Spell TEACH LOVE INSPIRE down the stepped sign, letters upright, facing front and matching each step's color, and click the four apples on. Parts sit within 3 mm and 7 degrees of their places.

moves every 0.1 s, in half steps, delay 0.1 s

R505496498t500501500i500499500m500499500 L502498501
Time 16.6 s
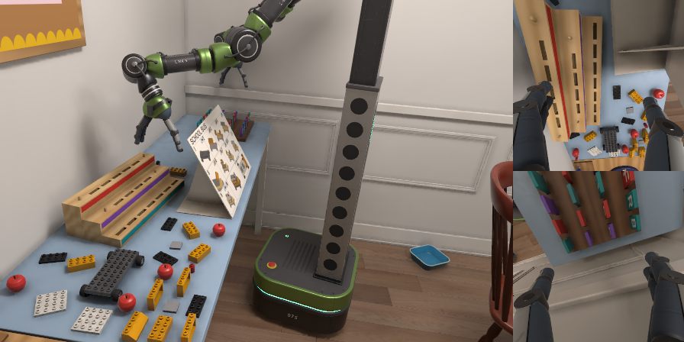C526 R476613770500600500407500536126t500425646i512574647m488574647e522516731 L429612527500600500594500465126t500575645i512426647m488426647e492537563

R505502498501500503500t500509500i500491500m500491500 L492486488498498504500
R508510497503500503500t500512500i500488500m500488500 L478468471496496509500
R512520492508500508500t500511500i500489500m500489500 L466442439494492519500
R516528489511498514500t500510499i500490499m500490499 L463422407490488526500
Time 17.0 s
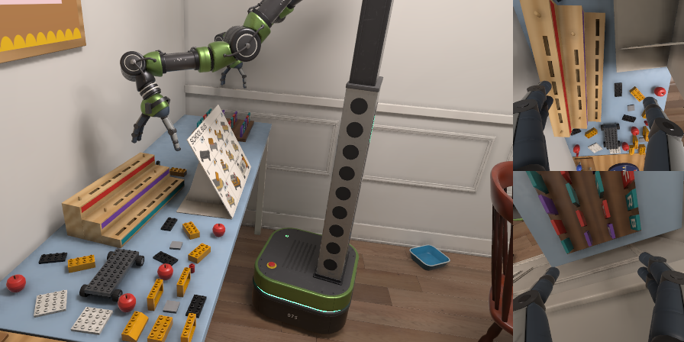C526 R476614770499600501407499536111t500435646i512563647m488563647e522517731 L427610525497600499594502466126t500575645i512426647m488426647e491536562

R523530484514498517500t500511500i500489500m500489500 L482418378486482531500
R529528480515498520500t500511500i500489500m500489500 L512424359484478530500
R537520477516498523500t500512500i500488500m500488500 L556444359483474528500
R543514471517500525500t500511500i500489500m500489500 L591464368484470526500
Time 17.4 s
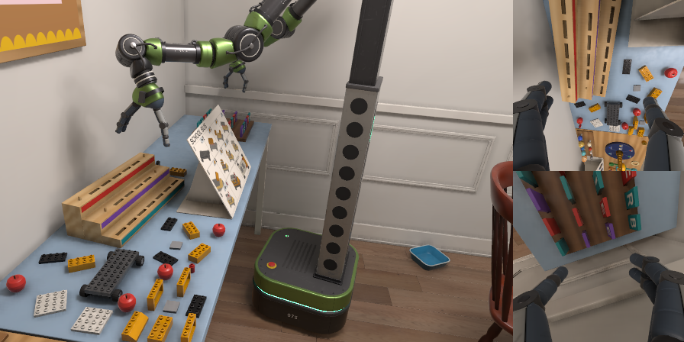C526 R479619767490599509407488534086t500448646i512551647m488551647e534533722 L424597505482598491596515475126t500575645i512426647m488426647e493535556

R550502465519500526500t500511500i500489500m500489500 L624486389486470522500
R558492458519500526500t500511500i500488500m500488500 L647500410486470516500
R568480451520500524500t500512500i500488500m500488500 L661510433488470512500
R574472445520500524500t500512500i500488500m500488500 L669514455489470510500
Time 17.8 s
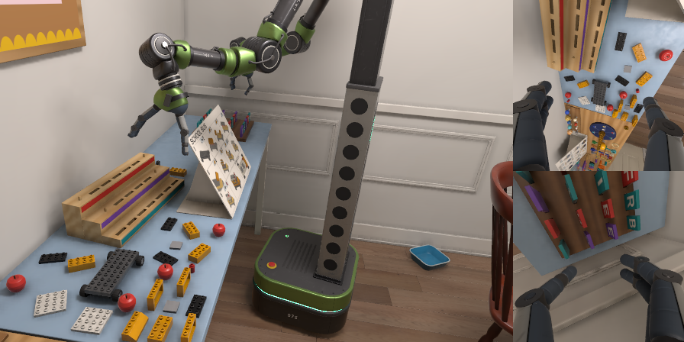C526 R486619762476595519410471532058t500461646i512537647m488537647e552548710 L443595486473594480596526490126t500575645i512426647m488426647e507543552

R584462439519500526500t500512500i500488500m500488500 L673518476492470508500
R594454432520500529500t500506500i500495500m500495500 L676518493493470506500
R602446427520502529500t500511497i500492498m500492498 L675516510494472504500
R607440423521502531500t500505500i500496500m500496500 L675512525494472504500
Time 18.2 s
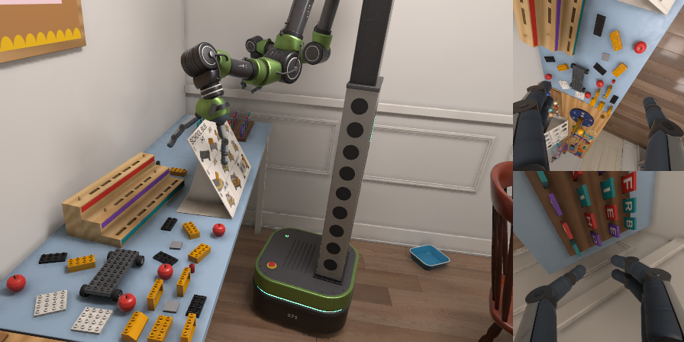C526 R499613751463588529415455528035t500474646i512526647m488526647e574556694 L470598481472592471595530504126t500575645i512426647m488426647e524551559

R597442429518502528500t500510497i500492498m500492498 L672508541495472502500
R581450442516500523500t500519492i500484495m500484495 L668504555495472502500
R554464463511500516500t500504499i500497499m500497499 L660498569496472500500
Rt500493503i500504502m500504502 L651494578496474500500
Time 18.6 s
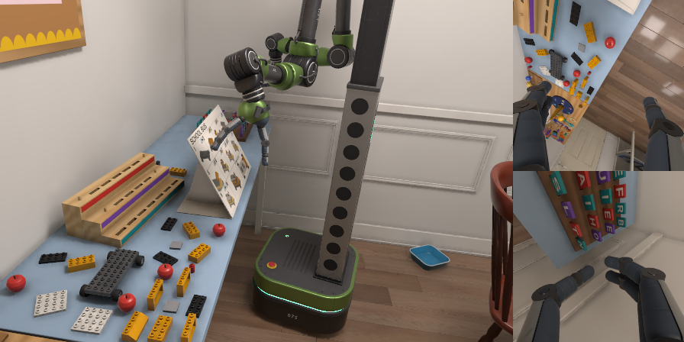C526 R514604740451578538423441523007t500489641i512514644m488514644e598556678 L498599487475590464593533518126t500575645i512426647m488426647e540556573

R511492494 L630490577497476501500
L602488567498482499500
L567490547498486499500
L536494527
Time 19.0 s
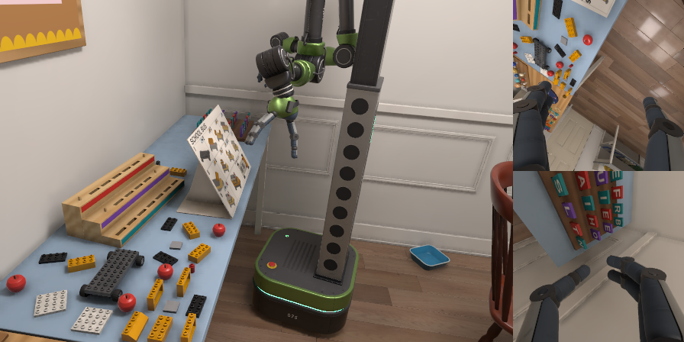C526 R516602739449576539424438522024t500479645i512520646m488520646e604554674 L519598499479589460590534529126t500575645i512426647m488426647e550557591

hold
hold
hold
hold
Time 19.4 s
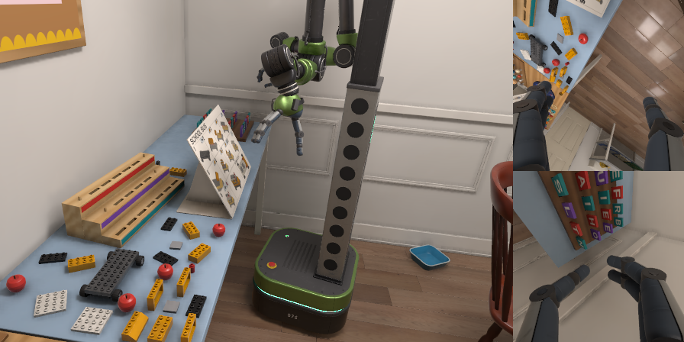C526 R516602739449576539424438522025t500479645i512520646m488520646e604554674 L522597501481589459589533531126t500575645i512426647m488426647e552556596

hold
B504505505
B510514512
B517524520
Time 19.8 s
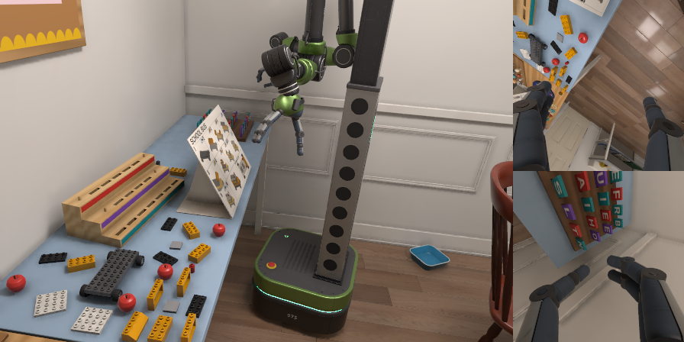C526 R515603738448576539424438521025t500479645i512520646m488520646e603554674 L523597500481589459589534532126t500575645i512426647m488426647e552556595

B522532528
B527540535
B532547540
L497502497 B535552543
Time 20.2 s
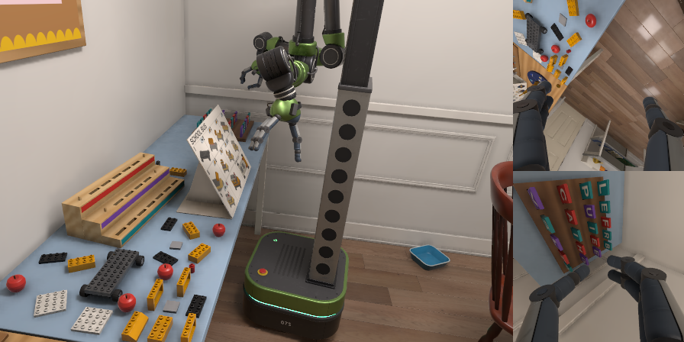C526 R490602720445576534423438514025t500479645i512520646m488520646e587554666 L519597484485589457585533540126t500575645i512426647m488426647e542556583

B536555546
B536556548
B537555548
B536554547
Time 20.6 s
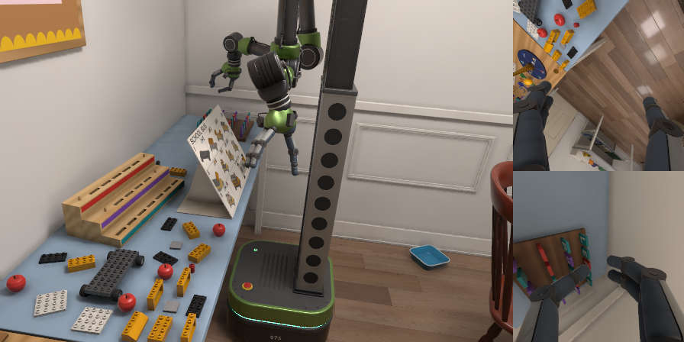C526 R460603693442577527421439505025t500479645i512520646m488520646e559554649 L517597463490589456580533550126t500575645i512426647m488426647e526556561

B533550544
B530545539
B526538533
B521531526
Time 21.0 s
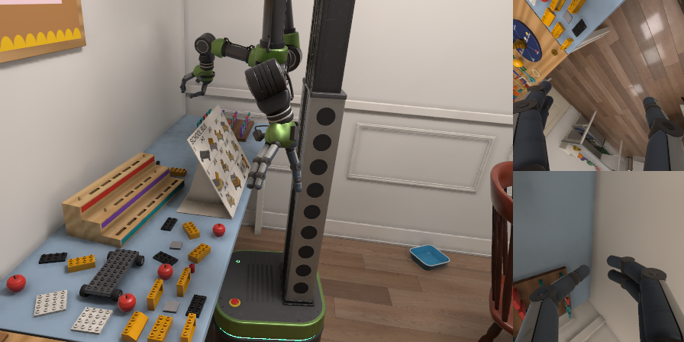C526 R429602657439577519421439494025t500479645i512520646m488520646e536554630 L518598436497589455572533561126t500575645i512426647m488426647e514556538

B515522519
B509512511
hold
hold
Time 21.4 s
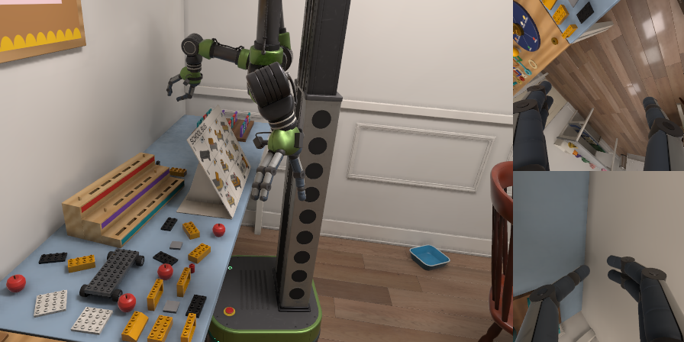C526 R419602643438577516422439490025t500479645i512521646m488521646e526554620 L520598427499589455569533564126t500575645i512426647m488426647e510556527

hold
hold
hold
hold
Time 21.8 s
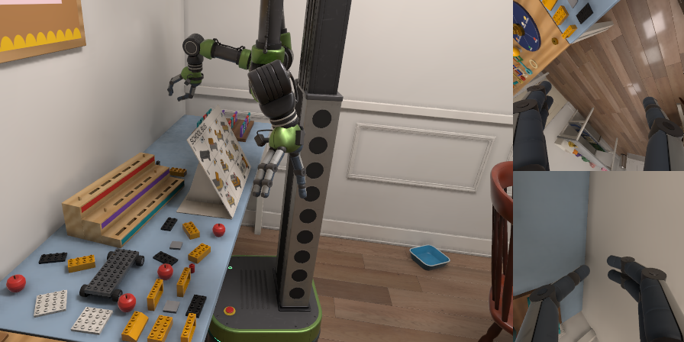C526 R420603645438577516422438490025t500479645i512521646m488521646e526554620 L520597429499589455569534564126t500575645i512426647m488426647e510556527

hold
hold
hold
hold
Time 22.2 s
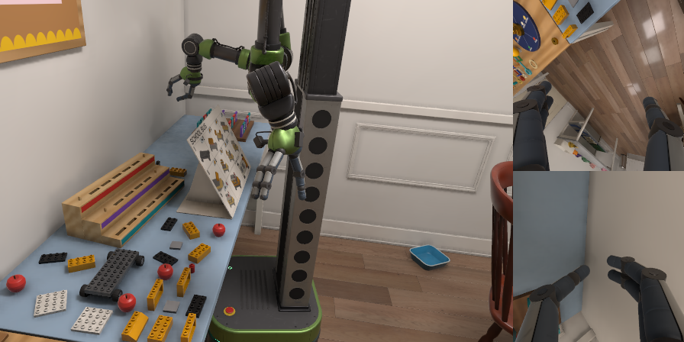C526 R420602644438577516422438490025t500479645i512521646m488521646e526554620 L520598428499589455569533564126t500575645i512426647m488426647e510556527

R501502503 L501502503
R502512501e500512500 L502512501e500512500
R500528500e500530500 L500530500e500530500
R501548498e500546500 L500548500e500546500
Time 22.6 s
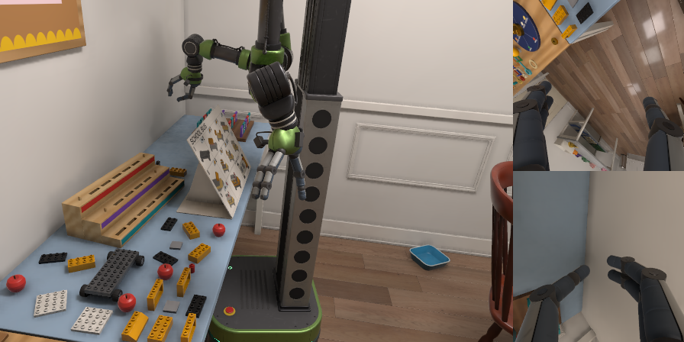C526 R420603644438577516422438490025t500479645i512521646m488521646e526555620 L520598429499589455569533564126t500575645i512426647m488426647e510556527

R500562500e500554500 L500562500e500554500
R502566501e500556500 L502566501e499556502
R502564501e500556500 L502562501e500556500
R502558501e500556500 L502556501e500556500
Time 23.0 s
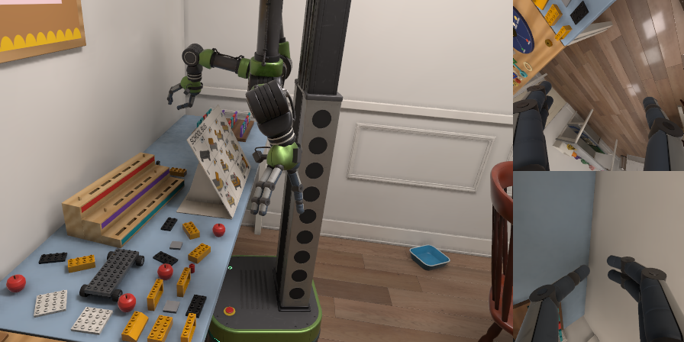C526 R420613644438576516422438490025t500479645i512521646m488521646e526562620 L520609428499589455569533564126t500575645i512426647m488426647e510564527

R502554501e500556500 L502554501e500556500
R502552501e500556500 L502552501e500556500
R502544501e500556500 L500544500e501556498
R502530501e500544500 L500528500e501544498
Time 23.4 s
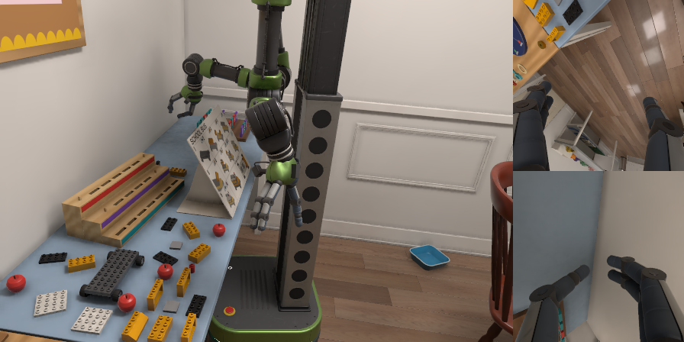C526 R420621644438576516422438490025t500479645i512521646m488521646e526572620 L520617428499589455569533564126t500575645i512426647m488426647e510573527

hold
L502504501
hold
hold
R504506521494516499500
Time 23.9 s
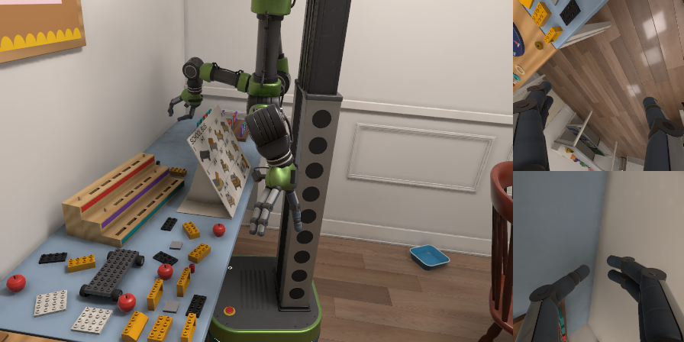C526 R420625644438577516422438490025t500479645i512521646m488521646e526577620 L520620428499589455569533564126t500575645i512426647m488426647e510579527

R507512544486532498500
R511520573475554498500
R515526594469568497500
R521530610464580497500
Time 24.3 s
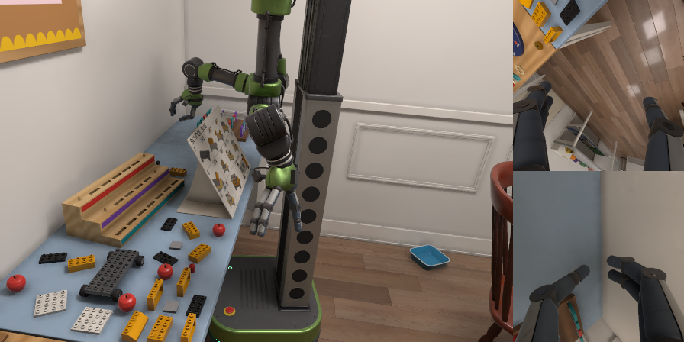C526 R421627652442579521421439510025t500479645i512521646m488521646e523578618 L520620428499589455569533564126t500575645i512426647m488426647e510579527

R525530616461584498500
R530530620461586498500
R533528622462586501500
R537526624462586501500
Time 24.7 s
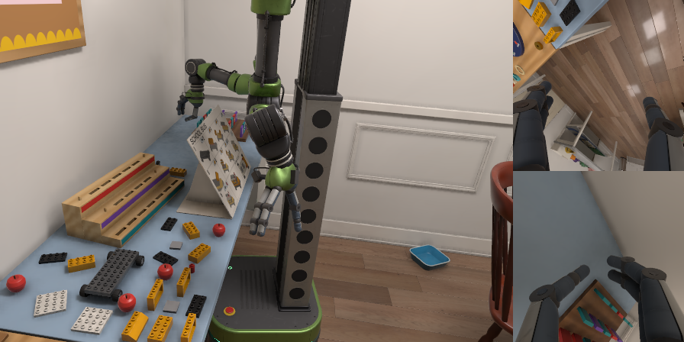C526 R425632671454584527437447557025t500479645i512521646m488521646e513579618 L520620429499589455569533564126t500575645i512426647m488426647e510579527

R540522623464586502500
R545520621465586500500
R549516620465586500500
R557514619466588498500
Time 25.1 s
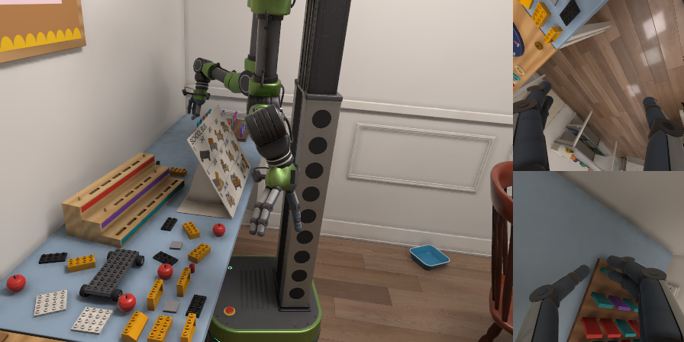C526 R432637690467590528474463589025t500479645i512521646m488521646e503580624 L520620429499589455569533564126t500575645i512426647m488426647e510579527

R563510615465588495500
R571508610466588494500
R577506607466586492500
R584504601467586490500
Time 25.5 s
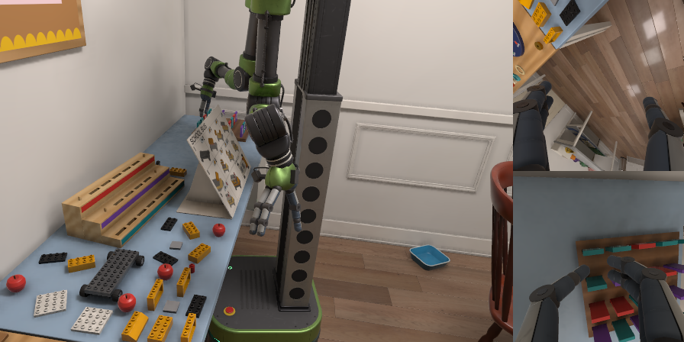C526 R443639709482596522521482596025t500479645i512521646m488521647e497579636 L520620429499589455569533564126t500575645i512426647m488426647e510579527

R589502596468588488500
R596500590469588486500
R602498585470588484500
R607498580470586484500
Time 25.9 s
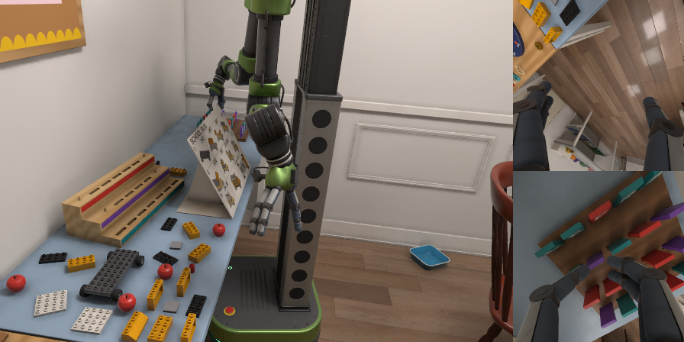C526 R458639725497600509564495577025t500479645i512521646m488521647e495576649 L520620429499589455569533564126t500575645i512426647m488426647e510579527

R613498576469586486500
R617496572470588489500
R623496568469588491500
R626498560470586493500
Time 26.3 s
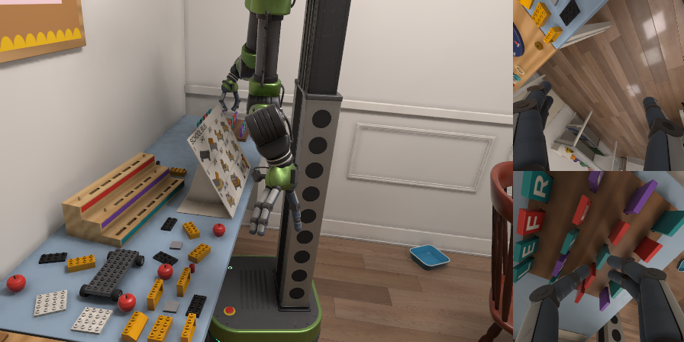C526 R476639737504599490593500538025t500479645i512521646m488521646e499571663 L520620429499589455569533564126t500575645i512426647m488426647e510579527

R624500555471582496500
R605508540477568497500
R577514528483550499500
R544514513490528498500
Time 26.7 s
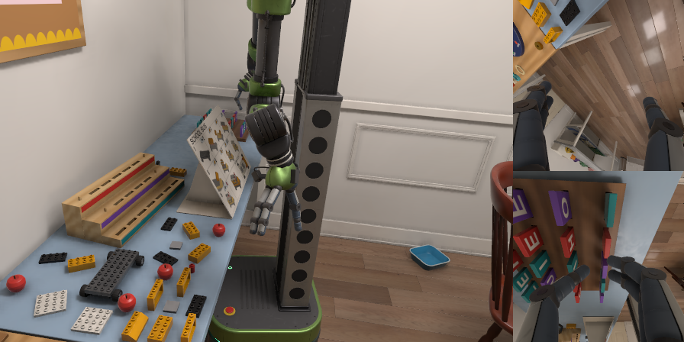C526 R495640745498596473600501495025t500479645i512521647m488521647e507565675 L520620429499589455569533564126t500575645i512426647m488426647e510579527

R522506505
hold
hold
hold
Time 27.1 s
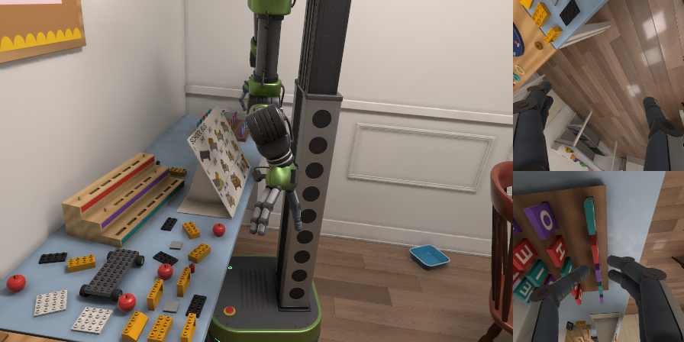C526 R499641746496595470599500486025t500479645i512521646m488521646e510562678 L520620429499589455569533564126t500575645i512426647m488426647e510579527

hold
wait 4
R495518498
R490538498501502503500
R490554498
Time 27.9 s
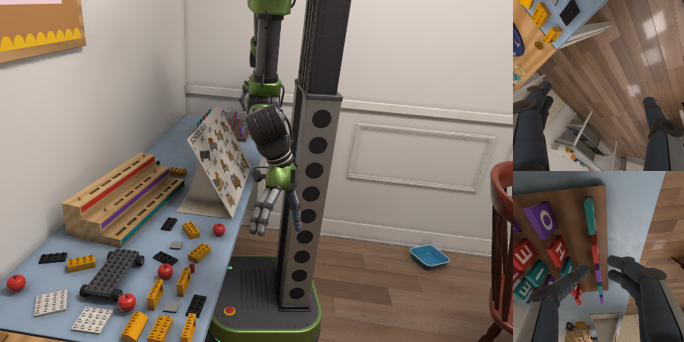C526 R499642746496596471599500486025t500479645i512521647m488521647e510562678 L520620429499589455569533564126t500575645i512426647m488426647e510579527

R495556498t500504500i500496500m500496500
R498546499i500495500m500495500
R501536498t500504500i500495500m500495500
R501520498t500504500i500495500m500495500
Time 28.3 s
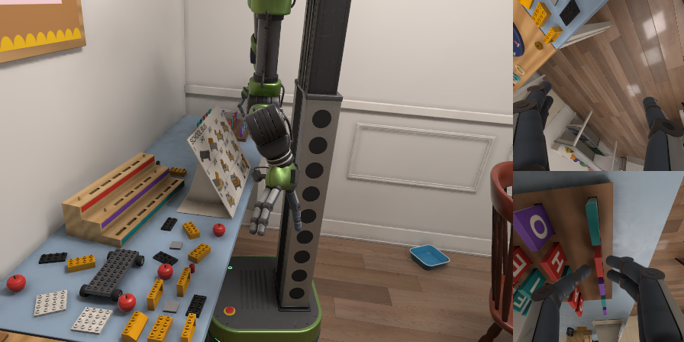C526 R497651746495595471599501485019t500481645i512518647m488518647e510558683 L520620429499589455569533564126t500575645i512426647m488426647e510579527

Rt500504500i500495500m500495500
R501500498t500504500i500495500m500495500
R501494498t500504500i500495500m500495500
R501482498t500504500i500495500m500495500
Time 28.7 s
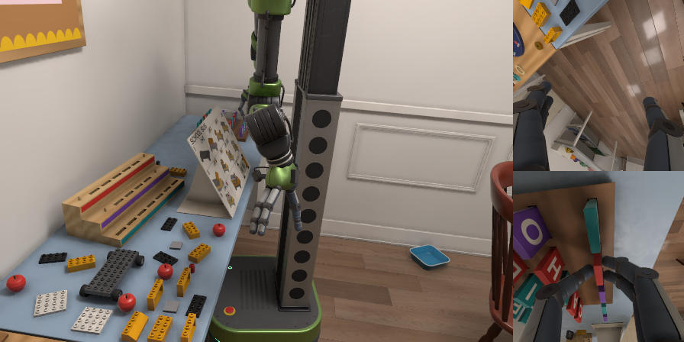C526 R497654746495596471599501485011t500485645i512513647m488513647e510556686 L520620429499589455569533564126t500575645i512426647m488426647e510579527

R501468498t500502499i500498499m500498499
R501450498t500508496i500494497m500494497
R501440498t500514493i500490495m500490495
R500452496t500515493i500488495m500488495
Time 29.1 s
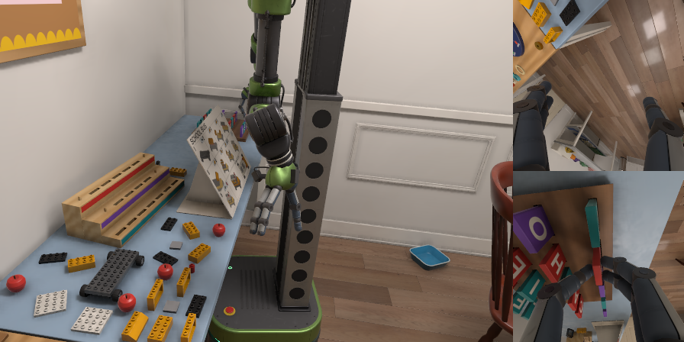C526 R497650746495596471599501485006t500487645i512511647m488511647e510559682 L520620429499589455569533564126t500575645i512426647m488426647e510579527

R500472496i500488495m500488495
hold
hold
hold
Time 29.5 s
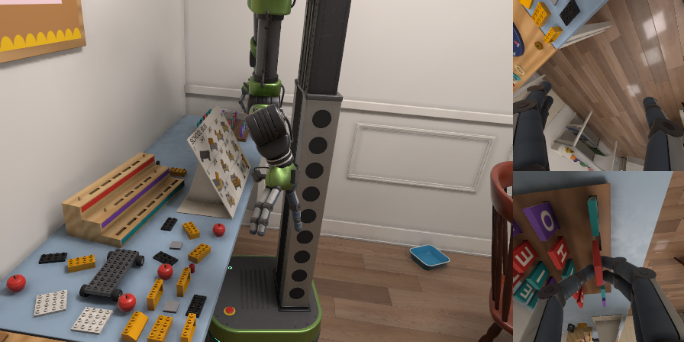C526 R497644746495596471599501485005t500488644i512510646m488510646e509562678 L520620429499589455569533564126t500575645i512426647m488426647e510579527

R488474503504498511500
R472452505511496525500
R442432512524492545500
R415426515536490562500
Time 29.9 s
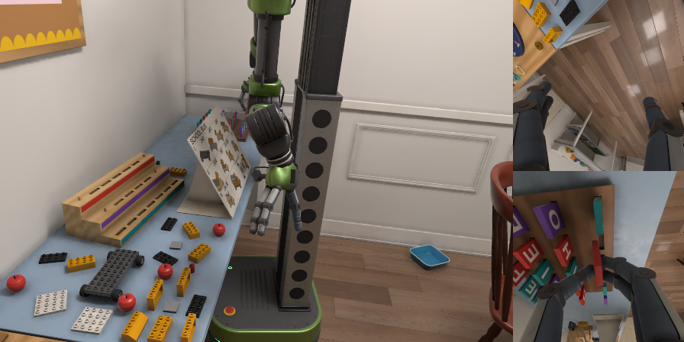C526 R496641747491596473599506486005t500488644i512510646m488510646e509563677 L520620429499589455569533564126t500575645i512426647m488426647e510579527

R384430514546488564500
R362438511553488558500
R343452498554488541500
R333468481553490524500
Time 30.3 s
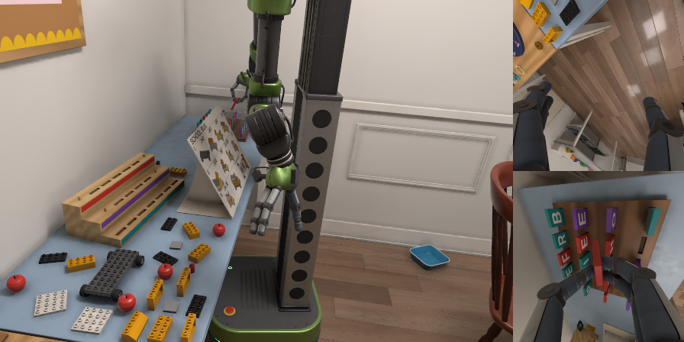C526 R479630750461592493592539498005t500488644i512510646m488510646e508568669 L520620429499589455569533564126t500575645i512426647m488426647e510579527

R331486462550490505500
R333498443551492490500
R339506429555496474500
R351508416561498466500
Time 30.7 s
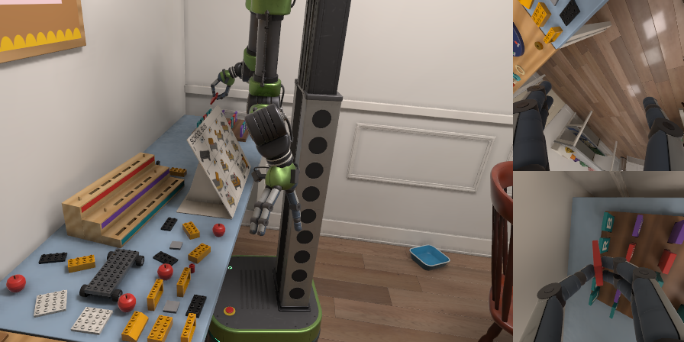C526 R454626747454588514589545513005t500488644i512510646m488510646e501574655 L520620429499589455569533564126t500575645i512426647m488426647e510579527

R377502417571500459500
R405496423578502458500
R436488437583502460500
R458484451587500462500
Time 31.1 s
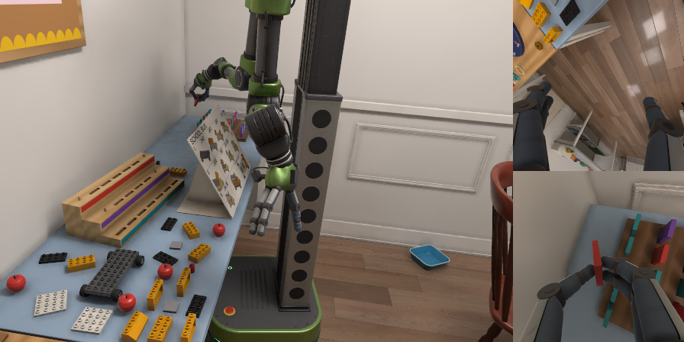C526 R431628736472586543595518526005t500488644i512510646m488510646e498579635 L520620429499589455569533564126t500575645i512426647m488426647e510579527

R480486467586494464500
R491494476587490462500
R496506481583484460500
R494516480580476457500
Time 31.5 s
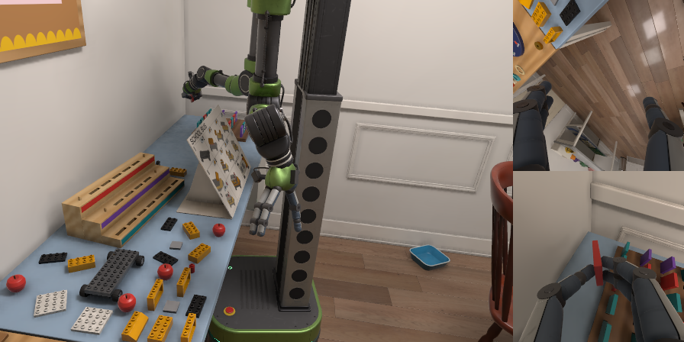C526 R425626729490556582594479526005t500488644i512510646m488510646e504580624 L520620429499589455569533564126t500575645i512426647m488426647e510579527

R490526474576468453500
R485534465568462449500
R480544452563456447500
R475548443556452442500
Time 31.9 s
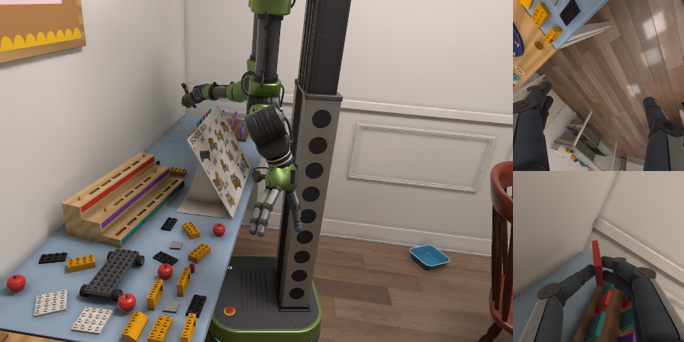C526 R423628726485519597580445523005t500488644i512510646m488510646e506580621 L520620429499589455569533564126t500575645i512426647m488426647e510579527

R474548436552450438500
R473546433548450436500
R474538431544452434500
R474530430542454431500
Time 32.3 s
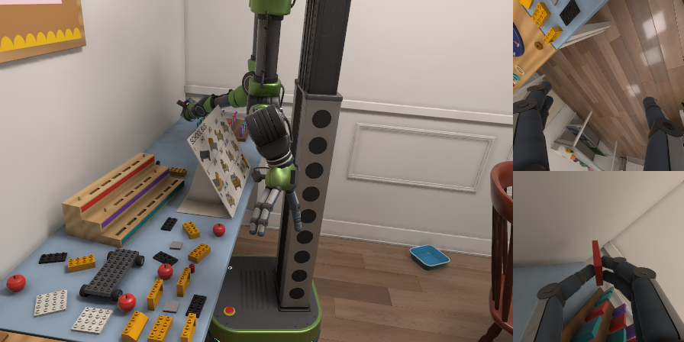C526 R418635716462499592550416519005t500488644i512510646m488510646e507580621 L520620429499589455569533564126t500575645i512426647m488426647e510579527

R475514428541456428500
R476500426537456427500
R473484422535454426500
R474472416529452425500
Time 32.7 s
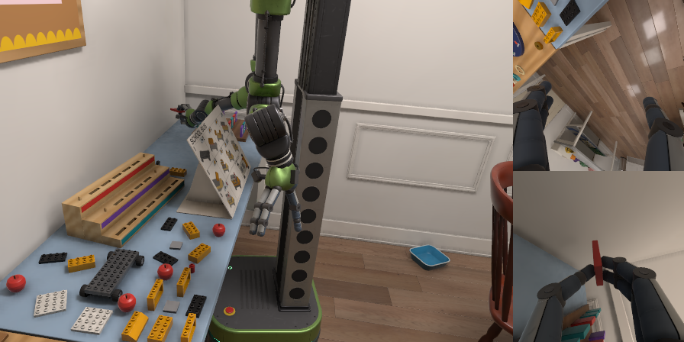C526 R413639704439499579509401505005t500488644i512510646m488510646e511579619 L520620429499589455569533564126t500575645i512426647m488426647e510579527

R472462405524448425500
R472458391521442428500t500513495i500487494m500487494
R472454376515436432500
R473452363510432437500
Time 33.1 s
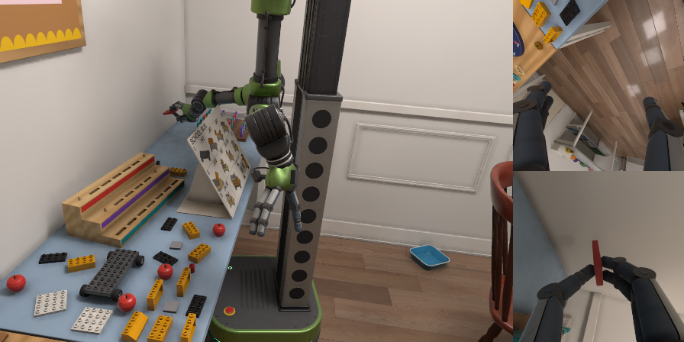C526 R408634689422518560468406487005t500488644i512510646m488510646e518578616 L520620429499589455569533564126t500575645i512426647m488426647e510579527

R476452352508426442500
R477454343507422449500
R483456337507418455500
R487460337508416458500
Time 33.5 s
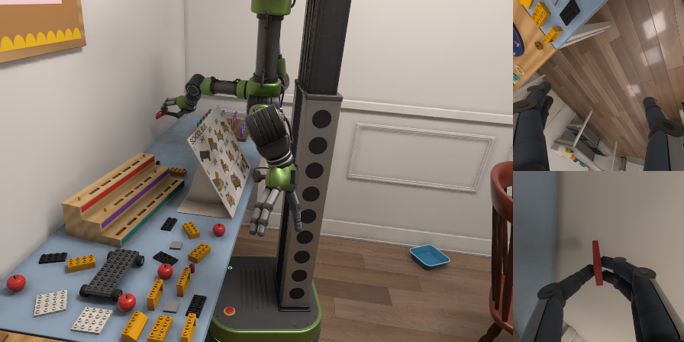C526 R403627665415544529448422465005t500488645i512510646m488510646e523578617 L520620429499589455569533564126t500575645i512426647m488426647e510579527

R488464335510414463500
R488468335512412468500
R483474335517412472500
R479480335519410478500
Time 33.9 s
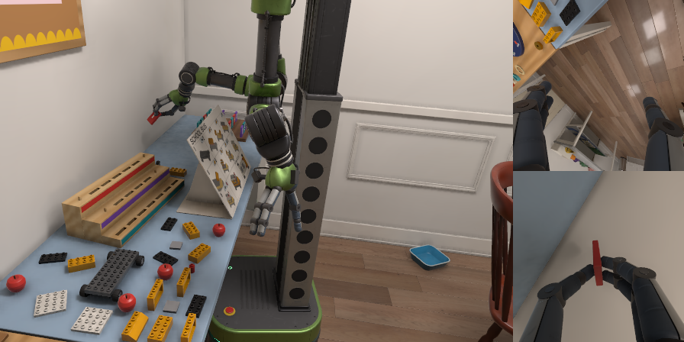C526 R401622637422562493455436438005t500488645i512510646m488510646e522578622 L520620429499589455569533564126t500575645i512426647m488426647e510579527

R473488335525410483500
R464496335527410488500
R458502333531414494500
R454504333531416499500
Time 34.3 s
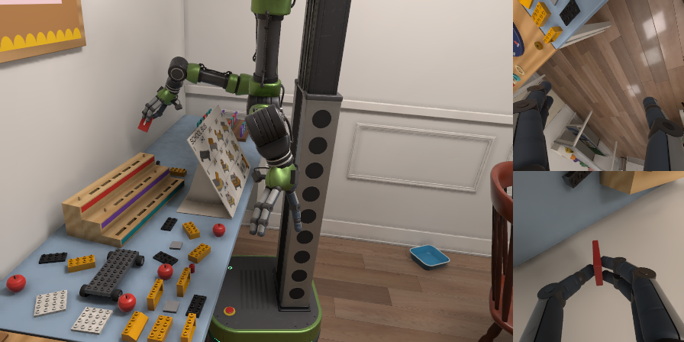C526 R397620610441573467486450415005t500488645i512510646m488510646e513579625 L520620429499589455569533564126t500575645i512426647m488426647e510579527

R453506330532422506500
R455506331534426508500
R460506329532430512500
R464502329531432514500
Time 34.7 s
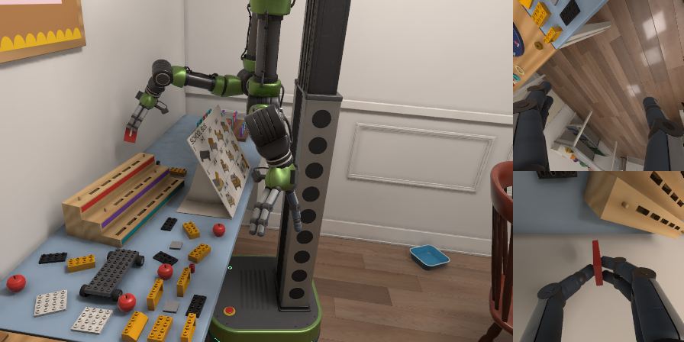C526 R390621582458581458526467409005t500488645i512510646m488510646e498580621 L520620428499589455569533564126t500575645i512426647m488426647e510579527

R471500328529436517500
R478498326529438519500
R487498326526440520500
R496496326525442522500
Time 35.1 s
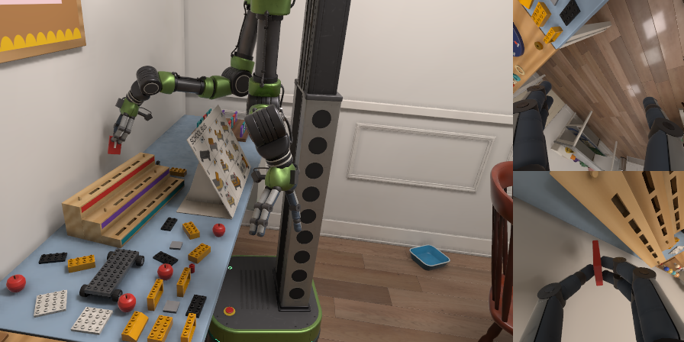C526 R384622554467585459560486421005t500488645i512510646m488510646e485577611 L520620428499589455569533564126t500575645i512426647m488426647e510579527

R504494327523444523500
R515492327520446524500
R524494331520446524500
R531498341518450523500
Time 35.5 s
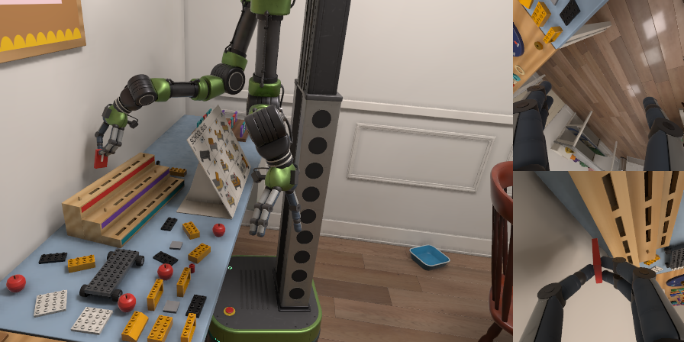C526 R383622529469587461581503441005t500488645i512510646m488510646e477572597 L520620428499589455569533564126t500575645i512426647m488426647e510579527

R532506370513458519500
R528512403510468513500
R520510445
hold
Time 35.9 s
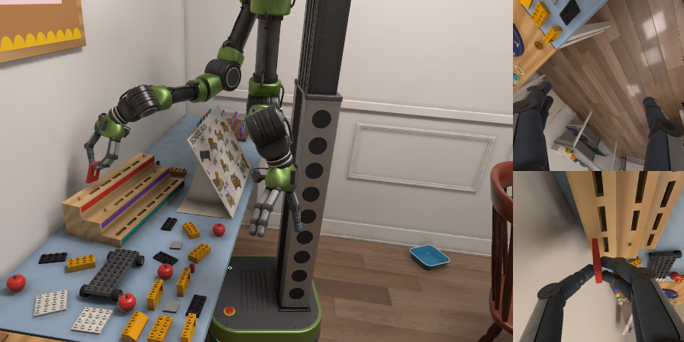C526 R388622502469587462593519467005t500488645i512510646m488510646e474566585 L520620428499589455569533564126t500575645i512426647m488426647e510579527

hold
R502498501
hold
hold
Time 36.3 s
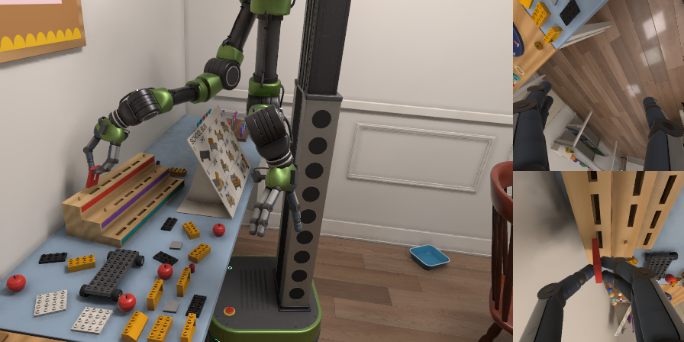C526 R389623499469587461594520471005t500488645i512510646m488510646e474565583 L520620428499589455569533564126t500575645i512426647m488426647e510579527

R503510503497498503500
R506520507494498504500
R508522508
R509516504
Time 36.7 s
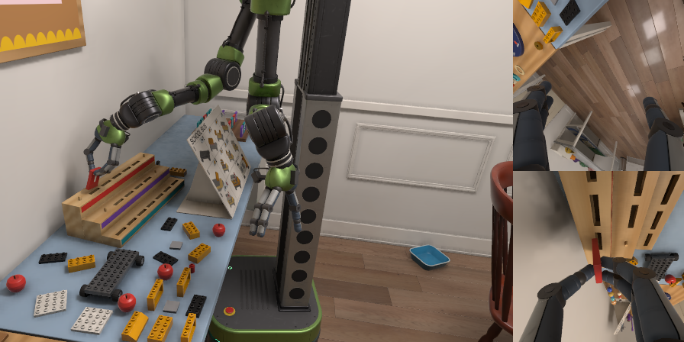C526 R389625499469586460594521471005t500488645i512510646m488510646e474566584 L520620428499589455569533564126t500575645i512426647m488426647e510579527

R510510502497500501500
R512508503498500499500
R506506507499498493500
R497504507501498483500
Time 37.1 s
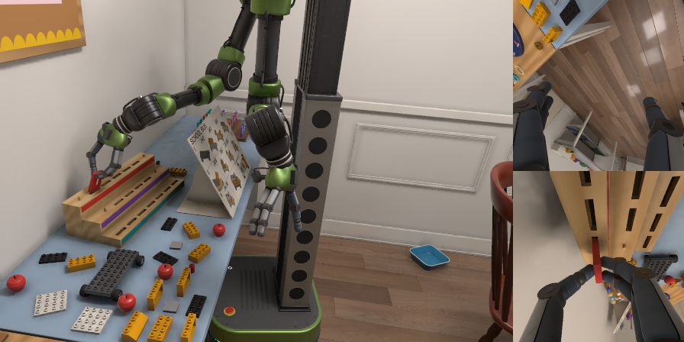C526 R391627499469585458594521471005t500488645i512510646m488510646e475567585 L520620428499589455569533564126t500575645i512426647m488426647e510579527

R486506502506496472500
R478508495514496464500
R478510490517498466500t500514494i500489495m500488495
R483512490517498471500
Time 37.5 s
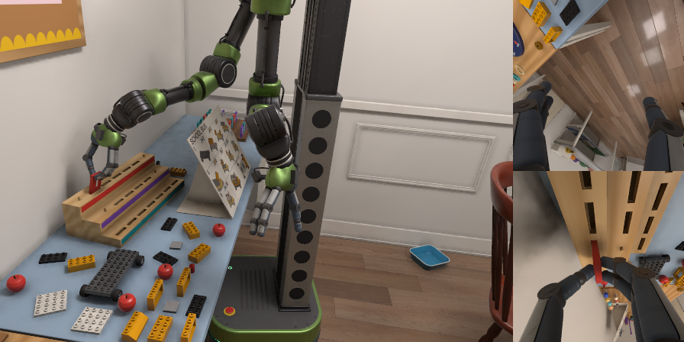C526 R388629499483591462596507474005t500488645i512509646m488510646e471563582 L520620428499589455569533564126t500575645i512426647m488426647e510579527

R490512493
R496510498505500489500
hold
R503504503501500498500
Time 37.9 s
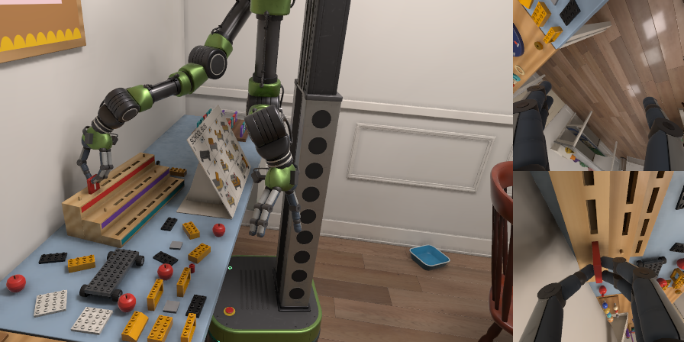C526 R387631498493594467597499474004t500488645i512510646m488510646e462555575 L520620428499589455569533564126t500575645i512426647m488426647e510579527

hold
hold
hold
hold
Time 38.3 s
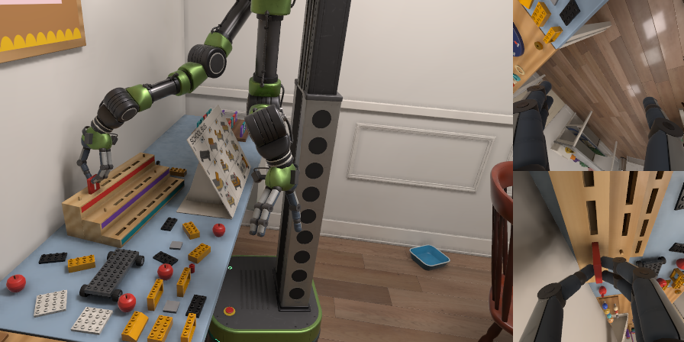C526 R386631498493594468597498474004t500488645i512510646m488510646e462554574 L520620428499589455569533564126t500575645i512426647m488426647e510579527

R504502502t500507497i500494498m500494498
Rt500499500i500499500m500499500
R504500502t500498500i500501500m500501500
R504494502t500498500i500503500m500503500
R504472502t500498500i500504500m500504500
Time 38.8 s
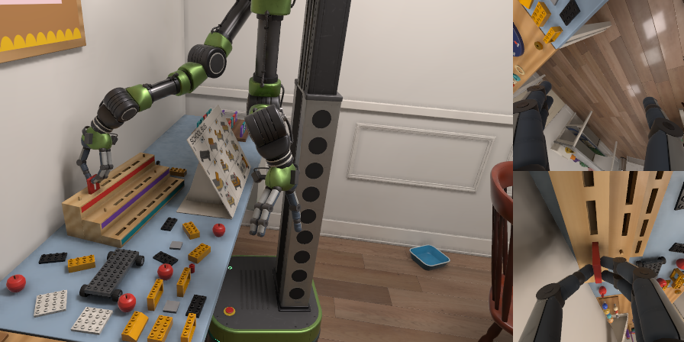C526 R387631498493594468597498474007t500486645i512510646m488510646e462554574 L520620428499589455569533564126t500575645i512426647m488426647e510579527

R501450507498502499500t500501500i500501500m500501500
R497444531491518491500t500495500i500507500m500507500
R495454561482536481500t500494500i500507500m500507500
R494478593473556473500
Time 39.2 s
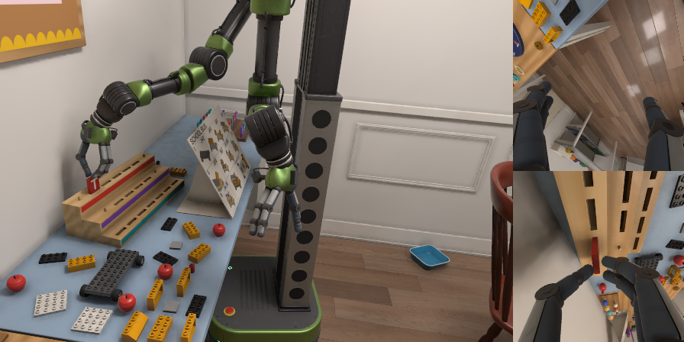C526 R386625499493594467596497472012t500484645i512514646m488514646e463556577 L520620428499589455569533564126t500575645i512426647m488426647e510579527

R495496614467568466500
R500510624465574465500
R503514631463576464500
R507516632463576464500
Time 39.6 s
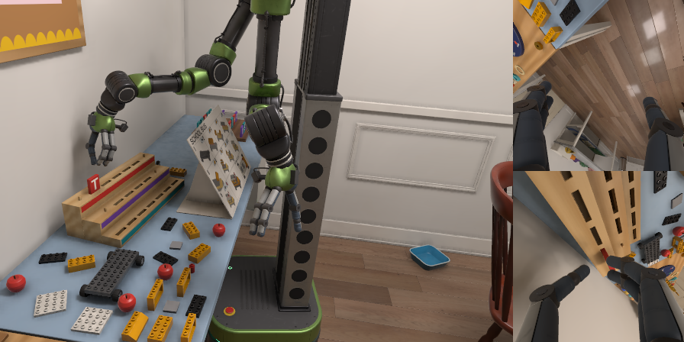C526 R385623515495588453579475444024t500479645i512520646m488520646e466565589 L520620428499589455569533564126t500575645i512426647m488426647e510579527

R511516634465578465500m500501500
R514516637465578465500
R517518639465578465500
R518518642467580466500
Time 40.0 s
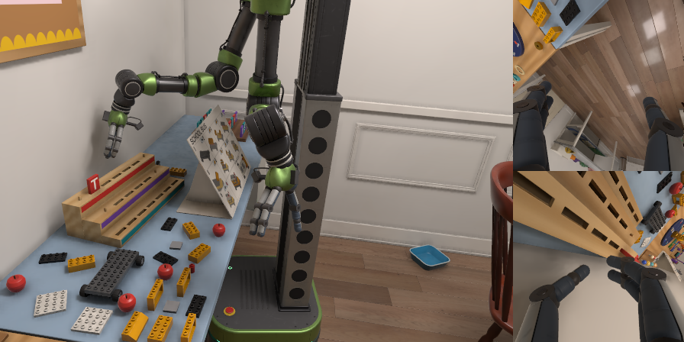C526 R386625533489580441547452426024t500479645i512520646m488520646e473572604 L520620428499589455569533564126t500575645i512426647m488426647e510579527

R520518642466580468500
R522518643467580470500
R524518644467580470500
R525516642469582471500
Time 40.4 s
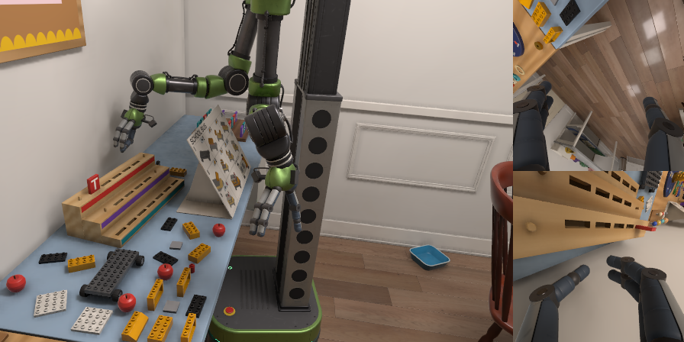C526 R389629559472570434496430428024t500479645i512520646m488521646e484577615 L520620428499589455569533564126t500575645i512426647m488426647e510579527

R526516643469582471500
R526516643470584474500
R526516643470584474500
R527514641470584474500
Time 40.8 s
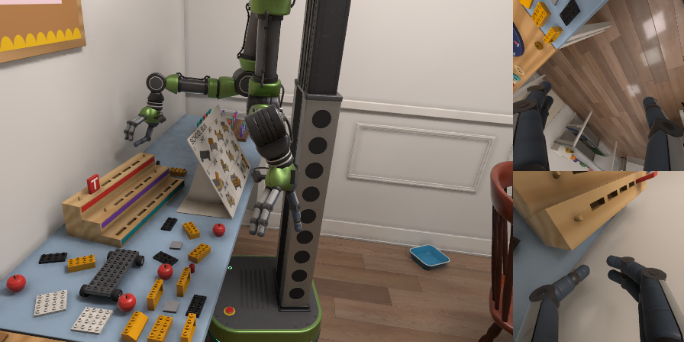C526 R393631582453564439456423453025t500479645i512520646m488521646e496579622 L520620428499589455569533564126t500575645i512426647m488426647e510579527

R529512642471584472500
R532512641471584472500
R533510642473584473500
R534510640472584474500
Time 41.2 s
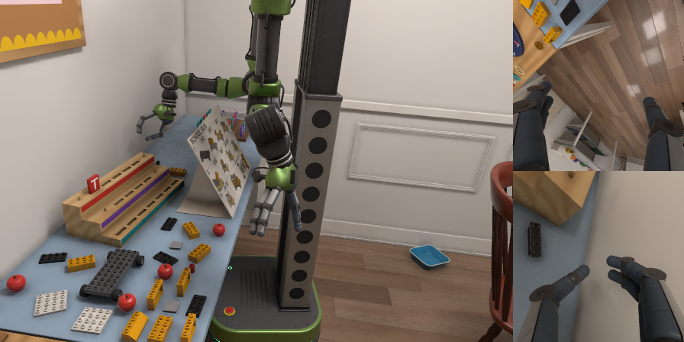C526 R397634606437564455431428494025t500479645i512520646m488521646e505580623 L520620428499589455569533564126t500575645i512426647m488426647e510579527

R537510639472584474500
R539510640469584475500
R541508639469584475500
R544508638469584475500
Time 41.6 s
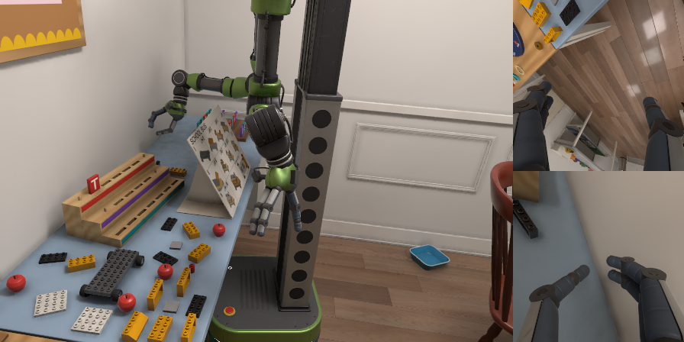C526 R402635629431568476429441539025t500479645i512520646m488521646e510580621 L520620428499589455569533564126t500575645i512426647m488426647e510579527

R545506636471584476500
R547506637471584476500
R547506635470584478500
R549506636470586478500
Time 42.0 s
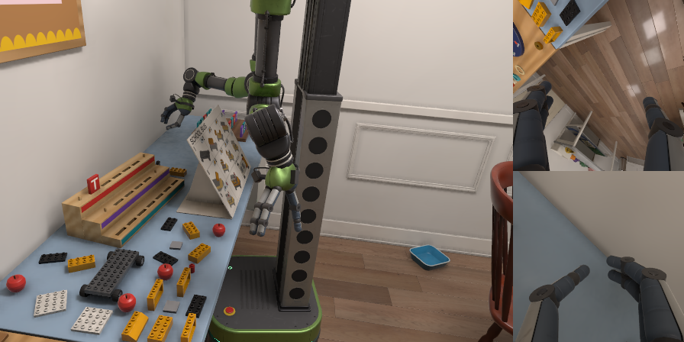C526 R409637652434575496451460577025t500479645i512520646m488521646e509580620 L520620429499589455569533564126t500575645i512426647m488426647e510579527

R552504635470586478500
R552502635472586479500
R555502634472586479500
R557504633472586479500
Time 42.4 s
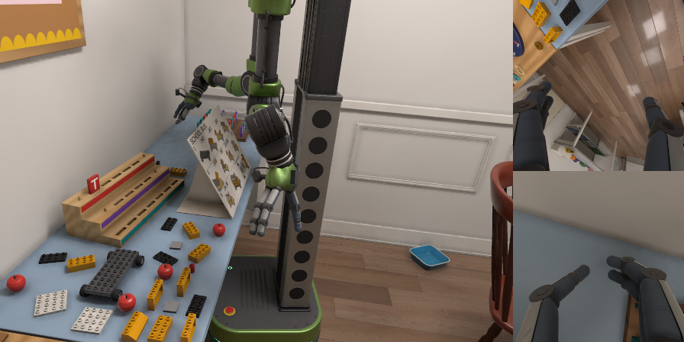C526 R418638674446583512490480597025t500479645i512520646m488521646e505580622 L520620429499589455569533564126t500575645i512426647m488426647e510579527

R559502633471586481500
R562502632471586481500
R563502633471586481500
R566502632473588482500
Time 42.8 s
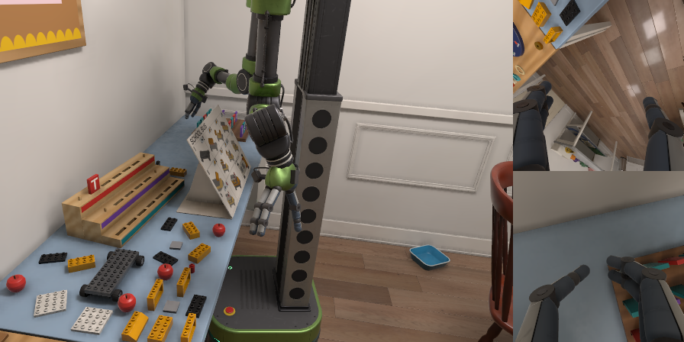C526 R426639694461590519530493595025t500479645i512520646m488521646e500580629 L520620429499589455569533564126t500575645i512426647m488426647e510579527

R569500631472588483500
R570498627474588484500
R573496626474588484500
R576496625473588486500
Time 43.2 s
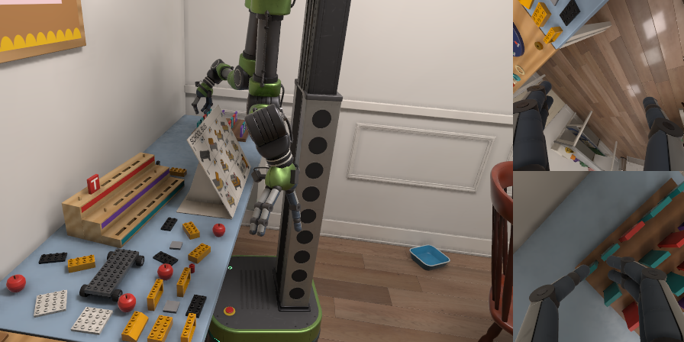C526 R439639718482597517576502565025t500479645i512520646m488521646e496578641 L520620429499589455569533564126t500575645i512426647m488426647e510579527

R576498624474588489500
R578500620476588489500
R575506612477584492500
R561518588483568495500
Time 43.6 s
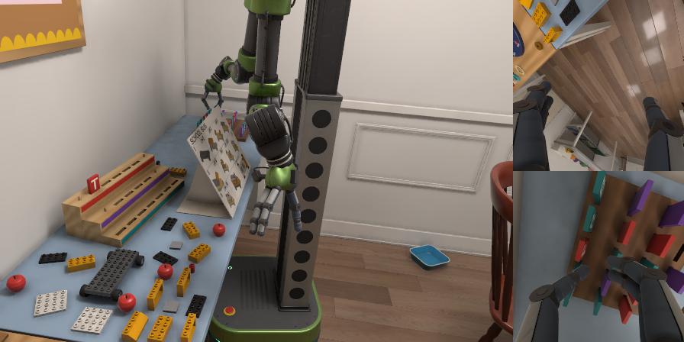C526 R451639738496600507598503521025t500479645i512520646m488521646e495574655 L520620429499589455569533564126t500575645i512426647m488426647e510579527

R544528563489548495500
R525524533495526498500
hold
hold
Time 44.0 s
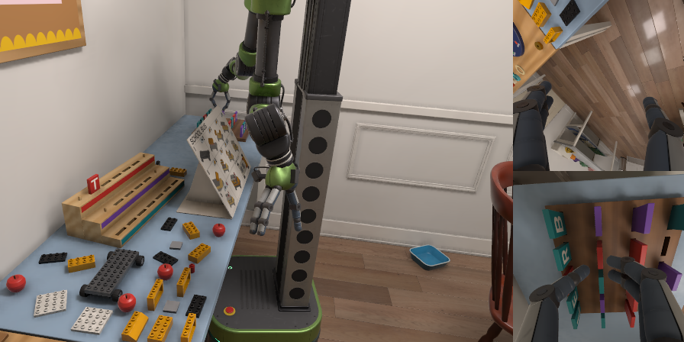C526 R460643750500600499599500489025t500479645i512520646m488521646e495569666 L520620429499589455569533564126t500575645i512426647m488426647e510579527

hold
R501498498
hold
R503510499503500499500
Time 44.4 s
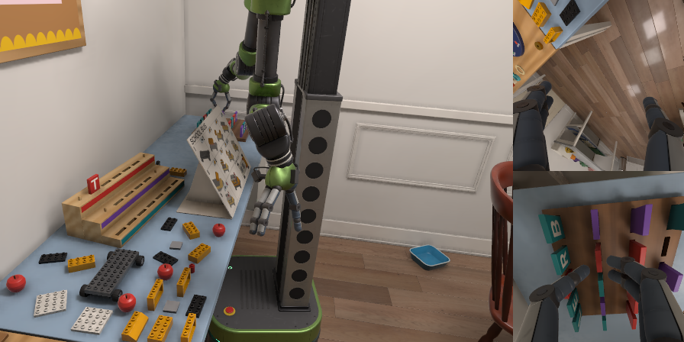C526 R460644751500600499599500487025t500479645i512520646m488521646e495569667 L520620429499589455569533564126t500575645i512426647m488426647e510579527

R501532498503502499500
R502548496t500504500i500496500m500496500
R501554498
R501544498t500504500m500496500
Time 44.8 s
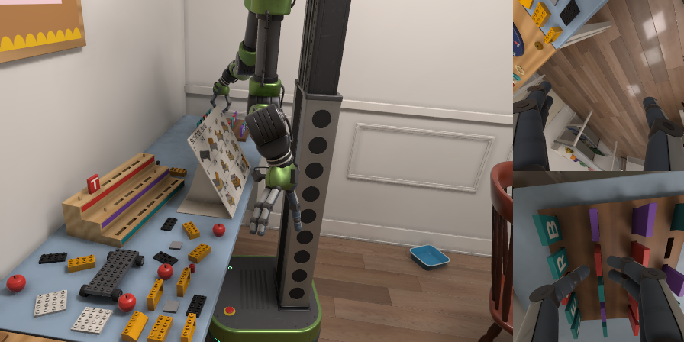C526 R460648751500600500599500486023t500479645i512519646m488520646e495569667 L520620429499589455569533564126t500575645i512426647m488426647e510579527

Rt500504500i500496500m500496500
Rt500504500i500496500m500496500
R501498498t500504500i500496500m500496500
R501488498t500504500i500496500m500496500
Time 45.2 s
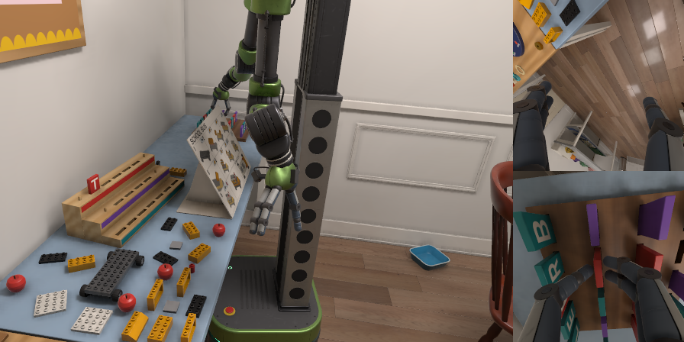C526 R460654751500600500599500486013t500485645i512514646m488515646e494567669 L520620429499589455569533564126t500575645i512426647m488426647e510579527

R501476498t500504500i500496500m500496500
R503458499t500499500i500496500m500495500
R503444499t500503499i500498499m500498499
R503444499t500509496i500494497m500494497
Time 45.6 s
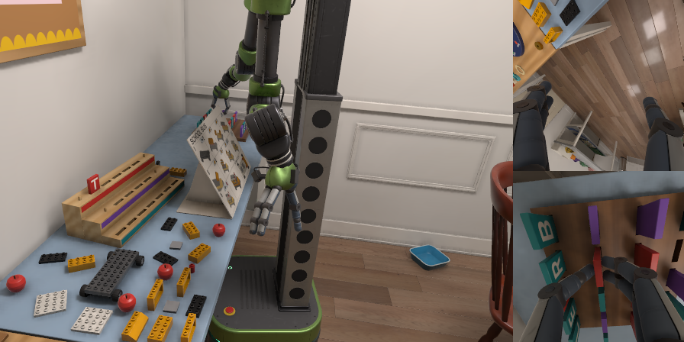C526 R460651751500600500599500486008t500487646i512512647m488512647e495568668 L520620429499589455569533564126t500575645i512426647m488426647e510579527

R501462498t500516493i500491496m500491496
Rt500516492i500490495m500490495
Rt500515493i500489495m500489495
Rt500514494
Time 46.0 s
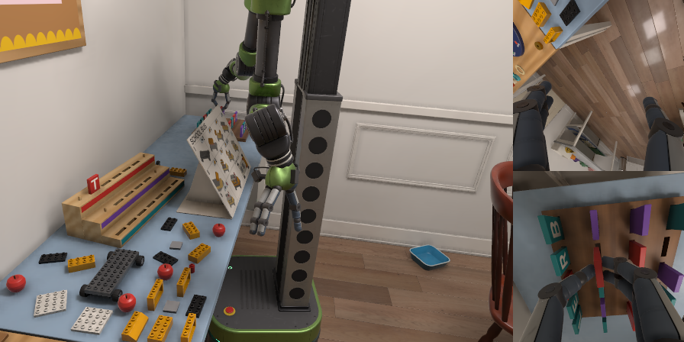C526 R460644751500600500599500486005t500489645i512511646m488511646e495569666 L520620429499589455569533564126t500575645i512426647m488426647e510579527

R501498498
R499494497502502501500i500488495
R484476493505506504500
R463456484509512510500
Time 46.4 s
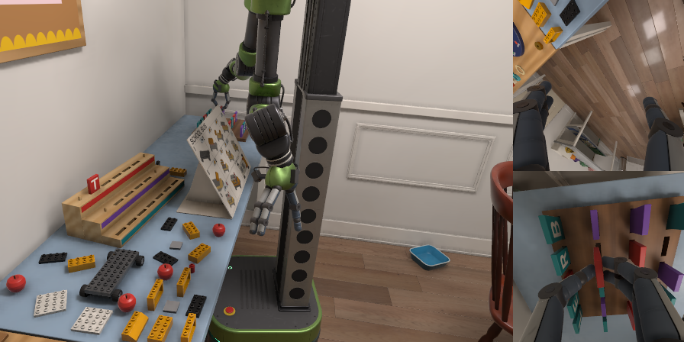C526 R460644751500600501599500486005t500489644i512511646m488511646e495569665 L520620429499589455569533564126t500575645i512426647m488426647e510579527

R430438467514522524500
R400430445520530535500
R384424422523532547500
R382420406527528553500
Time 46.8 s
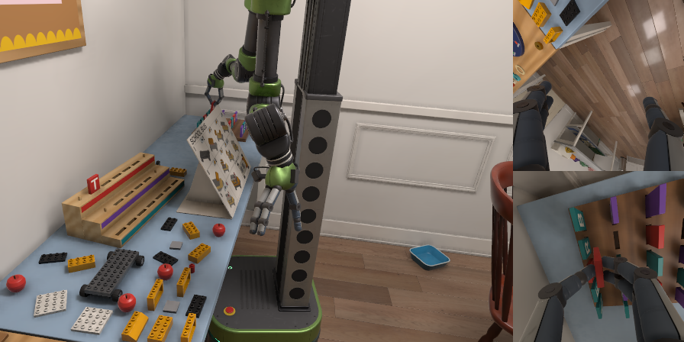C526 R448634746488599509596514474005t500489644i512511646m488511646e495574656 L520620429499589455569533564126t500575645i512426647m488426647e510579527

R394418389530518555500
R408422376537508556500
R434440368544494548500
R458464363550484540500
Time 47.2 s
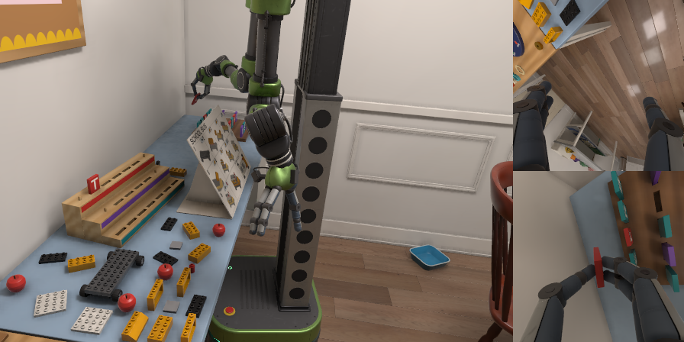C526 R430621728462588529584546471005t500489644i512511646m488511646e500579632 L520620429499589455569533564126t500575645i512426647m488426647e510579527

R475500369545478533500
R480528377535480531500
R465546386516488533500
R446552391499498532500
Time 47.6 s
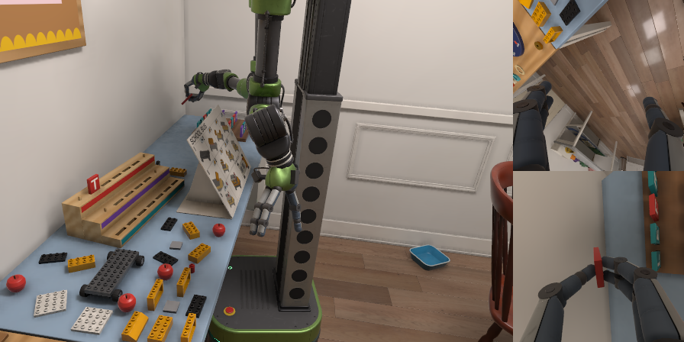C526 R424621708443570542575565493005t500489644i512511646m488511646e511579611 L520620428499589455569533564126t500575645i512426647m488426647e510579527

R430542397489508519500
R423528402488512501500
R427512402492512488500
R433500398497512481500
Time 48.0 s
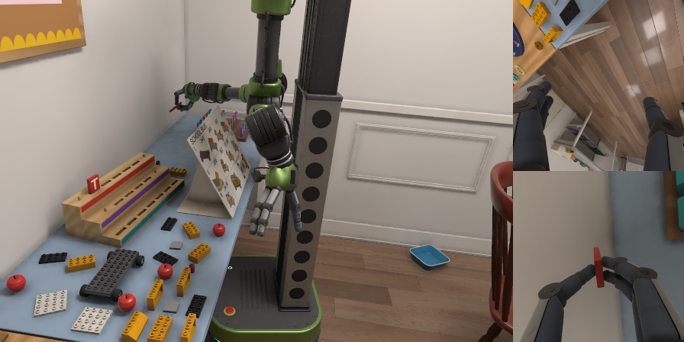C526 R412627691438566542569572488005t500489644i512511646m488511646e518577609 L520620429499589455569533564126t500575645i512426647m488426647e510579527

R445490392501510478500
R453482385502510477500
R463478376501510478500
R469476368500510480500
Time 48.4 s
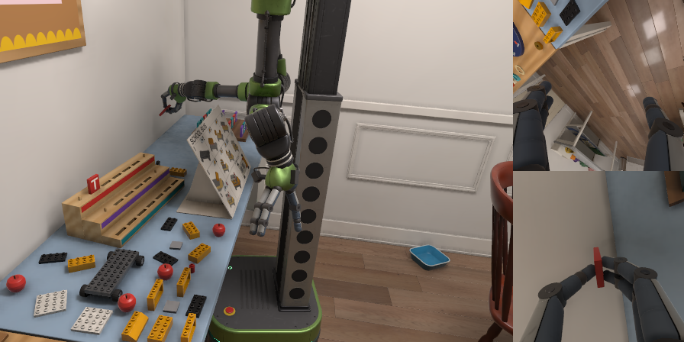C526 R404626676448573545575564484005t500489644i512511646m488511646e523577615 L520620429499589455569533564126t500575645i512426647m488426647e510579527

R475476358499510482500
R480476347497508483500
R484478338493506486500
R489482331490504487500
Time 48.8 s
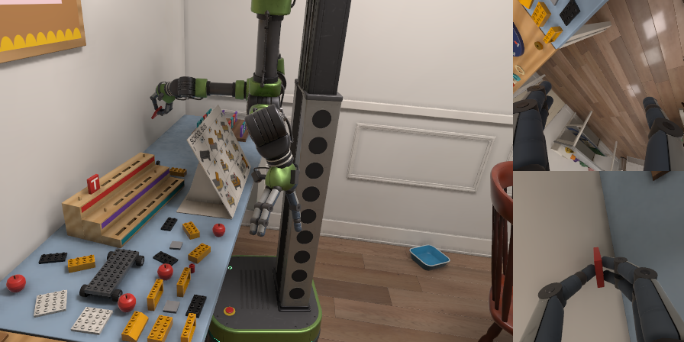C526 R398622650459578548581555479005t500489644i512511646m488511646e522578623 L520620429499589455569533564126t500575645i512426647m488426647e510579527

R491488328488504488500
R492494326485502489500
R490500325480500491500
R490504325477496492500
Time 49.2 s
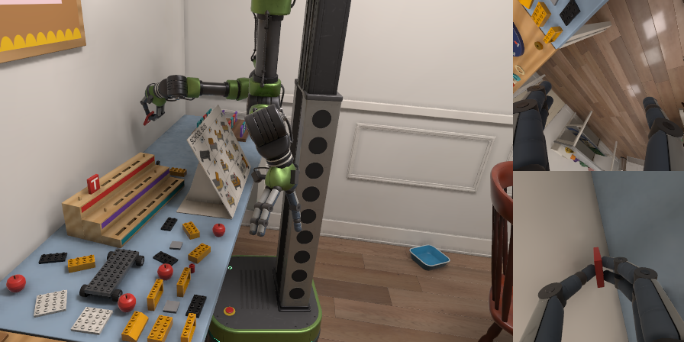C526 R396620622465583543584548474005t500489644i512511646m488511646e512579626 L520620428499589455569533564126t500575645i512426647m488426647e510579527

R487506326477496492500
R487508326477494492500
R487508328476494494500
R488508329475494493500
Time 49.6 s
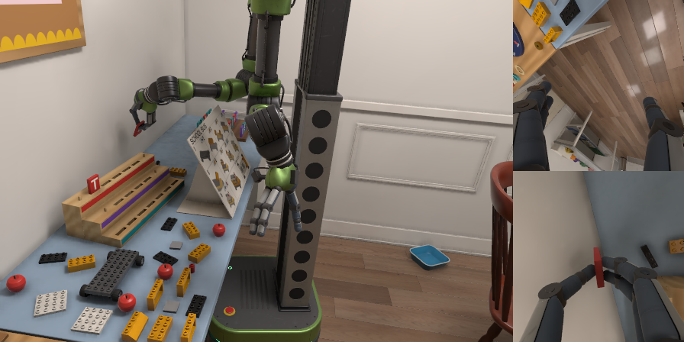C526 R394621597467588534586543471005t500489644i512511646m488511646e500580621 L520620428499589455569533564126t500575645i512426647m488426647e510579527

R489506327475492493500
R491504328475492493500
R496500327475492493500
R497498328473492492500
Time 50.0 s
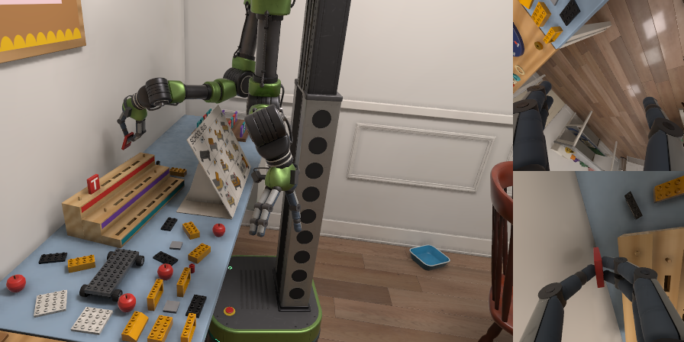C526 R392623565470594519589535469005t500489644i512511646m488511646e489578610 L520620428499589455569533564126t500575645i512426647m488426647e510579527

R500496327473492492500
R503494331473492492500t500513495m500488495
R505494331473494492500
R507496341473494492500
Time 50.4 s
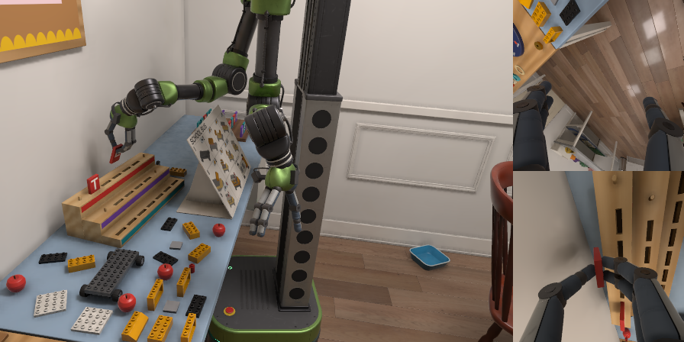C526 R391623539473596506591528469005t500489644i512511646m488511646e480572596 L520620428499589455569533564126t500575645i512426647m488426647e510579527

R508504368475496493500
R508512403481496494500
R505512445488498497500
hold
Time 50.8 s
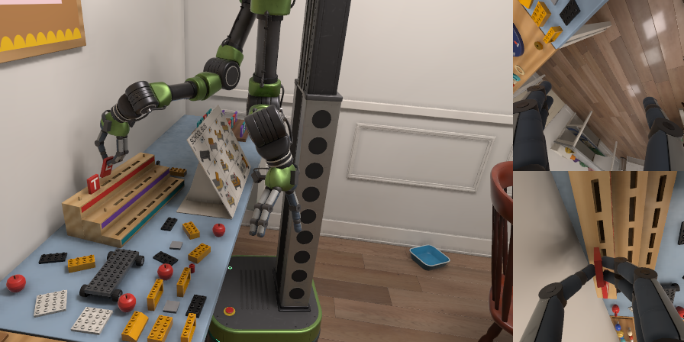C526 R392624515477597491593519468005t500489645i512511646m488511646e474565584 L520620428499589455569533564126t500575645i512426647m488426647e510579527

R502502495
hold
hold
hold
hold
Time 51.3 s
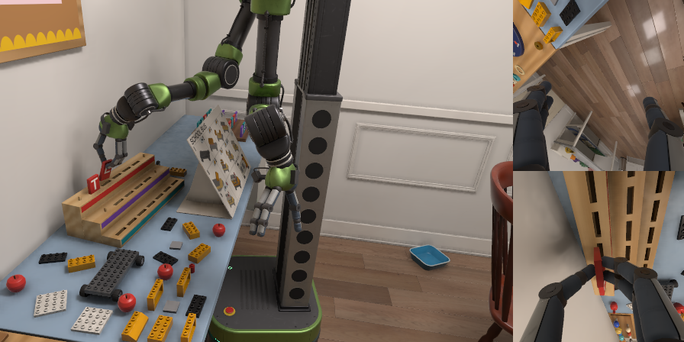C526 R392625512477597490593518468005t500489645i512511646m488511646e473564582 L520620428499589455569533564126t500575645i512426647m488426647e510579527

hold
R502498505
hold
hold
hold
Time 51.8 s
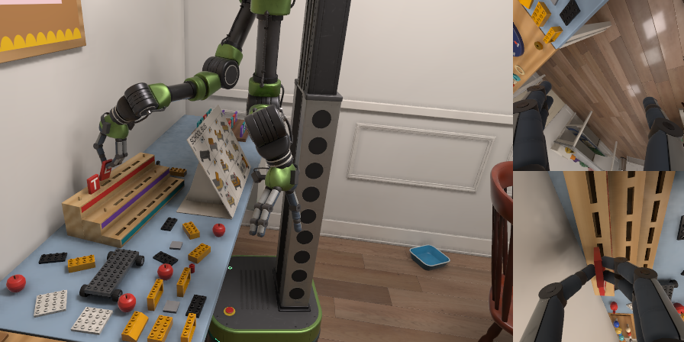C526 R392625513477597490593518468005t500489645i512511646m488511646e473564582 L520620428499589455569533564126t500575645i512426647m488426647e510579527

hold
R504504500498500504500
R507510499499498506500
R511514500
R511512500
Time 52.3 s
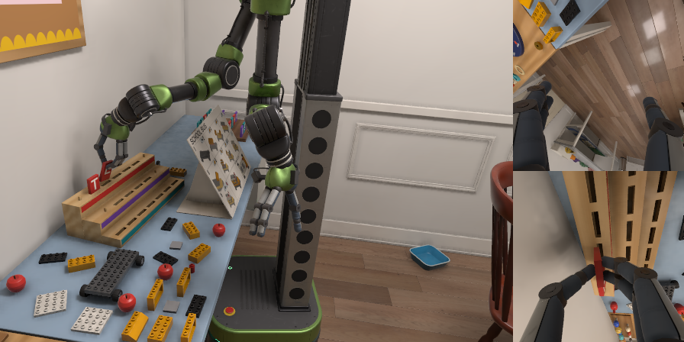C526 R393625513476596489593520468005t500489645i512511646m488511646e473565582 L520620428499589455569533564126t500575645i512426647m488426647e510579527

R510510502
R510506502498500499500
R504504506499500493500
R497504507501498483500
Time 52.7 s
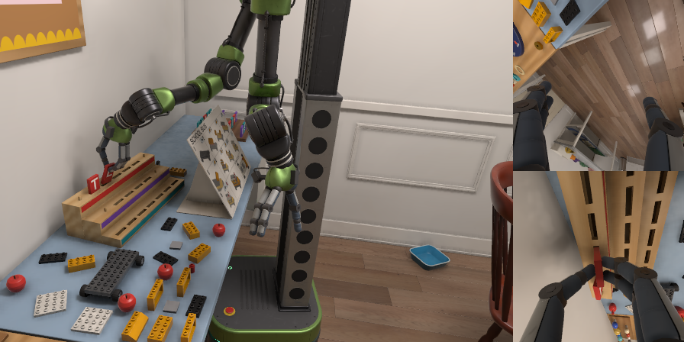C526 R394628512475596489593520469005t500489645i512511646m488511646e474565583 L520620428499589455569533564126t500575645i512426647m488426647e510579527

R486506502508496473500
R480510496514496464500
R478512490517498466500
R483512490517500471500
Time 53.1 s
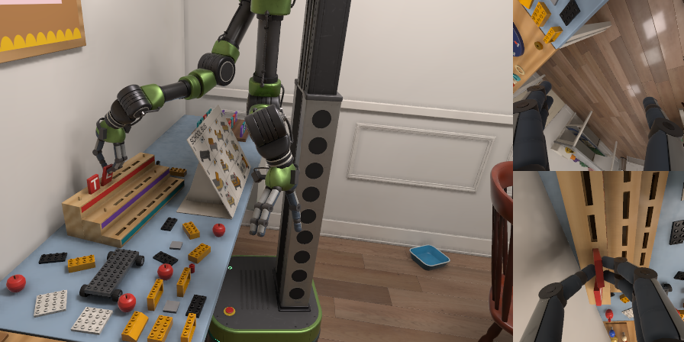C526 R393629512487599492595510471005t500489645i512511646m488511646e469561579 L520620428499589455569533564126t500575645i512426647m488426647e510579527

R492512494511500481500
R496508498505500489500
R501506503
hold
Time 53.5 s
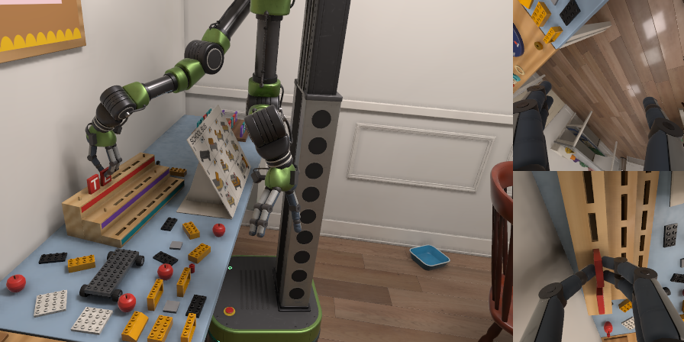C526 R390632511501600499596499471005t500489645i512511646m488511646e460550570 L520620428499589455569533564126t500575645i512426647m488426647e510579527

hold
hold
hold
Rt500506498i500494498m500494498
R503498503t500499500i500499500m500499500
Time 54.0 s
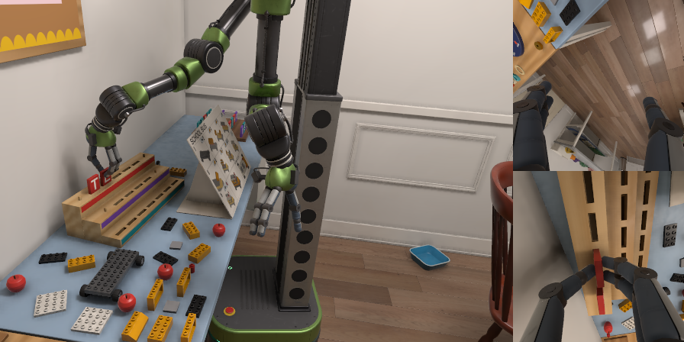C526 R390632511501600499596498471005t500489645i512511646m488511646e459549570 L520620428499589455569533564126t500575645i512426647m488426647e510579527

R503496503t500499500i500502500m500501500
R503492503t500498500i500503500m500503500
R501472503t500497500i500504500m500504500
R501450507t500501500i500499500m500500499
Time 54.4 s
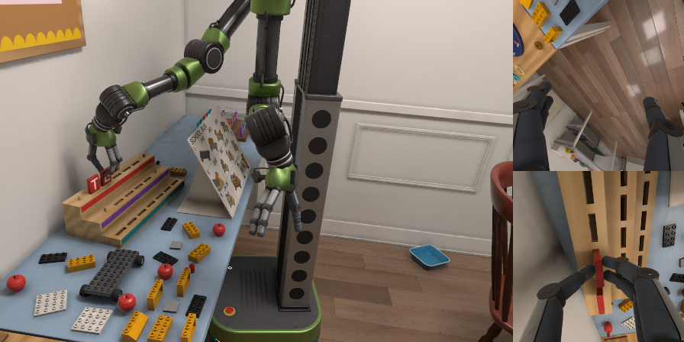C526 R390631511501600499596498471010t500487645i512513646m488514646e460549570 L520620428499589455569533564126t500575645i512426647m488426647e510579527

R496442533504502506500t500493500i500506500m500506500
R496450568508508512500
R494472611511512520500t500493500
R495490644512516523500
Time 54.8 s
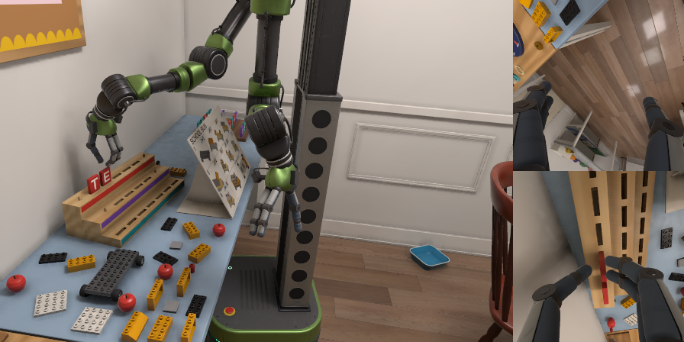C526 R389623517497600501595503469021t500481645i512518646m488519646e463555575 L520620428499589455569533564126t500575645i512426647m488426647e510579527

R497502665513518525500
R500506673511518525500i500501500
R504508673512516523500
R506506673510516522500
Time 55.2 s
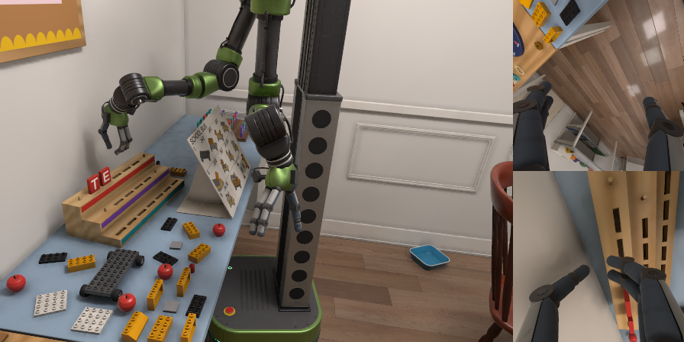C526 R388623543485598508590517461024t500479645i512520646m488520646e472568591 L520620428499589455569533564126t500575645i512426647m488426647e510579527

R509504672509514519500
R511504673507512518500
R513502674505510518500
R514502675505510518500
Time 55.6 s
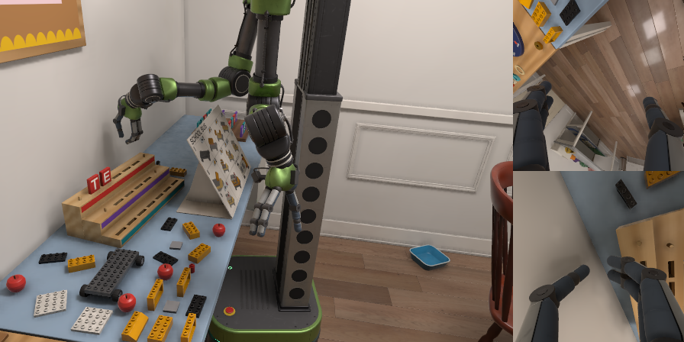C526 R389624571475596514585529455025t500479645i512520646m488520646e484576607 L520620428499589455569533564126t500575645i512426647m488426647e510579527

R515500673505508518500
R515500673504508519500
R516498671504506519500
R515496673506506522500
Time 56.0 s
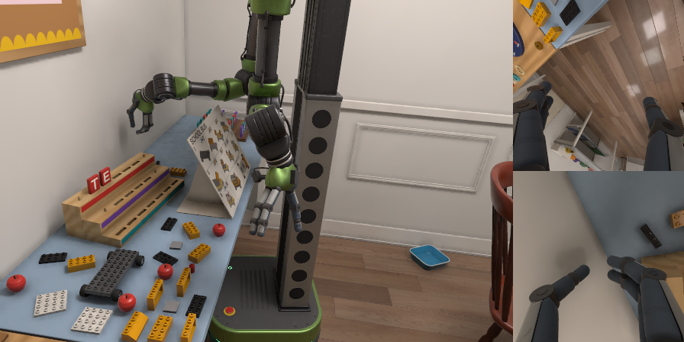C526 R391624599466593517579538452025t500479645i512520646m488520646e499580620 L520620428499589455569533564126t500575645i512426647m488426647e510579527

R516494671506506522500
R514494670507508525500
R514494670510506526500
R514498670512506527500
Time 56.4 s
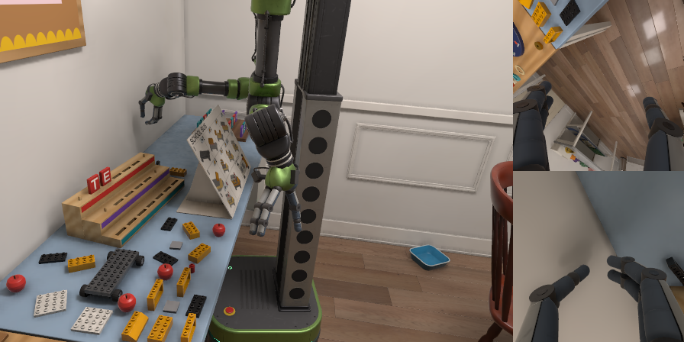C526 R393623628456587521572548451025t500478645i512520646m488520646e513579626 L520620428499589455569533564126t500575645i512426647m488426647e510579527

R519502670512504527500
R522506667513502525500
R530514660513498521500
R537524648512494516500
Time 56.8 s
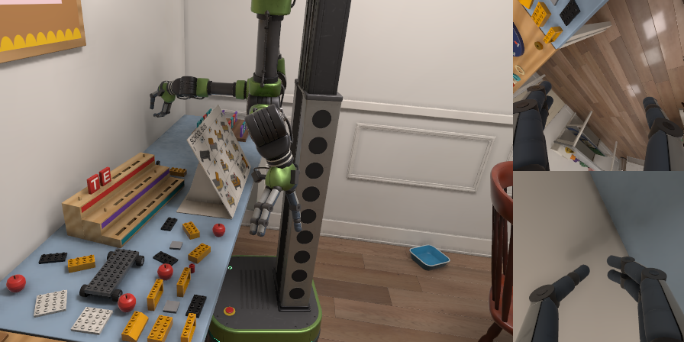C526 R396623655444578527563562453025t500478645i512520646m488520646e522578622 L520620429499589455569533564126t500575645i512426647m488426647e510579527

R546534634509488509500
R556540621506484501500
R566540608503482493500
R577536598499480487500
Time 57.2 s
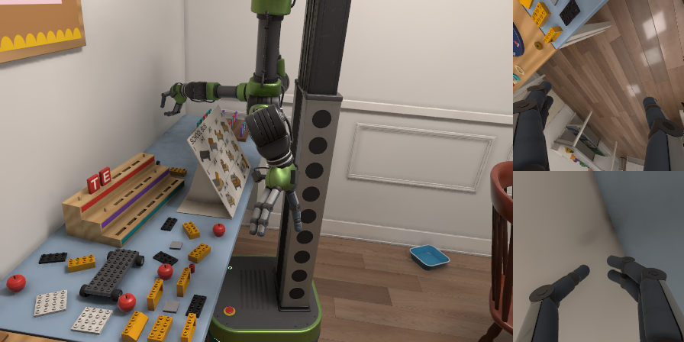C526 R403628677438574527563567460025t500478645i512520646m488520646e522578614 L520620429499589455569533564126t500575645i512426647m488426647e510579527

R594534590496478479500
R611530586493476471500
R629526584493478462500
R643520581492478455500
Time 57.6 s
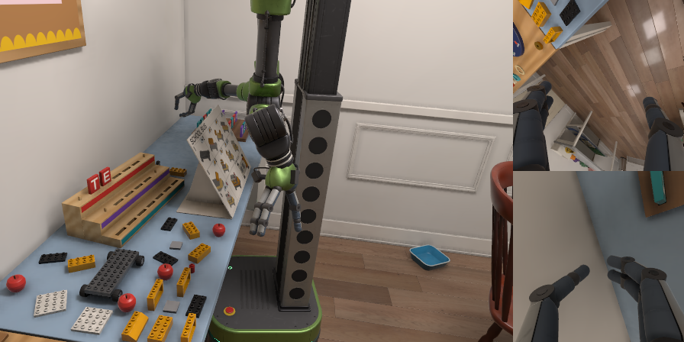C526 R418634692444581518575559468025t500478645i512520646m488520646e515578610 L520620429499589455569533564126t500575645i512426647m488426647e510579527

R651516578491482450500
R654510577492484448500
R655508575490484448500
R653506574490484448500
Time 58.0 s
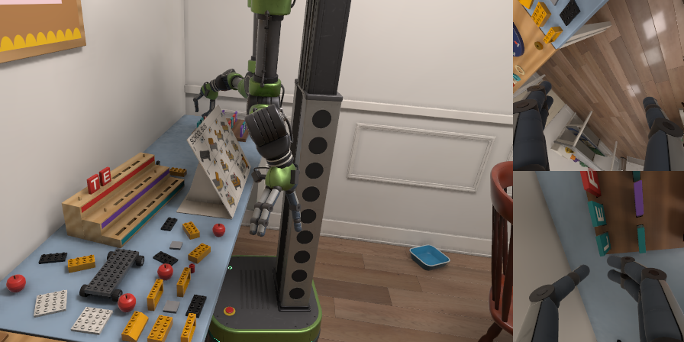C526 R443637704466594510590535475025t500479645i512520646m488520646e508579613 L520620429499589455569533564126t500575645i512426647m488426647e510579527

R649508573490482449500
R641514567490482454500
R613524552492484464500
R576534536493488475500
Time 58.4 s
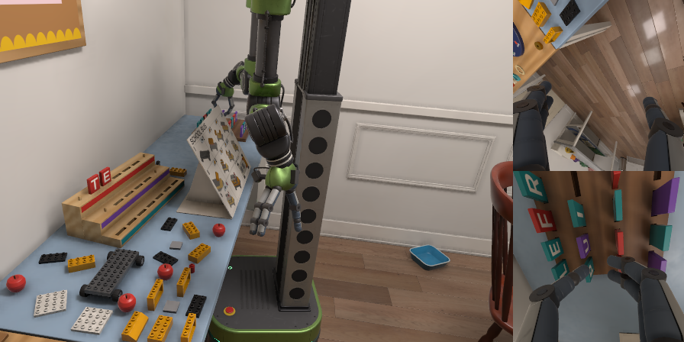C526 R468639715492600502598509482025t500479645i512520646m488520646e504580625 L520620429499589455569533564126t500575645i512426647m488426647e510579527

R539528520
R516516509499496493500
hold
R500500500
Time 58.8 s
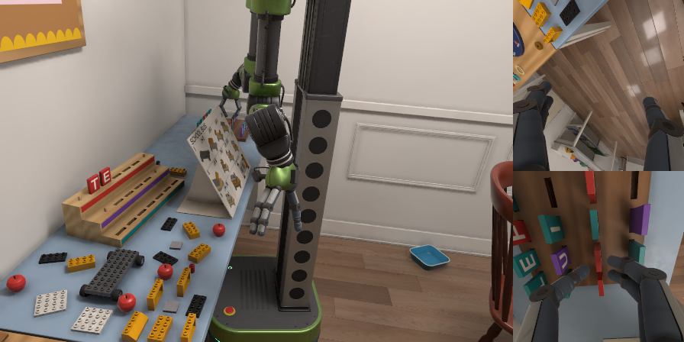C526 R475643718500600499599500486025t500478645i512520646m488520646e503579631 L520620429499589455569533564126t500575645i512426647m488426647e510579527

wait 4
R501500498
hold
hold
hold
R500522500
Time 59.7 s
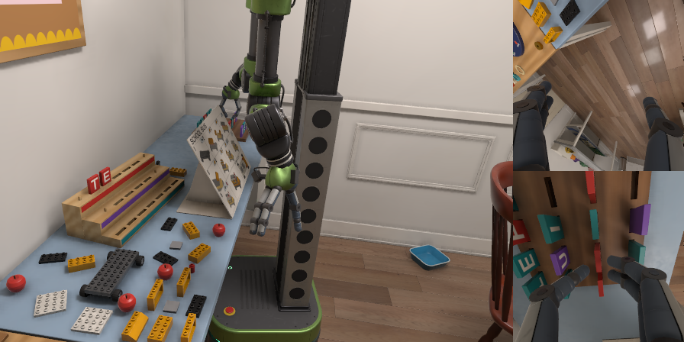C526 R475644718500600500599500487025t500478645i512520646m488520646e503579631 L520620429499589455569533564126t500575645i512426647m488426647e510579527

R498544499500502500500t500504500i500496500m500496500
R498558499m500495500
R500554500t500505500i500496500
R501536498t500505500i500496500m500495500
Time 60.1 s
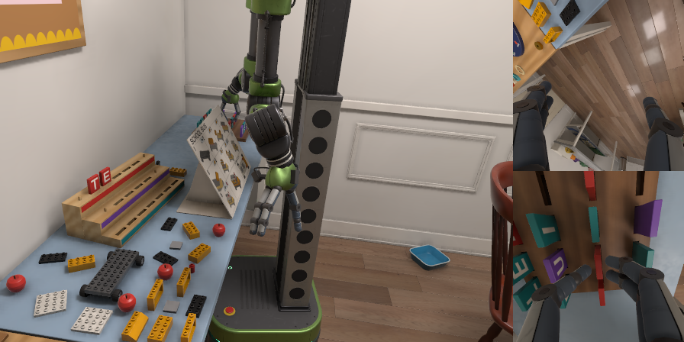C526 R475650718500600499599500486018t500482645i512517646m488517647e503579632 L520620429499589455569533564126t500575645i512426647m488426647e510579527

Rt500505500i500496500m500495500
R501504498t500505500i500496500m500495500
R501496498t500505500i500495500m500495500
R501484498t500502500i500495500m500498500
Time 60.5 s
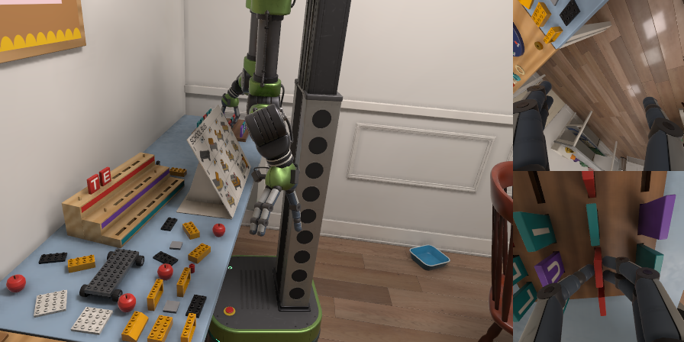C526 R475654718500600500599500486008t500487645i512513646m488512647e503579633 L520620429499589455569533564126t500575645i512426647m488426647e510579527

R500470500i500499500
R500452500t500507497i500496498m500494498
R500442500t500513494i500492496m500490496
R502452501t500516492i500489495m500487494
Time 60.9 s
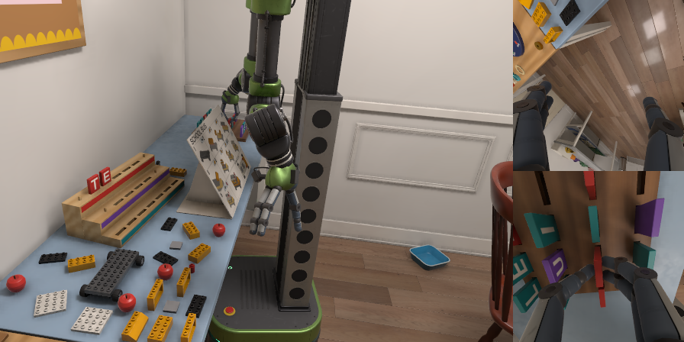C526 R475648718500600500599500486006t500488645i512512647m488511647e503579632 L520620429499589455569533564126t500575645i512426647m488426647e510579527

R503472499i500489495
Ri500488495m500487494
hold
R500498500
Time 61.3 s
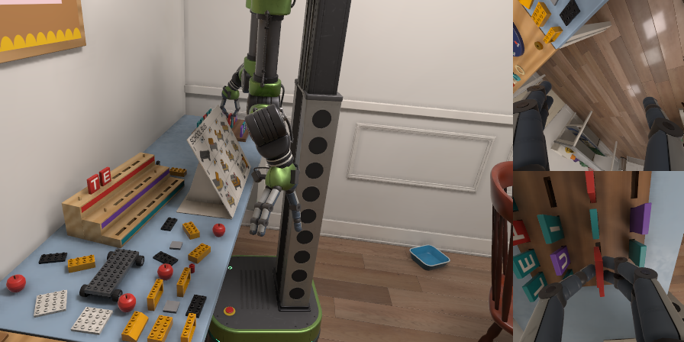C526 R475644718500600500599500486004t500489645i512512646m488511647e503579631 L520620429499589455569533564126t500575645i512426647m488426647e510579527

hold
R490488493499498502500
R474470480497496507500
R445454456494490513500
R415444430491484520500
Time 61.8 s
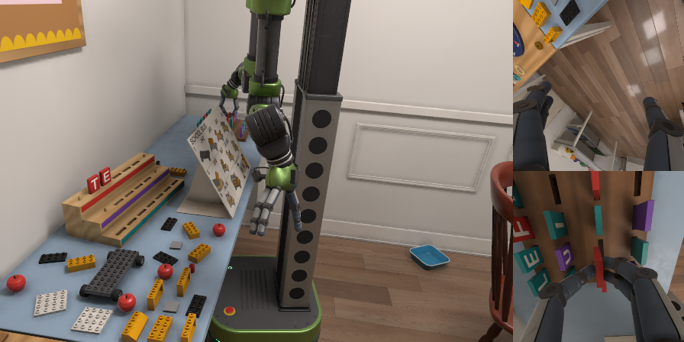C526 R472641717498600499599502487004t500489645i512512646m488511647e503580630 L520620429499589455569533564126t500575645i512426647m488426647e510579527

R394442409487480525500
R382442395485476528500
R383442385484474530500
R387442380484472530500
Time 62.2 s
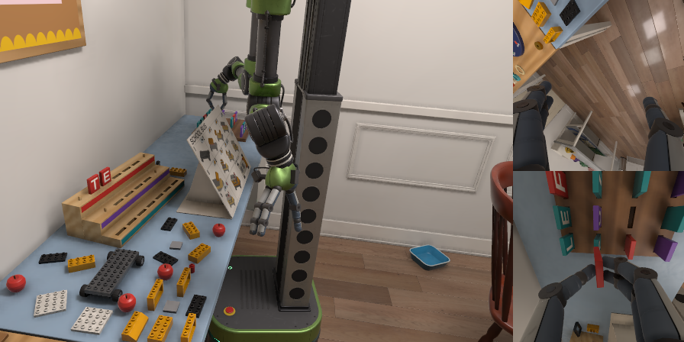C526 R458633705488599493599512496004t500489645i512512646m488511647e504580625 L520620429499589455569533564126t500575645i512426647m488426647e510579527

R391442375484472530500
R395440372485472528500
R401438369485472528500
R407436365487470529500
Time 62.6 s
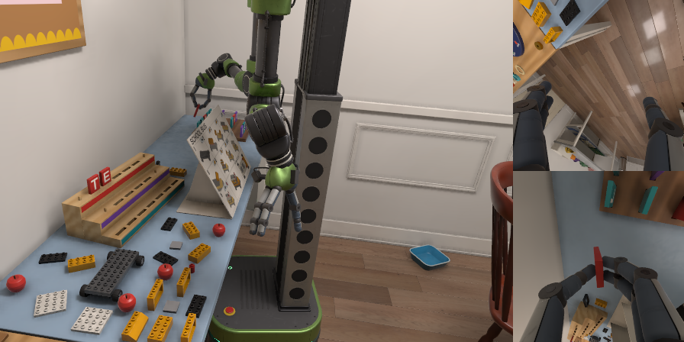C526 R437622682473594481595530511004t500489645i512511646m488511647e506580618 L520620429499589455569533564126t500575645i512426647m488426647e510579527

R412436363487470529500
R416434360487472529500
R420432360486474531500
R423428359488474532500
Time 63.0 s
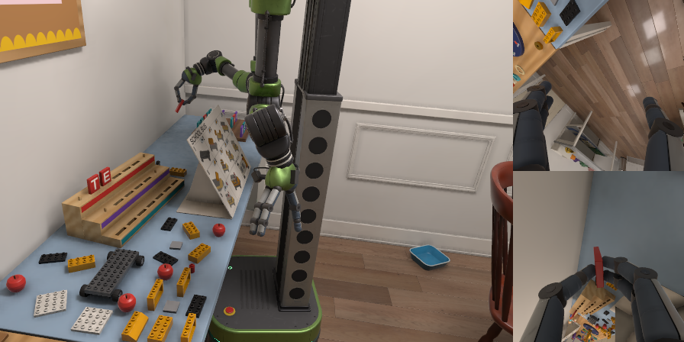C526 R422612660463588470586545524004t500489645i512511646m488511647e511579614 L520620429499589455569533564126t500575645i512426647m488426647e510579527

R428426357488476532500
R433426354488476532500
R440424353486478531500
R445422353486480531500
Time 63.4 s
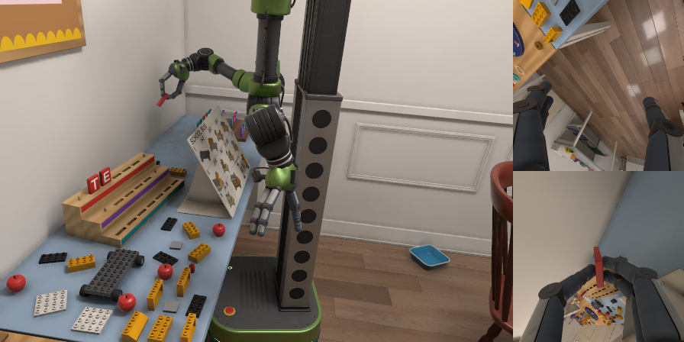C526 R409600636454579459574560532004t500490645i512511646m488511647e516578614 L520620429499589455569533564126t500575645i512426647m488426647e510579527

R452420352486482531500
R460420349484484532500
R467418348482488531500
R474418346480490530500
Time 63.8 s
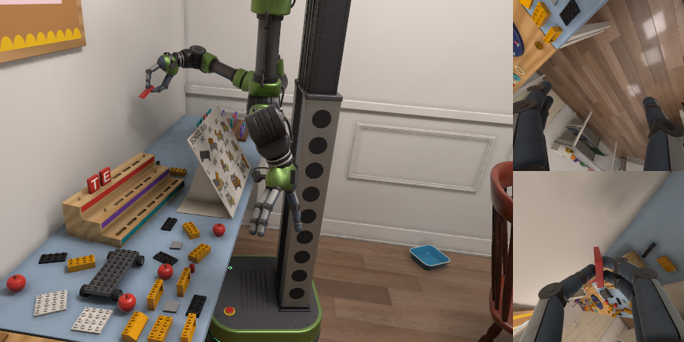C526 R402589615447569450561572534004t500490645i512511646m488511647e521578617 L520620429499589455569533564126t500575645i512426647m488426647e510579527

R481418345479492528500
R490418345477494527500
R498422346476498524500t500513494m500486494
R506428349475504522500
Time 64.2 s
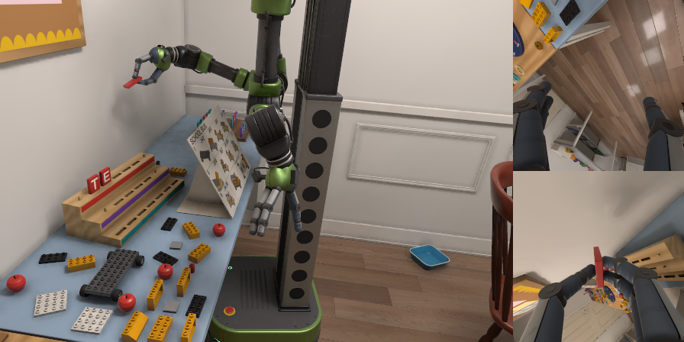C526 R397573586439552440545585527004t500490645i512511646m488511647e523578622 L520620428499589455569533564126t500575645i512426647m488426647e510579527

R510444358475510517500
R514464369475518511500
R517494383481526503500
R518528396490532493500
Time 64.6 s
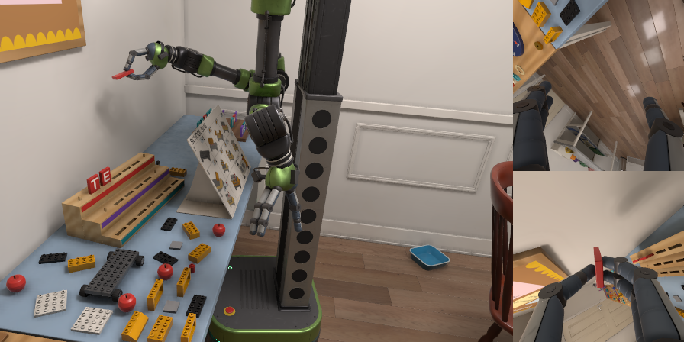C526 R398564563431538438538591513004t500489645i512511646m488511647e523578630 L520620428499589455569533564126t500575645i512426647m488426647e510579527

R518566410499540487500
R519600417506546481500
R520628421512552477500
R520644419516554474500
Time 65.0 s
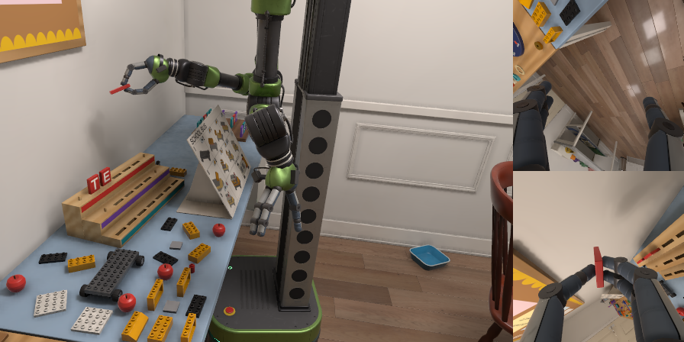C526 R400576548422543454547588503004t500489645i512511646m488511647e515579634 L520620428499589455569533564126t500575645i512426647m488426647e510579527

R515648421517556466500
R505644425513558456500
R489634436509556440500
R475616452503548425500
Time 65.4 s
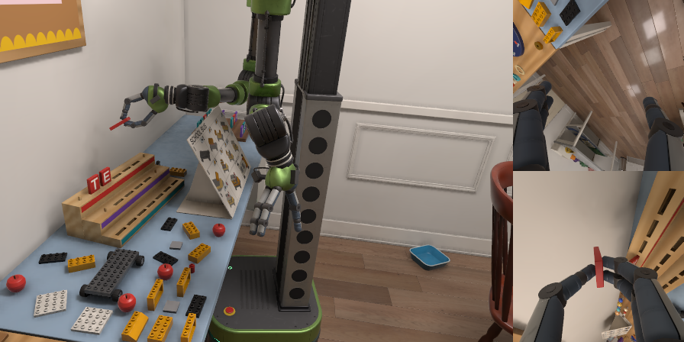C526 R402600536422561483563578492004t500489645i512511646m488511647e502580621 L520620428499589455569533564126t500575645i512426647m488426647e510579527

R471596463496536415500
R471578467490522410500
R477564468485512421500
R484556473484504438500
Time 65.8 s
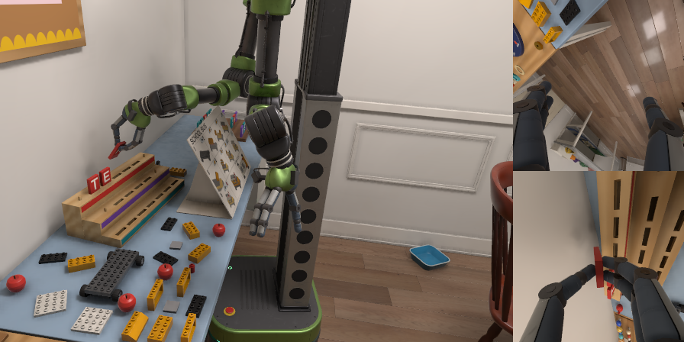C526 R397617529455589494587542476004t500489645i512511646m488511647e489576601 L520620428499589455569533564126t500575645i512426647m488426647e510579527

R491544481486502459500
R496526489
R499510497495500491500
hold
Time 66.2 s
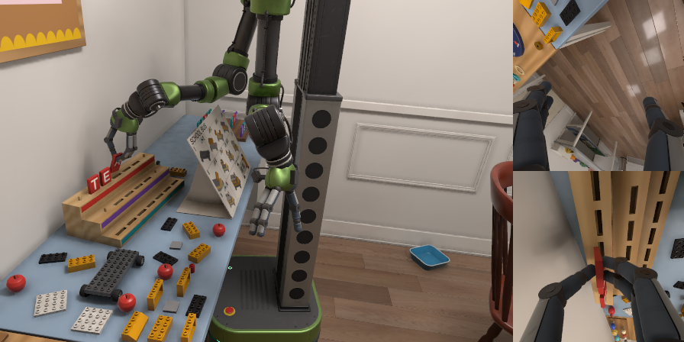C526 R396625526477597488594519472004t500489645i512511646m488511647e480572594 L520620428499589455569533564126t500575645i512426647m488426647e510579527

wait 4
R503500503
hold
hold
hold
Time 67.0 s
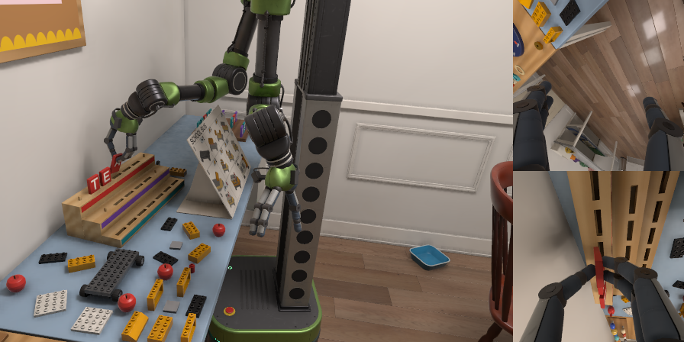C526 R396625526477597488594519472004t500489645i512511646m488511647e480572595 L520620428499589455569533564126t500575645i512426647m488426647e510579527

R505504502500498500500
R507510503
R510512502
R510510502500498500500
R510508502
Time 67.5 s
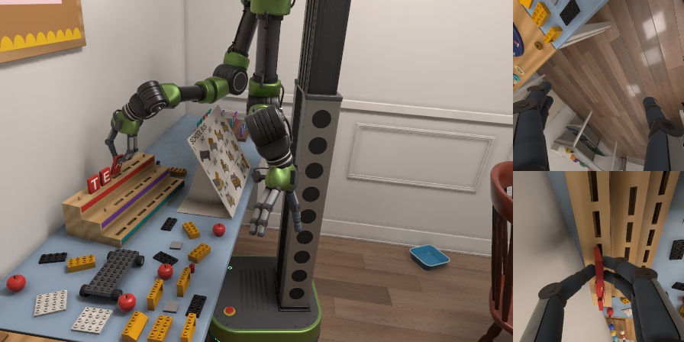C526 R397626526477597487594518473004t500489645i512511646m488511647e481572595 L520620428499589455569533564126t500575645i512426647m488426647e510579527

R510506502t500512495i500487494m500485493
R505506504499498493500
R498504505501498483500
R486508502506498472500
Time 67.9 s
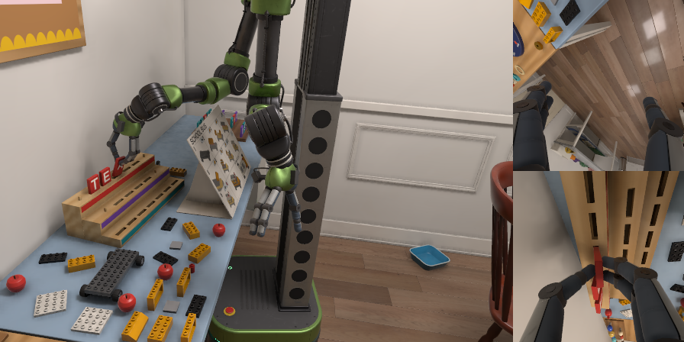C526 R398628526478597487595518474004t500489645i512511646m488510646e481573595 L520620428499589455569533564126t500575645i512426647m488426647e510579527

R480510496514496464500
R480512491517498466500
R484512491517498471500
R491512496513500482500
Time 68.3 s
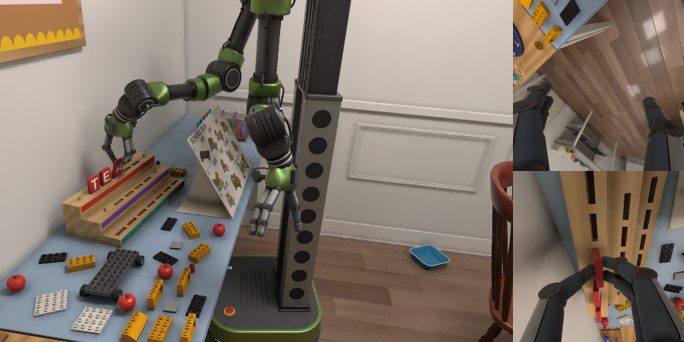C526 R395630525495600492597503476004t500489645i512511646m488510646e473568589 L520620428499589455569533564126t500575645i512426647m488426647e510579527

R496510498505500489500
hold
R501502503
hold
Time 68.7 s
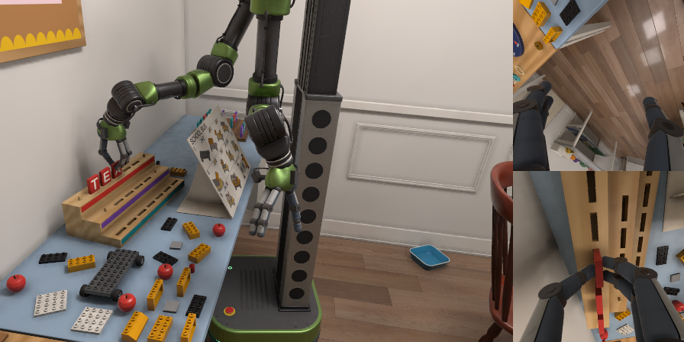C526 R394632525504600497597496476004t500489645i512511646m488510646e468563585 L520620428499589455569533564126t500575645i512426647m488426647e510579527

hold
Rt500510496i500491496m500489495
R502498501t500503499i500497499m500496499
R502496501t500499500i500501500m500501500
R501492503t500498500i500502500m500502500
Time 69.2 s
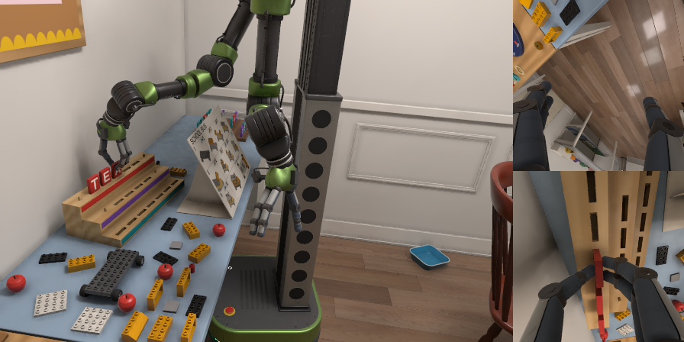C526 R394632525504600497597495476005t500489645i512511646m488510647e468563585 L520620428499589455569533564126t500575645i512426647m488426647e510579527

R501470503t500497500i500503500m500503500
R502450510501502503500t500501500i500500499m500500499
R504444545509510510500t500496500i500504500m500505500
R505454588516522523500t500493500i500506500m500507500
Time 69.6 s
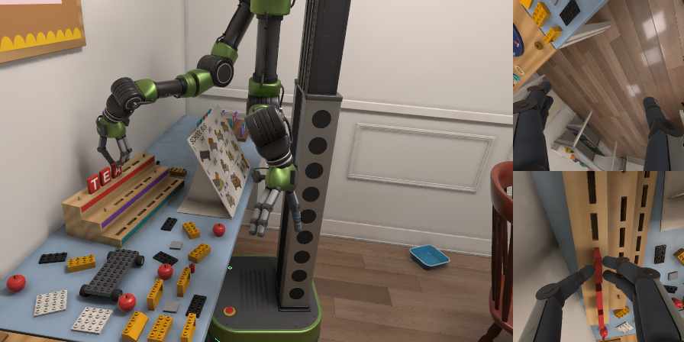C526 R394628525504600497597496476010t500486645i512514646m488513647e468564585 L520620428499589455569533564126t500575645i512426647m488426647e510579527

R504472629523530532500i500506501m500507500
R504484655525536537500
R502488667526536540500
R502488674523532541500t500499500i500501500
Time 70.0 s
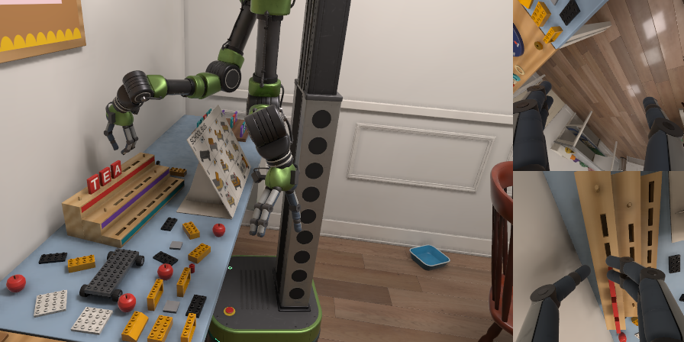C526 R394622542490599508592513463023t500480645i512519646m488519646e476570594 L520620428499589455569533564126t500575645i512426647m488426647e510579527

R502484674524528539500
R504482674524524535500
R504478673524518530500
R504478673524514524500
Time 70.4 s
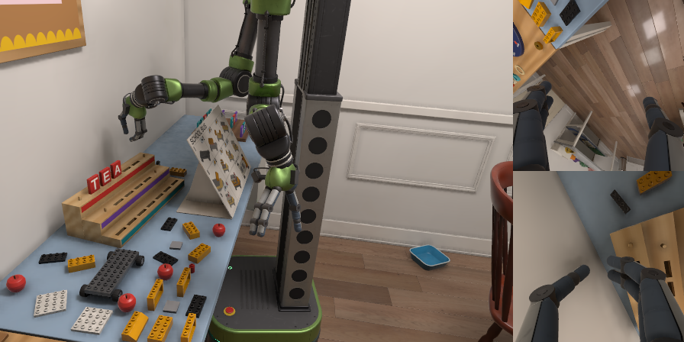C526 R394620570471593524579537451024t500479645i512520647m488520646e487577607 L520620428499589455569533564126t500575645i512426647m488426647e510579527

R506480673523508517500
R506484673524504511500
R508490674524498504500
R511496673526494496500
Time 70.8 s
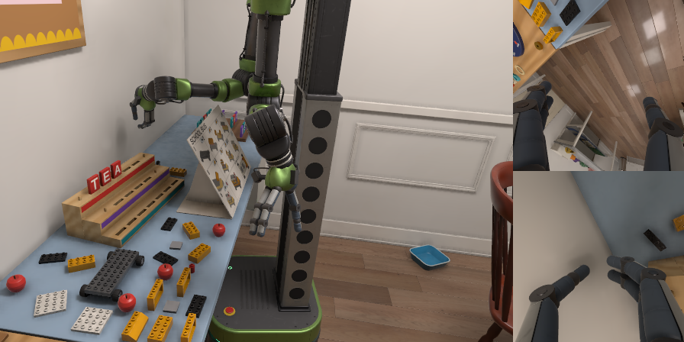C526 R394617599463585537572551453024t500479645i512520647m488520646e498579619 L520620428499589455569533564126t500575645i512426647m488426647e510579527

R513502672526490490500
R516508671527484484500
R518514672528478477500
R520520671528474475500
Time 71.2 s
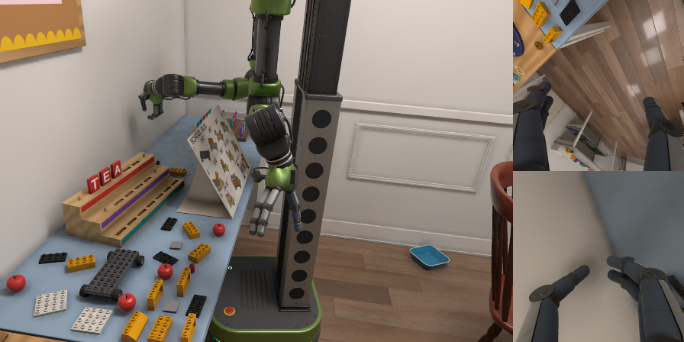C526 R396617627465581547576554464024t500479645i512520647m488520646e509580626 L520620428499589455569533564126t500575645i512426647m488426647e510579527

R523528670531468474500
R525534666535464476500
R524538659540462478500
R521540649543464482500
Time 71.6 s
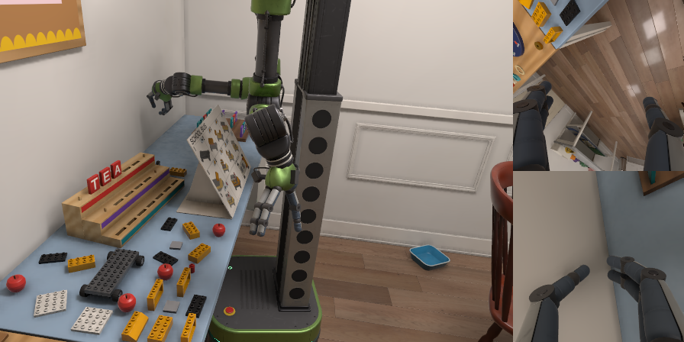C526 R399621655469578554588545486024t500479645i512520647m488520646e518579624 L520620429499589455569533564126t500575645i512426647m488426647e510579527

R518538628543470486500
R514534607542476490500
R513532589538480493500
R518536589543484493500
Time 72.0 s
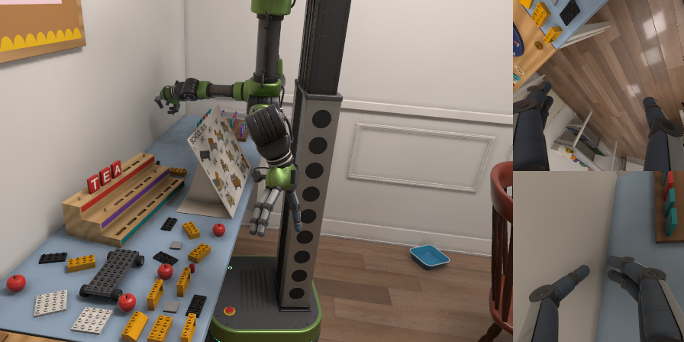C526 R402626675465569564592538509024t500479645i512520647m488520646e519578619 L520620429499589455569533564126t500575645i512426647m488426647e510579527

R526542599552486490500
R542552613564490485500
R560558621572494480500
R573550611565498483500
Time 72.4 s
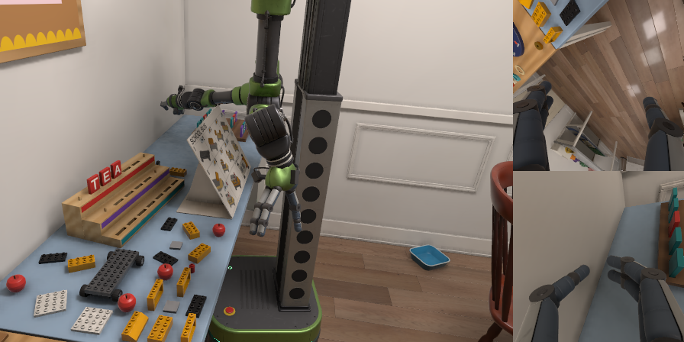C526 R406634693462549578592526529024t500479645i512520647m488520646e515579618 L520620428499589455569533564126t500575645i512426647m488426647e510579527

R575534588542496490500
R567516556512494497500
R556504531489492500500
R548496515476496500500
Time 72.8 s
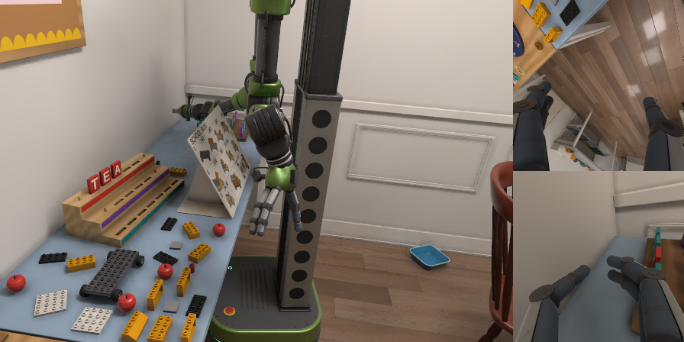C526 R417640709462529588593510536024t500479645i512520647m488520646e510579618 L520620429499589455569533564126t500575645i512426647m488426647e510579527

R546492509470498500500
R548490510463504499500
R554490511460508497500
R562488512458512497500
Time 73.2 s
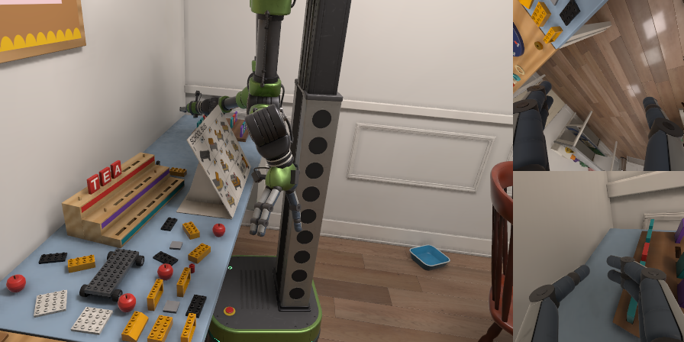C526 R424639711460539583592515537024t500479645i512520647m488520646e512579613 L520620429499589455569533564126t500575645i512426647m488426647e510579527

R571488512455516493500
R581488510451520492500
R591492507445524486500
R607496501437528483500
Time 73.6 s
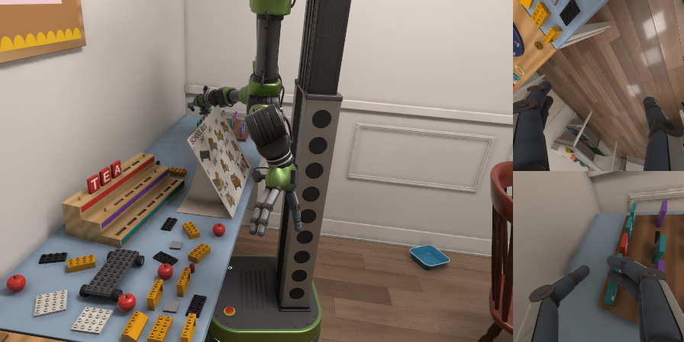C526 R435638712467562572594521525024t500479645i512520647m488520646e513578608 L520620429499589455569533564126t500575645i512426647m488426647e510579527

R622500495429532477500
R635506481423534472500
R641510468420532469500
R626518462427528472500
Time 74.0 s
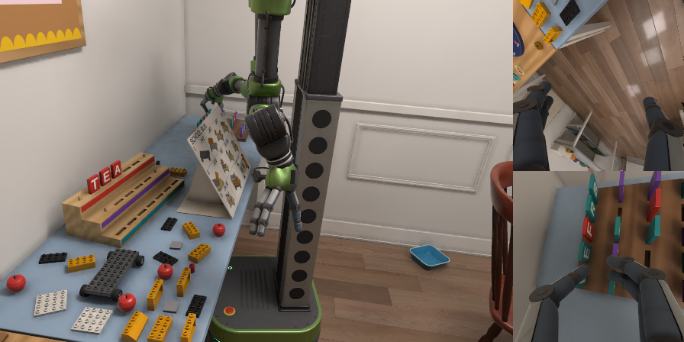C526 R454638711484587547599516503024t500479645i512520647m488520646e511578606 L520620429499589455569533564126t500575645i512426647m488426647e510579527

R597528464442518479500
R560530472462510487500
R529522484479504493500
hold
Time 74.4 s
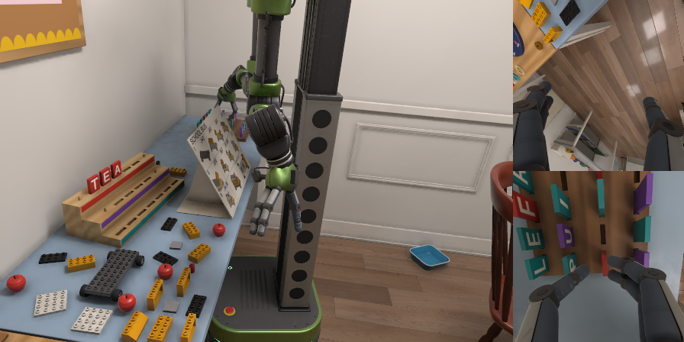C526 R472642705500599516599502487024t500479645i512520647m488520646e507579610 L520620429499589455569533564126t500575645i512426647m488426647e510579527

hold
hold
hold
hold
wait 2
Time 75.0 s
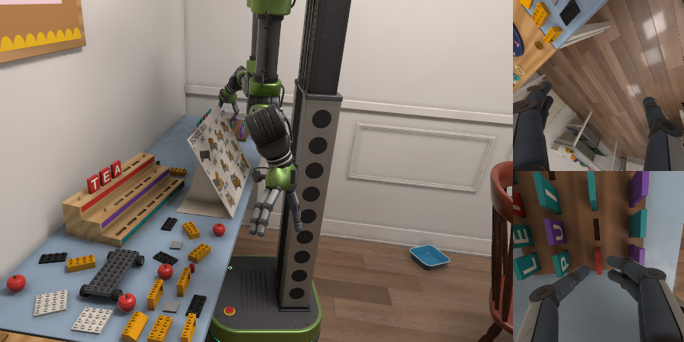C526 R473643704501599512599500487024t500479645i512520647m488520646e506579611 L520620429499589455569533564126t500575645i512426647m488426647e510579527

hold
R501524498
R499546497500502500500t500503500i500496500m500496500
R499560497t500504500i500495500
R499554497t500504500i500495500m500496500
R500538500t500504500i500495500m500495500
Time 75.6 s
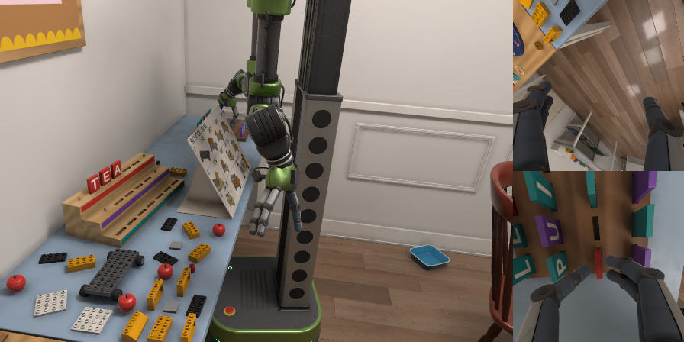C526 R473648703502599512599500486022t500480645i512519647m488519646e506579611 L520620429499589455569533564126t500575645i512426647m488426647e510579527

Rt500504500i500495500
R502504501t500504500i500495500m500495500
R503496499t500504500i500495500m500495500
R501482498t500504500i500495500m500495500
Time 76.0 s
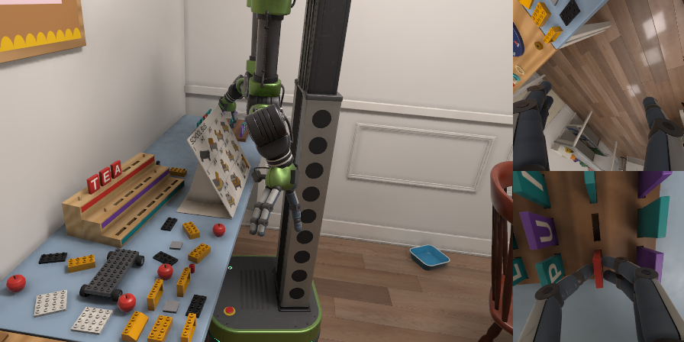C526 R473654703502599512599500486010t500485645i512512647m488513646e506579612 L520620429499589455569533564126t500575645i512426647m488426647e510579527

R501470498t500501500i500499500m500499500
R500452500t500506498i500495498m500496498
R500442500t500512494i500491495m500492496
R500454500t500516492i500488494m500488494
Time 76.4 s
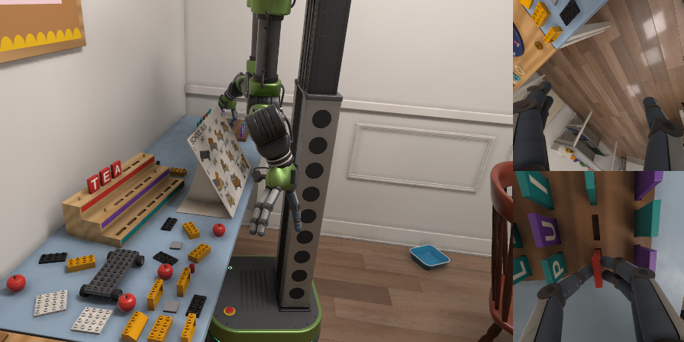C526 R473650703502599512599500486007t500486646i512510647m488511647e506579611 L520620429499589455569533564126t500575645i512426647m488426647e510579527

R500472500m500489495
Rt500514494i500487495m500488495
hold
R502500501
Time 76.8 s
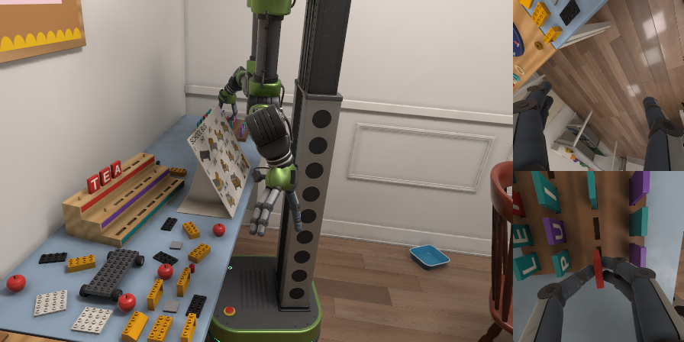C526 R472644703501599512599500486004t500489644i512510646m488511646e507579610 L520620429499589455569533564126t500575645i512426647m488426647e510579527

hold
R496486505503502499500
R485462513508506501500
R460440531520512504500
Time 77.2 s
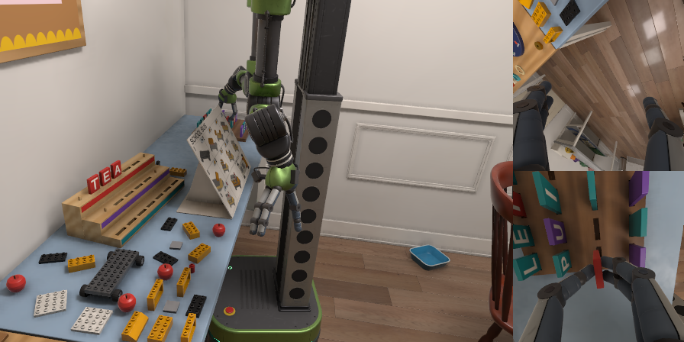C526 R472644703502599512599500486005t500489644i512510647m488510646e507579610 L520620429499589455569533564126t500575645i512426647m488426647e510579527

R427428551536520512500
R396434561550524520500
R374448562560524529500
R367468553562520532500
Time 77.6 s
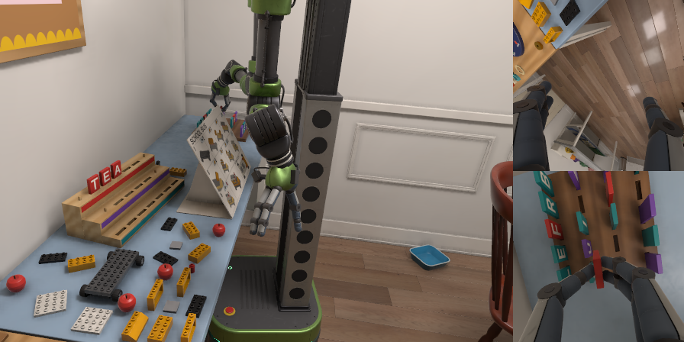C526 R460632712498595532596510476005t500488644i512510647m488510646e509579610 L520620429499589455569533564126t500575645i512426647m488426647e510579527

R369486538563514535500
R380496519563510535500
R393500499563508530500
R411494483556506527500
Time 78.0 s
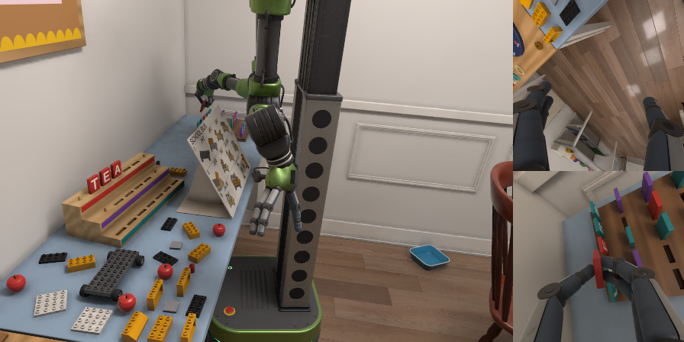C526 R439629719486577563590536476005t500488644i512510647m488510646e512579611 L520620429499589455569533564126t500575645i512426647m488426647e510579527

R435486473541506520500
R454482471528506515500
R467480470518508508500
R474480471515508506500
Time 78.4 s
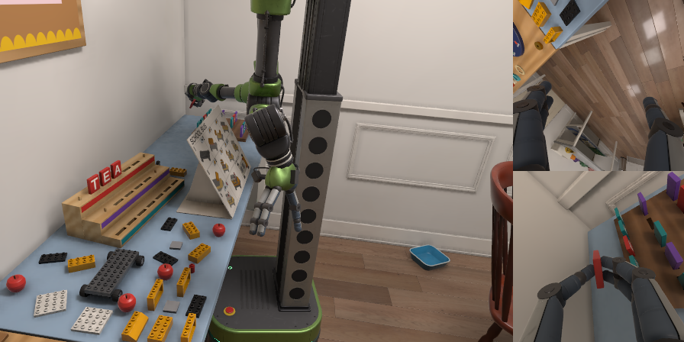C526 R428627716481558579585551483005t500489644i512510647m488510646e514579613 L520620429499589455569533564126t500575645i512426647m488426647e510579527

R469476467513508506500
R459466449507506505500
R447460426498504504500
R435460399487498501500
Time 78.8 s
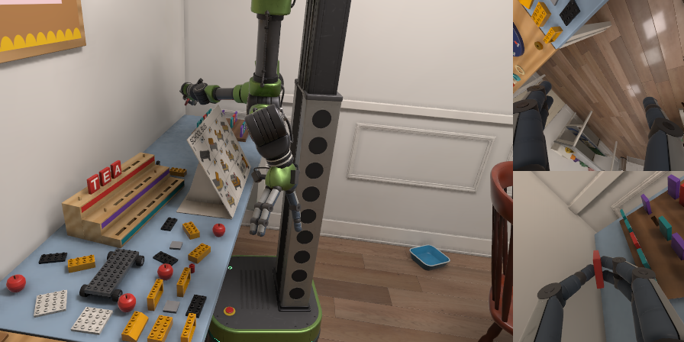C526 R422623710483552584582554483005t500489644i512510647m488510646e516579615 L520620429499589455569533564126t500575645i512426647m488426647e510579527

R429466379477492498500
R428474361469486495500
R432484352465482495500
R440492344462480496500
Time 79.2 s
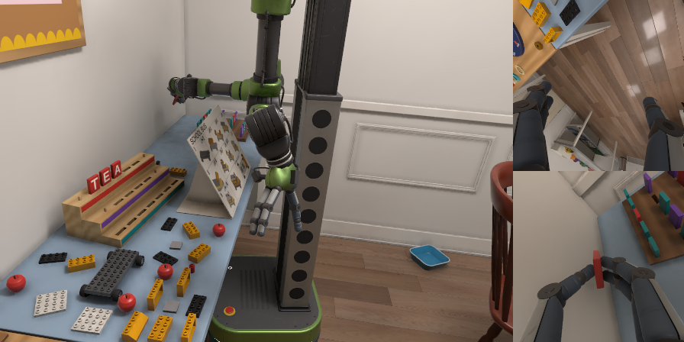C526 R411617690480562576583552480005t500489644i512510647m488510646e518579619 L520620429499589455569533564126t500575645i512426647m488426647e510579527

R450498340460480497500t500513494i500486494
R458504337460480497500
R468506335461482500500
R473508333462484501500
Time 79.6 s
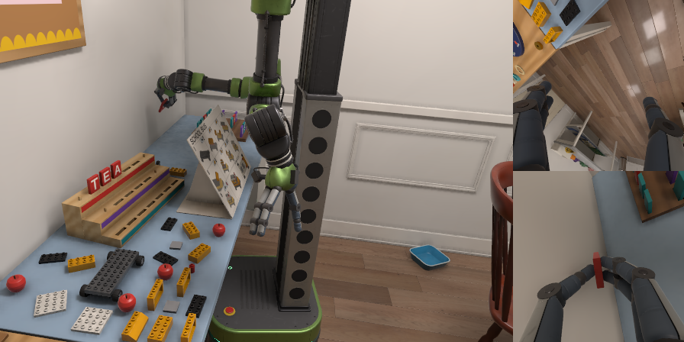C526 R402617664474577559586546479004t500488644i512510647m488510646e518579622 L520620429499589455569533564126t500575645i512426647m488426647e510579527

R480508334463484503500
R484510333465484504500
R486510334467484505500
R489510333469484506500
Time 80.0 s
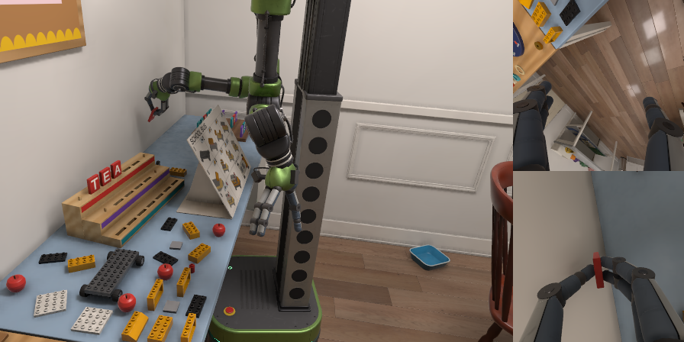C526 R398619636468586540588543478004t500488644i512510647m488510646e516579625 L520620428499589455569533564126t500575645i512426647m488426647e510579527

R490510334469486506500
R493510333469488506500
R495510334470490504500
R496508332471492500500
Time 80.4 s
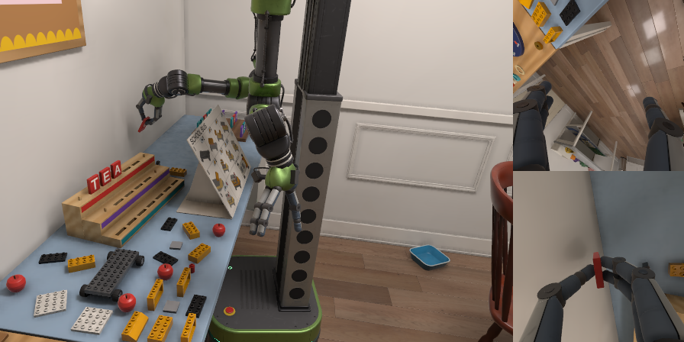C526 R396621608463590523588542478004t500488644i512510647m488510646e512579627 L520620428499589455569533564126t500575645i512426647m488426647e510579527

R496506332475494498500
R498502331476498494500
R501500330479500488500
R507496330480504485500
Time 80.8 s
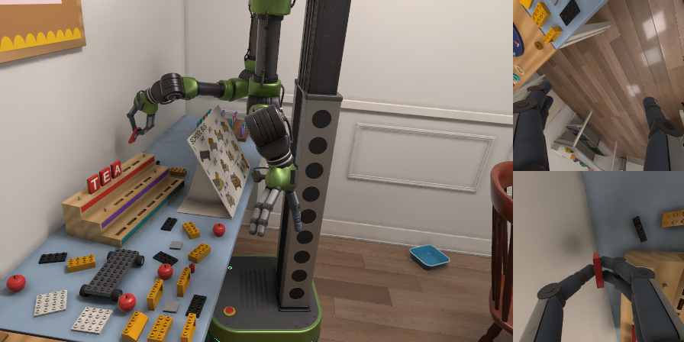C526 R395622580464593510589537475004t500488644i512510647m488510646e502580622 L520620428499589455569533564126t500575645i512426647m488426647e510579527

R511494332483504484500
R518494335487506481500
R523498348488506482500
R524510382492506483500
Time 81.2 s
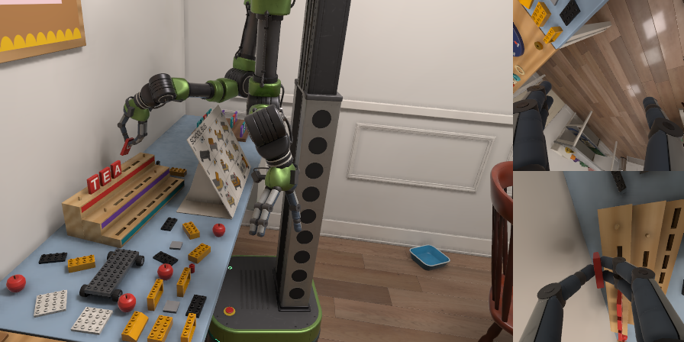C526 R397622553473596502592526470004t500488644i512510647m488510646e490578610 L520620428499589455569533564126t500575645i512426647m488426647e510579527

R520520421
R513518460
hold
R503502497498500499500
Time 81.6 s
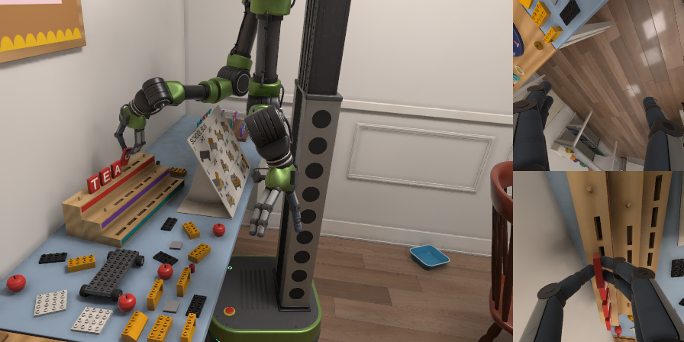C526 R400625539479598501592520467004t500488644i512510647m488510646e484574600 L520620428499589455569533564126t500575645i512426647m488426647e510579527

hold
hold
hold
hold
hold
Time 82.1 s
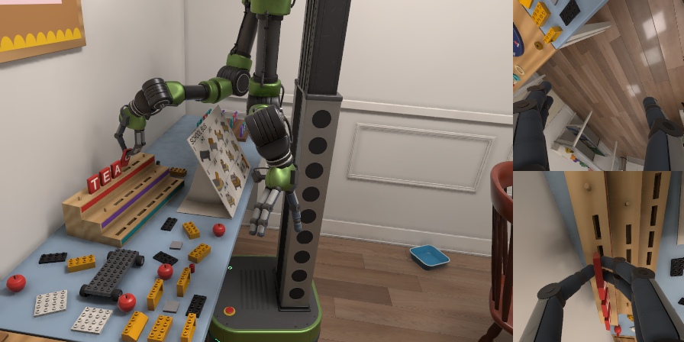C526 R400625539479598500592520467004t500488644i512510647m488510646e483574599 L520620428499589455569533564126t500575645i512426647m488426647e510579527

R503496503
hold
R503496503
hold
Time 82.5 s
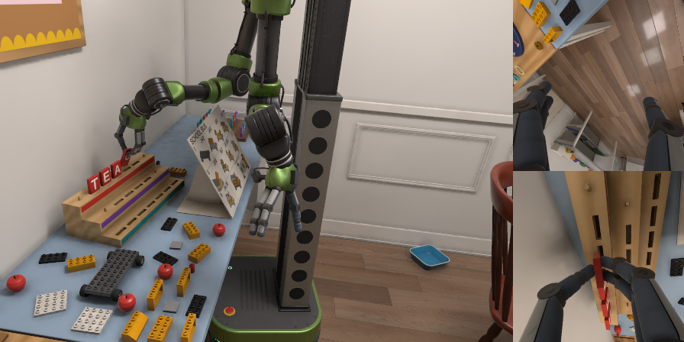C526 R400625539479598500592520467004t500488644i512510647m488510646e484574599 L520620428499589455569533564126t500575645i512426647m488426647e510579527

hold
R503498503508504497500
R504500502515508496500
R504502500515508496500t500512495i500485493
R506508501
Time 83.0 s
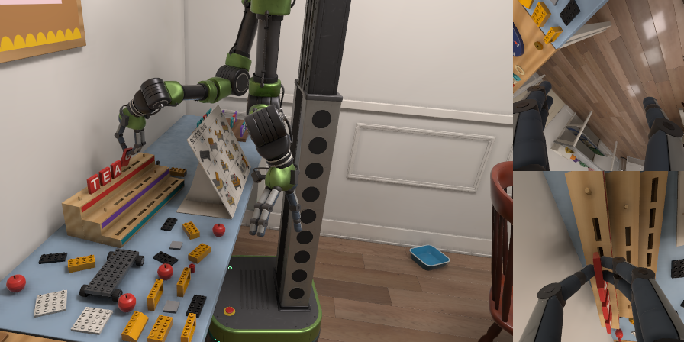C526 R400625539481598505592520466005t500488644i512510647m488510646e483574598 L520620428499589455569533564126t500575645i512426647m488426647e510579527

R508510501
R510510502
R512508503
R511508505499500497500
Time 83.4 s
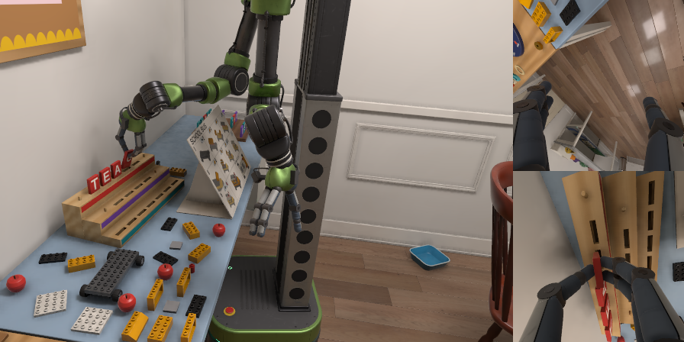C526 R401627539482598508592520465005t500488645i512509647m488510646e482573596 L520620428499589455569533564126t500575645i512426647m488426647e510579527

R505506504500498491500
R496506505501498483500
R487506501508496473500
R480510496513498466500
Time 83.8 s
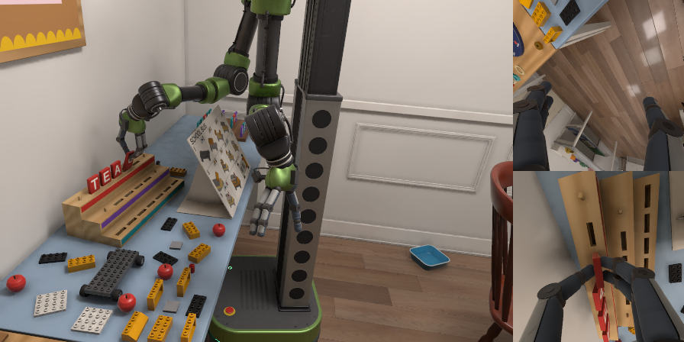C526 R402628539486599508593516466004t500488645i512509647m488510646e481573596 L520620428499589455569533564126t500575645i512426647m488426647e510579527

R479512493517498466500
R482514492517498472500
R489512495511498481500
R496510498505500489500
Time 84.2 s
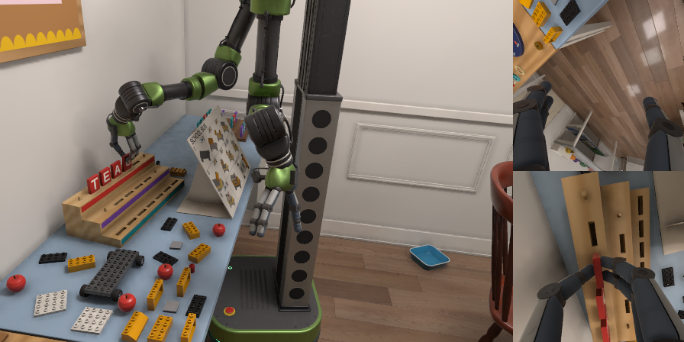C526 R399630538503599516595502468005t500488645i512509647m488510646e471566587 L520620428499589455569533564126t500575645i512426647m488426647e510579527

R500506500
hold
hold
hold
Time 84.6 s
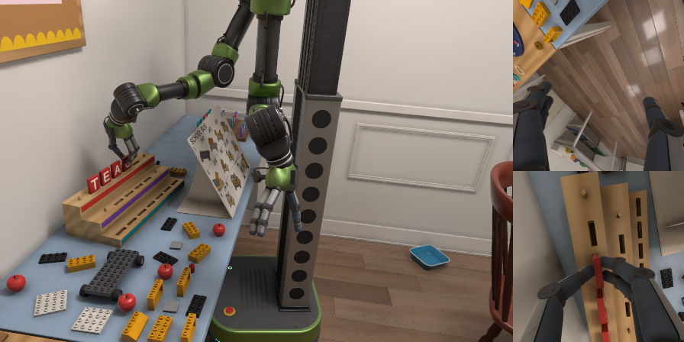C526 R398632538508598518595498468004t500488645i512509647m488510646e468564585 L520620428499589455569533564126t500575645i512426647m488426647e510579527

hold
hold
R501498503t500506498i500493497m500494498
Rt500499500i500499500m500499500
R501496503t500499500i500502500m500502500
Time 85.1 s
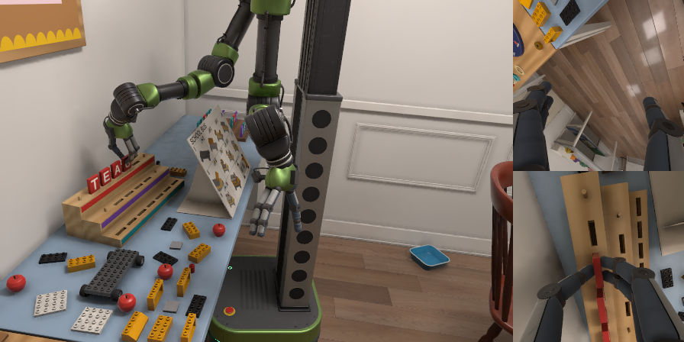C526 R398631538508598518595498468005t500488645i512510647m488511646e468564585 L520620428499589455569533564126t500575645i512426647m488426647e510579527

R501492503t500498500i500503500m500503500
R502470501t500497500i500504500m500504500
R500446504499496502500t500501500i500499500m500500499
R493428516497482503500t500494500i500508500m500506500
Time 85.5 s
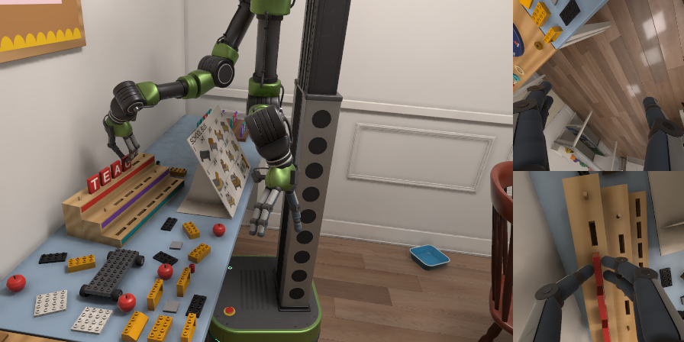C526 R398629538508598518595498468012t500485645i512513647m488514646e468564585 L520620428499589455569533564126t500575645i512426647m488426647e510579527

R481422533491466509500m500506500
R465432563489450524500
R452442593488442541500m500503500
R450456622490450561500t500499500
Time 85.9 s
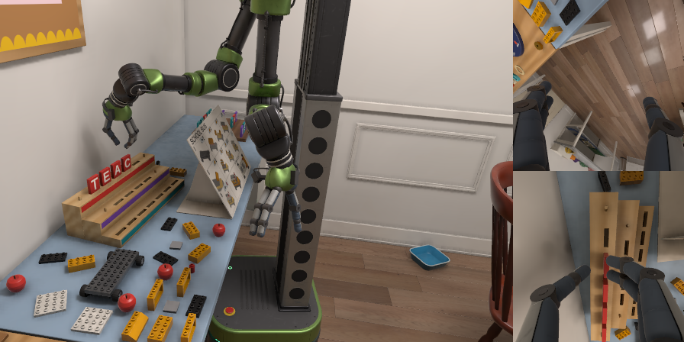C526 R394618543497599514599505487023t500480645i512520647m488519646e473569592 L520620428499589455569533564126t500575645i512426647m488426647e510579527

R455466642490464577500
R468474650485478588500
R482480649480484590500
R498482637473480580500
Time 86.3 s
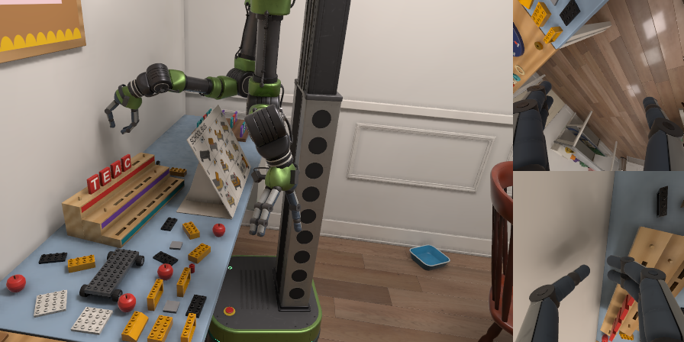C526 R385612565456590504590544504024t500479645i512520647m488520646e491578613 L520620428499589455569533564126t500575645i512426647m488426647e510579527

R510482625471472566500
R520486614473466547500
R522488608475466531500
R523494602480470515500
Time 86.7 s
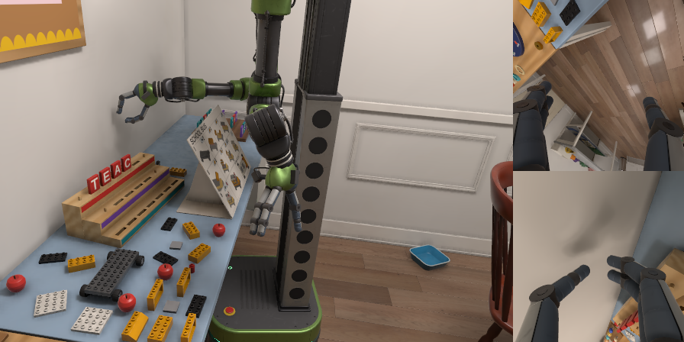C526 R385608586428567483567574506024t500479645i512520647m488520646e514579628 L520620429499589455569533564126t500575645i512426647m488426647e510579527

R519496600487476505500
R517500604491482496500
R518506617493486490500
R522514632495490487500
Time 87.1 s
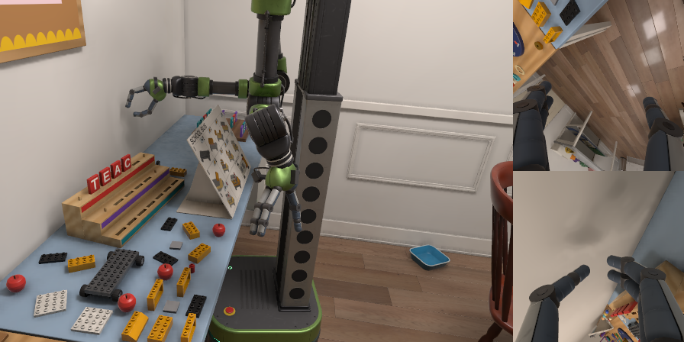C526 R388607602429562468564577508024t500479645i512520647m488520646e524577625 L520620428499589455569533564126t500575645i512426647m488426647e510579527

R526522645497494483500
R530528655496496481500
R535534662496500479500
R538538666496504479500
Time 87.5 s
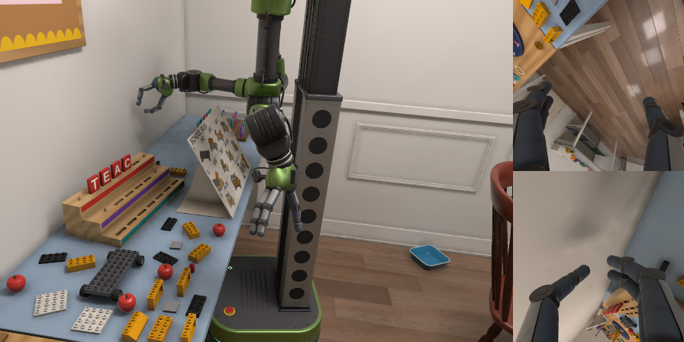C526 R392611625436568464570571509024t500479645i512520647m488520646e522578618 L520620428499589455569533564126t500575645i512426647m488426647e510579527

R541544665498506479500
R538546666499506482500
R536550665498506484500
R532552665499508487500
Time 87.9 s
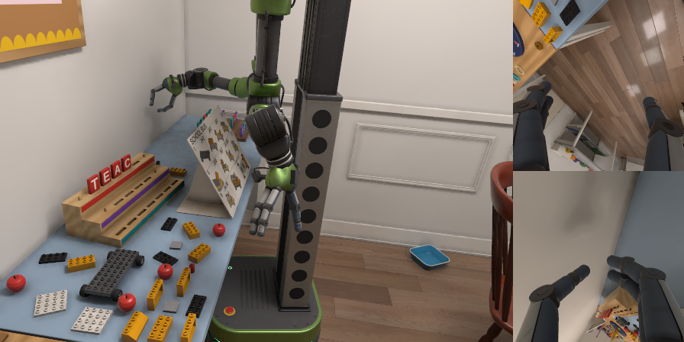C526 R399618652442573464577563506024t500479645i512520647m488520646e512579617 L520620428499589455569533564126t500575645i512426647m488426647e510579527

R527554665500508489500
R526552664501510492500
R525548666502510495500
R527544665506510496500
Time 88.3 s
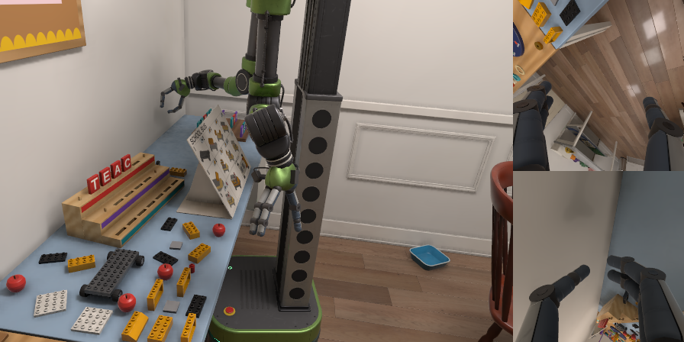C526 R403627679445576466581559502024t500479645i512520647m488520646e500580628 L520620429499589455569533564126t500575645i512426647m488426647e510579527

R529540666508510497500
R536536665511510494500
R543532664514512493500
R559526658518512488500
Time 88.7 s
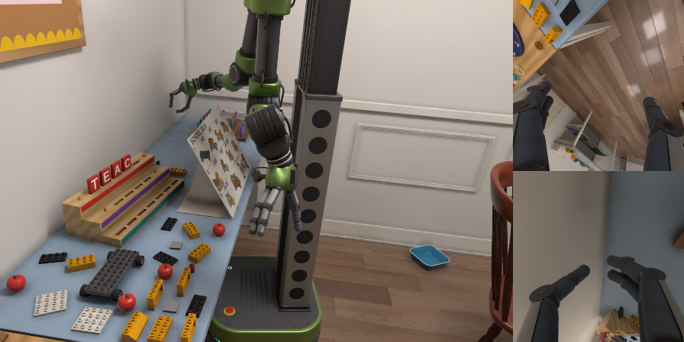C526 R408634706445578472582557499024t500479645i512520647m488520646e492576646 L520620429499589455569533564126t500575645i512426647m488426647e510579527

R579520649520510485500
R601514632521508477500
R622510615520508470500
R639508597518508464500
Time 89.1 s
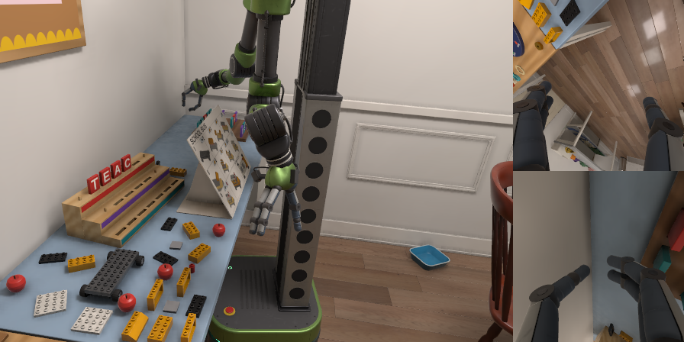C526 R421638731451585483587550500024t500479645i512520647m488520646e490570662 L520620429499589455569533564126t500575645i512426647m488426647e510579527

R651506580515510461500
R658504563514512458500
R664502551511514455500
R665502538509516454500
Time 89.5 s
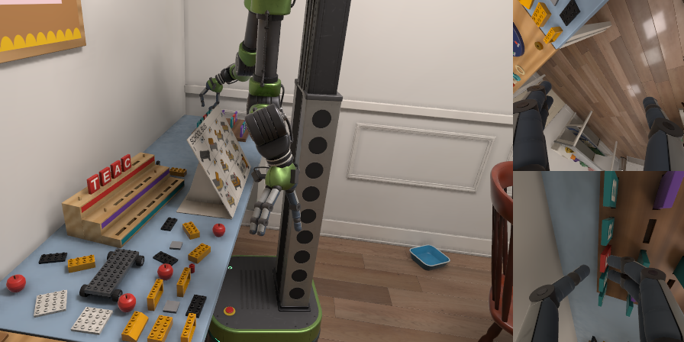C526 R446640744470595493595530498024t500479645i512520647m488520646e495569666 L520620429499589455569533564126t500575645i512426647m488426647e510579527

R664502525507518455500
R647508515507518459500
R616518505506516468500
R576522501503512477500
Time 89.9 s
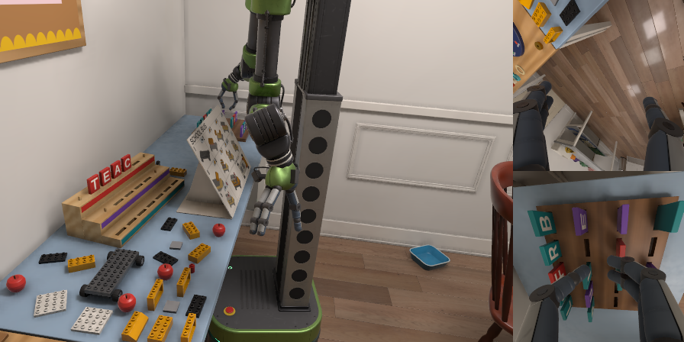C526 R472641748493600499599507490024t500479645i512520647m488520646e500571663 L520620429499589455569533564126t500575645i512426647m488426647e510579527

hold
hold
hold
hold
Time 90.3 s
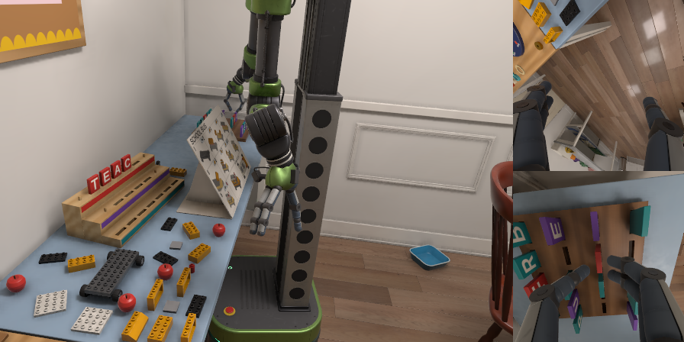C526 R479644749500600500599500486024t500479645i512520647m488520646e502572661 L520620429499589455569533564126t500575645i512426647m488426647e510579527

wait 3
R500498496
R501498494
hold
hold
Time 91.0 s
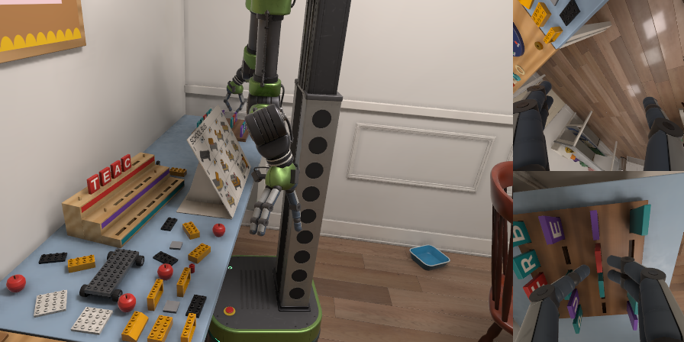C526 R479644748500600500599500486024t500479645i512520647m488520646e501572661 L520620429499589455569533564126t500575645i512426647m488426647e510579527

hold
hold
R500522500
R500544500t500503500i500495499m500497500
R500556500t500504500i500494499m500496500
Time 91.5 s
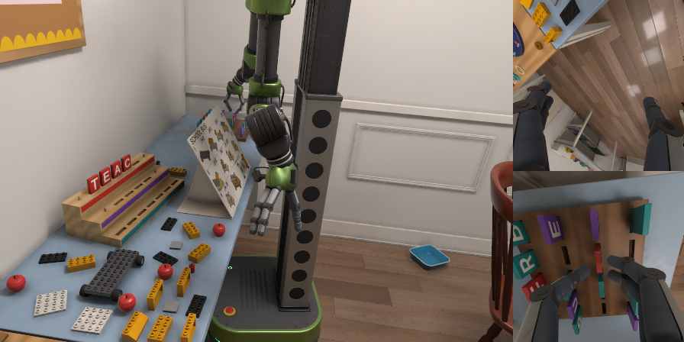C526 R479645748500600500599500486024t500479645i512520647m488520646e502572661 L520620429499589455569533564126t500575645i512426647m488426647e510579527

R501552498i500495500m500496500
R501536498500500500500t500504500i500496500m500496500
Rt500504500i500496500m500496500
R501504498t500504500i500495500m500496500
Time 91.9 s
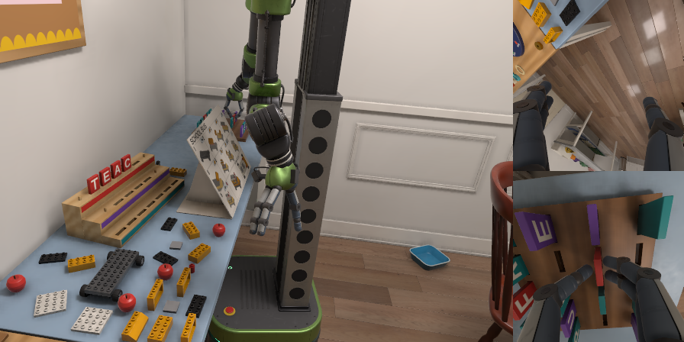C526 R479653748500600500599500486014t500484645i512514646m488515646e501571663 L520620429499589455569533564126t500575645i512426647m488426647e510579527

R501494498t500504500i500496500m500496500
R501482498t500504500i500496500m500496500
R501468498t500499500i500499500m500495500
R501450498t500503499i500497499m500498499
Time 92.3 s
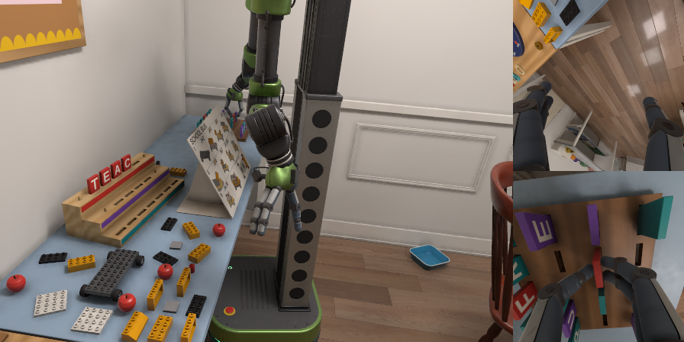C526 R479652748500600500599500486008t500487646i512511647m488512647e501571664 L520620429499589455569533564126t500575645i512426647m488426647e510579527

R501440498t500509496i500493497m500494497
R501452498t500516493i500489495m500491496
R501472498t500515493i500488495m500490496
Rm500489495
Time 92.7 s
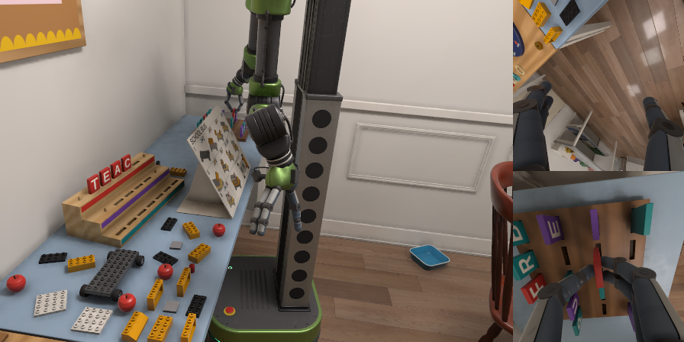C526 R479644748500600500599500486005t500489645i512510646m488511646e501572661 L520620429499589455569533564126t500575645i512426647m488426647e510579527

Ri500487495
hold
hold
R491478490502502505500
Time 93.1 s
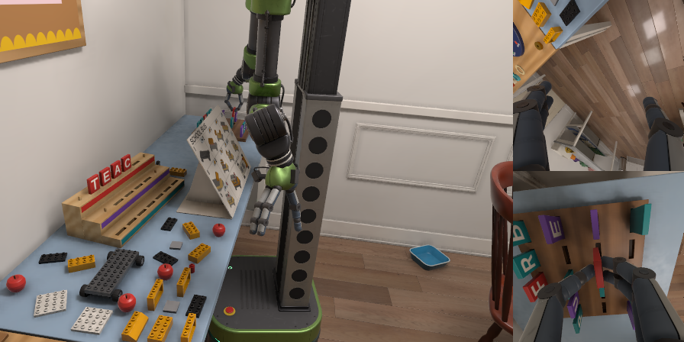C526 R479644748500600500599500486005t500489644i512510647m488511646e501572661 L520620429499589455569533564126t500575645i512426647m488426647e510579527

R479458478504504511500
R449442451512508523500
R421440428517510531500
R395446407520510539500
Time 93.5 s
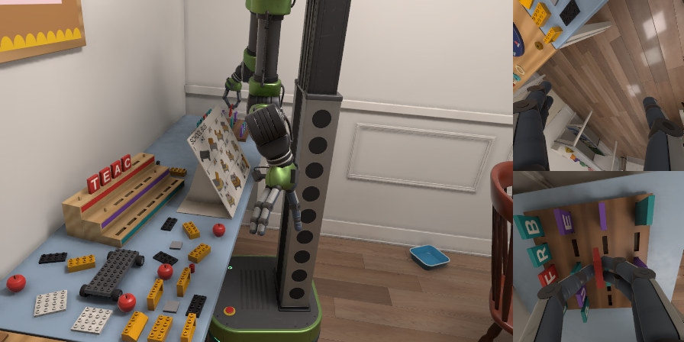C526 R474638744493600504598508483005t500489644i512510647m488511646e502574656 L520620429499589455569533564126t500575645i512426647m488426647e510579527

R379452398521510542500
R371464397519510541500
R368476398518512539500
R367488400517512536500
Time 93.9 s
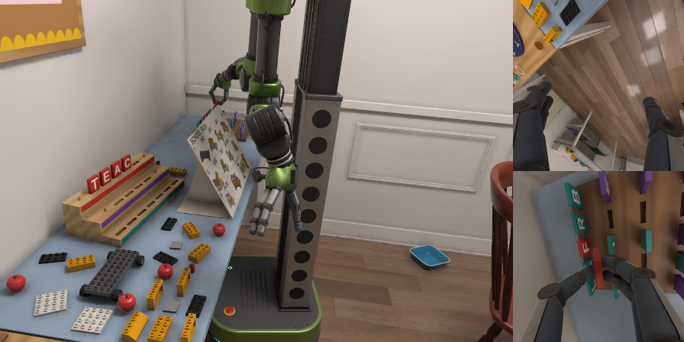C526 R454630729472595516593531480005t500489644i512510647m488511646e502579634 L520620429499589455569533564126t500575645i512426647m488426647e510579527

R368500398516512533500
R370508394515512531500
R374514389515512531500
R382514386517512530500
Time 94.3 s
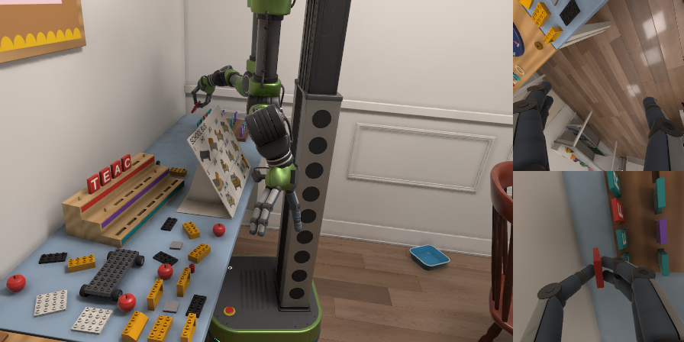C526 R431630713458587527585548477005t500489644i512510647m488511646e506580618 L520620429499589455569533564126t500575645i512426647m488426647e510579527

R395512386516514527500
R419506401513514519500
R442500418509512515500
R456494432508510512500
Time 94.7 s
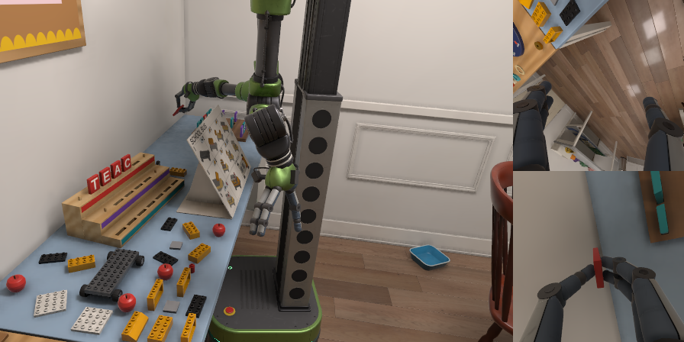C526 R414631696449577538575561476005t500489644i512510647m488511646e515578612 L520620428499589455569533564126t500575645i512426647m488426647e510579527

R461492430505508509500
R457490413498508504500
R457488400494506499500
R460490397488500497500
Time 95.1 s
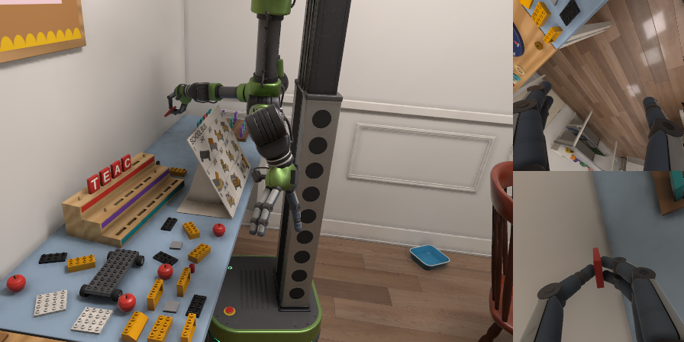C526 R407630683448574542571565474005t500489644i512510647m488511646e520578613 L520620429499589455569533564126t500575645i512426647m488426647e510579527

R468494400484494493500
R471498397483488490500
R470498380479482488500
R470496360477476488500
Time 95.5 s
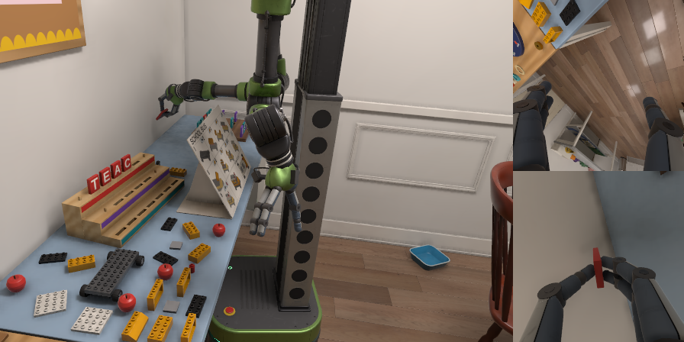C526 R401629667450579535574560471005t500489644i512510647m488511646e523578617 L520620428499589455569533564126t500575645i512426647m488426647e510579527

R473496344473472488500
R481496336473470488500
R487496332472472490500
R493496333471474492500
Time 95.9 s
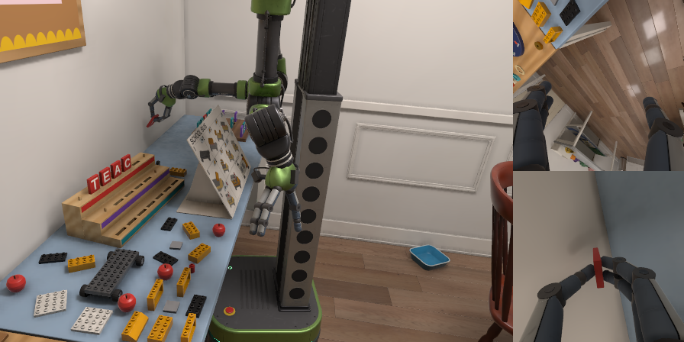C526 R397628642452586516582551475005t500489644i512510647m488511646e523578621 L520620428499589455569533564126t500575645i512426647m488426647e510579527

R495494334471480492500
R498492333472484490500
R498490333474492489500t500513495i500487494
R498486333479496488500
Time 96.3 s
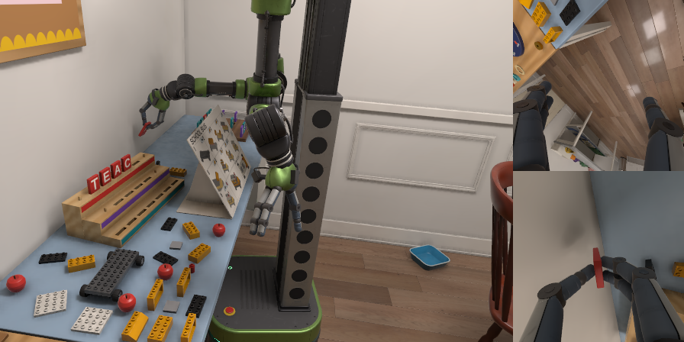C526 R396628614456590497587543477005t500489644i512510647m488511646e521578626 L520620429499589455569533564126t500575645i512426647m488426647e510579527

R498482333482500486500
R502478332488504484500
R511476332490506483500
R523474335493506482500
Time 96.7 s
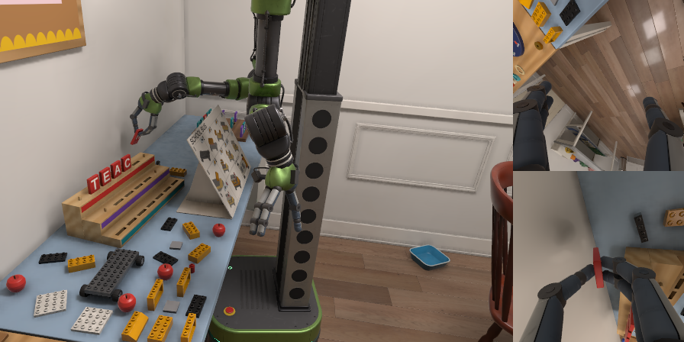C526 R395625586463592489591533473005t500488645i512510646m488511646e511579627 L520620429499589455569533564126t500575645i512426647m488426647e510579527

R536478341496506481500
R541484352498506479500
R540500384498506484500
R533512421499504488500
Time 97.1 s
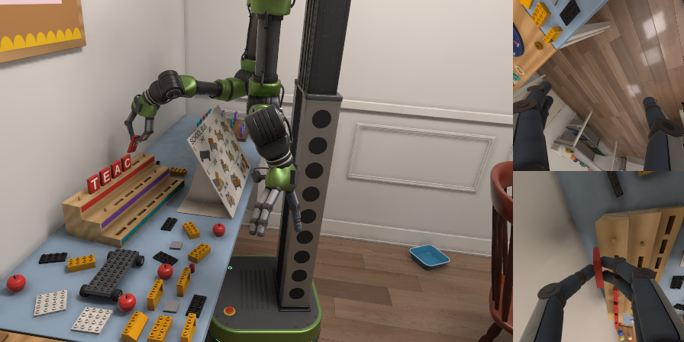C526 R400623563471595489592524470005t500488645i512510646m488511646e499580619 L520620428499589455569533564126t500575645i512426647m488426647e510579527

R520516459
hold
R506504496501500498500
hold
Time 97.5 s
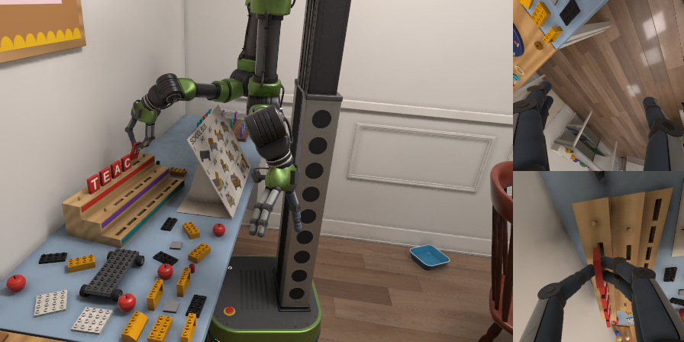C526 R404625553476596489593519468005t500488645i512510646m488511646e495579614 L520620428499589455569533564126t500575645i512426647m488426647e510579527

R502498501
hold
R503502503
R505508504499502502500
R509514504
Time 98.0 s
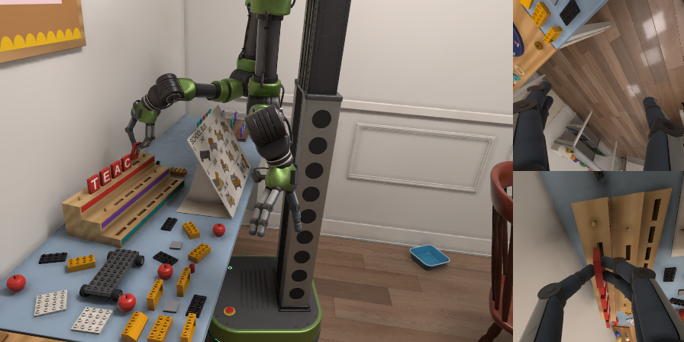C526 R404625553476597489593519468005t500488645i512510646m488511646e494579614 L520620428499589455569533564126t500575645i512426647m488426647e510579527

R510514502
R510512502500502500500
R512508503
R507506503500500496500
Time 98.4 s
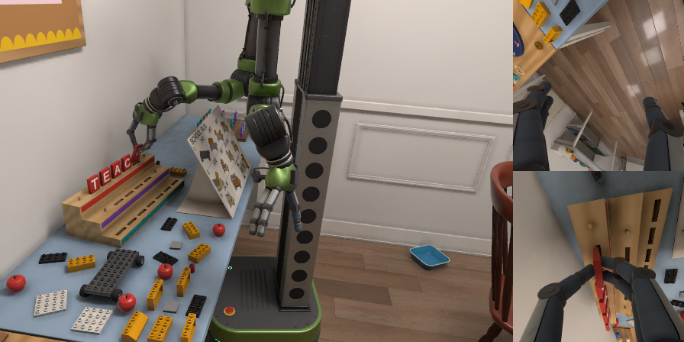C526 R405627553476596489592520467005t500488645i512510646m488511646e495579615 L520620428499589455569533564126t500575645i512426647m488426647e510579527

R501504507499498488500
R489504504503496477500
R481508498510496467500
R480510491516498463500
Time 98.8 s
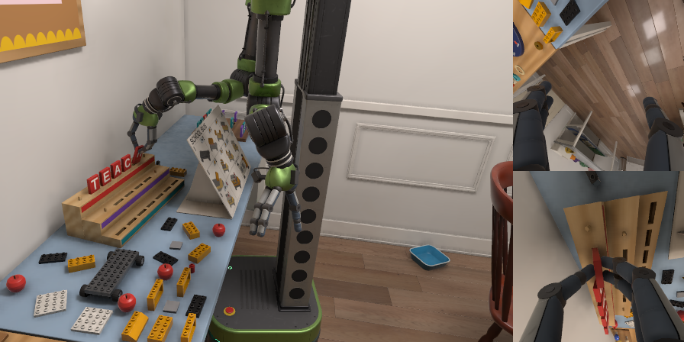C526 R405628553481598489593515468005t500488645i512510646m488510646e494579614 L520620428499589455569533564126t500575645i512426647m488426647e510579527

R481514489518498469500
R486512492514500478500
R493512497508500486500
R498508499
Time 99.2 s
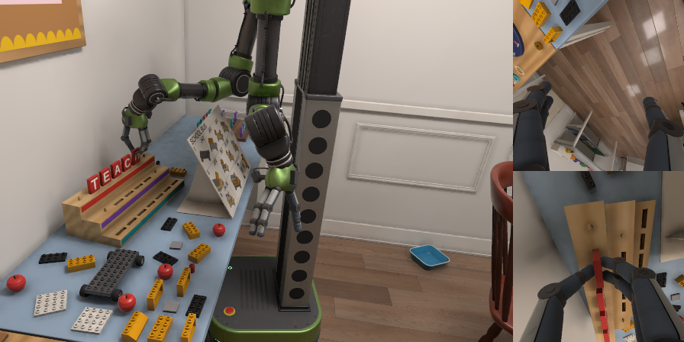C526 R402631552499600498595500469005t500488645i512510646m488510646e484576605 L520620428499589455569533564126t500575645i512426647m488426647e510579527

hold
hold
hold
hold
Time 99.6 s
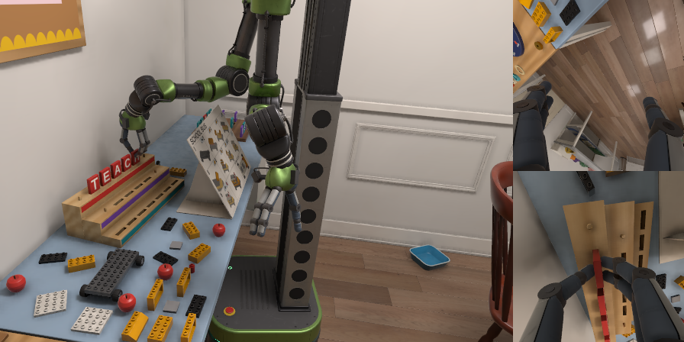C526 R402632552502600499595498469005t500488645i512510646m488510646e482575604 L520620428499589455569533564126t500575645i512426647m488426647e510579527

hold
R503500503
R504500506
hold
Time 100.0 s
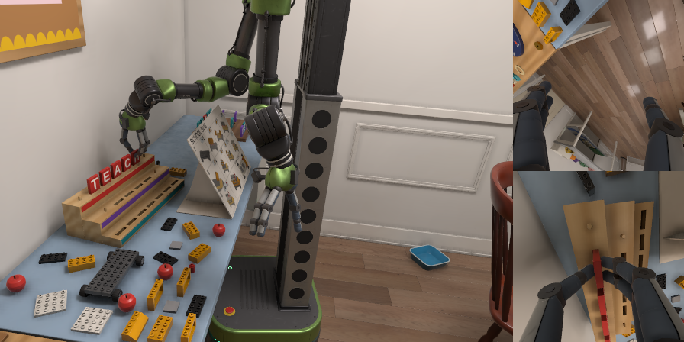C526 R402632552502600499595498469005t500488645i512510646m488510646e482575604 L520620428499589455569533564126t500575645i512426647m488426647e510579527

hold
hold
Rt500509496i500490496m500492497
R503498503t500503499i500497499m500498499
Rt500499500i500501500m500501500
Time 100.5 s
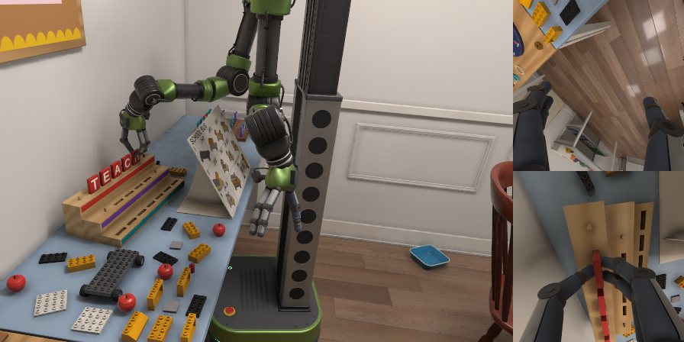C526 R402632552502600499595498469005t500488645i512510646m488510646e482575604 L520620428499589455569533564126t500575645i512426647m488426647e510579527

R503492503t500498500i500502500m500502500
R501472503t500497500i500503500m500503500
R501450507t500500499i500500499m500500499
R496442540506508507500t500495500i500506500m500505500
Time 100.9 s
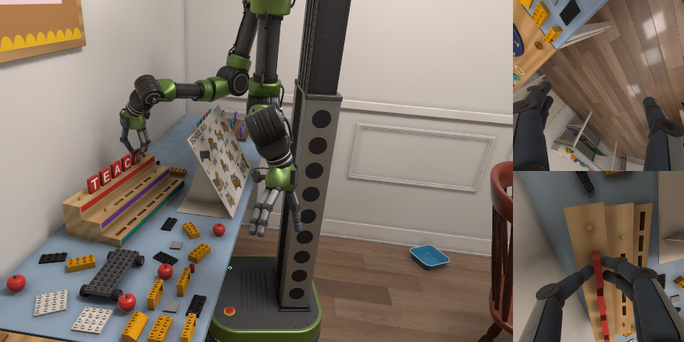C526 R402631552502600500595498469010t500486645i512512647m488513646e482575604 L520620428499589455569533564126t500575645i512426647m488426647e510579527

R492448582511518514500t500494500i500508500m500507500
R489466624520528520500t500494501
R488480650523534523500
R489490663524534526500
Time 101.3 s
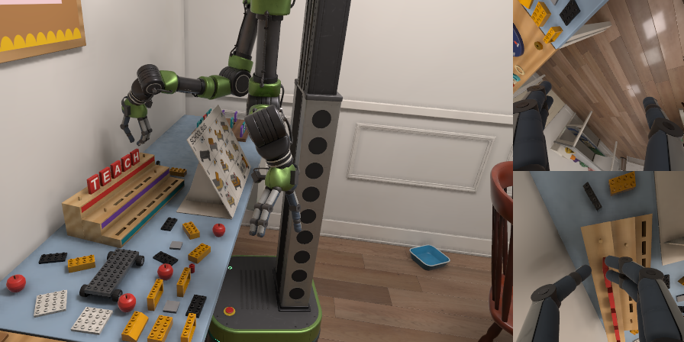C526 R401622562496600505592505462021t500480645i512519646m488519646e485577608 L520620428499589455569533564126t500575645i512426647m488426647e510579527

R491492669523534528500t500499500
R492492671525532528500
R493490670525530528500m500500501
R494486670525528527500
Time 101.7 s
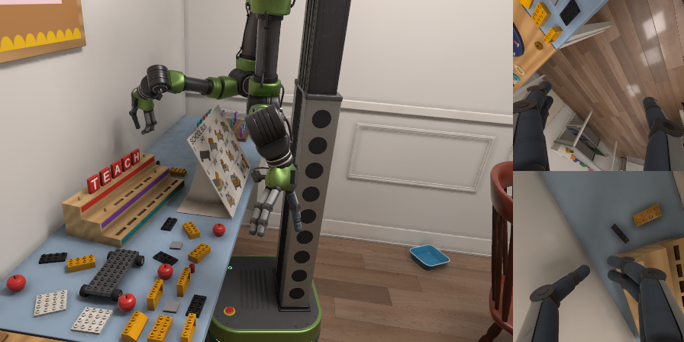C526 R398621589484597519581523447024t500479645i512520647m488520646e494579617 L520620428499589455569533564126t500575645i512426647m488426647e510579527

R495486669524526526500
R494484670524522526500
R493484670523520523500
R494486670522516520500
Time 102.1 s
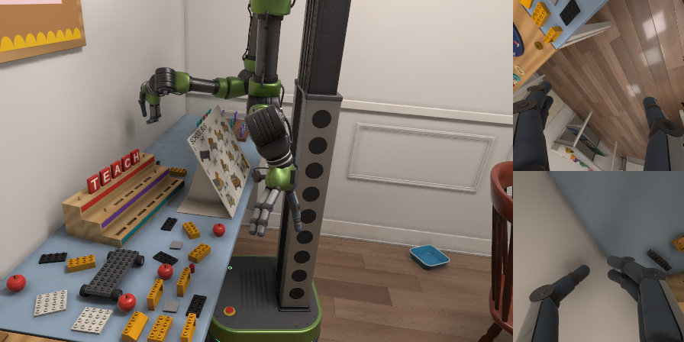C526 R397619617475591534568542440025t500479645i512520647m488520647e502580623 L520620428499589455569533564126t500575645i512426647m488426647e510579527

R494488670522514520500
R499492670522514519500
R503494670523512517500
R511498669524512515500
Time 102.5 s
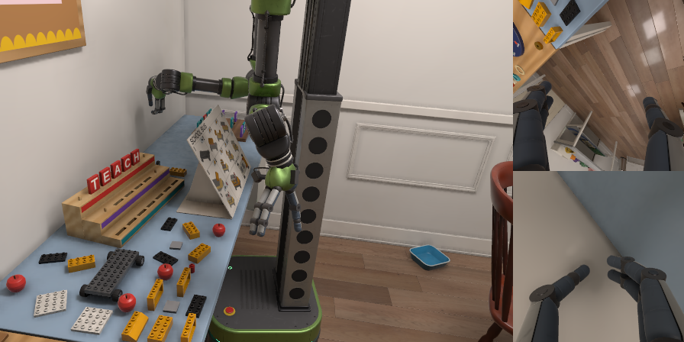C526 R396616645469583547557556440025t500479645i512520647m488520647e508580624 L520620428499589455569533564126t500575645i512426647m488426647e510579527

R519502668525512513500
R531510667526512511500
R542516663528510510500
R555526658531508509500
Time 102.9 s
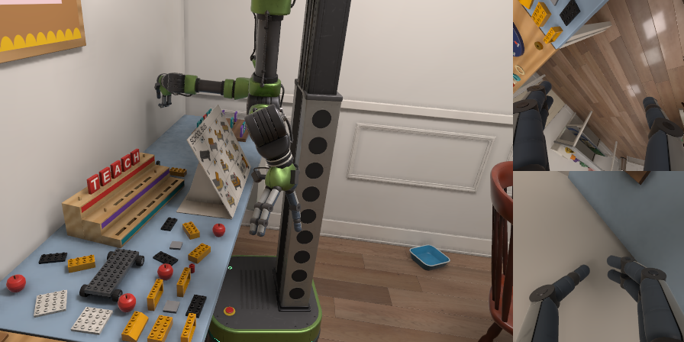C526 R398616673467573559548567444025t500479645i512520647m488520647e511579623 L520620428499589455569533564126t500575645i512426647m488426647e510579527

R567536650532504506500
R580554636529498498500
R591572621525490487500
R602586600512484473500
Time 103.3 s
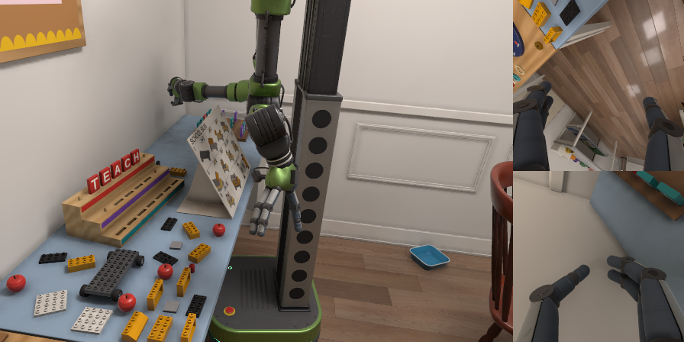C526 R408621699466561572544578455025t500479645i512520647m488520647e513579620 L520620429499589455569533564126t500575645i512426647m488426647e510579527

R611592584497480462500
R626582571481484450500
R637562565470488445500
R637534556463488444500
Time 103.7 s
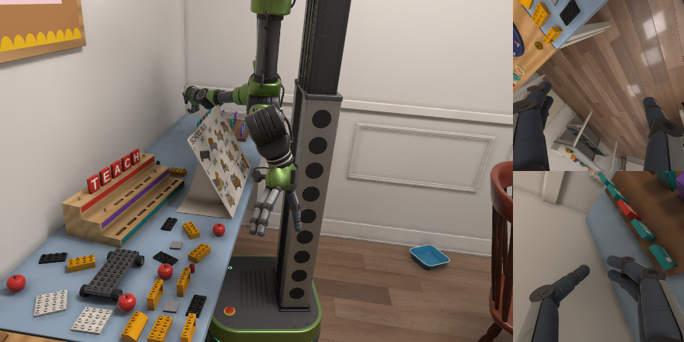C526 R425634714470565570562569462025t500479645i512520647m488520647e513579615 L520620429499589455569533564126t500575645i512426647m488426647e510579527

R633514550462484448500
R626502543459478454500
R619496537459474460500
R613494537455468467500
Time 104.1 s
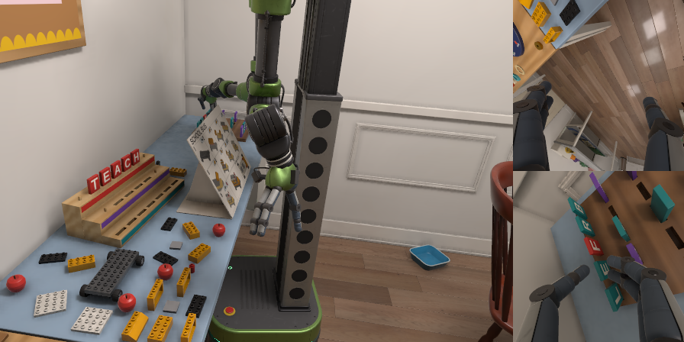C526 R447639722487584553581539457025t500479645i512520647m488520647e510579612 L520620428499589455569533564126t500575645i512426647m488426647e510579527

R614498535451464472500
R624504537444462478500
R639508537440460482500
R651508534436464487500
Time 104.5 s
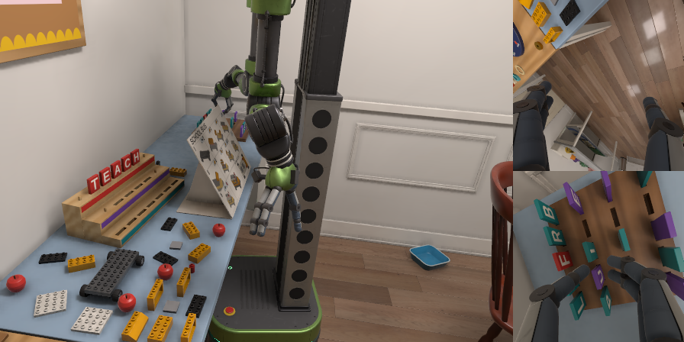C526 R466639727495596528593515467025t500479645i512520647m488520647e504580622 L520620429499589455569533564126t500575645i512426647m488426647e510579527

R652508528438468492500
R625514518449476497500
R588520508463484499500
R548518501
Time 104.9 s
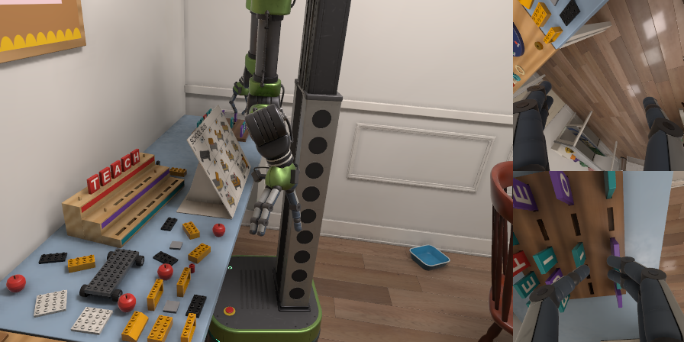C526 R490641732497600494598502482025t500479645i512520647m488520647e505577646 L520620429499589455569533564126t500575645i512426647m488426647e510579527

R521510498490496498500
hold
hold
hold
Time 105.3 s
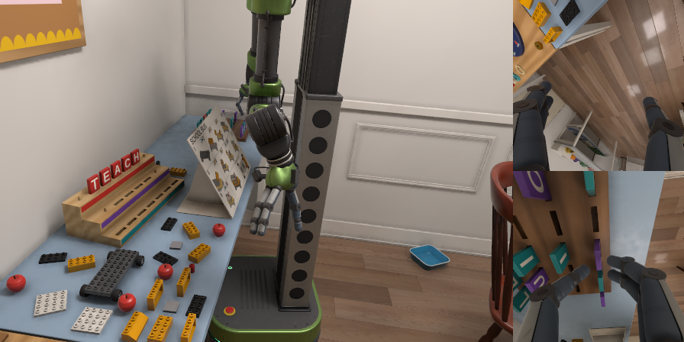C526 R496644732498599485599500486025t500479645i512520647m488520647e506575653 L520620429499589455569533564126t500575645i512426647m488426647e510579527

hold
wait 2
R499500497
hold
hold
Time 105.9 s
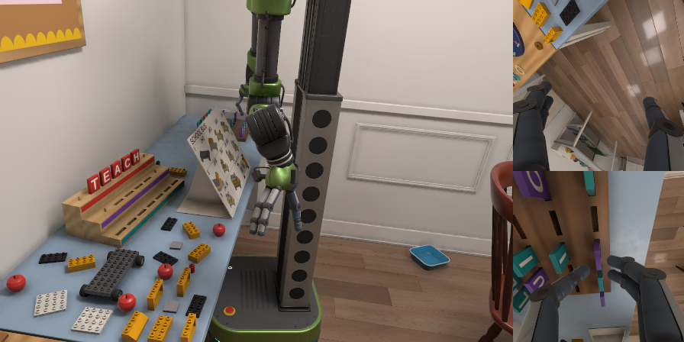C526 R496644731498599485599499486025t500479645i512520647m488520647e506575653 L520620429499589455569533564126t500575645i512426647m488426647e510579527

hold
R500522496
R500542496501498503500t500504500i500496500m500495500
R500556496t500505500i500495500m500494500
R501552498i500495500m500494499
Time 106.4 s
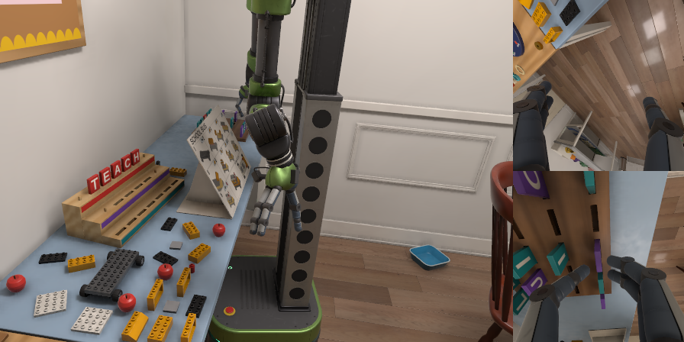C526 R495647731498599485599500486023t500479645i512520647m488519647e506575653 L520620429499589455569533564126t500575645i512426647m488426647e510579527

R501536498t500505500i500495500m500494499
R501518498t500505500i500495500m500494500
R501504498t500505500i500495500
R501494498t500505500i500495500m500495500
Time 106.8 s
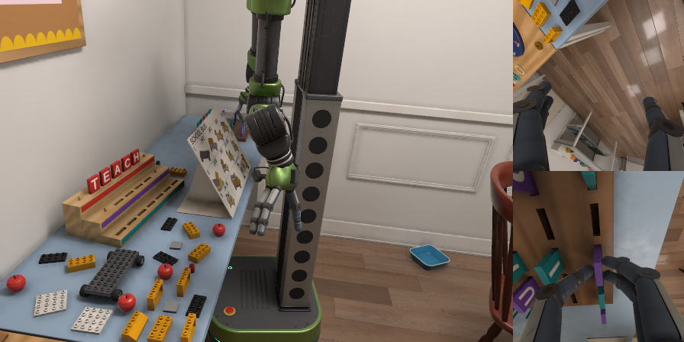C526 R495653731497599485599501487012t500485645i512514647m488513646e507575654 L520620429499589455569533564126t500575645i512426647m488426647e510579527

R501482498t500499500i500495500m500500499
R501468498t500504498i500497498m500496498
R500452500t500510495i500493496m500492496
R501442498t500517492i500490495m500488495
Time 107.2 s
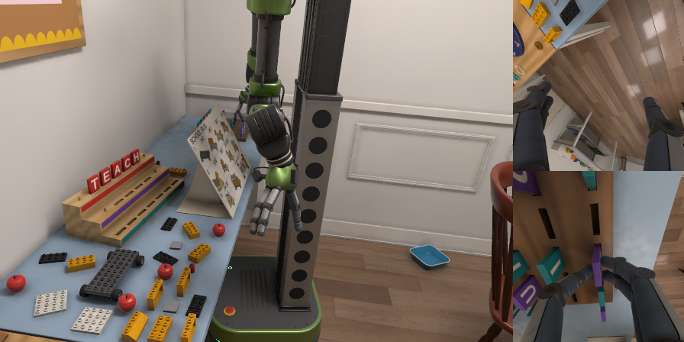C526 R495651731498599485599501487007t500486646i512510647m488511647e507575654 L520620429499589455569533564126t500575645i512426647m488426647e510579527

R501454498m500487495
R501472498i500489495
hold
hold
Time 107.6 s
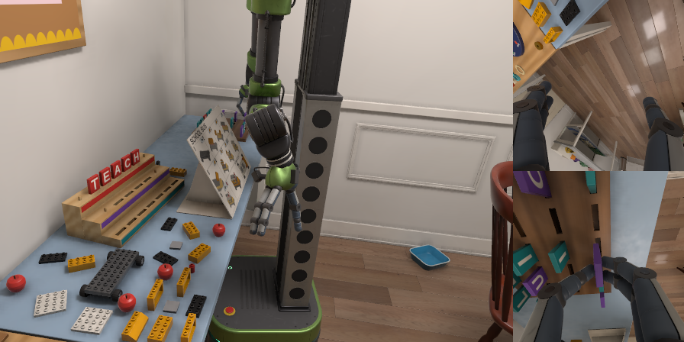C526 R495644731498599486599501487005t500489644i512511646m488510646e506575652 L520620429499589455569533564126t500575645i512426647m488426647e510579527

hold
hold
R486472496502492496500
R466446492505480493500
R430426484514460482500
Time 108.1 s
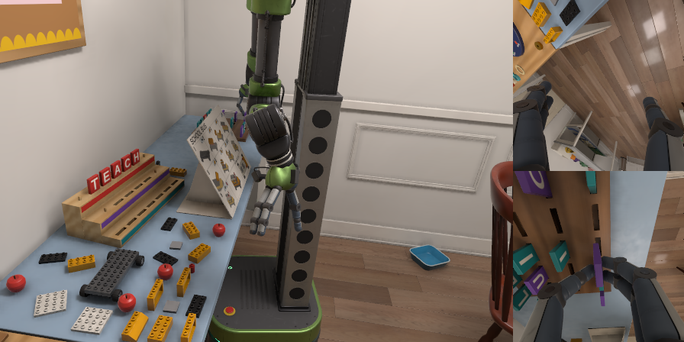C526 R495643731498599485599500488005t500489644i512510646m488510647e506575652 L520620429499589455569533564126t500575645i512426647m488426647e510579527

R398424474525444474500
R377434467540438465500
R372448467551440464500
R381458471564448465500
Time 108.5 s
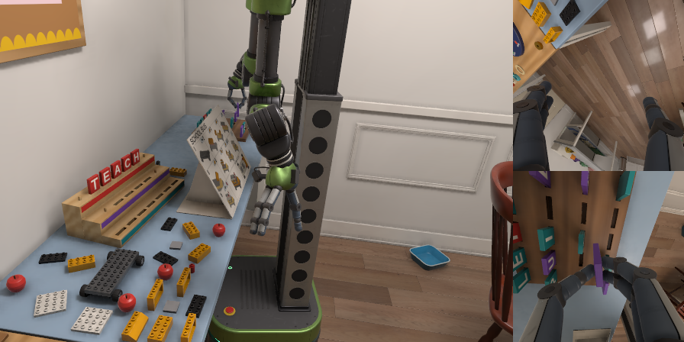C526 R482632728513599499598487513005t500489644i512510646m488510647e501577646 L520620429499589455569533564126t500575645i512426647m488426647e510579527

R395460475573456469500
R409454477578458473500
R419448475579458476500
R427440468577454475500
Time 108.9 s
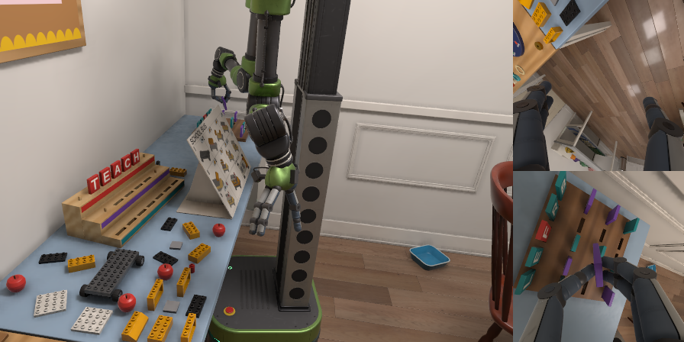C526 R463625725527587541587460529005t500489644i512510646m488510647e501579630 L520620429499589455569533564126t500575645i512426647m488426647e510579527

R431436458574452471500
R437438446570448465500
R442444437564448459500
R451454428556448448500
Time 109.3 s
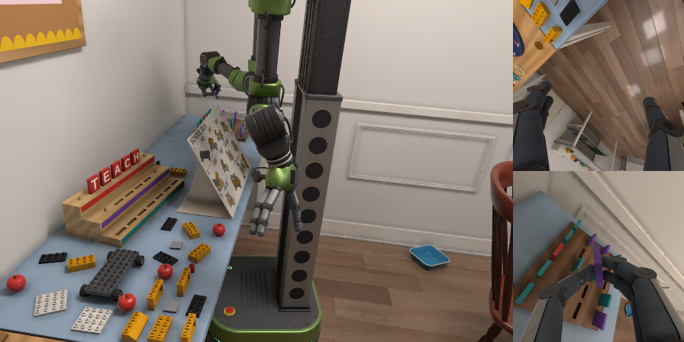C526 R452614720523558578570435527005t500489644i512510646m488510647e509579618 L520620429499589455569533564126t500575645i512426647m488426647e510579527

R457462424551452439500
R465468421547456433500
R471472422544460430500
R475466423546466426500
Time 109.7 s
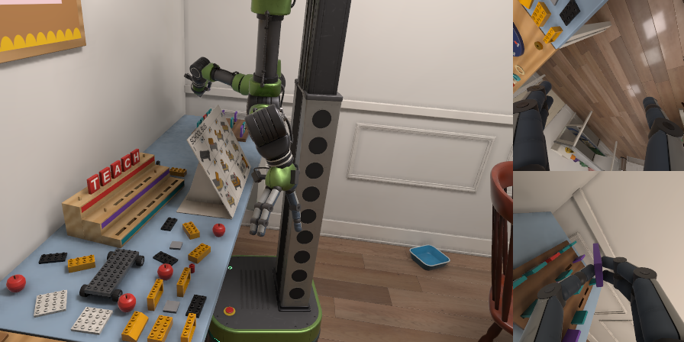C526 R444607708511525596538410520005t500489644i512510646m488510647e518578615 L520620428499589455569533564126t500575645i512426647m488426647e510579527

R473460422546470426500
R468448418549470428500
R462440413553470429500
R455430404555470430500
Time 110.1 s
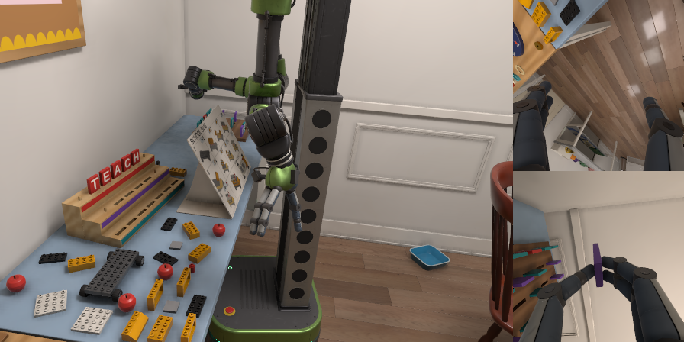C526 R438600696497498600496400498005t500489644i512510646m488510647e523578619 L520620429499589455569533564126t500575645i512426647m488426647e510579527

R448422396556468433500
R442416385554468437500
R438414378554466438500
R437418371550464441500
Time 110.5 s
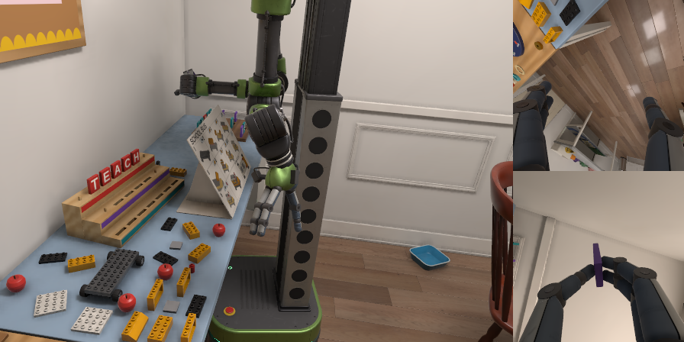C526 R429588679473474593462414465005t500489644i512510646m488510647e523578624 L520620429499589455569533564126t500575645i512426647m488426647e510579527

R438420368547462442500
R443424363544462441500
R447430358545462439500
R451436354544460436500
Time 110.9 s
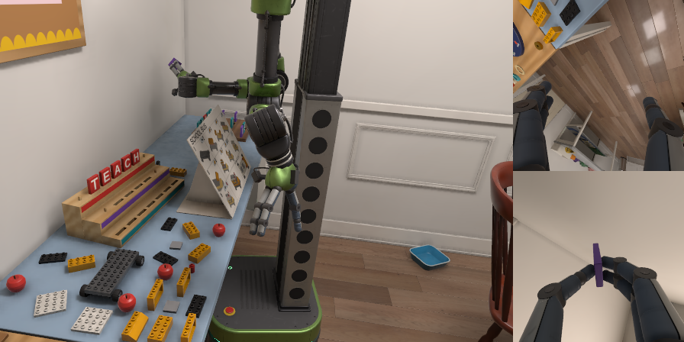C526 R420576660448466578449439439005t500489644i512510646m488510647e522578629 L520620428499589455569533564126t500575645i512426647m488426647e510579527

R457444350545460433500t500514494m500486494
R464454349544460430500
R472464350546462431500
R480476353547462429500
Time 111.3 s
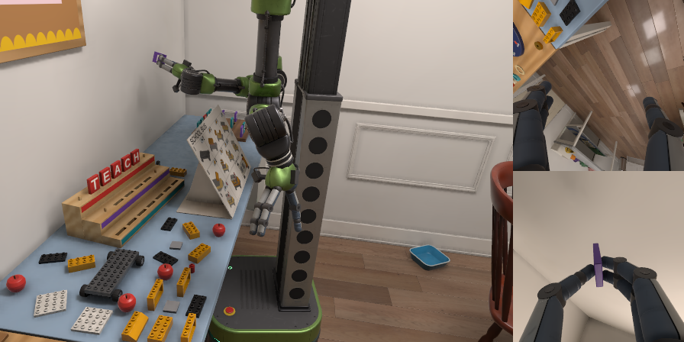C526 R410565632419476553450481416004t500489644i512510646m488510647e519578633 L520620428499589455569533564126t500575645i512426647m488426647e510579527

R483490355549460430500
R487504356550460430500
R490518355552460433500
R491532352553458436500
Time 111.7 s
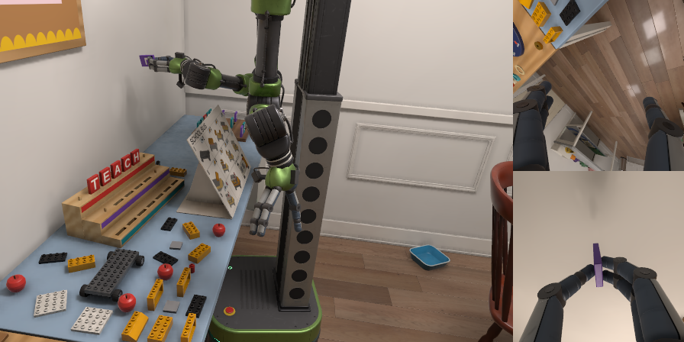C526 R406563608405501531470522407004t500489644i512510646m488510647e514579634 L520620428499589455569533564126t500575645i512426647m488426647e510579527

R490546349552456438500
R490560349550456441500
R488570350546456446500
R489580353540456450500
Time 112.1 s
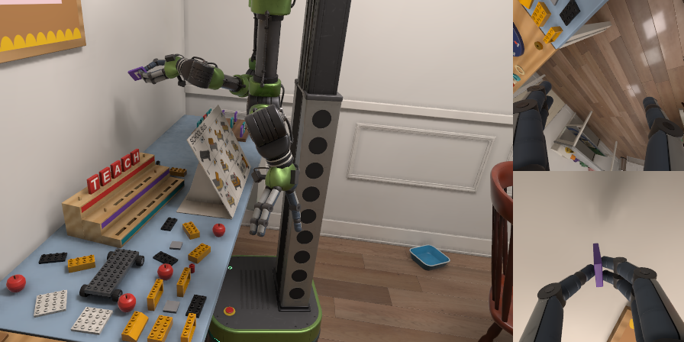C526 R404570583405529514504553415004t500489644i512510646m488510647e508580629 L520620428499589455569533564126t500575645i512426647m488426647e510579527

R488586355534456452500
R489592357528458456500
R490594360524458456500
R491598363519460458500
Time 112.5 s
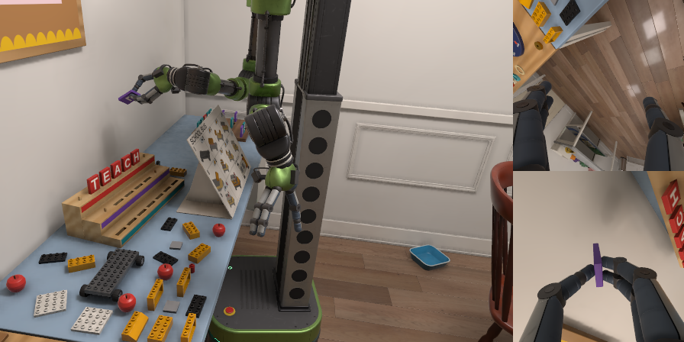C526 R402585558415553501538563433004t500489644i512510646m488510647e501580619 L520620428499589455569533564126t500575645i512426647m488426647e510579527

R495600364516460459500
R498602366512462459500
R500604367508464458500
R504608368504466456500
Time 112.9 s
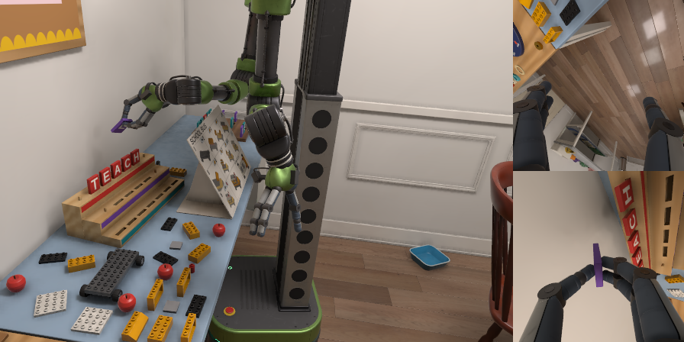C526 R401601536430571491565558451004t500489644i512510646m488510647e494578607 L520620428499589455569533564126t500575645i512426647m488426647e510579527

R508610372501468454500
R512612379494470454500
R515610388492474455500
R514596414491482461500
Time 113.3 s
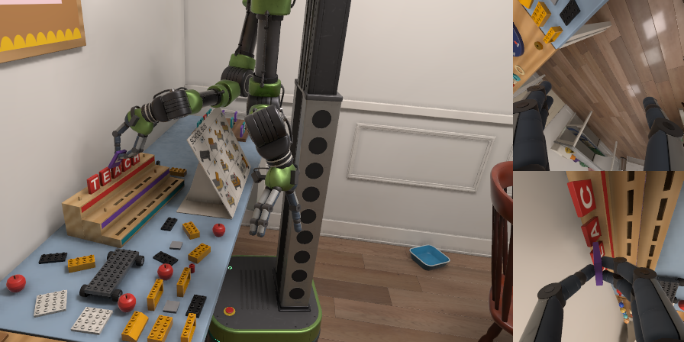C526 R402617516449584484583543464004t500489644i512510646m488510647e487573593 L520620428499589455569533564126t500575645i512426647m488426647e510579527

R513578442491490470500
R508548471
R505524489
hold
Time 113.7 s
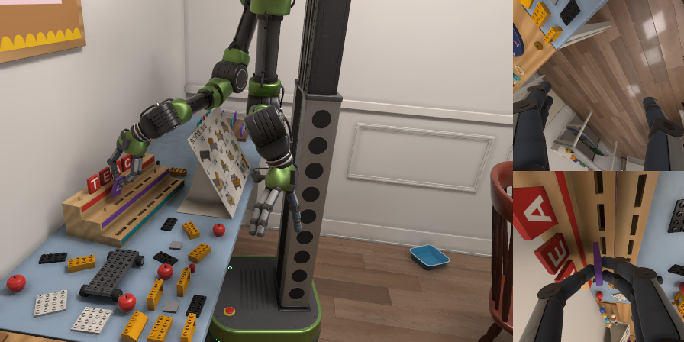C526 R405634502470592476593523472004t500489644i512510646m488510647e481568583 L520620428499589455569533564126t500575645i512426647m488426647e510579527

hold
R501498503498500499500
R501498503
hold
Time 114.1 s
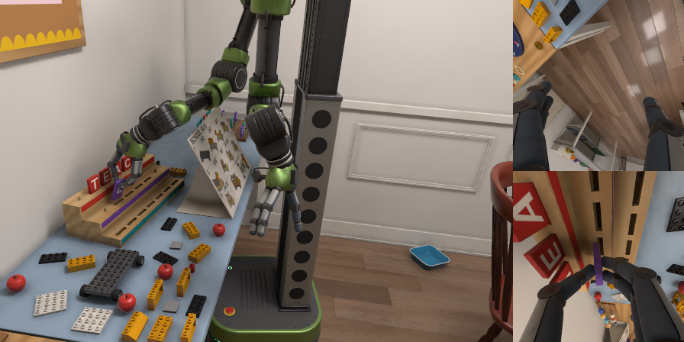C526 R405635501471592475594522472004t500489644i512510646m488510647e480567583 L520620428499589455569533564126t500575645i512426647m488426647e510579527

hold
Rt500513495i500488495
hold
R503498503
hold
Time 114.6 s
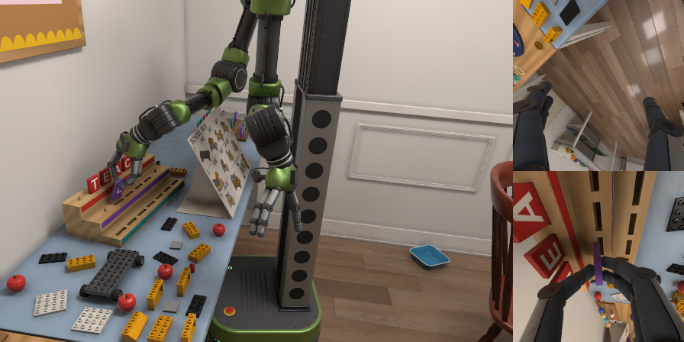C526 R405635501471592474594521472005t500488645i512510646m488510646e480567583 L520620428499589455569533564126t500575645i512426647m488426647e510579527

R503498503
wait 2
R505502502499498502500
R507508503497498503500
R510510502
R508510501
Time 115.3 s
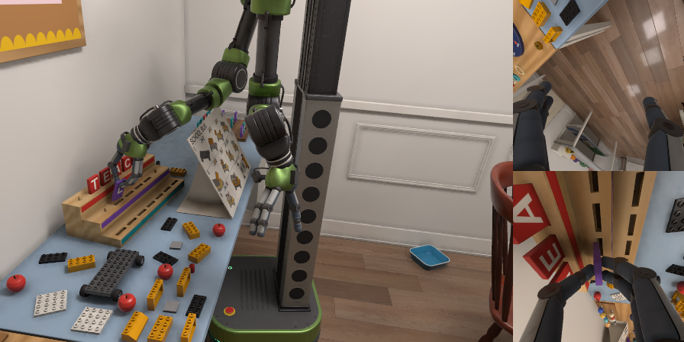C526 R405635501471592474594522472005t500488645i512510646m488510646e481568584 L520620428499589455569533564126t500575645i512426647m488426647e510579527

R510508502
R509506504
R504506506501498494500
R498504505501498483500
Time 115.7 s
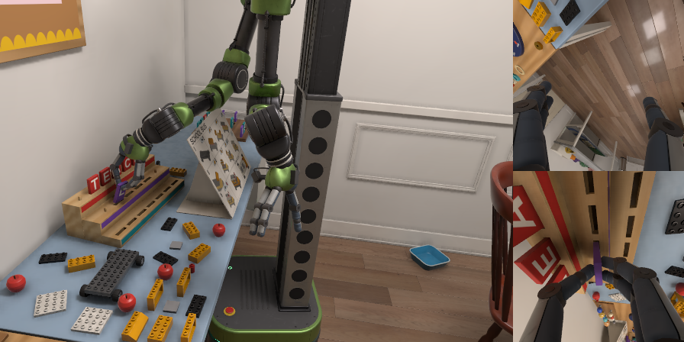C526 R406637501471592473594522472005t500488645i512510646m488510646e481568584 L520620428499589455569533564126t500575645i512426647m488426647e510579527

R487506501506498472500
R480508496514498464500
R480512491517498466500
R483512490517498471500
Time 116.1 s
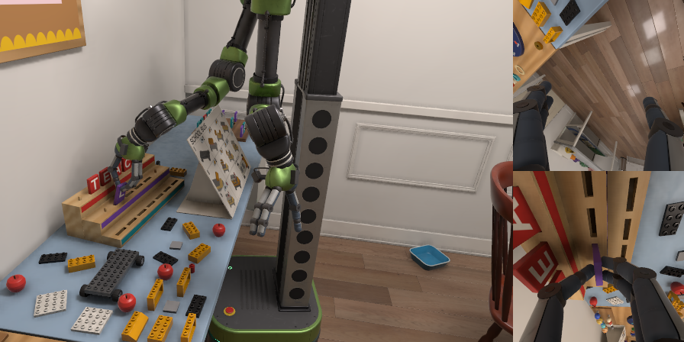C526 R406638502480594474596513474005t500488645i512510646m488510646e477565581 L520620428499589455569533564126t500575645i512426647m488426647e510579527

R489512495513498482500
R494510499
R499506502502500496500
hold
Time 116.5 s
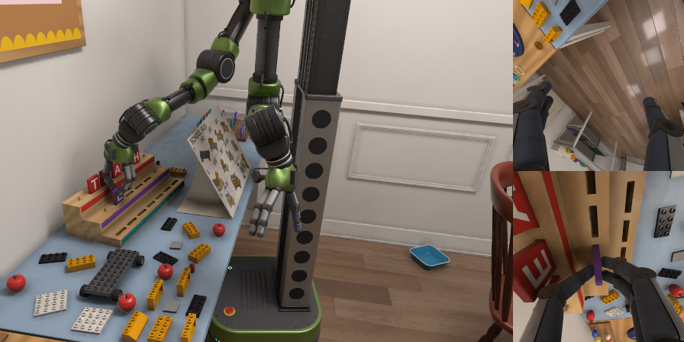C526 R403641500495598483597500475005t500488645i512510646m488510646e469557573 L520620428499589455569533564126t500575645i512426647m488426647e510579527

hold
hold
hold
Rt500507497i500494498m500493497
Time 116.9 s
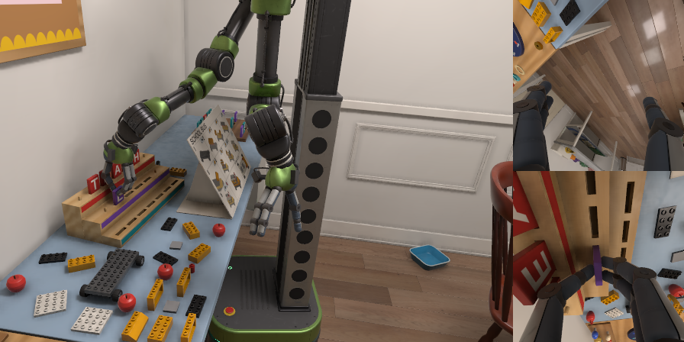C526 R403641500496598483597500475005t500488645i512510646m488509646e468556572 L520620428499589455569533564126t500575645i512426647m488426647e510579527

R503498503t500499500i500499500m500499500
R503498503t500498500i500502500m500501500
R503492503t500498500i500503500m500503500
R502472501t500497500i500504500m500504500
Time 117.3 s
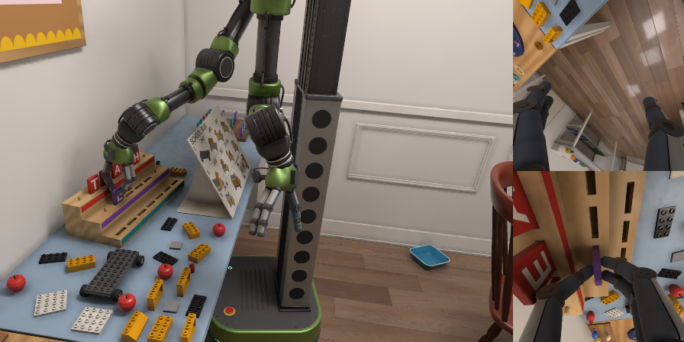C526 R403641500496598483597500475008t500486645i512511646m488511647e469557572 L520620428499589455569533564126t500575645i512426647m488426647e510579527

R503450503498504499500t500501500i500500499m500501500
R509442510493522497500t500494500i500507500m500508500
R518452523487544494500
R524472535482564492500
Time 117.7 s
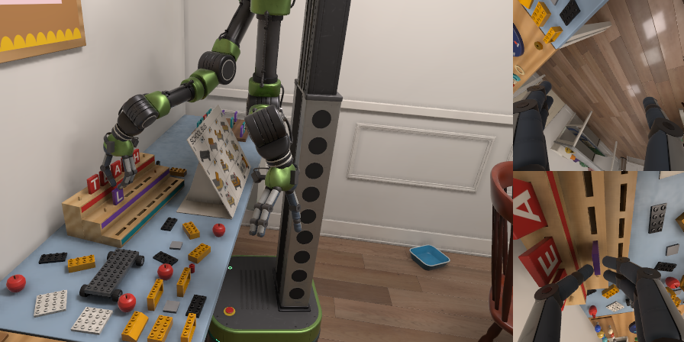C526 R403635501496598481595498469016t500482645i512516646m488516647e470559575 L520620428499589455569533564126t500575645i512426647m488426647e510579527

R528490541479578493500
R525500546476586494500
R522506549477588498500
R520508555476590500500
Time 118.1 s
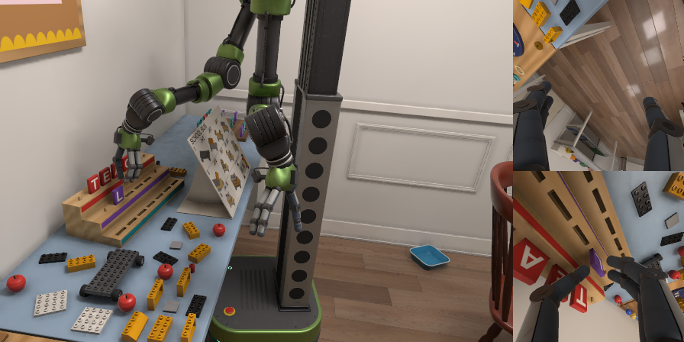C526 R407633507489595472573489433024t500479645i512520646m488520647e474564580 L520620428499589455569533564126t500575645i512426647m488426647e510579527

R518510558477590503500
R517510565478590506500
R515508570478590506500
R519508576477590507500
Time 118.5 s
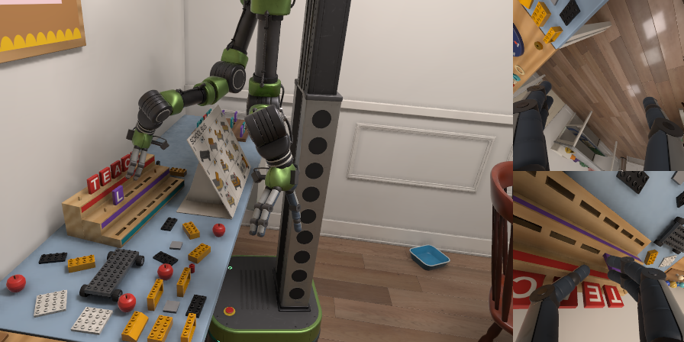C526 R410634516472591470532479408024t500479645i512520646m488520647e479569587 L520620428499589455569533564126t500575645i512426647m488426647e510579527

R519508581477590507500
R525508586479588508500
R528508589477588507500
R533508593478590506500
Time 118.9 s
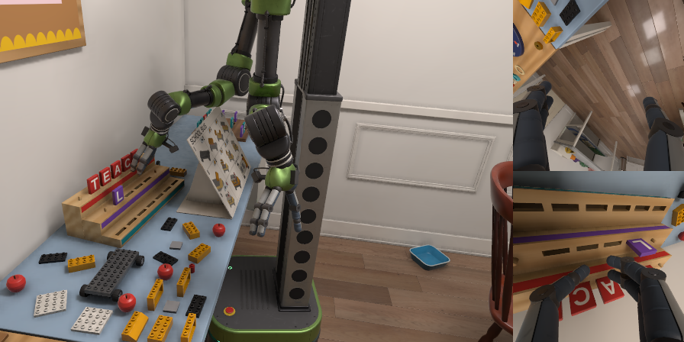C526 R413636529455586477486467407024t500479645i512520646m488520647e484573595 L520620428499589455569533564126t500575645i512426647m488426647e510579527

R537508599476590505500
R540506607477590503500
R540508616478590501500
R541508625477590498500
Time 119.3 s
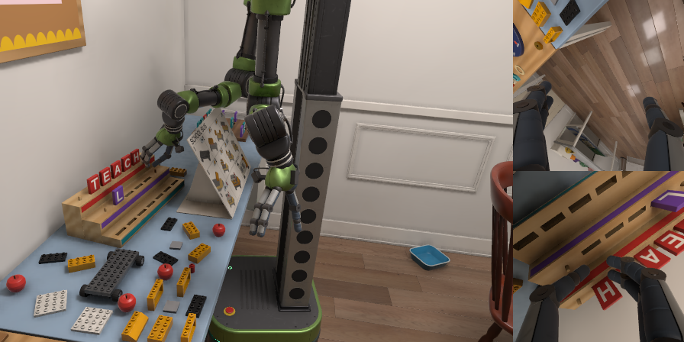C526 R418637546444583492444455430024t500479645i512520646m488520647e490577605 L520620428499589455569533564126t500575645i512426647m488426647e510579527

R541508634477590497500
R538506646479590493500
R534506655480588491500
R526506663483582490500
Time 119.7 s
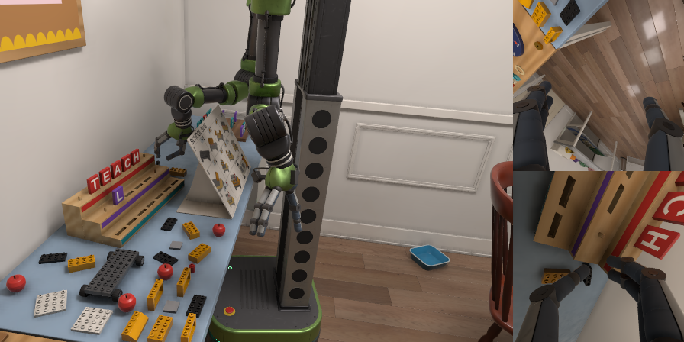C526 R425638568447584509418451472024t500479645i512520646m488520647e499579618 L520620428499589455569533564126t500575645i512426647m488426647e510579527

R520506666486576492500
R514506670491568491500
R512506670492562492500
R512508670493556495500
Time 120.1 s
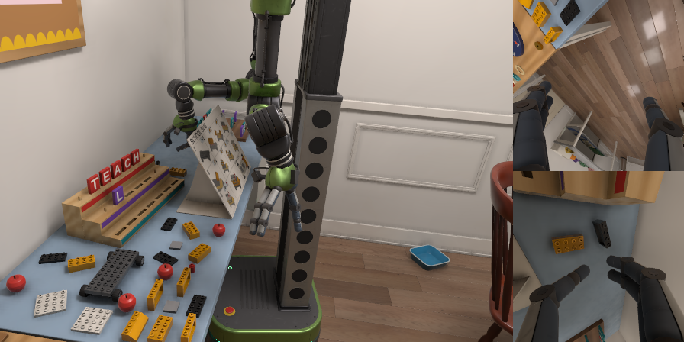C526 R428639596458588523412455513024t500479645i512520646m488520647e510580627 L520620428499589455569533564126t500575645i512426647m488426647e510579527

R516508671495552496500
R521508669496550498500
R528508668498550499500
R536508667500550500500
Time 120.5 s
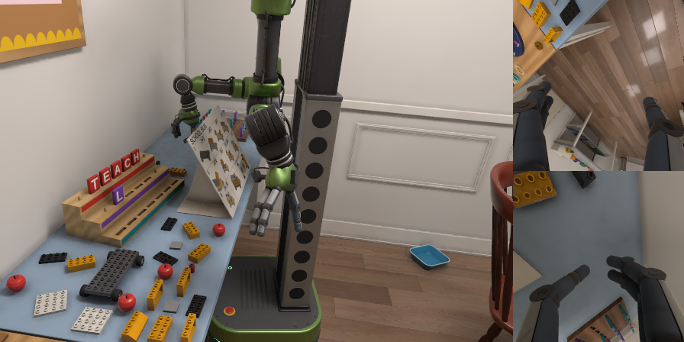C526 R431641623469590530419458541024t500479645i512520646m488520647e518579626 L520620428499589455569533564126t500575645i512426647m488426647e510579527

R541508665500550500500
R547506661502552501500
R551506661502558501500
R554502660503564503500
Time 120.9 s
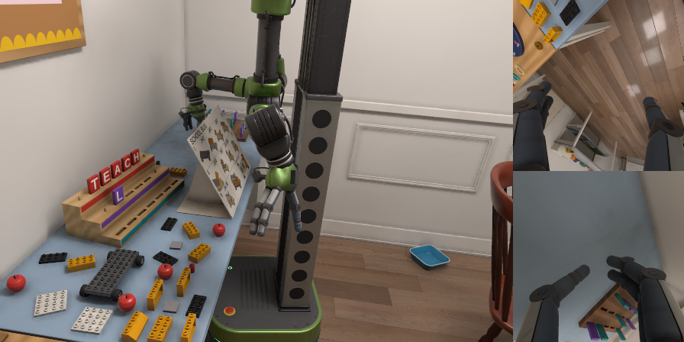C526 R438642650478590537434459563024t500479645i512520646m488520647e522578620 L520620428499589455569533564126t500575645i512426647m488426647e510579527

R555500662505572504500
R553496661508580508500
R551492661509586509500
R545488656509588510500
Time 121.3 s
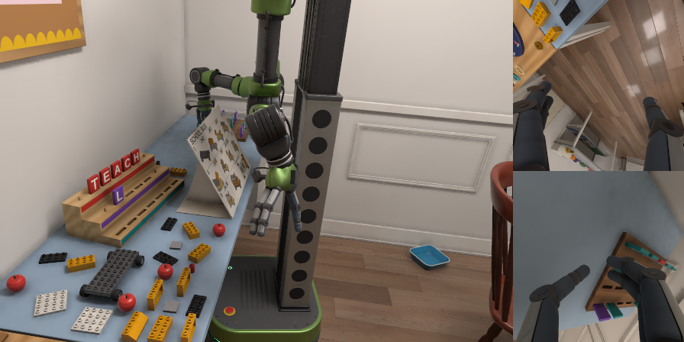C526 R446642672490590543460457581024t500479645i512520646m488520647e516579615 L520620428499589455569533564126t500575645i512426647m488426647e510579527

R540486651508590512500
R536488645507590514500
R534488640503592517500
R534488635500590520500
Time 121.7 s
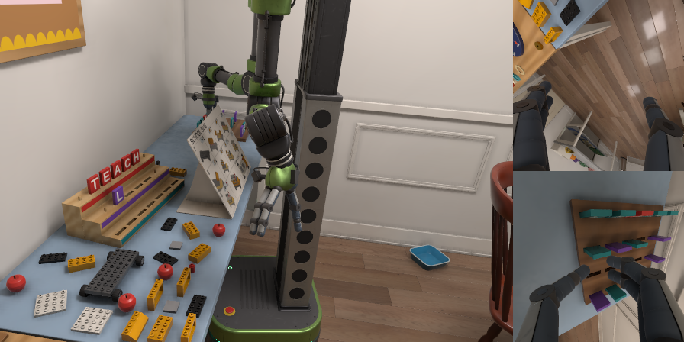C526 R454640700510588546513453587024t500479645i512520646m488520647e506580621 L520620429499589455569533564126t500575645i512426647m488426647e510579527

R535488634499590522500
R536492632496588524500
R538494631494588528500
R542496632493586532500
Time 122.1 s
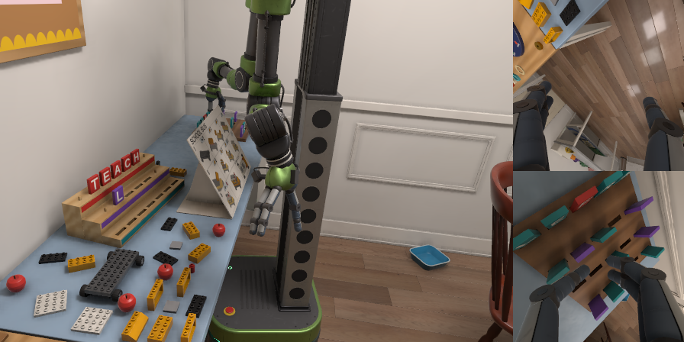C526 R460639721520591537560459569024t500479645i512520646m488520647e498579634 L520620429499589455569533564126t500575645i512426647m488426647e510579527

R549496631492586534500
R556496630491584535500
R563498629490584537500
R571502626489580539500
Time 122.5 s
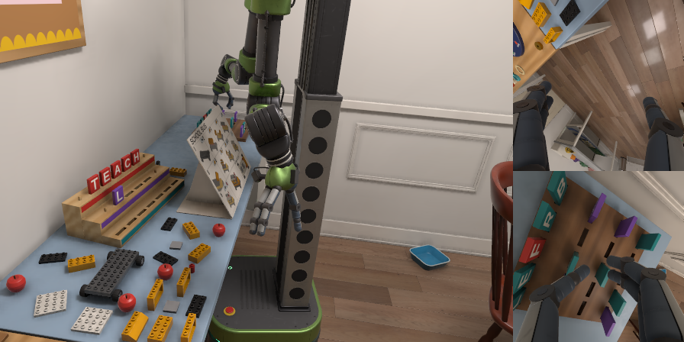C526 R468639742517596522591476533024t500479645i512520646m488520647e496575651 L520620429499589455569533564126t500575645i512426647m488426647e510579527

R575508616492576538500
R565518590493560532500
R549526561497544523500
R529522533499524513500
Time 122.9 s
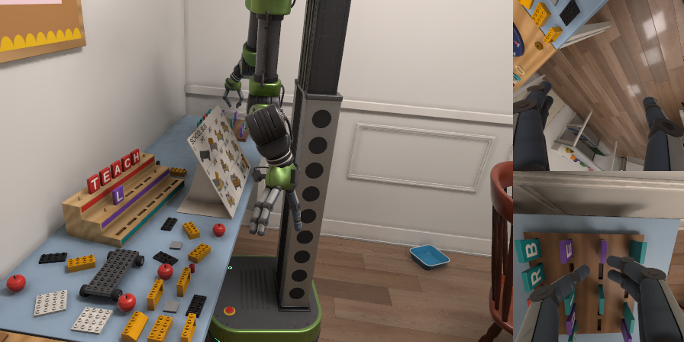C526 R479641760504599512600496494024t500479645i512520646m488520647e500569667 L520620429499589455569533564126t500575645i512426647m488426647e510579527

hold
hold
hold
hold
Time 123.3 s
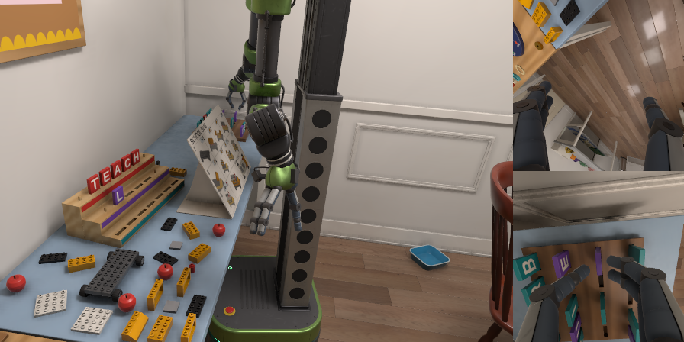C526 R481644763501599511599500487024t500479645i512520646m488520647e502567671 L520620429499589455569533564126t500575645i512426647m488426647e510579527

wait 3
R500498496
R498498495
hold
hold
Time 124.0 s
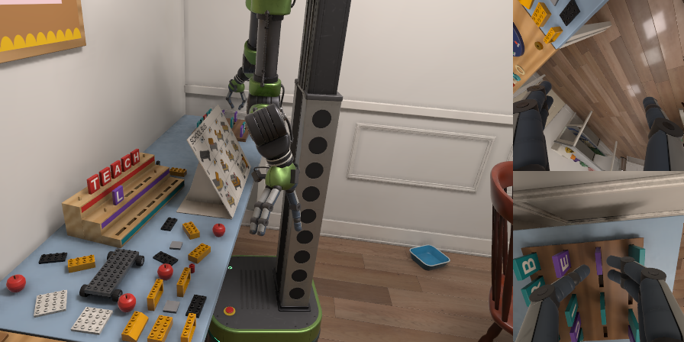C526 R481644763502599512599500487024t500479645i512520646m488520647e502567670 L520620429499589455569533564126t500575645i512426647m488426647e510579527

hold
R503522499
R503544497t500504500i500496500m500496500
R503556497502502501500m500495500
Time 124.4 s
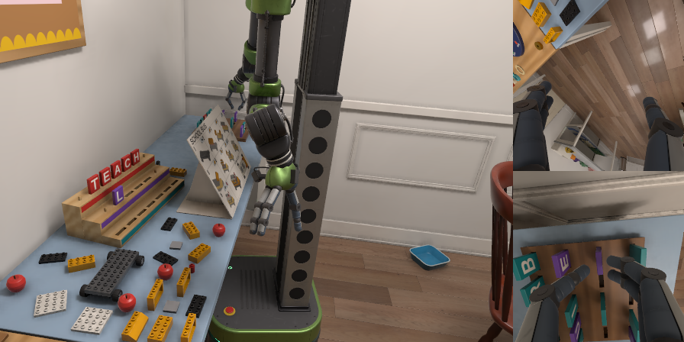C526 R481645763502599512599500487024t500479645i512520646m488520647e501567671 L520620429499589455569533564126t500575645i512426647m488426647e510579527

R501552498t500504500i500496500m500495500
R501536498t500504500i500495500m500495500
R501518498500500500500t500504500m500495500
R501504498t500504500i500495500m500495500
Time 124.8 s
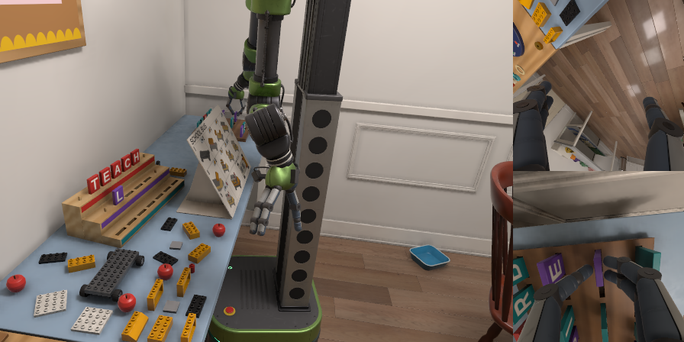C526 R481653763501599512599500486013t500484645i512515646m488514647e501565673 L520620429499589455569533564126t500575645i512426647m488426647e510579527

R501494498t500504500i500495500m500495500
R501482498t500504500i500495500m500494500
R501468498t500501500i500499500m500498500
R501450498t500507497i500496498m500495497
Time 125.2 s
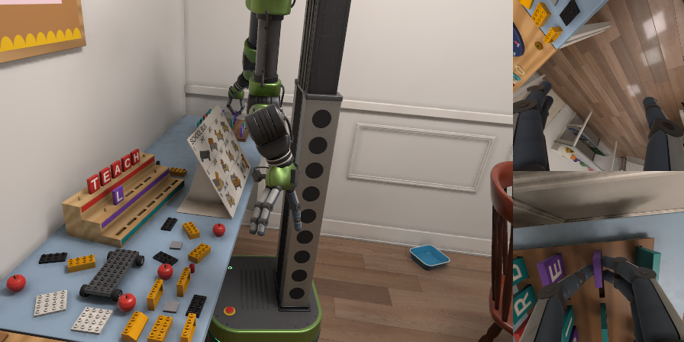C526 R481652763502599512599500486007t500487646i512511647m488510648e501565674 L520620429499589455569533564126t500575645i512426647m488426647e510579527

R501440498t500513494i500492496m500490495
R502452496t500516492i500488495m500488494
R502472496
Rm500487494
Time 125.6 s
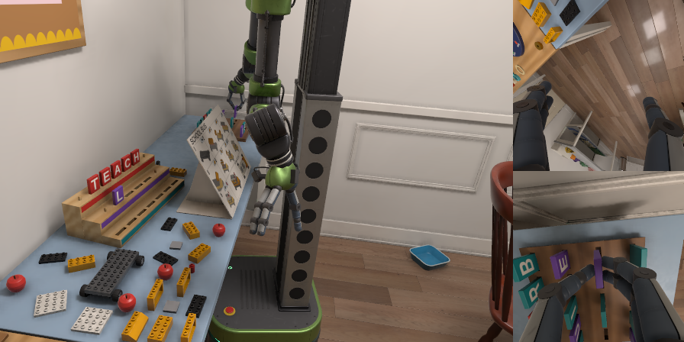C526 R481644763502599512599500486005t500489645i512511646m488510647e502567670 L520620429499589455569533564126t500575645i512426647m488426647e510579527

Ri500488495
Rt500514494
hold
R490484498499496502500
R475462498493486506500
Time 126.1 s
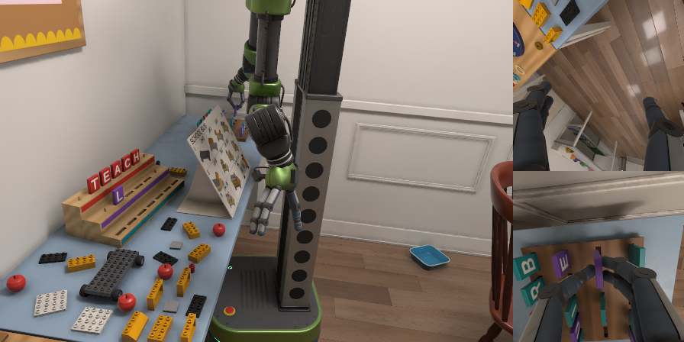C526 R481644763502599512599500486004t500489644i512511646m488510647e502567670 L520620429499589455569533564126t500575645i512426647m488426647e510579527

R444440493485470513500
R410426480476452520500
R384424462469440521500
R372428439463434519500
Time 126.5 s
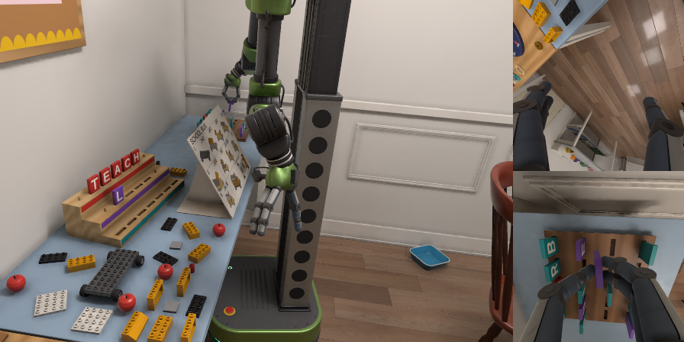C526 R471635761493600503600507504004t500489644i512511646m488510647e500565674 L520620429499589455569533564126t500575645i512426647m488426647e510579527

R372442415461434509500
R380462390458438497500
R394486368461446480500
R414510354466456463500
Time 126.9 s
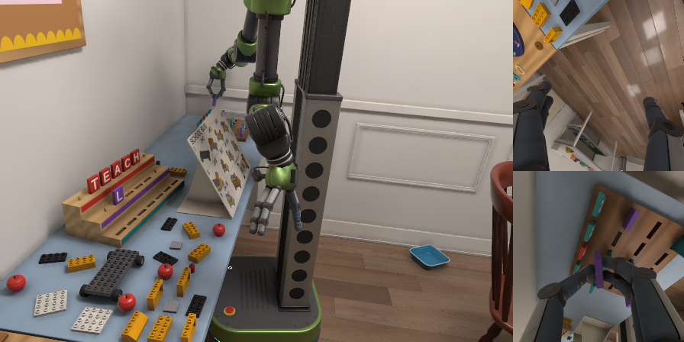C526 R450626747493597479592515536004t500489644i512511646m488510647e491558683 L520620429499589455569533564126t500575645i512426647m488426647e510579527

R435532345477466448500
R455546340487476435500
R475554338502484426500
R492558337516490420500
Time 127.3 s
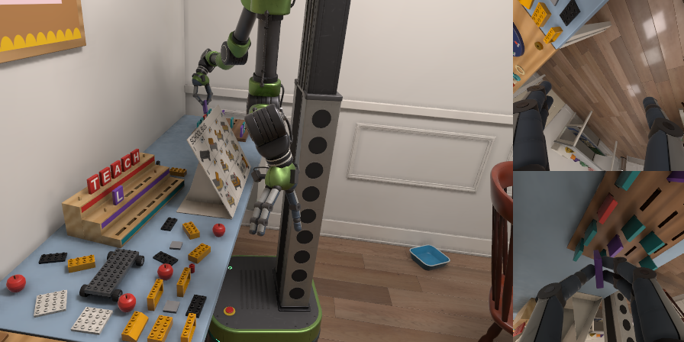C526 R440632722526591467585494552004t500489644i512511646m488510647e480560676 L520620429499589455569533564126t500575645i512426647m488426647e510579527

R505554340531492420500i500487494
R516548345543492423500
R524540357555490430500
R528532368566486440500
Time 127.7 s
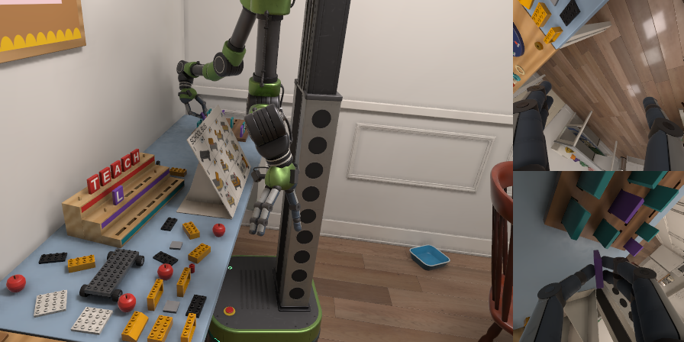C526 R441640697566574484569450551004t500489644i512510646m488510647e475569657 L520620429499589455569533564126t500575645i512426647m488426647e510579527

R525522380572478451500
R520512391574468461500
R507504405567454466500
R489498416557440470500
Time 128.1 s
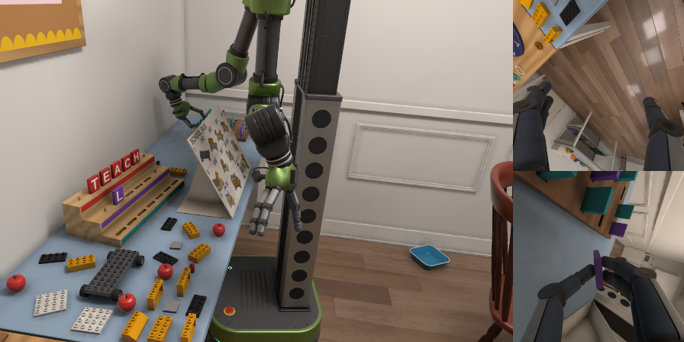C526 R445644678584551519544416531004t500489644i512510646m488510647e479575637 L520620429499589455569533564126t500575645i512426647m488426647e510579527

R468494424543428471500
R449490432529422469500
R433488433515418465500
R423484433504418460500
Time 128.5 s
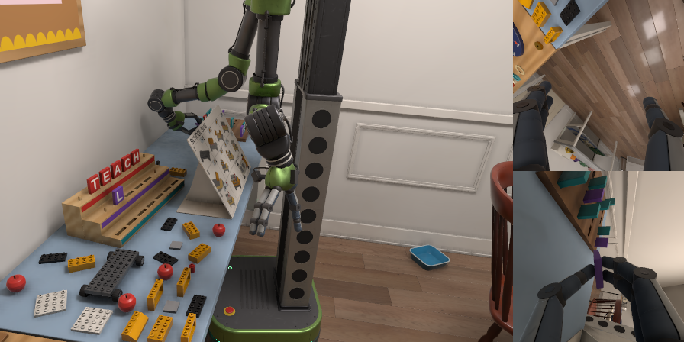C526 R439642667574528561518404522004t500489644i512510646m488510647e481577627 L520620429499589455569533564126t500575645i512426647m488426647e510579527

R417484430497418457500
R414484427493420456500
R414484423490422454500
R414486418488422453500
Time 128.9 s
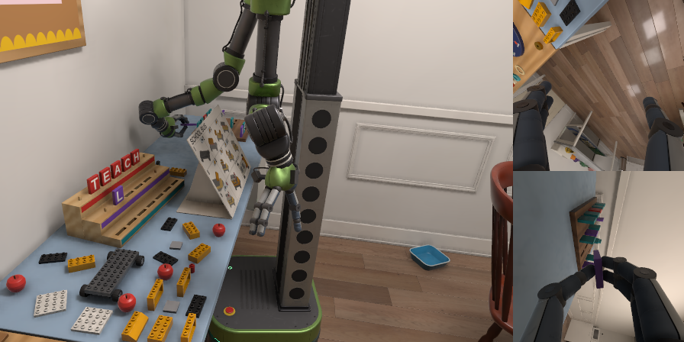C526 R427640657548515587488404524004t500489644i512510646m488510647e475575621 L520620429499589455569533564126t500575645i512426647m488426647e510579527

R416486413486422452500
R417486406486422452500
R422486400486422452500
R426484395485422454500
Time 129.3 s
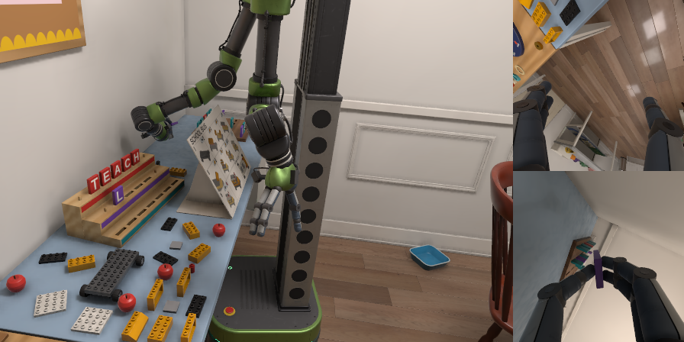C526 R410637642504515599450415515004t500489644i512510646m488510647e471573614 L520620428499589455569533564126t500575645i512426647m488426647e510579527

R435482390486422457500
R444478385488420458500
R453470383489418460500
R463460381490416463500
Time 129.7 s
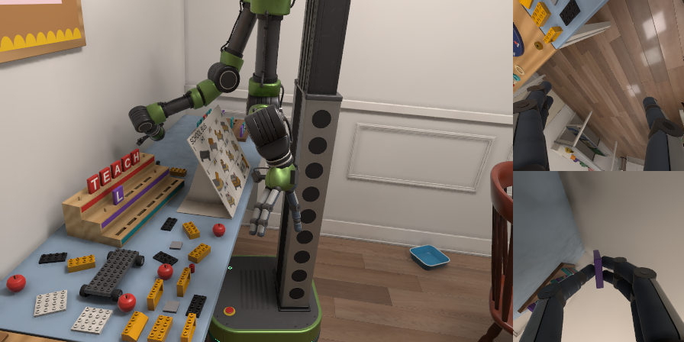C526 R397635623466526590428431493004t500489644i512510646m488510647e474574609 L520620428499589455569533564126t500575645i512426647m488426647e510579527

R478452383493414466500
R491442382497412468500
R506432387500412470500
R517420392504412471500
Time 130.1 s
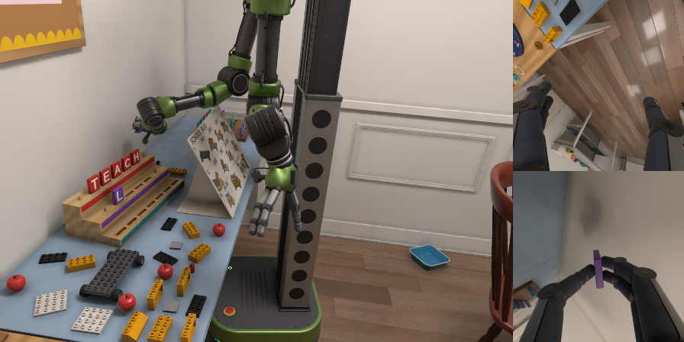C526 R392627603434540564427444460004t500489644i512510646m488510647e483576609 L520620428499589455569533564126t500575645i512426647m488426647e510579527

R529414399508412473500
R540410406511412474500
R548410412515412476500
R554412417519412476500t500513495i500487494
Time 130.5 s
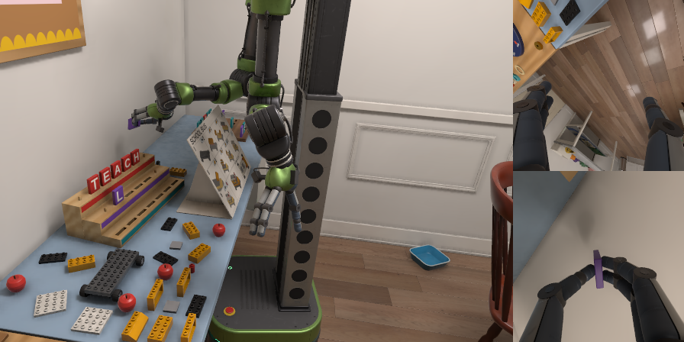C526 R396613585418550528448457427004t500489644i512510646m488510647e494579615 L520620428499589455569533564126t500575645i512426647m488426647e510579527

R556420422526414476500
R556434424529416478500
R548452421534418478500
R541474418538418478500
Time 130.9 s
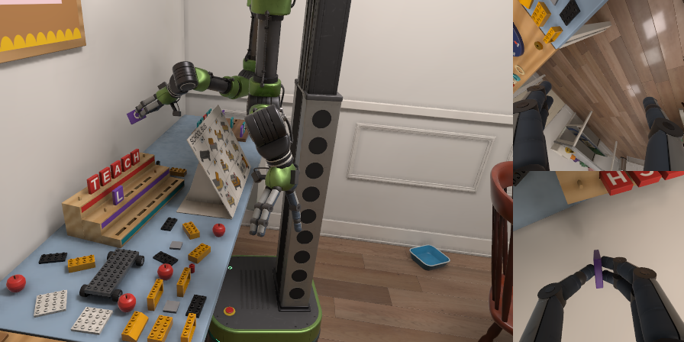C526 R405601571420560496485473405005t500488645i512510646m488510647e501580621 L520620428499589455569533564126t500575645i512426647m488426647e510579527

R531496411544420476500
R522516405545422476500
R514534399548424475500
R508550392551426474500
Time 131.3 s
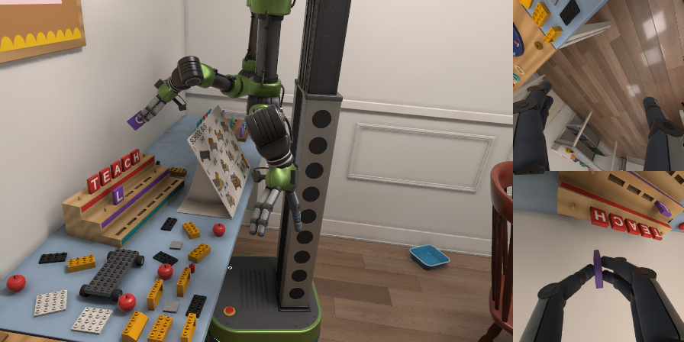C526 R410600558433571480521493403005t500488645i512510646m488510647e501580619 L520620428499589455569533564126t500575645i512426647m488426647e510579527

R503564390553428475500
R498572385553428473500
R494580386553430473500
R491584387553430473500
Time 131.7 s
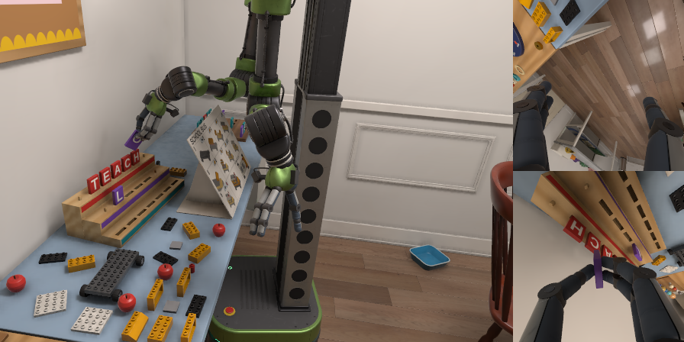C526 R410610540453586480559513420005t500488645i512510646m488510647e494578608 L520620428499589455569533564126t500575645i512426647m488426647e510579527

R491588393552434473500
R490586404546438475500
R495580423537450477500
R499568449525464483500
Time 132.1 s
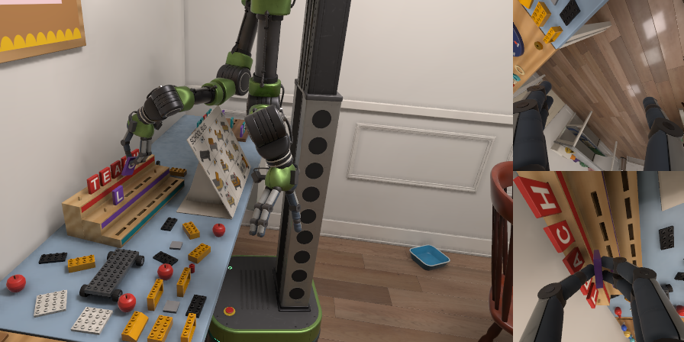C526 R409627520475597495588521458005t500488645i512510646m488510647e484572591 L520620428499589455569533564126t500575645i512426647m488426647e510579527

R501550472514480489500
hold
R503510497501496498500
hold
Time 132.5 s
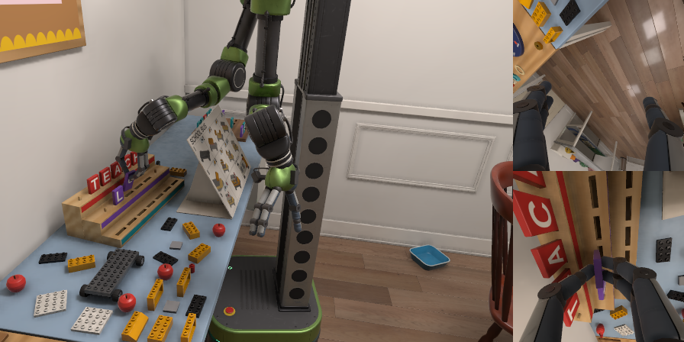C526 R409635515482598501594518471005t500488645i512510646m488510647e479566582 L520620428499589455569533564126t500575645i512426647m488426647e510579527

hold
hold
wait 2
R500498504
R502500505
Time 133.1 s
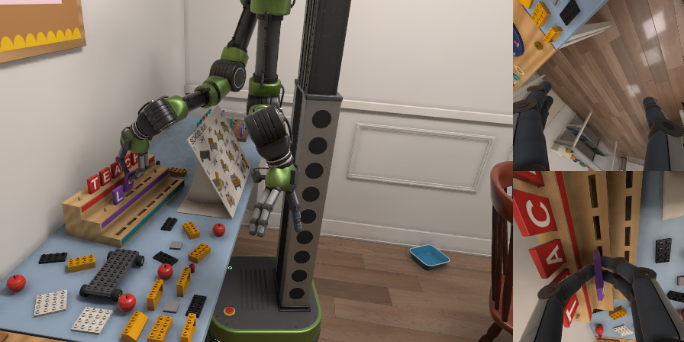C526 R409635515482598501594518471005t500488645i512510646m488510647e479566582 L520620428499589455569533564126t500575645i512426647m488426647e510579527

hold
hold
hold
R504504500500500504500
R507510499501500507500
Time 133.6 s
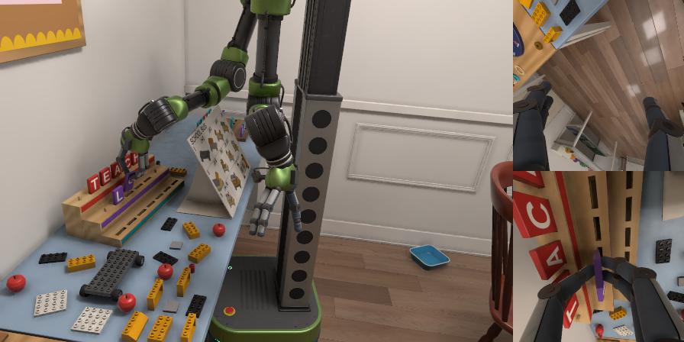C526 R409635515482598501594518471005t500488645i512510646m488510647e479567582 L520620428499589455569533564126t500575645i512426647m488426647e510579527

R509512500
R509510500500502504500
R510508502
R510506502500500500500
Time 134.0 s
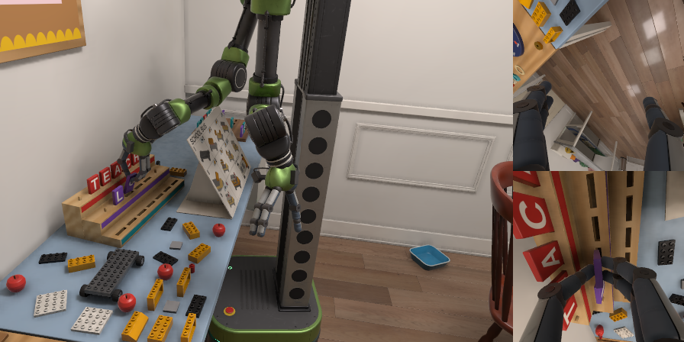C526 R410637515479598502593521471005t500488645i512510646m488510647e480567582 L520620428499589455569533564126t500575645i512426647m488426647e510579527

R504506506499498493500
R496506505501498483500
R486508502506498472500
R480510496514496464500
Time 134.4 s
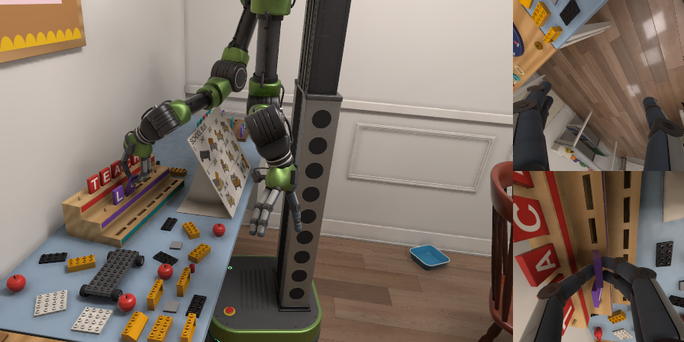C526 R410638515482598502594518471005t500488645i512510646m488510647e480566582 L520620428499589455569533564126t500575645i512426647m488426647e510579527

R480512491517496466500
R484512491517498472500
R489512495511500481500
R496510498
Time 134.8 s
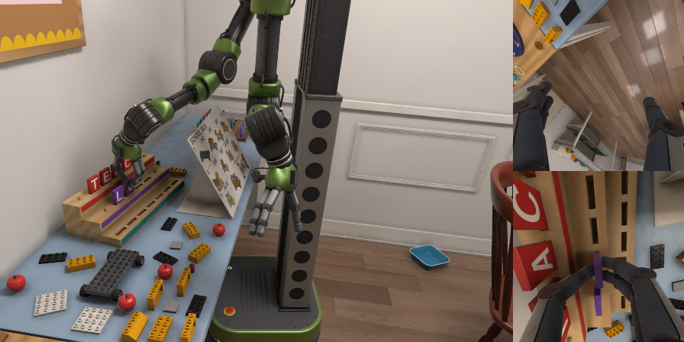C526 R407641514500600510596503474005t500488645i512510646m488510646e470557572 L520620428499589455569533564126t500575645i512426647m488426647e510579527

hold
hold
hold
hold
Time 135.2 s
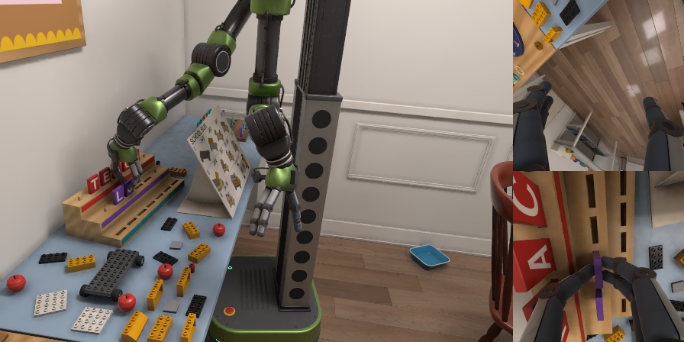C526 R407642513505599512596499473005t500488645i512510646m488510646e466551568 L520620428499589455569533564126t500575645i512426647m488426647e510579527

hold
Rt500507497i500493497m500493497
R501498503t500499500i500500501m500499500
Rt500498500i500502500m500502500
R501492503t500498500i500503500m500503500
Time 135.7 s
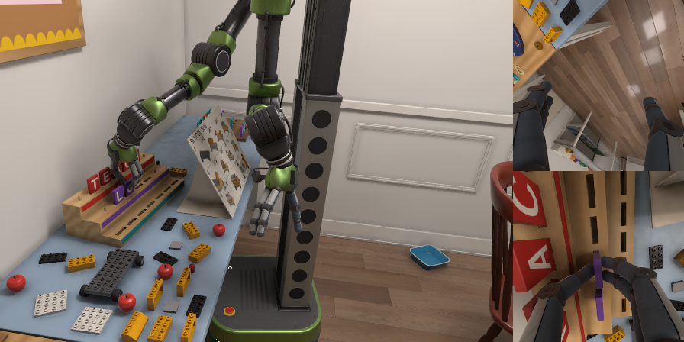C526 R407642513505599512596499473006t500487645i512511646m488510647e466551568 L520620428499589455569533564126t500575645i512426647m488426647e510579527

R501472503t500497500i500504500m500504500
R502446505500502500500t500501500i500500499m500500499
R499422522501510503500t500494500i500506500m500508500
R496406544502522505500i500506500
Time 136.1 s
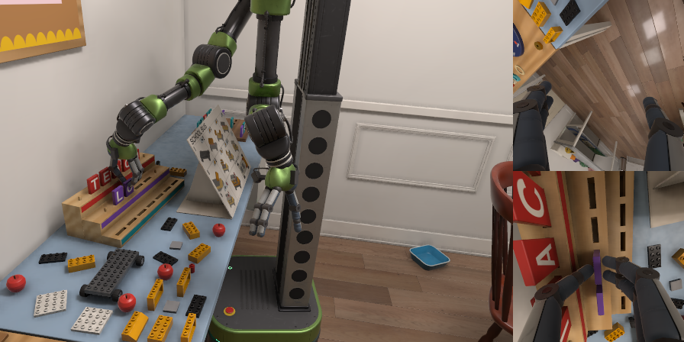C526 R407639513505599512596499473012t500485645i512514646m488513646e467554570 L520620428499589455569533564126t500575645i512426647m488426647e510579527

R496406583503540508500
R499412616503558508500t500497500i500503500
R503430646499570508500i500502500
R508452663496578509500
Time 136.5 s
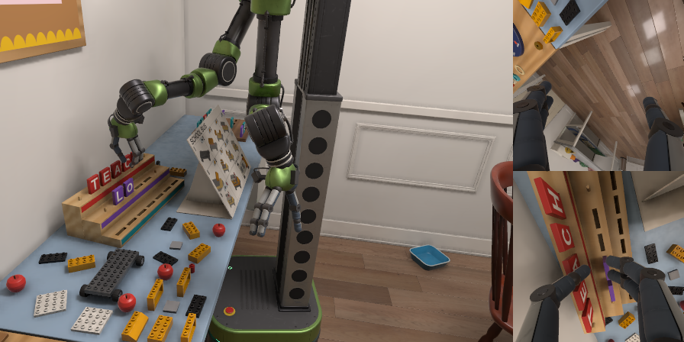C526 R406624524503599512590502456023t500479645i512519646m488520647e471562579 L520620428499589455569533564126t500575645i512426647m488426647e510579527

R511480673492578508500
R514504677490578509500
R514524675488574508500
R515538673488570508500
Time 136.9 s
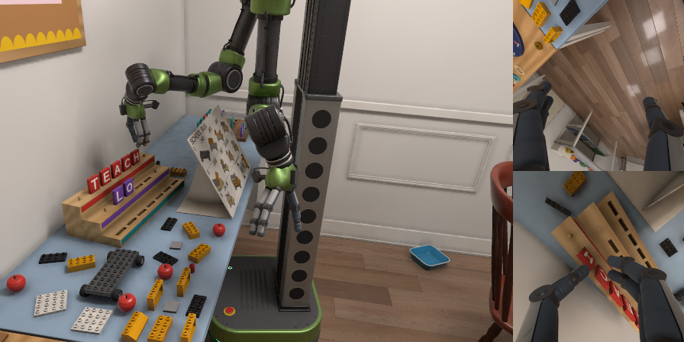C526 R407619550502600506563503423025t500478645i512520646m488520647e477571595 L520620428499589455569533564126t500575645i512426647m488426647e510579527

R518546672488566508500
R523550670490564507500
R530548669490562507500
R537546667493562506500
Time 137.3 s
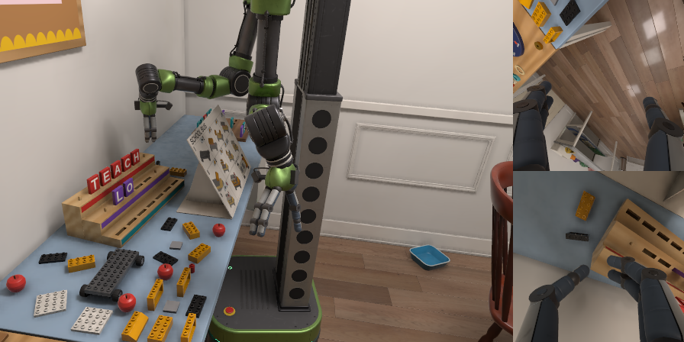C526 R409626578499600498529498404025t500478645i512520646m488520647e486577611 L520620428499589455569533564126t500575645i512426647m488426647e510579527

R545542664494560504500
R554538664497560503500
R563532659497560501500
R573528657498560499500
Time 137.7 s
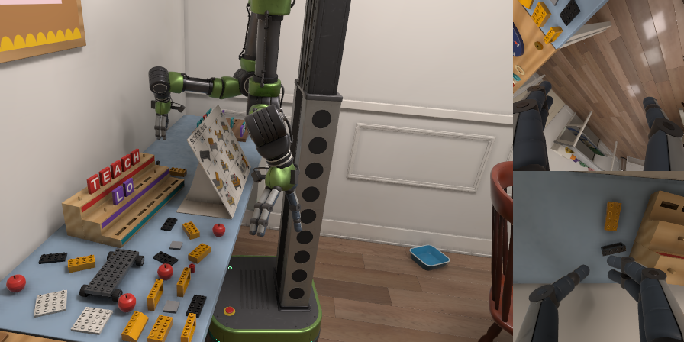C526 R416633605495600495495494400025t500478645i512520646m488520647e498580621 L520620428499589455569533564126t500575645i512426647m488426647e510579527

R579524653501562498500
R587522650501562498500
R593518646503564497500
R598514644505566498500
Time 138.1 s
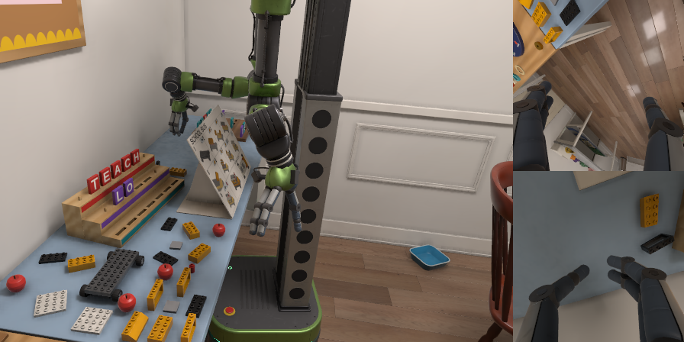C526 R428637630494600495462493408025t500478645i512520646m488520647e510580624 L520620428499589455569533564126t500575645i512426647m488426647e510579527

R604512640508566497500
R608510637509568495500
R612506633509570495500
R613502631511572496500
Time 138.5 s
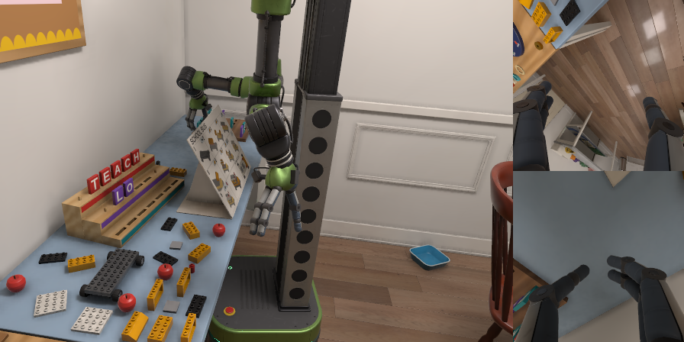C526 R444640653494600500431496428025t500478645i512520646m488520647e519579620 L520620429499589455569533564126t500575645i512426647m488426647e510579527

R614498627511572496500
R615496625511570496500
R616494624510570498500
R619492623512570499500
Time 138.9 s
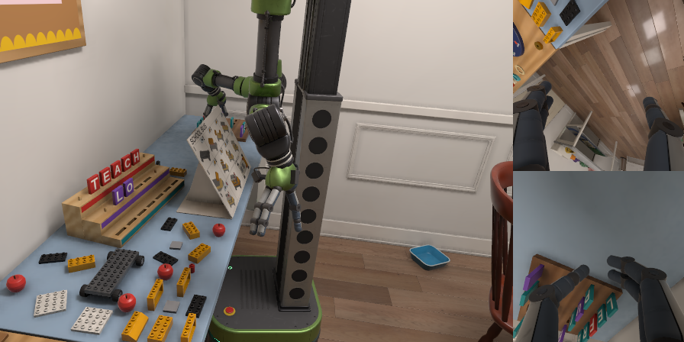C526 R463640674497600506408499461025t500478645i512520646m488520647e518578613 L520620428499589455569533564126t500575645i512426647m488426647e510579527

R620496619512568499500
R619502612512562499500
R599518588509548500500
R572530560507534499500
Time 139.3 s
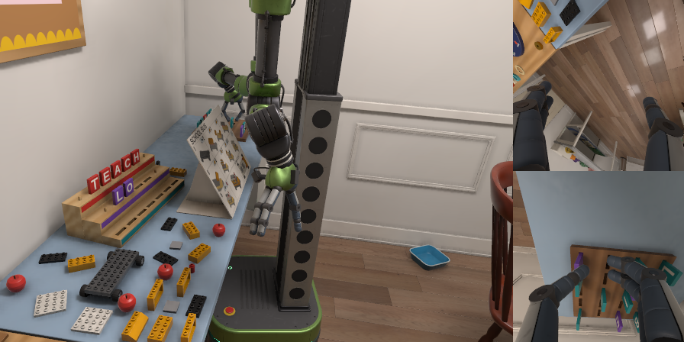C526 R482639693500599511400500499025t500478645i512520646m488520647e510579614 L520620429499589455569533564126t500575645i512426647m488426647e510579527

R540528533
hold
R507506505503502499500
hold
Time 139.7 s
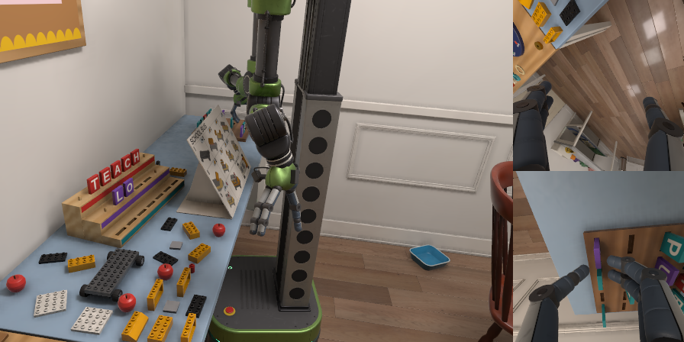C526 R491643701502599514401500513025t500478645i512520646m488520647e507579617 L520620429499589455569533564126t500575645i512426647m488426647e510579527

hold
hold
R500522500
R498546499t500504500i500496500m500496500
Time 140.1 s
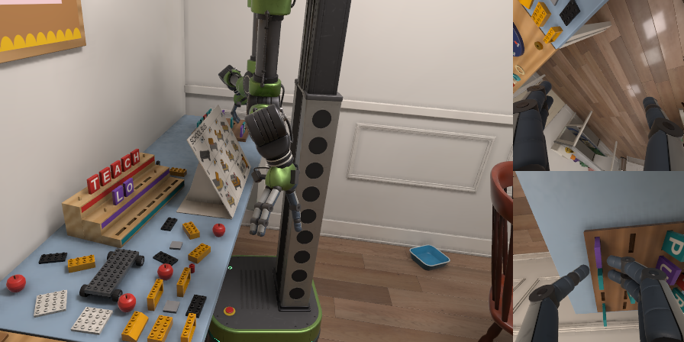C526 R491643701502599515401500514025t500478645i512520646m488520647e507579617 L520620429499589455569533564126t500575645i512426647m488426647e510579527

R499558497m500495500
R500554500t500504500i500495500m500495500
R500536500t500504500i500495500m500495500
Rt500504500i500495500m500495500
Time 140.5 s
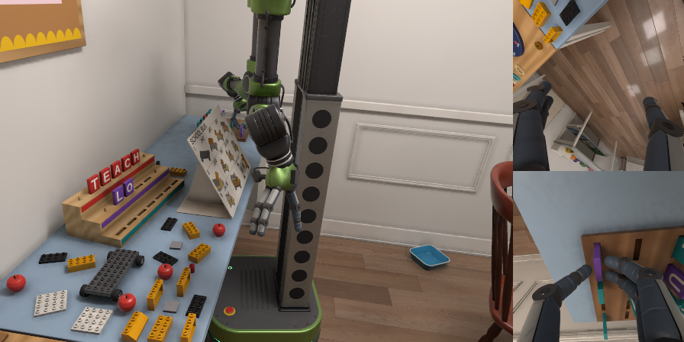C526 R491652701502599515401500514017t500482645i512516646m488516647e506580618 L520620429499589455569533564126t500575645i512426647m488426647e510579527

Rt500504500i500495500m500495500
R502496501t500504500i500495500m500495500
R503484499t500504500i500495500m500495500
R503470499t500501500i500499500m500499500
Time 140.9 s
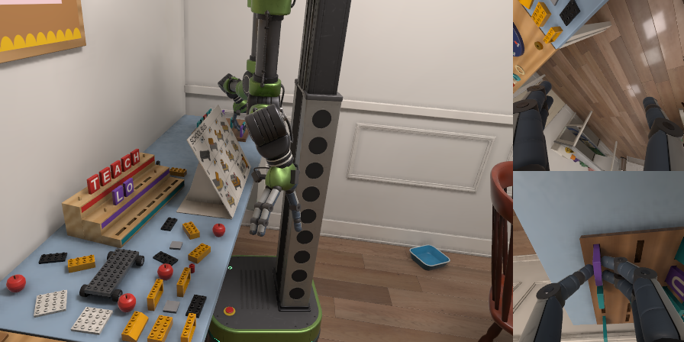C526 R491653701502599515401500514008t500486646i512511647m488511647e506580618 L520620429499589455569533564126t500575645i512426647m488426647e510579527

R501452498t500506497i500496498m500495497
R500442500t500512494i500492496m500491495
R500452500t500516492i500488494m500487494
Rm500488495
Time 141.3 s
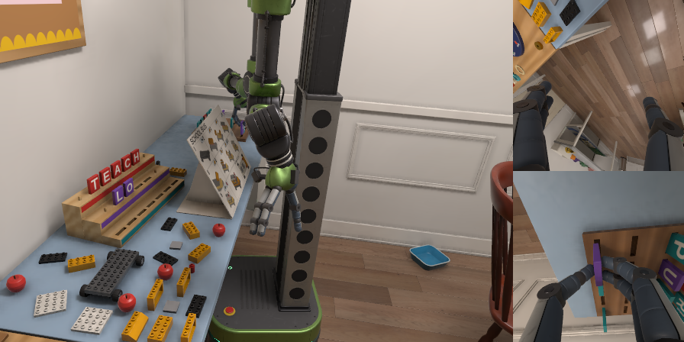C526 R491646701502599515401500514005t500488645i512511646m488510646e507579617 L520620429499589455569533564126t500575645i512426647m488426647e510579527

Rt500513494i500488495
hold
hold
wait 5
R482482492502496505500
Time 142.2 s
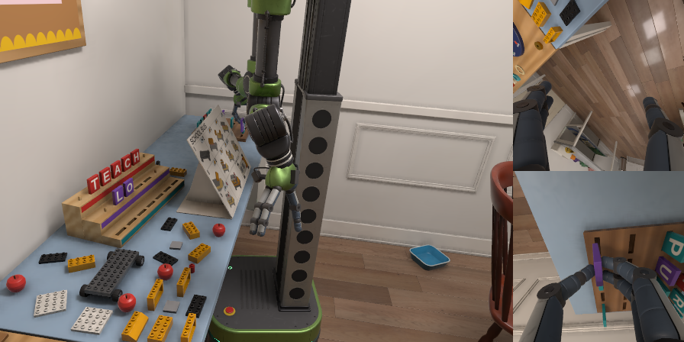C526 R491644701502599515401500514005t500488644i512510646m488510646e507579616 L520620429499589455569533564126t500575645i512426647m488426647e510579527

R461466480504494511500
R421464461504488519500
R389474444505486528500
R365486434503484532500
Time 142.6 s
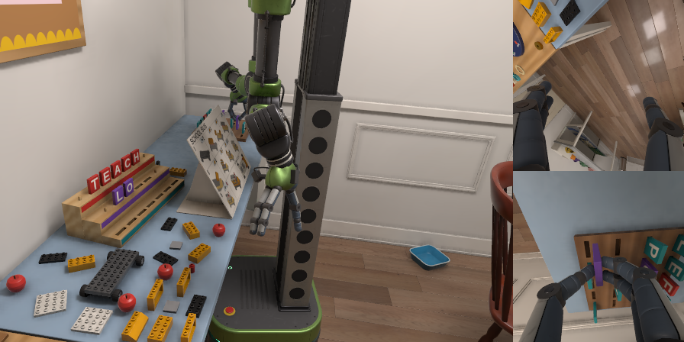C526 R486640698497599516401495511005t500488644i512510646m488510646e509579614 L520620429499589455569533564126t500575645i512426647m488426647e510579527

R354498429502484534500
R351504427499484532500
R349510426498486530500
R349510426495488526500
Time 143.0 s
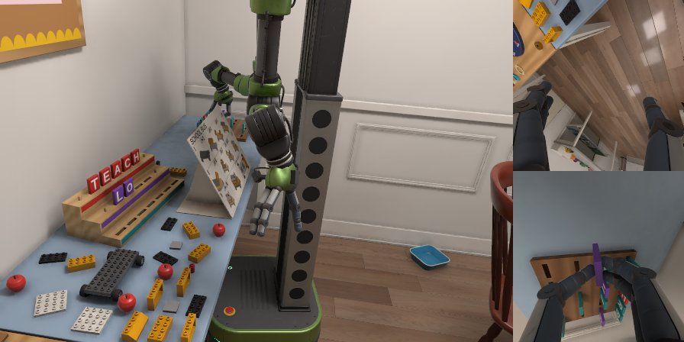C526 R459639686477596517403476501005t500488644i512510646m488510646e513579613 L520620428499589455569533564126t500575645i512426647m488426647e510579527

R349508422497488523500
R352502415497488521500
R359496405498488519500
R370486394498486519500
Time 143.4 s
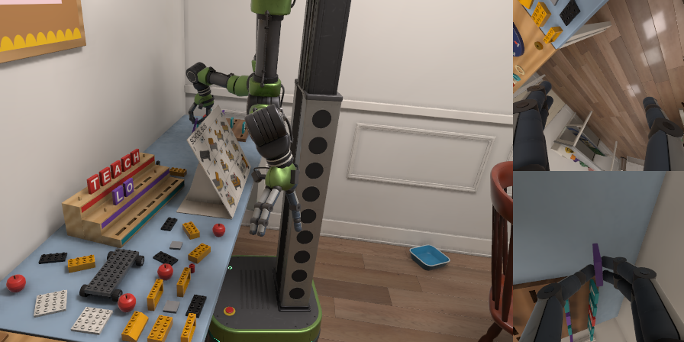C526 R435640673465592514406465495005t500488644i512510646m488510646e512579618 L520620429499589455569533564126t500575645i512426647m488426647e510579527

R382476382498482519500
R397464371499480522500
R409456364499480522500
R421452358498484523500
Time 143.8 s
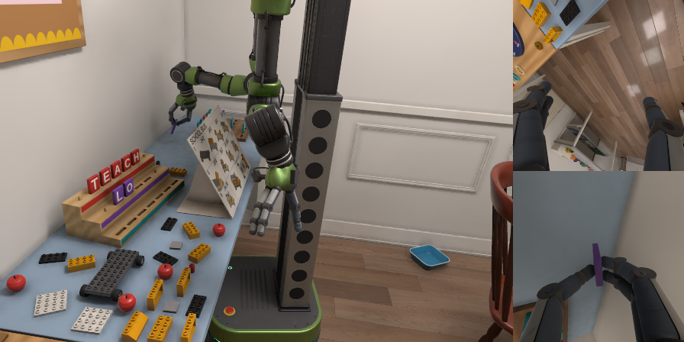C526 R417637657456589511410457487005t500488644i512510646m488510646e508580622 L520620429499589455569533564126t500575645i512426647m488426647e510579527

R430450353498488523500
R438452348496494524500
R444456344491500525500
R452460341488506523500
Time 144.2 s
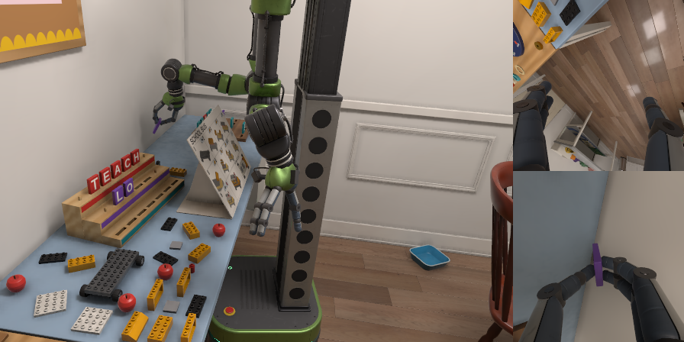C526 R403628631443582508418445481005t500489644i512510646m488510646e507580623 L520620428499589455569533564126t500575645i512426647m488426647e510579527

R458460337486510522500
R467458337485514520500
R474452337483516519500
R481442341481516518500
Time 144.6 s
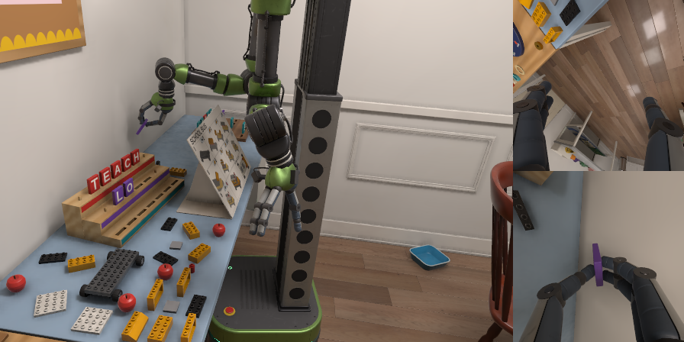C526 R397622608435576506424436488005t500489644i512510646m488510646e502580623 L520620428499589455569533564126t500575645i512426647m488426647e510579527

R486432343479516517500
R490418349478514519500
R496408356477512518500
R504400364477510518500
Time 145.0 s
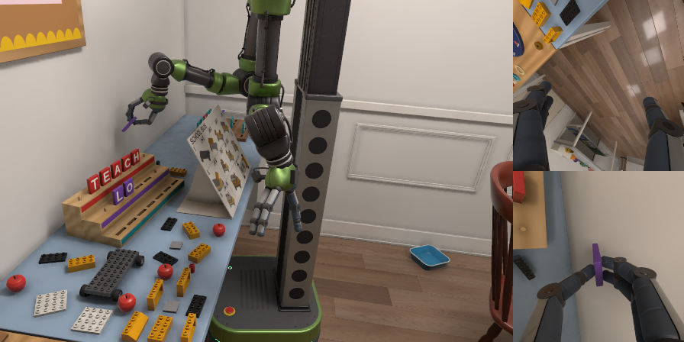C526 R393610579427569505431427504005t500489644i512510646m488510646e495579619 L520620428499589455569533564126t500575645i512426647m488426647e510579527

R509396366476510515500
R516398365475508513500
R521410363475508507500
R528450362477506492500t500512495i500487494m500487495
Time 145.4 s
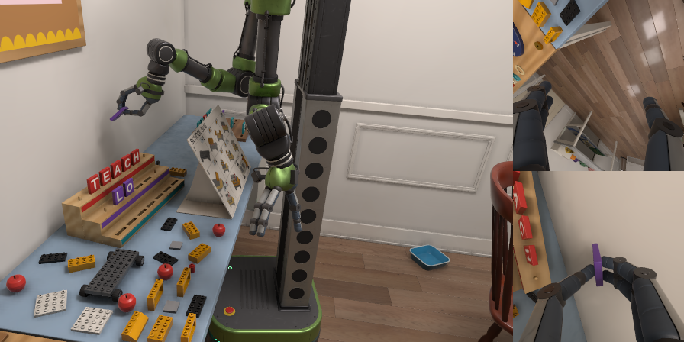C526 R394594557422563501438423517005t500489644i512510646m488510646e489578611 L520620428499589455569533564126t500575645i512426647m488426647e510579527

R536500365482506477500
R539560382488504462500
R541604407494506454500
R545634437501506448500
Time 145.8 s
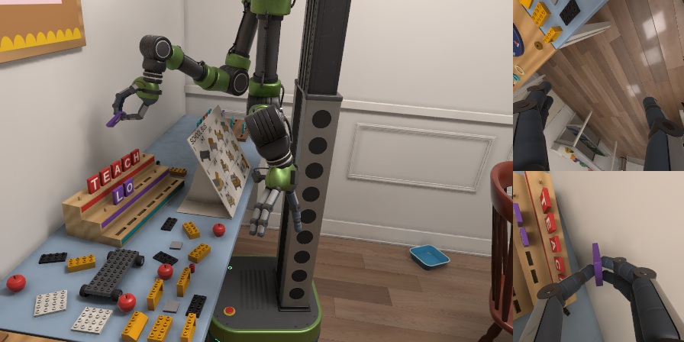C526 R399595535431572498430433526005t500488644i512510646m488510646e482574600 L520620428499589455569533564126t500575645i512426647m488426647e510579527

R549648463505508445500
R552652481508508447500
R551646494508508453500
R543622502505508463500
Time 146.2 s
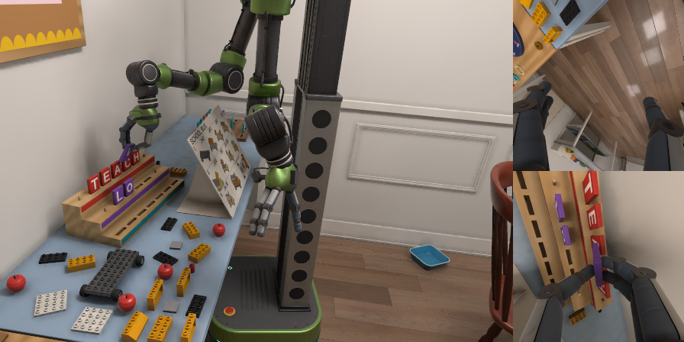C526 R407619528455589503415456528005t500488644i512510646m488510646e477571594 L520620428499589455569533564126t500575645i512426647m488426647e510579527

R532594506502506475500
R519556506
R511528505501500494500
hold
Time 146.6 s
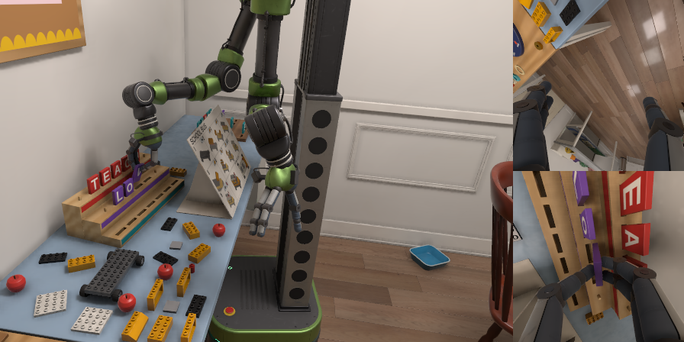C526 R412634528468594506411467531005t500488644i512510646m488510646e474569592 L520620428499589455569533564126t500575645i512426647m488426647e510579527

hold
hold
R501498503
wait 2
R502496505
hold
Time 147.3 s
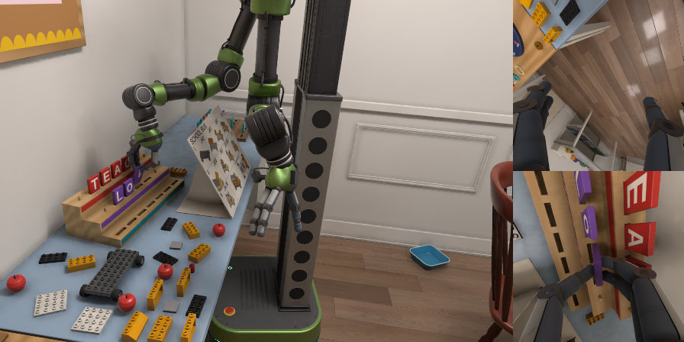C526 R412635528468595506410468530005t500488644i512510646m488510646e474569592 L520620428499589455569533564126t500575645i512426647m488426647e510579527

hold
R502498501
hold
hold
R504504500
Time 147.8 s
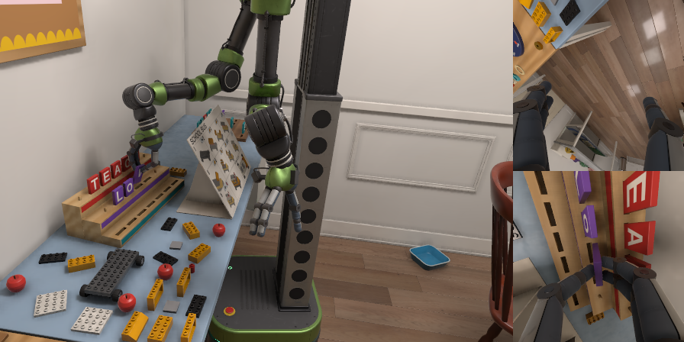C526 R412635529468595506410468530005t500488644i512510646m488510646e474569592 L520620428499589455569533564126t500575645i512426647m488426647e510579527

R507510499
R509514500
R511512500
R510510502
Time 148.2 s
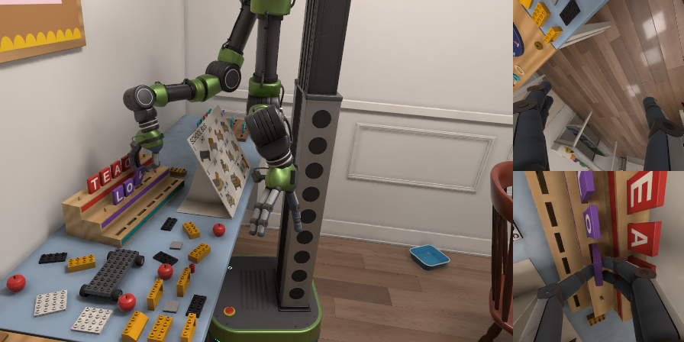C526 R413636528468595506410468530005t500488644i512510646m488510646e474569592 L520620428499589455569533564126t500575645i512426647m488426647e510579527

R509506504501500498500
R504504506501498492500
R497504507501498483500
R487508501508496473500
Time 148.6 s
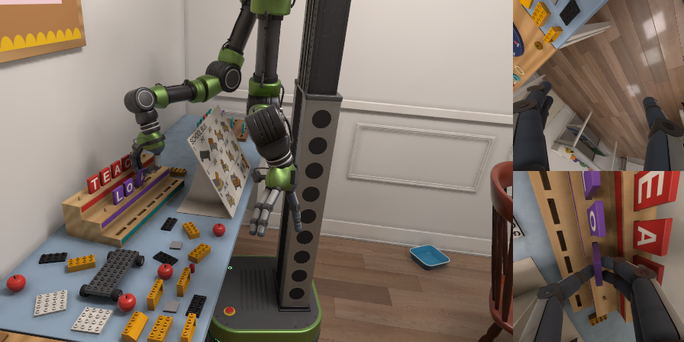C526 R414638528470595507409470529005t500488644i512510646m488510646e474569592 L520620428499589455569533564126t500575645i512426647m488426647e510579527

R480512496514496464500
R478512490517498466500
R484512491517498472500
R492510494511500481500
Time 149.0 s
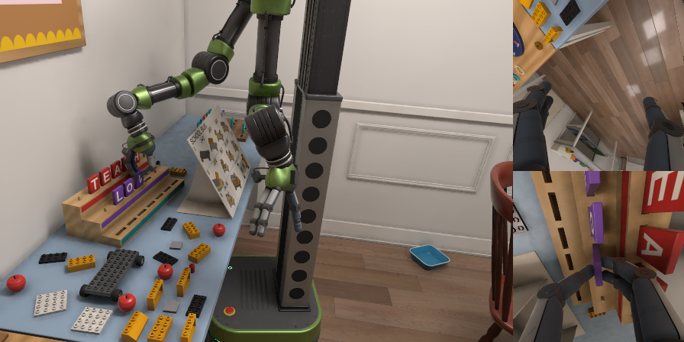C526 R411640528488598513405485526005t500488644i512510646m488510646e463561584 L520620428499589455569533564126t500575645i512426647m488426647e510579527

R498510499
hold
hold
hold
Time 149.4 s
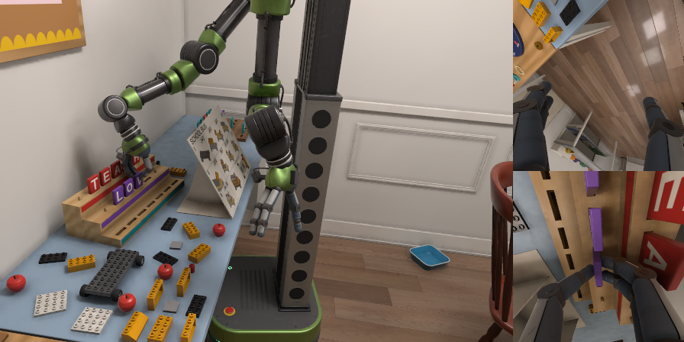C526 R410642527494598517404490526004t500488644i512510646m488510646e455552577 L520620428499589455569533564126t500575645i512426647m488426647e510579527

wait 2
R501500503t500506498i500494498m500493498
Rt500499500i500499500m500499500
R501498503t500499500i500501500m500501500
R501492503t500498500i500503500m500503500
R501472503t500497500i500504500m500504500
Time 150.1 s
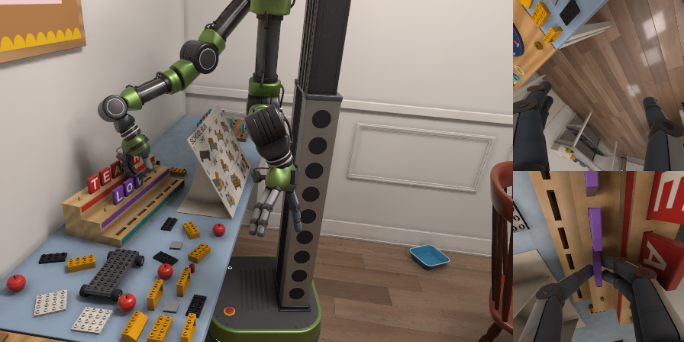C526 R410642527494598517404490526007t500486645i512511646m488510647e455551577 L520620428499589455569533564126t500575645i512426647m488426647e510579527

R503450503t500501500i500500499m500500499
R508444508496500505500t500494500i500506500m500508500
R514450513490502509500i500507500
R522466525485502515500
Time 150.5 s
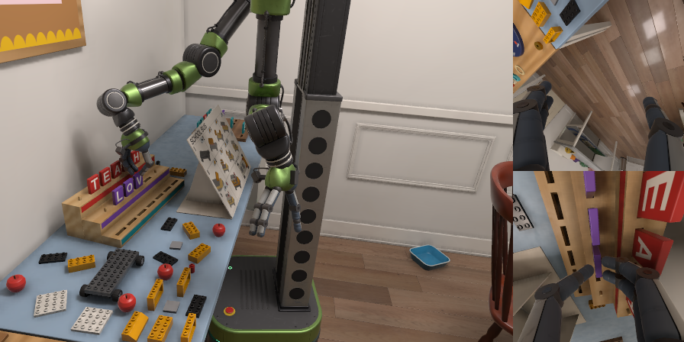C526 R410636527494599516404490526012t500484645i512514646m488514646e458555580 L520620428499589455569533564126t500575645i512426647m488426647e510579527

R525474537480500522500
R527478552475496526500
R531474564474492530500
R529466578472484534500
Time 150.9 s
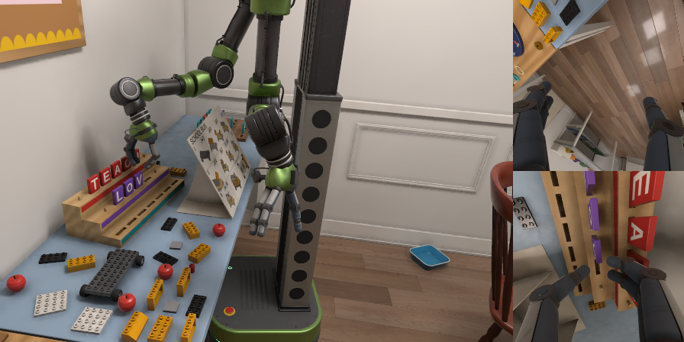C526 R413631531483598506405482527024t500479645i512520646m488520647e470567592 L520620428499589455569533564126t500575645i512426647m488426647e510579527

R522458593473476541500
R508454606478460549500
R490456616485446554500
R475470616496432553500
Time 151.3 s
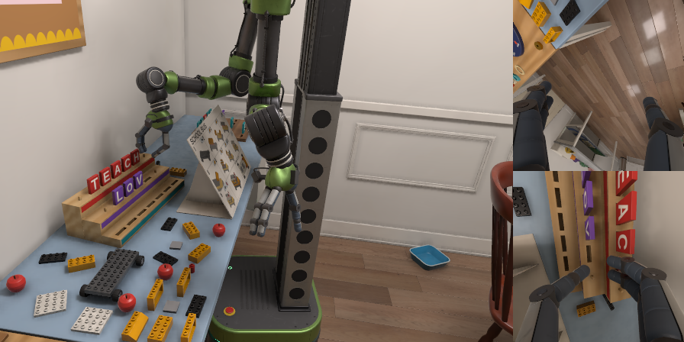C526 R416625545463592487408466520024t500479645i512520646m488520647e487577610 L520620428499589455569533564126t500575645i512426647m488426647e510579527

R463488613510424546500
R460510609521420536500t500499501
R460530609532416527500
R466546616537416514500
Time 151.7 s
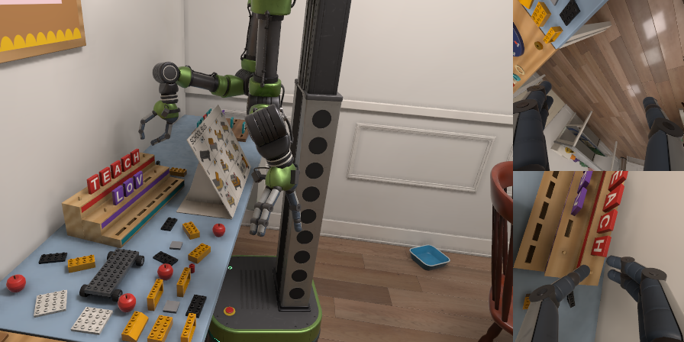C526 R411621563448580470420442484024t500479645i512520646m488520647e499580620 L520620428499589455569533564126t500575645i512426647m488426647e510579527

R473558626542416503500
R484564640545418492500
R496566651546422481500
R507560661543430471500
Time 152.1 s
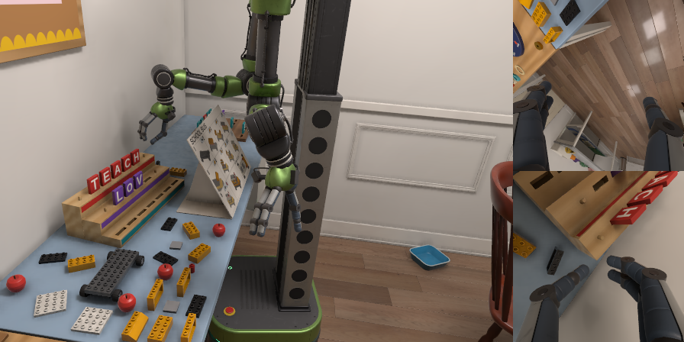C526 R406630582460585465442447438025t500478646i512520646m488520647e499580621 L520620428499589455569533564126t500575645i512426647m488426647e510579527

R517554665541438466500
R527544667539448461500
R534534666537456457500
R542522667533464455500
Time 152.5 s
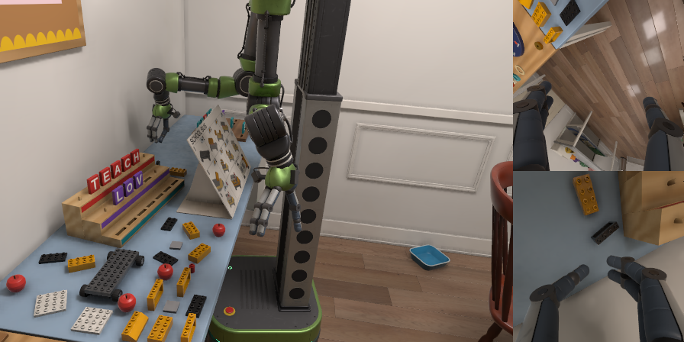C526 R409639609487596475464472411025t500478646i512520646m488520647e494579622 L520620428499589455569533564126t500575645i512426647m488426647e510579527

R547512665531472455500
R553500666528480456500
R559492664528488458500
R564484662526496461500
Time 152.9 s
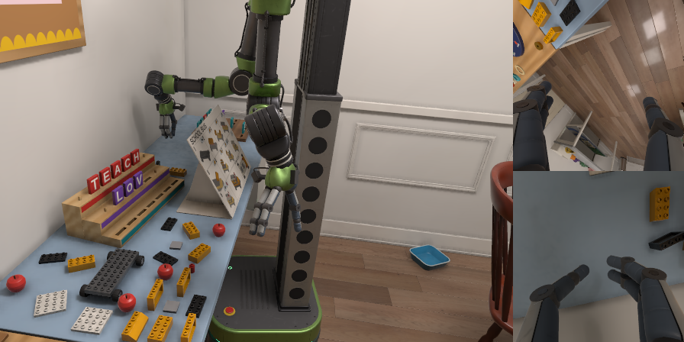C526 R417642636515599492476496403025t500478646i512520646m488520647e490579623 L520620428499589455569533564126t500575645i512426647m488426647e510579527

R567478659525502463500
R573472657525510467500
R576466654528516471500
R581462652530522476500
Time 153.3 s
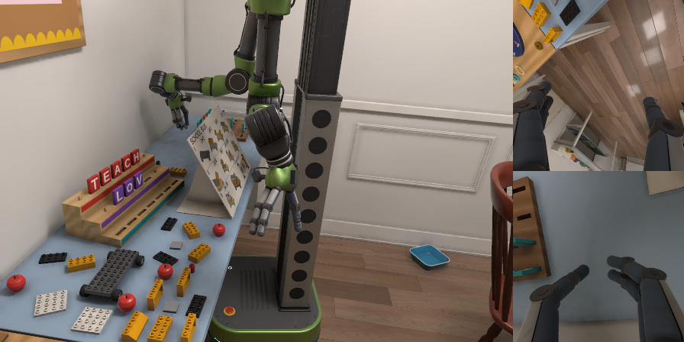C526 R428639662535593504478513403025t500478646i512520646m488520647e488578626 L520620429499589455569533564126t500575645i512426647m488426647e510579527

R586460647532528481500
R591460645536536488500
R594460644540542494500
R594460644549548504500
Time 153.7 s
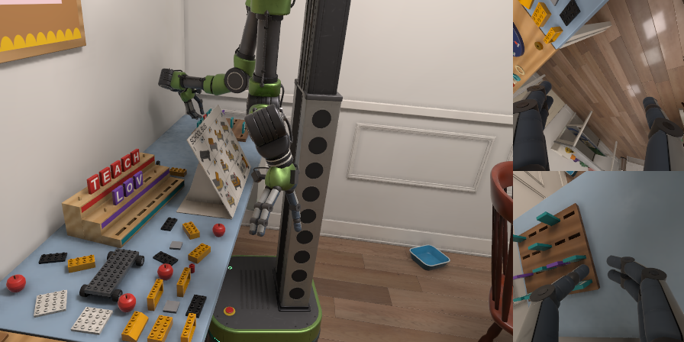C526 R442633686547587513466531411025t500478646i512520646m488520647e488578630 L520620429499589455569533564126t500575645i512426647m488426647e510579527

R589464644555552514500
R580468640562556523500
R569474636566556529500
R551480627567554536500
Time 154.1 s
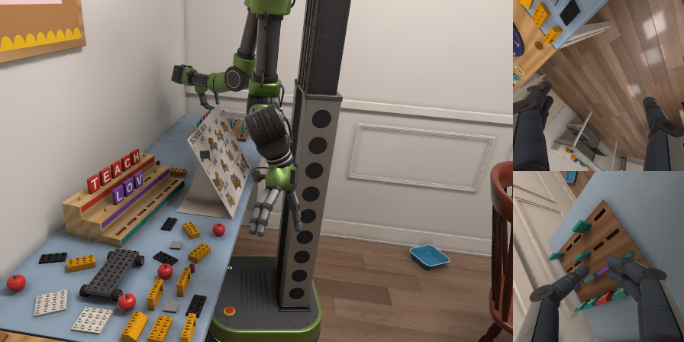C526 R457627710548585523442550436025t500478646i512520646m488520647e489578635 L520620429499589455569533564126t500575645i512426647m488426647e510579527

R534484620570552540500
R518488613570550544500
R505488607569548546500
R493490600568548548500
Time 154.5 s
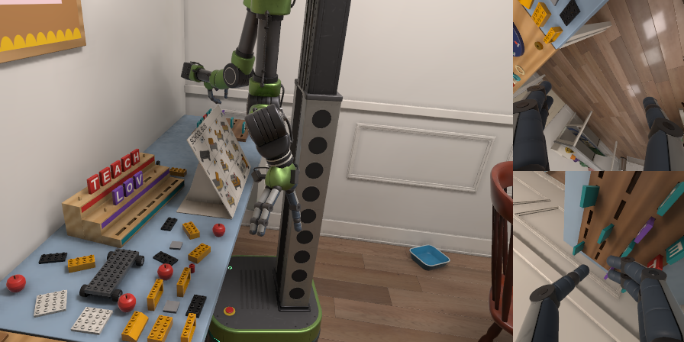C526 R463625730540582541418552477025t500478646i512520646m488520647e486576642 L520620429499589455569533564126t500575645i512426647m488426647e510579527

R485490592568548550500
R480490585565548551500
R476488579565548551500
R475488572563550550500
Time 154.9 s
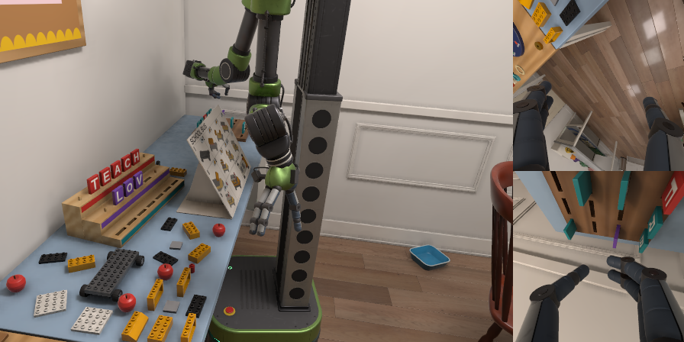C526 R461623746533572561406528518025t500478646i512520646m488520647e481573650 L520620429499589455569533564126t500575645i512426647m488426647e510579527

R473488565562552552500
R474490554560552553500
R472492544557554554500
R471498535554556555500
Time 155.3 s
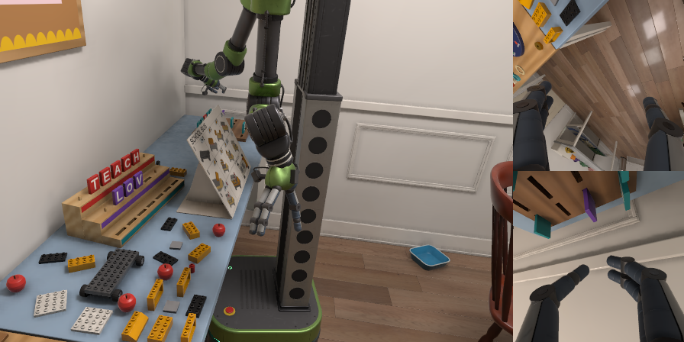C526 R457621758534557575413490548025t500478646i512520646m488520647e475568659 L520620429499589455569533564126t500575645i512426647m488426647e510579527

R469506526552558556500
R466516518548558560500
R465528511542556563500
R459544508537552569500
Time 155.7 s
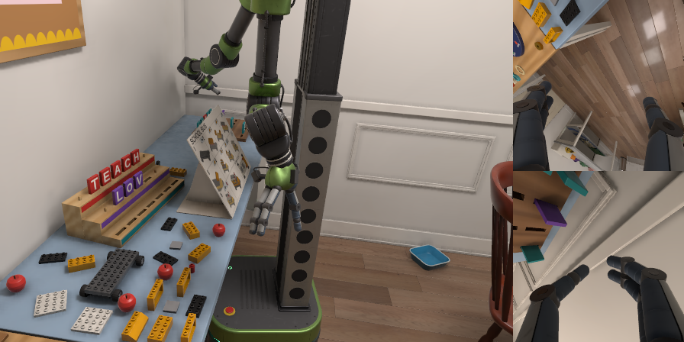C526 R453622763542546578436455562025t500478646i512520646m488520647e469561667 L520620429499589455569533564126t500575645i512426647m488426647e510579527

R454558506532548576500
R448568510529540583500
R443572514525532586500
R444566523526524588500
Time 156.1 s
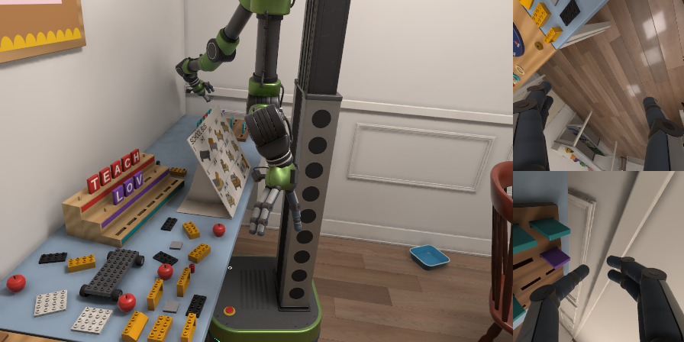C526 R444631765546548575484422560025t500478646i512520646m488520647e466557671 L520620429499589455569533564126t500575645i512426647m488426647e510579527

R447556531528518589500
R462540540530518590500
R482522547531520588500
R514502552530530585500
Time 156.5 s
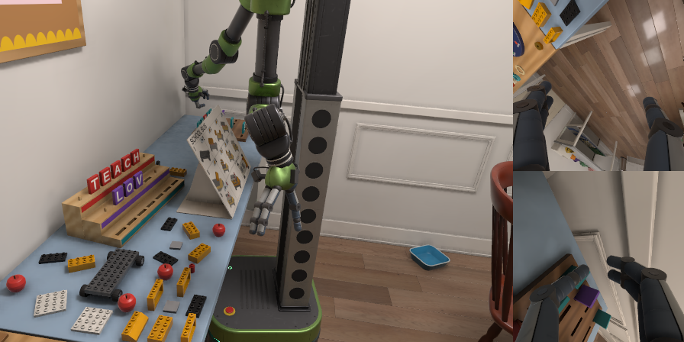C526 R435642769531555578532417546025t500478646i512520646m488520647e469559671 L520620429499589455569533564126t500575645i512426647m488426647e510579527

R547492552523540580500
R577488543509552574500
R594490531492558567500
R597496512473560560500
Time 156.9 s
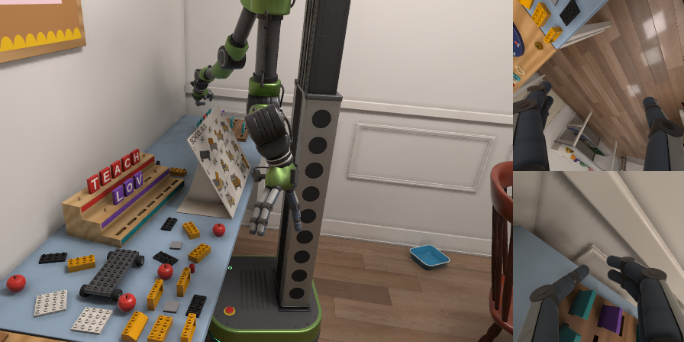C526 R439642778522557580574437525025t500478646i512520646m488520647e479564669 L520620429499589455569533564126t500575645i512426647m488426647e510579527

R592502495460558556500
R580500478448554553500
R566498464440548552500
R554492452434542550500
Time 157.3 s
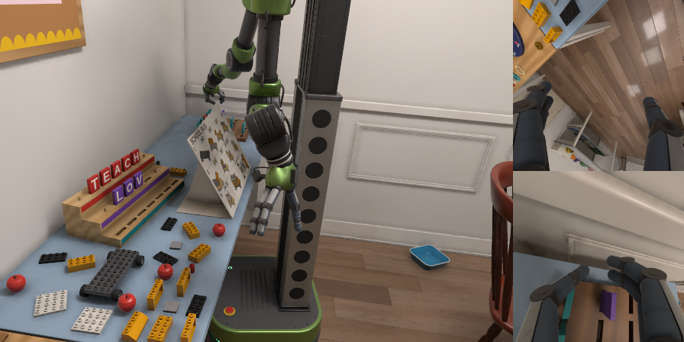C526 R454643778523577559595468504025t500478646i512520646m488520647e487566669 L520620429499589455569533564126t500575645i512426647m488426647e510579527

R544488445433536547500
R531494450444526538500
R520504459457518529500
R510508472473510516500
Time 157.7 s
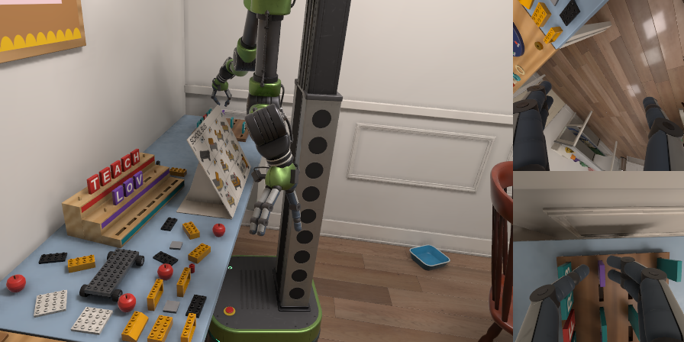C526 R461642769508597524599494490025t500478646i512520646m488520647e493565673 L520620429499589455569533564126t500575645i512426647m488426647e510579527

hold
hold
hold
hold
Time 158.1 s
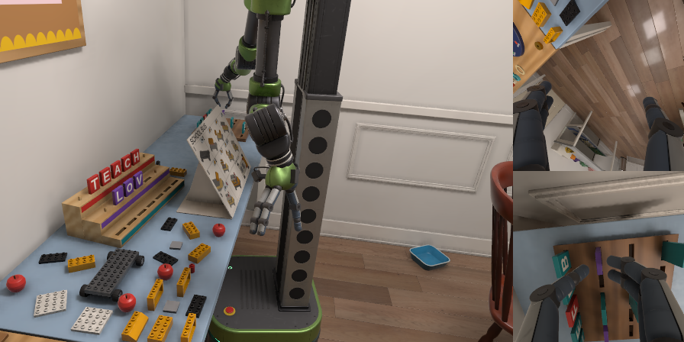C526 R462644765502599512599500486025t500478646i512520646m488520647e494564675 L520620429499589455569533564126t500575645i512426647m488426647e510579527

R503498499
hold
R504500495
hold
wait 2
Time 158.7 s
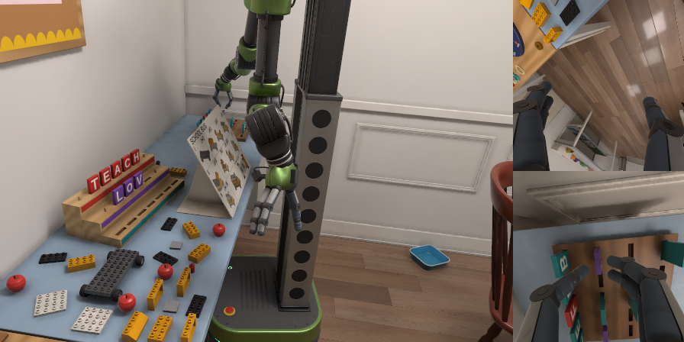C526 R463644765502599512599500486025t500478646i512520646m488520647e494564675 L520620429499589455569533564126t500575645i512426647m488426647e510579527

hold
R501520498500498500500
R498540499t500505500i500497501m500495500
R498554499t500506500i500496501m500494500
R499550497502498501500t500506500m500494500
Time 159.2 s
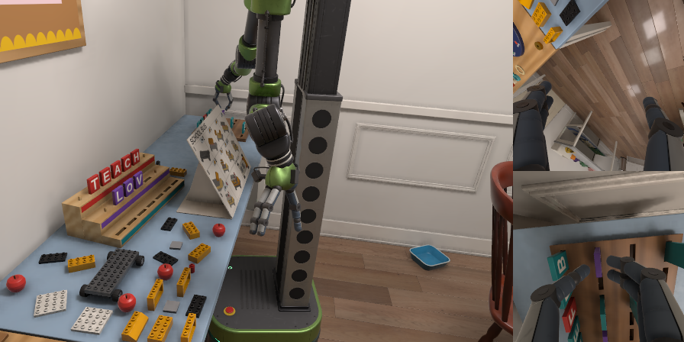C526 R462648765502599512599500486021t500480646i512519647m488518647e494563676 L520620429499589455569533564126t500575645i512426647m488426647e510579527

R501534498t500506500i500494500m500494500
Rt500506500i500494500m500494500
Rt500506500i500494500m500494500
R501494498500500500500i500494500m500497500
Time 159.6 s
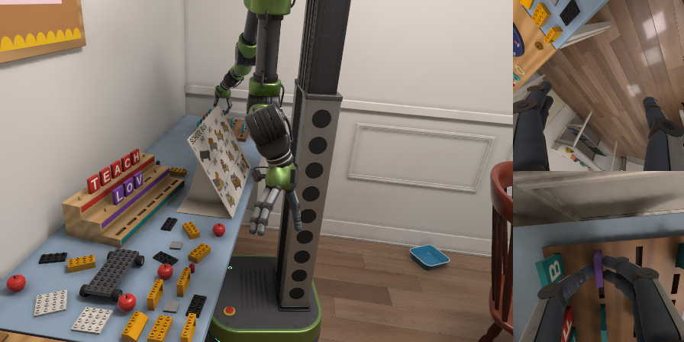C526 R462653765502599512599500487008t500487646i512513647m488512647e493561680 L520620429499589455569533564126t500575645i512426647m488426647e510579527

R501482498t500504498i500497498m500497498
R501468498t500510495i500493496m500492496
R501450498t500516492i500489494m500487494
R501442498t500517492i500487495m500486494
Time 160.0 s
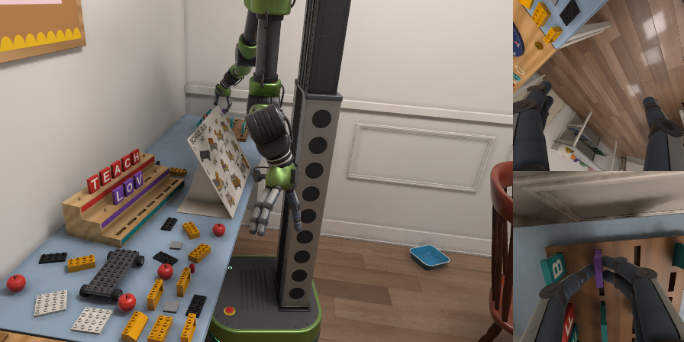C526 R462651765502599512599500487005t500489646i512512647m488511647e493561678 L520620429499589455569533564126t500575645i512426647m488426647e510579527

R502452496
R502470496t500515493
hold
hold
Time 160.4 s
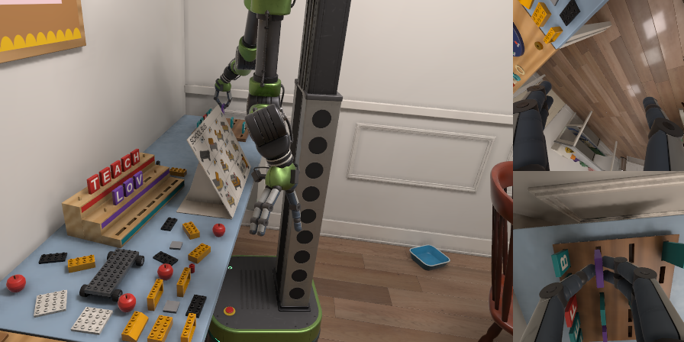C526 R462644765502599512599500487005t500490645i512511647m488511647e494564675 L520620429499589455569533564126t500575645i512426647m488426647e510579527

hold
hold
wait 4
R482476487502490496500
R461456474505476493500
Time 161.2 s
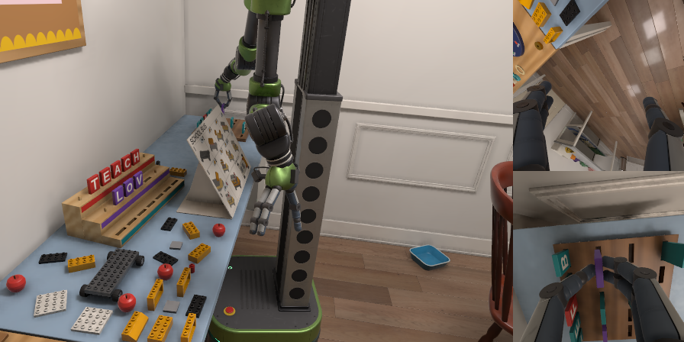C526 R462644765502599512599500487005t500489645i512511647m488511647e494564675 L520620429499589455569533564126t500575645i512426647m488426647e510579527

R429440447509454484500
R407440419513436480500
R395444401518422475500
R397454391518416475500
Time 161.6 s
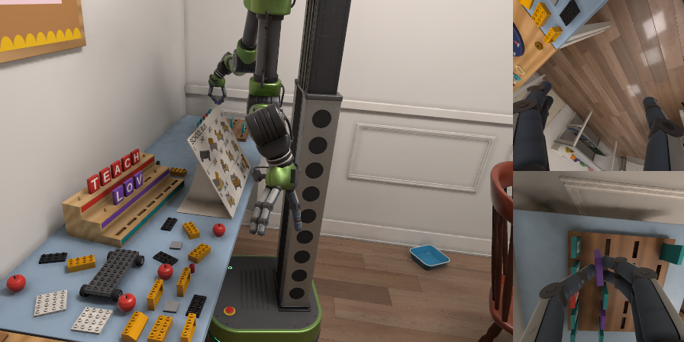C526 R453636759505598517599493508005t500490645i512511647m488511647e491567668 L520620429499589455569533564126t500575645i512426647m488426647e510579527

R407462389518412475500
R417472387517410477500
R428480387517410481500
R438488387515408485500
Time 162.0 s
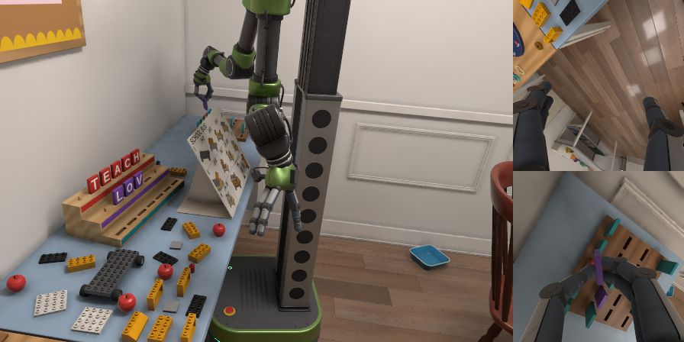C526 R437629742508595531583477551004t500490645i512511647m488511647e487572657 L520620429499589455569533564126t500575645i512426647m488426647e510579527

R446496391511408490500
R450504390510406493500
R454512392506406496500
R456518391504406502500
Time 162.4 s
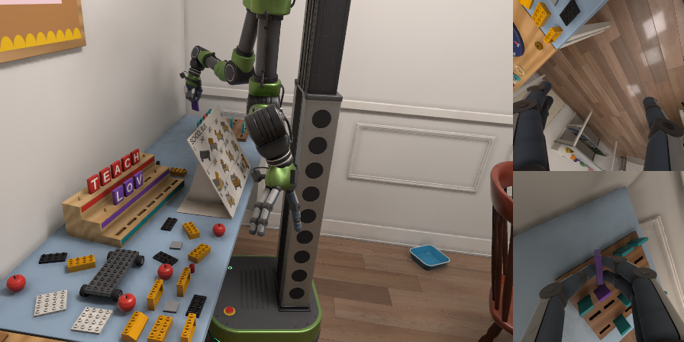C526 R426628724496592540544466583004t500490645i512511647m488511647e487575647 L520620429499589455569533564126t500575645i512426647m488426647e510579527

R459522390502406505500
R462524389500408509500
R463526385499408513500
R462526383499408517500
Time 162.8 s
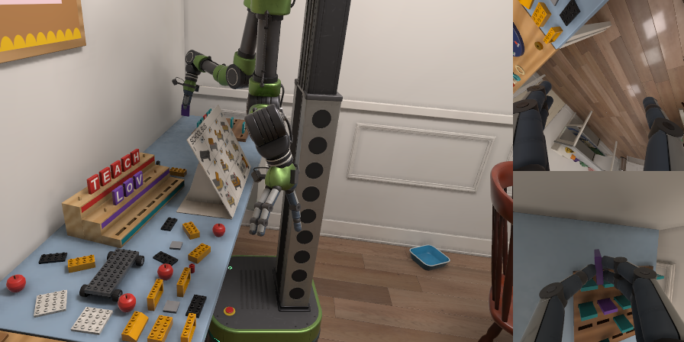C526 R419632706474590534497464593004t500490645i512511647m488511647e490577639 L520620429499589455569533564126t500575645i512426647m488426647e510579527

R461524380499408522500
R462524378498408523500
R462520378501408527500
R463518376502410529500
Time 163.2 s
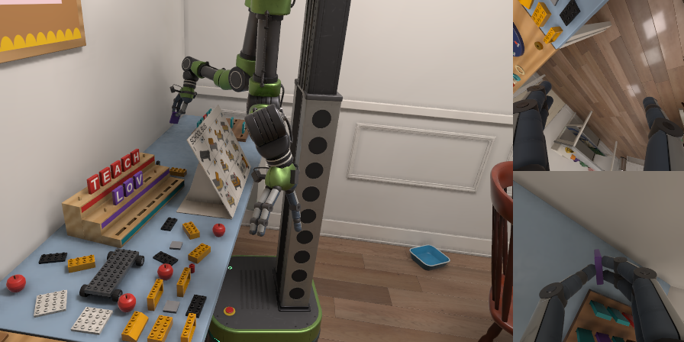C526 R411636687452586515455461580004t500490645i512511647m488511647e493579634 L520620429499589455569533564126t500575645i512426647m488426647e510579527

R461514376505410533500
R461512376507412534500
R464510375510412533500
R465508373514412532500
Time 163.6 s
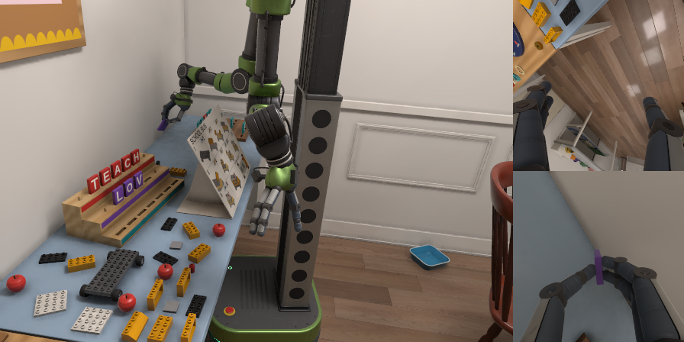C526 R404638666437577488429449549004t500490645i512511647m488511647e495579630 L520620429499589455569533564126t500575645i512426647m488426647e510579527

R468506370517412530500
R470502366521412527500
R473498363525412522500
R475492358529412517500
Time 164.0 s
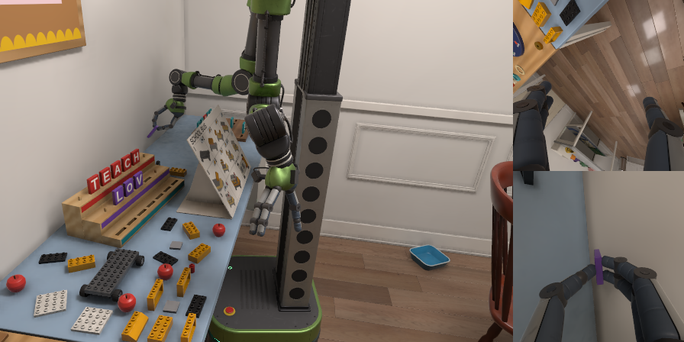C526 R398640644437568463425434506004t500490645i512511647m488511647e496579627 L520620429499589455569533564126t500575645i512426647m488426647e510579527

R481484351536414514500
R483474346542418510500
R489460342547426508500i500487494m500486494
R492448341551434507500
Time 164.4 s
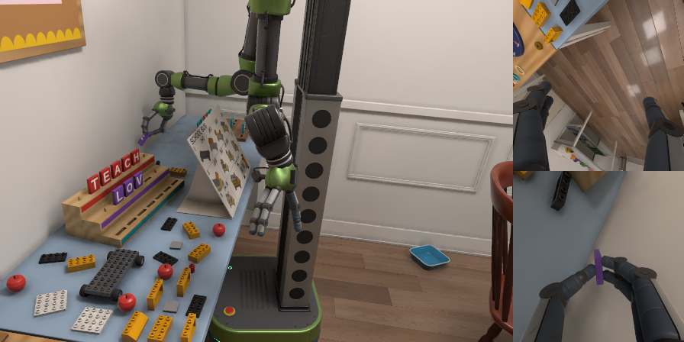C526 R394638620454573449439432459004t500490645i512511647m488511647e494579625 L520620429499589455569533564126t500575645i512426647m488426647e510579527

R498434342555442509500
R506424343555448514500
R514416344553454519500
R522412346549458524500
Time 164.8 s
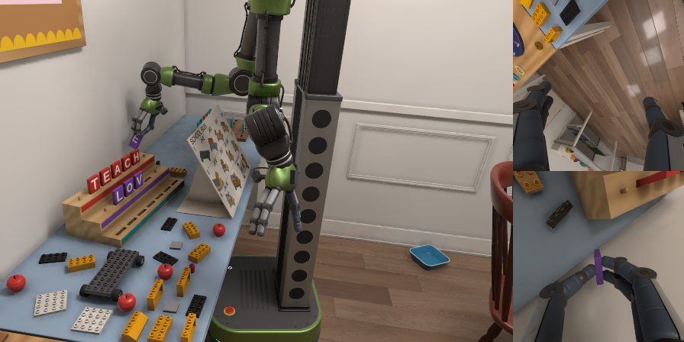C526 R393629594467585460463449422004t500490645i512511647m488511647e490579620 L520620428499589455569533564126t500575645i512426647m488426647e510579527

R534412349542456528500
R545416349540452529500
R555432356538442528500
R561452363538432523500
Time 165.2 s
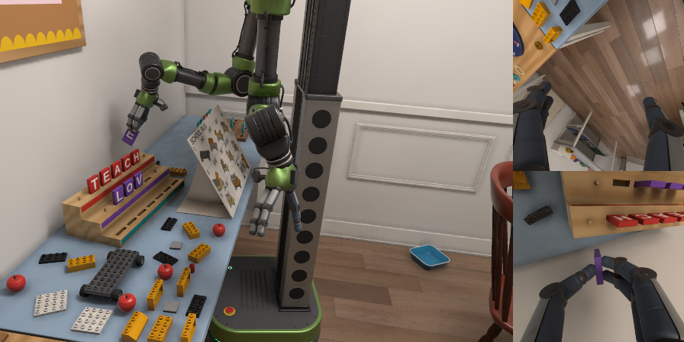C526 R397615570463589475490469405004t500490645i512511647m488511647e488578613 L520620428499589455569533564126t500575645i512426647m488426647e510579527

R559478382537422516500
R556504404538418508500
R549526428540416503500
R544540445542416499500
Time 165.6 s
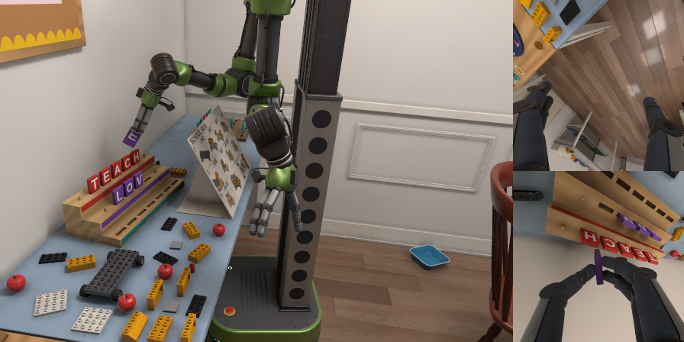C526 R406610549463590479532491406004t500490645i512511647m488511647e489577607 L520620428499589455569533564126t500575645i512426647m488426647e510579527

R537552462543416497500
R531562474545418496500
R525574487546420494500
R521580496544424493500
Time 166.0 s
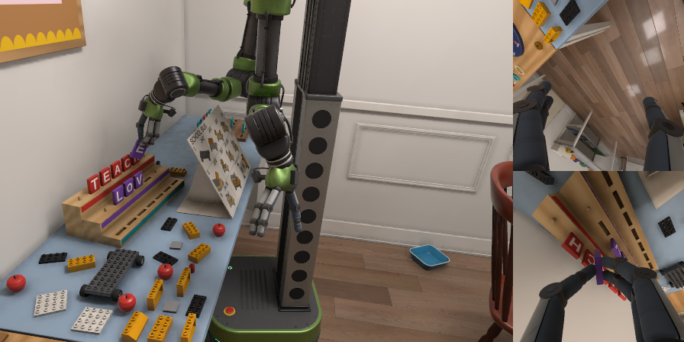C526 R413618541472595487572511431004t500490645i512511647m488511647e491577606 L520620428499589455569533564126t500575645i512426647m488426647e510579527

R518580504537438495500
R512572508526456496500
R508550508514474498500
hold
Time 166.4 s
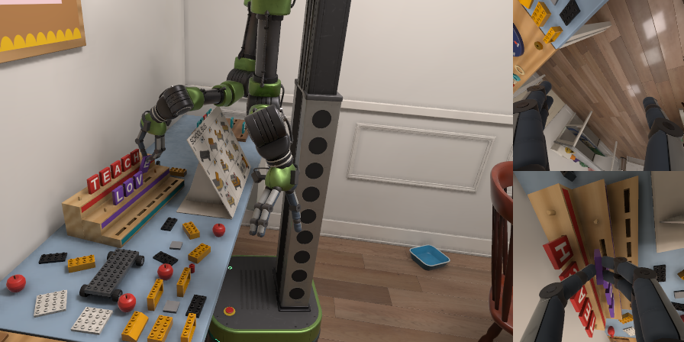C526 R416631541478598500592520466004t500490645i512511647m488511647e492577606 L520620428499589455569533564126t500575645i512426647m488426647e510579527

R503508503502496501500
hold
hold
hold
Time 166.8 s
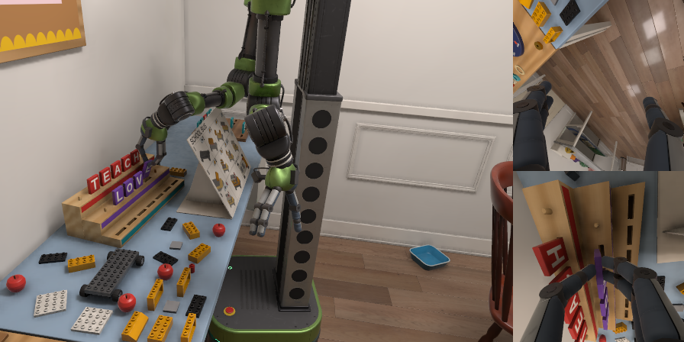C526 R416634541479598502593521471004t500490645i512511647m488511647e493578607 L520620428499589455569533564126t500575645i512426647m488426647e510579527

R505494504498502499500
R508490508
R510494507497502501500
R509502504
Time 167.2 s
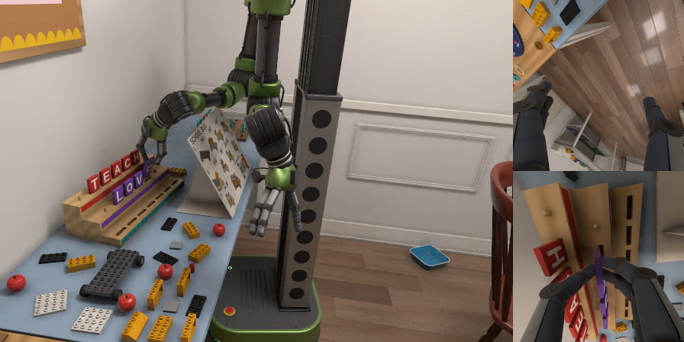C526 R417634541479598501593521471004t500490645i512511647m488511647e493578607 L520620428499589455569533564126t500575645i512426647m488426647e510579527

R508510501
R508512501t500514494i500487494m500485493
R510510502
R510506502499500497500
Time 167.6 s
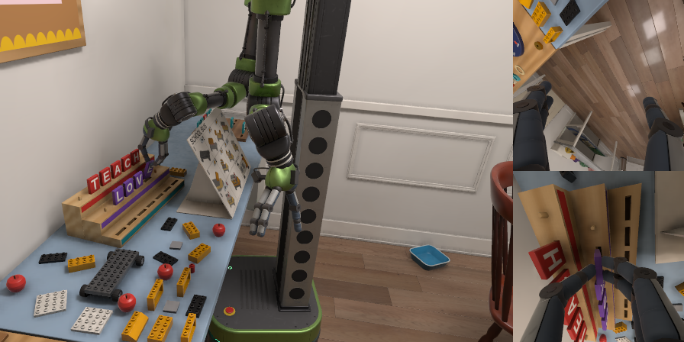C526 R418635542478598501593521470004t500489645i512511646m488511647e494578608 L520620428499589455569533564126t500575645i512426647m488426647e510579527

R504504506500500491500
R495504507501498483500
R484506502508498473500
R478510495514496464500
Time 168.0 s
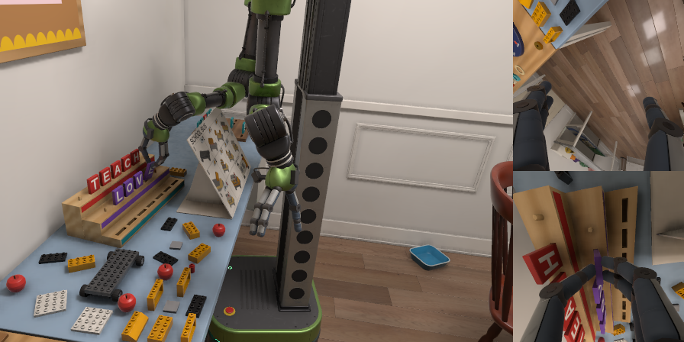C526 R418636542482598501594517470004t500489645i512511646m488511647e493578608 L520620428499589455569533564126t500575645i512426647m488426647e510579527

R476512489517498466500
R481514489517498472500
R488514492511500481500
R495512498
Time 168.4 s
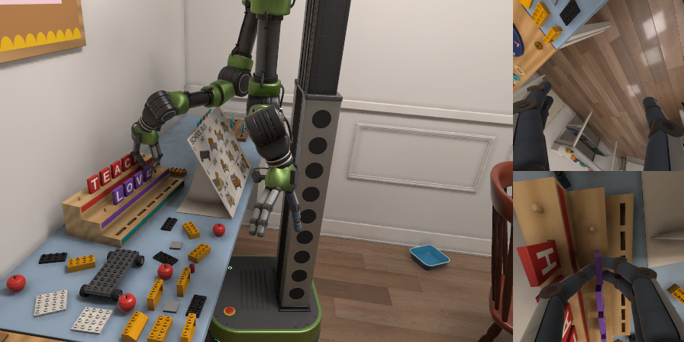C526 R415639541502600510596501473004t500489645i512511646m488511647e485575599 L520620428499589455569533564126t500575645i512426647m488426647e510579527

hold
hold
hold
hold
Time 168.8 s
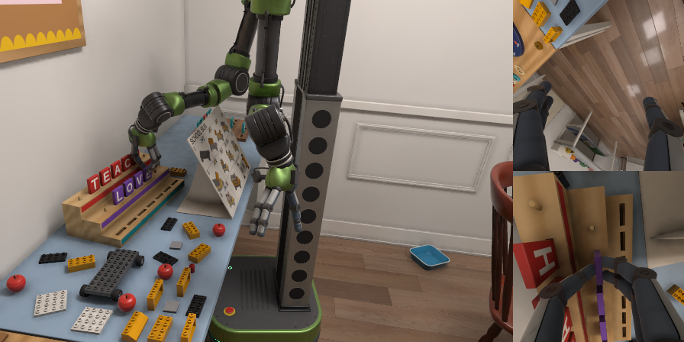C526 R414640540505599511596498472004t500489645i512511646m488511647e482573596 L520620428499589455569533564126t500575645i512426647m488426647e510579527

hold
hold
R503502503
R502502505
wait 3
Rt500508497i500493497m500492497
R503500503t500501500i500499500m500499500
R503498503t500499500i500501500m500501500
R503494503t500497500i500502500m500502500
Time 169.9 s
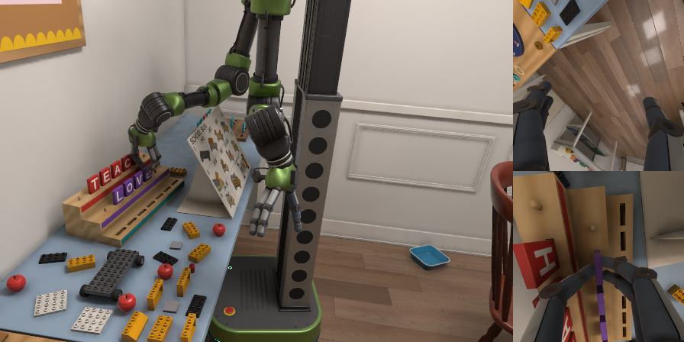C526 R414640541505599511596498472006t500489646i512512647m488511647e482573596 L520620428499589455569533564126t500575645i512426647m488426647e510579527

R503474503t500497500i500504500m500503500
R502452510500502500500t500501500i500499500m500500499
R504442541503514497500t500493500i500507500m500507500
R506450581506530492500i500506500m500507500
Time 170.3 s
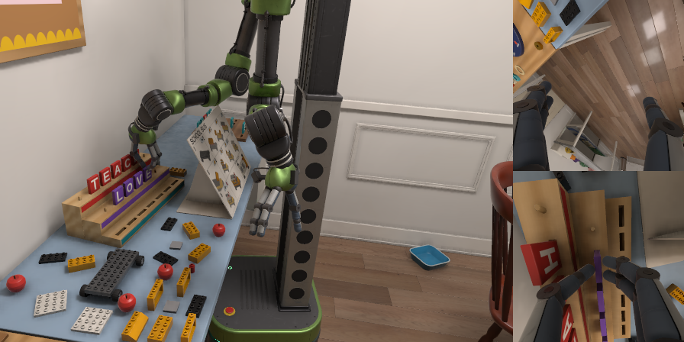C526 R414637541505599511596498472011t500486646i512514647m488513647e483574597 L520620428499589455569533564126t500575645i512426647m488426647e510579527

R511472623509546489500t500493500
R514492651512556488500
R517506663512562488500
R519512668514564489500
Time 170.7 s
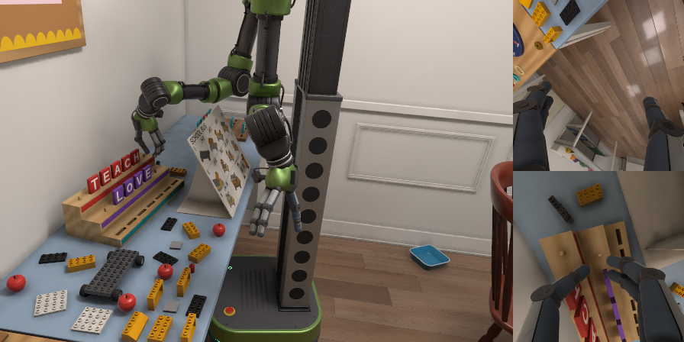C526 R416631557512598513588495452024t500479646i512520647m488520647e485576604 L520620428499589455569533564126t500575645i512426647m488426647e510579527

R521514669514564489500
R523514670513564490500
R523512670514564493500
R523510670514564493500
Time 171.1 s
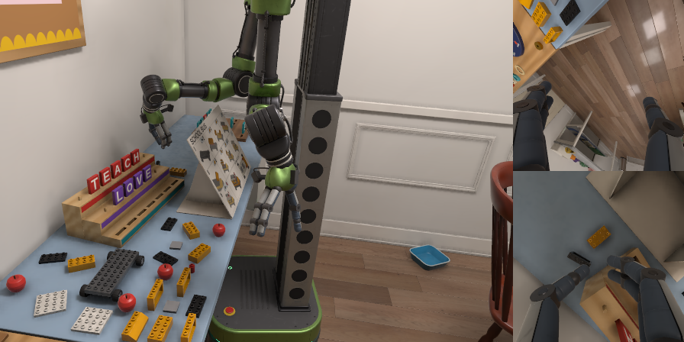C526 R419633584523596513565494424025t500479646i512520647m488520647e489578613 L520620428499589455569533564126t500575645i512426647m488426647e510579527

R522510672513562495500
R522510672512562497500
R522508672513560499500
R525508671513560499500
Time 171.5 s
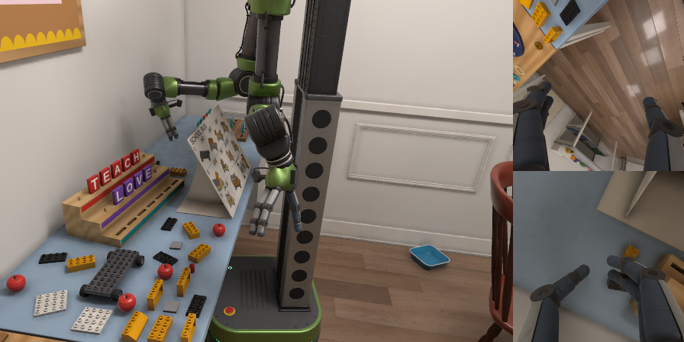C526 R422635612530595509534498406025t500479646i512520647m488520647e493579619 L520620428499589455569533564126t500575645i512426647m488426647e510579527

R528506670513560499500
R531504671513560501500
R536502671513562501500
R538500670514562502500
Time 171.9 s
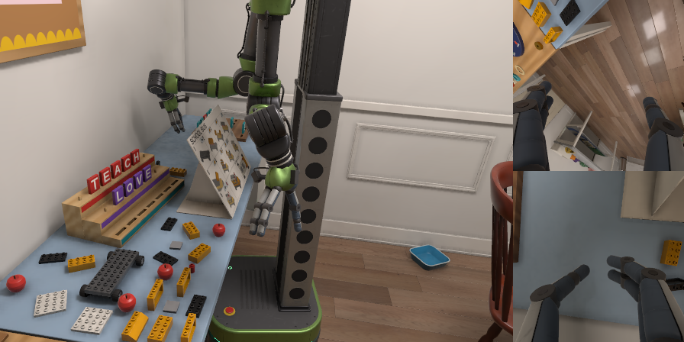C526 R427636639533594504500504400025t500479646i512520647m488520647e494579623 L520620428499589455569533564126t500575645i512426647m488426647e510579527

R544496668514562504500
R546494667514562504500
R551492667515564505500
R553490666515564505500
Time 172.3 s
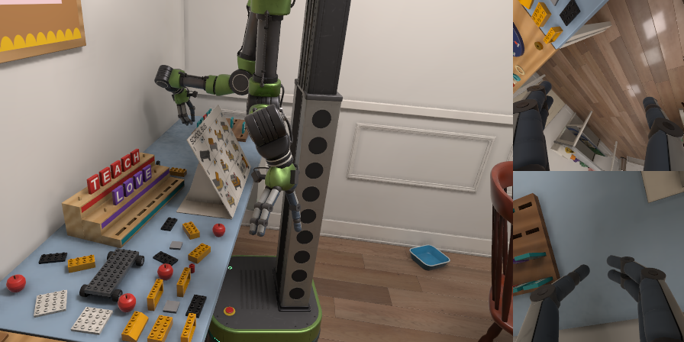C526 R432636663533595499470509405025t500479646i512520647m488520647e492579627 L520620429499589455569533564126t500575645i512426647m488426647e510579527

R559488664515564506500
R563486664515562506500
R567484661514562508500
R569482660514560508500
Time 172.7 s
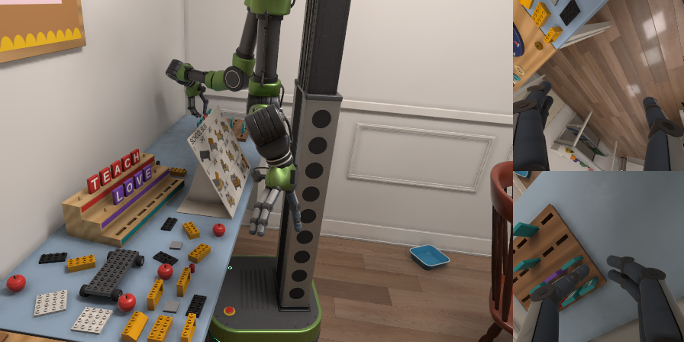C526 R442634692528596494434514426025t500479646i512520647m488520647e487578635 L520620429499589455569533564126t500575645i512426647m488426647e510579527

R570480658515560511500
R573480657515558511500
R575476656516558514500
R579472653516558514500
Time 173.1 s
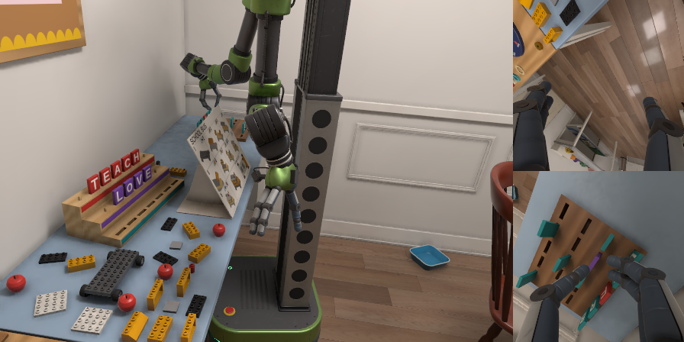C526 R453631718520598492413514454025t500479646i512520647m488520647e483574648 L520620429499589455569533564126t500575645i512426647m488426647e510579527

R583466648516560514500
R585460645515562515500
R586454637513564515500
R584448627513564515500
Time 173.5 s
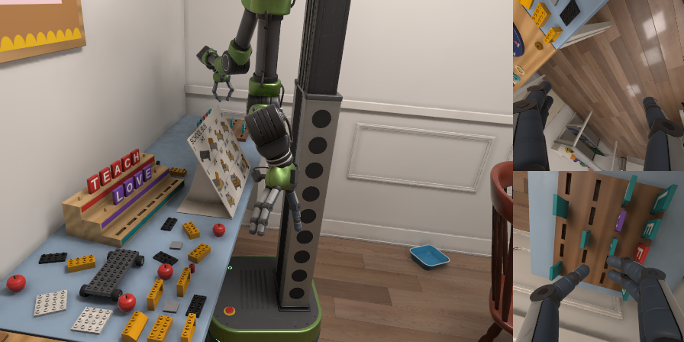C526 R464628740511599494402510482025t500479646i512520647m488520647e482567666 L520620429499589455569533564126t500575645i512426647m488426647e510579527

R573452602510556511500
R558458576509544509500
R536472542504526506500
R518484519503514503500
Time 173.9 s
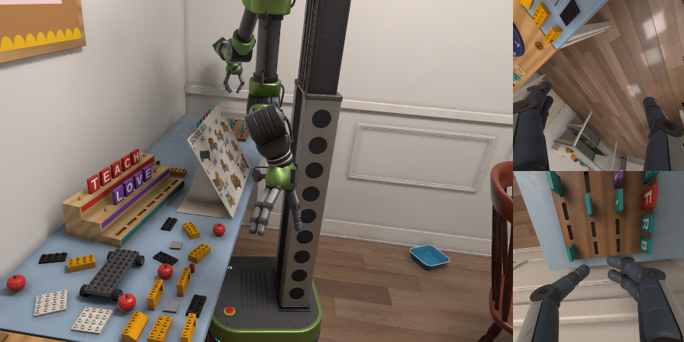C526 R478620761502600499402502519025t500479646i512520647m488520647e485556683 L520620429499589455569533564126t500575645i512426647m488426647e510579527

hold
hold
hold
hold
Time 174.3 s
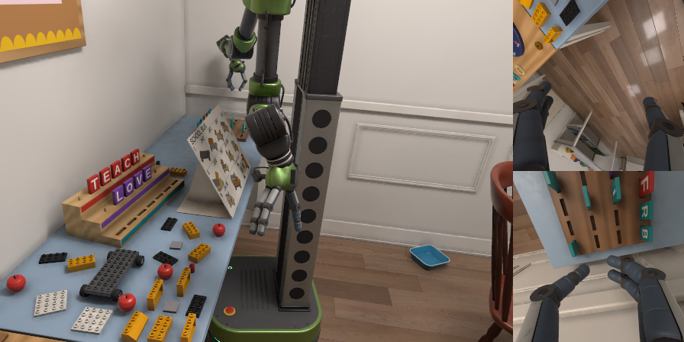C526 R480618764500600500403500525025t500479646i512520647m488520647e486555685 L520620429499589455569533564126t500575645i512426647m488426647e510579527

hold
hold
R500496496
R501496494
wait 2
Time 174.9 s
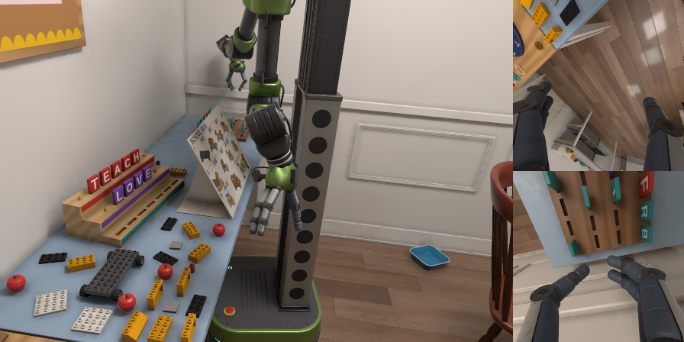C526 R480618763500600500403500525025t500479646i512520647m488520647e486555685 L520620429499589455569533564126t500575645i512426647m488426647e510579527

hold
B500501501
B501510508
B502525521
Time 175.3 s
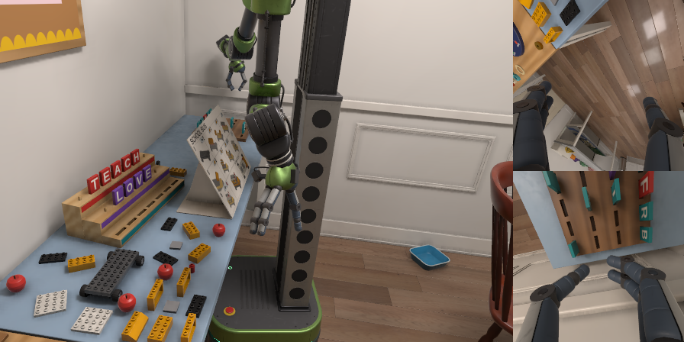C526 R479618763500600500403500525025t500479646i512520647m488520647e486555685 L520620429499589455569533564126t500575645i512426647m488426647e510579527

B503539532
B503543536
B502537530
B501521518
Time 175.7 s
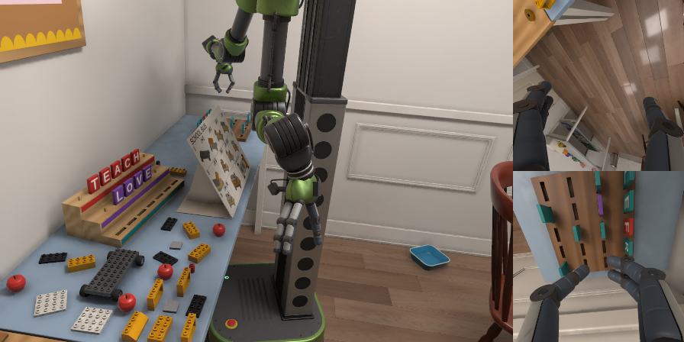C526 R462617741500600501401500516025t500479646i512520647m488520647e477556666 L533621412503589455563533570126t500575645i512426647m488426647e513579511

hold
hold
hold
hold
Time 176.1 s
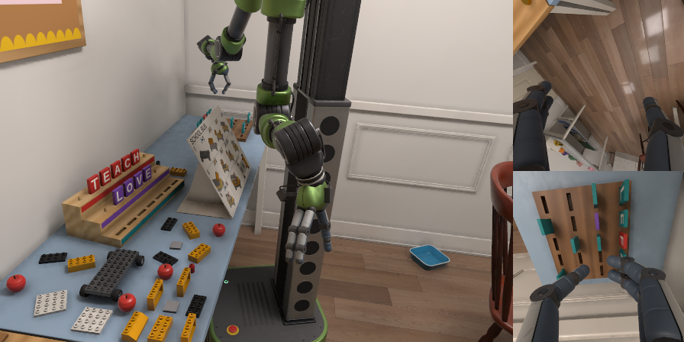C526 R459618738500600500401500514025t500479646i512520647m488520647e474554661 L536620410504589455561533571126t500575645i512426647m488426647e515579507

hold
hold
hold
hold
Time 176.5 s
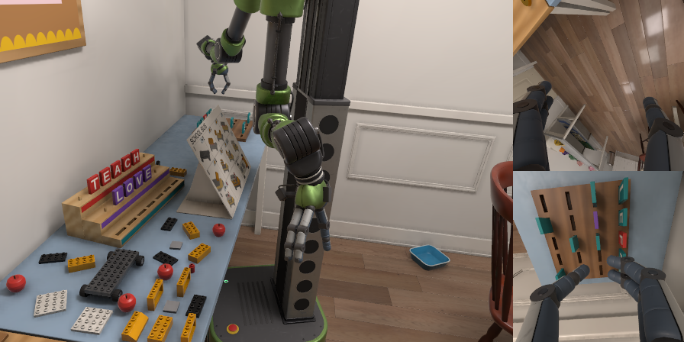C526 R459617737500600501401500514025t500479646i512520647m488520647e474556660 L536621409504589455561533572126t500575645i512426647m488426647e515579506

hold
hold
hold
hold
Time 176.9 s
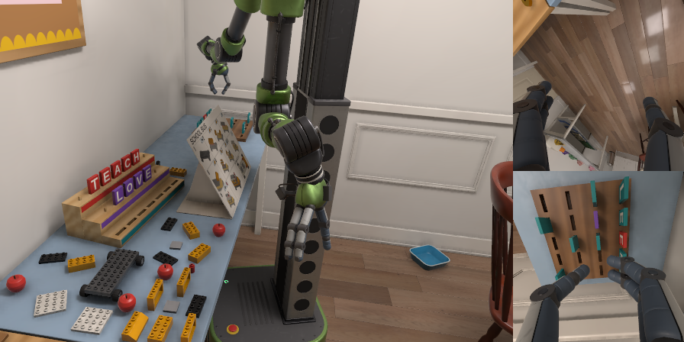C526 R459618738500600500401500514025t500479646i512520647m488520647e474555660 L536620410504589455561533571126t500575645i512426647m488426647e515579506

hold
R502500495 L502506496
R503514499e499514502 L503516499e499516502
R502534501e499532502 L502534501e499534502
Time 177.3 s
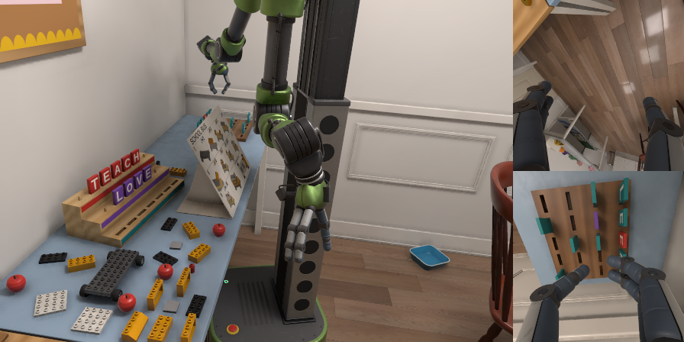C526 R459618737500600500401500514025t500479646i512520647m488520647e474555660 L536620410504589455561533572126t500575645i512426647m488426647e515579506

R502552501e499548502 L502552501e500550500
R501564498e499554502 L501566498e499556502
R501560498e500554500 L501564498e499556502
R501558498e500554500 L502562496e499554502
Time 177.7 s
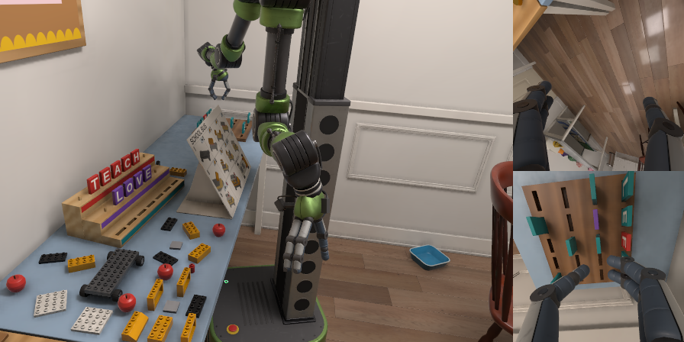C526 R459627738500600500401500514025t500479646i512520647m488520647e474561661 L536629410504589455561533572126t500575645i512426647m488426647e515585507

R501552498e500554500 L501556498e500554500
R501552498e500554500 L501554498e500554500
R501552498e500554500 L501554498e500554500
R503550499e500554500 L503552499e500554500
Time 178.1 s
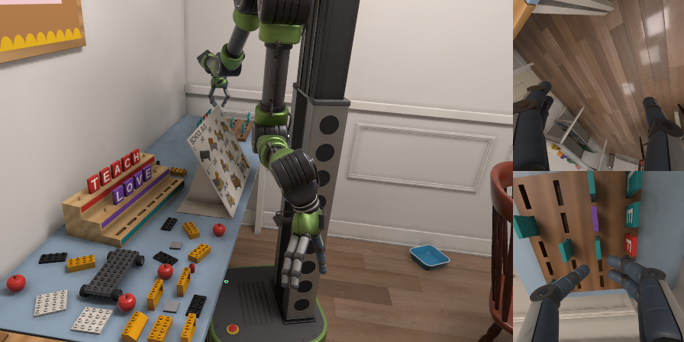C526 R459636738500600500401500514025t500479646i512520647m488520647e474570661 L536638410504589455561533571126t500575645i512426647m488426647e515594507

R503546499e501556498 L503548499e500554500
R503532497e501550498 L503536499e501550498
hold
R501504498
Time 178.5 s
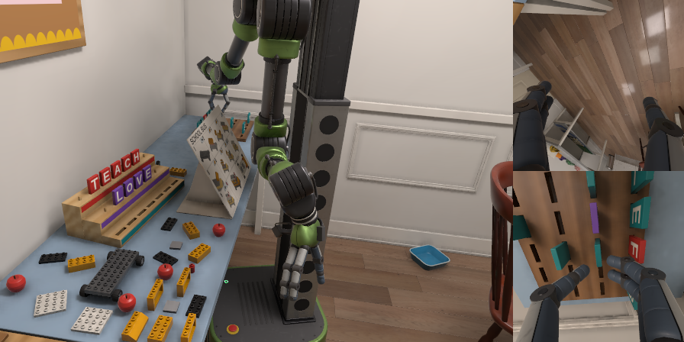C526 R459643738500600500401500514025t500479646i512520647m488520647e474579660 L536645410504589455561533571126t500575645i512426647m488426647e515603507

hold
hold
R500514491
R498526484 L501502498
R498542484
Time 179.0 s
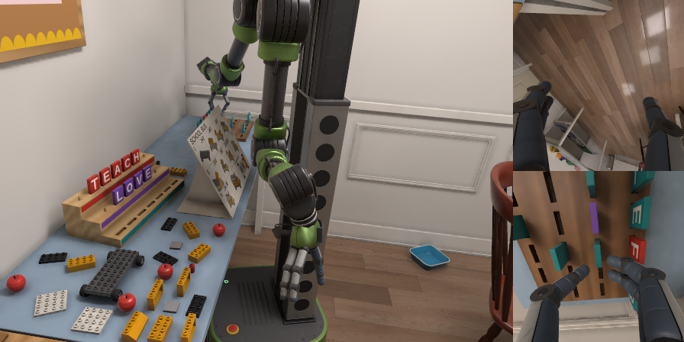C526 R459644738500600500401500514025t500479646i512520647m488520647e474581660 L536646410504589455561533571126t500575645i512426647m488426647e515605507

R500548489t500505500i500495500m500495500
R502546495t500506500
R502536496t500506500i500495500m500495500
R503520499t500506500i500494500m500494500
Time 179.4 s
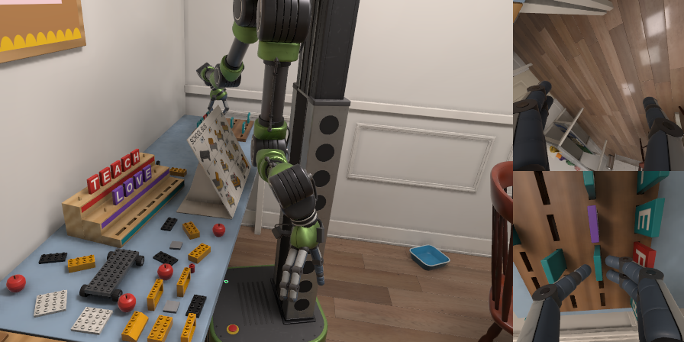C526 R458651736500600500401500514018t500482646i512517647m488517647e474581660 L536646410504589455561533571126t500575645i512426647m488426647e515605507

Rt500506500i500494500m500495500
Rt500506500i500494500m500494500
R501494498t500501500i500494500m500494500
R501482498t500505497i500496498m500497498
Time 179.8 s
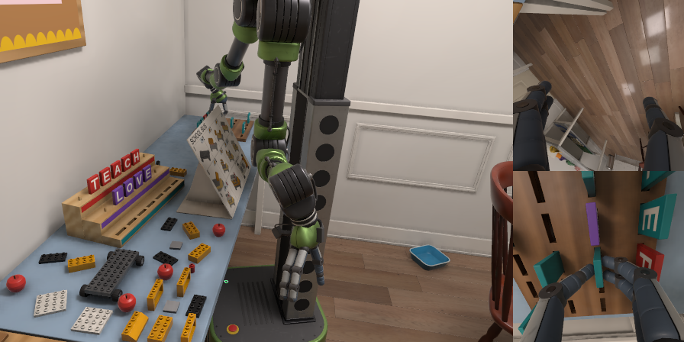C526 R458654736500600500401500514008t500488646i512512647m488513647e474581660 L536646410504589455561533571126t500575645i512426647m488426647e515605506

R501468498t500511494i500492496m500493496
R501450498t500518491i500489494m500490494
R501442498i500488494m500488495
R502452496t500515493
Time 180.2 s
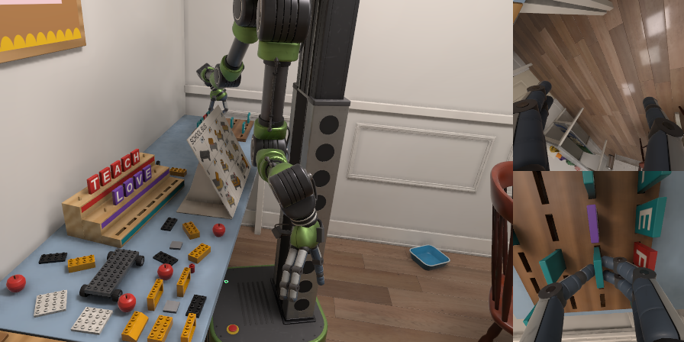C526 R458650736500600500401500514005t500489645i512511647m488511646e474582659 L536646410504589455561533571126t500575645i512426647m488426647e515605507

hold
hold
hold
hold
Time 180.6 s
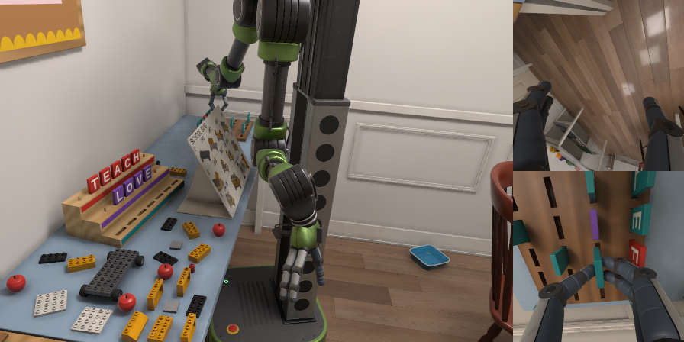C526 R458644735500600500401500514005t500489645i512511646m488511646e474582658 L536646410504589455561533571126t500575645i512426647m488426647e515605507

hold
R503496499
R503488499e500492500 L501494498e500492500
R503474499e500476500 L501478498e500478500
R501456498e500460500 L501460498e500460500
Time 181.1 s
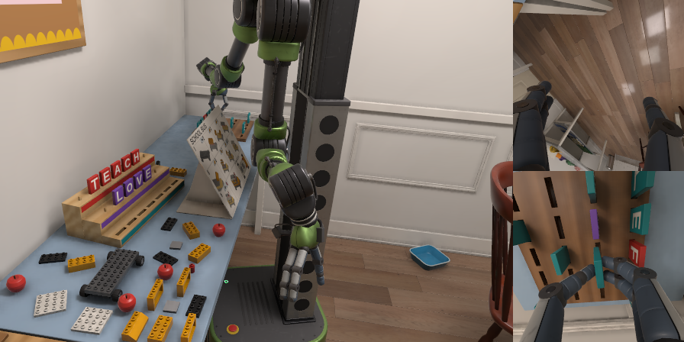C526 R458644736500600500401500514005t500489645i512511646m488511646e474582659 L536646410504589455561533572126t500575645i512426647m488426647e515604506

R501440498e500450500 L503444499e500450500
R501434498e500446500 L503436499e501446498
R503434499e500446500 L503436499e501446498
R503440499e500446500 L501442498e500446500
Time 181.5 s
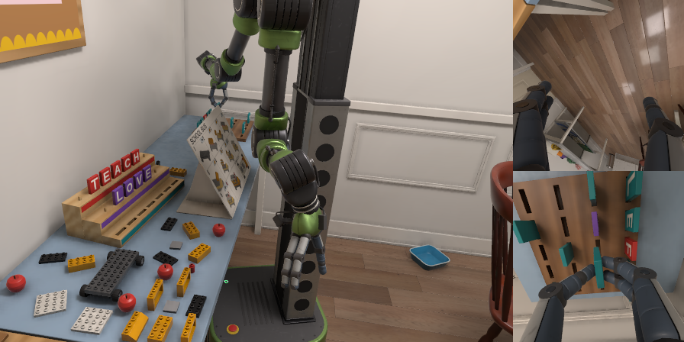C526 R458634736500600500401500514005t500489645i512511646m488511646e474575658 L536636410504589455561533571126t500575645i512426647m488426647e515597506

R503444499e500446500 L501446498e500446500
R501446498e500446500 L501448498e500446500
R501446498e500446500 L503448499e500446500
R501448498e500446500 L503452497e500446500
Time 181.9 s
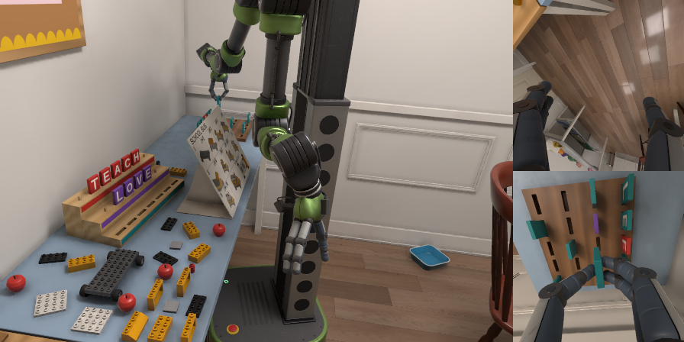C526 R458625736500600500401500514005t500489645i512511646m488511646e474566658 L536627410504589455561533571126t500575645i512426647m488426647e515589506

R501458498e500446500 L503462497e499446502
R503474497e500462500 Le499462502
L501490498
hold
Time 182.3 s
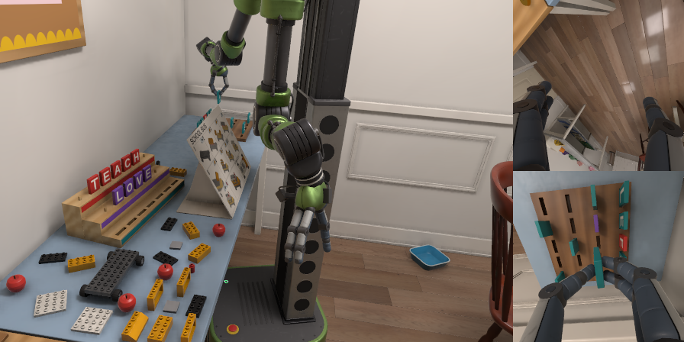C526 R458619736500600500401500514005t500489645i512511646m488511646e474558659 L536621410504589455561533571126t500575645i512426647m488426647e515580506

R501496498
hold
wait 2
B501504504
B503516515
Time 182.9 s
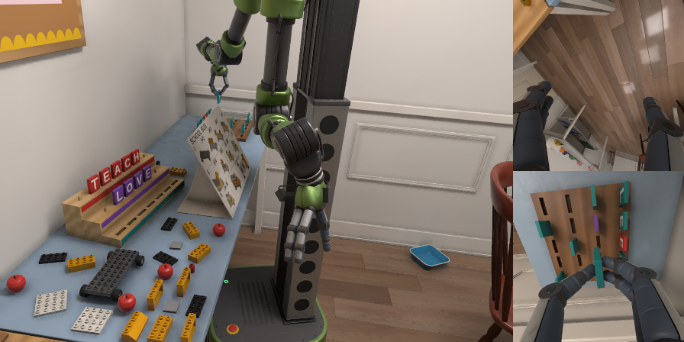C526 R458619736500600500401500514005t500489645i512511646m488511646e474557658 L536621410504589455561533571126t500575645i512426647m488426647e515580506

L502502496 B505531528
B506538535
B506532530
B504518516
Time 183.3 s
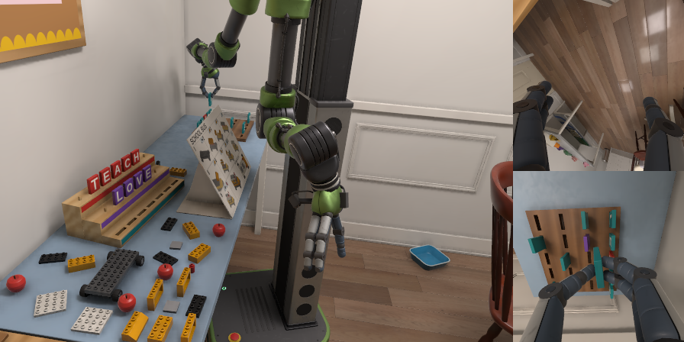C526 R446619720500600500400500507005t500489645i512511646m488511646e467558643 L546620401507589455556534575126t500575645i512426647m488426647e518580494

hold
Rt500514494i500487494m500487494
hold
hold
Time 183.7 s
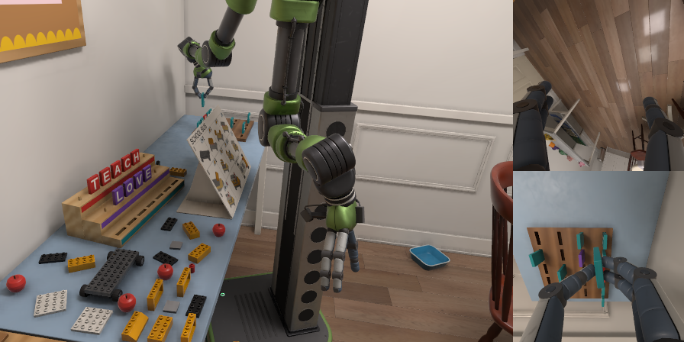C526 R441618711500600501400500504005t500489645i512511646m488511646e464557638 L550621395508589456554533577126t500575645i512426647m488426647e520579490

hold
hold
hold
hold
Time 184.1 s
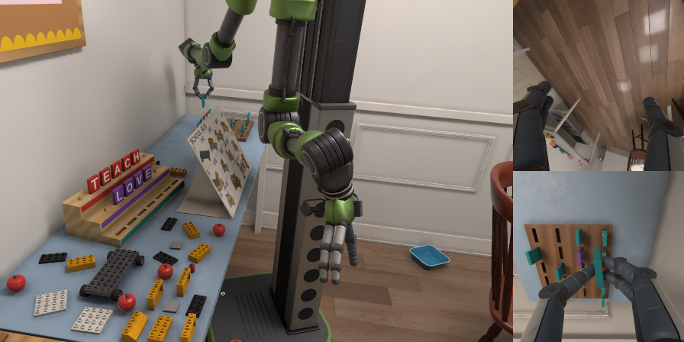C526 R441619713500600500400500504004t500489645i512511646m488511646e464558637 L550621396508589456554533577126t500575645i512426647m488426647e520580490

hold
hold
hold
hold
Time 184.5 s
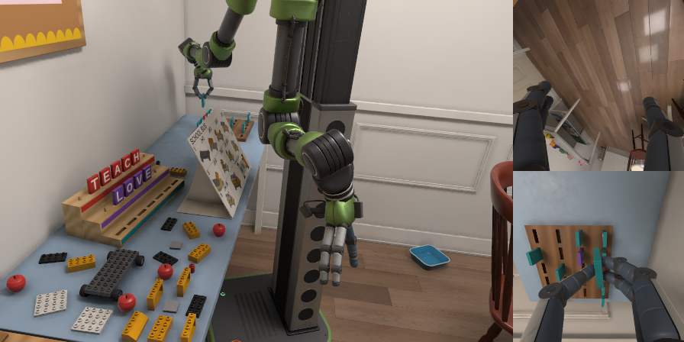C526 R441619713500600500400500504004t500489645i512511646m488511646e464557637 L550621396508589456554533577126t500575645i512426647m488426647e520579490

R491494485499502513500
R478500471496504529500
R457524444491510551500
R441550417483516567500
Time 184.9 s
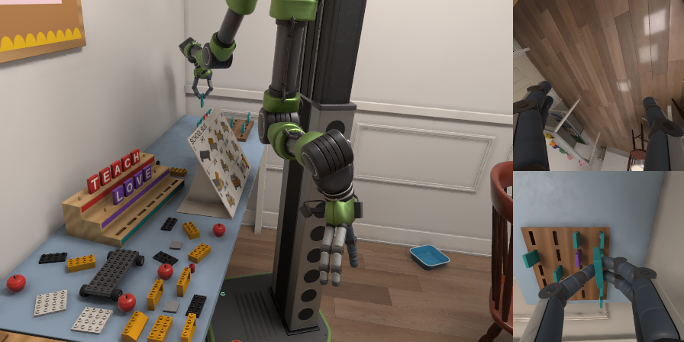C526 R439619711495600500400495505004t500489645i512511646m488511646e465559636 L550621396508589456554533577126t500575645i512426647m488426647e520580490

R429562390476522575500
R426558371471522575500
R428550357468520567500
R432542347466518557500
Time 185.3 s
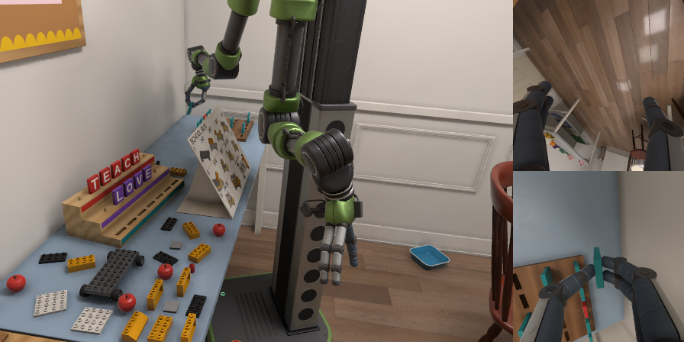C526 R428628696458590492410460518004t500489645i512511646m488511646e473568626 L550621396508589456554533577126t500575645i512426647m488426647e520580490

R437534341465514544500
R441526338468510532500
R444520335474508519500
R447514334480506511500
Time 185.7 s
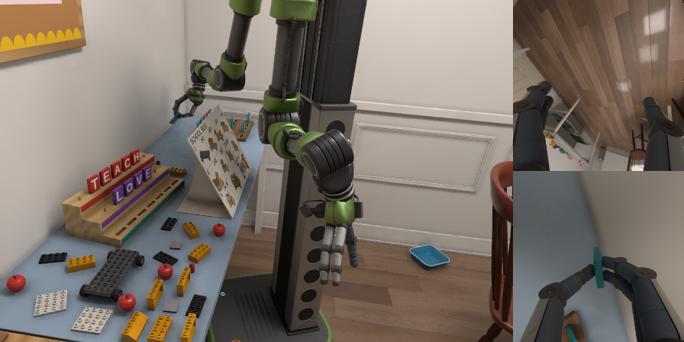C526 R416633671434573482426442534004t500489645i512511646m488511646e479575611 L550621396508589456554533577126t500575645i512426647m488426647e520579490

R452504332486508502500
R457496330492508499500
R464484329496512494500
R471472328499512493500
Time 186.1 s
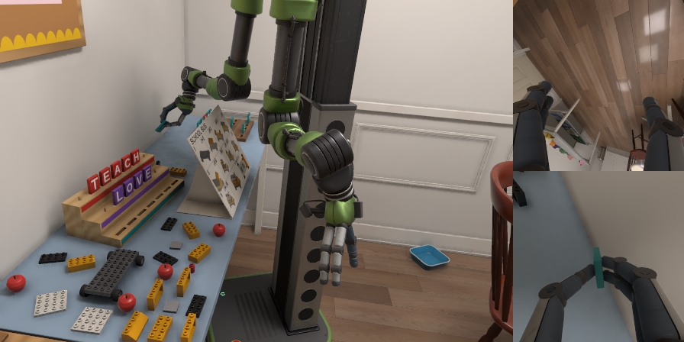C526 R407635644431569479430443542004t500489645i512511646m488511646e485579595 L550621396508589456554533577126t500575645i512426647m488426647e520579490

R483460331501514492500
R494452331501514492500
R504444333502514490500
R513438337502512490500
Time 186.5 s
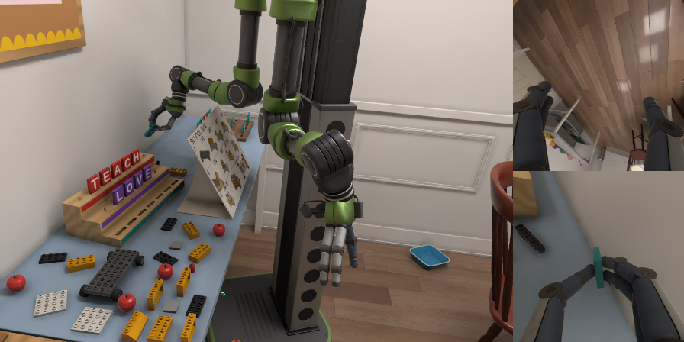C526 R403630616433573485431446548004t500489645i512511646m488511646e496580581 L550621396508589456554533577126t500575645i512426647m488426647e520579490

R521434339500510489500
R527434341500508491500
R531438341499506488500
R532444339497502488500
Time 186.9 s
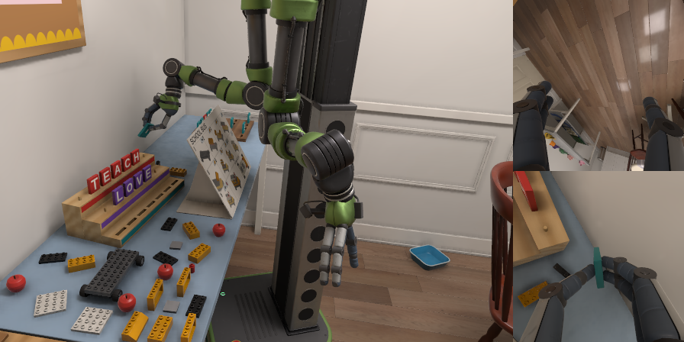C526 R405620590437577491431450552004t500489645i512511646m488511646e509579578 L550621396508589456554533577126t500575645i512426647m488426647e520579490

R532454339497498483500
R531466336497494483500
R530480334499490482500
R526494332500488480500
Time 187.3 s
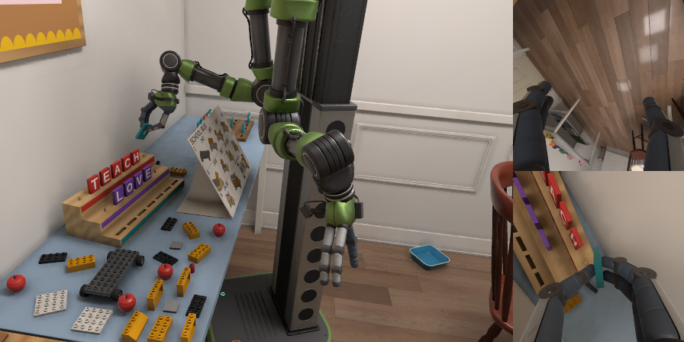C526 R410612564444582491427456552004t500489645i512511646m488511646e512579585 L550621396508589456554533577126t500575645i512426647m488426647e520579490

R521510330503486479500
R514522329503486479500
R510534329505486483500
R506544330505486485500
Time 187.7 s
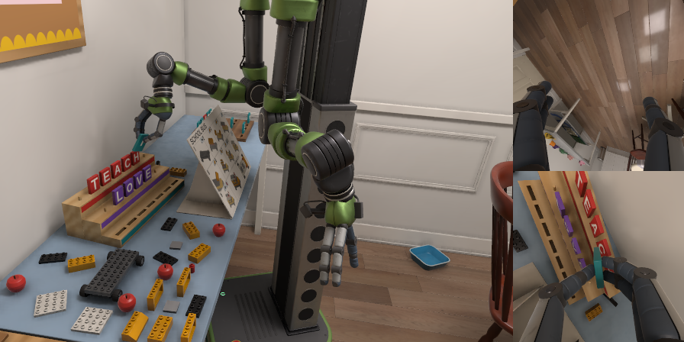C526 R414613536454588489419464547004t500489645i512511646m488511646e501580587 L550621396508589456554533577126t500575645i512426647m488426647e520579490

R502552332506488487500
R499560335507490490500
R495568338508490492500
R494574342507492494500
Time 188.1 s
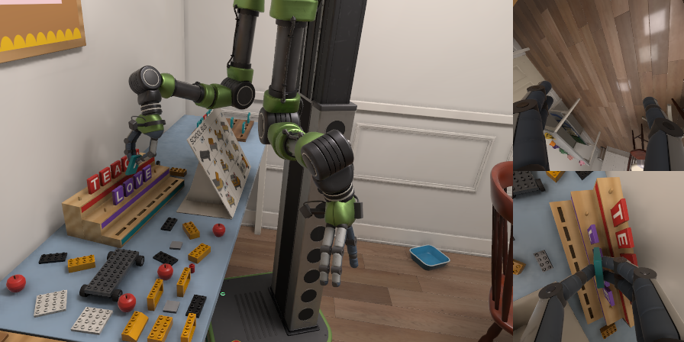C526 R415621509462592489414469540004t500489645i512511646m488511646e486580577 L550621396508589456554533577126t500575645i512426647m488426647e520579490

R495582353506492496500
R497584369505492498500
R497580403504494500500
R499568438
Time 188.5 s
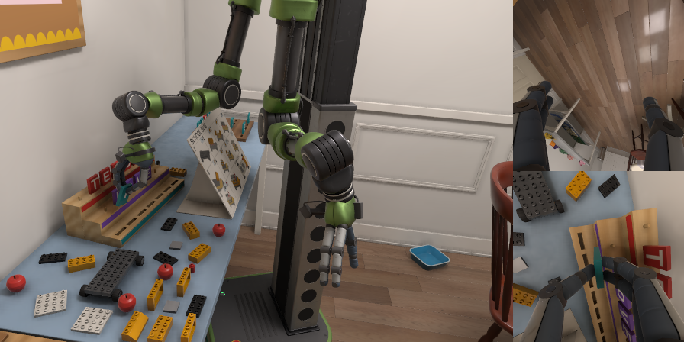C526 R414634485465593492411470535004t500489645i512511646m488511646e474576561 L550621396508589456554533577126t500575645i512426647m488426647e520579490

R499544469502498501500
R500522489500498500500
hold
hold
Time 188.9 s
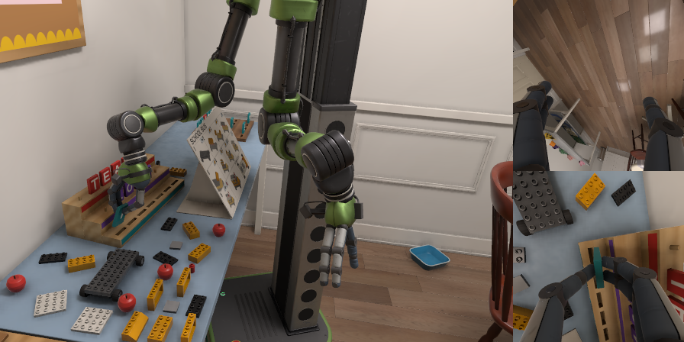C526 R414643476465593494411469533004t500489645i512511646m488511646e470573553 L550621396508589456554533577126t500575645i512426647m488426647e520579490

hold
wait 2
R500500504
hold
Rt500513495i500486494
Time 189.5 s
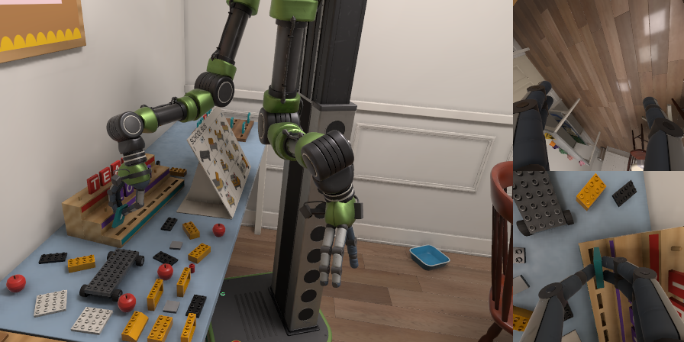C526 R414643476465593493411469533004t500489645i512511646m488511646e470573553 L550621396508589456554533577126t500575645i512426647m488426647e520579490

R500498504
hold
hold
hold
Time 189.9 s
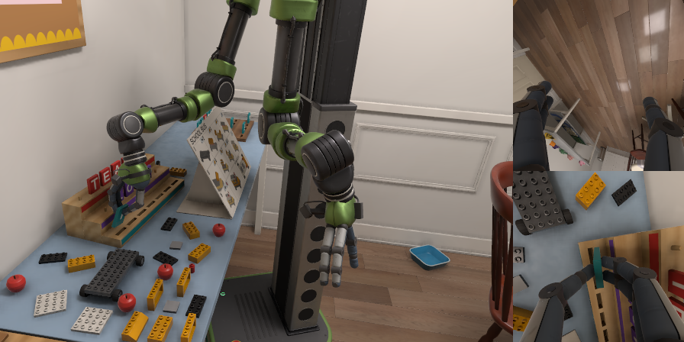C526 R413643477465593493411469533005t500489645i512510646m488511646e470573554 L550621396508589456554533577126t500575645i512426647m488426647e520579490

R503512503497500497500
R505522502494498493500
R507526503
R508518501
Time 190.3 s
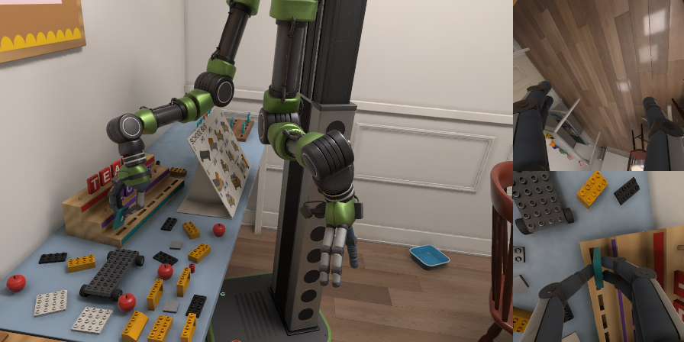C526 R414646477467594491410472533005t500489645i512510646m488511646e470573554 L550621396508589456554533577126t500575645i512426647m488426647e520579490

R510512502499500497500
R510508502
R504506506500498491500
R497504507501498483500
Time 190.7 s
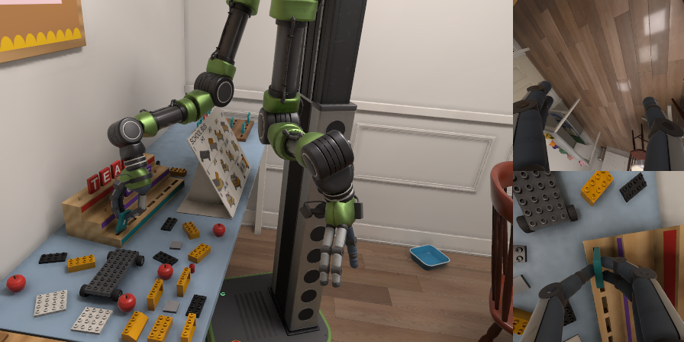C526 R415648477469595491409473533005t500489645i512510646m488511646e470573554 L550621396508589456554533577126t500575645i512426647m488426647e520579490

R486506502506496472500
R478510495514496464500
R478512490517498466500
R483512490517498472500
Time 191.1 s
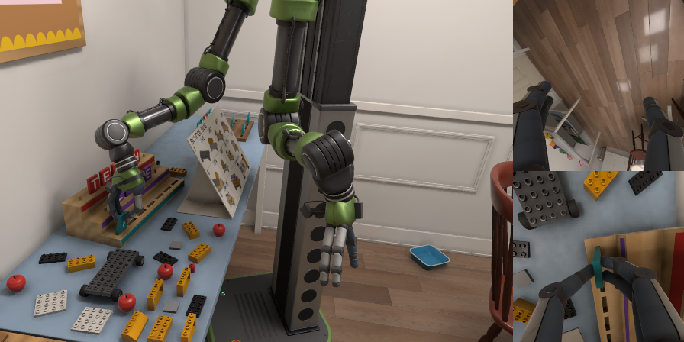C526 R414649477481598493406484531005t500489645i512510646m488511646e463568549 L550621396508589456554533577126t500575645i512426647m488426647e520579490

R491510496513500482500
R497510501
hold
hold
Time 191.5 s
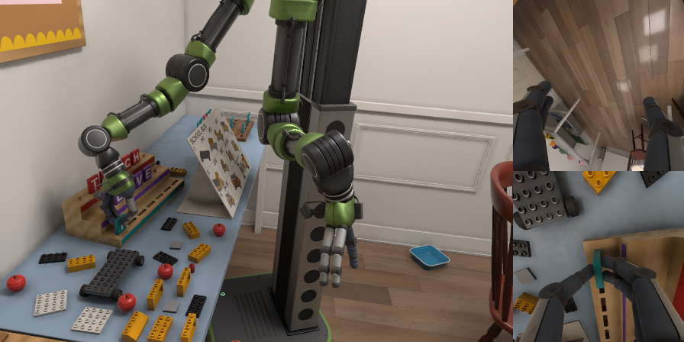C526 R411652476494600501405494529005t500489645i512510646m488511646e451557538 L550621396508589456554533577126t500575645i512426647m488426647e520579490

hold
R501500503
hold
hold
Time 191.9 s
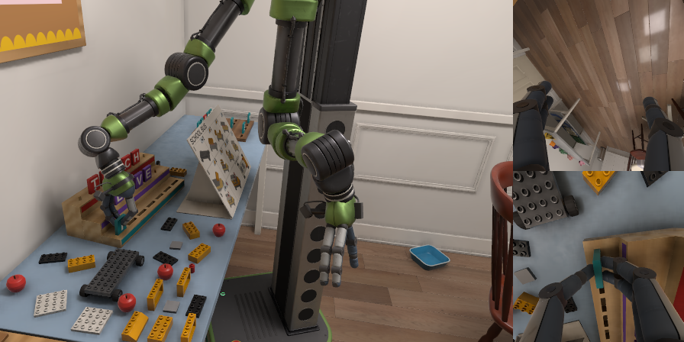C526 R411652476494600501405494530005t500489645i512510646m488511646e451556537 L550621396508589456554533577126t500575645i512426647m488426647e520579490

Rt500507497i500494497m500494498
R501498503t500499500i500499500m500499500
Rt500498500i500501500m500501500
R501492503t500498500i500503500m500503500
R501470503t500497500i500504500m500504500
R500446504t500501500i500500499m500500499
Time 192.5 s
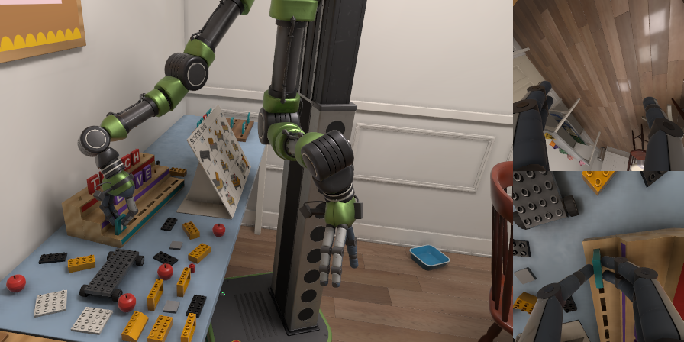C526 R411652476494600501405494530010t500486646i512512646m488513646e451556537 L550621396508589456554533577126t500575645i512426647m488426647e520580490

R492432512499502506500t500493500i500507500m500507500
R485428524501506513500m500506500
R475428546501512522500m500506501
R469426569504516530500
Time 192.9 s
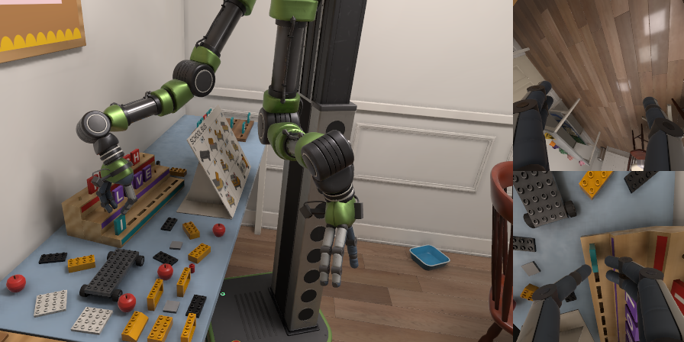C526 R410641478490600501405490531021t500480646i512518646m488519646e455562543 L550621396508589456554533577126t500575645i512426647m488426647e520579490

R464426596508520536500
R463424619511524540500
R465426638515528540500
R467430649517532540500
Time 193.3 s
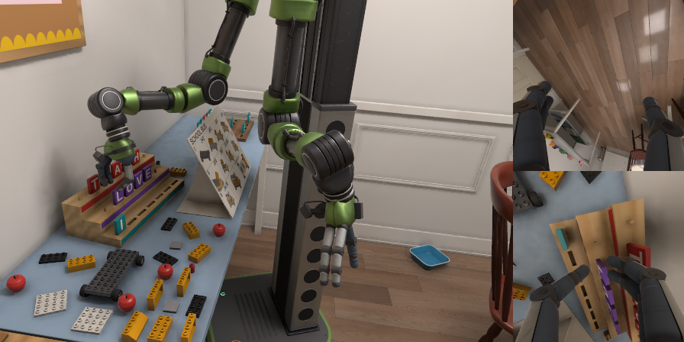C526 R403629493471596507413471540024t500479646i512520646m488520647e465571555 L550621396508589456554533577126t500575645i512426647m488426647e520579490

R469436659521532538500
R471444664524532535500
R472456667530532531500
R473466670534532528500
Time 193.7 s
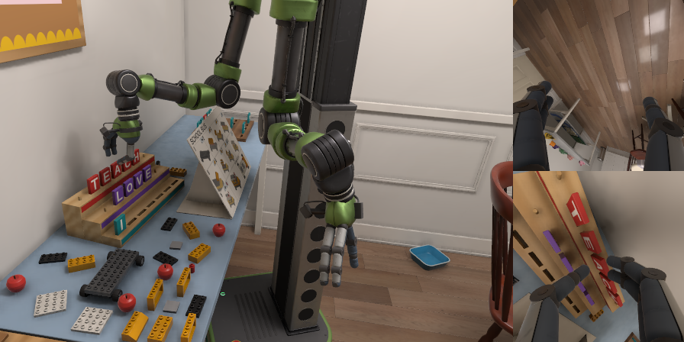C526 R398619519456586524429450550024t500479646i512520646m488520647e475577567 L550621396508589456554533577126t500575645i512426647m488426647e520579490

R473478670538530523500
R474488672542528519500
R476498673547526512500
R478508674552524506500
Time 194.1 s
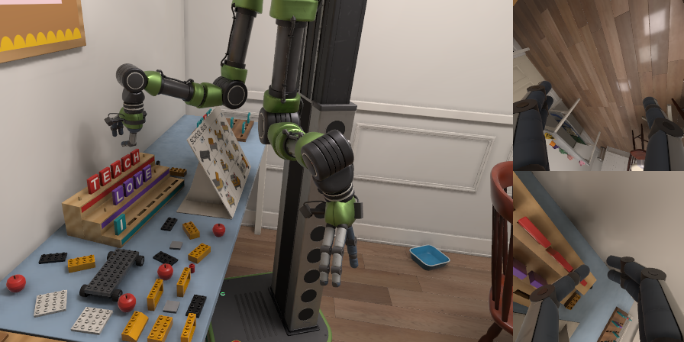C526 R394615547451573548445432548024t500479646i512520646m488520647e481579575 L550621396508589456554533577126t500575645i512426647m488426647e520580490

R482518674557520499500
R487524673561518492500
R491530673562514484500
R496532673563510477500
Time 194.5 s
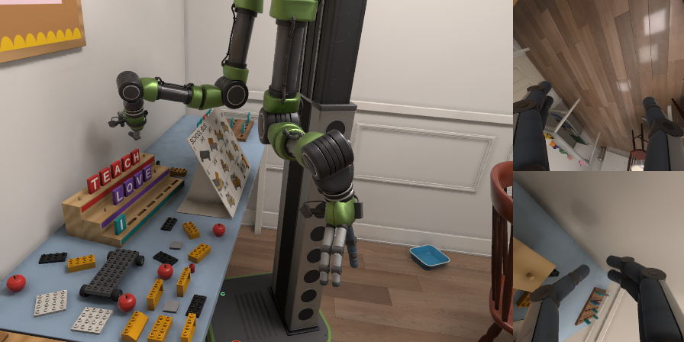C526 R391617575459555573449420531024t500479646i512520646m488520647e482580577 L550621396508589456554533577126t500575645i512426647m488426647e520580490

R500536673563506467500
R507538672563504458500
R514540670561500446500
R523542670559498436500
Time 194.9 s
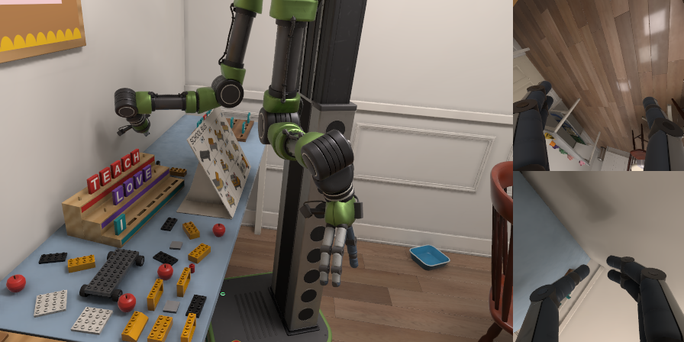C526 R391622604471533590435424506024t500479646i512520646m488520647e479579578 L550621396508589456554533577126t500575645i512426647m488426647e520580490

R529542666553496425500
R537542659547496418500
R545542651537496411500
R551542643528496407500
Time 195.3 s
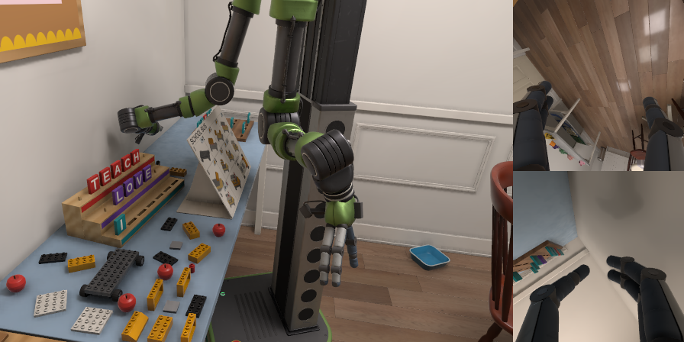C526 R396629630479515597411457487024t500479646i512520646m488520647e472578581 L550621396508589456554533577126t500575645i512426647m488426647e520580490

R558540635518498405500
R566536628510502404500
R573530622501506404500
R578522620492512405500
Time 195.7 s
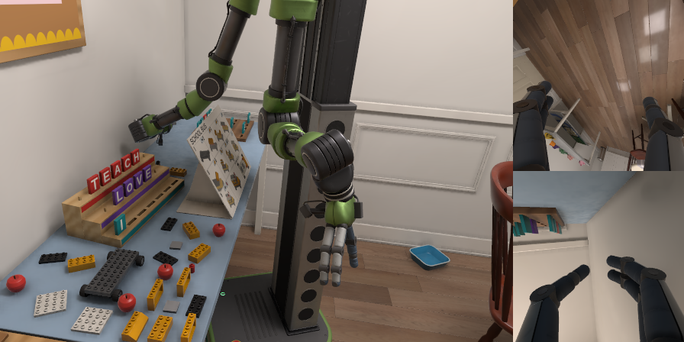C526 R405635652486514598402509484024t500479646i512520646m488520647e465576586 L550621396508589456554533577126t500575645i512426647m488426647e520579490

R589510620484520408500
R595494621475530413500
R605472619466540424500
R611450615459548436500
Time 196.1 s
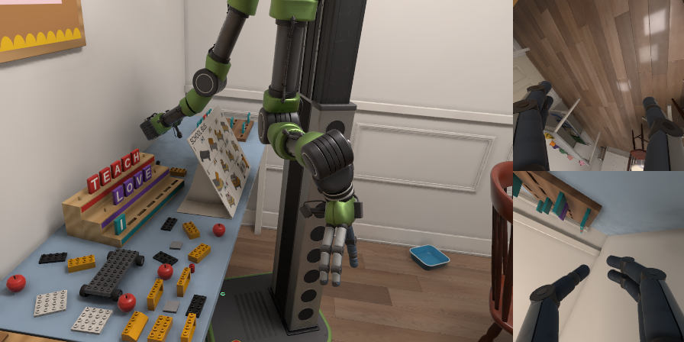C526 R420636672507526596417555491024t500479646i512520646m488520647e462575593 L550621396508589456554533577126t500575645i512426647m488426647e520579490

R618430605449556453500
R622418596442560468500
R619422588435560484500
R612436583429558497500
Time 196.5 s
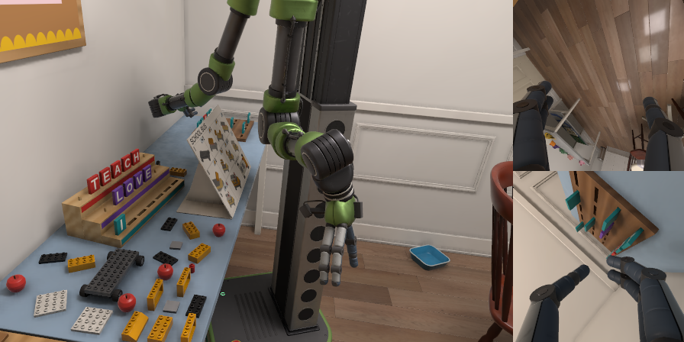C526 R439626688544546577432573495024t500479646i512520646m488520647e466575600 L550621396508589456554533577126t500575645i512426647m488426647e520579490

R605470584426556509500
R601504584425552517500
R606534582428550529500
R614552574436550541500
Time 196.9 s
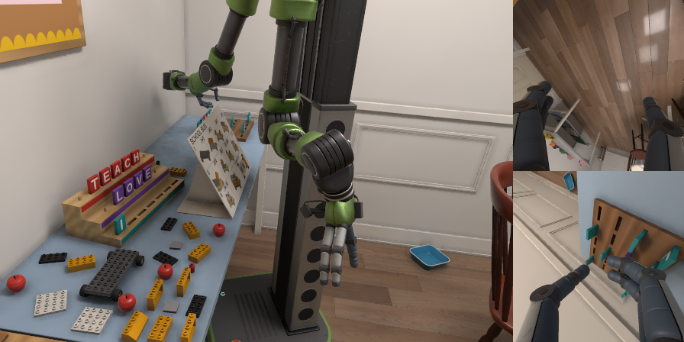C526 R457623701559573536426566488024t500479646i512520646m488520647e465571614 L550621396508589456554533577126t500575645i512426647m488426647e520579490

R626558562449550556500
R634558553464548567500
R637554546484544576500
R633550541501538577500
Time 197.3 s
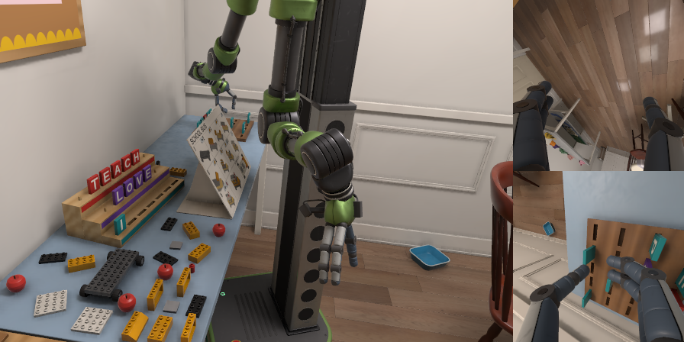C526 R476633711537593498407537496024t500479646i512520646m488520647e470562634 L550621396508589456554533577126t500575645i512426647m488426647e520580490

R605550529511528564500
R574550520513520545500
R539536511508510526500
R517520505506506511500
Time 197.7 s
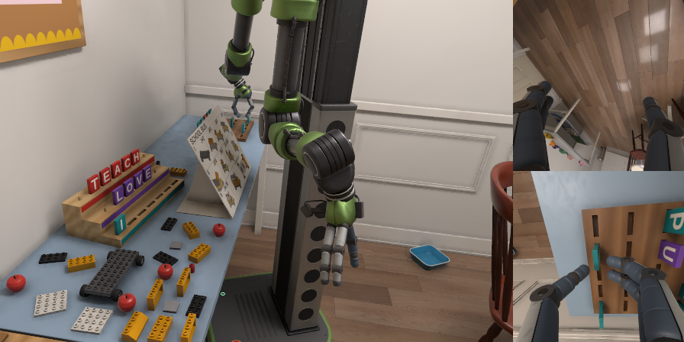C526 R492642715503600498401503513024t500479646i512520646m488520647e485564636 L550621396508589456554533577126t500575645i512426647m488426647e520580490

R504506502503502503500
hold
hold
hold
hold
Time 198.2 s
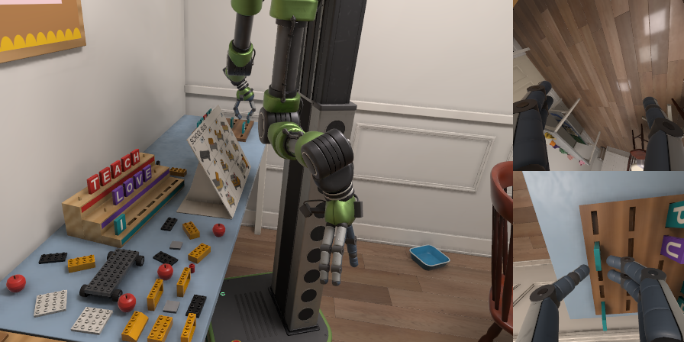C526 R493643716500600500401500514024t500479646i512520646m488520647e487564637 L550621396508589456554533577126t500575645i512426647m488426647e520579490

hold
R502498496
R502498495
hold
hold
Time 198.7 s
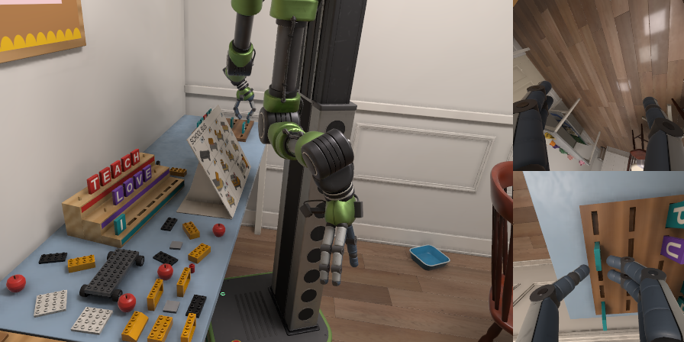C526 R493643716500600500401500514024t500479646i512520646m488520647e487564636 L550621396508589456554533577126t500575645i512426647m488426647e520579490

hold
hold
R501522498
R501546498t500504500i500496500m500496500
R501558498t500505500m500495500
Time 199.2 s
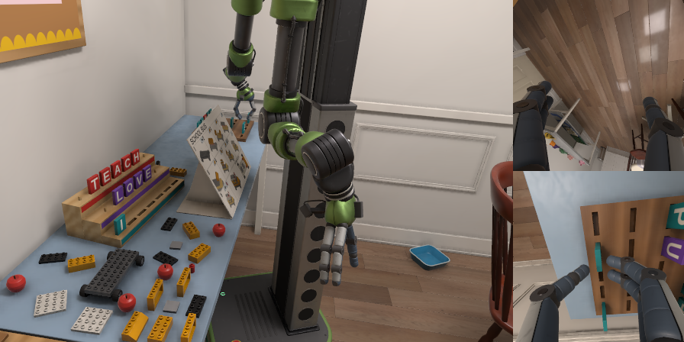C526 R494644716500600500401500514024t500479646i512520646m488520647e487564636 L550621396508589456554533577126t500575645i512426647m488426647e520579490

R501554498t500505500i500496500m500495500
R501534498t500505500i500495500m500495500
Rt500505500m500495500
Rt500505500i500495500m500495500
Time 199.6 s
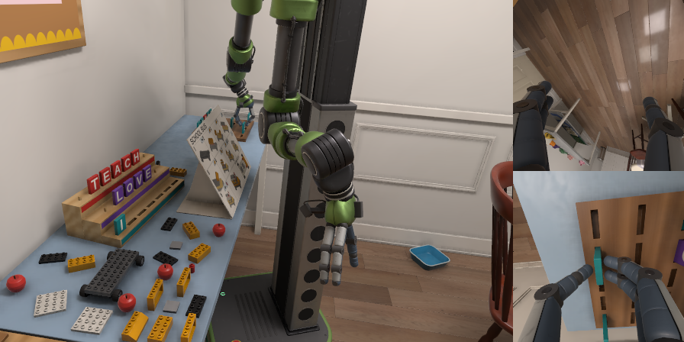C526 R494653716500600499401500514014t500484646i512515646m488515647e486560641 L550621396508589456554533577126t500575645i512426647m488426647e520580490

R501494498t500505500i500495500m500495500
R501482498t500501500i500495500m500499500
R500468500t500504498i500498499m500497498
R501452498t500511495i500494497m500492496
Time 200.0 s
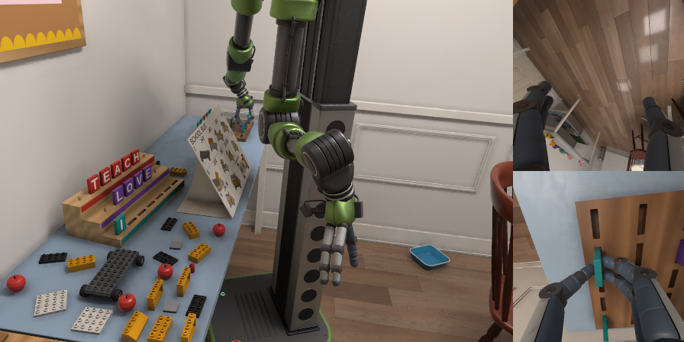C526 R494653716500600500401500514007t500487646i512512647m488512647e486561641 L550621396508589456554533577126t500575645i512426647m488426647e520580490

R499442497t500516492i500490495m500488495
R500452496t500516492i500488495m500488495
Rt500515493i500488495m500487495
hold
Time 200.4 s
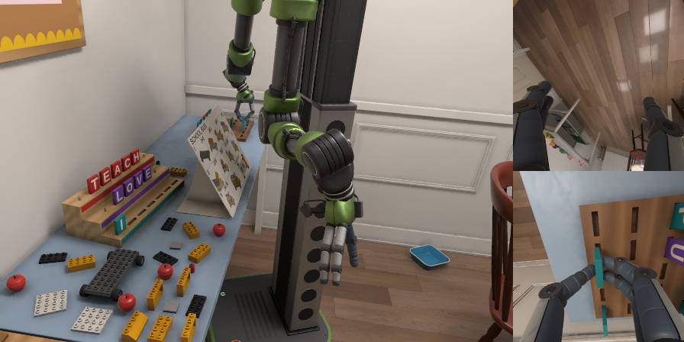C526 R493645716500600500401500514005t500490645i512511646m488511646e487564636 L550621396508589456554533577126t500575645i512426647m488426647e520579490

hold
hold
hold
hold
R491484491504502502500
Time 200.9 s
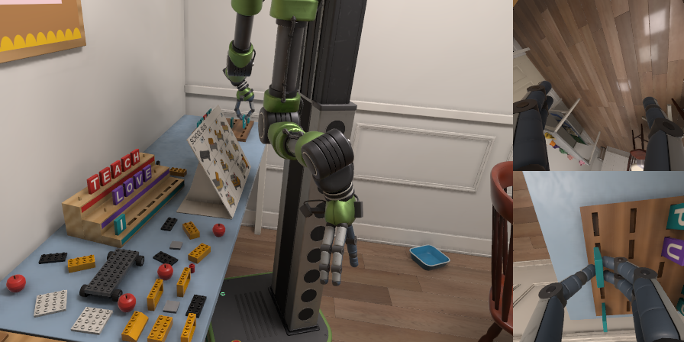C526 R493644715500600500401500514005t500490645i512511646m488511647e487564636 L550621396508589456554533577126t500575645i512426647m488426647e520579490

R477470483508506506500
R450466460514512513500
R424468436520518520500
R402470411524524526500
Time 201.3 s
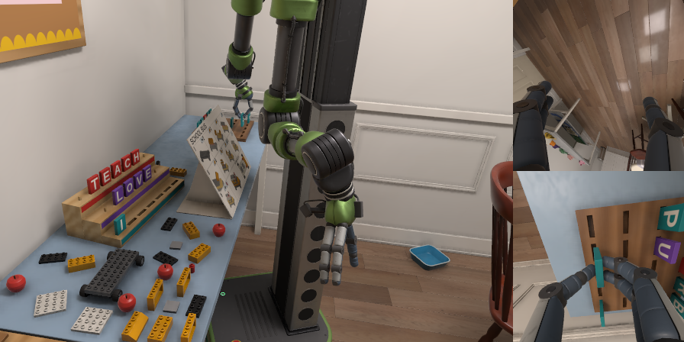C526 R490641714497600503401497517004t500490645i512511646m488511647e486567631 L550621396508589456554533577126t500575645i512426647m488426647e520579490

R389470394526526529500
R387468384525526533500
R388466378522524534500
R389462374518524534500
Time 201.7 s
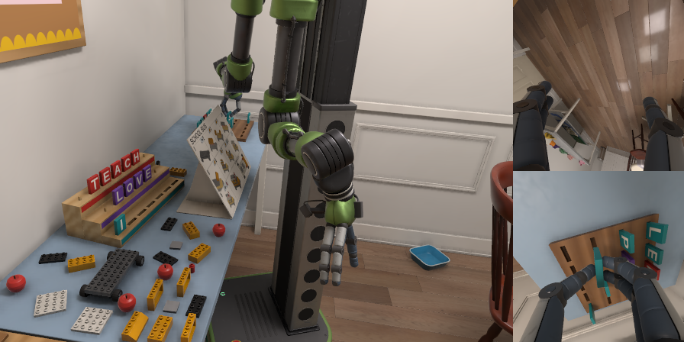C526 R473636699484597519406479528004t500490645i512511646m488511647e487576610 L550621396508589456554533577126t500575645i512426647m488426647e520579490

R393460372514522532500
R395460371512520532500
R398462370510520531500
R399464368506518531500
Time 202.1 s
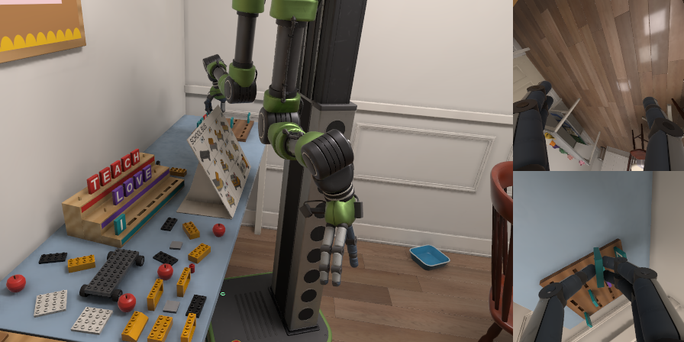C526 R456630681473591530415462536004t500490645i512511646m488511647e491580589 L550621396508589456554533577126t500575645i512426647m488426647e520579490

R402466365502518529500
R406470362498516530500
R409474359494514528500t500513494i500487494
R413478356489512526500
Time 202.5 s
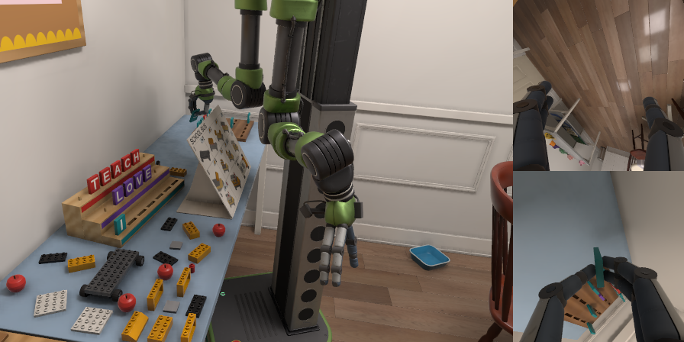C526 R440624660462585538426448543004t500490645i512511646m488511647e499580576 L550621396508589456554533577126t500575645i512426647m488426647e520579490

R418482354483508523500
R424484350480504522500
R429484348477498518500
R435484345474494515500
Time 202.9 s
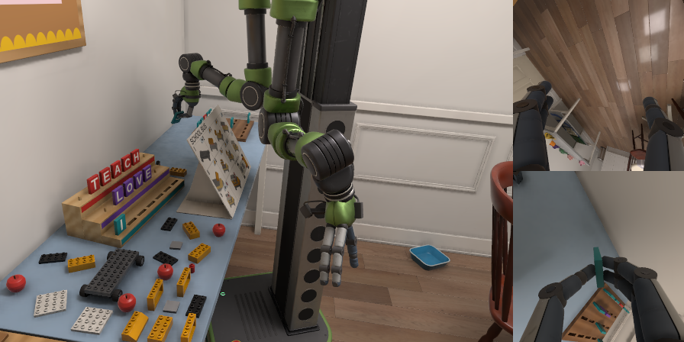C526 R425620636453581536437441550004t500489645i512511646m488511646e508579573 L550621396508589456554533577126t500575645i512426647m488426647e520579490

R440482344473488512500
R450482342473486508500
R459482340472482505500
R474482336473482501500
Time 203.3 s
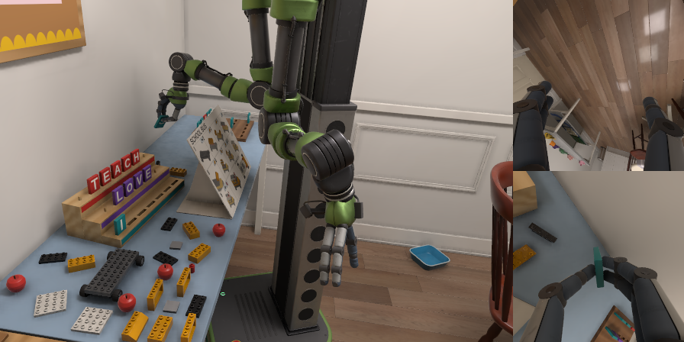C526 R413617608445581522440444556004t500489645i512511646m488511646e512578576 L550621396508589456554533577126t500575645i512426647m488426647e520579490

R488482335477480498500
R504484333481480494500
R519488333484482491500
R534494334486482487500
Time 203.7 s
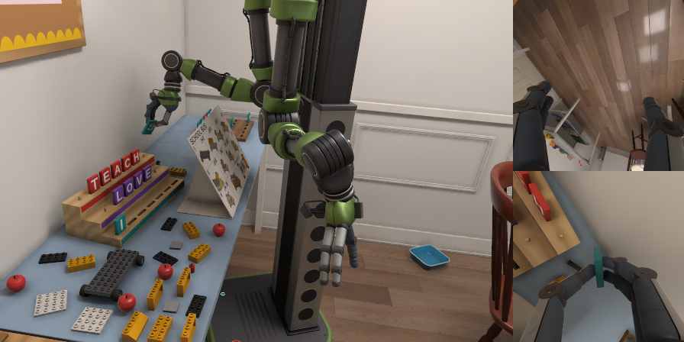C526 R410614581444583506434451557004t500489645i512511646m488511646e513578582 L550621396508589456554533577126t500575645i512426647m488426647e520579490

R544502336489482486500
R548514337493480486500
R546528341496480485500
R537546342500480485500
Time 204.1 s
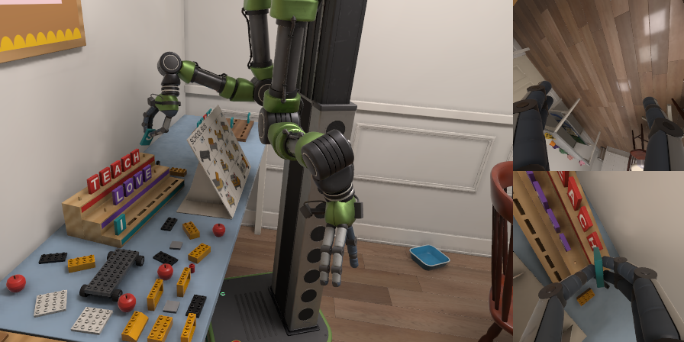C526 R416614554450587497425459552004t500489645i512511646m488511646e511579588 L550621396508589456554533577126t500575645i512426647m488426647e520579490

R527562346502478486500
R515576347504478486500
R508588353505478489500
R502596361506480492500
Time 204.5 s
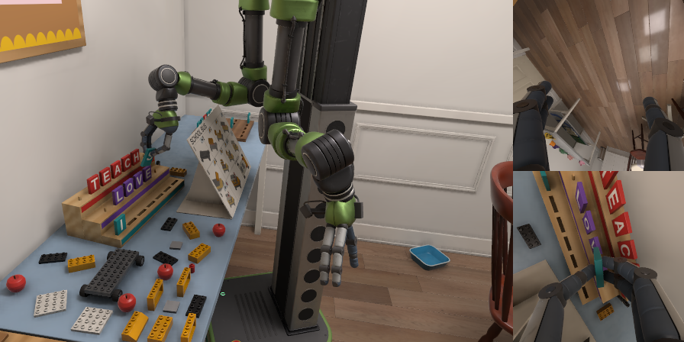C526 R422623529458590493417465543004t500489645i512511646m488511646e501580588 L550621396508589456554533577126t500575645i512426647m488426647e520579490

R499600375505482493500
R498594405503486497500
R500578436503490499500
R501552468
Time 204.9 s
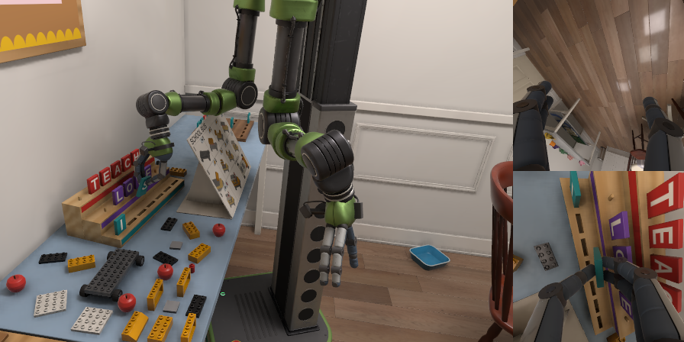C526 R422638508463592492412467533004t500489645i512511646m488511646e489580579 L550621396508589456554533577126t500575645i512426647m488426647e520579490

R499526487500496500500
hold
R500502500
hold
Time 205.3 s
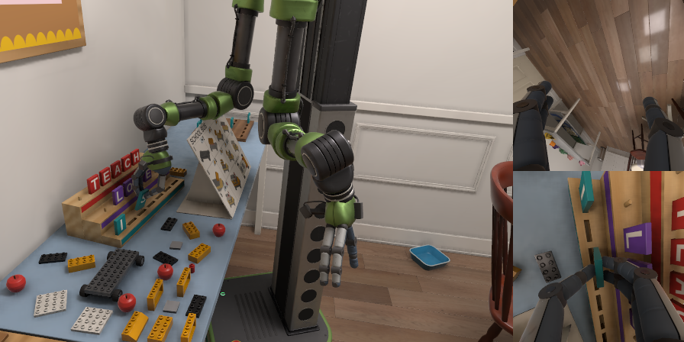C526 R422645504463593492411467530004t500489645i512511646m488511646e486580576 L550621396508589456554533577126t500575645i512426647m488426647e520579490

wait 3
R500498504
hold
hold
Rt500513495m500486494
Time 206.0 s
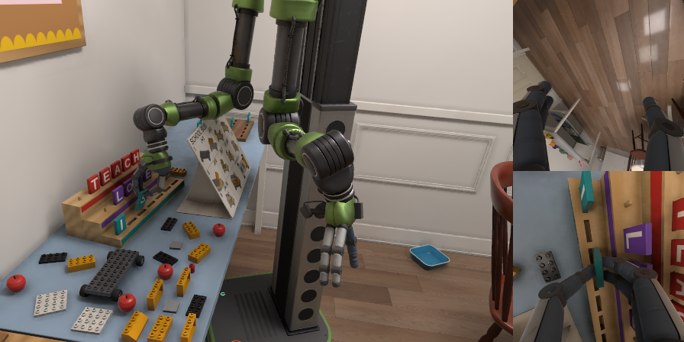C526 R421645504463593492411467530004t500489645i512511646m488511646e486580576 L550621396508589456554533577126t500575645i512426647m488426647e520579490

hold
hold
R504506502
R506512501499500497500
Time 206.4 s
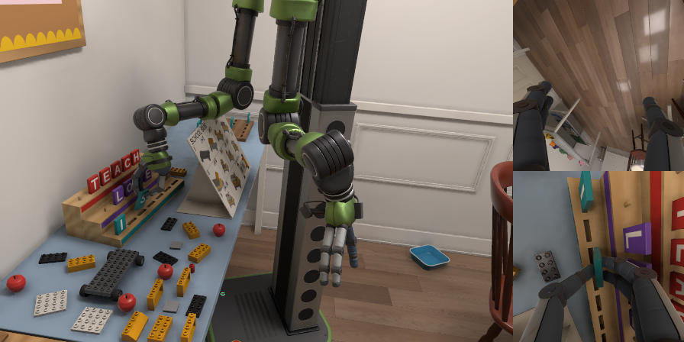C526 R421645504463593492411467530005t500489645i512511646m488510646e486580576 L550621396508589456554533577126t500575645i512426647m488426647e520579490

R508516501
R509512500
R510510502
R512508503
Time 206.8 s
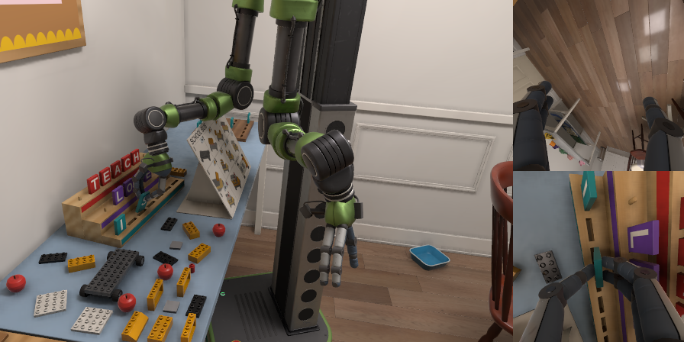C526 R422647504464593491410468530005t500489645i512511646m488510646e486580576 L550621396508589456554533577126t500575645i512426647m488426647e520579490

R506506507499500493500
R497506507501498483500
R486506502506498472500
R478508495514496464500
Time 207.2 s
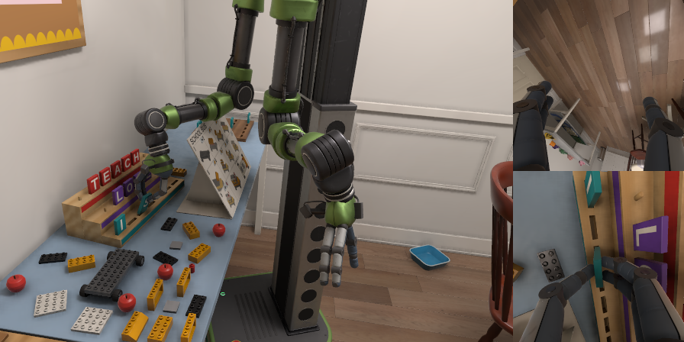C526 R423648504467594491409471530005t500489645i512511646m488510646e486580575 L550621396508589456554533577126t500575645i512426647m488426647e520579490

R478512490517498466500
R483514490517498471500
R489514495513500482500
R495512498507500490500
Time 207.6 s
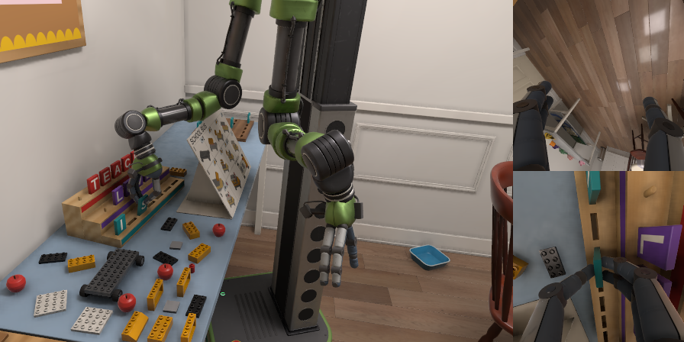C526 R421650503483599497405485527005t500489645i512511646m488510646e475577566 L550621396508589456554533577126t500575645i512426647m488426647e520579490

R500508500
hold
R501502503
hold
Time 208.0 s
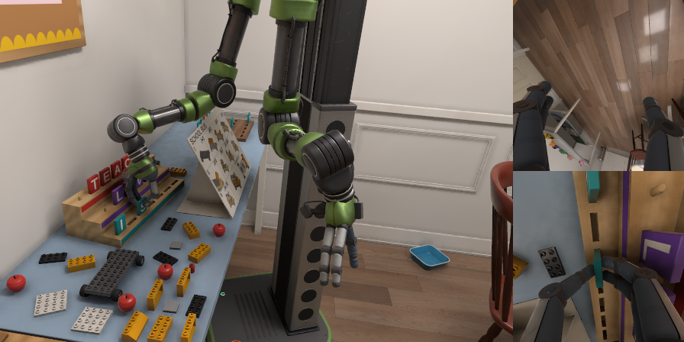C526 R420652503490599501404490527005t500489645i512511646m488510646e471576563 L550621396508589456554533577126t500575645i512426647m488426647e520579490

hold
Rt500507497i500494497m500493497
R501500503t500501500i500499500m500500501
Rt500498500i500501500m500502500
R501494503t500497500i500503500m500503500
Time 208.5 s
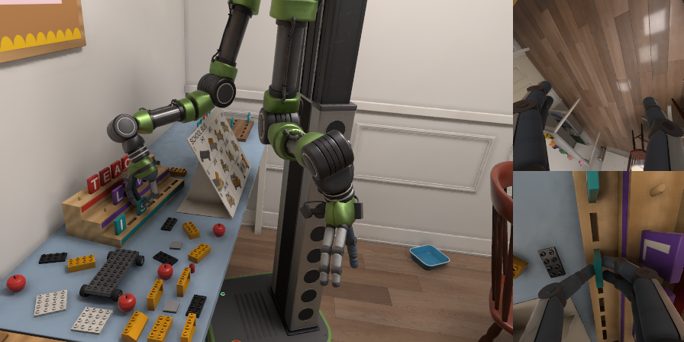C526 R419652503490599501404490527007t500488645i512512646m488511647e471576563 L550621396508589456554533577126t500575645i512426647m488426647e520579490

R501472503t500496500i500504500m500503500
R503448503499498502500t500501500i500500499m500499500
R510432517493486510500t500493500i500506500m500507500
R517432536487472520500
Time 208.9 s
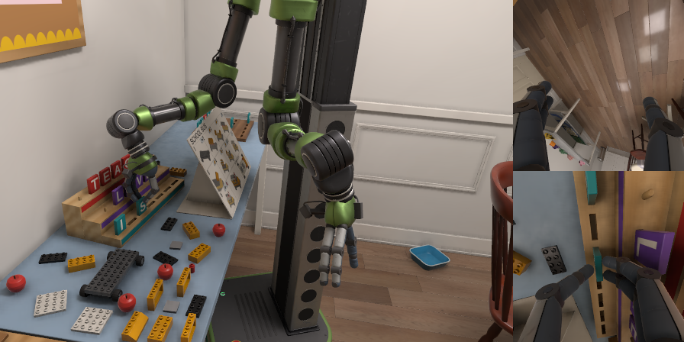C526 R419647503489599501404489526011t500485646i512514646m488513647e472576564 L550621396508589456554533577126t500575645i512426647m488426647e520580490

R522438569479456532500
R522446597477444542500i500503501
R515452629479436548500
R505456651484434546500
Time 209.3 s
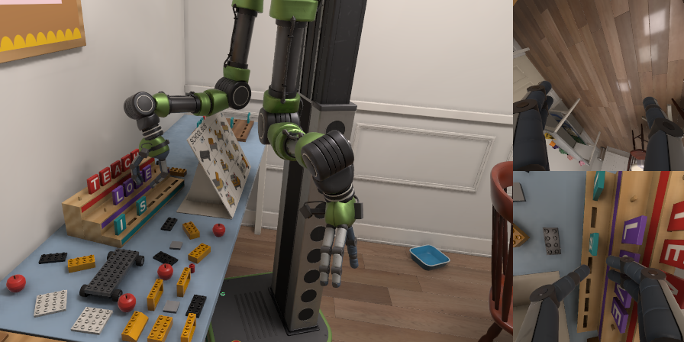C526 R422637513473595485404473505024t500479645i512520646m488520647e484580575 L550621396508589456554533577126t500575645i512426647m488426647e520580490

R494466666491442540500
R487480673500452530500
R484494674506464522500
R483502676511472516500
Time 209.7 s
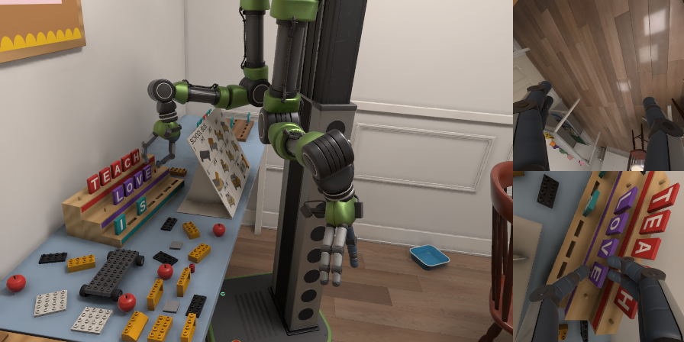C526 R421632539461587469415453477025t500478645i512520647m488520647e504580588 L550621396508589456554533577126t500575645i512426647m488426647e520579490

R490508675514480508500
R497510676515486505500
R505512677517492501500
R512512676519498497500
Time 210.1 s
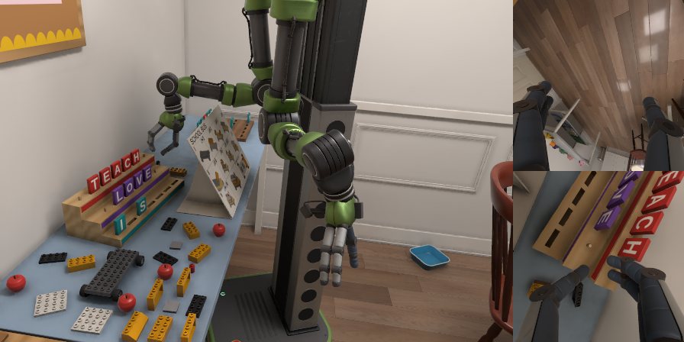C526 R419633567460586469421451464025t500478645i512520647m488520647e513579585 L550621396508589456554533577126t500575645i512426647m488426647e520579490

R521510675518502493500
R528508674519504491500
R534506675518506488500
R539504673517508486500
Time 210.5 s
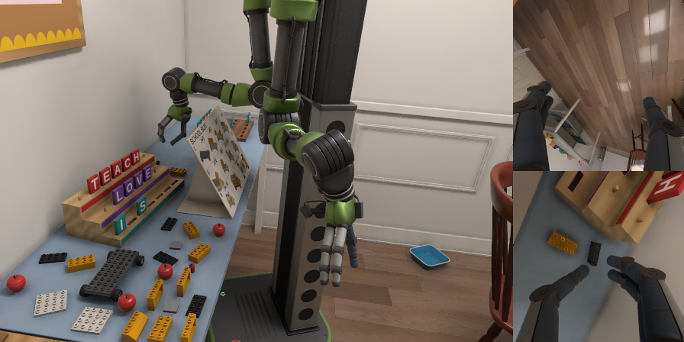C526 R422634596463590477419457460025t500478645i512520647m488520647e512579579 L550621396508589456554533577126t500575645i512426647m488426647e520579490

R546500672516510483500
R551498671514512482500
R554496670513514482500
R556498669511518481500
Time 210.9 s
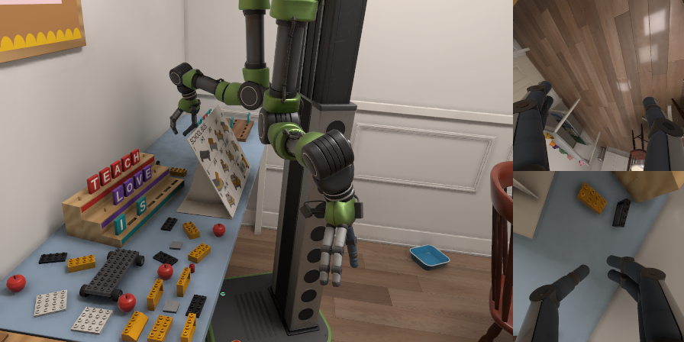C526 R430634623470594486414467461025t500478645i512520647m488520647e505580576 L550621396508589456554533577126t500575645i512426647m488426647e520579490

R556500669510520478500
R556504669510524478500
R554506670507526479500
R551510671504530480500
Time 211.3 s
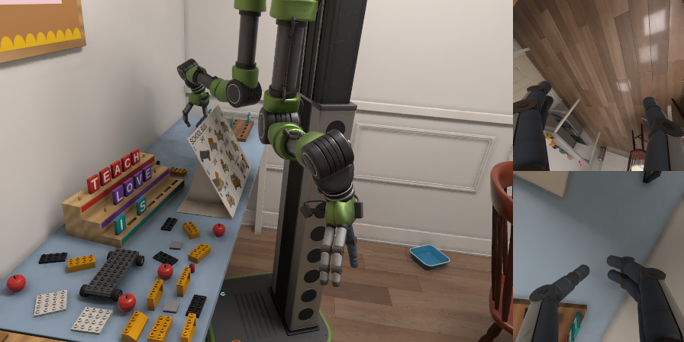C526 R439634650479598493407478470025t500478645i512520647m488520647e493581583 L550621396508589456554533577126t500575645i512426647m488426647e520580490

R546512673503534479500
R541514674503538479500
R539514673503540479500
R538516666504540482500
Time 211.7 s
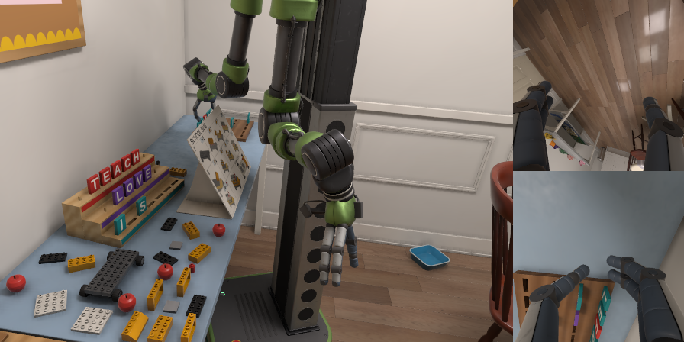C526 R446636674488599496402487485025t500478645i512520647m488520647e482578601 L550621396508589456554533577126t500575645i512426647m488426647e520580490

R535518649503538484500
R533520624504534486500
R526524588503526488500
R519526552503518493500
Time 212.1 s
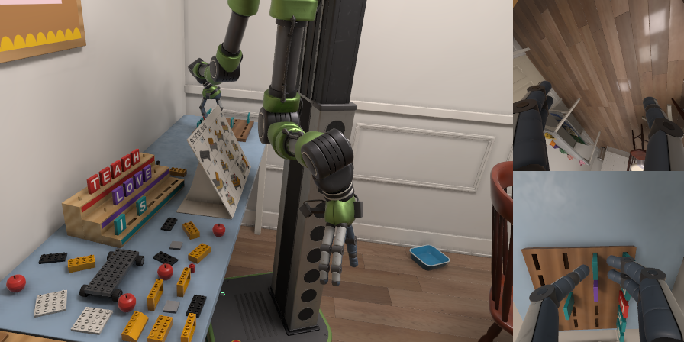C526 R453640701498600499400498508025t500478645i512520647m488520647e473568625 L550621396508589456554533577126t500575645i512426647m488426647e520580490

R509520524
R506510507
hold
R503500499
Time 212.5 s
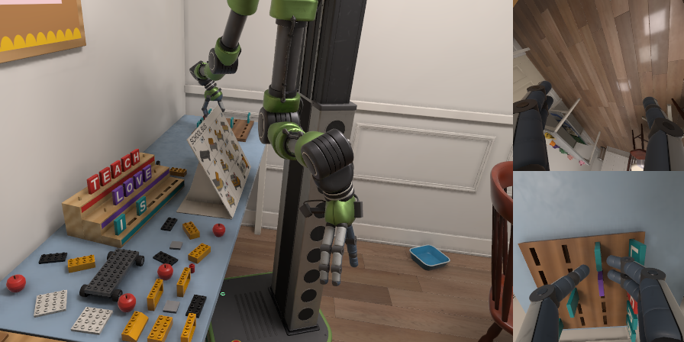C526 R454644706500600499401500514025t500478645i512520647m488520647e471562634 L550621396508589456554533577126t500575645i512426647m488426647e520580490

hold
hold
R501520498
R500542496500498500500t500504500i500495500m500495500
R500556496t500505500
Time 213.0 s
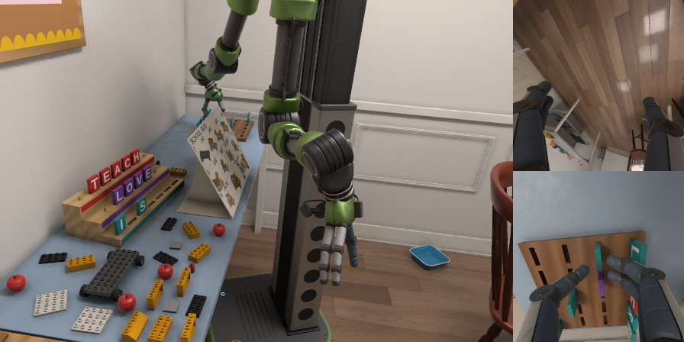C526 R454644706500600500401500514025t500478645i512520647m488520647e471562634 L550621396508589456554533577126t500575645i512426647m488426647e520579490

R499552497t500505500i500494500m500495500
R500534500t500505500i500494500m500494500
R501516498502500501500t500505500i500494500m500494500
Rt500505500i500494500m500494500
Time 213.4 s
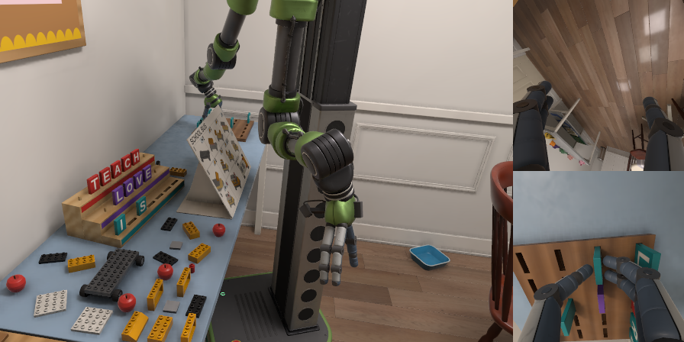C526 R454653706500600500401500513013t500484645i512514647m488515647e468558639 L550621396508589456554533577126t500575645i512426647m488426647e520579490

R503494499t500505500i500494500m500494500
R503482499t500503499i500497499m500497499
R503468499t500509496i500493497m500493497
R501452498t500515492i500489494m500489494
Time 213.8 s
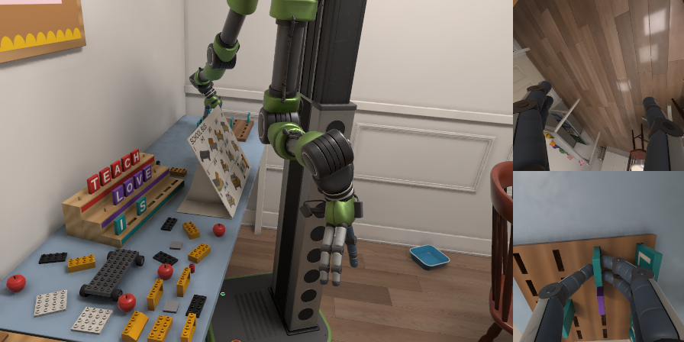C526 R454653706500600500401500513007t500487646i512511648m488510648e469559638 L550621396508589456554533577126t500575645i512426647m488426647e520580490

R501440498t500516492i500487494m500488494
R502452496t500516493i500486494m500487494
hold
hold
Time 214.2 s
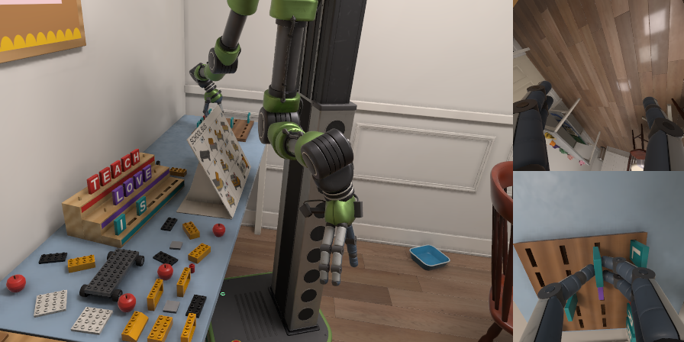C526 R454645706500600500401500513004t500489645i512510647m488510647e471563634 L550621396508589456554533577126t500575645i512426647m488426647e520579490

Rt500515493
hold
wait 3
R502496496
hold
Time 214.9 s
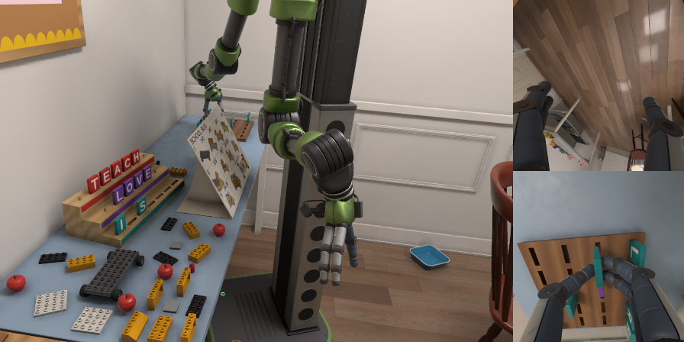C526 R454644706500600500401500513004t500489645i512510647m488510647e471563633 L550621396508589456554533577126t500575645i512426647m488426647e520579490

hold
hold
R497480492
R489466480503498503500
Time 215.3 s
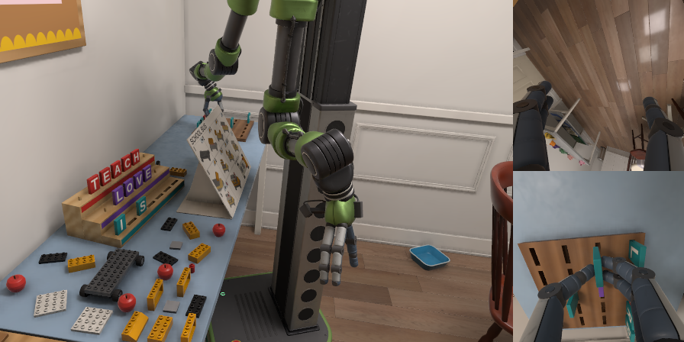C526 R454644706500600500401500513004t500489645i512510647m488510647e471563633 L550621396508589456554533577126t500575645i512426647m488426647e520579490

R466464448508496508500
R441476415512494516500
R417486387519496526500
R403490374522498534500
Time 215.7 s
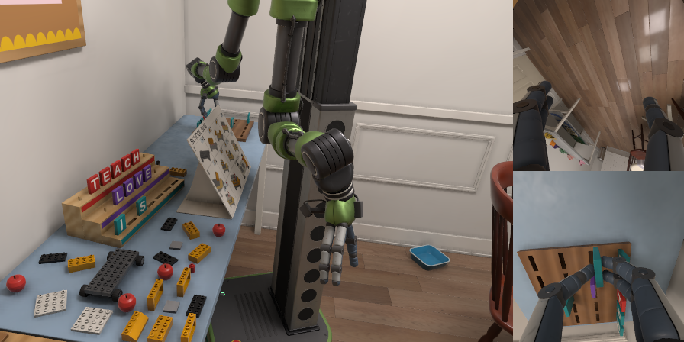C526 R448639697495600505401494511004t500489645i512510647m488510647e473569624 L550621396508589456554533577126t500575645i512426647m488426647e520580490

R397488367521498536500
R398484365519496537500
R401486362515486526500
R402494360511474514500
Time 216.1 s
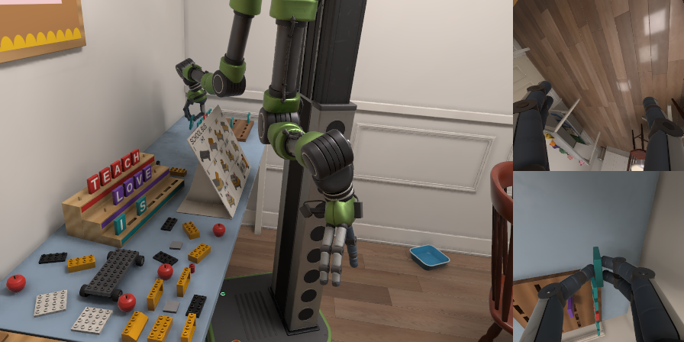C526 R430637676476596517404475507004t500489645i512510647m488510647e479577603 L550621396508589456554533577126t500575645i512426647m488426647e520579490

R405506359510460498500
R408516357508452488500
R417516352501458492500
R428510348494468504500
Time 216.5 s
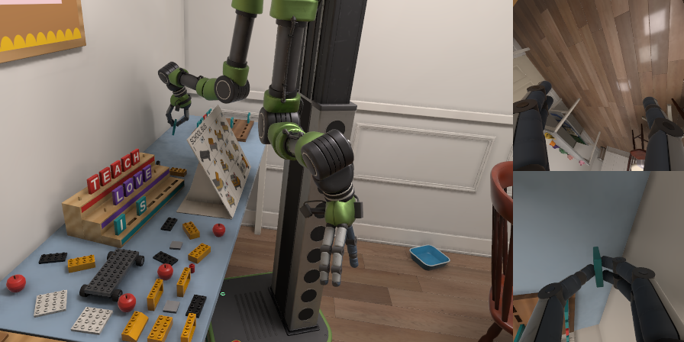C526 R414638653473595517404476485004t500489645i512510647m488510647e482579592 L550621396508589456554533577126t500575645i512426647m488426647e520579490

R440496344485484520500
R452482341476496529500
R466468340468506534500
R476458341462510536500
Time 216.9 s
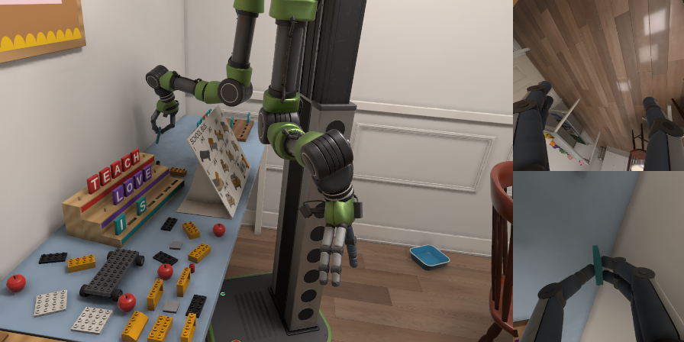C526 R404637628463593507409465479004t500489645i512510647m488510647e486580586 L550621396508589456554533577126t500575645i512426647m488426647e520579490

R487450341459514534500
R495442343456514531500
R504436342454516525500
R514430344452514520500
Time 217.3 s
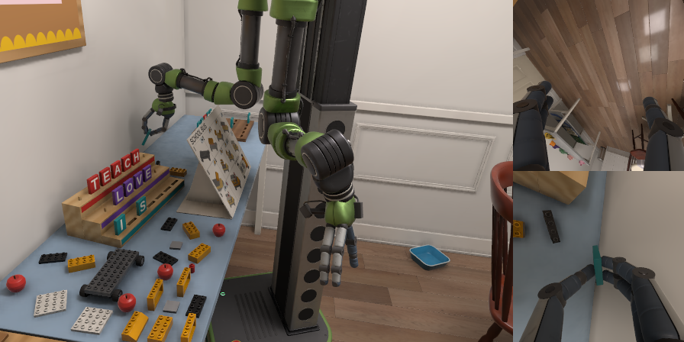C526 R401629601447584491416446495004t500489645i512510647m488510647e497580582 L550621396508589456554533577126t500575645i512426647m488426647e520579490

R524428347450514513500
R532428350451514507500
R541434352452514500500t500514494i500485493m500486494
R549440351455512493500
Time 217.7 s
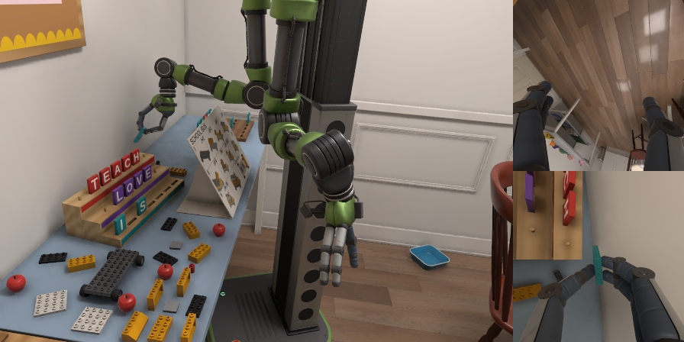C526 R404618576440576476420442516004t500489645i512510647m488510647e507580581 L550621396508589456554533577126t500575645i512426647m488426647e520579490

R556456348459512484500
R561478348466512474500
R562514350480512465500
R559548358494510460500
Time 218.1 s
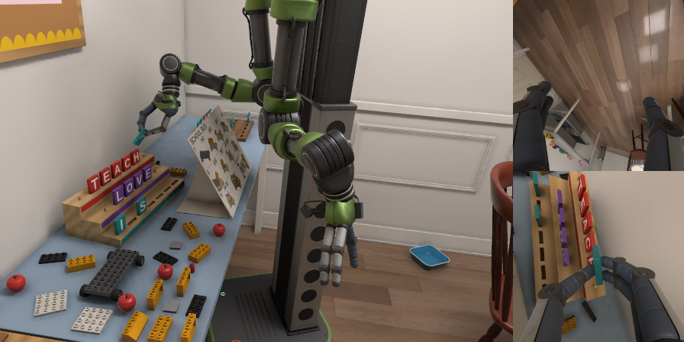C526 R412612554443574465418452532004t500488645i512510647m488510647e513578584 L550621396508589456554533577126t500575645i512426647m488426647e520579490

R552582368512510459500
R544604377525508463500
R538620390536508472500
R532624403539506482500
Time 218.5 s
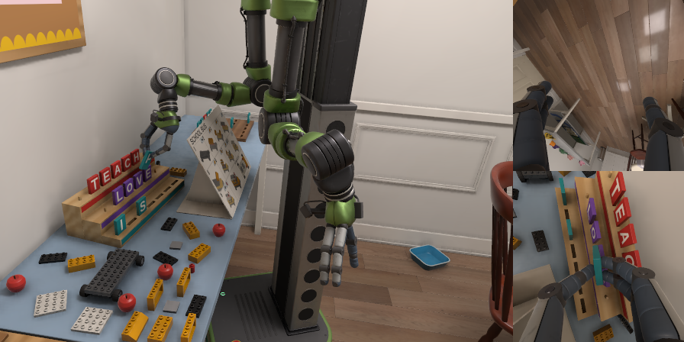C526 R421625529460588473411470536004t500488645i512510647m488510647e507579589 L550621396508589456554533577126t500575645i512426647m488426647e520579490

R525612428533504490500
R517590453524502495500
R511556476513500499500
hold
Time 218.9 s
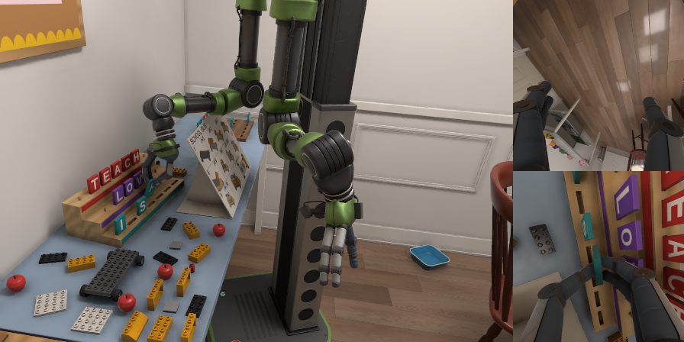C526 R425643518465593491410469532004t500488645i512510647m488510647e496581585 L550621396508589456554533577126t500575645i512426647m488426647e520579490

hold
hold
hold
hold
hold
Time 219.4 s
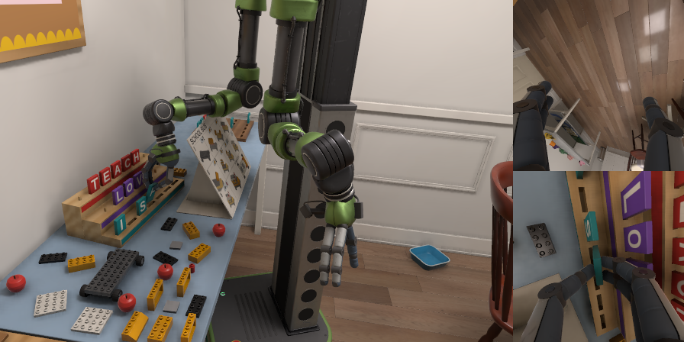C526 R425645517465593492410469531004t500488645i512510647m488510647e494581584 L550621396508589456554533577126t500575645i512426647m488426647e520579490

R501500503
R500500504
hold
hold
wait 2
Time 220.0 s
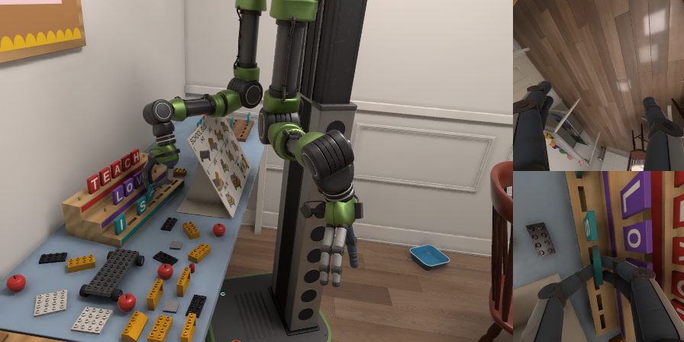C526 R425645518465593492410469532004t500488645i512510647m488510647e494581584 L550621396508589456554533577126t500575645i512426647m488426647e520579490

R504504502502500501500
R505510502503502499500
R508512501
R508512501
R510508502
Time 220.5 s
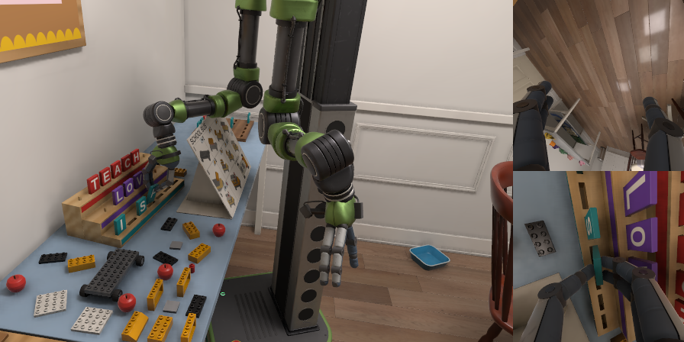C526 R426646518465593493410469532004t500488645i512510647m488510647e494581584 L550621396508589456554533577126t500575645i512426647m488426647e520579490

R510506502
R505504504501498494500
R496506505501498483500
R486510502508498473500
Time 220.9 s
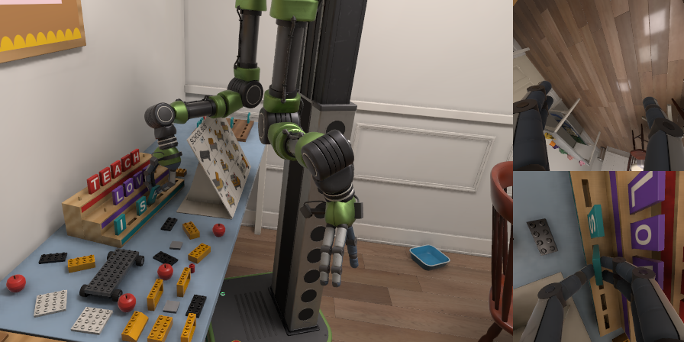C526 R427647518466594493410470531004t500488645i512509646m488510647e495581584 L550621396508589456554533577126t500575645i512426647m488426647e520579490

R477514497514498464500
R476518494518498464500
R478524495517498471500
R485516494513498482500
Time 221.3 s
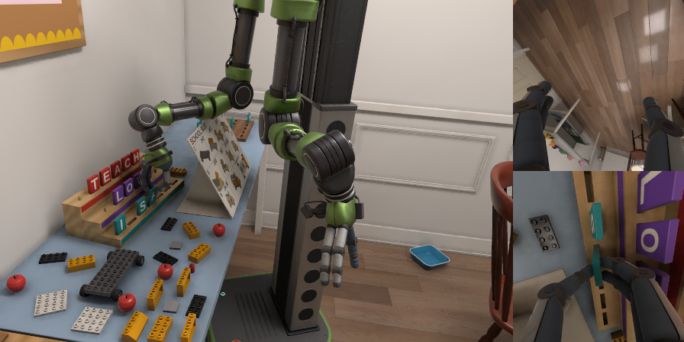C526 R424650517484599499406485529004t500488645i512509646m488509646e486580577 L550621396508589456554533577126t500575645i512426647m488426647e520579490

R495512498507500490500
hold
R501502503501500498500
hold
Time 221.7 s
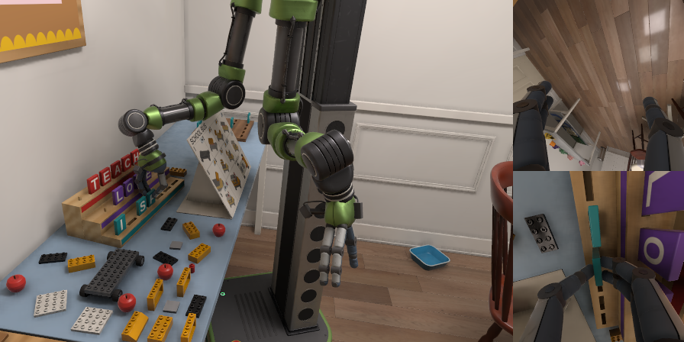C526 R423652517490599503405490528004t500488645i512509646m488509646e479579572 L550621396508589456554533577126t500575645i512426647m488426647e520580490

hold
hold
hold
Rt500508497i500493497m500493497
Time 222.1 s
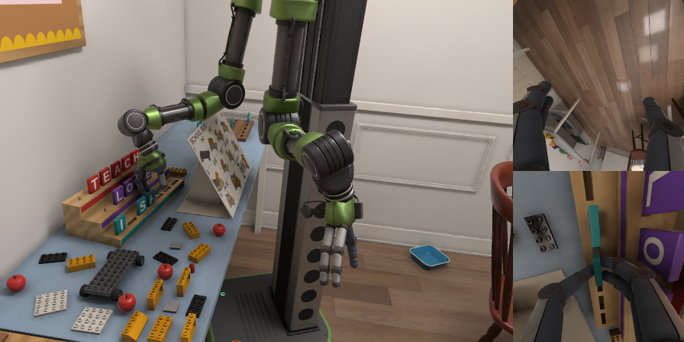C526 R423652517491599504404490528004t500488645i512509646m488509646e479579572 L550621396508589456554533577126t500575645i512426647m488426647e520579490

R502498501t500499500i500499500m500499500
Rt500498500i500501500m500501500
R502492501t500497500i500503500m500503500
R501472503t500497500i500504500m500504500
R500446504499502502500t500501500i500500499m500500499
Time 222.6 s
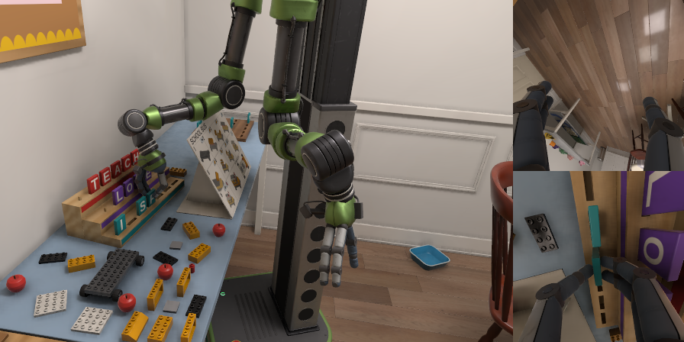C526 R423651517491599504404490528009t500485645i512511647m488511647e479579572 L550621396508589456554533577126t500575645i512426647m488426647e520580490

R492418523495514507500t500494500i500508500m500508500
R482400545491526511500t500495500
R470392577486542518500t500495500
R461394603481550522500
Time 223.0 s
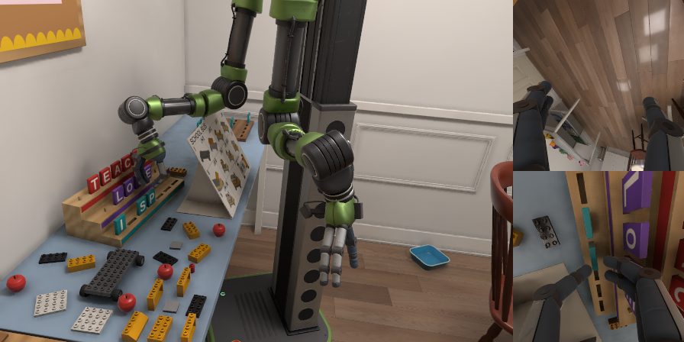C526 R422640519488599502407488534019t500481645i512517646m488517646e482579575 L550621396508589456554533577126t500575645i512426647m488426647e520580490

R453404626482552525500
R447418639483550528500
R441438647490542528500
R437458652494534528500
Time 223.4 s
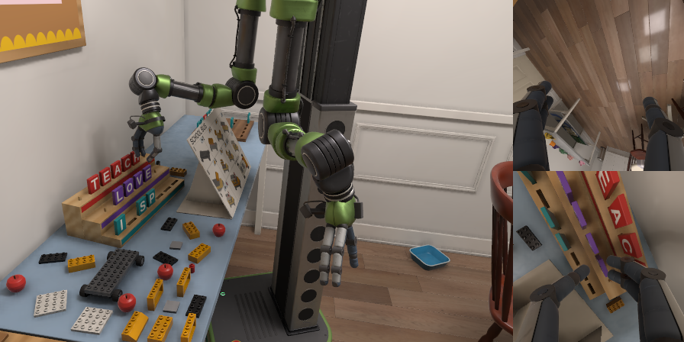C526 R414624537475597497421482559024t500479645i512520647m488520647e493581583 L550621396508589456554533577126t500575645i512426647m488426647e520579490

R434482654499526526500
R435502657505518524500
R440520659509510519500
R447532660511502516500
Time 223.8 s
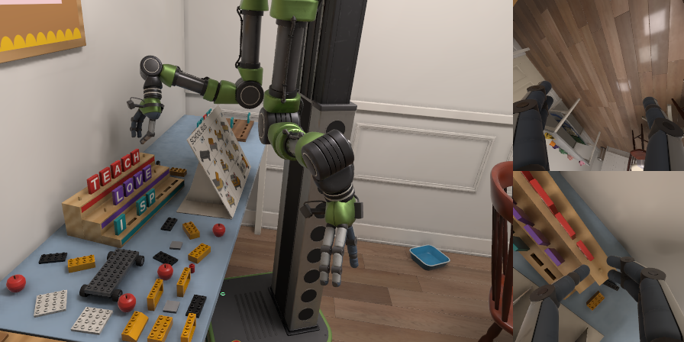C526 R404620562461592500436473572024t500479645i512520647m488520647e498580584 L550621396508589456554533577126t500575645i512426647m488426647e520580490

R457542662512498512500
R467550663514494508500
R483556663513490506500
R493560663513486501500
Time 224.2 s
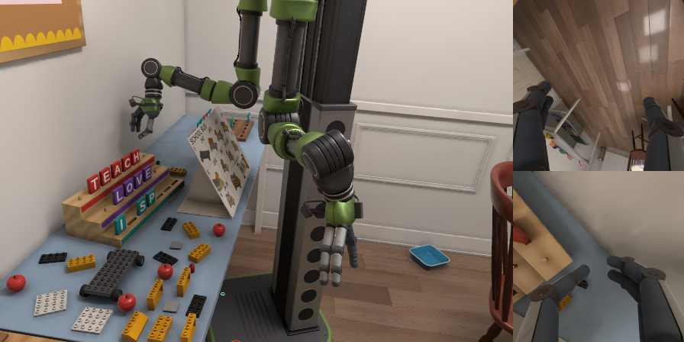C526 R396624584455589504438466571024t500479645i512520647m488520647e494581583 L550621396508589456554533577126t500575645i512426647m488426647e520580490

R509564662512482499500
R524566659511480496500
R540566656507478494500
R555564651506476492500
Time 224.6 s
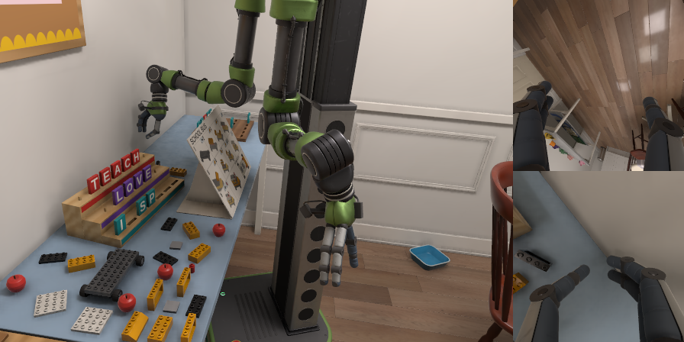C526 R396635613454588506432461562024t500479645i512520647m488520647e488580586 L550621396508589456554533577126t500575645i512426647m488426647e520580490

R571558645507476490500
R586550641510474487500
R598536635516474483500
R608522631520474478500
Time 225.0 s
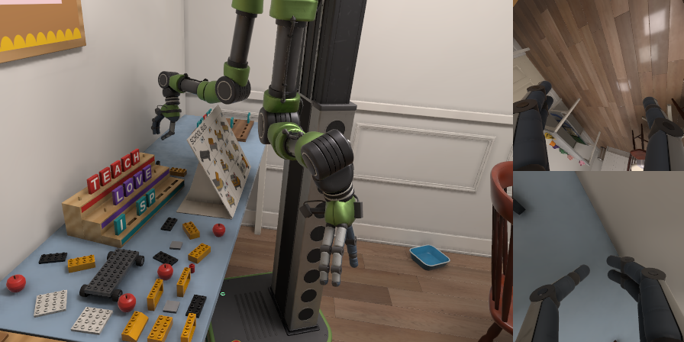C526 R406645637457590503423462551024t500479645i512520647m488520647e483580591 L550621396508589456554533577126t500575645i512426647m488426647e520580490

R618508624522476475500
R625502617522478470500
R634498607518478469500
R639496601512478468500
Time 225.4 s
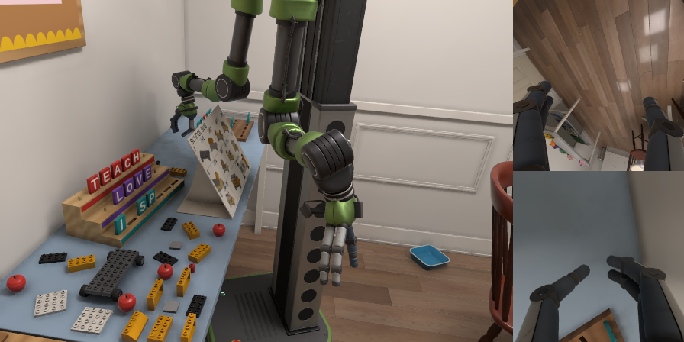C526 R424648658468594507413467536024t500479645i512520647m488520647e483579596 L550621396508589456554533577126t500575645i512426647m488426647e520579490

R645490593504478467500
R648484585498478466500
R648474576493480466500
R642466570490482469500
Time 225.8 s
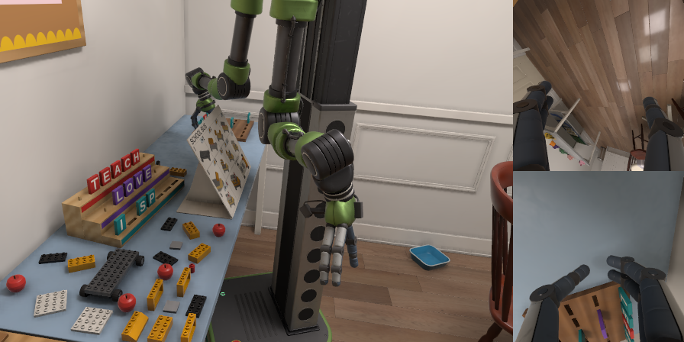C526 R447647673483598508405482523024t500479645i512520647m488520647e484579600 L550621396508589456554533577126t500575645i512426647m488426647e520579490

R618462555490486474500
R591466541489490480500
R555476524493494486500
R528486510497496492500
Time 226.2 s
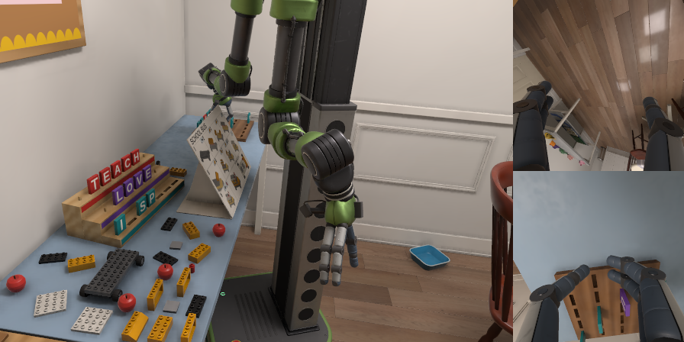C526 R467641683497600501401497516024t500479645i512520647m488520647e484577606 L550621396508589456554533577126t500575645i512426647m488426647e520579490

hold
hold
hold
R502500501
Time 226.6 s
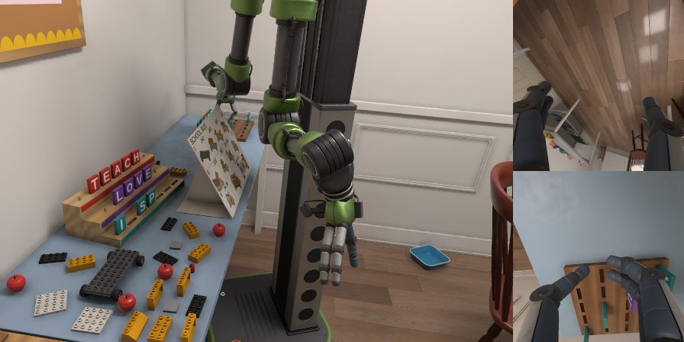C526 R471640684500600500401500514024t500479645i512520647m488520647e484577607 L550621396508589456554533577126t500575645i512426647m488426647e520579490

R502496501 L500496500
R500486500e500486500 L500486500e500486500
R500476500e500476500 L501478498e500476500
R500474500e500472500 L503476499e500472500
hold
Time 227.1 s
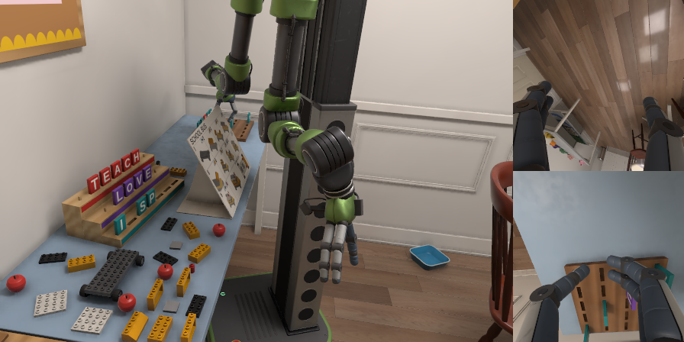C526 R471638684500600500401500514024t500479645i512520647m488520647e484576607 L550619396508589456554533577126t500575645i512426647m488426647e520578490

hold
hold
hold
B499498500
B496490500
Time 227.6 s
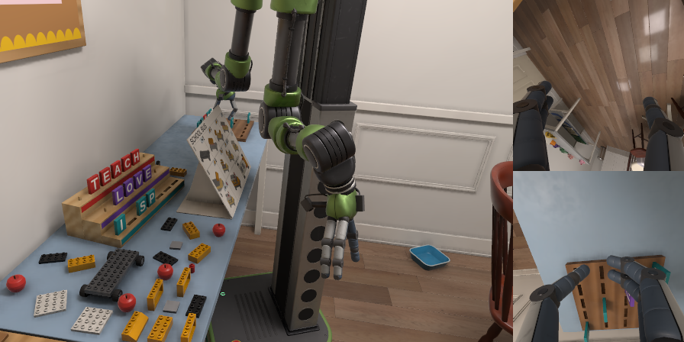C526 R471636685500600500401500514024t500479645i512520647m488520647e484573607 L550617396508589456554533577126t500575645i512426647m488426647e520576490

B490477500
B485464500
B480454500
R503508512 B477447500
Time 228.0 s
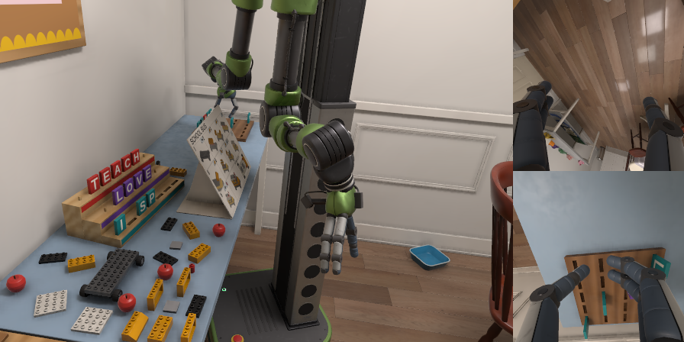C526 R472635692501600501401500514024t500479645i512520647m488520647e486573616 L551618403508590456554533577126t500575645i512426647m488426647e521576500

B476444500
L501500498 B477445501
B479450501
B482459500
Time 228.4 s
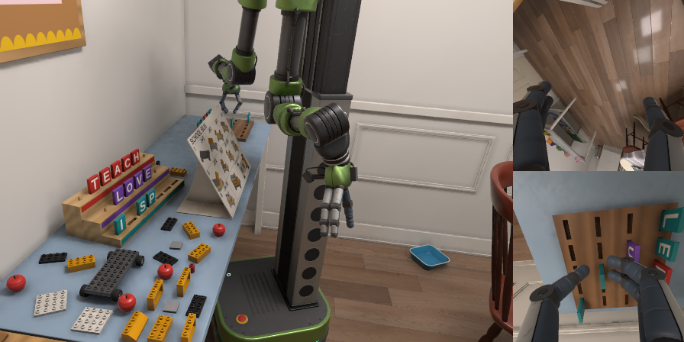C526 R476637720500600500401500514024t500479645i512520647m488520647e489573641 L555617431508589455554534577126t500575645i512426647m488426647e524576525

B487470500
B492482500
hold
hold
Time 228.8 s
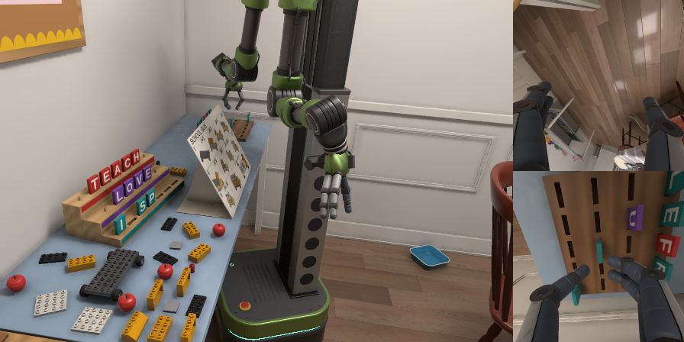C526 R478637735500600500401500514024t500479645i512520647m488520647e491573656 L558617446508589455554534577126t500575645i512426647m488426647e527576539

hold
hold
hold
hold
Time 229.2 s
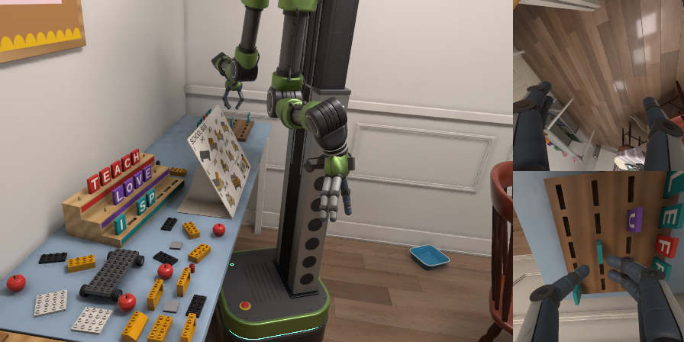C526 R478636733500600500401500514024t500479645i512520647m488520647e491573656 L557618444508589456554533577126t500575645i512426647m488426647e527576539

hold
hold
hold
hold
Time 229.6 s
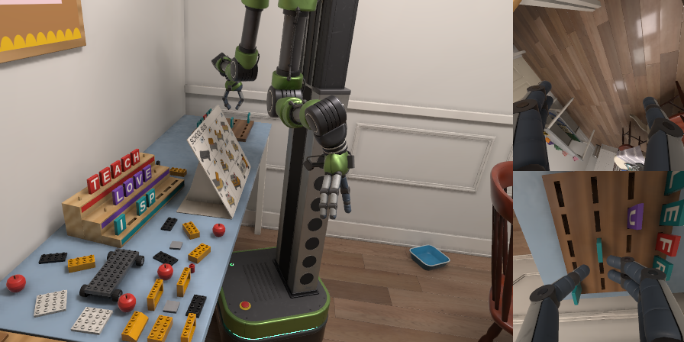C526 R478636734500600500401500514024t500479645i512520647m488520647e491573656 L557617446508589456554533577126t500575645i512426647m488426647e527576540

hold
hold
hold
R500516500
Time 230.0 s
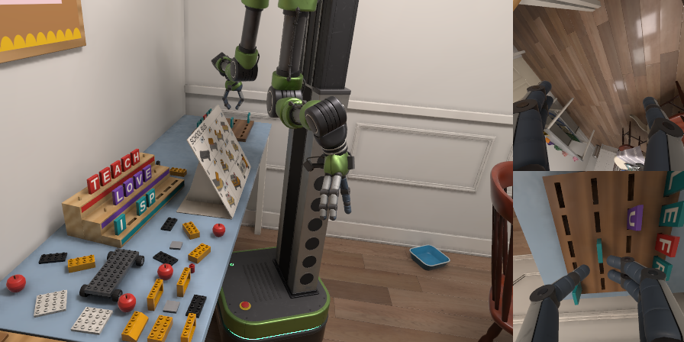C526 R478636734500600500401500514024t500479645i512520647m488520647e491573656 L557617445508589456554533577126t500575645i512426647m488426647e527576540

R501532498
R500542496
R498542495
R498528495
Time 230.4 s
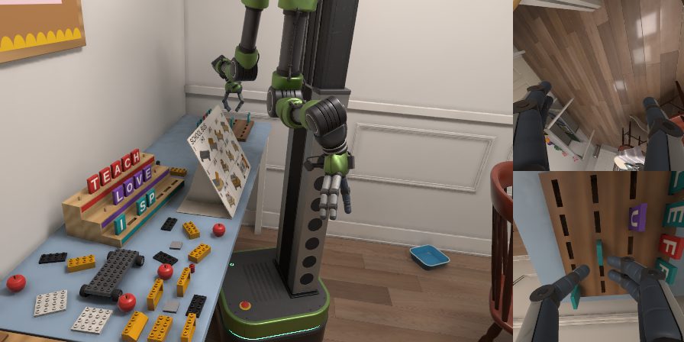C526 R478640734501600500401501514024t500479645i512520647m488520647e491573657 L557617446508589456554533577126t500575645i512426647m488426647e527576540

R499516497
hold
hold
hold
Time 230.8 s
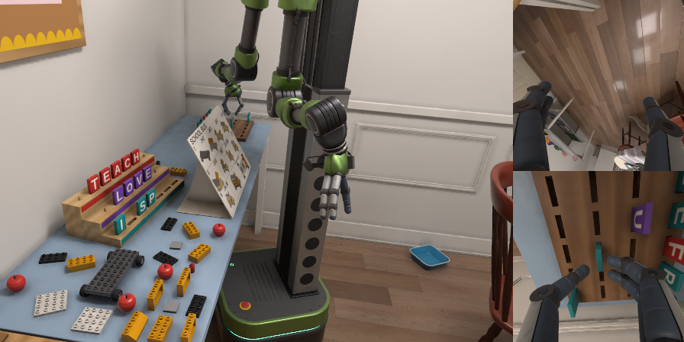C526 R477644733500600500401500514024t500479645i512520647m488520647e491573657 L557617446508589456554533577126t500575645i512426647m488426647e527576540

hold
hold
R501498498
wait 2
R499520497499500502500
R499540497t500504500i500496500m500496500
R499554497t500505500i500495500m500495500
R501552498t500505500i500495500m500495500
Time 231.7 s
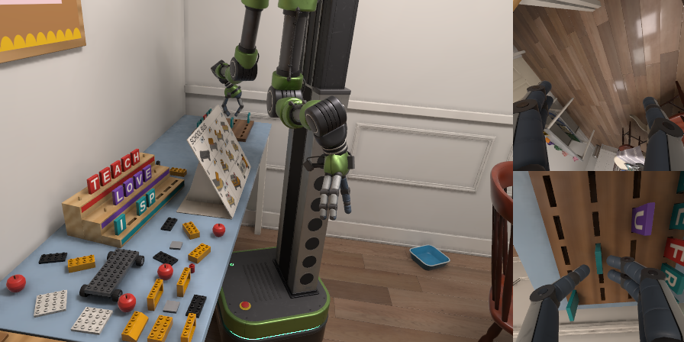C526 R477646733500600500401500514023t500479645i512520647m488520647e491573657 L557617445508589456554533577126t500575645i512426647m488426647e527576540

R501536498t500505500i500495500m500495500
Rt500505500i500495500m500495500
R500502500t500505500i500495500m500495500
R500494500t500505500i500495500m500495500
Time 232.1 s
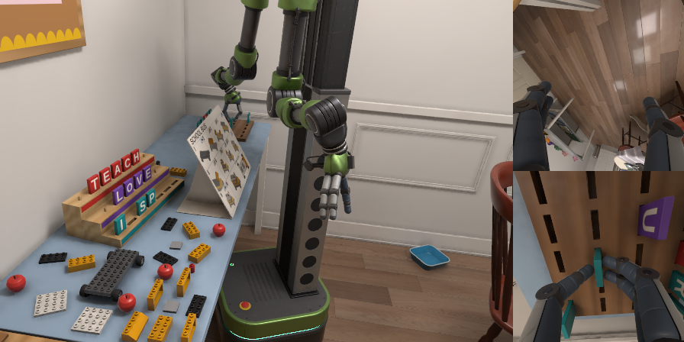C526 R477653733500600500401500514010t500486645i512513647m488514647e490572659 L557617446508589456554533577126t500575645i512426647m488426647e527576540

R500482500t500501500i500499500m500499500
R501468498t500506497i500495498m500495498
R501452498t500512494i500491496m500491496
R503442499t500516492i500487494m500487494
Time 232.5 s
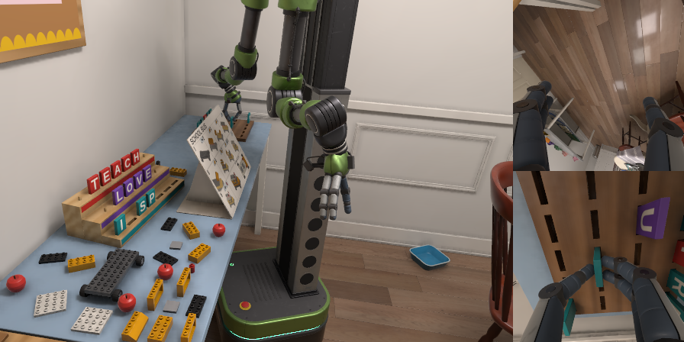C526 R477651733500600500401500514007t500488646i512512647m488512647e490573658 L557617446508589456554533577126t500575645i512426647m488426647e527576540

R503454499
Ri500487494m500487494
R501490498
hold
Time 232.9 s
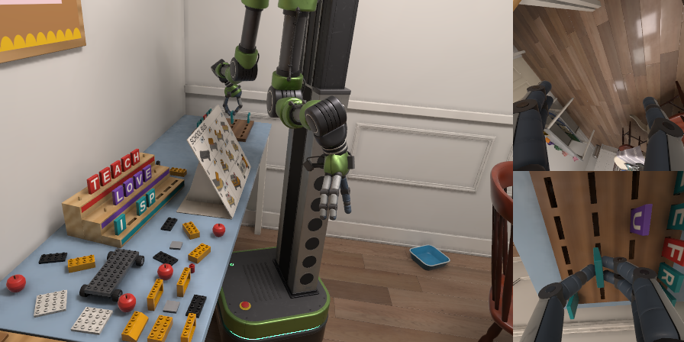C526 R477644733500600500401500514004t500489645i512511647m488511647e491573656 L557617445508589456554533577126t500575645i512426647m488426647e527576540

hold
hold
R492480488503498503500
R481462470506496507500
R457450433513494515500
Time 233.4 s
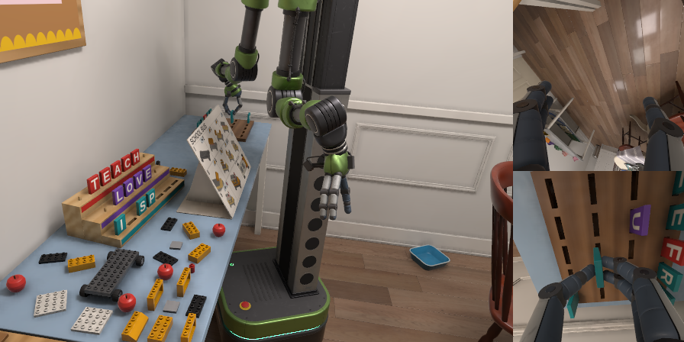C526 R477643732499600500401499514004t500489645i512511646m488511646e491573656 L557617446508589456554533577126t500575645i512426647m488426647e527576540

R436452397517492521500
R422456369519490526500
R415462357517490530500
R412470354515492531500
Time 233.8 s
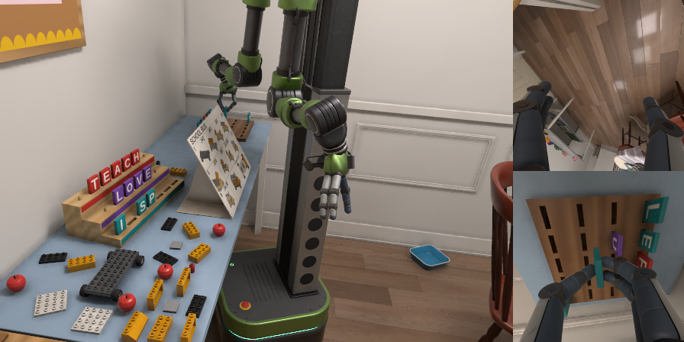C526 R467636719490599508401489509004t500489645i512511646m488511646e496576640 L557617446508589456554533577126t500575645i512426647m488426647e527576540

R409478355510492531500
R406488356505494528500
R406496358501496527500
R409506355496498524500
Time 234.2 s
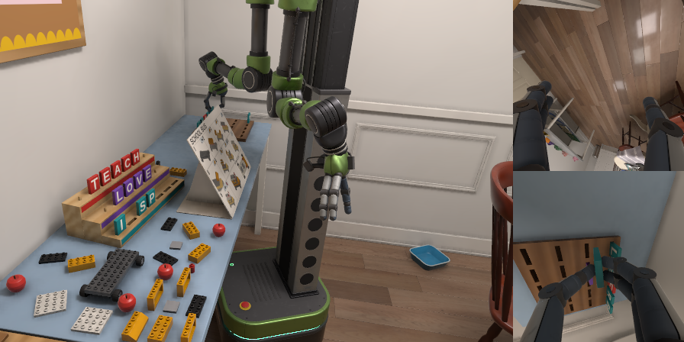C526 R452631696474595515404473503004t500489645i512511646m488511646e508576625 L557617445508589456554533577126t500575645i512426647m488426647e527576540

R413512352493498521500
R421516347490498517500
R427516343492496514500
R439512337490496513500
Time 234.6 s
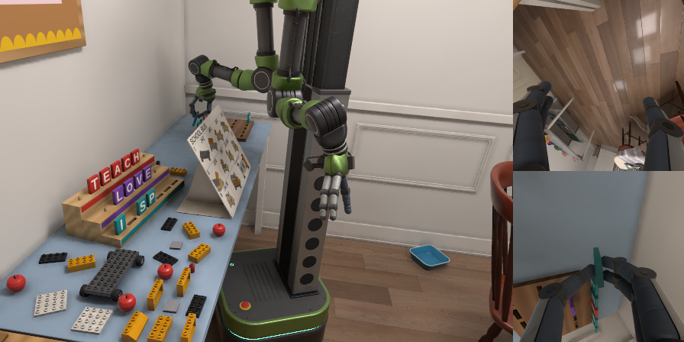C526 R437632672463592513407462503004t500489645i512511646m488511646e517575624 L557617445508589456554533577126t500575645i512426647m488426647e527576540

R447508334489496510500
R459502331487498510500
R466498330488500508500
R478490328484502506500
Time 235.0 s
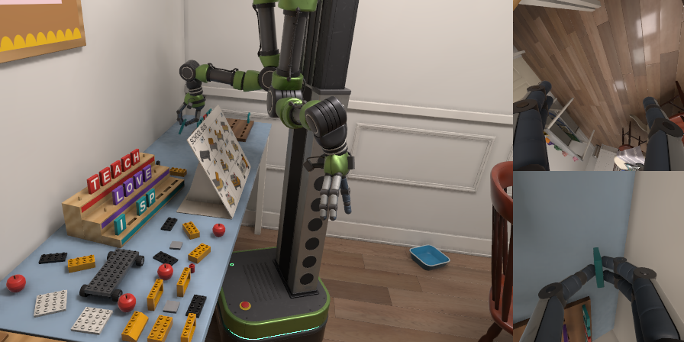C526 R427634646457590509410457503004t500489645i512511646m488511646e521575630 L557617445508589456554533577126t500575645i512426647m488426647e527576540

R485486327483506503500
R496480327480510500500
R503478326477514497500
R512478326477516492500
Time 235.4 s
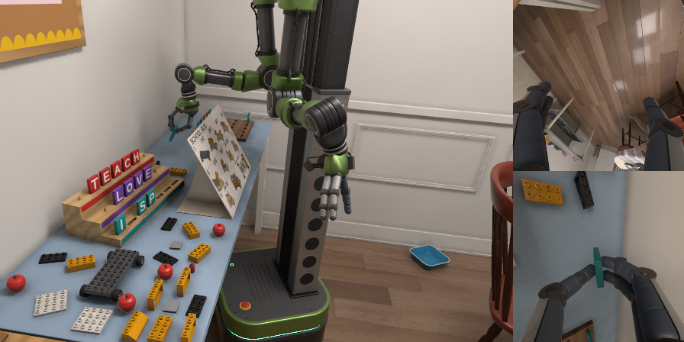C526 R424632621455589504411455508004t500489645i512511646m488511646e517575636 L557617445508589456554533577126t500575645i512426647m488426647e527576540

R518480326479516488500
R522486326482514487500
R522492326484514486500
R521502325486512487500
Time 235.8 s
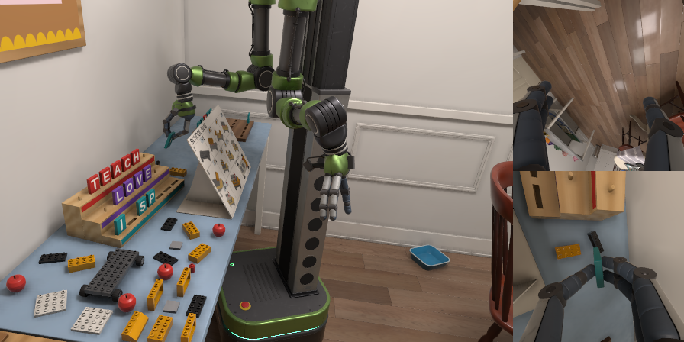C526 R426628590459591498411460521004t500489645i512511646m488511646e508576637 L557617445508589456554533577126t500575645i512426647m488426647e527576540

R516512326488510488500
R512522326491508491500
R508532329492506494500
R507544332492504499500
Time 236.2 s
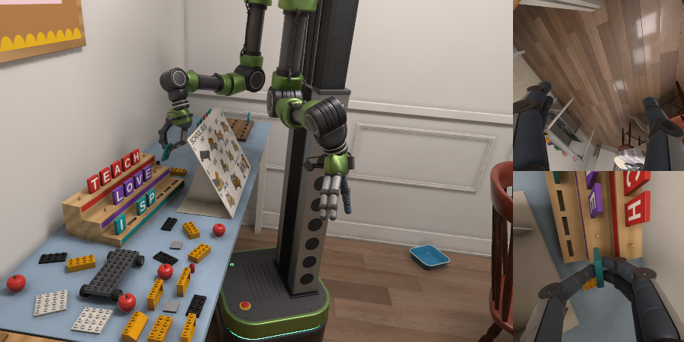C526 R429630561464593495410467529004t500489645i512511646m488511646e496577628 L557617445508589456554533577126t500575645i512426647m488426647e527576540

R505552345493502501500
R505558380
R503556418497500503500
R502540457497500503500
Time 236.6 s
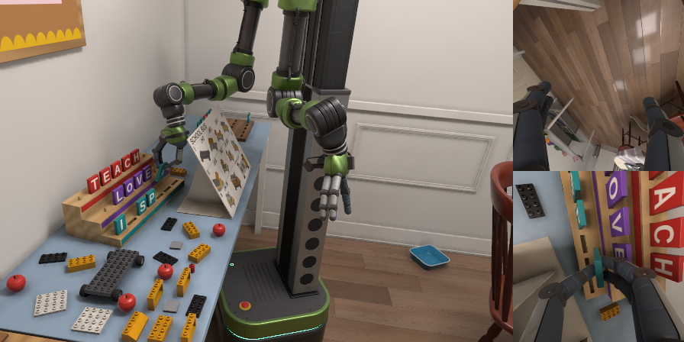C526 R429638536464593493411468532004t500489645i512511646m488511646e486574614 L557617445508589456554533577126t500575645i512426647m488426647e527576540

Rt500513494i500487494m500487494
hold
R502502501
hold
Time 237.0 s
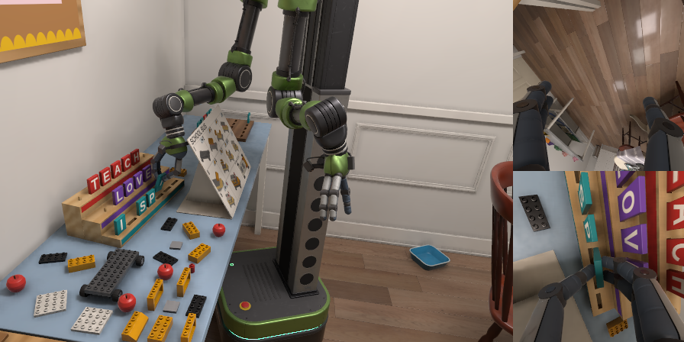C526 R429643531463593492411467532004t500489645i512511646m488511646e484573610 L557617445508589456554533577126t500575645i512426647m488426647e527576540

hold
R501512503499500497500
R501524503
R503526503
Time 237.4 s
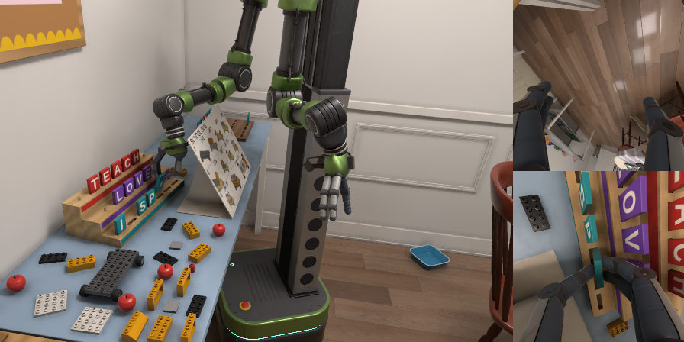C526 R429644530463593492411468532004t500489645i512511646m488511646e484573610 L557617445508589456554533577126t500575645i512426647m488426647e527576540

R505520502
R508512501
R509508504501500498500
R506506507500498491500
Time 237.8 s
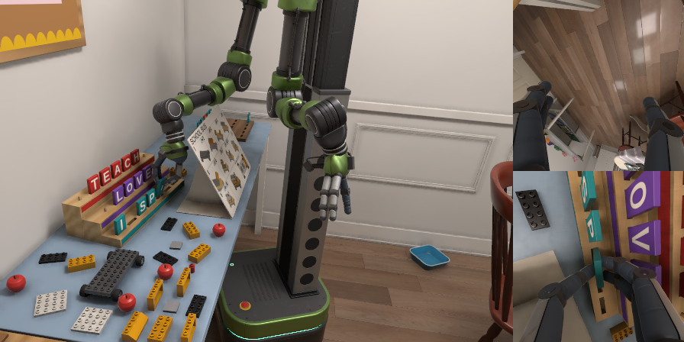C526 R430647530464593491411469532004t500489645i512511646m488511646e484572609 L557617445508589456554533577126t500575645i512426647m488426647e527576540

R497504507501498483500
R486506502506496472500
R480510496514496464500
R478512490517498466500
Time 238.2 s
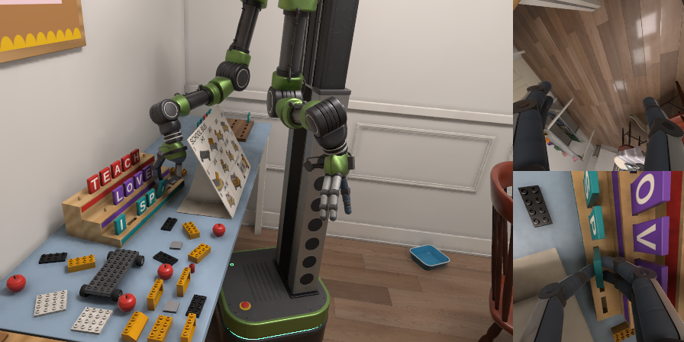C526 R430649531472596492408475531004t500489645i512510646m488511646e481571607 L557617445508589456554533577126t500575645i512426647m488426647e527576540

R483514490517498471500
R490514493513500482500
R496510498
R499506502502500496500
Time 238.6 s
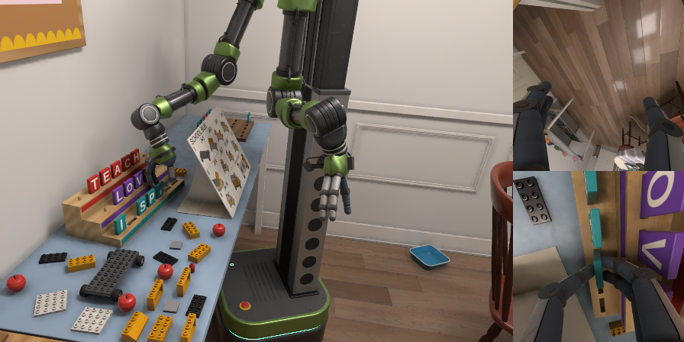C526 R427651529489599501405489528004t500489645i512510646m488510646e469563596 L557617445508589456554533577126t500575645i512426647m488426647e527576540

hold
hold
hold
hold
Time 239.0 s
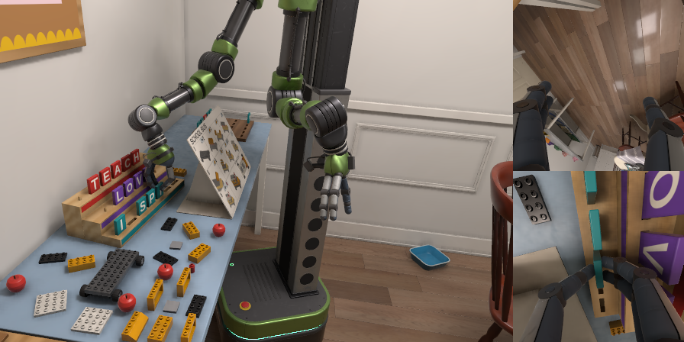C526 R427652529490600501404490528004t500489645i512510646m488510646e467562594 L557617445508589456554533577126t500575645i512426647m488426647e527576540

R503502503t500507498i500493498m500493498
R503500503t500500501i500499500m500499500
Rt500498500i500501500m500501500
R503496503t500498500i500503500m500503500
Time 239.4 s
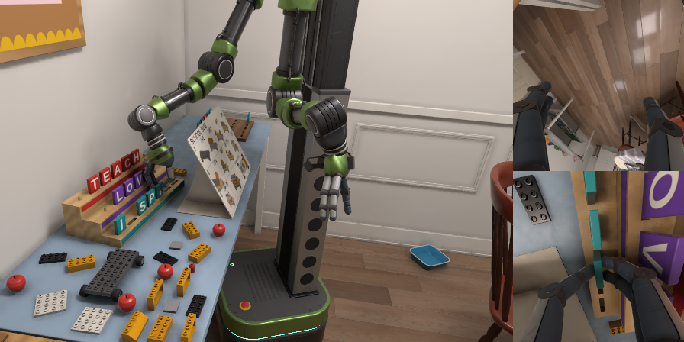C526 R427652529491600501404491528006t500488645i512511647m488511647e468562594 L557617445508589456554533577126t500575645i512426647m488426647e527576540

R501474503t500497499i500504499m500504499
R501448507501504498500t500501500i500499500m500499500
R505426528507518494500t500494500i500506500m500506500
R512420558516536488500t500494500i500506500m500506500
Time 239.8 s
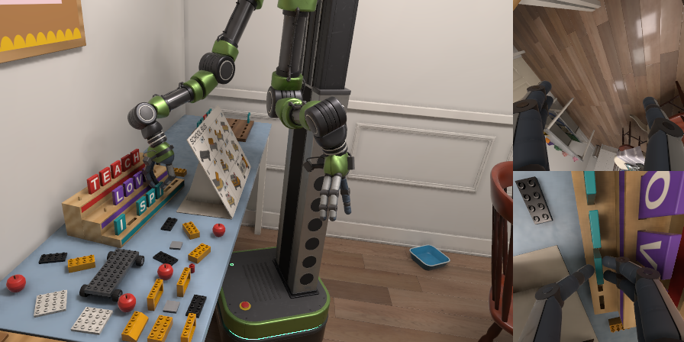C526 R427649529491600502405491528011t500485645i512514646m488514646e469563596 L557617445508589456554533577126t500575645i512426647m488426647e527576540

R519428591527556479500t500494500
R524440618536568474500i500504500m500504500
R529456637542574475500t500498500
R530470649545574476500
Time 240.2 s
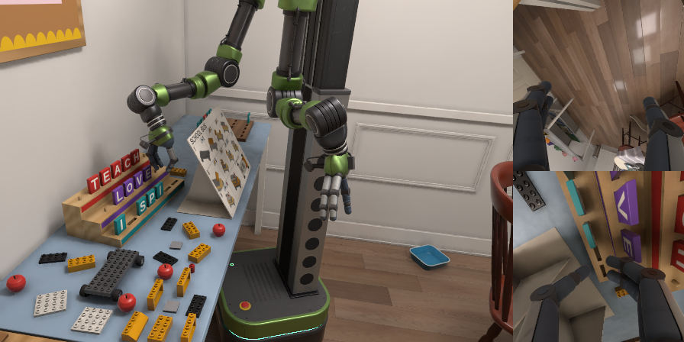C526 R429637541502599514414494551023t500479645i512519646m488519646e473568604 L557617445508589456554533577126t500575645i512426647m488426647e527576540

R526490658547572482500
R519510664548566486500
R508530665543556493500
R497544665538548497500
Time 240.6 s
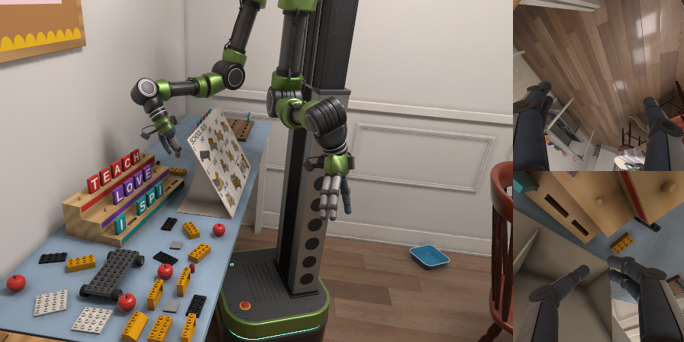C526 R434634567523591533440486579025t500478645i512521646m488521646e478572615 L557617445508589456554533577126t500575645i512426647m488426647e527576540

R489552663530542500500
R483554663522542501500
R480548664511546500500
R481540662500552500500
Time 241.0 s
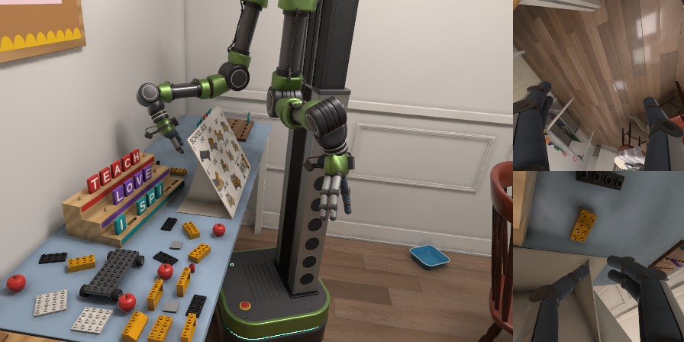C526 R433641593535584542462472588025t500478645i512521646m488521646e483575624 L557617445508589456554533577126t500575645i512426647m488426647e527576540

R482528654489556500500
R482518645480560500500
R480508638475562502500
R479502635473562506500
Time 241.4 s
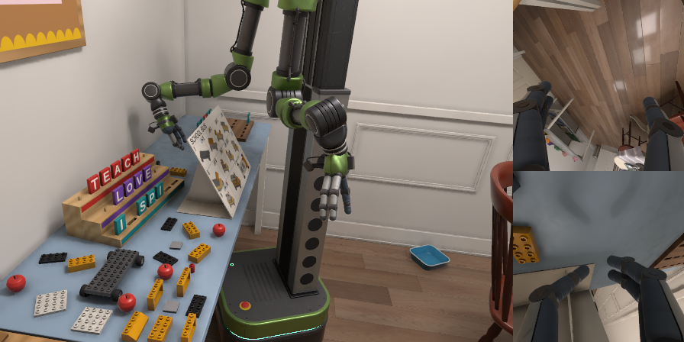C526 R430646615546584529487474596025t500478645i512521646m488521646e486576631 L557617445508589456554533577126t500575645i512426647m488426647e527576540

R478496639472560509500
R477492645473558512500
R477492656476554514500
R479492666480550515500
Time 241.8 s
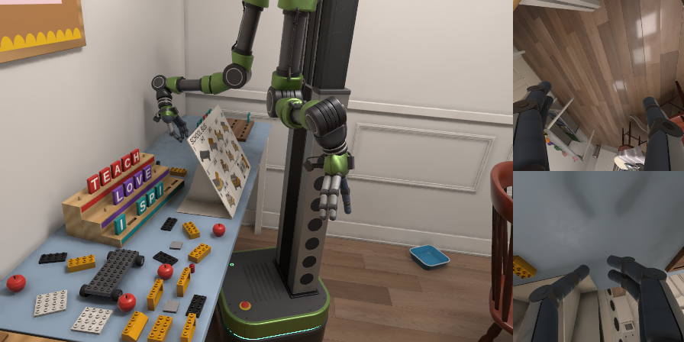C526 R427647640548588495526492596025t500478645i512521646m488521646e485575637 L557617445508589456554533577126t500575645i512426647m488426647e527576540

R481492671485540513500
R487494673490532513500
R493494674496520509500
R500494673500510509500
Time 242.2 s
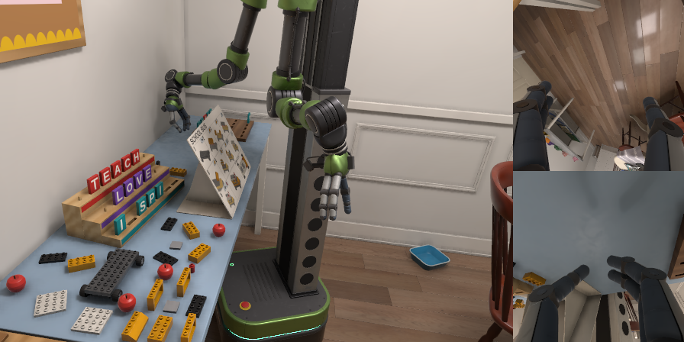C526 R423646666537589474550504587025t500478645i512521646m488521646e479573648 L557617445508589456554533577126t500575645i512426647m488426647e527576540

R509490672506498507500
R516488671510488507500
R524484668515478506500
R529482666516466507500
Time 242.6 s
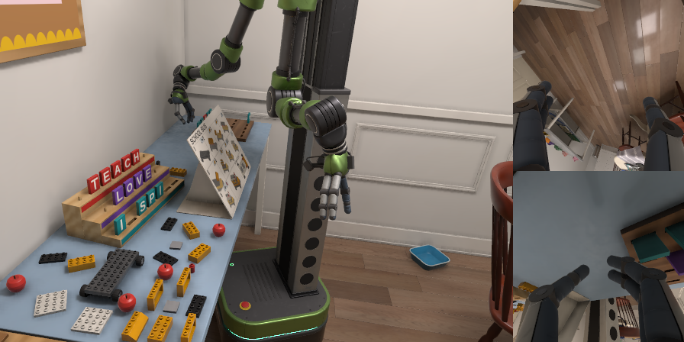C526 R424645695532591474552506585025t500478645i512521646m488521646e470566665 L557617445508589456554533577126t500575645i512426647m488426647e527576540

R533480663520450509500
R535480658523436512500
R534482644523424512500
R530486629523416512500
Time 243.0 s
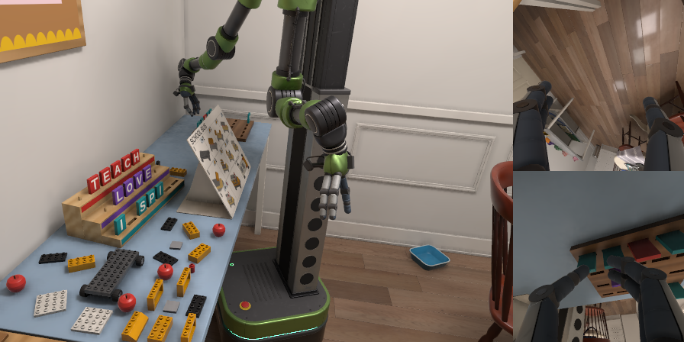C526 R429643722531594491530499595025t500478645i512521646m488521646e464555681 L557617446508589456554533577126t500575645i512426647m488426647e527576540

R522488608521412512500
R519492591519410511500
R513494574516408507500
R513496558512408503500
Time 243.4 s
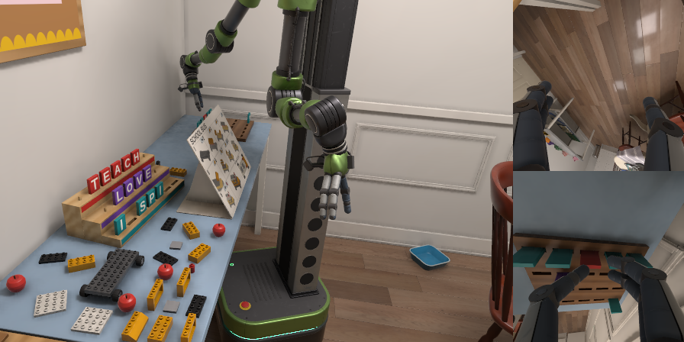C526 R433641742523596516484488598025t500478645i512521646m488521646e463550686 L557617446508589456554533577126t500575645i512426647m488426647e527576540

R513496545507406499500
R517496536504406495500
R520494524502408490500
R525496513498410484500
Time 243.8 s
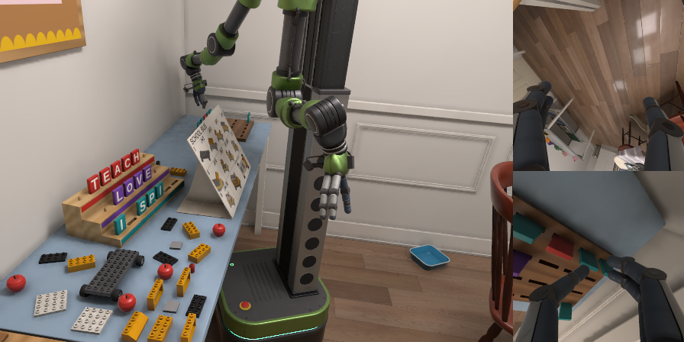C526 R434641752509595529437483576025t500478645i512521646m488521646e465554683 L557617446508589456554533577126t500575645i512426647m488426647e527576540

R529500504496412479500
R531504499495416476500
R531514494494432478500
R526520492495450482500
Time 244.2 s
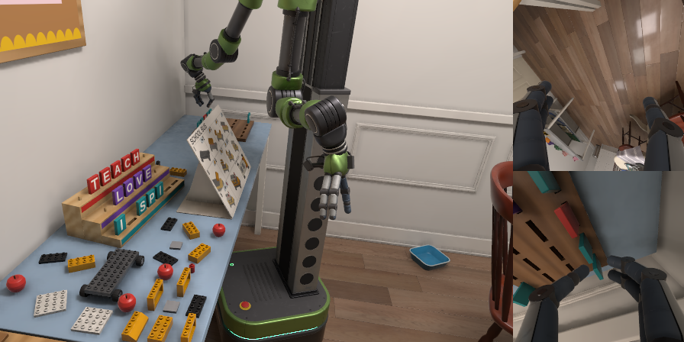C526 R438641754503595531410490541025t500478645i512521646m488521646e468559677 L557617446508589456554533577126t500575645i512426647m488426647e527576540

R517518492497470488500
hold
R503504497
hold
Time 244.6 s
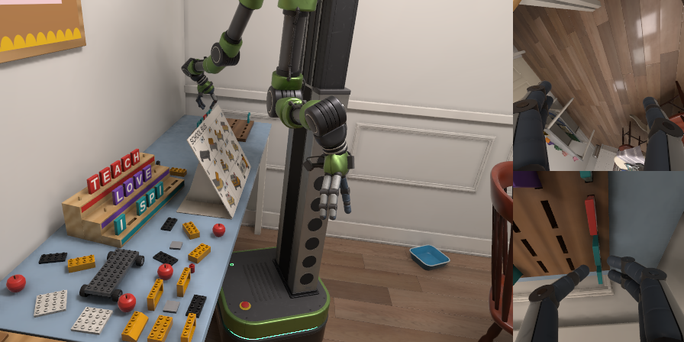C526 R441644753504596529401500514025t500478645i512521646m488521646e470562674 L557617446508589456554533577126t500575645i512426647m488426647e527576540

hold
R503498499
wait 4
R505518498
R505540498499500502500t500503500i500496500m500496500
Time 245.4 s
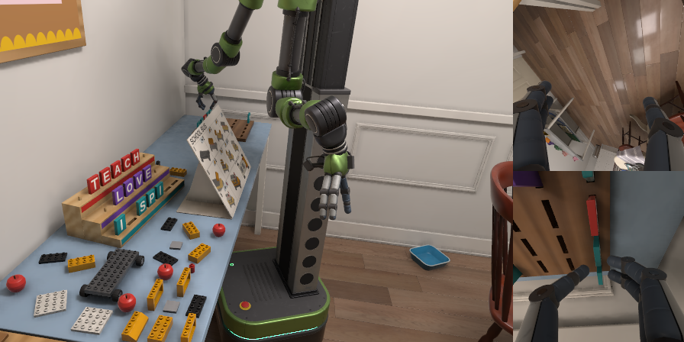C526 R442644753505596529401500514025t500478645i512521646m488521646e470562674 L557617446508589456554533577126t500575645i512426647m488426647e527576540

R505554498t500504500
R503550499t500504500i500496500m500496500
R501534498t500504500i500496500m500496500
R501516498t500504500i500496500m500496500
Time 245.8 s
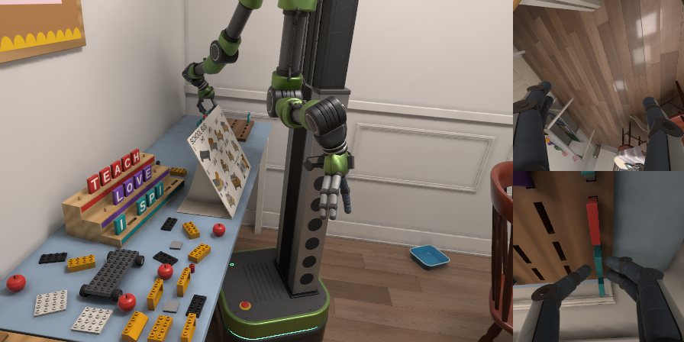C526 R442651753504596529401500514018t500482645i512517646m488517646e468559677 L557617446508589456554533577126t500575645i512426647m488426647e527576540

Rt500504500i500496500m500496500
R501494498t500504500i500496500m500496500
R503482499t500504500i500495500m500496500
R503468499t500504500i500495500m500495500
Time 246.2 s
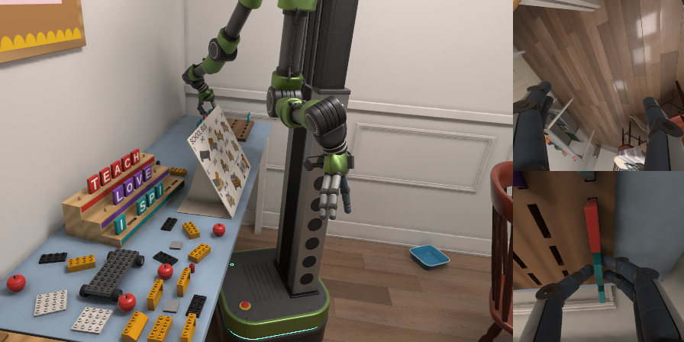C526 R442653753504596529401500514009t500486645i512513646m488513646e467558678 L557617446508589456554533577126t500575645i512426647m488426647e527576540

R503450499t500501500i500499500m500499500
R503440499t500506497i500496498m500496498
R501450498t500512494i500491496m500492496
Rt500515492i500488494m500488494
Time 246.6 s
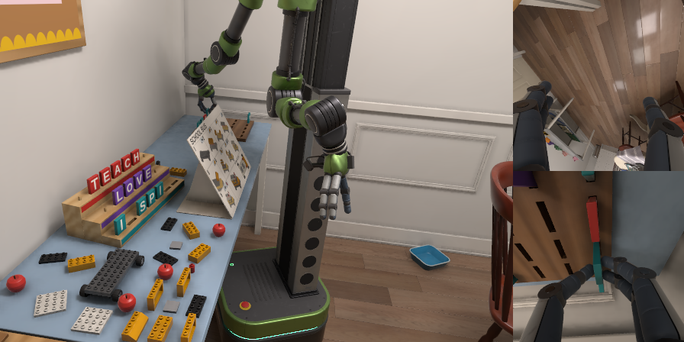C526 R442648753504596529401500514008t500487646i512511647m488512647e470561675 L557617446508589456554533577126t500575645i512426647m488426647e527576540

hold
Rt500514494i500488495m500488495
hold
Rt500513494
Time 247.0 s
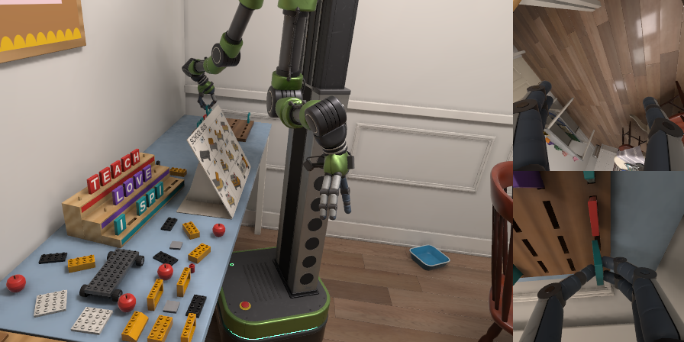C526 R442644753504596529401500514005t500489644i512511646m488511646e471562673 L557617446508589456554533577126t500575645i512426647m488426647e527576540

R498486495502500501500
R488466488503500503500
R468448464507500510500
R442438433509500519500
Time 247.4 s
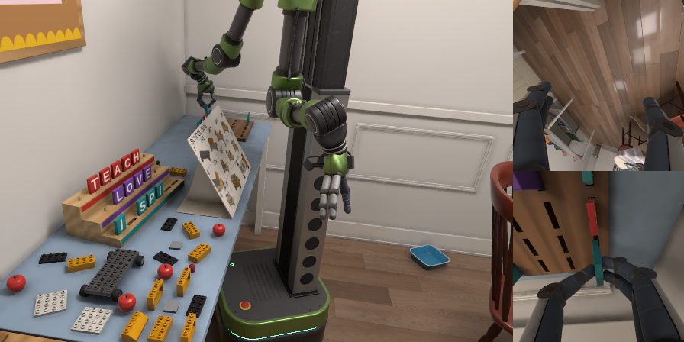C526 R441642752503596529401499514005t500489644i512511646m488511646e471563672 L557617446508589456554533577126t500575645i512426647m488426647e527576540

R427444393508500526500
R424454366509500530500
R433472346507500529500
R448488335503500528500
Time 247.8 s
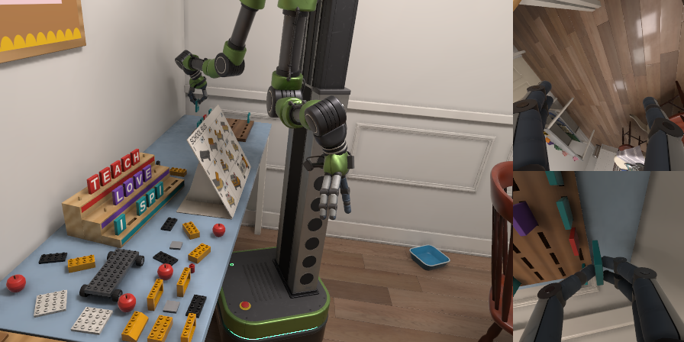C526 R430633738492594534402487514005t500489644i512511646m488511646e476570659 L557617446508589456554533577126t500575645i512426647m488426647e527576540

R464502329499498526500
R478512326497498523500
R490516325495498522500
R497520324494498519500
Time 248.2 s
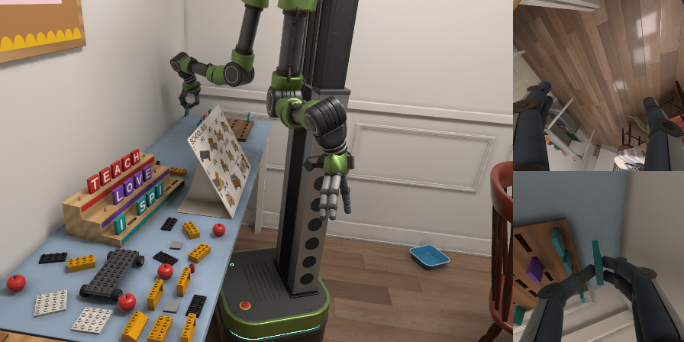C526 R422632708477591535405471513005t500489644i512511646m488511646e487575643 L557617445508589456554533577126t500575645i512426647m488426647e527576540

R499520325492500518500
R501520325492500518500
R501516325490500517500
R502514324488500517500
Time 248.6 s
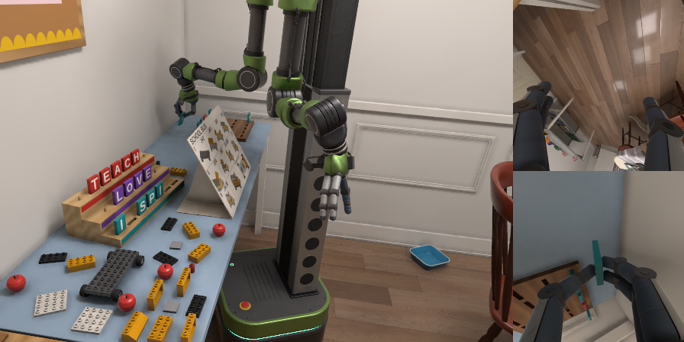C526 R421635679468589533408462514005t500489644i512511646m488511646e501577632 L557617445508589456554533577126t500575645i512426647m488426647e527576540

R502510324487500514500
R502506324485502513500
R503502324484502511500
R506496323485504509500
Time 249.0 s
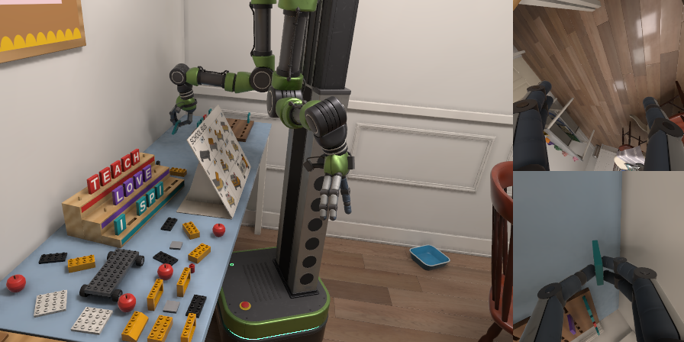C526 R420636650461588528412456517005t500489644i512511646m488511646e512576631 L557617445508589456554533577126t500575645i512426647m488426647e527576540

R509492322484504506500
R511486323485504504500
R512480326486504502500
R512474326487504501500t500513495i500487494
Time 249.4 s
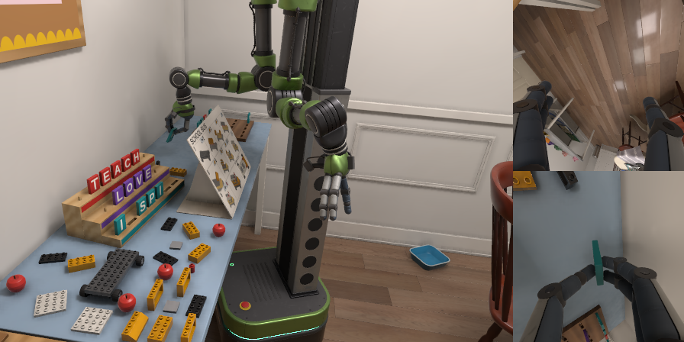C526 R421635622458588523414454522005t500489644i512511646m488511646e513576635 L557617445508589456554533577126t500575645i512426647m488426647e527576540

R516472326487504499500
R519472325488504497500
R525478325489504495500
R528484324492504492500
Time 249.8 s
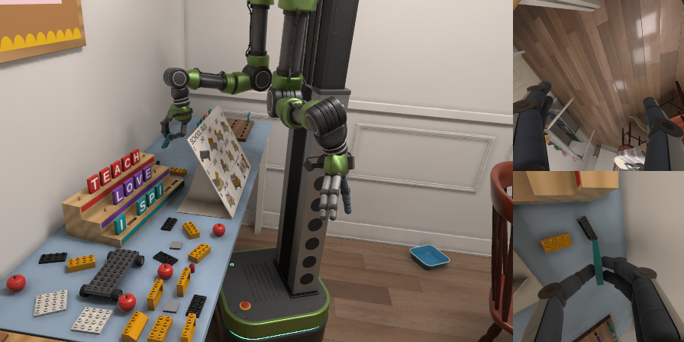C526 R423630593459589518415455527005t500489645i512511646m488511646e505577635 L557617445508589456554533577126t500575645i512426647m488426647e527576540

R531498326494504489500
R533512327497504488500
R536534334499504487500
R536556345502504486500
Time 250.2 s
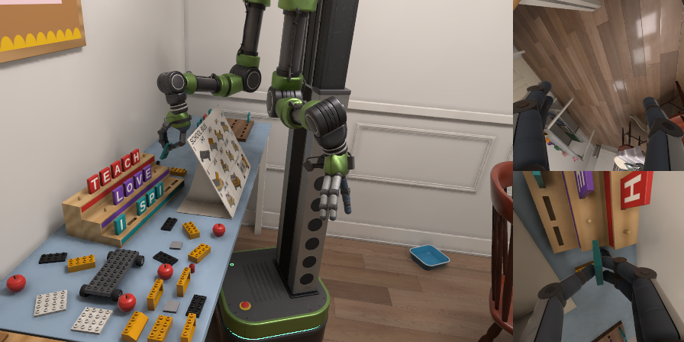C526 R428630569463591517413460529005t500489645i512511646m488511646e493576625 L557617445508589456554533577126t500575645i512426647m488426647e527576540

R532570374504502486500
R523572414502502490500
R514558454501502494500
R506536481
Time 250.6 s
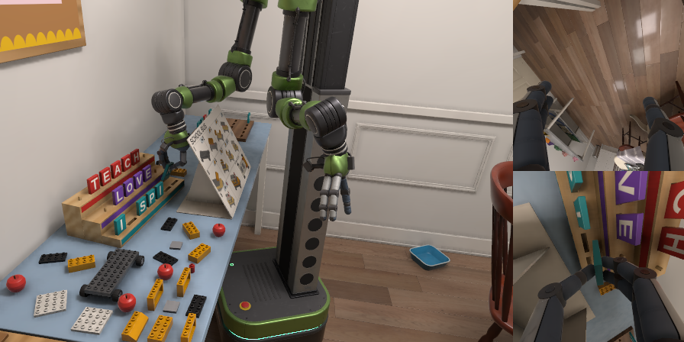C526 R433641546471593520411465530005t500489645i512511646m488511646e484573610 L557617445508589456554533577126t500575645i512426647m488426647e527576540

hold
hold
hold
hold
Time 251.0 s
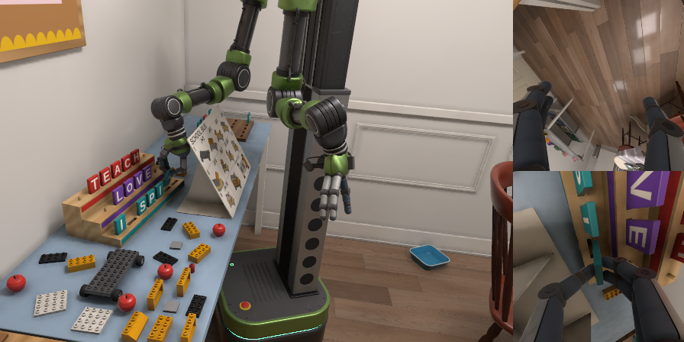C526 R433644544472594520411466530005t500489645i512511646m488511646e483572608 L557617445508589456554533577126t500575645i512426647m488426647e527576540

hold
hold
R500498504
R500500504
R500500504
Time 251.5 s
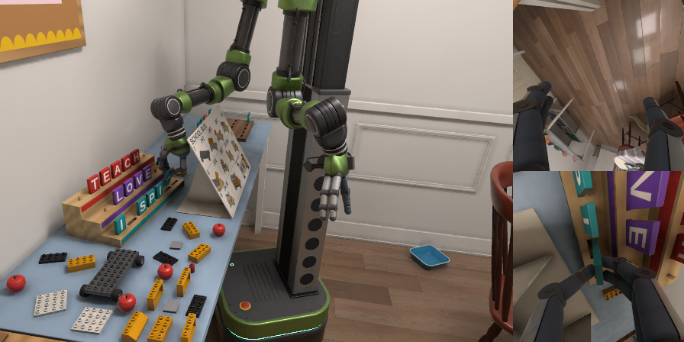C526 R433644544472594520411467530005t500489645i512511646m488511646e483572608 L557617445508589456554533577126t500575645i512426647m488426647e527576540

hold
hold
R501504503501500498500
R504512502500498496500
R505514502
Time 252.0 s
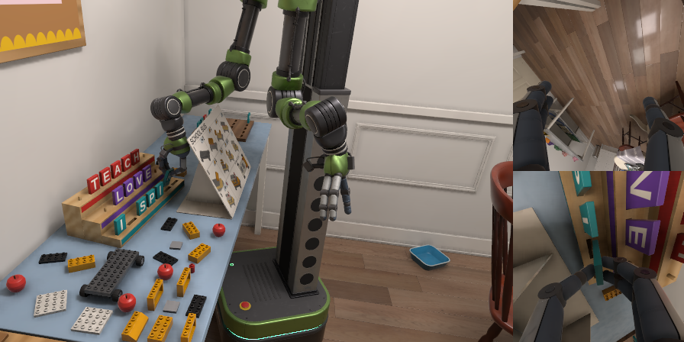C526 R433645544472594520411467530005t500489645i512511646m488511646e483572608 L557617445508589456554533577126t500575645i512426647m488426647e527576540

R506512501
R508508501
R510506502498500499500
R504506506499500493500
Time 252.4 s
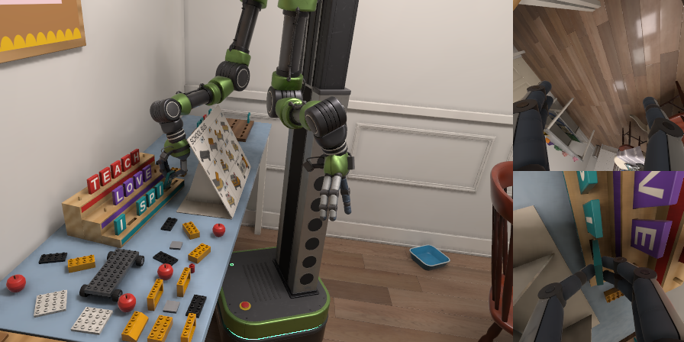C526 R434647544473594520410468530005t500489645i512511646m488511646e482571607 L557617445508589456554533577126t500575645i512426647m488426647e527576540

R497506507501498483500
R486508502506498472500
R478510495514496464500
R478514490517498466500
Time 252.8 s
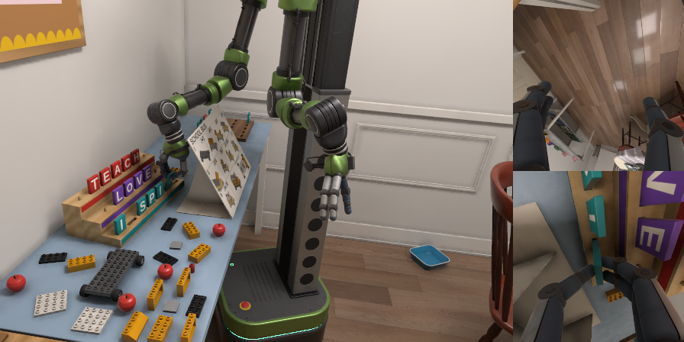C526 R434648545480596520408475529005t500489645i512510646m488511646e480570605 L557617445508589456554533577126t500575645i512426647m488426647e527576540

R483514490517498471500
R491512496
R496508500505500489500
R500506504
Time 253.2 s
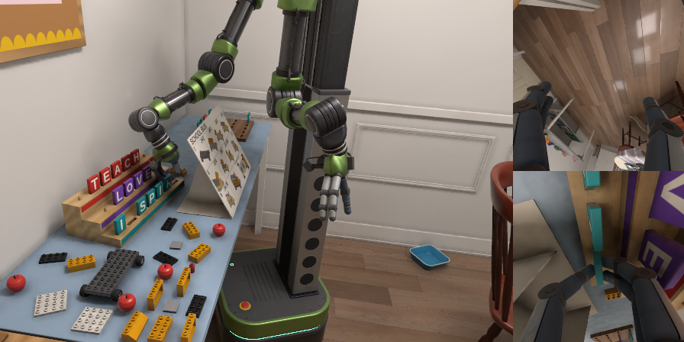C526 R431651543497596529404489526005t500489645i512510646m488511646e467561592 L557617445508589456554533577126t500575645i512426647m488426647e527576540

hold
hold
hold
hold
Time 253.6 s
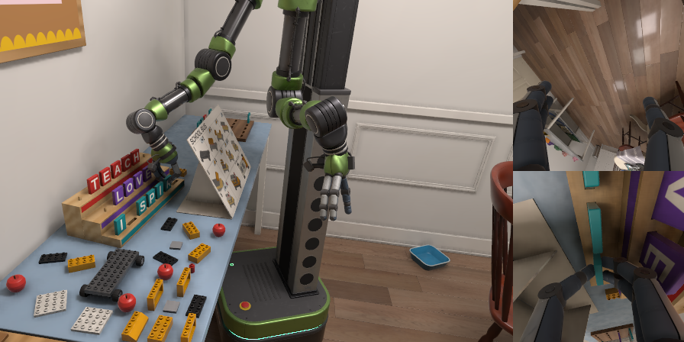C526 R431652543499596529404491526005t500489645i512510646m488511646e465559591 L557617445508589456554533577126t500575645i512426647m488426647e527576540

Rt500507498i500494498m500494498
R501500503t500499500i500499500m500499500
R503498503t500498500i500501500m500502500
R503492503t500497500i500503500m500503500
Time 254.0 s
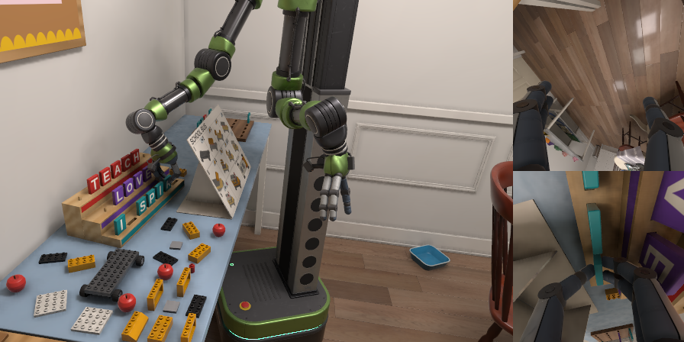C526 R431652543499596529404491526006t500488645i512511646m488511646e465559591 L557617445508589456554533577126t500575645i512426647m488426647e527576540

R503472503t500497500i500503500m500504500
R501448503499500502500t500501500i500500499m500500499
R499436508497502507500t500494500i500506500m500506500
R496434520494504513500i500506500
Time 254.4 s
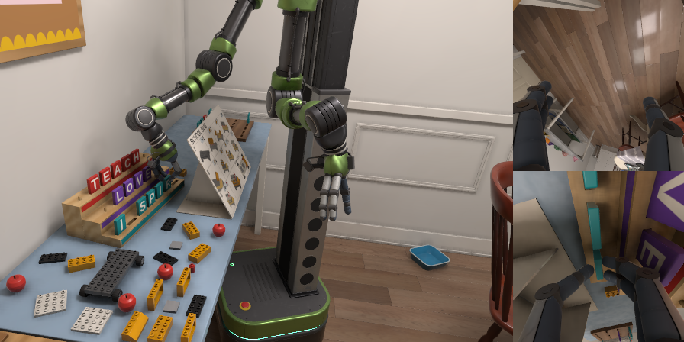C526 R431648543499596529404491526012t500485645i512513646m488514646e467561593 L557617445508589456554533577126t500575645i512426647m488426647e527576540

R496436533489506519500i500506501m500506501
R497434542488512523500t500497500
R498426534488524521500i500502500
R496418514494538515500
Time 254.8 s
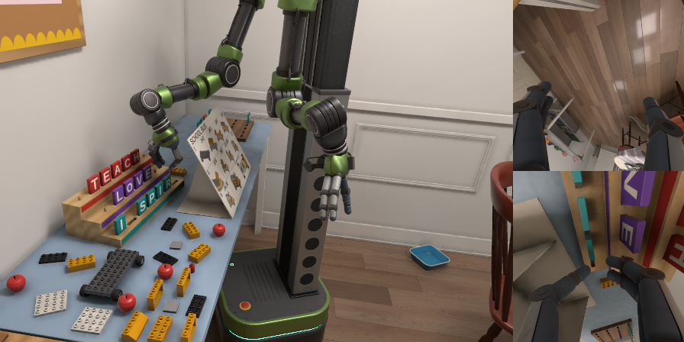C526 R430638547491597524406484530023t500480645i512519647m488520647e475568603 L557617445508589456554533577126t500575645i512426647m488426647e527576540

R492428473504542495500
R492444433516540479500
R497450409524536465500
R507442400530532461500
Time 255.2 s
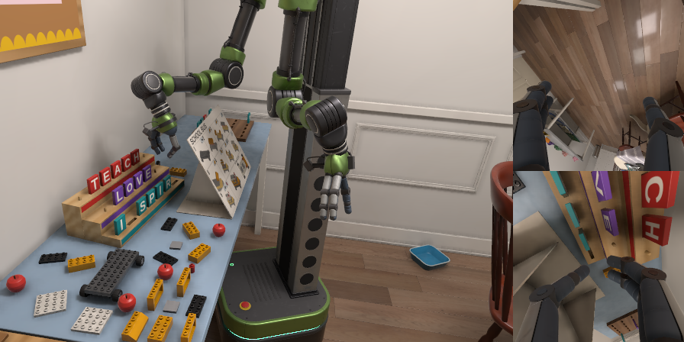C526 R429626545495596526415482549024t500479645i512520646m488520647e474568603 L557617445508589456554533577126t500575645i512426647m488426647e527576540

R521420402533532460500
R540398406537532462500
R557380411540534465500
R572374416541534472500
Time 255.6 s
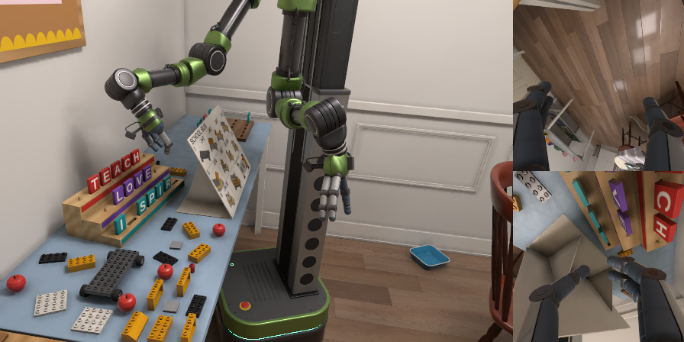C526 R431615528522588542422490561024t500479645i512520646m488520647e460551582 L557617445508589456554533577126t500575645i512426647m488426647e527576540

R588378421540534485500
R601390425536534498500
R604418443526534511500
R600448466515532520500
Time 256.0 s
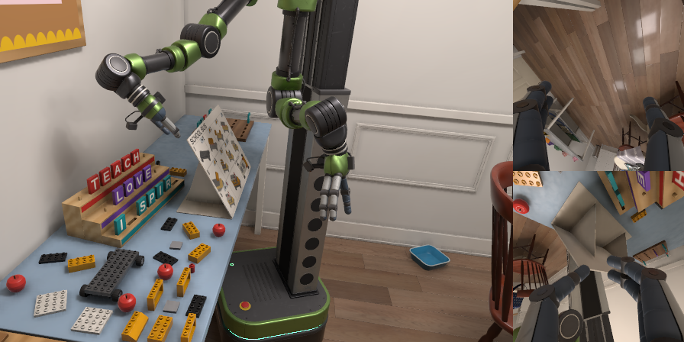C526 R442597516539575553431485571024t500479645i512520646m488520647e458537568 L557617445508589456554533577126t500575645i512426647m488426647e527576540

R588474495505530524500
R574486520498528523500
R560494542492528523500
R552498560488526521500
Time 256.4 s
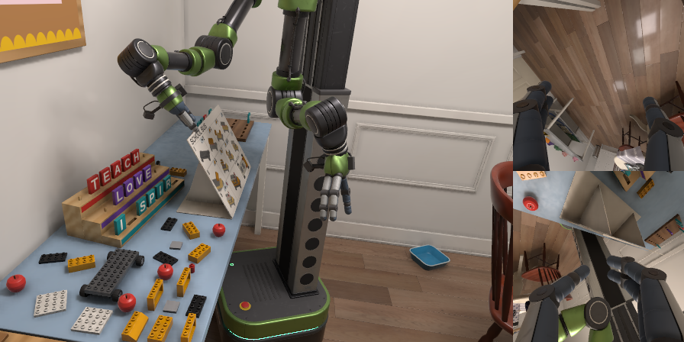C526 R459589511540576552449471581024t500479645i512520646m488520647e468548572 L557617445508589456554533577126t500575645i512426647m488426647e527576540

R542500578486526522500
R533498593484524521500
R521498615482524521500
R511496634480524520500
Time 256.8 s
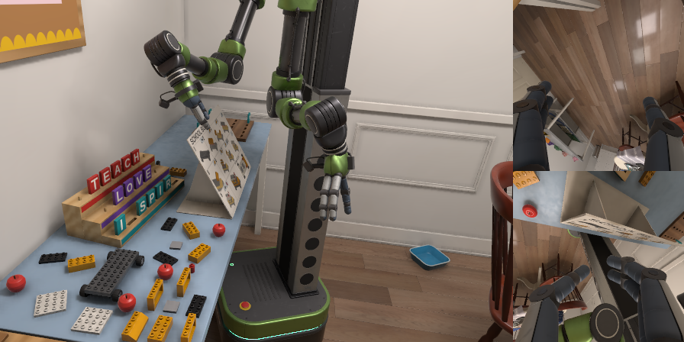C526 R466589521537584540466472590024t500479645i512520646m488520647e478563588 L557617445508589456554533577126t500575645i512426647m488426647e527576540

R498498652480524520500
R487498667480524520500
R473502674484522521500
R464506674487518520500
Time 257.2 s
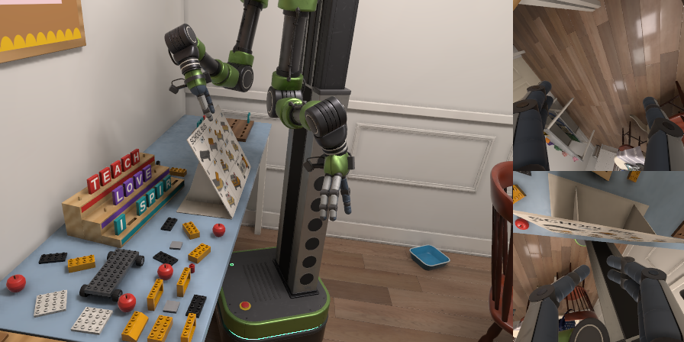C526 R467589544531592525482480596024t500479645i512520646m488520647e487574612 L557617445508589456554533577126t500575645i512426647m488426647e527576540

R454512672492514523500
R449518670496510524500
R443524667499508526500
R439530663504504526500
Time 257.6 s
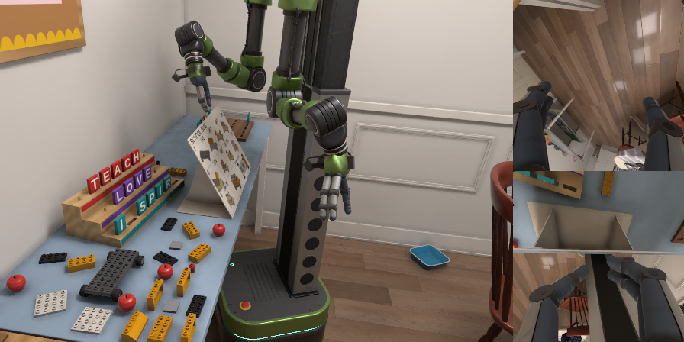C526 R460591572522596515493486599024t500479645i512520646m488520647e500577632 L557617445508589456554533577126t500575645i512426647m488426647e527576540

R435536662508500526500
R432542658512496527500
R433550656516490527500
R432554654520486524500
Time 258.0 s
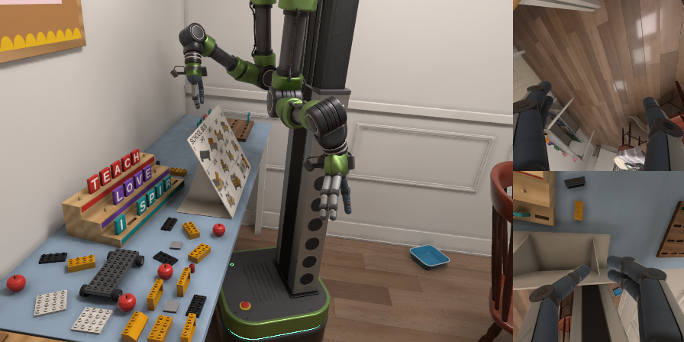C526 R449596598509598517497483599024t500479645i512520646m488520647e514576639 L557617445508589456554533577126t500575645i512426647m488426647e527576540

R434558654523482521500
R434560654527478518500
R436560655528472515500
R437562656530468511500
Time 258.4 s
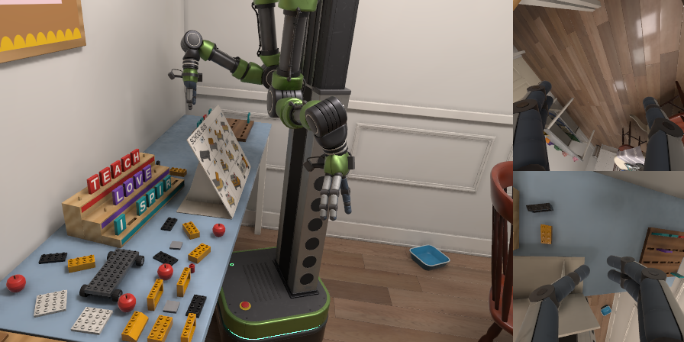C526 R439605623495596528492472596024t500479645i512520646m488520647e521575635 L557617445508589456554533577126t500575645i512426647m488426647e527576540

R441562658532462506500
R447562660532458501500
R453560661531454494500
R460560664530450487500
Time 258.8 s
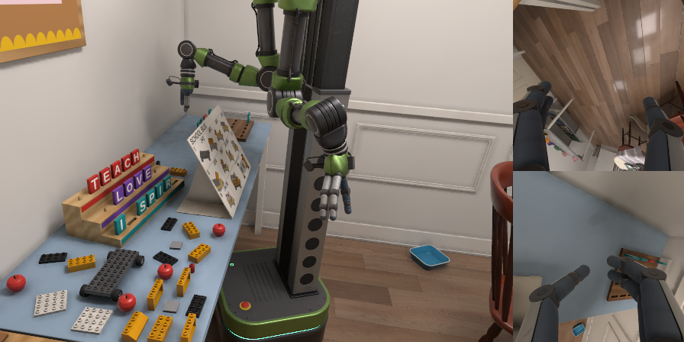C526 R429615649484590541477456587024t500479645i512520646m488520647e517575630 L557617445508589456554533577126t500575645i512426647m488426647e527576540

R468560665529446480500
R478562668525442474500
R491562669518438464500
R504560668511434457500
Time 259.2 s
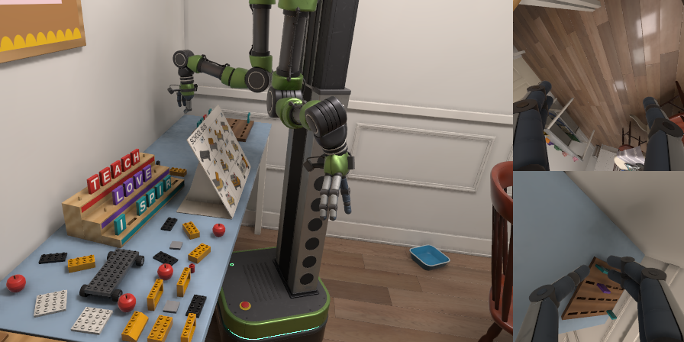C526 R423624675478584549450447568024t500479645i512520646m488520647e507577630 L557617445508589456554533577126t500575645i512426647m488426647e527576540

R520558666504432447500
R537556663495432441500
R554552655486434437500
R565546640478440436500
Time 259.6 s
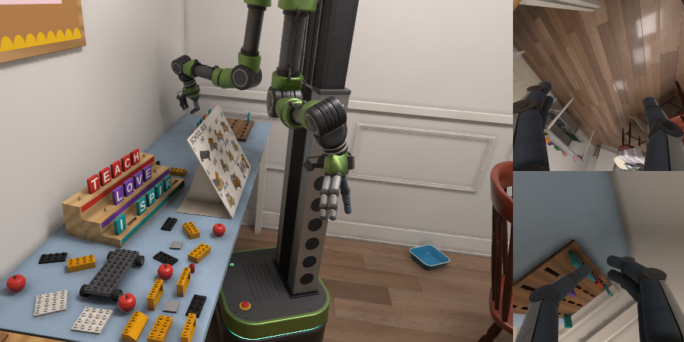C526 R426634702483588545417463542024t500479645i512520646m488520647e493576637 L557617445508589456554533577126t500575645i512426647m488426647e527576540

R561542608478452446500
R550536575481466459500
R532526542487480475500
hold
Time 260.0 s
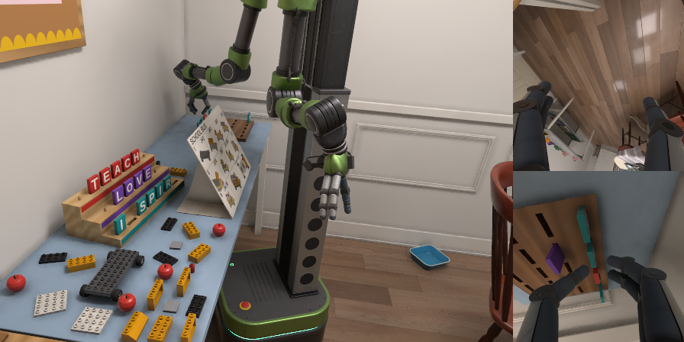C526 R436642721500595532402494517024t500479645i512520646m488520647e482573649 L557617446508589456554533577126t500575645i512426647m488426647e527576540

hold
hold
hold
R501520498
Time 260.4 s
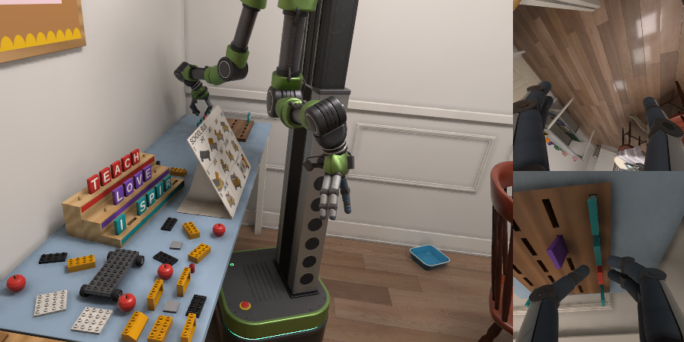C526 R438644723504596529401500513024t500479645i512520646m488520647e480572652 L557617445508589456554533577126t500575645i512426647m488426647e527576540

R499542497t500503500i500496500m500495500
R500556496t500504500
R501552498i500496500m500494499
R503536499t500504500i500495500m500494499
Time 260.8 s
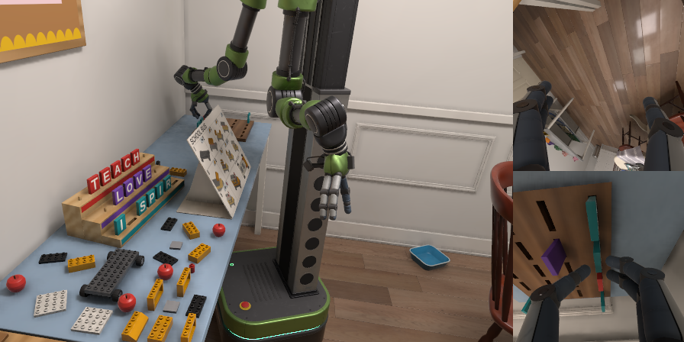C526 R437649723504596529401500513020t500481645i512518646m488517647e478572653 L557617445508589456554533577126t500575645i512426647m488426647e527576540

Rt500504500m500495500
R503504499t500504500i500495500m500496500
R501494498t500504500i500495500m500496500
R501482498t500504500i500495500m500495500
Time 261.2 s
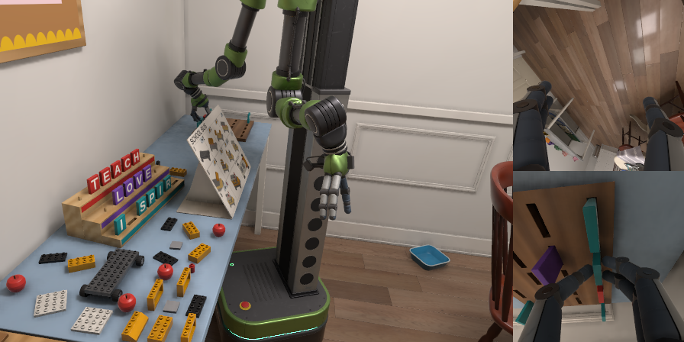C526 R437654723504596529401500513010t500485645i512513646m488512646e477571654 L557617445508589456554533577126t500575645i512426647m488426647e527576540

R501468498t500499500i500498500m500500501
R502452501t500505498i500496498m500496498
R503442499t500512495i500492496m500492496
R503452499t500516492i500489495m500488494
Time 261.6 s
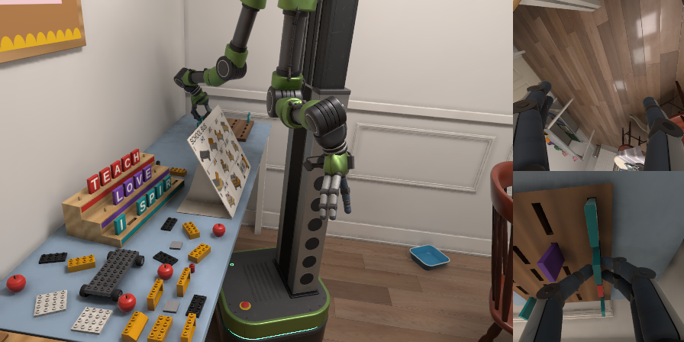C526 R437650723504596529401500513007t500486645i512511647m488510647e478572653 L557617445508589456554533577126t500575645i512426647m488426647e527576540

Rt500515493
Ri500489495m500488494
hold
hold
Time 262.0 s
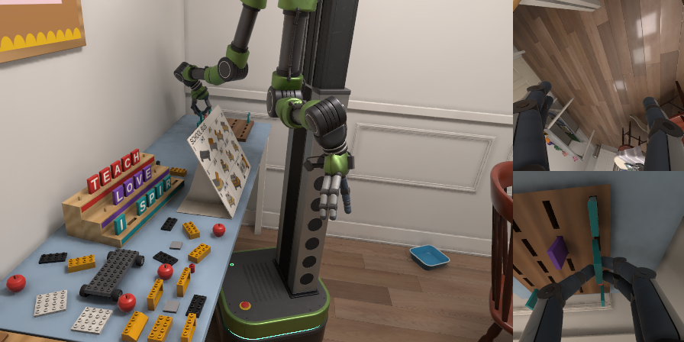C526 R438644723504596529401500513004t500488644i512510646m488510646e480572652 L557617445508589456554533577126t500575645i512426647m488426647e527576540

R483480490504500506500
R463464475507500514500
R429456447509500524500
R406460421511502533500
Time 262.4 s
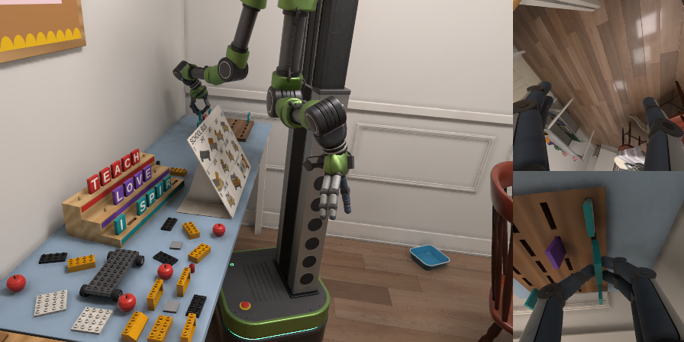C526 R435642722502595531401497513005t500488644i512510646m488510646e480573650 L557617446508589456554533577126t500575645i512426647m488426647e527576540

R390470399511504540500
R388476383507506543500
R395482371503510543500
R406486362499512541500
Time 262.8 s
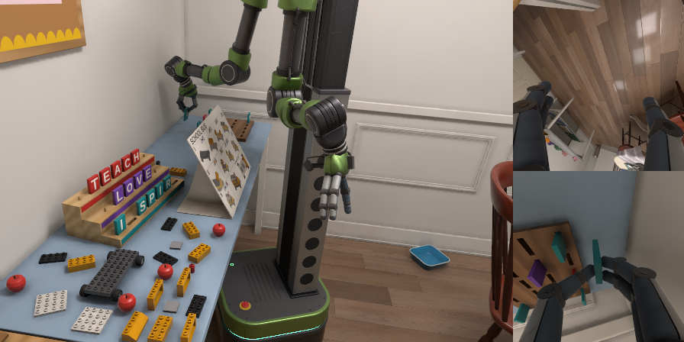C526 R420636710486592536403480514004t500488644i512510646m488510646e483574644 L557617445508589456554533577126t500575645i512426647m488426647e527576540

R423492352495516537500
R441498342493518532500
R459504335493516521500
R476510332494514513500
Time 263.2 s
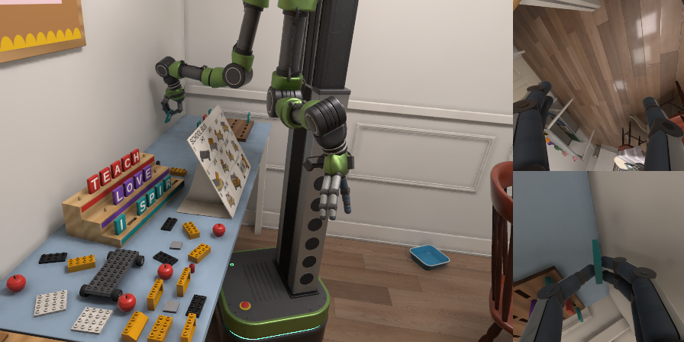C526 R403634684468587539412458522004t500488644i512510646m488510646e487576637 L557617445508589456554533577126t500575645i512426647m488426647e527576540

R490512329501506507500
R500514327507500503500
R507512326512500503500
R509508327514506504500
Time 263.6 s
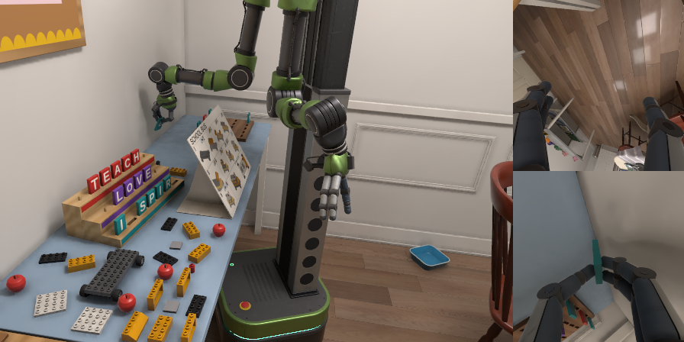C526 R400636657465585541416453526004t500488644i512510646m488510646e490576633 L557617445508589456554533577126t500575645i512426647m488426647e527576540

R515506327513522506500
R520502327511538509500
R530500329508554508500
R541496332504564506500
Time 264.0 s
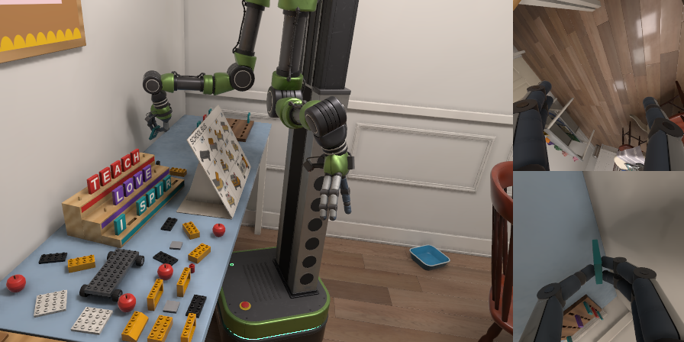C526 R401637629467580551420448530004t500488644i512510646m488510646e488576629 L557617445508589456554533577126t500575645i512426647m488426647e527576540

R555492336502566501500
R566488341502562495500
R573486344502550490500
R578482349502538486500
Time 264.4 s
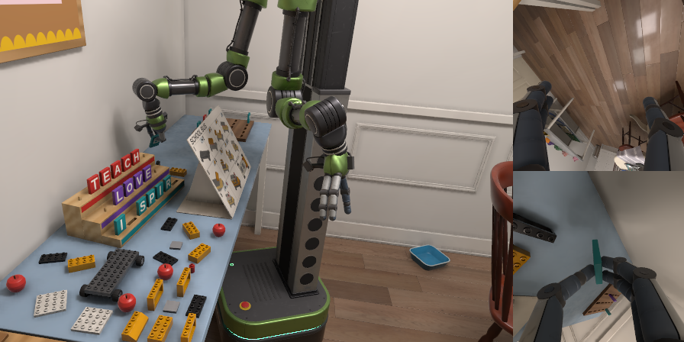C526 R409636602486578561436445554004t500488644i512510646m488510646e480574620 L557617445508589456554533577126t500575645i512426647m488426647e527576540

R582480350500516485500
R584482351497494481500
R578490358492464479500
R573498370487440479500
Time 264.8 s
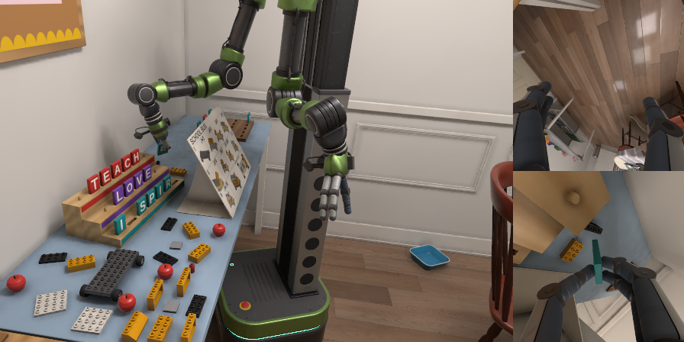C526 R421633577500577563439450561004t500488644i512510646m488510646e475570610 L557617445508589456554533577126t500575645i512426647m488426647e527576540

R563512392486424478500
R553524414487422479500
R543534447491434481500
R532538473497452483500
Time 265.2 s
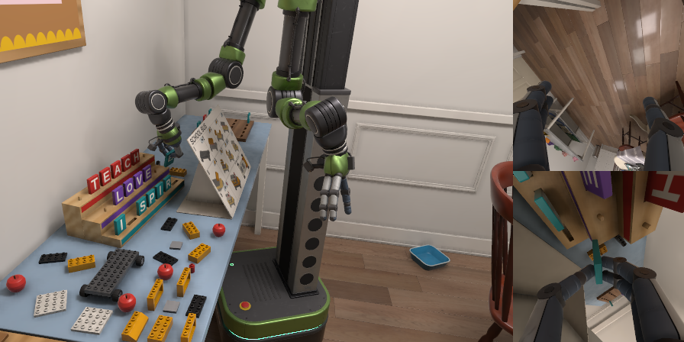C526 R431634559489581557418460541004t500488644i512510646m488510646e476568601 L557617445508589456554533577126t500575645i512426647m488426647e527576540

R521528492499472488500
R512516499499486493500
R504504502
hold
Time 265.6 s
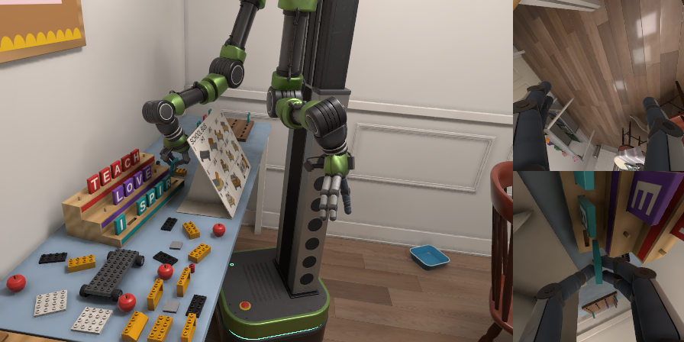C526 R435640554481584551407468518004t500488644i512510646m488510646e477567598 L557617445508589456554533577126t500575645i512426647m488426647e527576540

hold
hold
R501518503t500513495i500488495m500487494
R503536503497498501500
R505538504
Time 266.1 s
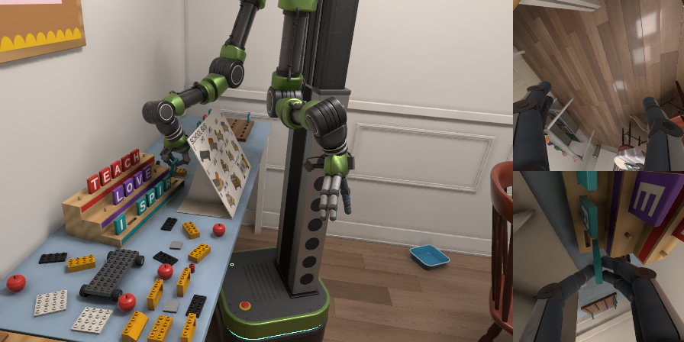C526 R436640554482584551406469517004t500488644i512510646m488510646e477567598 L557617445508589456554533577126t500575645i512426647m488426647e527576540

R505530502
R506518501499500502500
R507512499
R510508498
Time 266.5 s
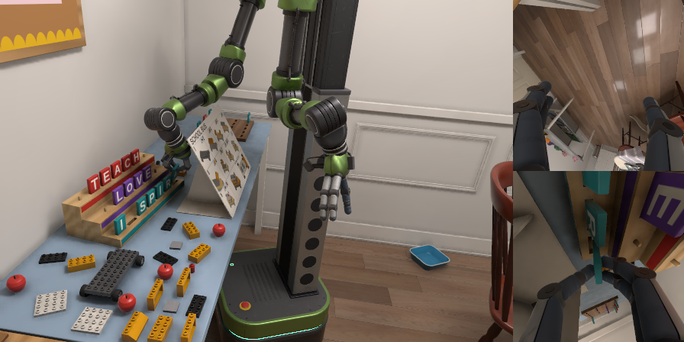C526 R436646554481585550406469517005t500488645i512510646m488510646e477567597 L557617445508589456554533577126t500575645i512426647m488426647e527576540

R510506498498500499500
R503506499494502493500
R495506502490502487500
R487506510480504480500
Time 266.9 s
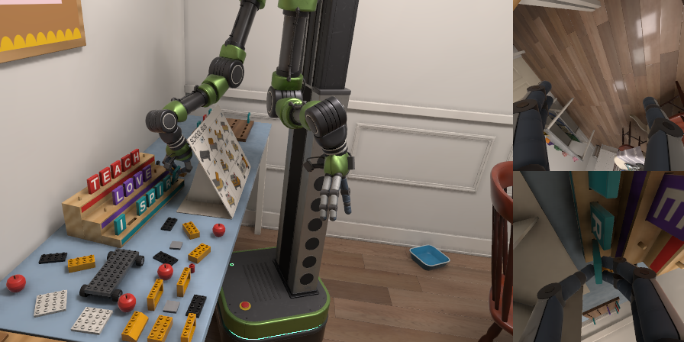C526 R437647553481585549406469517005t500488645i512510646m488510646e477566597 L557617445508589456554533577126t500575645i512426647m488426647e527576540

R486508518471504476500
R488512523468502479500
R490514522470502484500
R495514515480500491500
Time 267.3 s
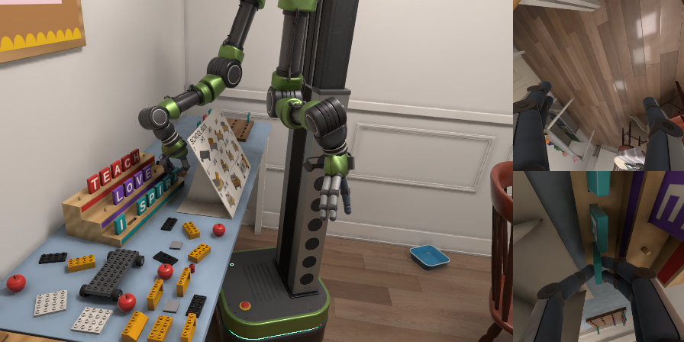C526 R435649555493592538404483522005t500488645i512510646m488509646e475568601 L557617445508589456554533577126t500575645i512426647m488426647e527576540

R498512510489500495500
R500508504
hold
hold
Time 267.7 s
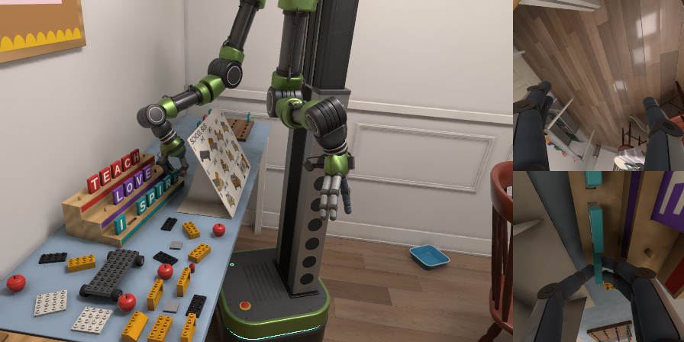C526 R434651556497596529403489524005t500488645i512510646m488509646e475569605 L557617445508589456554533577126t500575645i512426647m488426647e527576540

R501502503
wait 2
Rt500507498i500494498m500493498
R501500503t500499500i500499500m500499500
R501498503t500498500i500501500m500501500
R501494503t500497500i500503500m500503500
R501472503t500497500i500504500m500504500
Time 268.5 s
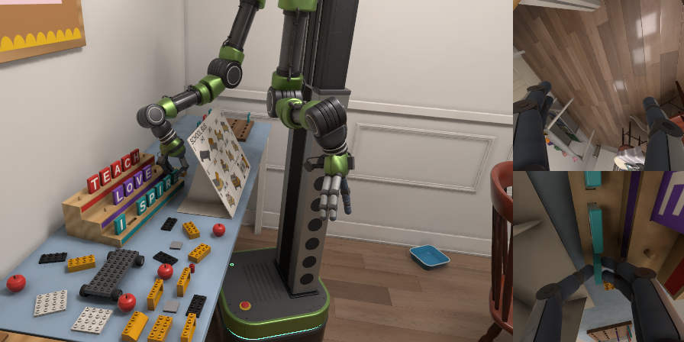C526 R434651556497596529403489524008t500486645i512511647m488511646e475569604 L557617445508589456554533577126t500575645i512426647m488426647e527576540

R501452507499500502500t500501500i500500499m500500499
R497452536494496508500t500495500i500507500m500507500
R493468576490494517500t500495500m500507500
R490492620489488524500
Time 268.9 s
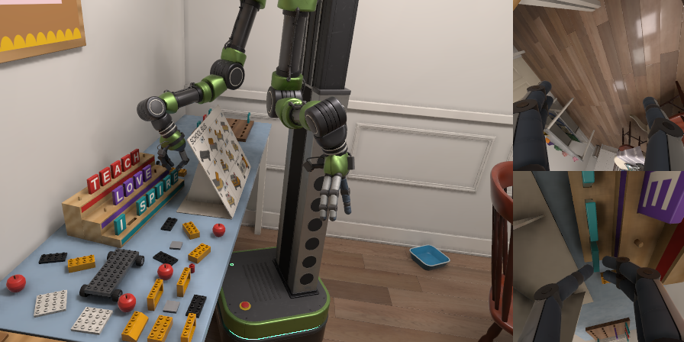C526 R434645559494596528403487523015t500483645i512516646m488515646e477570607 L557617445508589456554533577126t500575645i512426647m488426647e527576540

R489506653490484528500t500497500i500503500
R493510670492482529500m500502500
R494506677494480528500
R498500676500480524500
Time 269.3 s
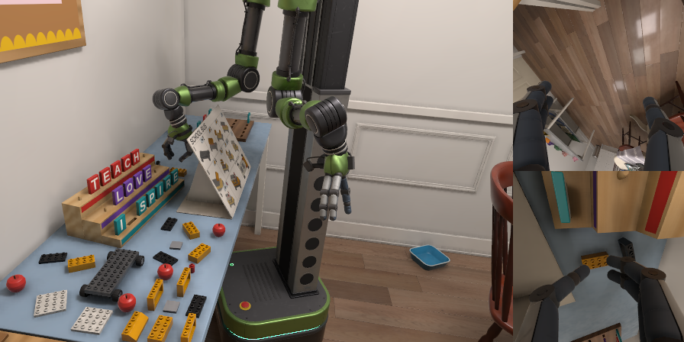C526 R432646582478595520405474516024t500479645i512520646m488520646e492576625 L557617445508589456554533577126t500575645i512426647m488426647e527576540

R498496676504480519500
R500496677509482515500
R502496678509484509500
R506500678513488501500
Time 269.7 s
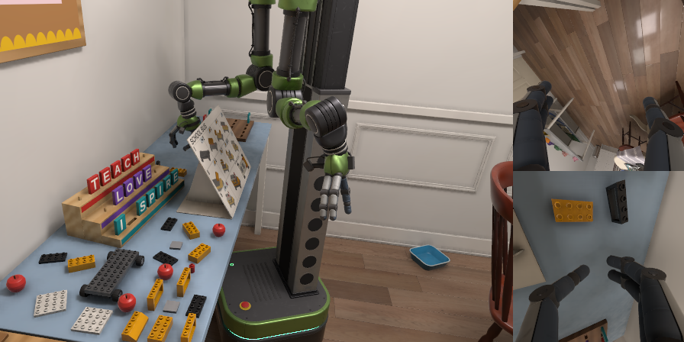C526 R431645611466592518407464506025t500479645i512520646m488521646e509576637 L557617445508589456554533577126t500575645i512426647m488426647e527576540

R512504676511492496500
R519508675510498491500
R526510673509504489500
R533510672508512488500
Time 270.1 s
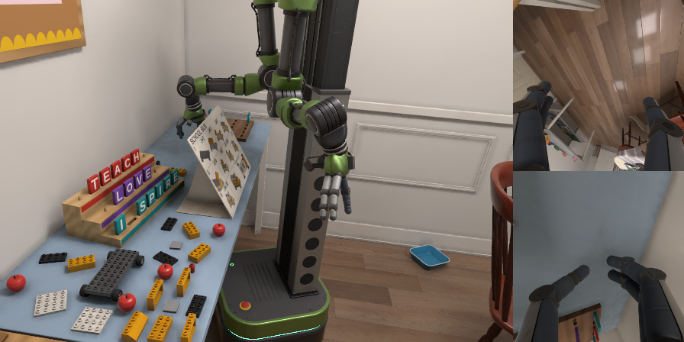C526 R433646640467592521406466500025t500479645i512520646m488521646e519575635 L557617445508589456554533577126t500575645i512426647m488426647e527576540

R538510670508518488500
R543504670506524492500
R547500670506530496500
R552494670507534499500
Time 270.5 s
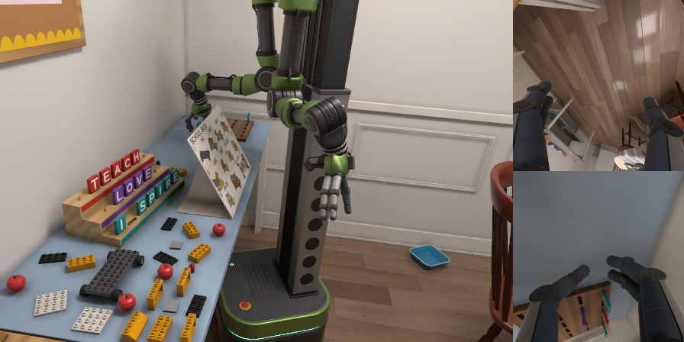C526 R439647667474593526404472508025t500479645i512520646m488521646e518575627 L557617445508589456554533577126t500575645i512426647m488426647e527576540

R557490667507534499500
R562486665507530499500
R570484662506526496500
R581482658505516493500
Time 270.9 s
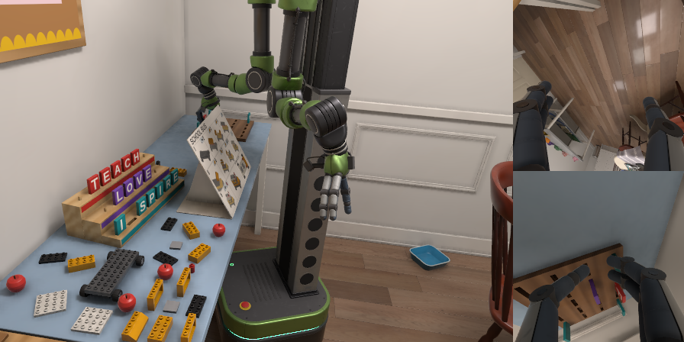C526 R449645694480593532407471524025t500479645i512520646m488521646e510576625 L557617445508589456554533577126t500575645i512426647m488426647e527576540

R590480653502508490500
R597482650496500485500
R603484648491494481500
R605488647485490480500
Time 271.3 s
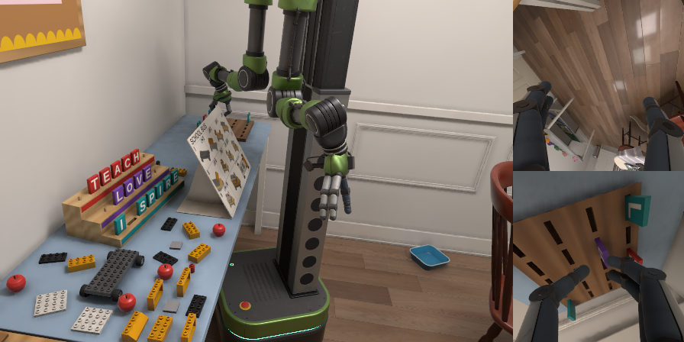C526 R464642718486594532407476528025t500479645i512520646m488521646e502577631 L557617445508589456554533577126t500575645i512426647m488426647e527576540

R608490646478486480500
R610492647474484480500
R611490643469482482500
R611494635467484485500
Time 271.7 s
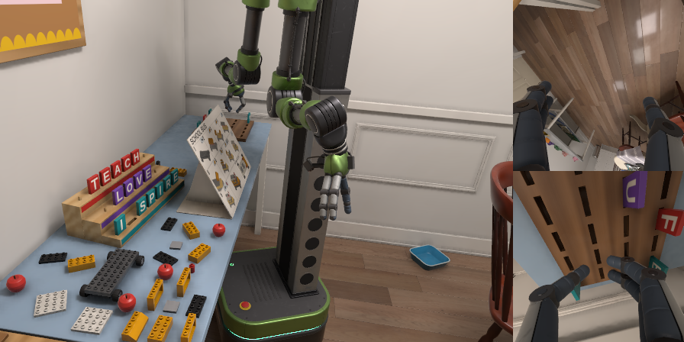C526 R479641738493597522404488523025t500479645i512520646m488521646e494575649 L557617445508589456554533577126t500575645i512426647m488426647e527576540

R607498619468484488500
R585508586475488491500
R557518554483492495500
R531516525
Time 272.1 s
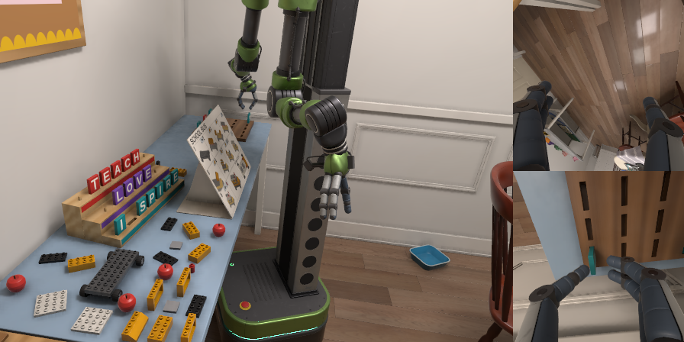C526 R497642759499600502401499515025t500479645i512520646m488521646e493566675 L557617446508589456554533577126t500575645i512426647m488426647e527576540

hold
hold
hold
hold
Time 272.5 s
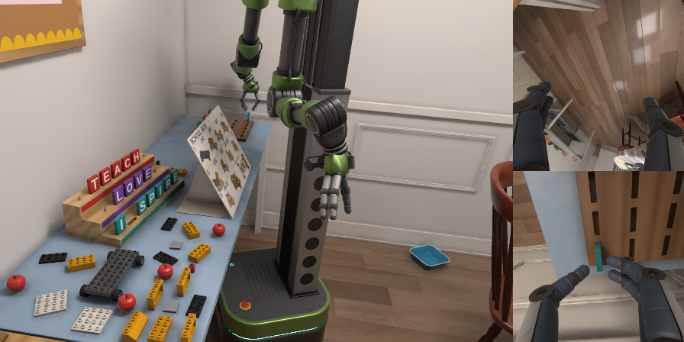C526 R500644760500600500401500514025t500479645i512520646m488521646e494563681 L557617446508589456554533577126t500575645i512426647m488426647e527576540

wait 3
R499500497
hold
hold
R500520496
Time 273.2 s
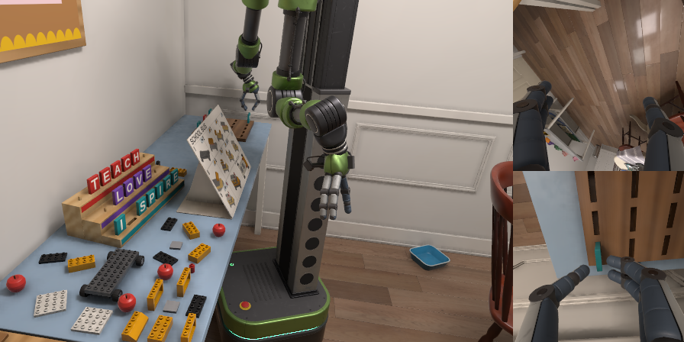C526 R500644761500600500401500514025t500479645i512520646m488521646e494563681 L557617446508589456554533577126t500575645i512426647m488426647e527576540

R498542495t500503500i500496500m500496500
R498554495t500504500
R499552497i500495500m500496500
R501536498t500504500i500495500m500496500
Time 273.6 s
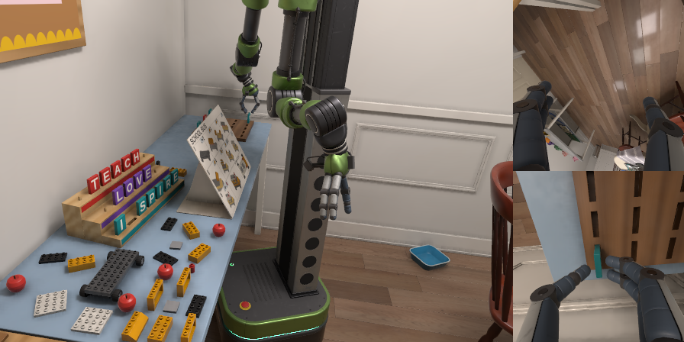C526 R499649760500600500401500514020t500481645i512518646m488518646e493562683 L557617446508589456554533577126t500575645i512426647m488426647e527576540

Rt500504500i500495500m500496500
R502502496t500504500i500495500m500496500
R501494498t500504500i500495500m500496500
R501482498t500504500i500495500m500496500
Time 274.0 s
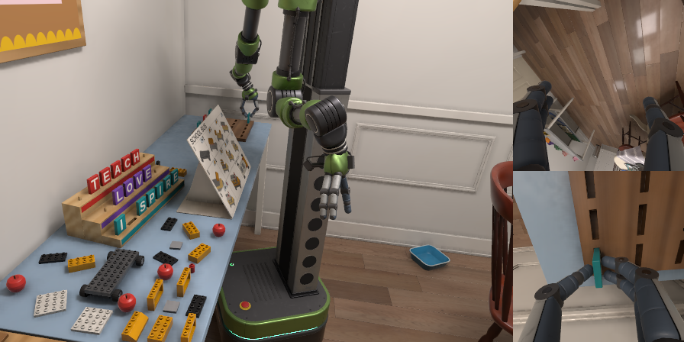C526 R499654760500600500401500514011t500485645i512512647m488514646e493560686 L557617446508589456554533577126t500575645i512426647m488426647e527576540

R501468498t500499500i500499500m500496500
R501450498t500501500i500499499m500499500
R501440498t500507497i500494497m500496498
R501452498t500514494i500490496m500493496
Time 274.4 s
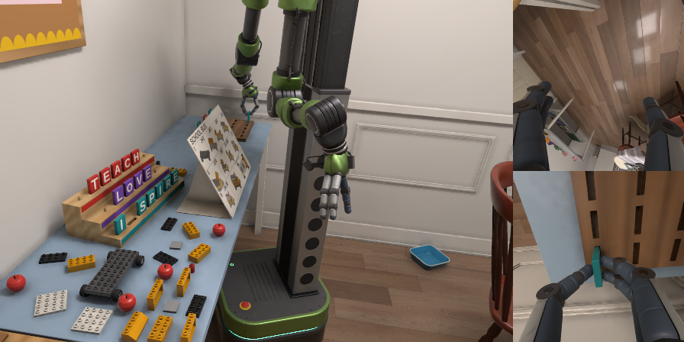C526 R499650760500600500401500514008t500485646i512511647m488511647e493562683 L557617446508589456554533577126t500575645i512426647m488426647e527576540

R502472496t500516492i500487495m500489495
Rt500515493
Rt500514494
Rt500513494
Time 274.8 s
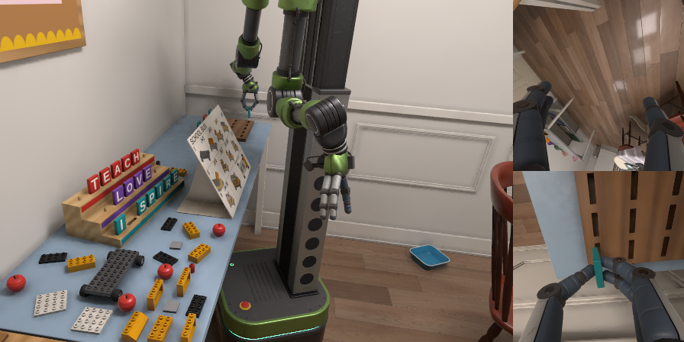C526 R499644760500600500401500514005t500489644i512510647m488511646e494563681 L557617446508589456554533577126t500575645i512426647m488426647e527576540

hold
B501503499
B503510496
B507521492
B511533488
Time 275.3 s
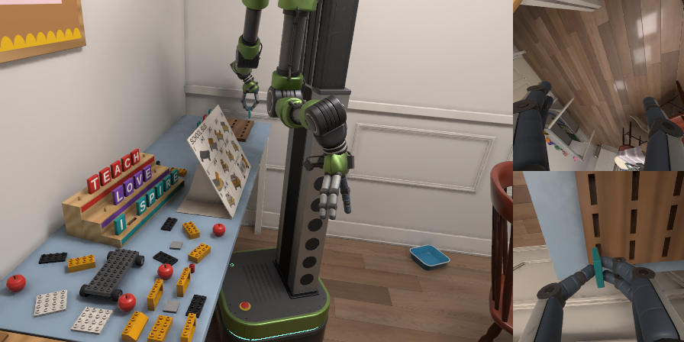C526 R500644759500600500401500515005t500489644i512510647m488511646e494563679 L557617445508589455554534577126t500575645i512426647m488426647e526576538

B514544485
B517552482
B519557479
B521561477
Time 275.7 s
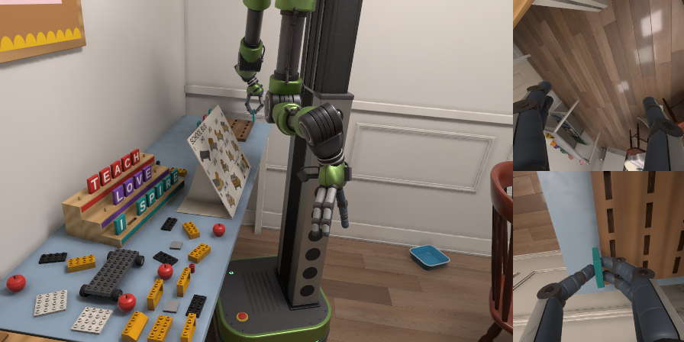C526 R507644741500600500402500519005t500489644i512510647m488511646e497564662 L550617425506589455558533575126t500575645i512426647m488426647e524576519

B521562477
B521562477
B520559478
B519555480
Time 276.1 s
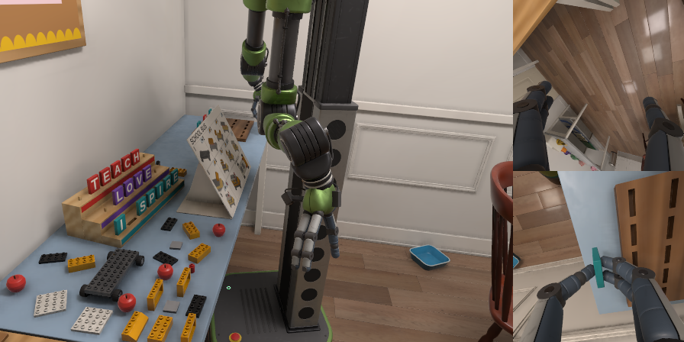C526 R515644715500600500403500526005t500489644i512510647m488511646e500563637 L537617396503589455563533570126t500575645i512426647m488426647e517576493

B516549483
B513540485
B509530489
B506519493
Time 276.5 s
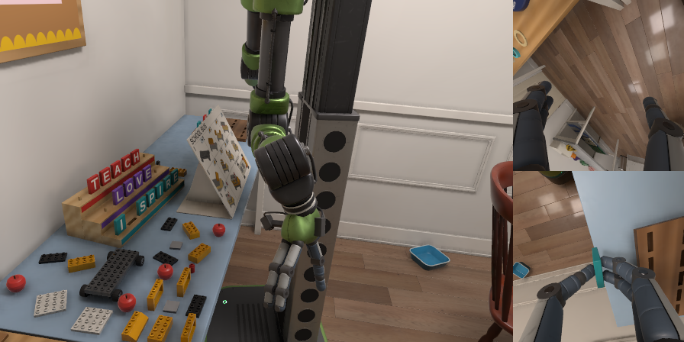C526 R520643695500600500405500530005t500489644i512510647m488511646e502563616 L526617375501589455566533567126t500575645i512426647m488426647e511576472

hold
hold
hold
hold
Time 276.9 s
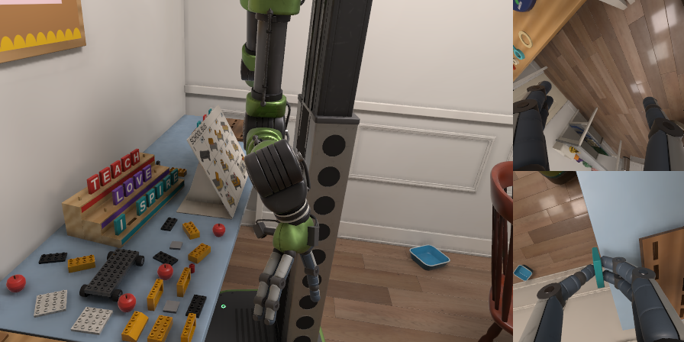C526 R522643688500600500405500532005t500489644i512510647m488511646e502563612 L522617369500589455567533566126t500575645i512426647m488426647e509576467

hold
hold
R487480490505504504500
R469468486506508511500t500513495i500487494m500488495
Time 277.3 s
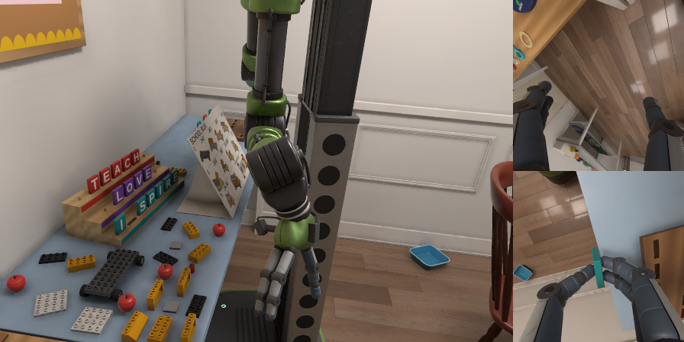C526 R522644689500600500405500532005t500489644i512510647m488511646e502563612 L522617369500589455567533566126t500575645i512426647m488426647e509576467

R432462472514518524500
R397460456520526535500
R369462440523532543500
R355458432524532545500
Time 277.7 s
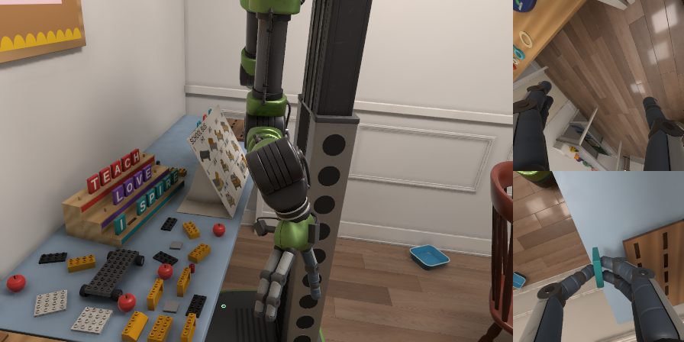C526 R513639686490599507409488539005t500488645i512510646m488511646e501568603 L522617369500589455567533566126t500575645i512426647m488426647e509576467

R351452425523532547500
R352448424522530545500
R357444419518530543500
R362440417514530541500
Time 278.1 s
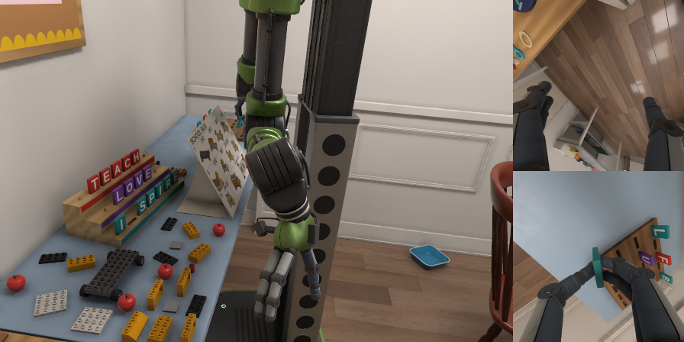C526 R492633676471593522421464550005t500488645i512510646m488511646e499574585 L522617369500589455567533566126t500575645i512426647m488426647e509576467

R366438412511532540500
R370434408507532538500
R374434398501530538500
R379434392496528538500
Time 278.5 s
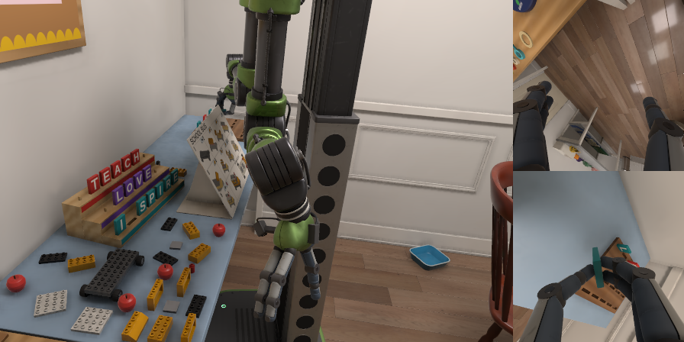C526 R466621662456582538443442559005t500488645i512510646m488511646e499577568 L522617369500589455567533566126t500575645i512426647m488426647e509576467

R386436386491526535500
R391440380485524535500
R398444374477520531500
R403450367472514529500
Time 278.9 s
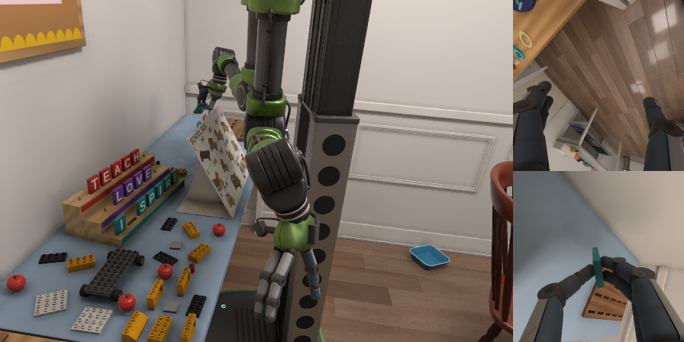C526 R446611644447573543465435568005t500488645i512510646m488511646e504576555 L522617369500589455567533566126t500575645i512426647m488426647e509576467

R410456362470508524500
R415460357467504520500
R423466352463500514500
R430470347464496508500
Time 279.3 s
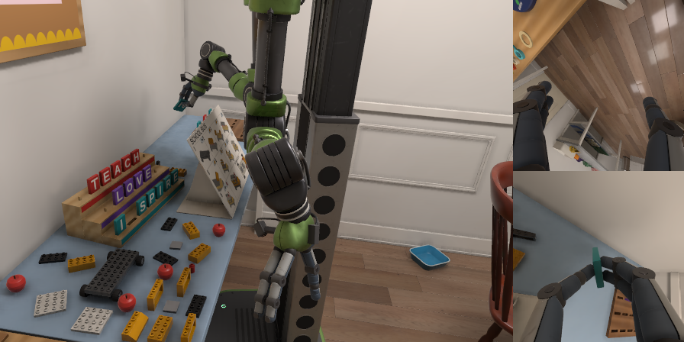C526 R431603622440572536479443579005t500488645i512510646m488511646e510575549 L522617369500589455567533566126t500575645i512426647m488426647e509576467

R439476342464492502500
R449480339469490495500
R459484335474488489500
R470486336481486483500
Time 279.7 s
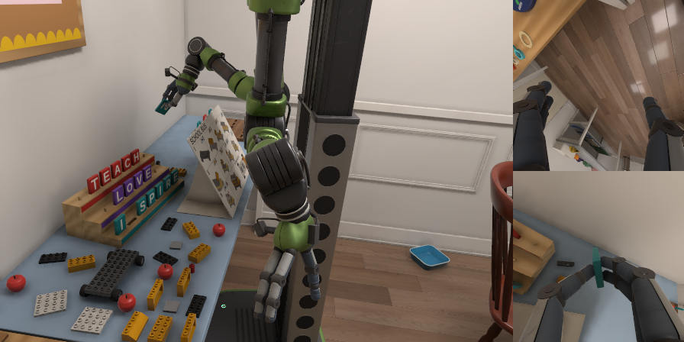C526 R420598596438576520478458588005t500488645i512510646m488511646e516575551 L522617369500589455567533566126t500575645i512426647m488426647e509576467

R481490341487486479500
R489492346494486478500
R498496352502486477500
R500502356505486478500
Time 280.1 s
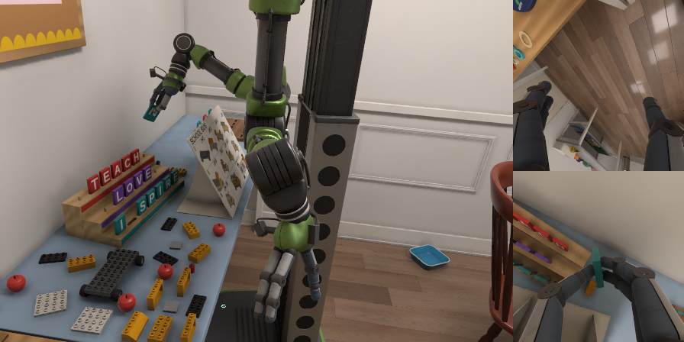C526 R416597570445583510468468589005t500488645i512509646m488511646e518575558 L522617369500589455567533566126t500575645i512426647m488426647e509576467

R503508359511484481500
R506516358514482482500
R506528354519480482500
R504540349521476483500
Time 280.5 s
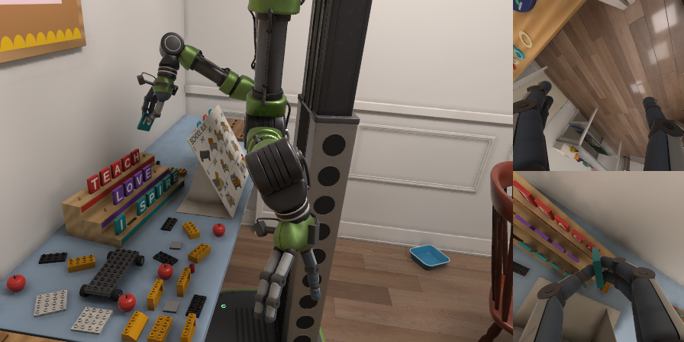C526 R416598547454588511457467584005t500488645i512510646m488511646e513576565 L522617369500589455567533566126t500575645i512426647m488426647e509576467

R498556346523470484500
R496570347525464483500
R492584350527460484500
R492596354528456482500
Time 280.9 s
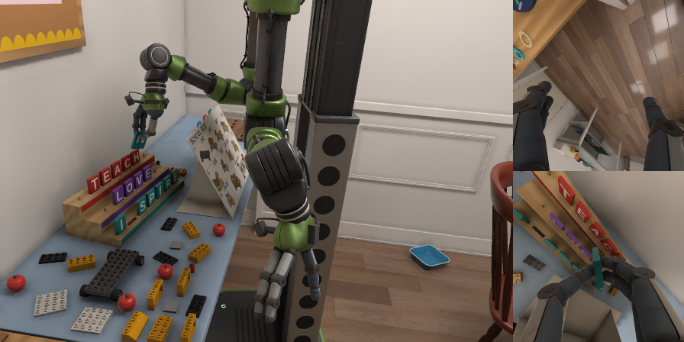C526 R416606523461591516442462572005t500488645i512509646m488511646e500577563 L522617369500589455567533566126t500575645i512426647m488426647e509576467

R495604362526454481500
R499608373524452480500
R505608391522452479500
R507604409520456480500
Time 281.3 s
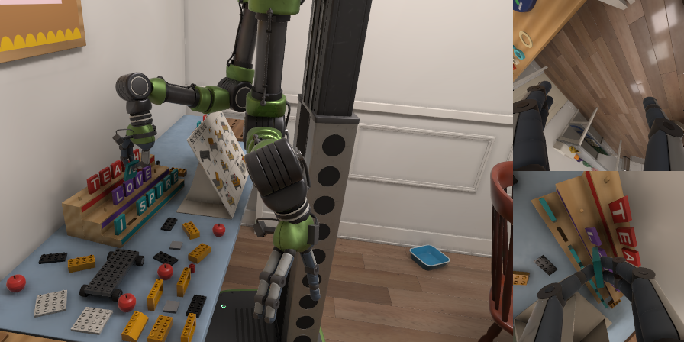C526 R415622500466591522422460548005t500488645i512509646m488511646e486575551 L522617369500589455567533566126t500575645i512426647m488426647e509576467

R510592437514466482500
R510574463509478489500
R507548484503488493500
hold
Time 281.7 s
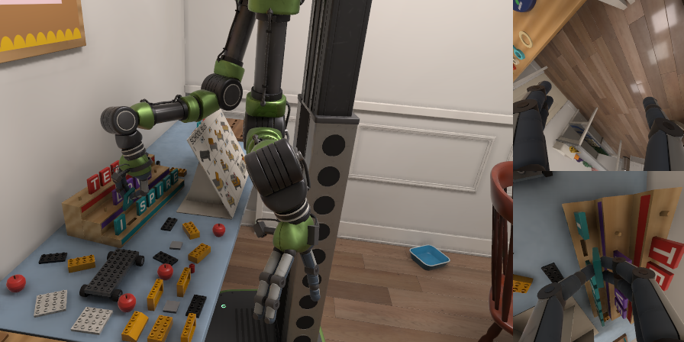C526 R416637488470592525411464528005t500488645i512509646m488511646e477571539 L522617369500589455567533566126t500575645i512426647m488426647e509576467

hold
hold
hold
hold
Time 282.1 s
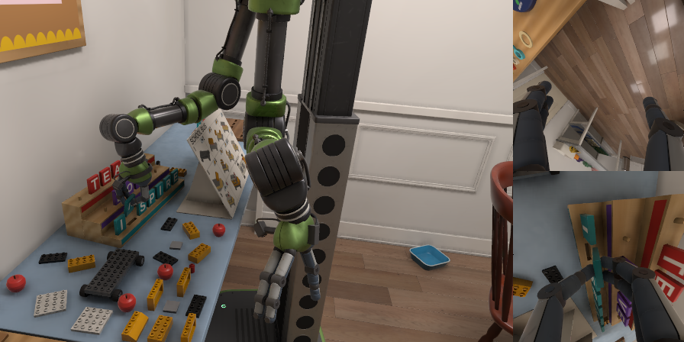C526 R416641487471593524409466525005t500488645i512509646m488511646e476570538 L522617369500589455567533566126t500575645i512426647m488426647e509576467

hold
hold
R505500504
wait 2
R501498503
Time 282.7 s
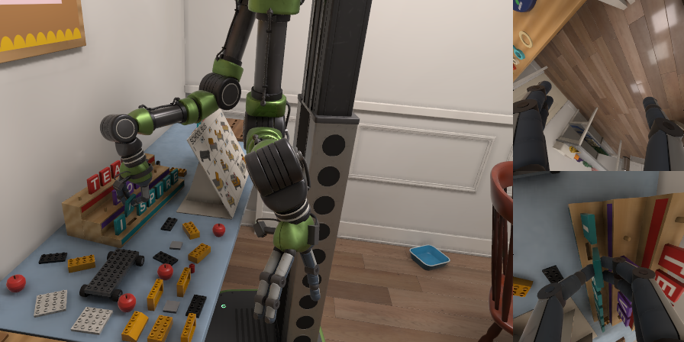C526 R416642487471593524409466525005t500488645i512509646m488511646e476570539 L522617369500589455567533566126t500575645i512426647m488426647e509576467

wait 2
R501512503501498498500
R501526503499498497500
R504530502
R505524502
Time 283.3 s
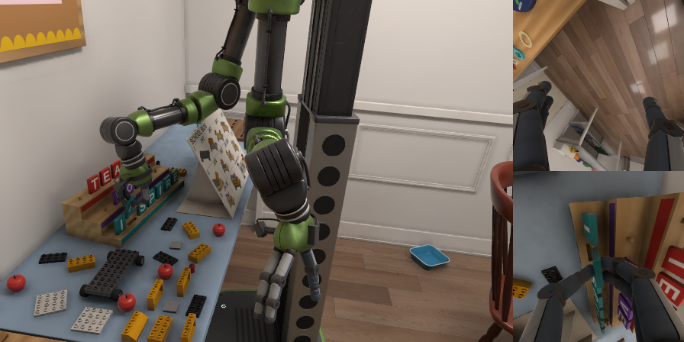C526 R416644487472593524409466524005t500488645i512509646m488511646e476570538 L522617369500589455567533566126t500575645i512426647m488426647e509576467

R508516501
R509512500
R510508498
R508506497499500497500
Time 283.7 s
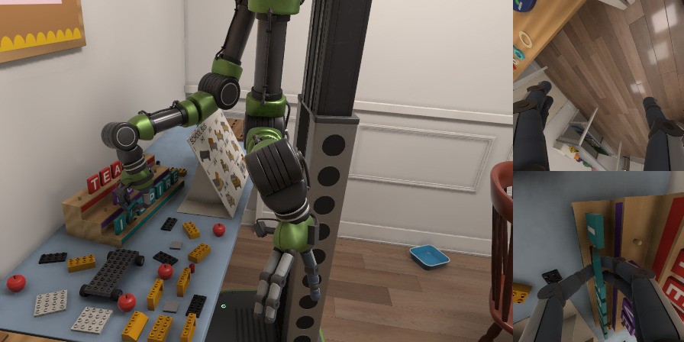C526 R417647487472593524409467524005t500488645i512509646m488511646e475570538 L522617369500589455567533566126t500575645i512426647m488426647e509576467

R502504496495502491500
R496506500490502487500
R489506510480504480500
R487510520470504478500
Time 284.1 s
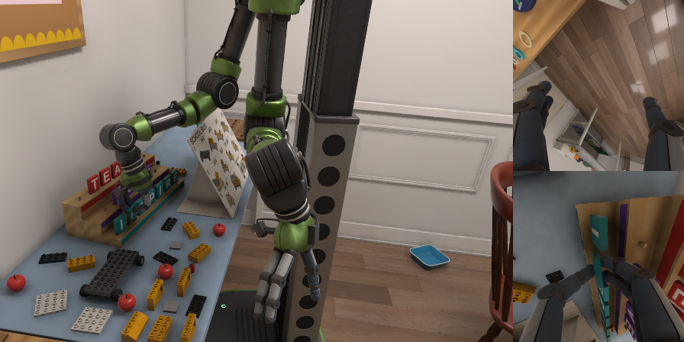C526 R417648486477595521407472526005t500488645i512510646m488510646e474569537 L522617369500589455567533566126t500575645i512426647m488426647e509576467

R488512523468502479500
R492514523470502484500
R495514515480500491500
R499512508489500495500
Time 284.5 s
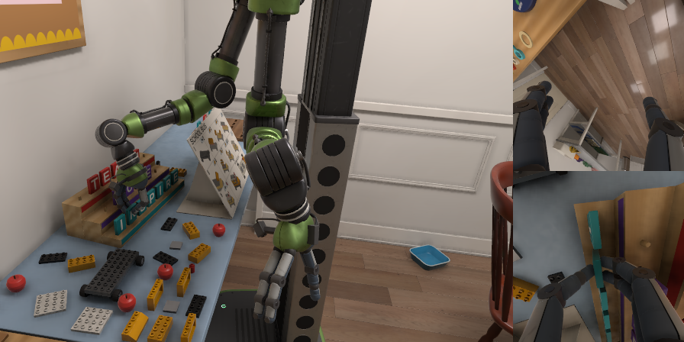C526 R415650489488599505406487531005t500488645i512509646m488510646e472570541 L522617369500589455567533566126t500575645i512426647m488426647e509576467

hold
R499504502498500499500
hold
R501500503
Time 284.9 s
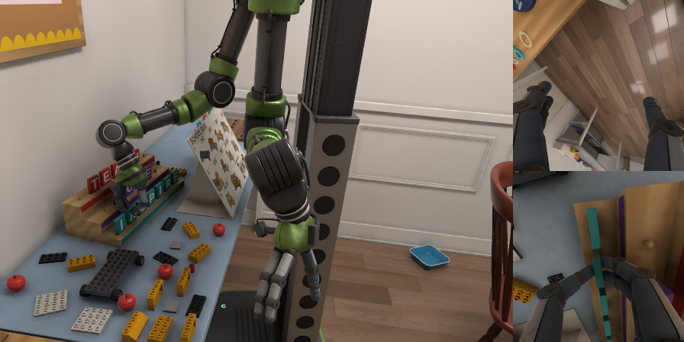C526 R415652489489599502405489531005t500488645i512509646m488510646e471570542 L522617369500589455567533566126t500575645i512426647m488426647e509576467

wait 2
Rt500506498i500493498m500494498
R501498503t500501500i500499500m500499500
Rt500499500i500501500m500501500
R501492503t500497500i500503500m500503500
R502470501t500497499i500503499m500503499
R508448501500504500500t500501500i500499500m500499500
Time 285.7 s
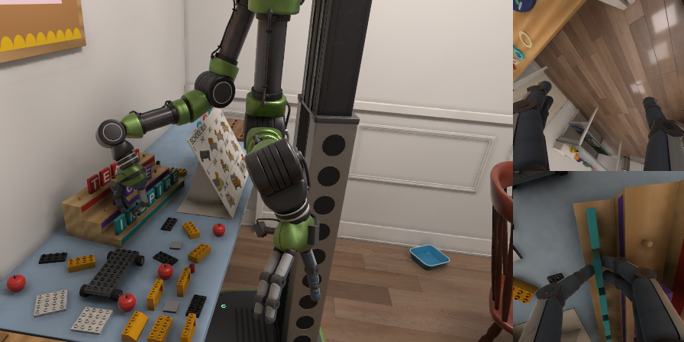C526 R415651489489599502405489531009t500486645i512512647m488512646e472570542 L522617369500589455567533566126t500575645i512426647m488426647e509576467

R538442497501520503500t500493500i500509500m500507500
R576454492503542503500t500484501i500517500m500516501
R618480485504564506500t500479501i500522500m500522501
R649500481502582505500t500484500i500517500m500517500
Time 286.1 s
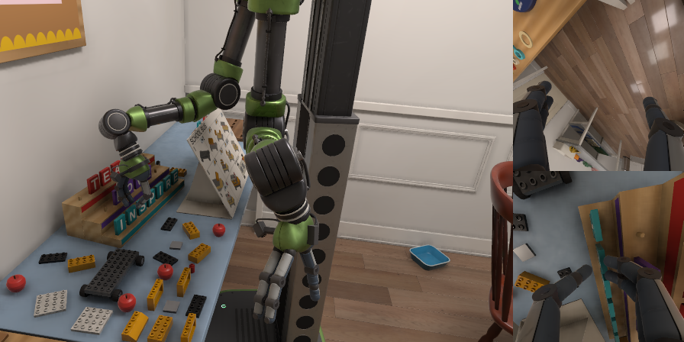C526 R420644489489599504409488539023t500479645i512519647m488519646e478572546 L522617369500589455567533566126t500575645i512426647m488426647e509576467

R668506482501592503500
R675502486499596502500
R676496493496596498500
R675494501489596495500
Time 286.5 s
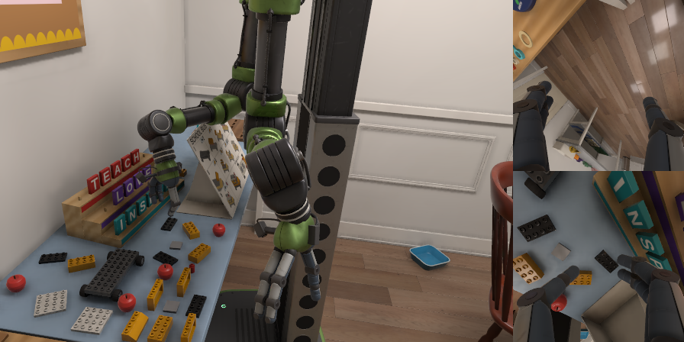C526 R445644485489599512438484577055t500463645i512535647m488535647e495577558 L522617369500589455567533566126t500575645i512426647m488426647e509576467

R668500511481592494500
R654512518475584491500
R615532518477562492500
R572546515481538494500
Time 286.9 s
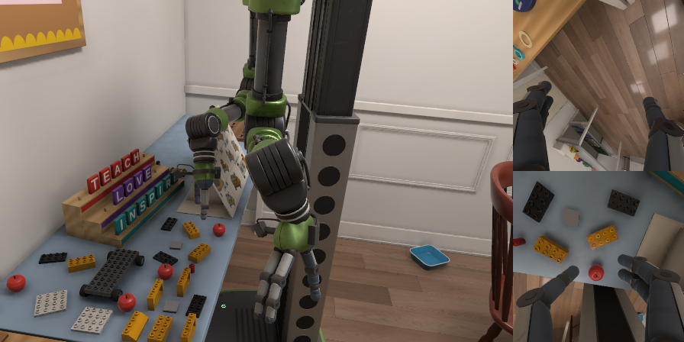C526 R472644486496600508484491598056t500463645i512536647m488536646e506576577 L522617369500589455567533566126t500575645i512426647m488426647e509576467

R536540507489520495500
R515526505
hold
hold
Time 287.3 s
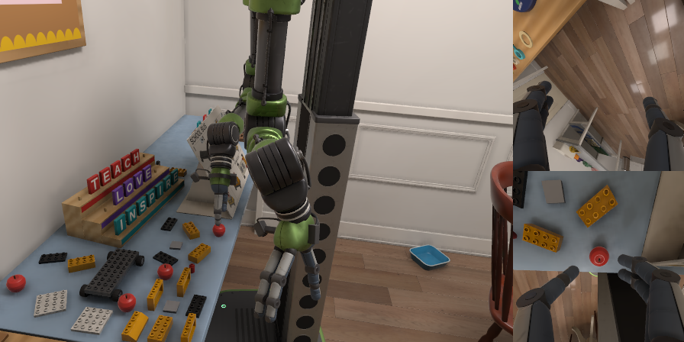C526 R481650487500600501501499600056t500463645i512536647m488536646e507574585 L522617369500589455567533566126t500575645i512426647m488426647e509576467

hold
hold
R498526504
R498552505499498502500t500504500i500496500m500496500
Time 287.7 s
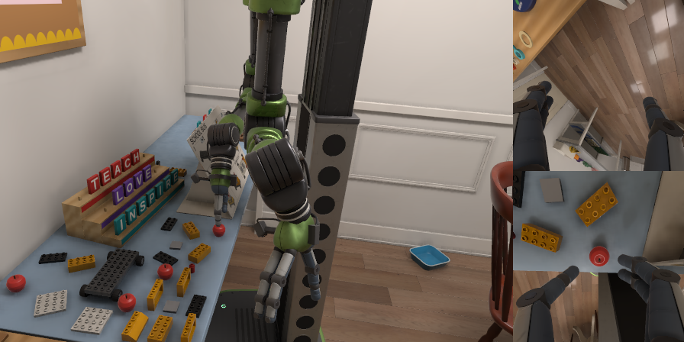C526 R482651487500600500502500600056t500463645i512536647m488536646e507574585 L522617369500589455567533566126t500575645i512426647m488426647e509576467

R498568505t500505500i500495500m500495500
R498562504t500505500i500495500m500495500
R499542502t500505500i500495500m500495500
Rt500505500i500495500m500495500
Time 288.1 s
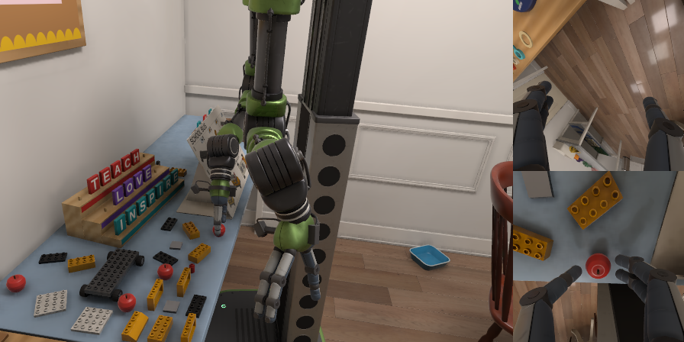C526 R481660488500600500501500600047t500468645i512531647m488531647e506575583 L522617369500589455567533566126t500575645i512426647m488426647e509576467

Rt500505500i500495500m500495500
Rt500505500i500495500m500495500
R502498501t500505500i500495500m500495500
R502494501t500505500i500495500m500495500
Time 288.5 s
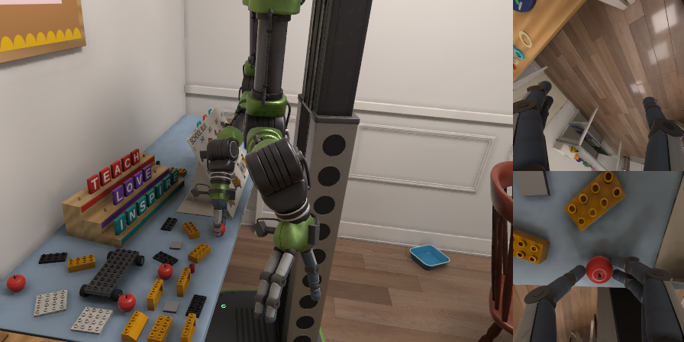C526 R481662488500600500501500600035t500473645i512526647m488526647e506575582 L522617369500589455567533566126t500575645i512426647m488426647e509576467

R502480501t500499500i500495500m500501500
R502466501t500507498i500495498m500495498
R500446500t500520492i500485495m500485495
R499434502t500526489i500482493m500480493
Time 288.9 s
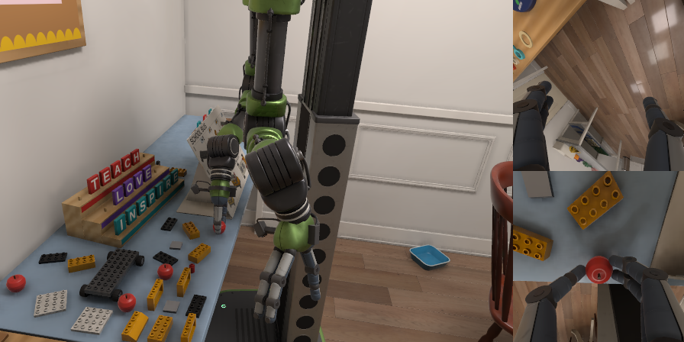C526 R481659488500600500501500600032t500475645i512523647m488525646e506575583 L522617369500589455567533566126t500575645i512426647m488426647e509576467

R499446502t500524490m500481494
R501468503i500481493m500480494
R502488501t500522492
hold
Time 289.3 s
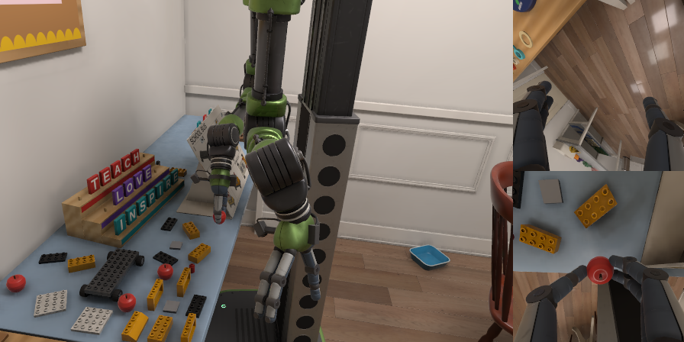C526 R481651488500600500501500600029t500477644i512523646m488524646e507574585 L522617369500589455567533566126t500575645i512426647m488426647e509576467

hold
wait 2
R481480504503500508500
R457460509506498520500
R417446516513496539500
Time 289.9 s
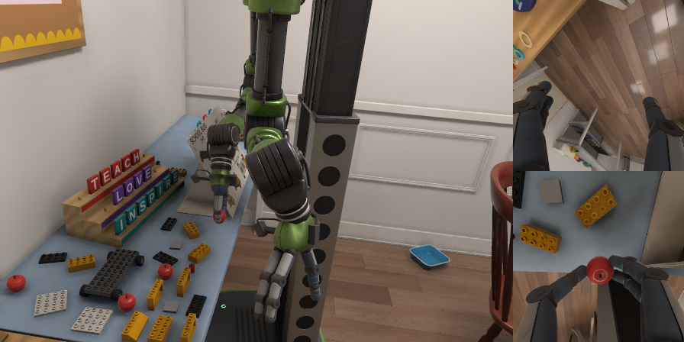C526 R481650488499600501501499600030t500477644i512523646m488524646e507574585 L522617369500589455567533566126t500575645i512426647m488426647e509576467

R385446523520494553500
R363444529526492564500
R352440533528492569500t500525490i500478492m500478492
R351434535529492572500t500528487i500476490m500475490
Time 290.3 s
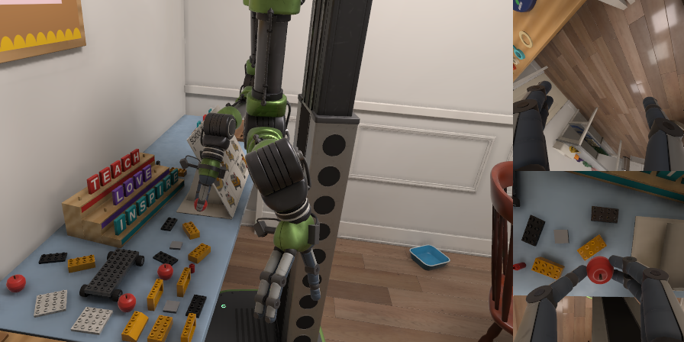C526 R464642491474596509499490600030t500477644i512523646m488524646e508574584 L522617369500589455567533566126t500575645i512426647m488426647e509576467

R354428534530488575500t500531485i500473489m500473489
R361420532534482576500
R371416530539474574500
R384412534550466566500
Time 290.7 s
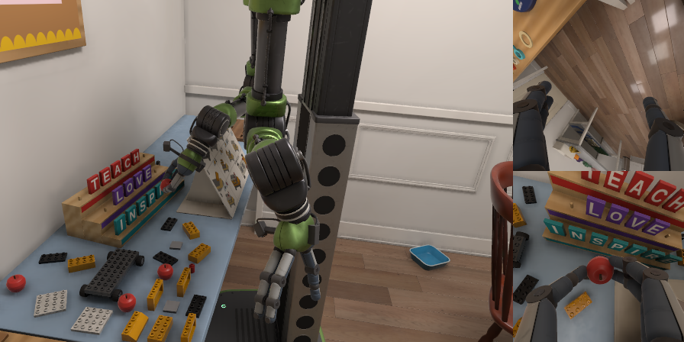C526 R439631497438576521500473596029t500477644i512523646m488524646e508575581 L522617369500589455567533566126t500575645i512426647m488426647e509576467

R400412539561460555500
R414414545571458538500
R427420551577458523500
R438430551581456510500
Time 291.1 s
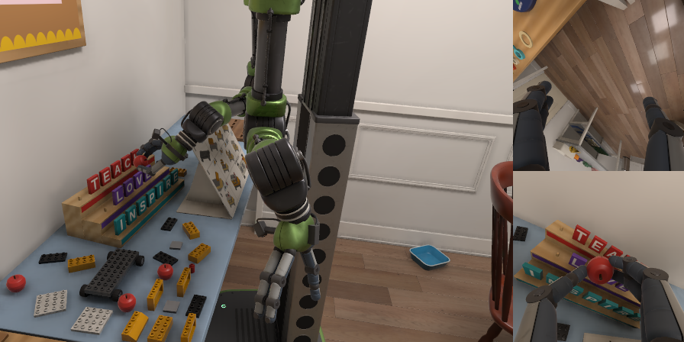C526 R421616504414544524494444583029t500477644i512523646m488524646e509575580 L522617369500589455567533566126t500575645i512426647m488426647e509576467

R449438550581454499500
R461446544578450491500
R471454540575448485500
R483464534571444479500
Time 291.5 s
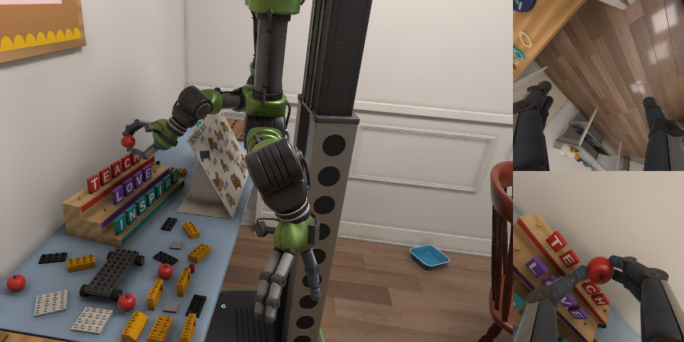C526 R411605512407533518479414547029t500477644i512522646m488524646e512575579 L522617369500589455567533566126t500575645i512426647m488426647e509576467

R491470531568442475500
R501476531564438474500
R510482533562436473500
R518488539563438471500
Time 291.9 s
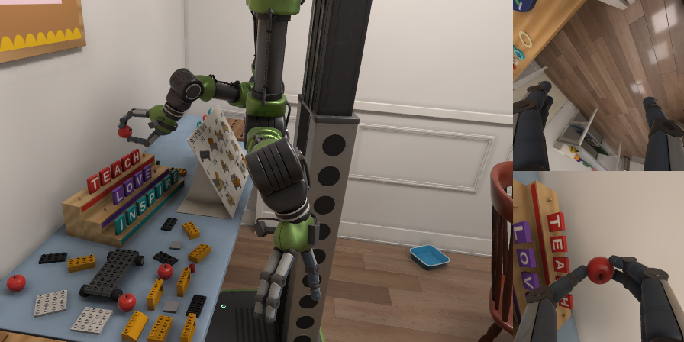C526 R409599517409541502459409501029t500477644i512522646m488524646e513575576 L522617369500589455567533566126t500575645i512426647m488426647e509576467

R522492545565438472500
R522496554568442475500
R521500562571444479500
R515506570572444480500
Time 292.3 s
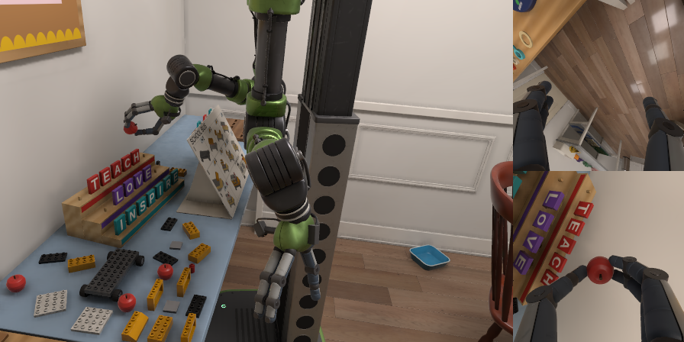C526 R412598523418556488454424454029t500477644i512522646m488524646e514575575 L522617369500589455567533566126t500575645i512426647m488426647e509576467

R509512574572444481500
R501520572570442481500
R494530567566438479500
R490540563559434476500
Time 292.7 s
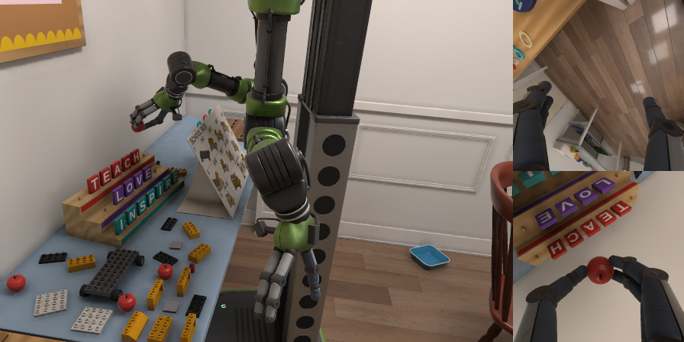C526 R414599533428568488466450421029t500477644i512523646m488524646e516575575 L522617369500589455567533566126t500575645i512426647m488426647e509576467

R488548561552430471500
R488554561545426467500
R488558561539422467500
R488560567534420467500
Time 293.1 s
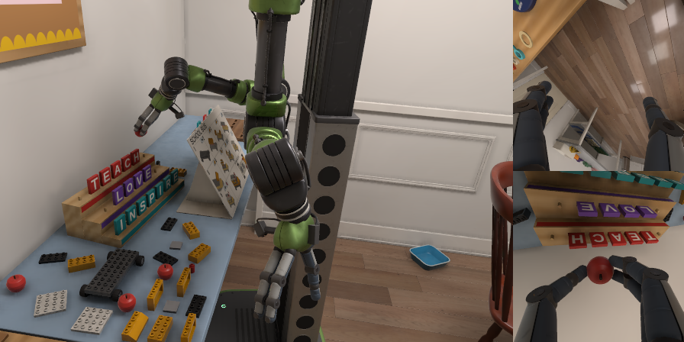C526 R412608544446583487500485401029t500477644i512523646m488524646e518575572 L522617369500589455567533566126t500575645i512426647m488426647e509576467

R486562575533418471500
R483566587533418475500
R480568594531422483500t500530486i500473488
R482566584526438490500
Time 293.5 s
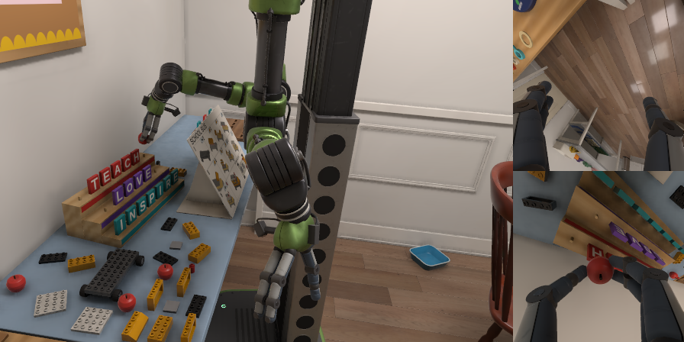C526 R410618556469594484543499410029t500477644i512523646m488524646e519575567 L522617369500589455567533566126t500575645i512426647m488426647e509576467

R487560564519456497500
R492542538511476500500
hold
hold
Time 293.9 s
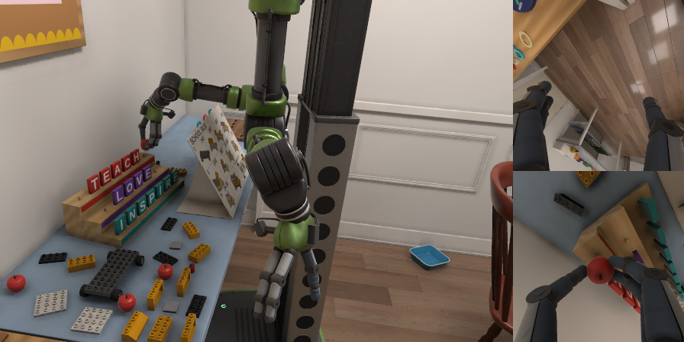C526 R408628567478597487568506427029t500477644i512522646m488524646e519575564 L522617369500589455567533566126t500575645i512426647m488426647e509576467

hold
hold
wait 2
R499506502498500499500
R499512502495500498500
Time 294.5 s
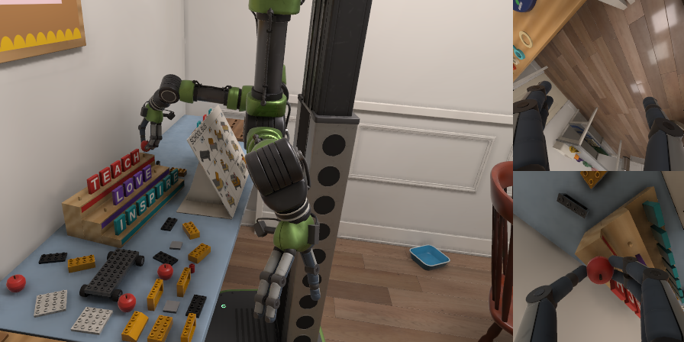C526 R408629568477597488569507428029t500477644i512522646m488524646e519575564 L522617369500589455567533566126t500575645i512426647m488426647e509576467

R496514500
R494512499
R493510497501498498500
R493508497502498495500
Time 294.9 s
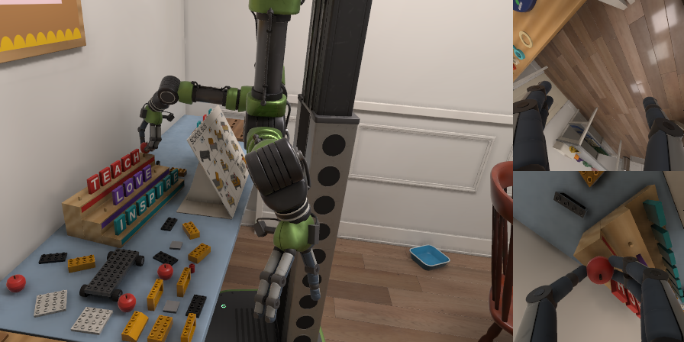C526 R407631568478597485569505428029t500477644i512522646m488524646e517575563 L522617369500589455567533566126t500575645i512426647m488426647e509576467

R493506495508500488500
R492504494512500479500
R492504494514500473500
R491504496514500473500
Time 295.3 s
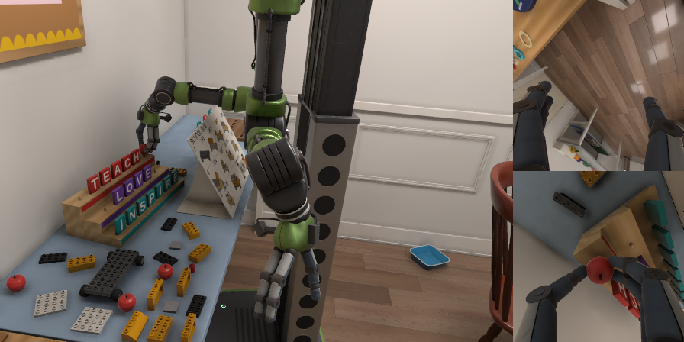C526 R406633567484598489569503428029t500477644i512522646m488524646e513576564 L522617369500589455567533566126t500575645i512426647m488426647e509576467

R493506497513500475500
R495510498511500481500
R498516499508500488500
R500522500
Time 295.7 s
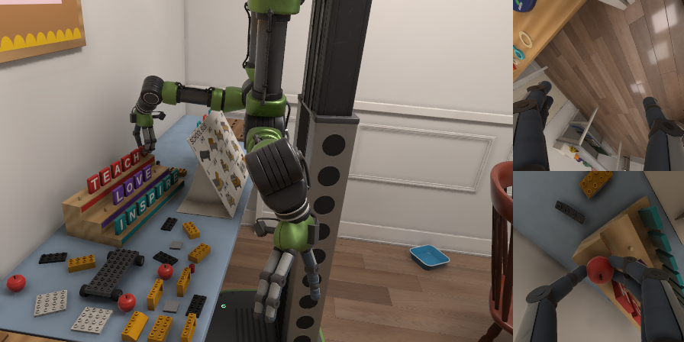C526 R405634567498600496570498428029t500477644i512522646m488524646e504577564 L522617369500589455567533566126t500575645i512426647m488426647e509576467

R502524501
R502526501
R502526501
Rt500531485i500475491m500474491
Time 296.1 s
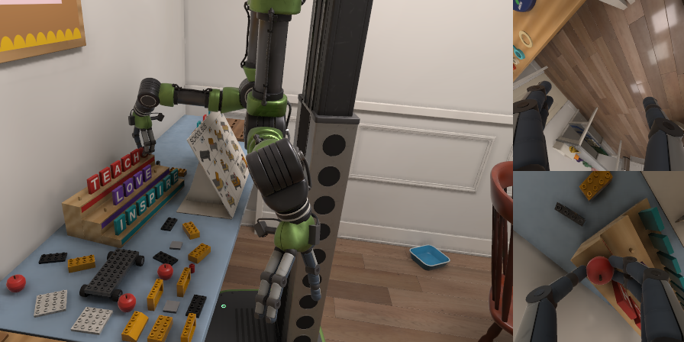C526 R405635567500600498570498428029t500477644i512522645m488524646e502577563 L522617369500589455567533566126t500575645i512426647m488426647e509576467

hold
hold
R502508501
R503494499
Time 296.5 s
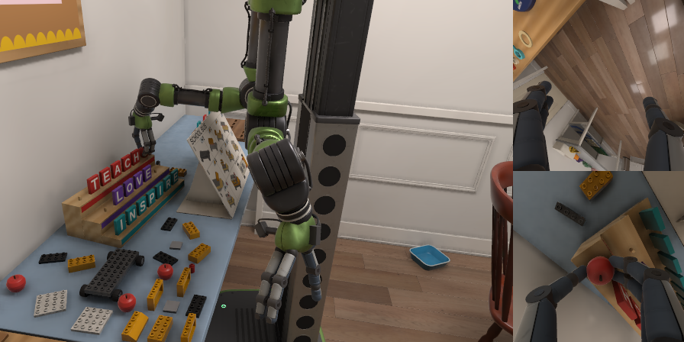C526 R405636567500600498570498428028t500478643i512523645m488524646e502577563 L522617369500589455567533566126t500575645i512426647m488426647e509576467

R503492499
hold
hold
hold
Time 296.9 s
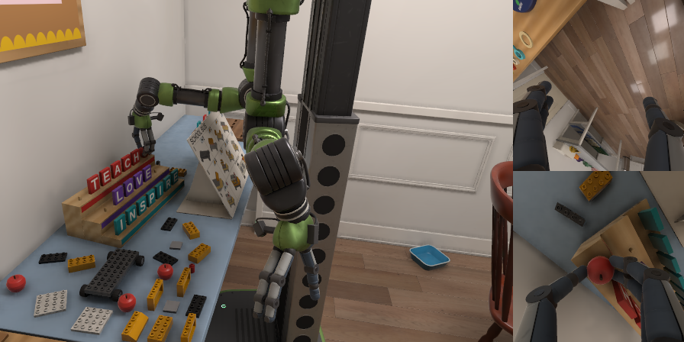C526 R405635567501600498569497428029t500478643i512523646m488524646e502577563 L522617369500589455567533566126t500575645i512426647m488426647e509576467

R503494499t500524490i500480493m500479493
R503492499t500509497i500493498m500493498
Rt500499500i500501500m500501500
R502486501t500499500i500502500m500502500
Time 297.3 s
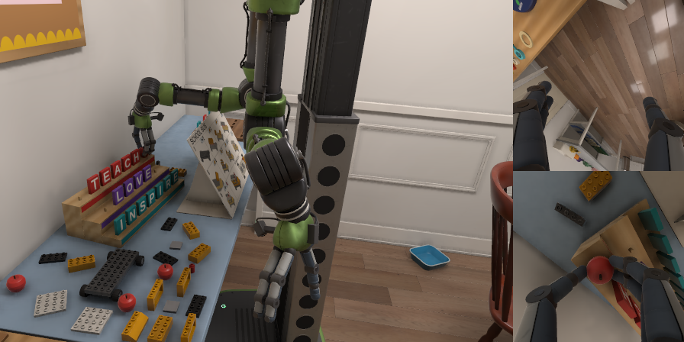C526 R405635567501600498569498428030t500477644i512523646m488524646e502577563 L522617369500589455567533566126t500575645i512426647m488426647e509576467

R502466501t500498500i500503500m500503500
R502444496498498499500t500501500i500500499m500500499
R495428476493488495500t500495500i500506500m500505500
R488420449488474492500t500490500i500510500m500509500
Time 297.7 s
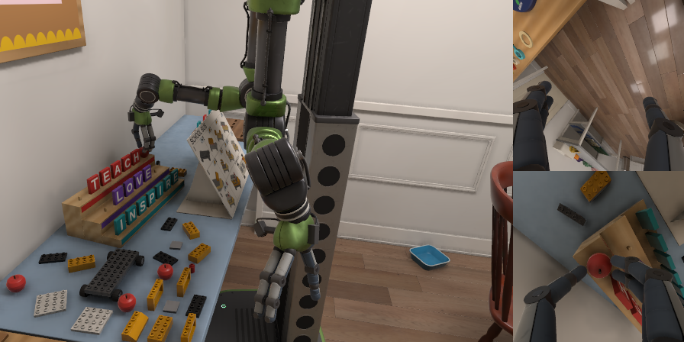C526 R405631566501600497570498428034t500475644i512526646m488527646e502577563 L522617369500589455567533566126t500575645i512426647m488426647e509576467

R482432407484454493500t500490501
R482454372486436498500t500493501
R498484352498428514500
R513504346511428533500
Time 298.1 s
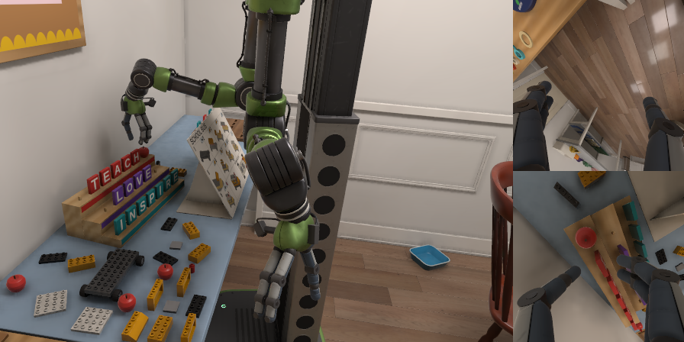C526 R402620554505599491583491445052t500465645i512534646m488535646e498577563 L522617369500589455567533566126t500575645i512426647m488426647e509576467

R534518344515430546500t500499500
R549526345511434549500
R554532344501440538500
R554542344493446521500
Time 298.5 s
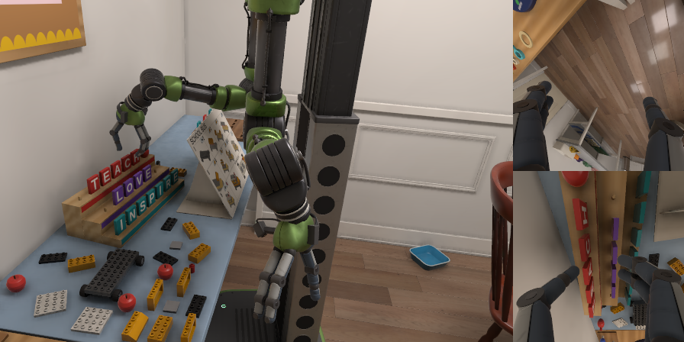C526 R404621532491600497597508477055t500464645i512535646m488535646e505577566 L522617369500589455567533566126t500575645i512426647m488426647e509576467

R549550345487456501500
R547556346482462486500
R545556345483466475500
R545554345486468472500
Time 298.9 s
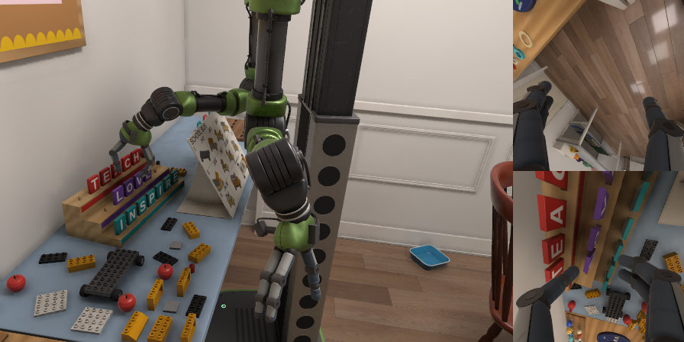C526 R412628503483598489598517507055t500463645i512535646m488536646e504577567 L522617369500589455567533566126t500575645i512426647m488426647e509576467

R549554345494466473500
R555554345500464480500
R565550347504460486500
R577542350507458494500
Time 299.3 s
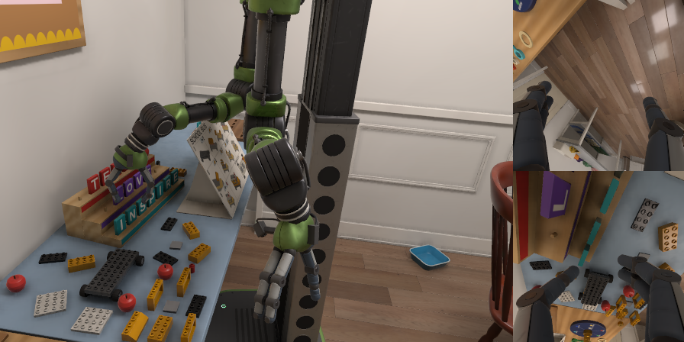C526 R420637478500599483597504525055t500463645i512535646m488536646e494576556 L522617369500589455567533566126t500575645i512426647m488426647e509576467

R591532359505456498500
R605522367503458499500
R615520378497460497500
R616524392495464496500
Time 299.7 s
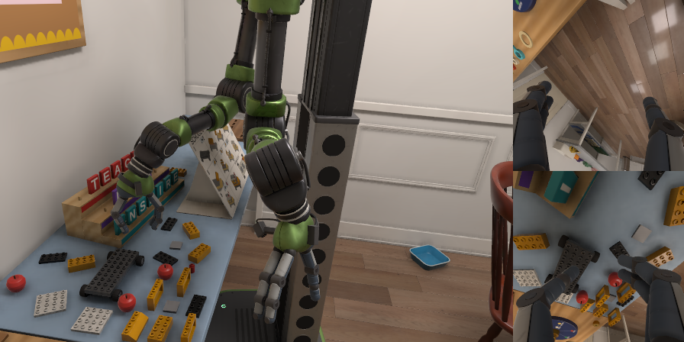C526 R433643454506599488588500548055t500463645i512535646m488536646e488574543 L522617369500589455567533566126t500575645i512426647m488426647e509576467

R597534420495472496500
R568540449495482496500
R538532478
R517518492
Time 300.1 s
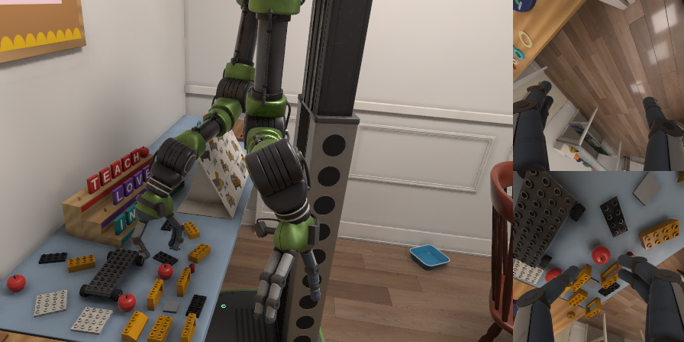C526 R450648439510599488578500562055t500463645i512535646m488536646e489572534 L522617369500589455567533566126t500575645i512426647m488426647e509576467

hold
hold
hold
hold
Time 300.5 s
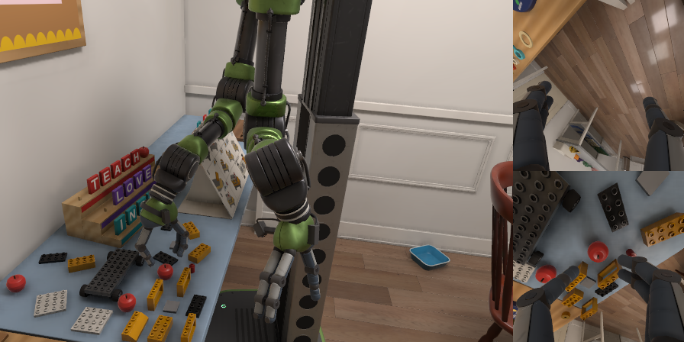C526 R452651437511598487578500563055t500463645i512535646m488536646e489571533 L522617369500589455567533566126t500575645i512426647m488426647e509576467

R500524504
R499550508499500502500t500504500i500496500m500496500
R499564508t500505500
R499562506i500496500m500495500
R499540502t500505500i500496500m500496500
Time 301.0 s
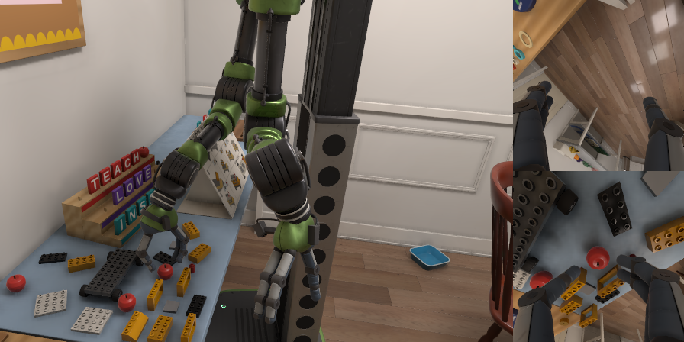C526 R451657438511599487578500563050t500466645i512533646m488533646e488571532 L522617369500589455567533566126t500575645i512426647m488426647e509576467

Rt500504500i500496500m500495500
R501506503t500504500i500496500m500496500
Rt500504500i500496500m500496500
R501498503t500504500i500496500m500496500
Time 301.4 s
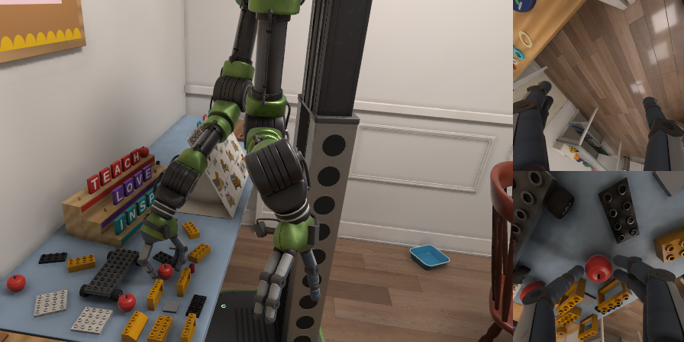C526 R451662438511599487578500563040t500471645i512529646m488528646e487569529 L522617369500589455567533566126t500575645i512426647m488426647e509576467

R502494501t500504500i500496500m500496500
R502480501t500501500i500496500m500499500
R502464501t500499500i500496500m500501500
R501444503t500506498m500496499
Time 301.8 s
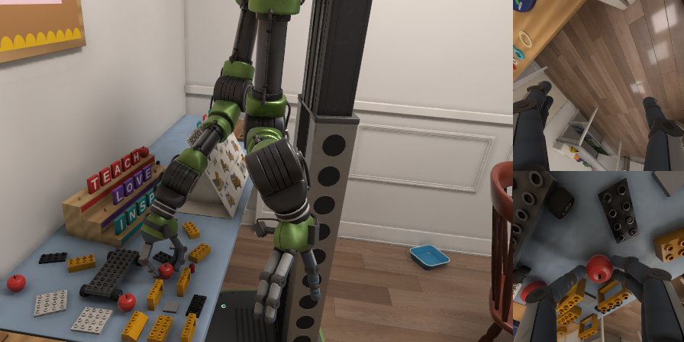C526 R451662438511599486578500563034t500474645i512525646m488526647e487570530 L522617369500589455567533566126t500575645i512426647m488426647e509576467

R501432503t500520493i500488496m500485496
R501444503t500526490i500483494m500480494
Rt500523491i500482494
Rt500523491i500481493m500480493
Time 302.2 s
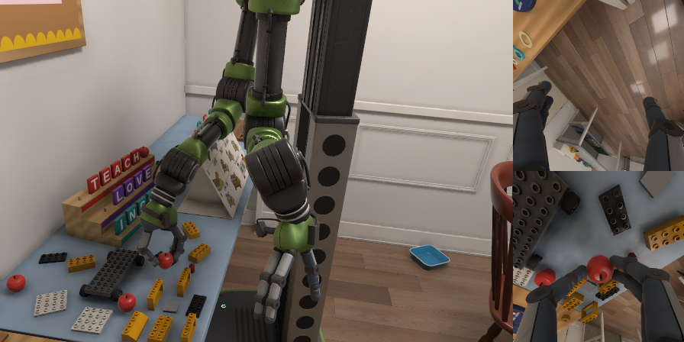C526 R451652438510598486578501563030t500477644i512524646m488525646e489571534 L522617369500589455567533566126t500575645i512426647m488426647e509576467

Ri500480493m500479493
Rt500524491
Rt500524490i500479493m500478493
R493486506497502501500t500525489i500478492m500477492
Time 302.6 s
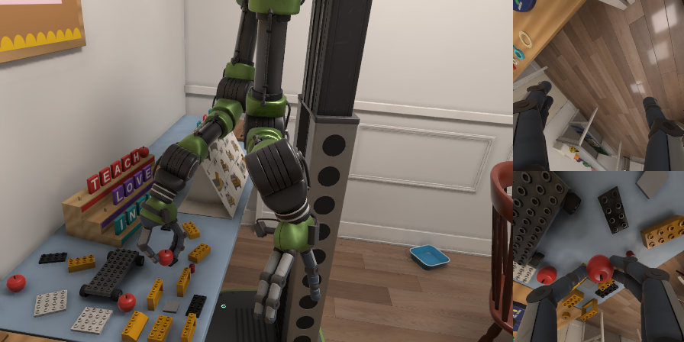C526 R451651438511599487578500563030t500477644i512524646m488525646e489572534 L522617369500589455567533566126t500575645i512426647m488426647e509576467

R476466514493504506500
R449448530487508514500t500526489
R416440550479514523500i500477491m500476491
R393436569471520531500t500528487i500475490m500474490
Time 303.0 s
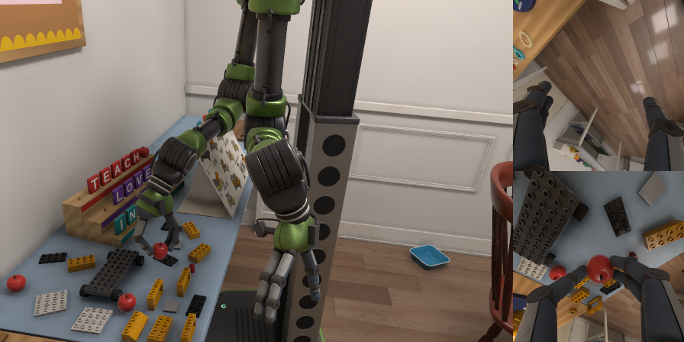C526 R446646440506598482579506561030t500477644i512524646m488525646e489573538 L522617369500589455567533566126t500575645i512426647m488426647e509576467

R379432580467522536500t500530485i500474489m500473489
R379426584467522540500
R383420586468522543500t500530486
R388414586472520544500i500473489
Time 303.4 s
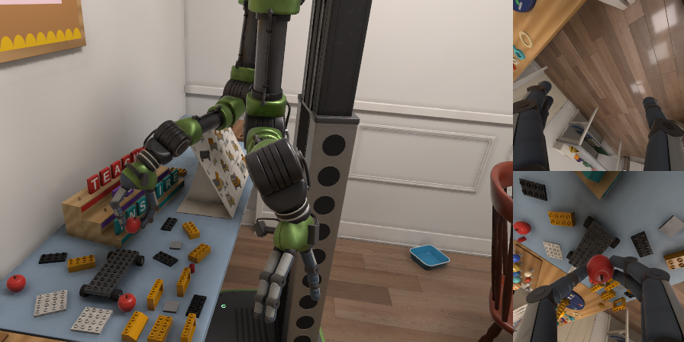C526 R426634453484593466582532548029t500478644i512524646m488525646e493576552 L522617369500589455567533566126t500575645i512426647m488426647e509576467

R392408586473518545500
R397406590477516547500
R402408597482514547500
R420422596488510543500
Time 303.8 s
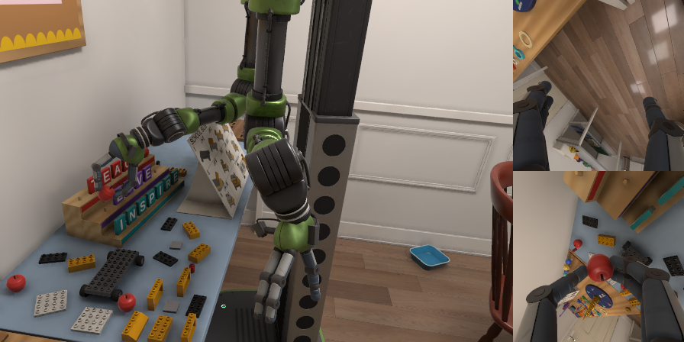C526 R408620466458579456575558533028t500478644i512524646m488523645e499577562 L522617369500589455567533566126t500575645i512426647m488426647e509576467

R444444587494504534500
R464462576499500528500
R474472569501498522500m500475491
R479476567504498521500
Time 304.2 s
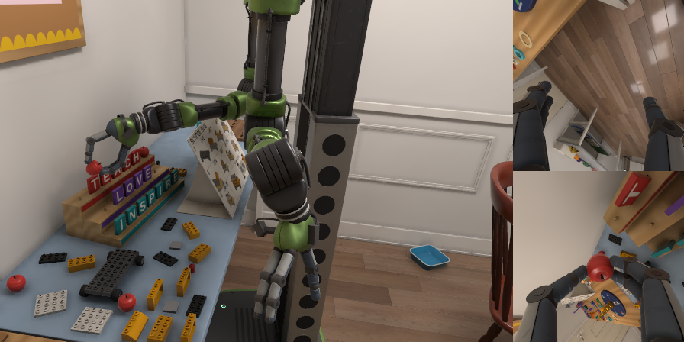C526 R398610480443568454563572529028t500478644i512524646m488523645e504577567 L522617369500589455567533566126t500575645i512426647m488426647e509576467

R484484585509490519500
R493494615518482519500
R504506635526472511500
R516520643532464501500
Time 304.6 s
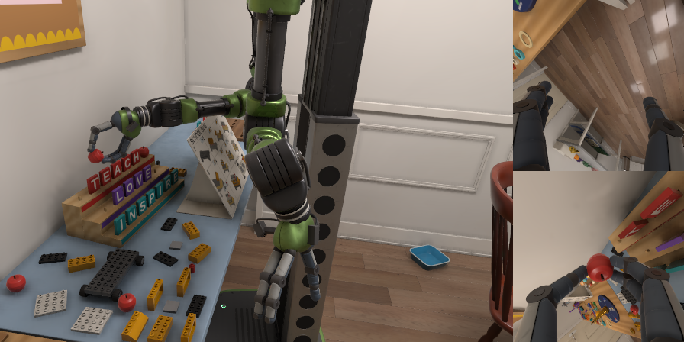C526 R395608495439564454552577537028t500478644i512524646m488523645e511576570 L522617369500589455567533566126t500575645i512426647m488426647e509576467

R531536643535462489500
R545548645538462479500
R554554644536466472500
R563556644534472467500
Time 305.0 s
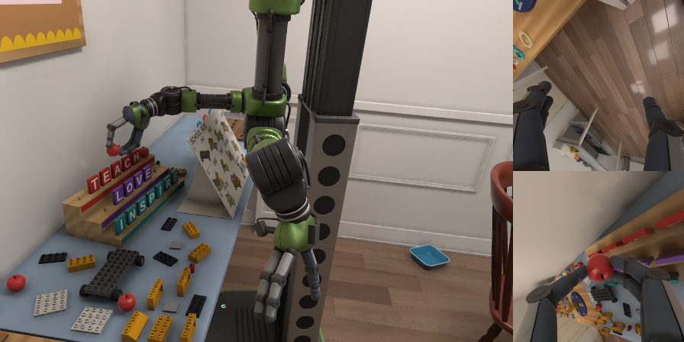C526 R399612515449573455546567558028t500478644i512524646m488523645e519575567 L522617369500589455567533566126t500575645i512426647m488426647e509576467

R568560642532478462500t500529487i500472488
R570562638531486459500
R567568630529492458500
R562578622527498459500
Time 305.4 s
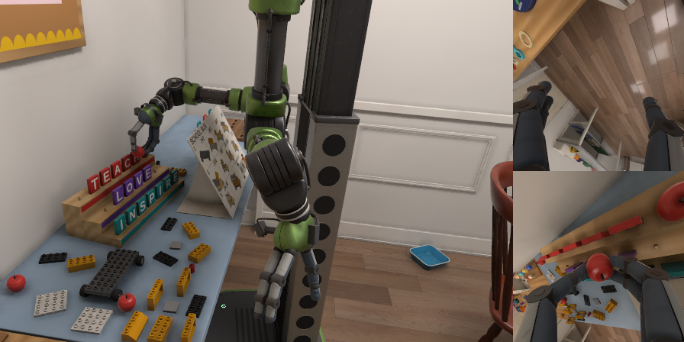C526 R411624541473590466549543576028t500478644i512524646m488522645e520575561 L522617369500589455567533566126t500575645i512426647m488426647e509576467

R550580594521502468500
R535574564515502476500
R519554532
R509530515
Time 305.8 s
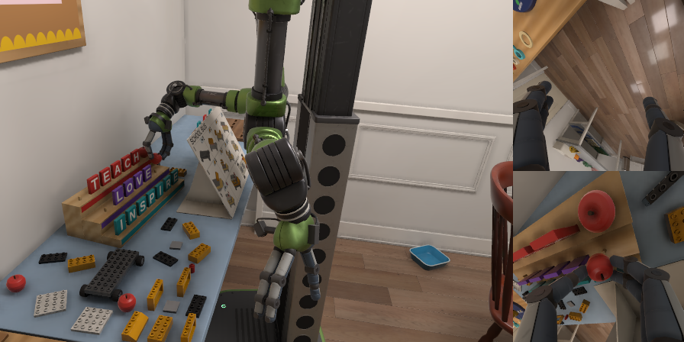C526 R420636556490596476555526579028t500478644i512524646m488522645e517575558 L522617369500589455567533566126t500575645i512426647m488426647e509576467

hold
hold
R500500500m500478492
hold
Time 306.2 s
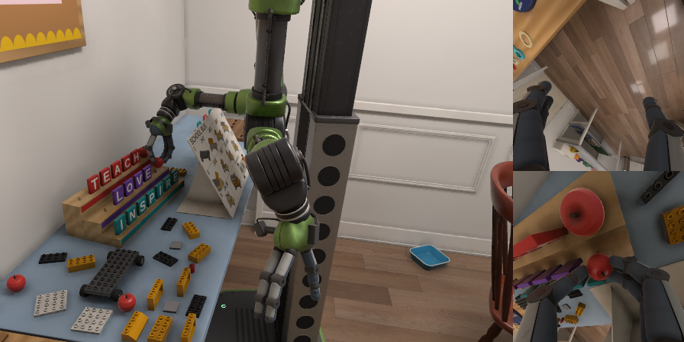C526 R420639557491597477556524580027t500478644i512523646m488521645e516575558 L522617369500589455567533566126t500575645i512426647m488426647e509576467

R500500500503500497500
R499498497512502492500
R498496495518502488500
R496500494
R495506496509500495500
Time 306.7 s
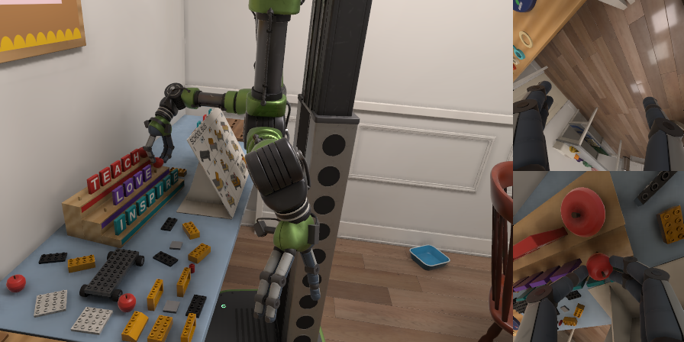C526 R420639557495598482557518580027t500478644i512523646m488521645e515575559 L522617369500589455567533566126t500575645i512426647m488426647e509576467

R495510496
R495510496
R495510496501500498500
R493508497504500495500
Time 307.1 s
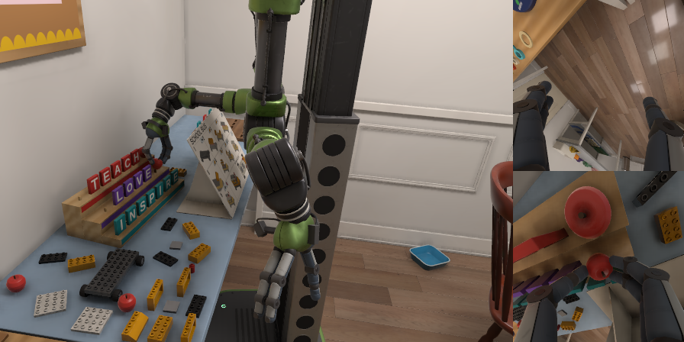C526 R419640556497599486557514581027t500478644i512523646m488521645e514576560 L522617369500589455567533566126t500575645i512426647m488426647e509576467

R491506496508500486500
R489506495514500478500
R487508494516500474500
R490512493514500473500
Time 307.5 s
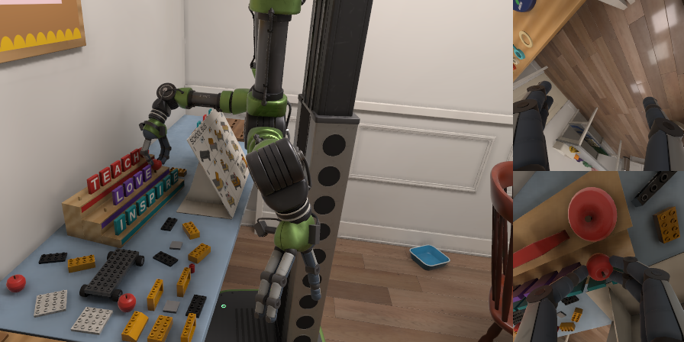C526 R418641556503599490558507581027t500478644i512523646m488522645e511576561 L522617369500589455567533566126t500575645i512426647m488426647e509576467

R491514496512500477500
R493520497511500481500
R496528498t500530485i500475491m500476491
R498538499
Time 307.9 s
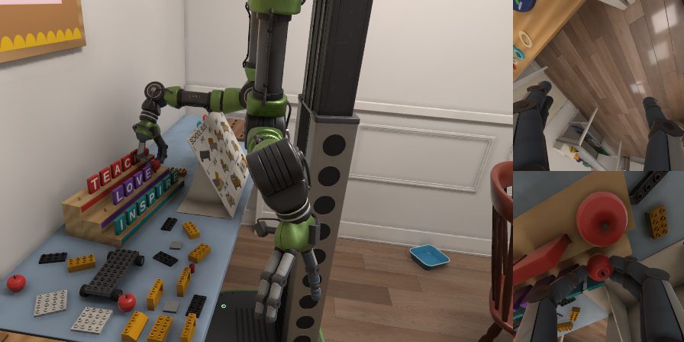C526 R417641555517599497558493581027t500478644i512523646m488522645e503577563 L522617369500589455567533566126t500575645i512426647m488426647e509576467

R502544501
R502548501
R504546502498500499500t500526488
hold
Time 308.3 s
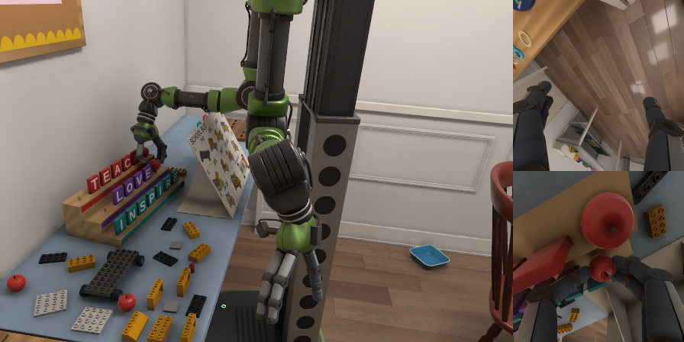C526 R416642555519598499558490581027t500482641i512527646m488526645e501577563 L523617369500589455567533566126t500575645i512426647m488426647e509576467

hold
R494504504500500500500 L494498504
hold
L495498502
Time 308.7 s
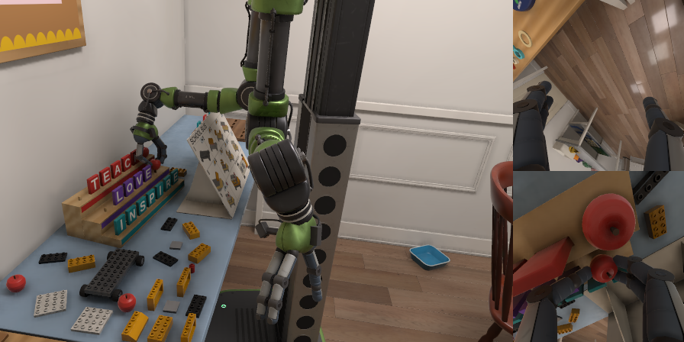C526 R416642555519598499558489581027t500484640i512528646m488527645e500577563 L523618369500589455567533566126t500575645i512426647m488426647e509576467

hold
hold
R500506500
hold
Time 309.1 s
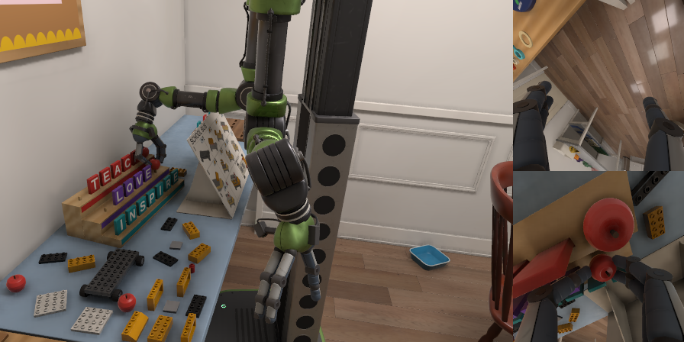C526 R416641555520598500558489581027t500483641i512527647m488526645e500577563 L522617369500589455567533566126t500575645i512426647m488426647e509576467

R500504500
R499502502
hold
R501500503
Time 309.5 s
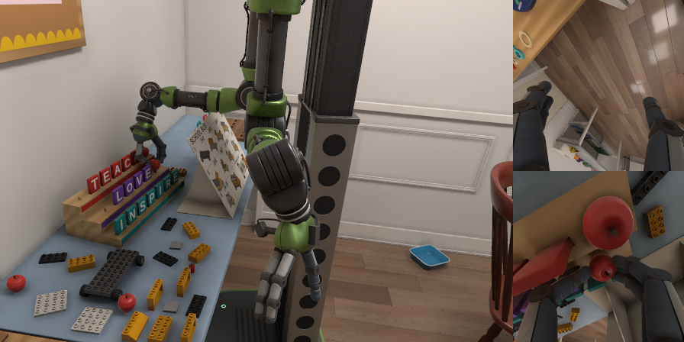C526 R416641555519598499558489581027t500482641i512527647m488526646e501577563 L522617369500589455567533566126t500575645i512426647m488426647e509576467

R502498501
R504498502
R502494501
R504490502497500501500t500527487m500474491
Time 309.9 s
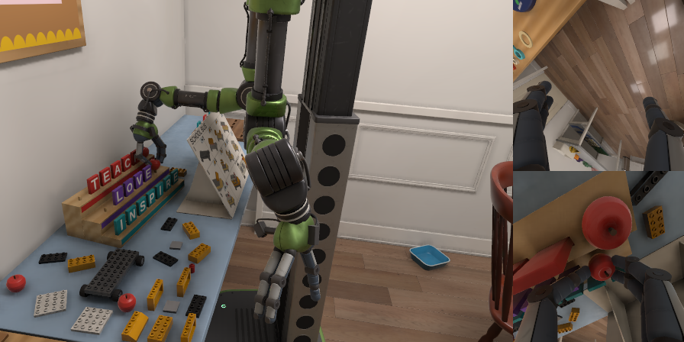C526 R416641555519598499558489581027t500481642i512526647m488525646e501577563 L522617369500589455567533566126t500575645i512426647m488426647e509576467

R509486504491500509500
R518486508484500521500
R526488511479500532500
R529490513479500537500
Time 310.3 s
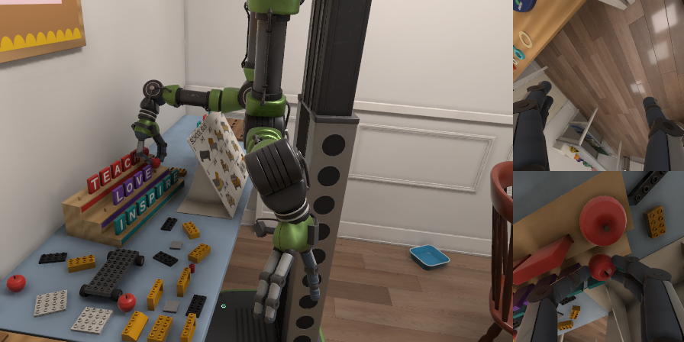C526 R416640555516599497558493581027t500481642i512526647m488525647e505577563 L522617369500589455567533566126t500575645i512426647m488426647e509576467

R524492511484500530500
R513494506489500519500
hold
hold
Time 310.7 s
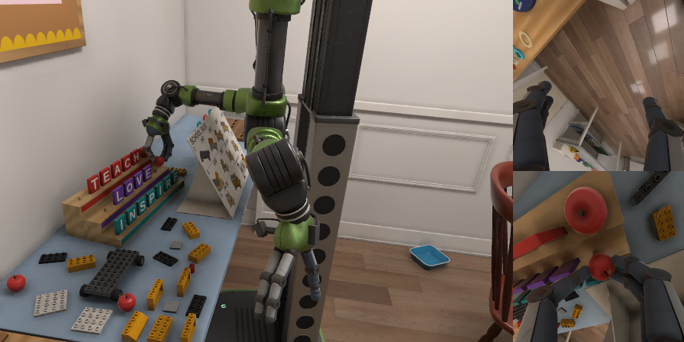C526 R420638557498599487557512581027t500481642i512526647m488525647e515576560 L522617369500589455567533566126t500575645i512426647m488426647e509576467

hold
hold
hold
hold
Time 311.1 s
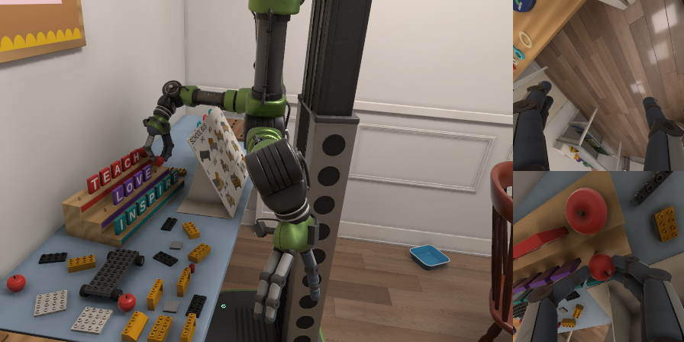C526 R420638557496599485557515581027t500481642i512526647m488525647e516575559 L522617369500589455567533566126t500575645i512426647m488426647e509576467

R503500499
hold
hold
hold
R495508496508500492500
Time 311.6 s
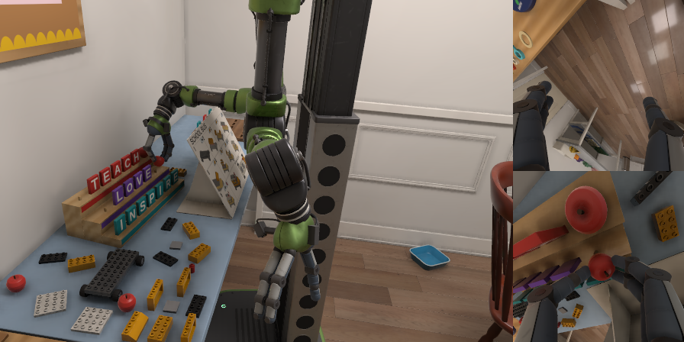C526 R420638557496599485557514581027t500481642i512526647m488525647e516575560 L522617369500589455567533566126t500575645i512426647m488426647e509576467

R491516491514500484500
R489518491514500484500
R490514493
R491512496504500495500
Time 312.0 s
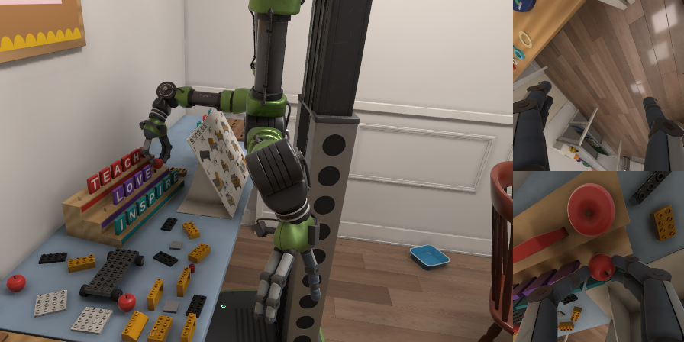C526 R419640555503600491558506582027t500481642i512526647m488525647e512576561 L522617369500589455567533566126t500575645i512426647m488426647e509576467

R491508496502500495500
R493506495508500486500
R492508494512500479500
R490510493514500473500
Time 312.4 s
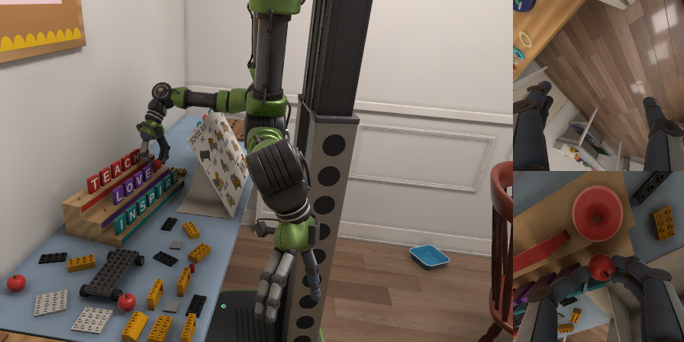C526 R418641555507600493558502582027t500481642i512526647m488525647e509576562 L522617369500589455567533566126t500575645i512426647m488426647e509576467

R490512493514500473500
R491516496513500475500
R493520495511500481500t500527486i500473491m500474490
R496528498506500487500t500526487i500471489m500473489
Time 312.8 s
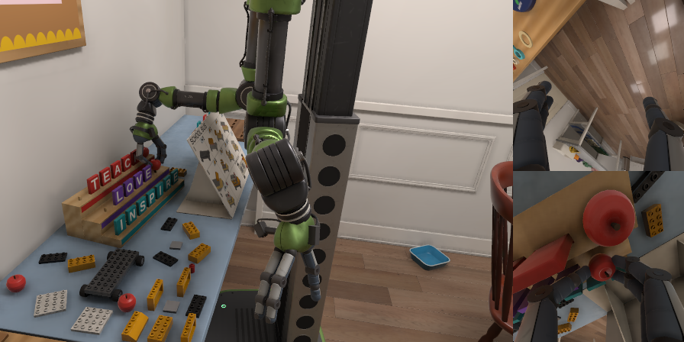C526 R417641554523597502557485581027t500482642i512526647m488525646e500577563 L522618369500589455567533566126t500575645i512426647m488426647e509576467

R500536500
R502542501
R504548502
Rt500523490i500469490
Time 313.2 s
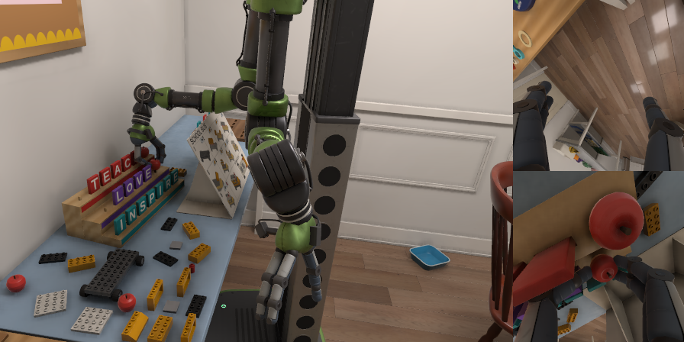C526 R416642554526596504556481580027t500484640i512529646m488527646e496577563 L523618369500589455567533566126t500575645i512426647m488426647e509576467

hold
hold
hold
R495504502500500500500 L494498504
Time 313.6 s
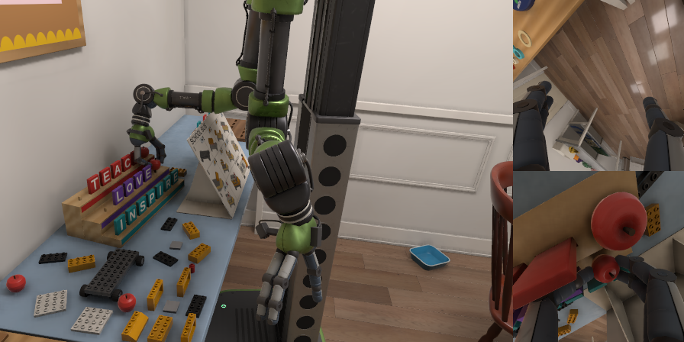C526 R416643554527596505556480580027t500487639i512531646m488530645e495577563 L523618368500589455567533566126t500575645i512426647m488426647e509576467

hold
hold
R497508503497500501500
hold
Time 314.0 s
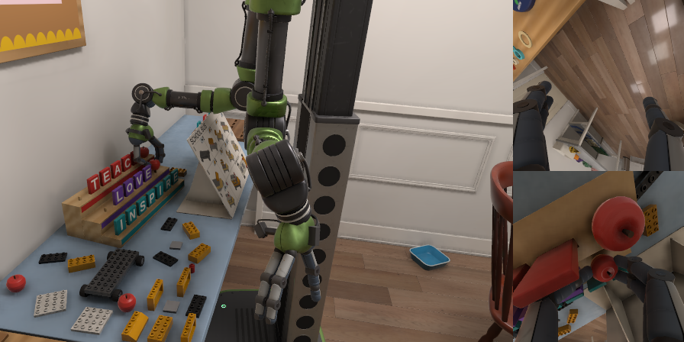C526 R415642554528596506556479580027t500484641i512529646m488528645e495577563 L522618369500589455567533566126t500575645i512426647m488426647e509576467

R499508502
R499492506498500505500
R501474512499500508500
R510474513489498519500
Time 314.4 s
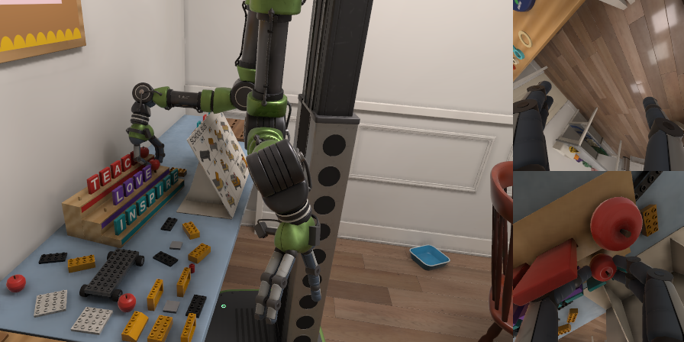C526 R415641554527596505556480580027t500482642i512527646m488526646e496577563 L522618369500589455567533566126t500575645i512426647m488426647e509576467

R522484510477498531500t500526486i500472490m500474491
R530498507473500536500
R528504506476500533500
R519504506485500524500
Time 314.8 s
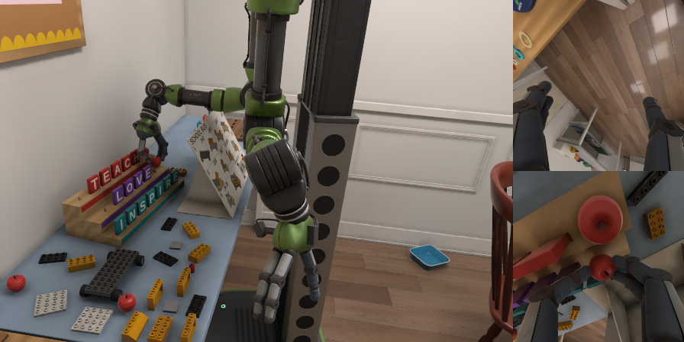C526 R418639556511599495558498582027t500482642i512527646m488526646e505577563 L522618369500589455567533566126t500575645i512426647m488426647e509576467

hold
hold
hold
hold
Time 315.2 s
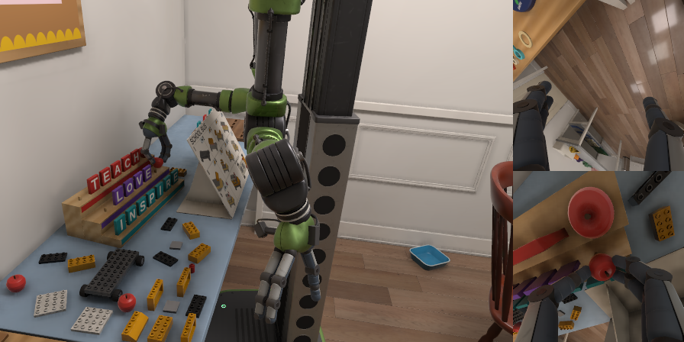C526 R419639556503599490557506582027t500482642i512527646m488526646e512576561 L522618369500589455567533566126t500575645i512426647m488426647e509576467

hold
R503502497501502507500
R504506495503502512500
R502508495503502512500
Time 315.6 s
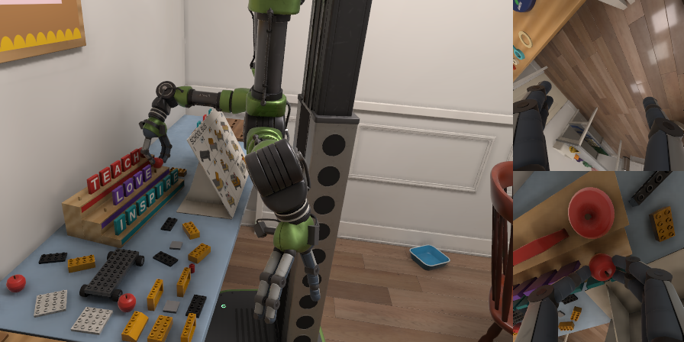C526 R419640556502600490558507581027t500482642i512527646m488526646e512576561 L522618369500589455567533566126t500575645i512426647m488426647e509576467

R498508495
R495508496502500501500
R491508496503500497500
R491506496508500488500
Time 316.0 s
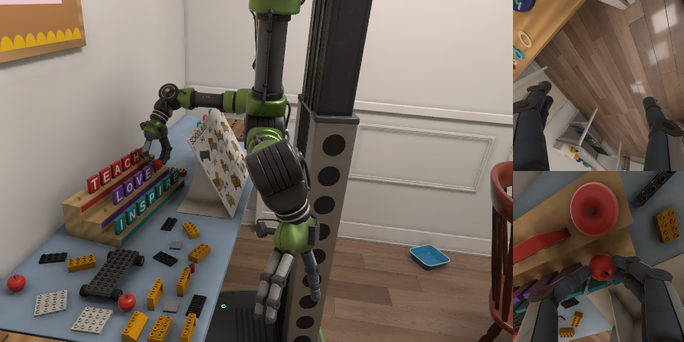C526 R418641555498600492558508581027t500482642i512527646m488526646e515576561 L522618369500589455567533566126t500575645i512426647m488426647e509576467

R490508493512500479500
R490510493514500473500
R489512495515500472500
R491516496513500475500
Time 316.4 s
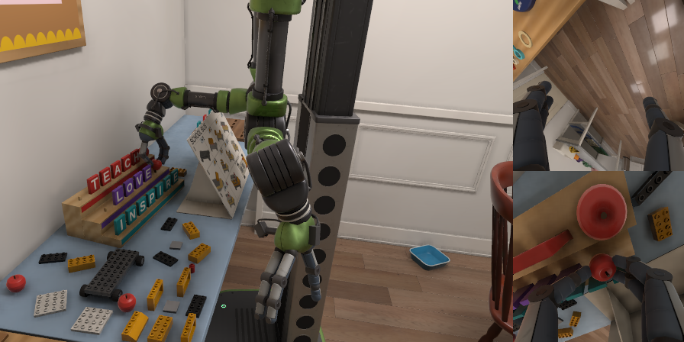C526 R418641554507600497558498581027t500483642i512527646m488526646e509576562 L522618369500589455567533566126t500575645i512426647m488426647e509576467

R493520497511500481500
R496528498508500488500t500525488i500470489m500472490
R498536499
R500542500
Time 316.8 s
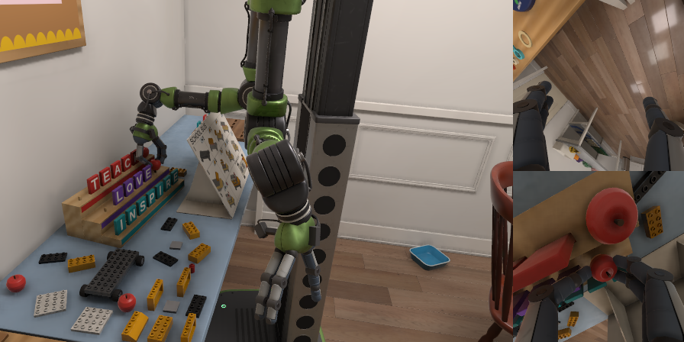C526 R416642554519598505557485581027t500484641i512528646m488527646e502577563 L522618369500589455567533566126t500575645i512426647m488426647e509576467

R501548503
R501548503
hold
R501546503496498498500t500521491
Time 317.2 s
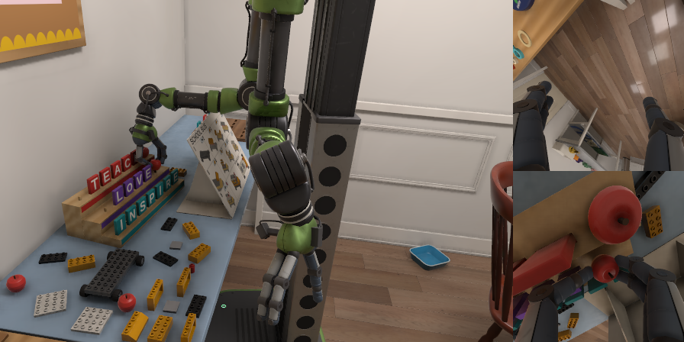C526 R416642553519598506558484580027t500486639i512531646m488530646e500577563 L523618368500589455567533566126t500575645i512426647m488426647e509576467

R494504504500500500500 L492498503
hold
hold
R497508503497500501500
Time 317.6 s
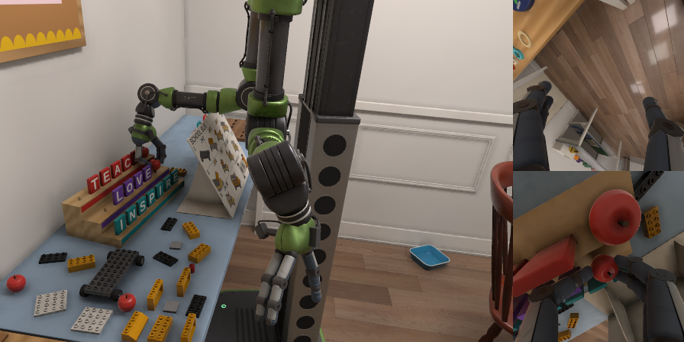C526 R416642554520598507557482580027t500485641i512529646m488528646e500577563 L522618369500589455567533566126t500575645i512426647m488426647e509576467

hold
R497508501
R497508501
R497506501
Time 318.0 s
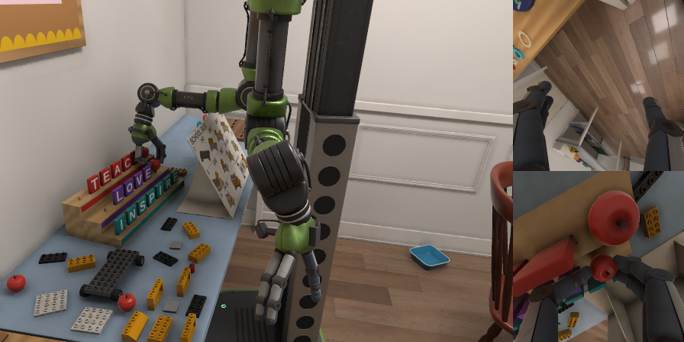C526 R416642554521598506557483580027t500484641i512528646m488527646e500577563 L522618369500589455567533566126t500575645i512426647m488426647e509576467

R499504502
R500502500t500524488i500470490
R502502501
R502500501
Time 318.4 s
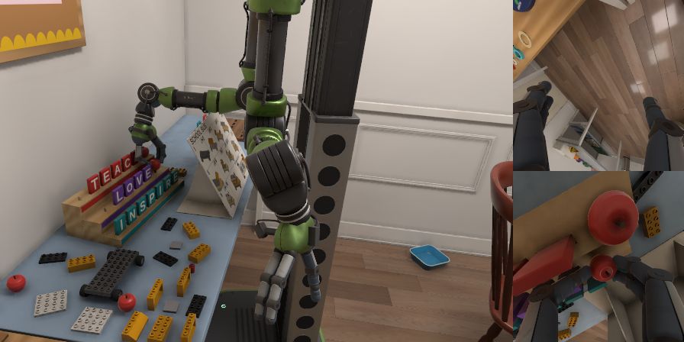C526 R416642554521598506557483580027t500483642i512528646m488527646e500577563 L522618369500589455567533566126t500575645i512426647m488426647e509576467

R502498501
R502496501
R502492501497498501500
R504488502494498504500
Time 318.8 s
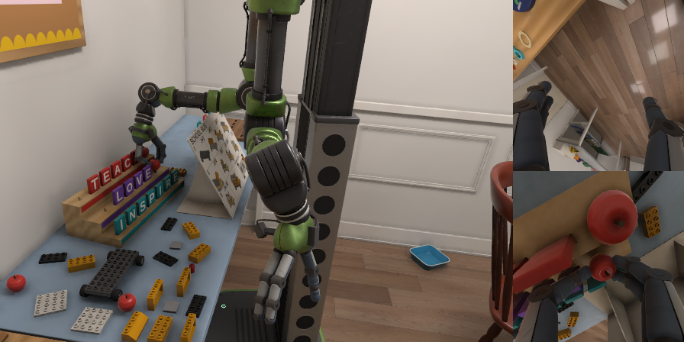C526 R416641554520598506557483580027t500482642i512527646m488526646e501577563 L522618369500589455567533566126t500575645i512426647m488426647e509576467

R510486507488498517500
R517486510483498529500t500526487i500472490m500473491
R523488512477500536500 L504500502
R523490512480500535500
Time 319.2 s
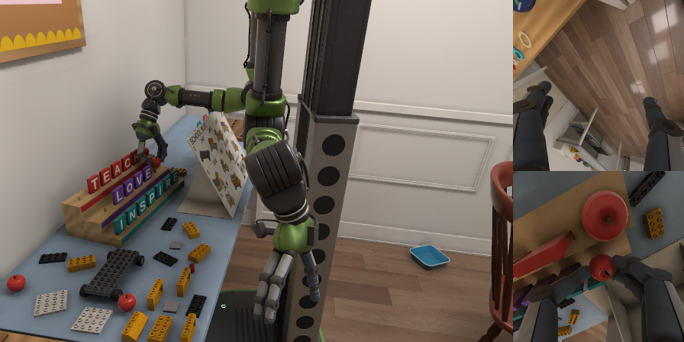C526 R417639554510599499557495582027t500482642i512527646m488526647e506577563 L522618369500589455567533566126t500575645i512426647m488426647e509576467

R517494510487500525500
R508498506494500515500
hold
hold
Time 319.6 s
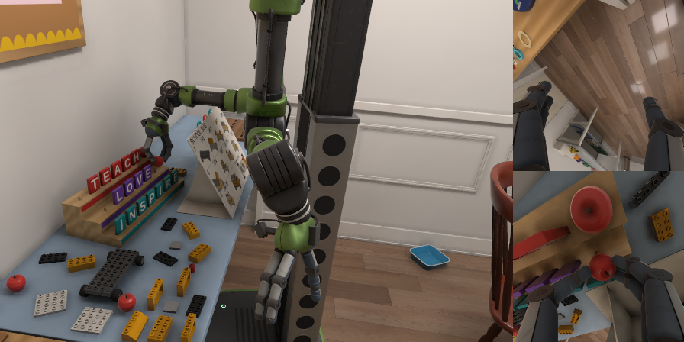C526 R420638556497600492557509582027t500482642i512527646m488526647e516575561 L522618369500589455567533566126t500575645i512426647m488426647e509576467

hold
hold
R503506499502500501500
R502514496504500502500
R500516496
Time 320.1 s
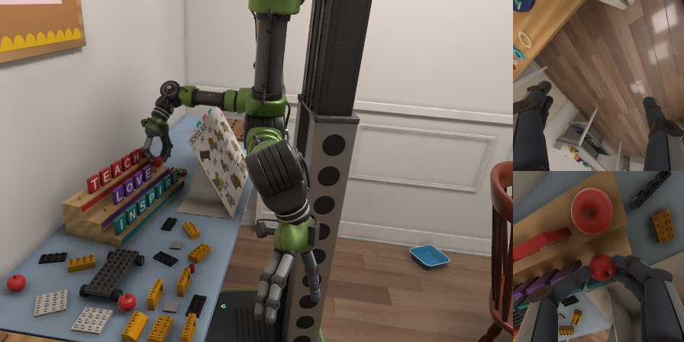C526 R419638556496600492557509582027t500482642i512527646m488526647e516575561 L522618369500589455567533566126t500575645i512426647m488426647e509576467

R495514496
R493510495503500499500
R491508496504500495500
R491506496508502486500
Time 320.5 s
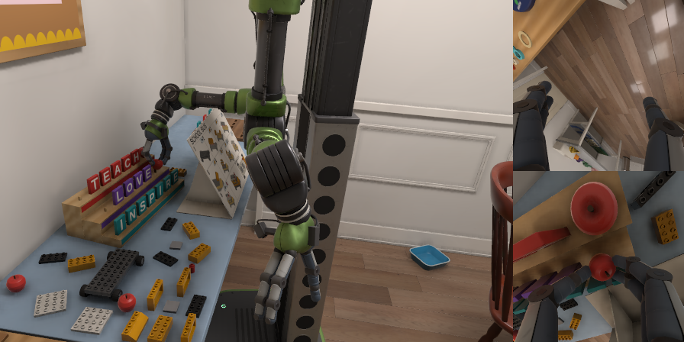C526 R419641555496600494557508582027t500482642i512527646m488526647e516575561 L522618369500589455567533566126t500575645i512426647m488426647e509576467

R489506495512502479500
R490510493514500473500
R489512495514500473500
R491516496513500475500
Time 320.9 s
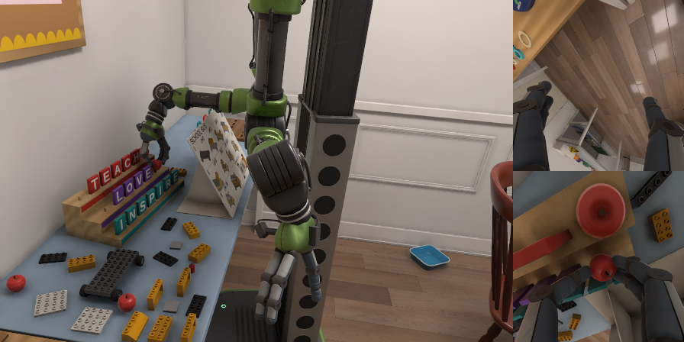C526 R418641554505600499558497581027t500483642i512527646m488526647e510576563 L522618369500589455567533566126t500575645i512426647m488426647e509576467

R493520497511500481500
R496528498508500488500
R498536499t500525488i500470489m500471489
R500542500
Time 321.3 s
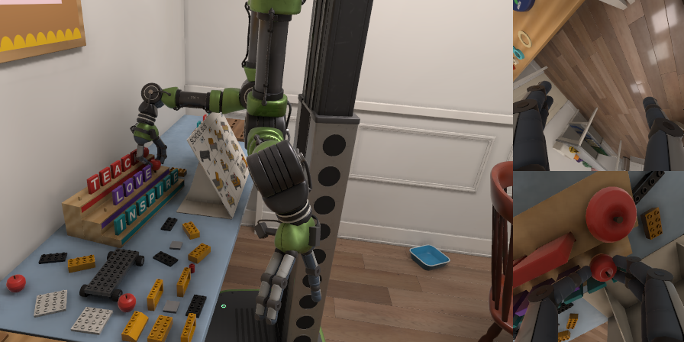C526 R417642554517598506557485581027t500483641i512528646m488527647e502577563 L523618369500589455567533566126t500575645i512426647m488426647e509576467

R501548503
hold
hold
R503544503496498498500t500521491m500469490
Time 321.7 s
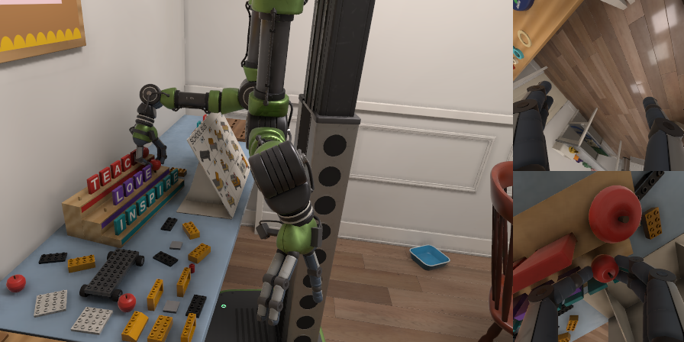C526 R416642553518598508557483580027t500486640i512530646m488529646e501577563 L523618369500589455567533566126t500575645i512426647m488426647e509576467

R503544503
hold
hold
R495504502500500500500 L494498504
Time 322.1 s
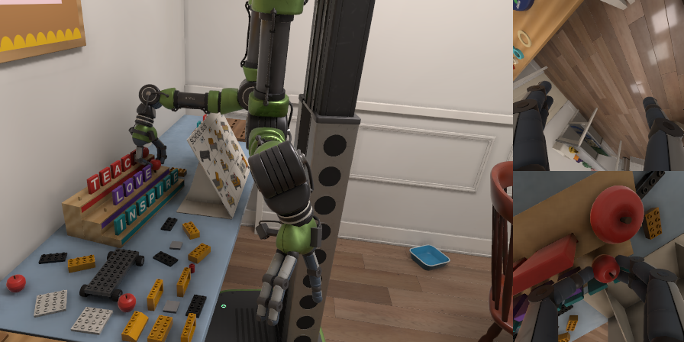C526 R416643553519598508557483580027t500487639i512531646m488530645e500577563 L523618369500589455567533566126t500575645i512426647m488426647e509576467

hold
hold
L497498501
hold
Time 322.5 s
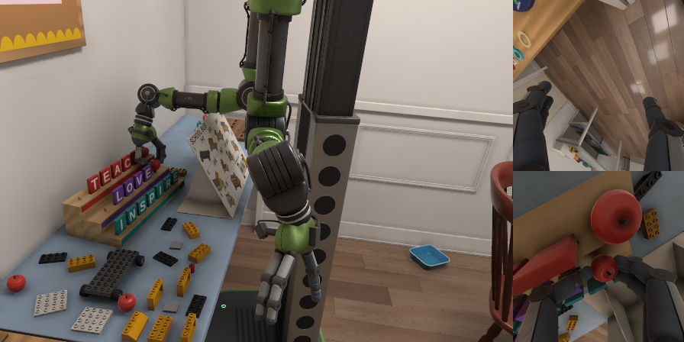C526 R416642553519598509557481580027t500484641i512529646m488528646e501577563 L522618369500589455567533566126t500575645i512426647m488426647e509576468

R497508501
R497504501
R497498501
R497492501t500524488i500470490m500471491
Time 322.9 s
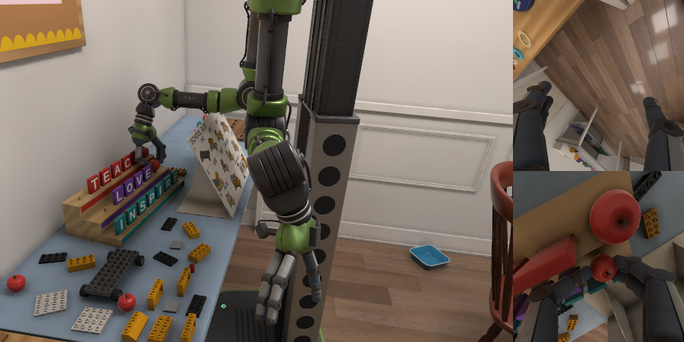C526 R416642554519598509557482580027t500483642i512528646m488527646e501577563 L523618369500589455567533566126t500575645i512426647m488426647e509576467

R497488501
Rt500526487i500472491m500473491
hold
hold
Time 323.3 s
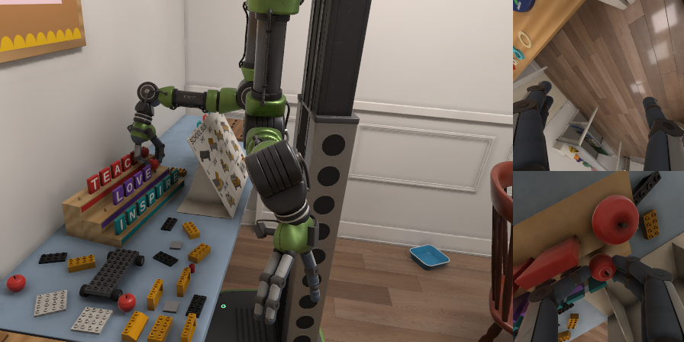C526 R415640553519598508557482581027t500482642i512527646m488526646e501577563 L522618369500589455567533566126t500575645i512426647m488426647e509576467

R502498501
hold
hold
R502488501500496500500
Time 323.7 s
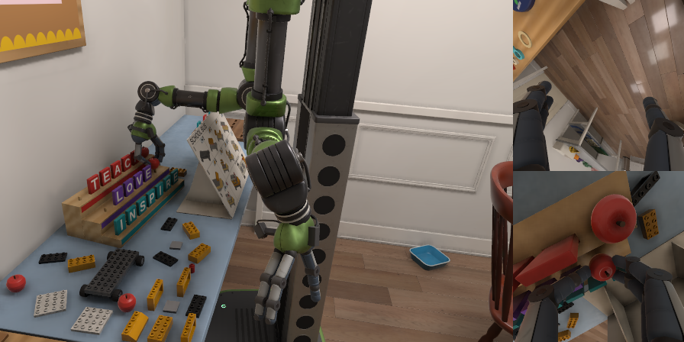C526 R415640554519598508557483580027t500482642i512527647m488526646e501577563 L522618369500589455567533566126t500575645i512426647m488426647e509576467

R504470502499490502500
R505460502498474504500
R510462507497452507500
R514472508495430511500
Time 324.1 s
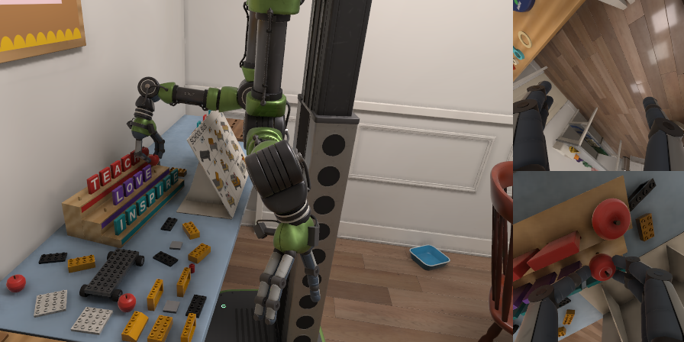C526 R416636554517598509550484585027t500482642i512527647m488526647e501577563 L522618369500589455567533566126t500575645i512426647m488426647e509576467

R516484509496416514500
R516496509496412514500
R515506511496412514500
R513520510495426511500
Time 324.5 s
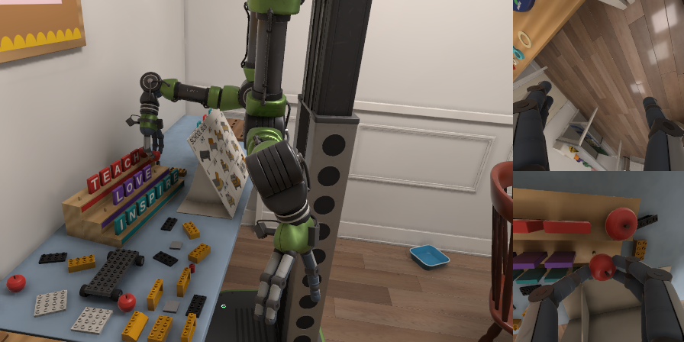C526 R418633555504599512509488599027t500482642i512527647m488526647e503577563 L522618369500589455567533566126t500575645i512426647m488426647e509576467

R509534509497446507500
R507534505498470504500
R503524503499486502500
hold
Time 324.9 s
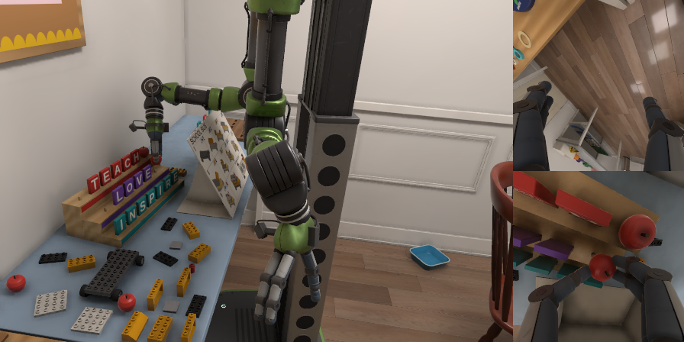C526 R419638557497599511480489597027t500482642i512527647m488526647e503577563 L522618369500589455567533566126t500575645i512426647m488426647e509576467

hold
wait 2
R503506499498500504500
R503510497498500505500
R502514495498500505500
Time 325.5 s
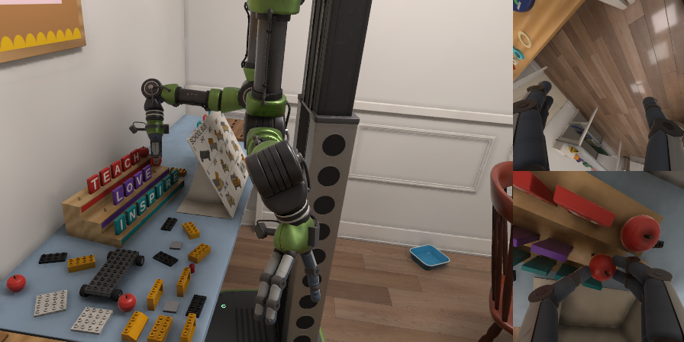C526 R419639557496599510479489597027t500482642i512527647m488526647e503577563 L522618369500589455567533566126t500575645i512426647m488426647e509576467

R501512494
R500510491
R500508491504500500500
R498506490514500498500
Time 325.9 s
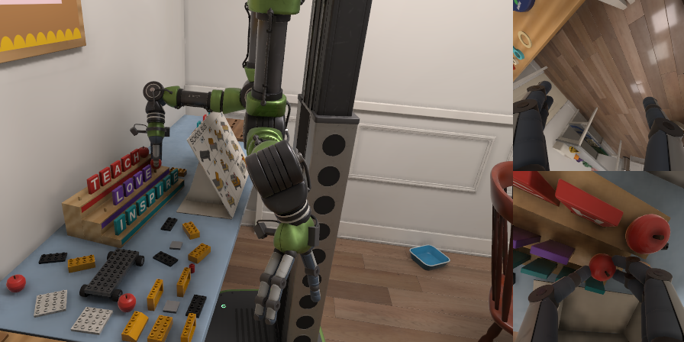C526 R419641556494599509479490597027t500482642i512527647m488526647e504577563 L522618369500589455567533566126t500575645i512426647m488426647e509576467

R496506489524500495500
R498506490527500492500
R498506490528500491500
R501506494523500493500
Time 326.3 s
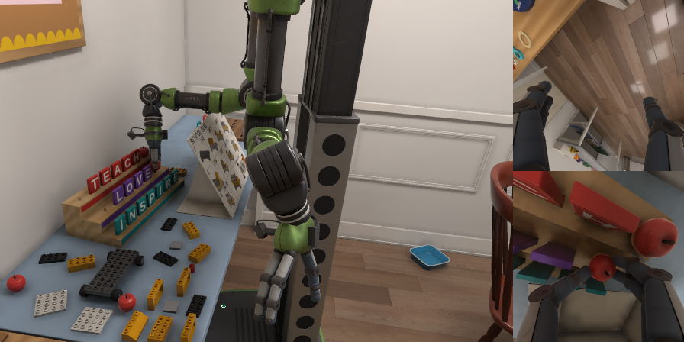C526 R418642554496598520479480596027t500482642i512527647m488526646e502577563 L522618369500589455567533566126t500575645i512426647m488426647e509576467

R500506496517500497500
R501504498510500498500
hold
hold
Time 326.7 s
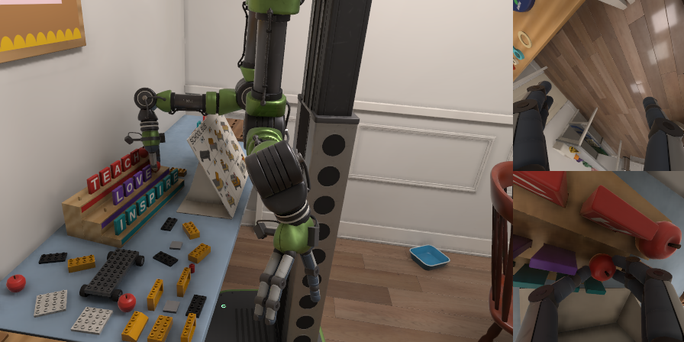C526 R418643553499595530478471593027t500482642i512527647m488526647e500577563 L522618369500589455567533566126t500575645i512426647m488426647e509576467

hold
R502502501503500499500
R502506501504500500500
R500514500
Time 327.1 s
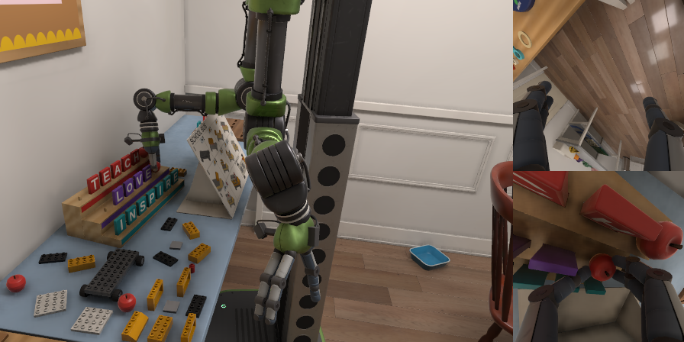C526 R418644553500595532478469592027t500482642i512527647m488526647e499577563 L522618369500589455567533566126t500575645i512426647m488426647e509576467

R500520500
R502522501
R502526501
R501526503i500470489m500472489
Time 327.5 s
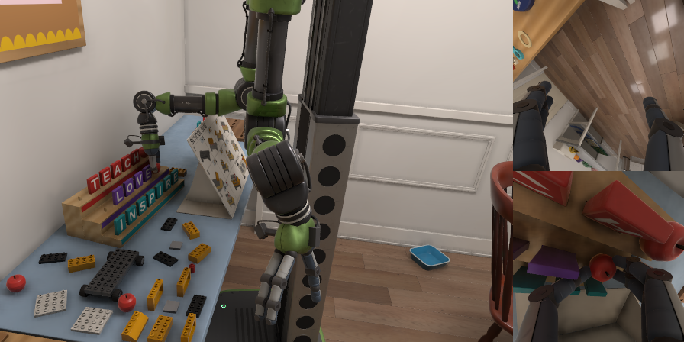C526 R418645553500594533478468592027t500483642i512527647m488526646e499577563 L522618369500589455567533566126t500575645i512426647m488426647e509576467

hold
R501524503499500497500
hold
Rt500523489
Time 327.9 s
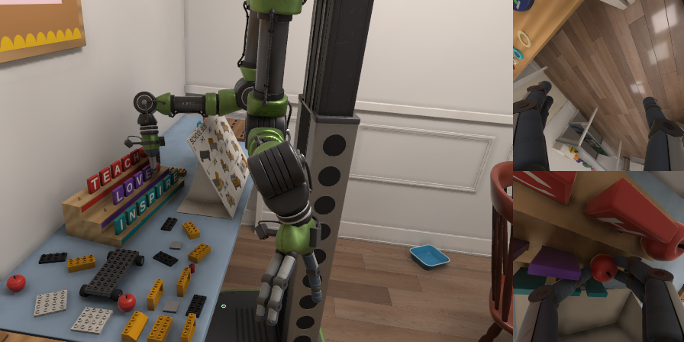C526 R418645553499594534478467592027t500484641i512529646m488528646e498577563 L523618369500589455567533566126t500575645i512426647m488426647e509576467

hold
R501514503
R502500501
R502494501
R502494501
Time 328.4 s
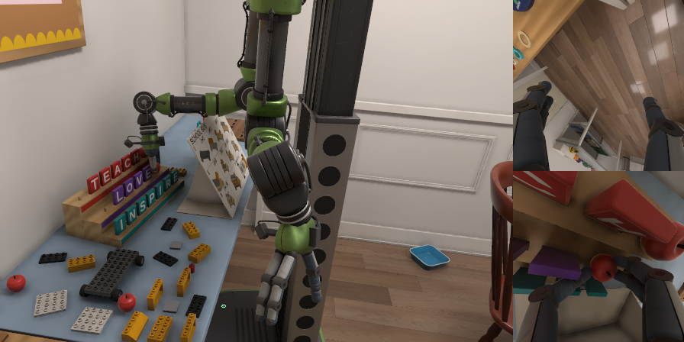C526 R418645553500594534478467592027t500484641i512528647m488527646e498577563 L522618369500589455567533566126t500575645i512426647m488426647e509576467

hold
hold
Rt500525487i500471490m500472490
hold
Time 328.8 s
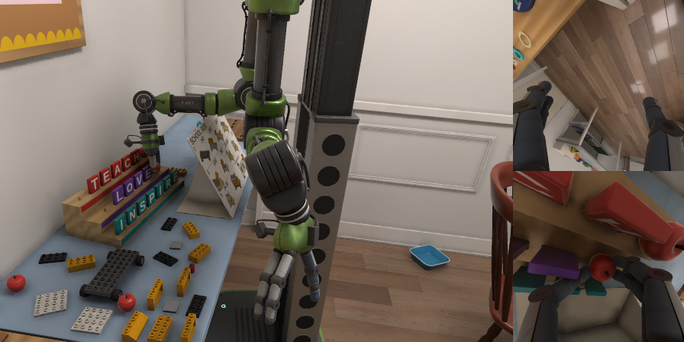C526 R418645553500594533478468592027t500482642i512527647m488526646e499577563 L522618369500589455567533566126t500575645i512426647m488426647e509576467

hold
R501496498
R501494498
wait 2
Rt500520491i500478493m500479493 L483508503503516497500t500496500i500504500m500504500
R503496499t500507497i500492498m500493498 L463516510507534494500t500488500i500512500m500512500
Rt500499500i500501500m500501500 L435526517511558490500t500488500i500512500m500512500
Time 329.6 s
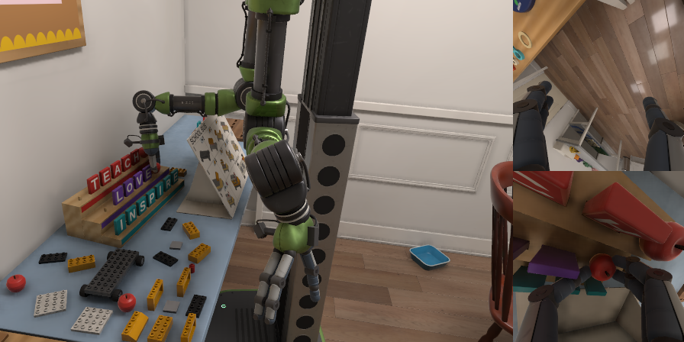C526 R418645553501594533478468592027t500482642i512527647m488526647e499577563 L521618369500589455568533565126t500574646i512427647m488427647e509576467

R503492499t500498500i500502500m500502500 L416532522512574488500t500489500i500511500m500511500
R503472499t500497500i500503500m500503500 L403536527515586487500t500489500i500511500m500511500
R503450499 L398538532515590485500t500489500i500511500m500511500
R502426501t500497501i500501500m500501500 L396538533514592484500t500489500i500511500m500511500
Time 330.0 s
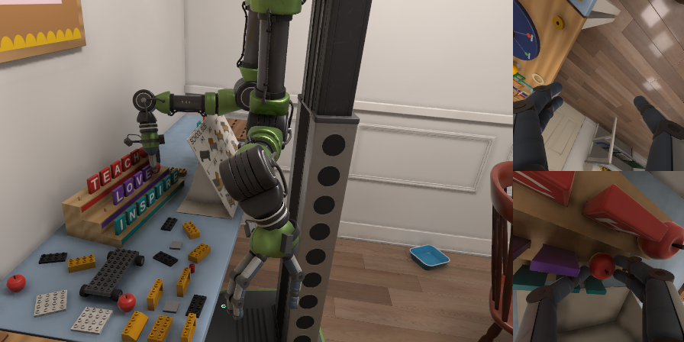C526 R418644553501594533478468592032t500480642i512530647m488528647e499577563 L511622372492592462587525543103t500561646i512440647m488440647e512575471

R506414507497506501500t500494502i500499500 L395536534513594486500t500489500i500511500m500511500
R516412529489524506500t500493502 L393534538513594486500t500489500i500511500m500511500
R526420549481544509500t500494502 L394534543510594487500t500489500i500511500m500511500
R530436555478548510500 L392534546510592487500t500497500i500503500m500503500
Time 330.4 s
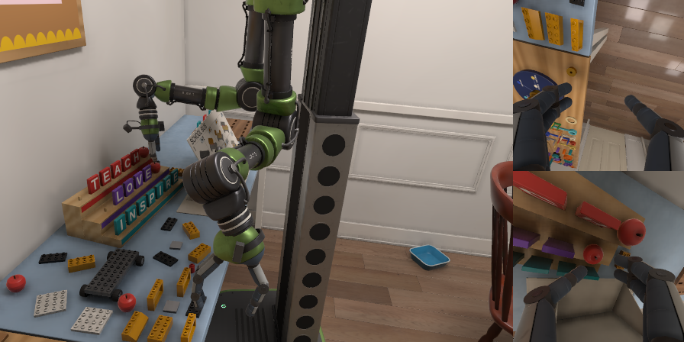C526 R419631554501595531481469593039t500474644i512530647m488530647e501577563 L491629378484596478598514489073t500545646i512456647m488456647e517575471

R527454547482542507500t500498501 L393534549508592486500t500485497i500512498m500512498
R518474528489526506500 L391532553508592486500t500497499i500502499m500502499
R510488513495514502500t500499500 L392532555506594487500t500485497i500512498m500512498
L391530559506594487500t500504501i500498501m500498501
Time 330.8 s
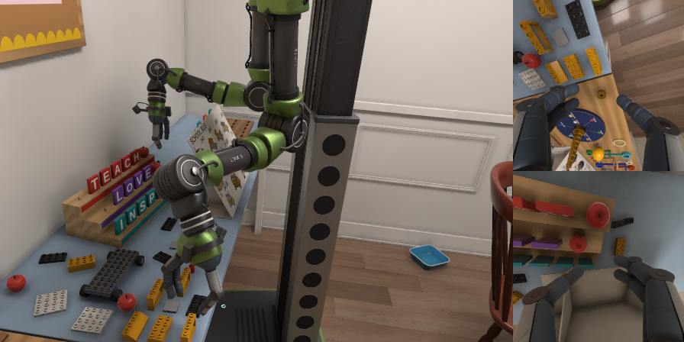C526 R423622561502598520506480598042t500470645i512530647m488530647e508576563 L473635386485598492580508441051t500534644i512466646m488466646e521575468

L392530561503594488500t500504501
L393526564501592487500
L394524567499592488500i500498500m500498500
L395528569497592488500
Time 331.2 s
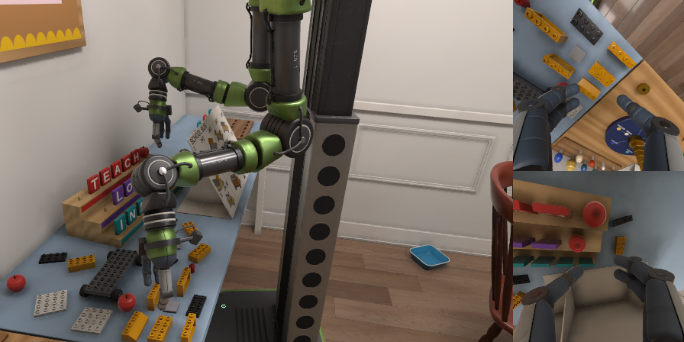C526 R423622562502598519508480598043t500470645i512530647m488530647e508576563 L456640396491600501540504408054t500536645i512465647m488465647e523575463

L400534567496588489500
L421544555495570491500
R502498501 L445550539497548497500
L471540522
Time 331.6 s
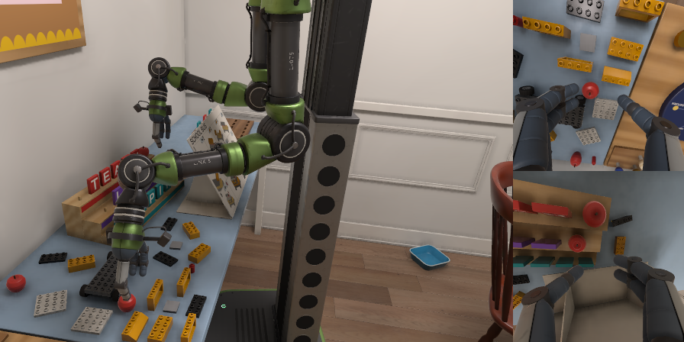C526 R423622562502598520508480598043t500470645i512530647m488530647e508576563 L440646407500600501492501400055t500537645i512464647m488464647e520576458

L489522510500510500500
hold
hold
hold
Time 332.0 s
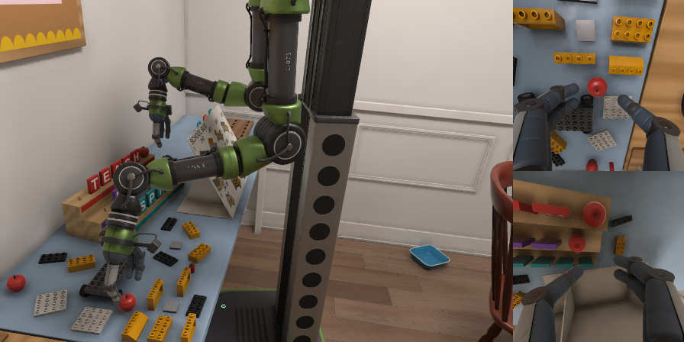C526 R423622562502598520508480598043t500470645i512530647m488530647e508576563 L436651410501600500481500402055t500537645i512464647m488464647e518576456

hold
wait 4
L501526503
L500550504499502502500t500496500i500504500m500504500
L500566504t500495500i500505500m500505500
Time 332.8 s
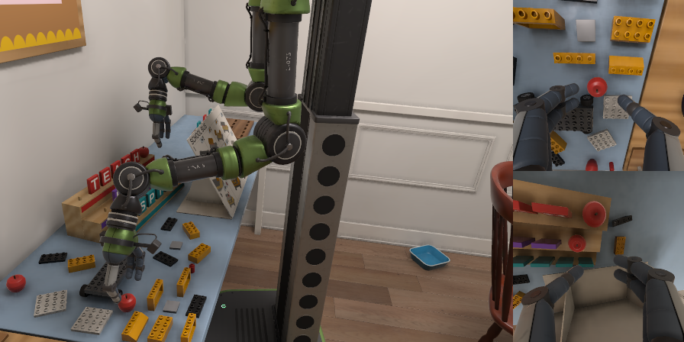C526 R423622562502598520508480598043t500470645i512530647m488530647e508576563 L436651410500600500481500402055t500537645i512464647m488464647e518576456

L501562503t500495500i500505500m500505500
L502542501t500495500i500505500m500505500
Lt500495500i500505500m500505500
L502506501t500495500i500505500m500505500
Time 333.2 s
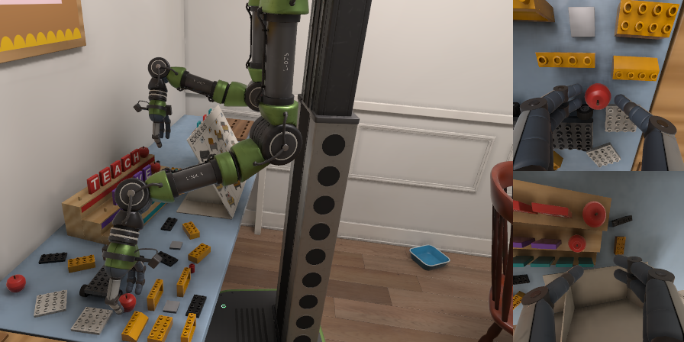C526 R423622562502598520508480598043t500470645i512530647m488530647e508576563 L436662410500600500481500402045t500531645i512469647m488469647e516577456

Lt500495500i500505500m500505500
L502498501t500495500i500505500m500505500
L502494501t500498500i500505500m500505500
L502480501t500499500i500501500m500501500
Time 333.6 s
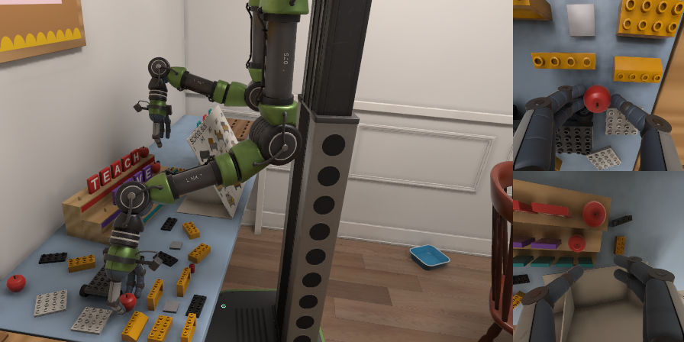C526 R423622562502598520508480598043t500470645i512530647m488530647e508576563 L436662410500600500481500402035t500526646i512475647m488474647e515577455

L502464501t500487495i500509497m500510497
L502444501t500474489i500518493m500519493
L502432501t500466483i500526490m500527489
L502446501
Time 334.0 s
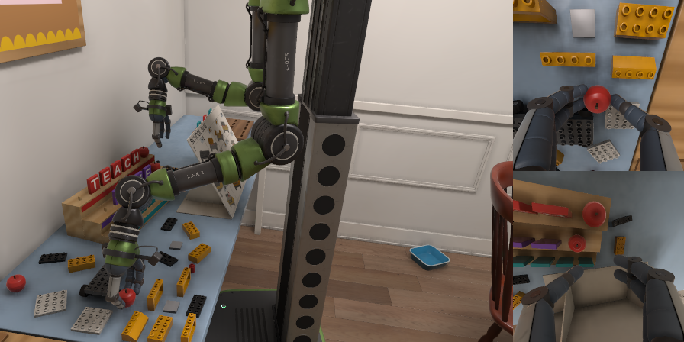C526 R423622562502598520508480598043t500470645i512530647m488530647e508576563 L436658410500600500481500402031t500524644i512476646m488475647e517576456

L502468501t500469485i500526490m500528489
hold
hold
hold
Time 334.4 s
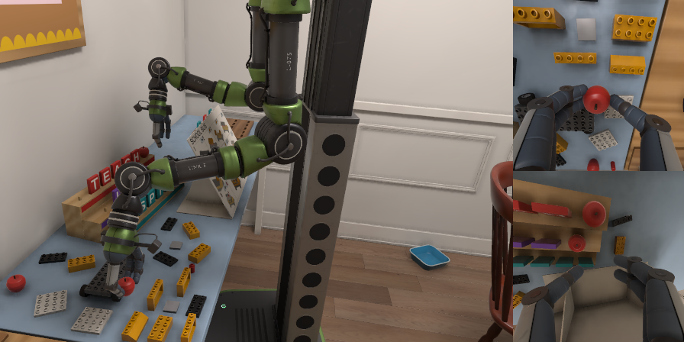C526 R423622562502598519508480598043t500470645i512530647m488530647e508576563 L436651410500600500481500402030t500523644i512477646m488475646e519576457

L499480508507488505500
L492464518513474510500
L485462533521452516500
L479474543529436519500
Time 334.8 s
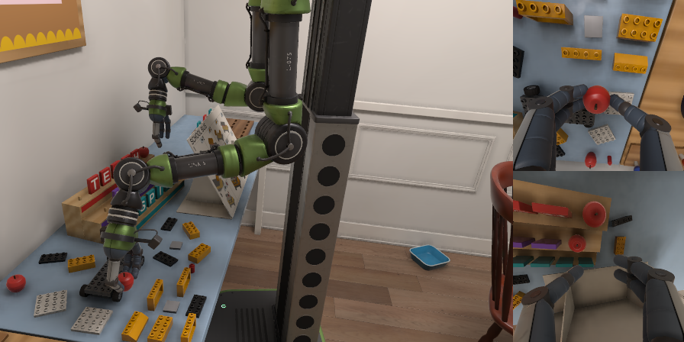C526 R423622562502598520508480598043t500470645i512530647m488530647e508576563 L435648412496600504489503401030t500523644i512477646m488475646e519576457

L471488551534424522500
L468496552536418523500
L468500553535416520500
L467502555536414518500
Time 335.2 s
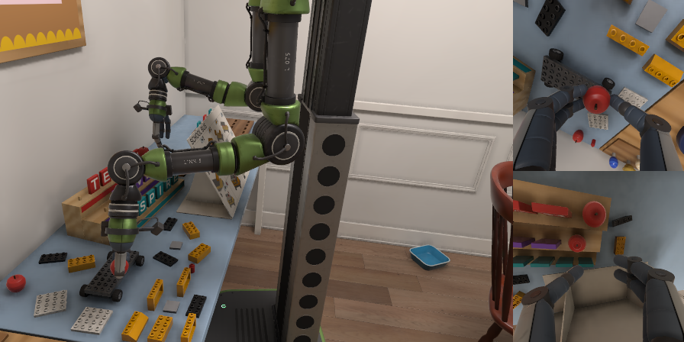C526 R423622562502598520508480598043t500470645i512530647m488530647e508576563 L430646420480596517528522407030t500523644i512477646m488475646e517576456

L466502557535414515500
L464502556536412514500
L461500557535412511500
L459498558535412509500
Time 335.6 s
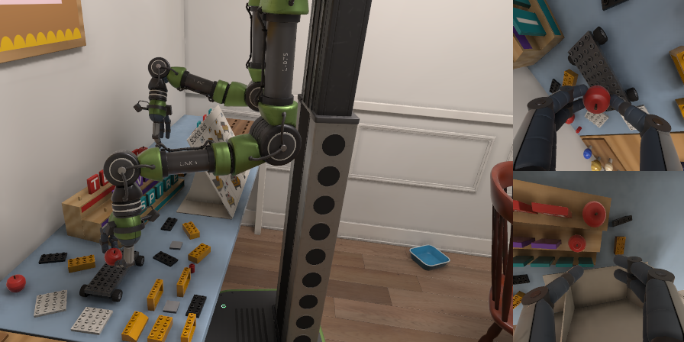C526 R423622562502598520508480598043t500470645i512530647m488530647e508576563 L423646430462590521565542437030t500523644i512477646m488475646e515577455

L457496558534412506500
L457496558535412505500
L455494557535412500500t500470486
L455492557535412496500
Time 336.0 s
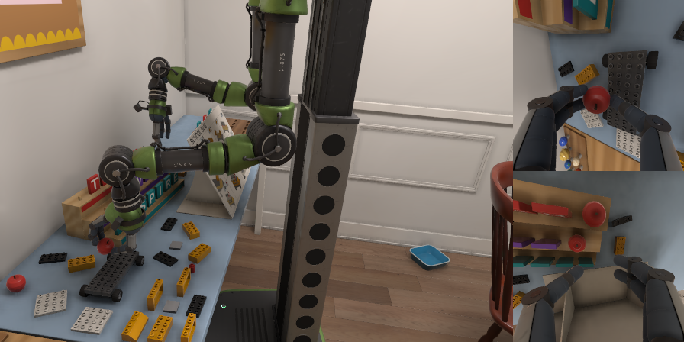C526 R423622562502598520508480598043t500470645i512530647m488530647e508576563 L417646438450585516582552477030t500523644i512477646m488475646e513577454

L455490557536412492500
L457492558538414488500
L457490558540414485500
L458488556539416482500
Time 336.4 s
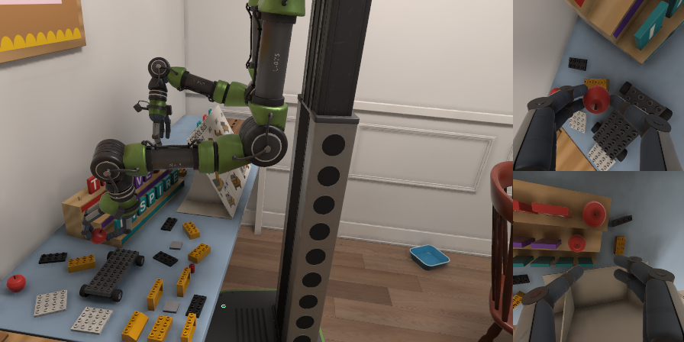C526 R423622562502598520508480598043t500470645i512530647m488530647e508576563 L408645449448585506581547536030t500523644i512477646m488475646e508577453

L458484556540418478500
L461482557541418477500
L464478561543420473500
L471474566543420471500
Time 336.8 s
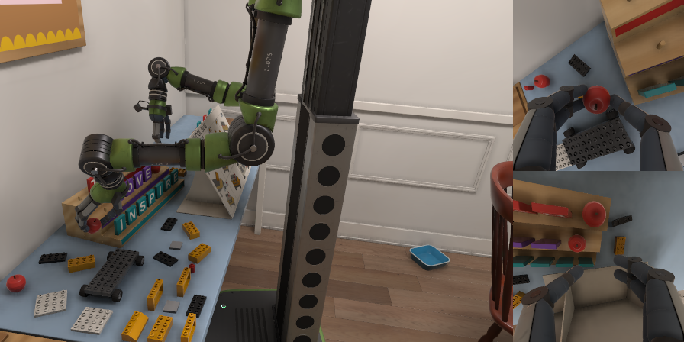C526 R423622562502598520508480598043t500470645i512530647m488530647e508576563 L401642458456590502558526578030t500523644i512477646m488475646e501576452

L479470572543422467500
L487468578543424462500
L497470586544428460500
L504478589542434460500
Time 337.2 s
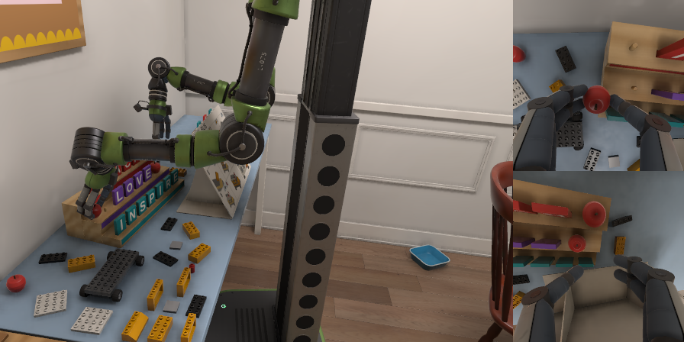C526 R423622562502598520508480598043t500470645i512530647m488530647e508576563 L398638470472596509520497598030t500523644i512477646m488475646e496576452

L508498576535448465500
L508516556527462473500
L508520532
L506512516508490492500t500471487i500526489m500529488
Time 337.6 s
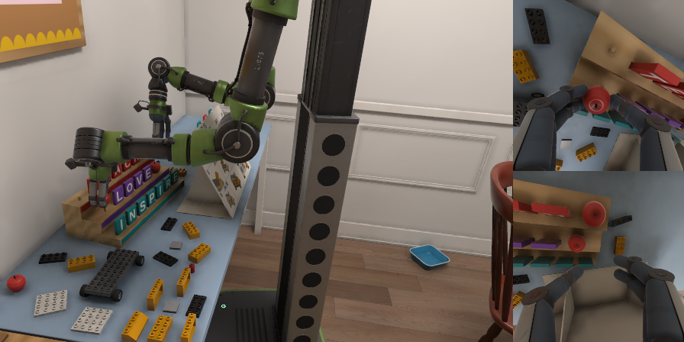C526 R423622562502598519508480598043t500470645i512530647m488530647e508576563 L399638482487597521489478597030t500523644i512477646m488475646e494576453

hold
hold
hold
hold
L498508504497500497500
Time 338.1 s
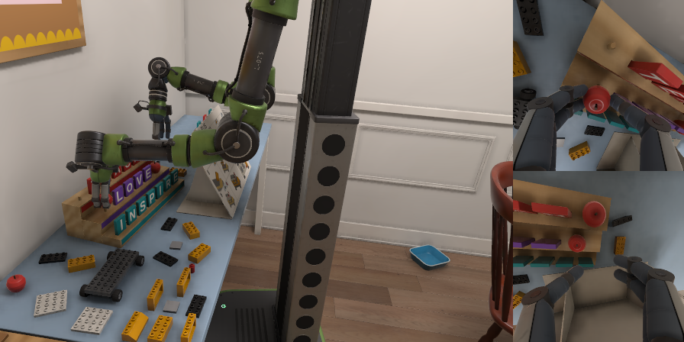C526 R423622562502598519508480598043t500470645i512530647m488530647e508576563 L399639483488597522486476596029t500523644i512477646m488475646e494576453

L495516507493500495500
L494518508493500495500
L494514508495500496500
L495508507497500497500
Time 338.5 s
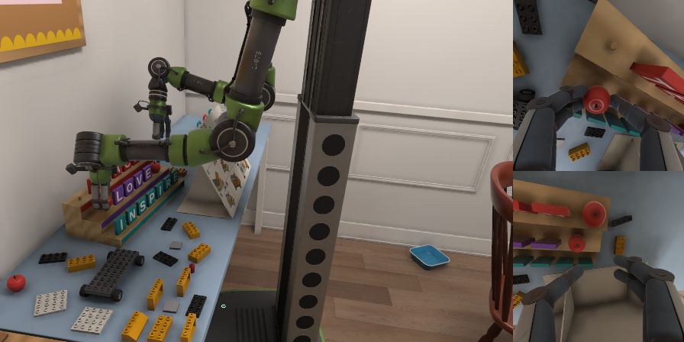C526 R423622562502598519508480598043t500470645i512530647m488530647e508576563 L398641484491598520485479597029t500523644i512477646m488475646e492575454

L497508507495500496500
L498506510485500494500
L498504510477500488500
L496502509473500486500
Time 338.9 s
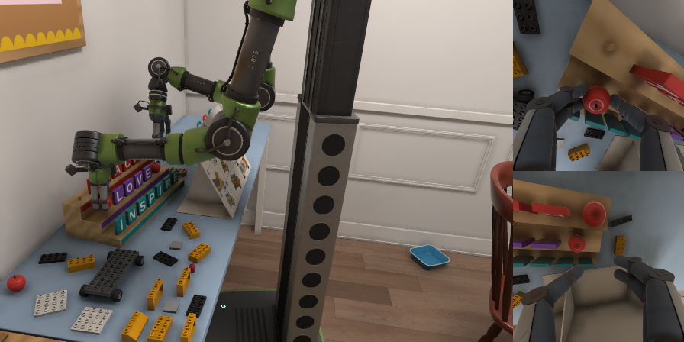C526 R423622562502598520508480598043t500470645i512530647m488530647e508576563 L398643485494599515485484598029t500523644i512477646m488475646e489575454

L496504509473500486500
L497506507477500488500
L499510506481500489500
L501516503
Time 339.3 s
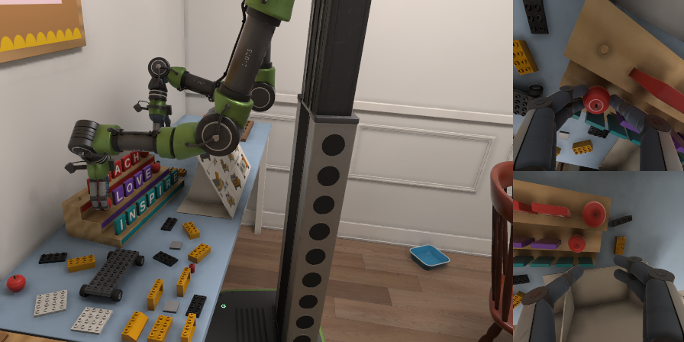C526 R423622562502598519508480598043t500470645i512530647m488530647e508576563 L397644486502600501484500599029t500523644i512477646m488475646e484573456

L502520501493500497500
L502524501
L503528499
Lt500469485i500525491m500527490
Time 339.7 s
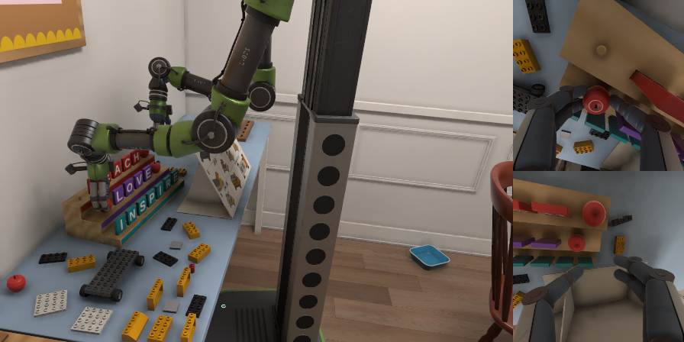C526 R423621562502598519508480598043t500470645i512530647m488530647e508576563 L397646487503600496484504599029t500522643i512477646m488475646e481572458

L503526499
hold
hold
hold
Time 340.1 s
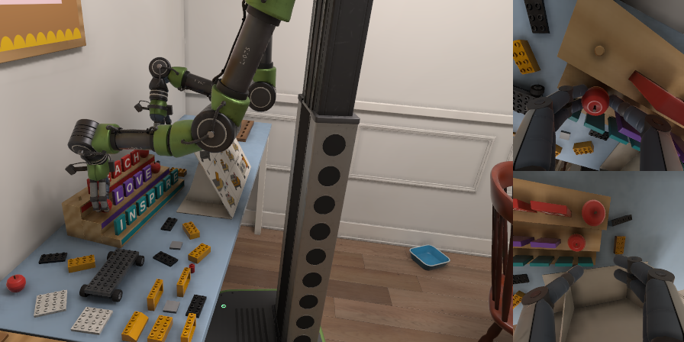C526 R424622562502598519508480598043t500470645i512530647m488530647e508576563 L397646487503600496484504599028t500521643i512476646m488474646e481572458

hold
L503508497
L503494499
L501492498
hold
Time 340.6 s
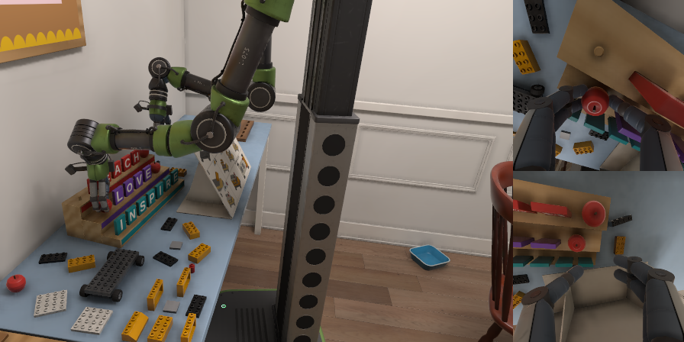C526 R423622562502598519508480598043t500470645i512530647m488530647e508577563 L397646487504600496484505599028t500521643i512477646m488474646e481572458

hold
hold
hold
hold
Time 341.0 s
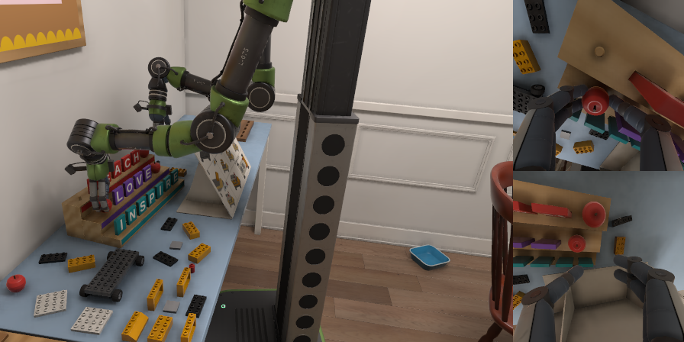C526 R423622562502598519508480598043t500470645i512530647m488530647e508577563 L397646487504600496484505599029t500521643i512477646m488474646e481572458

Lt500484494i500513496m500515496
L502492501t500499500i500500501m500501500
Lt500501500i500499500m500499500
L502488501t500502500i500498500m500498500
L503470499t500503499i500497499m500497499
L502448496500498500500t500499499i500501499m500501499
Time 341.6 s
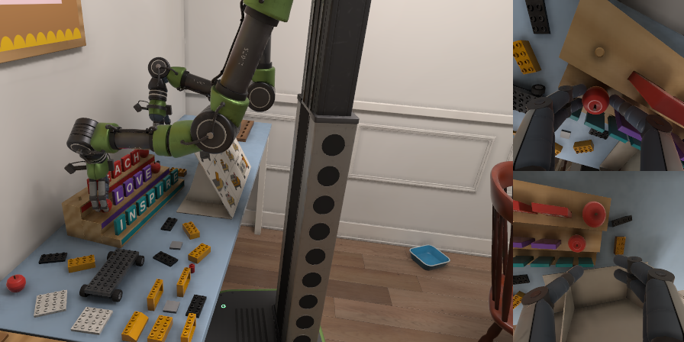C526 R423622562502598519508480598043t500470645i512530647m488530647e508576563 L396645487504600496484504599034t500524643i512474647m488471647e481572458

L492428479499492502500t500508501i500492500m500493500
L478422455500482504500t500510502i500491500
L458442418499468508500t500510502
L439472386497456512500t500506501
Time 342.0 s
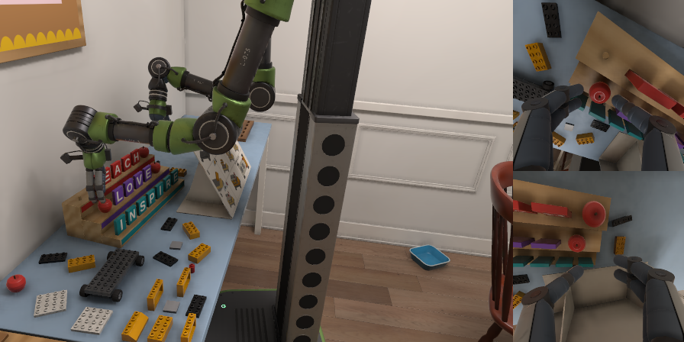C526 R423622562502598519508480598043t500470645i512530647m488530647e508576563 L395635484503600496481504598045t500530644i512469646m488467647e482573457

L429502364494450513500t500504501i500498500
L429524355493446516500
L437540352493448516500
L448550350490450517500
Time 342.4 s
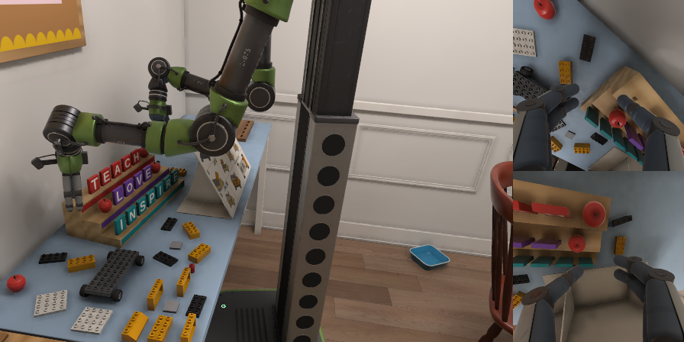C526 R423622562502598519508480598043t500470645i512530647m488530647e508576563 L384633464497600495456504590055t500536645i512465646m488464647e480572453

L456554347490456513500
L458552348489464510500
L450546355493470510500
L446542371498474510500
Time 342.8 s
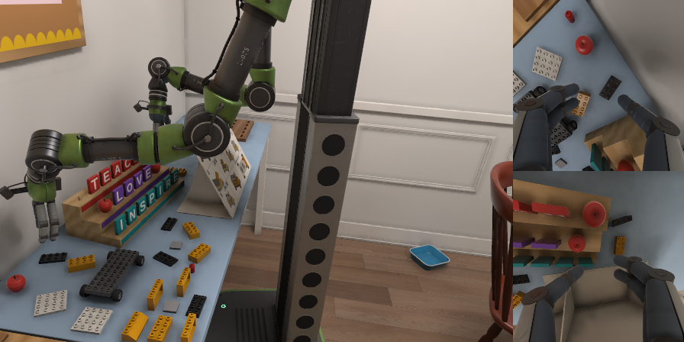C526 R423622562502598519508480598043t500470645i512530647m488530647e509576563 L375641440492599489434503575055t500537646i512464646m488464647e475570447

L456542406500480509500
L474542445501488507500
L491530476
hold
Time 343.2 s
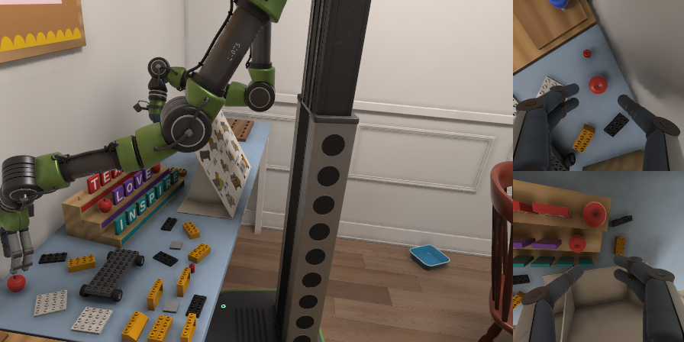C526 R423622562502598520508480598043t500470645i512530647m488530647e509576563 L367649422489599487425500566056t500537646i512464646m488464647e465565441

hold
L502500501
hold
hold
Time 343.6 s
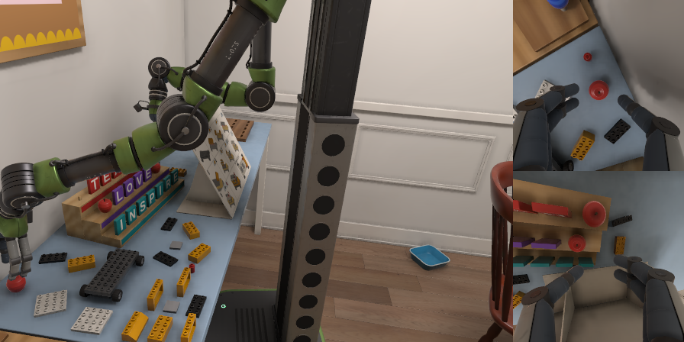C526 R423622562502598519508480598043t500470645i512530647m488530647e509576563 L367651421488598487425500566056t500537646i512464646m488464647e464564440

L501526503
L500552504500498500500t500496500i500504500m500504500
L500566504t500495500i500505500m500505500
L501562503t500495500m500505500
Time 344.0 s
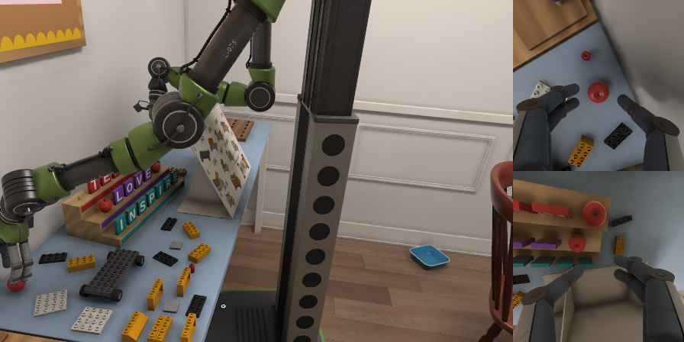C526 R423622562502598520508480598043t500470645i512530647m488530647e509576563 L367656422488599487424500566052t500535646i512466646m488466647e462563439

L502540501t500495500i500505500m500505500
Lt500495500i500505500m500506500
Lt500495500i500505500m500506500
Lt500495500i500505500m500506500
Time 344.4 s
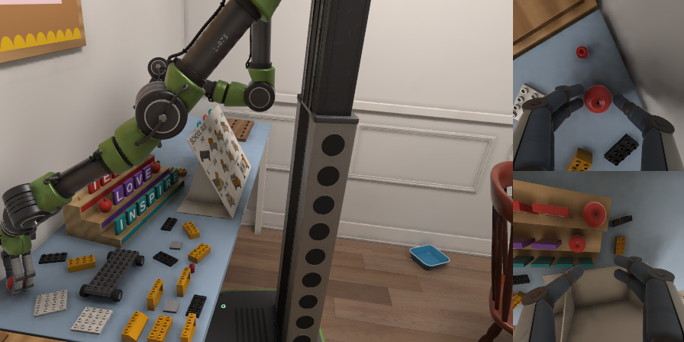C526 R423622562502598520508480598043t500470645i512530647m488530647e509576563 L367663422489599487424500565040t500529646i512472646m488472647e454557437

Lt500495500i500505500m500506500
L502492501t500495500i500505500m500506500
L502480501t500500499i500505500m500501499
L502462501t500487496i500509498m500510497
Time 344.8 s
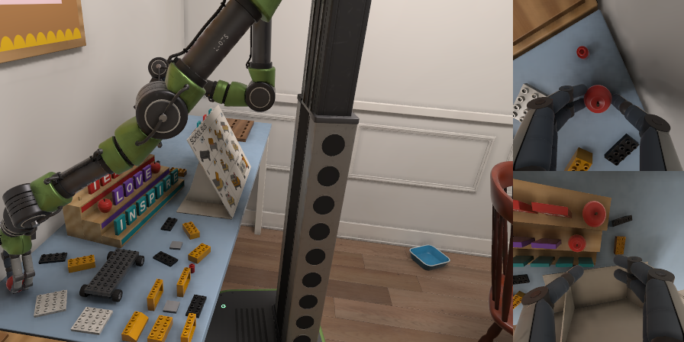C526 R423622562502598520508480598043t500470645i512530647m488530647e509576563 L367662422489598487424500565033t500526646i512476647m488476647e454557437

L504442502t500474489i500518494m500520493
L504430500t500465482i500525489m500527489
L504444500498500499500t500467483
L504466500i500527489m500529489
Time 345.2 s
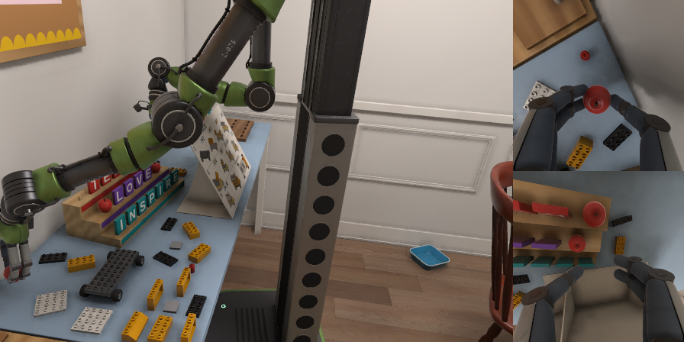C526 R423622562502598520508480598043t500470645i512530647m488530647e509576563 L367654422488598487424500565029t500522644i512477647m488477647e462563439

Lt500469485m500529488
hold
hold
hold
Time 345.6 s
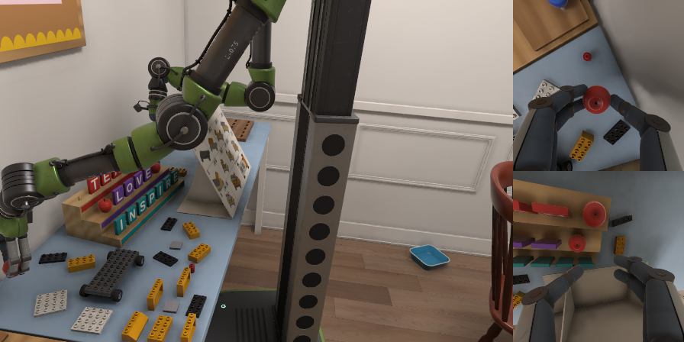C526 R423622562502598520508480598043t500470645i512530647m488530647e508576563 L367651422489598486424500565029t500522644i512477646m488477647e464564440

L504480506
L508460517502502501500
L521446546506504501500
L536442582511508500500
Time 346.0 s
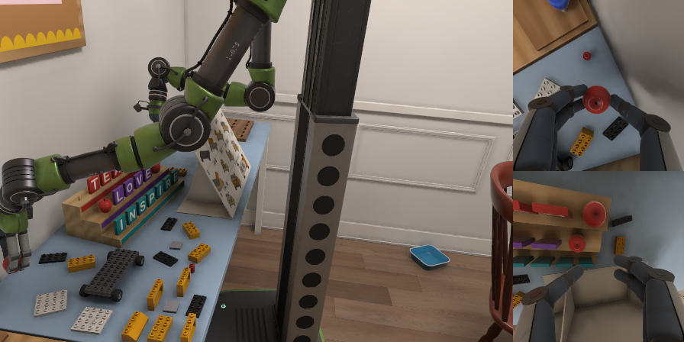C526 R423622562502598520508480598043t500470645i512530647m488530647e509576563 L367648423489598487425500566029t500522644i512477646m488477647e465565441

L537440613515508500500
L534440631514508502500
L530440640515506505500
L533442644516504509500
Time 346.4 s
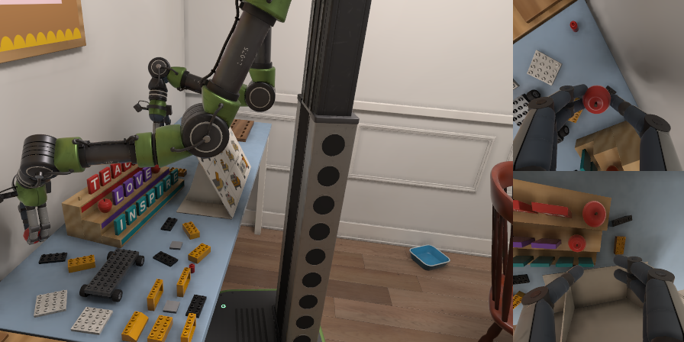C526 R423622562502598520508480598043t500470645i512530647m488530647e509576563 L372639438488599494427495568029t500522644i512477646m488477647e475570446

L535444643517504512500
L540446642516504514500
L541450639516504514500
L541462630516504514500
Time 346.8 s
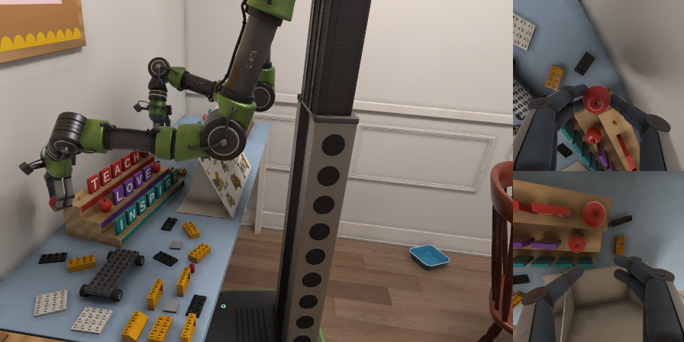C526 R423622562502598520508480598043t500470645i512530647m488530647e508576563 L378629465481598503430484569028t500522644i512477646m488477647e486574452

L533490598512502512500t500470486i500528488
L523518561
L512526527505500504500
hold
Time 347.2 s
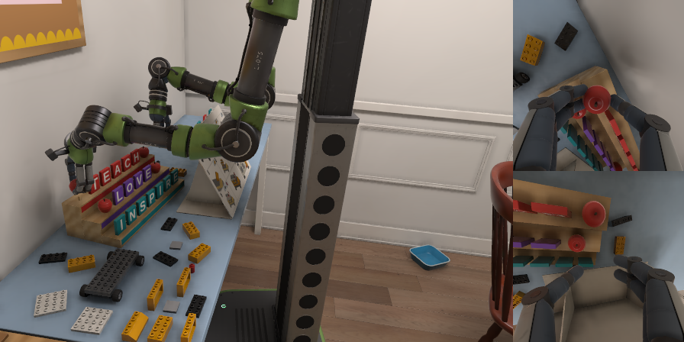C526 R423622562502598519508480598043t500470645i512530647m488530647e508576563 L383628480475597509432476569029t500522644i512477646m488477647e494576455

hold
L502500501
hold
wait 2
L498506504495502496500
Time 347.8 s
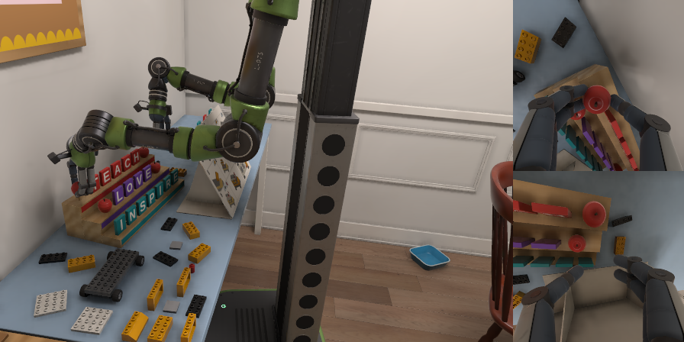C526 R423622562502598519508480598043t500470645i512530647m488530647e508576563 L383630481475596510432475569029t500522644i512477646m488477647e495576455

L494514508492502494500
L493516510492502494500
L494514508493500495500
L496508509
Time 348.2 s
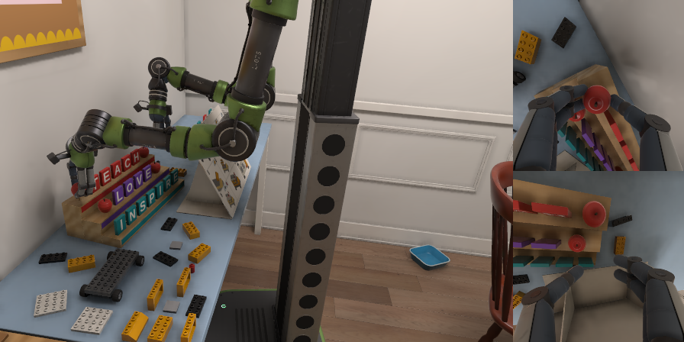C526 R423622562502598519508480598043t500470645i512530647m488530647e508576563 L382632482478597507432479570029t500522644i512477646m488477647e493575455

L497506507495500498500
L498506510488500492500
L498504510479500488500
L496506509474500484500
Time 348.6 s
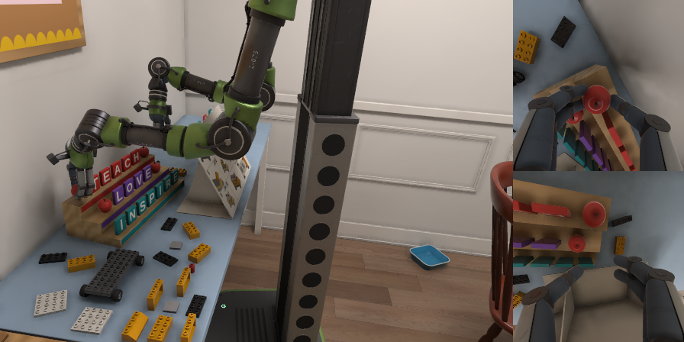C526 R423622562502598519508480598043t500470645i512530647m488530647e508576563 L381633483480598504431483571028t500522644i512477646m488477647e490575456

L496508509472500485500
L497512507475500487500
L498514505481500489500
L500516504488500492500
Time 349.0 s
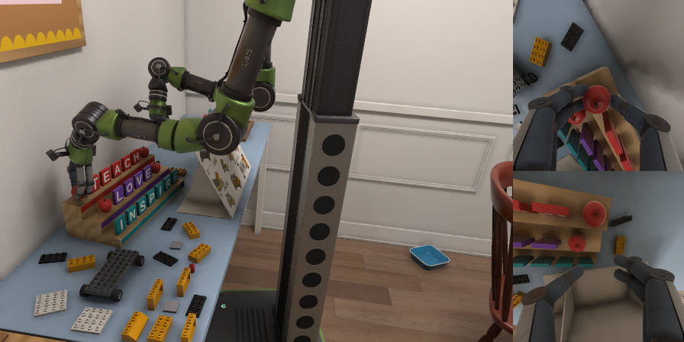C526 R423622562502598520508480598043t500470645i512530647m488530647e508576563 L381634484487599491431498572028t500522644i512477646m488477647e484573459

L501520503t500471487i500528487
L502524501
L502526501
L502526501
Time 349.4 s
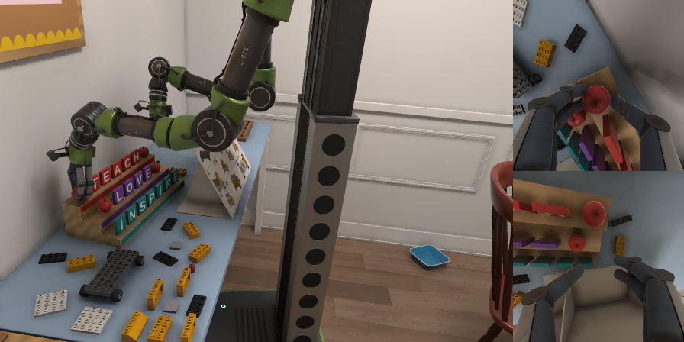C526 R423621562502598519508480598043t500470645i512530647m488530647e508576563 L381636484491598484431506572028t500522644i512477646m488476646e482572460

Lt500469485i500526490m500528489
hold
hold
hold
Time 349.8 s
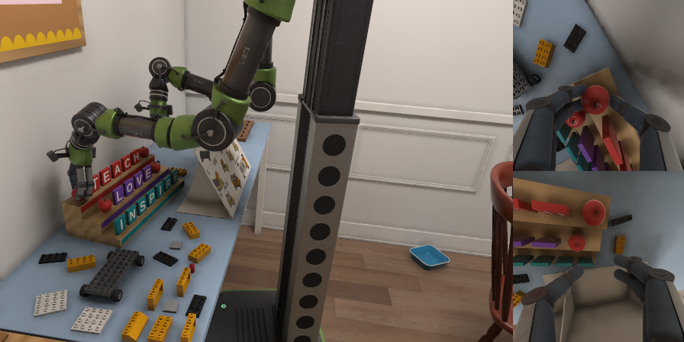C526 R424622562502598519508480598043t500470645i512530647m488530647e508576563 L381636484490598484431505572028t500521643i512475646m488475646e481572460

hold
L503506499
L503494499
L502490501
hold
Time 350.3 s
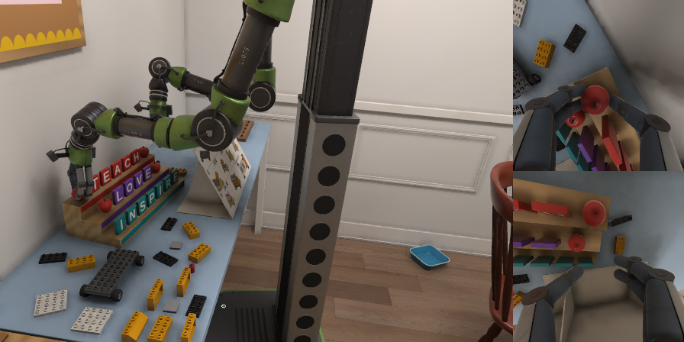C526 R423622562502598519508480598043t500470645i512530647m488530647e508577563 L381636484491598483431506572028t500520643i512475646m488475646e481572460

L502492501
hold
hold
hold
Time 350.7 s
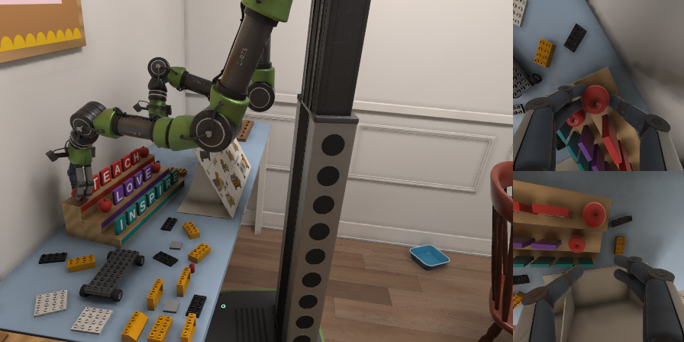C526 R423622562502598519508480598043t500470645i512530647m488530647e508577563 L381636484491598484431506572028t500521643i512475646m488475646e481572460

L500492500t500484494i500514496m500515496
Lt500499500i500500501m500500501
L500490500t500501500i500499500m500499500
L500486500t500502500i500498500m500498500
L503470499t500503500i500497499m500498499
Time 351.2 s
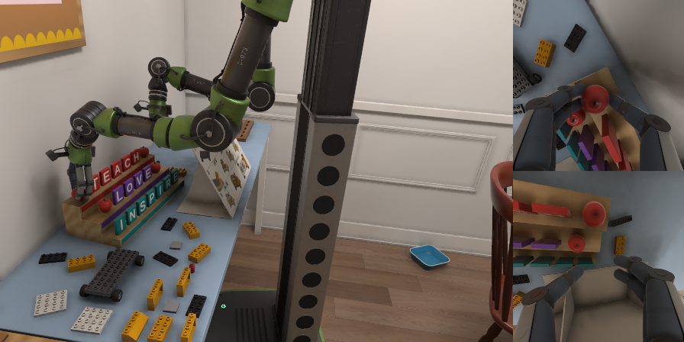C526 R423622562502598519508480598043t500470645i512530647m488530647e509576563 L380635484491598484431506572032t500522644i512473647m488473648e482572460

L504450500t500499499i500502499m500502499
L516430498t500509501i500493500m500494499
L535416496t500518502i500485500m500486500
L575418489t500518502i500486500m500486500
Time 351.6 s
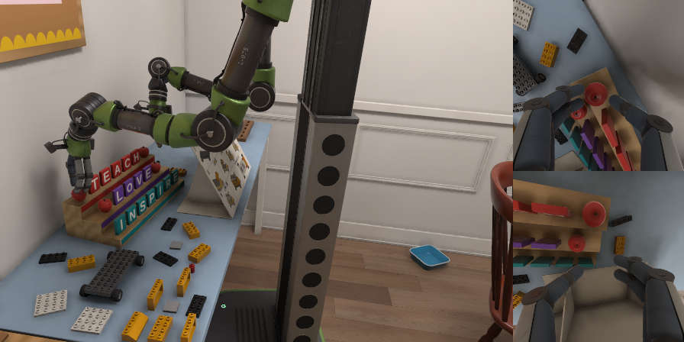C526 R423622562502598519508480598043t500470645i512530647m488530647e508576563 L381629484491598484431505572037t500525643i512471646m488471647e482573460

L614428485t500512501
L637438482
L642446482t500503500
L619456483
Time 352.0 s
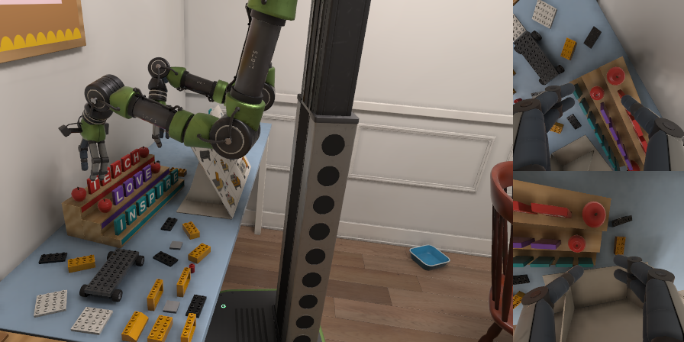C526 R423622562503598519508480598043t500470645i512530647m488530647e508576563 L395616482490598484431505572068t500542645i512458646m488458647e495576457

L591468488
L554480491
L528490497
hold
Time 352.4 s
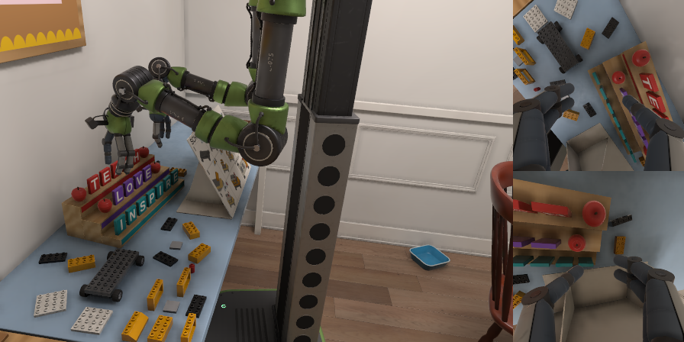C526 R423622562502598519508480598043t500470645i512530647m488530647e508576563 L411610480490598484431505572069t500544645i512458646m488457647e509577453

hold
hold
hold
hold
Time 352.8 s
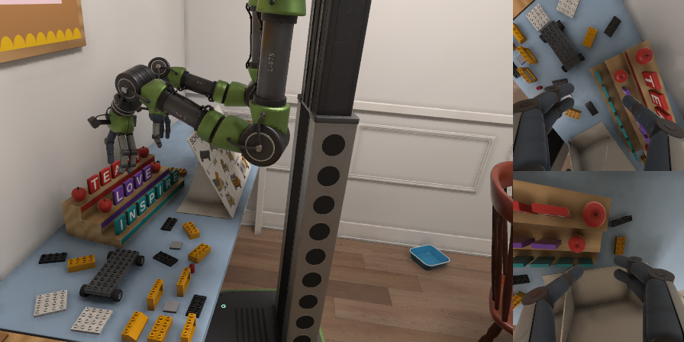C526 R423622562502598519508480598043t500470645i512530647m488530647e508576563 L413610480491598484431506572069t500544645i512458646m488457647e510577453

hold
hold
hold
hold
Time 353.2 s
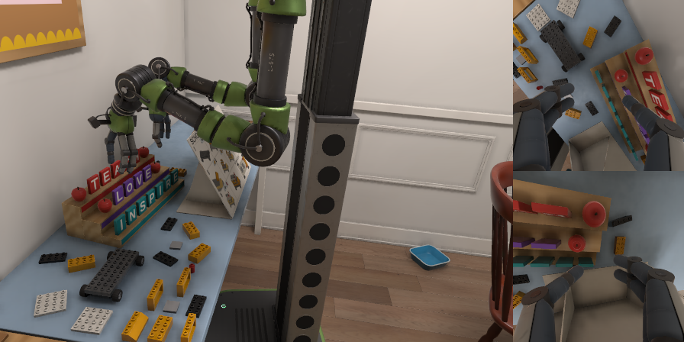C526 R423622562502598519508480598043t500470645i512530647m488530647e508576563 L413610480491598484431506572069t500544645i512458646m488457647e510577453

hold
hold
hold
hold
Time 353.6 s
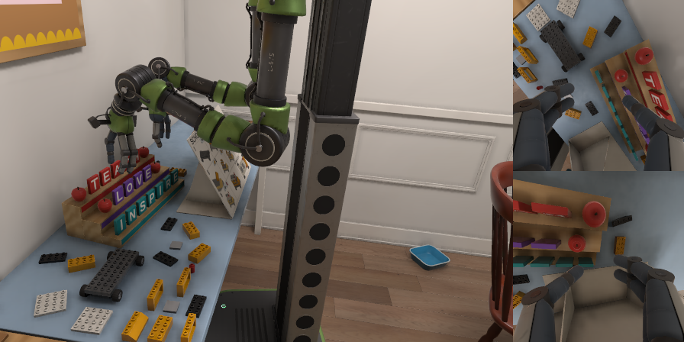C526 R423622562502598519508480598043t500470645i512530647m488530647e508576563 L413610480491598484431506572069t500544645i512458646m488457647e510577453

done
